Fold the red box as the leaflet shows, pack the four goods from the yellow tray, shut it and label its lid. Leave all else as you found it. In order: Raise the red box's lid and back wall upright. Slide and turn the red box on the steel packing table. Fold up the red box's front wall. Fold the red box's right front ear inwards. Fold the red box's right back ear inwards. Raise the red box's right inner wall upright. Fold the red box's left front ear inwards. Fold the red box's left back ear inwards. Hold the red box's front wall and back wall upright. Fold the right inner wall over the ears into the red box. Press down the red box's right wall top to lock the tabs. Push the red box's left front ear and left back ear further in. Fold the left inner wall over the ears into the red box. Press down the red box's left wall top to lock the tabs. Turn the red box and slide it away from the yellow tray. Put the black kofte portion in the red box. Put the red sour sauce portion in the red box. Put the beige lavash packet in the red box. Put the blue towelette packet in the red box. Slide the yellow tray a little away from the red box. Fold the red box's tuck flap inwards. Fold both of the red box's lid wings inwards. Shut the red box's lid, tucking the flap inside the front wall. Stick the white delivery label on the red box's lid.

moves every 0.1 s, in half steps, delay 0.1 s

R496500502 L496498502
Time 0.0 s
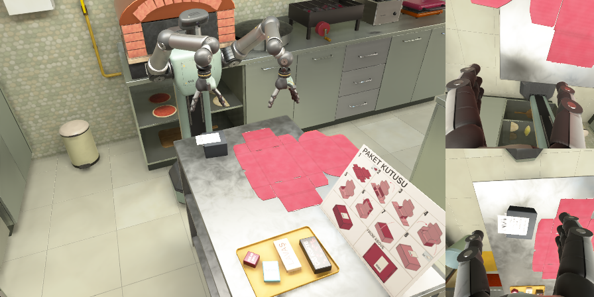C536 R469695604499600500594501535126t500425645i523574647m500574647r477574647e422634664 L565718643500600500406500465126t500576645i523426647m500426647r477426647e554640718

R496496502 L496494502
R498484503e504490498 L499484502e498488493
R498470503e501472496 L499468502e498472493
R495456504e504462498 L496454502e498460493
R495448504e514462505 L496448502e493458492
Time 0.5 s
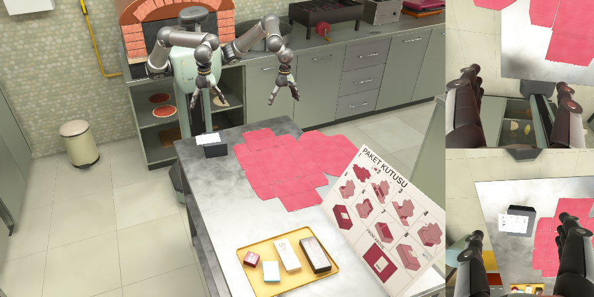C536 R469691604499600500594501535126t500425645i523574647m500574647r477574647e422630664 L565713643500600500406500465126t500576645i523426647m500426647r477426647e554636718

R496446502e517462507 L497446500e493456492
R499454502e512464501 L499452502e496460492
R497458500e507464498 L498456503e498460493
R496460502e502462497 L496458502e498460493
R495460504e502462497 L496458502e498462493
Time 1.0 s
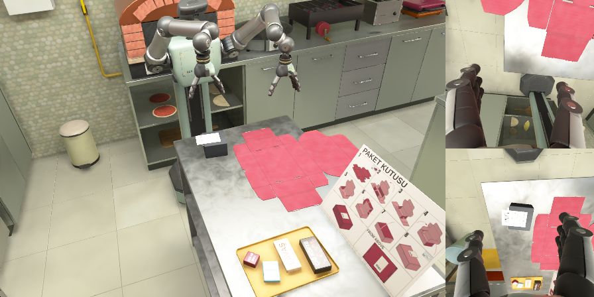C536 R469678604499600500594501535126t500425645i523574647m500574647r477574647e424618666 L565701643500600501406500465126t500576645i523426647m500426647r477426647e553624718

R495460504e504464498 L496458502e498462493
R496460502e505466496 L497458500e498464493
R496460502e505464496 L499458502e499462492
R496466502e497464490 L499466502e502464494
R496480502e494476488 L496480502e502476494
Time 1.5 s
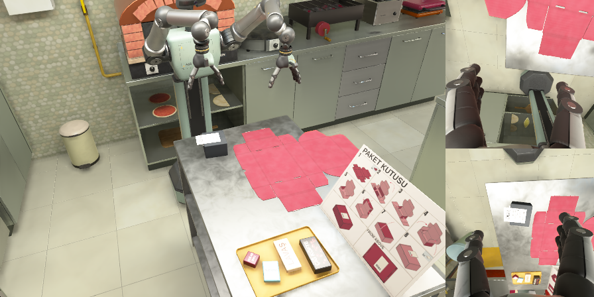C536 R469666604499600500594501535126t500425645i523574647m500574647r477574647e423607665 L565689643500600500406500465126t500576645i523426647m500426647r477426647e553612718

R496494502e500494493
Re506504499
hold
hold
hold
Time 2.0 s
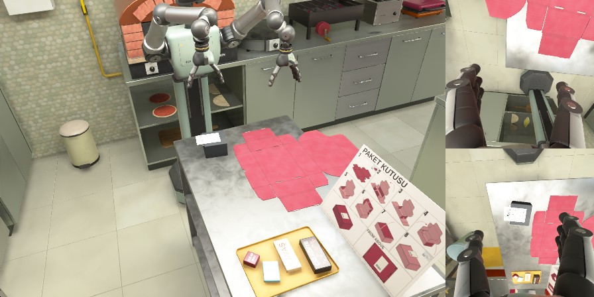C536 R469665604499600500594501535126t500425645i523574647m500574647r477574647e422603664 L565688643500600501406500465126t500576645i523426647m500426647r477426647e554609718

B501499503
B504494513
B509486528
B514478544
B518473556
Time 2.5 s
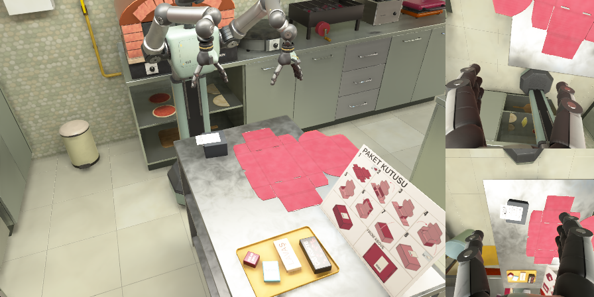C536 R475664603499600500591501541126t500425645i523574647m500574647r477574647e423603661 L569687648499600500409500460126t500576645i523426647m500426647r477426647e553609720

B521469565
B522468567
B521469566
B518473558
B515478548
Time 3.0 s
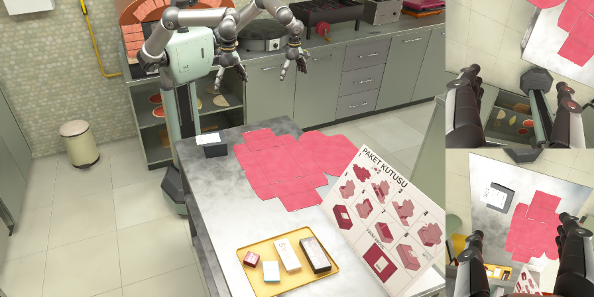C536 R499665598499600500579501561126t500425645i523574647m500574647r477574647e435603643 L580688664499600500421500439126t500576645i523426647m500426647r477426647e548609731

B511484535
B505492518
B502495510
B501491516
B503482533
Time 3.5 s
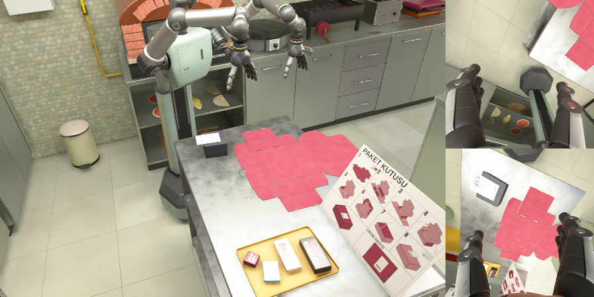C536 R510665599499600500573501569126t500425645i523574647m500574647r477574647e442603636 L583687673499600500427500431126t500576645i523426647m500426647r477426647e544609737

B505473548
B507467559
B508464564
B509463566
B508465563
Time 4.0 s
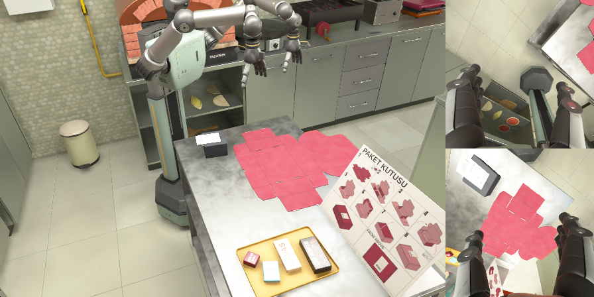C536 R524665605499600500557501582126t500425645i523574647m500574647r477574647e450603629 L581687692499600500443500418126t500576645i523426647m500426647r477426647e531609746

B507471555
B505478543
B503485528
B501494511
hold
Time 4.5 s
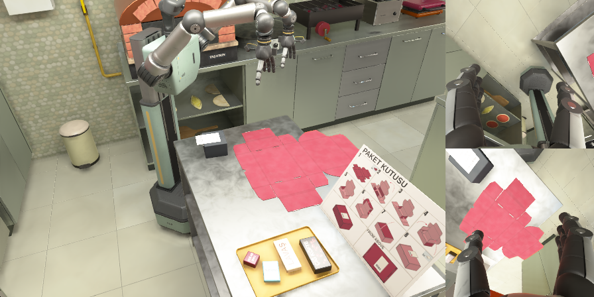C536 R536665612499600500543501590126t500425645i523574647m500574647r477574647e460603623 L578687707499600500457500410126t500576645i523426647m500426647r477426647e518609753

hold
hold
hold
hold
L497498498500454500500
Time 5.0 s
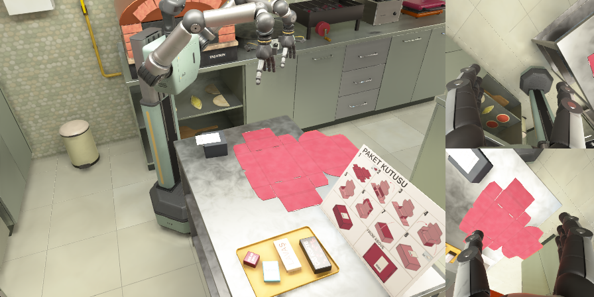C536 R536665613499600499543501590126t500425645i523574647m500574647r477574647e460603623 L578687708499600500457500410126t500576645i523426647m500426647r477426647e518609754

L496498499500408500500e506506495
L497498500500390500500e500500493
L497496500501390498500e501502491
L496498499500390500500e505504494
L497498498500392500500e505504494
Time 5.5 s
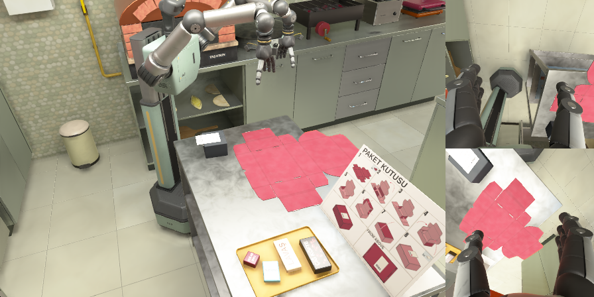C536 R536665613499600499543501590126t500425645i523574647m500574647r477574647e460603623 L578687708500600500541500409126t500576645i523426647m500426647r477426647e518610754

L497498498500392500500e501500491
L497498498500390500500e503502492
L496496499500390500500e503502492
L497498500500392500500e503502492
L497498500500392500500e504504491
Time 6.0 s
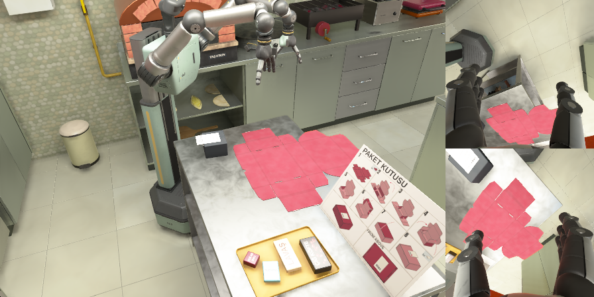C536 R536665613499600499543501590126t500425645i523574647m500574647r477574647e460603623 L578687708499600500598501480126t500576645i523426647m500426647r477426647e518610754

L496498499500390500500e506504492
L496498499500392500500e506504492
L496498499500392500500e503500490
L496498499500390500500e504502491
L496498499500390500500e504502491
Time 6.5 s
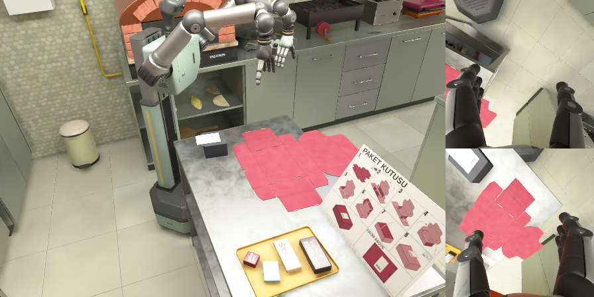C536 R536665613499600499543501590126t500425645i523574647m500574647r477574647e460603623 L578687708499600500559500581126t500576645i523426647m500426647r477426647e518610754

L497498500500392500500e503500490
L497498500500398500500e504502491
L497498498500436500500
L496498499500478500500
hold
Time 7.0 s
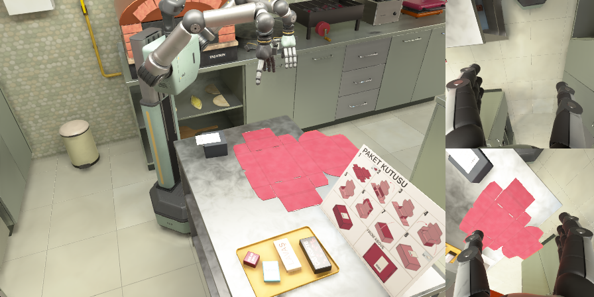C536 R536665613499600499543501590126t500425645i523574647m500574647r477574647e460603623 L578687708499600500485500599126t500576645i523426647m500426647r477426647e518610754

hold
hold
hold
L496498499
L494496498
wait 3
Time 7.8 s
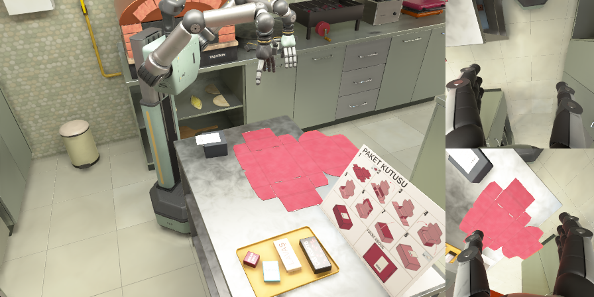C536 R536665613499600499543501590126t500425645i523574647m500574647r477574647e460603623 L577687708499600500483500599126t500576645i523426647m500426647r477426647e518610754

Rt500498499i500502499m500502499r500502499
Rt500491495i500509496m500509496r500509496
Rt500481488i500519489m500519489r500519489
Rt500476483i500523486m500523486r500523486
Rt500480484i500520486m500520486r500520486
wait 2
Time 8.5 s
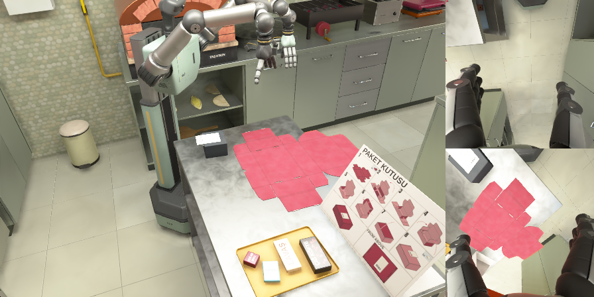C536 R536665613499600499543501590126t500404632i523597634m500597634r477597634e460603623 L577687708499600500483500599126t500576645i523426647m500426647r477426647e518610754

hold
hold
R497516488501498498500t500499499 L501506486495494496500t500496500i500504500m500504500r500504500
R500534473500496497500e490504456 L506516468492488494500t500493500i500507500m500507500r500507500
R501558454499492494500e484504437 L513528445487482491500t500490500i500509500m500509500r500509500
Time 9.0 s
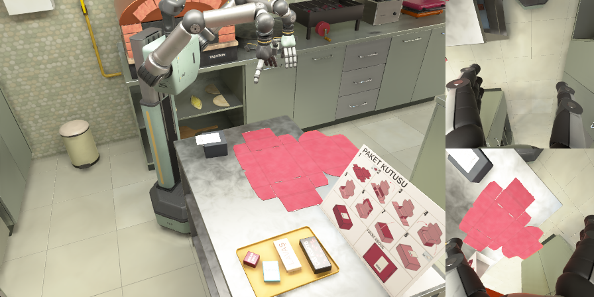C536 R536665613499600499542501591126t500398626i523602629m500602629r477602629e460603621 L577687707500600500483500599126t500576645i523426647m500426647r477426647e518610755

R503574442499490494500e487518426 L515536429482478487500t500490500i500510500m500510500r500510500
R505582439500488493500e498534424 L517538426479474485500t500491500i500510500m500510500r500510500
R506580440500488493500e502542430 L520540425479474485500t500492500i500511500m500511500r500511500
R504578441500488493500 L519540427479474485500t500494500i500511500m500511500r500511500
R504578441500488493500e503552438 L516540427477474483500t500494500i500511500m500511500r500511500
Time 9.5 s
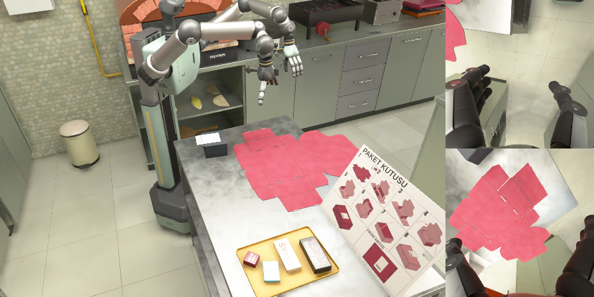C536 R538684599503600499534499594126t500398625i523602629m500602629r477602629e457609602 L583697691512598486465517592103t500562646i523441647m500441647r477441647e524619756

R505580439500490493500e507558443 L515538429479474485500t500493500i500511500m500511500r500511500
R505580439498490493500e509564447 L516540427479474485500t500492499i500511500m500511500r500511500
R503580438498488493500e508566451 L516540427479476485500t500491499i500511500m500511500r500511500
R503582438499488494500e507568456 L516542427479476485500t500491500i500512500m500512500r500512500
R505578439500490493500e510568463 L515540429479474485500t500490500i500512500m500512500r500512500
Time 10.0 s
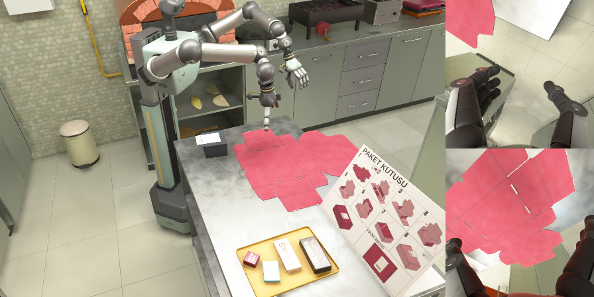C536 R540708581510600500522498597126t500398625i523602629m500602629r477602629e457624586 L589709668532591472446542573074t500551645i523459647m500459647r477459647e530628752

R505578442500488493500e508572466 L514542431479474485500t500490500i500505500m500505500r500505500
R504578441498488493500e507570473 L514544431479476485500t500490500i500505500m500505500r500505500
R504578441498490493500e511572481 L514542431479476485500t500490500
R503582448499490494500e511568488 L514542433481476486500t500489500
R502584460499492494500 L513542438482476487500t500497499i500503499m500503499r500503499
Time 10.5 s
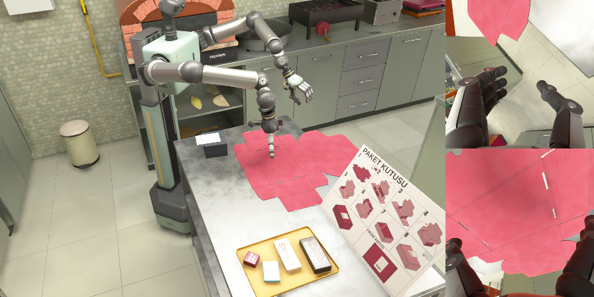C536 R542729565514599501512497599126t500398625i523602629m500602629r477602629e458642576 L594720650550580466439560552052t500540645i523470647m500470647r477470647e534639740

R501578476 L512542449487484488500t500490497i500507498m500507498r500507498
R499570492500498497500 L510544465493492492500t500498500i500501500m500501500r500501500
R499550502 L511540478497496498500t500496500i500501500m500501500r500501500
R497530508 L508536486t500500501i500497501m500497501r500497501e502544477
R495518521 L506524492
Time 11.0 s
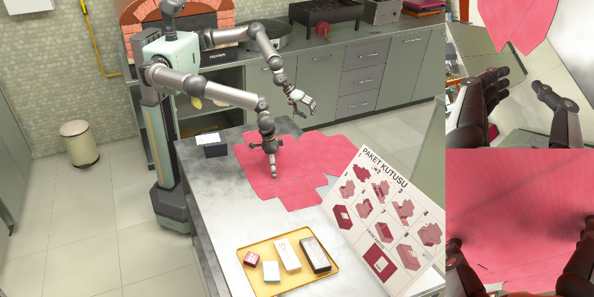C536 R543751557518598502507497600126t500397624i523603628m500602629r477602629e460655575 L598733635562571467438570534038t500530644i523474646m500474646r477474646e535650726

R493518537 L505514496
R492520541t500502501
R492522534499502502500
R492524521
R493524512502500501500i500497503
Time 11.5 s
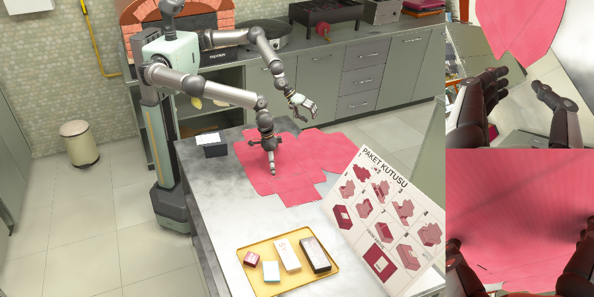C536 R543751564518598501508498600126t500397624i523604627m500602629r477602629e459655574 L599737634562571466438571534040t500530645i523472647m500472647r477472647e535655724

Rt500501501i500496503
hold
Ri500495504
hold
Ri500495504
Rt500502502
hold
Ri500494504 L503500500
Rt500503502
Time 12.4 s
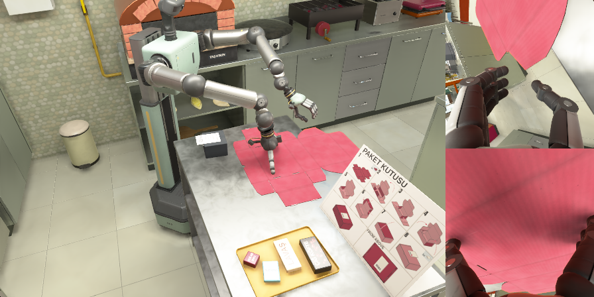C536 R543751565518598501508497600126t500396624i523604627m500602629r477602629e459655574 L599737634562571466438571534040t500530645i523472647m500472647r477472647e535655724

Ri500494504
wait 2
Rt500503503 L500506497504506498500
Rt500504503 L500512493509512494500
L498518489514518491500
L498522486521522488500
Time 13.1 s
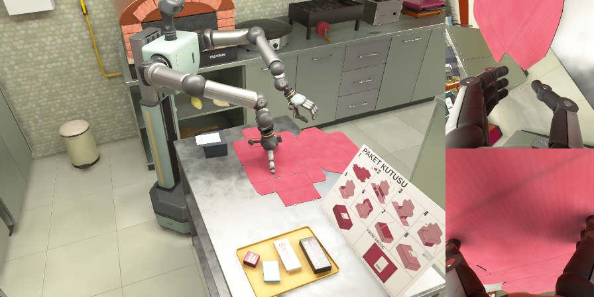C536 R543751565518598502508497600126t500396624i523603628m500602629r477602629e459655574 L600738634562571466440571538040t500530645i523472647m500472647r477472647e535655723

L499526484522524487500
Ri500494504 L499526484521526488500
L499528487523526489500e494518478
Rt500505503 L497528488522526487500e497522478
L497528488521524488500e493518480
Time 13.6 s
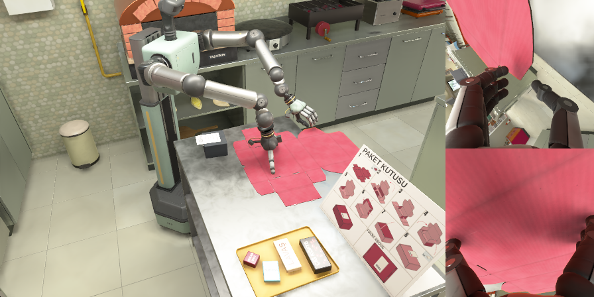C536 R543751565518598502508497600126t500397624i523603628m500602629r477602629e459655574 L599745630562571466461565565040t500530645i523472647m500472647r477472647e534657717

L498522489518522489500e495516479
Rt500504503 L502516484513516492500e496524482
R494526505 L503512480507508498500e495524476
L505512469e489526465
Rt500505504 L507510460i500503500
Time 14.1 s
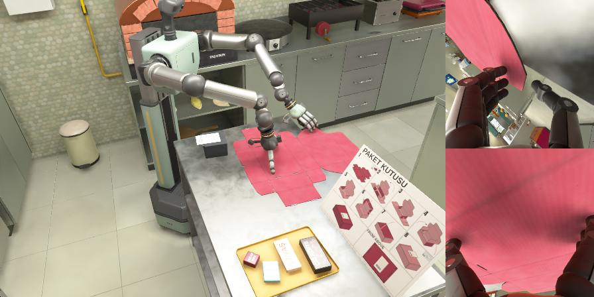C536 R543751565518598502508497600126t500397624i523603628m500602629r477602629e459655574 L600749626562570465479558578040t500530645i523469647m500472647r477472647e532661713

L504504468i500504500
L498492479
L495472486i500505500
L492452487t500499500i500503500
Ri500493505 L490442490i500500501
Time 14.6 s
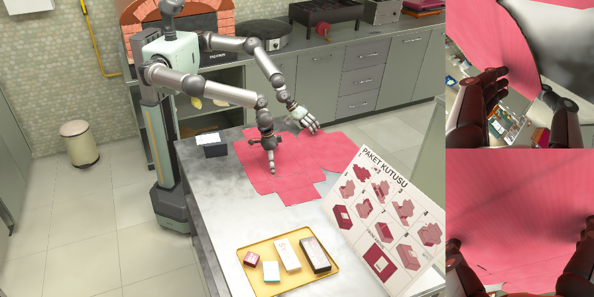C536 R543751565518598502508497600126t500397624i523603628m500602629r477602629e459655574 L601748619562570465479558579041t500531645i523472646m500472647r477472647e530663707

L488444486t500498500i500498500e493466490
L492448477
L494458471
Rt500506505 Lt500497500
L496504495
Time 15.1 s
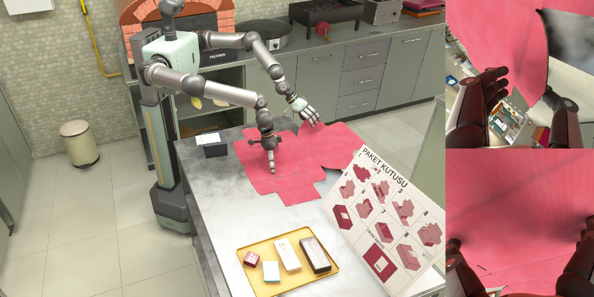C536 R543751565518598502508497600126t500397624i523603628m500602629r477602629e459655574 L598733614562570465479558579041t500531645i523472647m500472647r477472647e528655705

L496526502
L496536502t500497499
L499530494
L502520484
Rt500507505 L502510487
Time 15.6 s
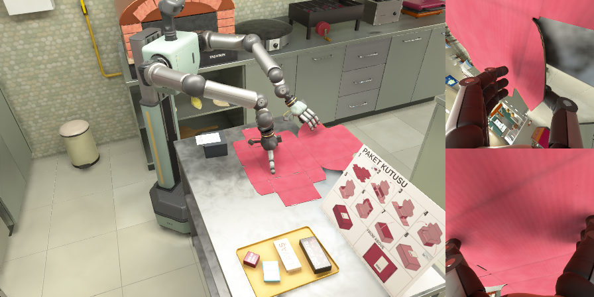C536 R543751565518598502508497600126t500397624i523603628m500602629r477602629e459655574 L598738613562570465479558579039t500529645i523472647m500472647r477472647e528659703

hold
Lt500499500
Rt500507505
Lt500500501i500502500m500502500r500502500
Lt500499500i500501500m500501500r500501500
Ri500492506 Lt500493498i500503499m500504499r500504499
L500502503t500486496i500506498m500507498r500507498
Rt500507506 L499502504t500484495i500507498m500507498r500507498
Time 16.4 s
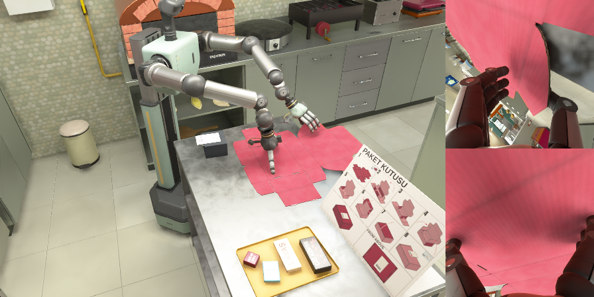C536 R543751565518598502508497600126t500397624i523603628m500602629r477602629e459655574 L598740612562570465479558579037t500529645i523473646m500474647r477474647e527660702

L498502506t500483494i500508498m500508498r500508498
L499502504t500488496i500505499m500505499r500505499
Ri500491506 L498502503
L498502503t500496499i500501500m500501500r500501500
L498502503t500496499i500501500
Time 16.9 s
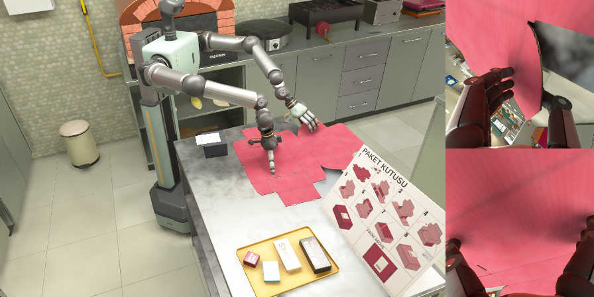C536 R543751565518598502508497600126t500397624i523603628m500602629r477602629e459655574 L598741613562570465479558579012t500513640i523482644m500483644r477483644e528660703

Rt500508506 L498502503t500498499i500500501
L499502504500498500500t500497499i500501500
L498502506t500498499i500499500
L498502506t500497499i500501500
L498502506t500495497i500502499m500502499r500502499
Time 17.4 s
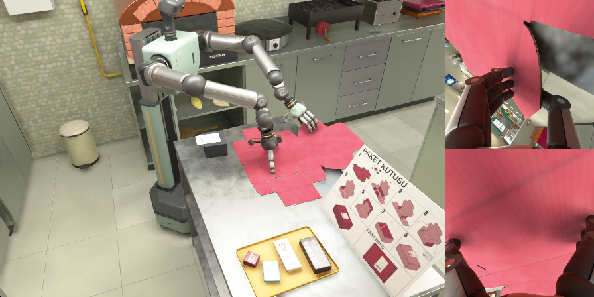C536 R543751565518598502508497600126t500397624i523602628m500602629r477602629e459655574 L597741614562570466478558579011t500512640i523482644m500483644r477483644e528660704

Rt500508507 L498502506t500496498
Rt500509507i500492506 L498502506t500490497i500509499m500508499r500508499
Li500510498
L499500504i500511498m500508499r500507499
Lt500490497i500511497m500509498r500506499
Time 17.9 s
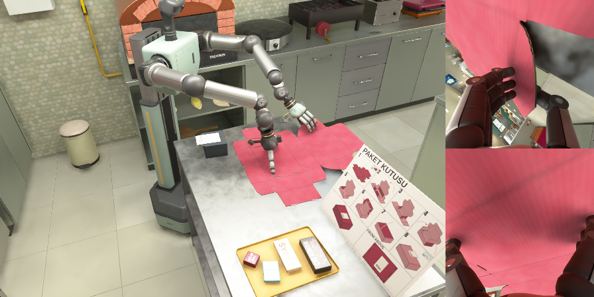C536 R543751565518598502508497600126t500397624i523603628m500602629r477602629e459655574 L597742615562570465478558578005t500508639i523483645m500486644r477487643e529660705

Lt500489496i500511497m500509498r500506499
Lt500489495i500511497m500509497r500506499
Ri500491507 Lt500488494i500512496m500510496r500507498
Ri500490507 Lt500487494i500512496m500511496
Rt500509507 Lr500507497
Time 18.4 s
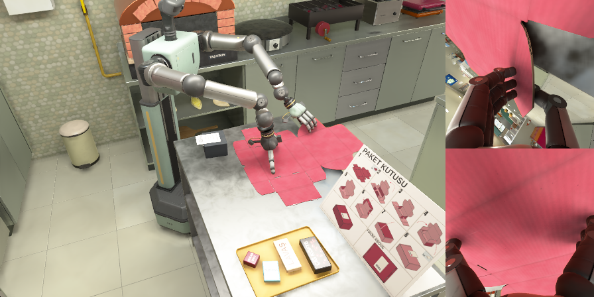C536 R543751565518598502507497600126t500397624i523603628m500602629r477602629e459655574 L597742616562570465478558578002t500507641i523486646m500488645r477490645e529660706

Li500512496
Lr500508497
Ri500490507 L499496502
L493480502500508497500e505480511
L486462502500516493500
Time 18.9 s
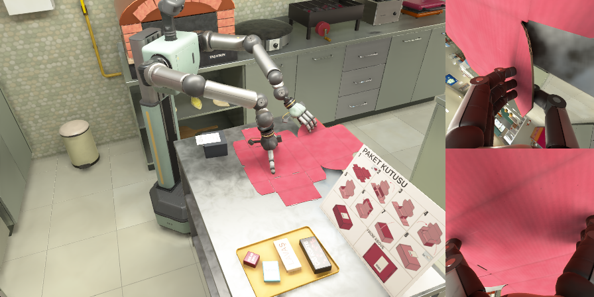C536 R543751565518598502507497600126t500397624i523603628m500602629r477602629e459655574 L597741616562570465478558578001t500507641i523486646m500488645r477490645e529660706

L474442501502524487500t500486493m500511496
L466430500501530481500
Ri500489508 L460432498501532481500t500484492i500508497e507446545
L455440497501532481500t500483490i500506498m500508497r500507498e502448538
Rt500509508 L454448496503532480500
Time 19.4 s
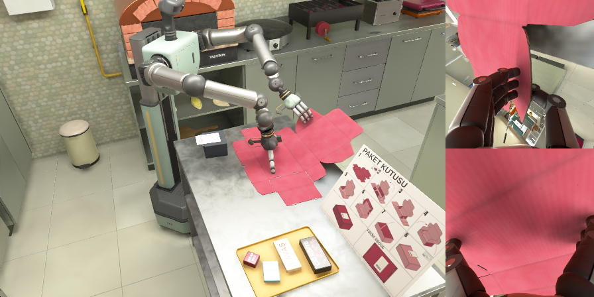C536 R543751565518598502507497600126t500397624i523603628m500602629r477602629e459654574 L590727615562562452505559581000t500509643i523492644m500492645r477492644e532647716

L452454495504532481500t500481489i500503499r500507499e504474538
L449462492507532480500e507488535
Rt500510508 L447470491507530480500e502486524
Ri500488508 L445478490507530480500e497478515
L444482489510530480500m500508497r500509497e500490517
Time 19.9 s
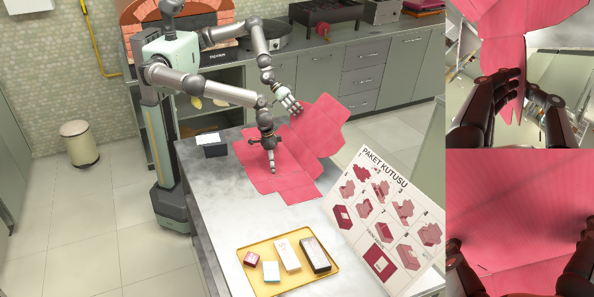C536 R543751566518598502506497600126t500397625i523603628m500602629r477602629e459654574 L578715613558552437539551577000t500508643i523493645m500492645r477491645e532639725

L443484490511530481500e503498520
L443486490513530479500
L441492489511530478500
L439496488511528478500e499498502
L439506488515526476500e502508497
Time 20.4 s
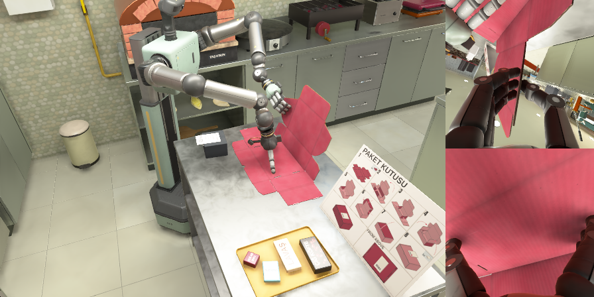C536 R542751566518598502505497600126t500397625i523603628m500602629r477602629e459654574 L563709610550546426568532566000t500507643i523493645m500492646r477491645e532635729

R492522497i500488508 L439514488516522475500
R483510493 L437520488518522476500t500482489i500503499m500509496r500511497
R465492487501506498500 L438524490517520477500
R437474474502506497500 L446526493515518479500e496506475
R417460464504504495500t500505504i500493505 L453530493516514482500e501518478
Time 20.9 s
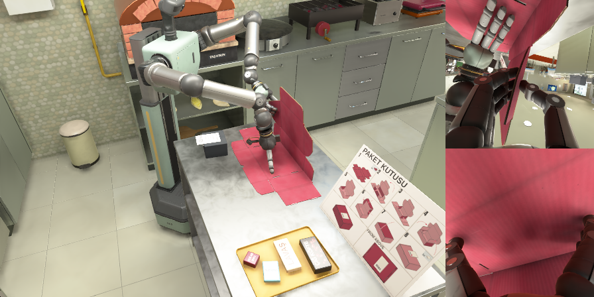C536 R540750565518598502506497600126t500401628i523598631m500602629r477602629e455653571 L548710606545544422585506552000t500506642i523492645m500491646r477490646e530633725

R408450460505502494500t500499499i500504498 L458530494515512483500t500484491i500505498m500511495r500513495e499516474
R408452460505502494500t500494495i500509494 L462532494515510483500
R409458458505500494500t500492494i500509494e395482460 L466532495512510484500
R409458458505500494500t500493495e392486468 L468534496513510485500
R411458462505500494500i500503498 L470538498516510485500
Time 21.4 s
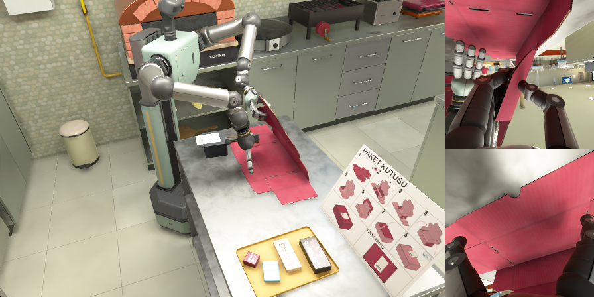C536 R515738553524597505507493600126t500401628i523599631m500602629r477602629e426646557 L537714603544544422590484542000t500505641i523491646m500491646r477490646e529634718

R410454464504500495500t500498498i500501499 L472542497517510483500
R409452468502500497500 L472536494516510482500
R408448473 L471534496517510483500
R409448476501500498500 L470534498516510485500
R418452477501500498500 L471538496517510483500t500485492r500514494
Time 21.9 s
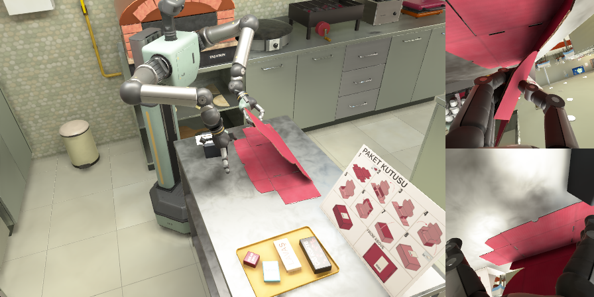C536 R493727544528596507507490599126t500398625i523602629m500602629r477602629e397648552 L530721602545546423588465531000t500505641i523492646m500491646r477489646e525634709

R440466484501500498500 L469546495520512483500e473508448
R463480490 L469554495525514483500i500503499e475516447
R484492495 L470560493527514483500e490538460
L470566493525514486500i500500501m500509496e494548464
L475562497521510495500i500506496r500512495e496540475
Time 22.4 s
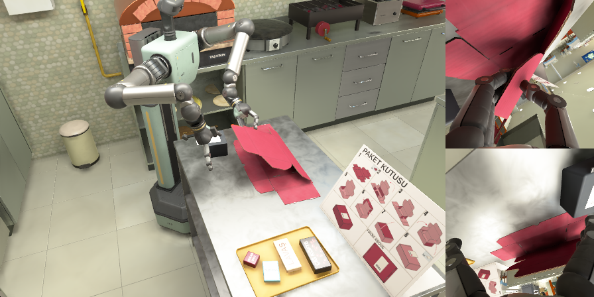C536 R476717539531595508507489599126t500397625i523602629m500602629r477602629e384652553 L524729600548549427580442514000t500508642i523494645m500492645r477489646e519637697

R503500500 L481552499516508505500e503532490
hold
L488534499507504518500
hold
hold
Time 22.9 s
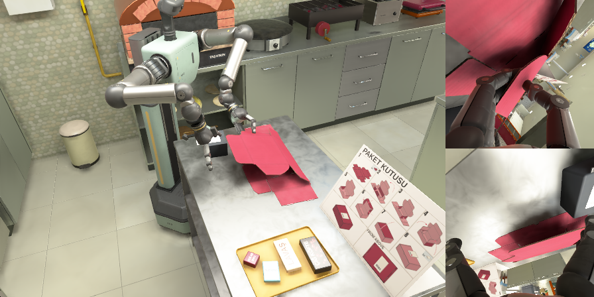C536 R476717539530595508507489599126t500397625i523602629m500602629r477602629e384651553 L521735599552549430571430504001t500513643i523498642m500495645r477489646e517642692

hold
hold
hold
R502498501
hold
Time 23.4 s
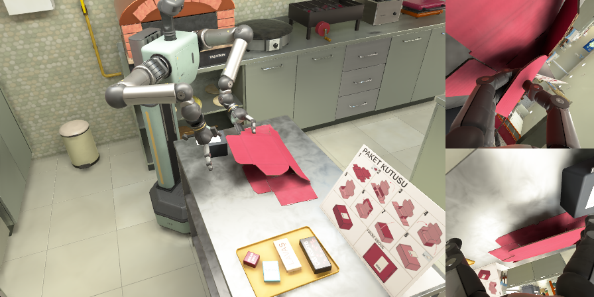C536 R476717539530595508507489599126t500397625i523602629m500602629r477602629e384651553 L520735599552549430571430504001t500513643i523498642m500495645r477489646e517642692

hold
R502500501
hold
hold
hold
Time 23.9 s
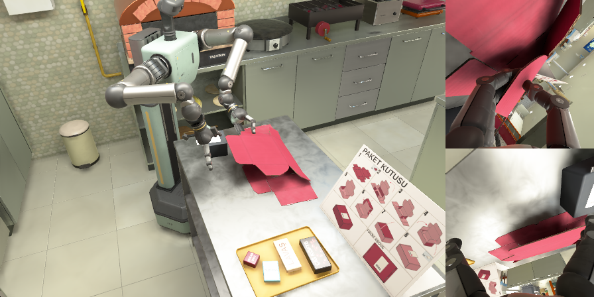C536 R476717539530595508507489599126t500397625i523602629m500602629r477602629e384651553 L520736599552549430571430504001t500513643i523498642m500495645r477489646e517642692

L493526500
hold
hold
hold
hold
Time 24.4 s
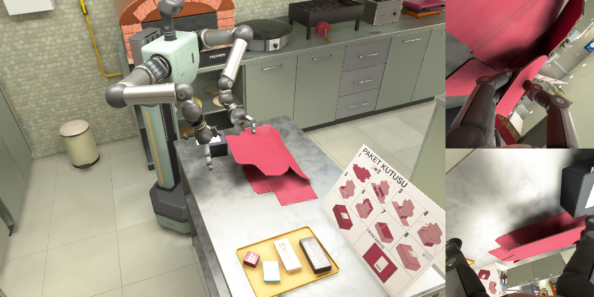C536 R476717539530595508507489599126t500397625i523602629m500602629r477602629e384651553 L520736599552549430572430504001t500513643i523498642m500495645r477489646e517642692

L497522500505502521500
L500514503501500523500
L509500504493498530500
L521482508485494534500
L532466511480490537500
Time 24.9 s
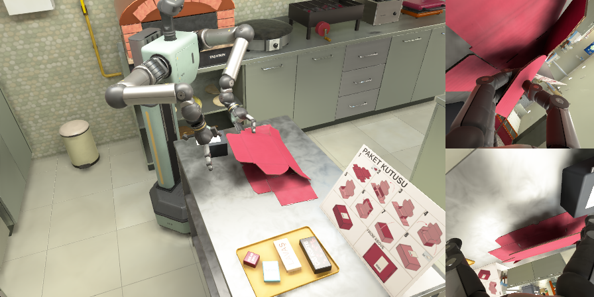C536 R476717538530595508507489599126t500397625i523602629m500602629r477602629e384651553 L520735599550549429574433506000t500513643i523498642m500495645r477489646e520642695

L533456512478488536500e534490565
L535454513475486534500t500482491i500506498m500509495r500513495e530492561
L537454514476484532500
L541460515479484532500
L548466515479484532500
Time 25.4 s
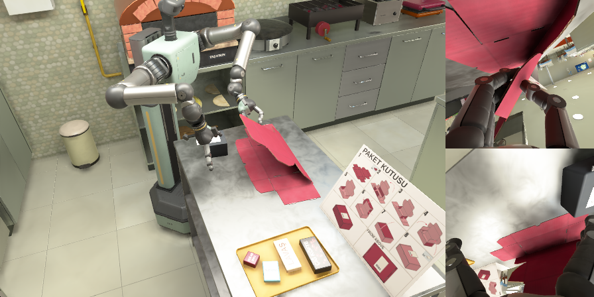C536 R477717538530595508507489599126t500397625i523602629m500602629r477602629e384651553 L530722602545547424588461528000t500509642i523495644m500493645r477489646e528639711

L551468515479484532500
L554470515482484531500e516508546
L555476516482484531500e514512542
L555482516483484530500e514520542
L560490519483482530500e513524539
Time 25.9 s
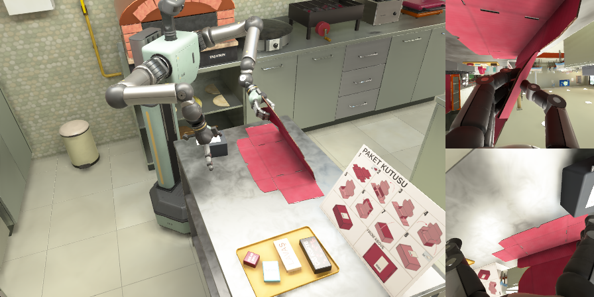C536 R477717538530595508507489599126t500397625i523602629m500602629r477602629e384651553 L544713605544545422589493546000t500509642i523496643m500493645r477489646e533641726

L561494518483482530500e512528534
L553500516486486527500e510524527
L539506514490490520500
L523508509495494511500
L508510503t500484492i500506497m500510496r500514494
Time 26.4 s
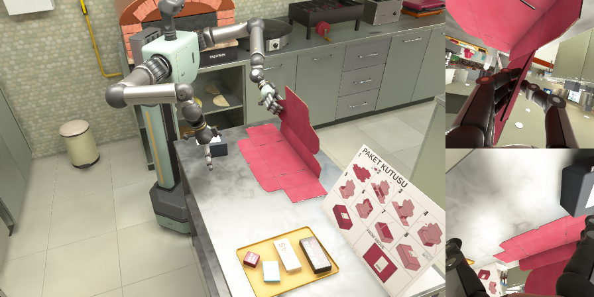C536 R477717539530595508507489599126t500397625i523602629m500602629r477602629e384651553 L558710609544545422580520556000t500508642i523496643m500493645r477489646e536645735

L502510501500498503500
hold
hold
hold
hold
hold
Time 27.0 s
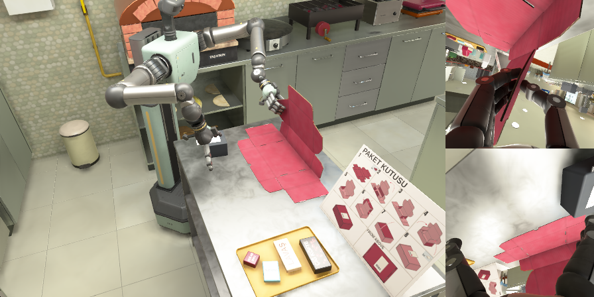C536 R476717538530595508507489599126t500397625i523602629m500602629r477602629e384651553 L559710609544545422579522557000t500508642i523496643m500493645r477489646e536646736

R499498504
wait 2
Lt500487494i500507497m500509497r500510496
Lt500495499i500497502m500500501r500504499
Lt500525507i500465508m500476506r500483504
Lt500566501i500429502m500437501r500434498
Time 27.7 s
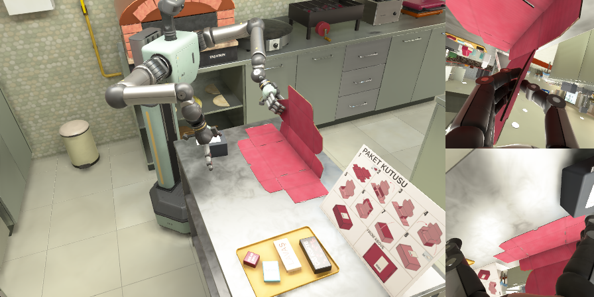C536 R476717539530595508507489599126t500397625i523602629m500602629r477602629e384651553 L559710609544545422579522557000t500509643i523494645m500491646r477487647e536646736

Lt500583488i500415486m500414484r500416483
R498496503 Lt500570479m500432479r500433479
Lt500540482i500470485m500462481
Lt500523485i500483488m500484489r500486489
Lt500512491r500494495
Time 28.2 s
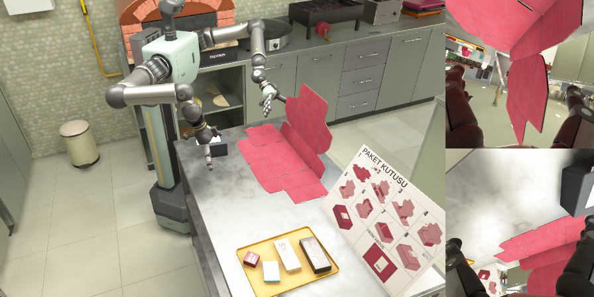C536 R476717539530595508507489599126t500397625i523602629m500602629r477602629e384651553 L559711609544545422579522557126t500593633i523406635m500402632r477402633e536646736

Lt500508493i500494495
Lt500506495
R499498504 L498498503t500502497
R502498521499496502500 L490490517
R507496542499492502500 L482480534
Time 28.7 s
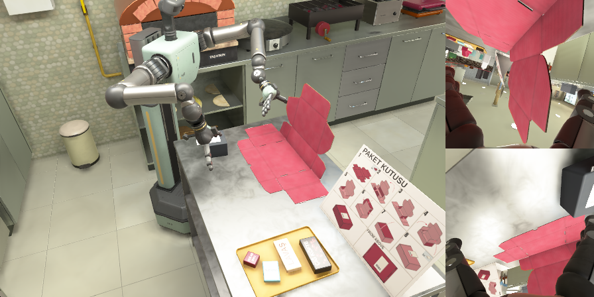C536 R477717539530595508507489599126t500397625i523602629m500602629r477602629e384651553 L559711609544545422579522557126t500602625i523398629m500398629r477398629e536646736

R512494568496488502500 L473470557
R517494592494486505500e524476501 L465462576503498502500e492466561
R519494606495484506500e536468502 L471472588510494507500e486458559
R520494609495482506500e543468502 L487488592519490511500e483458550
R519498606495482506500e550468502 L497500592524488515500e482460541
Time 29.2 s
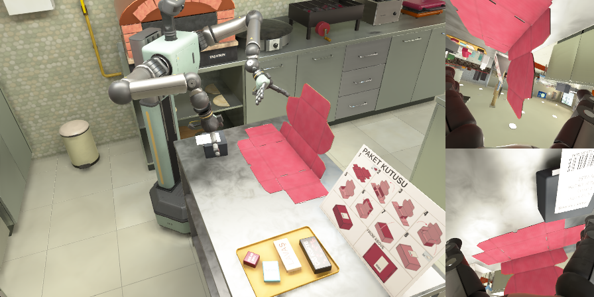C536 R481717561525597508494494600126t500397625i523602629m500602629r477602629e388647553 L552704628544550426576522561126t500601625i523398629m500398629r477398629e534639750

R522498603495482506500e558464505 L503504591526484519500e482460534
R520496604495482506500e566462508 L505508595527484520500e482464529
R519494606496482505500e569460514 L505508595530484520500
R521494607496480505500 L504508597530484520500
R520494604495482506500 L505508595529482518500
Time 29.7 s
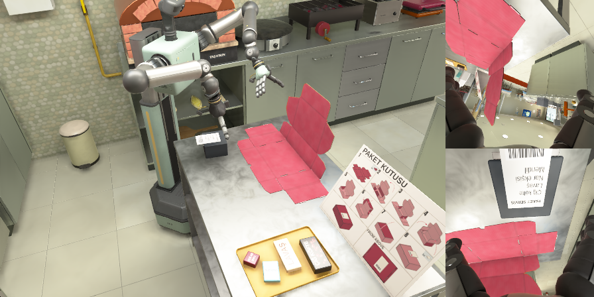C536 R486716586518598506479498598126t500397625i523602629m500602629r477602629e404637555 L553706650543571445565518574126t500601625i523398629m500398629r477398629e529629760

R517496589496484505500 L506508594529482518500
R512498568498488503500 L504508592527484520500e485480517
R506498539499494502500 L504506592527484520500
L504506590529484518500
R497498500 L503506574525486516500
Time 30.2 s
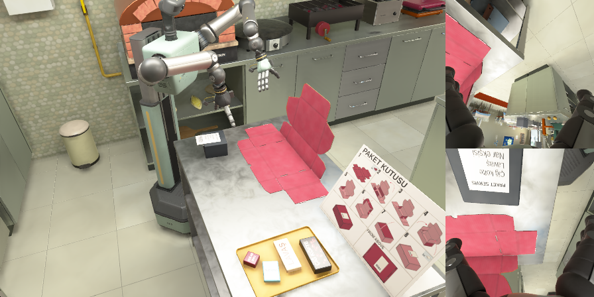C536 R490716607513599504467500594126t500397625i523602629m500602629r477602629e421629561 L554709679534591474549507587126t500601625i523398629m500398629r477398629e525624768

L501504553517490510500
L500502530510494507500
L499500512
hold
hold
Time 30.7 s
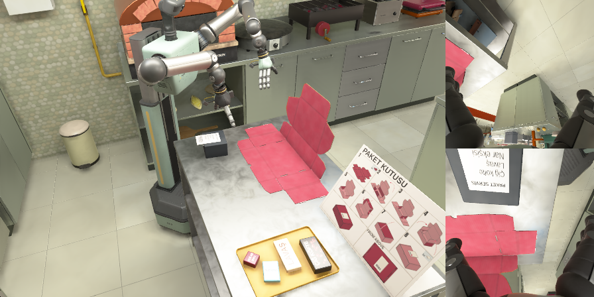C536 R490716607513599505467500594126t500397625i523602629m500602629r477602629e421629561 L554710689528595486543501590126t500601625i523398629m500398629r477398629e524624770

hold
hold
hold
R497500500 L496500502
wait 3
B497496501
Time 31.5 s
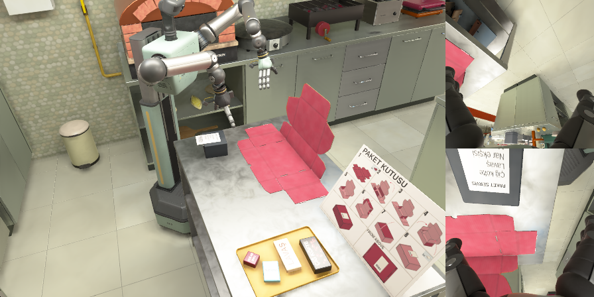C536 R490716607513599505467500594126t500397625i523602629m500602629r477602629e421629561 L554710689528595486543501590126t500601625i523398629m500398629r477398629e524624769

B490488502
L496496499 B481478504
B473469505
B467461506
R492498497 L492496497501500498500 B463455507
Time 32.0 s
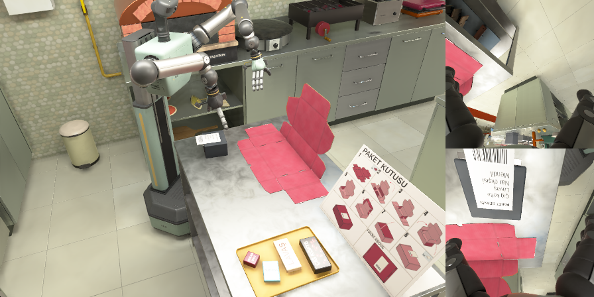C536 R481716604513599505466500594126t500397625i523602629m500602629r477602629e412629556 L545710687527595486542501591126t500601625i523398629m500398629r477398629e513623766

B461453508
B461453508
B462455507
B465459507
B470465506
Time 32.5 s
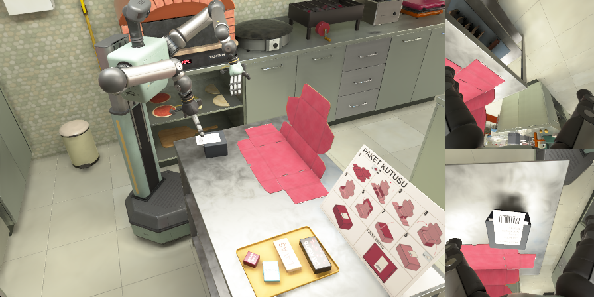C536 R450716590513599505463500593126t500397625i523602629m500602629r477602629e386629542 L512710675529595488539500592126t500601625i523398629m500398629r477398629e481624755

B477472505
B485481503
B493491501
B499494500
B502487501
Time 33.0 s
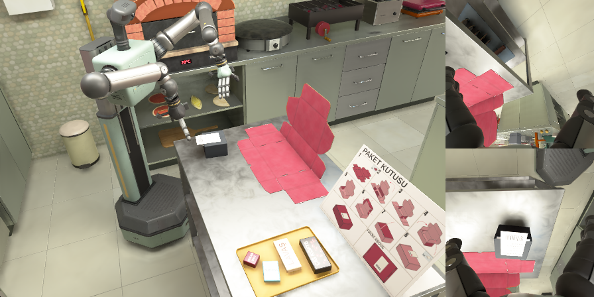C536 R439716584513599506462500593126t500397625i523602629m500602629r477602629e373629535 L499710670529595488538500592126t500601625i523398629m500398629r477398629e464624748

B502474503
B501462504
B501452505
B502444505
B503440506
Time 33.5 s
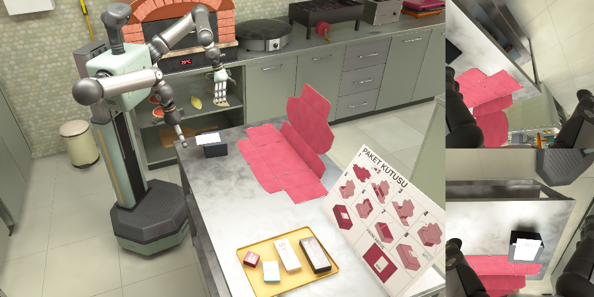C536 R434716568513599506461500592126t500397625i523602629m500602629r477602629e369630520 L492710654529595488537500593126t500601625i523398629m500398629r477398629e458623734

B503437507
B503436507
B503437506
B503441506
B503448505
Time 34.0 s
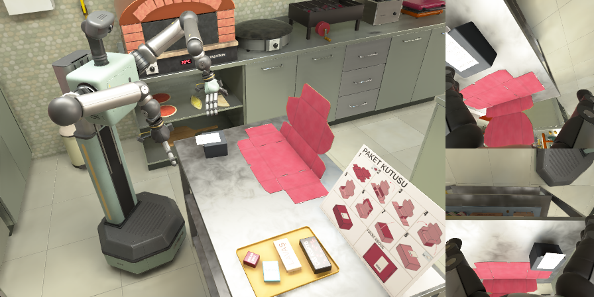C536 R426716540513599506459500591126t500397625i523602629m500602629r477602629e362629488 L483710628529595489535500594126t500601625i523398629m500398629r477398629e445624705

B502457504
B502466503
B501477503
B500490501
B503495501
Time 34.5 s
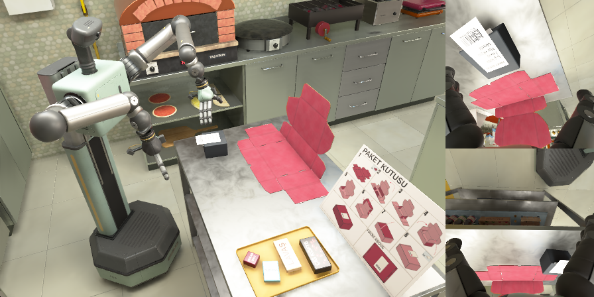C536 R420716519513599507457500590126t500397625i523602629m500602629r477602629e357629467 L476710608529595490533500594126t500601625i523398629m500398629r477398629e437624686

B509491502
B518482503
B526473504
B533466506
B537461507
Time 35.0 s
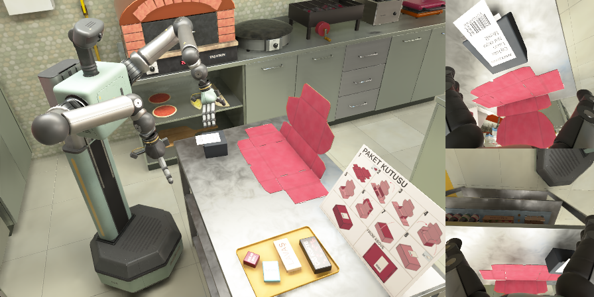C536 R427716510513599506456500590126t500397625i523602629m500602629r477602629e363630458 L481710599529595489532501595126t500601625i523398629m500398629r477398629e441624676

B541456507
B544454508
B544455508
B543456508
B541457507
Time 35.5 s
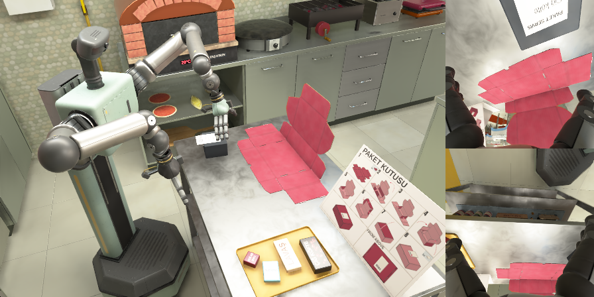C536 R443716482512599507454500589126t500397625i523602629m500602629r477602629e380629429 L495710572530595491530500596126t500601625i523398629m500398629r477398629e452624650

B537461506
B532467505
B525474505
B517482504
B509491502
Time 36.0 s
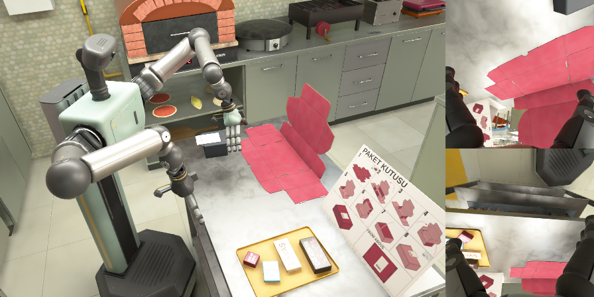C536 R457716460512599507452499588126t500397625i523602629m500602629r477602629e396629405 L507710552530595492527500596126t500601625i523398629m500398629r477398629e463624628

hold
hold
hold
hold
hold
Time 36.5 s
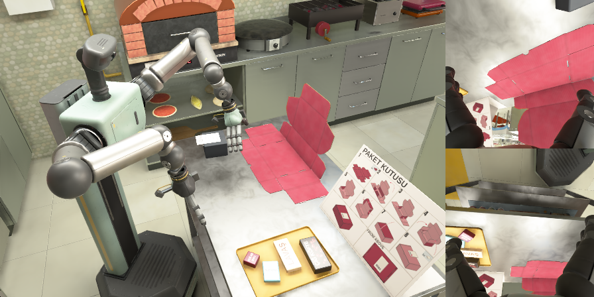C536 R457716460513599507452500588126t500397625i523602629m500602629r477602629e398629402 L507710552530595491527500596126t500601625i523398629m500398629r477398629e464624626

hold
hold
hold
hold
Rt500504503m500496503
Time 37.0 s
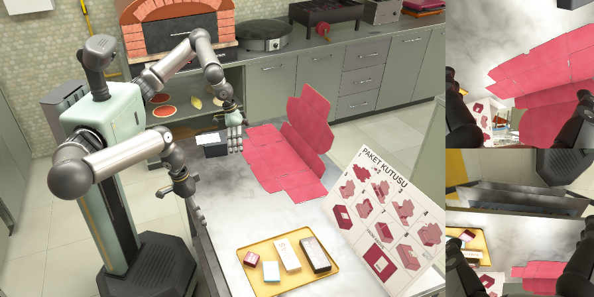C536 R458716460512599507452500588126t500397625i523602629m500602629r477602629e398629402 L507710551530595491527500596126t500601625i523398629m500398629r477398629e464624625

Rt500512511m500487510
Rt500521517m500478515r500501500
Rt500523517i500499501m500476515r500500501
Rt500518512r500500501
hold
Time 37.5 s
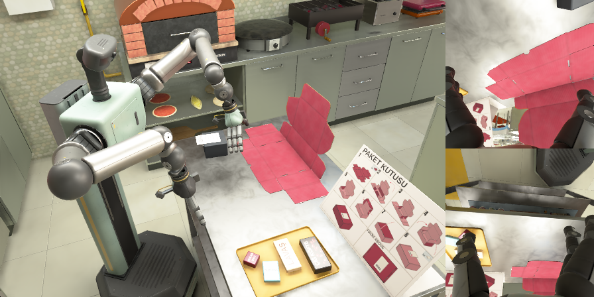C536 R458716460512599507452500588126t500416641i523602629m500580644r477603629e398629402 L507710551530595491527500596126t500601625i523398629m500398629r477398629e464624625

hold
Rt500503501r500501499
Rt500504500i500501500m500497500 L500500503
Rt500506500m500494500 L514510515499494502500
Rt500508500m500492500 L530520530499488504500
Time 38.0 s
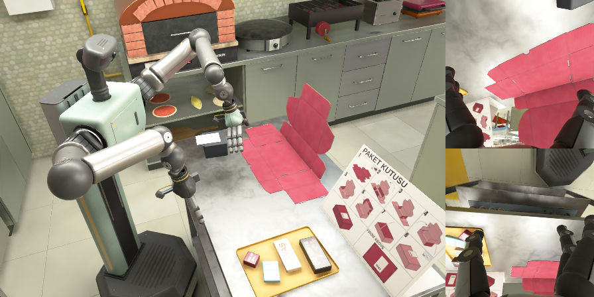C536 R458716460512599507452500588126t500426645i523603629m500572647r477601631e398629402 L508711552530595491527500596126t500601625i523398629m500398629r477398629e464624625

Rt500510500m500491500 L550532547500480507500
Rt500510500m500490500 L565542557500474507500
Rt500509499m500490499 L572548565498472506500
Rt500507499m500490499 L572548565497472508500e514528498
Rt500506500m500490500 L570546566499472509500
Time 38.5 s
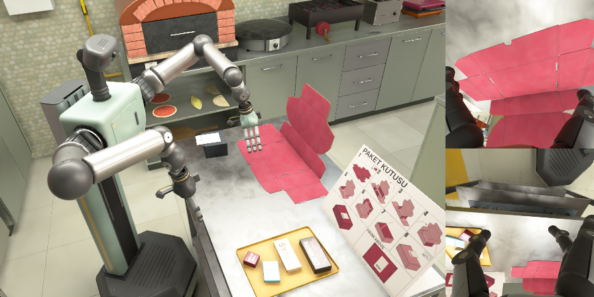C536 R458716460512599507452500588100t500439645i523602629m500557647r477601631e398629402 L524722566524597496505503600126t500601625i523398629m500398629r477398629e467631628

Rt500506500m500490500 L569544565500472507500
Rt500507500m500489497 L567546564500472507500
Rt500508500m500488492 L568548562500474507500e528546476
Rt500509500m500489488 L569550555498476506500e532552466
Rt500509498m500490487 L567556547499478504500
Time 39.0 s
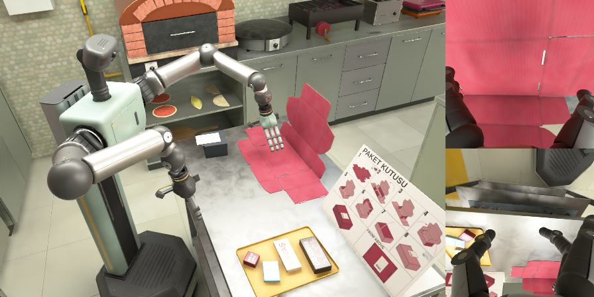C536 R458716460512599507452500588076t500447645i523602629m500541643r477601631e398629402 L542734582517599500481503598126t500601625i523398629m500398629r477398629e472640624

Rt500509495m500491492 L557562527500486503500
Rt500509492m500496496 L546562509e529560447
Rt500509489m500497499 L526552499
Rt500509488 L508536499
R497500508500498500500t500509491 L501518498500506497500
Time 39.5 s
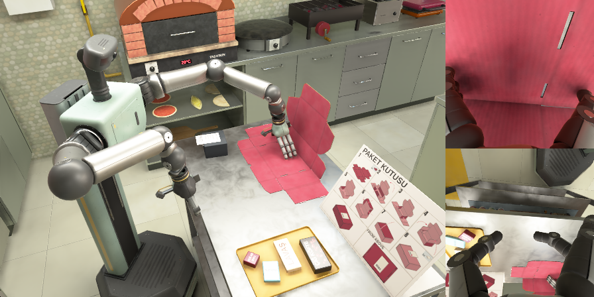C536 R458716460512599507452500588048t500463636i523602629m500529631r477601631e398629402 L556751589513599502471502596126t500602625i523398629m500398629r477398629e480654612

R500504517500496500500t500504501m500493498r500501499 L501514498498514499500
R504512538498492499500t500495504m500499499 L508516493500526500500t500501500
R506518559497488498500t500498499m500501500 L509516484500536500500
R507520572497486498500t500502497r500502498 L506514468498540499500e506518482
R503520577497484498500t500504497 L504514451500540500500
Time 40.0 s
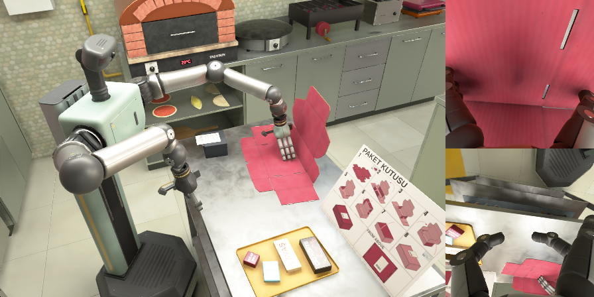C536 R458719469513599506445502584043t500466631i523602629m500527630r477600631e404629406 L558751586514599499490502600126t500604624i523398628m500398629r477398629e480656609

R502520576497484498500i500499501m500494498r500501499 L500514438500540500500t500499501
R503522574497484498500t500507498i500496503m500486494r500498501e559494558 L495514429500542500500
R503520574497484498500t500501499i500500499m500501500r500503497 L485514429500536500500
R503520577497482498500i500502498m500506502 L475514430500530500500t500498502
R503520577497484498500r500507494 L465514430500526500500
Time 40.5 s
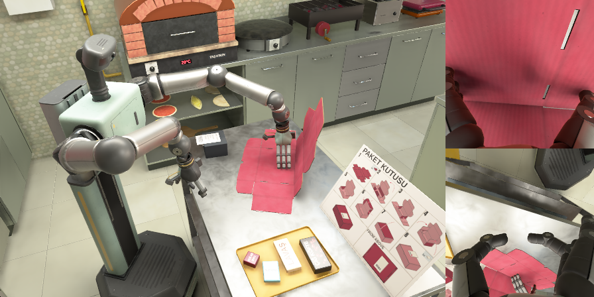C536 R459725490514599505433506574033t500471629i523600631m500522628r477598633e421627421 L558751569513599494523502597126t500604624i523398628m500398629r477398629e482657600

R505522575497484498500r500504496 L459514430500522500500t500497502
R503522574497484498500r500504497 L454514431500520500500
R503520574498484499500r500501499e541504570 L452514433500520500500e501494488
R503522574498484499500 L447514437500516500500
R508524573497482498500 L441514442500512500500t500497502
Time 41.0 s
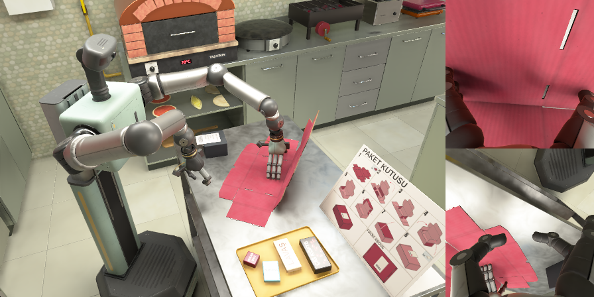C536 R460731511515599504423509563040t500470628i523603629m500528630r477603629e435628440 L548751551512599492541502591126t500603624i523397628m500398629r477398629e482654598

R526530569493482502500 L438514450
R544538565491482506500 L436514456500504500500
R556544559490484507500 L444516464
R557542551490484507500 L459518475t500498502i500502502
R539528531494490505500 L475520487499502502500
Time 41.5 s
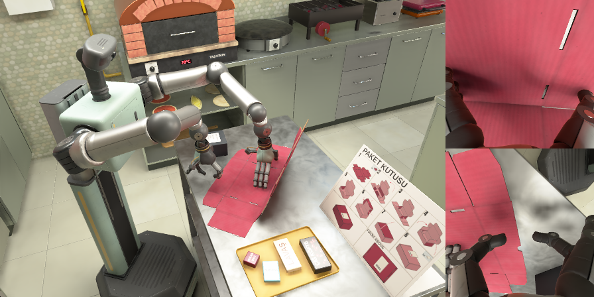C536 R469740527510599499414510550040t500470628i523603629m500528630r477603629e445635464 L535751540512599492544502590126t500602625i523396627m500398629r477398629e482652598

R518512513496496502500 L485520494i500503502
R506504502
Li500503503
Li500503502
hold
Lt500497503
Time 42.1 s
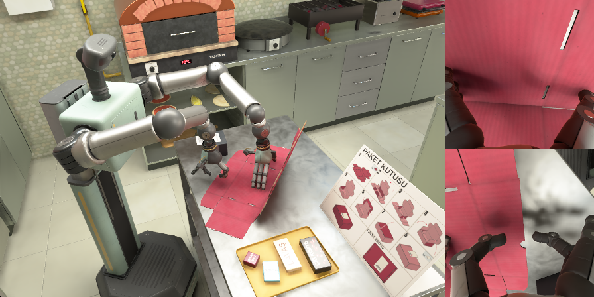C536 R474745532508600495411509545040t500470628i523603629m500528630r477603629e447638473 L533751538512599492545502589126t500603624i523397628m500397629r477398629e482652598

L492522501t500496503
R500498497 Li500503502
R501498496
hold
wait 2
R502508497502498501500e500502500
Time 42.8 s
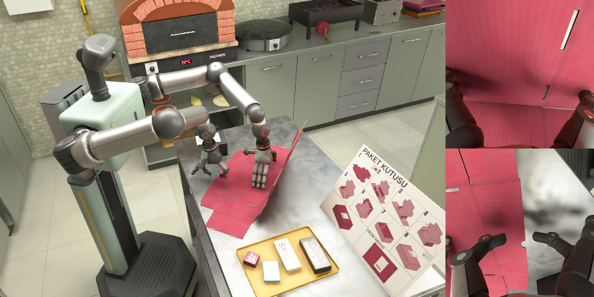C536 R475745532508600496411509545040t500470628i523603629m500528630r477603629e447638473 L533751538511599492545502589126t500603624i523397628m500397629r477398629e482652598

R505516496502498504500e503510500 Lt500496504
R510524497504500505500e506520499 Lt500495504
R511530495505500506500e507524498
R512522494504498505500
R513512492
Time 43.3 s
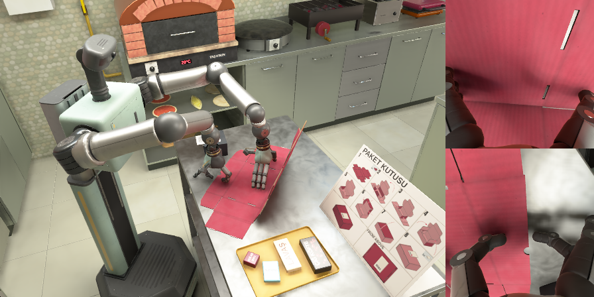C536 R477750531504600498411504544040t500470628i523603629m500528630r477603629e448641472 L533751538511599492545503589126t500603624i523397628m500397629r477398629e482653598

R517506490i500499501
R519504487
R519502487t500499502m500500501
R515502489m500498500 Li500503503
R511500491t500503500i500497502m500491499r500498502
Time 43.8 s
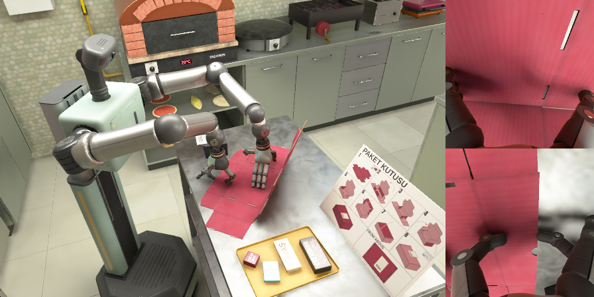C536 R480750530503600499410503544046t500471628i523603629m500534630r477603629e448642472 L533751538512599491545503589126t500603624i523397628m500397629r477398629e482653598

R509498491i500495504m500489498r500496504 Lt500494505i500504503
R509496491i500494505r500495504
R508494493t500502499
R509488494498502496500t500502499i500494504m500487497r500496503 Li500505504
R510482493498502493500i500494505m500486496r500494505
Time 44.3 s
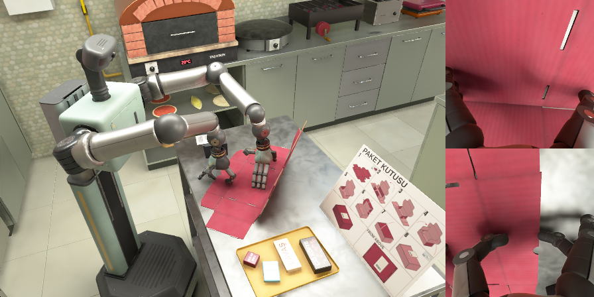C536 R481750529503600499410503543045t500473628i523598633m500536632r477598633e448642471 L533751538512599492544502590126t500603624i523397628m500397628r477398629e482653597

R512478494496502492500t500502499i500493505m500484495r500494505
R512476494496502492500i500494504r500495504 Li500505504
R515474493495502489500t500502499m500482494r500499501
R519472491497502488500t500502499i500495503
R520472490494502488500t500502500i500495503m500481494r500500499 Li500506504
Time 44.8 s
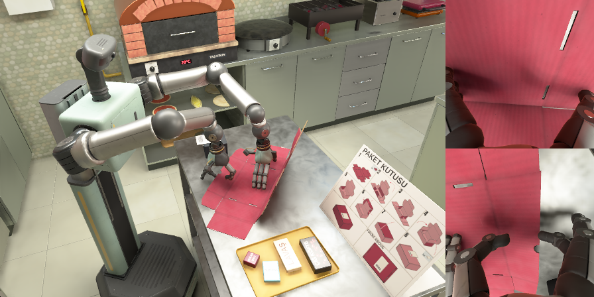C536 R482744528509599495410510543043t500476627i523589639m500537632r477593637e447638472 L533751538512599492544502590126t500603624i523397628m500397628r477398629e482653597

R523472489494502488500t500502500i500495503m500482494r500499501 Lt500493505
R515476493495500489500t500494502i500513491m500505503r500506495
R513474492494500488500i500513491
R514476491494500488500i500513491
R518478489495500489500i500508493
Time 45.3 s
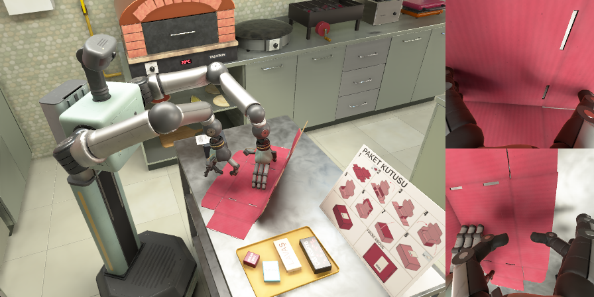C536 R487738526519598491412521543034t500473628i523595636m500525630r477594637e445632473 L533751538512599492544502590126t500603624i523397628m500397628r477398629e482653598

R521480488496500492500i500505496r500505496
R522482487496500492500
R520486490i500503497
R513490492498500496500i500501499r500504496
R506494495i500501499r500504496 Lt500493506i500506504
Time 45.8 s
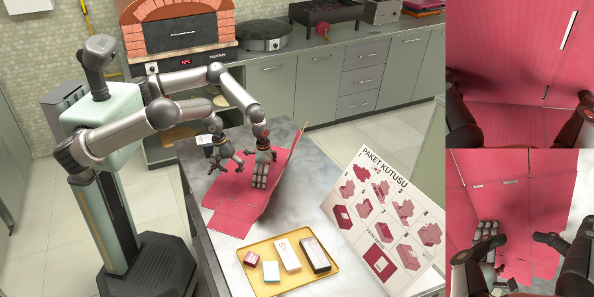C536 R493733523526596487414529542040t500470628i523602630m500528631r477599633e444629474 L533751538512599492544502590126t500603624i523397628m500397628r477398629e482653598

Ri500502498
Rr500503498
hold
R497502500r500504496
R488510503504500505500r500502498
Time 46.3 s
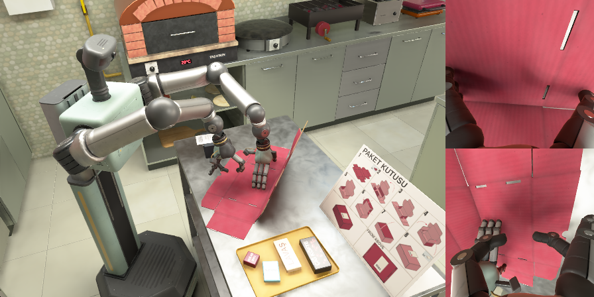C536 R494732523528595487414531542040t500470629i523601631m500528631r477601631e444629474 L533751537511599491544503590126t500603624i523398629m500397628r477398629e482653598

R475522511506500512500
R458536517509500519500e508520496 L490522503
R445548524511500523500
R442552525512500524500 Li500505504
R449550522511498523500
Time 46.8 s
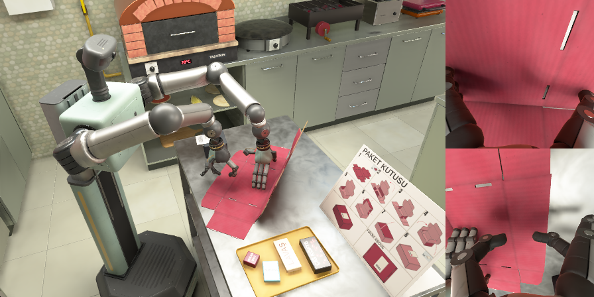C536 R483741527513599494411514543040t500470629i523601631m500528631r477602629e446633473 L533751537511599491544503590126t500603624i523398629m500397628r477398629e482653598

R468542514508498516500 Lt500492507
R484534505
R496524499
R501516498502500501500 Lt500491507
Ri500501499
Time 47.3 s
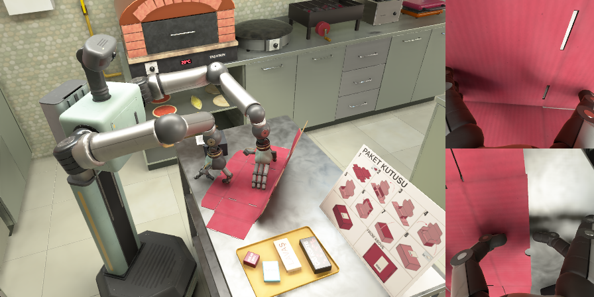C536 R477751530503600499410503543040t500470628i523602630m500528631r477603629e448642471 L533751537512599492544502590126t500603624i523397628m500397628r477398629e482653598

Ri500499501
Li500506505
Rt500499502 Lt500491507
Ri500499500
R502506497 Li500507505
R506506495i500498501
R513506492500500500500t500498503i500497502m500500501
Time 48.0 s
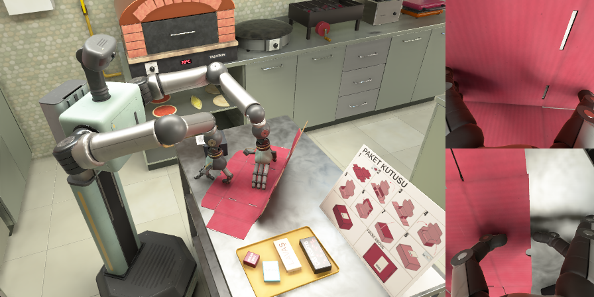C536 R478751530502600499410503543039t500471628i523602630m500528630r477603629e448642471 L533751538512599492544502590126t500603624i523397628m500397628r477398629e482653597

R520506490i500497502 Li500507505
R520506490500500500500i500497502
R518506489t500496503i500503496
R515506489i500504495m500496500
R513504489t500495503i500505494m500493500
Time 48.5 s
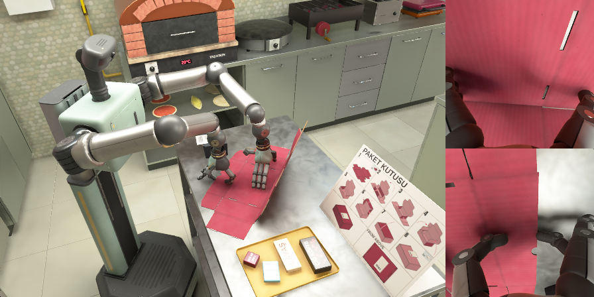C536 R480750529501600500410501543044t500472629i523599632m500534631r477602629e448643471 L533751538512599491544502590126t500603624i523398628m500397628r477398629e482653597

R511504491i500505494m500490499
R510502493i500503497m500488498
R510502493498502496500i500502498m500487498
R510502493t500496501m500485497 Lt500491508
R511500491i500502498m500484497
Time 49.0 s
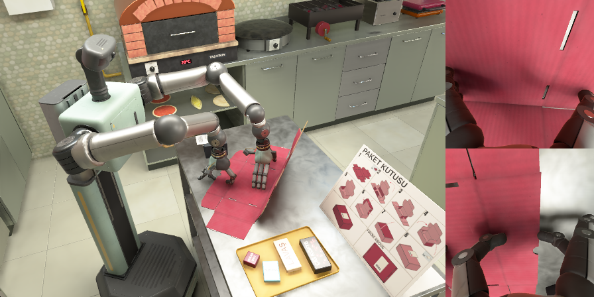C536 R481750529502600499410502543048t500470630i523599632m500536632r477602629e448642471 L533751538512599492544502590126t500603624i523398628m500397628r477398629e482653597

R511498491m500483496
Rt500499500m500481495 Lt500490508
Ri500502498m500480494
Rt500501499m500479493
R512498494i500501500m500478493 Lt500489508
Rt500502499i500503497m500478492
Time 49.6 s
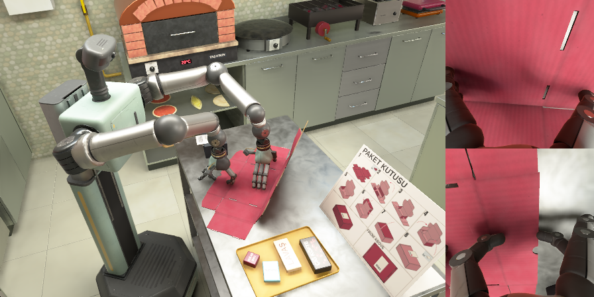C536 R481750528502600499410502543049t500468630i523598633m500534633r477602629e448642471 L533751537512599491544503590126t500603624i523398629m500397628r477398629e482653597

R512498494t500502499i500503497m500478491
Ri500505496m500477491
Ri500503497m500477490
Rm500477490
R514496495m500477489
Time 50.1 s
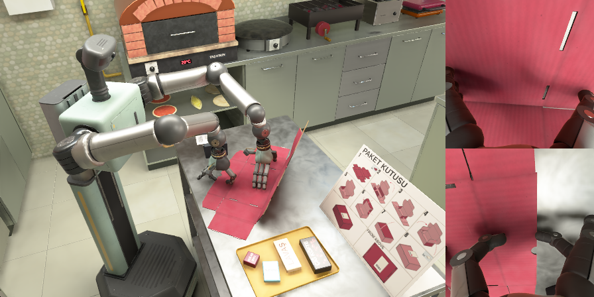C536 R481750528502600499409502542044t500470629i523602629m500532632r477602629e448642471 L533751537512599491544503590126t500603624i523398629m500397628r477398629e482653597

R514494495 Li500506504
R515490493499502494500m500477489
R516488495m500477489
R516488495m500477489 Li500505504
R514488495498504496500
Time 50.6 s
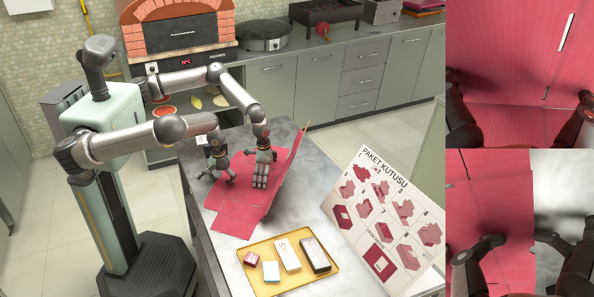C536 R481749528503600499409503542040t500470629i523602629m500528630r477602629e448641470 L534751537512599491544503590126t500603624i523398629m500397628r477398629e482653597

R504488498498502496500m500504503 Lt500489509
R500486500498500496500m500516508
R502484497498500493500m500517508
R505482496496500492500m500511504
R506480495496500492500
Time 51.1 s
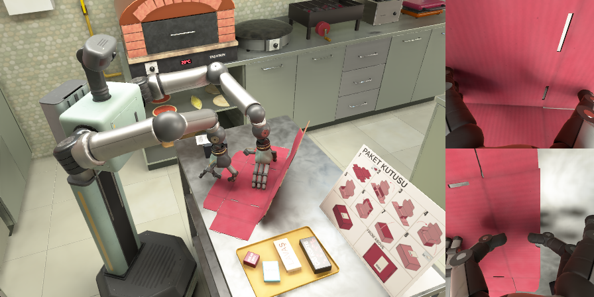C536 R484746527508600497410508543035t500470629i523602629m500522629r477602629e447639471 L533751538512599492544502590126t500603625i523397628m500397628r477398629e482653598

R506478495495500489500
R509476494495500489500
R512476494495500489500m500501500e492476511
R512478494494500491500e493480510
R506484495496500492500e495488506
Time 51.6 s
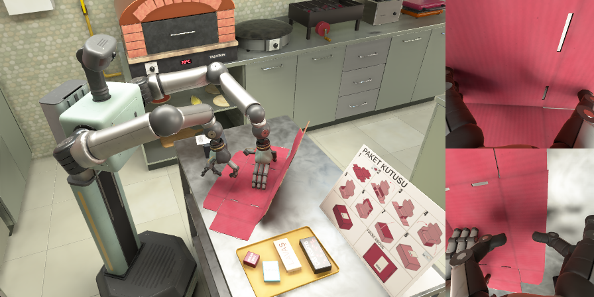C536 R487740526517598492411518543040t500470629i523602629m500527630r477602629e445633472 L533751538512599492544502590126t500602625i523397628m500397628r477398629e482653598

R504490498
Li500507505
R500500497
hold
R498500499 Lt500489508
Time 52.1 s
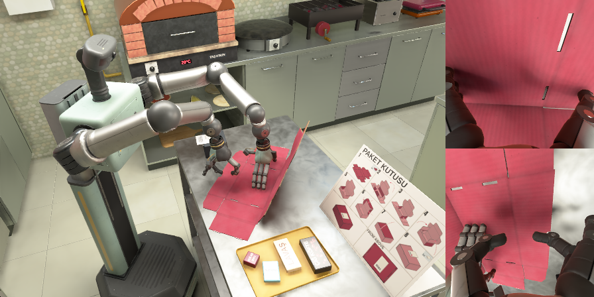C536 R488737525520597491412522542040t500470629i523602629m500528630r477602629e445631473 L533751537512599492544502590126t500603625i523398628m500397628r477398629e482653598

hold
R495500496 L487522501500504500500
R484502488 L480522490500508500500i500506505
R467502478498500499500 L469522478500514500500e501504491
R447504464 L456522463500514500500e502500484
R436508456500500497500 L446522455500512500500e503508482
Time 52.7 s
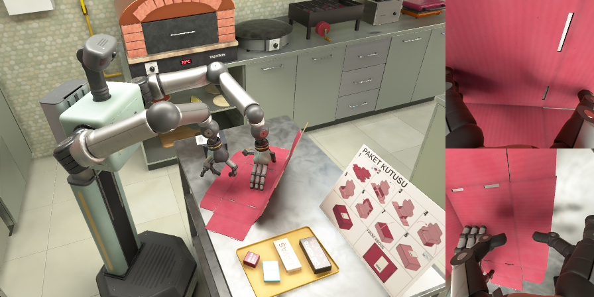C536 R484738523521597490412523542040t500470629i523602629m500528630r477602629e444630470 L531751536511599491548502587126t500602625i523397628m500397628r477398629e482652597

R431508452 L440522454e503510482
R430508454498500499500 L436522456499502502500e503512482
R429506455498500499500 L435522460499496502500i500508506
R429508455498500499500 L440522466500492500500t500490508
R430508454498500499500 L454522474500492500500
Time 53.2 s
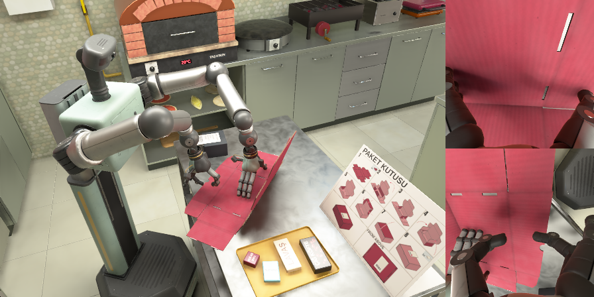C536 R465740510523597489413525542040t500470629i523602629m500528630r477602629e441628458 L517751524511599491551502586126t500602625i523397628m500397628r477398629e482651592

R433510453500502497500 L471522486
R441518459498502496500 L481522496
R452526467495500494500
R474532481494500491500 Lt500490509
R490528493496500492500e515516531
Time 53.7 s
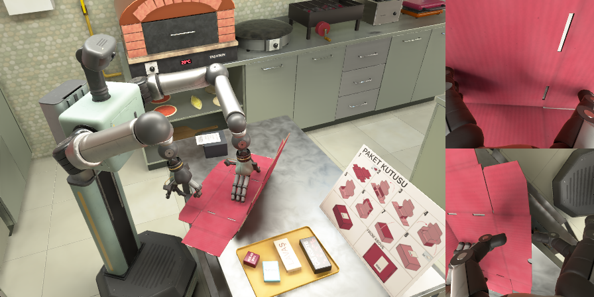C536 R450743500526596488414529542040t500470629i523602629m500528630r477602629e440628453 L512751520511599491548502588126t500603625i523398628m500397628r477398629e482651591

R497516498
R498504499498500499500
Lt500489508
hold
hold
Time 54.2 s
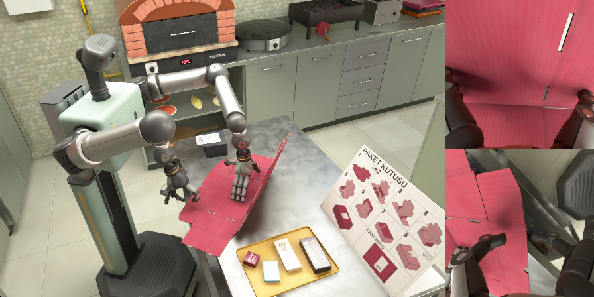C536 R448748498531594485415534541040t500470629i523602629m500528630r477602629e443631457 L512751520512599491548502588126t500603625i523398628m500397628r477398629e482651590

R502508501500500497500
R502516504499502494500
R504522505496502492500
R505524504496502492500
R510518500496502495500
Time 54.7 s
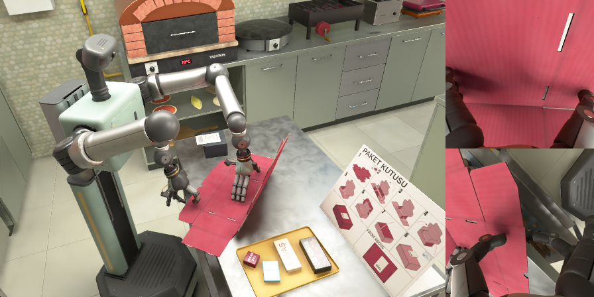C536 R448751499534593484417538541040t500470629i523602629m500528630r477602629e445633462 L512751520511599491548502588126t500603625i523398628m500397628r477398629e482651590

R519506491
R525502486
R527498483
R521488488503500502500t500499502
R513478492504500505500
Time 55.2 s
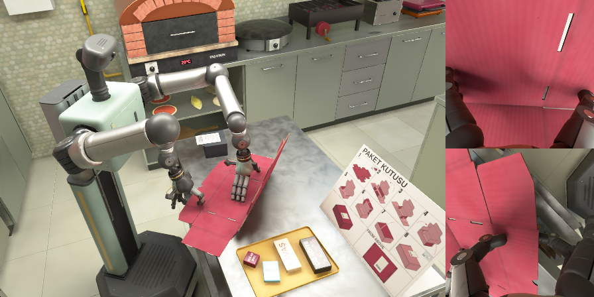C536 R454752496536591482418540541040t500470628i523602629m500528630r477602629e445635461 L512751520511599491548502588126t500603625i523398628m500397628r477398629e482651590

R510468497502500507500
R511464498504500508500 L490522503500500500500
R521458498506500509500e473468458
R528456498504500508500m500495499
R537456497504500505500m500493498
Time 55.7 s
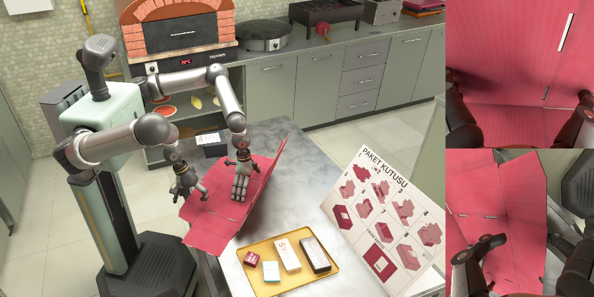C536 R458744495529594485416533542047t500470629i523602629m500534632r477602629e440629451 L512751520511599491548502588126t500603625i523398628m500397628r477398629e482651590

R541460498m500491497
R537470497m500489496
R527480497m500488496
R517488500m500489496
Rm500489496
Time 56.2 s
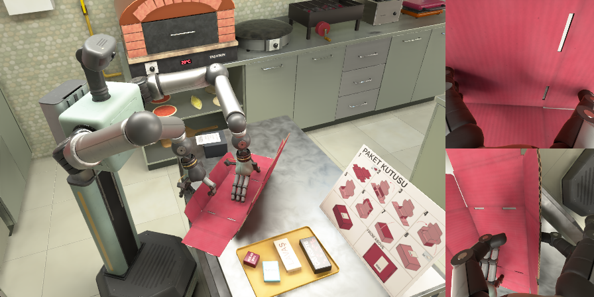C536 R465737494528595486415531542044t500470629i523602629m500532632r477602629e436624446 L512751520511599491548502588126t500603625i523398628m500397628r477398629e482651591

hold
Rm500491496
hold
hold
R514494498502500497500
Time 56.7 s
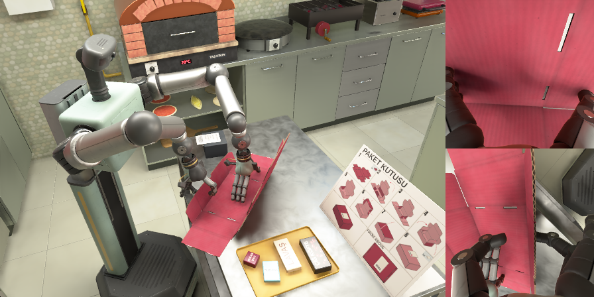C536 R466736495528595486415531542040t500470629i523602629m500527630r477602629e436624446 L512751520511599491548502588126t500603625i523398628m500397628r477398629e482651590

R526492494505498494500
R539494487506498492500
R551498481508498493500
R554506477509498501500m500494498
R552514476510500510500m500495499e495522466
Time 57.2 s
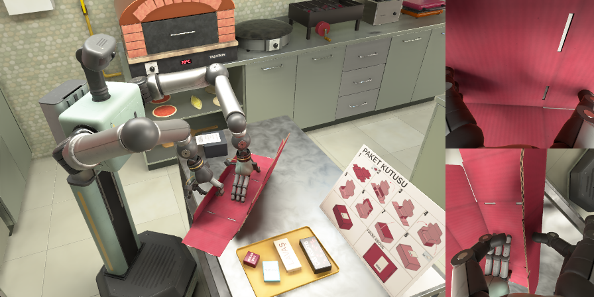C536 R475735492532594492415532542039t500470629i523602629m500526629r477602629e434625440 L512751520511599491548502588126t500603625i523398628m500397628r477398629e482651590

R547524477515500516500e494528464
R541528478520498517500 L492522504
R531532481518498516500m500496500
R526530484513498512500m500496501
R518526489507500508500m500496502
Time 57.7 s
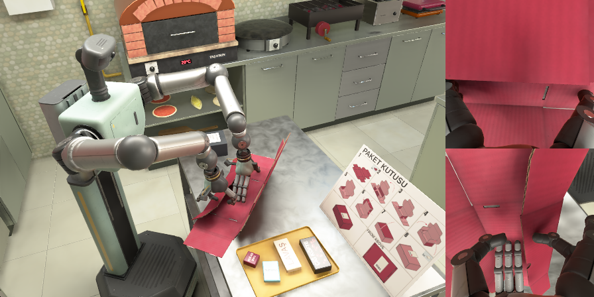C536 R484741487517598506411513544039t500470630i523602629m500527627r477602629e433633431 L512751520512599491547502588126t500603625i523398629m500397628r477398629e482651590

R513518492t500500499m500496504
Rm500496505 Li500506505
Rm500496507
hold
R505514496m500495508
R500510500498500496500m500495508 Li500507506
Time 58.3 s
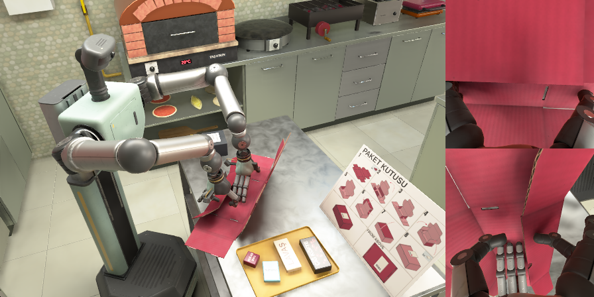C536 R485742487514599509411509544041t500470629i523602629m500529627r477602629e433635430 L512751520512599491546502589126t500602625i523397628m500397628r477398629e483652590

R489502505496500492500m500496508
R472490514495502489500 Li500508506
R455478524495502489500
R442480529494500491500m500503503
R436488533496500492500e500478517
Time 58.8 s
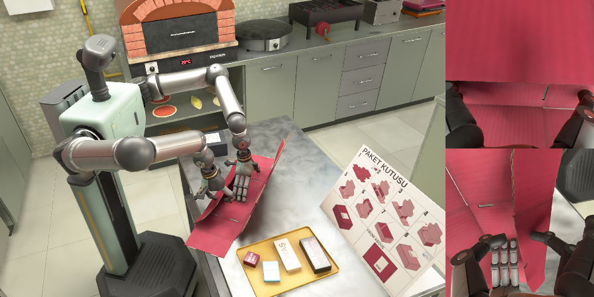C536 R480738490520598506412515545036t500470629i523602629m500524634r477602629e431632429 L512751520512599492546502589126t500602625i523397628m500397628r477398629e483651590

R447496528498500493500m500503499 Li500508506
R463500520498500496500m500502497
R481500509m500502496
hold
Rm500501498
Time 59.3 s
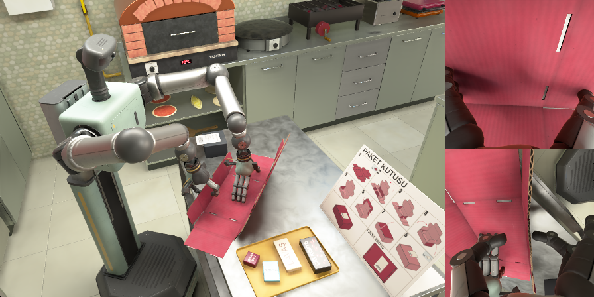C536 R468737495525597503413521544039t500470629i523602629m500527633r477602629e431628432 L512751520512599491547502588126t500602625i523397628m500397628r477398629e483651590

hold
hold
Li500509507
R500500503
hold
hold
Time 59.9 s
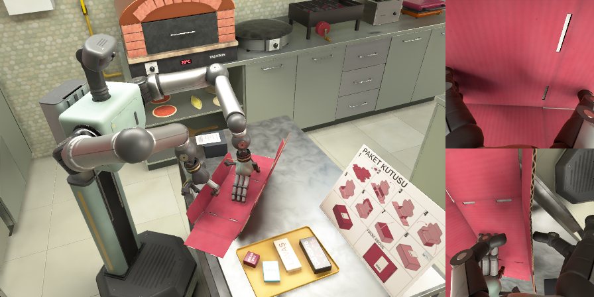C536 R468737496525597504413521544040t500470629i523602629m500528631r477602629e431628432 L512751520512599491547502588126t500602625i523397628m500397628r477398629e482651590

R499500502
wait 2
R491482496
R480462490
R467446484503500500500
R463440476506500499500
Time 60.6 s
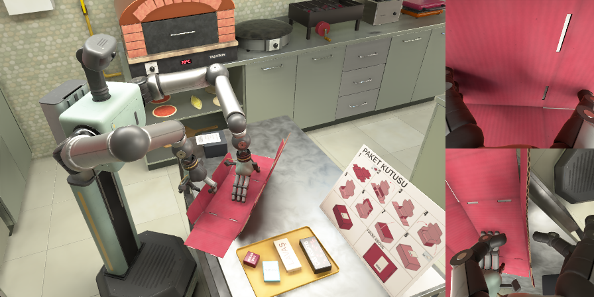C536 R465731494525597504413521544040t500470629i523602629m500528631r477602629e429625431 L512751520512599491547502588126t500602625i523397628m500397628r477398629e482651590

R470456466516500499500 L490522503
R481478461527502497500e418526403 Li500510507
R487494456532504496500 Lt500490508
R491500454532502496500
R490502456535502496500
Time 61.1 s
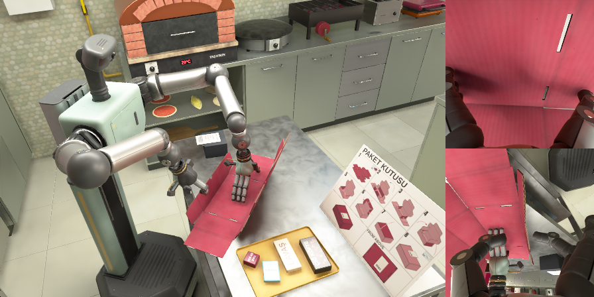C536 R459723485528593524414513549040t500470629i523602629m500528631r477602629e408628409 L512751520511599491547502588126t500603625i523398629m500397628r477398629e482651590

R490502456535502496500 Li500509507
R492502457535504496500
R492502460534504495500 Lt500489509
R494502468525502496500 Li500509507
R497502478517502497500
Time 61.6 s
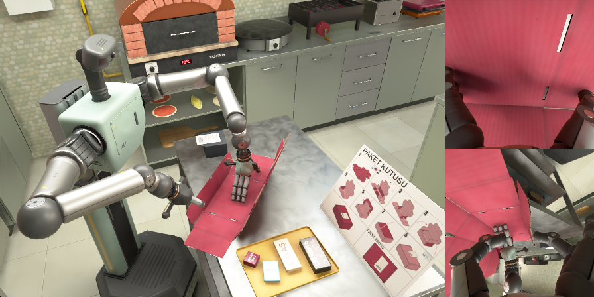C536 R456723473532580551416500554040t500470629i523602629m500528631r477602629e378649390 L512751519511599491547502588126t500603624i523398628m500397628r477398629e482651590

R500500490508500499500
R501500498503500500500
R500500503
hold
hold
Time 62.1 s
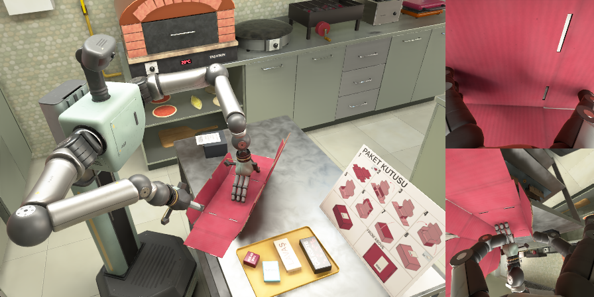C536 R456723471533576556416497554040t500470629i523602629m500528631r477602629e371653389 L512751519511599491547502588126t500603625i523397628m500397628r477398629e482651590

hold
Rt500497502m500503502
Rt500481509m500520510
Rt500457509m500548510
Rt500440499m500563498r500500499
Rt500446489m500553487
Rt500466487
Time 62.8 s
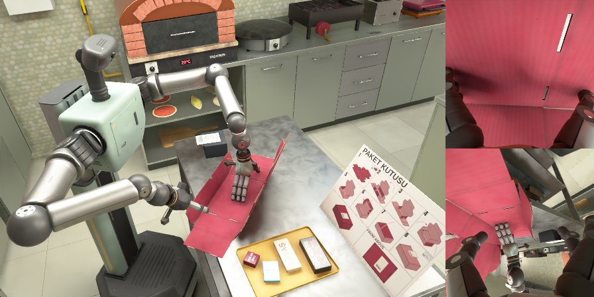C536 R456723471533576555416497554126t500424638i523602629m500583640r477602629e371653389 L512751519511599491547502588126t500603625i523397628m500397628r477398629e482651590

Rt500483490
Rt500491494
hold
R502502501502498497500t500502502i500496503m500496503r500496503
R503506500504496488500t500507506i500492505m500492505r500492505
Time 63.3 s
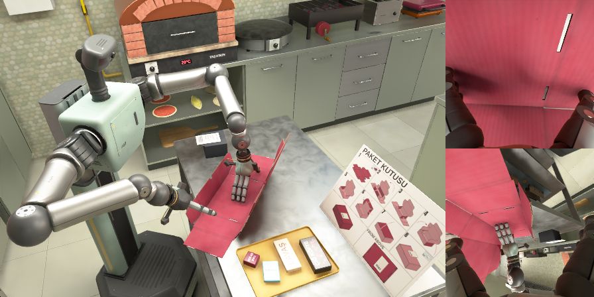C536 R456723471533576555416497554126t500399626i523602629m500601630r477601629e371653389 L512751519511599491547502588126t500603625i523397628m500397628r477398629e482651590

R504512495507496480500t500510509i500489506m500488507r500489507
R505516496510494473500t500511510i500489507m500488508r500488508 Lt500489509
R508520496512492467500t500511509i500489507m500489507r500489507
R509522494512490464500t500512508i500489507m500489507r500490506
R508522493512490467500t500513508i500489507m500489507r500490506
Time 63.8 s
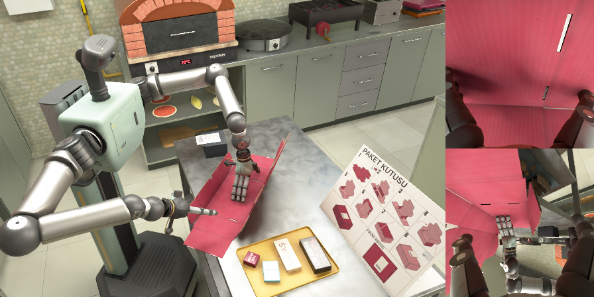C536 R458727471545563563414511550126t500409636i523589638m500587639r477588638e362661388 L512751519511599491547502588126t500603625i523397628m500397628r477398629e482651590

R506522495512490467500t500513507i500489507m500489506r500489507
R509522494512492464500t500512505i500489505m500489504r500490505
R509522494512492464500t500510503i500488503m500489502r500489503e500526503
R507520498511492471500t500507501i500490501m500494501r500490501e509524501
R506514499507494480500i500495500m500496500r500495500e514516501
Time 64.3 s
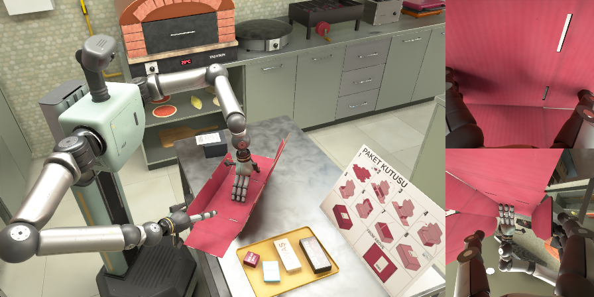C536 R461733469556536575418536544122t500428645i523569647m500568647r477570647e358668388 L512751519512599491547502588126t500603625i523397628m500397628r477398629e482652590

R504506501504496488500t500503500r500498500e513506499 Lt500489508i500510508
R502502501t500500501i500499500m500499500r500499500
Rt500508502i500495501m500496501r500495501
Rt500501500i500500499m500500499r500499500
Rt500503500i500499500m500499500r500499500 Li500511508
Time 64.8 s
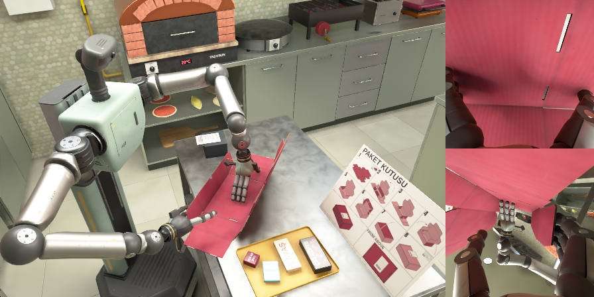C536 R461734469556530577419541543114t500433647i523564647m500564647r477564647e360670388 L512751520512599492547502588126t500602625i523397628m500397628r477398629e483651590

Rt500498498i500503499m500502499r500502499
R511500498500502500500i500502500
R527500490
R545502483502504501500r500501500
R557502480502508501500
R553502485502514501500i500499500
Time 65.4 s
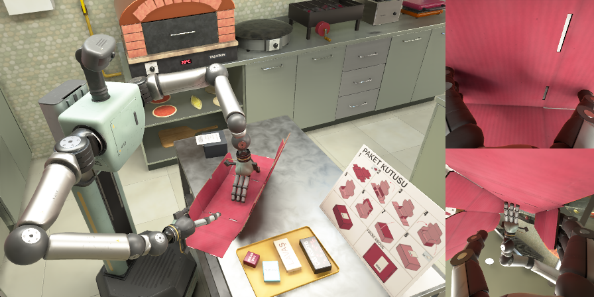C536 R465734467557530577420540544116t500432645i523567646m500566646r477566646e364670388 L512751519511599491547502588126t500602625i523398628m500397628r477398629e483651590

R540502492499524504500
R530504507499530512500m500499501
R526504526500530517500
R525504543498528523500r500498500
R525506558497524528500r500498501
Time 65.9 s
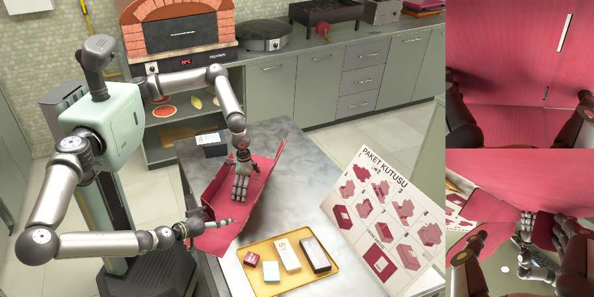C536 R478736466570535563428533561116t500432645i523566646m500566647r477567646e370671388 L512751519511599491547502588126t500603625i523398629m500397628r477398629e483651590

R526504563496522529500 Lt500489509
R524504559496520529500
R515504543497514520500e565482513
R507502525499508512500r500501500e540486510
R503500510
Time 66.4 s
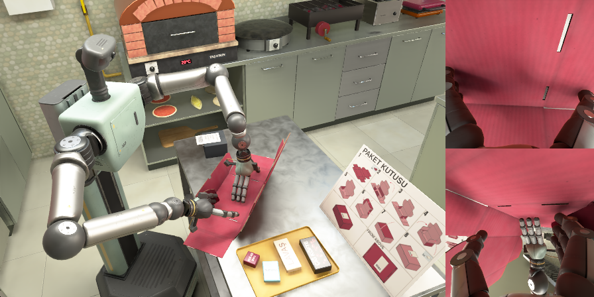C536 R484738479569553549435518573116t500432645i523566646m500566647r477564647e387669391 L512751519511599491547503588126t500603625i523398629m500397628r477398629e483651590

Rr500501499
R497500490503496502500
R493500472508492506500i500501500
R488502449515486511500r500501500 Lt500488509
R482502430521480513500
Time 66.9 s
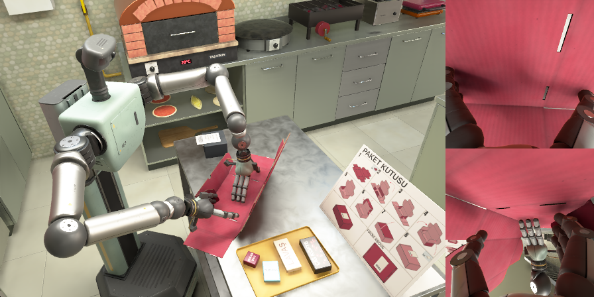C536 R484738479567555550434515573116t500432645i523565647m500565647r477565647e386668390 L512751519511599491547503588126t500603625i523398629m500397628r477398629e483651590

R479502420524476515500 Li500509507
R480502416524474515500
R493504425524474515500
R516504437520472517500
R535502452515470516500e587494517
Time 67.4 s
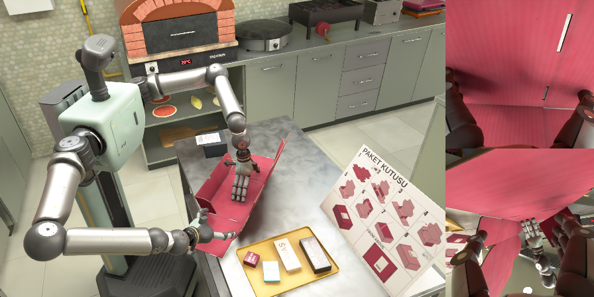C536 R479739457546549574419489557116t500432645i523566646m500565647r477566647e376668389 L512751520512599491547502588126t500602625i523398628m500397628r477398629e483651590

R548502465514468515500
R540502480511474513500
R519500494
Li500510508
hold
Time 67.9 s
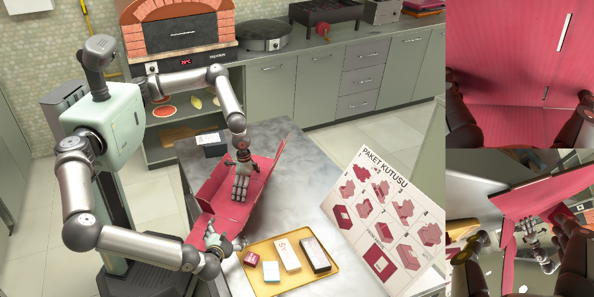C536 R487739448521544587410474535116t500432645i523566647m500565647r477566647e397667394 L512751520511599492547502588126t500602625i523397628m500397628r477398629e482651590

R499498502
Lt500489509
Li500511508
R500498503
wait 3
R501502516502486504500
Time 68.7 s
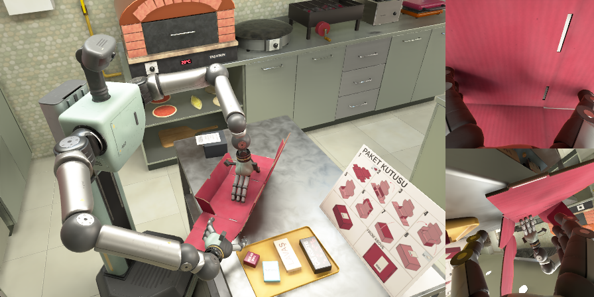C536 R487739448522544587410474536116t500432645i523566647m500565647r477566647e397667394 L512751519511599491547502588126t500603625i523398629m500397628r477398629e482651590

R496504532505474506500
R481502543504476505500
R458500544500486503500
R450498548497490500500
R460498555494488498500
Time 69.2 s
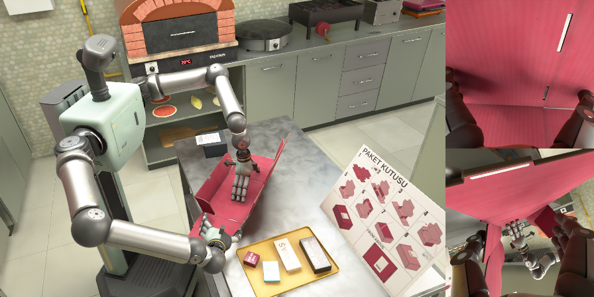C536 R481740457506543590407470520116t500432644i523566647m500565647r477566647e402666396 L512751519511599491547502588126t500603625i523398629m500397628r477398629e482651590

R492498566489482495500t500501501
R520498574485478489500t500502501 Li500509507
R541498577484478488500 Lt500488509
R546498573484478488500
R535500553489486492500
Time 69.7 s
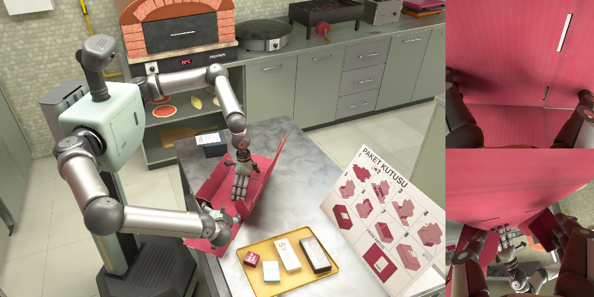C536 R482739475494553585402479507115t500433645i523566647m500565647r477566647e411661401 L512751519511599491547502588126t500602625i523398628m500397628r477398629e482651590

R519500529494492495500
R507500510r500499500
R502498501
R496498492500506497500 Lt500489509
R487496481499512494500t500499499r500499500
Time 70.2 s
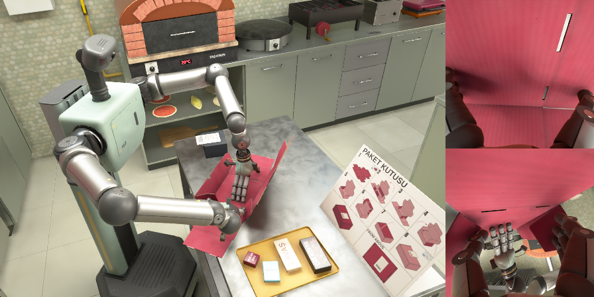C536 R486740480492557582402483502114t500434645i523566647m500565647r477566646e419659407 L512751520511599491547502588126t500602625i523397628m500397628r477398629e482651590

R472494460499522492500t500498499e433494456 Li500511508
R463490446497530490500t500496499i500501500m500502499r500502500
R458488442496534492500t500492499i500505500m500506499r500506500
R460488443494536495500t500492500i500507500m500507500r500508500
R467486451490534503500m500506500e409506468
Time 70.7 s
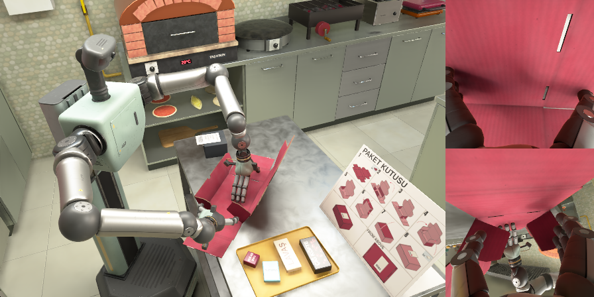C536 R479738468514559580403490524120t500430645i523568646m500568647r477569646e398658395 L511751519511599491547502588126t500602625i523398629m500397628r477398629e482651590

R473484458487532511500m500503500e430506481
R477484461487530515500e445494487
R478484462487530518500e458492494
R477482463487530518500e462490497
R477482463485530517500
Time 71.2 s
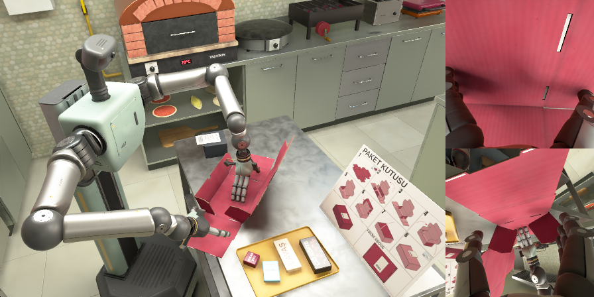C536 R471734455531569565417487554126t500424645i523574646m500574646r477574646e378658389 L512751519511599491547502588126t500602625i523398629m500397628r477398629e483651590

R480484463485530517500
R482486464487530518500 Lt500489508
R484494464488532516500
R488502466488534513500 Li500510508
R491506469487534511500
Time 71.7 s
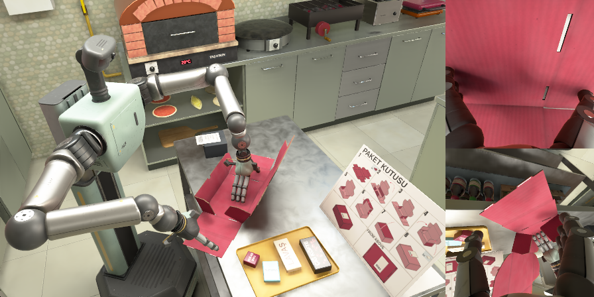C536 R466731444536581545439484578126t500424645i523574646m500574646r477574646e369656388 L512751519511599491547502588126t500602625i523398629m500397628r477398629e482652590

R491506469489534509500
R491506469489534509500 Li500510508
R490506470487534511500
R488506472489534512500 Li500511508
R488506472490534510500
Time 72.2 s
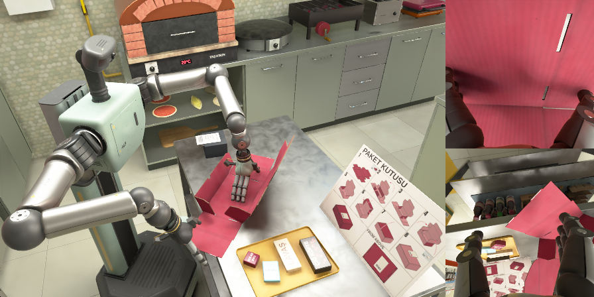C536 R463733433539590521472490596126t500424645i523574646m500574646r477574646e367656388 L512751520511599492547502588126t500602625i523397628m500397628r477398629e482652590

R489506475489534509500
R489504477487534511500e529478504 Lt500490508i500511508
R488504479487534511500e535476506
R487504481489536509500e537482507
R487504481489536509500e537482507
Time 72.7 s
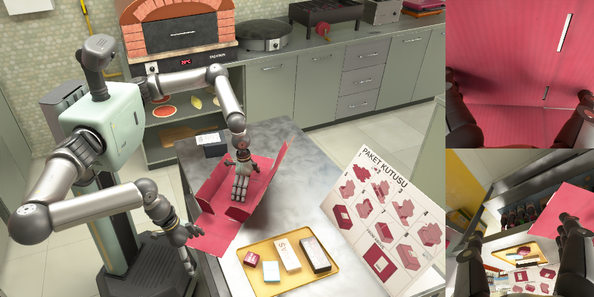C536 R459735425534594499505499600126t500424645i523574646m500574646r477574646e372652389 L512751519511599491547502588126t500602625i523398629m500397628r477398629e482651590

R487504481487534511500e545476510 Lt500490509
R489502485489534512500e549470514 Li500510508
R489502487490534510500e550470517
R491502489491528509500
R493500492492520507500
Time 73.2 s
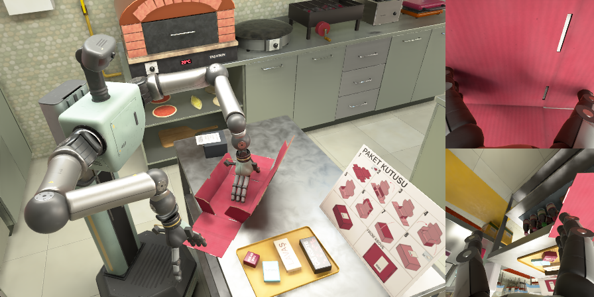C536 R456736420522595480537511592126t500424645i523574646m500574646r477574646e383646392 L512751519512599492547502588126t500602625i523397628m500397628r477398629e482651590

R497500498496510502500
Lt500490507
hold
Li500511509
R502500501 Lt500491507i500512509
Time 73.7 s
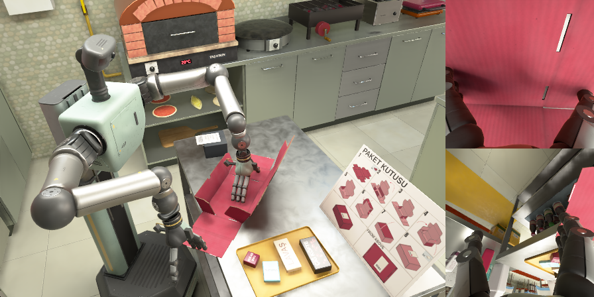C536 R455736419519595476543514589126t500424645i523574646m500574646r477574646e387644393 L512751520512599492547502588126t500602625i523397628m500397628r477398629e482651590

R503512500
R505524496
R508532496499500502500
R510534497
R508526503
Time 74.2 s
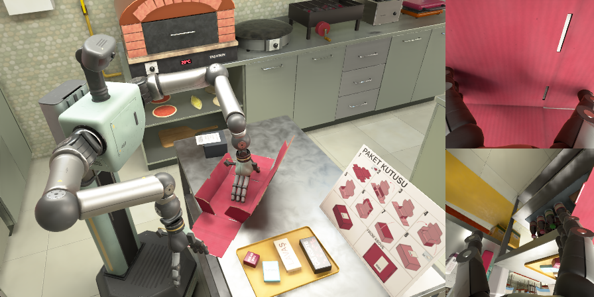C536 R456741417519595476542514589126t500424645i523574646m500574646r477574646e389646393 L512751519511599491547502588126t500602625i523397628m500397628r477398629e482651590

R504512508
R505504516
R509500521
R509496519500502500500
R507492515
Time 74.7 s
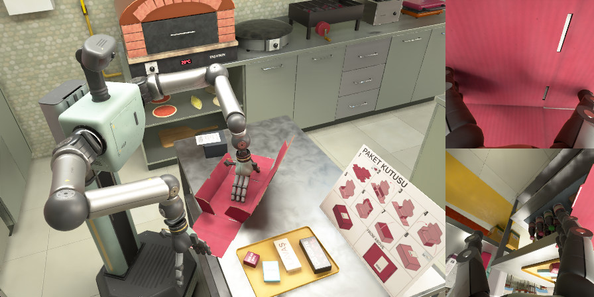C536 R458744420518595475542515589126t500424645i523571648m500571647r477574646e393647394 L512751519511599491547502588126t500603625i523398628m500397628r477398629e482651590

R506490512i500505498m500505498
R506488512497500500500i500508498m500507498
R506484512i500510497m500508497
R508480513497502500500i500511496m500510497
R507476515496504502500i500513495m500511496e523474517
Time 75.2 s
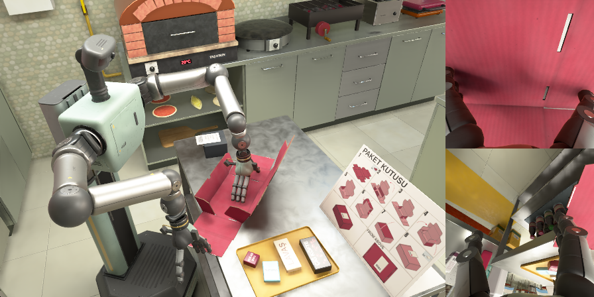C536 R458742421517595474543517589126t500424645i523567650m500568649r477574646e396646396 L512751519511599491547503588126t500603624i523398629m500397628r477398629e482651591

R507470518494502501500i500514494m500513495e527460524
R509466521493502502500i500516493m500514494e532454531
R511464525492504504500i500517492m500515494e539448538
R513464527492506504500i500518492m500516493e541444545
R515464531492504504500i500520491m500517493e541446550
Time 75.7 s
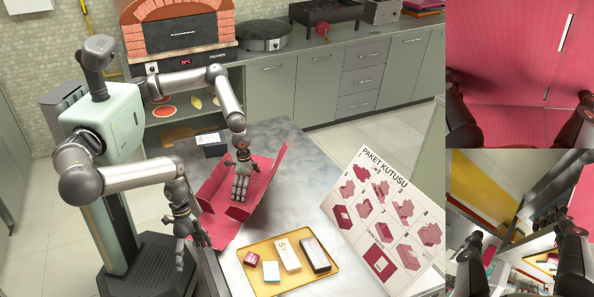C536 R459734424513593465544526586126t500425645i523567649m500569649r477574646e403635403 L512751520511599491547503588126t500603624i523398629m500397628r477398629e482651591

R516466536493504502500i500521491m500517492e539458548
R518470540493504502500i500522490m500518492
R521476543496502502500i500523489m500518491
R521484543497502500500i500524488m500519491 Lt500489509i500510508
R516496532i500523488m500518491
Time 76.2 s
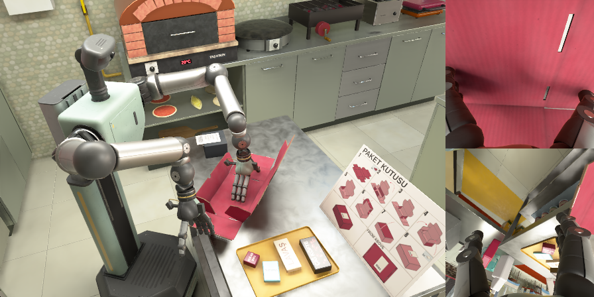C536 R462724431509591459545533583126t500425645i523571648m500572647r477576646e412624414 L512751520511599491547503588126t500603624i523398629m500397628r477398629e483651591

R508506516m500516492r500496502
R496514499502502504500i500515492m500511494r500491504 Li500510508
R482520487509502504500i500511494m500507496r500486506
R463530473519500504500i500508496m500504498r500482508 Li500510508
R447536464528496503500i500506497m500502499r500479509 Lt500489509
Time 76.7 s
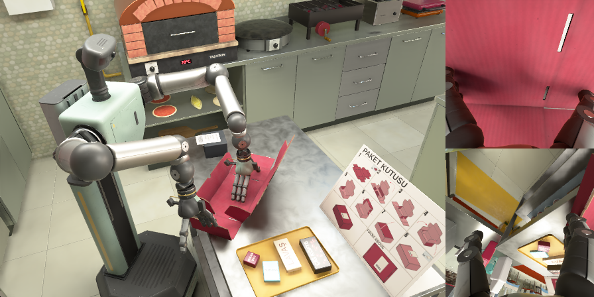C536 R462725432511593466546525585126t500424645i523583642m500582643r477586641e410625412 L512751520511599491548502588126t500603625i523397628m500397628r477398629e482651590

R449534468525496503500i500505498m500501500r500477509
R464522478518496503500i500504498m500501500r500477509
R486510492509498501500i500501500m500496502r500492503 Lt500489508
R496502499i500497501m500492503r500506498
Ri500495502m500492503r500510497 Li500511508
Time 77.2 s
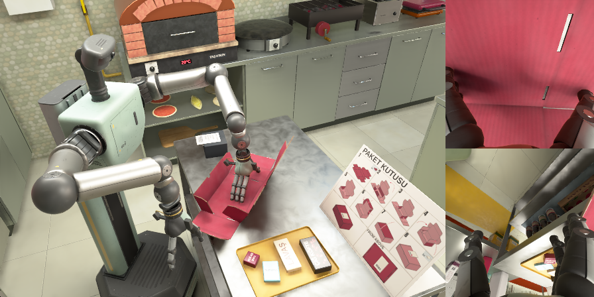C536 R453731426512598483545510589126t500424645i523585642m500582643r477564650e390635397 L511751520511599491550502587126t500602625i523397628m500397628r477398629e482651591

Ri500494502
Ri500494503
Ri500495502 Lt500490508
hold
R500500500i500498501
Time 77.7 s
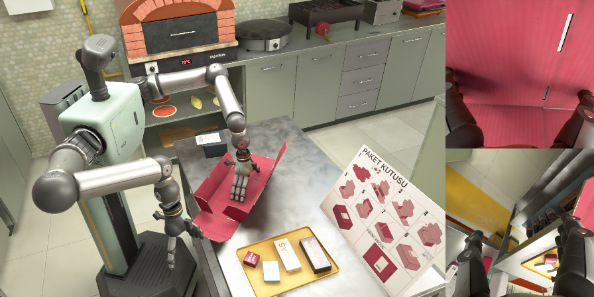C536 R452731426511598483545510589126t500424645i523575646m500574646r477573647e390635397 L511751520511599491550502587126t500602625i523398628m500397628r477398629e482651591

hold
hold
hold
R489510505506500499500
R478524506514502498500
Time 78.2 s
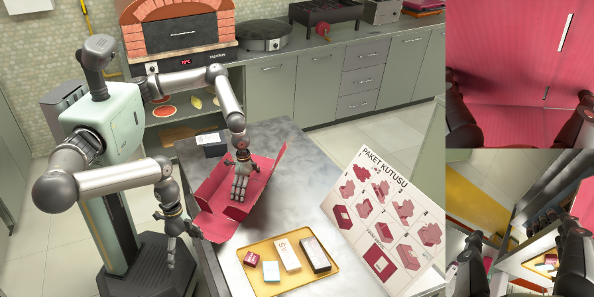C536 R452731426511598483545510589126t500425645i523574647m500574646r477573647e390635397 L511751520511599491550502587126t500603625i523398629m500397628r477398629e482651591

R475546497520502500500e458538477
R484562491522500501500e462550477
R502556511517500500500e493556485
R518536536511500498500e519544494
R528510553512498497500 Lt500489509
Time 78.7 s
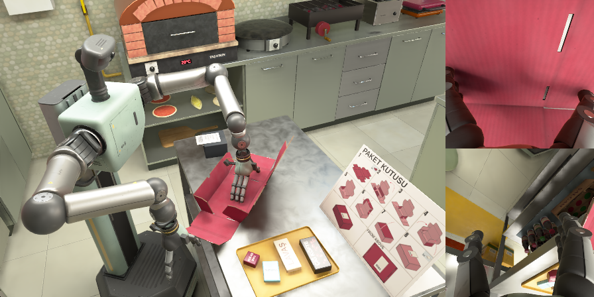C536 R449744428511599500545495589126t500424645i523574647m500574646r477573647e382646391 L511751520511599491550502587126t500603625i523398629m500397628r477398629e482651591

R532492558516498495500
R528482553520498493500
R527478547521498491500
R525472543524498491500m500501500
R525468543524498491500r500501499
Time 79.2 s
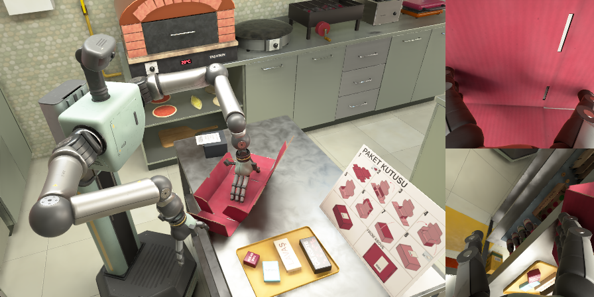C536 R456741442517597517543477587126t500424645i523572648m500573647r477573648e385649392 L511751520511599491549502587126t500603625i523398629m500397628r477398629e482651590

R526470546523498492500r500502499
R527472552520500493500t500502500i500503498m500501499r500500499 Li500510507
R528474553515500496500t500503501i500503499m500499500r500499500 Li500509507
R528476553510500500500t500508503i500499500m500496501r500496501e537480514
R525480551t500516505i500493502m500492503r500492503e541478515
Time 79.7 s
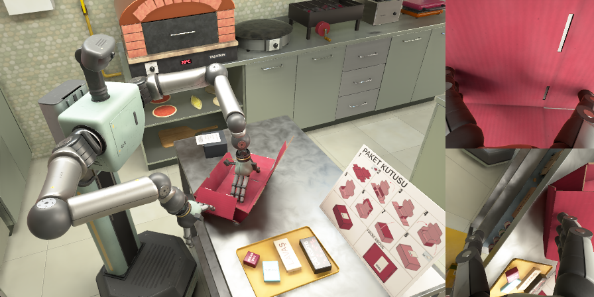C536 R463732455522591536540458582126t500427645i523572647m500572647r477573647e384650391 L511751520511599491549502587126t500603625i523398629m500397628r477398629e482651591

R521484543500502500500t500518505i500491503m500491503r500491503
R519488539500504500500t500521504i500489503m500489503r500489503
R516492536502504501500i500492502
R515498533503502500500t500511501i500493501m500494501r500494501
R515502531504500498500t500506499m500497500r500497500
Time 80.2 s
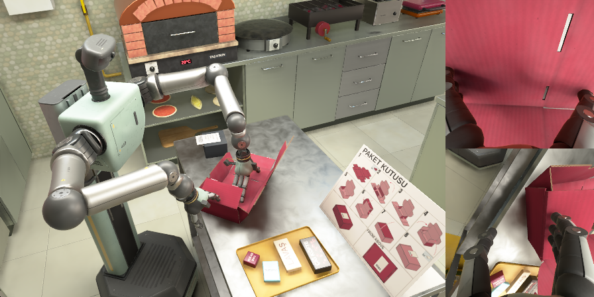C536 R468729466523590538541456580092t500449651i523561650m500560651r477560651e393647394 L511751520511599491549502587126t500602625i523398628m500397628r477398629e482651590

R513504527504500498500t500506498i500495499m500496499r500496499
R511504525505500496500i500496499m500496499r500496499
R508504523504500495500t500507497i500494499m500494499r500494499 Lt500489508
R506504522502502497500t500506497i500493499m500494499r500494499
R505504521502502497500t500508496i500492499m500493498r500493498
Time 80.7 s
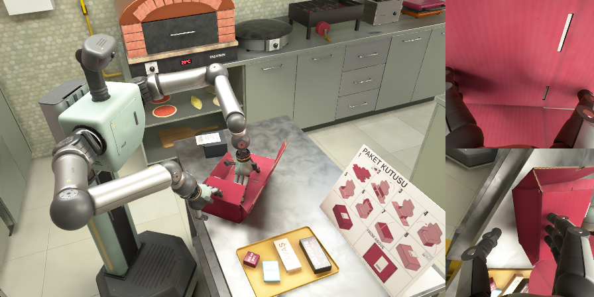C536 R471729473526587542540451577076t500458649i523553649m500552650r477552650e396648395 L511751520511599491549502587126t500602625i523397628m500397628r477398629e482651590

R502504521504500495500t500506497i500492499m500493498r500493498
R501504518502500497500t500509497i500490499m500492498r500492498
R504506515502500497500t500515495i500482497m500484497r500484497e506500502 Li500510508
R507506515504500498500t500491499i500495499m500498499r500498499
R503508512504500498500t500490501i500493500m500499500r500498500
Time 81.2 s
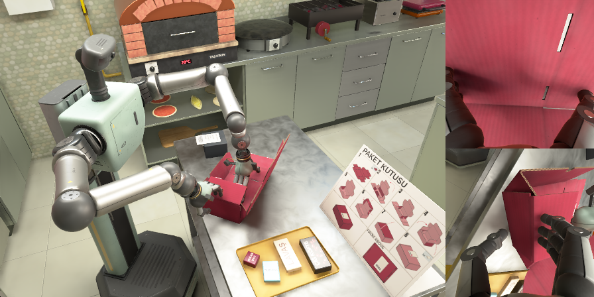C536 R473729477530584546539446574049t500472644i523542646m500538647r477537646e397649395 L511751520511599491549502587126t500602625i523397628m500397628r477398629e482651591

R505508511504498498500t500489501i500495500 Lt500490508
R505508511504498498500t500499500i500497500m500498500r500498500
R503508512502500497500t500502500i500496501m500496500r500496500
R503506512505500496500t500504500i500499501m500498500r500498500 Li500511509
R503506510508500496500t500512498i500495500m500495499r500495499
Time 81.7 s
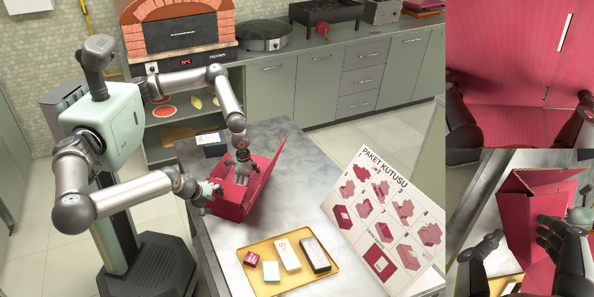C536 R474729480532580551537440571056t500462645i523537646m500537647r477536647e396652395 L511751520511599491549502587126t500602625i523397628m500397628r477398629e482651590

R502508507509500494500t500516497i500493500m500492499r500492499
R502506507509500494500t500521494i500488499m500488498r500488498 Li500512509
R504506505509500494500t500518495i500487499m500488498r500488498
R502508504506500495500t500515495i500486498m500487498r500489498
R502510504t500508498i500489499r500492499
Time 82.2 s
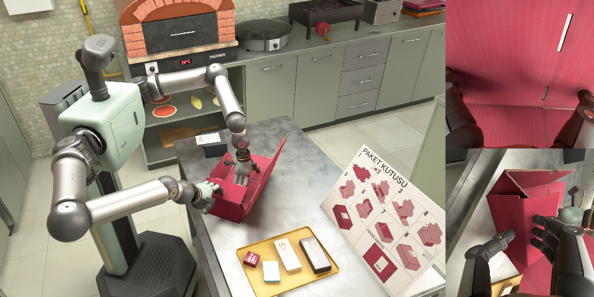C536 R475729482535573558534432565028t500482641i523530645m500528645r477526645e393656393 L511751520511599491549502587126t500602625i523397628m500397628r477398629e482651590

R502514504488500506500t500500501i500493499m500494499r500497500
R501516506478500513500t500493504i500496500m500498500r500500501
R502518507475502514500t500489505i500499501m500500501r500503502
R502522507479502512500t500489504i500500501m500501501r500504502
R502524504484500508500t500497502i500495501m500497501r500499501 Lt500490509
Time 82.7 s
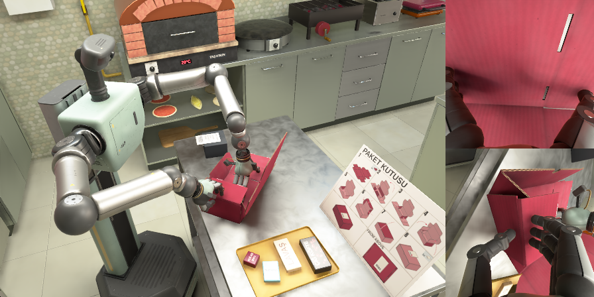C536 R475729482532580551536440571026t500482642i523528645m500526645r477523645e398653395 L511751520511599491549502587126t500602625i523398628m500397628r477398629e483651590

hold
hold
Lt500490508
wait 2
R498516496t500499500i500495500r500499501e510490507
R492510487t500496501i500496501m500498501r500500501 Lt500491507
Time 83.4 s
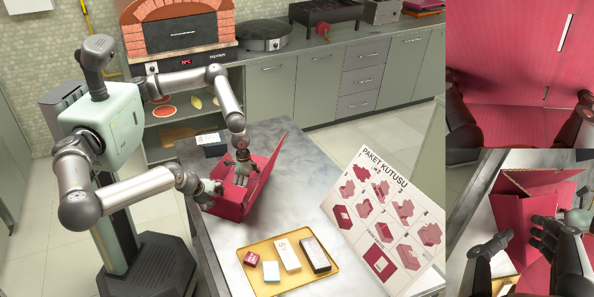C536 R475729482531581550537442573028t500481644i523528646m500526646r477524646e400651397 L511751520511599491549502587126t500602625i523398629m500397628r477398629e482651590

R488498479t500490501i500500501m500502500r500504500
R484486468496500502500t500493501i500496500m500498500r500501500
R482476464t500492500i500498499m500501499r500504500
R482472467t500496500i500496499m500500499r500501500 Lt500491507
R484470468500500500500t500494500i500501499m500504500r500505500 L498522503
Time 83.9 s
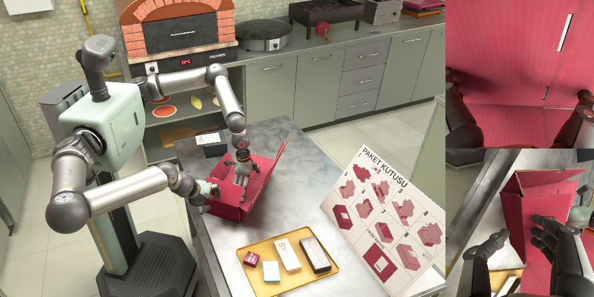C536 R472725475530582548538443573038t500472645i523529647m500528646r477527646e394650394 L511751520511599491549502587126t500602625i523397628m500397628r477398629e482651590

R488470469500500500500t500498500i500501499m500502500r500502500 L503522500500492500500
R502468470494496501500t500495500i500506500m500505500r500505500 L516522492500484500500t500491507
R526466472489492502500t500493500i500509500m500507500r500507500 L527522483498476499500t500493505i500508506m500502501r500502501
R561462475480486503500t500490500i500511501m500510500r500510500e559448531 L538520478498470499500t500493506i500508505m500506504r500506504
R588458478473482503500t500488500i500514500m500511500r500511500e590432553 L541514478500470500500t500491509i500511507m500510506r500509506
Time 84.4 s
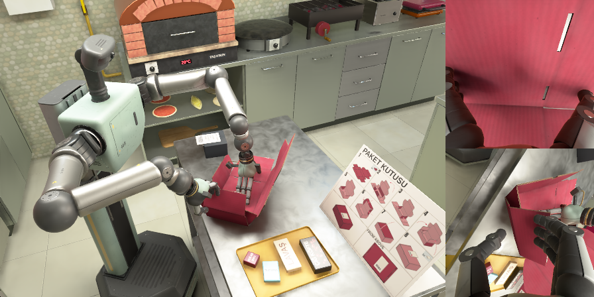C536 R473716466528585545534447578051t500465645i523533646m500534646r477534646e388647393 L515751516512599493539502592126t500602625i523398628m500399629r477400630e483652587

R600456479469480502500t500487500i500516500m500512500r500511500e600430570 L532486484500478500500t500488511i500513509m500512508r500511507
R597458479469480502500t500487500i500519499m500512500r500512500e595436580 L518452493501486498500t500487511i500513508m500513508r500512507
R582460483473484503500t500487500i500512500m500512500r500512500e581446579 L507414498500492497500t500487510i500512508m500511507r500510507
R559466486479488502500t500488500i500508500m500511500r500512500 L498392503t500488508i500509506m500509506r500509506
R532478494487492498500t500491500m500508500 L490400517498504499500t500488508i500509506m500510506r500510506e485432521
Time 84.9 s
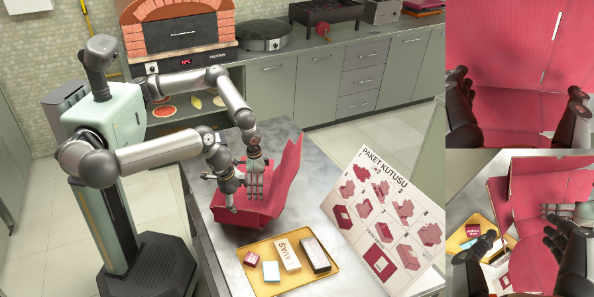C536 R499705460519595526520470593086t500448645i523555646m500552647r477551647e412629411 L522738513513599494525503597126t500590636i523413638m500414639r477415640e482648580

R512492501494496498500t500494500r500505500 L488420531496512499500t500488508i500511506m500511506r500511506e483434540
R505500511494500501500 L485452558491522499500t500489506i500511505m500511504r500512504
R509504529492502501500 L481480583487530501500t500488504i500512504m500510503r500511503
R522506565482504504500 L480494599486534502500t500489502i500509502m500508501r500507501
R528508594474504506500 L480496599486534499500t500494501i500507501m500506501r500504500
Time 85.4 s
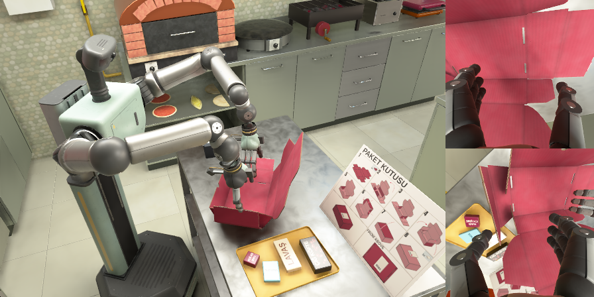C536 R503704463518597518519479596099t500441645i523557646m500557647r477558647e419625419 L518724527511598484543510590126t500573645i523429646m500430646r477431647e478636600

R529514603471504506500 L479496593486534499500t500498500m500503500
R525528590475504504500e567498626 L479496579487534498500t500499500
R521556563486502502500 L482496549486534495500t500498501i500502501m500502501r500502501
R517582535 L487498521486532492500t500488503i500507502m500507502r500507502
R515600511 L490500503485532489500t500499499i500500499m500499500r500499500
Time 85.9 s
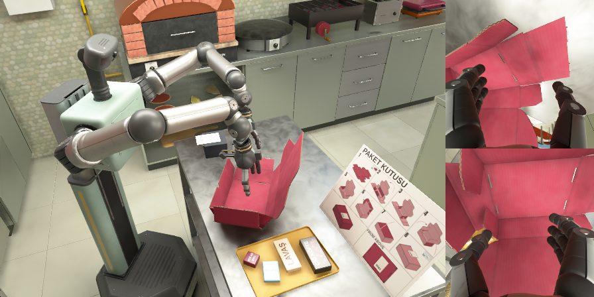C536 R511714486513599498522500598099t500441645i523557646m500557647r477558647e436624448 L513723547507594467570519569116t500569646i523434647m500435647r477435647e469640630

R513602499 L493500500485532489500t500497500i500501500m500502500r500502500
R506604499 L490500503484534488500t500504498i500497499m500497499r500497499
R499598502e520558503 L491500506484532488500
R496578499e515542506 L491500506484532488500
R497556498 L492498501484532488500
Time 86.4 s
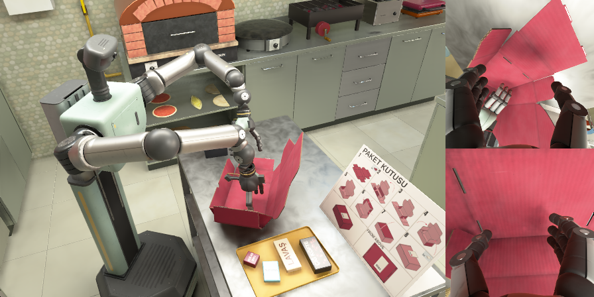C536 R513739487513599498522499598099t500441645i523557646m500557647r477558647e444641450 L512723547504589454588519544113t500567646i523435647m500435647r477435647e464646640

R497536498 L490500500484532488500i500499500
R495526496 L492500501484532488500
R495528496i500500501 L494502501485532489500
R495530496 L497502500485532489500
R495532496i500500502 L498500499489526492500
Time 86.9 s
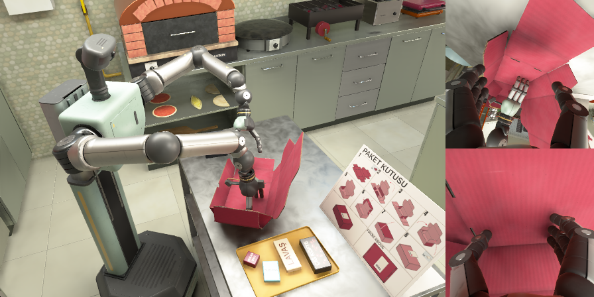C536 R514746487514599499522498598099t500440645i523558645m500557647r477558647e445644450 L509723548496579439599512510115t500567645i523434647m500435647r477435647e460650646

L498500499492518494500
L500500497495508496500
Rt500500501i500500502
hold
Ri500500503
hold
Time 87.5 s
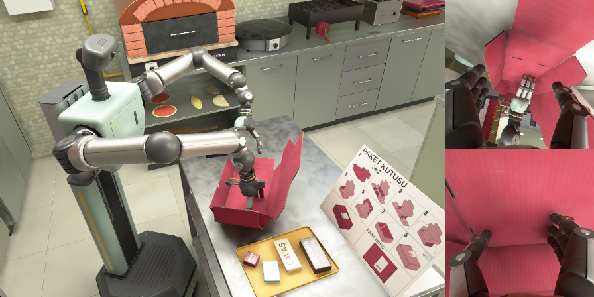C536 R514746487514599499522498598100t500440644i523558646m500557647r477558647e445645450 L508723548493576436600508498115t500568645i523434647m500435647r477435647e460651646

Rt500500501
Ri500501502 L502500497
L504500495
Ri500501501
hold
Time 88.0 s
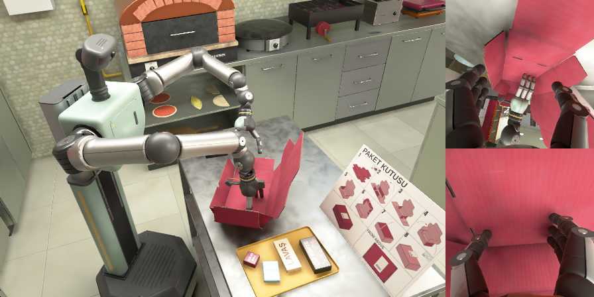C536 R514746487513599500522497598099t500440645i523558647m500557647r477558647e445645450 L509723548493576436600508498115t500568645i523434647m500435647r477435647e460651646

hold
L493500500496504495500
R495532496 L487500501488506489500
R495530496 L480498503480508483500
L474496506477510478500
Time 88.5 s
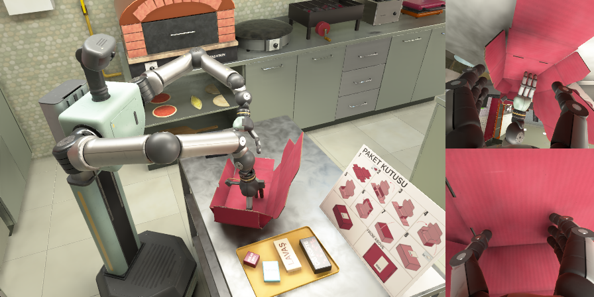C536 R514746487513599500522497598099t500441645i523558647m500557647r477558647e445645450 L507723548495573431600502495115t500568645i523434647m500435647r477435647e458653649

R495528496 L471498506475510477500
Ri500502500 L470498503473510476500
L470498503473512476500
L475502504475512477500
L488522499474512478500
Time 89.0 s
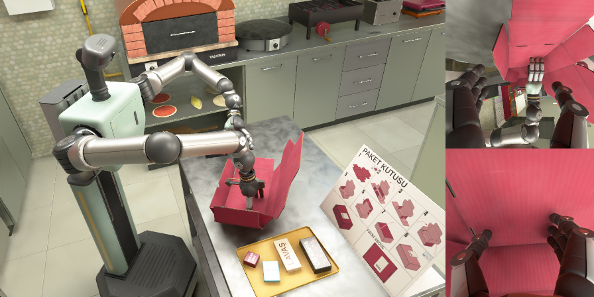C536 R514746487513599499522498598099t500441645i523558646m500557647r477558647e445645450 L499722549502554416596477487115t500568645i523434647m500435647r477435647e445661661

L506544492473514480500
L528558486476512485500e539516474
Rt500499500 L546554481480508490500
L560536479485504494500
L564516480490498500500
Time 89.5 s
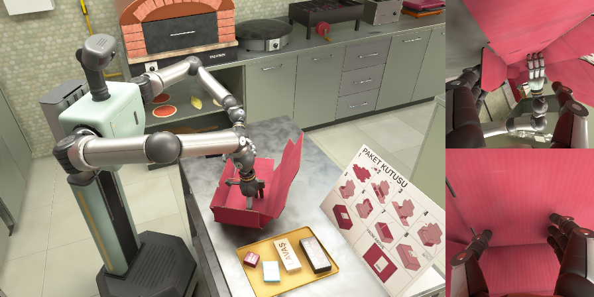C536 R514746487513599499522498598099t500441645i523558646m500557647r477558647e445645450 L505733547499535406590460484115t500568645i523434647m500435647r477434647e450667657

Rt500498500i500501501 L557504480495490504500
L543502479499480504500
L526502474502472507500
L512504467507470510500
L497506453514472515500
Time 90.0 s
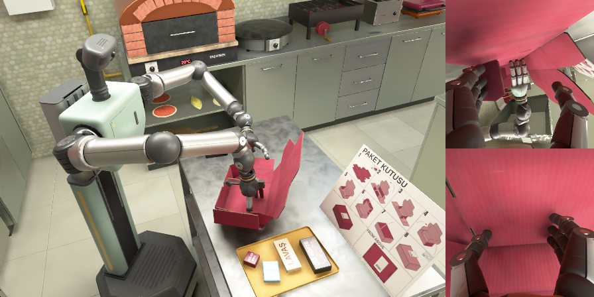C536 R514746487513599499522498598099t500441645i523558646m500557647r477558647e445644450 L517735542510532406593463497116t500568645i523434647m500434647r477433646e456671651

L488506442519476519500
L483506435522478521500e531478471
L482506437521480523500r500501500e537476463
L487504453517484517500e528486468
L492504470512490511500
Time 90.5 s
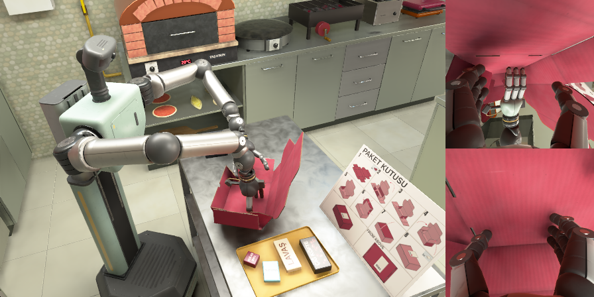C536 R514746487513599499522498598099t500441645i523558646m500557647r477558647e445645450 L515737528522550416597479513116t500568645i523434647m500434647r477435647e462667646

L493504485r500499500
L496502495502498501500
Ri500501502 Li500499499r500499500
hold
Li500498499
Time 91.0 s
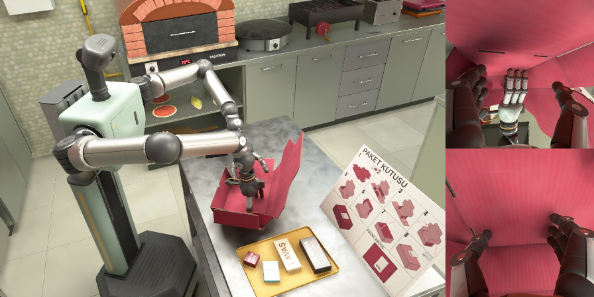C536 R514746487513599500522497598099t500441645i523558647m500557647r477558647e445644450 L513738524524555420597483517116t500568645i523436647m500434647r477434647e464666643

Li500497499
Rt500498501 L501500498
L502500504500502503500
L508500513498506506500i500497499
R495528496i500502500 L520502537495512514500
Rt500497500 L530504561493518522500i500499500
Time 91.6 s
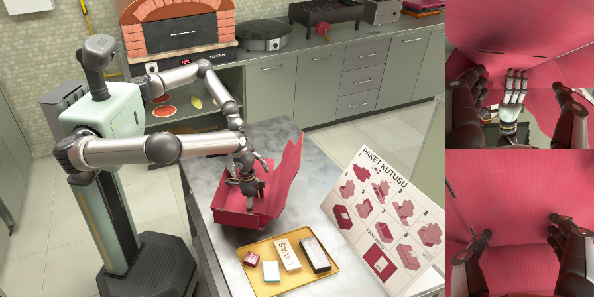C536 R514745487513599500522497598099t500441645i523558647m500557647r477558647e445644450 L514737525522555420597484516116t500568645i523435646m500434647r477434647e464666643

L537502574491522526500
L537502574491524526500i500501501
R495528496t500498499 L543502563493524527500
L549502548494526525500
Rt500498499 L554504525496526522500
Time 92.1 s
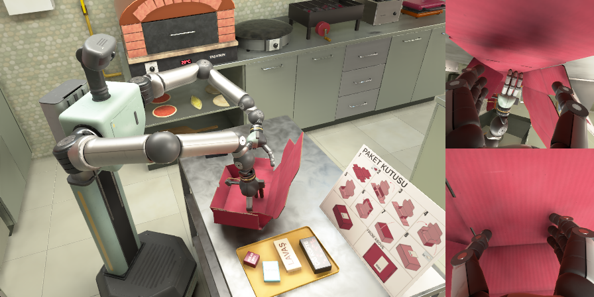C536 R514745487513599499522498598100t500440646i523557647m500557647r477558647e445644450 L522738543495551414600506498115t500568645i523433646m500434647r477434647e465667641

L556504504500524520500
Ri500503500 L549504491500524517500
L535504483499526514500
L513504482502528511500e528548384
Ri500503501 L481502481501526508500e514526431
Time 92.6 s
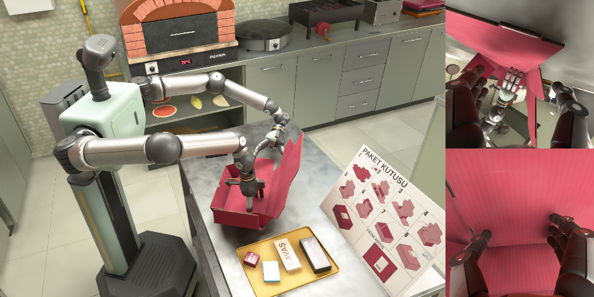C536 R514746487513599500522497598100t500440644i523558646m500557647r477558647e445644450 L536739548466545417594524474116t500568645i523434647m500434647r477434647e480673612

L453502483501522506500
Rt500498501 L437500491499514502500
L432500495501508498500
L437498481505512494500
Ri500503501 L449498458505520489500
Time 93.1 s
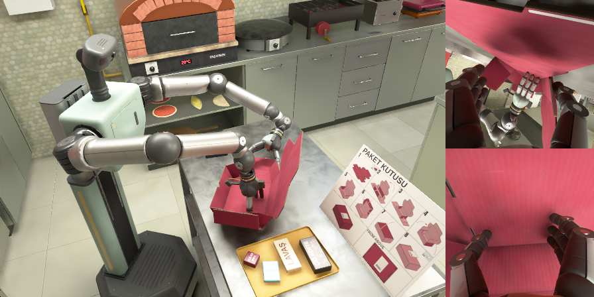C536 R514746487513599500522498598099t500440645i523558646m500557647r477558647e445644450 L526739544448543426586529457116t500569645i523434647m500434647r477434647e480669611

L469500430506522485500t500498500
L485500415506522482500
Ri500504501 L492500420503520482500
L496500435503514485500
L499500464501508491500t500501500
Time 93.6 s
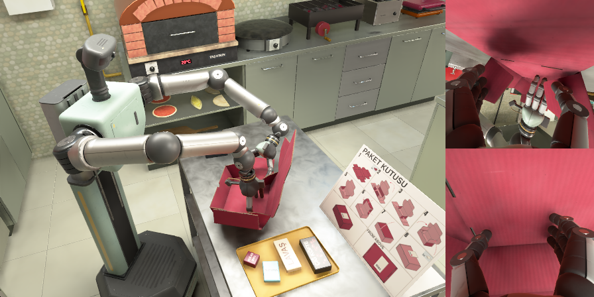C536 R514746487513599499522498598099t500440645i523558647m500557647r477558647e445644450 L516739528442554439579520442114t500566645i523434647m500434647r477434647e483661601

L501500486
Lr500501500
L501500506501496498500
Rt500498499 L501498526499488494500t500502500
L503494547498478493500
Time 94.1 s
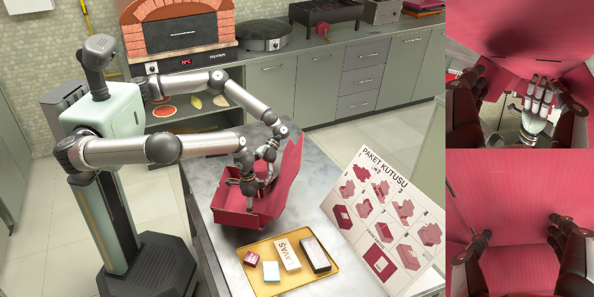C536 R514745487513599500522497598099t500440645i523558647m500557647r477558647e445644450 L516739523443557441578517440114t500567645i523434647m500434647r477434646e483660598

L503490564496470492500
Ri500503500 L505488568494468491500e465492613
L503490557496474492500e464508590
L500496537498484493500
L500498517500492497500t500499500
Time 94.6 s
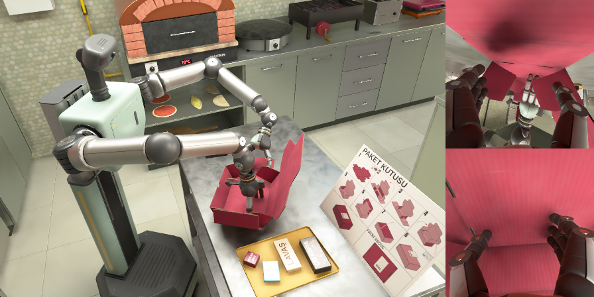C536 R514746487514599500522497598099t500440644i523558647m500557647r477558647e445645449 L517737538463558428591509460116t500568645i523434647m500434647r477434647e475656624

hold
Rt500498501 L500500497500500500500
hold
hold
hold
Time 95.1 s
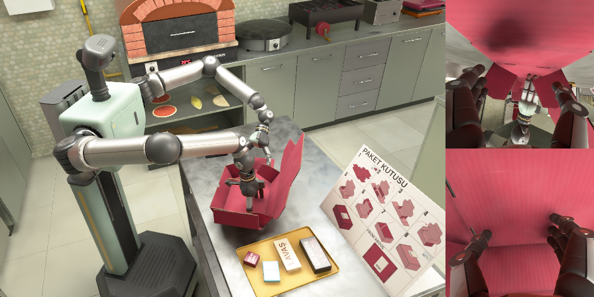C536 R514746487513599500522498598099t500440645i523558646m500557647r477558647e445645450 L517737541468558425593506465115t500567645i523434647m500434647r477434647e473657628

L500502497t500501500m500499500r500499500
Ri500504501 L492510494502492501500t500504500i500496500m500496500r500496500
L481522491503484500500t500507500i500493500m500493500r500494500
L474534491503478500500t500507499i500490498m500490498r500491498
L471536489503476500500t500510496i500490496m500490496r500489496
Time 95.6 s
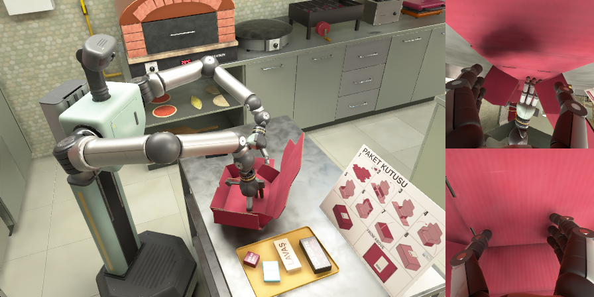C536 R514746487513599499522498598099t500440645i523558647m500557647r477558647e445644450 L515739541472559424595507470123t500571645i523430647m500430647r477430646e472658631

L480524490503484500500t500511495i500490495m500489495r500488495
L491510496502492501500t500514492i500489493m500489493r500488493
Lt500514491i500488492m500488492r500489492
Lt500513491i500488492m500488492r500488492
L500500497t500513490i500487492m500487492r500487492
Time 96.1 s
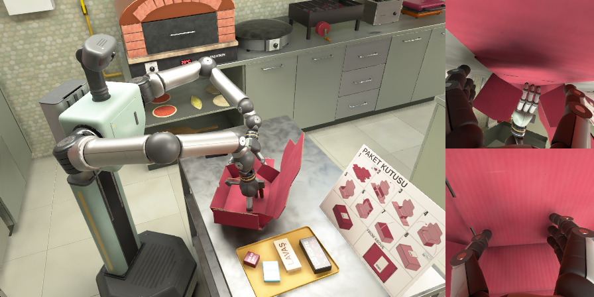C536 R514746487513599500522497598099t500440645i523558647m500557647r477558647e445645450 L511745539482560422598507483126t500588637i523412638m500412638r477412638e468661637

Lt500513490i500487492m500487492r500488493
Lt500509492r500492494
Li500496497
hold
Ri500505500
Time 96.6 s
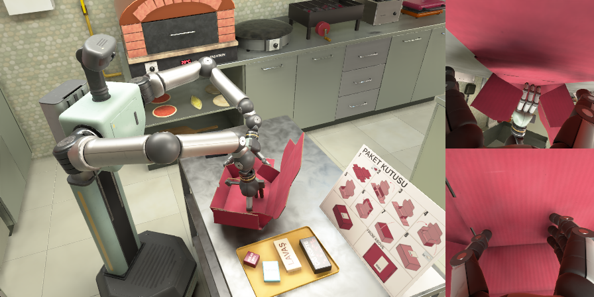C536 R514746487513599500522497598099t500440645i523558647m500557647r477558647e445645450 L511745539482560422598507483126t500601626i523398629m500397629r477400630e468661637

hold
Rt500498499 L501500496r500497498
L499500487502494501500
L499500477502488501500
L507500470502486504500
L516502467504488505500
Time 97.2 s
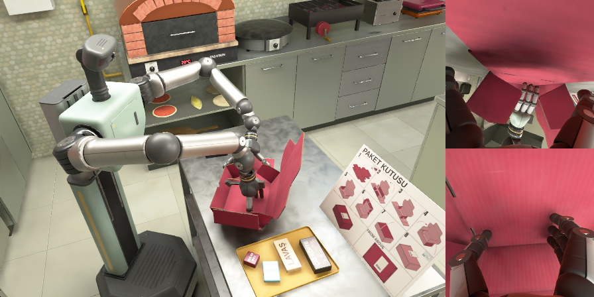C536 R514746487513599500522497598099t500441644i523558647m500557647r477558647e445645450 L511745536486561422599508489126t500602625i523398629m500397629r477397628e468662637

L528502471504496505500
Rt500497501i500504500 L533502475502506507500
L526502472501516506500r500502502
L514502468499524502500
L504500468498526499500r500503503
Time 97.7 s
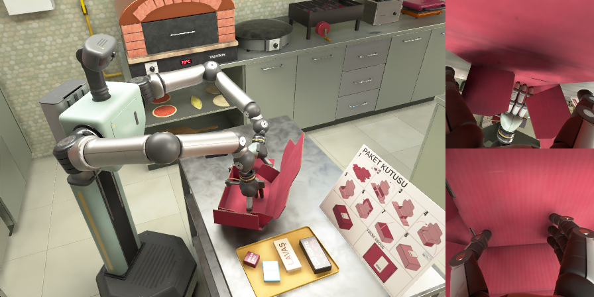C536 R514746487513599500522497598100t500440645i523557646m500557647r477558647e445645450 L518745529478561424598514483126t500602625i523398629m500397629r477395626e474663627

Rt500498500 L498496472497522498500r500505504
L497492480494514495500r500506505
Rt500498500i500505500 L498490489493504492500r500507506
L499490492493498492500r500506505
L498488493491498491500r500506505
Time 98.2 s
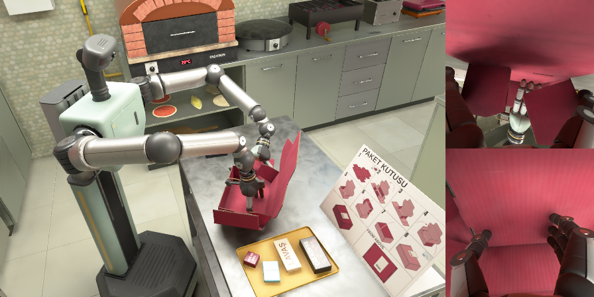C536 R514746487513599499522498598100t500440645i523558646m500557647r477558647e445645450 L517744525469558425594509467126t500603625i523398629m500397629r477396627e478663618

Rt500499500i500506501 L496488495490498490500r500506505
L495490494491496491500r500506504
L496492495493498492500
L496494495495498494500
Rt500498500 L499496494
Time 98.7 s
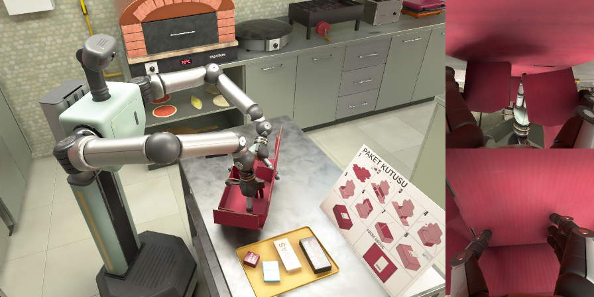C536 R514746487513599500522497598099t500441645i523558647m500557647r477558647e445645449 L516742525472553420594499467126t500603625i523398629m500397629r477401630e476664623

Ri500505500 Lr500501501
hold
Lr500499500
Li500502501m500502501r500502501
Lm500503501r500501500
Lt500496503i500502501m500502501r500504502
Lt500495504r500501501
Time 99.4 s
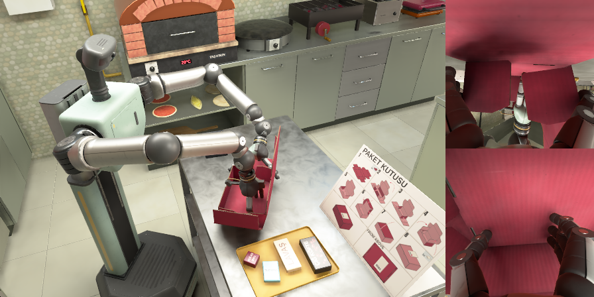C536 R514746487513599500522497598099t500441645i523558647m500557647r477558647e445645450 L516741525474553419595498468126t500603625i523399630m500399630r477400630e476664624

Rt500501500i500502500m500498500r500499500
R494522498t500505500i500496500m500495500r500495500 L498498496
R494512498t500508500i500492500m500491500r500492500 L495498496i500501501m500502501r500504503
R496478499t500512500i500488500m500490500r500490500
R496440499i500486501m500489500r500489500 Lr500505503
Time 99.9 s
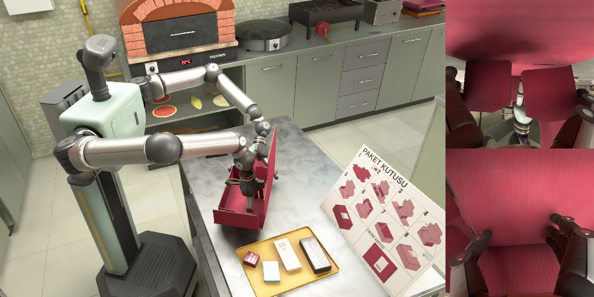C536 R514746487513599499522498598096t500441645i523559646m500554647r477555647e445644450 L516741525474553419595498468126t500600627i523400630m500400630r477399630e475664625

R496404499t500508500i500488500m500489500r500488500 Li500501501m500500501r500504503
R493392500t500505500i500489500m500490500r500489500e482440507 Lt500498502i500501501
R491390499t500505500i500495500m500495500r500495500e480438507 Lm500501501
R486400492502500501500t500507500i500495500m500496500r500496500e478450499 Lt500498502i500501501
R468414476507502500500t500509500i500496500e466458465 Lt500498502i500501501r500502502
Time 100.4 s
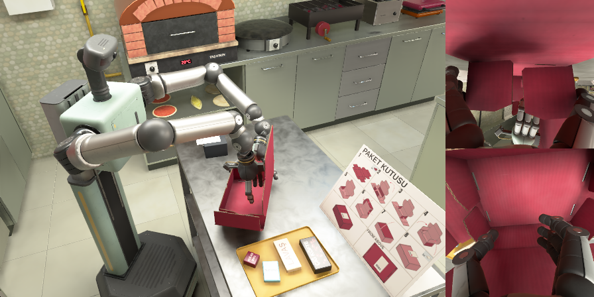C536 R513725486514599498522499598068t500453645i523541646m500539647r477539647e440630449 L516741524474553419595498468126t500599628i523402632m500402632r477403632e475664625

R445432460513502502500t500503500i500495500m500495500r500495500e452466430 Li500502501r500503502
R436450446519502501500t500513499i500490499m500491499r500491499 Lm500501500
R439464438523502499500t500502500i500499500m500501500r500499500 Lt500498501r500504502
R449484428528500498500t500502500m500503500r500502500 Lt500497502i500501501m500502501
R461496422534498498500 Li500501501r500504502
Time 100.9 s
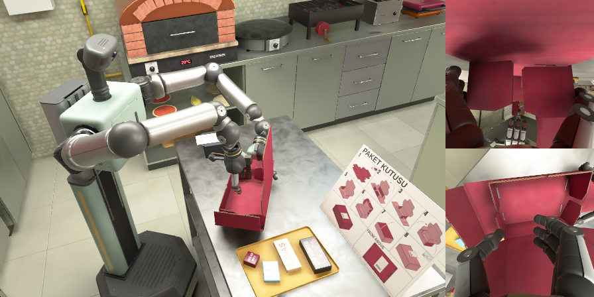C536 R500705475514598511523485596050t500464645i523532646m500532646r477532646e425623428 L516741524474553419595498468126t500597629i523404633m500404633r477404633e475664625

R467502419536496494500t500499500 Lt500499501i500501500r500503502
R467504419536496494500e423544419 Li500500499m500499499
R466506418536498494500 Li500499499
R469508423536498494500
R475530432536496494500 Lt500500501r500501501
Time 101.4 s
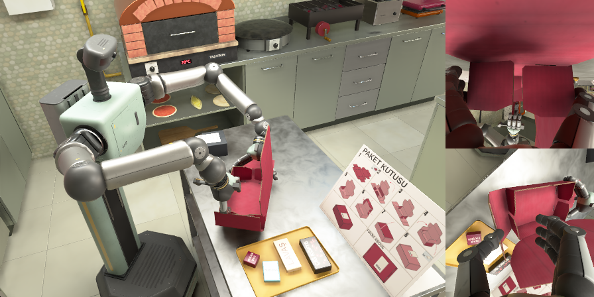C536 R491705454518588543520454586055t500463645i523535646m500536646r477535647e403635403 L516741524474553419595498468126t500597630i523405633m500404633r477405633e475664625

R482550447535496493500
R485566457534498490500
R490572466534500490500 Lt500499500r500501500
R494578488529502494500
R501576516520506497500
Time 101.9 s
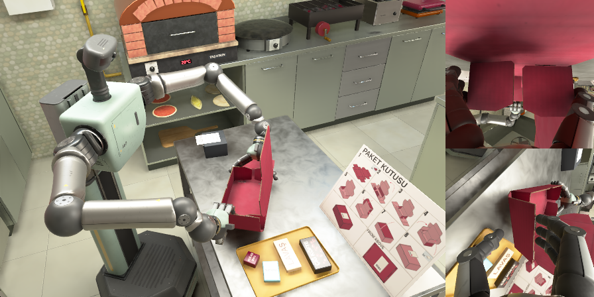C536 R487719440522567571513426566056t500463645i523536646m500536646r477535647e392653393 L516741524474553419595498468126t500598630i523404633m500404633r477405633e475664625

R508558540511506498500
R511538555506504499500
R514520559e524512505
R513510557500502500500 Lr500499500
R513496557
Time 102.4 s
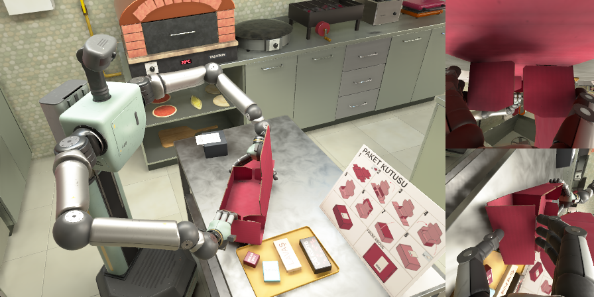C536 R489732450525558577515419556056t500462645i523537646m500537646r477535647e394663393 L516741524474553419595498468126t500598629i523404633m500404633r477406633e475664625

R514488562t500502500i500498500m500498500r500499500
R514486562i500499500m500499500 Lt500495504i500501500m500501500r500502501
R513486554500500500500t500508500i500495500m500495500r500495500 L495500496t500494505i500502501m500502501r500503502
R508488540497500500500t500515498i500491499m500491499r500491499 Lm500501501
R504494525493500502500t500517496i500490498m500490498r500489498 Lt500496503i500499500m500499500
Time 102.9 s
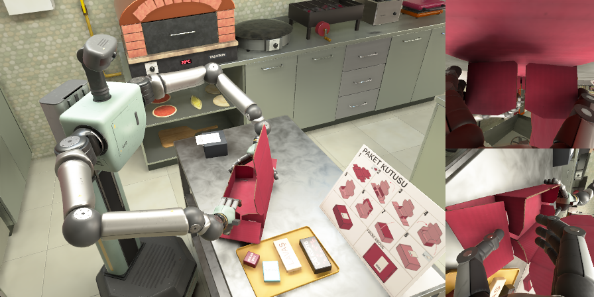C536 R492730463525559577515419557055t500463644i523535646m500535646r477535647e399663395 L516741524474553419595498469126t500599628i523405633m500406633r477404632e475664626

R501500516489500502500t500521494i500487497m500487497r500487497 Lt500498502
R501502513486500502500i500489498m500489498r500488498
R500502510485500504500t500509498 Lm500499499
R501504508484500505500t500501502i500496501m500496501r500496501 Lt500499500
R501504508475500507500t500496504i500499502m500499502r500499502e535468520 Li500500499
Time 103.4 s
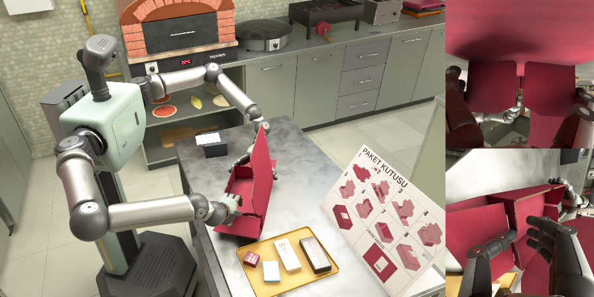C536 R494730469524566571517425564016t500486639i523520644m500520644r477518644e403660397 L516741524474553419595498468126t500597630i523404633m500405633r477404632e475664626

R500504510470500508500t500486507i500505503m500504503r500506503
R499504509475500507500t500484506
R498504506482500504500t500484505r500505501
Rt500488503
R498498499496500502500m500501500 Lr500501500
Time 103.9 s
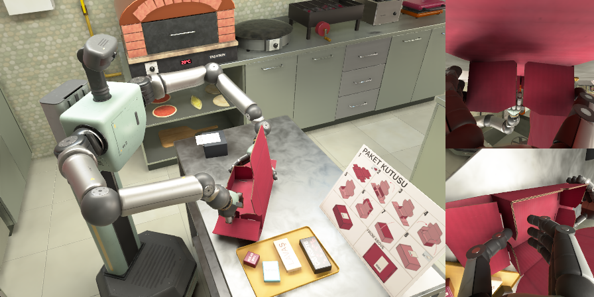C536 R494732471519582554521443580028t500476645i523522647m500521647r477521647e411653402 L516741525474553419595498468126t500596630i523405633m500404633r477405633e475664625

hold
Rt500497500
Rt500499500 Lr500499499
Rt500500499
R497500500t500501499
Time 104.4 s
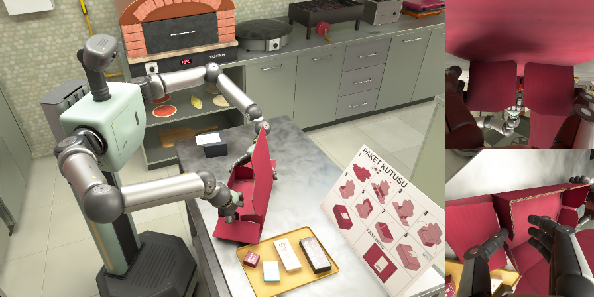C536 R494732470518583552521445581034t500470647i523522647m500522647r477523647e412652403 L516741524474553419595498468126t500596630i523405633m500404633r477406634e475664625

Rt500502499
R496500502t500502499 L496498502
Rt500502499
R496498502t500502500 L496498502
Rt500502500
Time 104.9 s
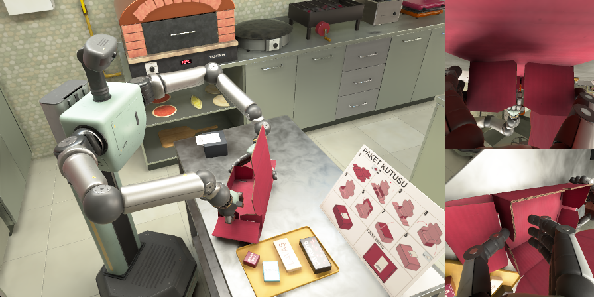C536 R494732470518583552521445581032t500473645i523522647m500522647r477523647e412652403 L515741525474553419595498468126t500596630i523405633m500404633r477406634e475664626

Rt500502500
Rt500502500
hold
hold
Rt500501500
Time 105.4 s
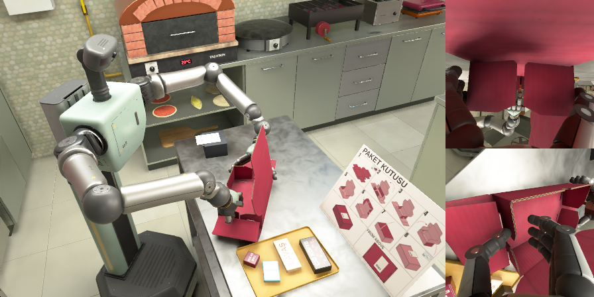C536 R494732471518583552521445581029t500476645i523522647m500522647r477523647e412652403 L515741525474553419595498468126t500597630i523405633m500404633r477406634e475664626

hold
R495492496t500499500i500501500m500501500r500501500 Li500499500r500499500
R491480491500502500500t500500499i500499500m500500499r500499500 Li500499500r500499500
R489464485t500497500i500502500m500502500r500502500 L500498500t500501500m500499500
R486450475t500498500i500500499m500500501r500500499 Lt500502499i500499500m500498499r500500499
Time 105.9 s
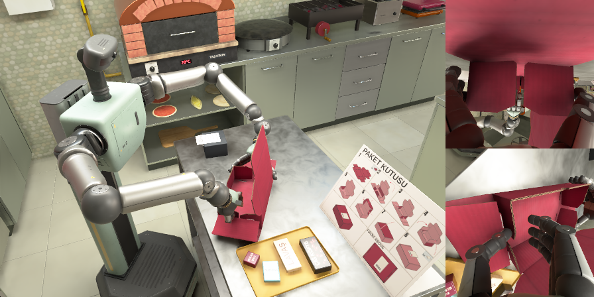C536 R493730470519583552522445581028t500477645i523523647m500523647r477523647e410651402 L515741525474553419595498468126t500597630i523404633m500404633r477404633e475664626

R487446473498500499500t500494501i500503500m500503501r500503500e481468496 L498500499t500502498i500499499m500498499r500499499
R488444472i500501500m500501500r500501500e482468497 L498500499t500502497i500498498m500498498r500498498
R491444476t500493500i500504500m500503499r500504500 Li500496497m500496497r500495497
R492446477499500502500t500492500i500506500m500506499r500506500 Lr500494497
R493456482t500494500i500507500m500507500r500507500 Lr500494497
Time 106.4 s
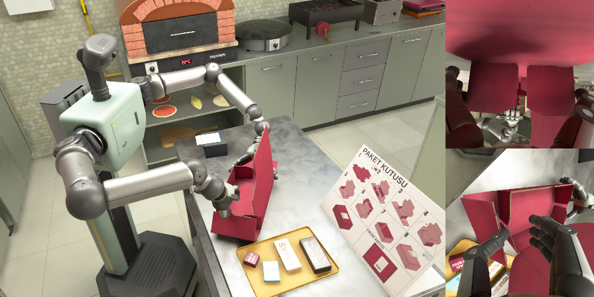C536 R491716463519584551522445581035t500472645i523525647m500525647r477525647e404644400 L516741525474553419595498468126t500599627i523402631m500402631r477404632e475664625

R494466488t500497500 Lr500499499
R496478492
R497490498 Lt500500501
Lr500501500
Lt500499501
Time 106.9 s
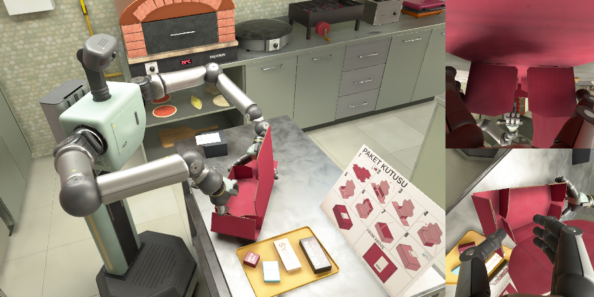C536 R490708459519584551522446581047t500467645i523531647m500531647r477531647e402641400 L516741525474553419595498468126t500600626i523399630m500399630r477400630e475664625

hold
Rt500499500i500501500m500501500r500501500
R500500497494502501500t500498500i500502500m500502500r500502500
R501502491486502502500t500499500i500501500m500501500r500501500
R503504485476502505500t500496500i500503500m500504500r500503500 Lr500498498
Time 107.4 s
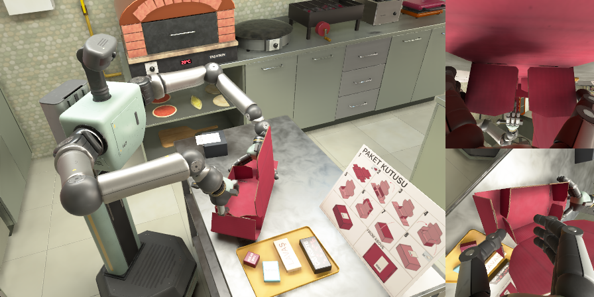C536 R490709458519586548523449583048t500466645i523532647m500532647r477533647e402641400 L516741524474553419595498468126t500600626i523399630m500399630r477402631e475664625

R503508480468502506500t500499500i500501500m500501500r500501500 Lr500497498
R504508478464502508500t500496500i500504500m500504500r500504500 Lt500498501
R505508476464504508500t500499500i500501500m500501500r500501500e543458549 Lr500497498
R505510476464504508500t500496500i500504500m500504500r500504500 Lt500499501r500500499
R504514478465502507500 Lr500501500
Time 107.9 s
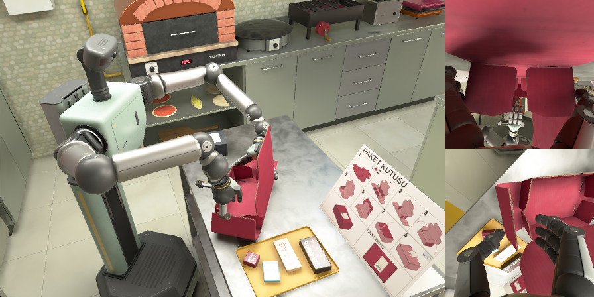C536 R492711452514596523527474593054t500464645i523535647m500535647r477535647e411632409 L516741524474553419595498468126t500599627i523399630m500399630r477399630e475664625

R503528482474502506500 Lr500501500
R499546487482502504500t500499500i500501500m500501500r500501500
R496560492489500502500t500498500i500501500m500501500r500501500
R496568495493500502500i500501500m500501500r500501500 Lr500497498
R497570498496500502500
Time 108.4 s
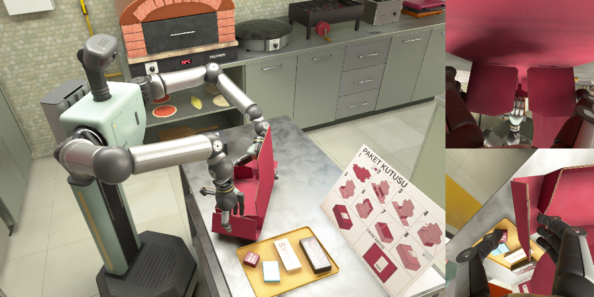C536 R492721448509600501529496596059t500461645i523538647m500538647r477538647e419631416 L516741525474553419595498468126t500600627i523399630m500399630r477402632e475664625

R497564500496500499500i500501500
R500548507e522518514
R503526520498500499500e521510518 Lr500501500
R506510529
R506504532
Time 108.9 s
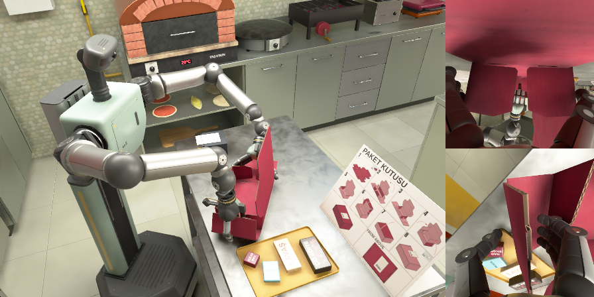C536 R493737450508600497529500596061t500460645i523538646m500538647r477538647e425637418 L516741525474553419595498468126t500600627i523399630m500399630r477402631e475664626

R508500530500500500500 Lr500498499
R506500526
R504498518i500501500 Lr500498498
R500496510
R498484506t500501500 Lr500501500
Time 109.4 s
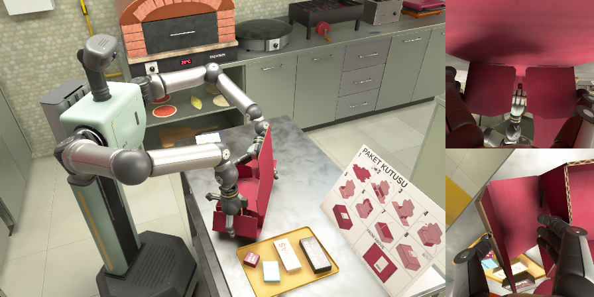C536 R495737456508600497529501596065t500456645i523538646m500538647r477538647e429638422 L516741525474553419595498468126t500599627i523399630m500399630r477400630e475664626

R498466506t500505500i500498500m500498500r500498500
R500446507t500508500i500496500m500496500r500496500
R500432507t500509500 Lr500498498
R499426509t500501500i500502500m500502500r500502500e494462515 Lr500497498
R500424507t500498500e493460517
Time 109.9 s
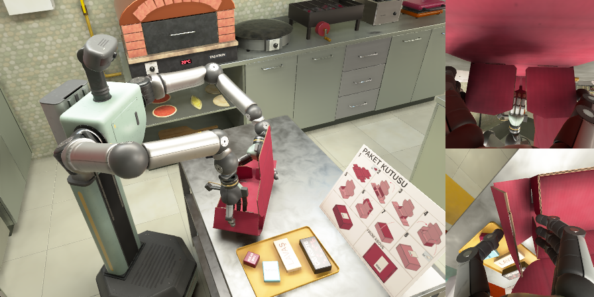C536 R496724458508600497529500596055t500463645i523535647m500535647r477535647e427633423 L516741525474553419595498468126t500599627i523399630m500399630r477402632e475664625

R499438504e495468516 Lr500497498
R499456504e497474518
R499474502e499480514
Rt500499500
hold
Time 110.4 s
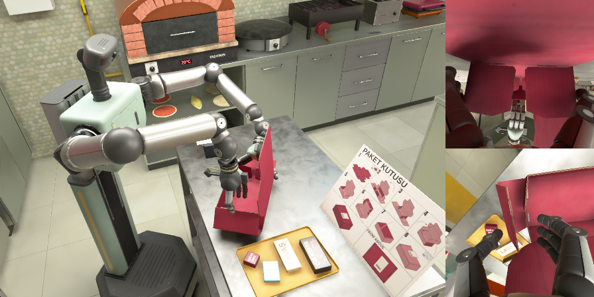C536 R496712459508600497529500596060t500460645i523538646m500539647r477538647e425624427 L516741525474553419595498468126t500599627i523399630m500399630r477399629e475664625

Lt500501500r500501500
hold
Lr500501500
Lt500499500
R497498498
Lr500498498
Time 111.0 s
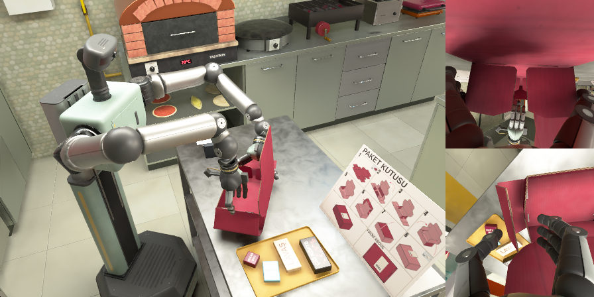C536 R496712459508600497529500596061t500460645i523538646m500539647r477538647e425624427 L516741525474553419595498468126t500600627i523399630m500399630r477402632e475664625

Lt500499500r500497498
hold
Lt500499501r500497498
Lr500499499
Lr500501500
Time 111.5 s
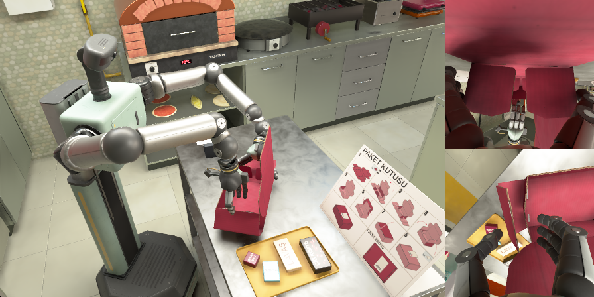C536 R496712459508600497529500596061t500460645i523538646m500539647r477538647e425624427 L516741525474553419595498468126t500600626i523399630m500399630r477400630e475664625

hold
R495498496503500500500
R492500487510500497500
R488504476519498494500t500501500i500499500m500499500r500499500
R482506464529496494500 Lr500498498
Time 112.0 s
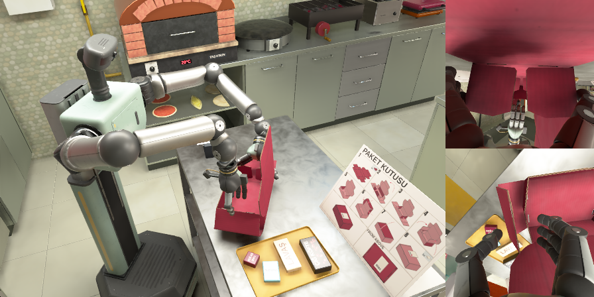C536 R495712458509600502529495596061t500460645i523538646m500539647r477538647e423625424 L516741525474553419595498468126t500600627i523399630m500399630r477402632e475664625

R477506456536496492500 Lr500497498
R475508452539498491500t500505500i500498500m500498500r500498500 Lt500498501
R474510454538498493500t500501500i500499500m500499500r500499500 Lr500497498
R477508456536496492500t500504500i500498500m500498500r500498500 Lr500499499
R480512460536496492500t500499500i500499500m500499500r500499500 Lr500501500
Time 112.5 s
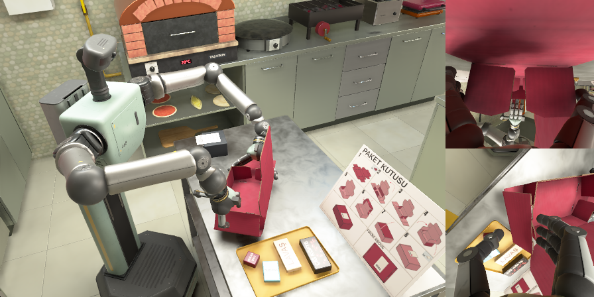C536 R490714447516592535525462589057t500462645i523537647m500537647r477537647e406636404 L516741524474553419595498468126t500599627i523399630m500399630r477400630e475664625

R482518467537498490500
R488526476537498490500 Lt500501500
R493538490536500492500
R497546500536500492500t500500501
R499550504537500490500t500501500 Lr500497498
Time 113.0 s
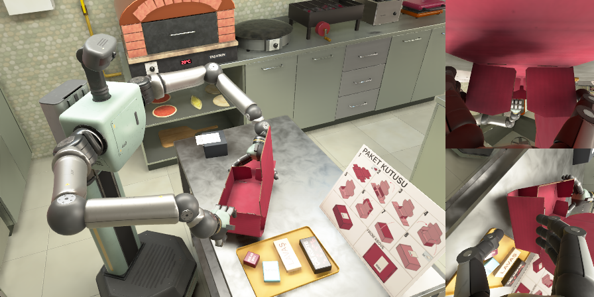C536 R487722441522573565519432571057t500462645i523536647m500537647r477536647e394650394 L516741524474553419595498468126t500600627i523399630m500399630r477403632e475664625

R501548506535500489500t500501500
R500548507534500490500
R499542512531502491500 Lr500500499
R502528524520502493500 Lr500501500
R507514535510500497500e516518505
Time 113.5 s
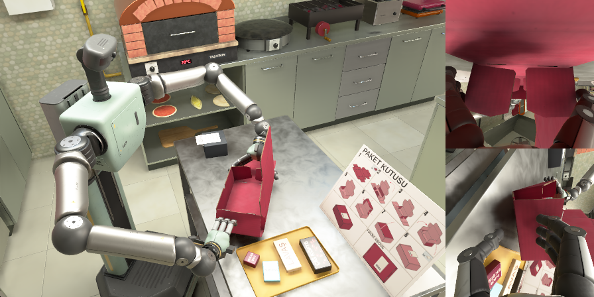C536 R488734444527547584513412546056t500463645i523536647m500536647r477536647e391667392 L516741524474553419595498468126t500600627i523399630m500399630r477402631e475664625

R510504544 Lr500498499
R510498544498500499500
R507490538496500499500 Lt500499501r500498498
R506482529492502501500 Lr500500499
R504478528490502503500 Lr500501500
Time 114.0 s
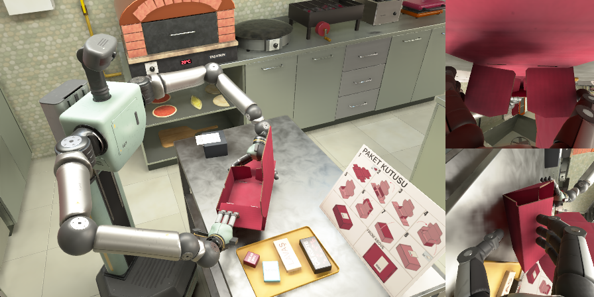C536 R491734454527547584512412545056t500463645i523536646m500536647r477536647e394669393 L516741524474553419595498468126t500600627i523399630m500399630r477401631e475664625

R504478528488500503500 Lr500499499
R506482529486500505500i500499500 Lt500498501
R508484530488500503500m500499500r500499500 Lr500497498
R508488530489500502500t500501500
R506492529492500501500
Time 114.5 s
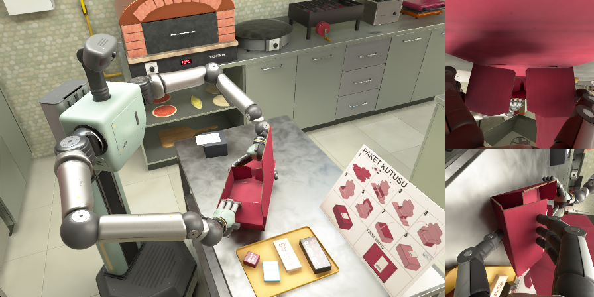C536 R492730460526556579515417554056t500462645i523536647m500536647r477536647e397665394 L516741525474553419595498468126t500600627i523399630m500399630r477401631e475664625

R502494524m500499500
R501496516497500500500
R501498508t500501500
hold
Rt500501500
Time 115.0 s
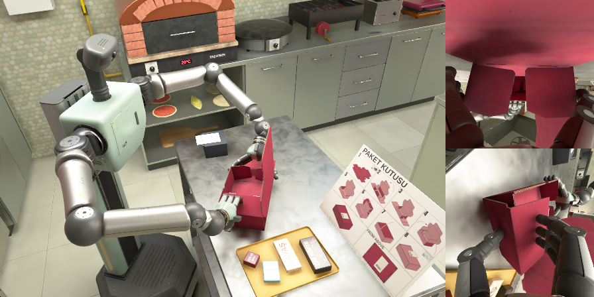C536 R494729465525560576516420558055t500463645i523536647m500535647r477536647e399663395 L516741525474553419595498469126t500599627i523399630m500399630r477400630e475664625

hold
Lt500503498i500503502m500503502
L500498500t500501500i500501501m500501501r500501501
Ri500497500m500498500r500498500 Lt500493506i500504504m500504504r500505504
Rt500505500m500497500r500497500 L503498500t500485511i500508506m500508506r500509507
Rt500506499 L503498500t500482512i500510507m500510507r500511508
R502500504494498501500t500507499i500497499m500497499r500497499 L501500498
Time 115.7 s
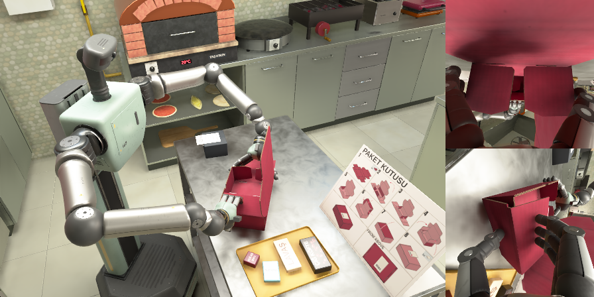C536 R494729465526560576516420558052t500464645i523534647m500534647r477534647e399663395 L517741525474553419595498468126t500594631i523406635m500406635r477403633e475664625

R505500506490498503500t500506499m500497499r500497499 Lt500489506i500507503m500507503r500511506
R506502509489498502500i500497500m500497500r500497500e525478513 Lt500490506i500509503m500509503r500512505
R507504510488498503500t500505499e530478517 Lt500496503i500505501m500505501r500510504
R507502510485498504500i500497500m500498500e529482514 Lt500499501i500499499m500501500r500507503
R507502510479500505500t500504500r500499500 Lt500501500i500496498m500499500r500505503
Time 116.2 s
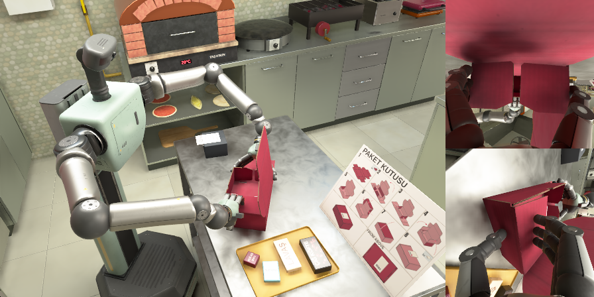C536 R495730466523568570517426565045t500468644i523532646m500531647r477530646e404659397 L517741525475553419595498469126t500590634i523417640m500415639r477408635e475664625

R505504511475500507500 Lt500501500i500495497r500504502
R502504511472498507500t500504500i500497500m500497500r500498500 Lm500498499r500502502
R500504510476498505500 Lt500499500i500497498m500497498r500503502
R499504509485500504500 Lt500499501
R499502504 Li500498499
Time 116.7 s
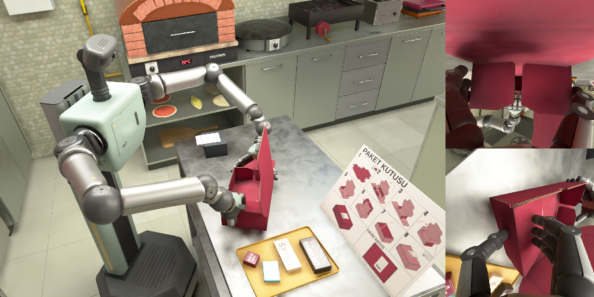C536 R496731468519581555519442579040t500471644i523529646m500528646r477529646e411652402 L517741525474553419595498469126t500594632i523412637m500412638r477409635e475664625

R498500503497500500500 Lr500502501
Rt500504500i500498500m500498500r500498500 Lt500499501m500499499
hold
Rt500502500i500499500m500499500r500499500 Lr500501501
Rt500500499i500501500m500501500r500501500 Lt500499500m500500501
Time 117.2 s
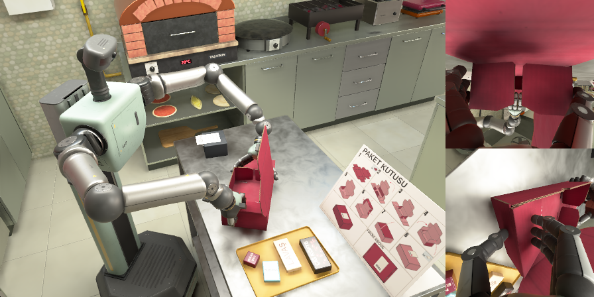C536 R496732468518583552520445581038t500471644i523528646m500527646r477527646e412651403 L517741525474553419595498469126t500595632i523410636m500410636r477409635e475664625

Rt500499500r500502500 Lt500501500m500500501r500499500
Rt500499500i500502500m500502500 Lt500501499i500499499m500500499
Rt500498500i500502500m500502500r500502500 Lt500501499i500498499m500499499r500499499
Ri500502500m500502500r500502500 Lt500501498i500497498m500498498r500499499
Rt500498500i500502500 Lt500504496i500495497m500495497r500496497
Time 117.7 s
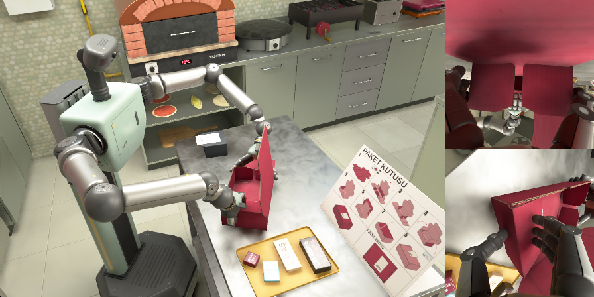C536 R496732468518583553520445581042t500470644i523530646m500529646r477529646e413651403 L517741524474553419595498468126t500596631i523409635m500410636r477406634e475664625

Lt500505496i500496498r500496498
Lt500503498r500496498
hold
R499500502497500500500t500501501i500498500r500497500
R499502502492500501500i500499500m500499500r500499500 Lr500502501
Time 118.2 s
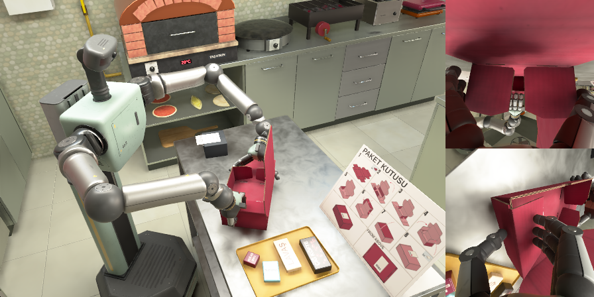C536 R496732468518583552520445581044t500468644i523531646m500530646r477530646e413651403 L517742524474553419595498468126t500601627i523404633m500406633r477401631e475664625

R500502503486498502500t500504500i500498500m500497500r500498500 Lt500499500
R501504506479498505500t500505499i500498500r500498500
R502504507472498507500t500505499i500497500m500497500r500497500
R501504508470496508500i500497500m500497500r500497500 Lr500501501
R500506507468496506500t500504500i500497500m500497500r500497500
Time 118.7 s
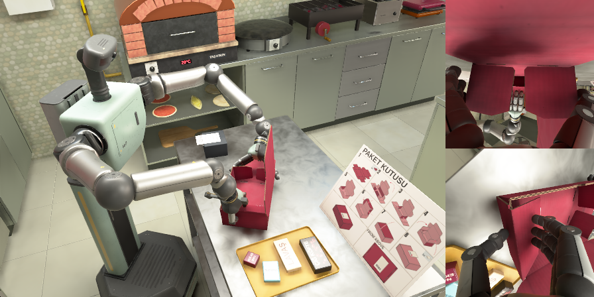C536 R497733469513592537521461590038t500472644i523528646m500527646r477527646e419647409 L517741524474553419595498468126t500600627i523404633m500406633r477403632e475664625

R498510506467498508500m500497500e550470561
R498514506465500507500t500504500i500498500r500498500e551470569 Lt500499501r500502501
R499518504465500507500t500504500i500497500m500497500r500497500
R498520503471500506500t500505500i500497500m500497500
R497522500479500505500t500506499i500497500m500496500r500497500
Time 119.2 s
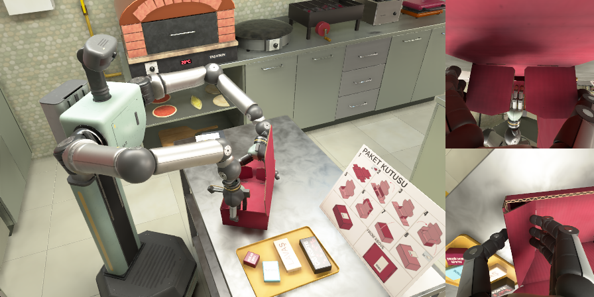C536 R497737469507600507521492597031t500475644i523525646m500524646r477524646e431639425 L517741525474553419595498468126t500600627i523404633m500406633r477403632e475664625

R497524498488500503500t500507498i500497499r500496499
R496518495t500508498i500496499m500496499r500496499
R495514494t500508498i500496499m500496499r500496499 Lt500499502
R495514494m500495499
R496512495t500507498i500496499m500495499r500495499
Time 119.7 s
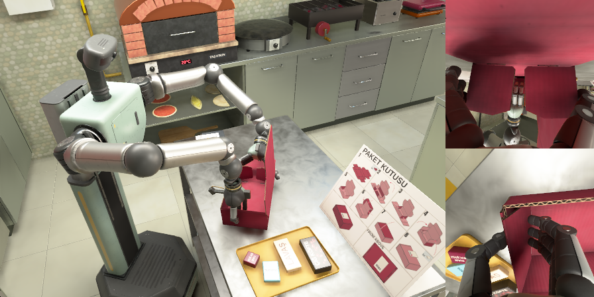C536 R497740468505600499521500598023t500480643i523521645m500521645r477520645e435639431 L517741525474553419595498468126t500601627i523404633m500406633r477404632e475664625

R496510495t500508498i500495499m500494499r500495499
R496510495t500508498r500495499
R495510496t500508498i500495500m500494499r500495499
Rt500508498i500495500m500494499r500494499 Lt500498501r500499500
Rt500509498i500494499m500493499r500493499
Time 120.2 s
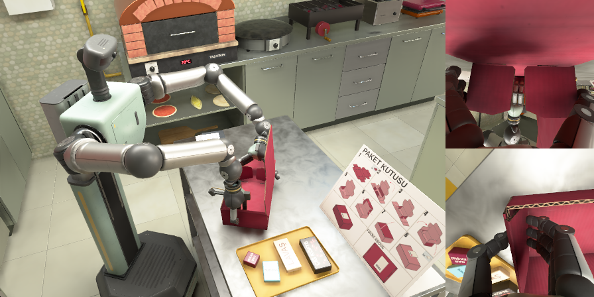C536 R497741467505600499521500598017t500483642i523518645m500518645r477518645e435640430 L517741525474553419595498469126t500601627i523404633m500406633r477404632e475664625

Rt500510497m500493498 Lt500498501
Rt500511497i500494498m500492498r500493498
Rt500511496i500493498m500492498r500492498 Lr500502501
R497506500t500512496m500492498
Rt500513496i500493498m500491497r500491497
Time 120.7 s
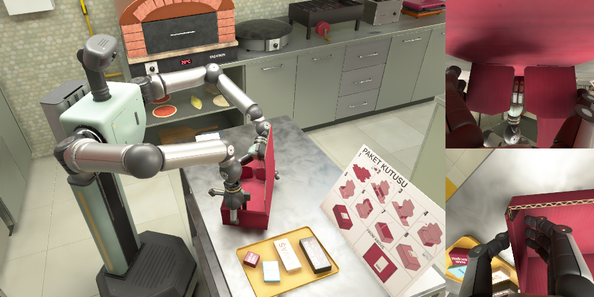C536 R497741467505600498521500598012t500485642i523515645m500515645r477515645e435640430 L517741525474553419595498469126t500600627i523404633m500406633r477402632e475664625

Rt500513495i500493498m500491497r500491497
Rt500513495i500492498m500490497r500491497
Rt500514495r500490497
Rt500514495i500492497m500490496r500490496
Rt500515495i500492497m500490496r500490496
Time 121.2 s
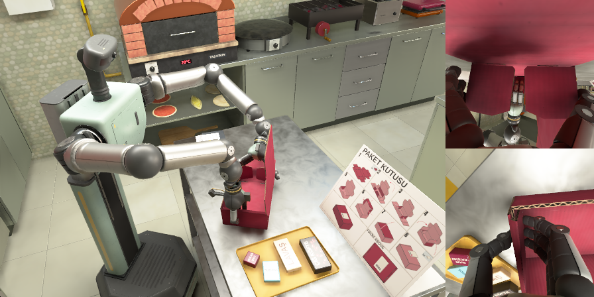C536 R497741467505600498521501598007t500488641i523513645m500512645r477513645e435640430 L517741525474553419595498469126t500600627i523404633m500406633r477403632e475664625

Ri500491497m500489496r500489496 Lr500502501
hold
hold
hold
Rt500507497i500496498m500494498r500494498 Lt500501499i500495497m500493496r500496498
Rt500501500i500499500m500499500r500499500 Lt500502499i500494496m500492495r500494496
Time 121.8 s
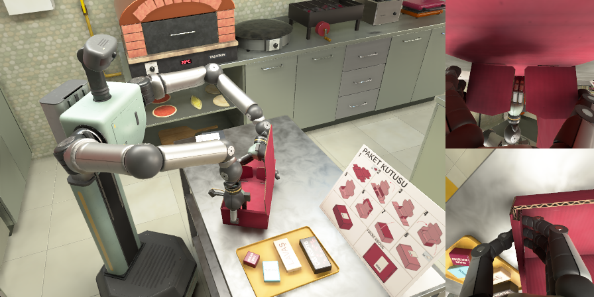C536 R497741467505600498521501598004t500490642i523511645m500511646r477511645e435640430 L517741525474553419595498468126t500600627i523404633m500406633r477403632e475664625

Rt500499500i500501500m500501500r500501500 Lt500502498r500494496
Lr500497498
Rt500500499i500501499m500501499r500501499 Lr500499500
Rt500500499 Li500499499r500501500
Rt500497500i500504500m500504500r500504500 Lr500502501
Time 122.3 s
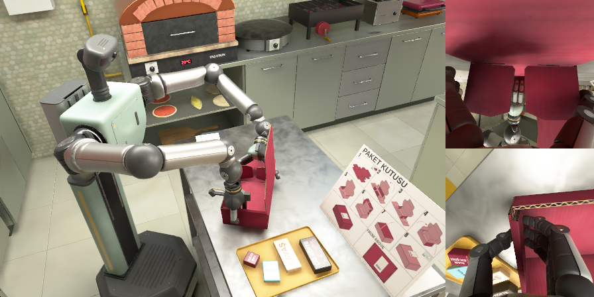C536 R497741467505600499521500598009t500487642i523513646m500513646r477514646e435640430 L517741525474553419595498469126t500602625i523399629m500399629r477396627e475664625

Rt500492502i500508501m500508501r500508501
Rt500489503i500509501m500509501r500509501
Rt500488503i500508501m500508500r500508500
Rt500499502i500502500m500497500r500497500
Rt500503501i500501500m500496500r500496500
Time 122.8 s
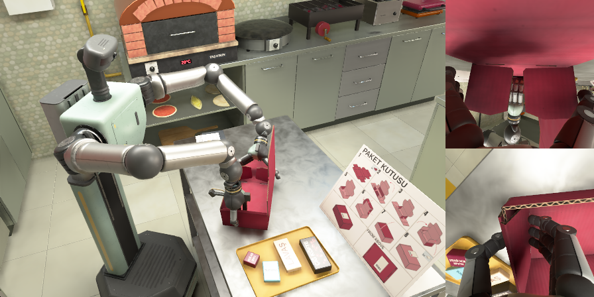C536 R497742467505600499521500598028t500477644i523523646m500523646r477523646e435640430 L517741524474553419595498468126t500602625i523399629m500399629r477399629e475664625

Rm500499500
Rt500504499i500498500m500499500r500500499
Rt500512495i500494498m500494498r500495498
Rt500520491i500489497m500489496r500490496
Rt500521490i500489497m500488496r500488496 L499498502
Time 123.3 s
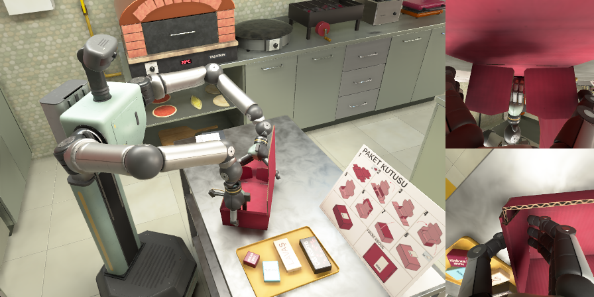C536 R497742467505600499521500598019t500482644i523520645m500519646r477519646e435640430 L517741524474553419595498468126t500602625i523399629m500399629r477399629e475664625

Rt500517492i500490497m500488496r500487496 L500496507
Rt500513495i500491498m500489497r500489497 L502490524r500499499
Rt500510497m500490497r500490497 L506480549502498501500
Ri500492498m500490497r500489497 L508468563506492505500
Rt500511495i500492497m500489496 L503456550512484511500
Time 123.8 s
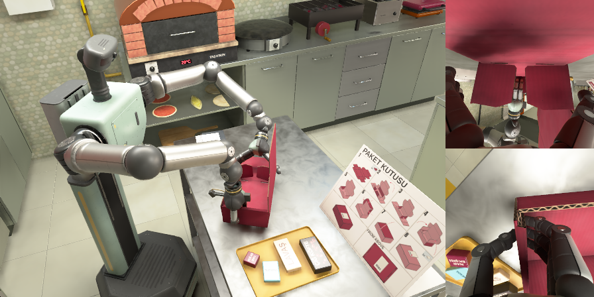C536 R497742467505600499521500598004t500491641i523513645m500513645r477513645e435640430 L519739532475554419595500470126t500603625i523399629m500399629r477399629e474663628

R496498499500500497500t500512495i500491497r500489496 L498450533517478517500
R497498498499500494500t500513495r500489496 L498446523520476520500
R498500496500500490500 L497442520520474520500e485460514
R495500496501500486500 L497442520519474519500e484460515
R495500496500500483500i500490496m500488495r500488495 L496444519519474519500
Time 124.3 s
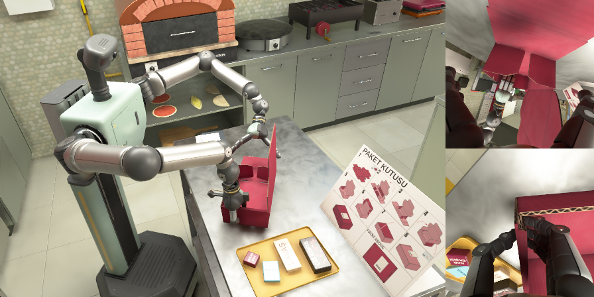C536 R497742467509600499521499598004t500491642i523513645m500513645r477513645e434640428 L519726541482562424598517491126t500603625i523399629m500399629r477399629e468653637

R495500496501500481500 L496446519517474520500
R495500496501500481500 L497454515515480516500
R497500498500500483500 L497470508512488511500
R497502498500500483500 L499482502506494505500
R497502498500500483500 L498494499502498501500
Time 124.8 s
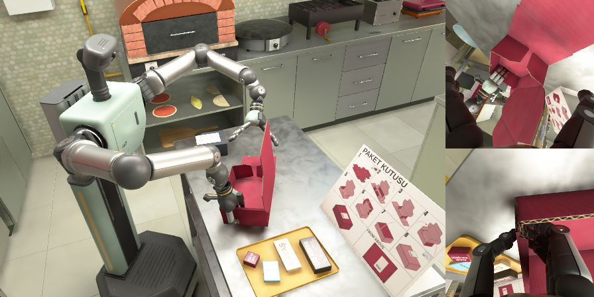C536 R496742467526597499520495598004t500491642i523512644m500512645r477513646e429641421 L519714545487571430594532515126t500603625i523399629m500399629r477399629e464646640

R495502496499500484500r500487494 L498498499
L497498500500500500500
hold
R498504499500498497500
hold
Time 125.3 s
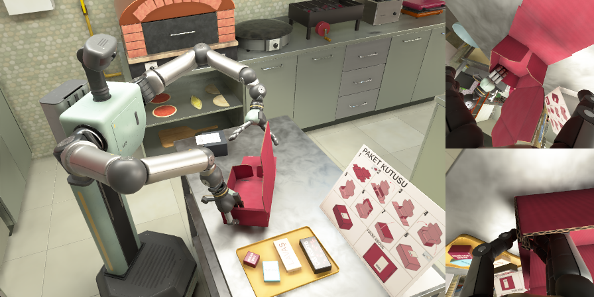C536 R496742467534594499520494598004t500491642i523511644m500512645r477512646e426641418 L519713546487571430593532516126t500603625i523399629m500399629r477399629e464645640

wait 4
L497498498
hold
L497498498
hold
hold
Lt500495505i500502502m500502502r500502502
Lt500469522i500516513m500517513r500516513
Lt500436530i500554526m500554527r500554527
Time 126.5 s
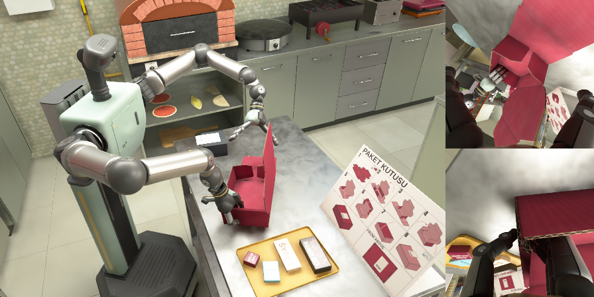C536 R497742467534594500519494598004t500490642i523511644m500512645r477512646e426642417 L519714545487571430593532515126t500600627i523400630m500400630r477400630e464645640

Lt500406522i500572525m500572525r500573525
Rt500513495r500486494 Lt500391495i500575513m500575513r500575513
Lt500409479
Lt500443477r500526498
Li500506499m500507498r500507499
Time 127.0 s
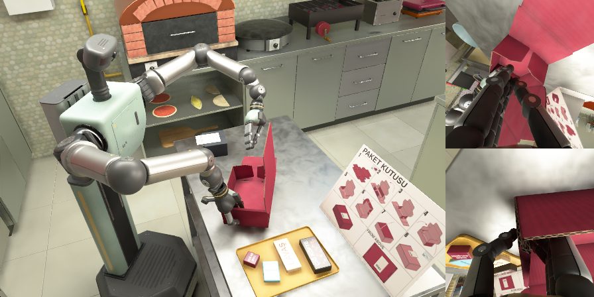C536 R497742467534594500519494598004t500490643i523511644m500512645r477512646e426642417 L519714545487571430593532515000t500492649i523481657m500480657r477481657e464645640

Lt500489493i500507493m500519492r500507493
Lt500502497i500505478m500521477r500505479
Lt500514499i500501460m500520459r500504461
Lt500517500i500495461m500513457r500494463
Lt500516502i500491476m500517464r500490475
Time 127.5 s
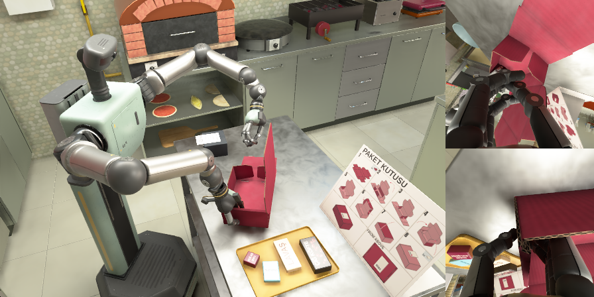C536 R497742467534594499519494598004t500490643i523511644m500512645r477512646e426642417 L519714545487571430593532515000t500487642i523498625m500475639r477499626e464645640

Lt500506499i500493491m500504484
Lt500506500i500496497m500498497r500495496
Lt500503499m500499497r500498498
L497498490502498501500t500502500i500499499
L498500476504492505500
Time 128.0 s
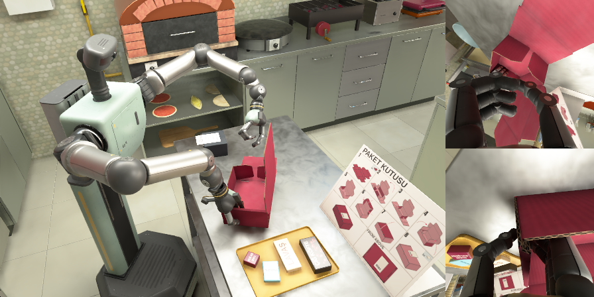C536 R497742467534594499519494598004t500490643i523511644m500512645r477512646e426642417 L519713545487571430593532515000t500499643i523490609m500487611r477489609e464645640

L496502458505482511500t500501502m500501499
L495502439507474515500
Rt500513495r500486493 L493504428509470519500t500500501
L494502424509470519500m500501499e529496454
L494504424509470519500t500499500e530494445
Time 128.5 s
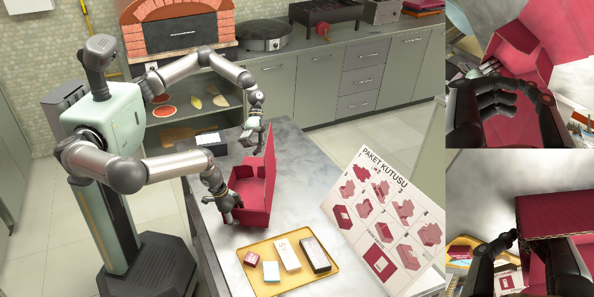C536 R497742467534594499519494598004t500490643i523511644m500512645r477511646e426642417 L519715531492574433583542537000t500501645i523489608m500488609r477489608e468646634

L495502425509470519500
L495502425509468519500
L495504425509468519500
L494504426510468517500
L495502425510468517500
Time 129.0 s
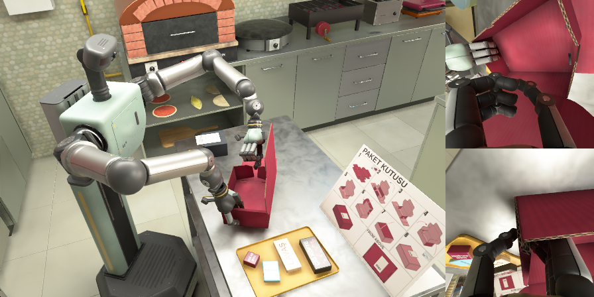C536 R497743466534594499519494598004t500490643i523511644m500511645r477511646e426642417 L518716510497578438560551562000t500500645i523489608m500489608r477489608e476645619

L497502426509470519500
L494504426509470519500e517496416
L492504422507472518500
L490506419508478513500
L486512411506484509500
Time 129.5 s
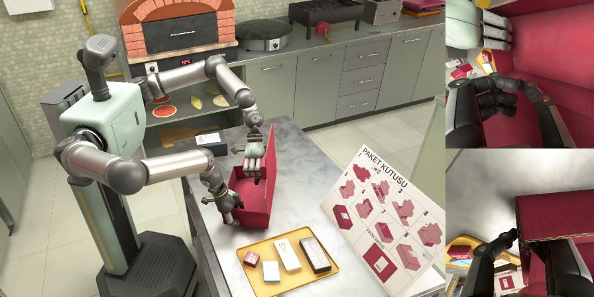C536 R497743466534594499519494598004t500490643i523511644m500511645r477511646e426642417 L517718489499583445531553579000t500500645i523489608m500489608r477489608e481645598

L481514407
R497500500t500512495m500489496r500485492 L481516414
L485516432
L490516456e494508451
L497512478
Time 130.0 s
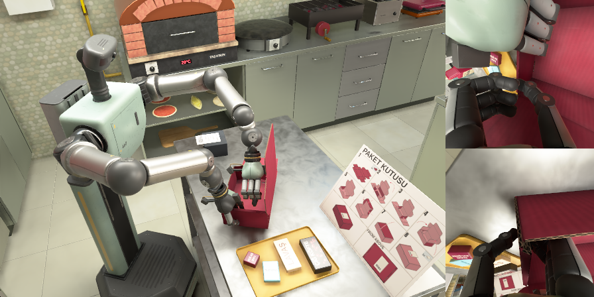C536 R496742466534594500519493598004t500490643i523511644m500511646r477511645e426642417 L514722467500584446526552582000t500500645i523489608m500489608r477489608e481648574

L498514493
L499518502
L498522506
L500526510
L499528512t500503502
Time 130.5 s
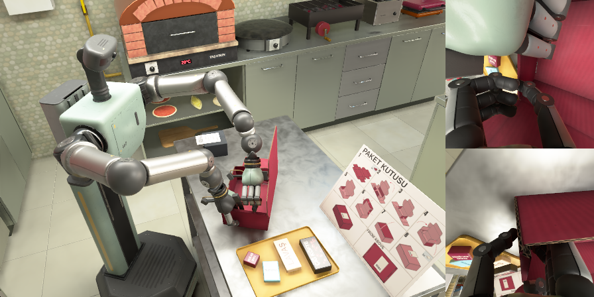C536 R496743466534594499519494598004t500489644i523511644m500511646r477510645e426642417 L514727465500584446526552581000t500496642i523489608m500489608r477489608e481650571

L499532512
Rt500514494i500493498r500487493 L497534510502500501500t500507505
L497534510t500512508
L496530509
Lt500518512
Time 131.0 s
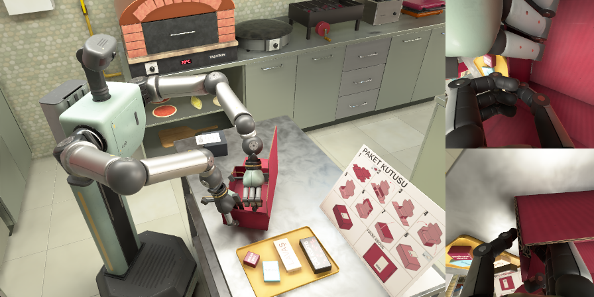C536 R496743466534594499519494598004t500489644i523511644m500511646r477510645e426642417 L515731467500583445525554581000t500484634i523489608m500489608r477489608e482654574

Lt500521513
Lt500524515
Lt500526516
Rt500508497i500496499m500494498r500493497 Lt500528516
Rt500501500i500499500m500499500r500499500 Lt500531517
Rt500499500i500501500m500501500r500501500 L495524504t500533517
R500498500 Lt500535518
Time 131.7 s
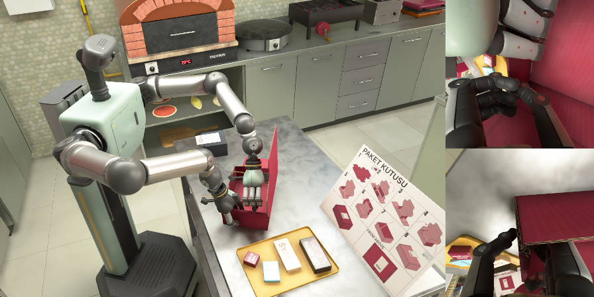C536 R496743466534594499519494598006t500487645i523511644m500511646r477511645e426642417 L515731467500583444525554580000t500485635i523489608m500489608r477489608e482654574

Rt500500499i500501499m500501499r500501499 Lt500537518
Rt500500499i500501500m500501500r500501500 Lt500539517
Rt500499499i500502500m500502500r500502500 Lt500542517
Lt500543516
Ri500501500r500501500 Lt500544516
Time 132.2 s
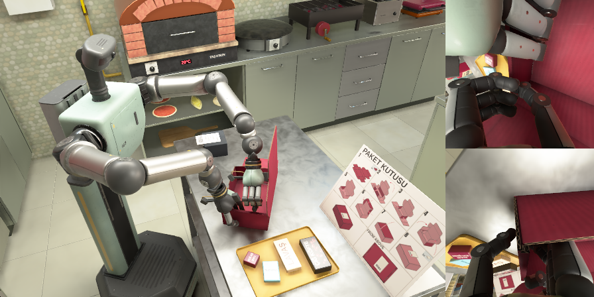C536 R496742466535594499519494598010t500485644i523513644m500513646r477513645e426642417 L515730467500583444526555580000t500489638i523489608m500489608r477489608e482654574

R503498500i500499500 L497534508t500544515
Ri500497500 L499536509t500544515
R504498498t500498500i500499500m500501500r500501500 L497538510
Rt500497501i500502501m500502500r500502501 L499538512
Ri500502502 Lt500506501
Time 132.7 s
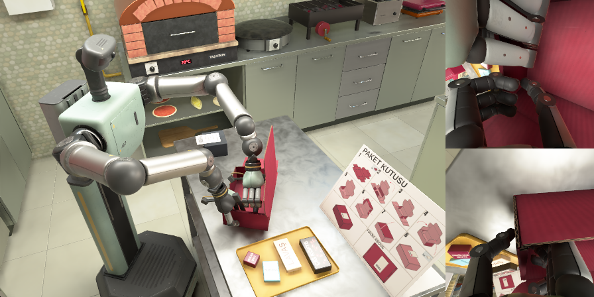C536 R497742466535594500519494598012t500484644i523513644m500514646r477513645e426642417 L514735469499584446525553581012t500519653i523489608m500489608r477489608e482655574

R496494502 Lt500482494
Ri500501501r500501501 L494494505t500479494
Ri500501501m500501501r500501501 Lt500483494
Rr500501500 Lt500489496
Ri500501500r500501500 Lt500492496
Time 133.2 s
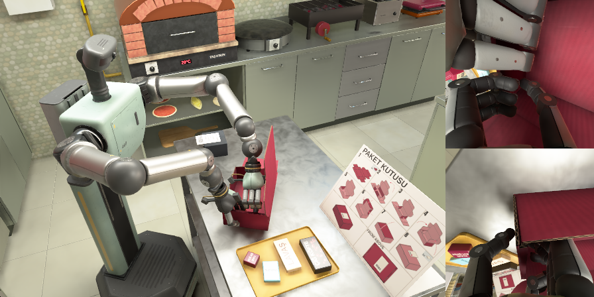C536 R497742466535594499519494598015t500483645i523515646m500516646r477515647e425641417 L514735469500584446526552581001t500508649i523489608m500489608r477489608e482655574

Ri500501500 Lt500495498
hold
L496498502
hold
R499498502
hold
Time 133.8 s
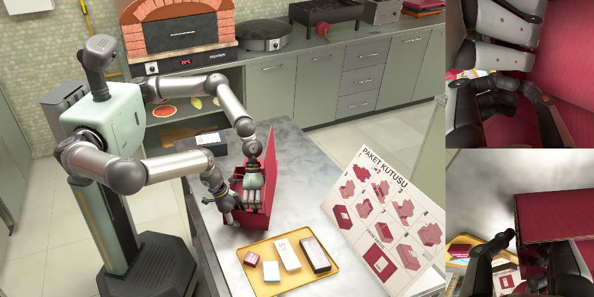C536 R497742466535594499519494598016t500483645i523516647m500517647r477516646e426642417 L515735469500584446526552581000t500500645i523489608m500489608r477489608e482655574

R499498504 L499500504
hold
hold
R499498502
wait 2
L499492502
L499484502
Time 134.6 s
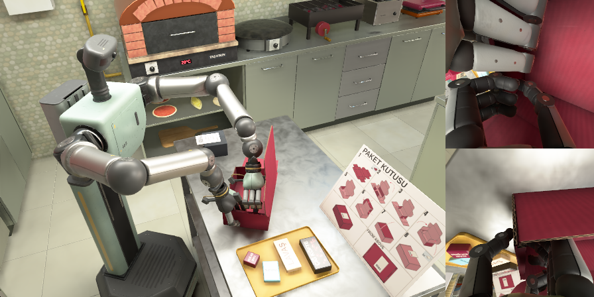C536 R497742466535594500519494598016t500483645i523516647m500517647r477516646e426641418 L515735469500584446526552581000t500500645i523489608m500489608r477489608e482655574

L499472502500502500500
L499464502500504500500
L500460497
L496464495500502500500
L496472495
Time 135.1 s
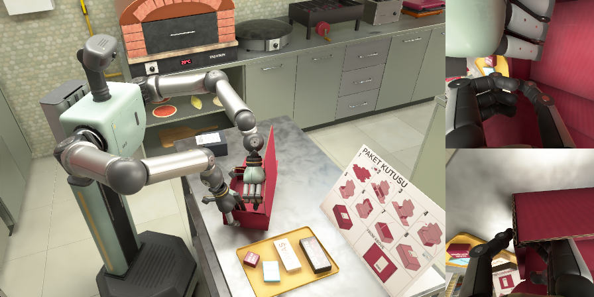C536 R497742466535594499519494598016t500483645i523516647m500517647r477516646e426641418 L515727468499584446527552581000t500500645i523489608m500489608r477489608e481651574

L498478493
hold
hold
hold
L499494522
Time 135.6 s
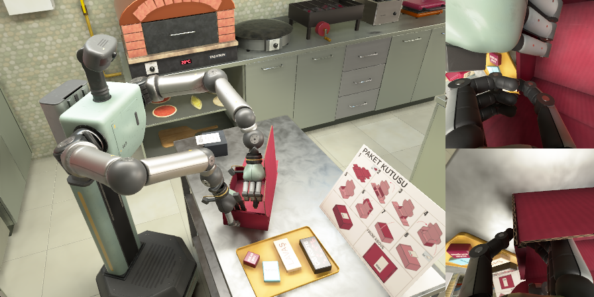C536 R497742466535594500519494598016t500483645i523516647m500517647r477516646e426641418 L515724467499584446527552581000t500500645i523489608m500489608r477489608e481649573

L501490546e504492538
L507486572e504486562
R499498502502502501500 L508482590e502486578
R500496503501502506500 L508480600e499490586
R502494501500502507500t500501500i500498500m500498500r500499500 L508480600e494490582
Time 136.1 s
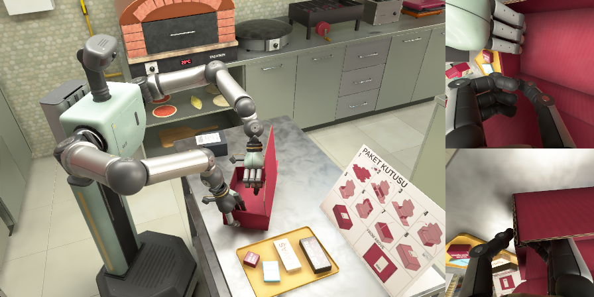C536 R497742466534594500520493598016t500483645i523516647m500517647r477516646e426642417 L517720484499584446527552581000t500500645i523489608m500489608r477489608e482646587

R503492500500502510500t500504500i500495500m500494500r500495500 L511480600e489490579
R504492498502504511500i500495500 L511482597501502498500e486490574
R503494500501504508500t500504500i500495500m500494500r500495500 L506486586506506495500
R501496498500502507500t500504500i500495500m500494500r500495500 L503492577511512491500
Rt500499500i500495500m500499499r500495500 L503494567517518487500
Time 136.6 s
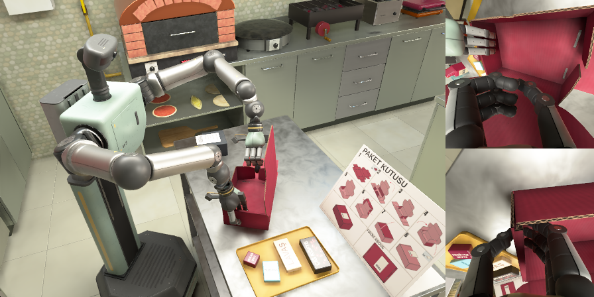C536 R498741466526597500523494597008t500485645i523512647m500511647r477512647e428640421 L519717508499585447530551581000t500500645i523489608m500489608r477489608e478643609

Rt500499500i500494500r500501500 L501500560522520487500
Rt500505498i500498499m500496498r500498499 L500500554523520485500
Rt500516494i500495497m500491497r500494497 L500500554522522484500
R497500500t500524489i500490495m500487496r500488495 L500500554522522484500e488466496
R497502500t500524487i500488494m500486494r500487494 L499500556523522482500
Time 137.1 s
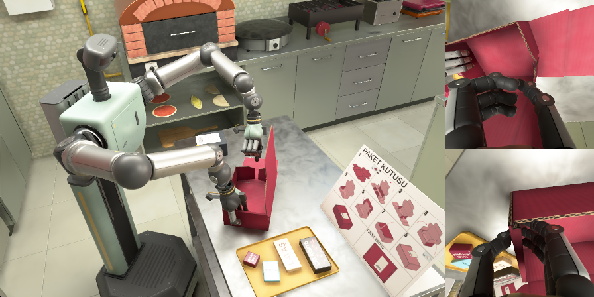C536 R499741466524597500523495597005t500486645i523508647m500509646r477510646e429640421 L520717525503593463551530581000t500500645i523489608m500489608r477489608e475636613

R497502500 L499500556523522482500
Rt500523488 L500502554522520484500
L501502543517516487500
R497502500r500488495 L500498527511512491500
L498498516508506496500
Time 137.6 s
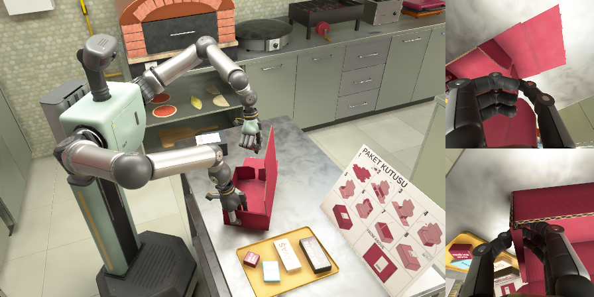C536 R499741466524597500523495597003t500487645i523508646m500508646r477509646e429641421 L521717541512597481569506572000t500500645i523489608m500489608r477489608e471629615

hold
hold
hold
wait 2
L498498496
hold
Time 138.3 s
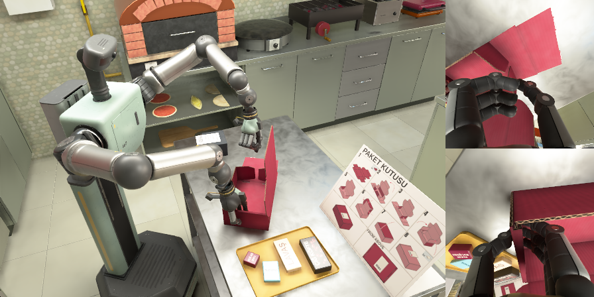C536 R499741466524597499523495597003t500487645i523508646m500508646r477509646e429641421 L521717542513598483570503571000t500500645i523489608m500489608r477489608e471628615

hold
hold
Lt500504501i500499504m500499504r500499504
Lt500522506i500490521m500491521r500490521
Lt500542508i500466537m500467537r500467537
Lt500560502i500450533m500451533r500450533
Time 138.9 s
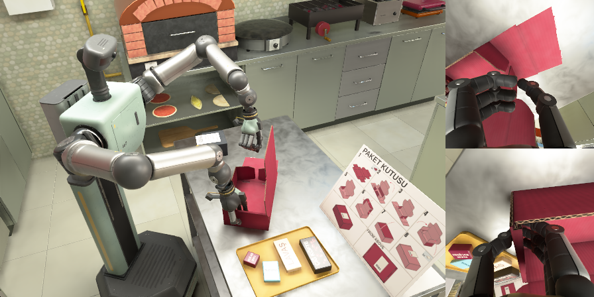C536 R499741466524597499523495597003t500487645i523508646m500508646r477509646e429641421 L521717541513598483570503571008t500510649i523484623m500484622r477484622e471628614

Lt500551497i500449516m500449516r500449516
Lt500535494i500468502m500467502
Lt500523493
Lt500514495i500495499r500495499
hold
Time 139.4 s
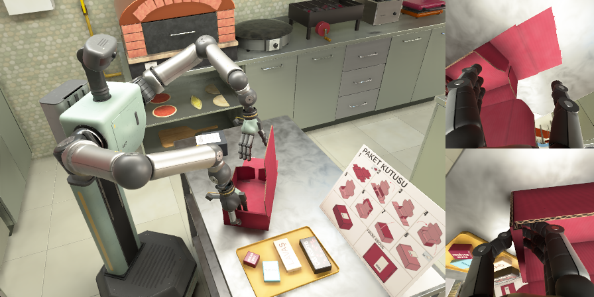C536 R499741466524597499523495597003t500487645i523508646m500508646r477509646e429641421 L521717541513598483570503571125t500570647i523428647m500427647r477428647e471628614

L496500499498504499500t500500499i500503500m500503500r500503500
Rt500522488m500485493 L494500501498512499500t500495499i500507500m500507500r500507500
L493502502498522499500t500491499i500510500m500509500r500510500
L493504502498530499500t500491499i500510499m500509499r500509499
L493504502498536499500t500499500i500499500m500501500r500501500
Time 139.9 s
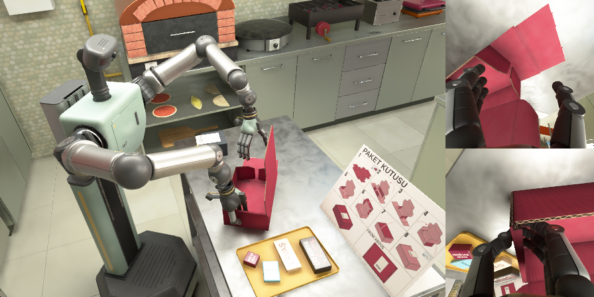C536 R499741466524597500523495597003t500487645i523508646m500508646r477509646e429641421 L520718542512597480578503562114t500567646i523436647m500435647r477436647e471629616

L492504504497538498500t500491502i500503501m500504501r500504501e496498505
Re504498505 L490504503497538498500t500502500i500502500m500502500r500502500
L490502503498536499500t500498499i500503499
L493502502497536500500t500499498i500499499m500498499r500498499
L492504501496538499500t500490501i500503501m500504501r500504501
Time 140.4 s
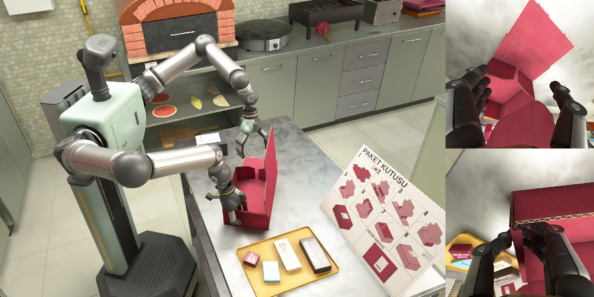C536 R499741466524597499523495597003t500487645i523508646m500508646r477509646e429640422 L518719542505597475595503531106t500563646i523439647m500440647r477440647e470628618

L492506501497538498500t500501500i500501500m500501500r500500499e508520503
L493504502497536498500t500499500r500501500
L492504504498536499500t500492500i500504500m500504500r500504500
L492504501498538499500t500501499i500499499m500499499r500499500
L490502500497538498500
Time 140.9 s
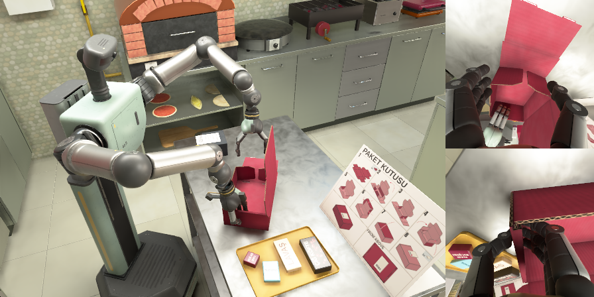C536 R499741466524597499523495597003t500487645i523508646m500508646r477509646e429640422 L517721543497596472600503498099t500559646i523441647m500442647r477442647e471631619

L492504501497538498500
L496514499497534500500i500499500e513518485
L503534492497526500500e521534481
L511556481497516500500e527540470
L522570467497508500500e531542451
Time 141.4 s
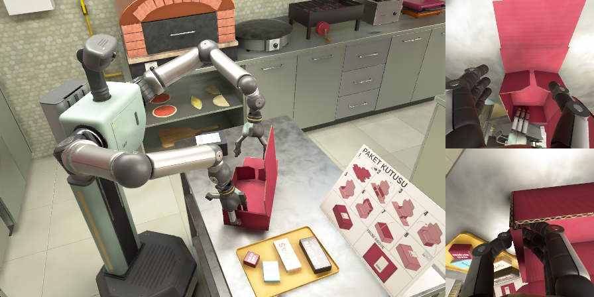C536 R498741466524597500523495597003t500487644i523508646m500508646r477509646e429640422 L516725543488595471594502467103t500561645i523440646m500440646r477440647e473634616

L524564453
L517540443501500498500
L505516439502500497500
L493504442
L485500442
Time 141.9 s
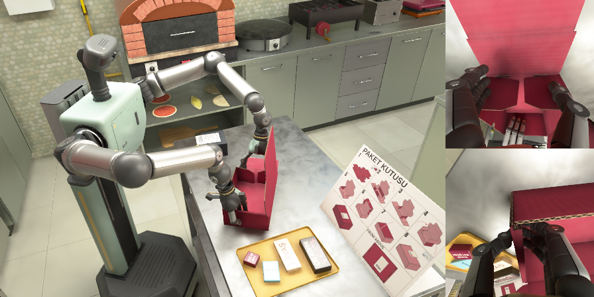C536 R498741466524597499523495597003t500487645i523508646m500508646r477509646e429640422 L521739528487595472593501463103t500561645i523440647m500440646r477439647e479642602

L485498439
L487498443
L488500452
L490498466t500501500
L495498484
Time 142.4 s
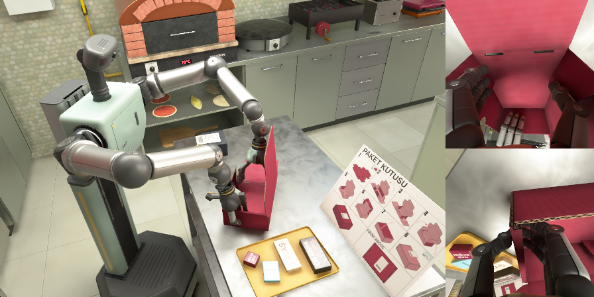C536 R498741466524597499523495597003t500487644i523508646m500508646r477509646e429640422 L518739514488595472593501463103t500561645i523440647m500440646r477441647e481643591

hold
Lr500498499
hold
Lt500501499
Lr500498500
hold
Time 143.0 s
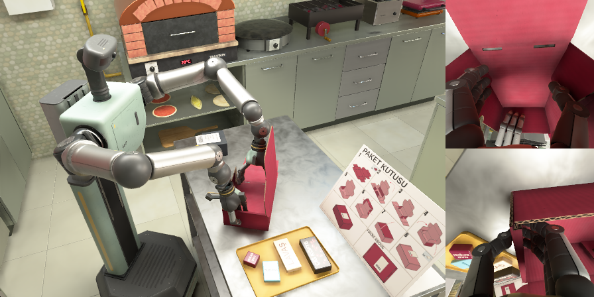C536 R498741466524597499523495597003t500487644i523508646m500508646r477509646e429640422 L518739512488595472593501463103t500561645i523440647m500440646r477440646e481644589

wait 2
Rt500522489i500490496m500484493r500489496
L498498503t500501500
hold
L499498502
Lt500501501
L499498502r500500499
Lr500500499
Lr500499500
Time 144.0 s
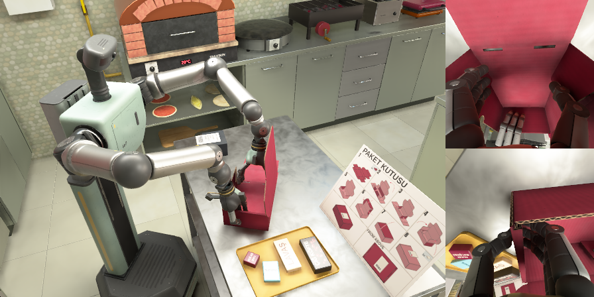C536 R498741466524597499523495597003t500487645i523508646m500508646r477509646e429640422 L518739513488595472593501463104t500563645i523440647m500440646r477440646e481643590

L499498502r500499500
L500498510
L504498525t500500499
L510498554
L515496585t500501499i500498500m500498500r500497500e492488551
L513488601503498500500t500506499i500495500m500494500r500493500
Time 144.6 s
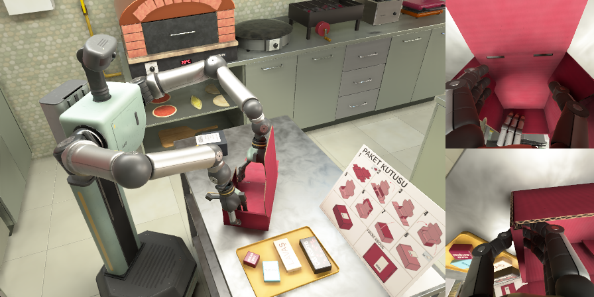C536 R498741466524597500523495597003t500487644i523508647m500508646r477509646e429640422 L519739519488595472593501463104t500562645i523440647m500440646r477440646e481643594

L506482604504496498500t500510500i500492500m500491500r500490500
L496476596507490498500t500510501i500490500m500493501
L491472587510484497500t500508501i500494501m500492501r500494501
L494478565508476496500i500495500m500494500r500495500e484504555
L503488547502470497500t500503500r500497500
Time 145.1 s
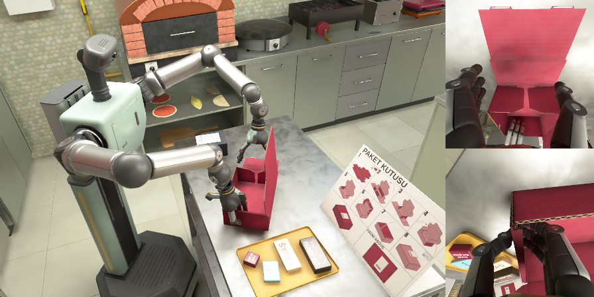C536 R498741466524597499523495597003t500487645i523508647m500508646r477509646e429640422 L521734543491596475595501468123t500572645i523429646m500431647r477430646e475637614

L507496538501466498500
L511496533500462497500
L509498531500462497500
L508498530500462497500
L509498529500462497500
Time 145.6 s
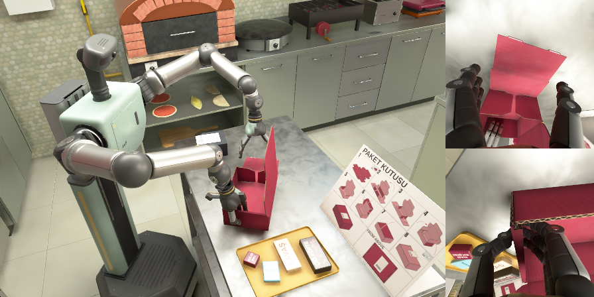C536 R498741466524597500523495597003t500487645i523508647m500508646r477509646e429640422 L523732557502597476600498503126t500576645i523426647m500426647r477426646e471641626

L510498530500464497500
L509498531500464497500
Rm500483492r500489495 L509498531500464497500
L511500533501462496500
L514502532501462496500
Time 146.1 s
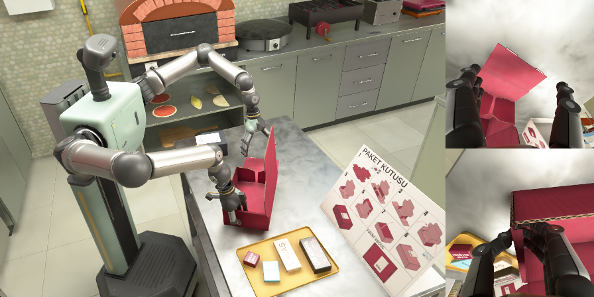C536 R498741466524597499523495597003t500487645i523508647m500508646r477509646e429640422 L526732565513597478593496537126t500576645i523426647m500426647r477426646e467643634

L514502532502464497500e496500505
L514502535502464497500e496500505
L512502534502462497500e499502502
L512504534504462498500
L511502533505462496500
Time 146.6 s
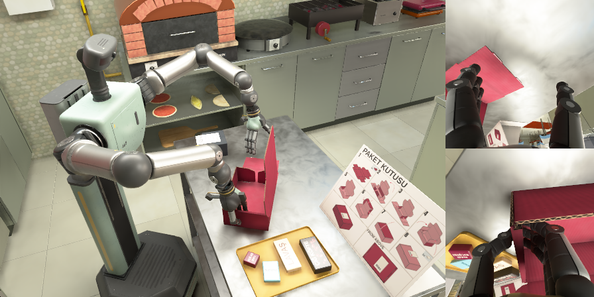C536 R498741466524597499523495597003t500487645i523508647m500508646r477509646e429640422 L530733575523596486573492568126t500576645i523426647m500426647r477426646e465644638

L508502530504462495500
L506504529502464497500
L506504529502464497500
L506502529504464498500
L504502525504464498500
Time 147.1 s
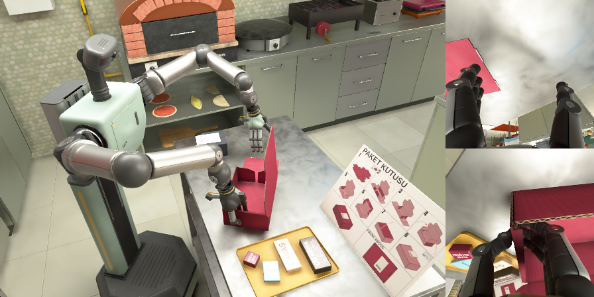C536 R498741466524597499523495597003t500487645i523508647m500508646r477509646e429640422 L533735583528596497548488587126t500576645i523426647m500426647r477426646e465646638

L503502520502470497500
L501500513501480498500e505494489
L498500506501490498500
L499498502501496498500
hold
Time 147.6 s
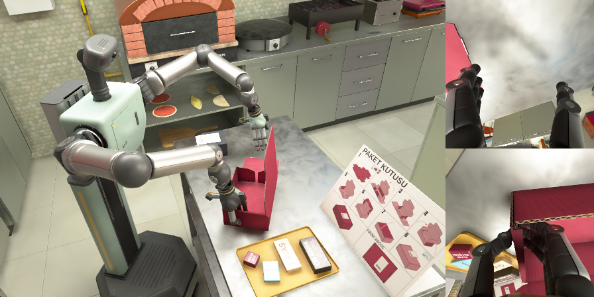C536 R498741466524597499523495597003t500487645i523508647m500508646r477509646e429640422 L534735589530595507523486596126t500576645i523426647m500426647r477426646e466645636

hold
L497498498
hold
L497498498
L496498495
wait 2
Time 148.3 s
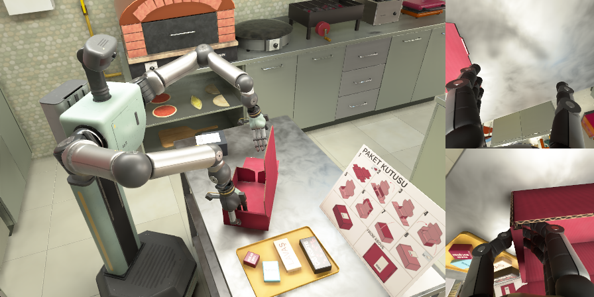C536 R498741466524597499523495597003t500487645i523508647m500508646r477509646e429640422 L534735589530595507522485596126t500576645i523426647m500426647r477426646e467645636

hold
L504510498
R498504499 L509522494500502500500
R498506499 L511532491
L511534491500502500500
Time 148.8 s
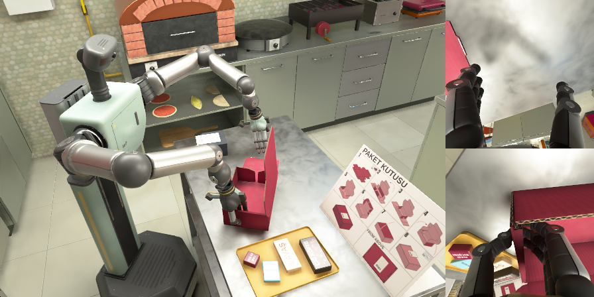C536 R498741466524597499523495597003t500487645i523508647m500508646r477509646e429640422 L536739588530595507523485596126t500576645i523426647m500426647r477426646e468646635

R498508499 L507526490
Rm500482491 L500514490
L496506485
L493506480
L493506480
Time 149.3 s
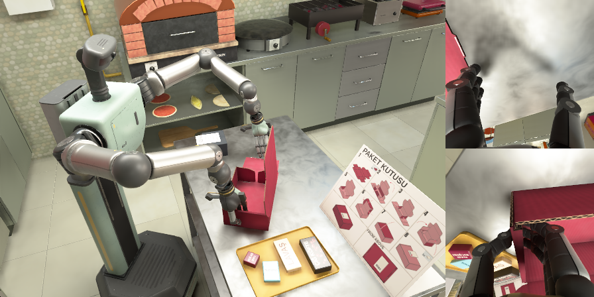C536 R498741466525597499523495597003t500487645i523508646m500508646r477508646e429640422 L537743585529595506524487596126t500576645i523427647m500426647r477426646e470649632

L493504482
L494502488i500497499
L496502492i500494498
L498500493i500492497
L496498492i500490497
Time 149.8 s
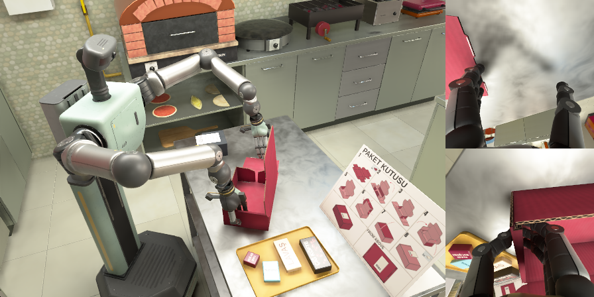C536 R498741466524597499523495597003t500487645i523508646m500508646r477508646e429640422 L536743583529595506524487596126t500576645i523432649m500426647r477426646e471648631

L496496492i500489496
L496492492i500487496
L497486490504500498500i500486495
L497480488504500498500i500485494
L495474486504498498500i500484493
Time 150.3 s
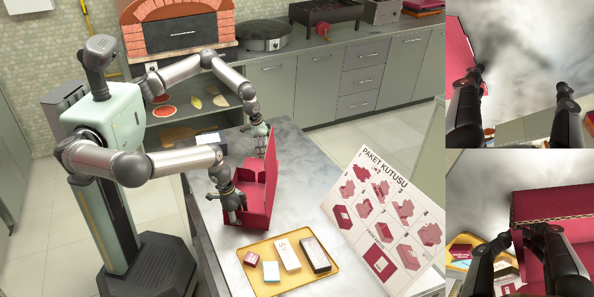C536 R499741466524597499523495597003t500487645i523508646m500508646r477508646e429640422 L536741582530595509524484596126t500576645i523432650m500426647r477426646e471648630

L493470485507496498500i500482492
L493468482510496497500i500481491
L491464479510498497500i500480490e509474467
L489462475510498497500i500479490e510470463
L488462472510496497500i500478489e510466455
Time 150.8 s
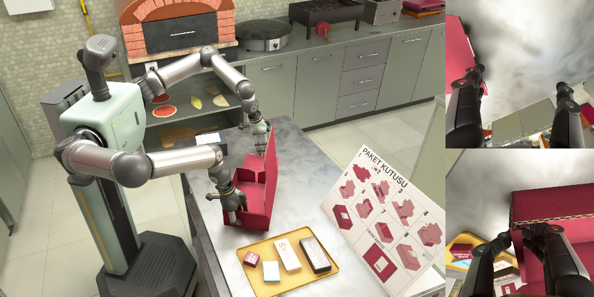C536 R499741465524597499523495597003t500487645i523507646m500507646r477508646e429640422 L535734580532593517521475594126t500576645i523432649m500426647r477426646e473643624

L489466465510496497500i500477489e509460444
L487468461508496499500i500476488e506456438
L486472458506496499500i500473487e504460441
L488478459i500471486e504474454
L489488467501498498500i500468485
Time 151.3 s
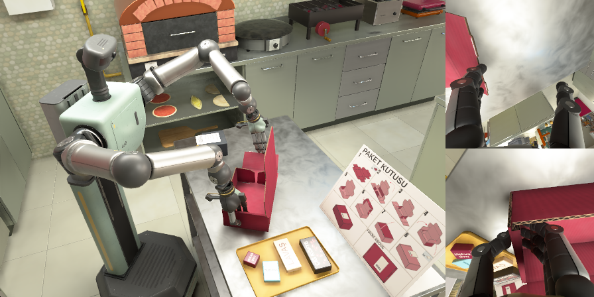C536 R498741465524597499523495597003t500486645i523507646m500507646r477508646e429640422 L533726574533591526518466592126t500576645i523436649m500426647r477426646e474632612

Li500467483
L492510497495500504500i500465482
Ri500492496r500491496 L492518514487500508500i500463481
L488528536479502515500i500463480
L485536551474504518500i500466480
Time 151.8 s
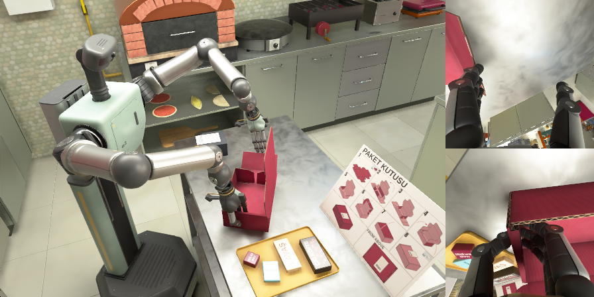C536 R498741465524597499523495597003t500486645i523507646m500507646r477508646e429640422 L532725574530593521519473594126t500576645i523421645m500426647r477426646e473631613

L489526552477502515500i500484487
L490514537485500511500i500494495
L493504517492500507500i500499499
L496500502i500505504
Li500508505
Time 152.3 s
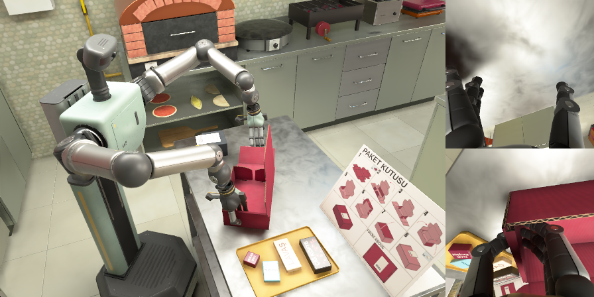C536 R499741466525597499523495597003t500486645i523506646m500507646r477508646e429640422 L529731583519598506523489597126t500576645i523400632m500426647r477426646e468637630

Ri500493497r500490496 Li500510506
Li500511506
Li500514506
L500498500i500514507
Li500512505
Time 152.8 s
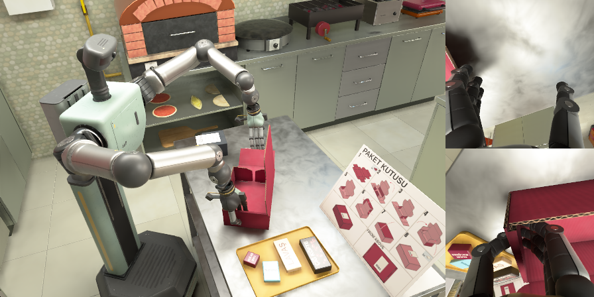C536 R499741466525597499523495597003t500486645i523506646m500507646r477509646e429640422 L529731583519598506523489597126t500576645i523419642m500426647r477426646e468638630

Li500509504
Li500503502
Li500499501
hold
L497492490498500499500i500499500
L496480472496500495500
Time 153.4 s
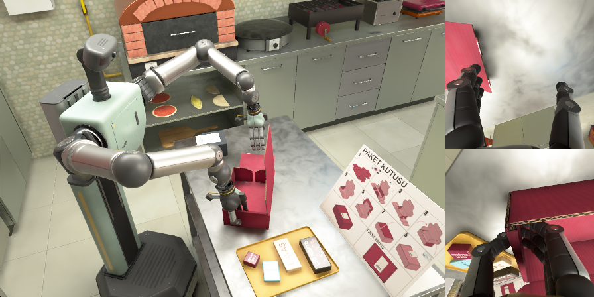C536 R499741466525597499522495597003t500486645i523506646m500507646r477509646e429640422 L529731583519598506523489597126t500576645i523426647m500426647r477426646e468638630

L495464449491498491500
L493448428488498489500e499476484
Ri500494498r500489496 L491442417488498486500
L493442415488498486500
L506452428489498487500
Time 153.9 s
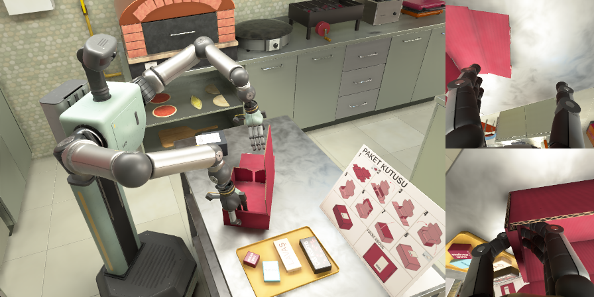C536 R499741466525597499523495597003t500486645i523507646m500507646r477509646e429640422 L529722571526597500521495598126t500576645i523426647m500426647r477426646e468633627

L528468448493500490500
L545484466495500494500
L558494478498500496500e517498460
L559496484
L551496485500500497500
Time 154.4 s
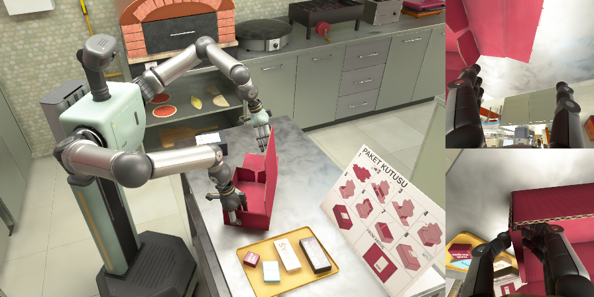C536 R499741466525597499523495597003t500486645i523508647m500507646r477508646e429640422 L538713555535594493520500598126t500576645i523426647m500426647r477426646e471631619

Ri500491496r500491496 L534498490
L517498497500500497500
L493506512500500500500r500502501
L471520533500500507500
L454532553502500514500
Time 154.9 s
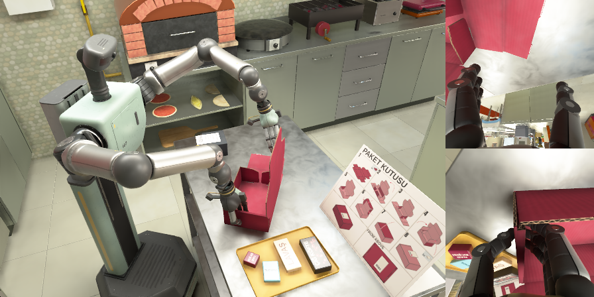C536 R499741466525597499523495597003t500486645i523509647m500507646r477507646e429640422 L546713553536593493520500598126t500576645i523426647m500426647r477425646e473632615

L445540569505500516500
L446546574504500518500r500499500e485516548
L456554577503498517500e485520544
L467560580504498515500
L473564582504500515500
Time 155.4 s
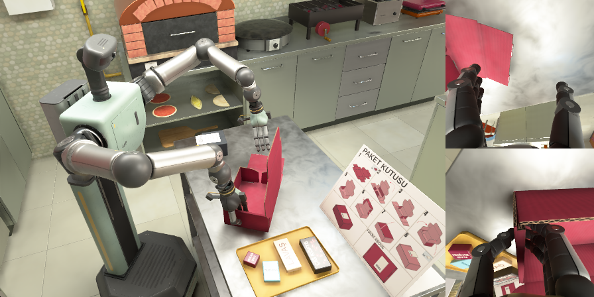C536 R499741466525597499523495597003t500486645i523509647m500507646r477507646e429640422 L533724570523597495520500598126t500576645i523426647m500426647r477426647e468636628

L477562572502500514500
L479560556503500512500
L484552535503500510500
L491536513501500506500
L494520501
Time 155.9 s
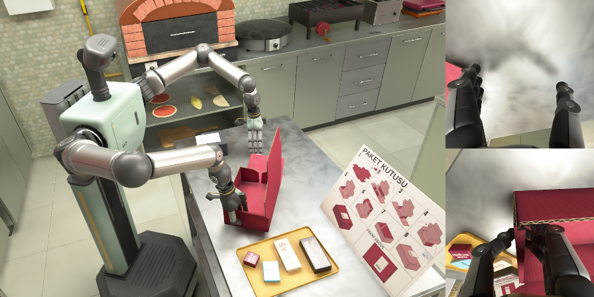C536 R499741466525597499523495597003t500486645i523509647m500507646r477507646e429640422 L526741589510599498520500598126t500576645i523426647m500426647r477425647e466645636

hold
hold
hold
hold
L510478497499506494500
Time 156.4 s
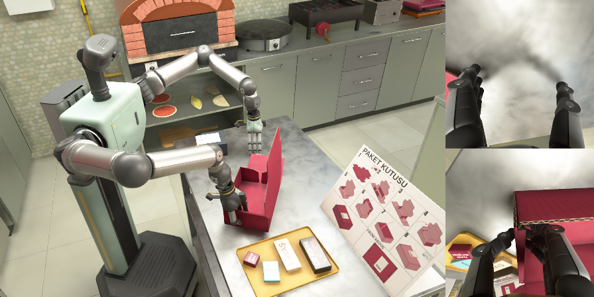C536 R499741466525597499523495597003t500486645i523509647m500507646r477507646e429640422 L525745590509600498519500598126t500576645i523426647m500426647r477425647e467646636

L521456495497512490500
L525434486498514486500
L527418470497514483500
L517416450496508485500
L510418433497502488500
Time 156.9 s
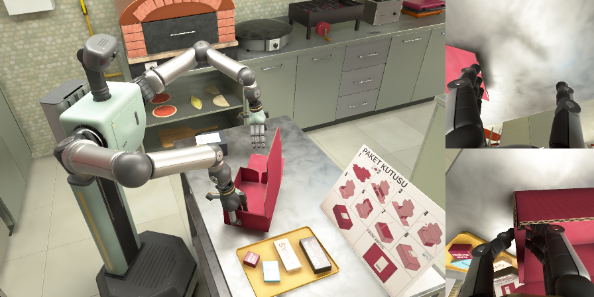C536 R499741466525597499523495597003t500486645i523509647m500507646r477507646e429640422 L531732587518598495529500596126t500576645i523426647m500426647r477425647e465642637

L503426421498500489500
L499434413497500490500e515462452
L499438410495500489500
L497438409495500489500
L496442408497500490500
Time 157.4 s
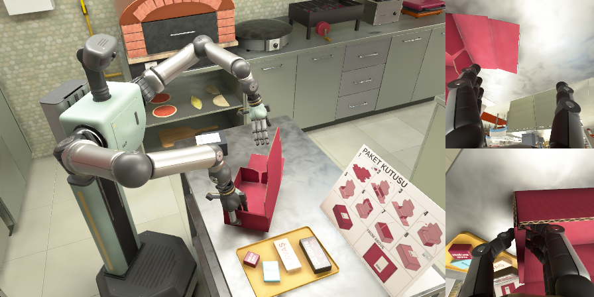C536 R499741466525597499523495597003t500486644i523509647m500507646r477507646e429640422 L533711563530595491530500595126t500576645i523426647m500426647r477425647e467632628

L496444408497500490500
L494450404497500490500e512470432
L493460401497500490500e512472427
Ri500489496m500482491r500493497 L496468403497500490500e513480425
L503474415498500493500e512488427
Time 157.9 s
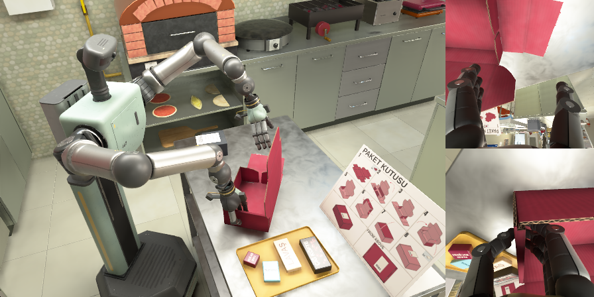C536 R499741466525597499523495597003t500486644i523509647m500507646r477507646e429640422 L533698537538592488530500595126t500576645i523426647m500426647r477425647e470624611

L520482438e510494435
L538488461
L551494475
L551500481
L553506482r500500499
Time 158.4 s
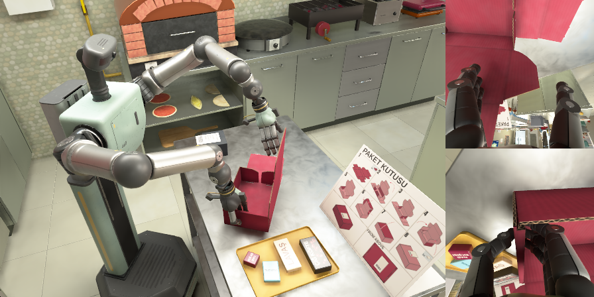C536 R499741466525597499523495597003t500486644i523509647m500507646r477507646e429640422 L542694523540591488530500595126t500576645i523426647m500426647r477426647e473622595

L550508482
L539508487
L525504493
L505502504
L485498511
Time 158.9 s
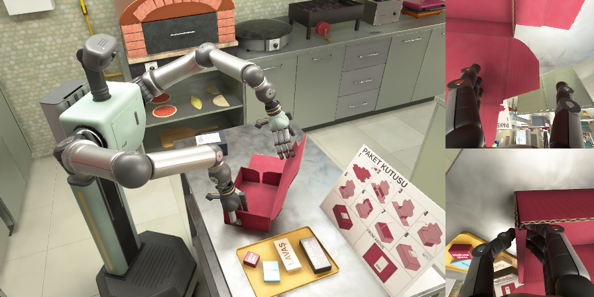C536 R499741466525597500523495597003t500487644i523509647m500507646r477507646e429640422 L552696520540591488530500595126t500576645i523426647m500426647r477425646e475626584

L454494529
L431492546500500503500r500502501e487482572
L427496563502500504500e484484580
L438506574502500507500e485496578
L465518586503500510500e488508573
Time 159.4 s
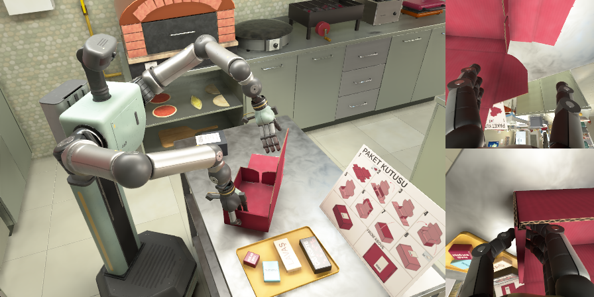C536 R499741466525597500523495597003t500487644i523509647m500507646r477507646e429640422 L538695531539591488530500595126t500576645i523426647m500426647r477426646e472623600

L486530597505498511500e490518567
L498536600503498512500e492522559
L501540600503500512500
L504548592506500512500
L506558586508500513500
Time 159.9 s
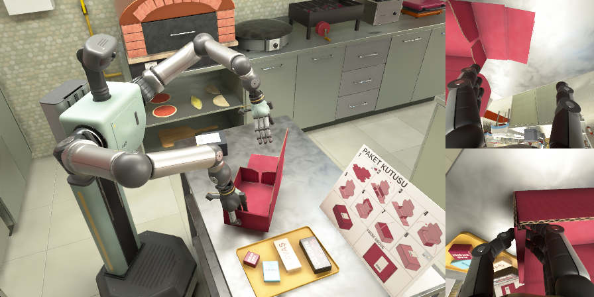C536 R499741466524597499523495597003t500487644i523509647m500507646r477507646e429640422 L536705558529595491530500595126t500576645i523426647m500426647r477426646e469627620

Ri500488494m500482490 L509562586508500513500
L509564583508498513500
L508564580508498513500e507524508
L508566573508500513500
L507568552506500512500
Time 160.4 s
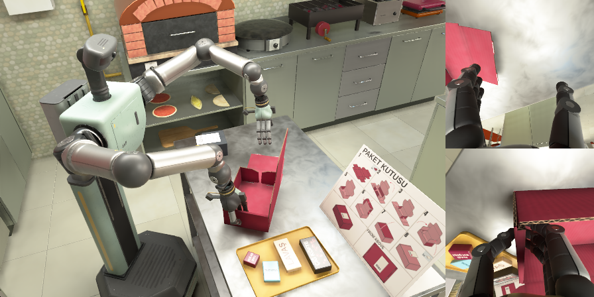C536 R499741466524597499523495597003t500487644i523509646m500507646r477507646e429640422 L538723581516599498530497596126t500576645i523426647m500426647r477426646e469635627

L504570532505500511500
L501558516504500508500
L500542507502500507500
L499520502
hold
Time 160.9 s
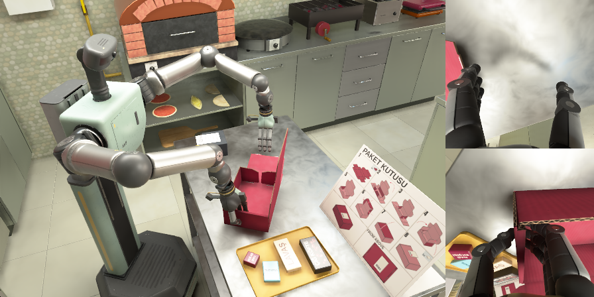C536 R499741466525597499523495597003t500487644i523509646m500507646r477507646e429640422 L539738588508600501530497595126t500576645i523426647m500426647r477426646e473643624

hold
hold
L497508498502500501500
L496520495502500504500
L494528491502498504500
L492528487500498503500
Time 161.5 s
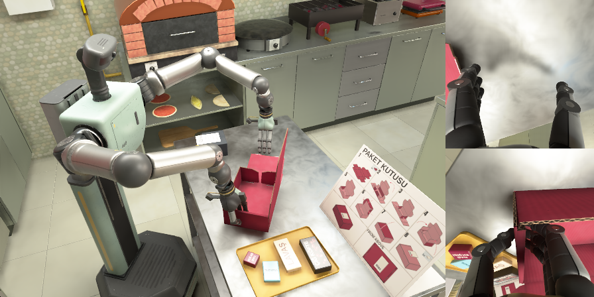C536 R499741466525597499523495597003t500487644i523509646m500507646r477507646e429640422 L538741588506600502530497595126t500576645i523426647m500426647r477426646e474645623

L492518487498500503500
L493504485493502502500
L493496482487502501500
L492490484483500503500
L493486482483500503500
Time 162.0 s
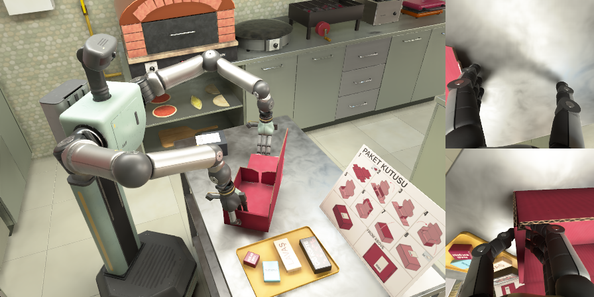C536 R499741466525597499523495597003t500487644i523509646m500507646r477507646e429640422 L537745585504600499530500595126t500576645i523426647m500426647r477426646e475647623

L491486476484502501500e493498512
L489486467486502499500i500498499e494494508
L487486461488500499500r500499500e498500503
L484490454490500500500i500497499
L482492450489500502500i500499500
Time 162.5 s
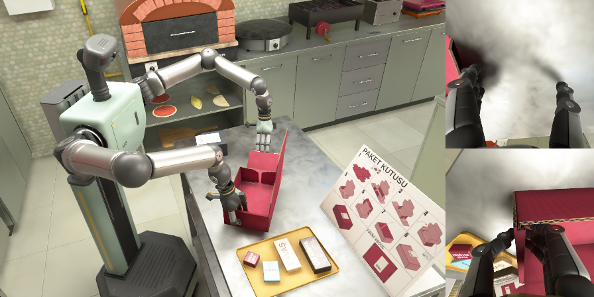C536 R499741466525597499523495597003t500487644i523509646m500507645r477507646e429640422 L535742577503598483531516594126t500576645i523427647m500426647r477427647e472647627

L485488449486502505500
L486482455485502507500i500501500r500498499
L489482465488502506500
L489484475491502506500r500497499
L493492485
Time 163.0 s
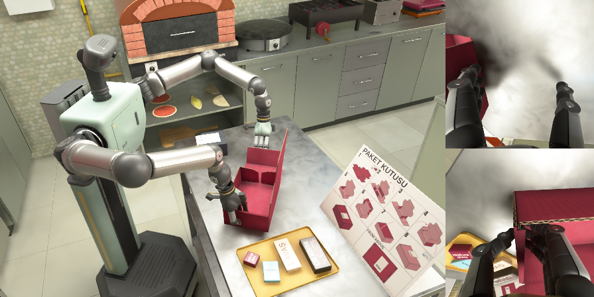C536 R499741466525597499523495597003t500486644i523509646m500507645r477507646e429640422 L531739565498596471531528591126t500576645i523427647m500427647r477428647e473648627

hold
L498498496500500500500r500496499
Lm500498499r500496498
hold
L498500499m500498499r500496498
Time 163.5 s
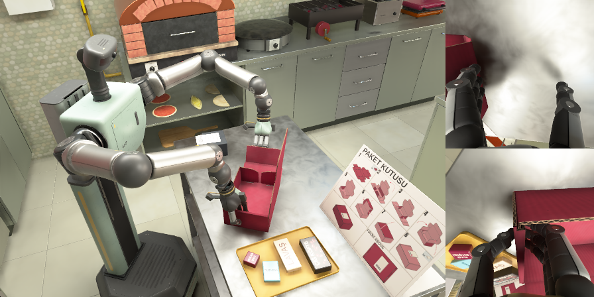C536 R499741466525597499523495597003t500487644i523508646m500507645r477507646e429640422 L531737563497595469530531590126t500576645i523426647m500427647r477427647e473648627

L498496493498500499500
L493492482494500501500r500496498
L488486469491500506500r500496498
L483480455489500509500
L481476449490500507500t500499500i500501500m500501500r500501500
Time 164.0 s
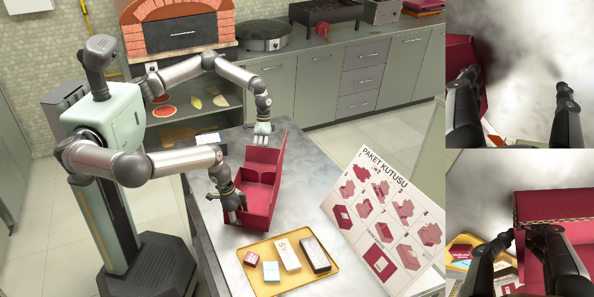C536 R499741466525597499523495597003t500486644i523508646m500507645r477507646e429640422 L530736561496594465530534589126t500576645i523426647m500426646r477426647e473649627

L479476447494500505500t500495501i500503501m500503501r500503501
L483478453t500489503i500506502m500507502r500507502e509490477
L486484462499500502500t500480505i500510503m500511503r500511503e508490479
L488488469500498500500t500482505i500509503r500510503
L489492475t500479503i500510502m500510502r500511502
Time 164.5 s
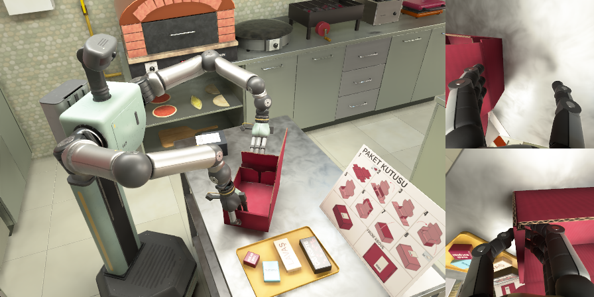C536 R499741466525597499523495597003t500487644i523508646m500507645r477507646e429640422 L525730547491591459528542586115t500566648i523433649m500433648r477433648e474648623

L491492479t500483501i500508501m500508501r500509501
L493494482t500487500i500506500m500507501
L494498488t500493498i500504499m500505500r500504500
L496500495502498501500t500523494i500487495m500489497r500489497
Li500483494m500486495
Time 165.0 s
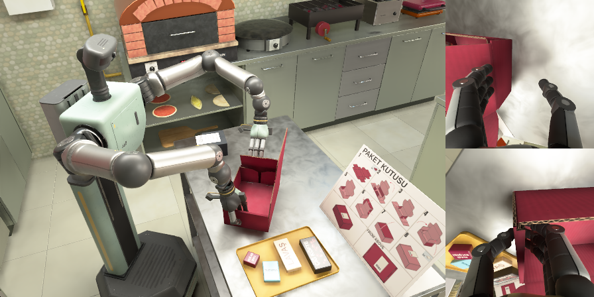C536 R499741466525597499523495597003t500487644i523508646m500507645r477507646e429640422 L523729542491591459527542587081t500544651i523446650m500445650r477445650e475647622

Li500482494m500485495
L498498499t500511497i500487496
Lm500499500r500498499
Lm500502501
Li500498499
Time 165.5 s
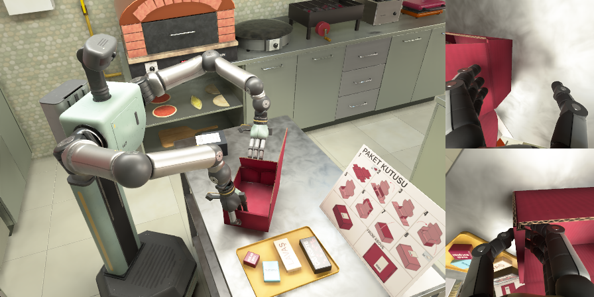C536 R499741466525597499523495597003t500487644i523508646m500507645r477507646e429640422 L523729542491591459526541587120t500568645i523427644m500430645r477433647e475647621

Lt500499500i500500501m500502501
L496498495498500499500t500497500i500508502m500504500r500503500
L496500492t500496501i500508503m500503501r500502501
L493502485497500500500t500490502i500510503m500505501r500505501
L491500479496500502500t500480503i500512503m500510502r500510502
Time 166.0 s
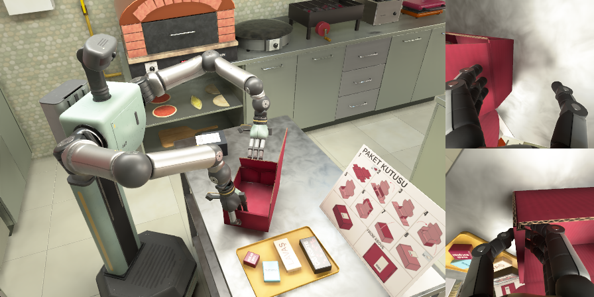C536 R499741466525597499523495597003t500487644i523508646m500507645r477507646e429640422 L523728541491591459526542587115t500567645i523430645m500435647r477434647e475648622

L489502477494500501500
L489504477494498501500t500479501i500512502m500511502r500511502
L490504480496498502500t500489499i500507500m500506500r500506500
L490504483497500500500t500488498i500508500m500507500r500508500
L489504485498500499500t500495498m500505499r500505499
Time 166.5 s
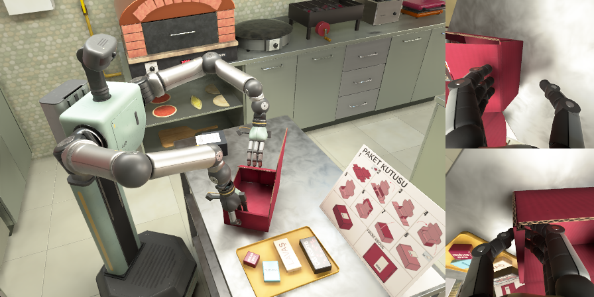C536 R499741466525597499523495597003t500486644i523508646m500507645r477507646e429640422 L521729536490588453524548584078t500544648i523446649m500447649r477447649e475650622

L488504486498500499500t500489497i500509500m500509499r500509499
L488506486497500498500t500493497i500508499r500507498
L489506485497498498500t500494498i500508499m500507499r500507499
L489506487498498499500t500514500i500499499m500497499r500497499
L491506489498500499500t500512500i500501499m500499499r500500499
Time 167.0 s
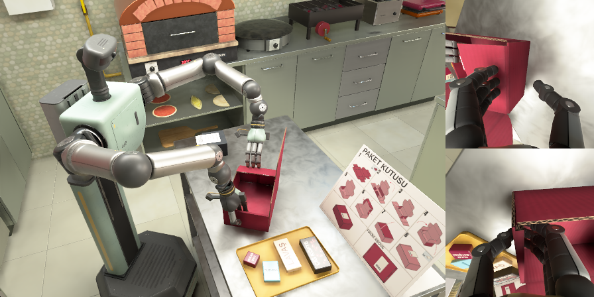C536 R499741466525597499523495597003t500486644i523508646m500507645r477508646e429640422 L519729532490586450524551582057t500533645i523457647m500458648r477458647e475652623

L491506489497500500500t500508500i500501500m500501499r500501499
L494506488497500500500t500502500m500502500r500502500
L494506488497500500500t500501500i500498501r500500501
L494504488t500499500i500500501r500501500
L495504489498500499500i500501501
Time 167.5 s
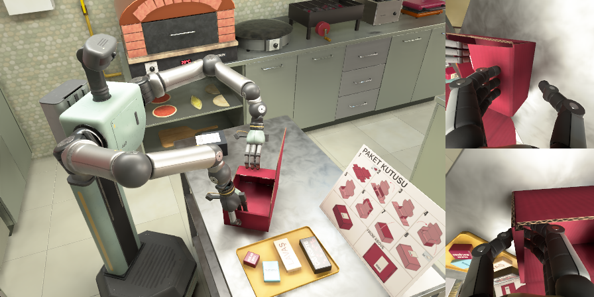C536 R499741466525597499523495597003t500486644i523508646m500507645r477508646e429640422 L518729530489584446524555580067t500543645i523460646m500458647r477458647e475654624

L495504489497500500500t500495500i500504501m500503500r500503500
L494504491497500500500t500488498i500507500m500506499r500506499
L494504491497500500500t500479496i500511499m500511498r500511499
L496504492494500501500t500480496i500512499m500512499r500511499
L496504495494500501500t500482496i500514499m500512499r500512499
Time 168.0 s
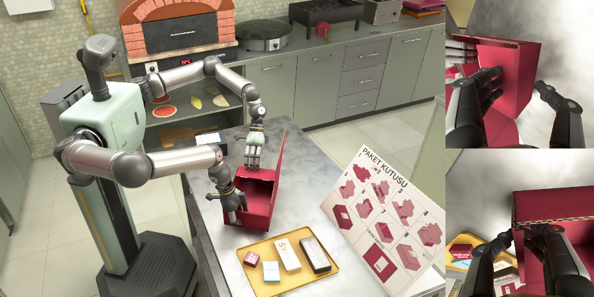C536 R499741466525597499523495597003t500487644i523508646m500507645r477508646e429640422 L517730527488581443523558578051t500533644i523464646m500464646r477464646e475655624

L498504496494498501500t500507502i500502501m500501501r500500501
L497504498493498502500t500509503i500503501m500501501r500500501
L497504498492500501500i500502501
L497504498492500501500t500503501i500500501m500500501e498506506
L498504496492500501500t500499501m500503500r500503500
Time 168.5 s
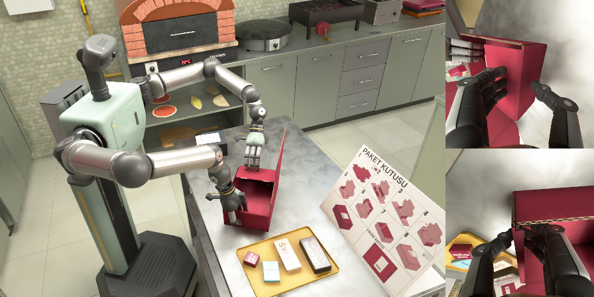C536 R499741466525597499523495597003t500486644i523508646m500507645r477508646e429640422 L517730526487577437521564574040t500529644i523470646m500471646r477471646e475658626

L496502495492500501500t500498500i500502500m500502500r500501500
L496504495493500502500t500496499i500503499m500503499r500502499
L496504495t500496499
L495506494507500498500r500501500
L496506492520500493500m500501500
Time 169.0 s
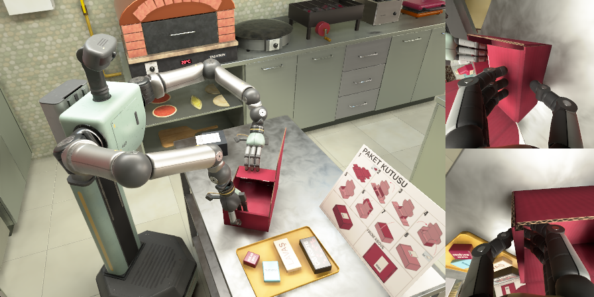C536 R499741466525597499523495597003t500487644i523508646m500507645r477508646e429640422 L517730525485572432520570569036t500526644i523471646m500472646r477473646e474660628

L494508491526500492500i500501500
L496506492522500494500
L496506495515500496500
hold
hold
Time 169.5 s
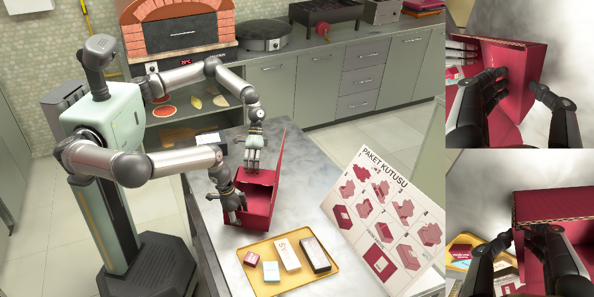C536 R499741466525597499523495597003t500487644i523508646m500507645r477508646e429640422 L516731524489582445523556579034t500525644i523472646m500473646r477473646e476655621

Lt500498500i500503500m500502500r500502500
Lt500499500i500501500m500501500r500501500
Lt500501500i500499500m500499500r500499500
hold
Ri500489496 Lt500502500r500498500
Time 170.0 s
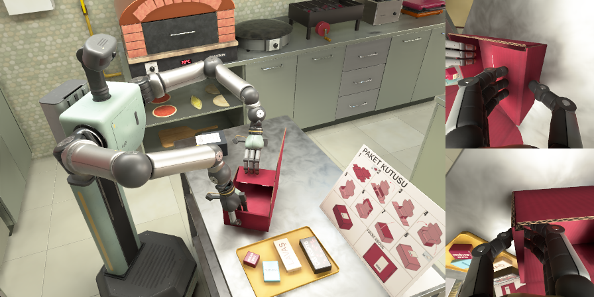C536 R499741466525597499523495597003t500487644i523508646m500507645r477508646e429640422 L516731524489583445523556580034t500525644i523472646m500473646r477474646e477655621

Lt500502500i500498500m500498500r500498500
Lt500503501i500498501m500498501
L496504499504500498500t500499501i500500501m500500501r500501500
L496504499507500498500t500496500i500502500m500502500r500503500
L495504496514500495500i500503500m500503500
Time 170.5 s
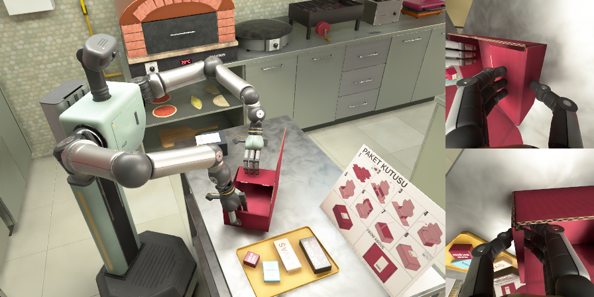C536 R499741466525597499523495597003t500486644i523508646m500507645r477508646e429640422 L516731524489583446523555580039t500527644i523469646m500471646r477472646e477655621

L494506495519498494500
L492506494525498493500t500497499i500503500m500503500r500503500
L491508496525498493500t500496499
L492508494528500493500
L492510494528500493500
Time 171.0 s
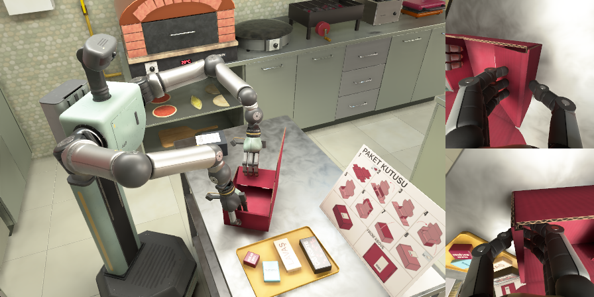C536 R499741466525597499523495597003t500487644i523508646m500507645r477508646e429640422 L516732524494592460525540588033t500524644i523473646m500474646r477475646e479650613

L493514492530500492500t500497500i500502500m500501500r500502500
L493518492534500490500r500501500e508472414
L495520494534500490500
L495522496529500491500t500496499m500502500r500501500
L497526500521500495500t500494499i500501500r500502500
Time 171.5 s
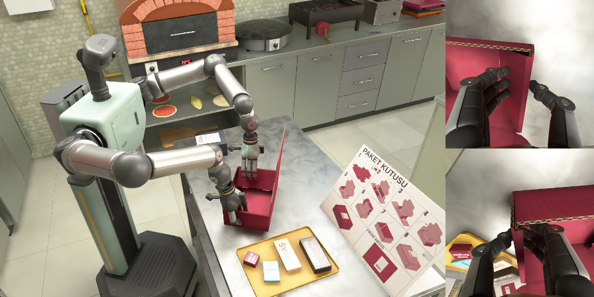C536 R499741466525597499523495597003t500486644i523508646m500507645r477508646e429640422 L515735523502599488527512596031t500524644i523474646m500475646r477476646e481643595

L499526502514500498500t500493499i500502500m500502500
L499520504507500498500t500493499i500503500m500502500r500503500
L499512504t500493498i500504499m500504499r500504499
L499510504t500492498m500504499r500505499
L499510504t500492498i500504500m500505499r500505499
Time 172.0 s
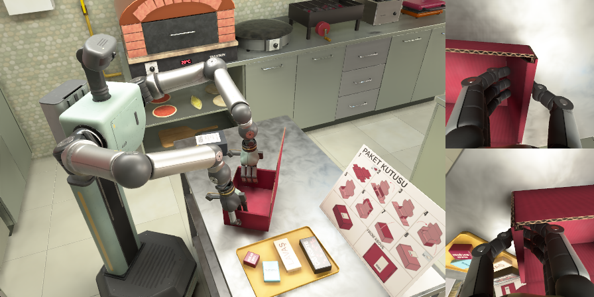C536 R499741466525597499523495597003t500486644i523508646m500507645r477508646e429640422 L515740524505600498527500596025t500520643i523476646m500477646r477478646e481643587

L499510504t500492498
Lt500492498i500504500m500505500r500505500
L499510504t500491497i500505499r500506499
Lt500490497i500506499m500506499r500507499
Lm500507498r500508498
Lt500489496i500507498
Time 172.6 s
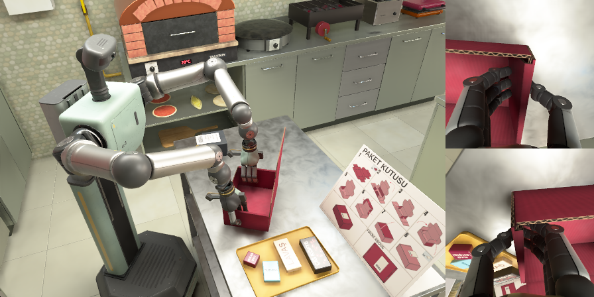C536 R499741466525597499523495597003t500487644i523508646m500507645r477508646e429640422 L515740524505600498527501596020t500517643i523478646m500479646r477480646e481644588

hold
Lt500487495m500507498r500508498
hold
Lt500485495i500507499m500508499r500509498
hold
L498508503t500493498i500503499m500504499r500504499
L498506503t500503501i500498501m500499501r500498501
Lt500495499i500503500m500504500r500503500
L499504504t500486495i500509498m500509498r500508498
L499502504t500479490i500513496m500512496r500512496
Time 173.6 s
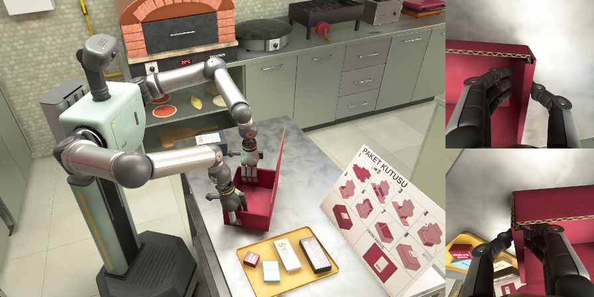C536 R499741466525597499523495597003t500487644i523508646m500507645r477508646e429640422 L515740524505600498527501596020t500518644i523479646m500480646r477480646e481644588

Li500512496m500512496
L498502506t500479490m500513496r500512496
L498502506503498500500t500480491m500512496
L499500504r500510497
L498500503r500510497
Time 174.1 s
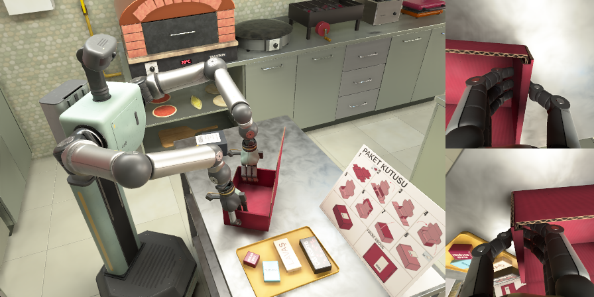C536 R499741466525597499523495597003t500487644i523508646m500507645r477508646e429640422 L515740525505600499526500597012t500514643i523483645m500484645r477484645e481644589

L498498503
L499498502
Lt500483492i500508498m500509498r500508498
L499498502
hold
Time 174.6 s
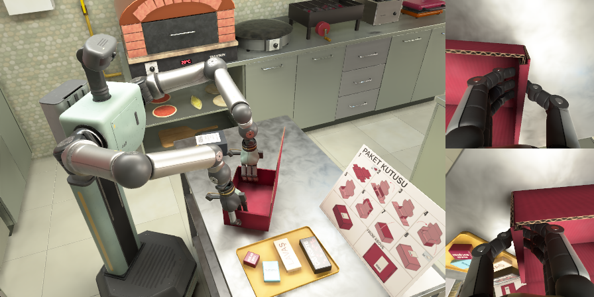C536 R499741466525597499523495597003t500487644i523508646m500507645r477508646e429640422 L515740526505600499526500597008t500511642i523485645m500486645r477486645e481644589

Lt500483491i500508498m500509497r500509497
L499500502
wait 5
L499500502
hold
hold
L498500503496500495500t500487494i500506498m500507498r500506498
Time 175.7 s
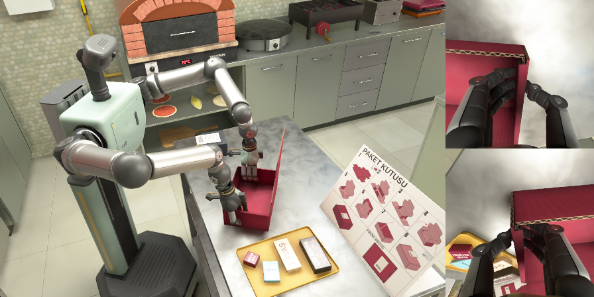C536 R499741466525597499523495597003t500487644i523508646m500507645r477508646e429640422 L515741526505600499526500597007t500511642i523486645m500486645r477487645e481644589

L498502503494500488500t500496499i500502500m500502500r500502500
L496502505491500481500t500501500i500499500m500499500r500499500
L494504505488500476500t500502501i500499501m500499501r500499501
L494506505486500475500t500493497i500504499m500505499r500504499
Rt500517493i500492497m500486494r500494498 L495506504488502479500t500484493i500510497m500510497r500510497
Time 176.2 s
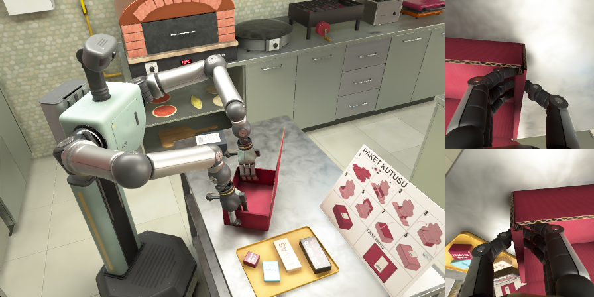C536 R499741466525597500523495597003t500487644i523508646m500507645r477508646e429640422 L515741526515599493526502596009t500512643i523485645m500485646r477485646e481644597

Rt500506498i500497499m500495498r500498499 L495504504492502484500t500481491i500512496m500512496r500512496
Rt500499500i500501500m500501500r500501500 L496504502495500489500m500512496
L497502500i500510497m500511496r500511496
Rt500499500i500501500m500501500r500501500
Ri500501500r500501500 Li500510497
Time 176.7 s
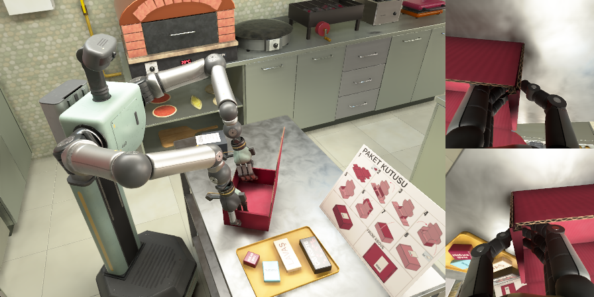C536 R499741466525597499523495597006t500485645i523509647m500509646r477509646e429640422 L515741527530594485527506596004t500509642i523487645m500487646r477487646e480645604

Rt500497500i500503500m500503500r500503500 Le500496493
Rt500493500i500509500m500509500r500509500 L497502500500500497500
R499496502t500488500i500512500m500514500r500512500
R499484502t500488500i500513500m500514500r500513500
R499464502t500490500i500511500m500511501r500511501
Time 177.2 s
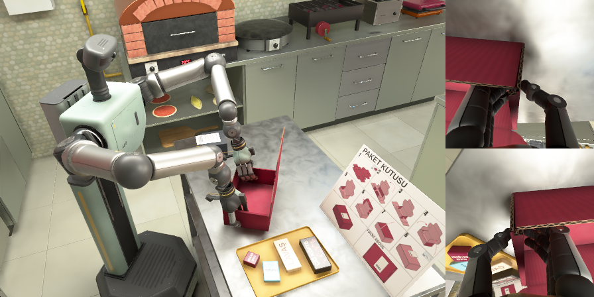C536 R498742466524597499523495597021t500479645i523517647m500517646r477517646e429641422 L515741527531594485527506596004t500509642i523487645m500487646r477487646e480644604

R499436502t500495500
R502412504503500500500t500498500r500504500
R516418519512498501500e490466507
R531440535520496503500
R547458551528496503500
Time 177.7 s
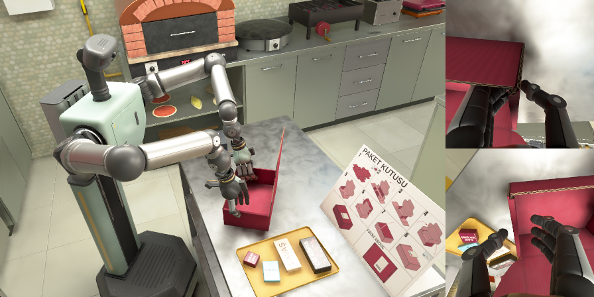C536 R500725468524597503522491597040t500470645i523527647m500527647r477528647e426633422 L514741527531594485527506596004t500509642i523487645m500487646r477487646e480644604

R553472556533496502500
R545482547529496501500
R532486534522496501500
R516492519
R502496507503500500500 Lr500512495
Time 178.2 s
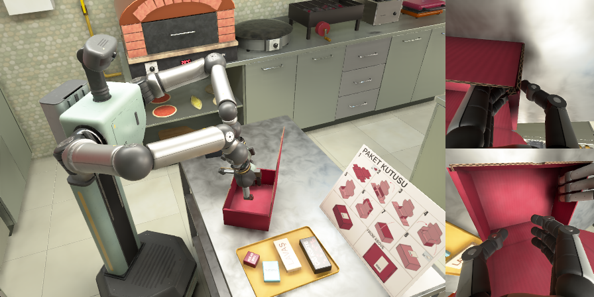C536 R512718481521594528519468593040t500470645i523528647m500528647r477528647e430636425 L514741527531594485527506596004t500509642i523487645m500487646r477487646e480644604

R497498500
hold
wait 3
R497500500
hold
hold
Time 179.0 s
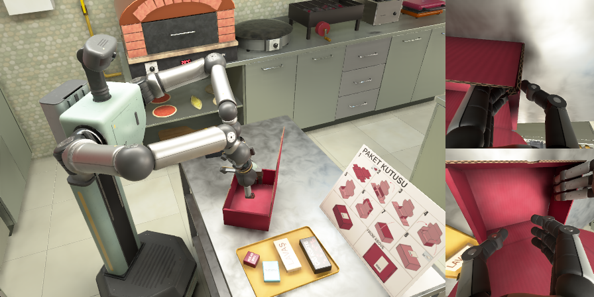C536 R513717482521593530519466592040t500470645i523528647m500528647r477528647e430637425 L514741527531594485527506596004t500509642i523487645m500487646r477487646e480644604

hold
Rt500504501i500499501m500499501r500499501
Rt500520502i500500504m500500504r500494504
Rt500541499i500489507m500489507r500488507
Rt500557489i500483507m500483507r500483507
Rt500553483i500483504m500483504r500485504
Rt500536484
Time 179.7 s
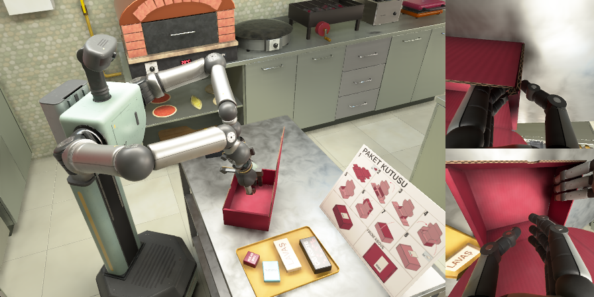C536 R513717482521593530519466592002t500502647i523522654m500522654r477520654e430637425 L514741527531594485527506596004t500509642i523487645m500487646r477487646e480644604

Ri500493500m500484498r500494500
Rt500511492i500496499m500488499r500496499
Rt500507493i500488491m500476490r500488491
Rt500492500i500495476m500476475r500495476
Rt500485499i500503460m500483458r500504461 Lt500485493r500513494
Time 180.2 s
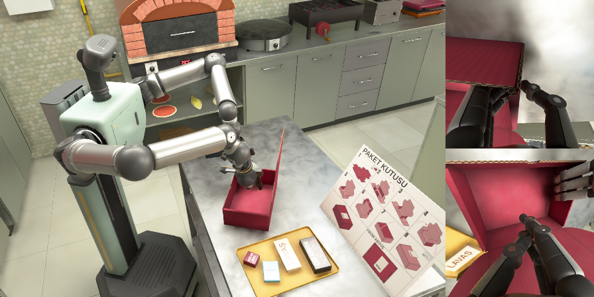C536 R513717482521593530519466592000t500518644i523505653m500528657r477505653e430637425 L514741527531594485527506596004t500509642i523487645m500487646r477487646e480644604

Rt500481500i500510466m500487457r500511466
Ri500510480m500486465
Rt500491500i500506494m500495483r500506494
Rt500495500i500504497m500500495r500504497
Rt500498500i500502497r500502496
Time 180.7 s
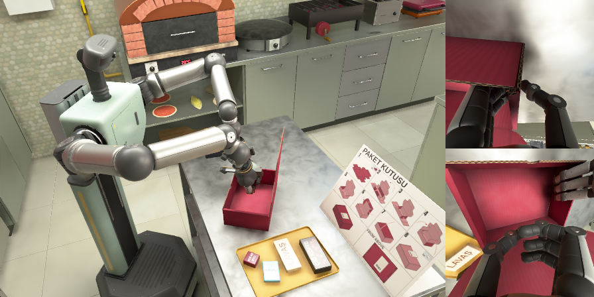C536 R513717482521593530519466592000t500501644i523508612m500513612r477508612e430637425 L514741527531594485527506596004t500509642i523487645m500488645r477488646e480644604

R502500507503500500500t500500501r500501497
R511500523508498499500t500500501m500499499
R523502544515498496500t500500501i500501499
R537506564522498494500e523532517
R542508578523496492500t500500501e532534531
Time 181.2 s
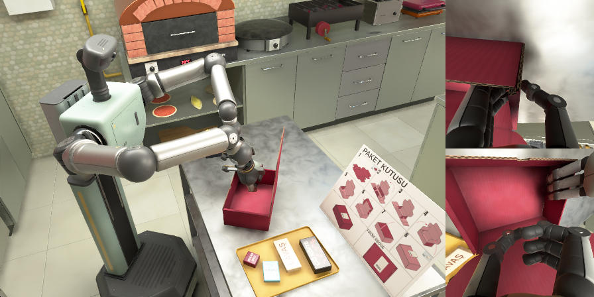C536 R516718487522591536518460590000t500499644i523511609m500513609r477511608e432639426 L514741527531594485527506596004t500509642i523487645m500488645r477488646e480644604

R539508586518496493500e535532540 L499504502
R531510590512498497500t500501501m500499499e537528552
R525512590
R519516579
R517516562
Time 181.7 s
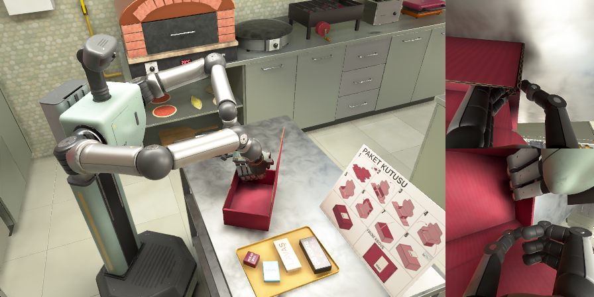C536 R526721510524584549514448584000t500499645i523511608m500512608r477511608e441647438 L514741527531594485527506596004t500509642i523487645m500488645r477488646e480645604

R510516540
R506512522
R501508508
R499502502
hold
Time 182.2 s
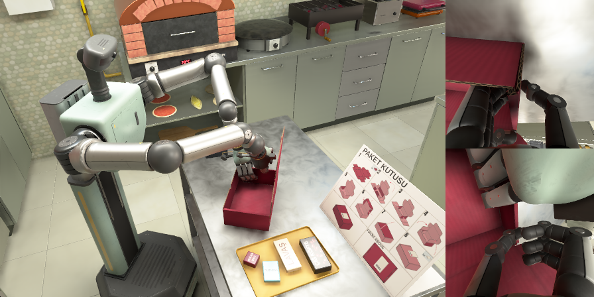C536 R529725521524584549514447584000t500500645i523511608m500511608r477511608e445650447 L514741527531594485527506596004t500509642i523487645m500488645r477488646e480644604

hold
hold
hold
R498498496
hold
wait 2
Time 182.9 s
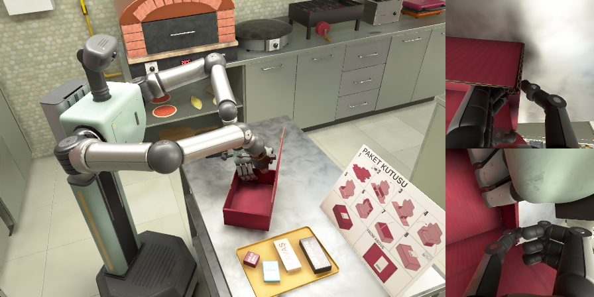C536 R529725520524584549514447584000t500500645i523511608m500511608r477511608e445650447 L514741527531594485527506596004t500509642i523487645m500488645r477488646e480645604

R499502502
R499506504 Li500509497r500514493
R498512503
R497516500
R495522496
R495528494
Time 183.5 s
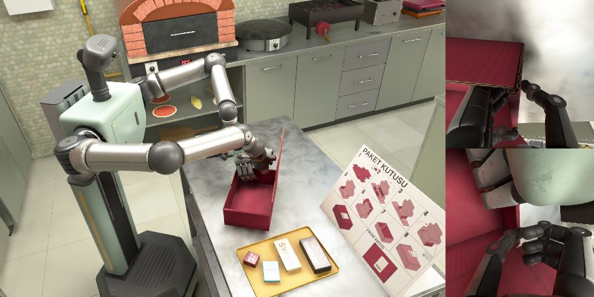C536 R529726521524584549514447584000t500503644i523511608m500511608r477511608e446651447 L514741527531594485527506596004t500509642i523487645m500488645r477488646e480645604

R495530494t500494503
R494534495t500493504
R494532498
R494530498t500487508
Rt500483511
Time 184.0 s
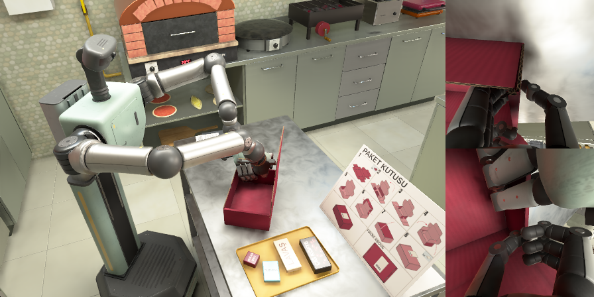C536 R529730519525583549514446583000t500515635i523511608m500511608r477511608e446654445 L514742527531594485527506596004t500509642i523487645m500487646r477488646e480645604

Rt500480513
Rt500477514
Rt500475515
Rt500473516 Lt500489495i500507498m500508497r500510495
R493524502t500470516 Lt500496498i500502499m500503499r500504498
R494526501496500502500t500469516 L500502500t500501500i500499500m500499500r500499500
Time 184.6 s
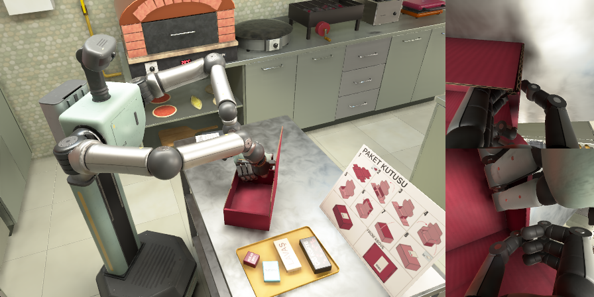C536 R529730519525583550514446583000t500515635i523511608m500511608r477511608e445654445 L514742527531594485527506596004t500509642i523487645m500487646r477488646e480645604

Rt500467517
Rt500465517 Lt500501500
Rt500463517 Lt500501500i500499500m500500499r500499500
Rt500461516 Lt500502500i500498500m500498500r500498500
Rt500459516 Lm500498500
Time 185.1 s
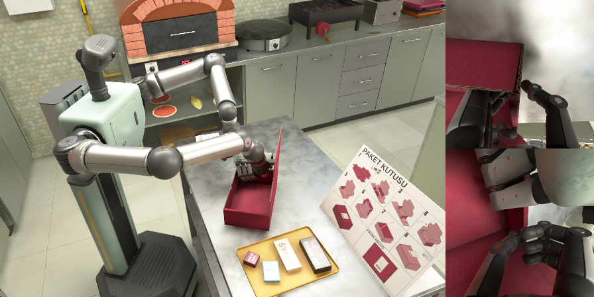C536 R529729519526583550513445583000t500512638i523511608m500511608r477511608e445654445 L514742527531594485527506596008t500511643i523485646m500485646r477485646e480645604

Rt500457516 Li500499500r500499500
R494534498 Lt500503501
R494538495t500457515 L500498500t500505501r500499500
Lt500505502i500500501
R493542492 L501498498t500504502i500499501
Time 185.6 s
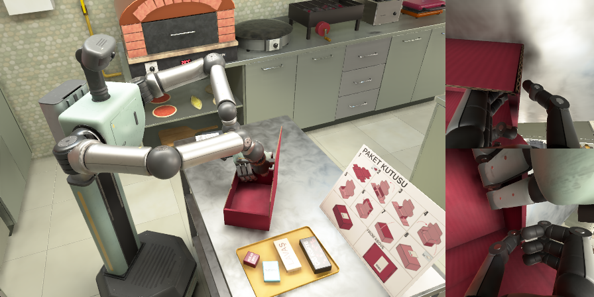C536 R529729519526582551513445583000t500510640i523511608m500511608r477511608e445654445 L514742527531594485527506596013t500514643i523484646m500484646r477484646e480645604

R493544492 Lt500503501
Lm500499501
hold
hold
Rt500458514
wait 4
L503500500
hold
hold
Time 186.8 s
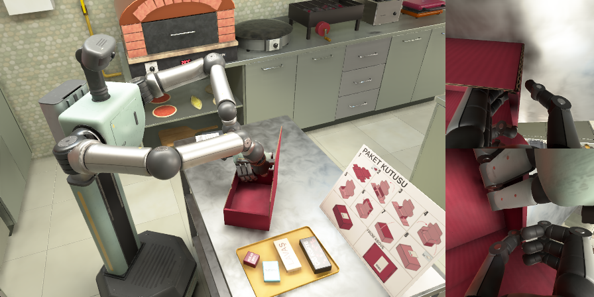C536 R529729519526582551513445582000t500510639i523511608m500511608r477511608e445654444 L514741527531594485527506596018t500518645i523483647m500482647r477483646e480645604

L501502498
Rt500459515
hold
R494530495
R494518495
R494500498
R492482494t500460512e500478507
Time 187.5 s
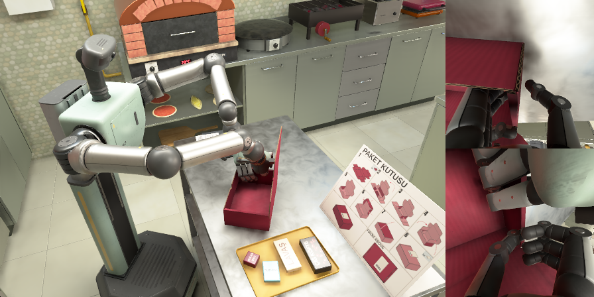C536 R529728519526582550513445583000t500509641i523511608m500511608r477511608e445653445 L515742527531594485527506596018t500518645i523483647m500482647r477483646e480645604

R484476474e491474486 Lr500499501
R475476449t500470505e481480461
R467472426t500505498e467482436 L497496498502500501500
R458474408t500520494e457482424 L494492498502500504500
R454480400t500522494e454488427 L494492498504500508500
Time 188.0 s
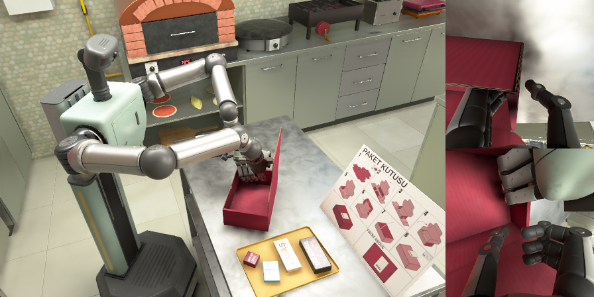C536 R526722512525584548514447584022t500472654i523511608m500511608r477511608e440647436 L515742527531594485527506596018t500518645i523482647m500482647r477482647e480644603

R454482400t500518494e451488432 L496494499505498511500
R456484404t500512495 L498494499503498510500
R455482405496500499500 L498494499502500507500
R443484411486502502500 L497496500502500504500
R432486420476504502500
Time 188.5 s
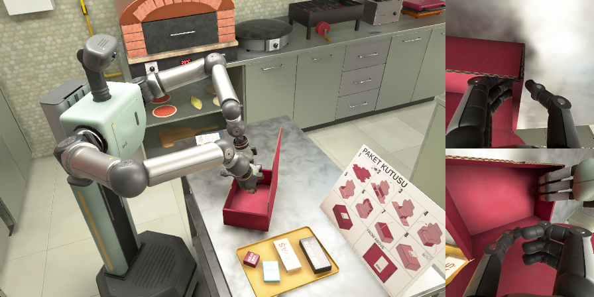C536 R513717482525584547514448584000t500498646i523511608m500511608r477511608e425643416 L514740526523597489526505596018t500518645i523482647m500482647r477482647e480643601

R425490426469506502500e453460476
R423492429463506503500e457456484
R423492429460508503500e461458489
R425494433463508503500
R440496446470506503500
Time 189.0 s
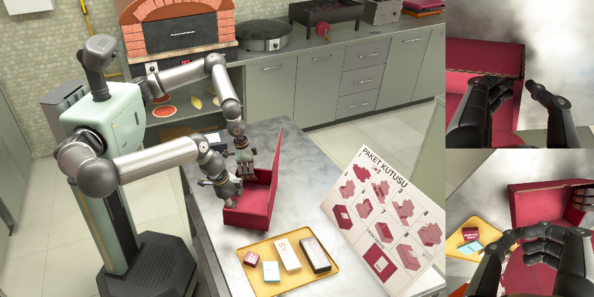C536 R495714462526594523519471594000t500500645i523511608m500511608r477511608e410633408 L514740526522597489526505596018t500518645i523482647m500482647r477482647e480643601

R458496462479504502500
R477498481487502501500
hold
R499498502
R499498502
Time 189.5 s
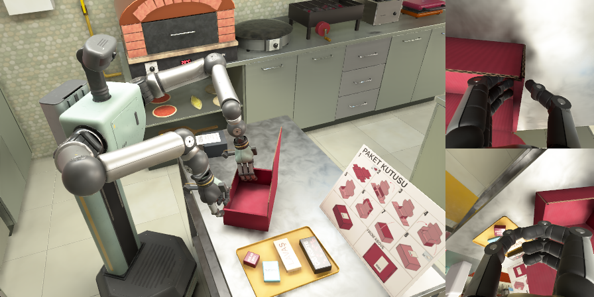C536 R484713450526597503523491597000t500500645i523511608m500511608r477511608e405630406 L514740526522597489526505596018t500518645i523482647m500482647r477482647e480643600

hold
hold
R498500503 L498498503
R498500506 L496498505
L496498502
L497498500
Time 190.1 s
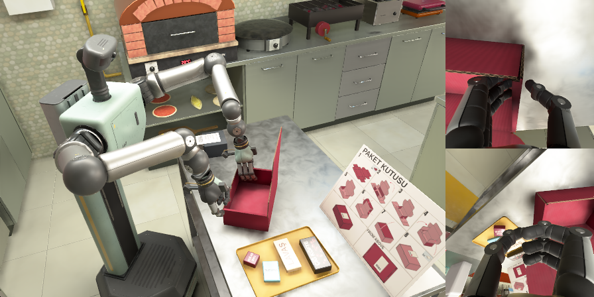C536 R484714451526597503523491597000t500500645i523511608m500511608r477511608e405630406 L514740527522597489526505596018t500518645i523482647m500482647r477482647e480643601

R497498500
hold
Rt500498501i500500503m500500503r500501503
Rt500481506i500508519m500508519r500508519
Rt500461508i500530536m500530536r500531536
Rt500443504i500553534m500553534r500554534
Rt500443496i500550518m500549518r500550518
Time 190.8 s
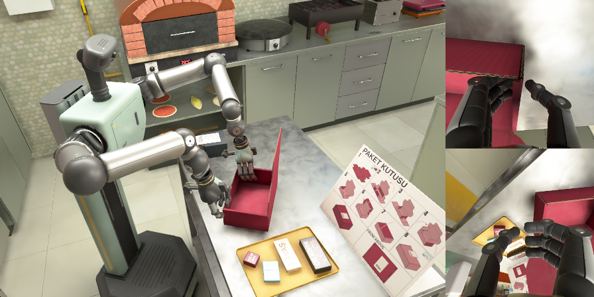C536 R484713451526597503523491597006t500491648i523515621m500515621r477515621e405630406 L514740527522597489526505596018t500518645i523482647m500482647r477482647e480643601

Rt500459493
Rt500476493i500511499m500511499
Rt500487495i500507499m500507499r500507499
Rm500506499r500505499
R488494499t500500498i500497499m500497499r500498499 Lt500498501i500504500m500504500r500504500
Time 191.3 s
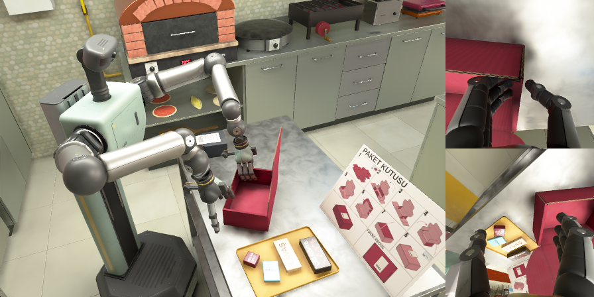C536 R484713451526597503523491597123t500429647i523570647m500569647r477570648e405630406 L514740527522597489526505596018t500518645i523482647m500482647r477482647e480643601

R469488495496502499500t500505499i500492500m500491500r500492500 Lt500496501i500505500m500506500r500506500
R444476489492502497500t500508499i500489500m500488500r500489500 Lt500495500i500505500m500506500r500506500
R419466485491504496500t500510500i500490500m500489500r500490500e441482479 Lt500494500i500506500m500506500r500506500
R409462483489506495500t500509500i500489500m500490500r500490500e430468484 Lt500494500i500506500m500506500r500506500
R417466484491504496500t500508500i500489500m500490500r500490500e435472490 Lt500499500i500506500m500504500r500507500
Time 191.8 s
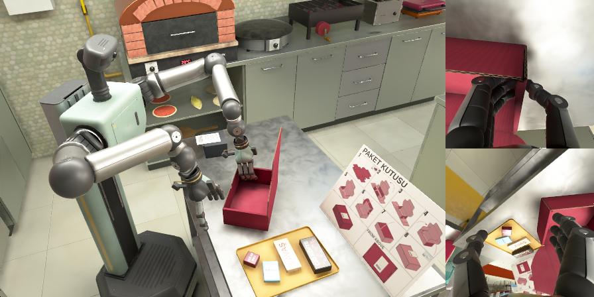C536 R472709448528596498525495597109t500434645i523561647m500560647r477562647e396628402 L514740527522597489526505596008t500514645i523488647m500488647r477488647e480643601

R441476489494502498500t500507500i500489500m500489500r500490500 L494498505500496500500t500495498i500502499m500503499r500503499
R471488496497502500500t500507500i500490500m500491500r500489500 L483500513500490500500t500486493i500506497m500507496r500507496
R491494499t500508500i500496500m500496500r500496500 L472500522500482500500t500477488i500510495m500511494r500511494
Rt500509499i500497500m500497500r500496500 L456500533500470500500t500475486i500511494m500512494r500513493
Ri500501500m500500499r500501500 L443498537500464500500t500476487i500511495m500513495
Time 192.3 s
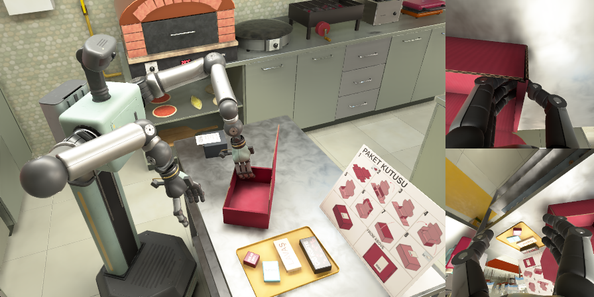C536 R459704445530595492527499596085t500444646i523547647m500547647r477547647e385624400 L510740529523597491519505598004t500513645i523491647m500491647r477490647e480643603

R498498503t500503500i500496500m500496500r500496500 L438498537500462500500e496492509
Rt500499500i500500499m500499500r500500499 L441498534500462500500i500512495e496482499
Rt500501500i500499500r500498500 L444498529500462500500e494472491
R499500502t500504500i500498500m500499500r500499500 L449498525502466501500t500487494i500507497m500507497r500507497e496478485
Rt500513499i500494500m500494500r500494500 L459500519502472501500t500499500i500501500m500501500r500501500e498484486
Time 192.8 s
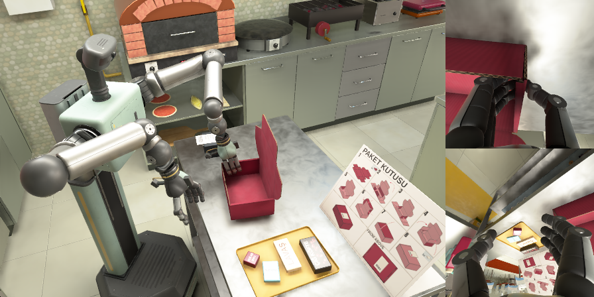C536 R459703445530595492527499596078t500449645i523545647m500545647r477546647e385624400 L495740538525597499484505599003t500512645i523491646m500491647r477491647e478639605

Rt500503500i500500499m500501500r500499500 L472500512500482500500t500501500i500499500m500499500r500499500e497482488
Ri500502500m500502500r500501500 L486500505500492500500e497484490
Lt500500499i500499499m500499499r500500499e498488493
L499498502t500500499i500498500m500499500r500499500
Lt500504500i500495500m500495500r500496500
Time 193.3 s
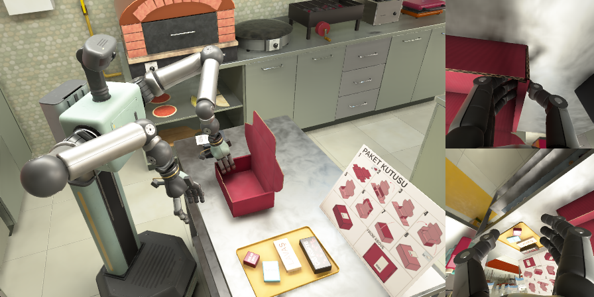C536 R459704445530595492527499596072t500455645i523544646m500544647r477544647e385624400 L489740541525597503469505595007t500515645i523490647m500489647r477489647e477635602

Lt500509500i500491501m500491500r500490500
L499490502t500512499i500489500m500488499r500488499
L499472502t500512500i500488500m500488500r500488500
L497446500t500501500i500499500m500499500r500501500e486466509
L494418501t500501500i500499500m500499500r500501500e468432506
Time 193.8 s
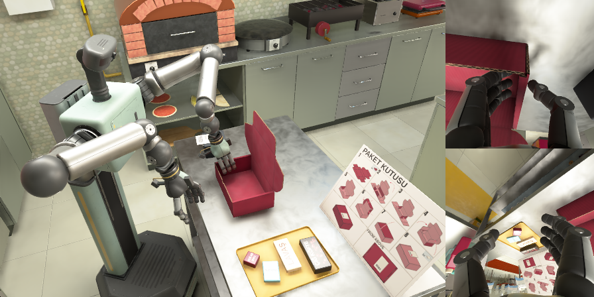C536 R460704445530595492527499596073t500454645i523545647m500545647r477545647e385624400 L489737541525597503470505595029t500525644i523478647m500478646r477477646e476633603

L482404497500496500500t500503500i500497500m500498500r500498500e458418499
L457412491501488498500t500507500i500492500m500493500r500492500e454416481
L436426486501484498500t500510500i500490500m500490500r500489500e456424468
L424438482502482497500t500511500i500489500m500489500r500488500e461438462
L434450489502488497500t500510500i500491500m500490500r500491500e458444467
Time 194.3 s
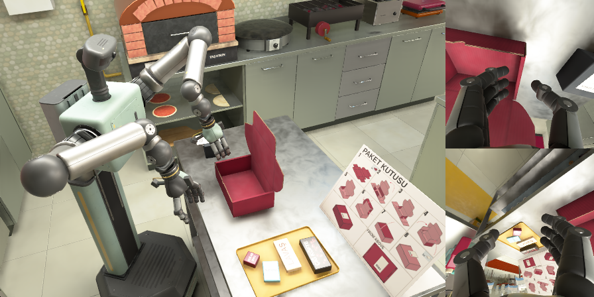C536 R459703445530595492527500596073t500454645i523545647m500545647r477545647e385624400 L481715539526597505463505593041t500531645i523471647m500472647r477471647e465612601

L462466504504504498500t500506500r500494500e460456493
L491478519503520500500e476480522
L512488531503530500500e491500546
L524492535503536500500i500499500e496510556
L527494534503538500500e495514561
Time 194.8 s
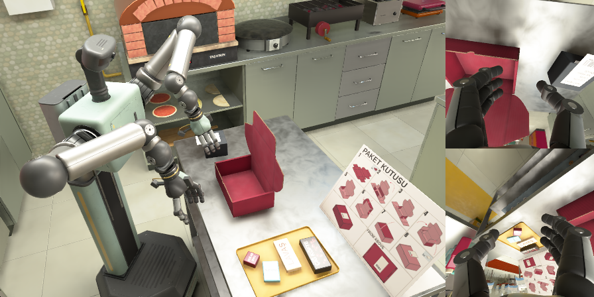C536 R459704445530595492527499596073t500454645i523545647m500545647r477545647e385624400 L473706540529596505471504596059t500539645i523463647m500462647r477462647e457603602

L525492533501536498500e494514562
L524492535502536497500
L525492533502538497500
L526492536504538498500e497536565
L524492532504534498500e497534555
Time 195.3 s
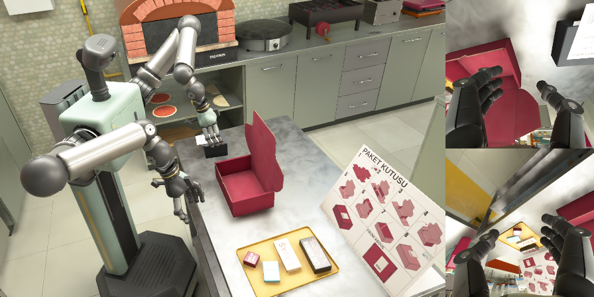C536 R459704445530595492527499596073t500454645i523545647m500545647r477545647e385624400 L481704549530595496507502600060t500539645i523462647m500462647r477462647e455608620

L517494525503526500500e493522540
L511496515501516498500
hold
L499498502
L497498500500500500500
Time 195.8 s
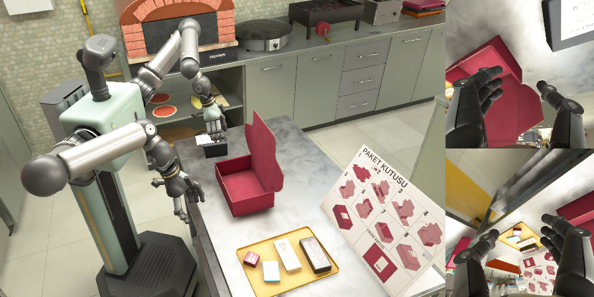C536 R460703445530595492527500596073t500454645i523545647m500545647r477545647e385624400 L485703554530595492527500596060t500539645i523462647m500462647r477462647e454614630

hold
hold
B501497504
B504487516
B509472534
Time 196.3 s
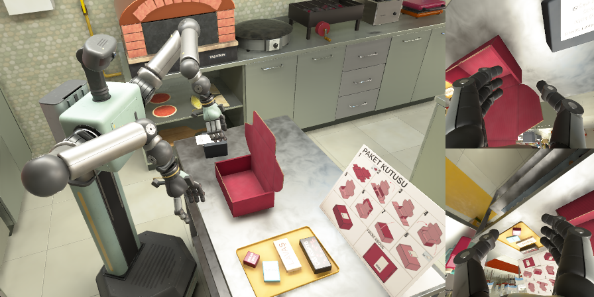C536 R460703445530595492526500596073t500454645i523545647m500545647r477545647e386624400 L485703555530595492526500597060t500539645i523462647m500462647r477462647e453614630

R498502493500500500500 B513459549
B516451559
R499502492 B517450560
B515455555
L499500509500500500500 B512464544
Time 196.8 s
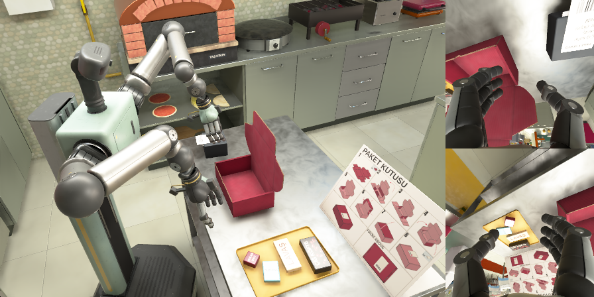C536 R479704440531595498507499600073t500454645i523545647m500545647r477545647e412624384 L481703552531595498506500600060t500539645i523462647m500462647r477462647e437613622

B507479528
B503491513
B500490513
B500477528
B502463546
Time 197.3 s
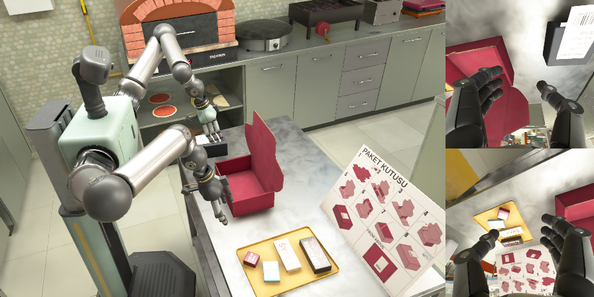C536 R487703443531595500497500600073t500454645i523545647m500545647r477545647e429624377 L479704555531595501497500600060t500539645i523462647m500462647r477462647e427614617

B503453557
R503504485 B503449560
B503450558
B502459550
B501472535
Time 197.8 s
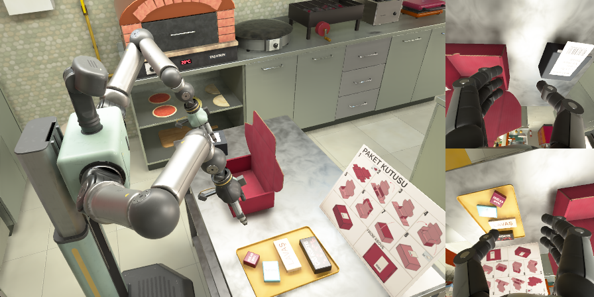C536 R499704441530595507478499598073t500454645i523545647m500545647r477545647e456624368 L470703550530595508478499597060t500539645i523462647m500462647r477462647e406613602

B501487517
hold
hold
hold
hold
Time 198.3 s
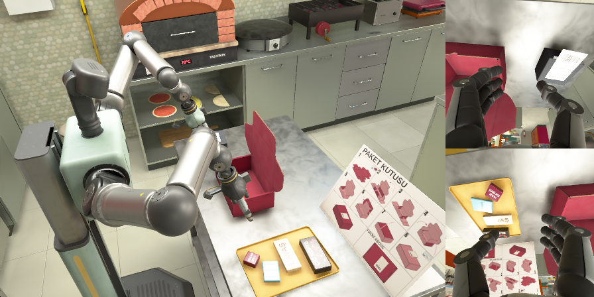C536 R503703444529595509471500596073t500454645i523545647m500545647r477545647e465624367 L466704551529595509471500596060t500539645i523462647m500462647r477462647e399614597

hold
hold
hold
hold
R506500499500494500500i500499500m500499500r500499500
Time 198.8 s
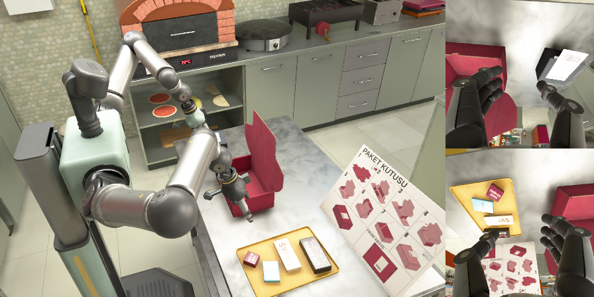C536 R503704443529595509472500596073t500454645i523545647m500545647r477545647e465624366 L467703550529595509471500596060t500539645i523462647m500462647r477462647e399613596

R515504493497488500500t500503500i500496500m500496500r500496500
R528510488496478502500t500506500i500497500m500497500r500497500
R539514487493470502500t500501500i500499500m500499500r500499500
R545518486492466504500t500501500i500499500m500499500r500499500
R547518487492464504500
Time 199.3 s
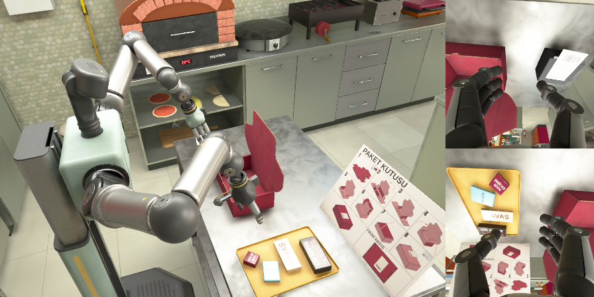C536 R511706441525596510454503589068t500457645i523543647m500542647r477542647e466627365 L466703550529595509471500596060t500539645i523462647m500462647r477462647e399613596

R548516485493464502500
R549516484493462502500i500499500m500499500e512502514
R546516484493462502500
R547516487492464501500
R548518485490464503500
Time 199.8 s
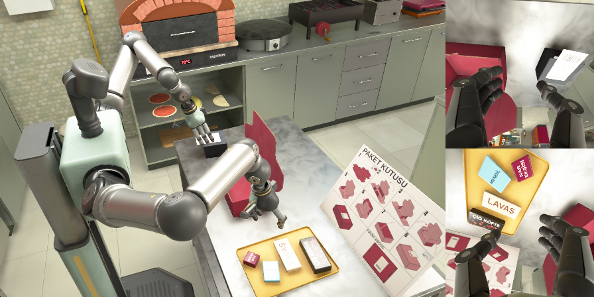C536 R524711437517598512426505567067t500457645i523542647m500542647r477542647e469629368 L466703550529595509471500596060t500539645i523462647m500462647r477462647e399613596

R548516485492462504500
R548516485493462502500
R548516485493462502500
R548516485492464501500
R547516487492464501500e531514545
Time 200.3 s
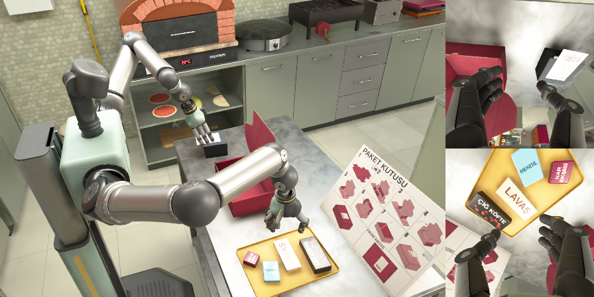C536 R538717433509599509407505536067t500457645i523542647m500542647r477542647e475629377 L467703550529595509471500596060t500539645i523462647m500462647r477462647e399613596

R547518487492462504500
R545522486492462504500
R545522486492462501500
R544522487492464501500e531524560
R541522488493466502500
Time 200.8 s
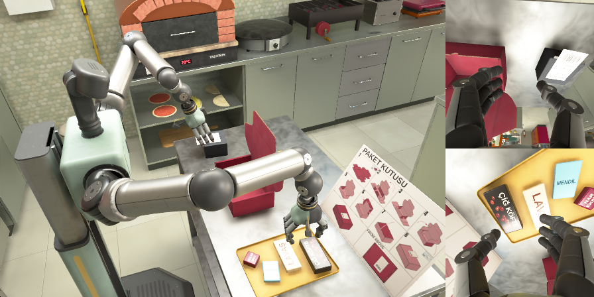C536 R550722430504600505400503504067t500457645i523542647m500542647r477542647e483632390 L467703550529595509471500596060t500539645i523462647m500462647r477462647e399613596

R538522488493468502500
R530516490494474501500
R518508493496484502500
R505502496497492500500
hold
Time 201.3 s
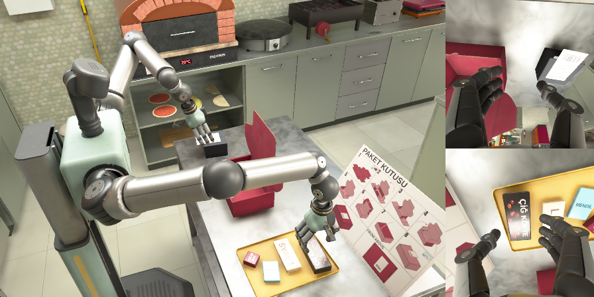C536 R560727427499600500403500478067t500457645i523542647m500542647r477542647e489638404 L467703550529595509471500596060t500539645i523462647m500462647r477462647e399613596

hold
hold
R498522499t500499500i500501500m500501500r500501500e506524499
R498546499e509542494
R498562496e512552497
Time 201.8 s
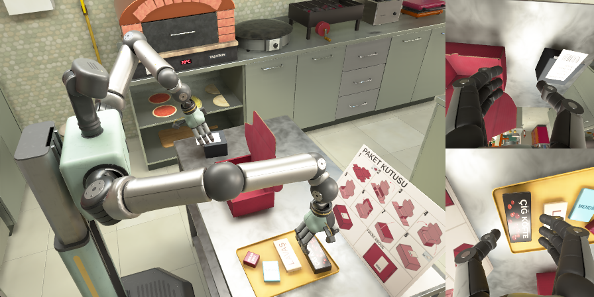C536 R560729427500600500403500477067t500457645i523542647m500542647r477542647e489639404 L466703550529595509471500596060t500539645i523462647m500462647r477462647e399613596

R498566499t500501500i500498500m500498500r500498500
R498552499t500505500i500494500m500494500r500495500
R497530500501500498500t500509500i500491500m500491500r500491500
R497510500t500511500i500490500m500494500r500490500e503518502
Rt500504500i500498500m500498500r500498500e504518505
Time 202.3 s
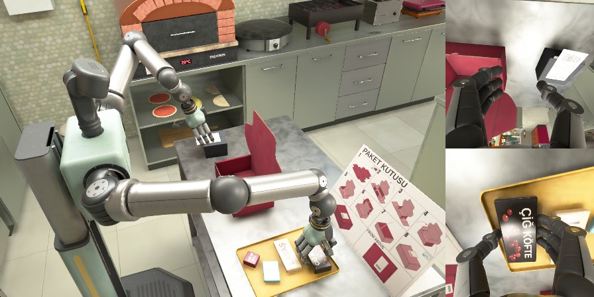C536 R561744427500600500403500477060t500460645i523537647m500537647r477538647e491649403 L467703550529595509471500596060t500539645i523462647m500462647r477462647e399613596

Rt500506498i500498499m500497499r500498499
Rt500510498i500496499m500495499r500496499
hold
Rt500511498i500493499m500493499r500493499
R497494500t500511498
R497486500
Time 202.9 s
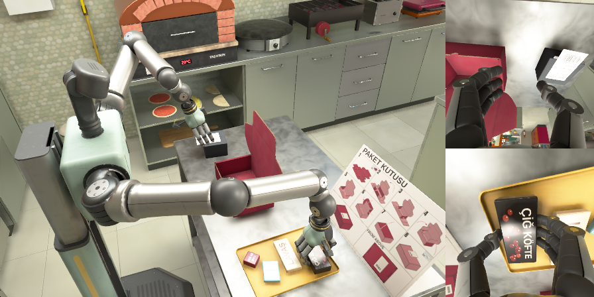C536 R560744427500600500403500477054t500463645i523535646m500535646r477535646e491651403 L467703550529595509471500596060t500539645i523462647m500462647r477462647e399613596

R493460500
R490436500
R488432499
R490442500e494466508
R493466500
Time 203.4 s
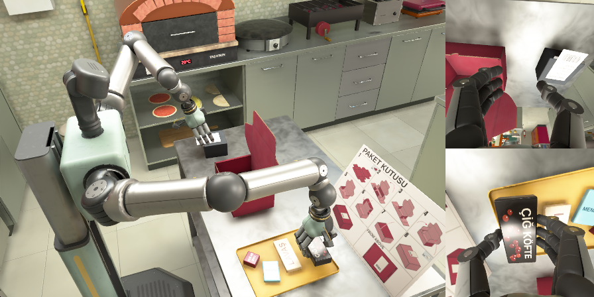C536 R559732427501600500403501477053t500463645i523534646m500534646r477534646e490645401 L466703550529595509471500596060t500539645i523462647m500462647r477462647e399613596

hold
hold
hold
R485492507500506500500
R470486518500514500500
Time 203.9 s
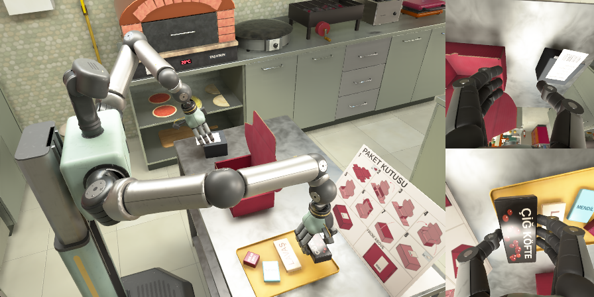C536 R559730427500600500403500477053t500463645i523534646m500534646r477534646e489641401 L467703550529595509471500596060t500539645i523462647m500462647r477462647e399613596

R453482527502522501500
R440478535502530501500
R433476540500536500500e484476474
R428474544500538500500e483470480
R428474544502536501500e485470487
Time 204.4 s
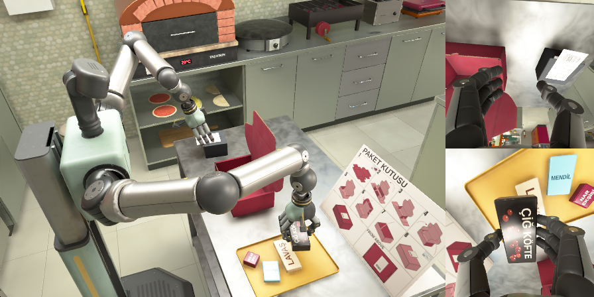C536 R544725436501600500400501504053t500463645i523534646m500534646r477534646e486637393 L467703550529595509471500596060t500539645i523462647m500462647r477462647e399613597

R429476542502536501500e487476491
R431478544500536503500e491480499
R431480546500538503500e492476507
R435482554502538501500e497480515
R438488558502538501500e499482524
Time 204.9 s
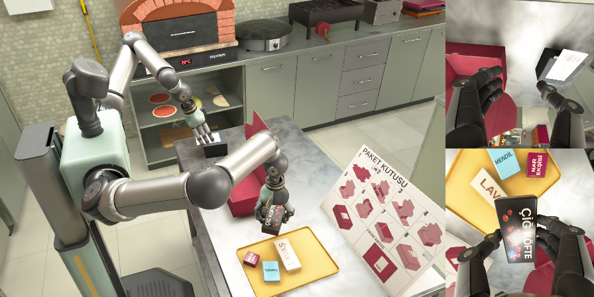C536 R526719448500600500408500538053t500463645i523534646m500534646r477534646e482630390 L467703550529595509471500596060t500539645i523462647m500462647r477462647e399613596

R442492559502536501500e501480533
R445494561502536501500e504486535
R448494564500538500500
R453496567499538502500
R466496574500536503500e507488562
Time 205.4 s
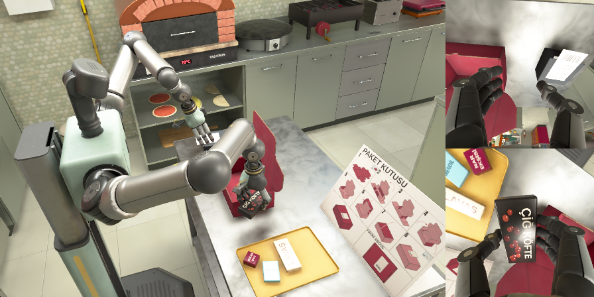C536 R511718465501600500427501568053t500463645i523534646m500534646r477534646e482626397 L466703550529595509471500596060t500539645i523462647m500462647r477462647e399613596

R476498577502536501500e504486570
R484498580503536500500e507496572
R484500580502536501500
R487500579500538500500
R489504576500536500500
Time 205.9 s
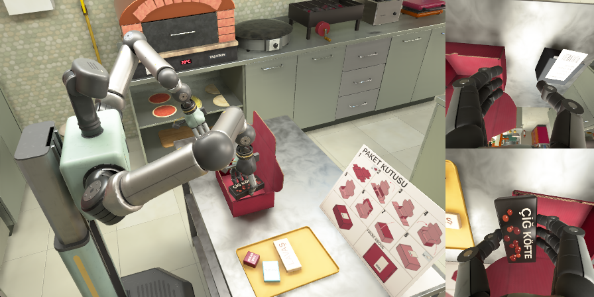C536 R506718485500600500451500587053t500463645i523534646m500534646r477534646e484624416 L466703550529595509471500596060t500539645i523462647m500462647r477462647e399613596

R494522565500528500500
R501546553503518500500
R508570536503510500500
R511586518e513550537
R507582508
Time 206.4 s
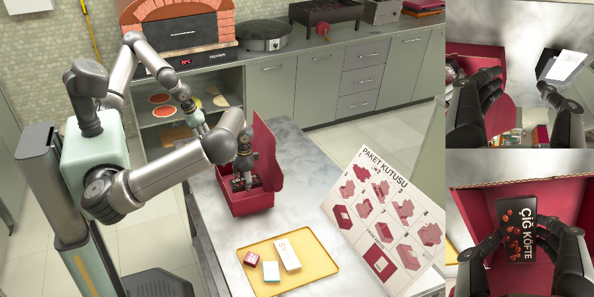C536 R506731503499600500473500596053t500463645i523534646m500534646r477534646e487633433 L466703550529595509471500596060t500539645i523462647m500462647r477462647e399613596

R502564501
R498538496e509536504
R498518496e506524502
hold
R498498499
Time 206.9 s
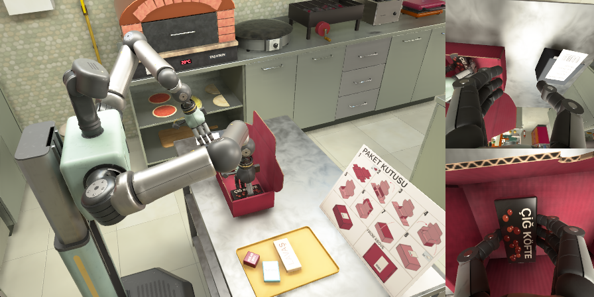C536 R507744503500600500472500596053t500463645i523534646m500534646r477534646e489643436 L466704550529595509471500596060t500539645i523462647m500462647r477462647e399613596

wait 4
R498496496
R499496494
hold
hold
hold
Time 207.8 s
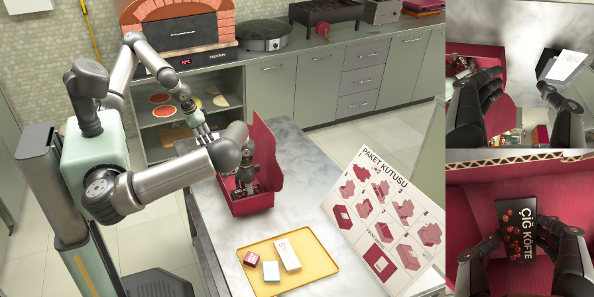C536 R507744503500600501472499596054t500463645i523534646m500534646r477535647e489643435 L466703550529595509471500596060t500539645i523462647m500462647r477462647e399613596

Rt500506500i500497500m500497500r500497500
Rt500499500i500499500m500499500r500499500
Ri500501500m500501500r500501500
hold
Rt500500499i500501500m500501500r500501500
Ri500502500m500502500r500502500
Rt500496500i500505500m500505500r500505500
Rt500493500i500507500m500506500r500507500
Rt500494500m500505500
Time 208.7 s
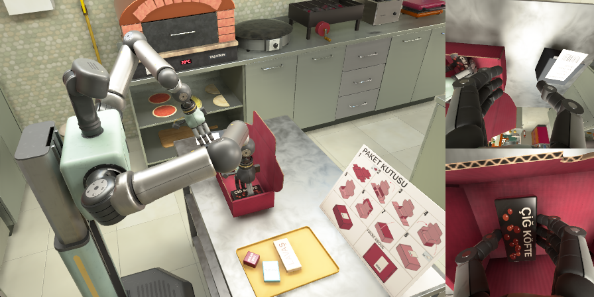C536 R507744503500600501472499596058t500461644i523536647m500536646r477537647e489643435 L466703550529595509471500596060t500539645i523462647m500462647r477462647e399613596

Rt500497500r500503500
Rm500502500
hold
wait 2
R497484498
R497466498
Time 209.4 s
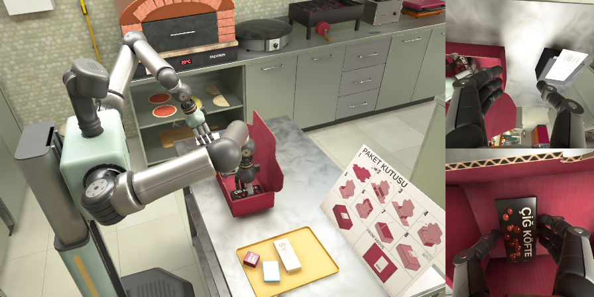C536 R507744503500600501472499596069t500455645i523543647m500542646r477542647e489643435 L466704550529595509471500596060t500539645i523462647m500462647r477462647e399613596

R494440495
R490420493t500502500i500498500m500498500r500498500
R489414487500496500500t500503500r500499500e482444487
R488424479500490500500t500508500i500496500m500496500r500496500e477436483
R493446465500482500500t500502500i500499500m500499500r500499500e481448471
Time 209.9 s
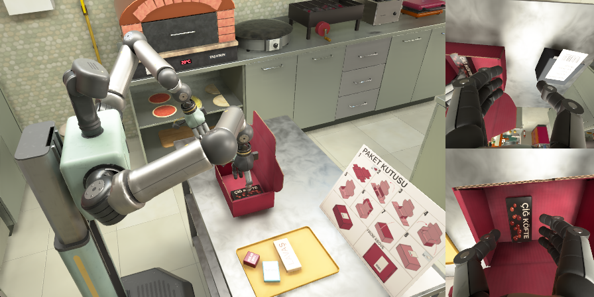C536 R505727502500600501471499596067t500456645i523542647m500541646r477542647e487632432 L466704550529595509471500596060t500539645i523462647m500462647r477462647e399613596

R499468450500476500500
R504484441500470500500
R507492436500466500500
R508494434498464499500
R506494435498464499500
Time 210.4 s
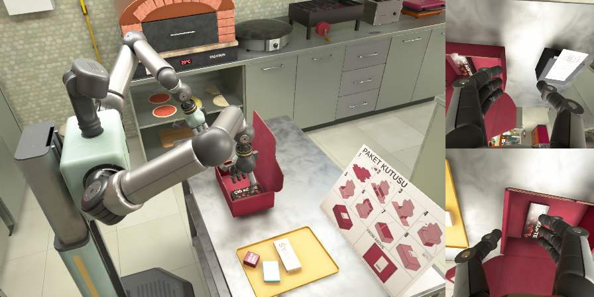C536 R505719489500600501449499586063t500459645i523540647m500540646r477540647e484623419 L466703550529595509471500596060t500539645i523462647m500462647r477462647e399613596

R507494436500464500500
R509496437500464500500
R513496438498464499500
R521498441498466499500
R529500444500466500500
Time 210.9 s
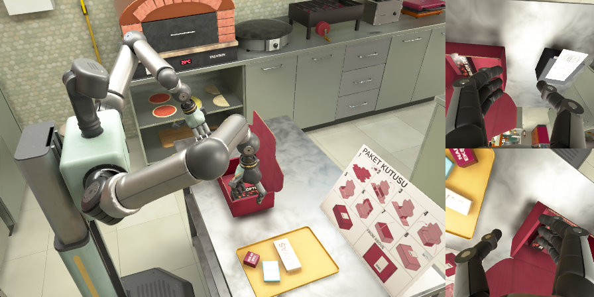C536 R509718470500600501420500560064t500459645i523540647m500540646r477540647e481621404 L466703550529595509471500596060t500539645i523462647m500462647r477462647e399613597

R535500446500464500500
R538500448498464499500
R537500450498464499500
R537500450498464499500
R537502450498464499500
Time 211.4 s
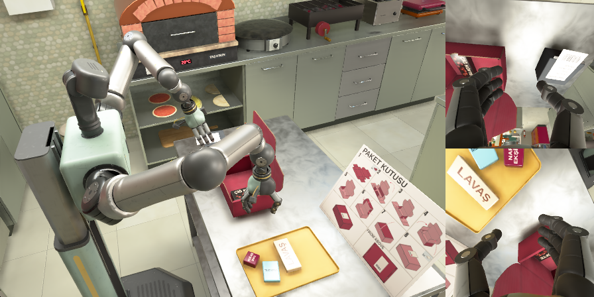C536 R519718456500600500405500530064t500459645i523540647m500540646r477540647e479622396 L466703550529595509471500596060t500539645i523462647m500462647r477462647e399613596

R535506449500464500500e503516480
R534512450501464498500e508528476
R529520450500464497500e507526480
R527524450498466499500e507526483
R524526453498468499500e509530481
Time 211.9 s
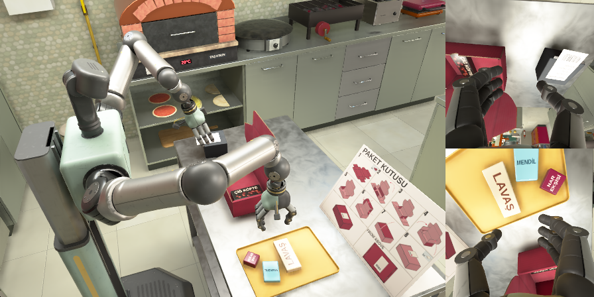C536 R528721443500600501400500500064t500459645i523540647m500540646r477540647e479626389 L467703550529595509471500596060t500539645i523462647m500462647r477462647e399614596

R521526458500468500500
R514520471500476500500
R509510481500486497500
R503504492500494497500
hold
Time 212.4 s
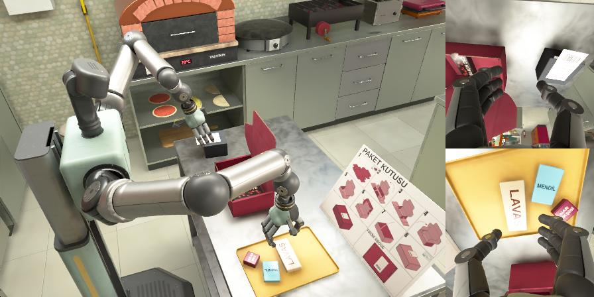C536 R534727433500600501403500475064t500459645i523540647m500540646r477540647e480631385 L467703550529595509471500596060t500539645i523462647m500462647r477462647e399613597

hold
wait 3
R496498502
hold
hold
hold
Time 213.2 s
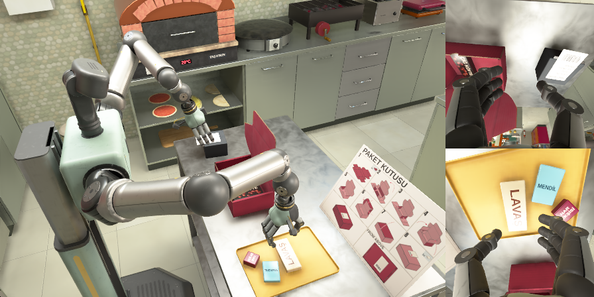C536 R534728434501600500403501475064t500459645i523540647m500540646r477540647e480631385 L466703550529595509471500596060t500539645i523462647m500462647r477462647e399613596

R503516500t500497500i500502500m500502500r500502500e511520505
R507538500499498502500e518538506
R508558499
R507568500t500502500i500498500m500498500r500498500
R504560501t500506500i500494500m500494500r500494500e515542506
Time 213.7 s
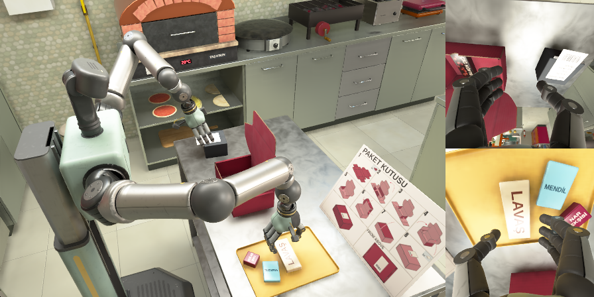C536 R536737434499600500403499474067t500457645i523542647m500542646r477542647e483637386 L467703550529595509471500596060t500539645i523462647m500462647r477462647e399613596

R500544500t500510500i500491500m500491500r500491500e512542501
R498524499t500501500i500499500m500499500r500499500e507530498
R498510499t500505500i500498500m500498500r500498500e504516501
Rt500508499i500496500m500496500r500496500e503512500
hold
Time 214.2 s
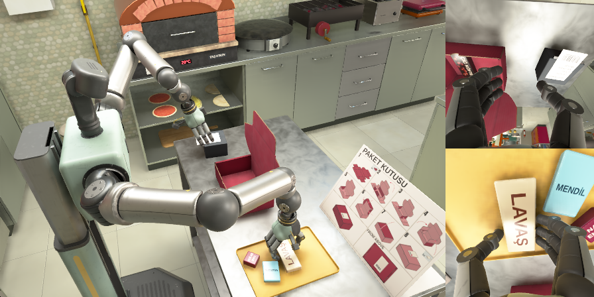C536 R536745434499600500403499474055t500463645i523536646m500536646r477536646e486645387 L466703550529595509471500596060t500539645i523462647m500462647r477462647e399613596

Rt500507499i500495500m500495500r500495500
Rt500506500i500495500m500495500r500495500
Ri500495500m500495500r500495500
Rt500505500i500495500m500495500r500495500
R498500499t500506499i500495500m500495500r500495500
R498488499i500495500m500495500
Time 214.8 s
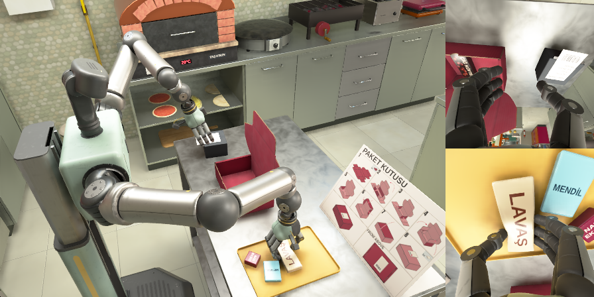C536 R536745434499600500403499474044t500470645i523532646m500532646r477532646e486646387 L466703550529595509471500596060t500539645i523462647m500462647r477462647e399613596

R496462499t500504499
R490436500t500503500
R488434499t500502500e488462499
R491446499t500501500i500499500e490466503
R494470501e496482505
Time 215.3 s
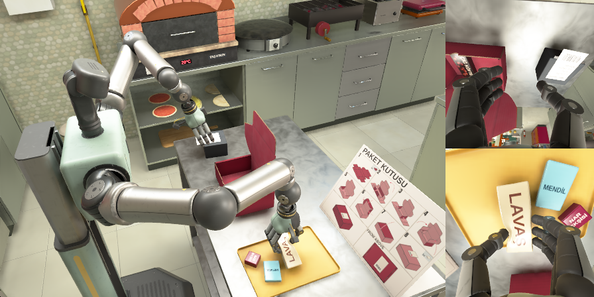C536 R535735434500600500403500474040t500471645i523528646m500529647r477529647e483640384 L467703550529595509471500596060t500539645i523462647m500462647r477462647e399613596

Rt500501500m500499500
hold
hold
Rt500501500r500499500
hold
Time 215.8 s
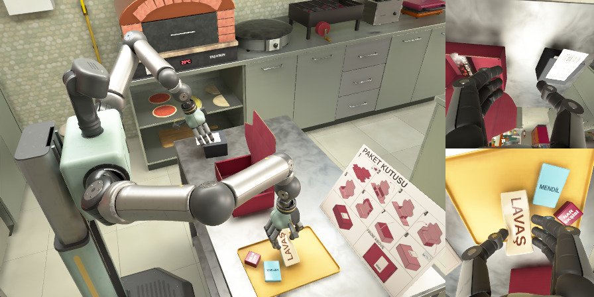C536 R535732434500600500403500474041t500470645i523528646m500529647r477529647e483637385 L467703550529595509471500596060t500539645i523462647m500462647r477462647e399613596

R499500502
R505504506t500501500
R510512510
R518520513
R521524513
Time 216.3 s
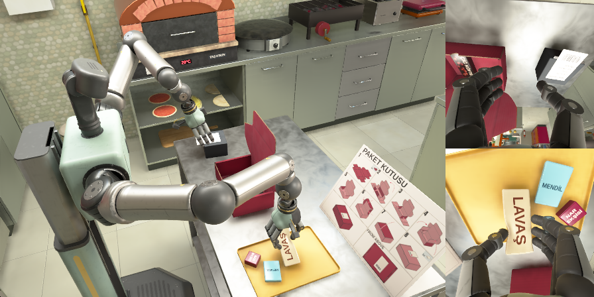C536 R536733435500600500403500474040t500470645i523528646m500528647r477529647e484638386 L466703550529595509471500596060t500539645i523462647m500462647r477462647e399613596

R520528507
R518530499
R518532493t500499500i500501500m500501500
R513530492t500497500i500503500m500503500r500502500
R510526493t500494500i500506500m500506500r500506500
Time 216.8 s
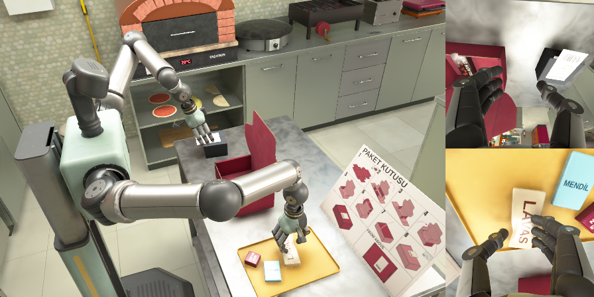C536 R542741436499600500403499474039t500471645i523528646m500528647r477528647e487643392 L466703550529595509471500596060t500539645i523462647m500462647r477462647e399613596

R506522495t500491500i500511500m500511500r500511500
R502520497t500489500i500514500m500515500r500516500
Rt500489500i500516500m500517500r500519500
Ri500514500m500515500r500517500
Ri500510500m500511500r500513500
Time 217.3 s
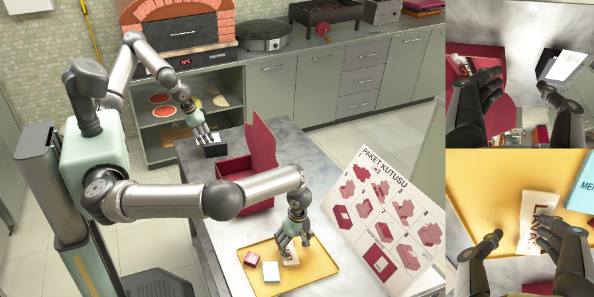C536 R544744436499600500403499474059t500461645i523539646m500538646r477537646e488645394 L466703550529595509471500596060t500539645i523462647m500462647r477462647e399613596

hold
Ri500502501m500503501r500505501
Ri500499501m500500501r500502502
Ri500497501m500498501r500500502
Ri500495501m500497501r500499502
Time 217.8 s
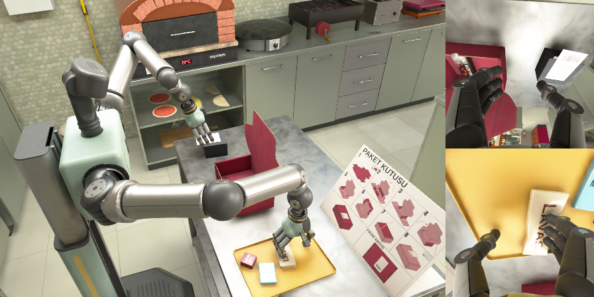C536 R544744436498600500403498474077t500456645i523551646m500550646r477550646e489645395 L466703550529595509471500596060t500539645i523462647m500462647r477462647e399613596

Ri500494501m500496501r500498501
Ri500494501m500495501r500498501
Ri500494501m500495501r500497501
Ri500493501m500495501
Ri500493500m500495500r500497500
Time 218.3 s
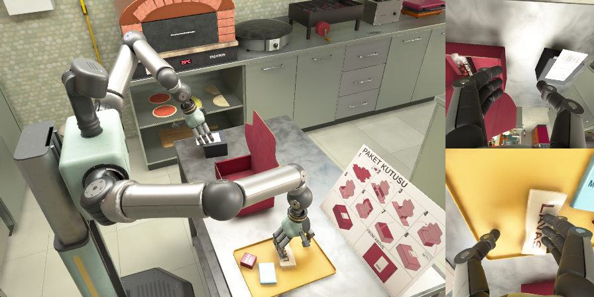C536 R544744436498600500403498474073t500455645i523547647m500547647r477547647e489645395 L466703550529595509471500596060t500539645i523462647m500462647r477462647e399613596

R500510497i500493500m500495500r500497500
R500500497m500495500r500497500
R495482494i500494500
R484460488r500498501
R476446485i500499500m500501500r500498500
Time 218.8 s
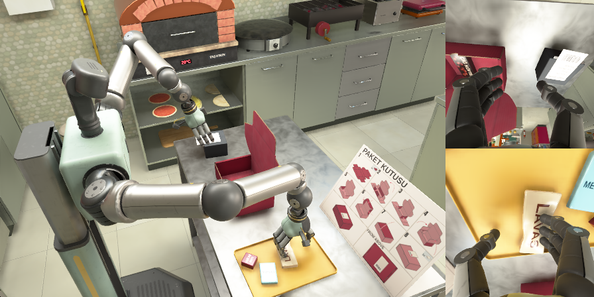C536 R544743435498600500403498474068t500455645i523541647m500541647r477543647e488644393 L467704550529595509471500596060t500539645i523462647m500462647r477462647e399613596

R472452484i500503500m500502500r500500499
R477468488
R489484495i500503500r500501500
Rm500501500
hold
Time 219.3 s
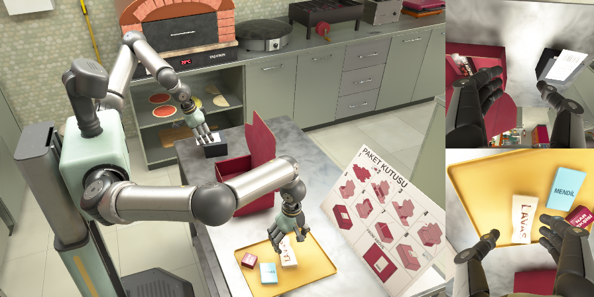C536 R539733432500600500403500474069t500455645i523542647m500542647r477542646e484639386 L466703550529595509471500596060t500539645i523462647m500462647r477462647e399613596

hold
R493510502500508500500t500503500i500498500m500498500r500498500
R489522505500516500500
R488536506500518500500t500501500i500499500m500499500r500499500e506516505
R490546507500520500500t500501500i500499500m500499500r500499500
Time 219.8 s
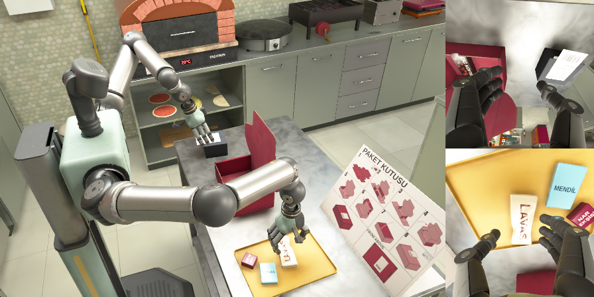C536 R538735432500600500402500478068t500456645i523542647m500542647r477542647e484641386 L466703550529595509471500596060t500539645i523462647m500462647r477462647e399613596

R495544504t500505500i500497500m500497500r500497500
R496536502501506498500t500503500
R497520500t500506500i500494500m500494500r500494500
R497508500500500500500t500508500i500492500m500492500r500492500
R498508499t500505500i500495500m500495500r500495500
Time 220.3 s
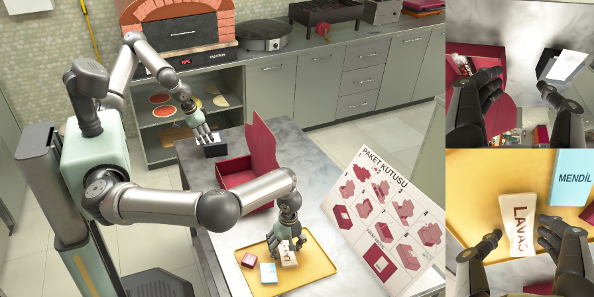C536 R537745434500600500401500490061t500460645i523538646m500539647r477539647e486645386 L466703550529595509471500596060t500539645i523462647m500462647r477462647e399613596

Rt500505500i500495500m500495500r500495500
Rt500505500i500495500m500495500r500495500
hold
Rt500501500i500499500m500499500r500499500
R498506499t500505499i500498500m500498500r500498500
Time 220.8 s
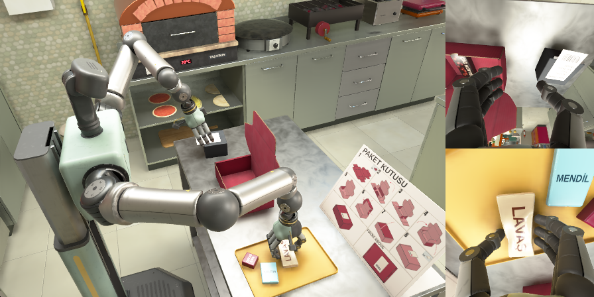C536 R537745434500600500401500489049t500466645i523533646m500532647r477532647e486645387 L466703550529595509471500596060t500539645i523462647m500462647r477462647e399613596

R498502499t500509498i500496499m500496499r500496499
R498494499
R497476498t500507499i500495500m500496500r500496500
R494458498t500506499i500496500m500496500r500496500
R491456499i500496500m500496500r500496500
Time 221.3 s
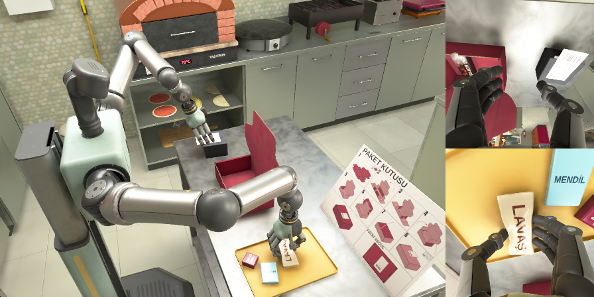C536 R537742433500600500401500489040t500472644i523529646m500530646r477529646e485644386 L467704550529595509471500596060t500539645i523462647m500462647r477462647e399613596

R492464501
R494480501t500502500
Rt500494501i500502500m500502500r500502500
hold
hold
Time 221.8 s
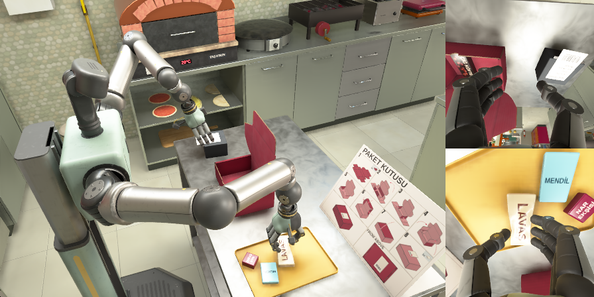C536 R536736434500600500401500489035t500475644i523527646m500527646r477527646e484641385 L466703550529595509471500596060t500539645i523462647m500462647r477462647e399613596

hold
hold
L497498498
hold
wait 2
R494496498500506500500t500496500i500504500m500504500r500504500
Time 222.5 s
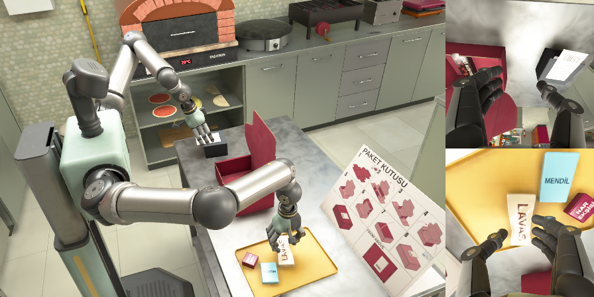C536 R536737433500600500401500489042t500470645i523529646m500529646r477529646e484641385 L466703549529595509471500596060t500539645i523462647m500462647r477462647e399613596

R491494499500512500500t500493500i500507500m500506500r500507500
R488492496500520500500
R484490495500528500500
R481488496500532500500
R479488495500534500500
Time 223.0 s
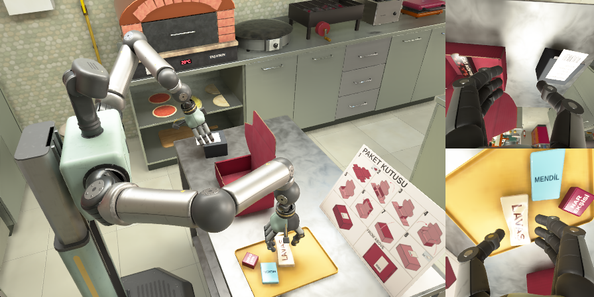C536 R534735433500600500400500504053t500464645i523535646m500534646r477535646e483641383 L466703549529595509471500596060t500539645i523462647m500462647r477462647e399613596

R479488495500536500500
R479488495500536500500
R481488496500536500500e493490492
R481488496500536500500e491480496
R479488495500536500500e491488491
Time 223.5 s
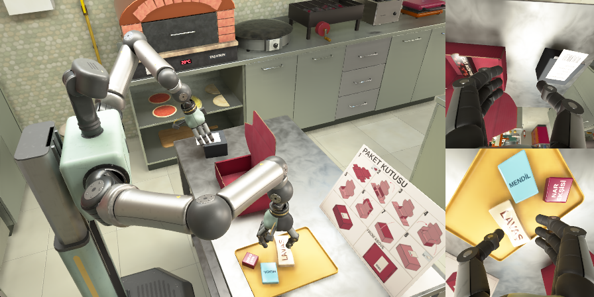C536 R529732431500600500407500538054t500463645i523535646m500535646r477535646e481641378 L466703549529595509471500596060t500539645i523462647m500462647r477462647e399613596

R479488495502536501500e492498487
R480490493502536501500e492498487
R479490495500536500500e493492492
R479488495500536500500e492488494
R481488496500534500500e492490494
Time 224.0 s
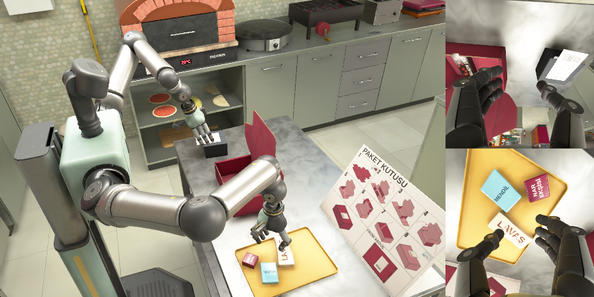C536 R524730430500600500426500567054t500463645i523535646m500535646r477535646e478638374 L466703549529595509471500596060t500539645i523462647m500462647r477462647e399613596

R479488495500534500500e493496492
R479488495500536500500
R479488495502536501500
R481488496502536501500e492492494
R481488496500536500500e491482499
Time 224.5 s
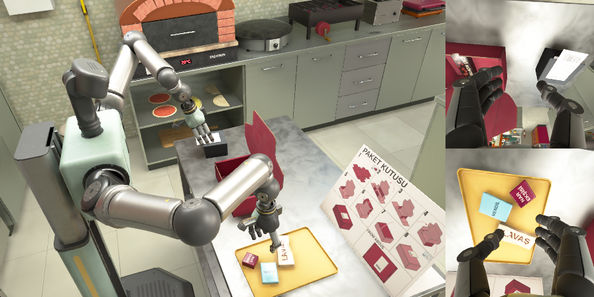C536 R519727428501600500449500586054t500463645i523535646m500535646r477535646e475637370 L466703549529595509471500596060t500539645i523462647m500462647r477462647e399613596

R479488495499536502500e494488498
R479488495499536502500e493494492
R479490495500536500500
R480494493500536500500
R482500494500536500500
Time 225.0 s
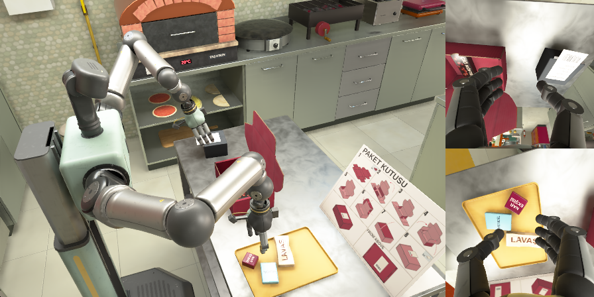C536 R514724427500600500482500598054t500463645i523535646m500535646r477535646e472635368 L466703549529595509471500596060t500539645i523462647m500462647r477462647e399613596

R479504495500536500500
R478506496502536501500
R479508495502536501500
R482508494500534500500
R481508496500532500500
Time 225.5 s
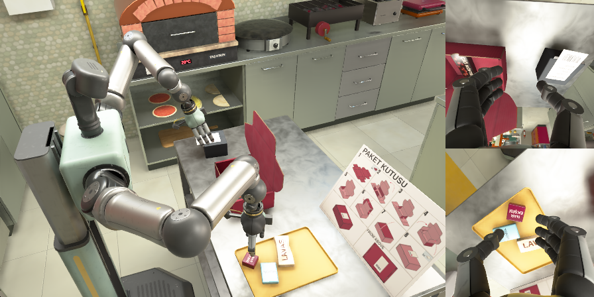C536 R509725425500600500520500598054t500463645i523535646m500535646r477535646e470638364 L466703549529595509471500596060t500539645i523462647m500462647r477462647e399613596

R482508497500530500500e496502495
R485504497500524500500
R490502497500516500500
hold
hold
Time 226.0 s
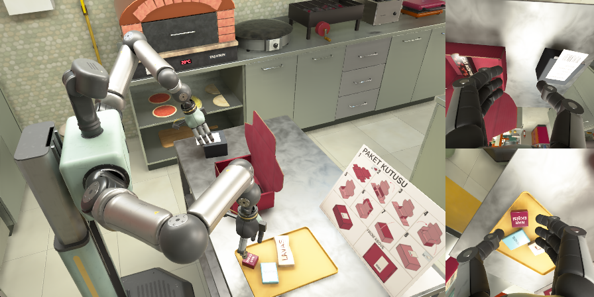C536 R505727424500600500543500590054t500463645i523535646m500535646r477535646e469639362 L466703549529595509471500596060t500539645i523462647m500462647r477462647e399613596

hold
R500518500m500501500
R504538498
R506558495
R507566498t500501500i500499500m500499500r500499500
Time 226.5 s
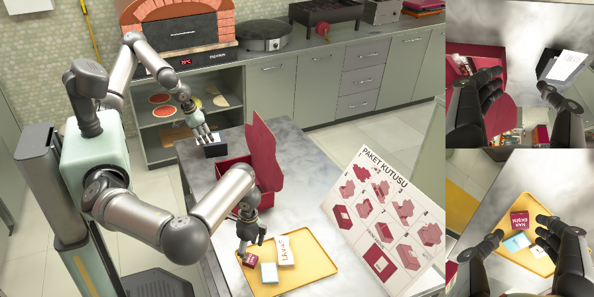C536 R506732424500600500544500590054t500463645i523535646m500535646r477535646e470641362 L466703549529595509471500596060t500539645i523462647m500462647r477462647e399613596

R503558500500502500500t500505500i500495500m500495500r500495500
R500540500t500508500i500492500m500492500r500492500e512510511
R498520499t500511500i500490500m500489500r500489500
R497506500t500502500i500499500m500499500r500499500
R497502500t500505499i500499500m500499500r500499500
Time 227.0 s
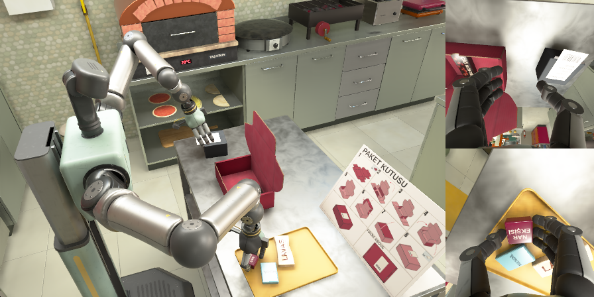C536 R507745424500600500545500589042t500469645i523529646m500529646r477528646e473646364 L467703549529595509471500596060t500539645i523462647m500462647r477462647e399613596

Rt500507498i500498499m500498499r500499499
Ri500497500
Rt500507499i500496500m500495500r500497500
Rm500495500
hold
R497496498t500507499i500496499m500495499
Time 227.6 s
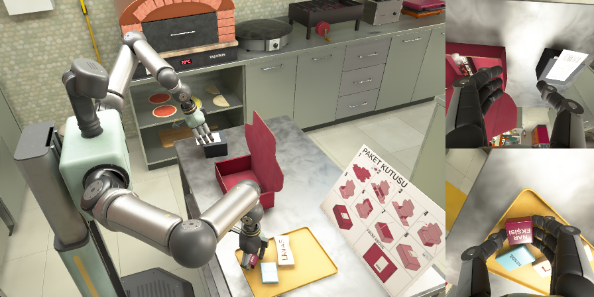C536 R507745424500600500545500589040t500471644i523528646m500528646r477526646e473646364 L466703549529595509471500596060t500539645i523462647m500462647r477462647e400613596

R497484498
R494458501
R492436501
R490436500
R490450500
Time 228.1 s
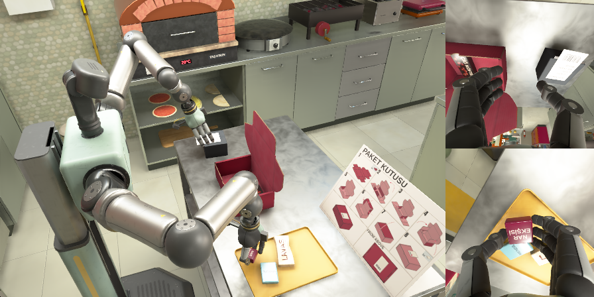C536 R506736423500600500545500589039t500471645i523528646m500528646r477526646e471643362 L466703549529595509471500596060t500539645i523462647m500462647r477462647e399613596

R494470501m500494499r500497499
hold
hold
hold
R496488512500496500500
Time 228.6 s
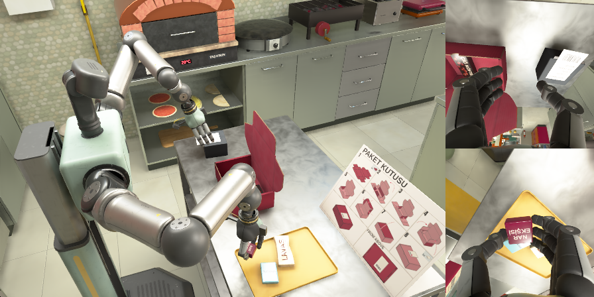C536 R506731424500600500545500589039t500471645i523528646m500528646r477525646e469641362 L467703549529595509471500596060t500539645i523462647m500462647r477462647e399613596

R496472529500490500500e511472525
R498456553500484500500e516446546
R498446573500480500500e521440563
R498452588500480500500e528454573
R498468595500478500500e532468578
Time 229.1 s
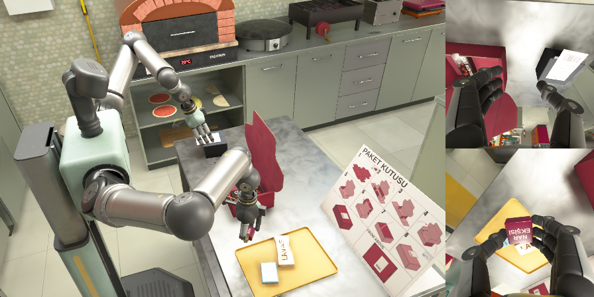C536 R505721436500600500533500594039t500471645i523528646m500528646r477525646e472632370 L466703549529595509471500596060t500539645i523462647m500462647r477462647e400613596

R497482602500476500500e535476588
R499492603501478498500e532480592
R496496604501478498500
R493494604500478500500
R488498605500478500500
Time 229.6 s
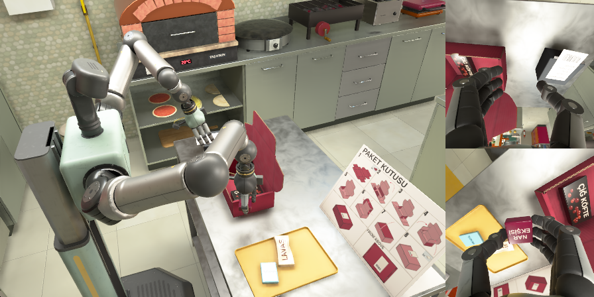C536 R505718462500600500514500599039t500471645i523528646m500528646r477525646e481625394 L466703549529595509471500596060t500539645i523462647m500462647r477462647e400613596

R486500604501478498500
R484500603503478500500e506496596
R483498601502478501500 L498498499
R484498600500478500500
R483502601501476498500
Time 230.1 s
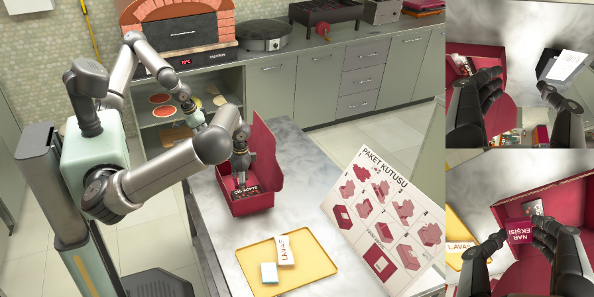C536 R502718491499600500493500600039t500471645i523528646m500528646r477525646e484623421 L466703550529595509471500596060t500539645i523462647m500462647r477462647e400613596

R484504600501478498500
R484510593501480498500e479510593
R486532574501484498500
R489556549501490498500
R494580525
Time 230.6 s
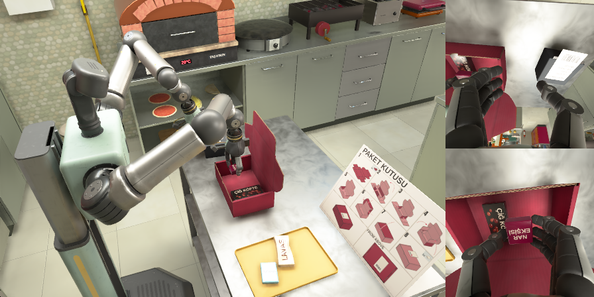C536 R497724519500600499473501596039t500471645i523528646m500528646r477525646e480627447 L466703550529595509471500596060t500539645i523462647m500462647r477462647e399613596

R497588510
R496578502
R497560498
R500534497
R500516497
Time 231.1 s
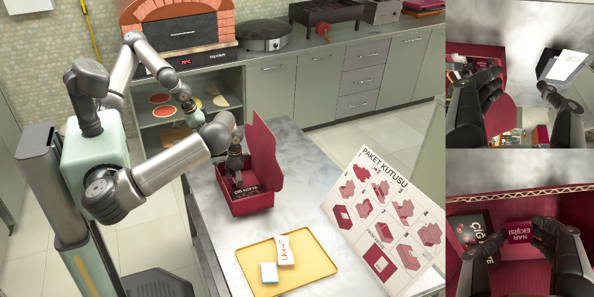C536 R497744521500600500472500596039t500471645i523527646m500528646r477525646e483640453 L467703550529595509471500596060t500539645i523462647m500462647r477462647e399613596

hold
R497500498
hold
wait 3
R501498496
hold
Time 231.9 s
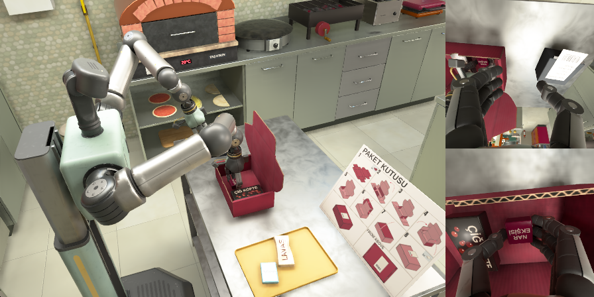C536 R497745521500600500472500596039t500471645i523527646m500528646r477525646e483642453 L466703550529595509471500596060t500539645i523462647m500462647r477462647e399613596

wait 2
Rt500504499i500498500m500497499r500499500
Rt500501500i500499500m500499500r500499500
Rt500499500i500501500m500501500r500501500
Rt500499500r500501500
Rt500499500i500501500m500501500r500502500
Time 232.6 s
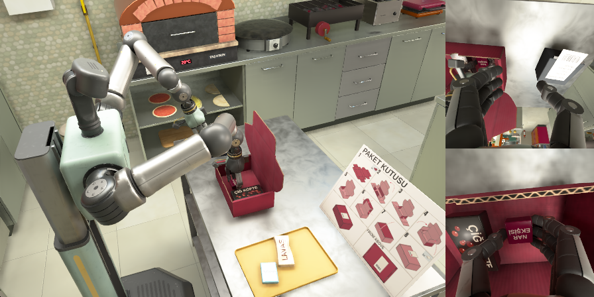C536 R497746521500600500472500596040t500470645i523528646m500528647r477526646e483642453 L466703550529595509471500596060t500539645i523462647m500462647r477462647e399613596

Rt500499500i500502500m500501500r500502500
Rt500495500i500505500m500505500r500506500
Rt500494500i500506500m500506500r500507500
Ri500504500m500504500
Rr500504500
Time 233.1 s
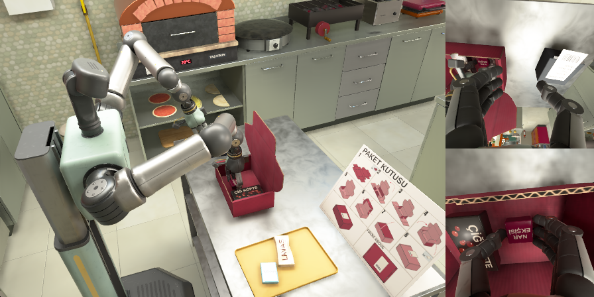C536 R497745521500600500472500596049t500466645i523533646m500533647r477531646e483642453 L466703550529595509471500596060t500539645i523462647m500462647r477462647e399613596

Ri500501500
hold
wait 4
R498494496t500499500
R498488496
R497470498
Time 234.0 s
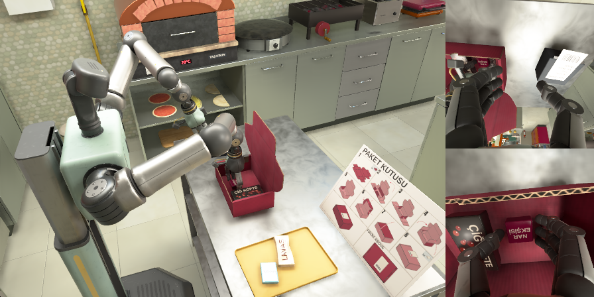C536 R497745521500600500472500596053t500464645i523535646m500534647r477535646e483642453 L466703550529595509471500596060t500539645i523462647m500462647r477462647e399613596

R495444496
R497420498
R500408497
R501416498
R503438500
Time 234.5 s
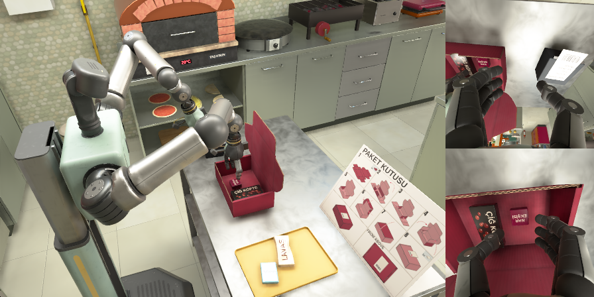C536 R497727521501600500472500596053t500463645i523535646m500534647r477535646e481632450 L466703550529595509471500596060t500539645i523462647m500462647r477462647e399613596

R503464500
R501484498
hold
hold
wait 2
Ri500501500m500501500r500501501
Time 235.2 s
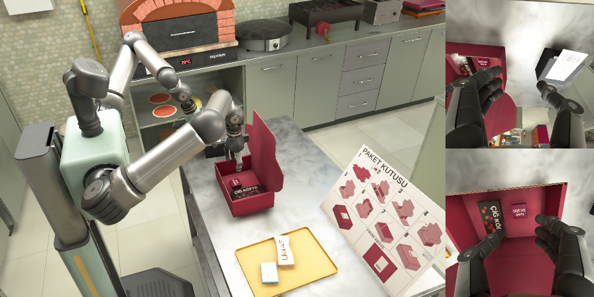C536 R498720521500600500472500596053t500463645i523535646m500534647r477535646e479628450 L466703550529595509471500596060t500539645i523462647m500462647r477462647e399613596

Rt500494502i500511502m500506502r500511502
Rt500482504i500531501m500519503r500531501
Rt500472502i500546495m500531501r500546495
Rt500470499i500548487m500529498r500548487
Ri500537483m500522497r500536483
Ri500520488r500521486
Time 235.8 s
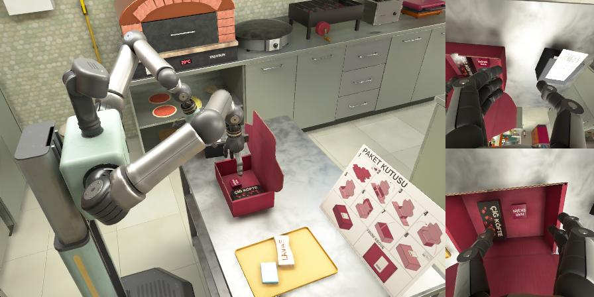C536 R498720521500600500472500596096t500444648i523572646m500558650r477572647e479628450 L466703550529595509471500596060t500539645i523462647m500462647r477462647e399613596

Rt500491498i500512491m500505499r500511492
Rt500494498r500506495
R499498494500498500500t500501499i500503497m500498500
R503498482500494500500t500507500m500495500
R505498466500488500500t500510500m500492500e507492473
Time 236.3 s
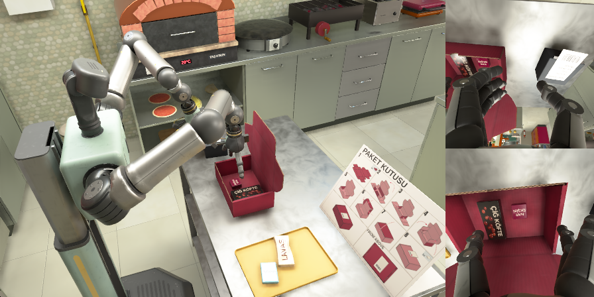C536 R498720521500600500472500596126t500426645i523602630m500573647r477602630e479628450 L466703550529595509471500596060t500539645i523462647m500462647r477462647e399613596

R509496440500478500500t500510499m500490499e511482448
R514494416500470500500t500509499m500490499e513480428
R516494403500466500500t500507499m500490499e513480415
R517494399500464500500t500506500m500490500e508482414
R519494400500464500500t500505500m500489500e503482415
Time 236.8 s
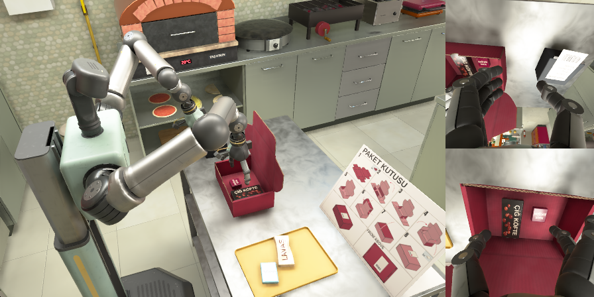C536 R501719504500600500451500587101t500440645i523602629m500558646r477603629e482623434 L466703550529595509471500596060t500539645i523462647m500462647r477462647e399613596

R517494399500462500500t500506500m500489501
R519494400500462500500t500507500m500489496
R523496401500464500500t500508500m500489491
R530498405497464500500t500508500m500495496
R539498410498464499500t500509497m500496495
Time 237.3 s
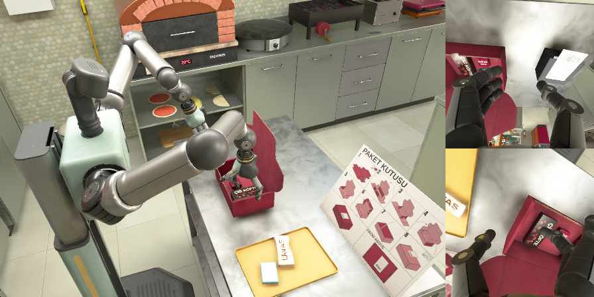C536 R507718476500600501424500565075t500448645i523602629m500541643r477603629e481620409 L466703550529595509471500596060t500539645i523462647m500462647r477462647e399613596

R548500414498462499500t500509493e496512445
R556502420498462499500t500509491m500498497
R558508421498464499500t500504501i500499501m500492497r500498501e503522465
R558514424500464500500t500499500i500501500m500501499r500500501e506528468
R554528426500462500500t500501497m500501500r500501500e508530476
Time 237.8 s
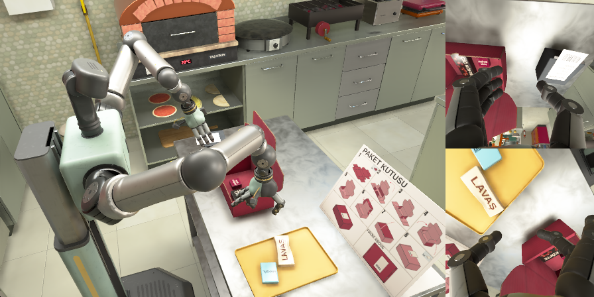C536 R520719455500600500407500537058t500460639i523602629m500536638r477602629e480622394 L466703550529595509471500596060t500539645i523462647m500462647r477462647e399613596

R549544429498462499500t500506498i500497502m500495499r500499501e513542479
R541556441498466499500t500500498i500499501m500502501r500501500e516548485
R533562452498472499500t500499498i500502498e518552486
R520554470500482497500r500504496e516546492
R509540484500490497500t500499498m500502500r500503497e511534495
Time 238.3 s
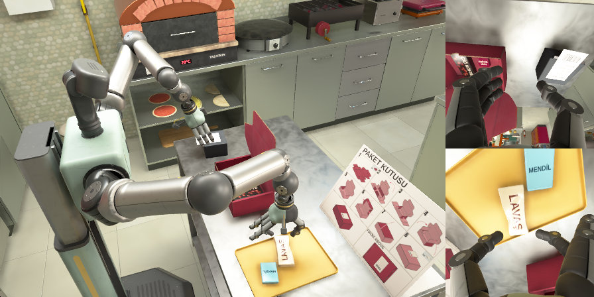C536 R534732436499600500400499502055t500462638i523600631m500535637r477600631e483634387 L467703549529595509471500596060t500539645i523462647m500462647r477462647e399613596

R502518494e508526499
R498504499e506518499
Rr500503497e505510504
hold
hold
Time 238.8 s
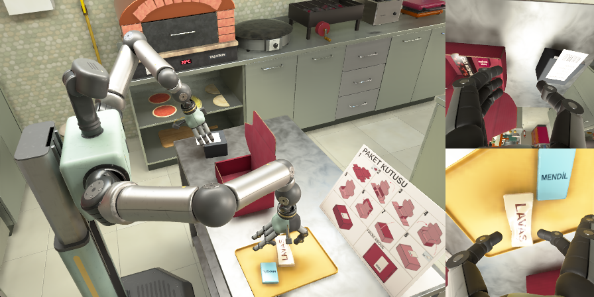C536 R536738434500600500400500497058t500461636i523601631m500537637r477601631e484640386 L466703549529595509471500596060t500539645i523462647m500462647r477462647e399613596

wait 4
R496498502
hold
hold
hold
R497508500
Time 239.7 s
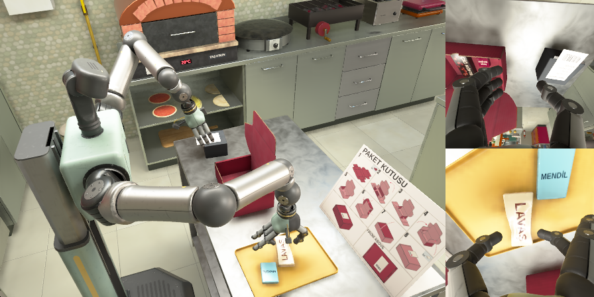C536 R536737434500600500400500497058t500461636i523601631m500537637r477601631e484640386 L466703549529595509471500596060t500539645i523462647m500462647r477462647e399613596

R497520500
R496534499
R494542501
R497536500500498500500
R497528500
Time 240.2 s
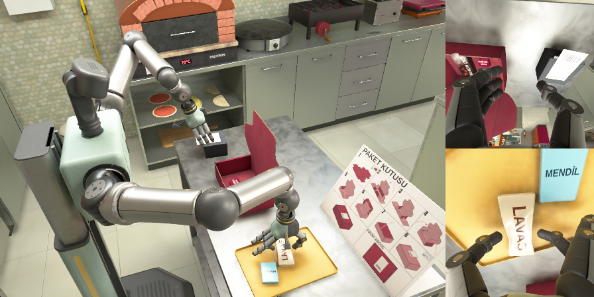C536 R535746434500600500400500497058t500461636i523601631m500537637r477601631e485643386 L467703549529595509471500596060t500539645i523462647m500462647r477462647e399613596

R497516500500500500500
R496512499
hold
hold
Rt500502498i500502498m500498498r500502498
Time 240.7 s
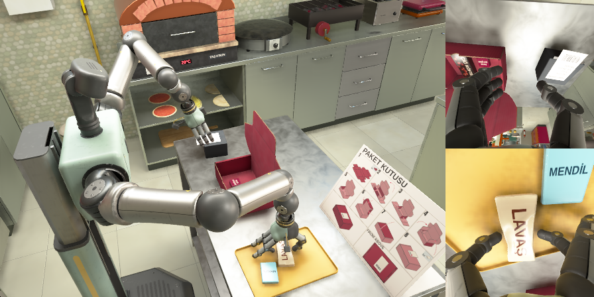C536 R535748434501600500400501497058t500461635i523601631m500537636r477601631e486645386 L466703550529595509471500596060t500539645i523462647m500462647r477462647e400613596

Rt500503500i500501499m500496499r500501499
Rt500505500i500499501m500492499r500499501
Rt500505500i500496503m500493499r500496503
Ri500494504r500495504
Rt500503500i500494504r500495504
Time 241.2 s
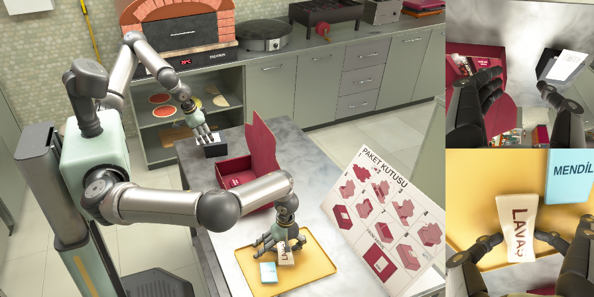C536 R535748435501600500400501497048t500465633i523597634m500530634r477597634e486646386 L466703550529595509471500596060t500539645i523462647m500462647r477462647e400613596

Rt500502500i500493505m500498499r500493505
Rt500502500r500495504
Rt500502499i500493504m500499498r500496503
Ri500493504m500499498r500496503
Rt500503498m500495496
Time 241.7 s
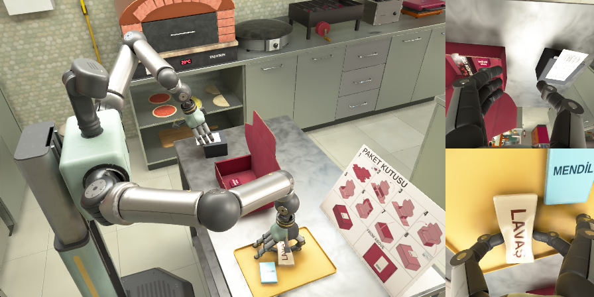C536 R535749435499600500400499497044t500467632i523594636m500528633r477595636e486646387 L466703550529595509471500596060t500539645i523462647m500462647r477462647e399613596

R500504497t500504497m500496497r500498502
Ri500495503r500499501
Rt500504498m500497499
R500504497t500504499
Ri500498502
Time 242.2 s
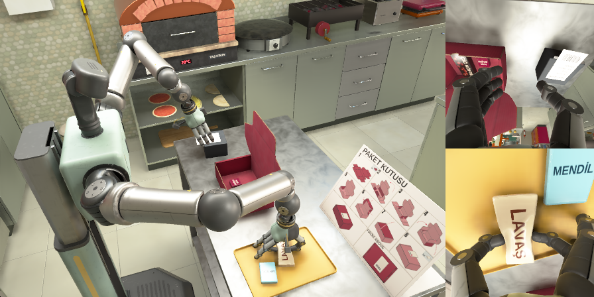C536 R535749434498600500400498497039t500470629i523594635m500526630r477595636e486646387 L466703550529595509471500596060t500539645i523462647m500462647r477462647e399613596

Rt500502500i500501499m500499500r500503498
R498504499t500501500i500508494r500508493
Rt500502499i500506496m500496499r500506495
Rt500503499i500497502m500494498r500501499
Rt500503499r500496503
Rt500503499i500494505r500494505
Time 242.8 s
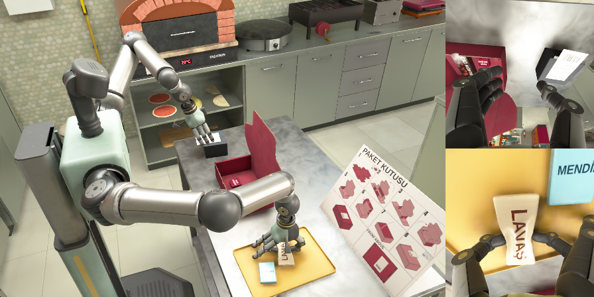C536 R535750434499600500400499497037t500471629i523600631m500526630r477600632e486646387 L467703550529595509471500596060t500539645i523462647m500462647r477462647e399613596

Rt500503499i500494505m500495499r500494505
Ri500494505r500494505
Rt500503500i500494505
Rt500504500i500494505m500496499r500494504
Rm500495499
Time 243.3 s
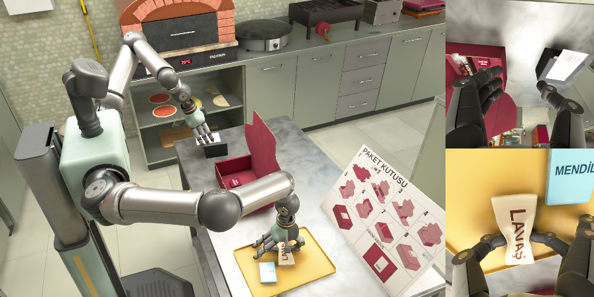C536 R535749434499600500400499497033t500473628i523597634m500523630r477597634e486646387 L466703550529595509471500596060t500539645i523462647m500462647r477462647e399613596

hold
R500502497t500503499r500493505
Rt500504499m500495498
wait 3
R501498498
R501490498
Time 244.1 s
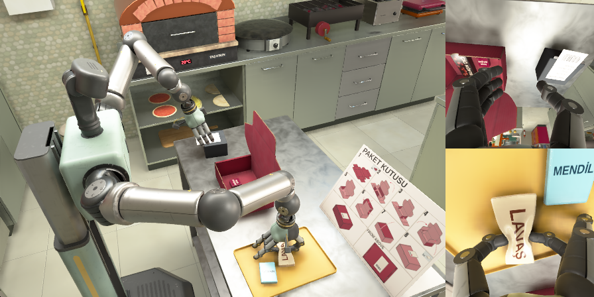C536 R535749434498600500400498497029t500475629i523596635m500522630r477595635e486646387 L466703550529595509471500596060t500539645i523462647m500462647r477462647e399613596

R498480499r500494504
R498468499r500495503
R497456500t500503499r500496502
R497450500m500495499r500496502
R497458500r500496502
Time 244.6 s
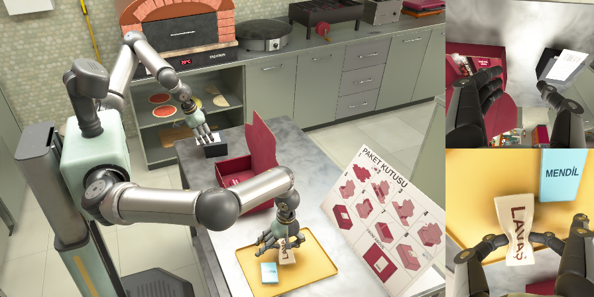C536 R535743434500600500400500497029t500475629i523592638m500522630r477588640e485643386 L467703549529595509471500596060t500539645i523462647m500462647r477462647e399613596

R497472500t500503499r500496502
R497486500r500498501
Rt500499501i500511491m500504501r500516489
R498498499
Rr500515489
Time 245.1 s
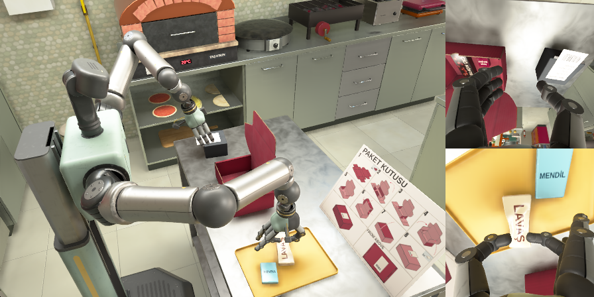C536 R535737434500600500400500497022t500478628i523594637m500518629r477587640e484640385 L467703550529595509471500596060t500539645i523462647m500462647r477462647e399613596

Rr500507494
R497500500t500495500m500505500
R497504500t500492500m500508500
R499506502t500489501m500510501
R499508502500502500500t500489505m500511506
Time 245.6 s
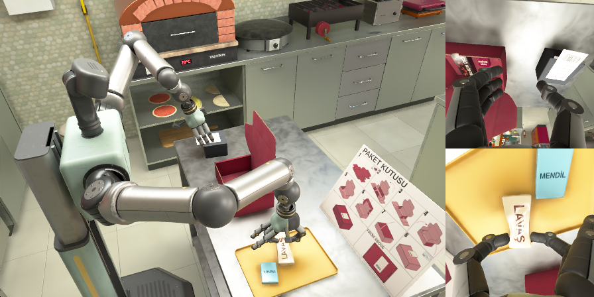C536 R535737434500600500400500497034t500474629i523602629m500525630r477602629e484640385 L466703549529595509471500596060t500539645i523462647m500462647r477462647e399613596

R499508502
R499508502500502503500
R499508502m500501501
R499508502
R497510500
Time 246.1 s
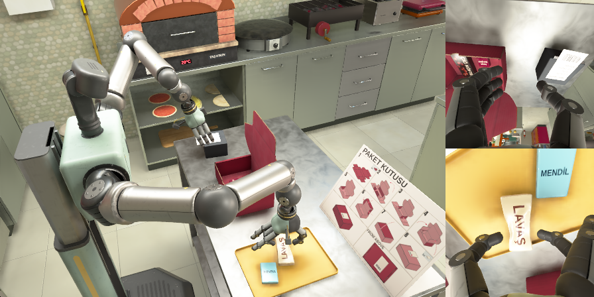C536 R535740435498600500400498498056t500463633i523602629m500536636r477602629e485642387 L466703549529595509471500596060t500539645i523462647m500462647r477462647e399613596

R497514500500502500500
R497524500
R497530500t500501499m500499499
R498528499
R498522499t500502497m500498498
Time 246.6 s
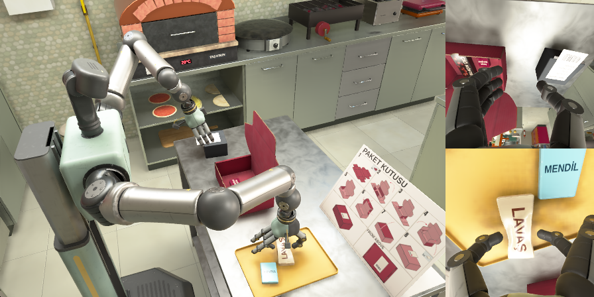C536 R535746435498600500400498499055t500463634i523602629m500536636r477602629e486645387 L466703550529595509471500596060t500539645i523462647m500462647r477462647e399613596

R498512499t500502499m500498500r500500501
R497506500t500503500i500497502m500495500r500497503
R496506499t500503500i500494505m500494499r500494505
R497508498i500494505r500494505
R498508499i500494505r500494505
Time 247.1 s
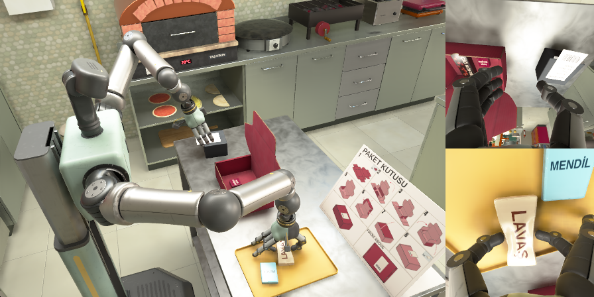C536 R535749435498600500400498499048t500466632i523599632m500532634r477601630e487647388 L466703550529595509471500596060t500539645i523462647m500462647r477462647e399613596

Rt500501499i500494505m500498499r500494505
Rt500501499i500493505
Rt500501499i500496503m500498499
R498506499i500497502m500499499
Rt500505498i500497502m500495496r500494505
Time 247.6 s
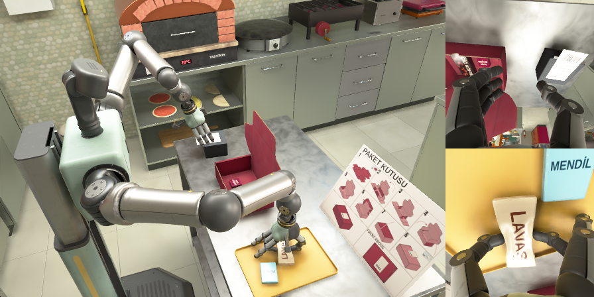C536 R535749435497600500400497499043t500468630i523594636m500528633r477600631e487647388 L466703550529595509471500596060t500539645i523462647m500462647r477462647e399613596

R498504499t500507498m500493496
Ri500495503
Rm500496499
Ri500494504
Ri500493504m500497499
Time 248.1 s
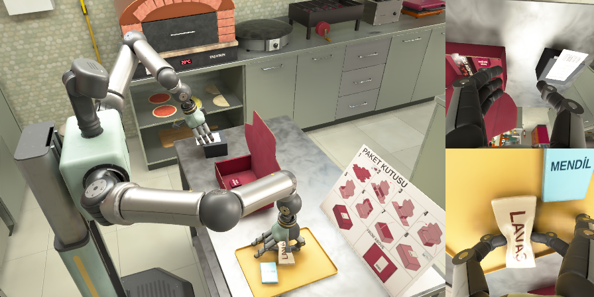C536 R535749435496600500400496499035t500472628i523594636m500525630r477600631e487647388 L466703550529595509471500596060t500539645i523462647m500462647r477462647e399613596

Rt500503500m500496499r500494505
Ri500493504
hold
Rt500503499i500493504m500495499r500492506
Rr500492507
Rt500503499
Rt500503499
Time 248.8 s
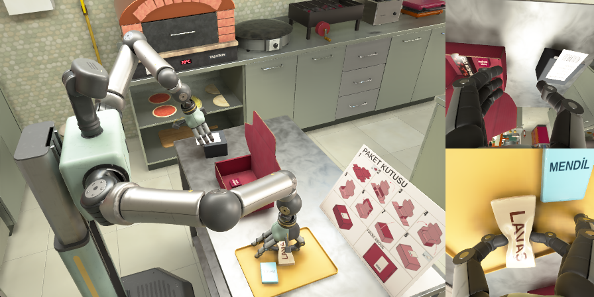C536 R535749435496600500400496499032t500474628i523592637m500523630r477599632e487647388 L466703550529595509471500596060t500539645i523462647m500462647r477462647e399613596

hold
Rt500503499
R500502500
R499498502t500503500
R500494507m500495499
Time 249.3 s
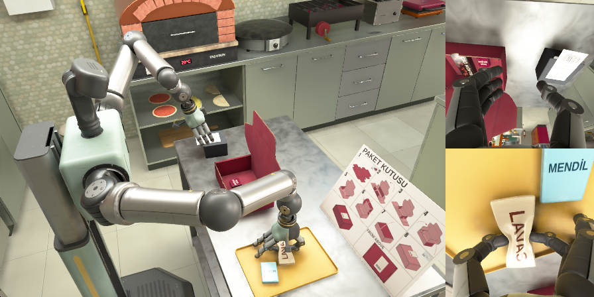C536 R535749435496600500400496499030t500475628i523591638m500523630r477595635e487647388 L466703550529595509471500596060t500539645i523462647m500462647r477462647e399613596

R499492512
R499492519t500503499i500496503m500495498
R498492526i500496503
R497494528t500502500m500497499r500501499
R497496520i500501500r500503498
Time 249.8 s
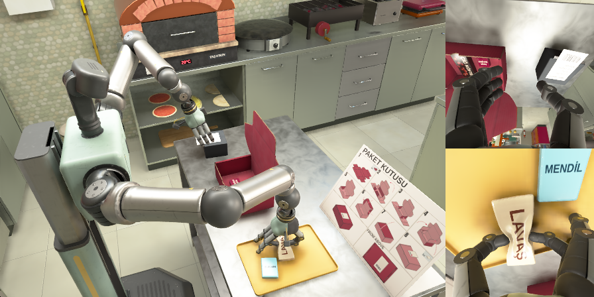C536 R535747440498600500400498499029t500476628i523586641m500522630r477591639e488646390 L467703549529595509471500596060t500539645i523462647m500462647r477462647e399613596

R499496512i500503498r500504497
Rt500503499i500504498r500505496
Rt500502499i500504497m500497499
Ri500504497m500498499r500505496
Ri500504497
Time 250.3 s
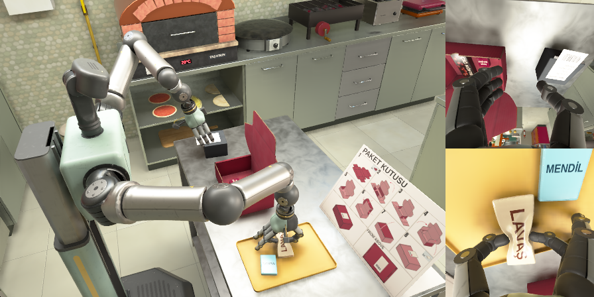C536 R535747442498600500400498499030t500475629i523590639m500523631r477592638e488646392 L466703550529595509471500596060t500539645i523462647m500462647r477462647e399613596

R497496500i500505497m500498499r500506495
R497496500500500503500m500497499
R497496500500500507500t500503499i500501500m500496498r500504497
R497496500500498510500i500499501r500503498
R498496503500494507500i500499500
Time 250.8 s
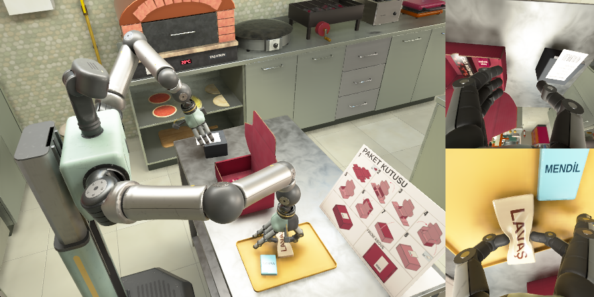C536 R535747442495600500400495499030t500476629i523595636m500524631r477595636e489646394 L466703549529595509471500596060t500539645i523462647m500462647r477462647e399613596

R495496506499490504500i500501499
R494498508500484503500i500501499
R495498511500482500500i500498501
R493498512500482500500r500499500
R493498512500482500500i500497502
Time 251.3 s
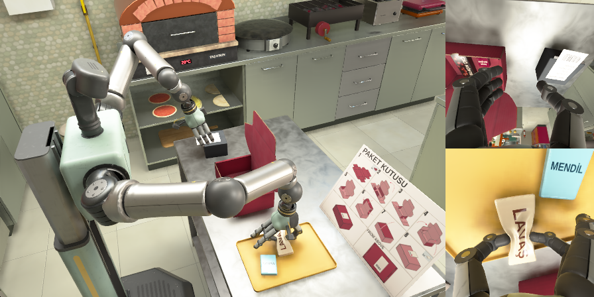C536 R534746445491600499401491486029t500476629i523593637m500523630r477596635e489646397 L466703549529595509471500596060t500539645i523462647m500462647r477462647e399613596

R496498509500484500500t500501499i500499500m500497499r500501499
R495498506500488500500t500499500i500505497m500499500r500504497
R496500505500492500500t500496500i500509493m500502500r500506495
Rt500495500i500510492m500504500r500506495
Rt500496500m500504500
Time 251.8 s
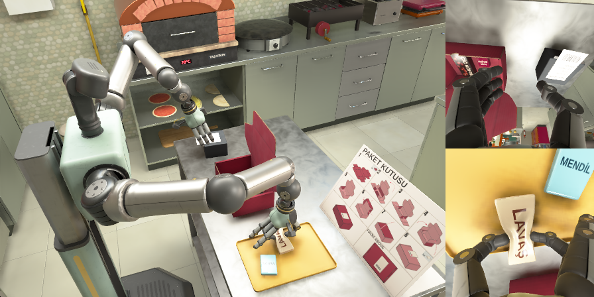C536 R534747447491600498404491475032t500475629i523597634m500524631r477599633e490645400 L466703550529595509471500596060t500539645i523462647m500462647r477462647e399613596

Rt500497500i500503498r500502498
Rt500498500
Ri500504497
Rt500497500m500502500
R498500499t500498500
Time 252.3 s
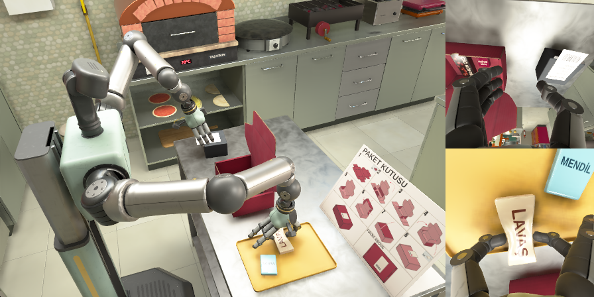C536 R534747447491600498404491475041t500470629i523601631m500528631r477602629e490645400 L466703550529595509471500596060t500539645i523462647m500462647r477462647e399613596

hold
hold
Rt500498500m500502500
R497500500t500497501m500503501
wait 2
Rt500498502m500502502
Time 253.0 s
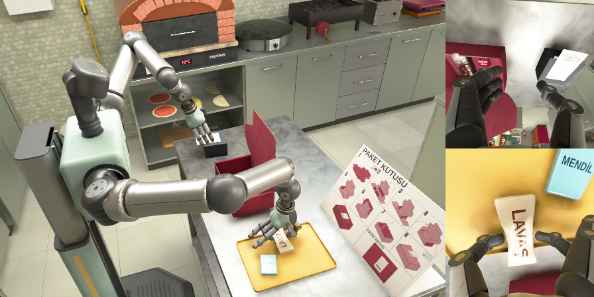C536 R534747447491600498404491475049t500466629i523601630m500533632r477603629e490646400 L466703550529595509471500596060t500539645i523462647m500462647r477462647e399613596

R498494499
R498482499m500501501
R496462499
R496452499
R497456500
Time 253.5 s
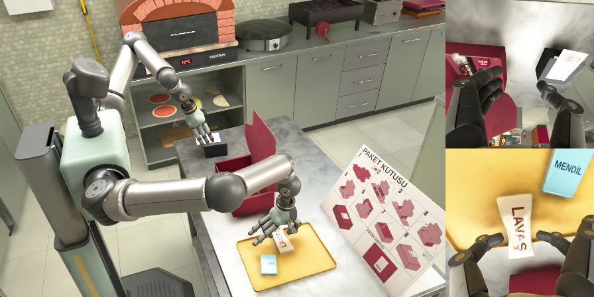C536 R534742447491600498404491475052t500465631i523601630m500534633r477603629e489644400 L467703550529595509471500596060t500539645i523462647m500462647r477462647e399613596

R498472499
R498486499
hold
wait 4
R498500499
hold
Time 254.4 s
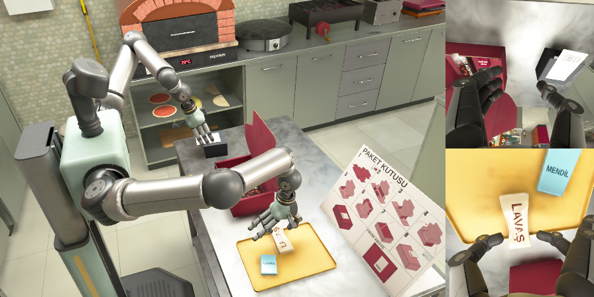C536 R534737447491600498404491475052t500465631i523601630m500534633r477603629e488640399 L466703550529595509471500596060t500539645i523462647m500462647r477462647e399613596

hold
hold
Rt500498502i500500499m500501502r500499502
Rt500491508i500494505m500510508r500492507
Rt500476514i500484511m500525513r500482513
Rt500467512i500483511m500531511r500479514
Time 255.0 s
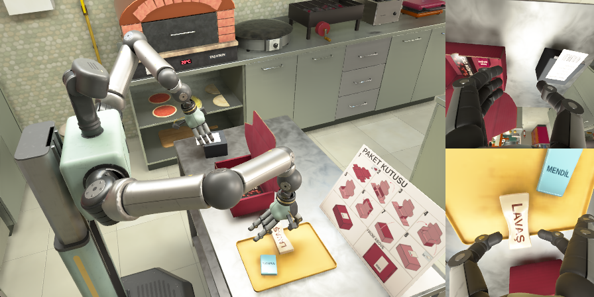C536 R534737447491600498404491475058t500462634i523598633m500537636r477601630e489640399 L466703550529595509471500596060t500539645i523462647m500462647r477462647e399613596

Ri500482509m500527505r500485508
Rt500485501
Rt500491499i500495501m500507500
Rt500494499i500499500m500502500r500496501
Rt500496499
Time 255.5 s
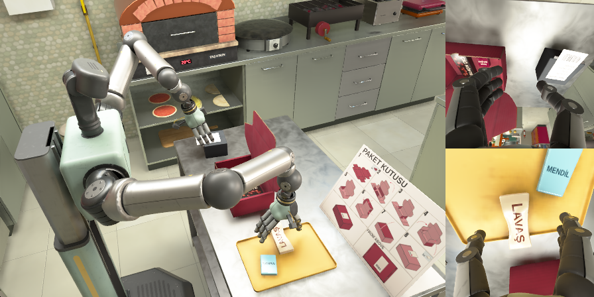C536 R534737447491600498404491475126t500427646i523574647m500574647r477578645e489640399 L466703550529595509471500596060t500539645i523462647m500462647r477462647e399613596

R497500500501500498500t500503499i500496500m500496500r500493501
Rt500508500i500492500m500493500r500492501
R496500499501500496500t500510500i500490500m500491500r500490500
Rt500510499i500490499m500490499r500490499
R498502499502498494500t500508499i500490499m500490499r500490499
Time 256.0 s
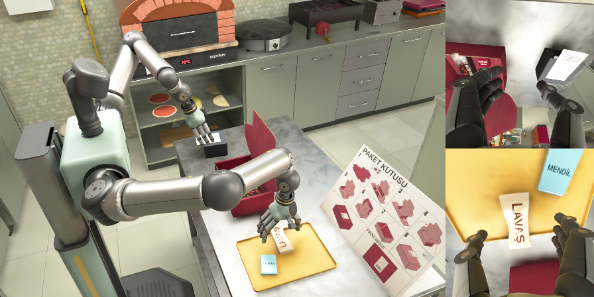C536 R533737447493600498403493475114t500433646i523565647m500565647r477565647e488641398 L467703550529595509471500596060t500539645i523462647m500462647r477462647e399613596

R497502500502498494500t500507499i500490499m500490499r500490499
R497502500502498494500t500506500i500490500m500490500r500490500e498496496
R497502500502500494500t500506500i500489500m500489500r500489500
R496502499501500496500t500507500i500489500m500489500r500489500
R497502500501498496500t500508500i500489500m500488500r500488500
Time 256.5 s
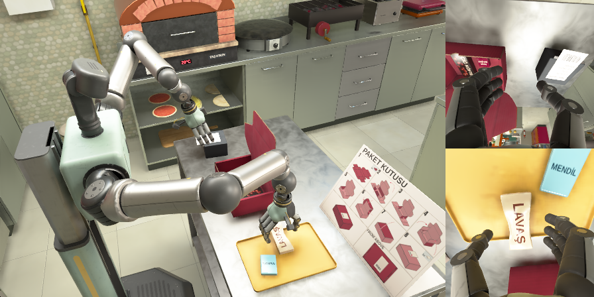C536 R533738447498600500404498474088t500443645i523549646m500549646r477549646e487640395 L466703550529595509471500596060t500539645i523462647m500462647r477462647e399613596

R497506500t500509500i500495500m500495500r500494500
R498508499t500509499i500495500m500495500r500495500
R498508499t500510499i500496500m500497500r500497500
R497508500t500501500i500499500m500499500r500499500
R497508500t500501500i500497500m500497500r500497500
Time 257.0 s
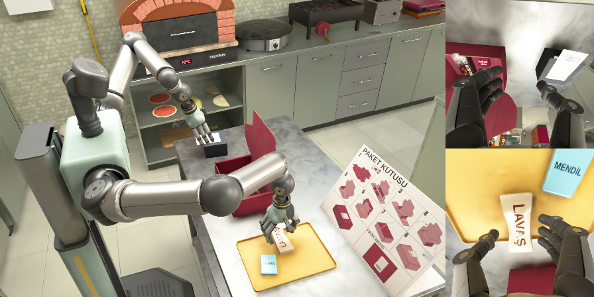C536 R533741447500600500404500473067t500455645i523539646m500540646r477539646e487641394 L467703550529595509471500596060t500539645i523462647m500462647r477462647e399613596

R497508500t500501500i500499500m500499500r500499500
R498508499t500505500m500499500
R498508499t500505500
R498506499t500501500i500499500m500499500r500499500
R498506499t500504500i500497500m500497500r500497500
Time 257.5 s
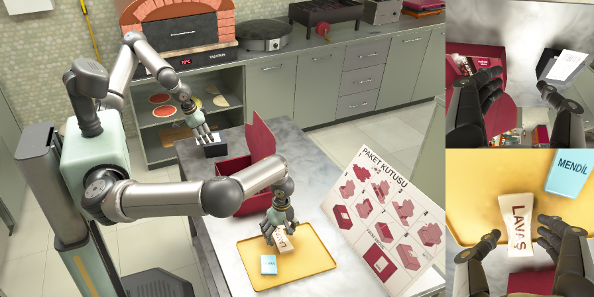C536 R533743447500600500404500473063t500458645i523538646m500539646r477538646e488642394 L466703550529595509471500596060t500539645i523462647m500462647r477462647e399613596

R498508499t500503500i500499500m500499500r500500501
R497508500t500504500i500499500m500499500r500499500
R497506500t500501500i500499500m500499500r500499500
R498506499t500504500i500495500m500495500r500495500
R498504499t500507500i500492500m500492500r500492500
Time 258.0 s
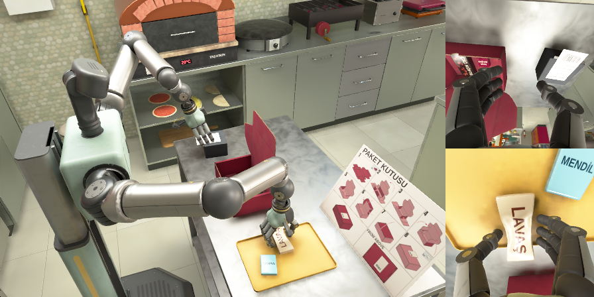C536 R533745447500600500404500473059t500461645i523537646m500537646r477537647e488644395 L466703550529595509471500596060t500539645i523462647m500462647r477462647e399613596

Rt500510500i500489500m500489500r500489500
Rt500511500i500494500m500490500r500494500
Rt500505500i500495500m500495500r500495500
Rt500505500i500496500m500496500r500495500
Rt500502500i500500501m500499500r500499500
Rt500505499i500499500m500497500r500498500
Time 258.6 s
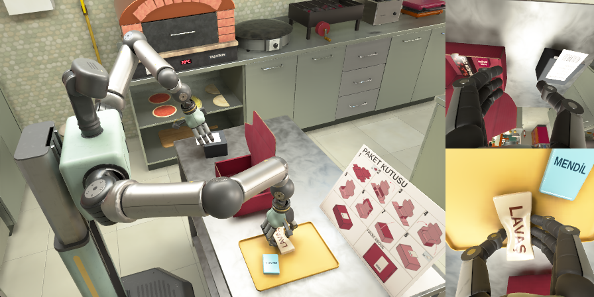C536 R533745447499600500404500473039t500470645i523527646m500527647r477528647e488644395 L466703550529595509471500596060t500539645i523462647m500462647r477462647e399613596

Rt500508498i500497499m500496499r500496499
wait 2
R498504499m500496500
Rt500505499
R498502499
R498498499i500498500r500497500
R498490499
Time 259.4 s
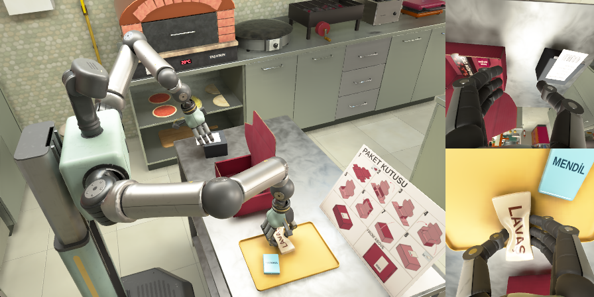C536 R533745447499600500404499473034t500474644i523525646m500525646r477526646e488644395 L466703550529595509471500596060t500539645i523462647m500462647r477462647e399613596

R498480499i500497500
R498476499t500505499m500496499r500496499
R497478500
R497484500
Rt500505499
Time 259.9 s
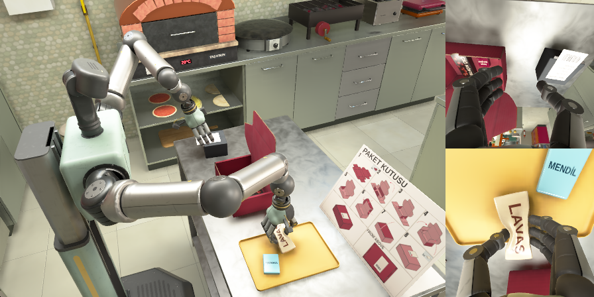C536 R533741447500600500404500473032t500475644i523524646m500524646r477525646e488642394 L466703550529595509471500596060t500539645i523462647m500462647r477462647e399613596

hold
Rm500496499
hold
R496494499500504500500
R492488497500506500500
R489478495500512500500
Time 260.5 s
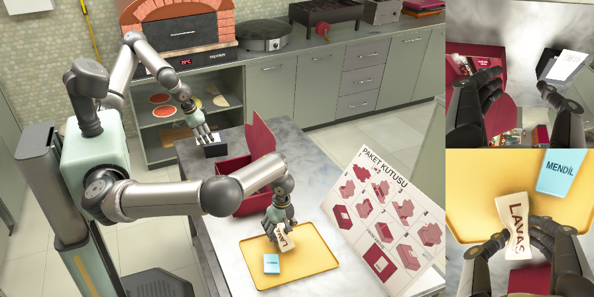C536 R533740447500600500403500475031t500475644i523524646m500524646r477525646e487641394 L467703550529595509471500596060t500539645i523462647m500462647r477462647e399613596

R485470494500518500500
R482464494500520500500
R482462494500522500500
R484466495500520500500
R488476496500514500500
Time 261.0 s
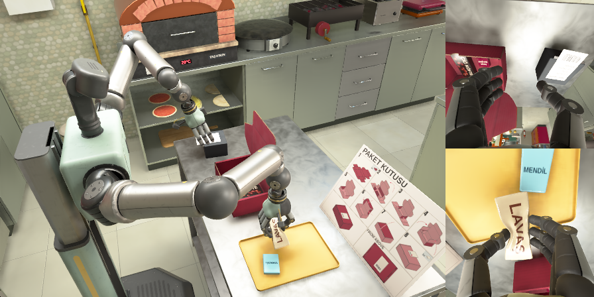C536 R529732446500600500400500492031t500475644i523524646m500524646r477525646e485638390 L466703549529595509471500596060t500539645i523462647m500462647r477462647e399613596

R492486497500508500500
R496494499
hold
R497498500
hold
R496492499500504500500
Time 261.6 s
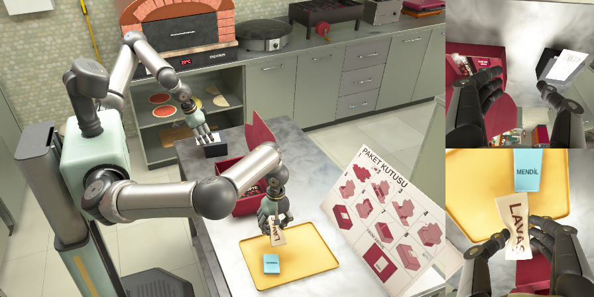C536 R528729445500600500400500497031t500475644i523524646m500524646r477525646e484637388 L467703550529595509471500596060t500539645i523462647m500462647r477462647e399613596

R494482501500510500500
R491468506500518500500e494476508
R486454512500526500500e488458513
R479454522500532500500e490460517
R474466533500534500500e495470521
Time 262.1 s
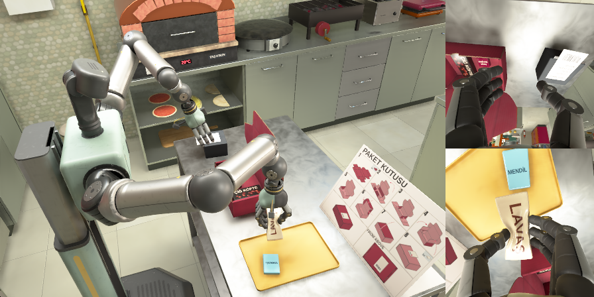C536 R526722447500600500401500514031t500475644i523524646m500524646r477525646e482632389 L467703549529595509471500596060t500539645i523462647m500462647r477462647e399613596

R468482544500536500500e500480527
R463492550500536500500e504492528
R461496553502534501500e508498530
R460496555502536501500e506490536
R460496555500536500500e503484540
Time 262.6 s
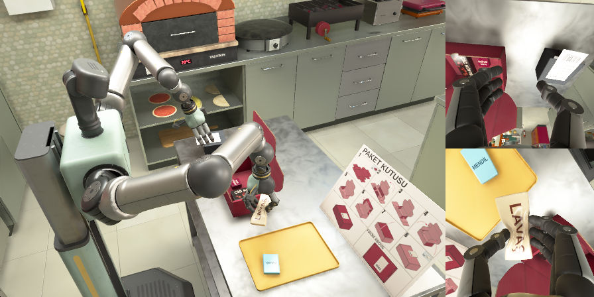C536 R517719460500600500411500546031t500475644i523524646m500524646r477525646e482627395 L467703550529595509471500596060t500539645i523462647m500462647r477462647e399613596

R461496553500536500500e506492539
R463496554502536501500e507500538
R463498554502536501500
R470498555502536501500e505498548
R479498559500536500500e499488559
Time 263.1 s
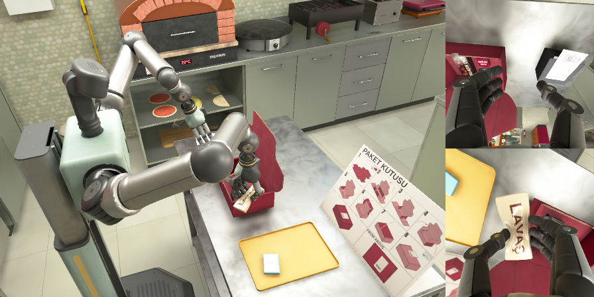C536 R507718475500600500432500573031t500475644i523524646m500524646r477525646e484625406 L466703550529595509471500596060t500539645i523462647m500462647r477462647e399613596

R486498564500536500500e501494563
R490500565502536501500e505506561
R493502564502534501500
R494504560500532500500
R500516554501528498500
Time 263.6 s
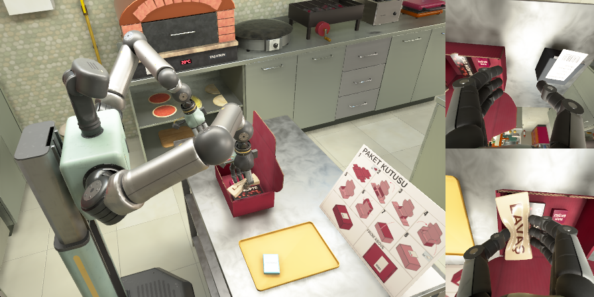C536 R504719492500600500457500590031t500475644i523524646m500524646r477525646e484625422 L466703550529595509471500596060t500539645i523462647m500462647r477462647e399613596

R511532545501520498500
R518548533500510500500
R519562519
R511564508
R504554501501500498500
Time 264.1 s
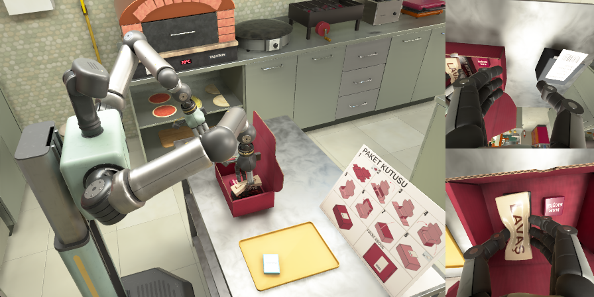C536 R507729503500600500472500596031t500475644i523524646m500524646r477525646e486633435 L466703550529595509471500596060t500539645i523462647m500462647r477462647e399613596

R500538497
R498522496e502510507
R498510496
Ri500498500
hold
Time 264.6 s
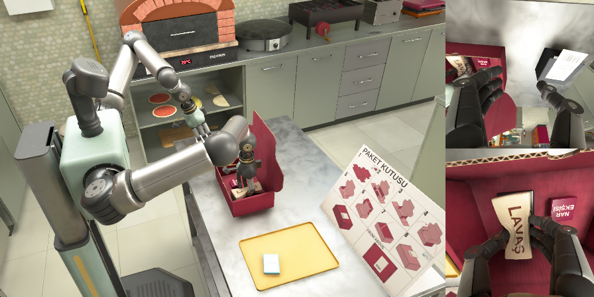C536 R508739504500600500472500596031t500475644i523523646m500524646r477525646e488638437 L466703550529595509471500596060t500539645i523462647m500462647r477462647e399613596

hold
Rt500503500i500499500m500498500r500498500
Rt500496500i500506500m500504500r500504500
Rt500488501i500512501m500511501r500510501
Rt500486500i500513500m500513500r500512500
Rt500487500i500510500m500512500
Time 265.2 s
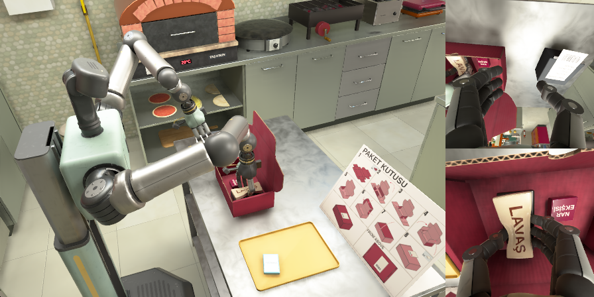C536 R508739504500600500472500596039t500471645i523529646m500528647r477529647e488638436 L466703550529595509471500596060t500539645i523462647m500462647r477462647e399613596

Rt500493500i500505500m500507500
Rt500497500m500502500
hold
hold
R498498499
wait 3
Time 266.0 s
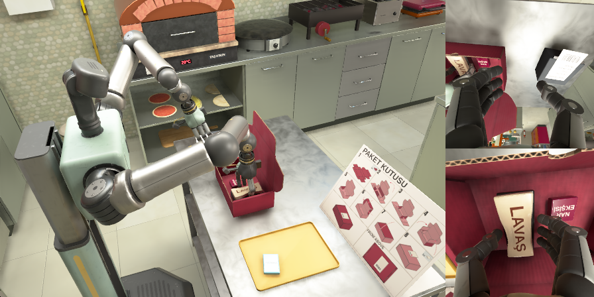C536 R508739504500600500472500596061t500460645i523538647m500538647r477538647e488638437 L466703550529595509471500596060t500539645i523462647m500462647r477462647e399613596

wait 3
R497490498
R495472496
R491448496
R481426491
R477422491
R476438492
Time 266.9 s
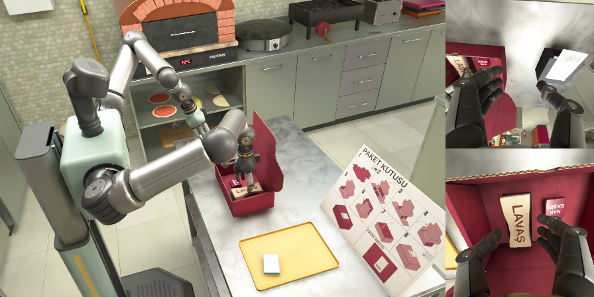C536 R507731503500600500472500596061t500460645i523538647m500538647r477538647e486633434 L466703550529595509471500596060t500539645i523462647m500462647r477462647e399613596

R484464495
R492486497
hold
hold
hold
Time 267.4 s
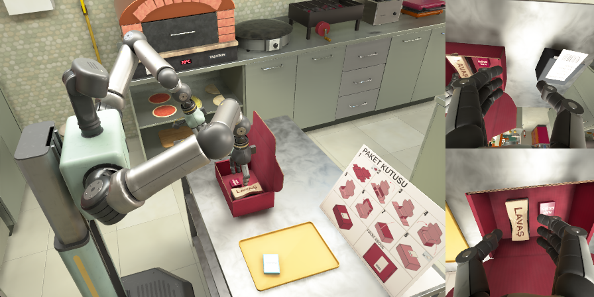C536 R503720502500600500472500596061t500460645i523538647m500538647r477538647e485628432 L466703550529595509471500596060t500539645i523462647m500462647r477462647e399613596

hold
R498498496
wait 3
Rt500498501i500504501m500501500r500503501
Rt500490503i500515501m500510502r500515501
Rt500481503i500541496m500523502r500541496
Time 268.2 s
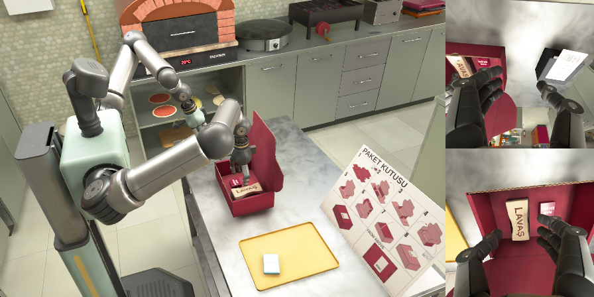C536 R503720502500600500472500596061t500460645i523539647m500538647r477539647e485628432 L466703550529595509471500596060t500539645i523462647m500462647r477462647e399613596

Rt500471500i500552488m500529500r500552488
Rt500475499i500542486m500525498r500542486
Ri500525486r500525486
Rt500491498i500513490r500513490
Rt500494498r500505496
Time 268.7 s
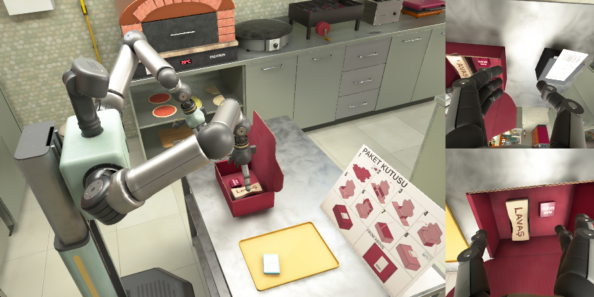C536 R503720502500600500472500596125t500429647i523595635m500572647r477597634e485628432 L466703550529595509471500596060t500539645i523462647m500462647r477462647e399613596

Rt500497498r500503498
R500498490500498500500t500502499m500497500r500504496
R502498477500492500500t500506499m500494499e499492484
R506496455500482500500t500509500m500491500
R508494431500472500500t500510499m500490499r500503497
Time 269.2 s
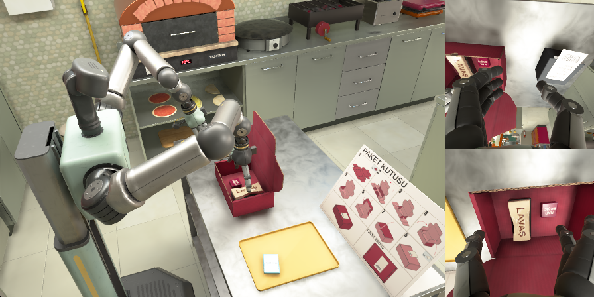C536 R503720500500600500469500595124t500428645i523602629m500570647r477599632e485627430 L466703550529595509471500596060t500539645i523462647m500462647r477462647e399613596

R511492414500468500500t500509500m500490500
R511492407500464500500t500508500m500490500
R512492405500462500500t500507500m500489500e488486422
R514492406500462500500t500506500m500489500e484486424
R516494407500462500500t500506499m500489498e485492429
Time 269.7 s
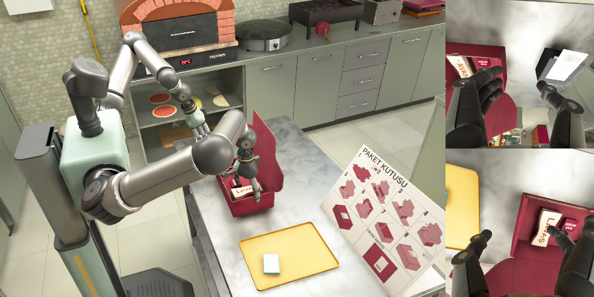C536 R507719478500600500441500581095t500441645i523602629m500554647r477599633e483623410 L466703550529595509471500596060t500539645i523462647m500462647r477462647e399613596

R518498407498462499500t500507500m500489494
R523500408498462499500t500508500m500495498
R524500409500462500500t500509499m500496495
R526502410500462500500t500509496
R525504412498462499500t500507495m500499499e478502452
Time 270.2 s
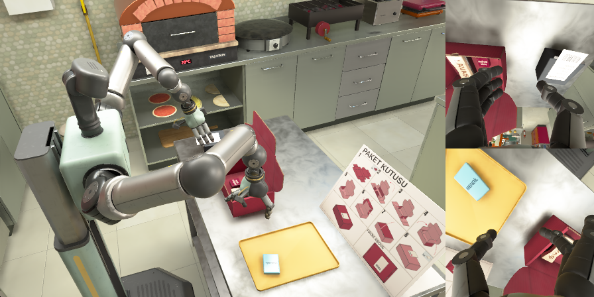C536 R513718453500600501416500555072t500451645i523602629m500541643r477599633e478623389 L466703550529595509471500596060t500539645i523462647m500462647r477462647e399613596

R524512413498462499500t500503501i500499501m500491498r500503497e481504459
R523522418498462499500t500501499i500501500m500500499r500504496e489522455
R521538424498462499500t500503498m500500499r500504496e499540457
R518554431498466499500t500508497i500497502m500494499r500503498e504552464
R516558447498472499500t500502496i500499500m500503500e506550472
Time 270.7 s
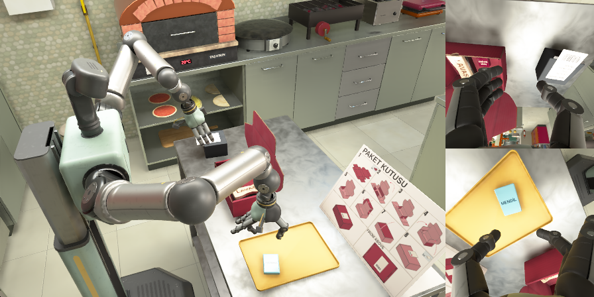C536 R520724430500600500402500521061t500458642i523603629m500537640r477598633e474628375 L466703550529595509471500596060t500539645i523462647m500462647r477462647e399613596

R508552466498480499500i500502498r500504496
R502536484498490499500i500502498m500505501
R499518494
Ri500503498e504514498
Ri500503498
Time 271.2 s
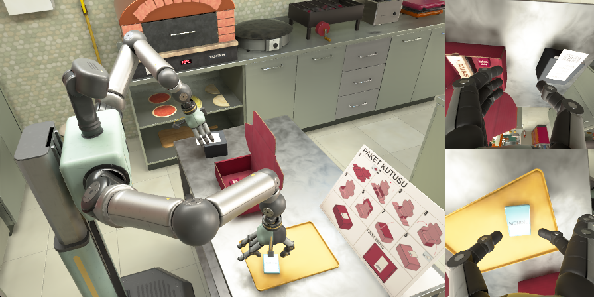C536 R523736421500600500400500506060t500461638i523598633m500539640r477602630e475636371 L467703549529595509471500596060t500539645i523462647m500462647r477462647e399613596

Rt500499500i500504496
Ri500503497
Ri500504496
Ri500503498
hold
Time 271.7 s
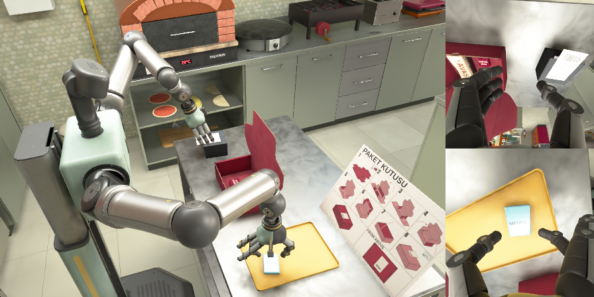C536 R523736421500600500400500506061t500460638i523599632m500539640r477602629e475638370 L467703549529595509471500596060t500539645i523462647m500462647r477462647e399613596

Ri500503497
Ri500502498
R498500503
hold
R499498502
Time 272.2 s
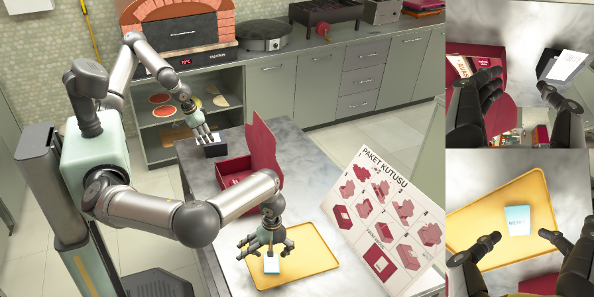C536 R523736421500600500400500506061t500460638i523602629m500539640r477602629e475638370 L466703549529595509471500596060t500539645i523462647m500462647r477462647e399613596

hold
hold
R498508499500496500500
R498522499500494500500
R500536500500492500500
R500544500500492500500e513534502
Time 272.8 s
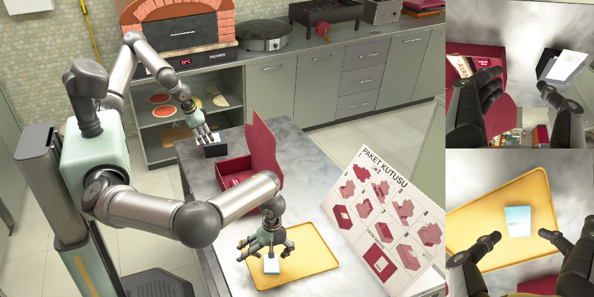C536 R523738422500600500400500504061t500460638i523602629m500539640r477602629e476639371 L466703549529595509471500596060t500539645i523462647m500462647r477462647e399613596

R498540499501494498500
R498528499
R497516500500498500500
R497510500
hold
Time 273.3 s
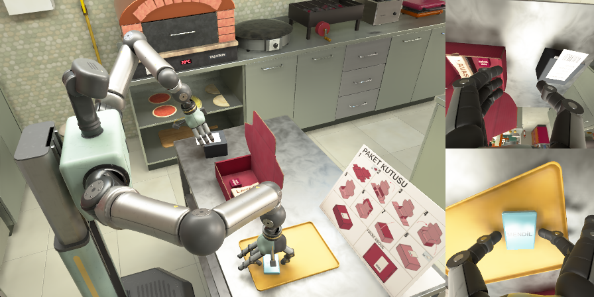C536 R523747422500600500400500499062t500460638i523602629m500539640r477602629e478645371 L467703549529595509471500596060t500539645i523462647m500462647r477462647e399613596

Rt500500501
Rm500501501
hold
Rt500502498m500498498
R496510499t500502500i500499501m500496500r500499501
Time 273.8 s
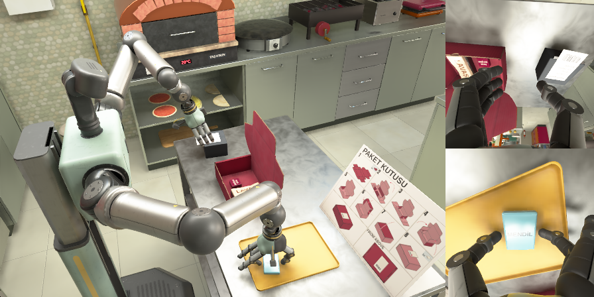C536 R523747422500600500400500499062t500460638i523602629m500539639r477602629e478645371 L466703550529595509471500596060t500539645i523462647m500462647r477462647e400613596

Rt500505499i500494505m500491499r500496503
Rm500492499r500494505
R496508499t500505499i500494505r500494505
Ri500494505r500494505
R494508498i500493505r500494505
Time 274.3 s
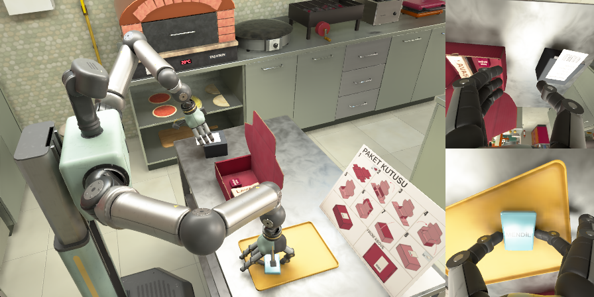C536 R524748422501600500400501499051t500463636i523597634m500532637r477597633e478645371 L466703550529595509471500596060t500539645i523462647m500462647r477462647e400613596

R494510498t500503499i500493505m500498499r500493505
R497512498
R497512498t500502499i500496502m500498498
R497512498t500502499r500493505e504516501
R497512498t500502499i500497501m500498498
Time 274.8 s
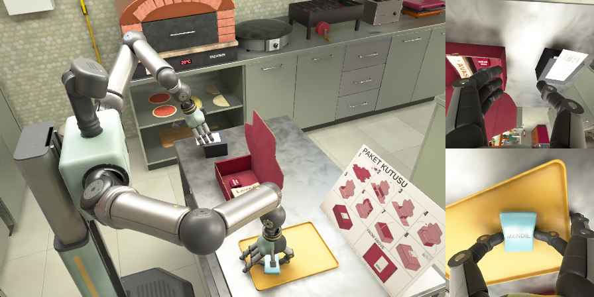C536 R523748422500600500400500498047t500465633i523589640m500530635r477596635e478645371 L466703550529595509471500596060t500539645i523462647m500462647r477462647e400613596

Rt500503499i500495503
Ri500494503m500499498
Rt500502499m500499498
Rt500502499i500494503m500498498
Rt500505497m500495497
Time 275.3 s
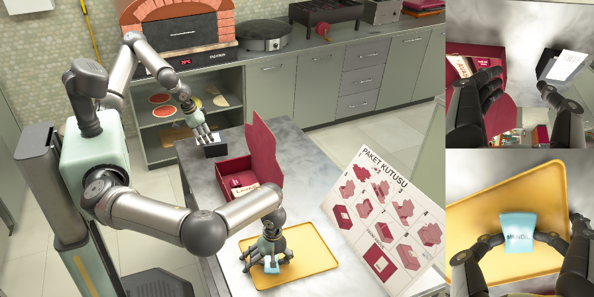C536 R523749422499600500400499498044t500467631i523588640m500529632r477596635e478647371 L466703550529595509471500596060t500539645i523462647m500462647r477462647e400613596

Ri500495503m500495497
Rr500493504
R498504499t500505499i500495503m500495499r500494504
Rm500496499r500493504
Rm500496499r500493504
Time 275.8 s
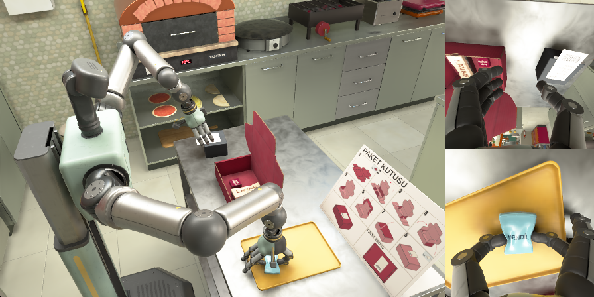C536 R523749422498600500400498498035t500471628i523588640m500525630r477591638e478647371 L466703550529595509471500596060t500539645i523462647m500462647r477462647e399613596

Rt500503499r500494504
Rt500503499i500494503m500497499r500494504
Rm500497499
Rt500503500i500495503m500497500r500496503
Rt500503500m500497500r500496502
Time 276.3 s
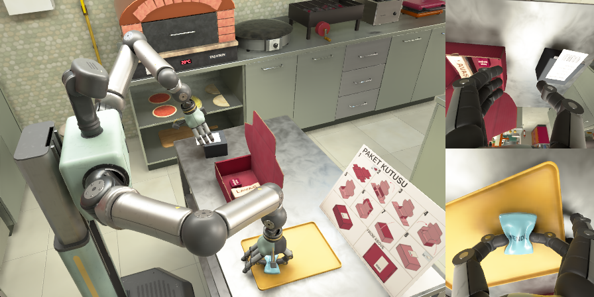C536 R523749422498600500400498498031t500474628i523588640m500522629r477589639e478647371 L466703550529595509471500596060t500539645i523462647m500462647r477462647e400613596

Rt500503500m500497500r500497501
Rt500503499m500496499r500498501
R498504499i500494503r500495503
R498500499t500503499r500493504
R498494499r500494503
R498486499t500503500i500496503m500497500r500495503
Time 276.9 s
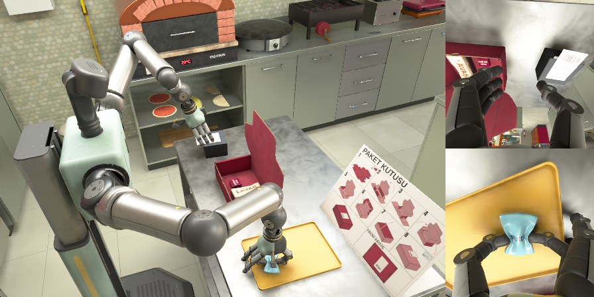C536 R523749422498600500400498499027t500476628i523587640m500520629r477589640e478647371 L466703550529595509471500596060t500539645i523462647m500462647r477462647e400613596

R496478499i500496502r500495503
R496468499m500496499
R497464500t500503499
R497470500m500496499
R497478500t500503499m500496499
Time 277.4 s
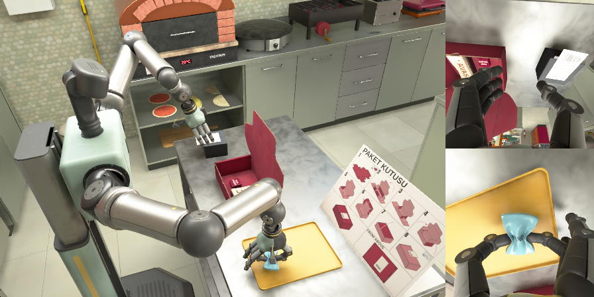C536 R523743421500600500400500499024t500478628i523582643m500519629r477582643e477645369 L466703549529595509471500596060t500539645i523462647m500462647r477462647e399613596

hold
Rt500502500i500501500m500497499r500501499
Ri500503499m500498500r500503498
Ri500506497m500499500r500506497
Rt500501500i500507496r500508496
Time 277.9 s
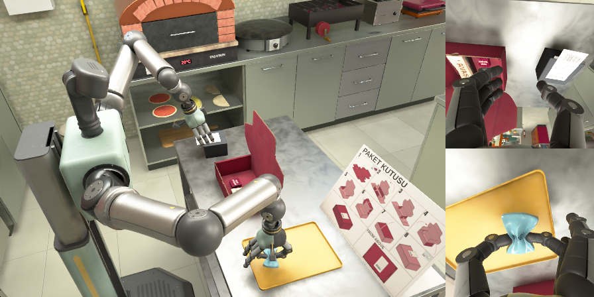C536 R523740421500600500400500499021t500479628i523583642m500518630r477582643e476644369 L467703549529595509471500596060t500539645i523462647m500462647r477462647e399613596

Ri500508495r500508495
Ri500507496r500506496
R496490505500504500500i500506496m500499500r500505496
R494476515500512500500i500504497r500505496
R490454527500520500500i500504497r500504497
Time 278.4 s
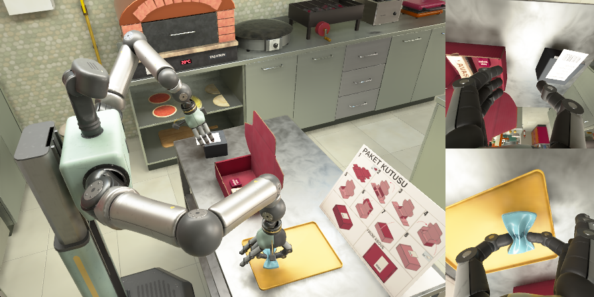C536 R523740422500600500400500500022t500479628i523594636m500519630r477594637e476643369 L467703549529595509471500596060t500539645i523462647m500462647r477462647e399613596

R485436541500530500500r500504497
R482428549500536500500t500499500i500506495m500502500r500506495e502452528
R481428553500538500500i500505496e500442537
R480440562500538500500e503446544
R474462573502538501500e510458554
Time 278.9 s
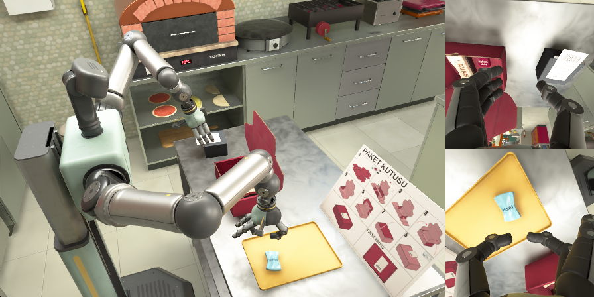C536 R520726431500600500403500524022t500479628i523600632m500519630r477600632e476634375 L467703549529595509471500596060t500539645i523462647m500462647r477462647e399613596

R474480580502538501500r500501499
R473492584500538500500
R471496590500538500500e523490567
R469496589502538501500e516478573
R472496589502538501500e513482577
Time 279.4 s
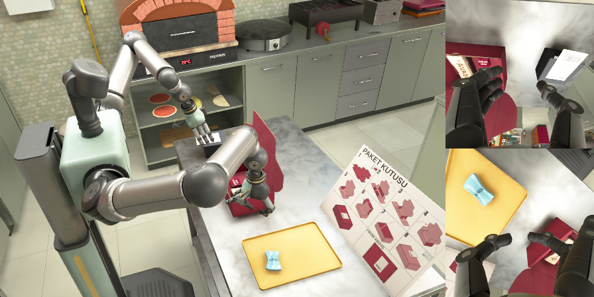C536 R512718455501600500420501560024t500479628i523603629m500520630r477602629e480627390 L467703550529595509471500596060t500539645i523462647m500462647r477462647e399613596

R477496589502538501500e516496576
R480500592502538501500e517506579
R484500590500538500500
R484502590500538500500
R484502590503538500500e499496586
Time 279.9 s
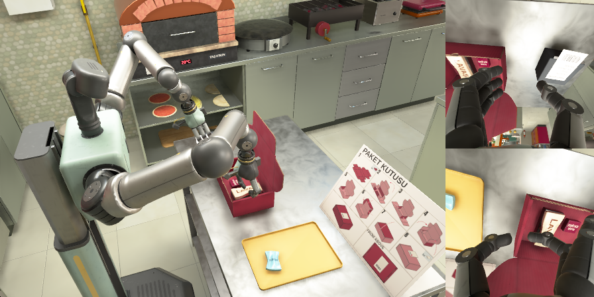C536 R507718478500600500444500583024t500479628i523603629m500520630r477602629e484625412 L466703550529595509471500596060t500539645i523462647m500462647r477462647e399613596

R493510581503534500500e494498582
R508522570501526498500e499516579
R521544553500514500500
R528562533
R522568514503502500500
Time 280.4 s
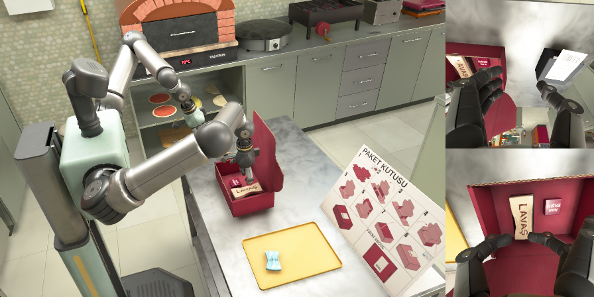C536 R507724502500600499471501596024t500479628i523603629m500520630r477602629e484628434 L466703550529595509471500596060t500539645i523462647m500462647r477462647e399613596

R509560501
R501544498501500498500
R498526499
R497510498
hold
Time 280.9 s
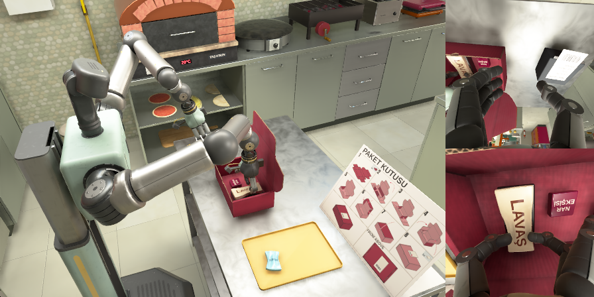C536 R510738504500600500472500596024t500479628i523603629m500520630r477602629e487638438 L466703550529595509471500596060t500539645i523462647m500462647r477462647e399613596

hold
hold
R500498497
hold
R501498496
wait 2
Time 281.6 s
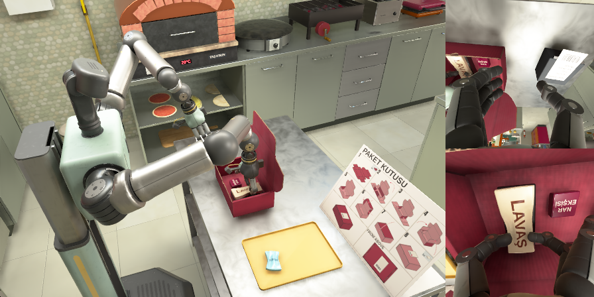C536 R510739504500600500472500596024t500479628i523603629m500520630r477602629e487638437 L466703550529595509471500596060t500539645i523462647m500462647r477462647e399613596

R498496496
R495484496
R492468497t500498500m500502500
R485446494t500494500m500505500
R477430488500498500500t500491501m500508500
R473432473500492500500t500489501m500511500
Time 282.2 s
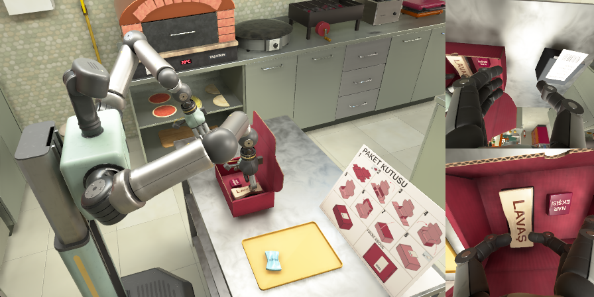C536 R510734503500600500472500596025t500478628i523603629m500521630r477602629e486634435 L466703550529595509471500596060t500539645i523462647m500462647r477462647e399613596

R475444457500486500500t500488505m500512505
R489464437500478500500t500489508m500511508
R502480422499470502500
R510490415499466502500
R511492414500466500500m500500501
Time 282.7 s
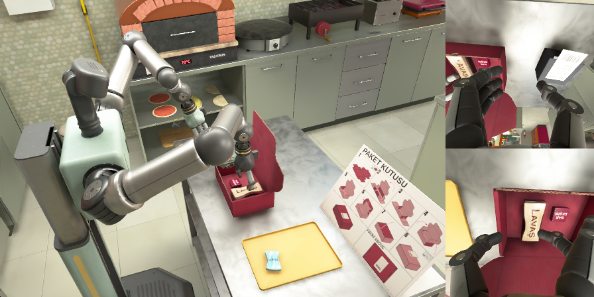C536 R505720492501600500459500591056t500463634i523603629m500537637r477602629e485625420 L466703550529595509471500596060t500539645i523462647m500462647r477462647e399613596

R511492414500466500500
R512494412500466500500e485490432
R517496413500464500500e483490438
R521498417498464499500
R526500417498466499500
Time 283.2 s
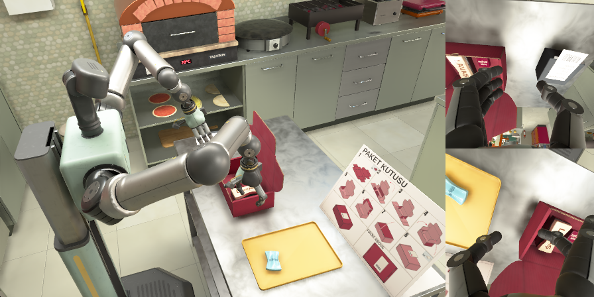C536 R509718469500600501432500573060t500460638i523603629m500538639r477602629e481622400 L466703550529595509471500596060t500539645i523462647m500462647r477462647e399613596

R529502417498466499500
R530502418500464500500
R529504420500464500500e484500461
R528514424498464499500
R526524430498464499500e496524468
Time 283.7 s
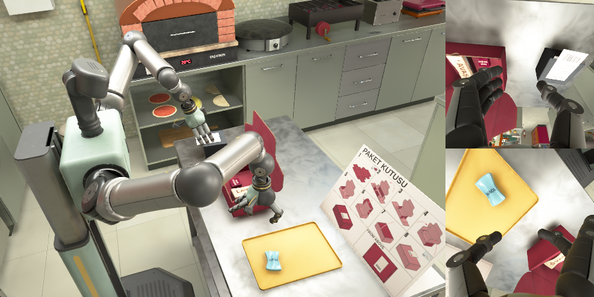C536 R518719444500600501410499543060t500460637i523603629m500538639r477602629e476623385 L467703549529595509471500596060t500539645i523462647m500462647r477462647e399613596

R524540436498466499500e504540468
R521554441498468499500e508548471
R515560452498472499500e511550475
R512560464498478499500e511550481
R507548480498486499500e511544488
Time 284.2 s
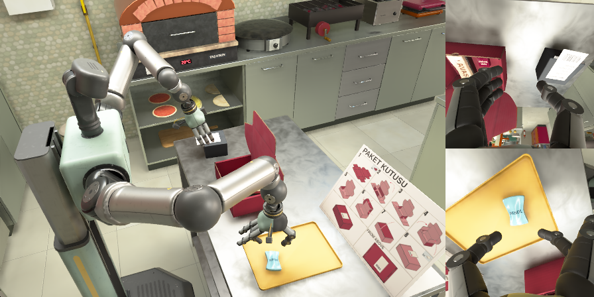C536 R524729428500600500401500515060t500460637i523603629m500538639r477602629e476633375 L467703549529595509471500596060t500539645i523462647m500462647r477462647e399613596

R501532491500494500500
R498514499
hold
hold
hold
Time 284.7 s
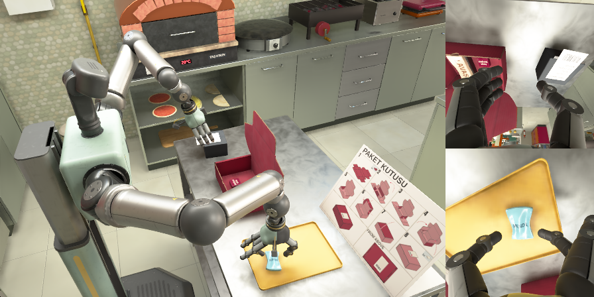C536 R526739424500600500400500506060t500460637i523603629m500538639r477602629e478640373 L467703549529595509471500596060t500539645i523462647m500462647r477462647e400613596

hold
hold
hold
R496498502
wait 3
R497504500t500504495m500496495
R497508500500498500500t500505493m500495493
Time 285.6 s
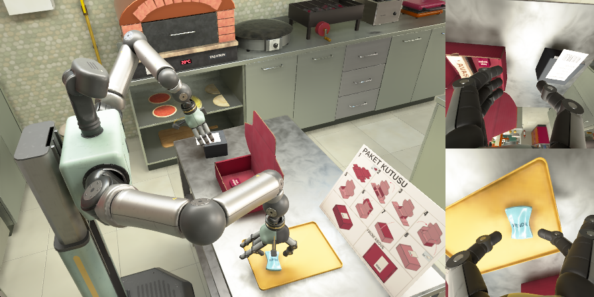C536 R525739424500600500400500506060t500460637i523603629m500538639r477602629e478640374 L466703549529595509471500596060t500539645i523462647m500462647r477462647e400613596

R497514500500496500500m500495493
R497520500501496498500
R497522500501496498500t500501498
R496522499498496499500t500501499e508520503
R497520500498496499500t500499504i500499501m500496499r500499501e508522503
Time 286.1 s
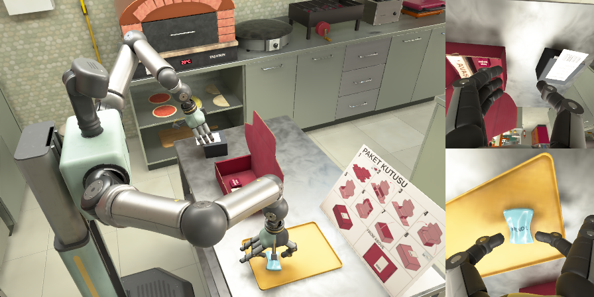C536 R525744425500600501400500503048t500466629i523603629m500532631r477602629e479642373 L467703549529595509471500596060t500539645i523462647m500462647r477462647e400613596

R497520500t500499503i500499500m500499500r500501500e508524503
R497516500500498500500t500503499m500496500
R497514500t500507498i500501499m500495501
Rt500510498m500495500
R498500499m500495500
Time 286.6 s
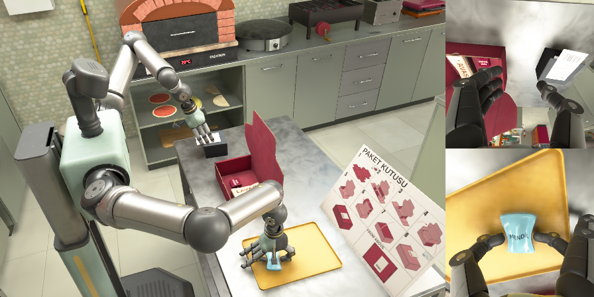C536 R525749425500600500400500501044t500467630i523599632m500529630r477603629e480647374 L467703549529595509471500596060t500539645i523462647m500462647r477462647e399613596

R498500499r500501499
Rt500500499i500502498m500498499r500500499
Rt500501499i500499501m500495498r500498502
Ri500495504m500495498r500495504
R497496500t500502499i500494505m500495499r500495504
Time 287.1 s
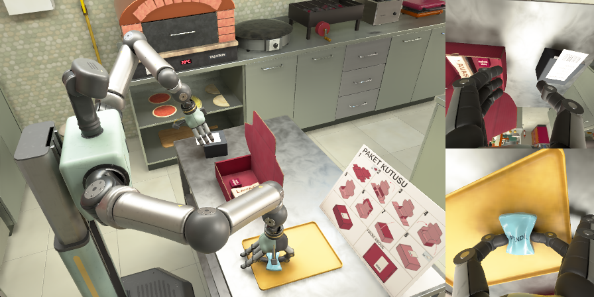C536 R525750425500600500400500501032t500474629i523600631m500524630r477600632e480647374 L466703549529595509471500596060t500539645i523462647m500462647r477462647e399613596

R497494500t500503499i500494504r500494505
R500488500t500502499i500496503m500498500r500494504
R498482499t500502500m500498500r500497502
R497482500i500497502
R497484500i500499501r500498501
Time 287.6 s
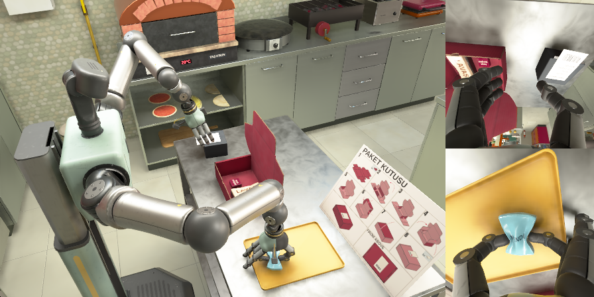C536 R525748424500600500400500501028t500475628i523593637m500521629r477592637e479646373 L467703549529595509471500596060t500539645i523462647m500462647r477462647e399613596

R497490500t500502500r500498501
Ri500501499m500498500r500499500
Rt500501500i500505496r500503498
Rm500499500r500505497
R497496500i500507494r500505496
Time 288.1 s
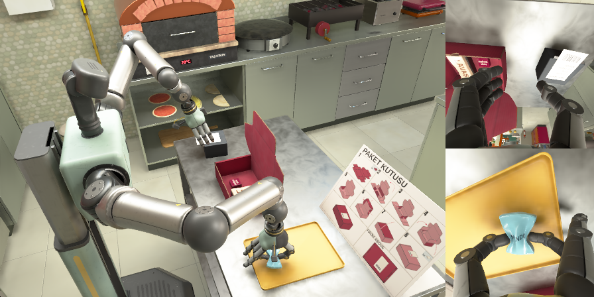C536 R525746425500600500400500501027t500476629i523591638m500521630r477591638e479645373 L467703549529595509471500596060t500539645i523462647m500462647r477462647e399613596

R497490500i500506495r500504497
R499482502i500506495r500504497
R495470506500504500500
R492462514500508500500r500502498
R489462529500516500500i500504496r500502499
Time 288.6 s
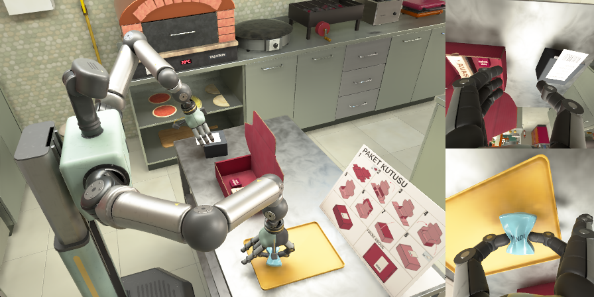C536 R525743425500600500400500501028t500476629i523596635m500521631r477598633e479644373 L467703549529595509471500596060t500539645i523462647m500462647r477462647e399613596

R487462542500522500500
R483464547500526500500
R483466547500526500500m500499500e508480526
R486474537500520500500r500500499
R489482522502514501500i500505496
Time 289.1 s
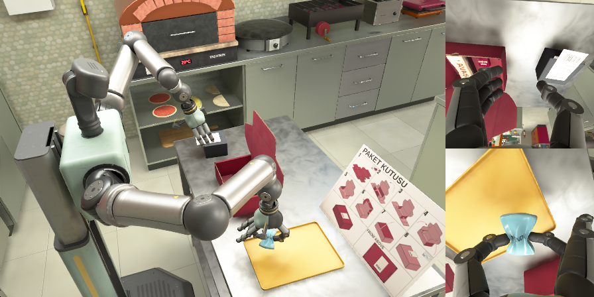C536 R521732436500600500403500522028t500476629i523597634m500521631r477600631e480639378 L467703550529595509471500596060t500539645i523462647m500462647r477462647e399613596

R493490510r500501499
R498496503
hold
hold
R495486511500506500500e501484513
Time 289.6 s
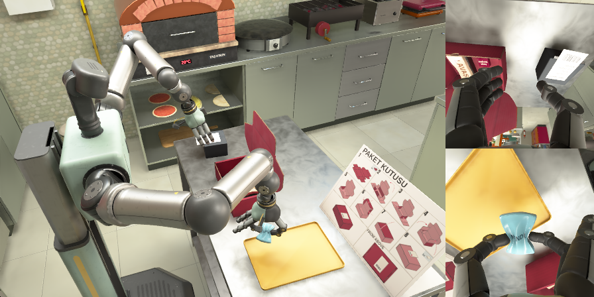C536 R520730439500600500404500528028t500476629i523601631m500522631r477601630e480638379 L467703549529595509471500596060t500539645i523462647m500462647r477462647e399613596

R488474523500514500500e499468524
R480458540500524500500e499460532
R477448555500534500500e501456543
R473456567500538500500e505464551
R470472572500536500500e511480555
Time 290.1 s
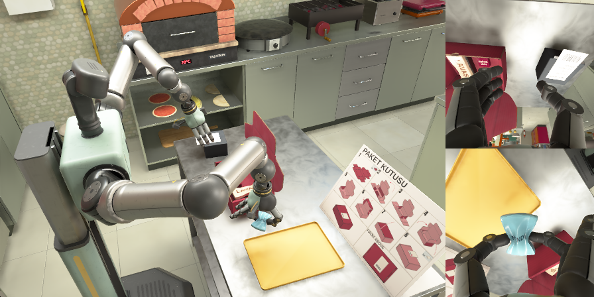C536 R517722447500600500411500545028t500476629i523601630m500522631r477601631e480630385 L466703549529595509471500596060t500539645i523462647m500462647r477462647e399613596

R468484578500536500500e512482561
R467490582502538501500e509478569
R469494584502540501500e511488570
R471496583500538500500e514500569
R476498584500538500500e514506572
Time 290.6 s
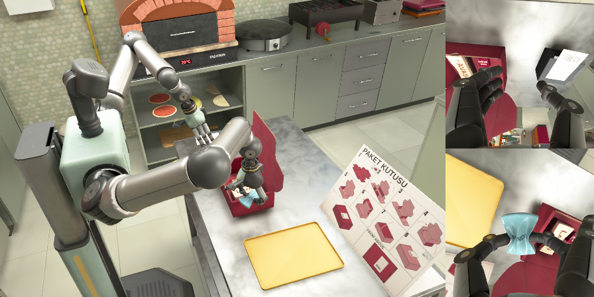C536 R510718467500600500430500571028t500476629i523601630m500522631r477601631e482624402 L467703550529595509471500596060t500539645i523462647m500462647r477462647e399613596

R483500584502538501500e511506577
R487502585502538501500e500496582
R490506582500536500500e496498584
R502516576501528498500e501514577
R514532562503520500500
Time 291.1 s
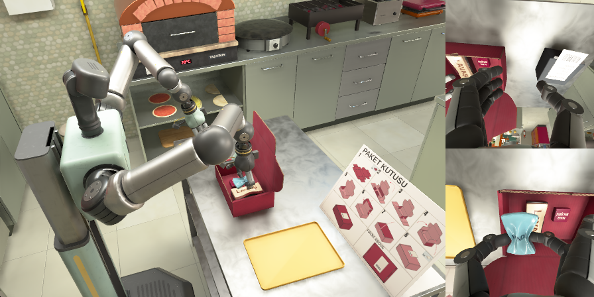C536 R505719493500600499463501593028t500476629i523601630m500522631r477601631e484624424 L466703550529595509471500596060t500539645i523462647m500462647r477462647e399613596

R523554539500512500500
R526570522
R516568509
R504556501
R498534499
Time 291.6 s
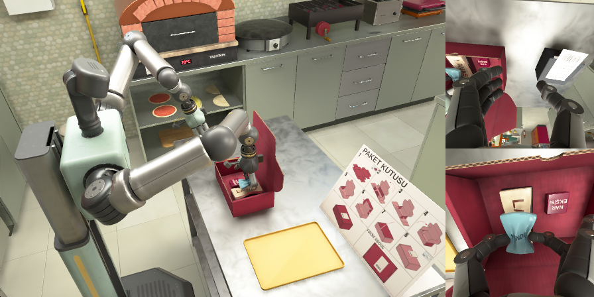C536 R510734504499600499472501596028t500476629i523601630m500522631r477601631e486635437 L467703550529595509471500596060t500539645i523462647m500462647r477462647e399613596

R498516496
R498506496
hold
R500498497
hold
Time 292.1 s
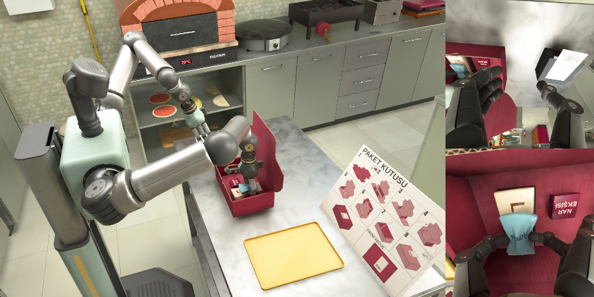C536 R510739504500600500472500596028t500476629i523601630m500522631r477601631e488638438 L466703550529595509471500596060t500539645i523462647m500462647r477462647e399613596

hold
hold
hold
R498498496
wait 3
R500500497
hold
R500502497t500498501m500502500r500501500
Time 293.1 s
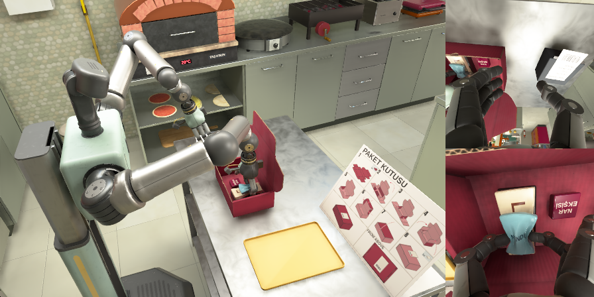C536 R510739504500600500472500596028t500476629i523601630m500522631r477601631e488638437 L466703550529595509471500596060t500539645i523462647m500462647r477462647e399613596

Rt500493501i500501499m500507500r500501499
R497500498t500491501m500510500r500501499
Rt500491501m500509500r500501499
Rt500493500i500502498m500505500r500504496
Rt500497500
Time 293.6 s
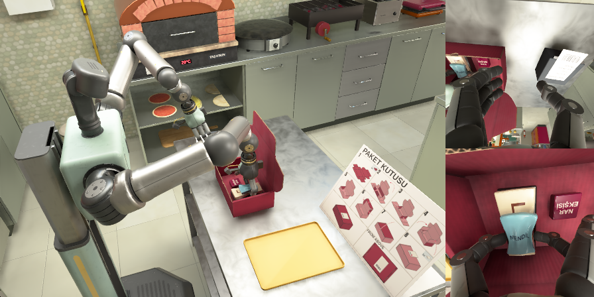C536 R510740503500600499472500596044t500469630i523601631m500531631r477600632e488638437 L466703550529595509471500596060t500539645i523462647m500462647r477462647e399613596

hold
R500496497r500502498
R497482498
R495464496
R485436494
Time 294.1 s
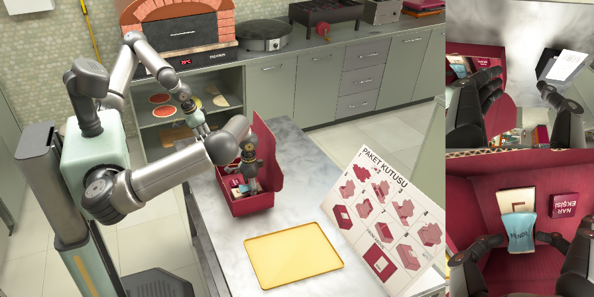C536 R510737503500600500472500596049t500466630i523601631m500532631r477600632e487638437 L466703550529595509471500596060t500539645i523462647m500462647r477462647e399613596

R473416493
R468426489
R471448489
R483474493
hold
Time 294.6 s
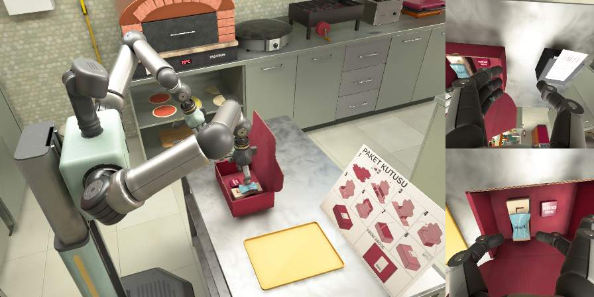C536 R503720501500600500472500596049t500466630i523601631m500532631r477599632e485628432 L466703550529595509471500596060t500539645i523462647m500462647r477462647e399613596

hold
hold
Rr500504497
Rt500496505i500498501m500505505r500500499
Rt500484514i500489508m500518513r500492506
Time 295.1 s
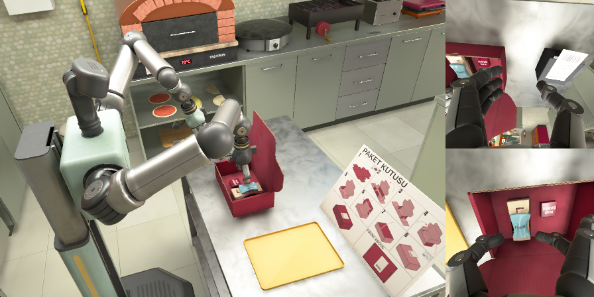C536 R503720501500600499472501596050t500465630i523601631m500533632r477601631e484627432 L466703550529595509471500596060t500539645i523462647m500462647r477462647e399613596

Rt500471516i500480513m500532515r500481513
Rt500464510i500483510m500534509r500476514
Rt500474503
Rt500486499m500509500
Ri500503498m500503500
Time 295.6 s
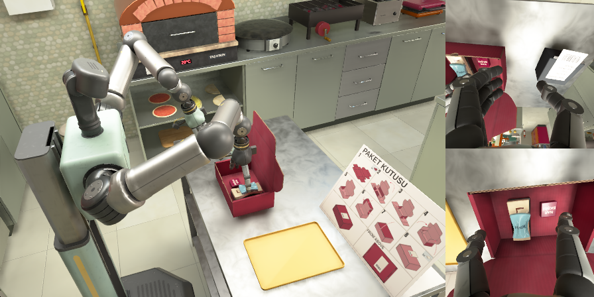C536 R503720502500600499472501596126t500427646i523575648m500573647r477576646e484627432 L466703550529595509471500596060t500539645i523462647m500462647r477462647e399613596

Ri500504497
R499498494t500501499i500499498m500498500r500497500
R505498476501500498500t500504499i500495498m500494500r500494500
R511498454t500507500i500492498m500491500r500492500
R520498425501500498500t500504500i500493498m500496500r500495500
R528500404501500498500t500503500i500499499m500496500r500495500e503496415
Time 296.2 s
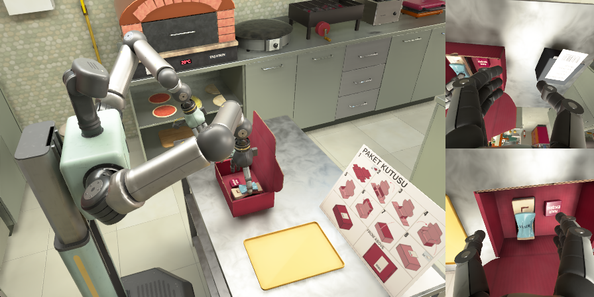C536 R504720499501600500472500596124t500428645i523569648m500570647r477570647e485627427 L466703550529595509471500596060t500539645i523462647m500462647r477462647e399613596

R531500394502500497500t500502500i500498500m500497500e498496412
R530498395t500503500i500499500e493500411
R530498395500500497500t500503500r500499500e490504416
R530498398500500497500t500504501i500498500m500499500r500497500e486504421
R530500395500500497500t500500499i500499500m500500499r500499500e483508421
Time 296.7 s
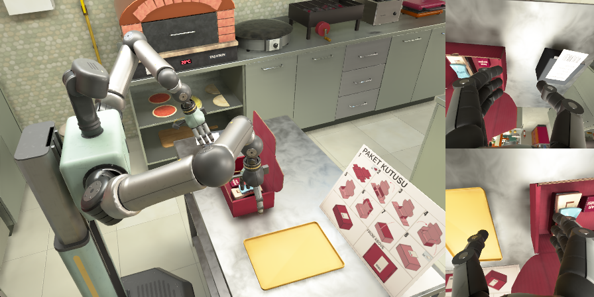C536 R513720470503600501472500596111t500434646i523563647m500563647r477563647e484627402 L466703550529595509471500596060t500539645i523462647m500462647r477462647e399613596

R532502399500500497500t500501500m500500499e482510430 L500500497t500498500i500502500m500502500r500502500
R540514408501500496500t500507501i500496501m500496501r500497501e485516442 L511508495499500502500t500495500i500505500m500505500r500505500
R551528421501500496500t500500499i500501500m500501500r500501500e492522457 L528516493498500506500t500491500i500509500m500509500r500509500
R561540430501500496500t500499499m500501500e500528473 L555532486497500510500t500489500i500511500m500511500r500511500
R565552438502500494500i500502499e506534482 L578546478496500512500t500497500i500502500m500502500r500502500
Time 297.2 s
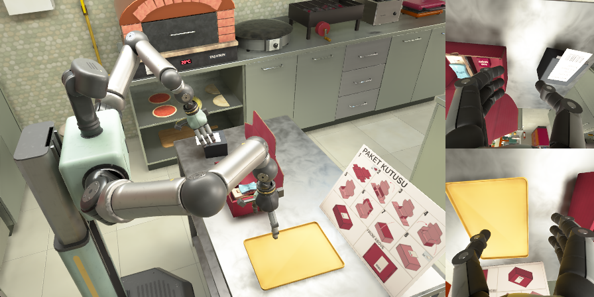C536 R524723444506600502472499596105t500438646i523561647m500561647r477561647e479631383 L469705549527596508471500596052t500536645i523467647m500466647r477467647e403614595

R559562449502500494500e512548487 L588552475495500514500t500491498i500505499m500505499r500505499
R546566461501500496500e516556492 L584550477495502514500t500498500i500503500m500503500r500503500
R521566478e514546498 L563540482496502512500i500501500m500501500r500501500
R503556492 L541526488498500506500t500492498i500504499m500504499r500505499
R494536498500500497500 L518510496499500502500t500500501i500501500m500501500r500501500
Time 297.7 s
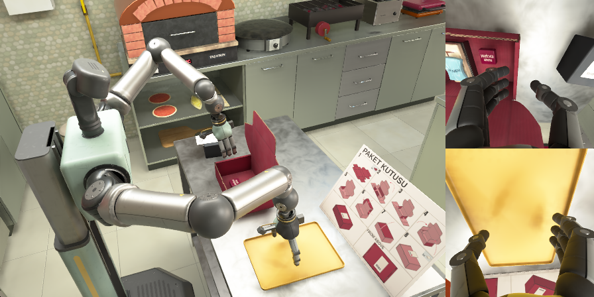C536 R539741432509600504472499596109t500435645i523563646m500563647r477562647e482642379 L491718543514599505472499596037t500528644i523474647m500473647r477474647e426619583

R492516497e502522494 L502502501t500498500i500502500m500502500r500502500
R482508487500496500500e496522482 L496504502t500502501i500500501r500499500
R477506478498492499500i500498501e491516476 L497514500
R474506474498492499500e486506472 L500532500
R473506473498494499500 L500550500t500499500i500502499m500501500r500501500
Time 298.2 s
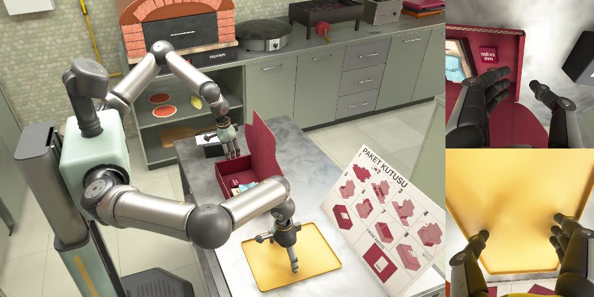C536 R536745429510599505469499595109t500436645i523565646m500563647r477563647e481647375 L493722543513599504472500596033t500526645i523475647m500475646r477475646e429621581

R478504479499494502500i500496502 L497554500t500496500i500506499m500504500r500504500
R487496488i500495502 L498544499i500505500m500504500
R492466494i500495502 L500524500t500496500i500504500m500504500r500504500
R496434499i500495501 L499508502t500496500i500504500m500504500r500504500
R496420502i500500499 Lt500496500i500505500m500504500r500504500
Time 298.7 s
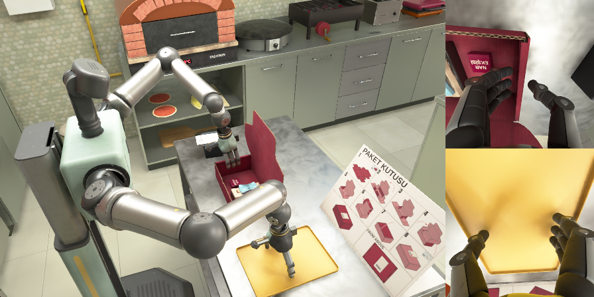C536 R532743425509599505465499594110t500435645i523562647m500563647r477563647e477646370 L494734542513599504472499596026t500523645i523480646m500479646r477478646e433628582

R494430501 L494498501t500496500m500504500r500504500
R496458502 Lt500496500i500504500m500504500r500504500
R499484502 Lt500496500i500505500m500504500r500504500
Ri500501500 Lt500496500i500505500m500504500r500504500
Lt500496500i500505500m500504500r500504500
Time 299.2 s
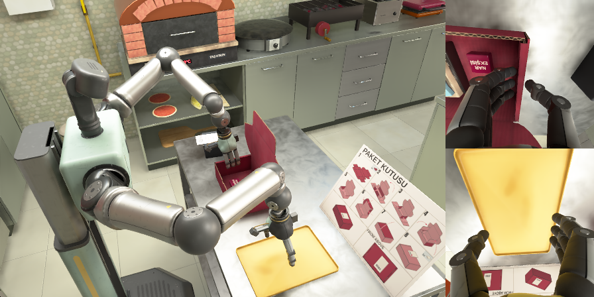C536 R532729425509599505465499594110t500435645i523562646m500563647r477563647e475641369 L493734542513599504472500596015t500518645i523486646m500485646r477484646e433628582

Lt500496500i500505500m500504500r500504500
Lt500496500i500499500m500504500r500504500
Lt500501500m500505500r500504500
Lt500501500i500499499m500499500r500504500
Lt500493498i500506499m500503499r500502499
Lt500485494i500509497m500506497r500505498
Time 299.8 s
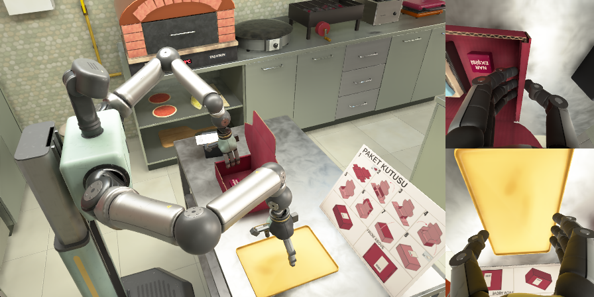C536 R532729424509599505465499594110t500435645i523563646m500563647r477563647e475641369 L493734542513599504472500596008t500515645i523488647m500489647r477489647e433628582

Lt500480491i500512496m500510496r500508496
Lt500482491
Lm500510496r500509496
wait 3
R496496502
R496496505
hold
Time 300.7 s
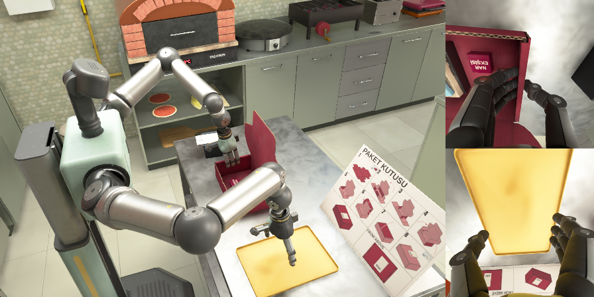C536 R532729425509599505465499594110t500435645i523563646m500563647r477563647e475641369 L493734542513599504472500596004t500512644i523490647m500490646r477490646e433628582

hold
hold
R498492506505504504500t500504500i500496500m500497500r500497500
R501482513510508507500t500508500i500492500m500493500r500494500
R502472521515512513500t500510500i500490500m500490500r500491500
R502464528520516520500t500510500i500489500m500489500r500490500e508492516
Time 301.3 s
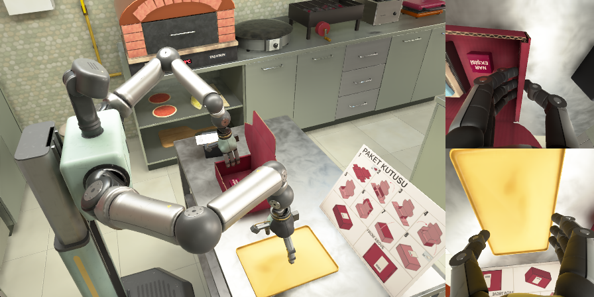C536 R532728426508599507467496594107t500437645i523561646m500561647r477561647e475641369 L493734542513599504472500596004t500512644i523490647m500490646r477490646e433628582

R503462530522518521500t500508500i500489500m500489500r500489500e510492520
R505462531523518519500t500506500i500489500m500489500r500489500e510496517
R505462531525518521500t500506500i500494500m500495500r500496500e510494520
R503462530523518522500t500507500i500495500m500495500r500496500e511490523
R505460531522518521500t500505500i500499500m500499500r500500499e510496520
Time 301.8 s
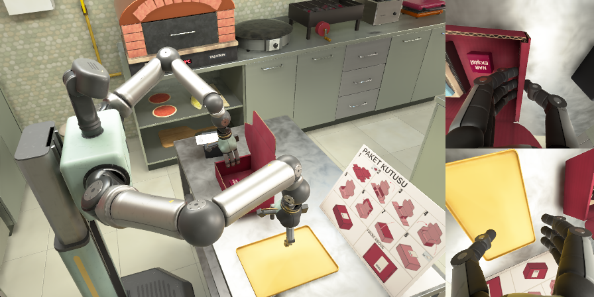C536 R534718435491595529487470595078t500449645i523544646m500544647r477545647e477639373 L493734542513599504472500596004t500512644i523490647m500490646r477490646e433628582

R504462532523518519500t500502501i500496500m500496500r500496500e511504515
R502464528523518519500t500499500i500499500m500499500r500499500
R502464528525518521500t500502500m500499500r500497500
R502464531523518522500t500501500i500499500m500499500r500499500
R502466534522518521500t500509500i500496500m500495500r500495500
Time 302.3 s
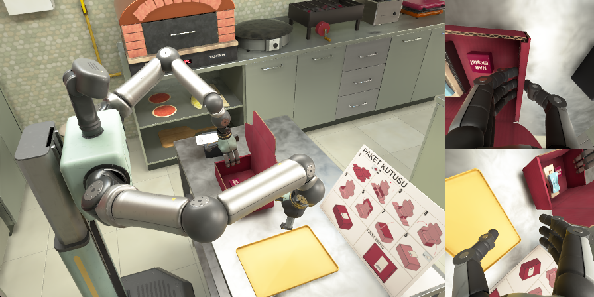C536 R535708443481585548509452587072t500452645i523541646m500542647r477543647e479640375 L493734542513599504472500596004t500512644i523490647m500490646r477490646e433628582

R502470538523518519500t500501500i500501500m500499500r500499500
R501472543525518521500i500501500 Li500512495
R500474544525518521500t500500499m500502500
R497476548523518519500t500501500
R497478548523518519500
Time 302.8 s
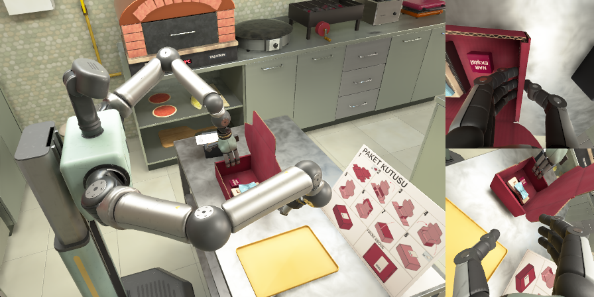C536 R536699455475566571536438570067t500455645i523541646m500540647r477541647e480647374 L493734542513599504472500596004t500512644i523490647m500490646r477490646e433628582

R499478546523520522500
R499478546523520522500
R498480543523518519500
R497480545523518519500
R496480546525520521500
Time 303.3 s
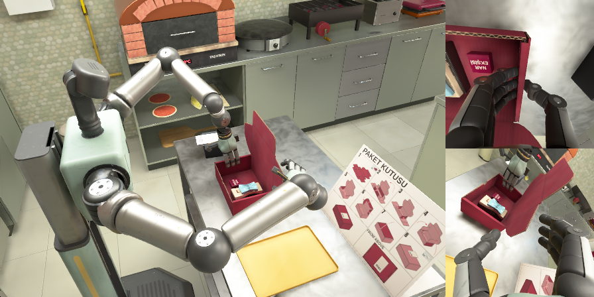C536 R536693468478544587560435548067t500457645i523541646m500541647r477541646e479661370 L493734542513599504472500596004t500512644i523490647m500490646r477490646e433628582

R496482546525520521500
R495484544523518519500
R494486535518514516500
R494490525515510511500
R496494512
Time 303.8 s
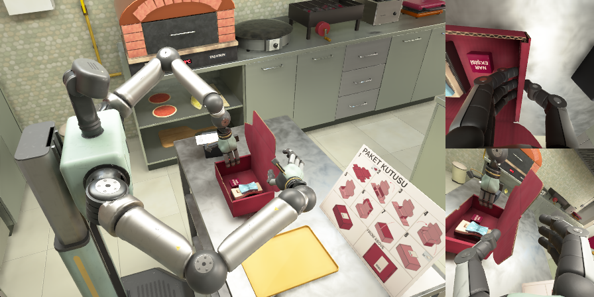C536 R536688480487522597577441524067t500457645i523541646m500541647r477541646e476676367 L493734542513599504472500596004t500512644i523490647m500490646r477490646e433628582

R498498503502502501500
hold
hold
R493498517501498498500
R490498535502496497500
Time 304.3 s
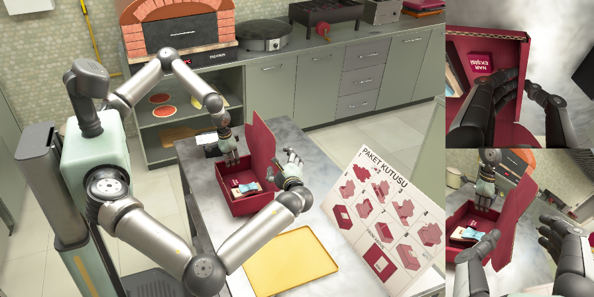C536 R536688481489519598579442520067t500457645i523541646m500541647r477541646e476678366 L493734542513599504472500596004t500512644i523490647m500490646r477490646e433628582

R485498551505494494500
R483498557504494491500
R485496541506496482500
R486494522507500470500
R485496507508502466500
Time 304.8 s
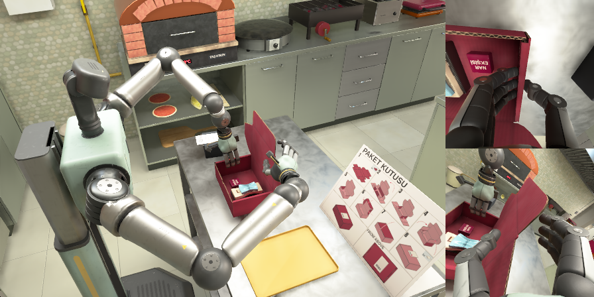C536 R533687493486516598573435521067t500457645i523541646m500541647r477541646e479681372 L493734542513599504472500596004t500512644i523490647m500490646r477490646e433628582

R487496498509502464500
R486498495510502463500
R485498497510502463500
R485498497510504463500
R485500497510502463500
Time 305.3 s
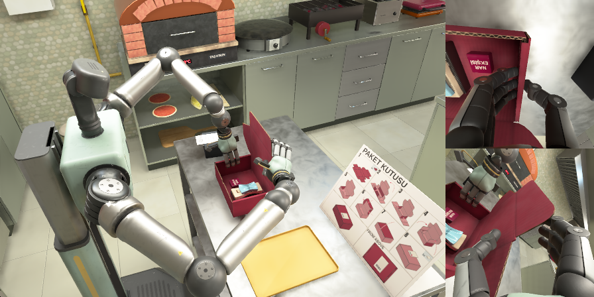C536 R530687493493511599547413513067t500457645i523541646m500541647r477541646e475683367 L493734542513599504472500596004t500512644i523490647m500490646r477490646e433628582

R482502497510500463500e488502486
R478504496510500463500
R476504495509500464500
R479506495510500463500
R481508496511498461500
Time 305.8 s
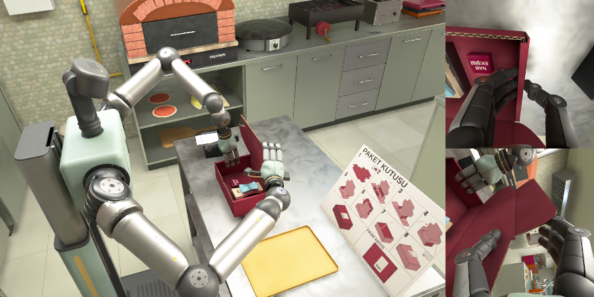C536 R526688492496503600514401504067t500457645i523543646m500541647r477541646e471684362 L493734542513599504472500596004t500512644i523490647m500490646r477490646e433628582

R484510495508498461500
R485514497510498460500 Lt500483492i500514494r500507497
R488518496510498460500i500497501
R491528499507496460500
R495538504507496463500t500496500i500492500
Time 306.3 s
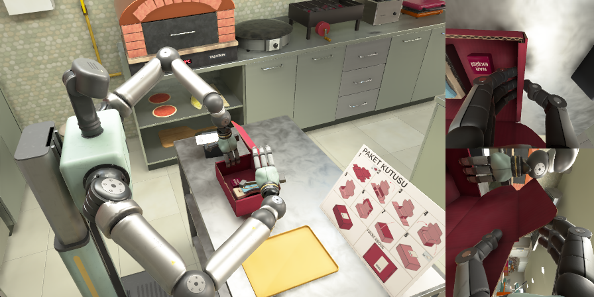C536 R522690490495495600482402494063t500461645i523547647m500541647r477541646e469687361 L494733543513599504471500596004t500512644i523490646m500490646r477491646e433628582

R498538506504496474500t500492500i500490499
R495532506501498481500t500487501i500487499
R494522505t500486501i500483499
Rt500489500i500483499
Rt500492500i500484499
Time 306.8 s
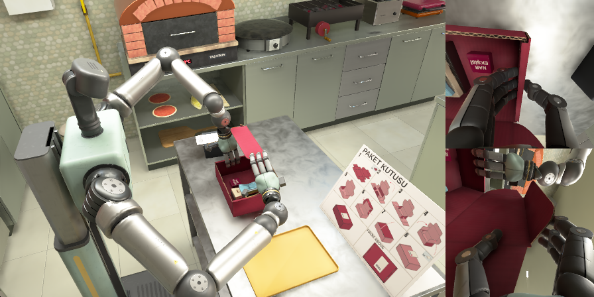C536 R522696491492492599466407490065t500458645i523547647m500541647r477541646e469689363 L494734543513599504472500596004t500512644i523490646m500490646r477490646e433628582

Ri500485499
Rt500498500i500494500m500499500r500499500
Rt500506500i500498500m500497500r500497500
R501502498499500502500t500510500i500498500m500496500r500496500
R504494495495500511500t500511500i500496500m500495500r500495500
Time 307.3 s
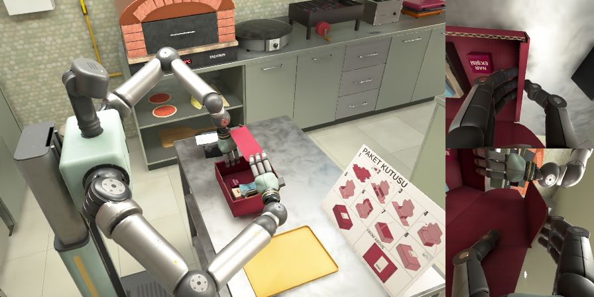C536 R522696491492492599464407490069t500454645i523542647m500541647r477541647e469689363 L493734542513599504472500596004t500512644i523490646m500490646r477490646e433628582

R507484490492502521500t500506500i500496500m500498500r500498500
R511480485489504529500t500498500i500494500m500502500r500502500
R512480484487504535500t500494500i500496500m500505500r500505500
R512478484488502536500i500495500
R511476485488502536500e504476495
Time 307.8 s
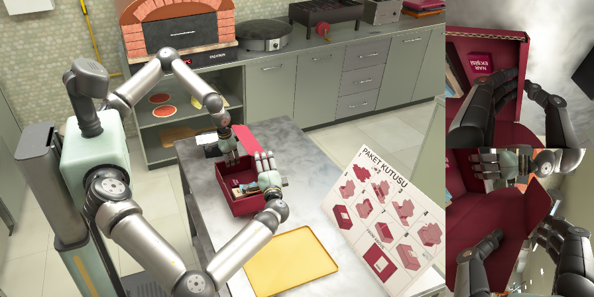C536 R524693488495499600485401498061t500460645i523544647m500539647r477539647e469686360 L493734542513599504472500596004t500512644i523490646m500490646r477490646e433628582

R511478485488504536500i500496499
R509478484490504535500t500501500m500499500r500499500
R508480486490502527500t500505500i500497500m500496500r500496500
R507482488491500516500t500508500i500495500m500492500r500492500
R501486491494494498500t500511500i500492500m500490500r500490500
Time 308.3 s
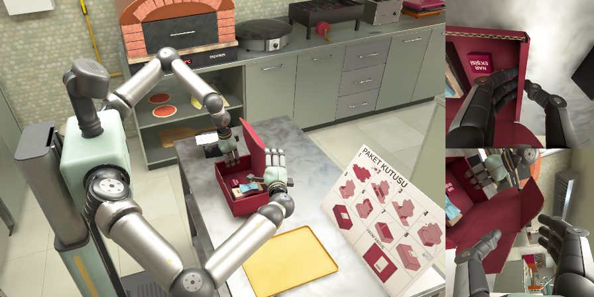C536 R528688484496508600517402509064t500458645i523539646m500540647r477540647e469681359 L493734542513599504472500596004t500512644i523490646m500490646r477490646e433628582

R495488494497490478500t500511500i500489500m500489500r500489500
R491490496498488466500t500503500i500498500m500498500r500498500
R489490495500488463500i500500501m500499500r500499500
R489490495500488463500t500502500i500498500m500497500r500498500
R489490495499486464500t500504500i500498500m500497500r500498500
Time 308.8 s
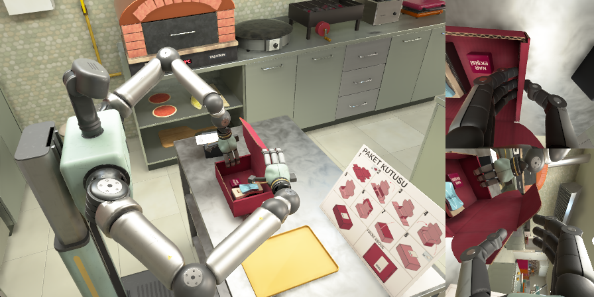C536 R528685481491512599501401513045t500468645i523531646m500531647r477530647e470677359 L493734542513599504472500596004t500512644i523490646m500490646r477490646e433628582

R489492495499486464500t500512498i500494499m500494499r500494499
R491492496499488464500t500502500i500498500m500498500r500498500
R492492494499488464500
R490494493499488464500i500499500
R489494495499486464500i500499500
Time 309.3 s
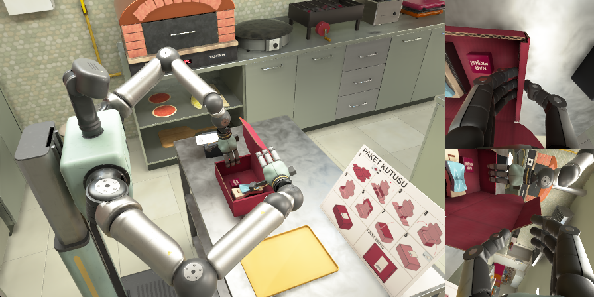C536 R526684480484517597466407511035t500474644i523527646m500526646r477527646e471673360 L493734542513599504472500596004t500512644i523490646m500490646r477490646e433628582

R490494493499486464500
R492494494500488463500
R492496494499488464500
R490496493497488463500e503472502
R492494494499488464500
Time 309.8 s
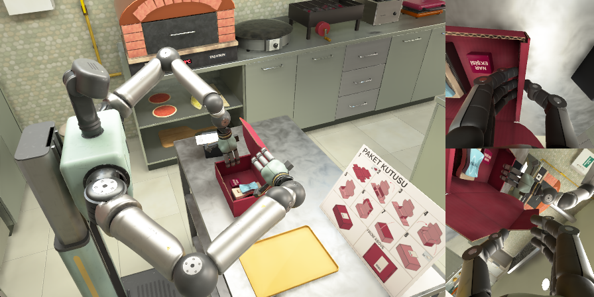C536 R524683477479525595433426504038t500472645i523527646m500527647r477527647e472668360 L493734542513599504472500596004t500512644i523490646m500490646r477490646e433628582

R492496494499486464500
R493498492499486464500
R495496494500490470500
R494498495499492477500
R495498496498496486500
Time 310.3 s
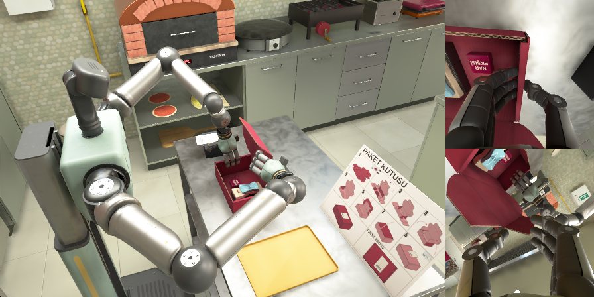C536 R523683475477532592412452495038t500471645i523527646m500527647r477527647e472662360 L493734542513599504472500596004t500512644i523490646m500490646r477490646e433628582

R497498500499498494500
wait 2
Lt500485493i500512494m500508496
Lt500493498i500506498m500504499r500503499
Lt500501500i500500501m500499500r500499500
Li500499500
Lm500499500r500499500
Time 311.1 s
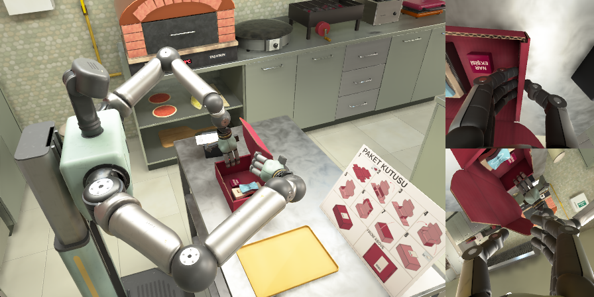C536 R522683474477534591410458493038t500471645i523527646m500527647r477527647e472661360 L493734542513599504472500596006t500513645i523489647m500489647r477490646e433628582

Lt500500499i500499500m500499500r500499500
Lt500501500i500498500m500498500r500498500
Lt500506500i500493500m500494500r500495500
Lt500511500i500490499m500491500r500491500
Lt500512500i500488500m500489500r500488500
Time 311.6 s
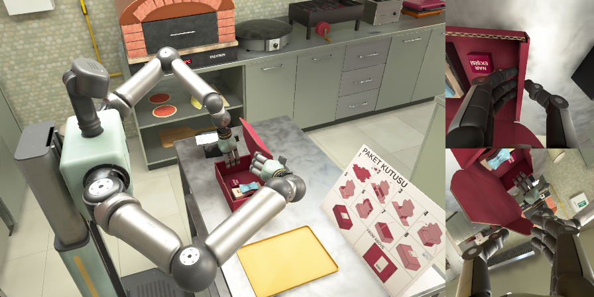C536 R522683474477534591410458493038t500471645i523527646m500527647r477527647e472661360 L493734542513599504472500596012t500516645i523486647m500486647r477487646e433628582

Lt500512500i500488500m500488500r500487500
Lt500511500i500489500m500488500r500488500
hold
Lr500495500
hold
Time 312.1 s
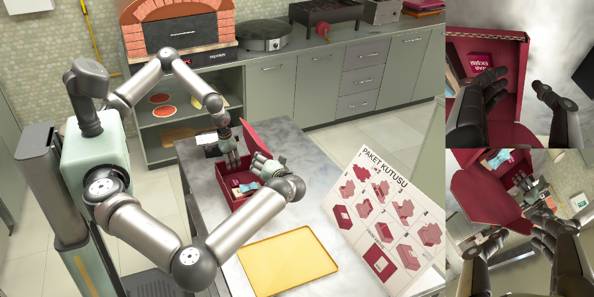C536 R522683474477534591410458493038t500471645i523527646m500527647r477527647e472661360 L493734542513599504472500596044t500532645i523470647m500470647r477470646e433628582

hold
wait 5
L497484500
L497462500
L496432502e479464495
L493408502e470452493
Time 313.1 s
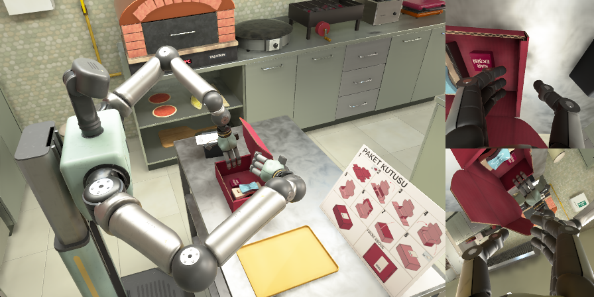C536 R522683475477534591410458493038t500471645i523527646m500527647r477527647e472661360 L493730542513599504472500596048t500534645i523468646m500468647r477468646e432626582

L486394509e460448498
L477394515i500499500m500499500e453452503
L473400520t500501500r500499500e451458506
L473406523500502500500e451462506
L484430518498512496500i500499500m500499500
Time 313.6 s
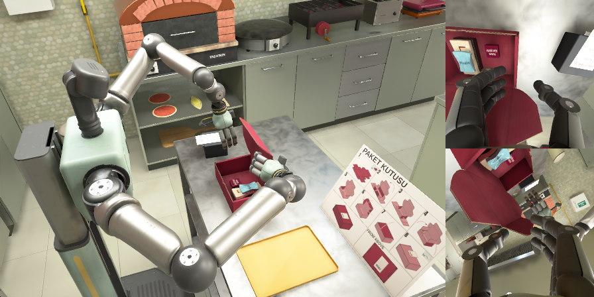C536 R522683474477534591410458493038t500471645i523527646m500527647r477527647e472661360 L490703545514599504472500596048t500534645i523468646m500468647r477468646e420612583

L498456513499522492500
L509478511498530489500
L516486509497534488500
L516490509495534486500
Ri500501500m500501500 L515490511495536486500
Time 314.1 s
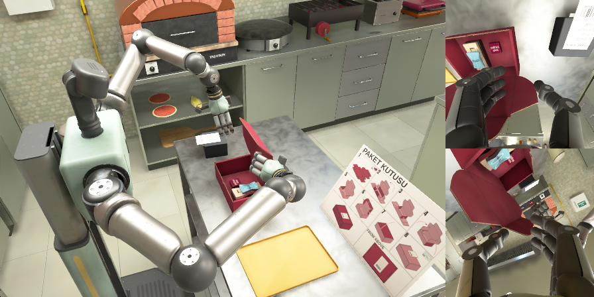C536 R522683474477534591410458493038t500471645i523527646m500527647r477527647e472661360 L490691548522598498493504600049t500534645i523467646m500467647r477467646e410610588

Rt500496500i500504500m500504500r500504500 L513490512497536488500
Rt500494500i500506500m500506500r500506500 L515490511498534486500e483510520
R500498500495500496500 L516492512496534485500e483512520
R503500502488498489500 L515492513495536486500e486516519
R508500506480498483500 L517492515495534486500
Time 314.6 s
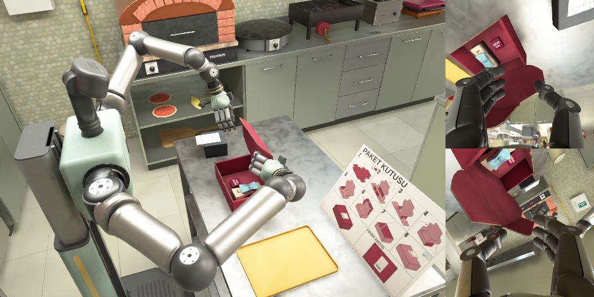C536 R523683474478535591409458494046t500467645i523532647m500532647r477532647e472660360 L495689551531594485528506596049t500534645i523467646m500467647r477467646e405614595

R511498508474498478500 L517492515495534486500
R513498509472496474500t500499500 L515492516497534488500
R514500508472496474500 L517492517497534488500
R515500506472496474500 L518492516495536486500e505530516
R514500505471496476500e512444541 L519494514496536485500e509530514
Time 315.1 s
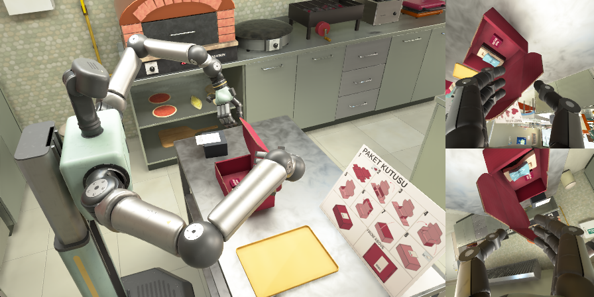C536 R527684476485559579403477498049t500466645i523533647m500533647r477533647e476649368 L501687555535589470558504581049t500534645i523467646m500467647r477467646e402618599

R512500507471496476500 L520494517496534485500
R512498507472496474500 L520492517495534486500
R512502504477498478500 L517494515495530489500
R509500501482498484500 L513496509499522492500
R503500500489500492500 L508496503499512494500
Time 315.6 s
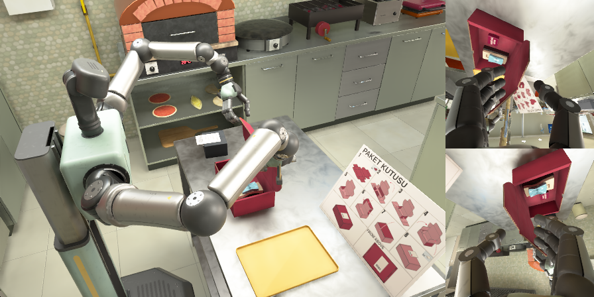C536 R531684477497578563400498498049t500466645i523533647m500533647r477533647e479636377 L506686559534583456580499560049t500534645i523467646m500467647r477467646e404623601

R500498500
hold
hold
hold
hold
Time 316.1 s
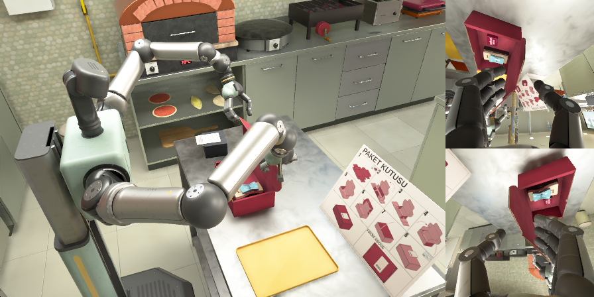C536 R532685477501582557400503497049t500466645i523533647m500533647r477533647e479634379 L508685560533582453584497554049t500534645i523467646m500467647r477467646e405624601

hold
hold
R497500498
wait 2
R499510509500502503500t500501500i500499500m500499500r500499500 L500508493498496503500t500499500i500501500m500501500
R499524519501506508500t500504500i500496500m500496500r500496500 L503520485495490506500t500496500i500504500m500504500r500504500
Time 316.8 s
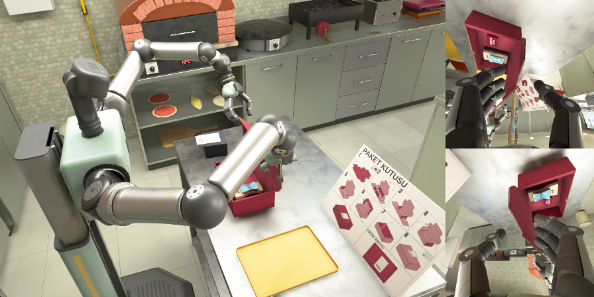C536 R532685477501582557400503498049t500466645i523533647m500533647r477533647e479634379 L508686559533582453584497554049t500534645i523467646m500467647r477467646e405624601

R498536526502514514500i500498500m500498500r500498500 L508534479493482510500t500497500i500501500m500502500r500501500
R499540529503518517500t500510498i500495499m500495499r500495499 L512542474491476513500t500490498i500505499m500505499r500505499
R495530524502524514500t500502500i500498500m500497500r500498500 L508532476491472513500t500498500i500502500m500503500r500502500
R492514514502530511500t500503500i500496500m500496500r500495500 L501518481492470511500t500497500i500504500m500505500r500504500
R488502506503534510500t500504500m500497500r500497500 L495506484492468507500i500500501m500501500r500500501
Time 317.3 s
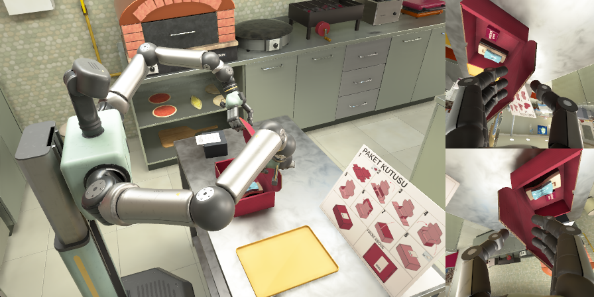C536 R532695484500581558402490515039t500472644i523528646m500528646r477529646e482640382 L511695554534582454571510570039t500528644i523471646m500472646r477471646e409628602

R488498503503536510500t500500501i500499500m500499500r500499500 L494500488492466507500t500493499i500503500m500503500r500503500e494504505
R490498503503536510500t500501500i500498500m500498500r500498500 L494498491492464507500t500499500i500501500m500501500r500501500
R493498502502534511500t500504499i500497500m500497500r500497500 L496498492492464507500t500499500i500504500m500503500r500504500
R492498504502534514500t500501500i500499500m500499500r500499500e500498500 L496500492491466509500t500494498i500504499m500504499r500504499
R490498503503532517500t500501500 L496498492489468509500t500487496i500507498m500507498r500507498
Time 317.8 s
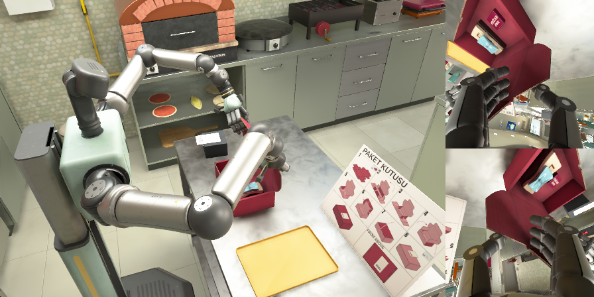C536 R530695485512581558413480546033t500474644i523525646m500524646r477525646e482643379 L510695551542582461543520588033t500526644i523474647m500475646r477474646e407630604

R489498502504530518500t500504500i500499500m500499500r500499500 L493496492486468512500t500486495i500506498m500506498r500506498
R489498502505530521500t500507498i500498499m500497499r500497499 L493496492483470513500t500504502i500499501m500498501r500500501
R489496502506530522500 L494494491481472513500t500508503
R488496503508528523500i500498499r500496499 L493496492479474512500t500509503
R488496503512526524500t500504499i500499500m500499500 L491498491475476511500r500499501
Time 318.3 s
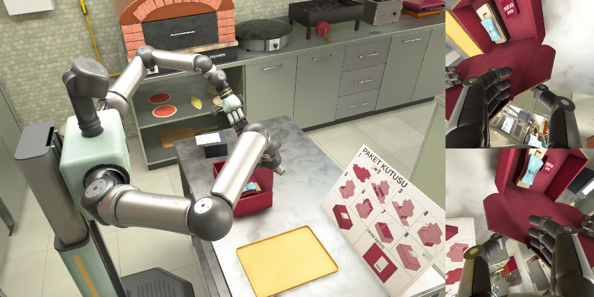C536 R528694486514581557435464567029t500476644i523523645m500522646r477526646e482643378 L509694549544581461513537592031t500526645i523477646m500477646r477476647e406632605

R490496503518522523500r500497500 L491498491471480509500t500503501i500499500
R490496503521518525500t500503500i500500501 L491498491469484509500t500501500m500499500
R490498503522516524500t500502500i500501501m500501501r500498500 L491500491466486505500t500499500
R490498503527510520500t500501500 L494500491464492501500
R489500502531502515500i500501500m500501500r500500499 L493500492464500496500i500499500e473540520
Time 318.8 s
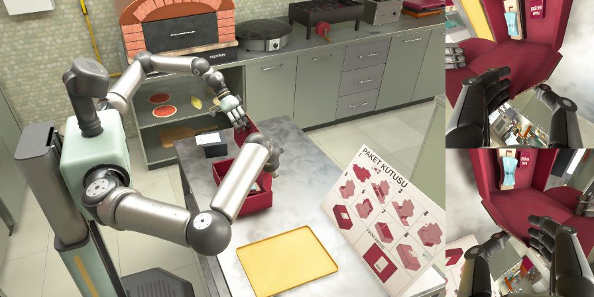C536 R526694487508572569458440568028t500476644i523523646m500522646r477524647e481650374 L507694547546571447495562579036t500530646i523476647m500476646r477475647e402640609

R490500500535496513500t500499500m500501500r500501500 L493500492464504491500t500497499r500500499
R490500500535494513500t500498501i500501500m500502500 L494500491464506488500t500496499
R492502501536494512500t500498501 L494502491462508487500
R492504504535494510500t500498501e485538479 L496502492465506490500t500496499
R492504504529494508500r500501500 L496500492473506493500t500496499
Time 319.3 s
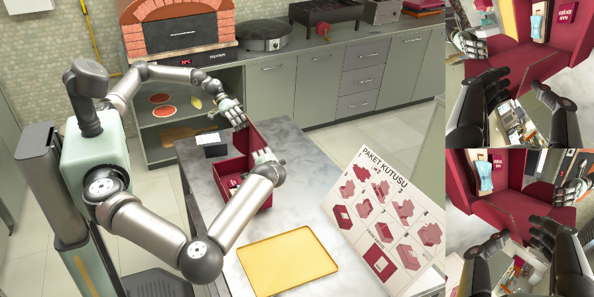C536 R524693488498547588465417544032t500475644i523524646m500524646r477524646e475662364 L506694546548546426503584554035t500528645i523475647m500476647r477475646e394652614

R493502502520496507500 L496500495482504494500
R494502501512498504500 L496498495489502495500t500496500
Lt500496500
Rt500499500 L498496496t500495500
hold
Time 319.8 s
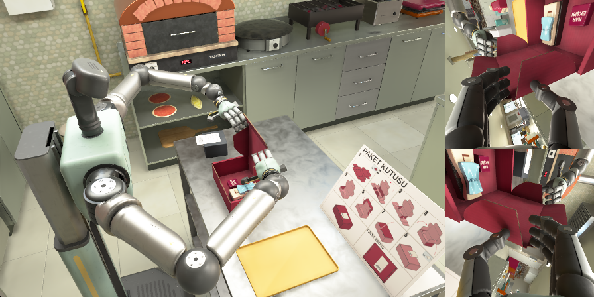C536 R523693488494536593468411532033t500474645i523524646m500524646r477525646e473667361 L506694545548536420507589544034t500528645i523475647m500476647r477475646e392657615

R496500502502500501500t500498500i500502500m500501500r500501500 Lt500496499i500499500m500499500
R497500500509500501500 L498496496494500495500r500499500
R495500496515500503500t500498501m500502500 L494496498486500492500t500497499i500499500m500498500
R493502492524500505500t500498501r500501500 L490498500475500489500t500498499
R493502492532500506500t500498501i500501500m500502500r500501500 L489498502468500486500t500499499i500499500r500498500
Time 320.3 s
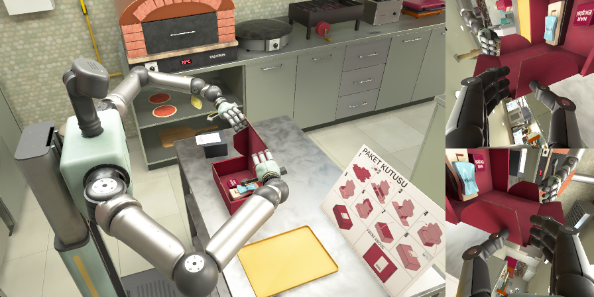C536 R523693487494530595470409527036t500472645i523526646m500525646r477526646e472669360 L505694545549531418508591540034t500527645i523474647m500475647r477474646e391659616

R493504492536500509500m500501500 L489500502465500484500m500499500
R493504492537500510500t500498500i500502500m500502500r500502500 L490500503465498484500t500500499i500499500m500499500
R493502492537500510500t500498500i500502500r500502500 L492500501465498487500t500501500i500498500m500498500r500498500
R492502494535500510500r500502500 L492498501465500490500t500501500
R495500496524500515500t500496499i500504500m500504500r500504500 L494498501470500498500t500504500i500496500m500496500r500496500
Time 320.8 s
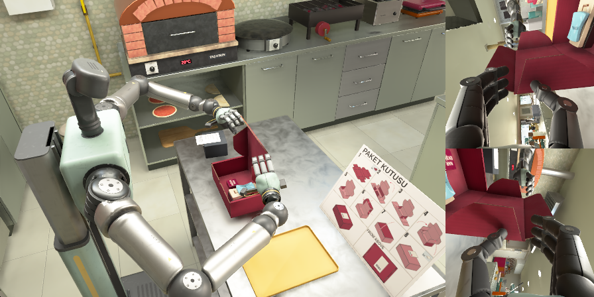C536 R522693485493495600479402494042t500468646i523528646m500528647r477528647e467680357 L503694547552496415519598508038t500528644i523473647m500472647r477472646e388671616

R501496498512500521500t500498499i500502500m500502500r500502500 L499496502477500508500t500503500i500498500m500498500r500498500e514518495
R504492501503498527500t500495499i500505500m500505500r500505500 L504492501483502517500t500507500i500495500m500496500r500496500
R508490503499498529500t500497500i500502500m500502500r500502500 L507490500485502524500t500504501i500498500m500499500r500499500
R509492504496498529500t500494500i500505500m500505500r500505500 L509490501487504528500t500507501i500496500m500496500r500496500
R509494504495496531500t500497500i500503500m500503500r500503500 L509492501487504528500i500498500m500498500r500498500
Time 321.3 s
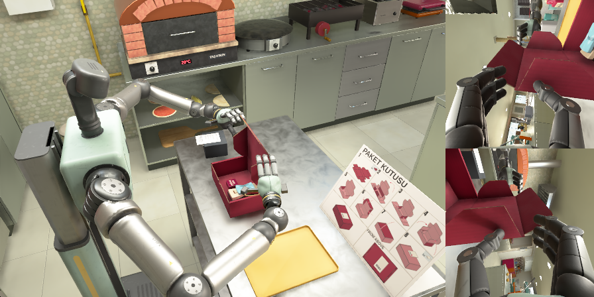C536 R523692484495488599502401488051t500463645i523532646m500532647r477532647e467685358 L504692548553488416505599489047t500534645i523468647m500469647r477469646e389675616

R508492506495496531500t500494500i500506500m500506500r500506500e510496510 L509492501487502528500t500508500i500495500m500495500r500495500
R506494505495496531500t500496500i500503500m500503500r500503500e510496510 L509494501487502528500t500505500i500498500m500498500r500498500
R508494503495498531500t500494500i500505500m500505500r500505500e509498509 L509494501486504527500t500508500i500495500m500495500r500495500
R508496503495498531500i500503500m500503500r500503500e510500510 L509496501487504528500t500505500i500498500m500497500r500497500
R506496505495496531500t500493500i500506500m500506500r500506500 L509496501487502528500t500508500i500495500m500494500r500495500
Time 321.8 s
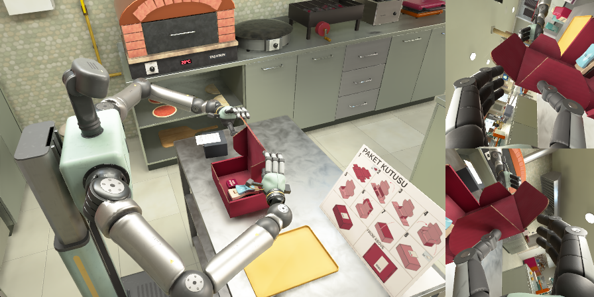C536 R526691484495492600531405494064t500457644i523538646m500538647r477538647e468684359 L506691549553492415478595477059t500541645i523463647m500464647r477464646e390674616

R506496505496496529500t500496500i500503500m500503500r500503500 L507496500488502526500t500505500i500497500m500497500r500497500
R505494506492498524500t500494500i500505500m500505500r500505500 L507496498493504522500t500507500i500494500m500495500r500495500
R501494508487496515500i500503500m500503500r500503500 L506494495504504518500i500497500m500497500r500497500
R496492512480494497500t500494500i500505500m500505500r500505500 L504490488517506510500t500508500i500494500m500494500r500494500
R492490514475492487500t500497501i500503500m500503500r500503500 L500490483529508501500t500505500i500497500m500497500r500497500
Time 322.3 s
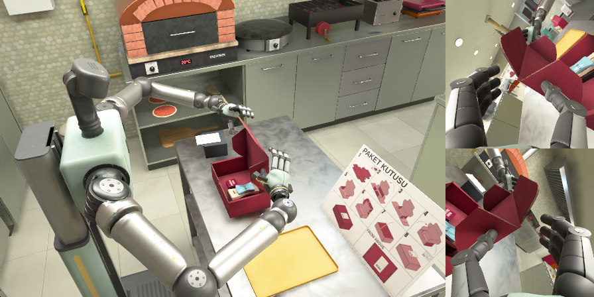C536 R528690485493498600549413502075t500450644i523543646m500544647r477543647e470683361 L508691550552499414458587474071t500547645i523458647m500458647r477459646e391673616

R489492515474492481500t500497501i500503500m500503500r500503500 L497492480534508498500t500506500i500496500m500496500r500495500
R483494513476492475500t500503501i500499500m500499500r500499500 L494494481534508495500t500502500i500499500m500499500r500499500
R475500507484494471500t500506500i500498500m500498500r500498500 L484500481528506486500t500501500e502468501
R466506500495496466500t500511500i500495500m500495500r500495500 L473506483523504475500t500498500i500502500m500502500r500502500
R460510493503498465500t500518499i500491500m500492500r500492500 L464510481518504469500t500497500i500500499m500501500r500501500
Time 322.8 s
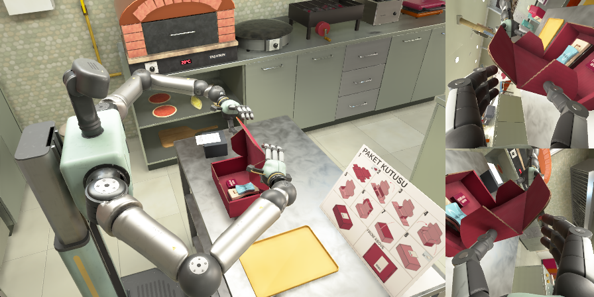C536 R524690488488521597528407524076t500451645i523545646m500545647r477545647e474673362 L506690545546521414463593503079t500552645i523455647m500455647r477454647e393663616

R459512492506496465500t500519498i500490499m500491499r500491499 L461514482516504467500t500492500i500503500m500503500r500503500
R459514492507496463500t500518497i500490499m500491499r500491499 L460516483515504466500t500484500i500507500m500507500r500507500
R457518491507494463500t500511499i500494500m500495500r500495500 L460518483515506466500t500475497i500512499m500512499r500512499
R457522491506490465500t500503500i500497500m500499500r500499500 L460520483515510466500t500473495i500515498m500515498r500515498
R459524492503488465500t500497501 L462520484515512469500t500481496i500511499m500510499r500510499
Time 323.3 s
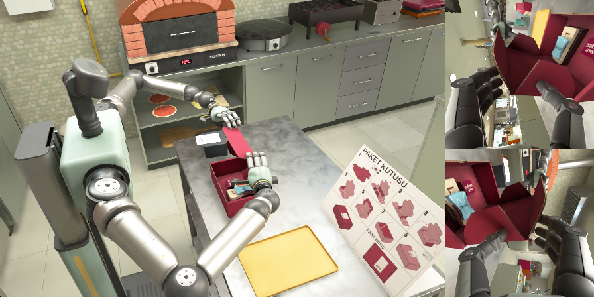C536 R513694485491520598494402519048t500469643i523537646m500534646r477534646e467673355 L496695541549520415493598520054t500536644i523462646m500464646r477464646e384664617

R461528492503486465500t500489501i500503500m500505500r500505500e491496491 L463526486517514470500t500493499i500506500m500502500r500502500
R461530492502484467500t500493502i500499501m500500501r500501501 L463530486518516471500t500504502i500503500m500498501r500498501
R463532493500486466500t500491502i500502501m500503501r500503501 L465534487518516471500t500513503i500498500m500493501r500493501
R466534492499486467500t500492501i500502500m500503500r500503500 L468534486518514471500t500518503i500495500m500491501r500491501
R473532493500488473500t500492500m500503500 L475530489517510477500t500517502
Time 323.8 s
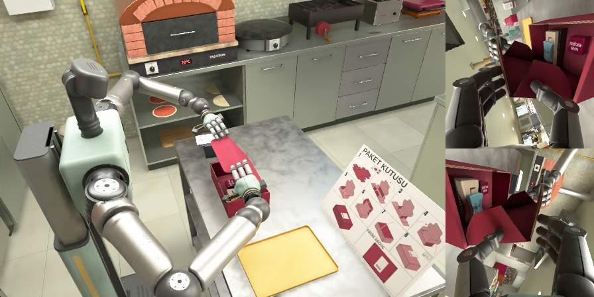C536 R504701483486521597464408515057t500462645i523538647m500537647r477537647e463673352 L487701538544522413520592533044t500529643i523464646m500467646r477467646e379665618

R481522496500492480500t500493500i500501500 L483520493512508484500t500514501i500497500m500496500
R488512499 L491510496t500510500
R496504499500498497500t500497500i500499500
Rt500502500m500498500r500498500 Lt500503500m500501500
Rt500508500i500496500m500496500r500496500 Lt500492500i500504500m500504500r500503500
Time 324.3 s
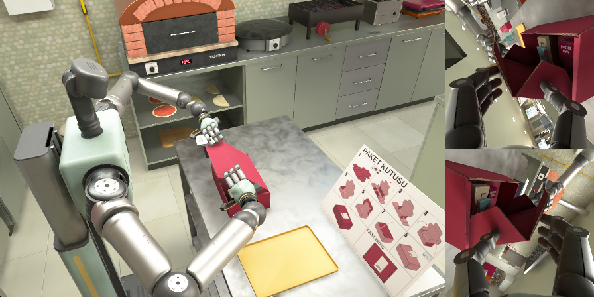C536 R500706481483524596450415513067t500455645i523542647m500539647r477540646e462673351 L483706537542524412533586539069t500547645i523459646m500460647r477461647e378665618

Rt500514498i500493499m500493499r500493499 Lt500484499i500508500m500507500r500507500
Rt500514498i500492499 L495498506t500478497i500511499m500510499r500510499
Ri500491500m500495500r500495500 L488494516t500484498i500508500m500506499r500507499
Rt500506500i500492500 L486488527502502494500t500489498i500507499m500504499r500504499e483490503
Rt500503500m500496500r500498501 L490484535505506489500t500495500i500506500m500503500r500503500
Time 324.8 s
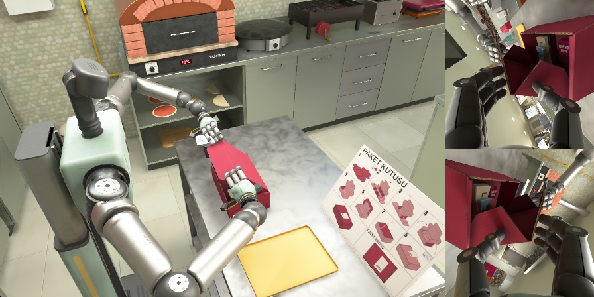C536 R500706481483524596450414513051t500465644i523539647m500534646r477533646e462673351 L482706539541524412533586539043t500530643i523466646m500469646r477469646e376665618

L502484531510510483500t500498500i500503500m500500501r500500501
Rt500501500i500495499m500498500 L516486522515514476500t500509502i500497501m500495501r500495501
Rt500500501i500496500m500499500 L524484515517516473500t500511502i500494501m500494501r500493501
Rt500499501r500501500 L526482512518516471500m500495500r500495500
L526480512518516471500
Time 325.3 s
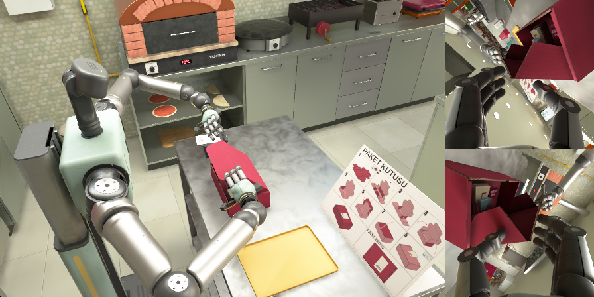C536 R500706481483524596450414513049t500466644i523538647m500533647r477531647e462673351 L485702546536527411554571544051t500534645i523466647m500466647r477466647e378663618

Rt500499500i500496499 L523482512518516471500t500502500
L523480512517516470500
Rt500499500 L523480509517516470500
L529486504520516473500
L538494498523514475500
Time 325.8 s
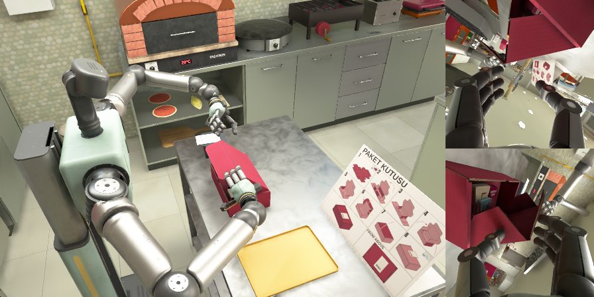C536 R500706481483524596450414513050t500464645i523538647m500532647r477532647e462673351 L492697549531533411578545543055t500537645i523464647m500464647r477464647e387658617

Rt500499500i500497500m500501500r500501500 L550500489525510476500
L557506483527506477500e561462478
R497498500499502494500t500496500i500499500m500505500r500505500 L561510480529506477500e564460473
R497496498494504488500t500497501i500498500m500504500r500504500 L563510479531506478500
R494494495490506480500t500496500i500500499m500505500r500505500 L561512478531506478500
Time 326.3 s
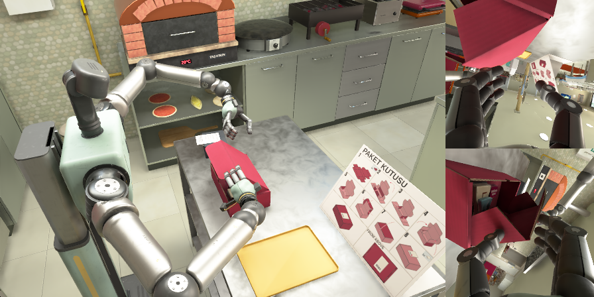C536 R500706481485526596448416515054t500463645i523539647m500535647r477535647e462673350 L508699546532548418589515543056t500537645i523464647m500464647r477464647e402649611

R491494496487508473500t500494500i500503499m500506500r500507500 L558510478529506477500
R489490495489510467500t500493500i500505499m500507500r500507500 L558512475529506477500
R489488495493508465500t500499500i500501500m500501500r500501500 L557514470530506480500
R492488497497504463500t500498500i500502500m500502500r500502500 L557522455532504484500
R493488500504500464500t500498500i500502500m500502500r500502500 L556534437533500489500
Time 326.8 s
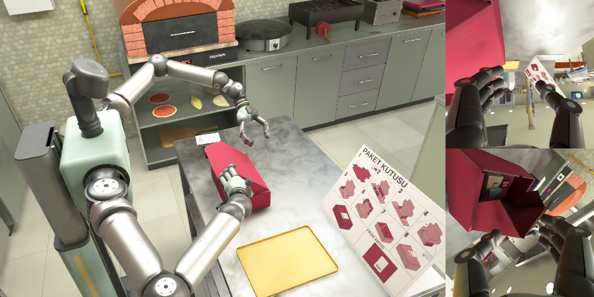C536 R498704480501536593428435526066t500457645i523543646m500541647r477541647e457669347 L525704539537563432592485537056t500537645i523464647m500464647r477464647e418642602

R493488500507496463500 L554540423534498495500
R493488500510496463500t500499500i500500501m500501500r500501500 L553544417535498496500
R496488499510498463500i500500501 L550546418535498496500e582480399
R494488501509498464500i500500501 L549548417534498498500
R498488503508494469500t500503500i500498500m500499500r500499500 L542554422527498497500
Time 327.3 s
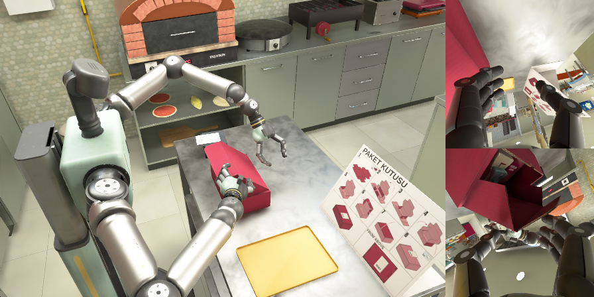C536 R498700480510526596410462520069t500456645i523546647m500543647r477543647e453670344 L540716519541579455591470529056t500537645i523464647m500464647r477464647e439636581

R498492506507488473500t500506500i500496500m500497500r500497500 L532568426516498499500
R499496512505480484500t500510499i500494500m500495500r500495500 L518570439506498499500
R499500514502472497500t500514498i500490499m500492499r500492499 L507564446
R501500516501466506500t500498500i500495500m500499500r500499500 L498544459
R500500517500464507500i500497500m500502500r500502500e552502541 L490520473
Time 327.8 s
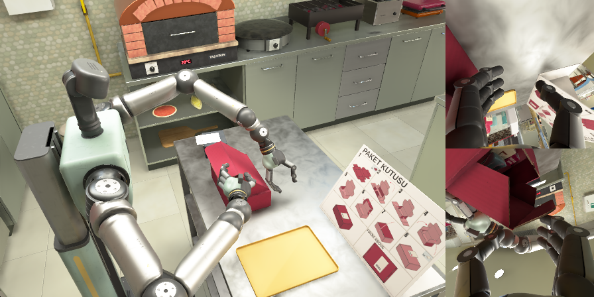C536 R498699482496520598403475501053t500466644i523540646m500537646r477537646e456671346 L547733501542583464590466526056t500537645i523464647m500464647r477464647e452643560

R498500516500468507500e546500539 L488508486
R499500512499476504500i500497500e538502533
R500502507499486502500i500496500e528502523 L493500500
R499498504499494502500 Lm500499500
Ri500495500
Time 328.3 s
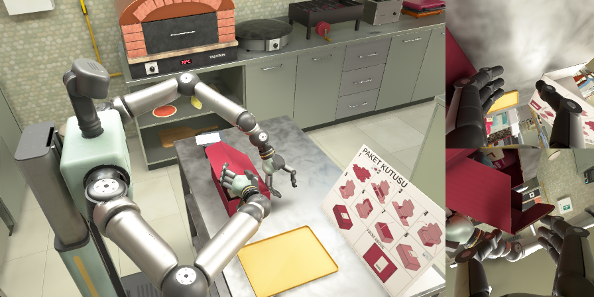C536 R498700485472520594407470479063t500459645i523542647m500540646r477540646e466672354 L546735498542583463590466527055t500537645i523464647m500465647r477464647e454645559

Lm500498500
Lr500499500
R496502502499500494500i500495499
R493504502498500489500
R492508501496498482500i500495499 Lm500498500
R490510503494496474500i500495500
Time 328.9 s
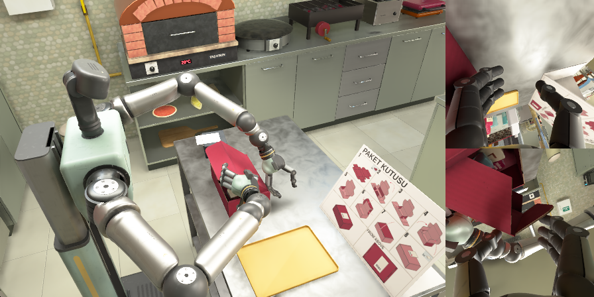C536 R497700485473521594406472479063t500459645i523540646m500540646r477540646e466671354 L546735498542583463590466527055t500537645i523464647m500465647r477464647e453645559

R490516503498498469500
R494520501502500470500 Lm500498500
R499522502503500475500
R503524502504500481500
R509524504504500488500
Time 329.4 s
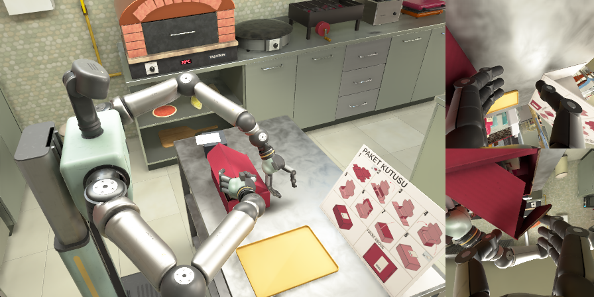C536 R496705485477528593403496478063t500459645i523541646m500540646r477540646e465670353 L546735498542583464590466527055t500537645i523464647m500464647r477464647e453645559

R515524506501500496500 Lm500497500
R517524507498500503500
R519526509496500509500
R518522506496502512500i500493500
R515518506497502510500 Lm500498499
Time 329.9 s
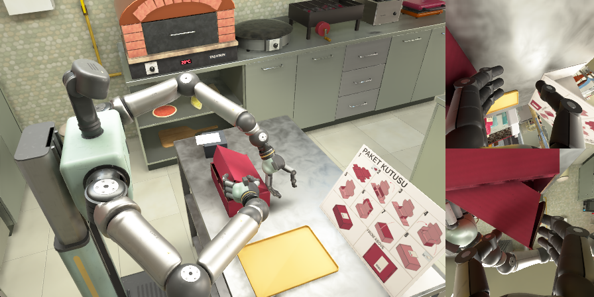C536 R499711486477528593403497477063t500459645i523542647m500540646r477540646e468673356 L546735498542583463590466527056t500537645i523464647m500464647r477464647e454645559

R509510504
Ri500492500
Rm500497500r500497500
Rr500496500
Rm500496500 Lm500496500
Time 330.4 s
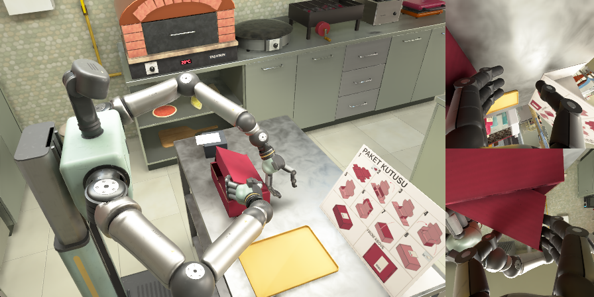C536 R501714487476528593403492477066t500459645i523541647m500542646r477543646e470674358 L546735498542583464590466527054t500537645i523464647m500465646r477464647e454645558

R500504503i500492499r500495500
R500510503501502496500m500496500
R499518502501502491500m500495500r500494500 Lm500496500
R494524501502504487500
R493526500503504485500m500495500r500493500 Lm500496500
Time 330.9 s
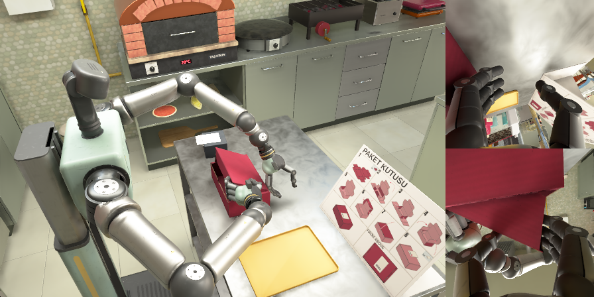C536 R501716487477528593403495477065t500459645i523539646m500542647r477543646e469674358 L546735498542583464590466527055t500537645i523464647m500465646r477464647e454645558

R491526499505504484500i500494500m500495500r500492500 Lm500496500
R490522497i500495500r500491500
R490516497499502502500i500496500m500495500 Lm500496500
R491510499495502516500r500491500
R490506497492502529500i500497500
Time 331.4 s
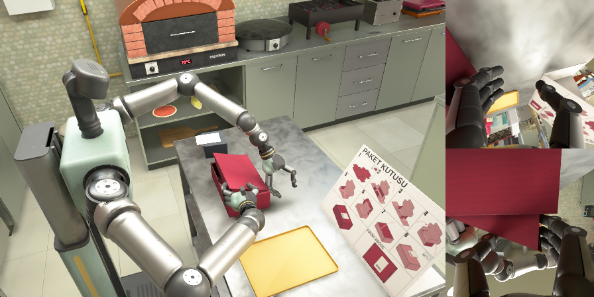C536 R498721486480527594402504478066t500456645i523538647m500540647r477541647e467676356 L546735498542583464590466526056t500537645i523464647m500464647r477464647e454645558

R488508499485502534500t500503500m500497500r500496500
R490506500481502533500t500507500e515488513
R488508499476502529500t500511499i500494499m500493499
R488512499471502526500t500516499i500491499m500491499r500498500
R489512502473500523500t500518498i500489498m500493499r500497499
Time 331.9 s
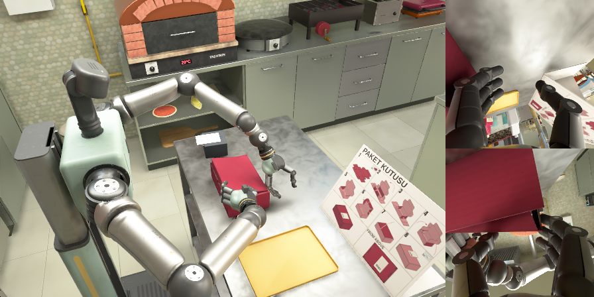C536 R496721485475534591404480481067t500453645i523541647m500538647r477536647e469674357 L546735498542583464590466526058t500537645i523464647m500462647r477464647e454645558

R492506504480500517500t500513499i500490499m500495499r500496499 Lm500500499
R493502502489500509500t500504500i500501500m500501500r500501500
R494500501493500502500t500491502i500507501m500506501r500505501 Lm500502500
Rt500487502i500509501m500508501r500507501
Rt500486501r500505500 Lm500502501
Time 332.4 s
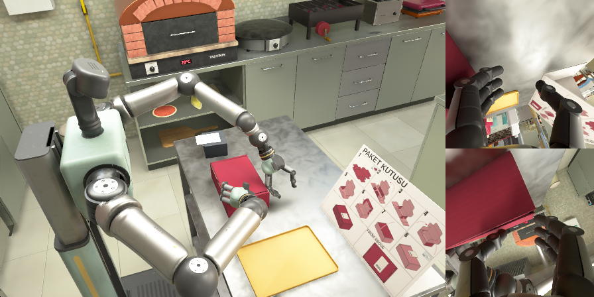C536 R494723485471544585407467485047t500468644i523532646m500533646r477534646e472672360 L546735498542583464590466527058t500537645i523464647m500462646r477464647e453645559

R499498502t500487501
Rt500490500 Lm500501500
Rt500492500
L499488509503500500500
Rt500495500 L502470521506498502500
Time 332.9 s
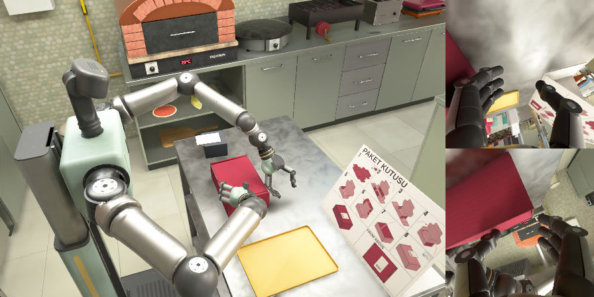C536 R494723485471545585407467485066t500456645i523539647m500540647r477540647e472671360 L546735498542583464590466527055t500537645i523464647m500464647r477464647e453645559

Rt500496500 L496448536509496504500
L482430551514494508500e481438496
Rt500497500 L461428553519494511500
Rt500498500 L443436545519494514500
L423462531520494517500
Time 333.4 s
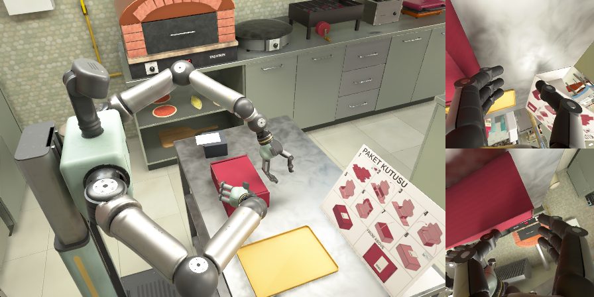C536 R494723485471545585407467485066t500456645i523539647m500540647r477540647e472672360 L542721508539589475591468526055t500537645i523464647m500464647r477464647e449631559

Rt500499500 L406486513519494521500
L394500499518494523500
Rt500499500 L391504497518496523500
Rt500500499 L391506497518496523500e487468481
L391510497518496523500e489470477
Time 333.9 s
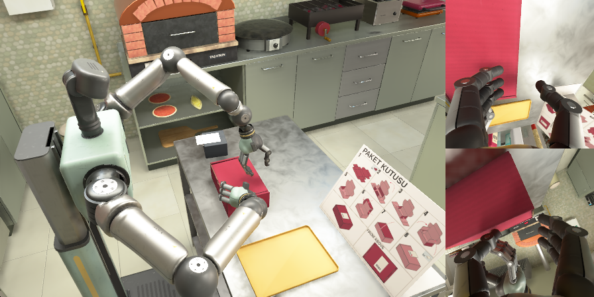C536 R494723485471545585407467485066t500456645i523539647m500540647r477540647e472672360 L520717512525596490594479527055t500537645i523464647m500464647r477464647e442619558

Rt500501500 L402520498514496518500
L421534497508498513500
R502486487 L447542498
R508468466 L474538501500500503500
R511458451499504502500t500504500i500496500m500496500r500496500 L490526500
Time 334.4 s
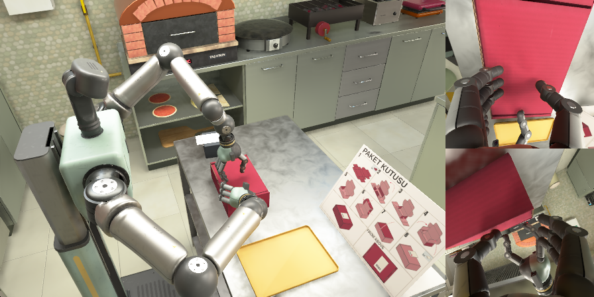C536 R495722484471545584407467485065t500457645i523539647m500540647r477540647e471671359 L495724511509600503596490528055t500537645i523464647m500464647r477464647e441616557

R512458447493510502500t500507500i500493500m500493500r500493500 L494518498
R510468455486518502500t500510500i500490500m500490500r500490500 L496512499
R506482472483524503500t500512500i500489500m500489500r500489500 L497502500500500500500i500499501m500499501r500499501
R501490481480528503500t500512500i500489500m500489500r500489500 L496482505498496499500t500496500i500503501m500502501r500502501
R499490482478530503500t500507500i500495500m500495500r500495500 L492458511498490496500t500493500i500506501m500506501r500506501
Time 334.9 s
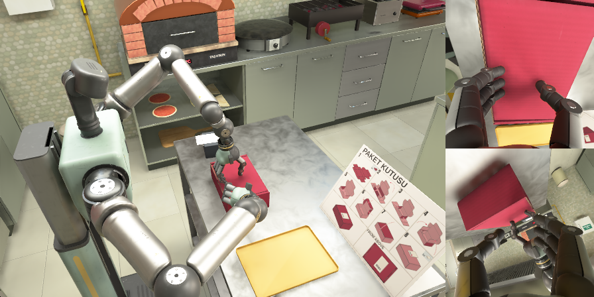C536 R498714472481552583407464500047t500466645i523530647m500531647r477531647e462666351 L493726511507600503596492528053t500537645i523467646m500466646r477466646e442617557

R496488482478532503500t500505500i500496500m500496500r500495500 L486452522496480495500t500489500i500510500m500510500r500510500
R496490482478532503500r500499500 L480470530495470494500t500490500i500506500m500505500r500505500e472486534
R500492483478530503500t500509498i500495499m500495499r500495499 L480486535495464494500t500495500i500505500m500506500r500505500
R502492484478530503500t500501500i500499500m500499500r500499500 L480490537495462494500i500501500m500501500r500501500
R502492484478530503500t500506498i500497499m500497499r500497499 L482490539493464492500t500494498i500504499m500504499r500504499
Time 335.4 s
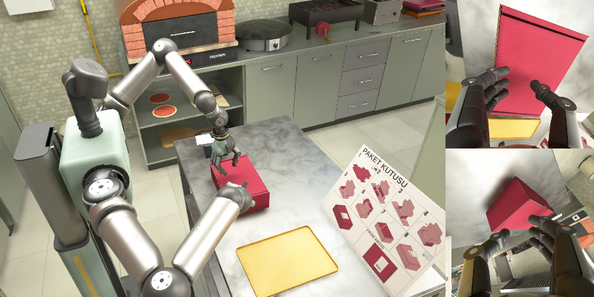C536 R499712466502568573413465535031t500475645i523523647m500523647r477524646e458663347 L490718517511599501587489548035t500527645i523475647m500474647r477473647e435613566

R500492483478530503500t500499500i500501500m500501500r500501500e517478515 L480490537493464492500t500498500i500502500m500502500r500502500
R497490483478530503500e521472518 L478488536495462494500t500496499i500502499
R497490483478532503500t500498501 L478488536495462494500t500493498i500504499m500504499r500504499
R500492483478532503500 L478490536494464495500t500501500i500499500m500499500r500501500
R502494484478530503500 L478492536494464495500t500502501i500499501m500499500
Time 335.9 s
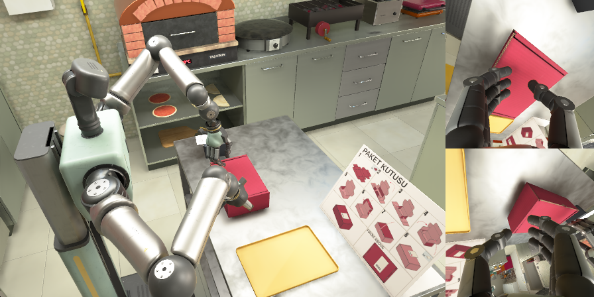C536 R500711461517581557427472562028t500477644i523522646m500522646r477523646e462657351 L486715526517599501566488574029t500524644i523478646m500477647r477476647e427614578

R501492486478530503500 L478490536495464494500e469500529
R499492484478530503500e535452548 L478490536495464494500e467500528
R499492484479530505500e529436548 L478490536495464494500e469504529
R499492484476532505500e525430553 L478488536495462494500e469504529
R501494486478530503500e521434555 L478488536495462494500e470504528
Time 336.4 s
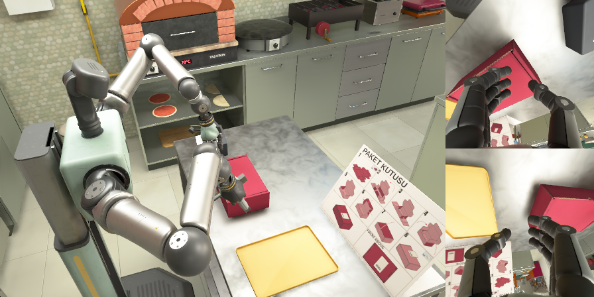C536 R501709455528591529452487587029t500476645i523522646m500523646r477523646e471646362 L480713537523597502533490594029t500524645i523477647m500477646r477477646e418614587

R501494486480526503500e515442551 L480490535495464494500e471506526
R500496490486518502500e507454538 L480490535493464492500e469506525
R498498496494508501500e502474521 L480490535495464494500
R497498498 L478490533495464494500
R497498498500502500500 L478488533495462494500
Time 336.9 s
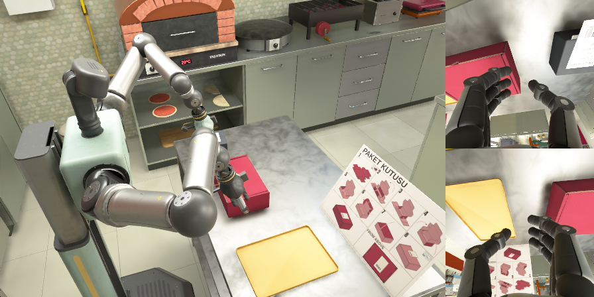C536 R502708451530595509471500596029t500476645i523522646m500523646r477523646e474632372 L475710547527596505498495600029t500524645i523477647m500477646r477477646e408616594

R498500499 L483490530494468495500
L486494522495476496500
L489496515498486499500
hold
L498498499500498500500
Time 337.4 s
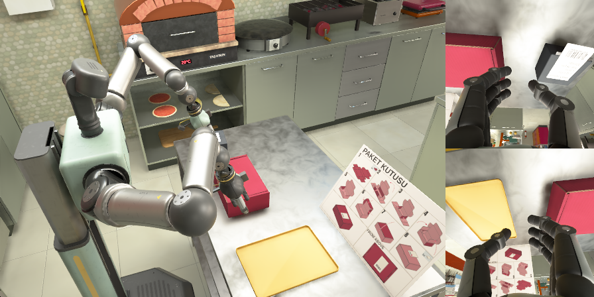C536 R502709451530595509472500596029t500476645i523522646m500523646r477523646e474632373 L471708554529595509472500596029t500524645i523477647m500477646r477477646e402618599

hold
hold
R497498500 B498499505
B491495516
B482490532
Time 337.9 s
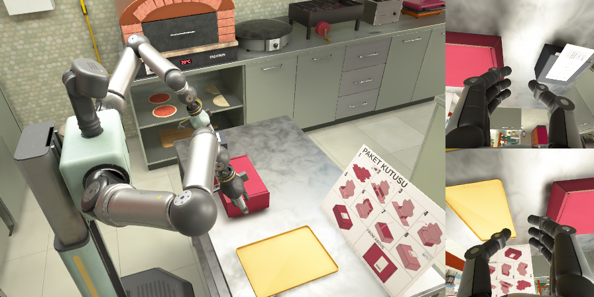C536 R502709452530595509471500596029t500476645i523522646m500523646r477523646e474632373 L471708554529595509470500596029t500524645i523477647m500477646r477477646e401618599

B475485547
B469481558
B465478565
B463476569
B465477567
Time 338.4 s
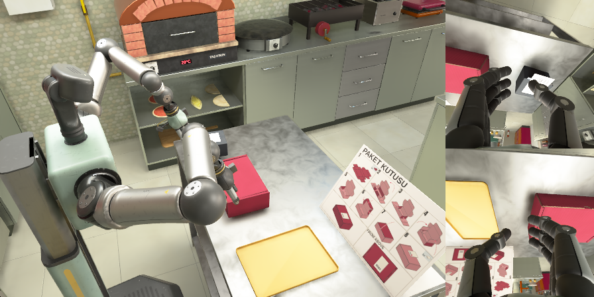C536 R492708463528595515454500589029t500476645i523522646m500523646r477523646e479631380 L442708558527595514453500588029t500524645i523477647m500477646r477477646e366617589

B467479563
B472482554
B478486543
B485492528
B494497512
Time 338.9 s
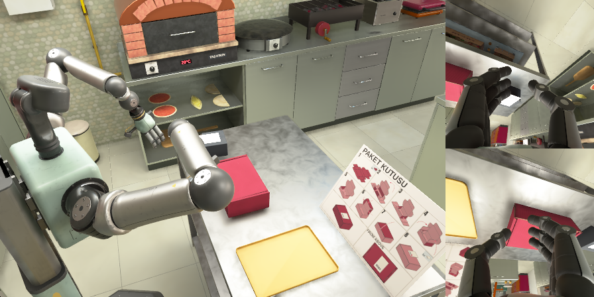C536 R478708473524595520436500576029t500476645i523522646m500523646r477523646e484632390 L409708555523595520435500576029t500524645i523477647m500477646r477477646e328618568

hold
hold
hold
hold
hold
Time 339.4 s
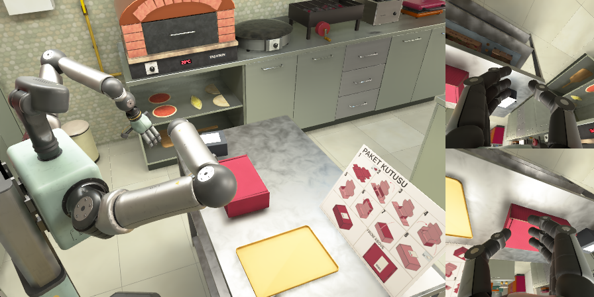C536 R478709475523595521434500575029t500476645i523522646m500523646r477523646e485632392 L406709555523595520434500575029t500524645i523477647m500477646r477477646e325618566

hold
hold
hold
R509498501500492500500t500503500i500498500m500498500r500498500 L506498505496496495500
R521498505500484497500t500504500i500496500m500496500r500496500e498500489 L515498511493490490500
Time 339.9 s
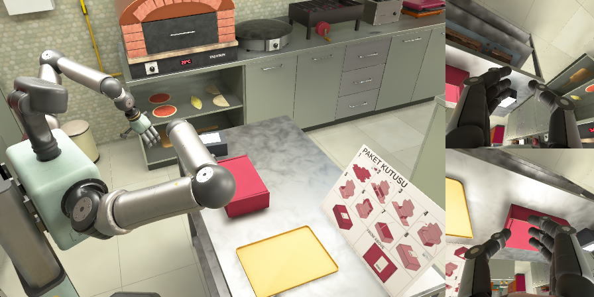C536 R477708475523595521434500575029t500476645i523522646m500523646r477523646e485632391 L406708555523595520434500575029t500524645i523477647m500477646r477477646e324618566

R533500509498476496500t500504500e499502487 L523500519489482485500
R545498513499470494500t500500501i500501500m500501500r500501500e503512485 L528500526486478482500
R551498515499466494500t500505499i500498500m500498500r500498500e505516484 L533500529484476481500
R552500513499464494500t500501500i500499500m500499500r500500501e504516488 L534502528484476478500
R551500512499464494500t500502499i500499500m500499500r500500501e503514492 L533502526484476478500
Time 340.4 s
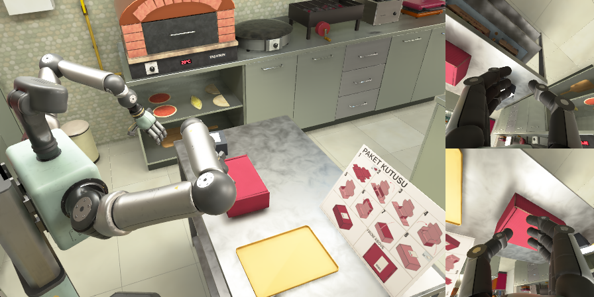C536 R487708478521594525418503557023t500479645i523520646m500520646r477521646e485634388 L413709561533593514423518562029t500524645i523477647m500477646r477477646e321623569

R548498515499464494500t500507498i500497499m500497499r500497499 L533500526484476478500
R548498515499464494500t500501500i500501500m500501500r500499500 L534500528484476478500
R548500515499466494500t500504499i500498500m500498500r500497499 L534500528484478478500
R548500515499466494500t500497501i500500501m500500501r500499500 L534500528484478478500
R548500515499464494500 L533500526484476478500
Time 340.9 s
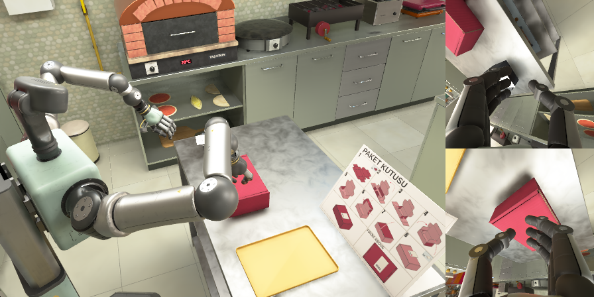C536 R501709483515594530404507526017t500483644i523518646m500518646r477519646e486637387 L424709568548587509418542538029t500524645i523477647m500477646r477477646e316632573

R548498515499464494500 L533500526484476478500
R547498517499464494500 L533500526484476478500e498520506
R545500516499464494500 L533502526484476478500
R545500516499466494500e502492531 L533502526484476478500
R541498515499468494500 L533502526484476478500
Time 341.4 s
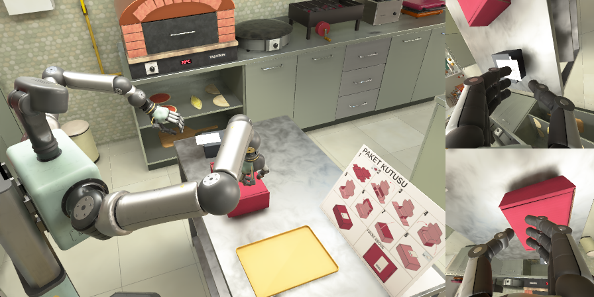C536 R515709488508594533401511492019t500481645i523518647m500518647r477518646e487637392 L434710576563577509422562511029t500524645i523477647m500477646r477477646e315639575

R535498513499472494500 L531502525485478479500
R522500507500482497500 L524500518489482485500
R509498501501492498500 L518498513491486489500
L509498504496494492500
hold
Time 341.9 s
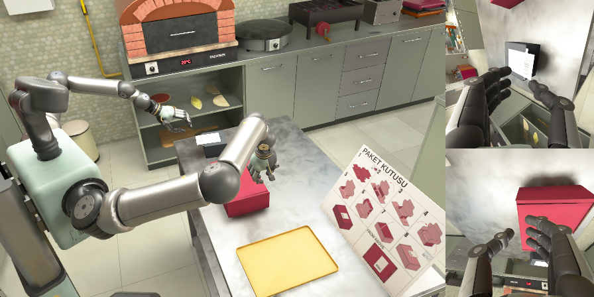C536 R523709491503594534405514471019t500481645i523518647m500518647r477518646e487636398 L442711583572568513433573489029t500524645i523477647m500477646r477477646e316644577

hold
hold
L500514500502500494500
L503534500502500487500
R498498499 L504558501504500478500e490552507
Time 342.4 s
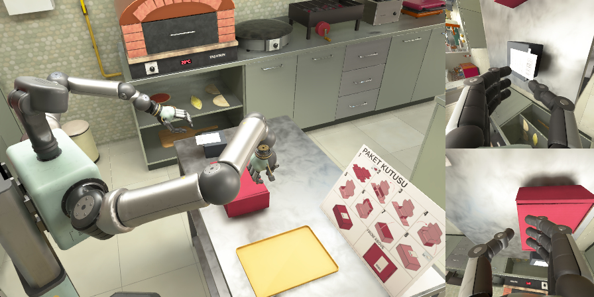C536 R523709491504594534405514472019t500481645i523518647m500518647r477518646e487636398 L442712583574566514435576488029t500524645i523477647m500477646r477477646e315646577

L509572501505502469500e490562507
L516572505505502466500e507564508
L524560505505500469500
L526536504505500476500
L528516503503500485500
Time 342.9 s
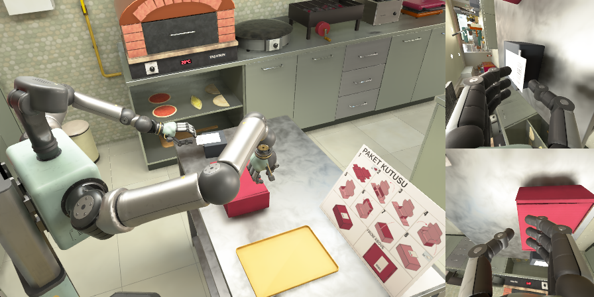C536 R523709491504594534405514472019t500481645i523518647m500518647r477518646e487636398 L447729584588545515456590492029t500524645i523477647m500477646r477477646e315661579

L522504501501500491500
L514498498501500496500
L506498499
R498498499
hold
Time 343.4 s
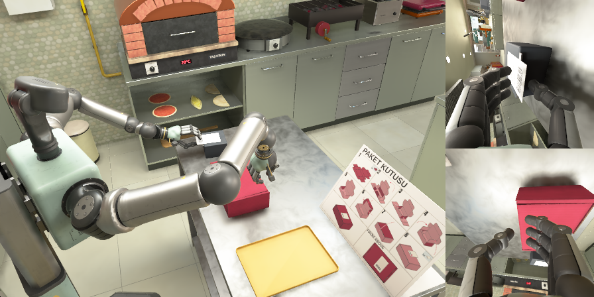C536 R523709491504594534405514472019t500481645i523518647m500518647r477518646e487636398 L452731585591538516463593493029t500524645i523477647m500477646r477477646e320665579

hold
Lt500498500i500503500m500501500r500501500
Lt500495500i500506500m500505500r500505500
hold
Lt500495500i500506500m500505500r500505500
Lt500495500i500506500m500505500r500505500
Lt500495500i500506500m500505500r500505500
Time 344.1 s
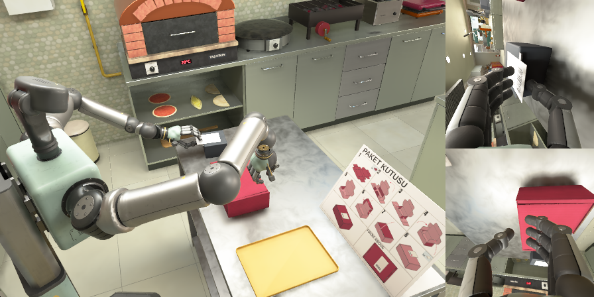C536 R523709491504594534405514472019t500481645i523518647m500518647r477518646e487636398 L452731585591538516463593493020t500520645i523483647m500482646r477482646e320665579

Lt500495500i500506499m500505500r500505500
Lt500495500i500506499m500505500r500505500
Lt500495500i500506500m500505500r500505500
Lt500495500m500505500r500505500
Lt500495500i500504500m500505500r500505500
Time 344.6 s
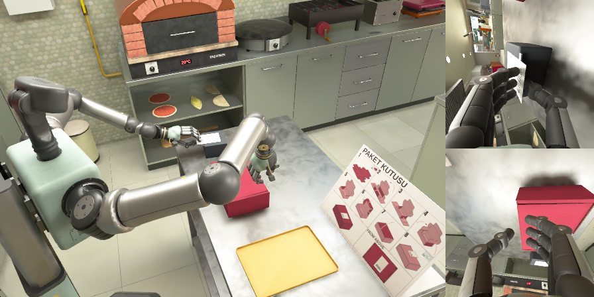C536 R523709491504594534405514472019t500481645i523518647m500518647r477518646e487636398 L452731585591538516463593493008t500514645i523491646m500488647r477488647e320665579

Lt500495500m500505500r500505500
Lt500499500m500500499r500501500
Lt500497498i500503498m500500499r500500499
hold
Lt500496498i500504499m500502500r500502499
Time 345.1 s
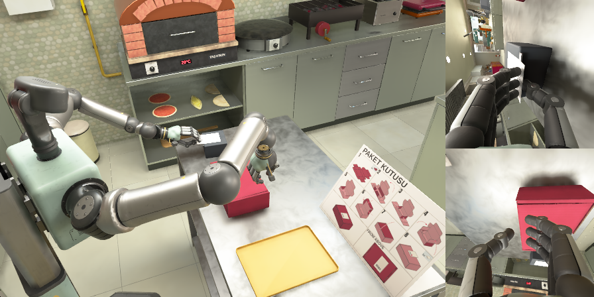C536 R523709491504594534405514472019t500481645i523518647m500518647r477518646e487636398 L452731585591538516463593493000t500510645i523494647m500492646r477493646e320665579

L498498499
hold
hold
L496494499
L494488498
L491482499
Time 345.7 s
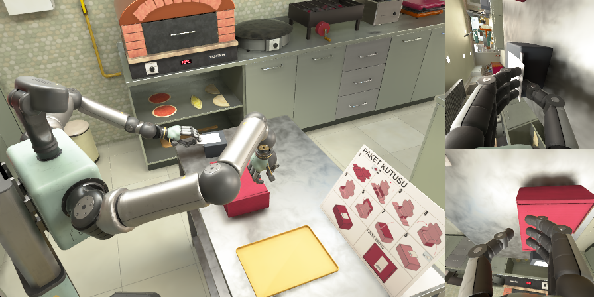C536 R523709491504594534405514472019t500481645i523518647m500518647r477518646e487636398 L452731585591537516463593493000t500510645i523494647m500493646r477493646e320665579

L491474499
L496458499
L503444500m500502499e496472499
L507438500
L510434500t500498500
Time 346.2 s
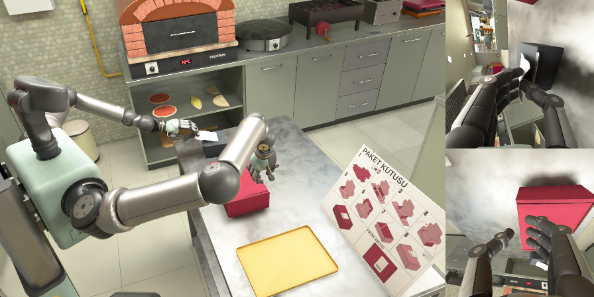C536 R523709491504594534405514472019t500481645i523518647m500518647r477518646e487635398 L452720585591537516463593493000t500508644i523497646m500493646r477494646e316661579

L508448499m500503499
L506462499
L500480500
hold
L498496499
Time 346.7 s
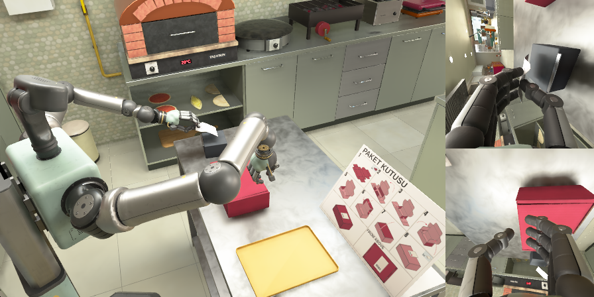C536 R523709491504594534405514472019t500481645i523518647m500518647r477518646e487635398 L454710585591538516463593493000t500508645i523497646m500493647r477494646e315657579

hold
hold
hold
L505490479
L515480456
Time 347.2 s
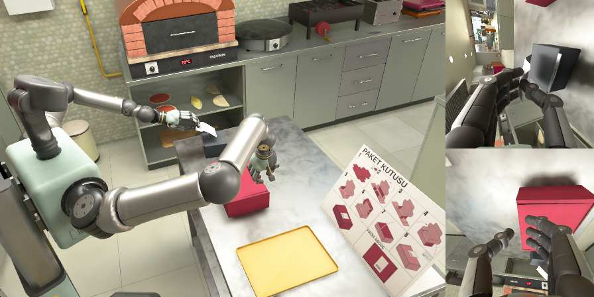C536 R523709491504594534405514472019t500481645i523518647m500518647r477518646e487635398 L454710585591538516463593493000t500508645i523497646m500493647r477494646e315657579

L529480430500498500500
L542486409500496500500e568482502
L549494399500496503500
L549496399500494503500
L549498399
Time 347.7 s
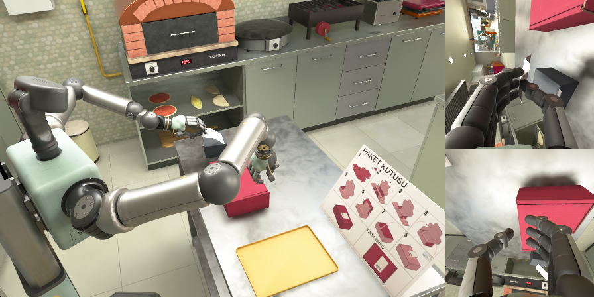C536 R523709491504594534405514472019t500481645i523518647m500518647r477518646e487636398 L464706564590539519462592492000t500508645i523497646m500493647r477494646e328653579

L548500401500496500500e603490484
L549498399499494502500e613484474
L548496401499494502500e611494467
L548498401499496502500e611504460
L546498403499496502500e613508451
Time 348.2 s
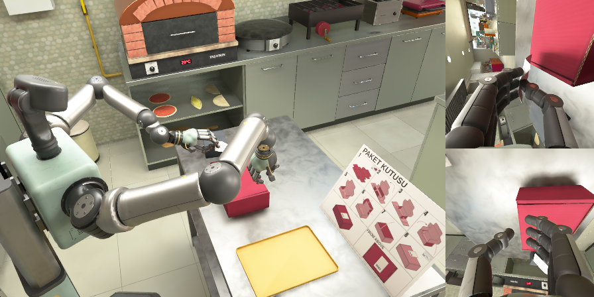C536 R523709491504594534405514472019t500481645i523518647m500518647r477518646e487635398 L478706536589540523462592490000t500508645i523497646m500493647r477494646e357651574

L548498401500494500500e609514439
L544498406500494500500e602524436
L534498423500496503500e580522442
L523498445e555516456
L510498473500498500500
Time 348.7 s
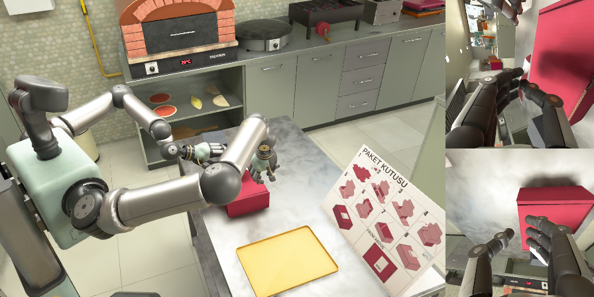C536 R523709490504594534405514472019t500481645i523518647m500518647r477518646e487635398 L490706514588540526461591489000t500508645i523497646m500493647r477494646e384655558

hold
hold
hold
hold
hold
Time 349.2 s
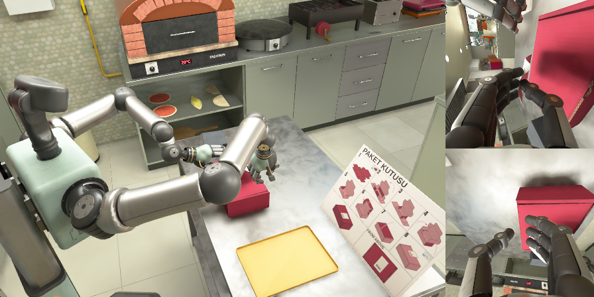C536 R523709491504594534405514472019t500481645i523518647m500518647r477518646e487635398 L491706511587541527461591488000t500508645i523497646m500493647r477494646e387656555

L496508499
R496498502 L494520498501500498500
R493500510496500499500 L491534499501500496500
R489502525491500499500 L491542499e500504500
R480508555482502494500 L488544499498500503500e501510498
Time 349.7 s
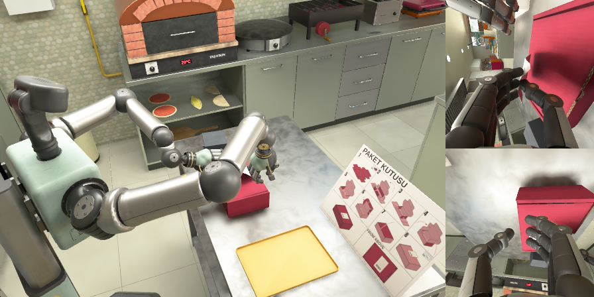C536 R523710492504595532405514471019t500481645i523518647m500518647r477518646e487635400 L491712510588539527463592489000t500508645i523497646m500493647r477494646e387658555

R471514580474504491500 L488538496496502512500e504518501
R466520597468504489500 L488532499493502522500e505522496
R466526594468504489500 L488524499490500530500
R472540569479504492500 L490518497492500529500
R480554537486502495500 L494512495495500521500
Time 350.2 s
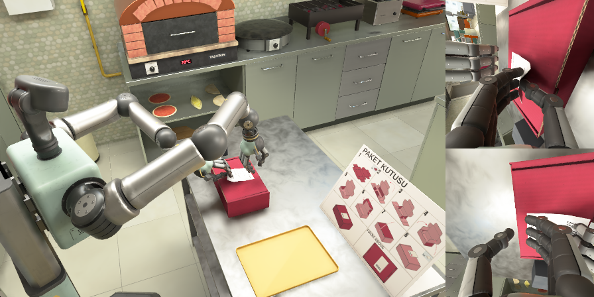C536 R516716514512599508405514471019t500481645i523518647m500518647r477518646e480632436 L488722510580556524447583484000t500508645i523497646m500493647r477494646e389663554

R489550509 L496504495497498510500
R491538499
R494524495
R494518498i500501500r500501501 L500500497
hold
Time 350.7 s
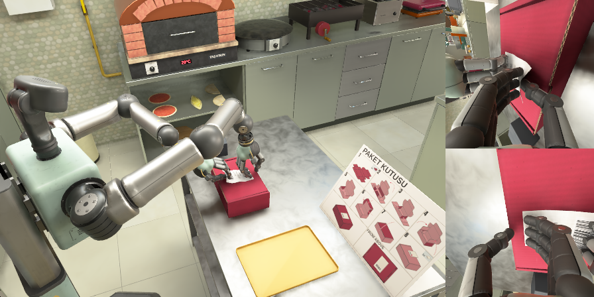C536 R513725516513599504405514471017t500481645i523515646m500516646r477516646e477638446 L488723509576561523441579482000t500508645i523497646m500493647r477494646e390663553

R498516499i500504502m500504502 L500500500
Ri500505502r500504502
Ri500506502m500505502
Ri500507502m500506502r500505502
Ri500508503m500507503r500506503
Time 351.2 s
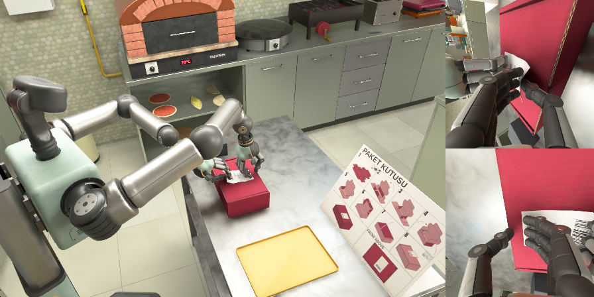C536 R513726516513599504405514471016t500481645i523515645m500515645r477515645e477638446 L488723509576561523441579482000t500508645i523497646m500493647r477494646e390663553

Ri500508503r500506503
Ri500509503m500507503r500506503 L502498501
Ri500509503m500508503r500507503
Ri500509503
Ri500510503m500508503r500507503
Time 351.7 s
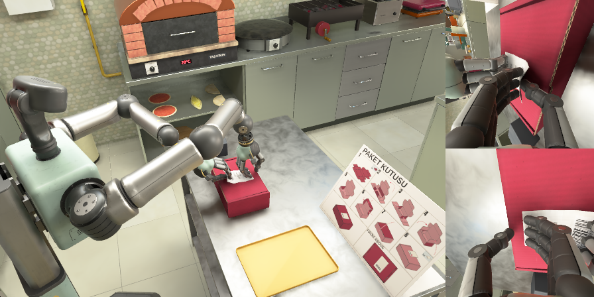C536 R513725516513599504405514471017t500481645i523516646m500516646r477516646e477638446 L488723509576561523441579482000t500508645i523497646m500493647r477494646e390663553

Rm500509503r500507503
Ri500510503r500508503 Lt500499500m500502499
Rm500509503 Lt500499500m500500501
Ri500510503r500508503 Lt500501500i500499500m500499500r500499500
Rm500509503
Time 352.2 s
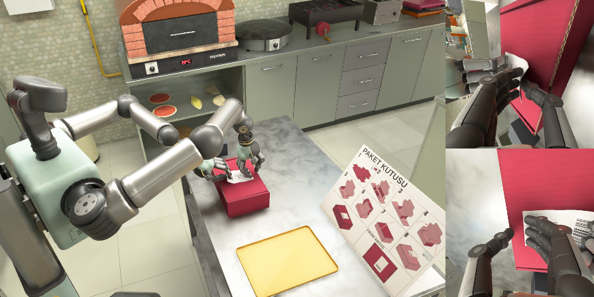C536 R514725516513599504405514471018t500481645i523517646m500517646r477517646e477638446 L488723509576561523441579482000t500508645i523497646m500492647r477494646e390663553

Ri500511503m500510503r500508503 Lt500502500i500498500m500499499r500498500
Ri500511503 Lt500502500i500498500m500498500r500498500
Ri500511504r500508503 Lt500506500i500494500m500495500r500495500
Rm500510503r500508503 Lt500510499i500489500m500492500r500491500
Lt500512499i500489500m500493500r500491501
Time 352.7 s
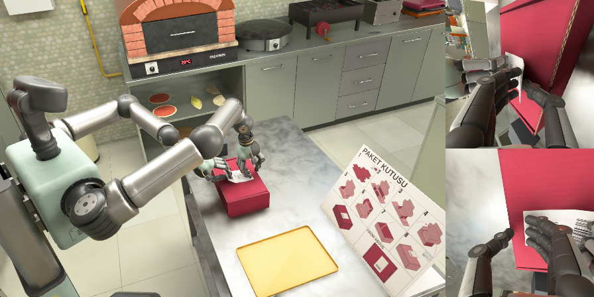C536 R514725517513599504405514471019t500481645i523518646m500518646r477518647e477638446 L488723509576561523441579482005t500512645i523493646m500489647r477491646e390663553

Lt500510499m500495500r500494501
Rm500509503 Lt500507499
Lt500504500
Lt500502500
Lt500500501
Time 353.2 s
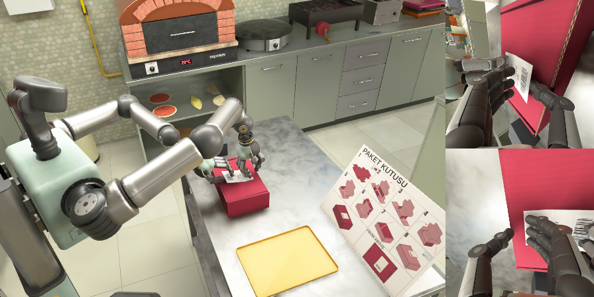C536 R514725517513599504405514471020t500481645i523518647m500519647r477518647e477638446 L488723510576561523442579482022t500523644i523483646m500483647r477484647e390663553

hold
Lt500499500
Lt500498500
L496500499t500497500
Rr500507502 L490502497t500497500
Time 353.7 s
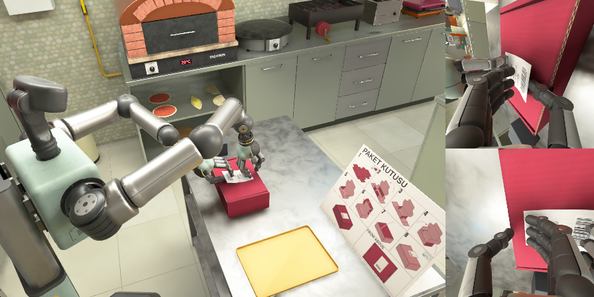C536 R514725517513599504405514471020t500481645i523518647m500519647r477518647e477638446 L488723509576561523441579482021t500522645i523483646m500483647r477484647e390663553

L482502494t500497500
Ri500509503 L473502493500500497500
Rm500508502 L462498497
L452492507501500498500e480492520
Rm500507502 L452486532e464488536
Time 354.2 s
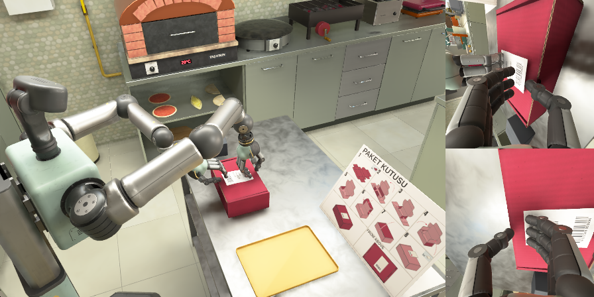C536 R514725517513599504405514471020t500481645i523518647m500519647r477518647e477638446 L481724508576560523442580482018t500519645i523483646m500483647r477484647e388664554

L456484564e435486552
R494518498r500507501 L459484587499500502500
R494512498i500509502 L459482597
R484504495 L462484593500500503500
R465492490 L463484587e410490541
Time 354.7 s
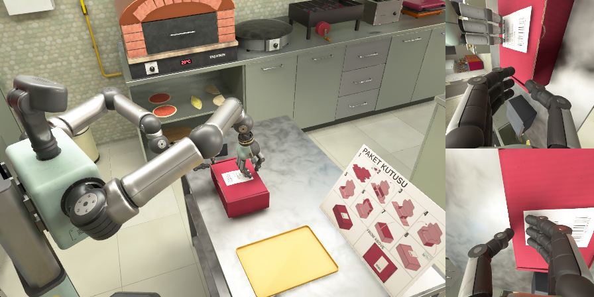C536 R513725517513599503405514471020t500481645i523519647m500519647r477520647e477638446 L469719529576561523442579482018t500518645i523483646m500483647r477484647e370661568

R457492484r500503501 L470486568e428494531
R456500483i500501500m500501500r500497499 L481492536e458500517
R463508486i500494498m500495498r500495499 L491496513
R480512490i500492498m500494498r500495499
R489506495i500494499m500495499
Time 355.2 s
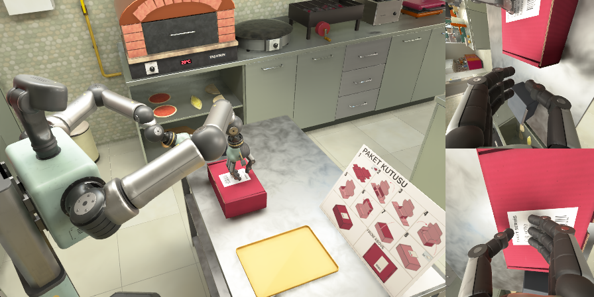C536 R504725514514599504405514471024t500481645i523523648m500522648r477522647e479635440 L463717541576561523441579482018t500518645i523483646m500483647r477484647e354660575

R491496496r500498500
R476492492i500498500
R455490487i500499500e495478489
R452498485i500501500e493476492
R465508487m500501500e497492498
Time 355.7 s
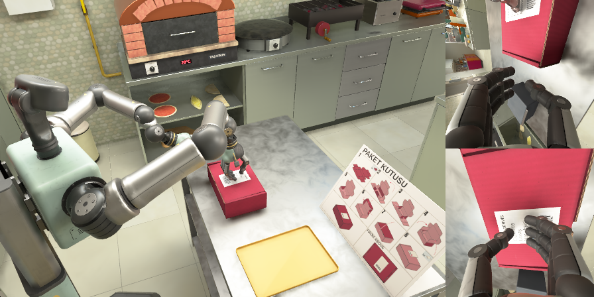C536 R497724512514599504405514471019t500481645i523517646m500517647r477518647e480633438 L464717541576561523441579482018t500518645i523483646m500483647r477484647e354660575

R481512491
R495502496
R499478494502500501500
R501444488504500501500
R501430481504500501500
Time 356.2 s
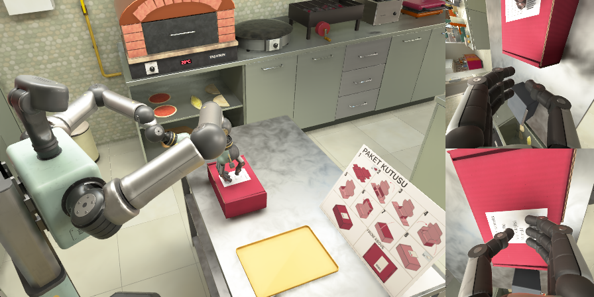C536 R493724510513599504405514471019t500481645i523518646m500518647r477518647e479631435 L464717541576561523441579482018t500518645i523483646m500483647r477484647e354660575

R503438480506498502500
R502460487 L498498499
R502482494
hold
hold
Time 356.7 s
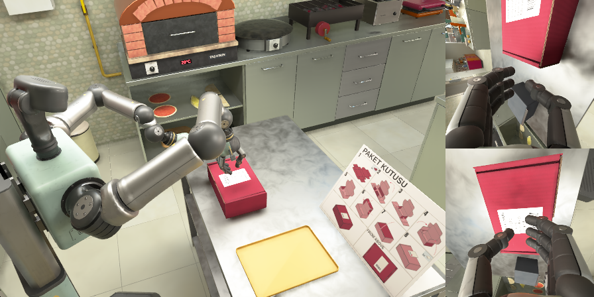C536 R494711507512599508405514471019t500481645i523518646m500518647r477518647e479625428 L464717541576561523441579482018t500518645i523483646m500483647r477484647e354660575

hold
hold
hold
L498498496
hold
L497498498
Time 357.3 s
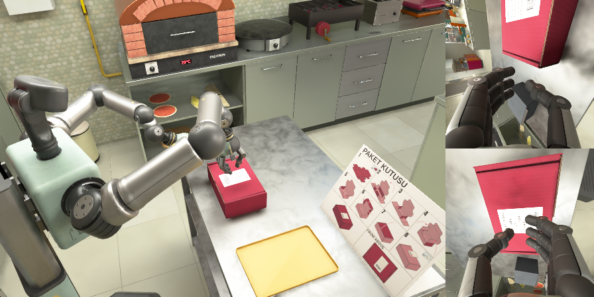C536 R494711507512599508405514471019t500481645i523518646m500518647r477518647e479625428 L464717541576561523441579482018t500518645i523483646m500483647r477484647e354660575

hold
hold
R496494485t500498500i500502500m500502500r500502500e496486492 L496494502t500502500i500498500m500498500r500497500
R495490469t500494500i500505500m500505500r500506500e495474476 L492488507t500506500i500494500m500494500r500494500
R494484451t500491500i500509500m500508500r500509500e501478458 L487482511t500509500i500491500m500491500r500491500
R490482439t500489500i500511500m500510500r500511500e506488445 L483480513t500511500i500489500m500489500r500489500
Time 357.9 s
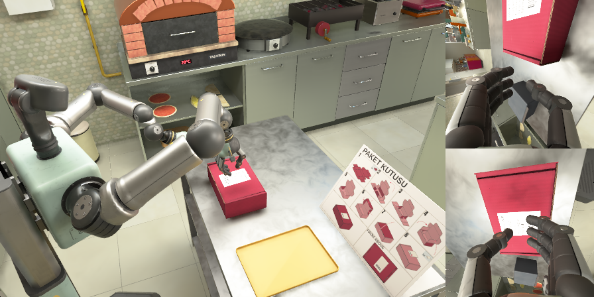C536 R494710503512599508405514471025t500478645i523521646m500521647r477521647e479622425 L463716542576561523441579482024t500521645i523480646m500480647r477480647e353659576

R492480432t500488500i500511500m500512500r500511500 L483478517t500512500i500489500m500489500r500488500
R492478432t500488500i500511500m500512500r500512500 L483478517t500512500i500489500m500488500r500488500
R491478434t500490500i500509500m500509500r500509500 L483478520t500510500i500491500m500490500r500490500
R490480433 L483478520t500507500r500494500
R491480434e489482440 L483478517m500497500
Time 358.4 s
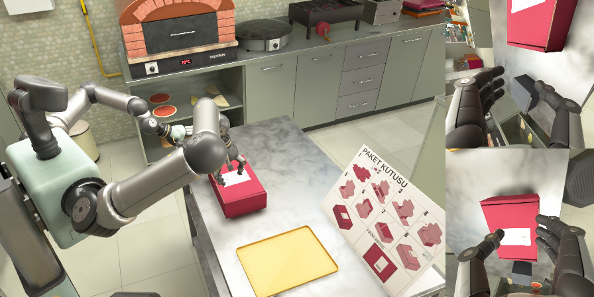C536 R492704485513599508405514471056t500463645i523536647m500536647r477536647e480619407 L458710547576561523441579482055t500537645i523464646m500464647r477464647e346657577

R492480437e484478444 L484478515i500498500
R492482450e490490456 L485482514
R495488466e497500470 L490488510
R499496482e499502487
L499496502
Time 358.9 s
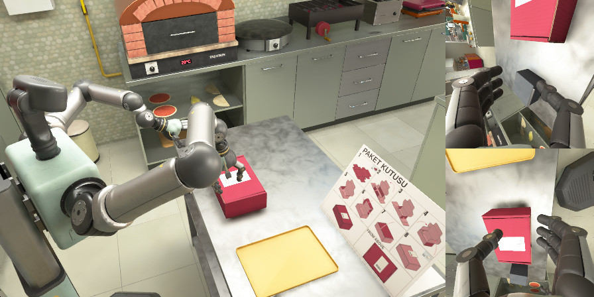C536 R491700471512599508405514471059t500461645i523538646m500537647r477538647e478617392 L455706551576561523441579482059t500539645i523462646m500462647r477462647e340655578

R498498499 L498498499
hold
hold
hold
hold
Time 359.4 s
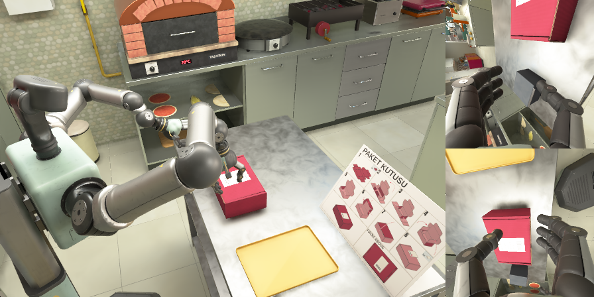C536 R491700471512599508405514471059t500461645i523538646m500537647r477538647e478617392 L455706551576561523441579482059t500539645i523462646m500462647r477462647e340655578

hold
hold
hold
hold
hold
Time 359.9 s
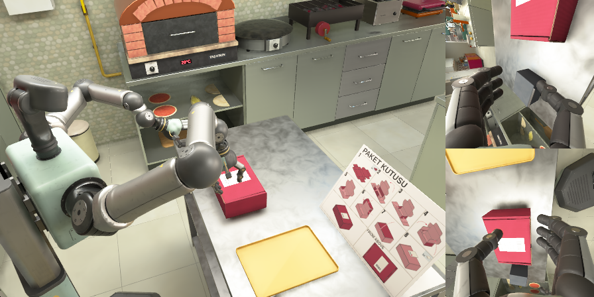C536 R491700471512599507405514471059t500461645i523538646m500537647r477538647e478617392 L455706551576561523441579482059t500539645i523462646m500462647r477462647e340655578

hold
hold
hold
hold
hold
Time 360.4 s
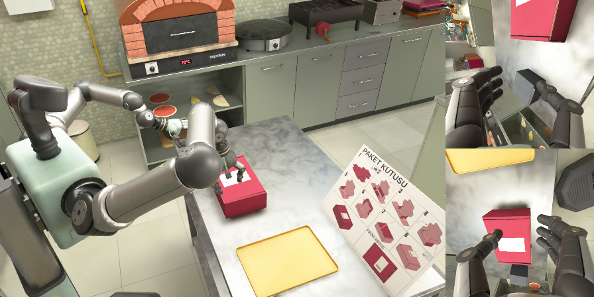C536 R491700471512599507405514471059t500461645i523538646m500537647r477538647e478617392 L455706551576561523441579482059t500539645i523462646m500462647r477462647e340655578

done
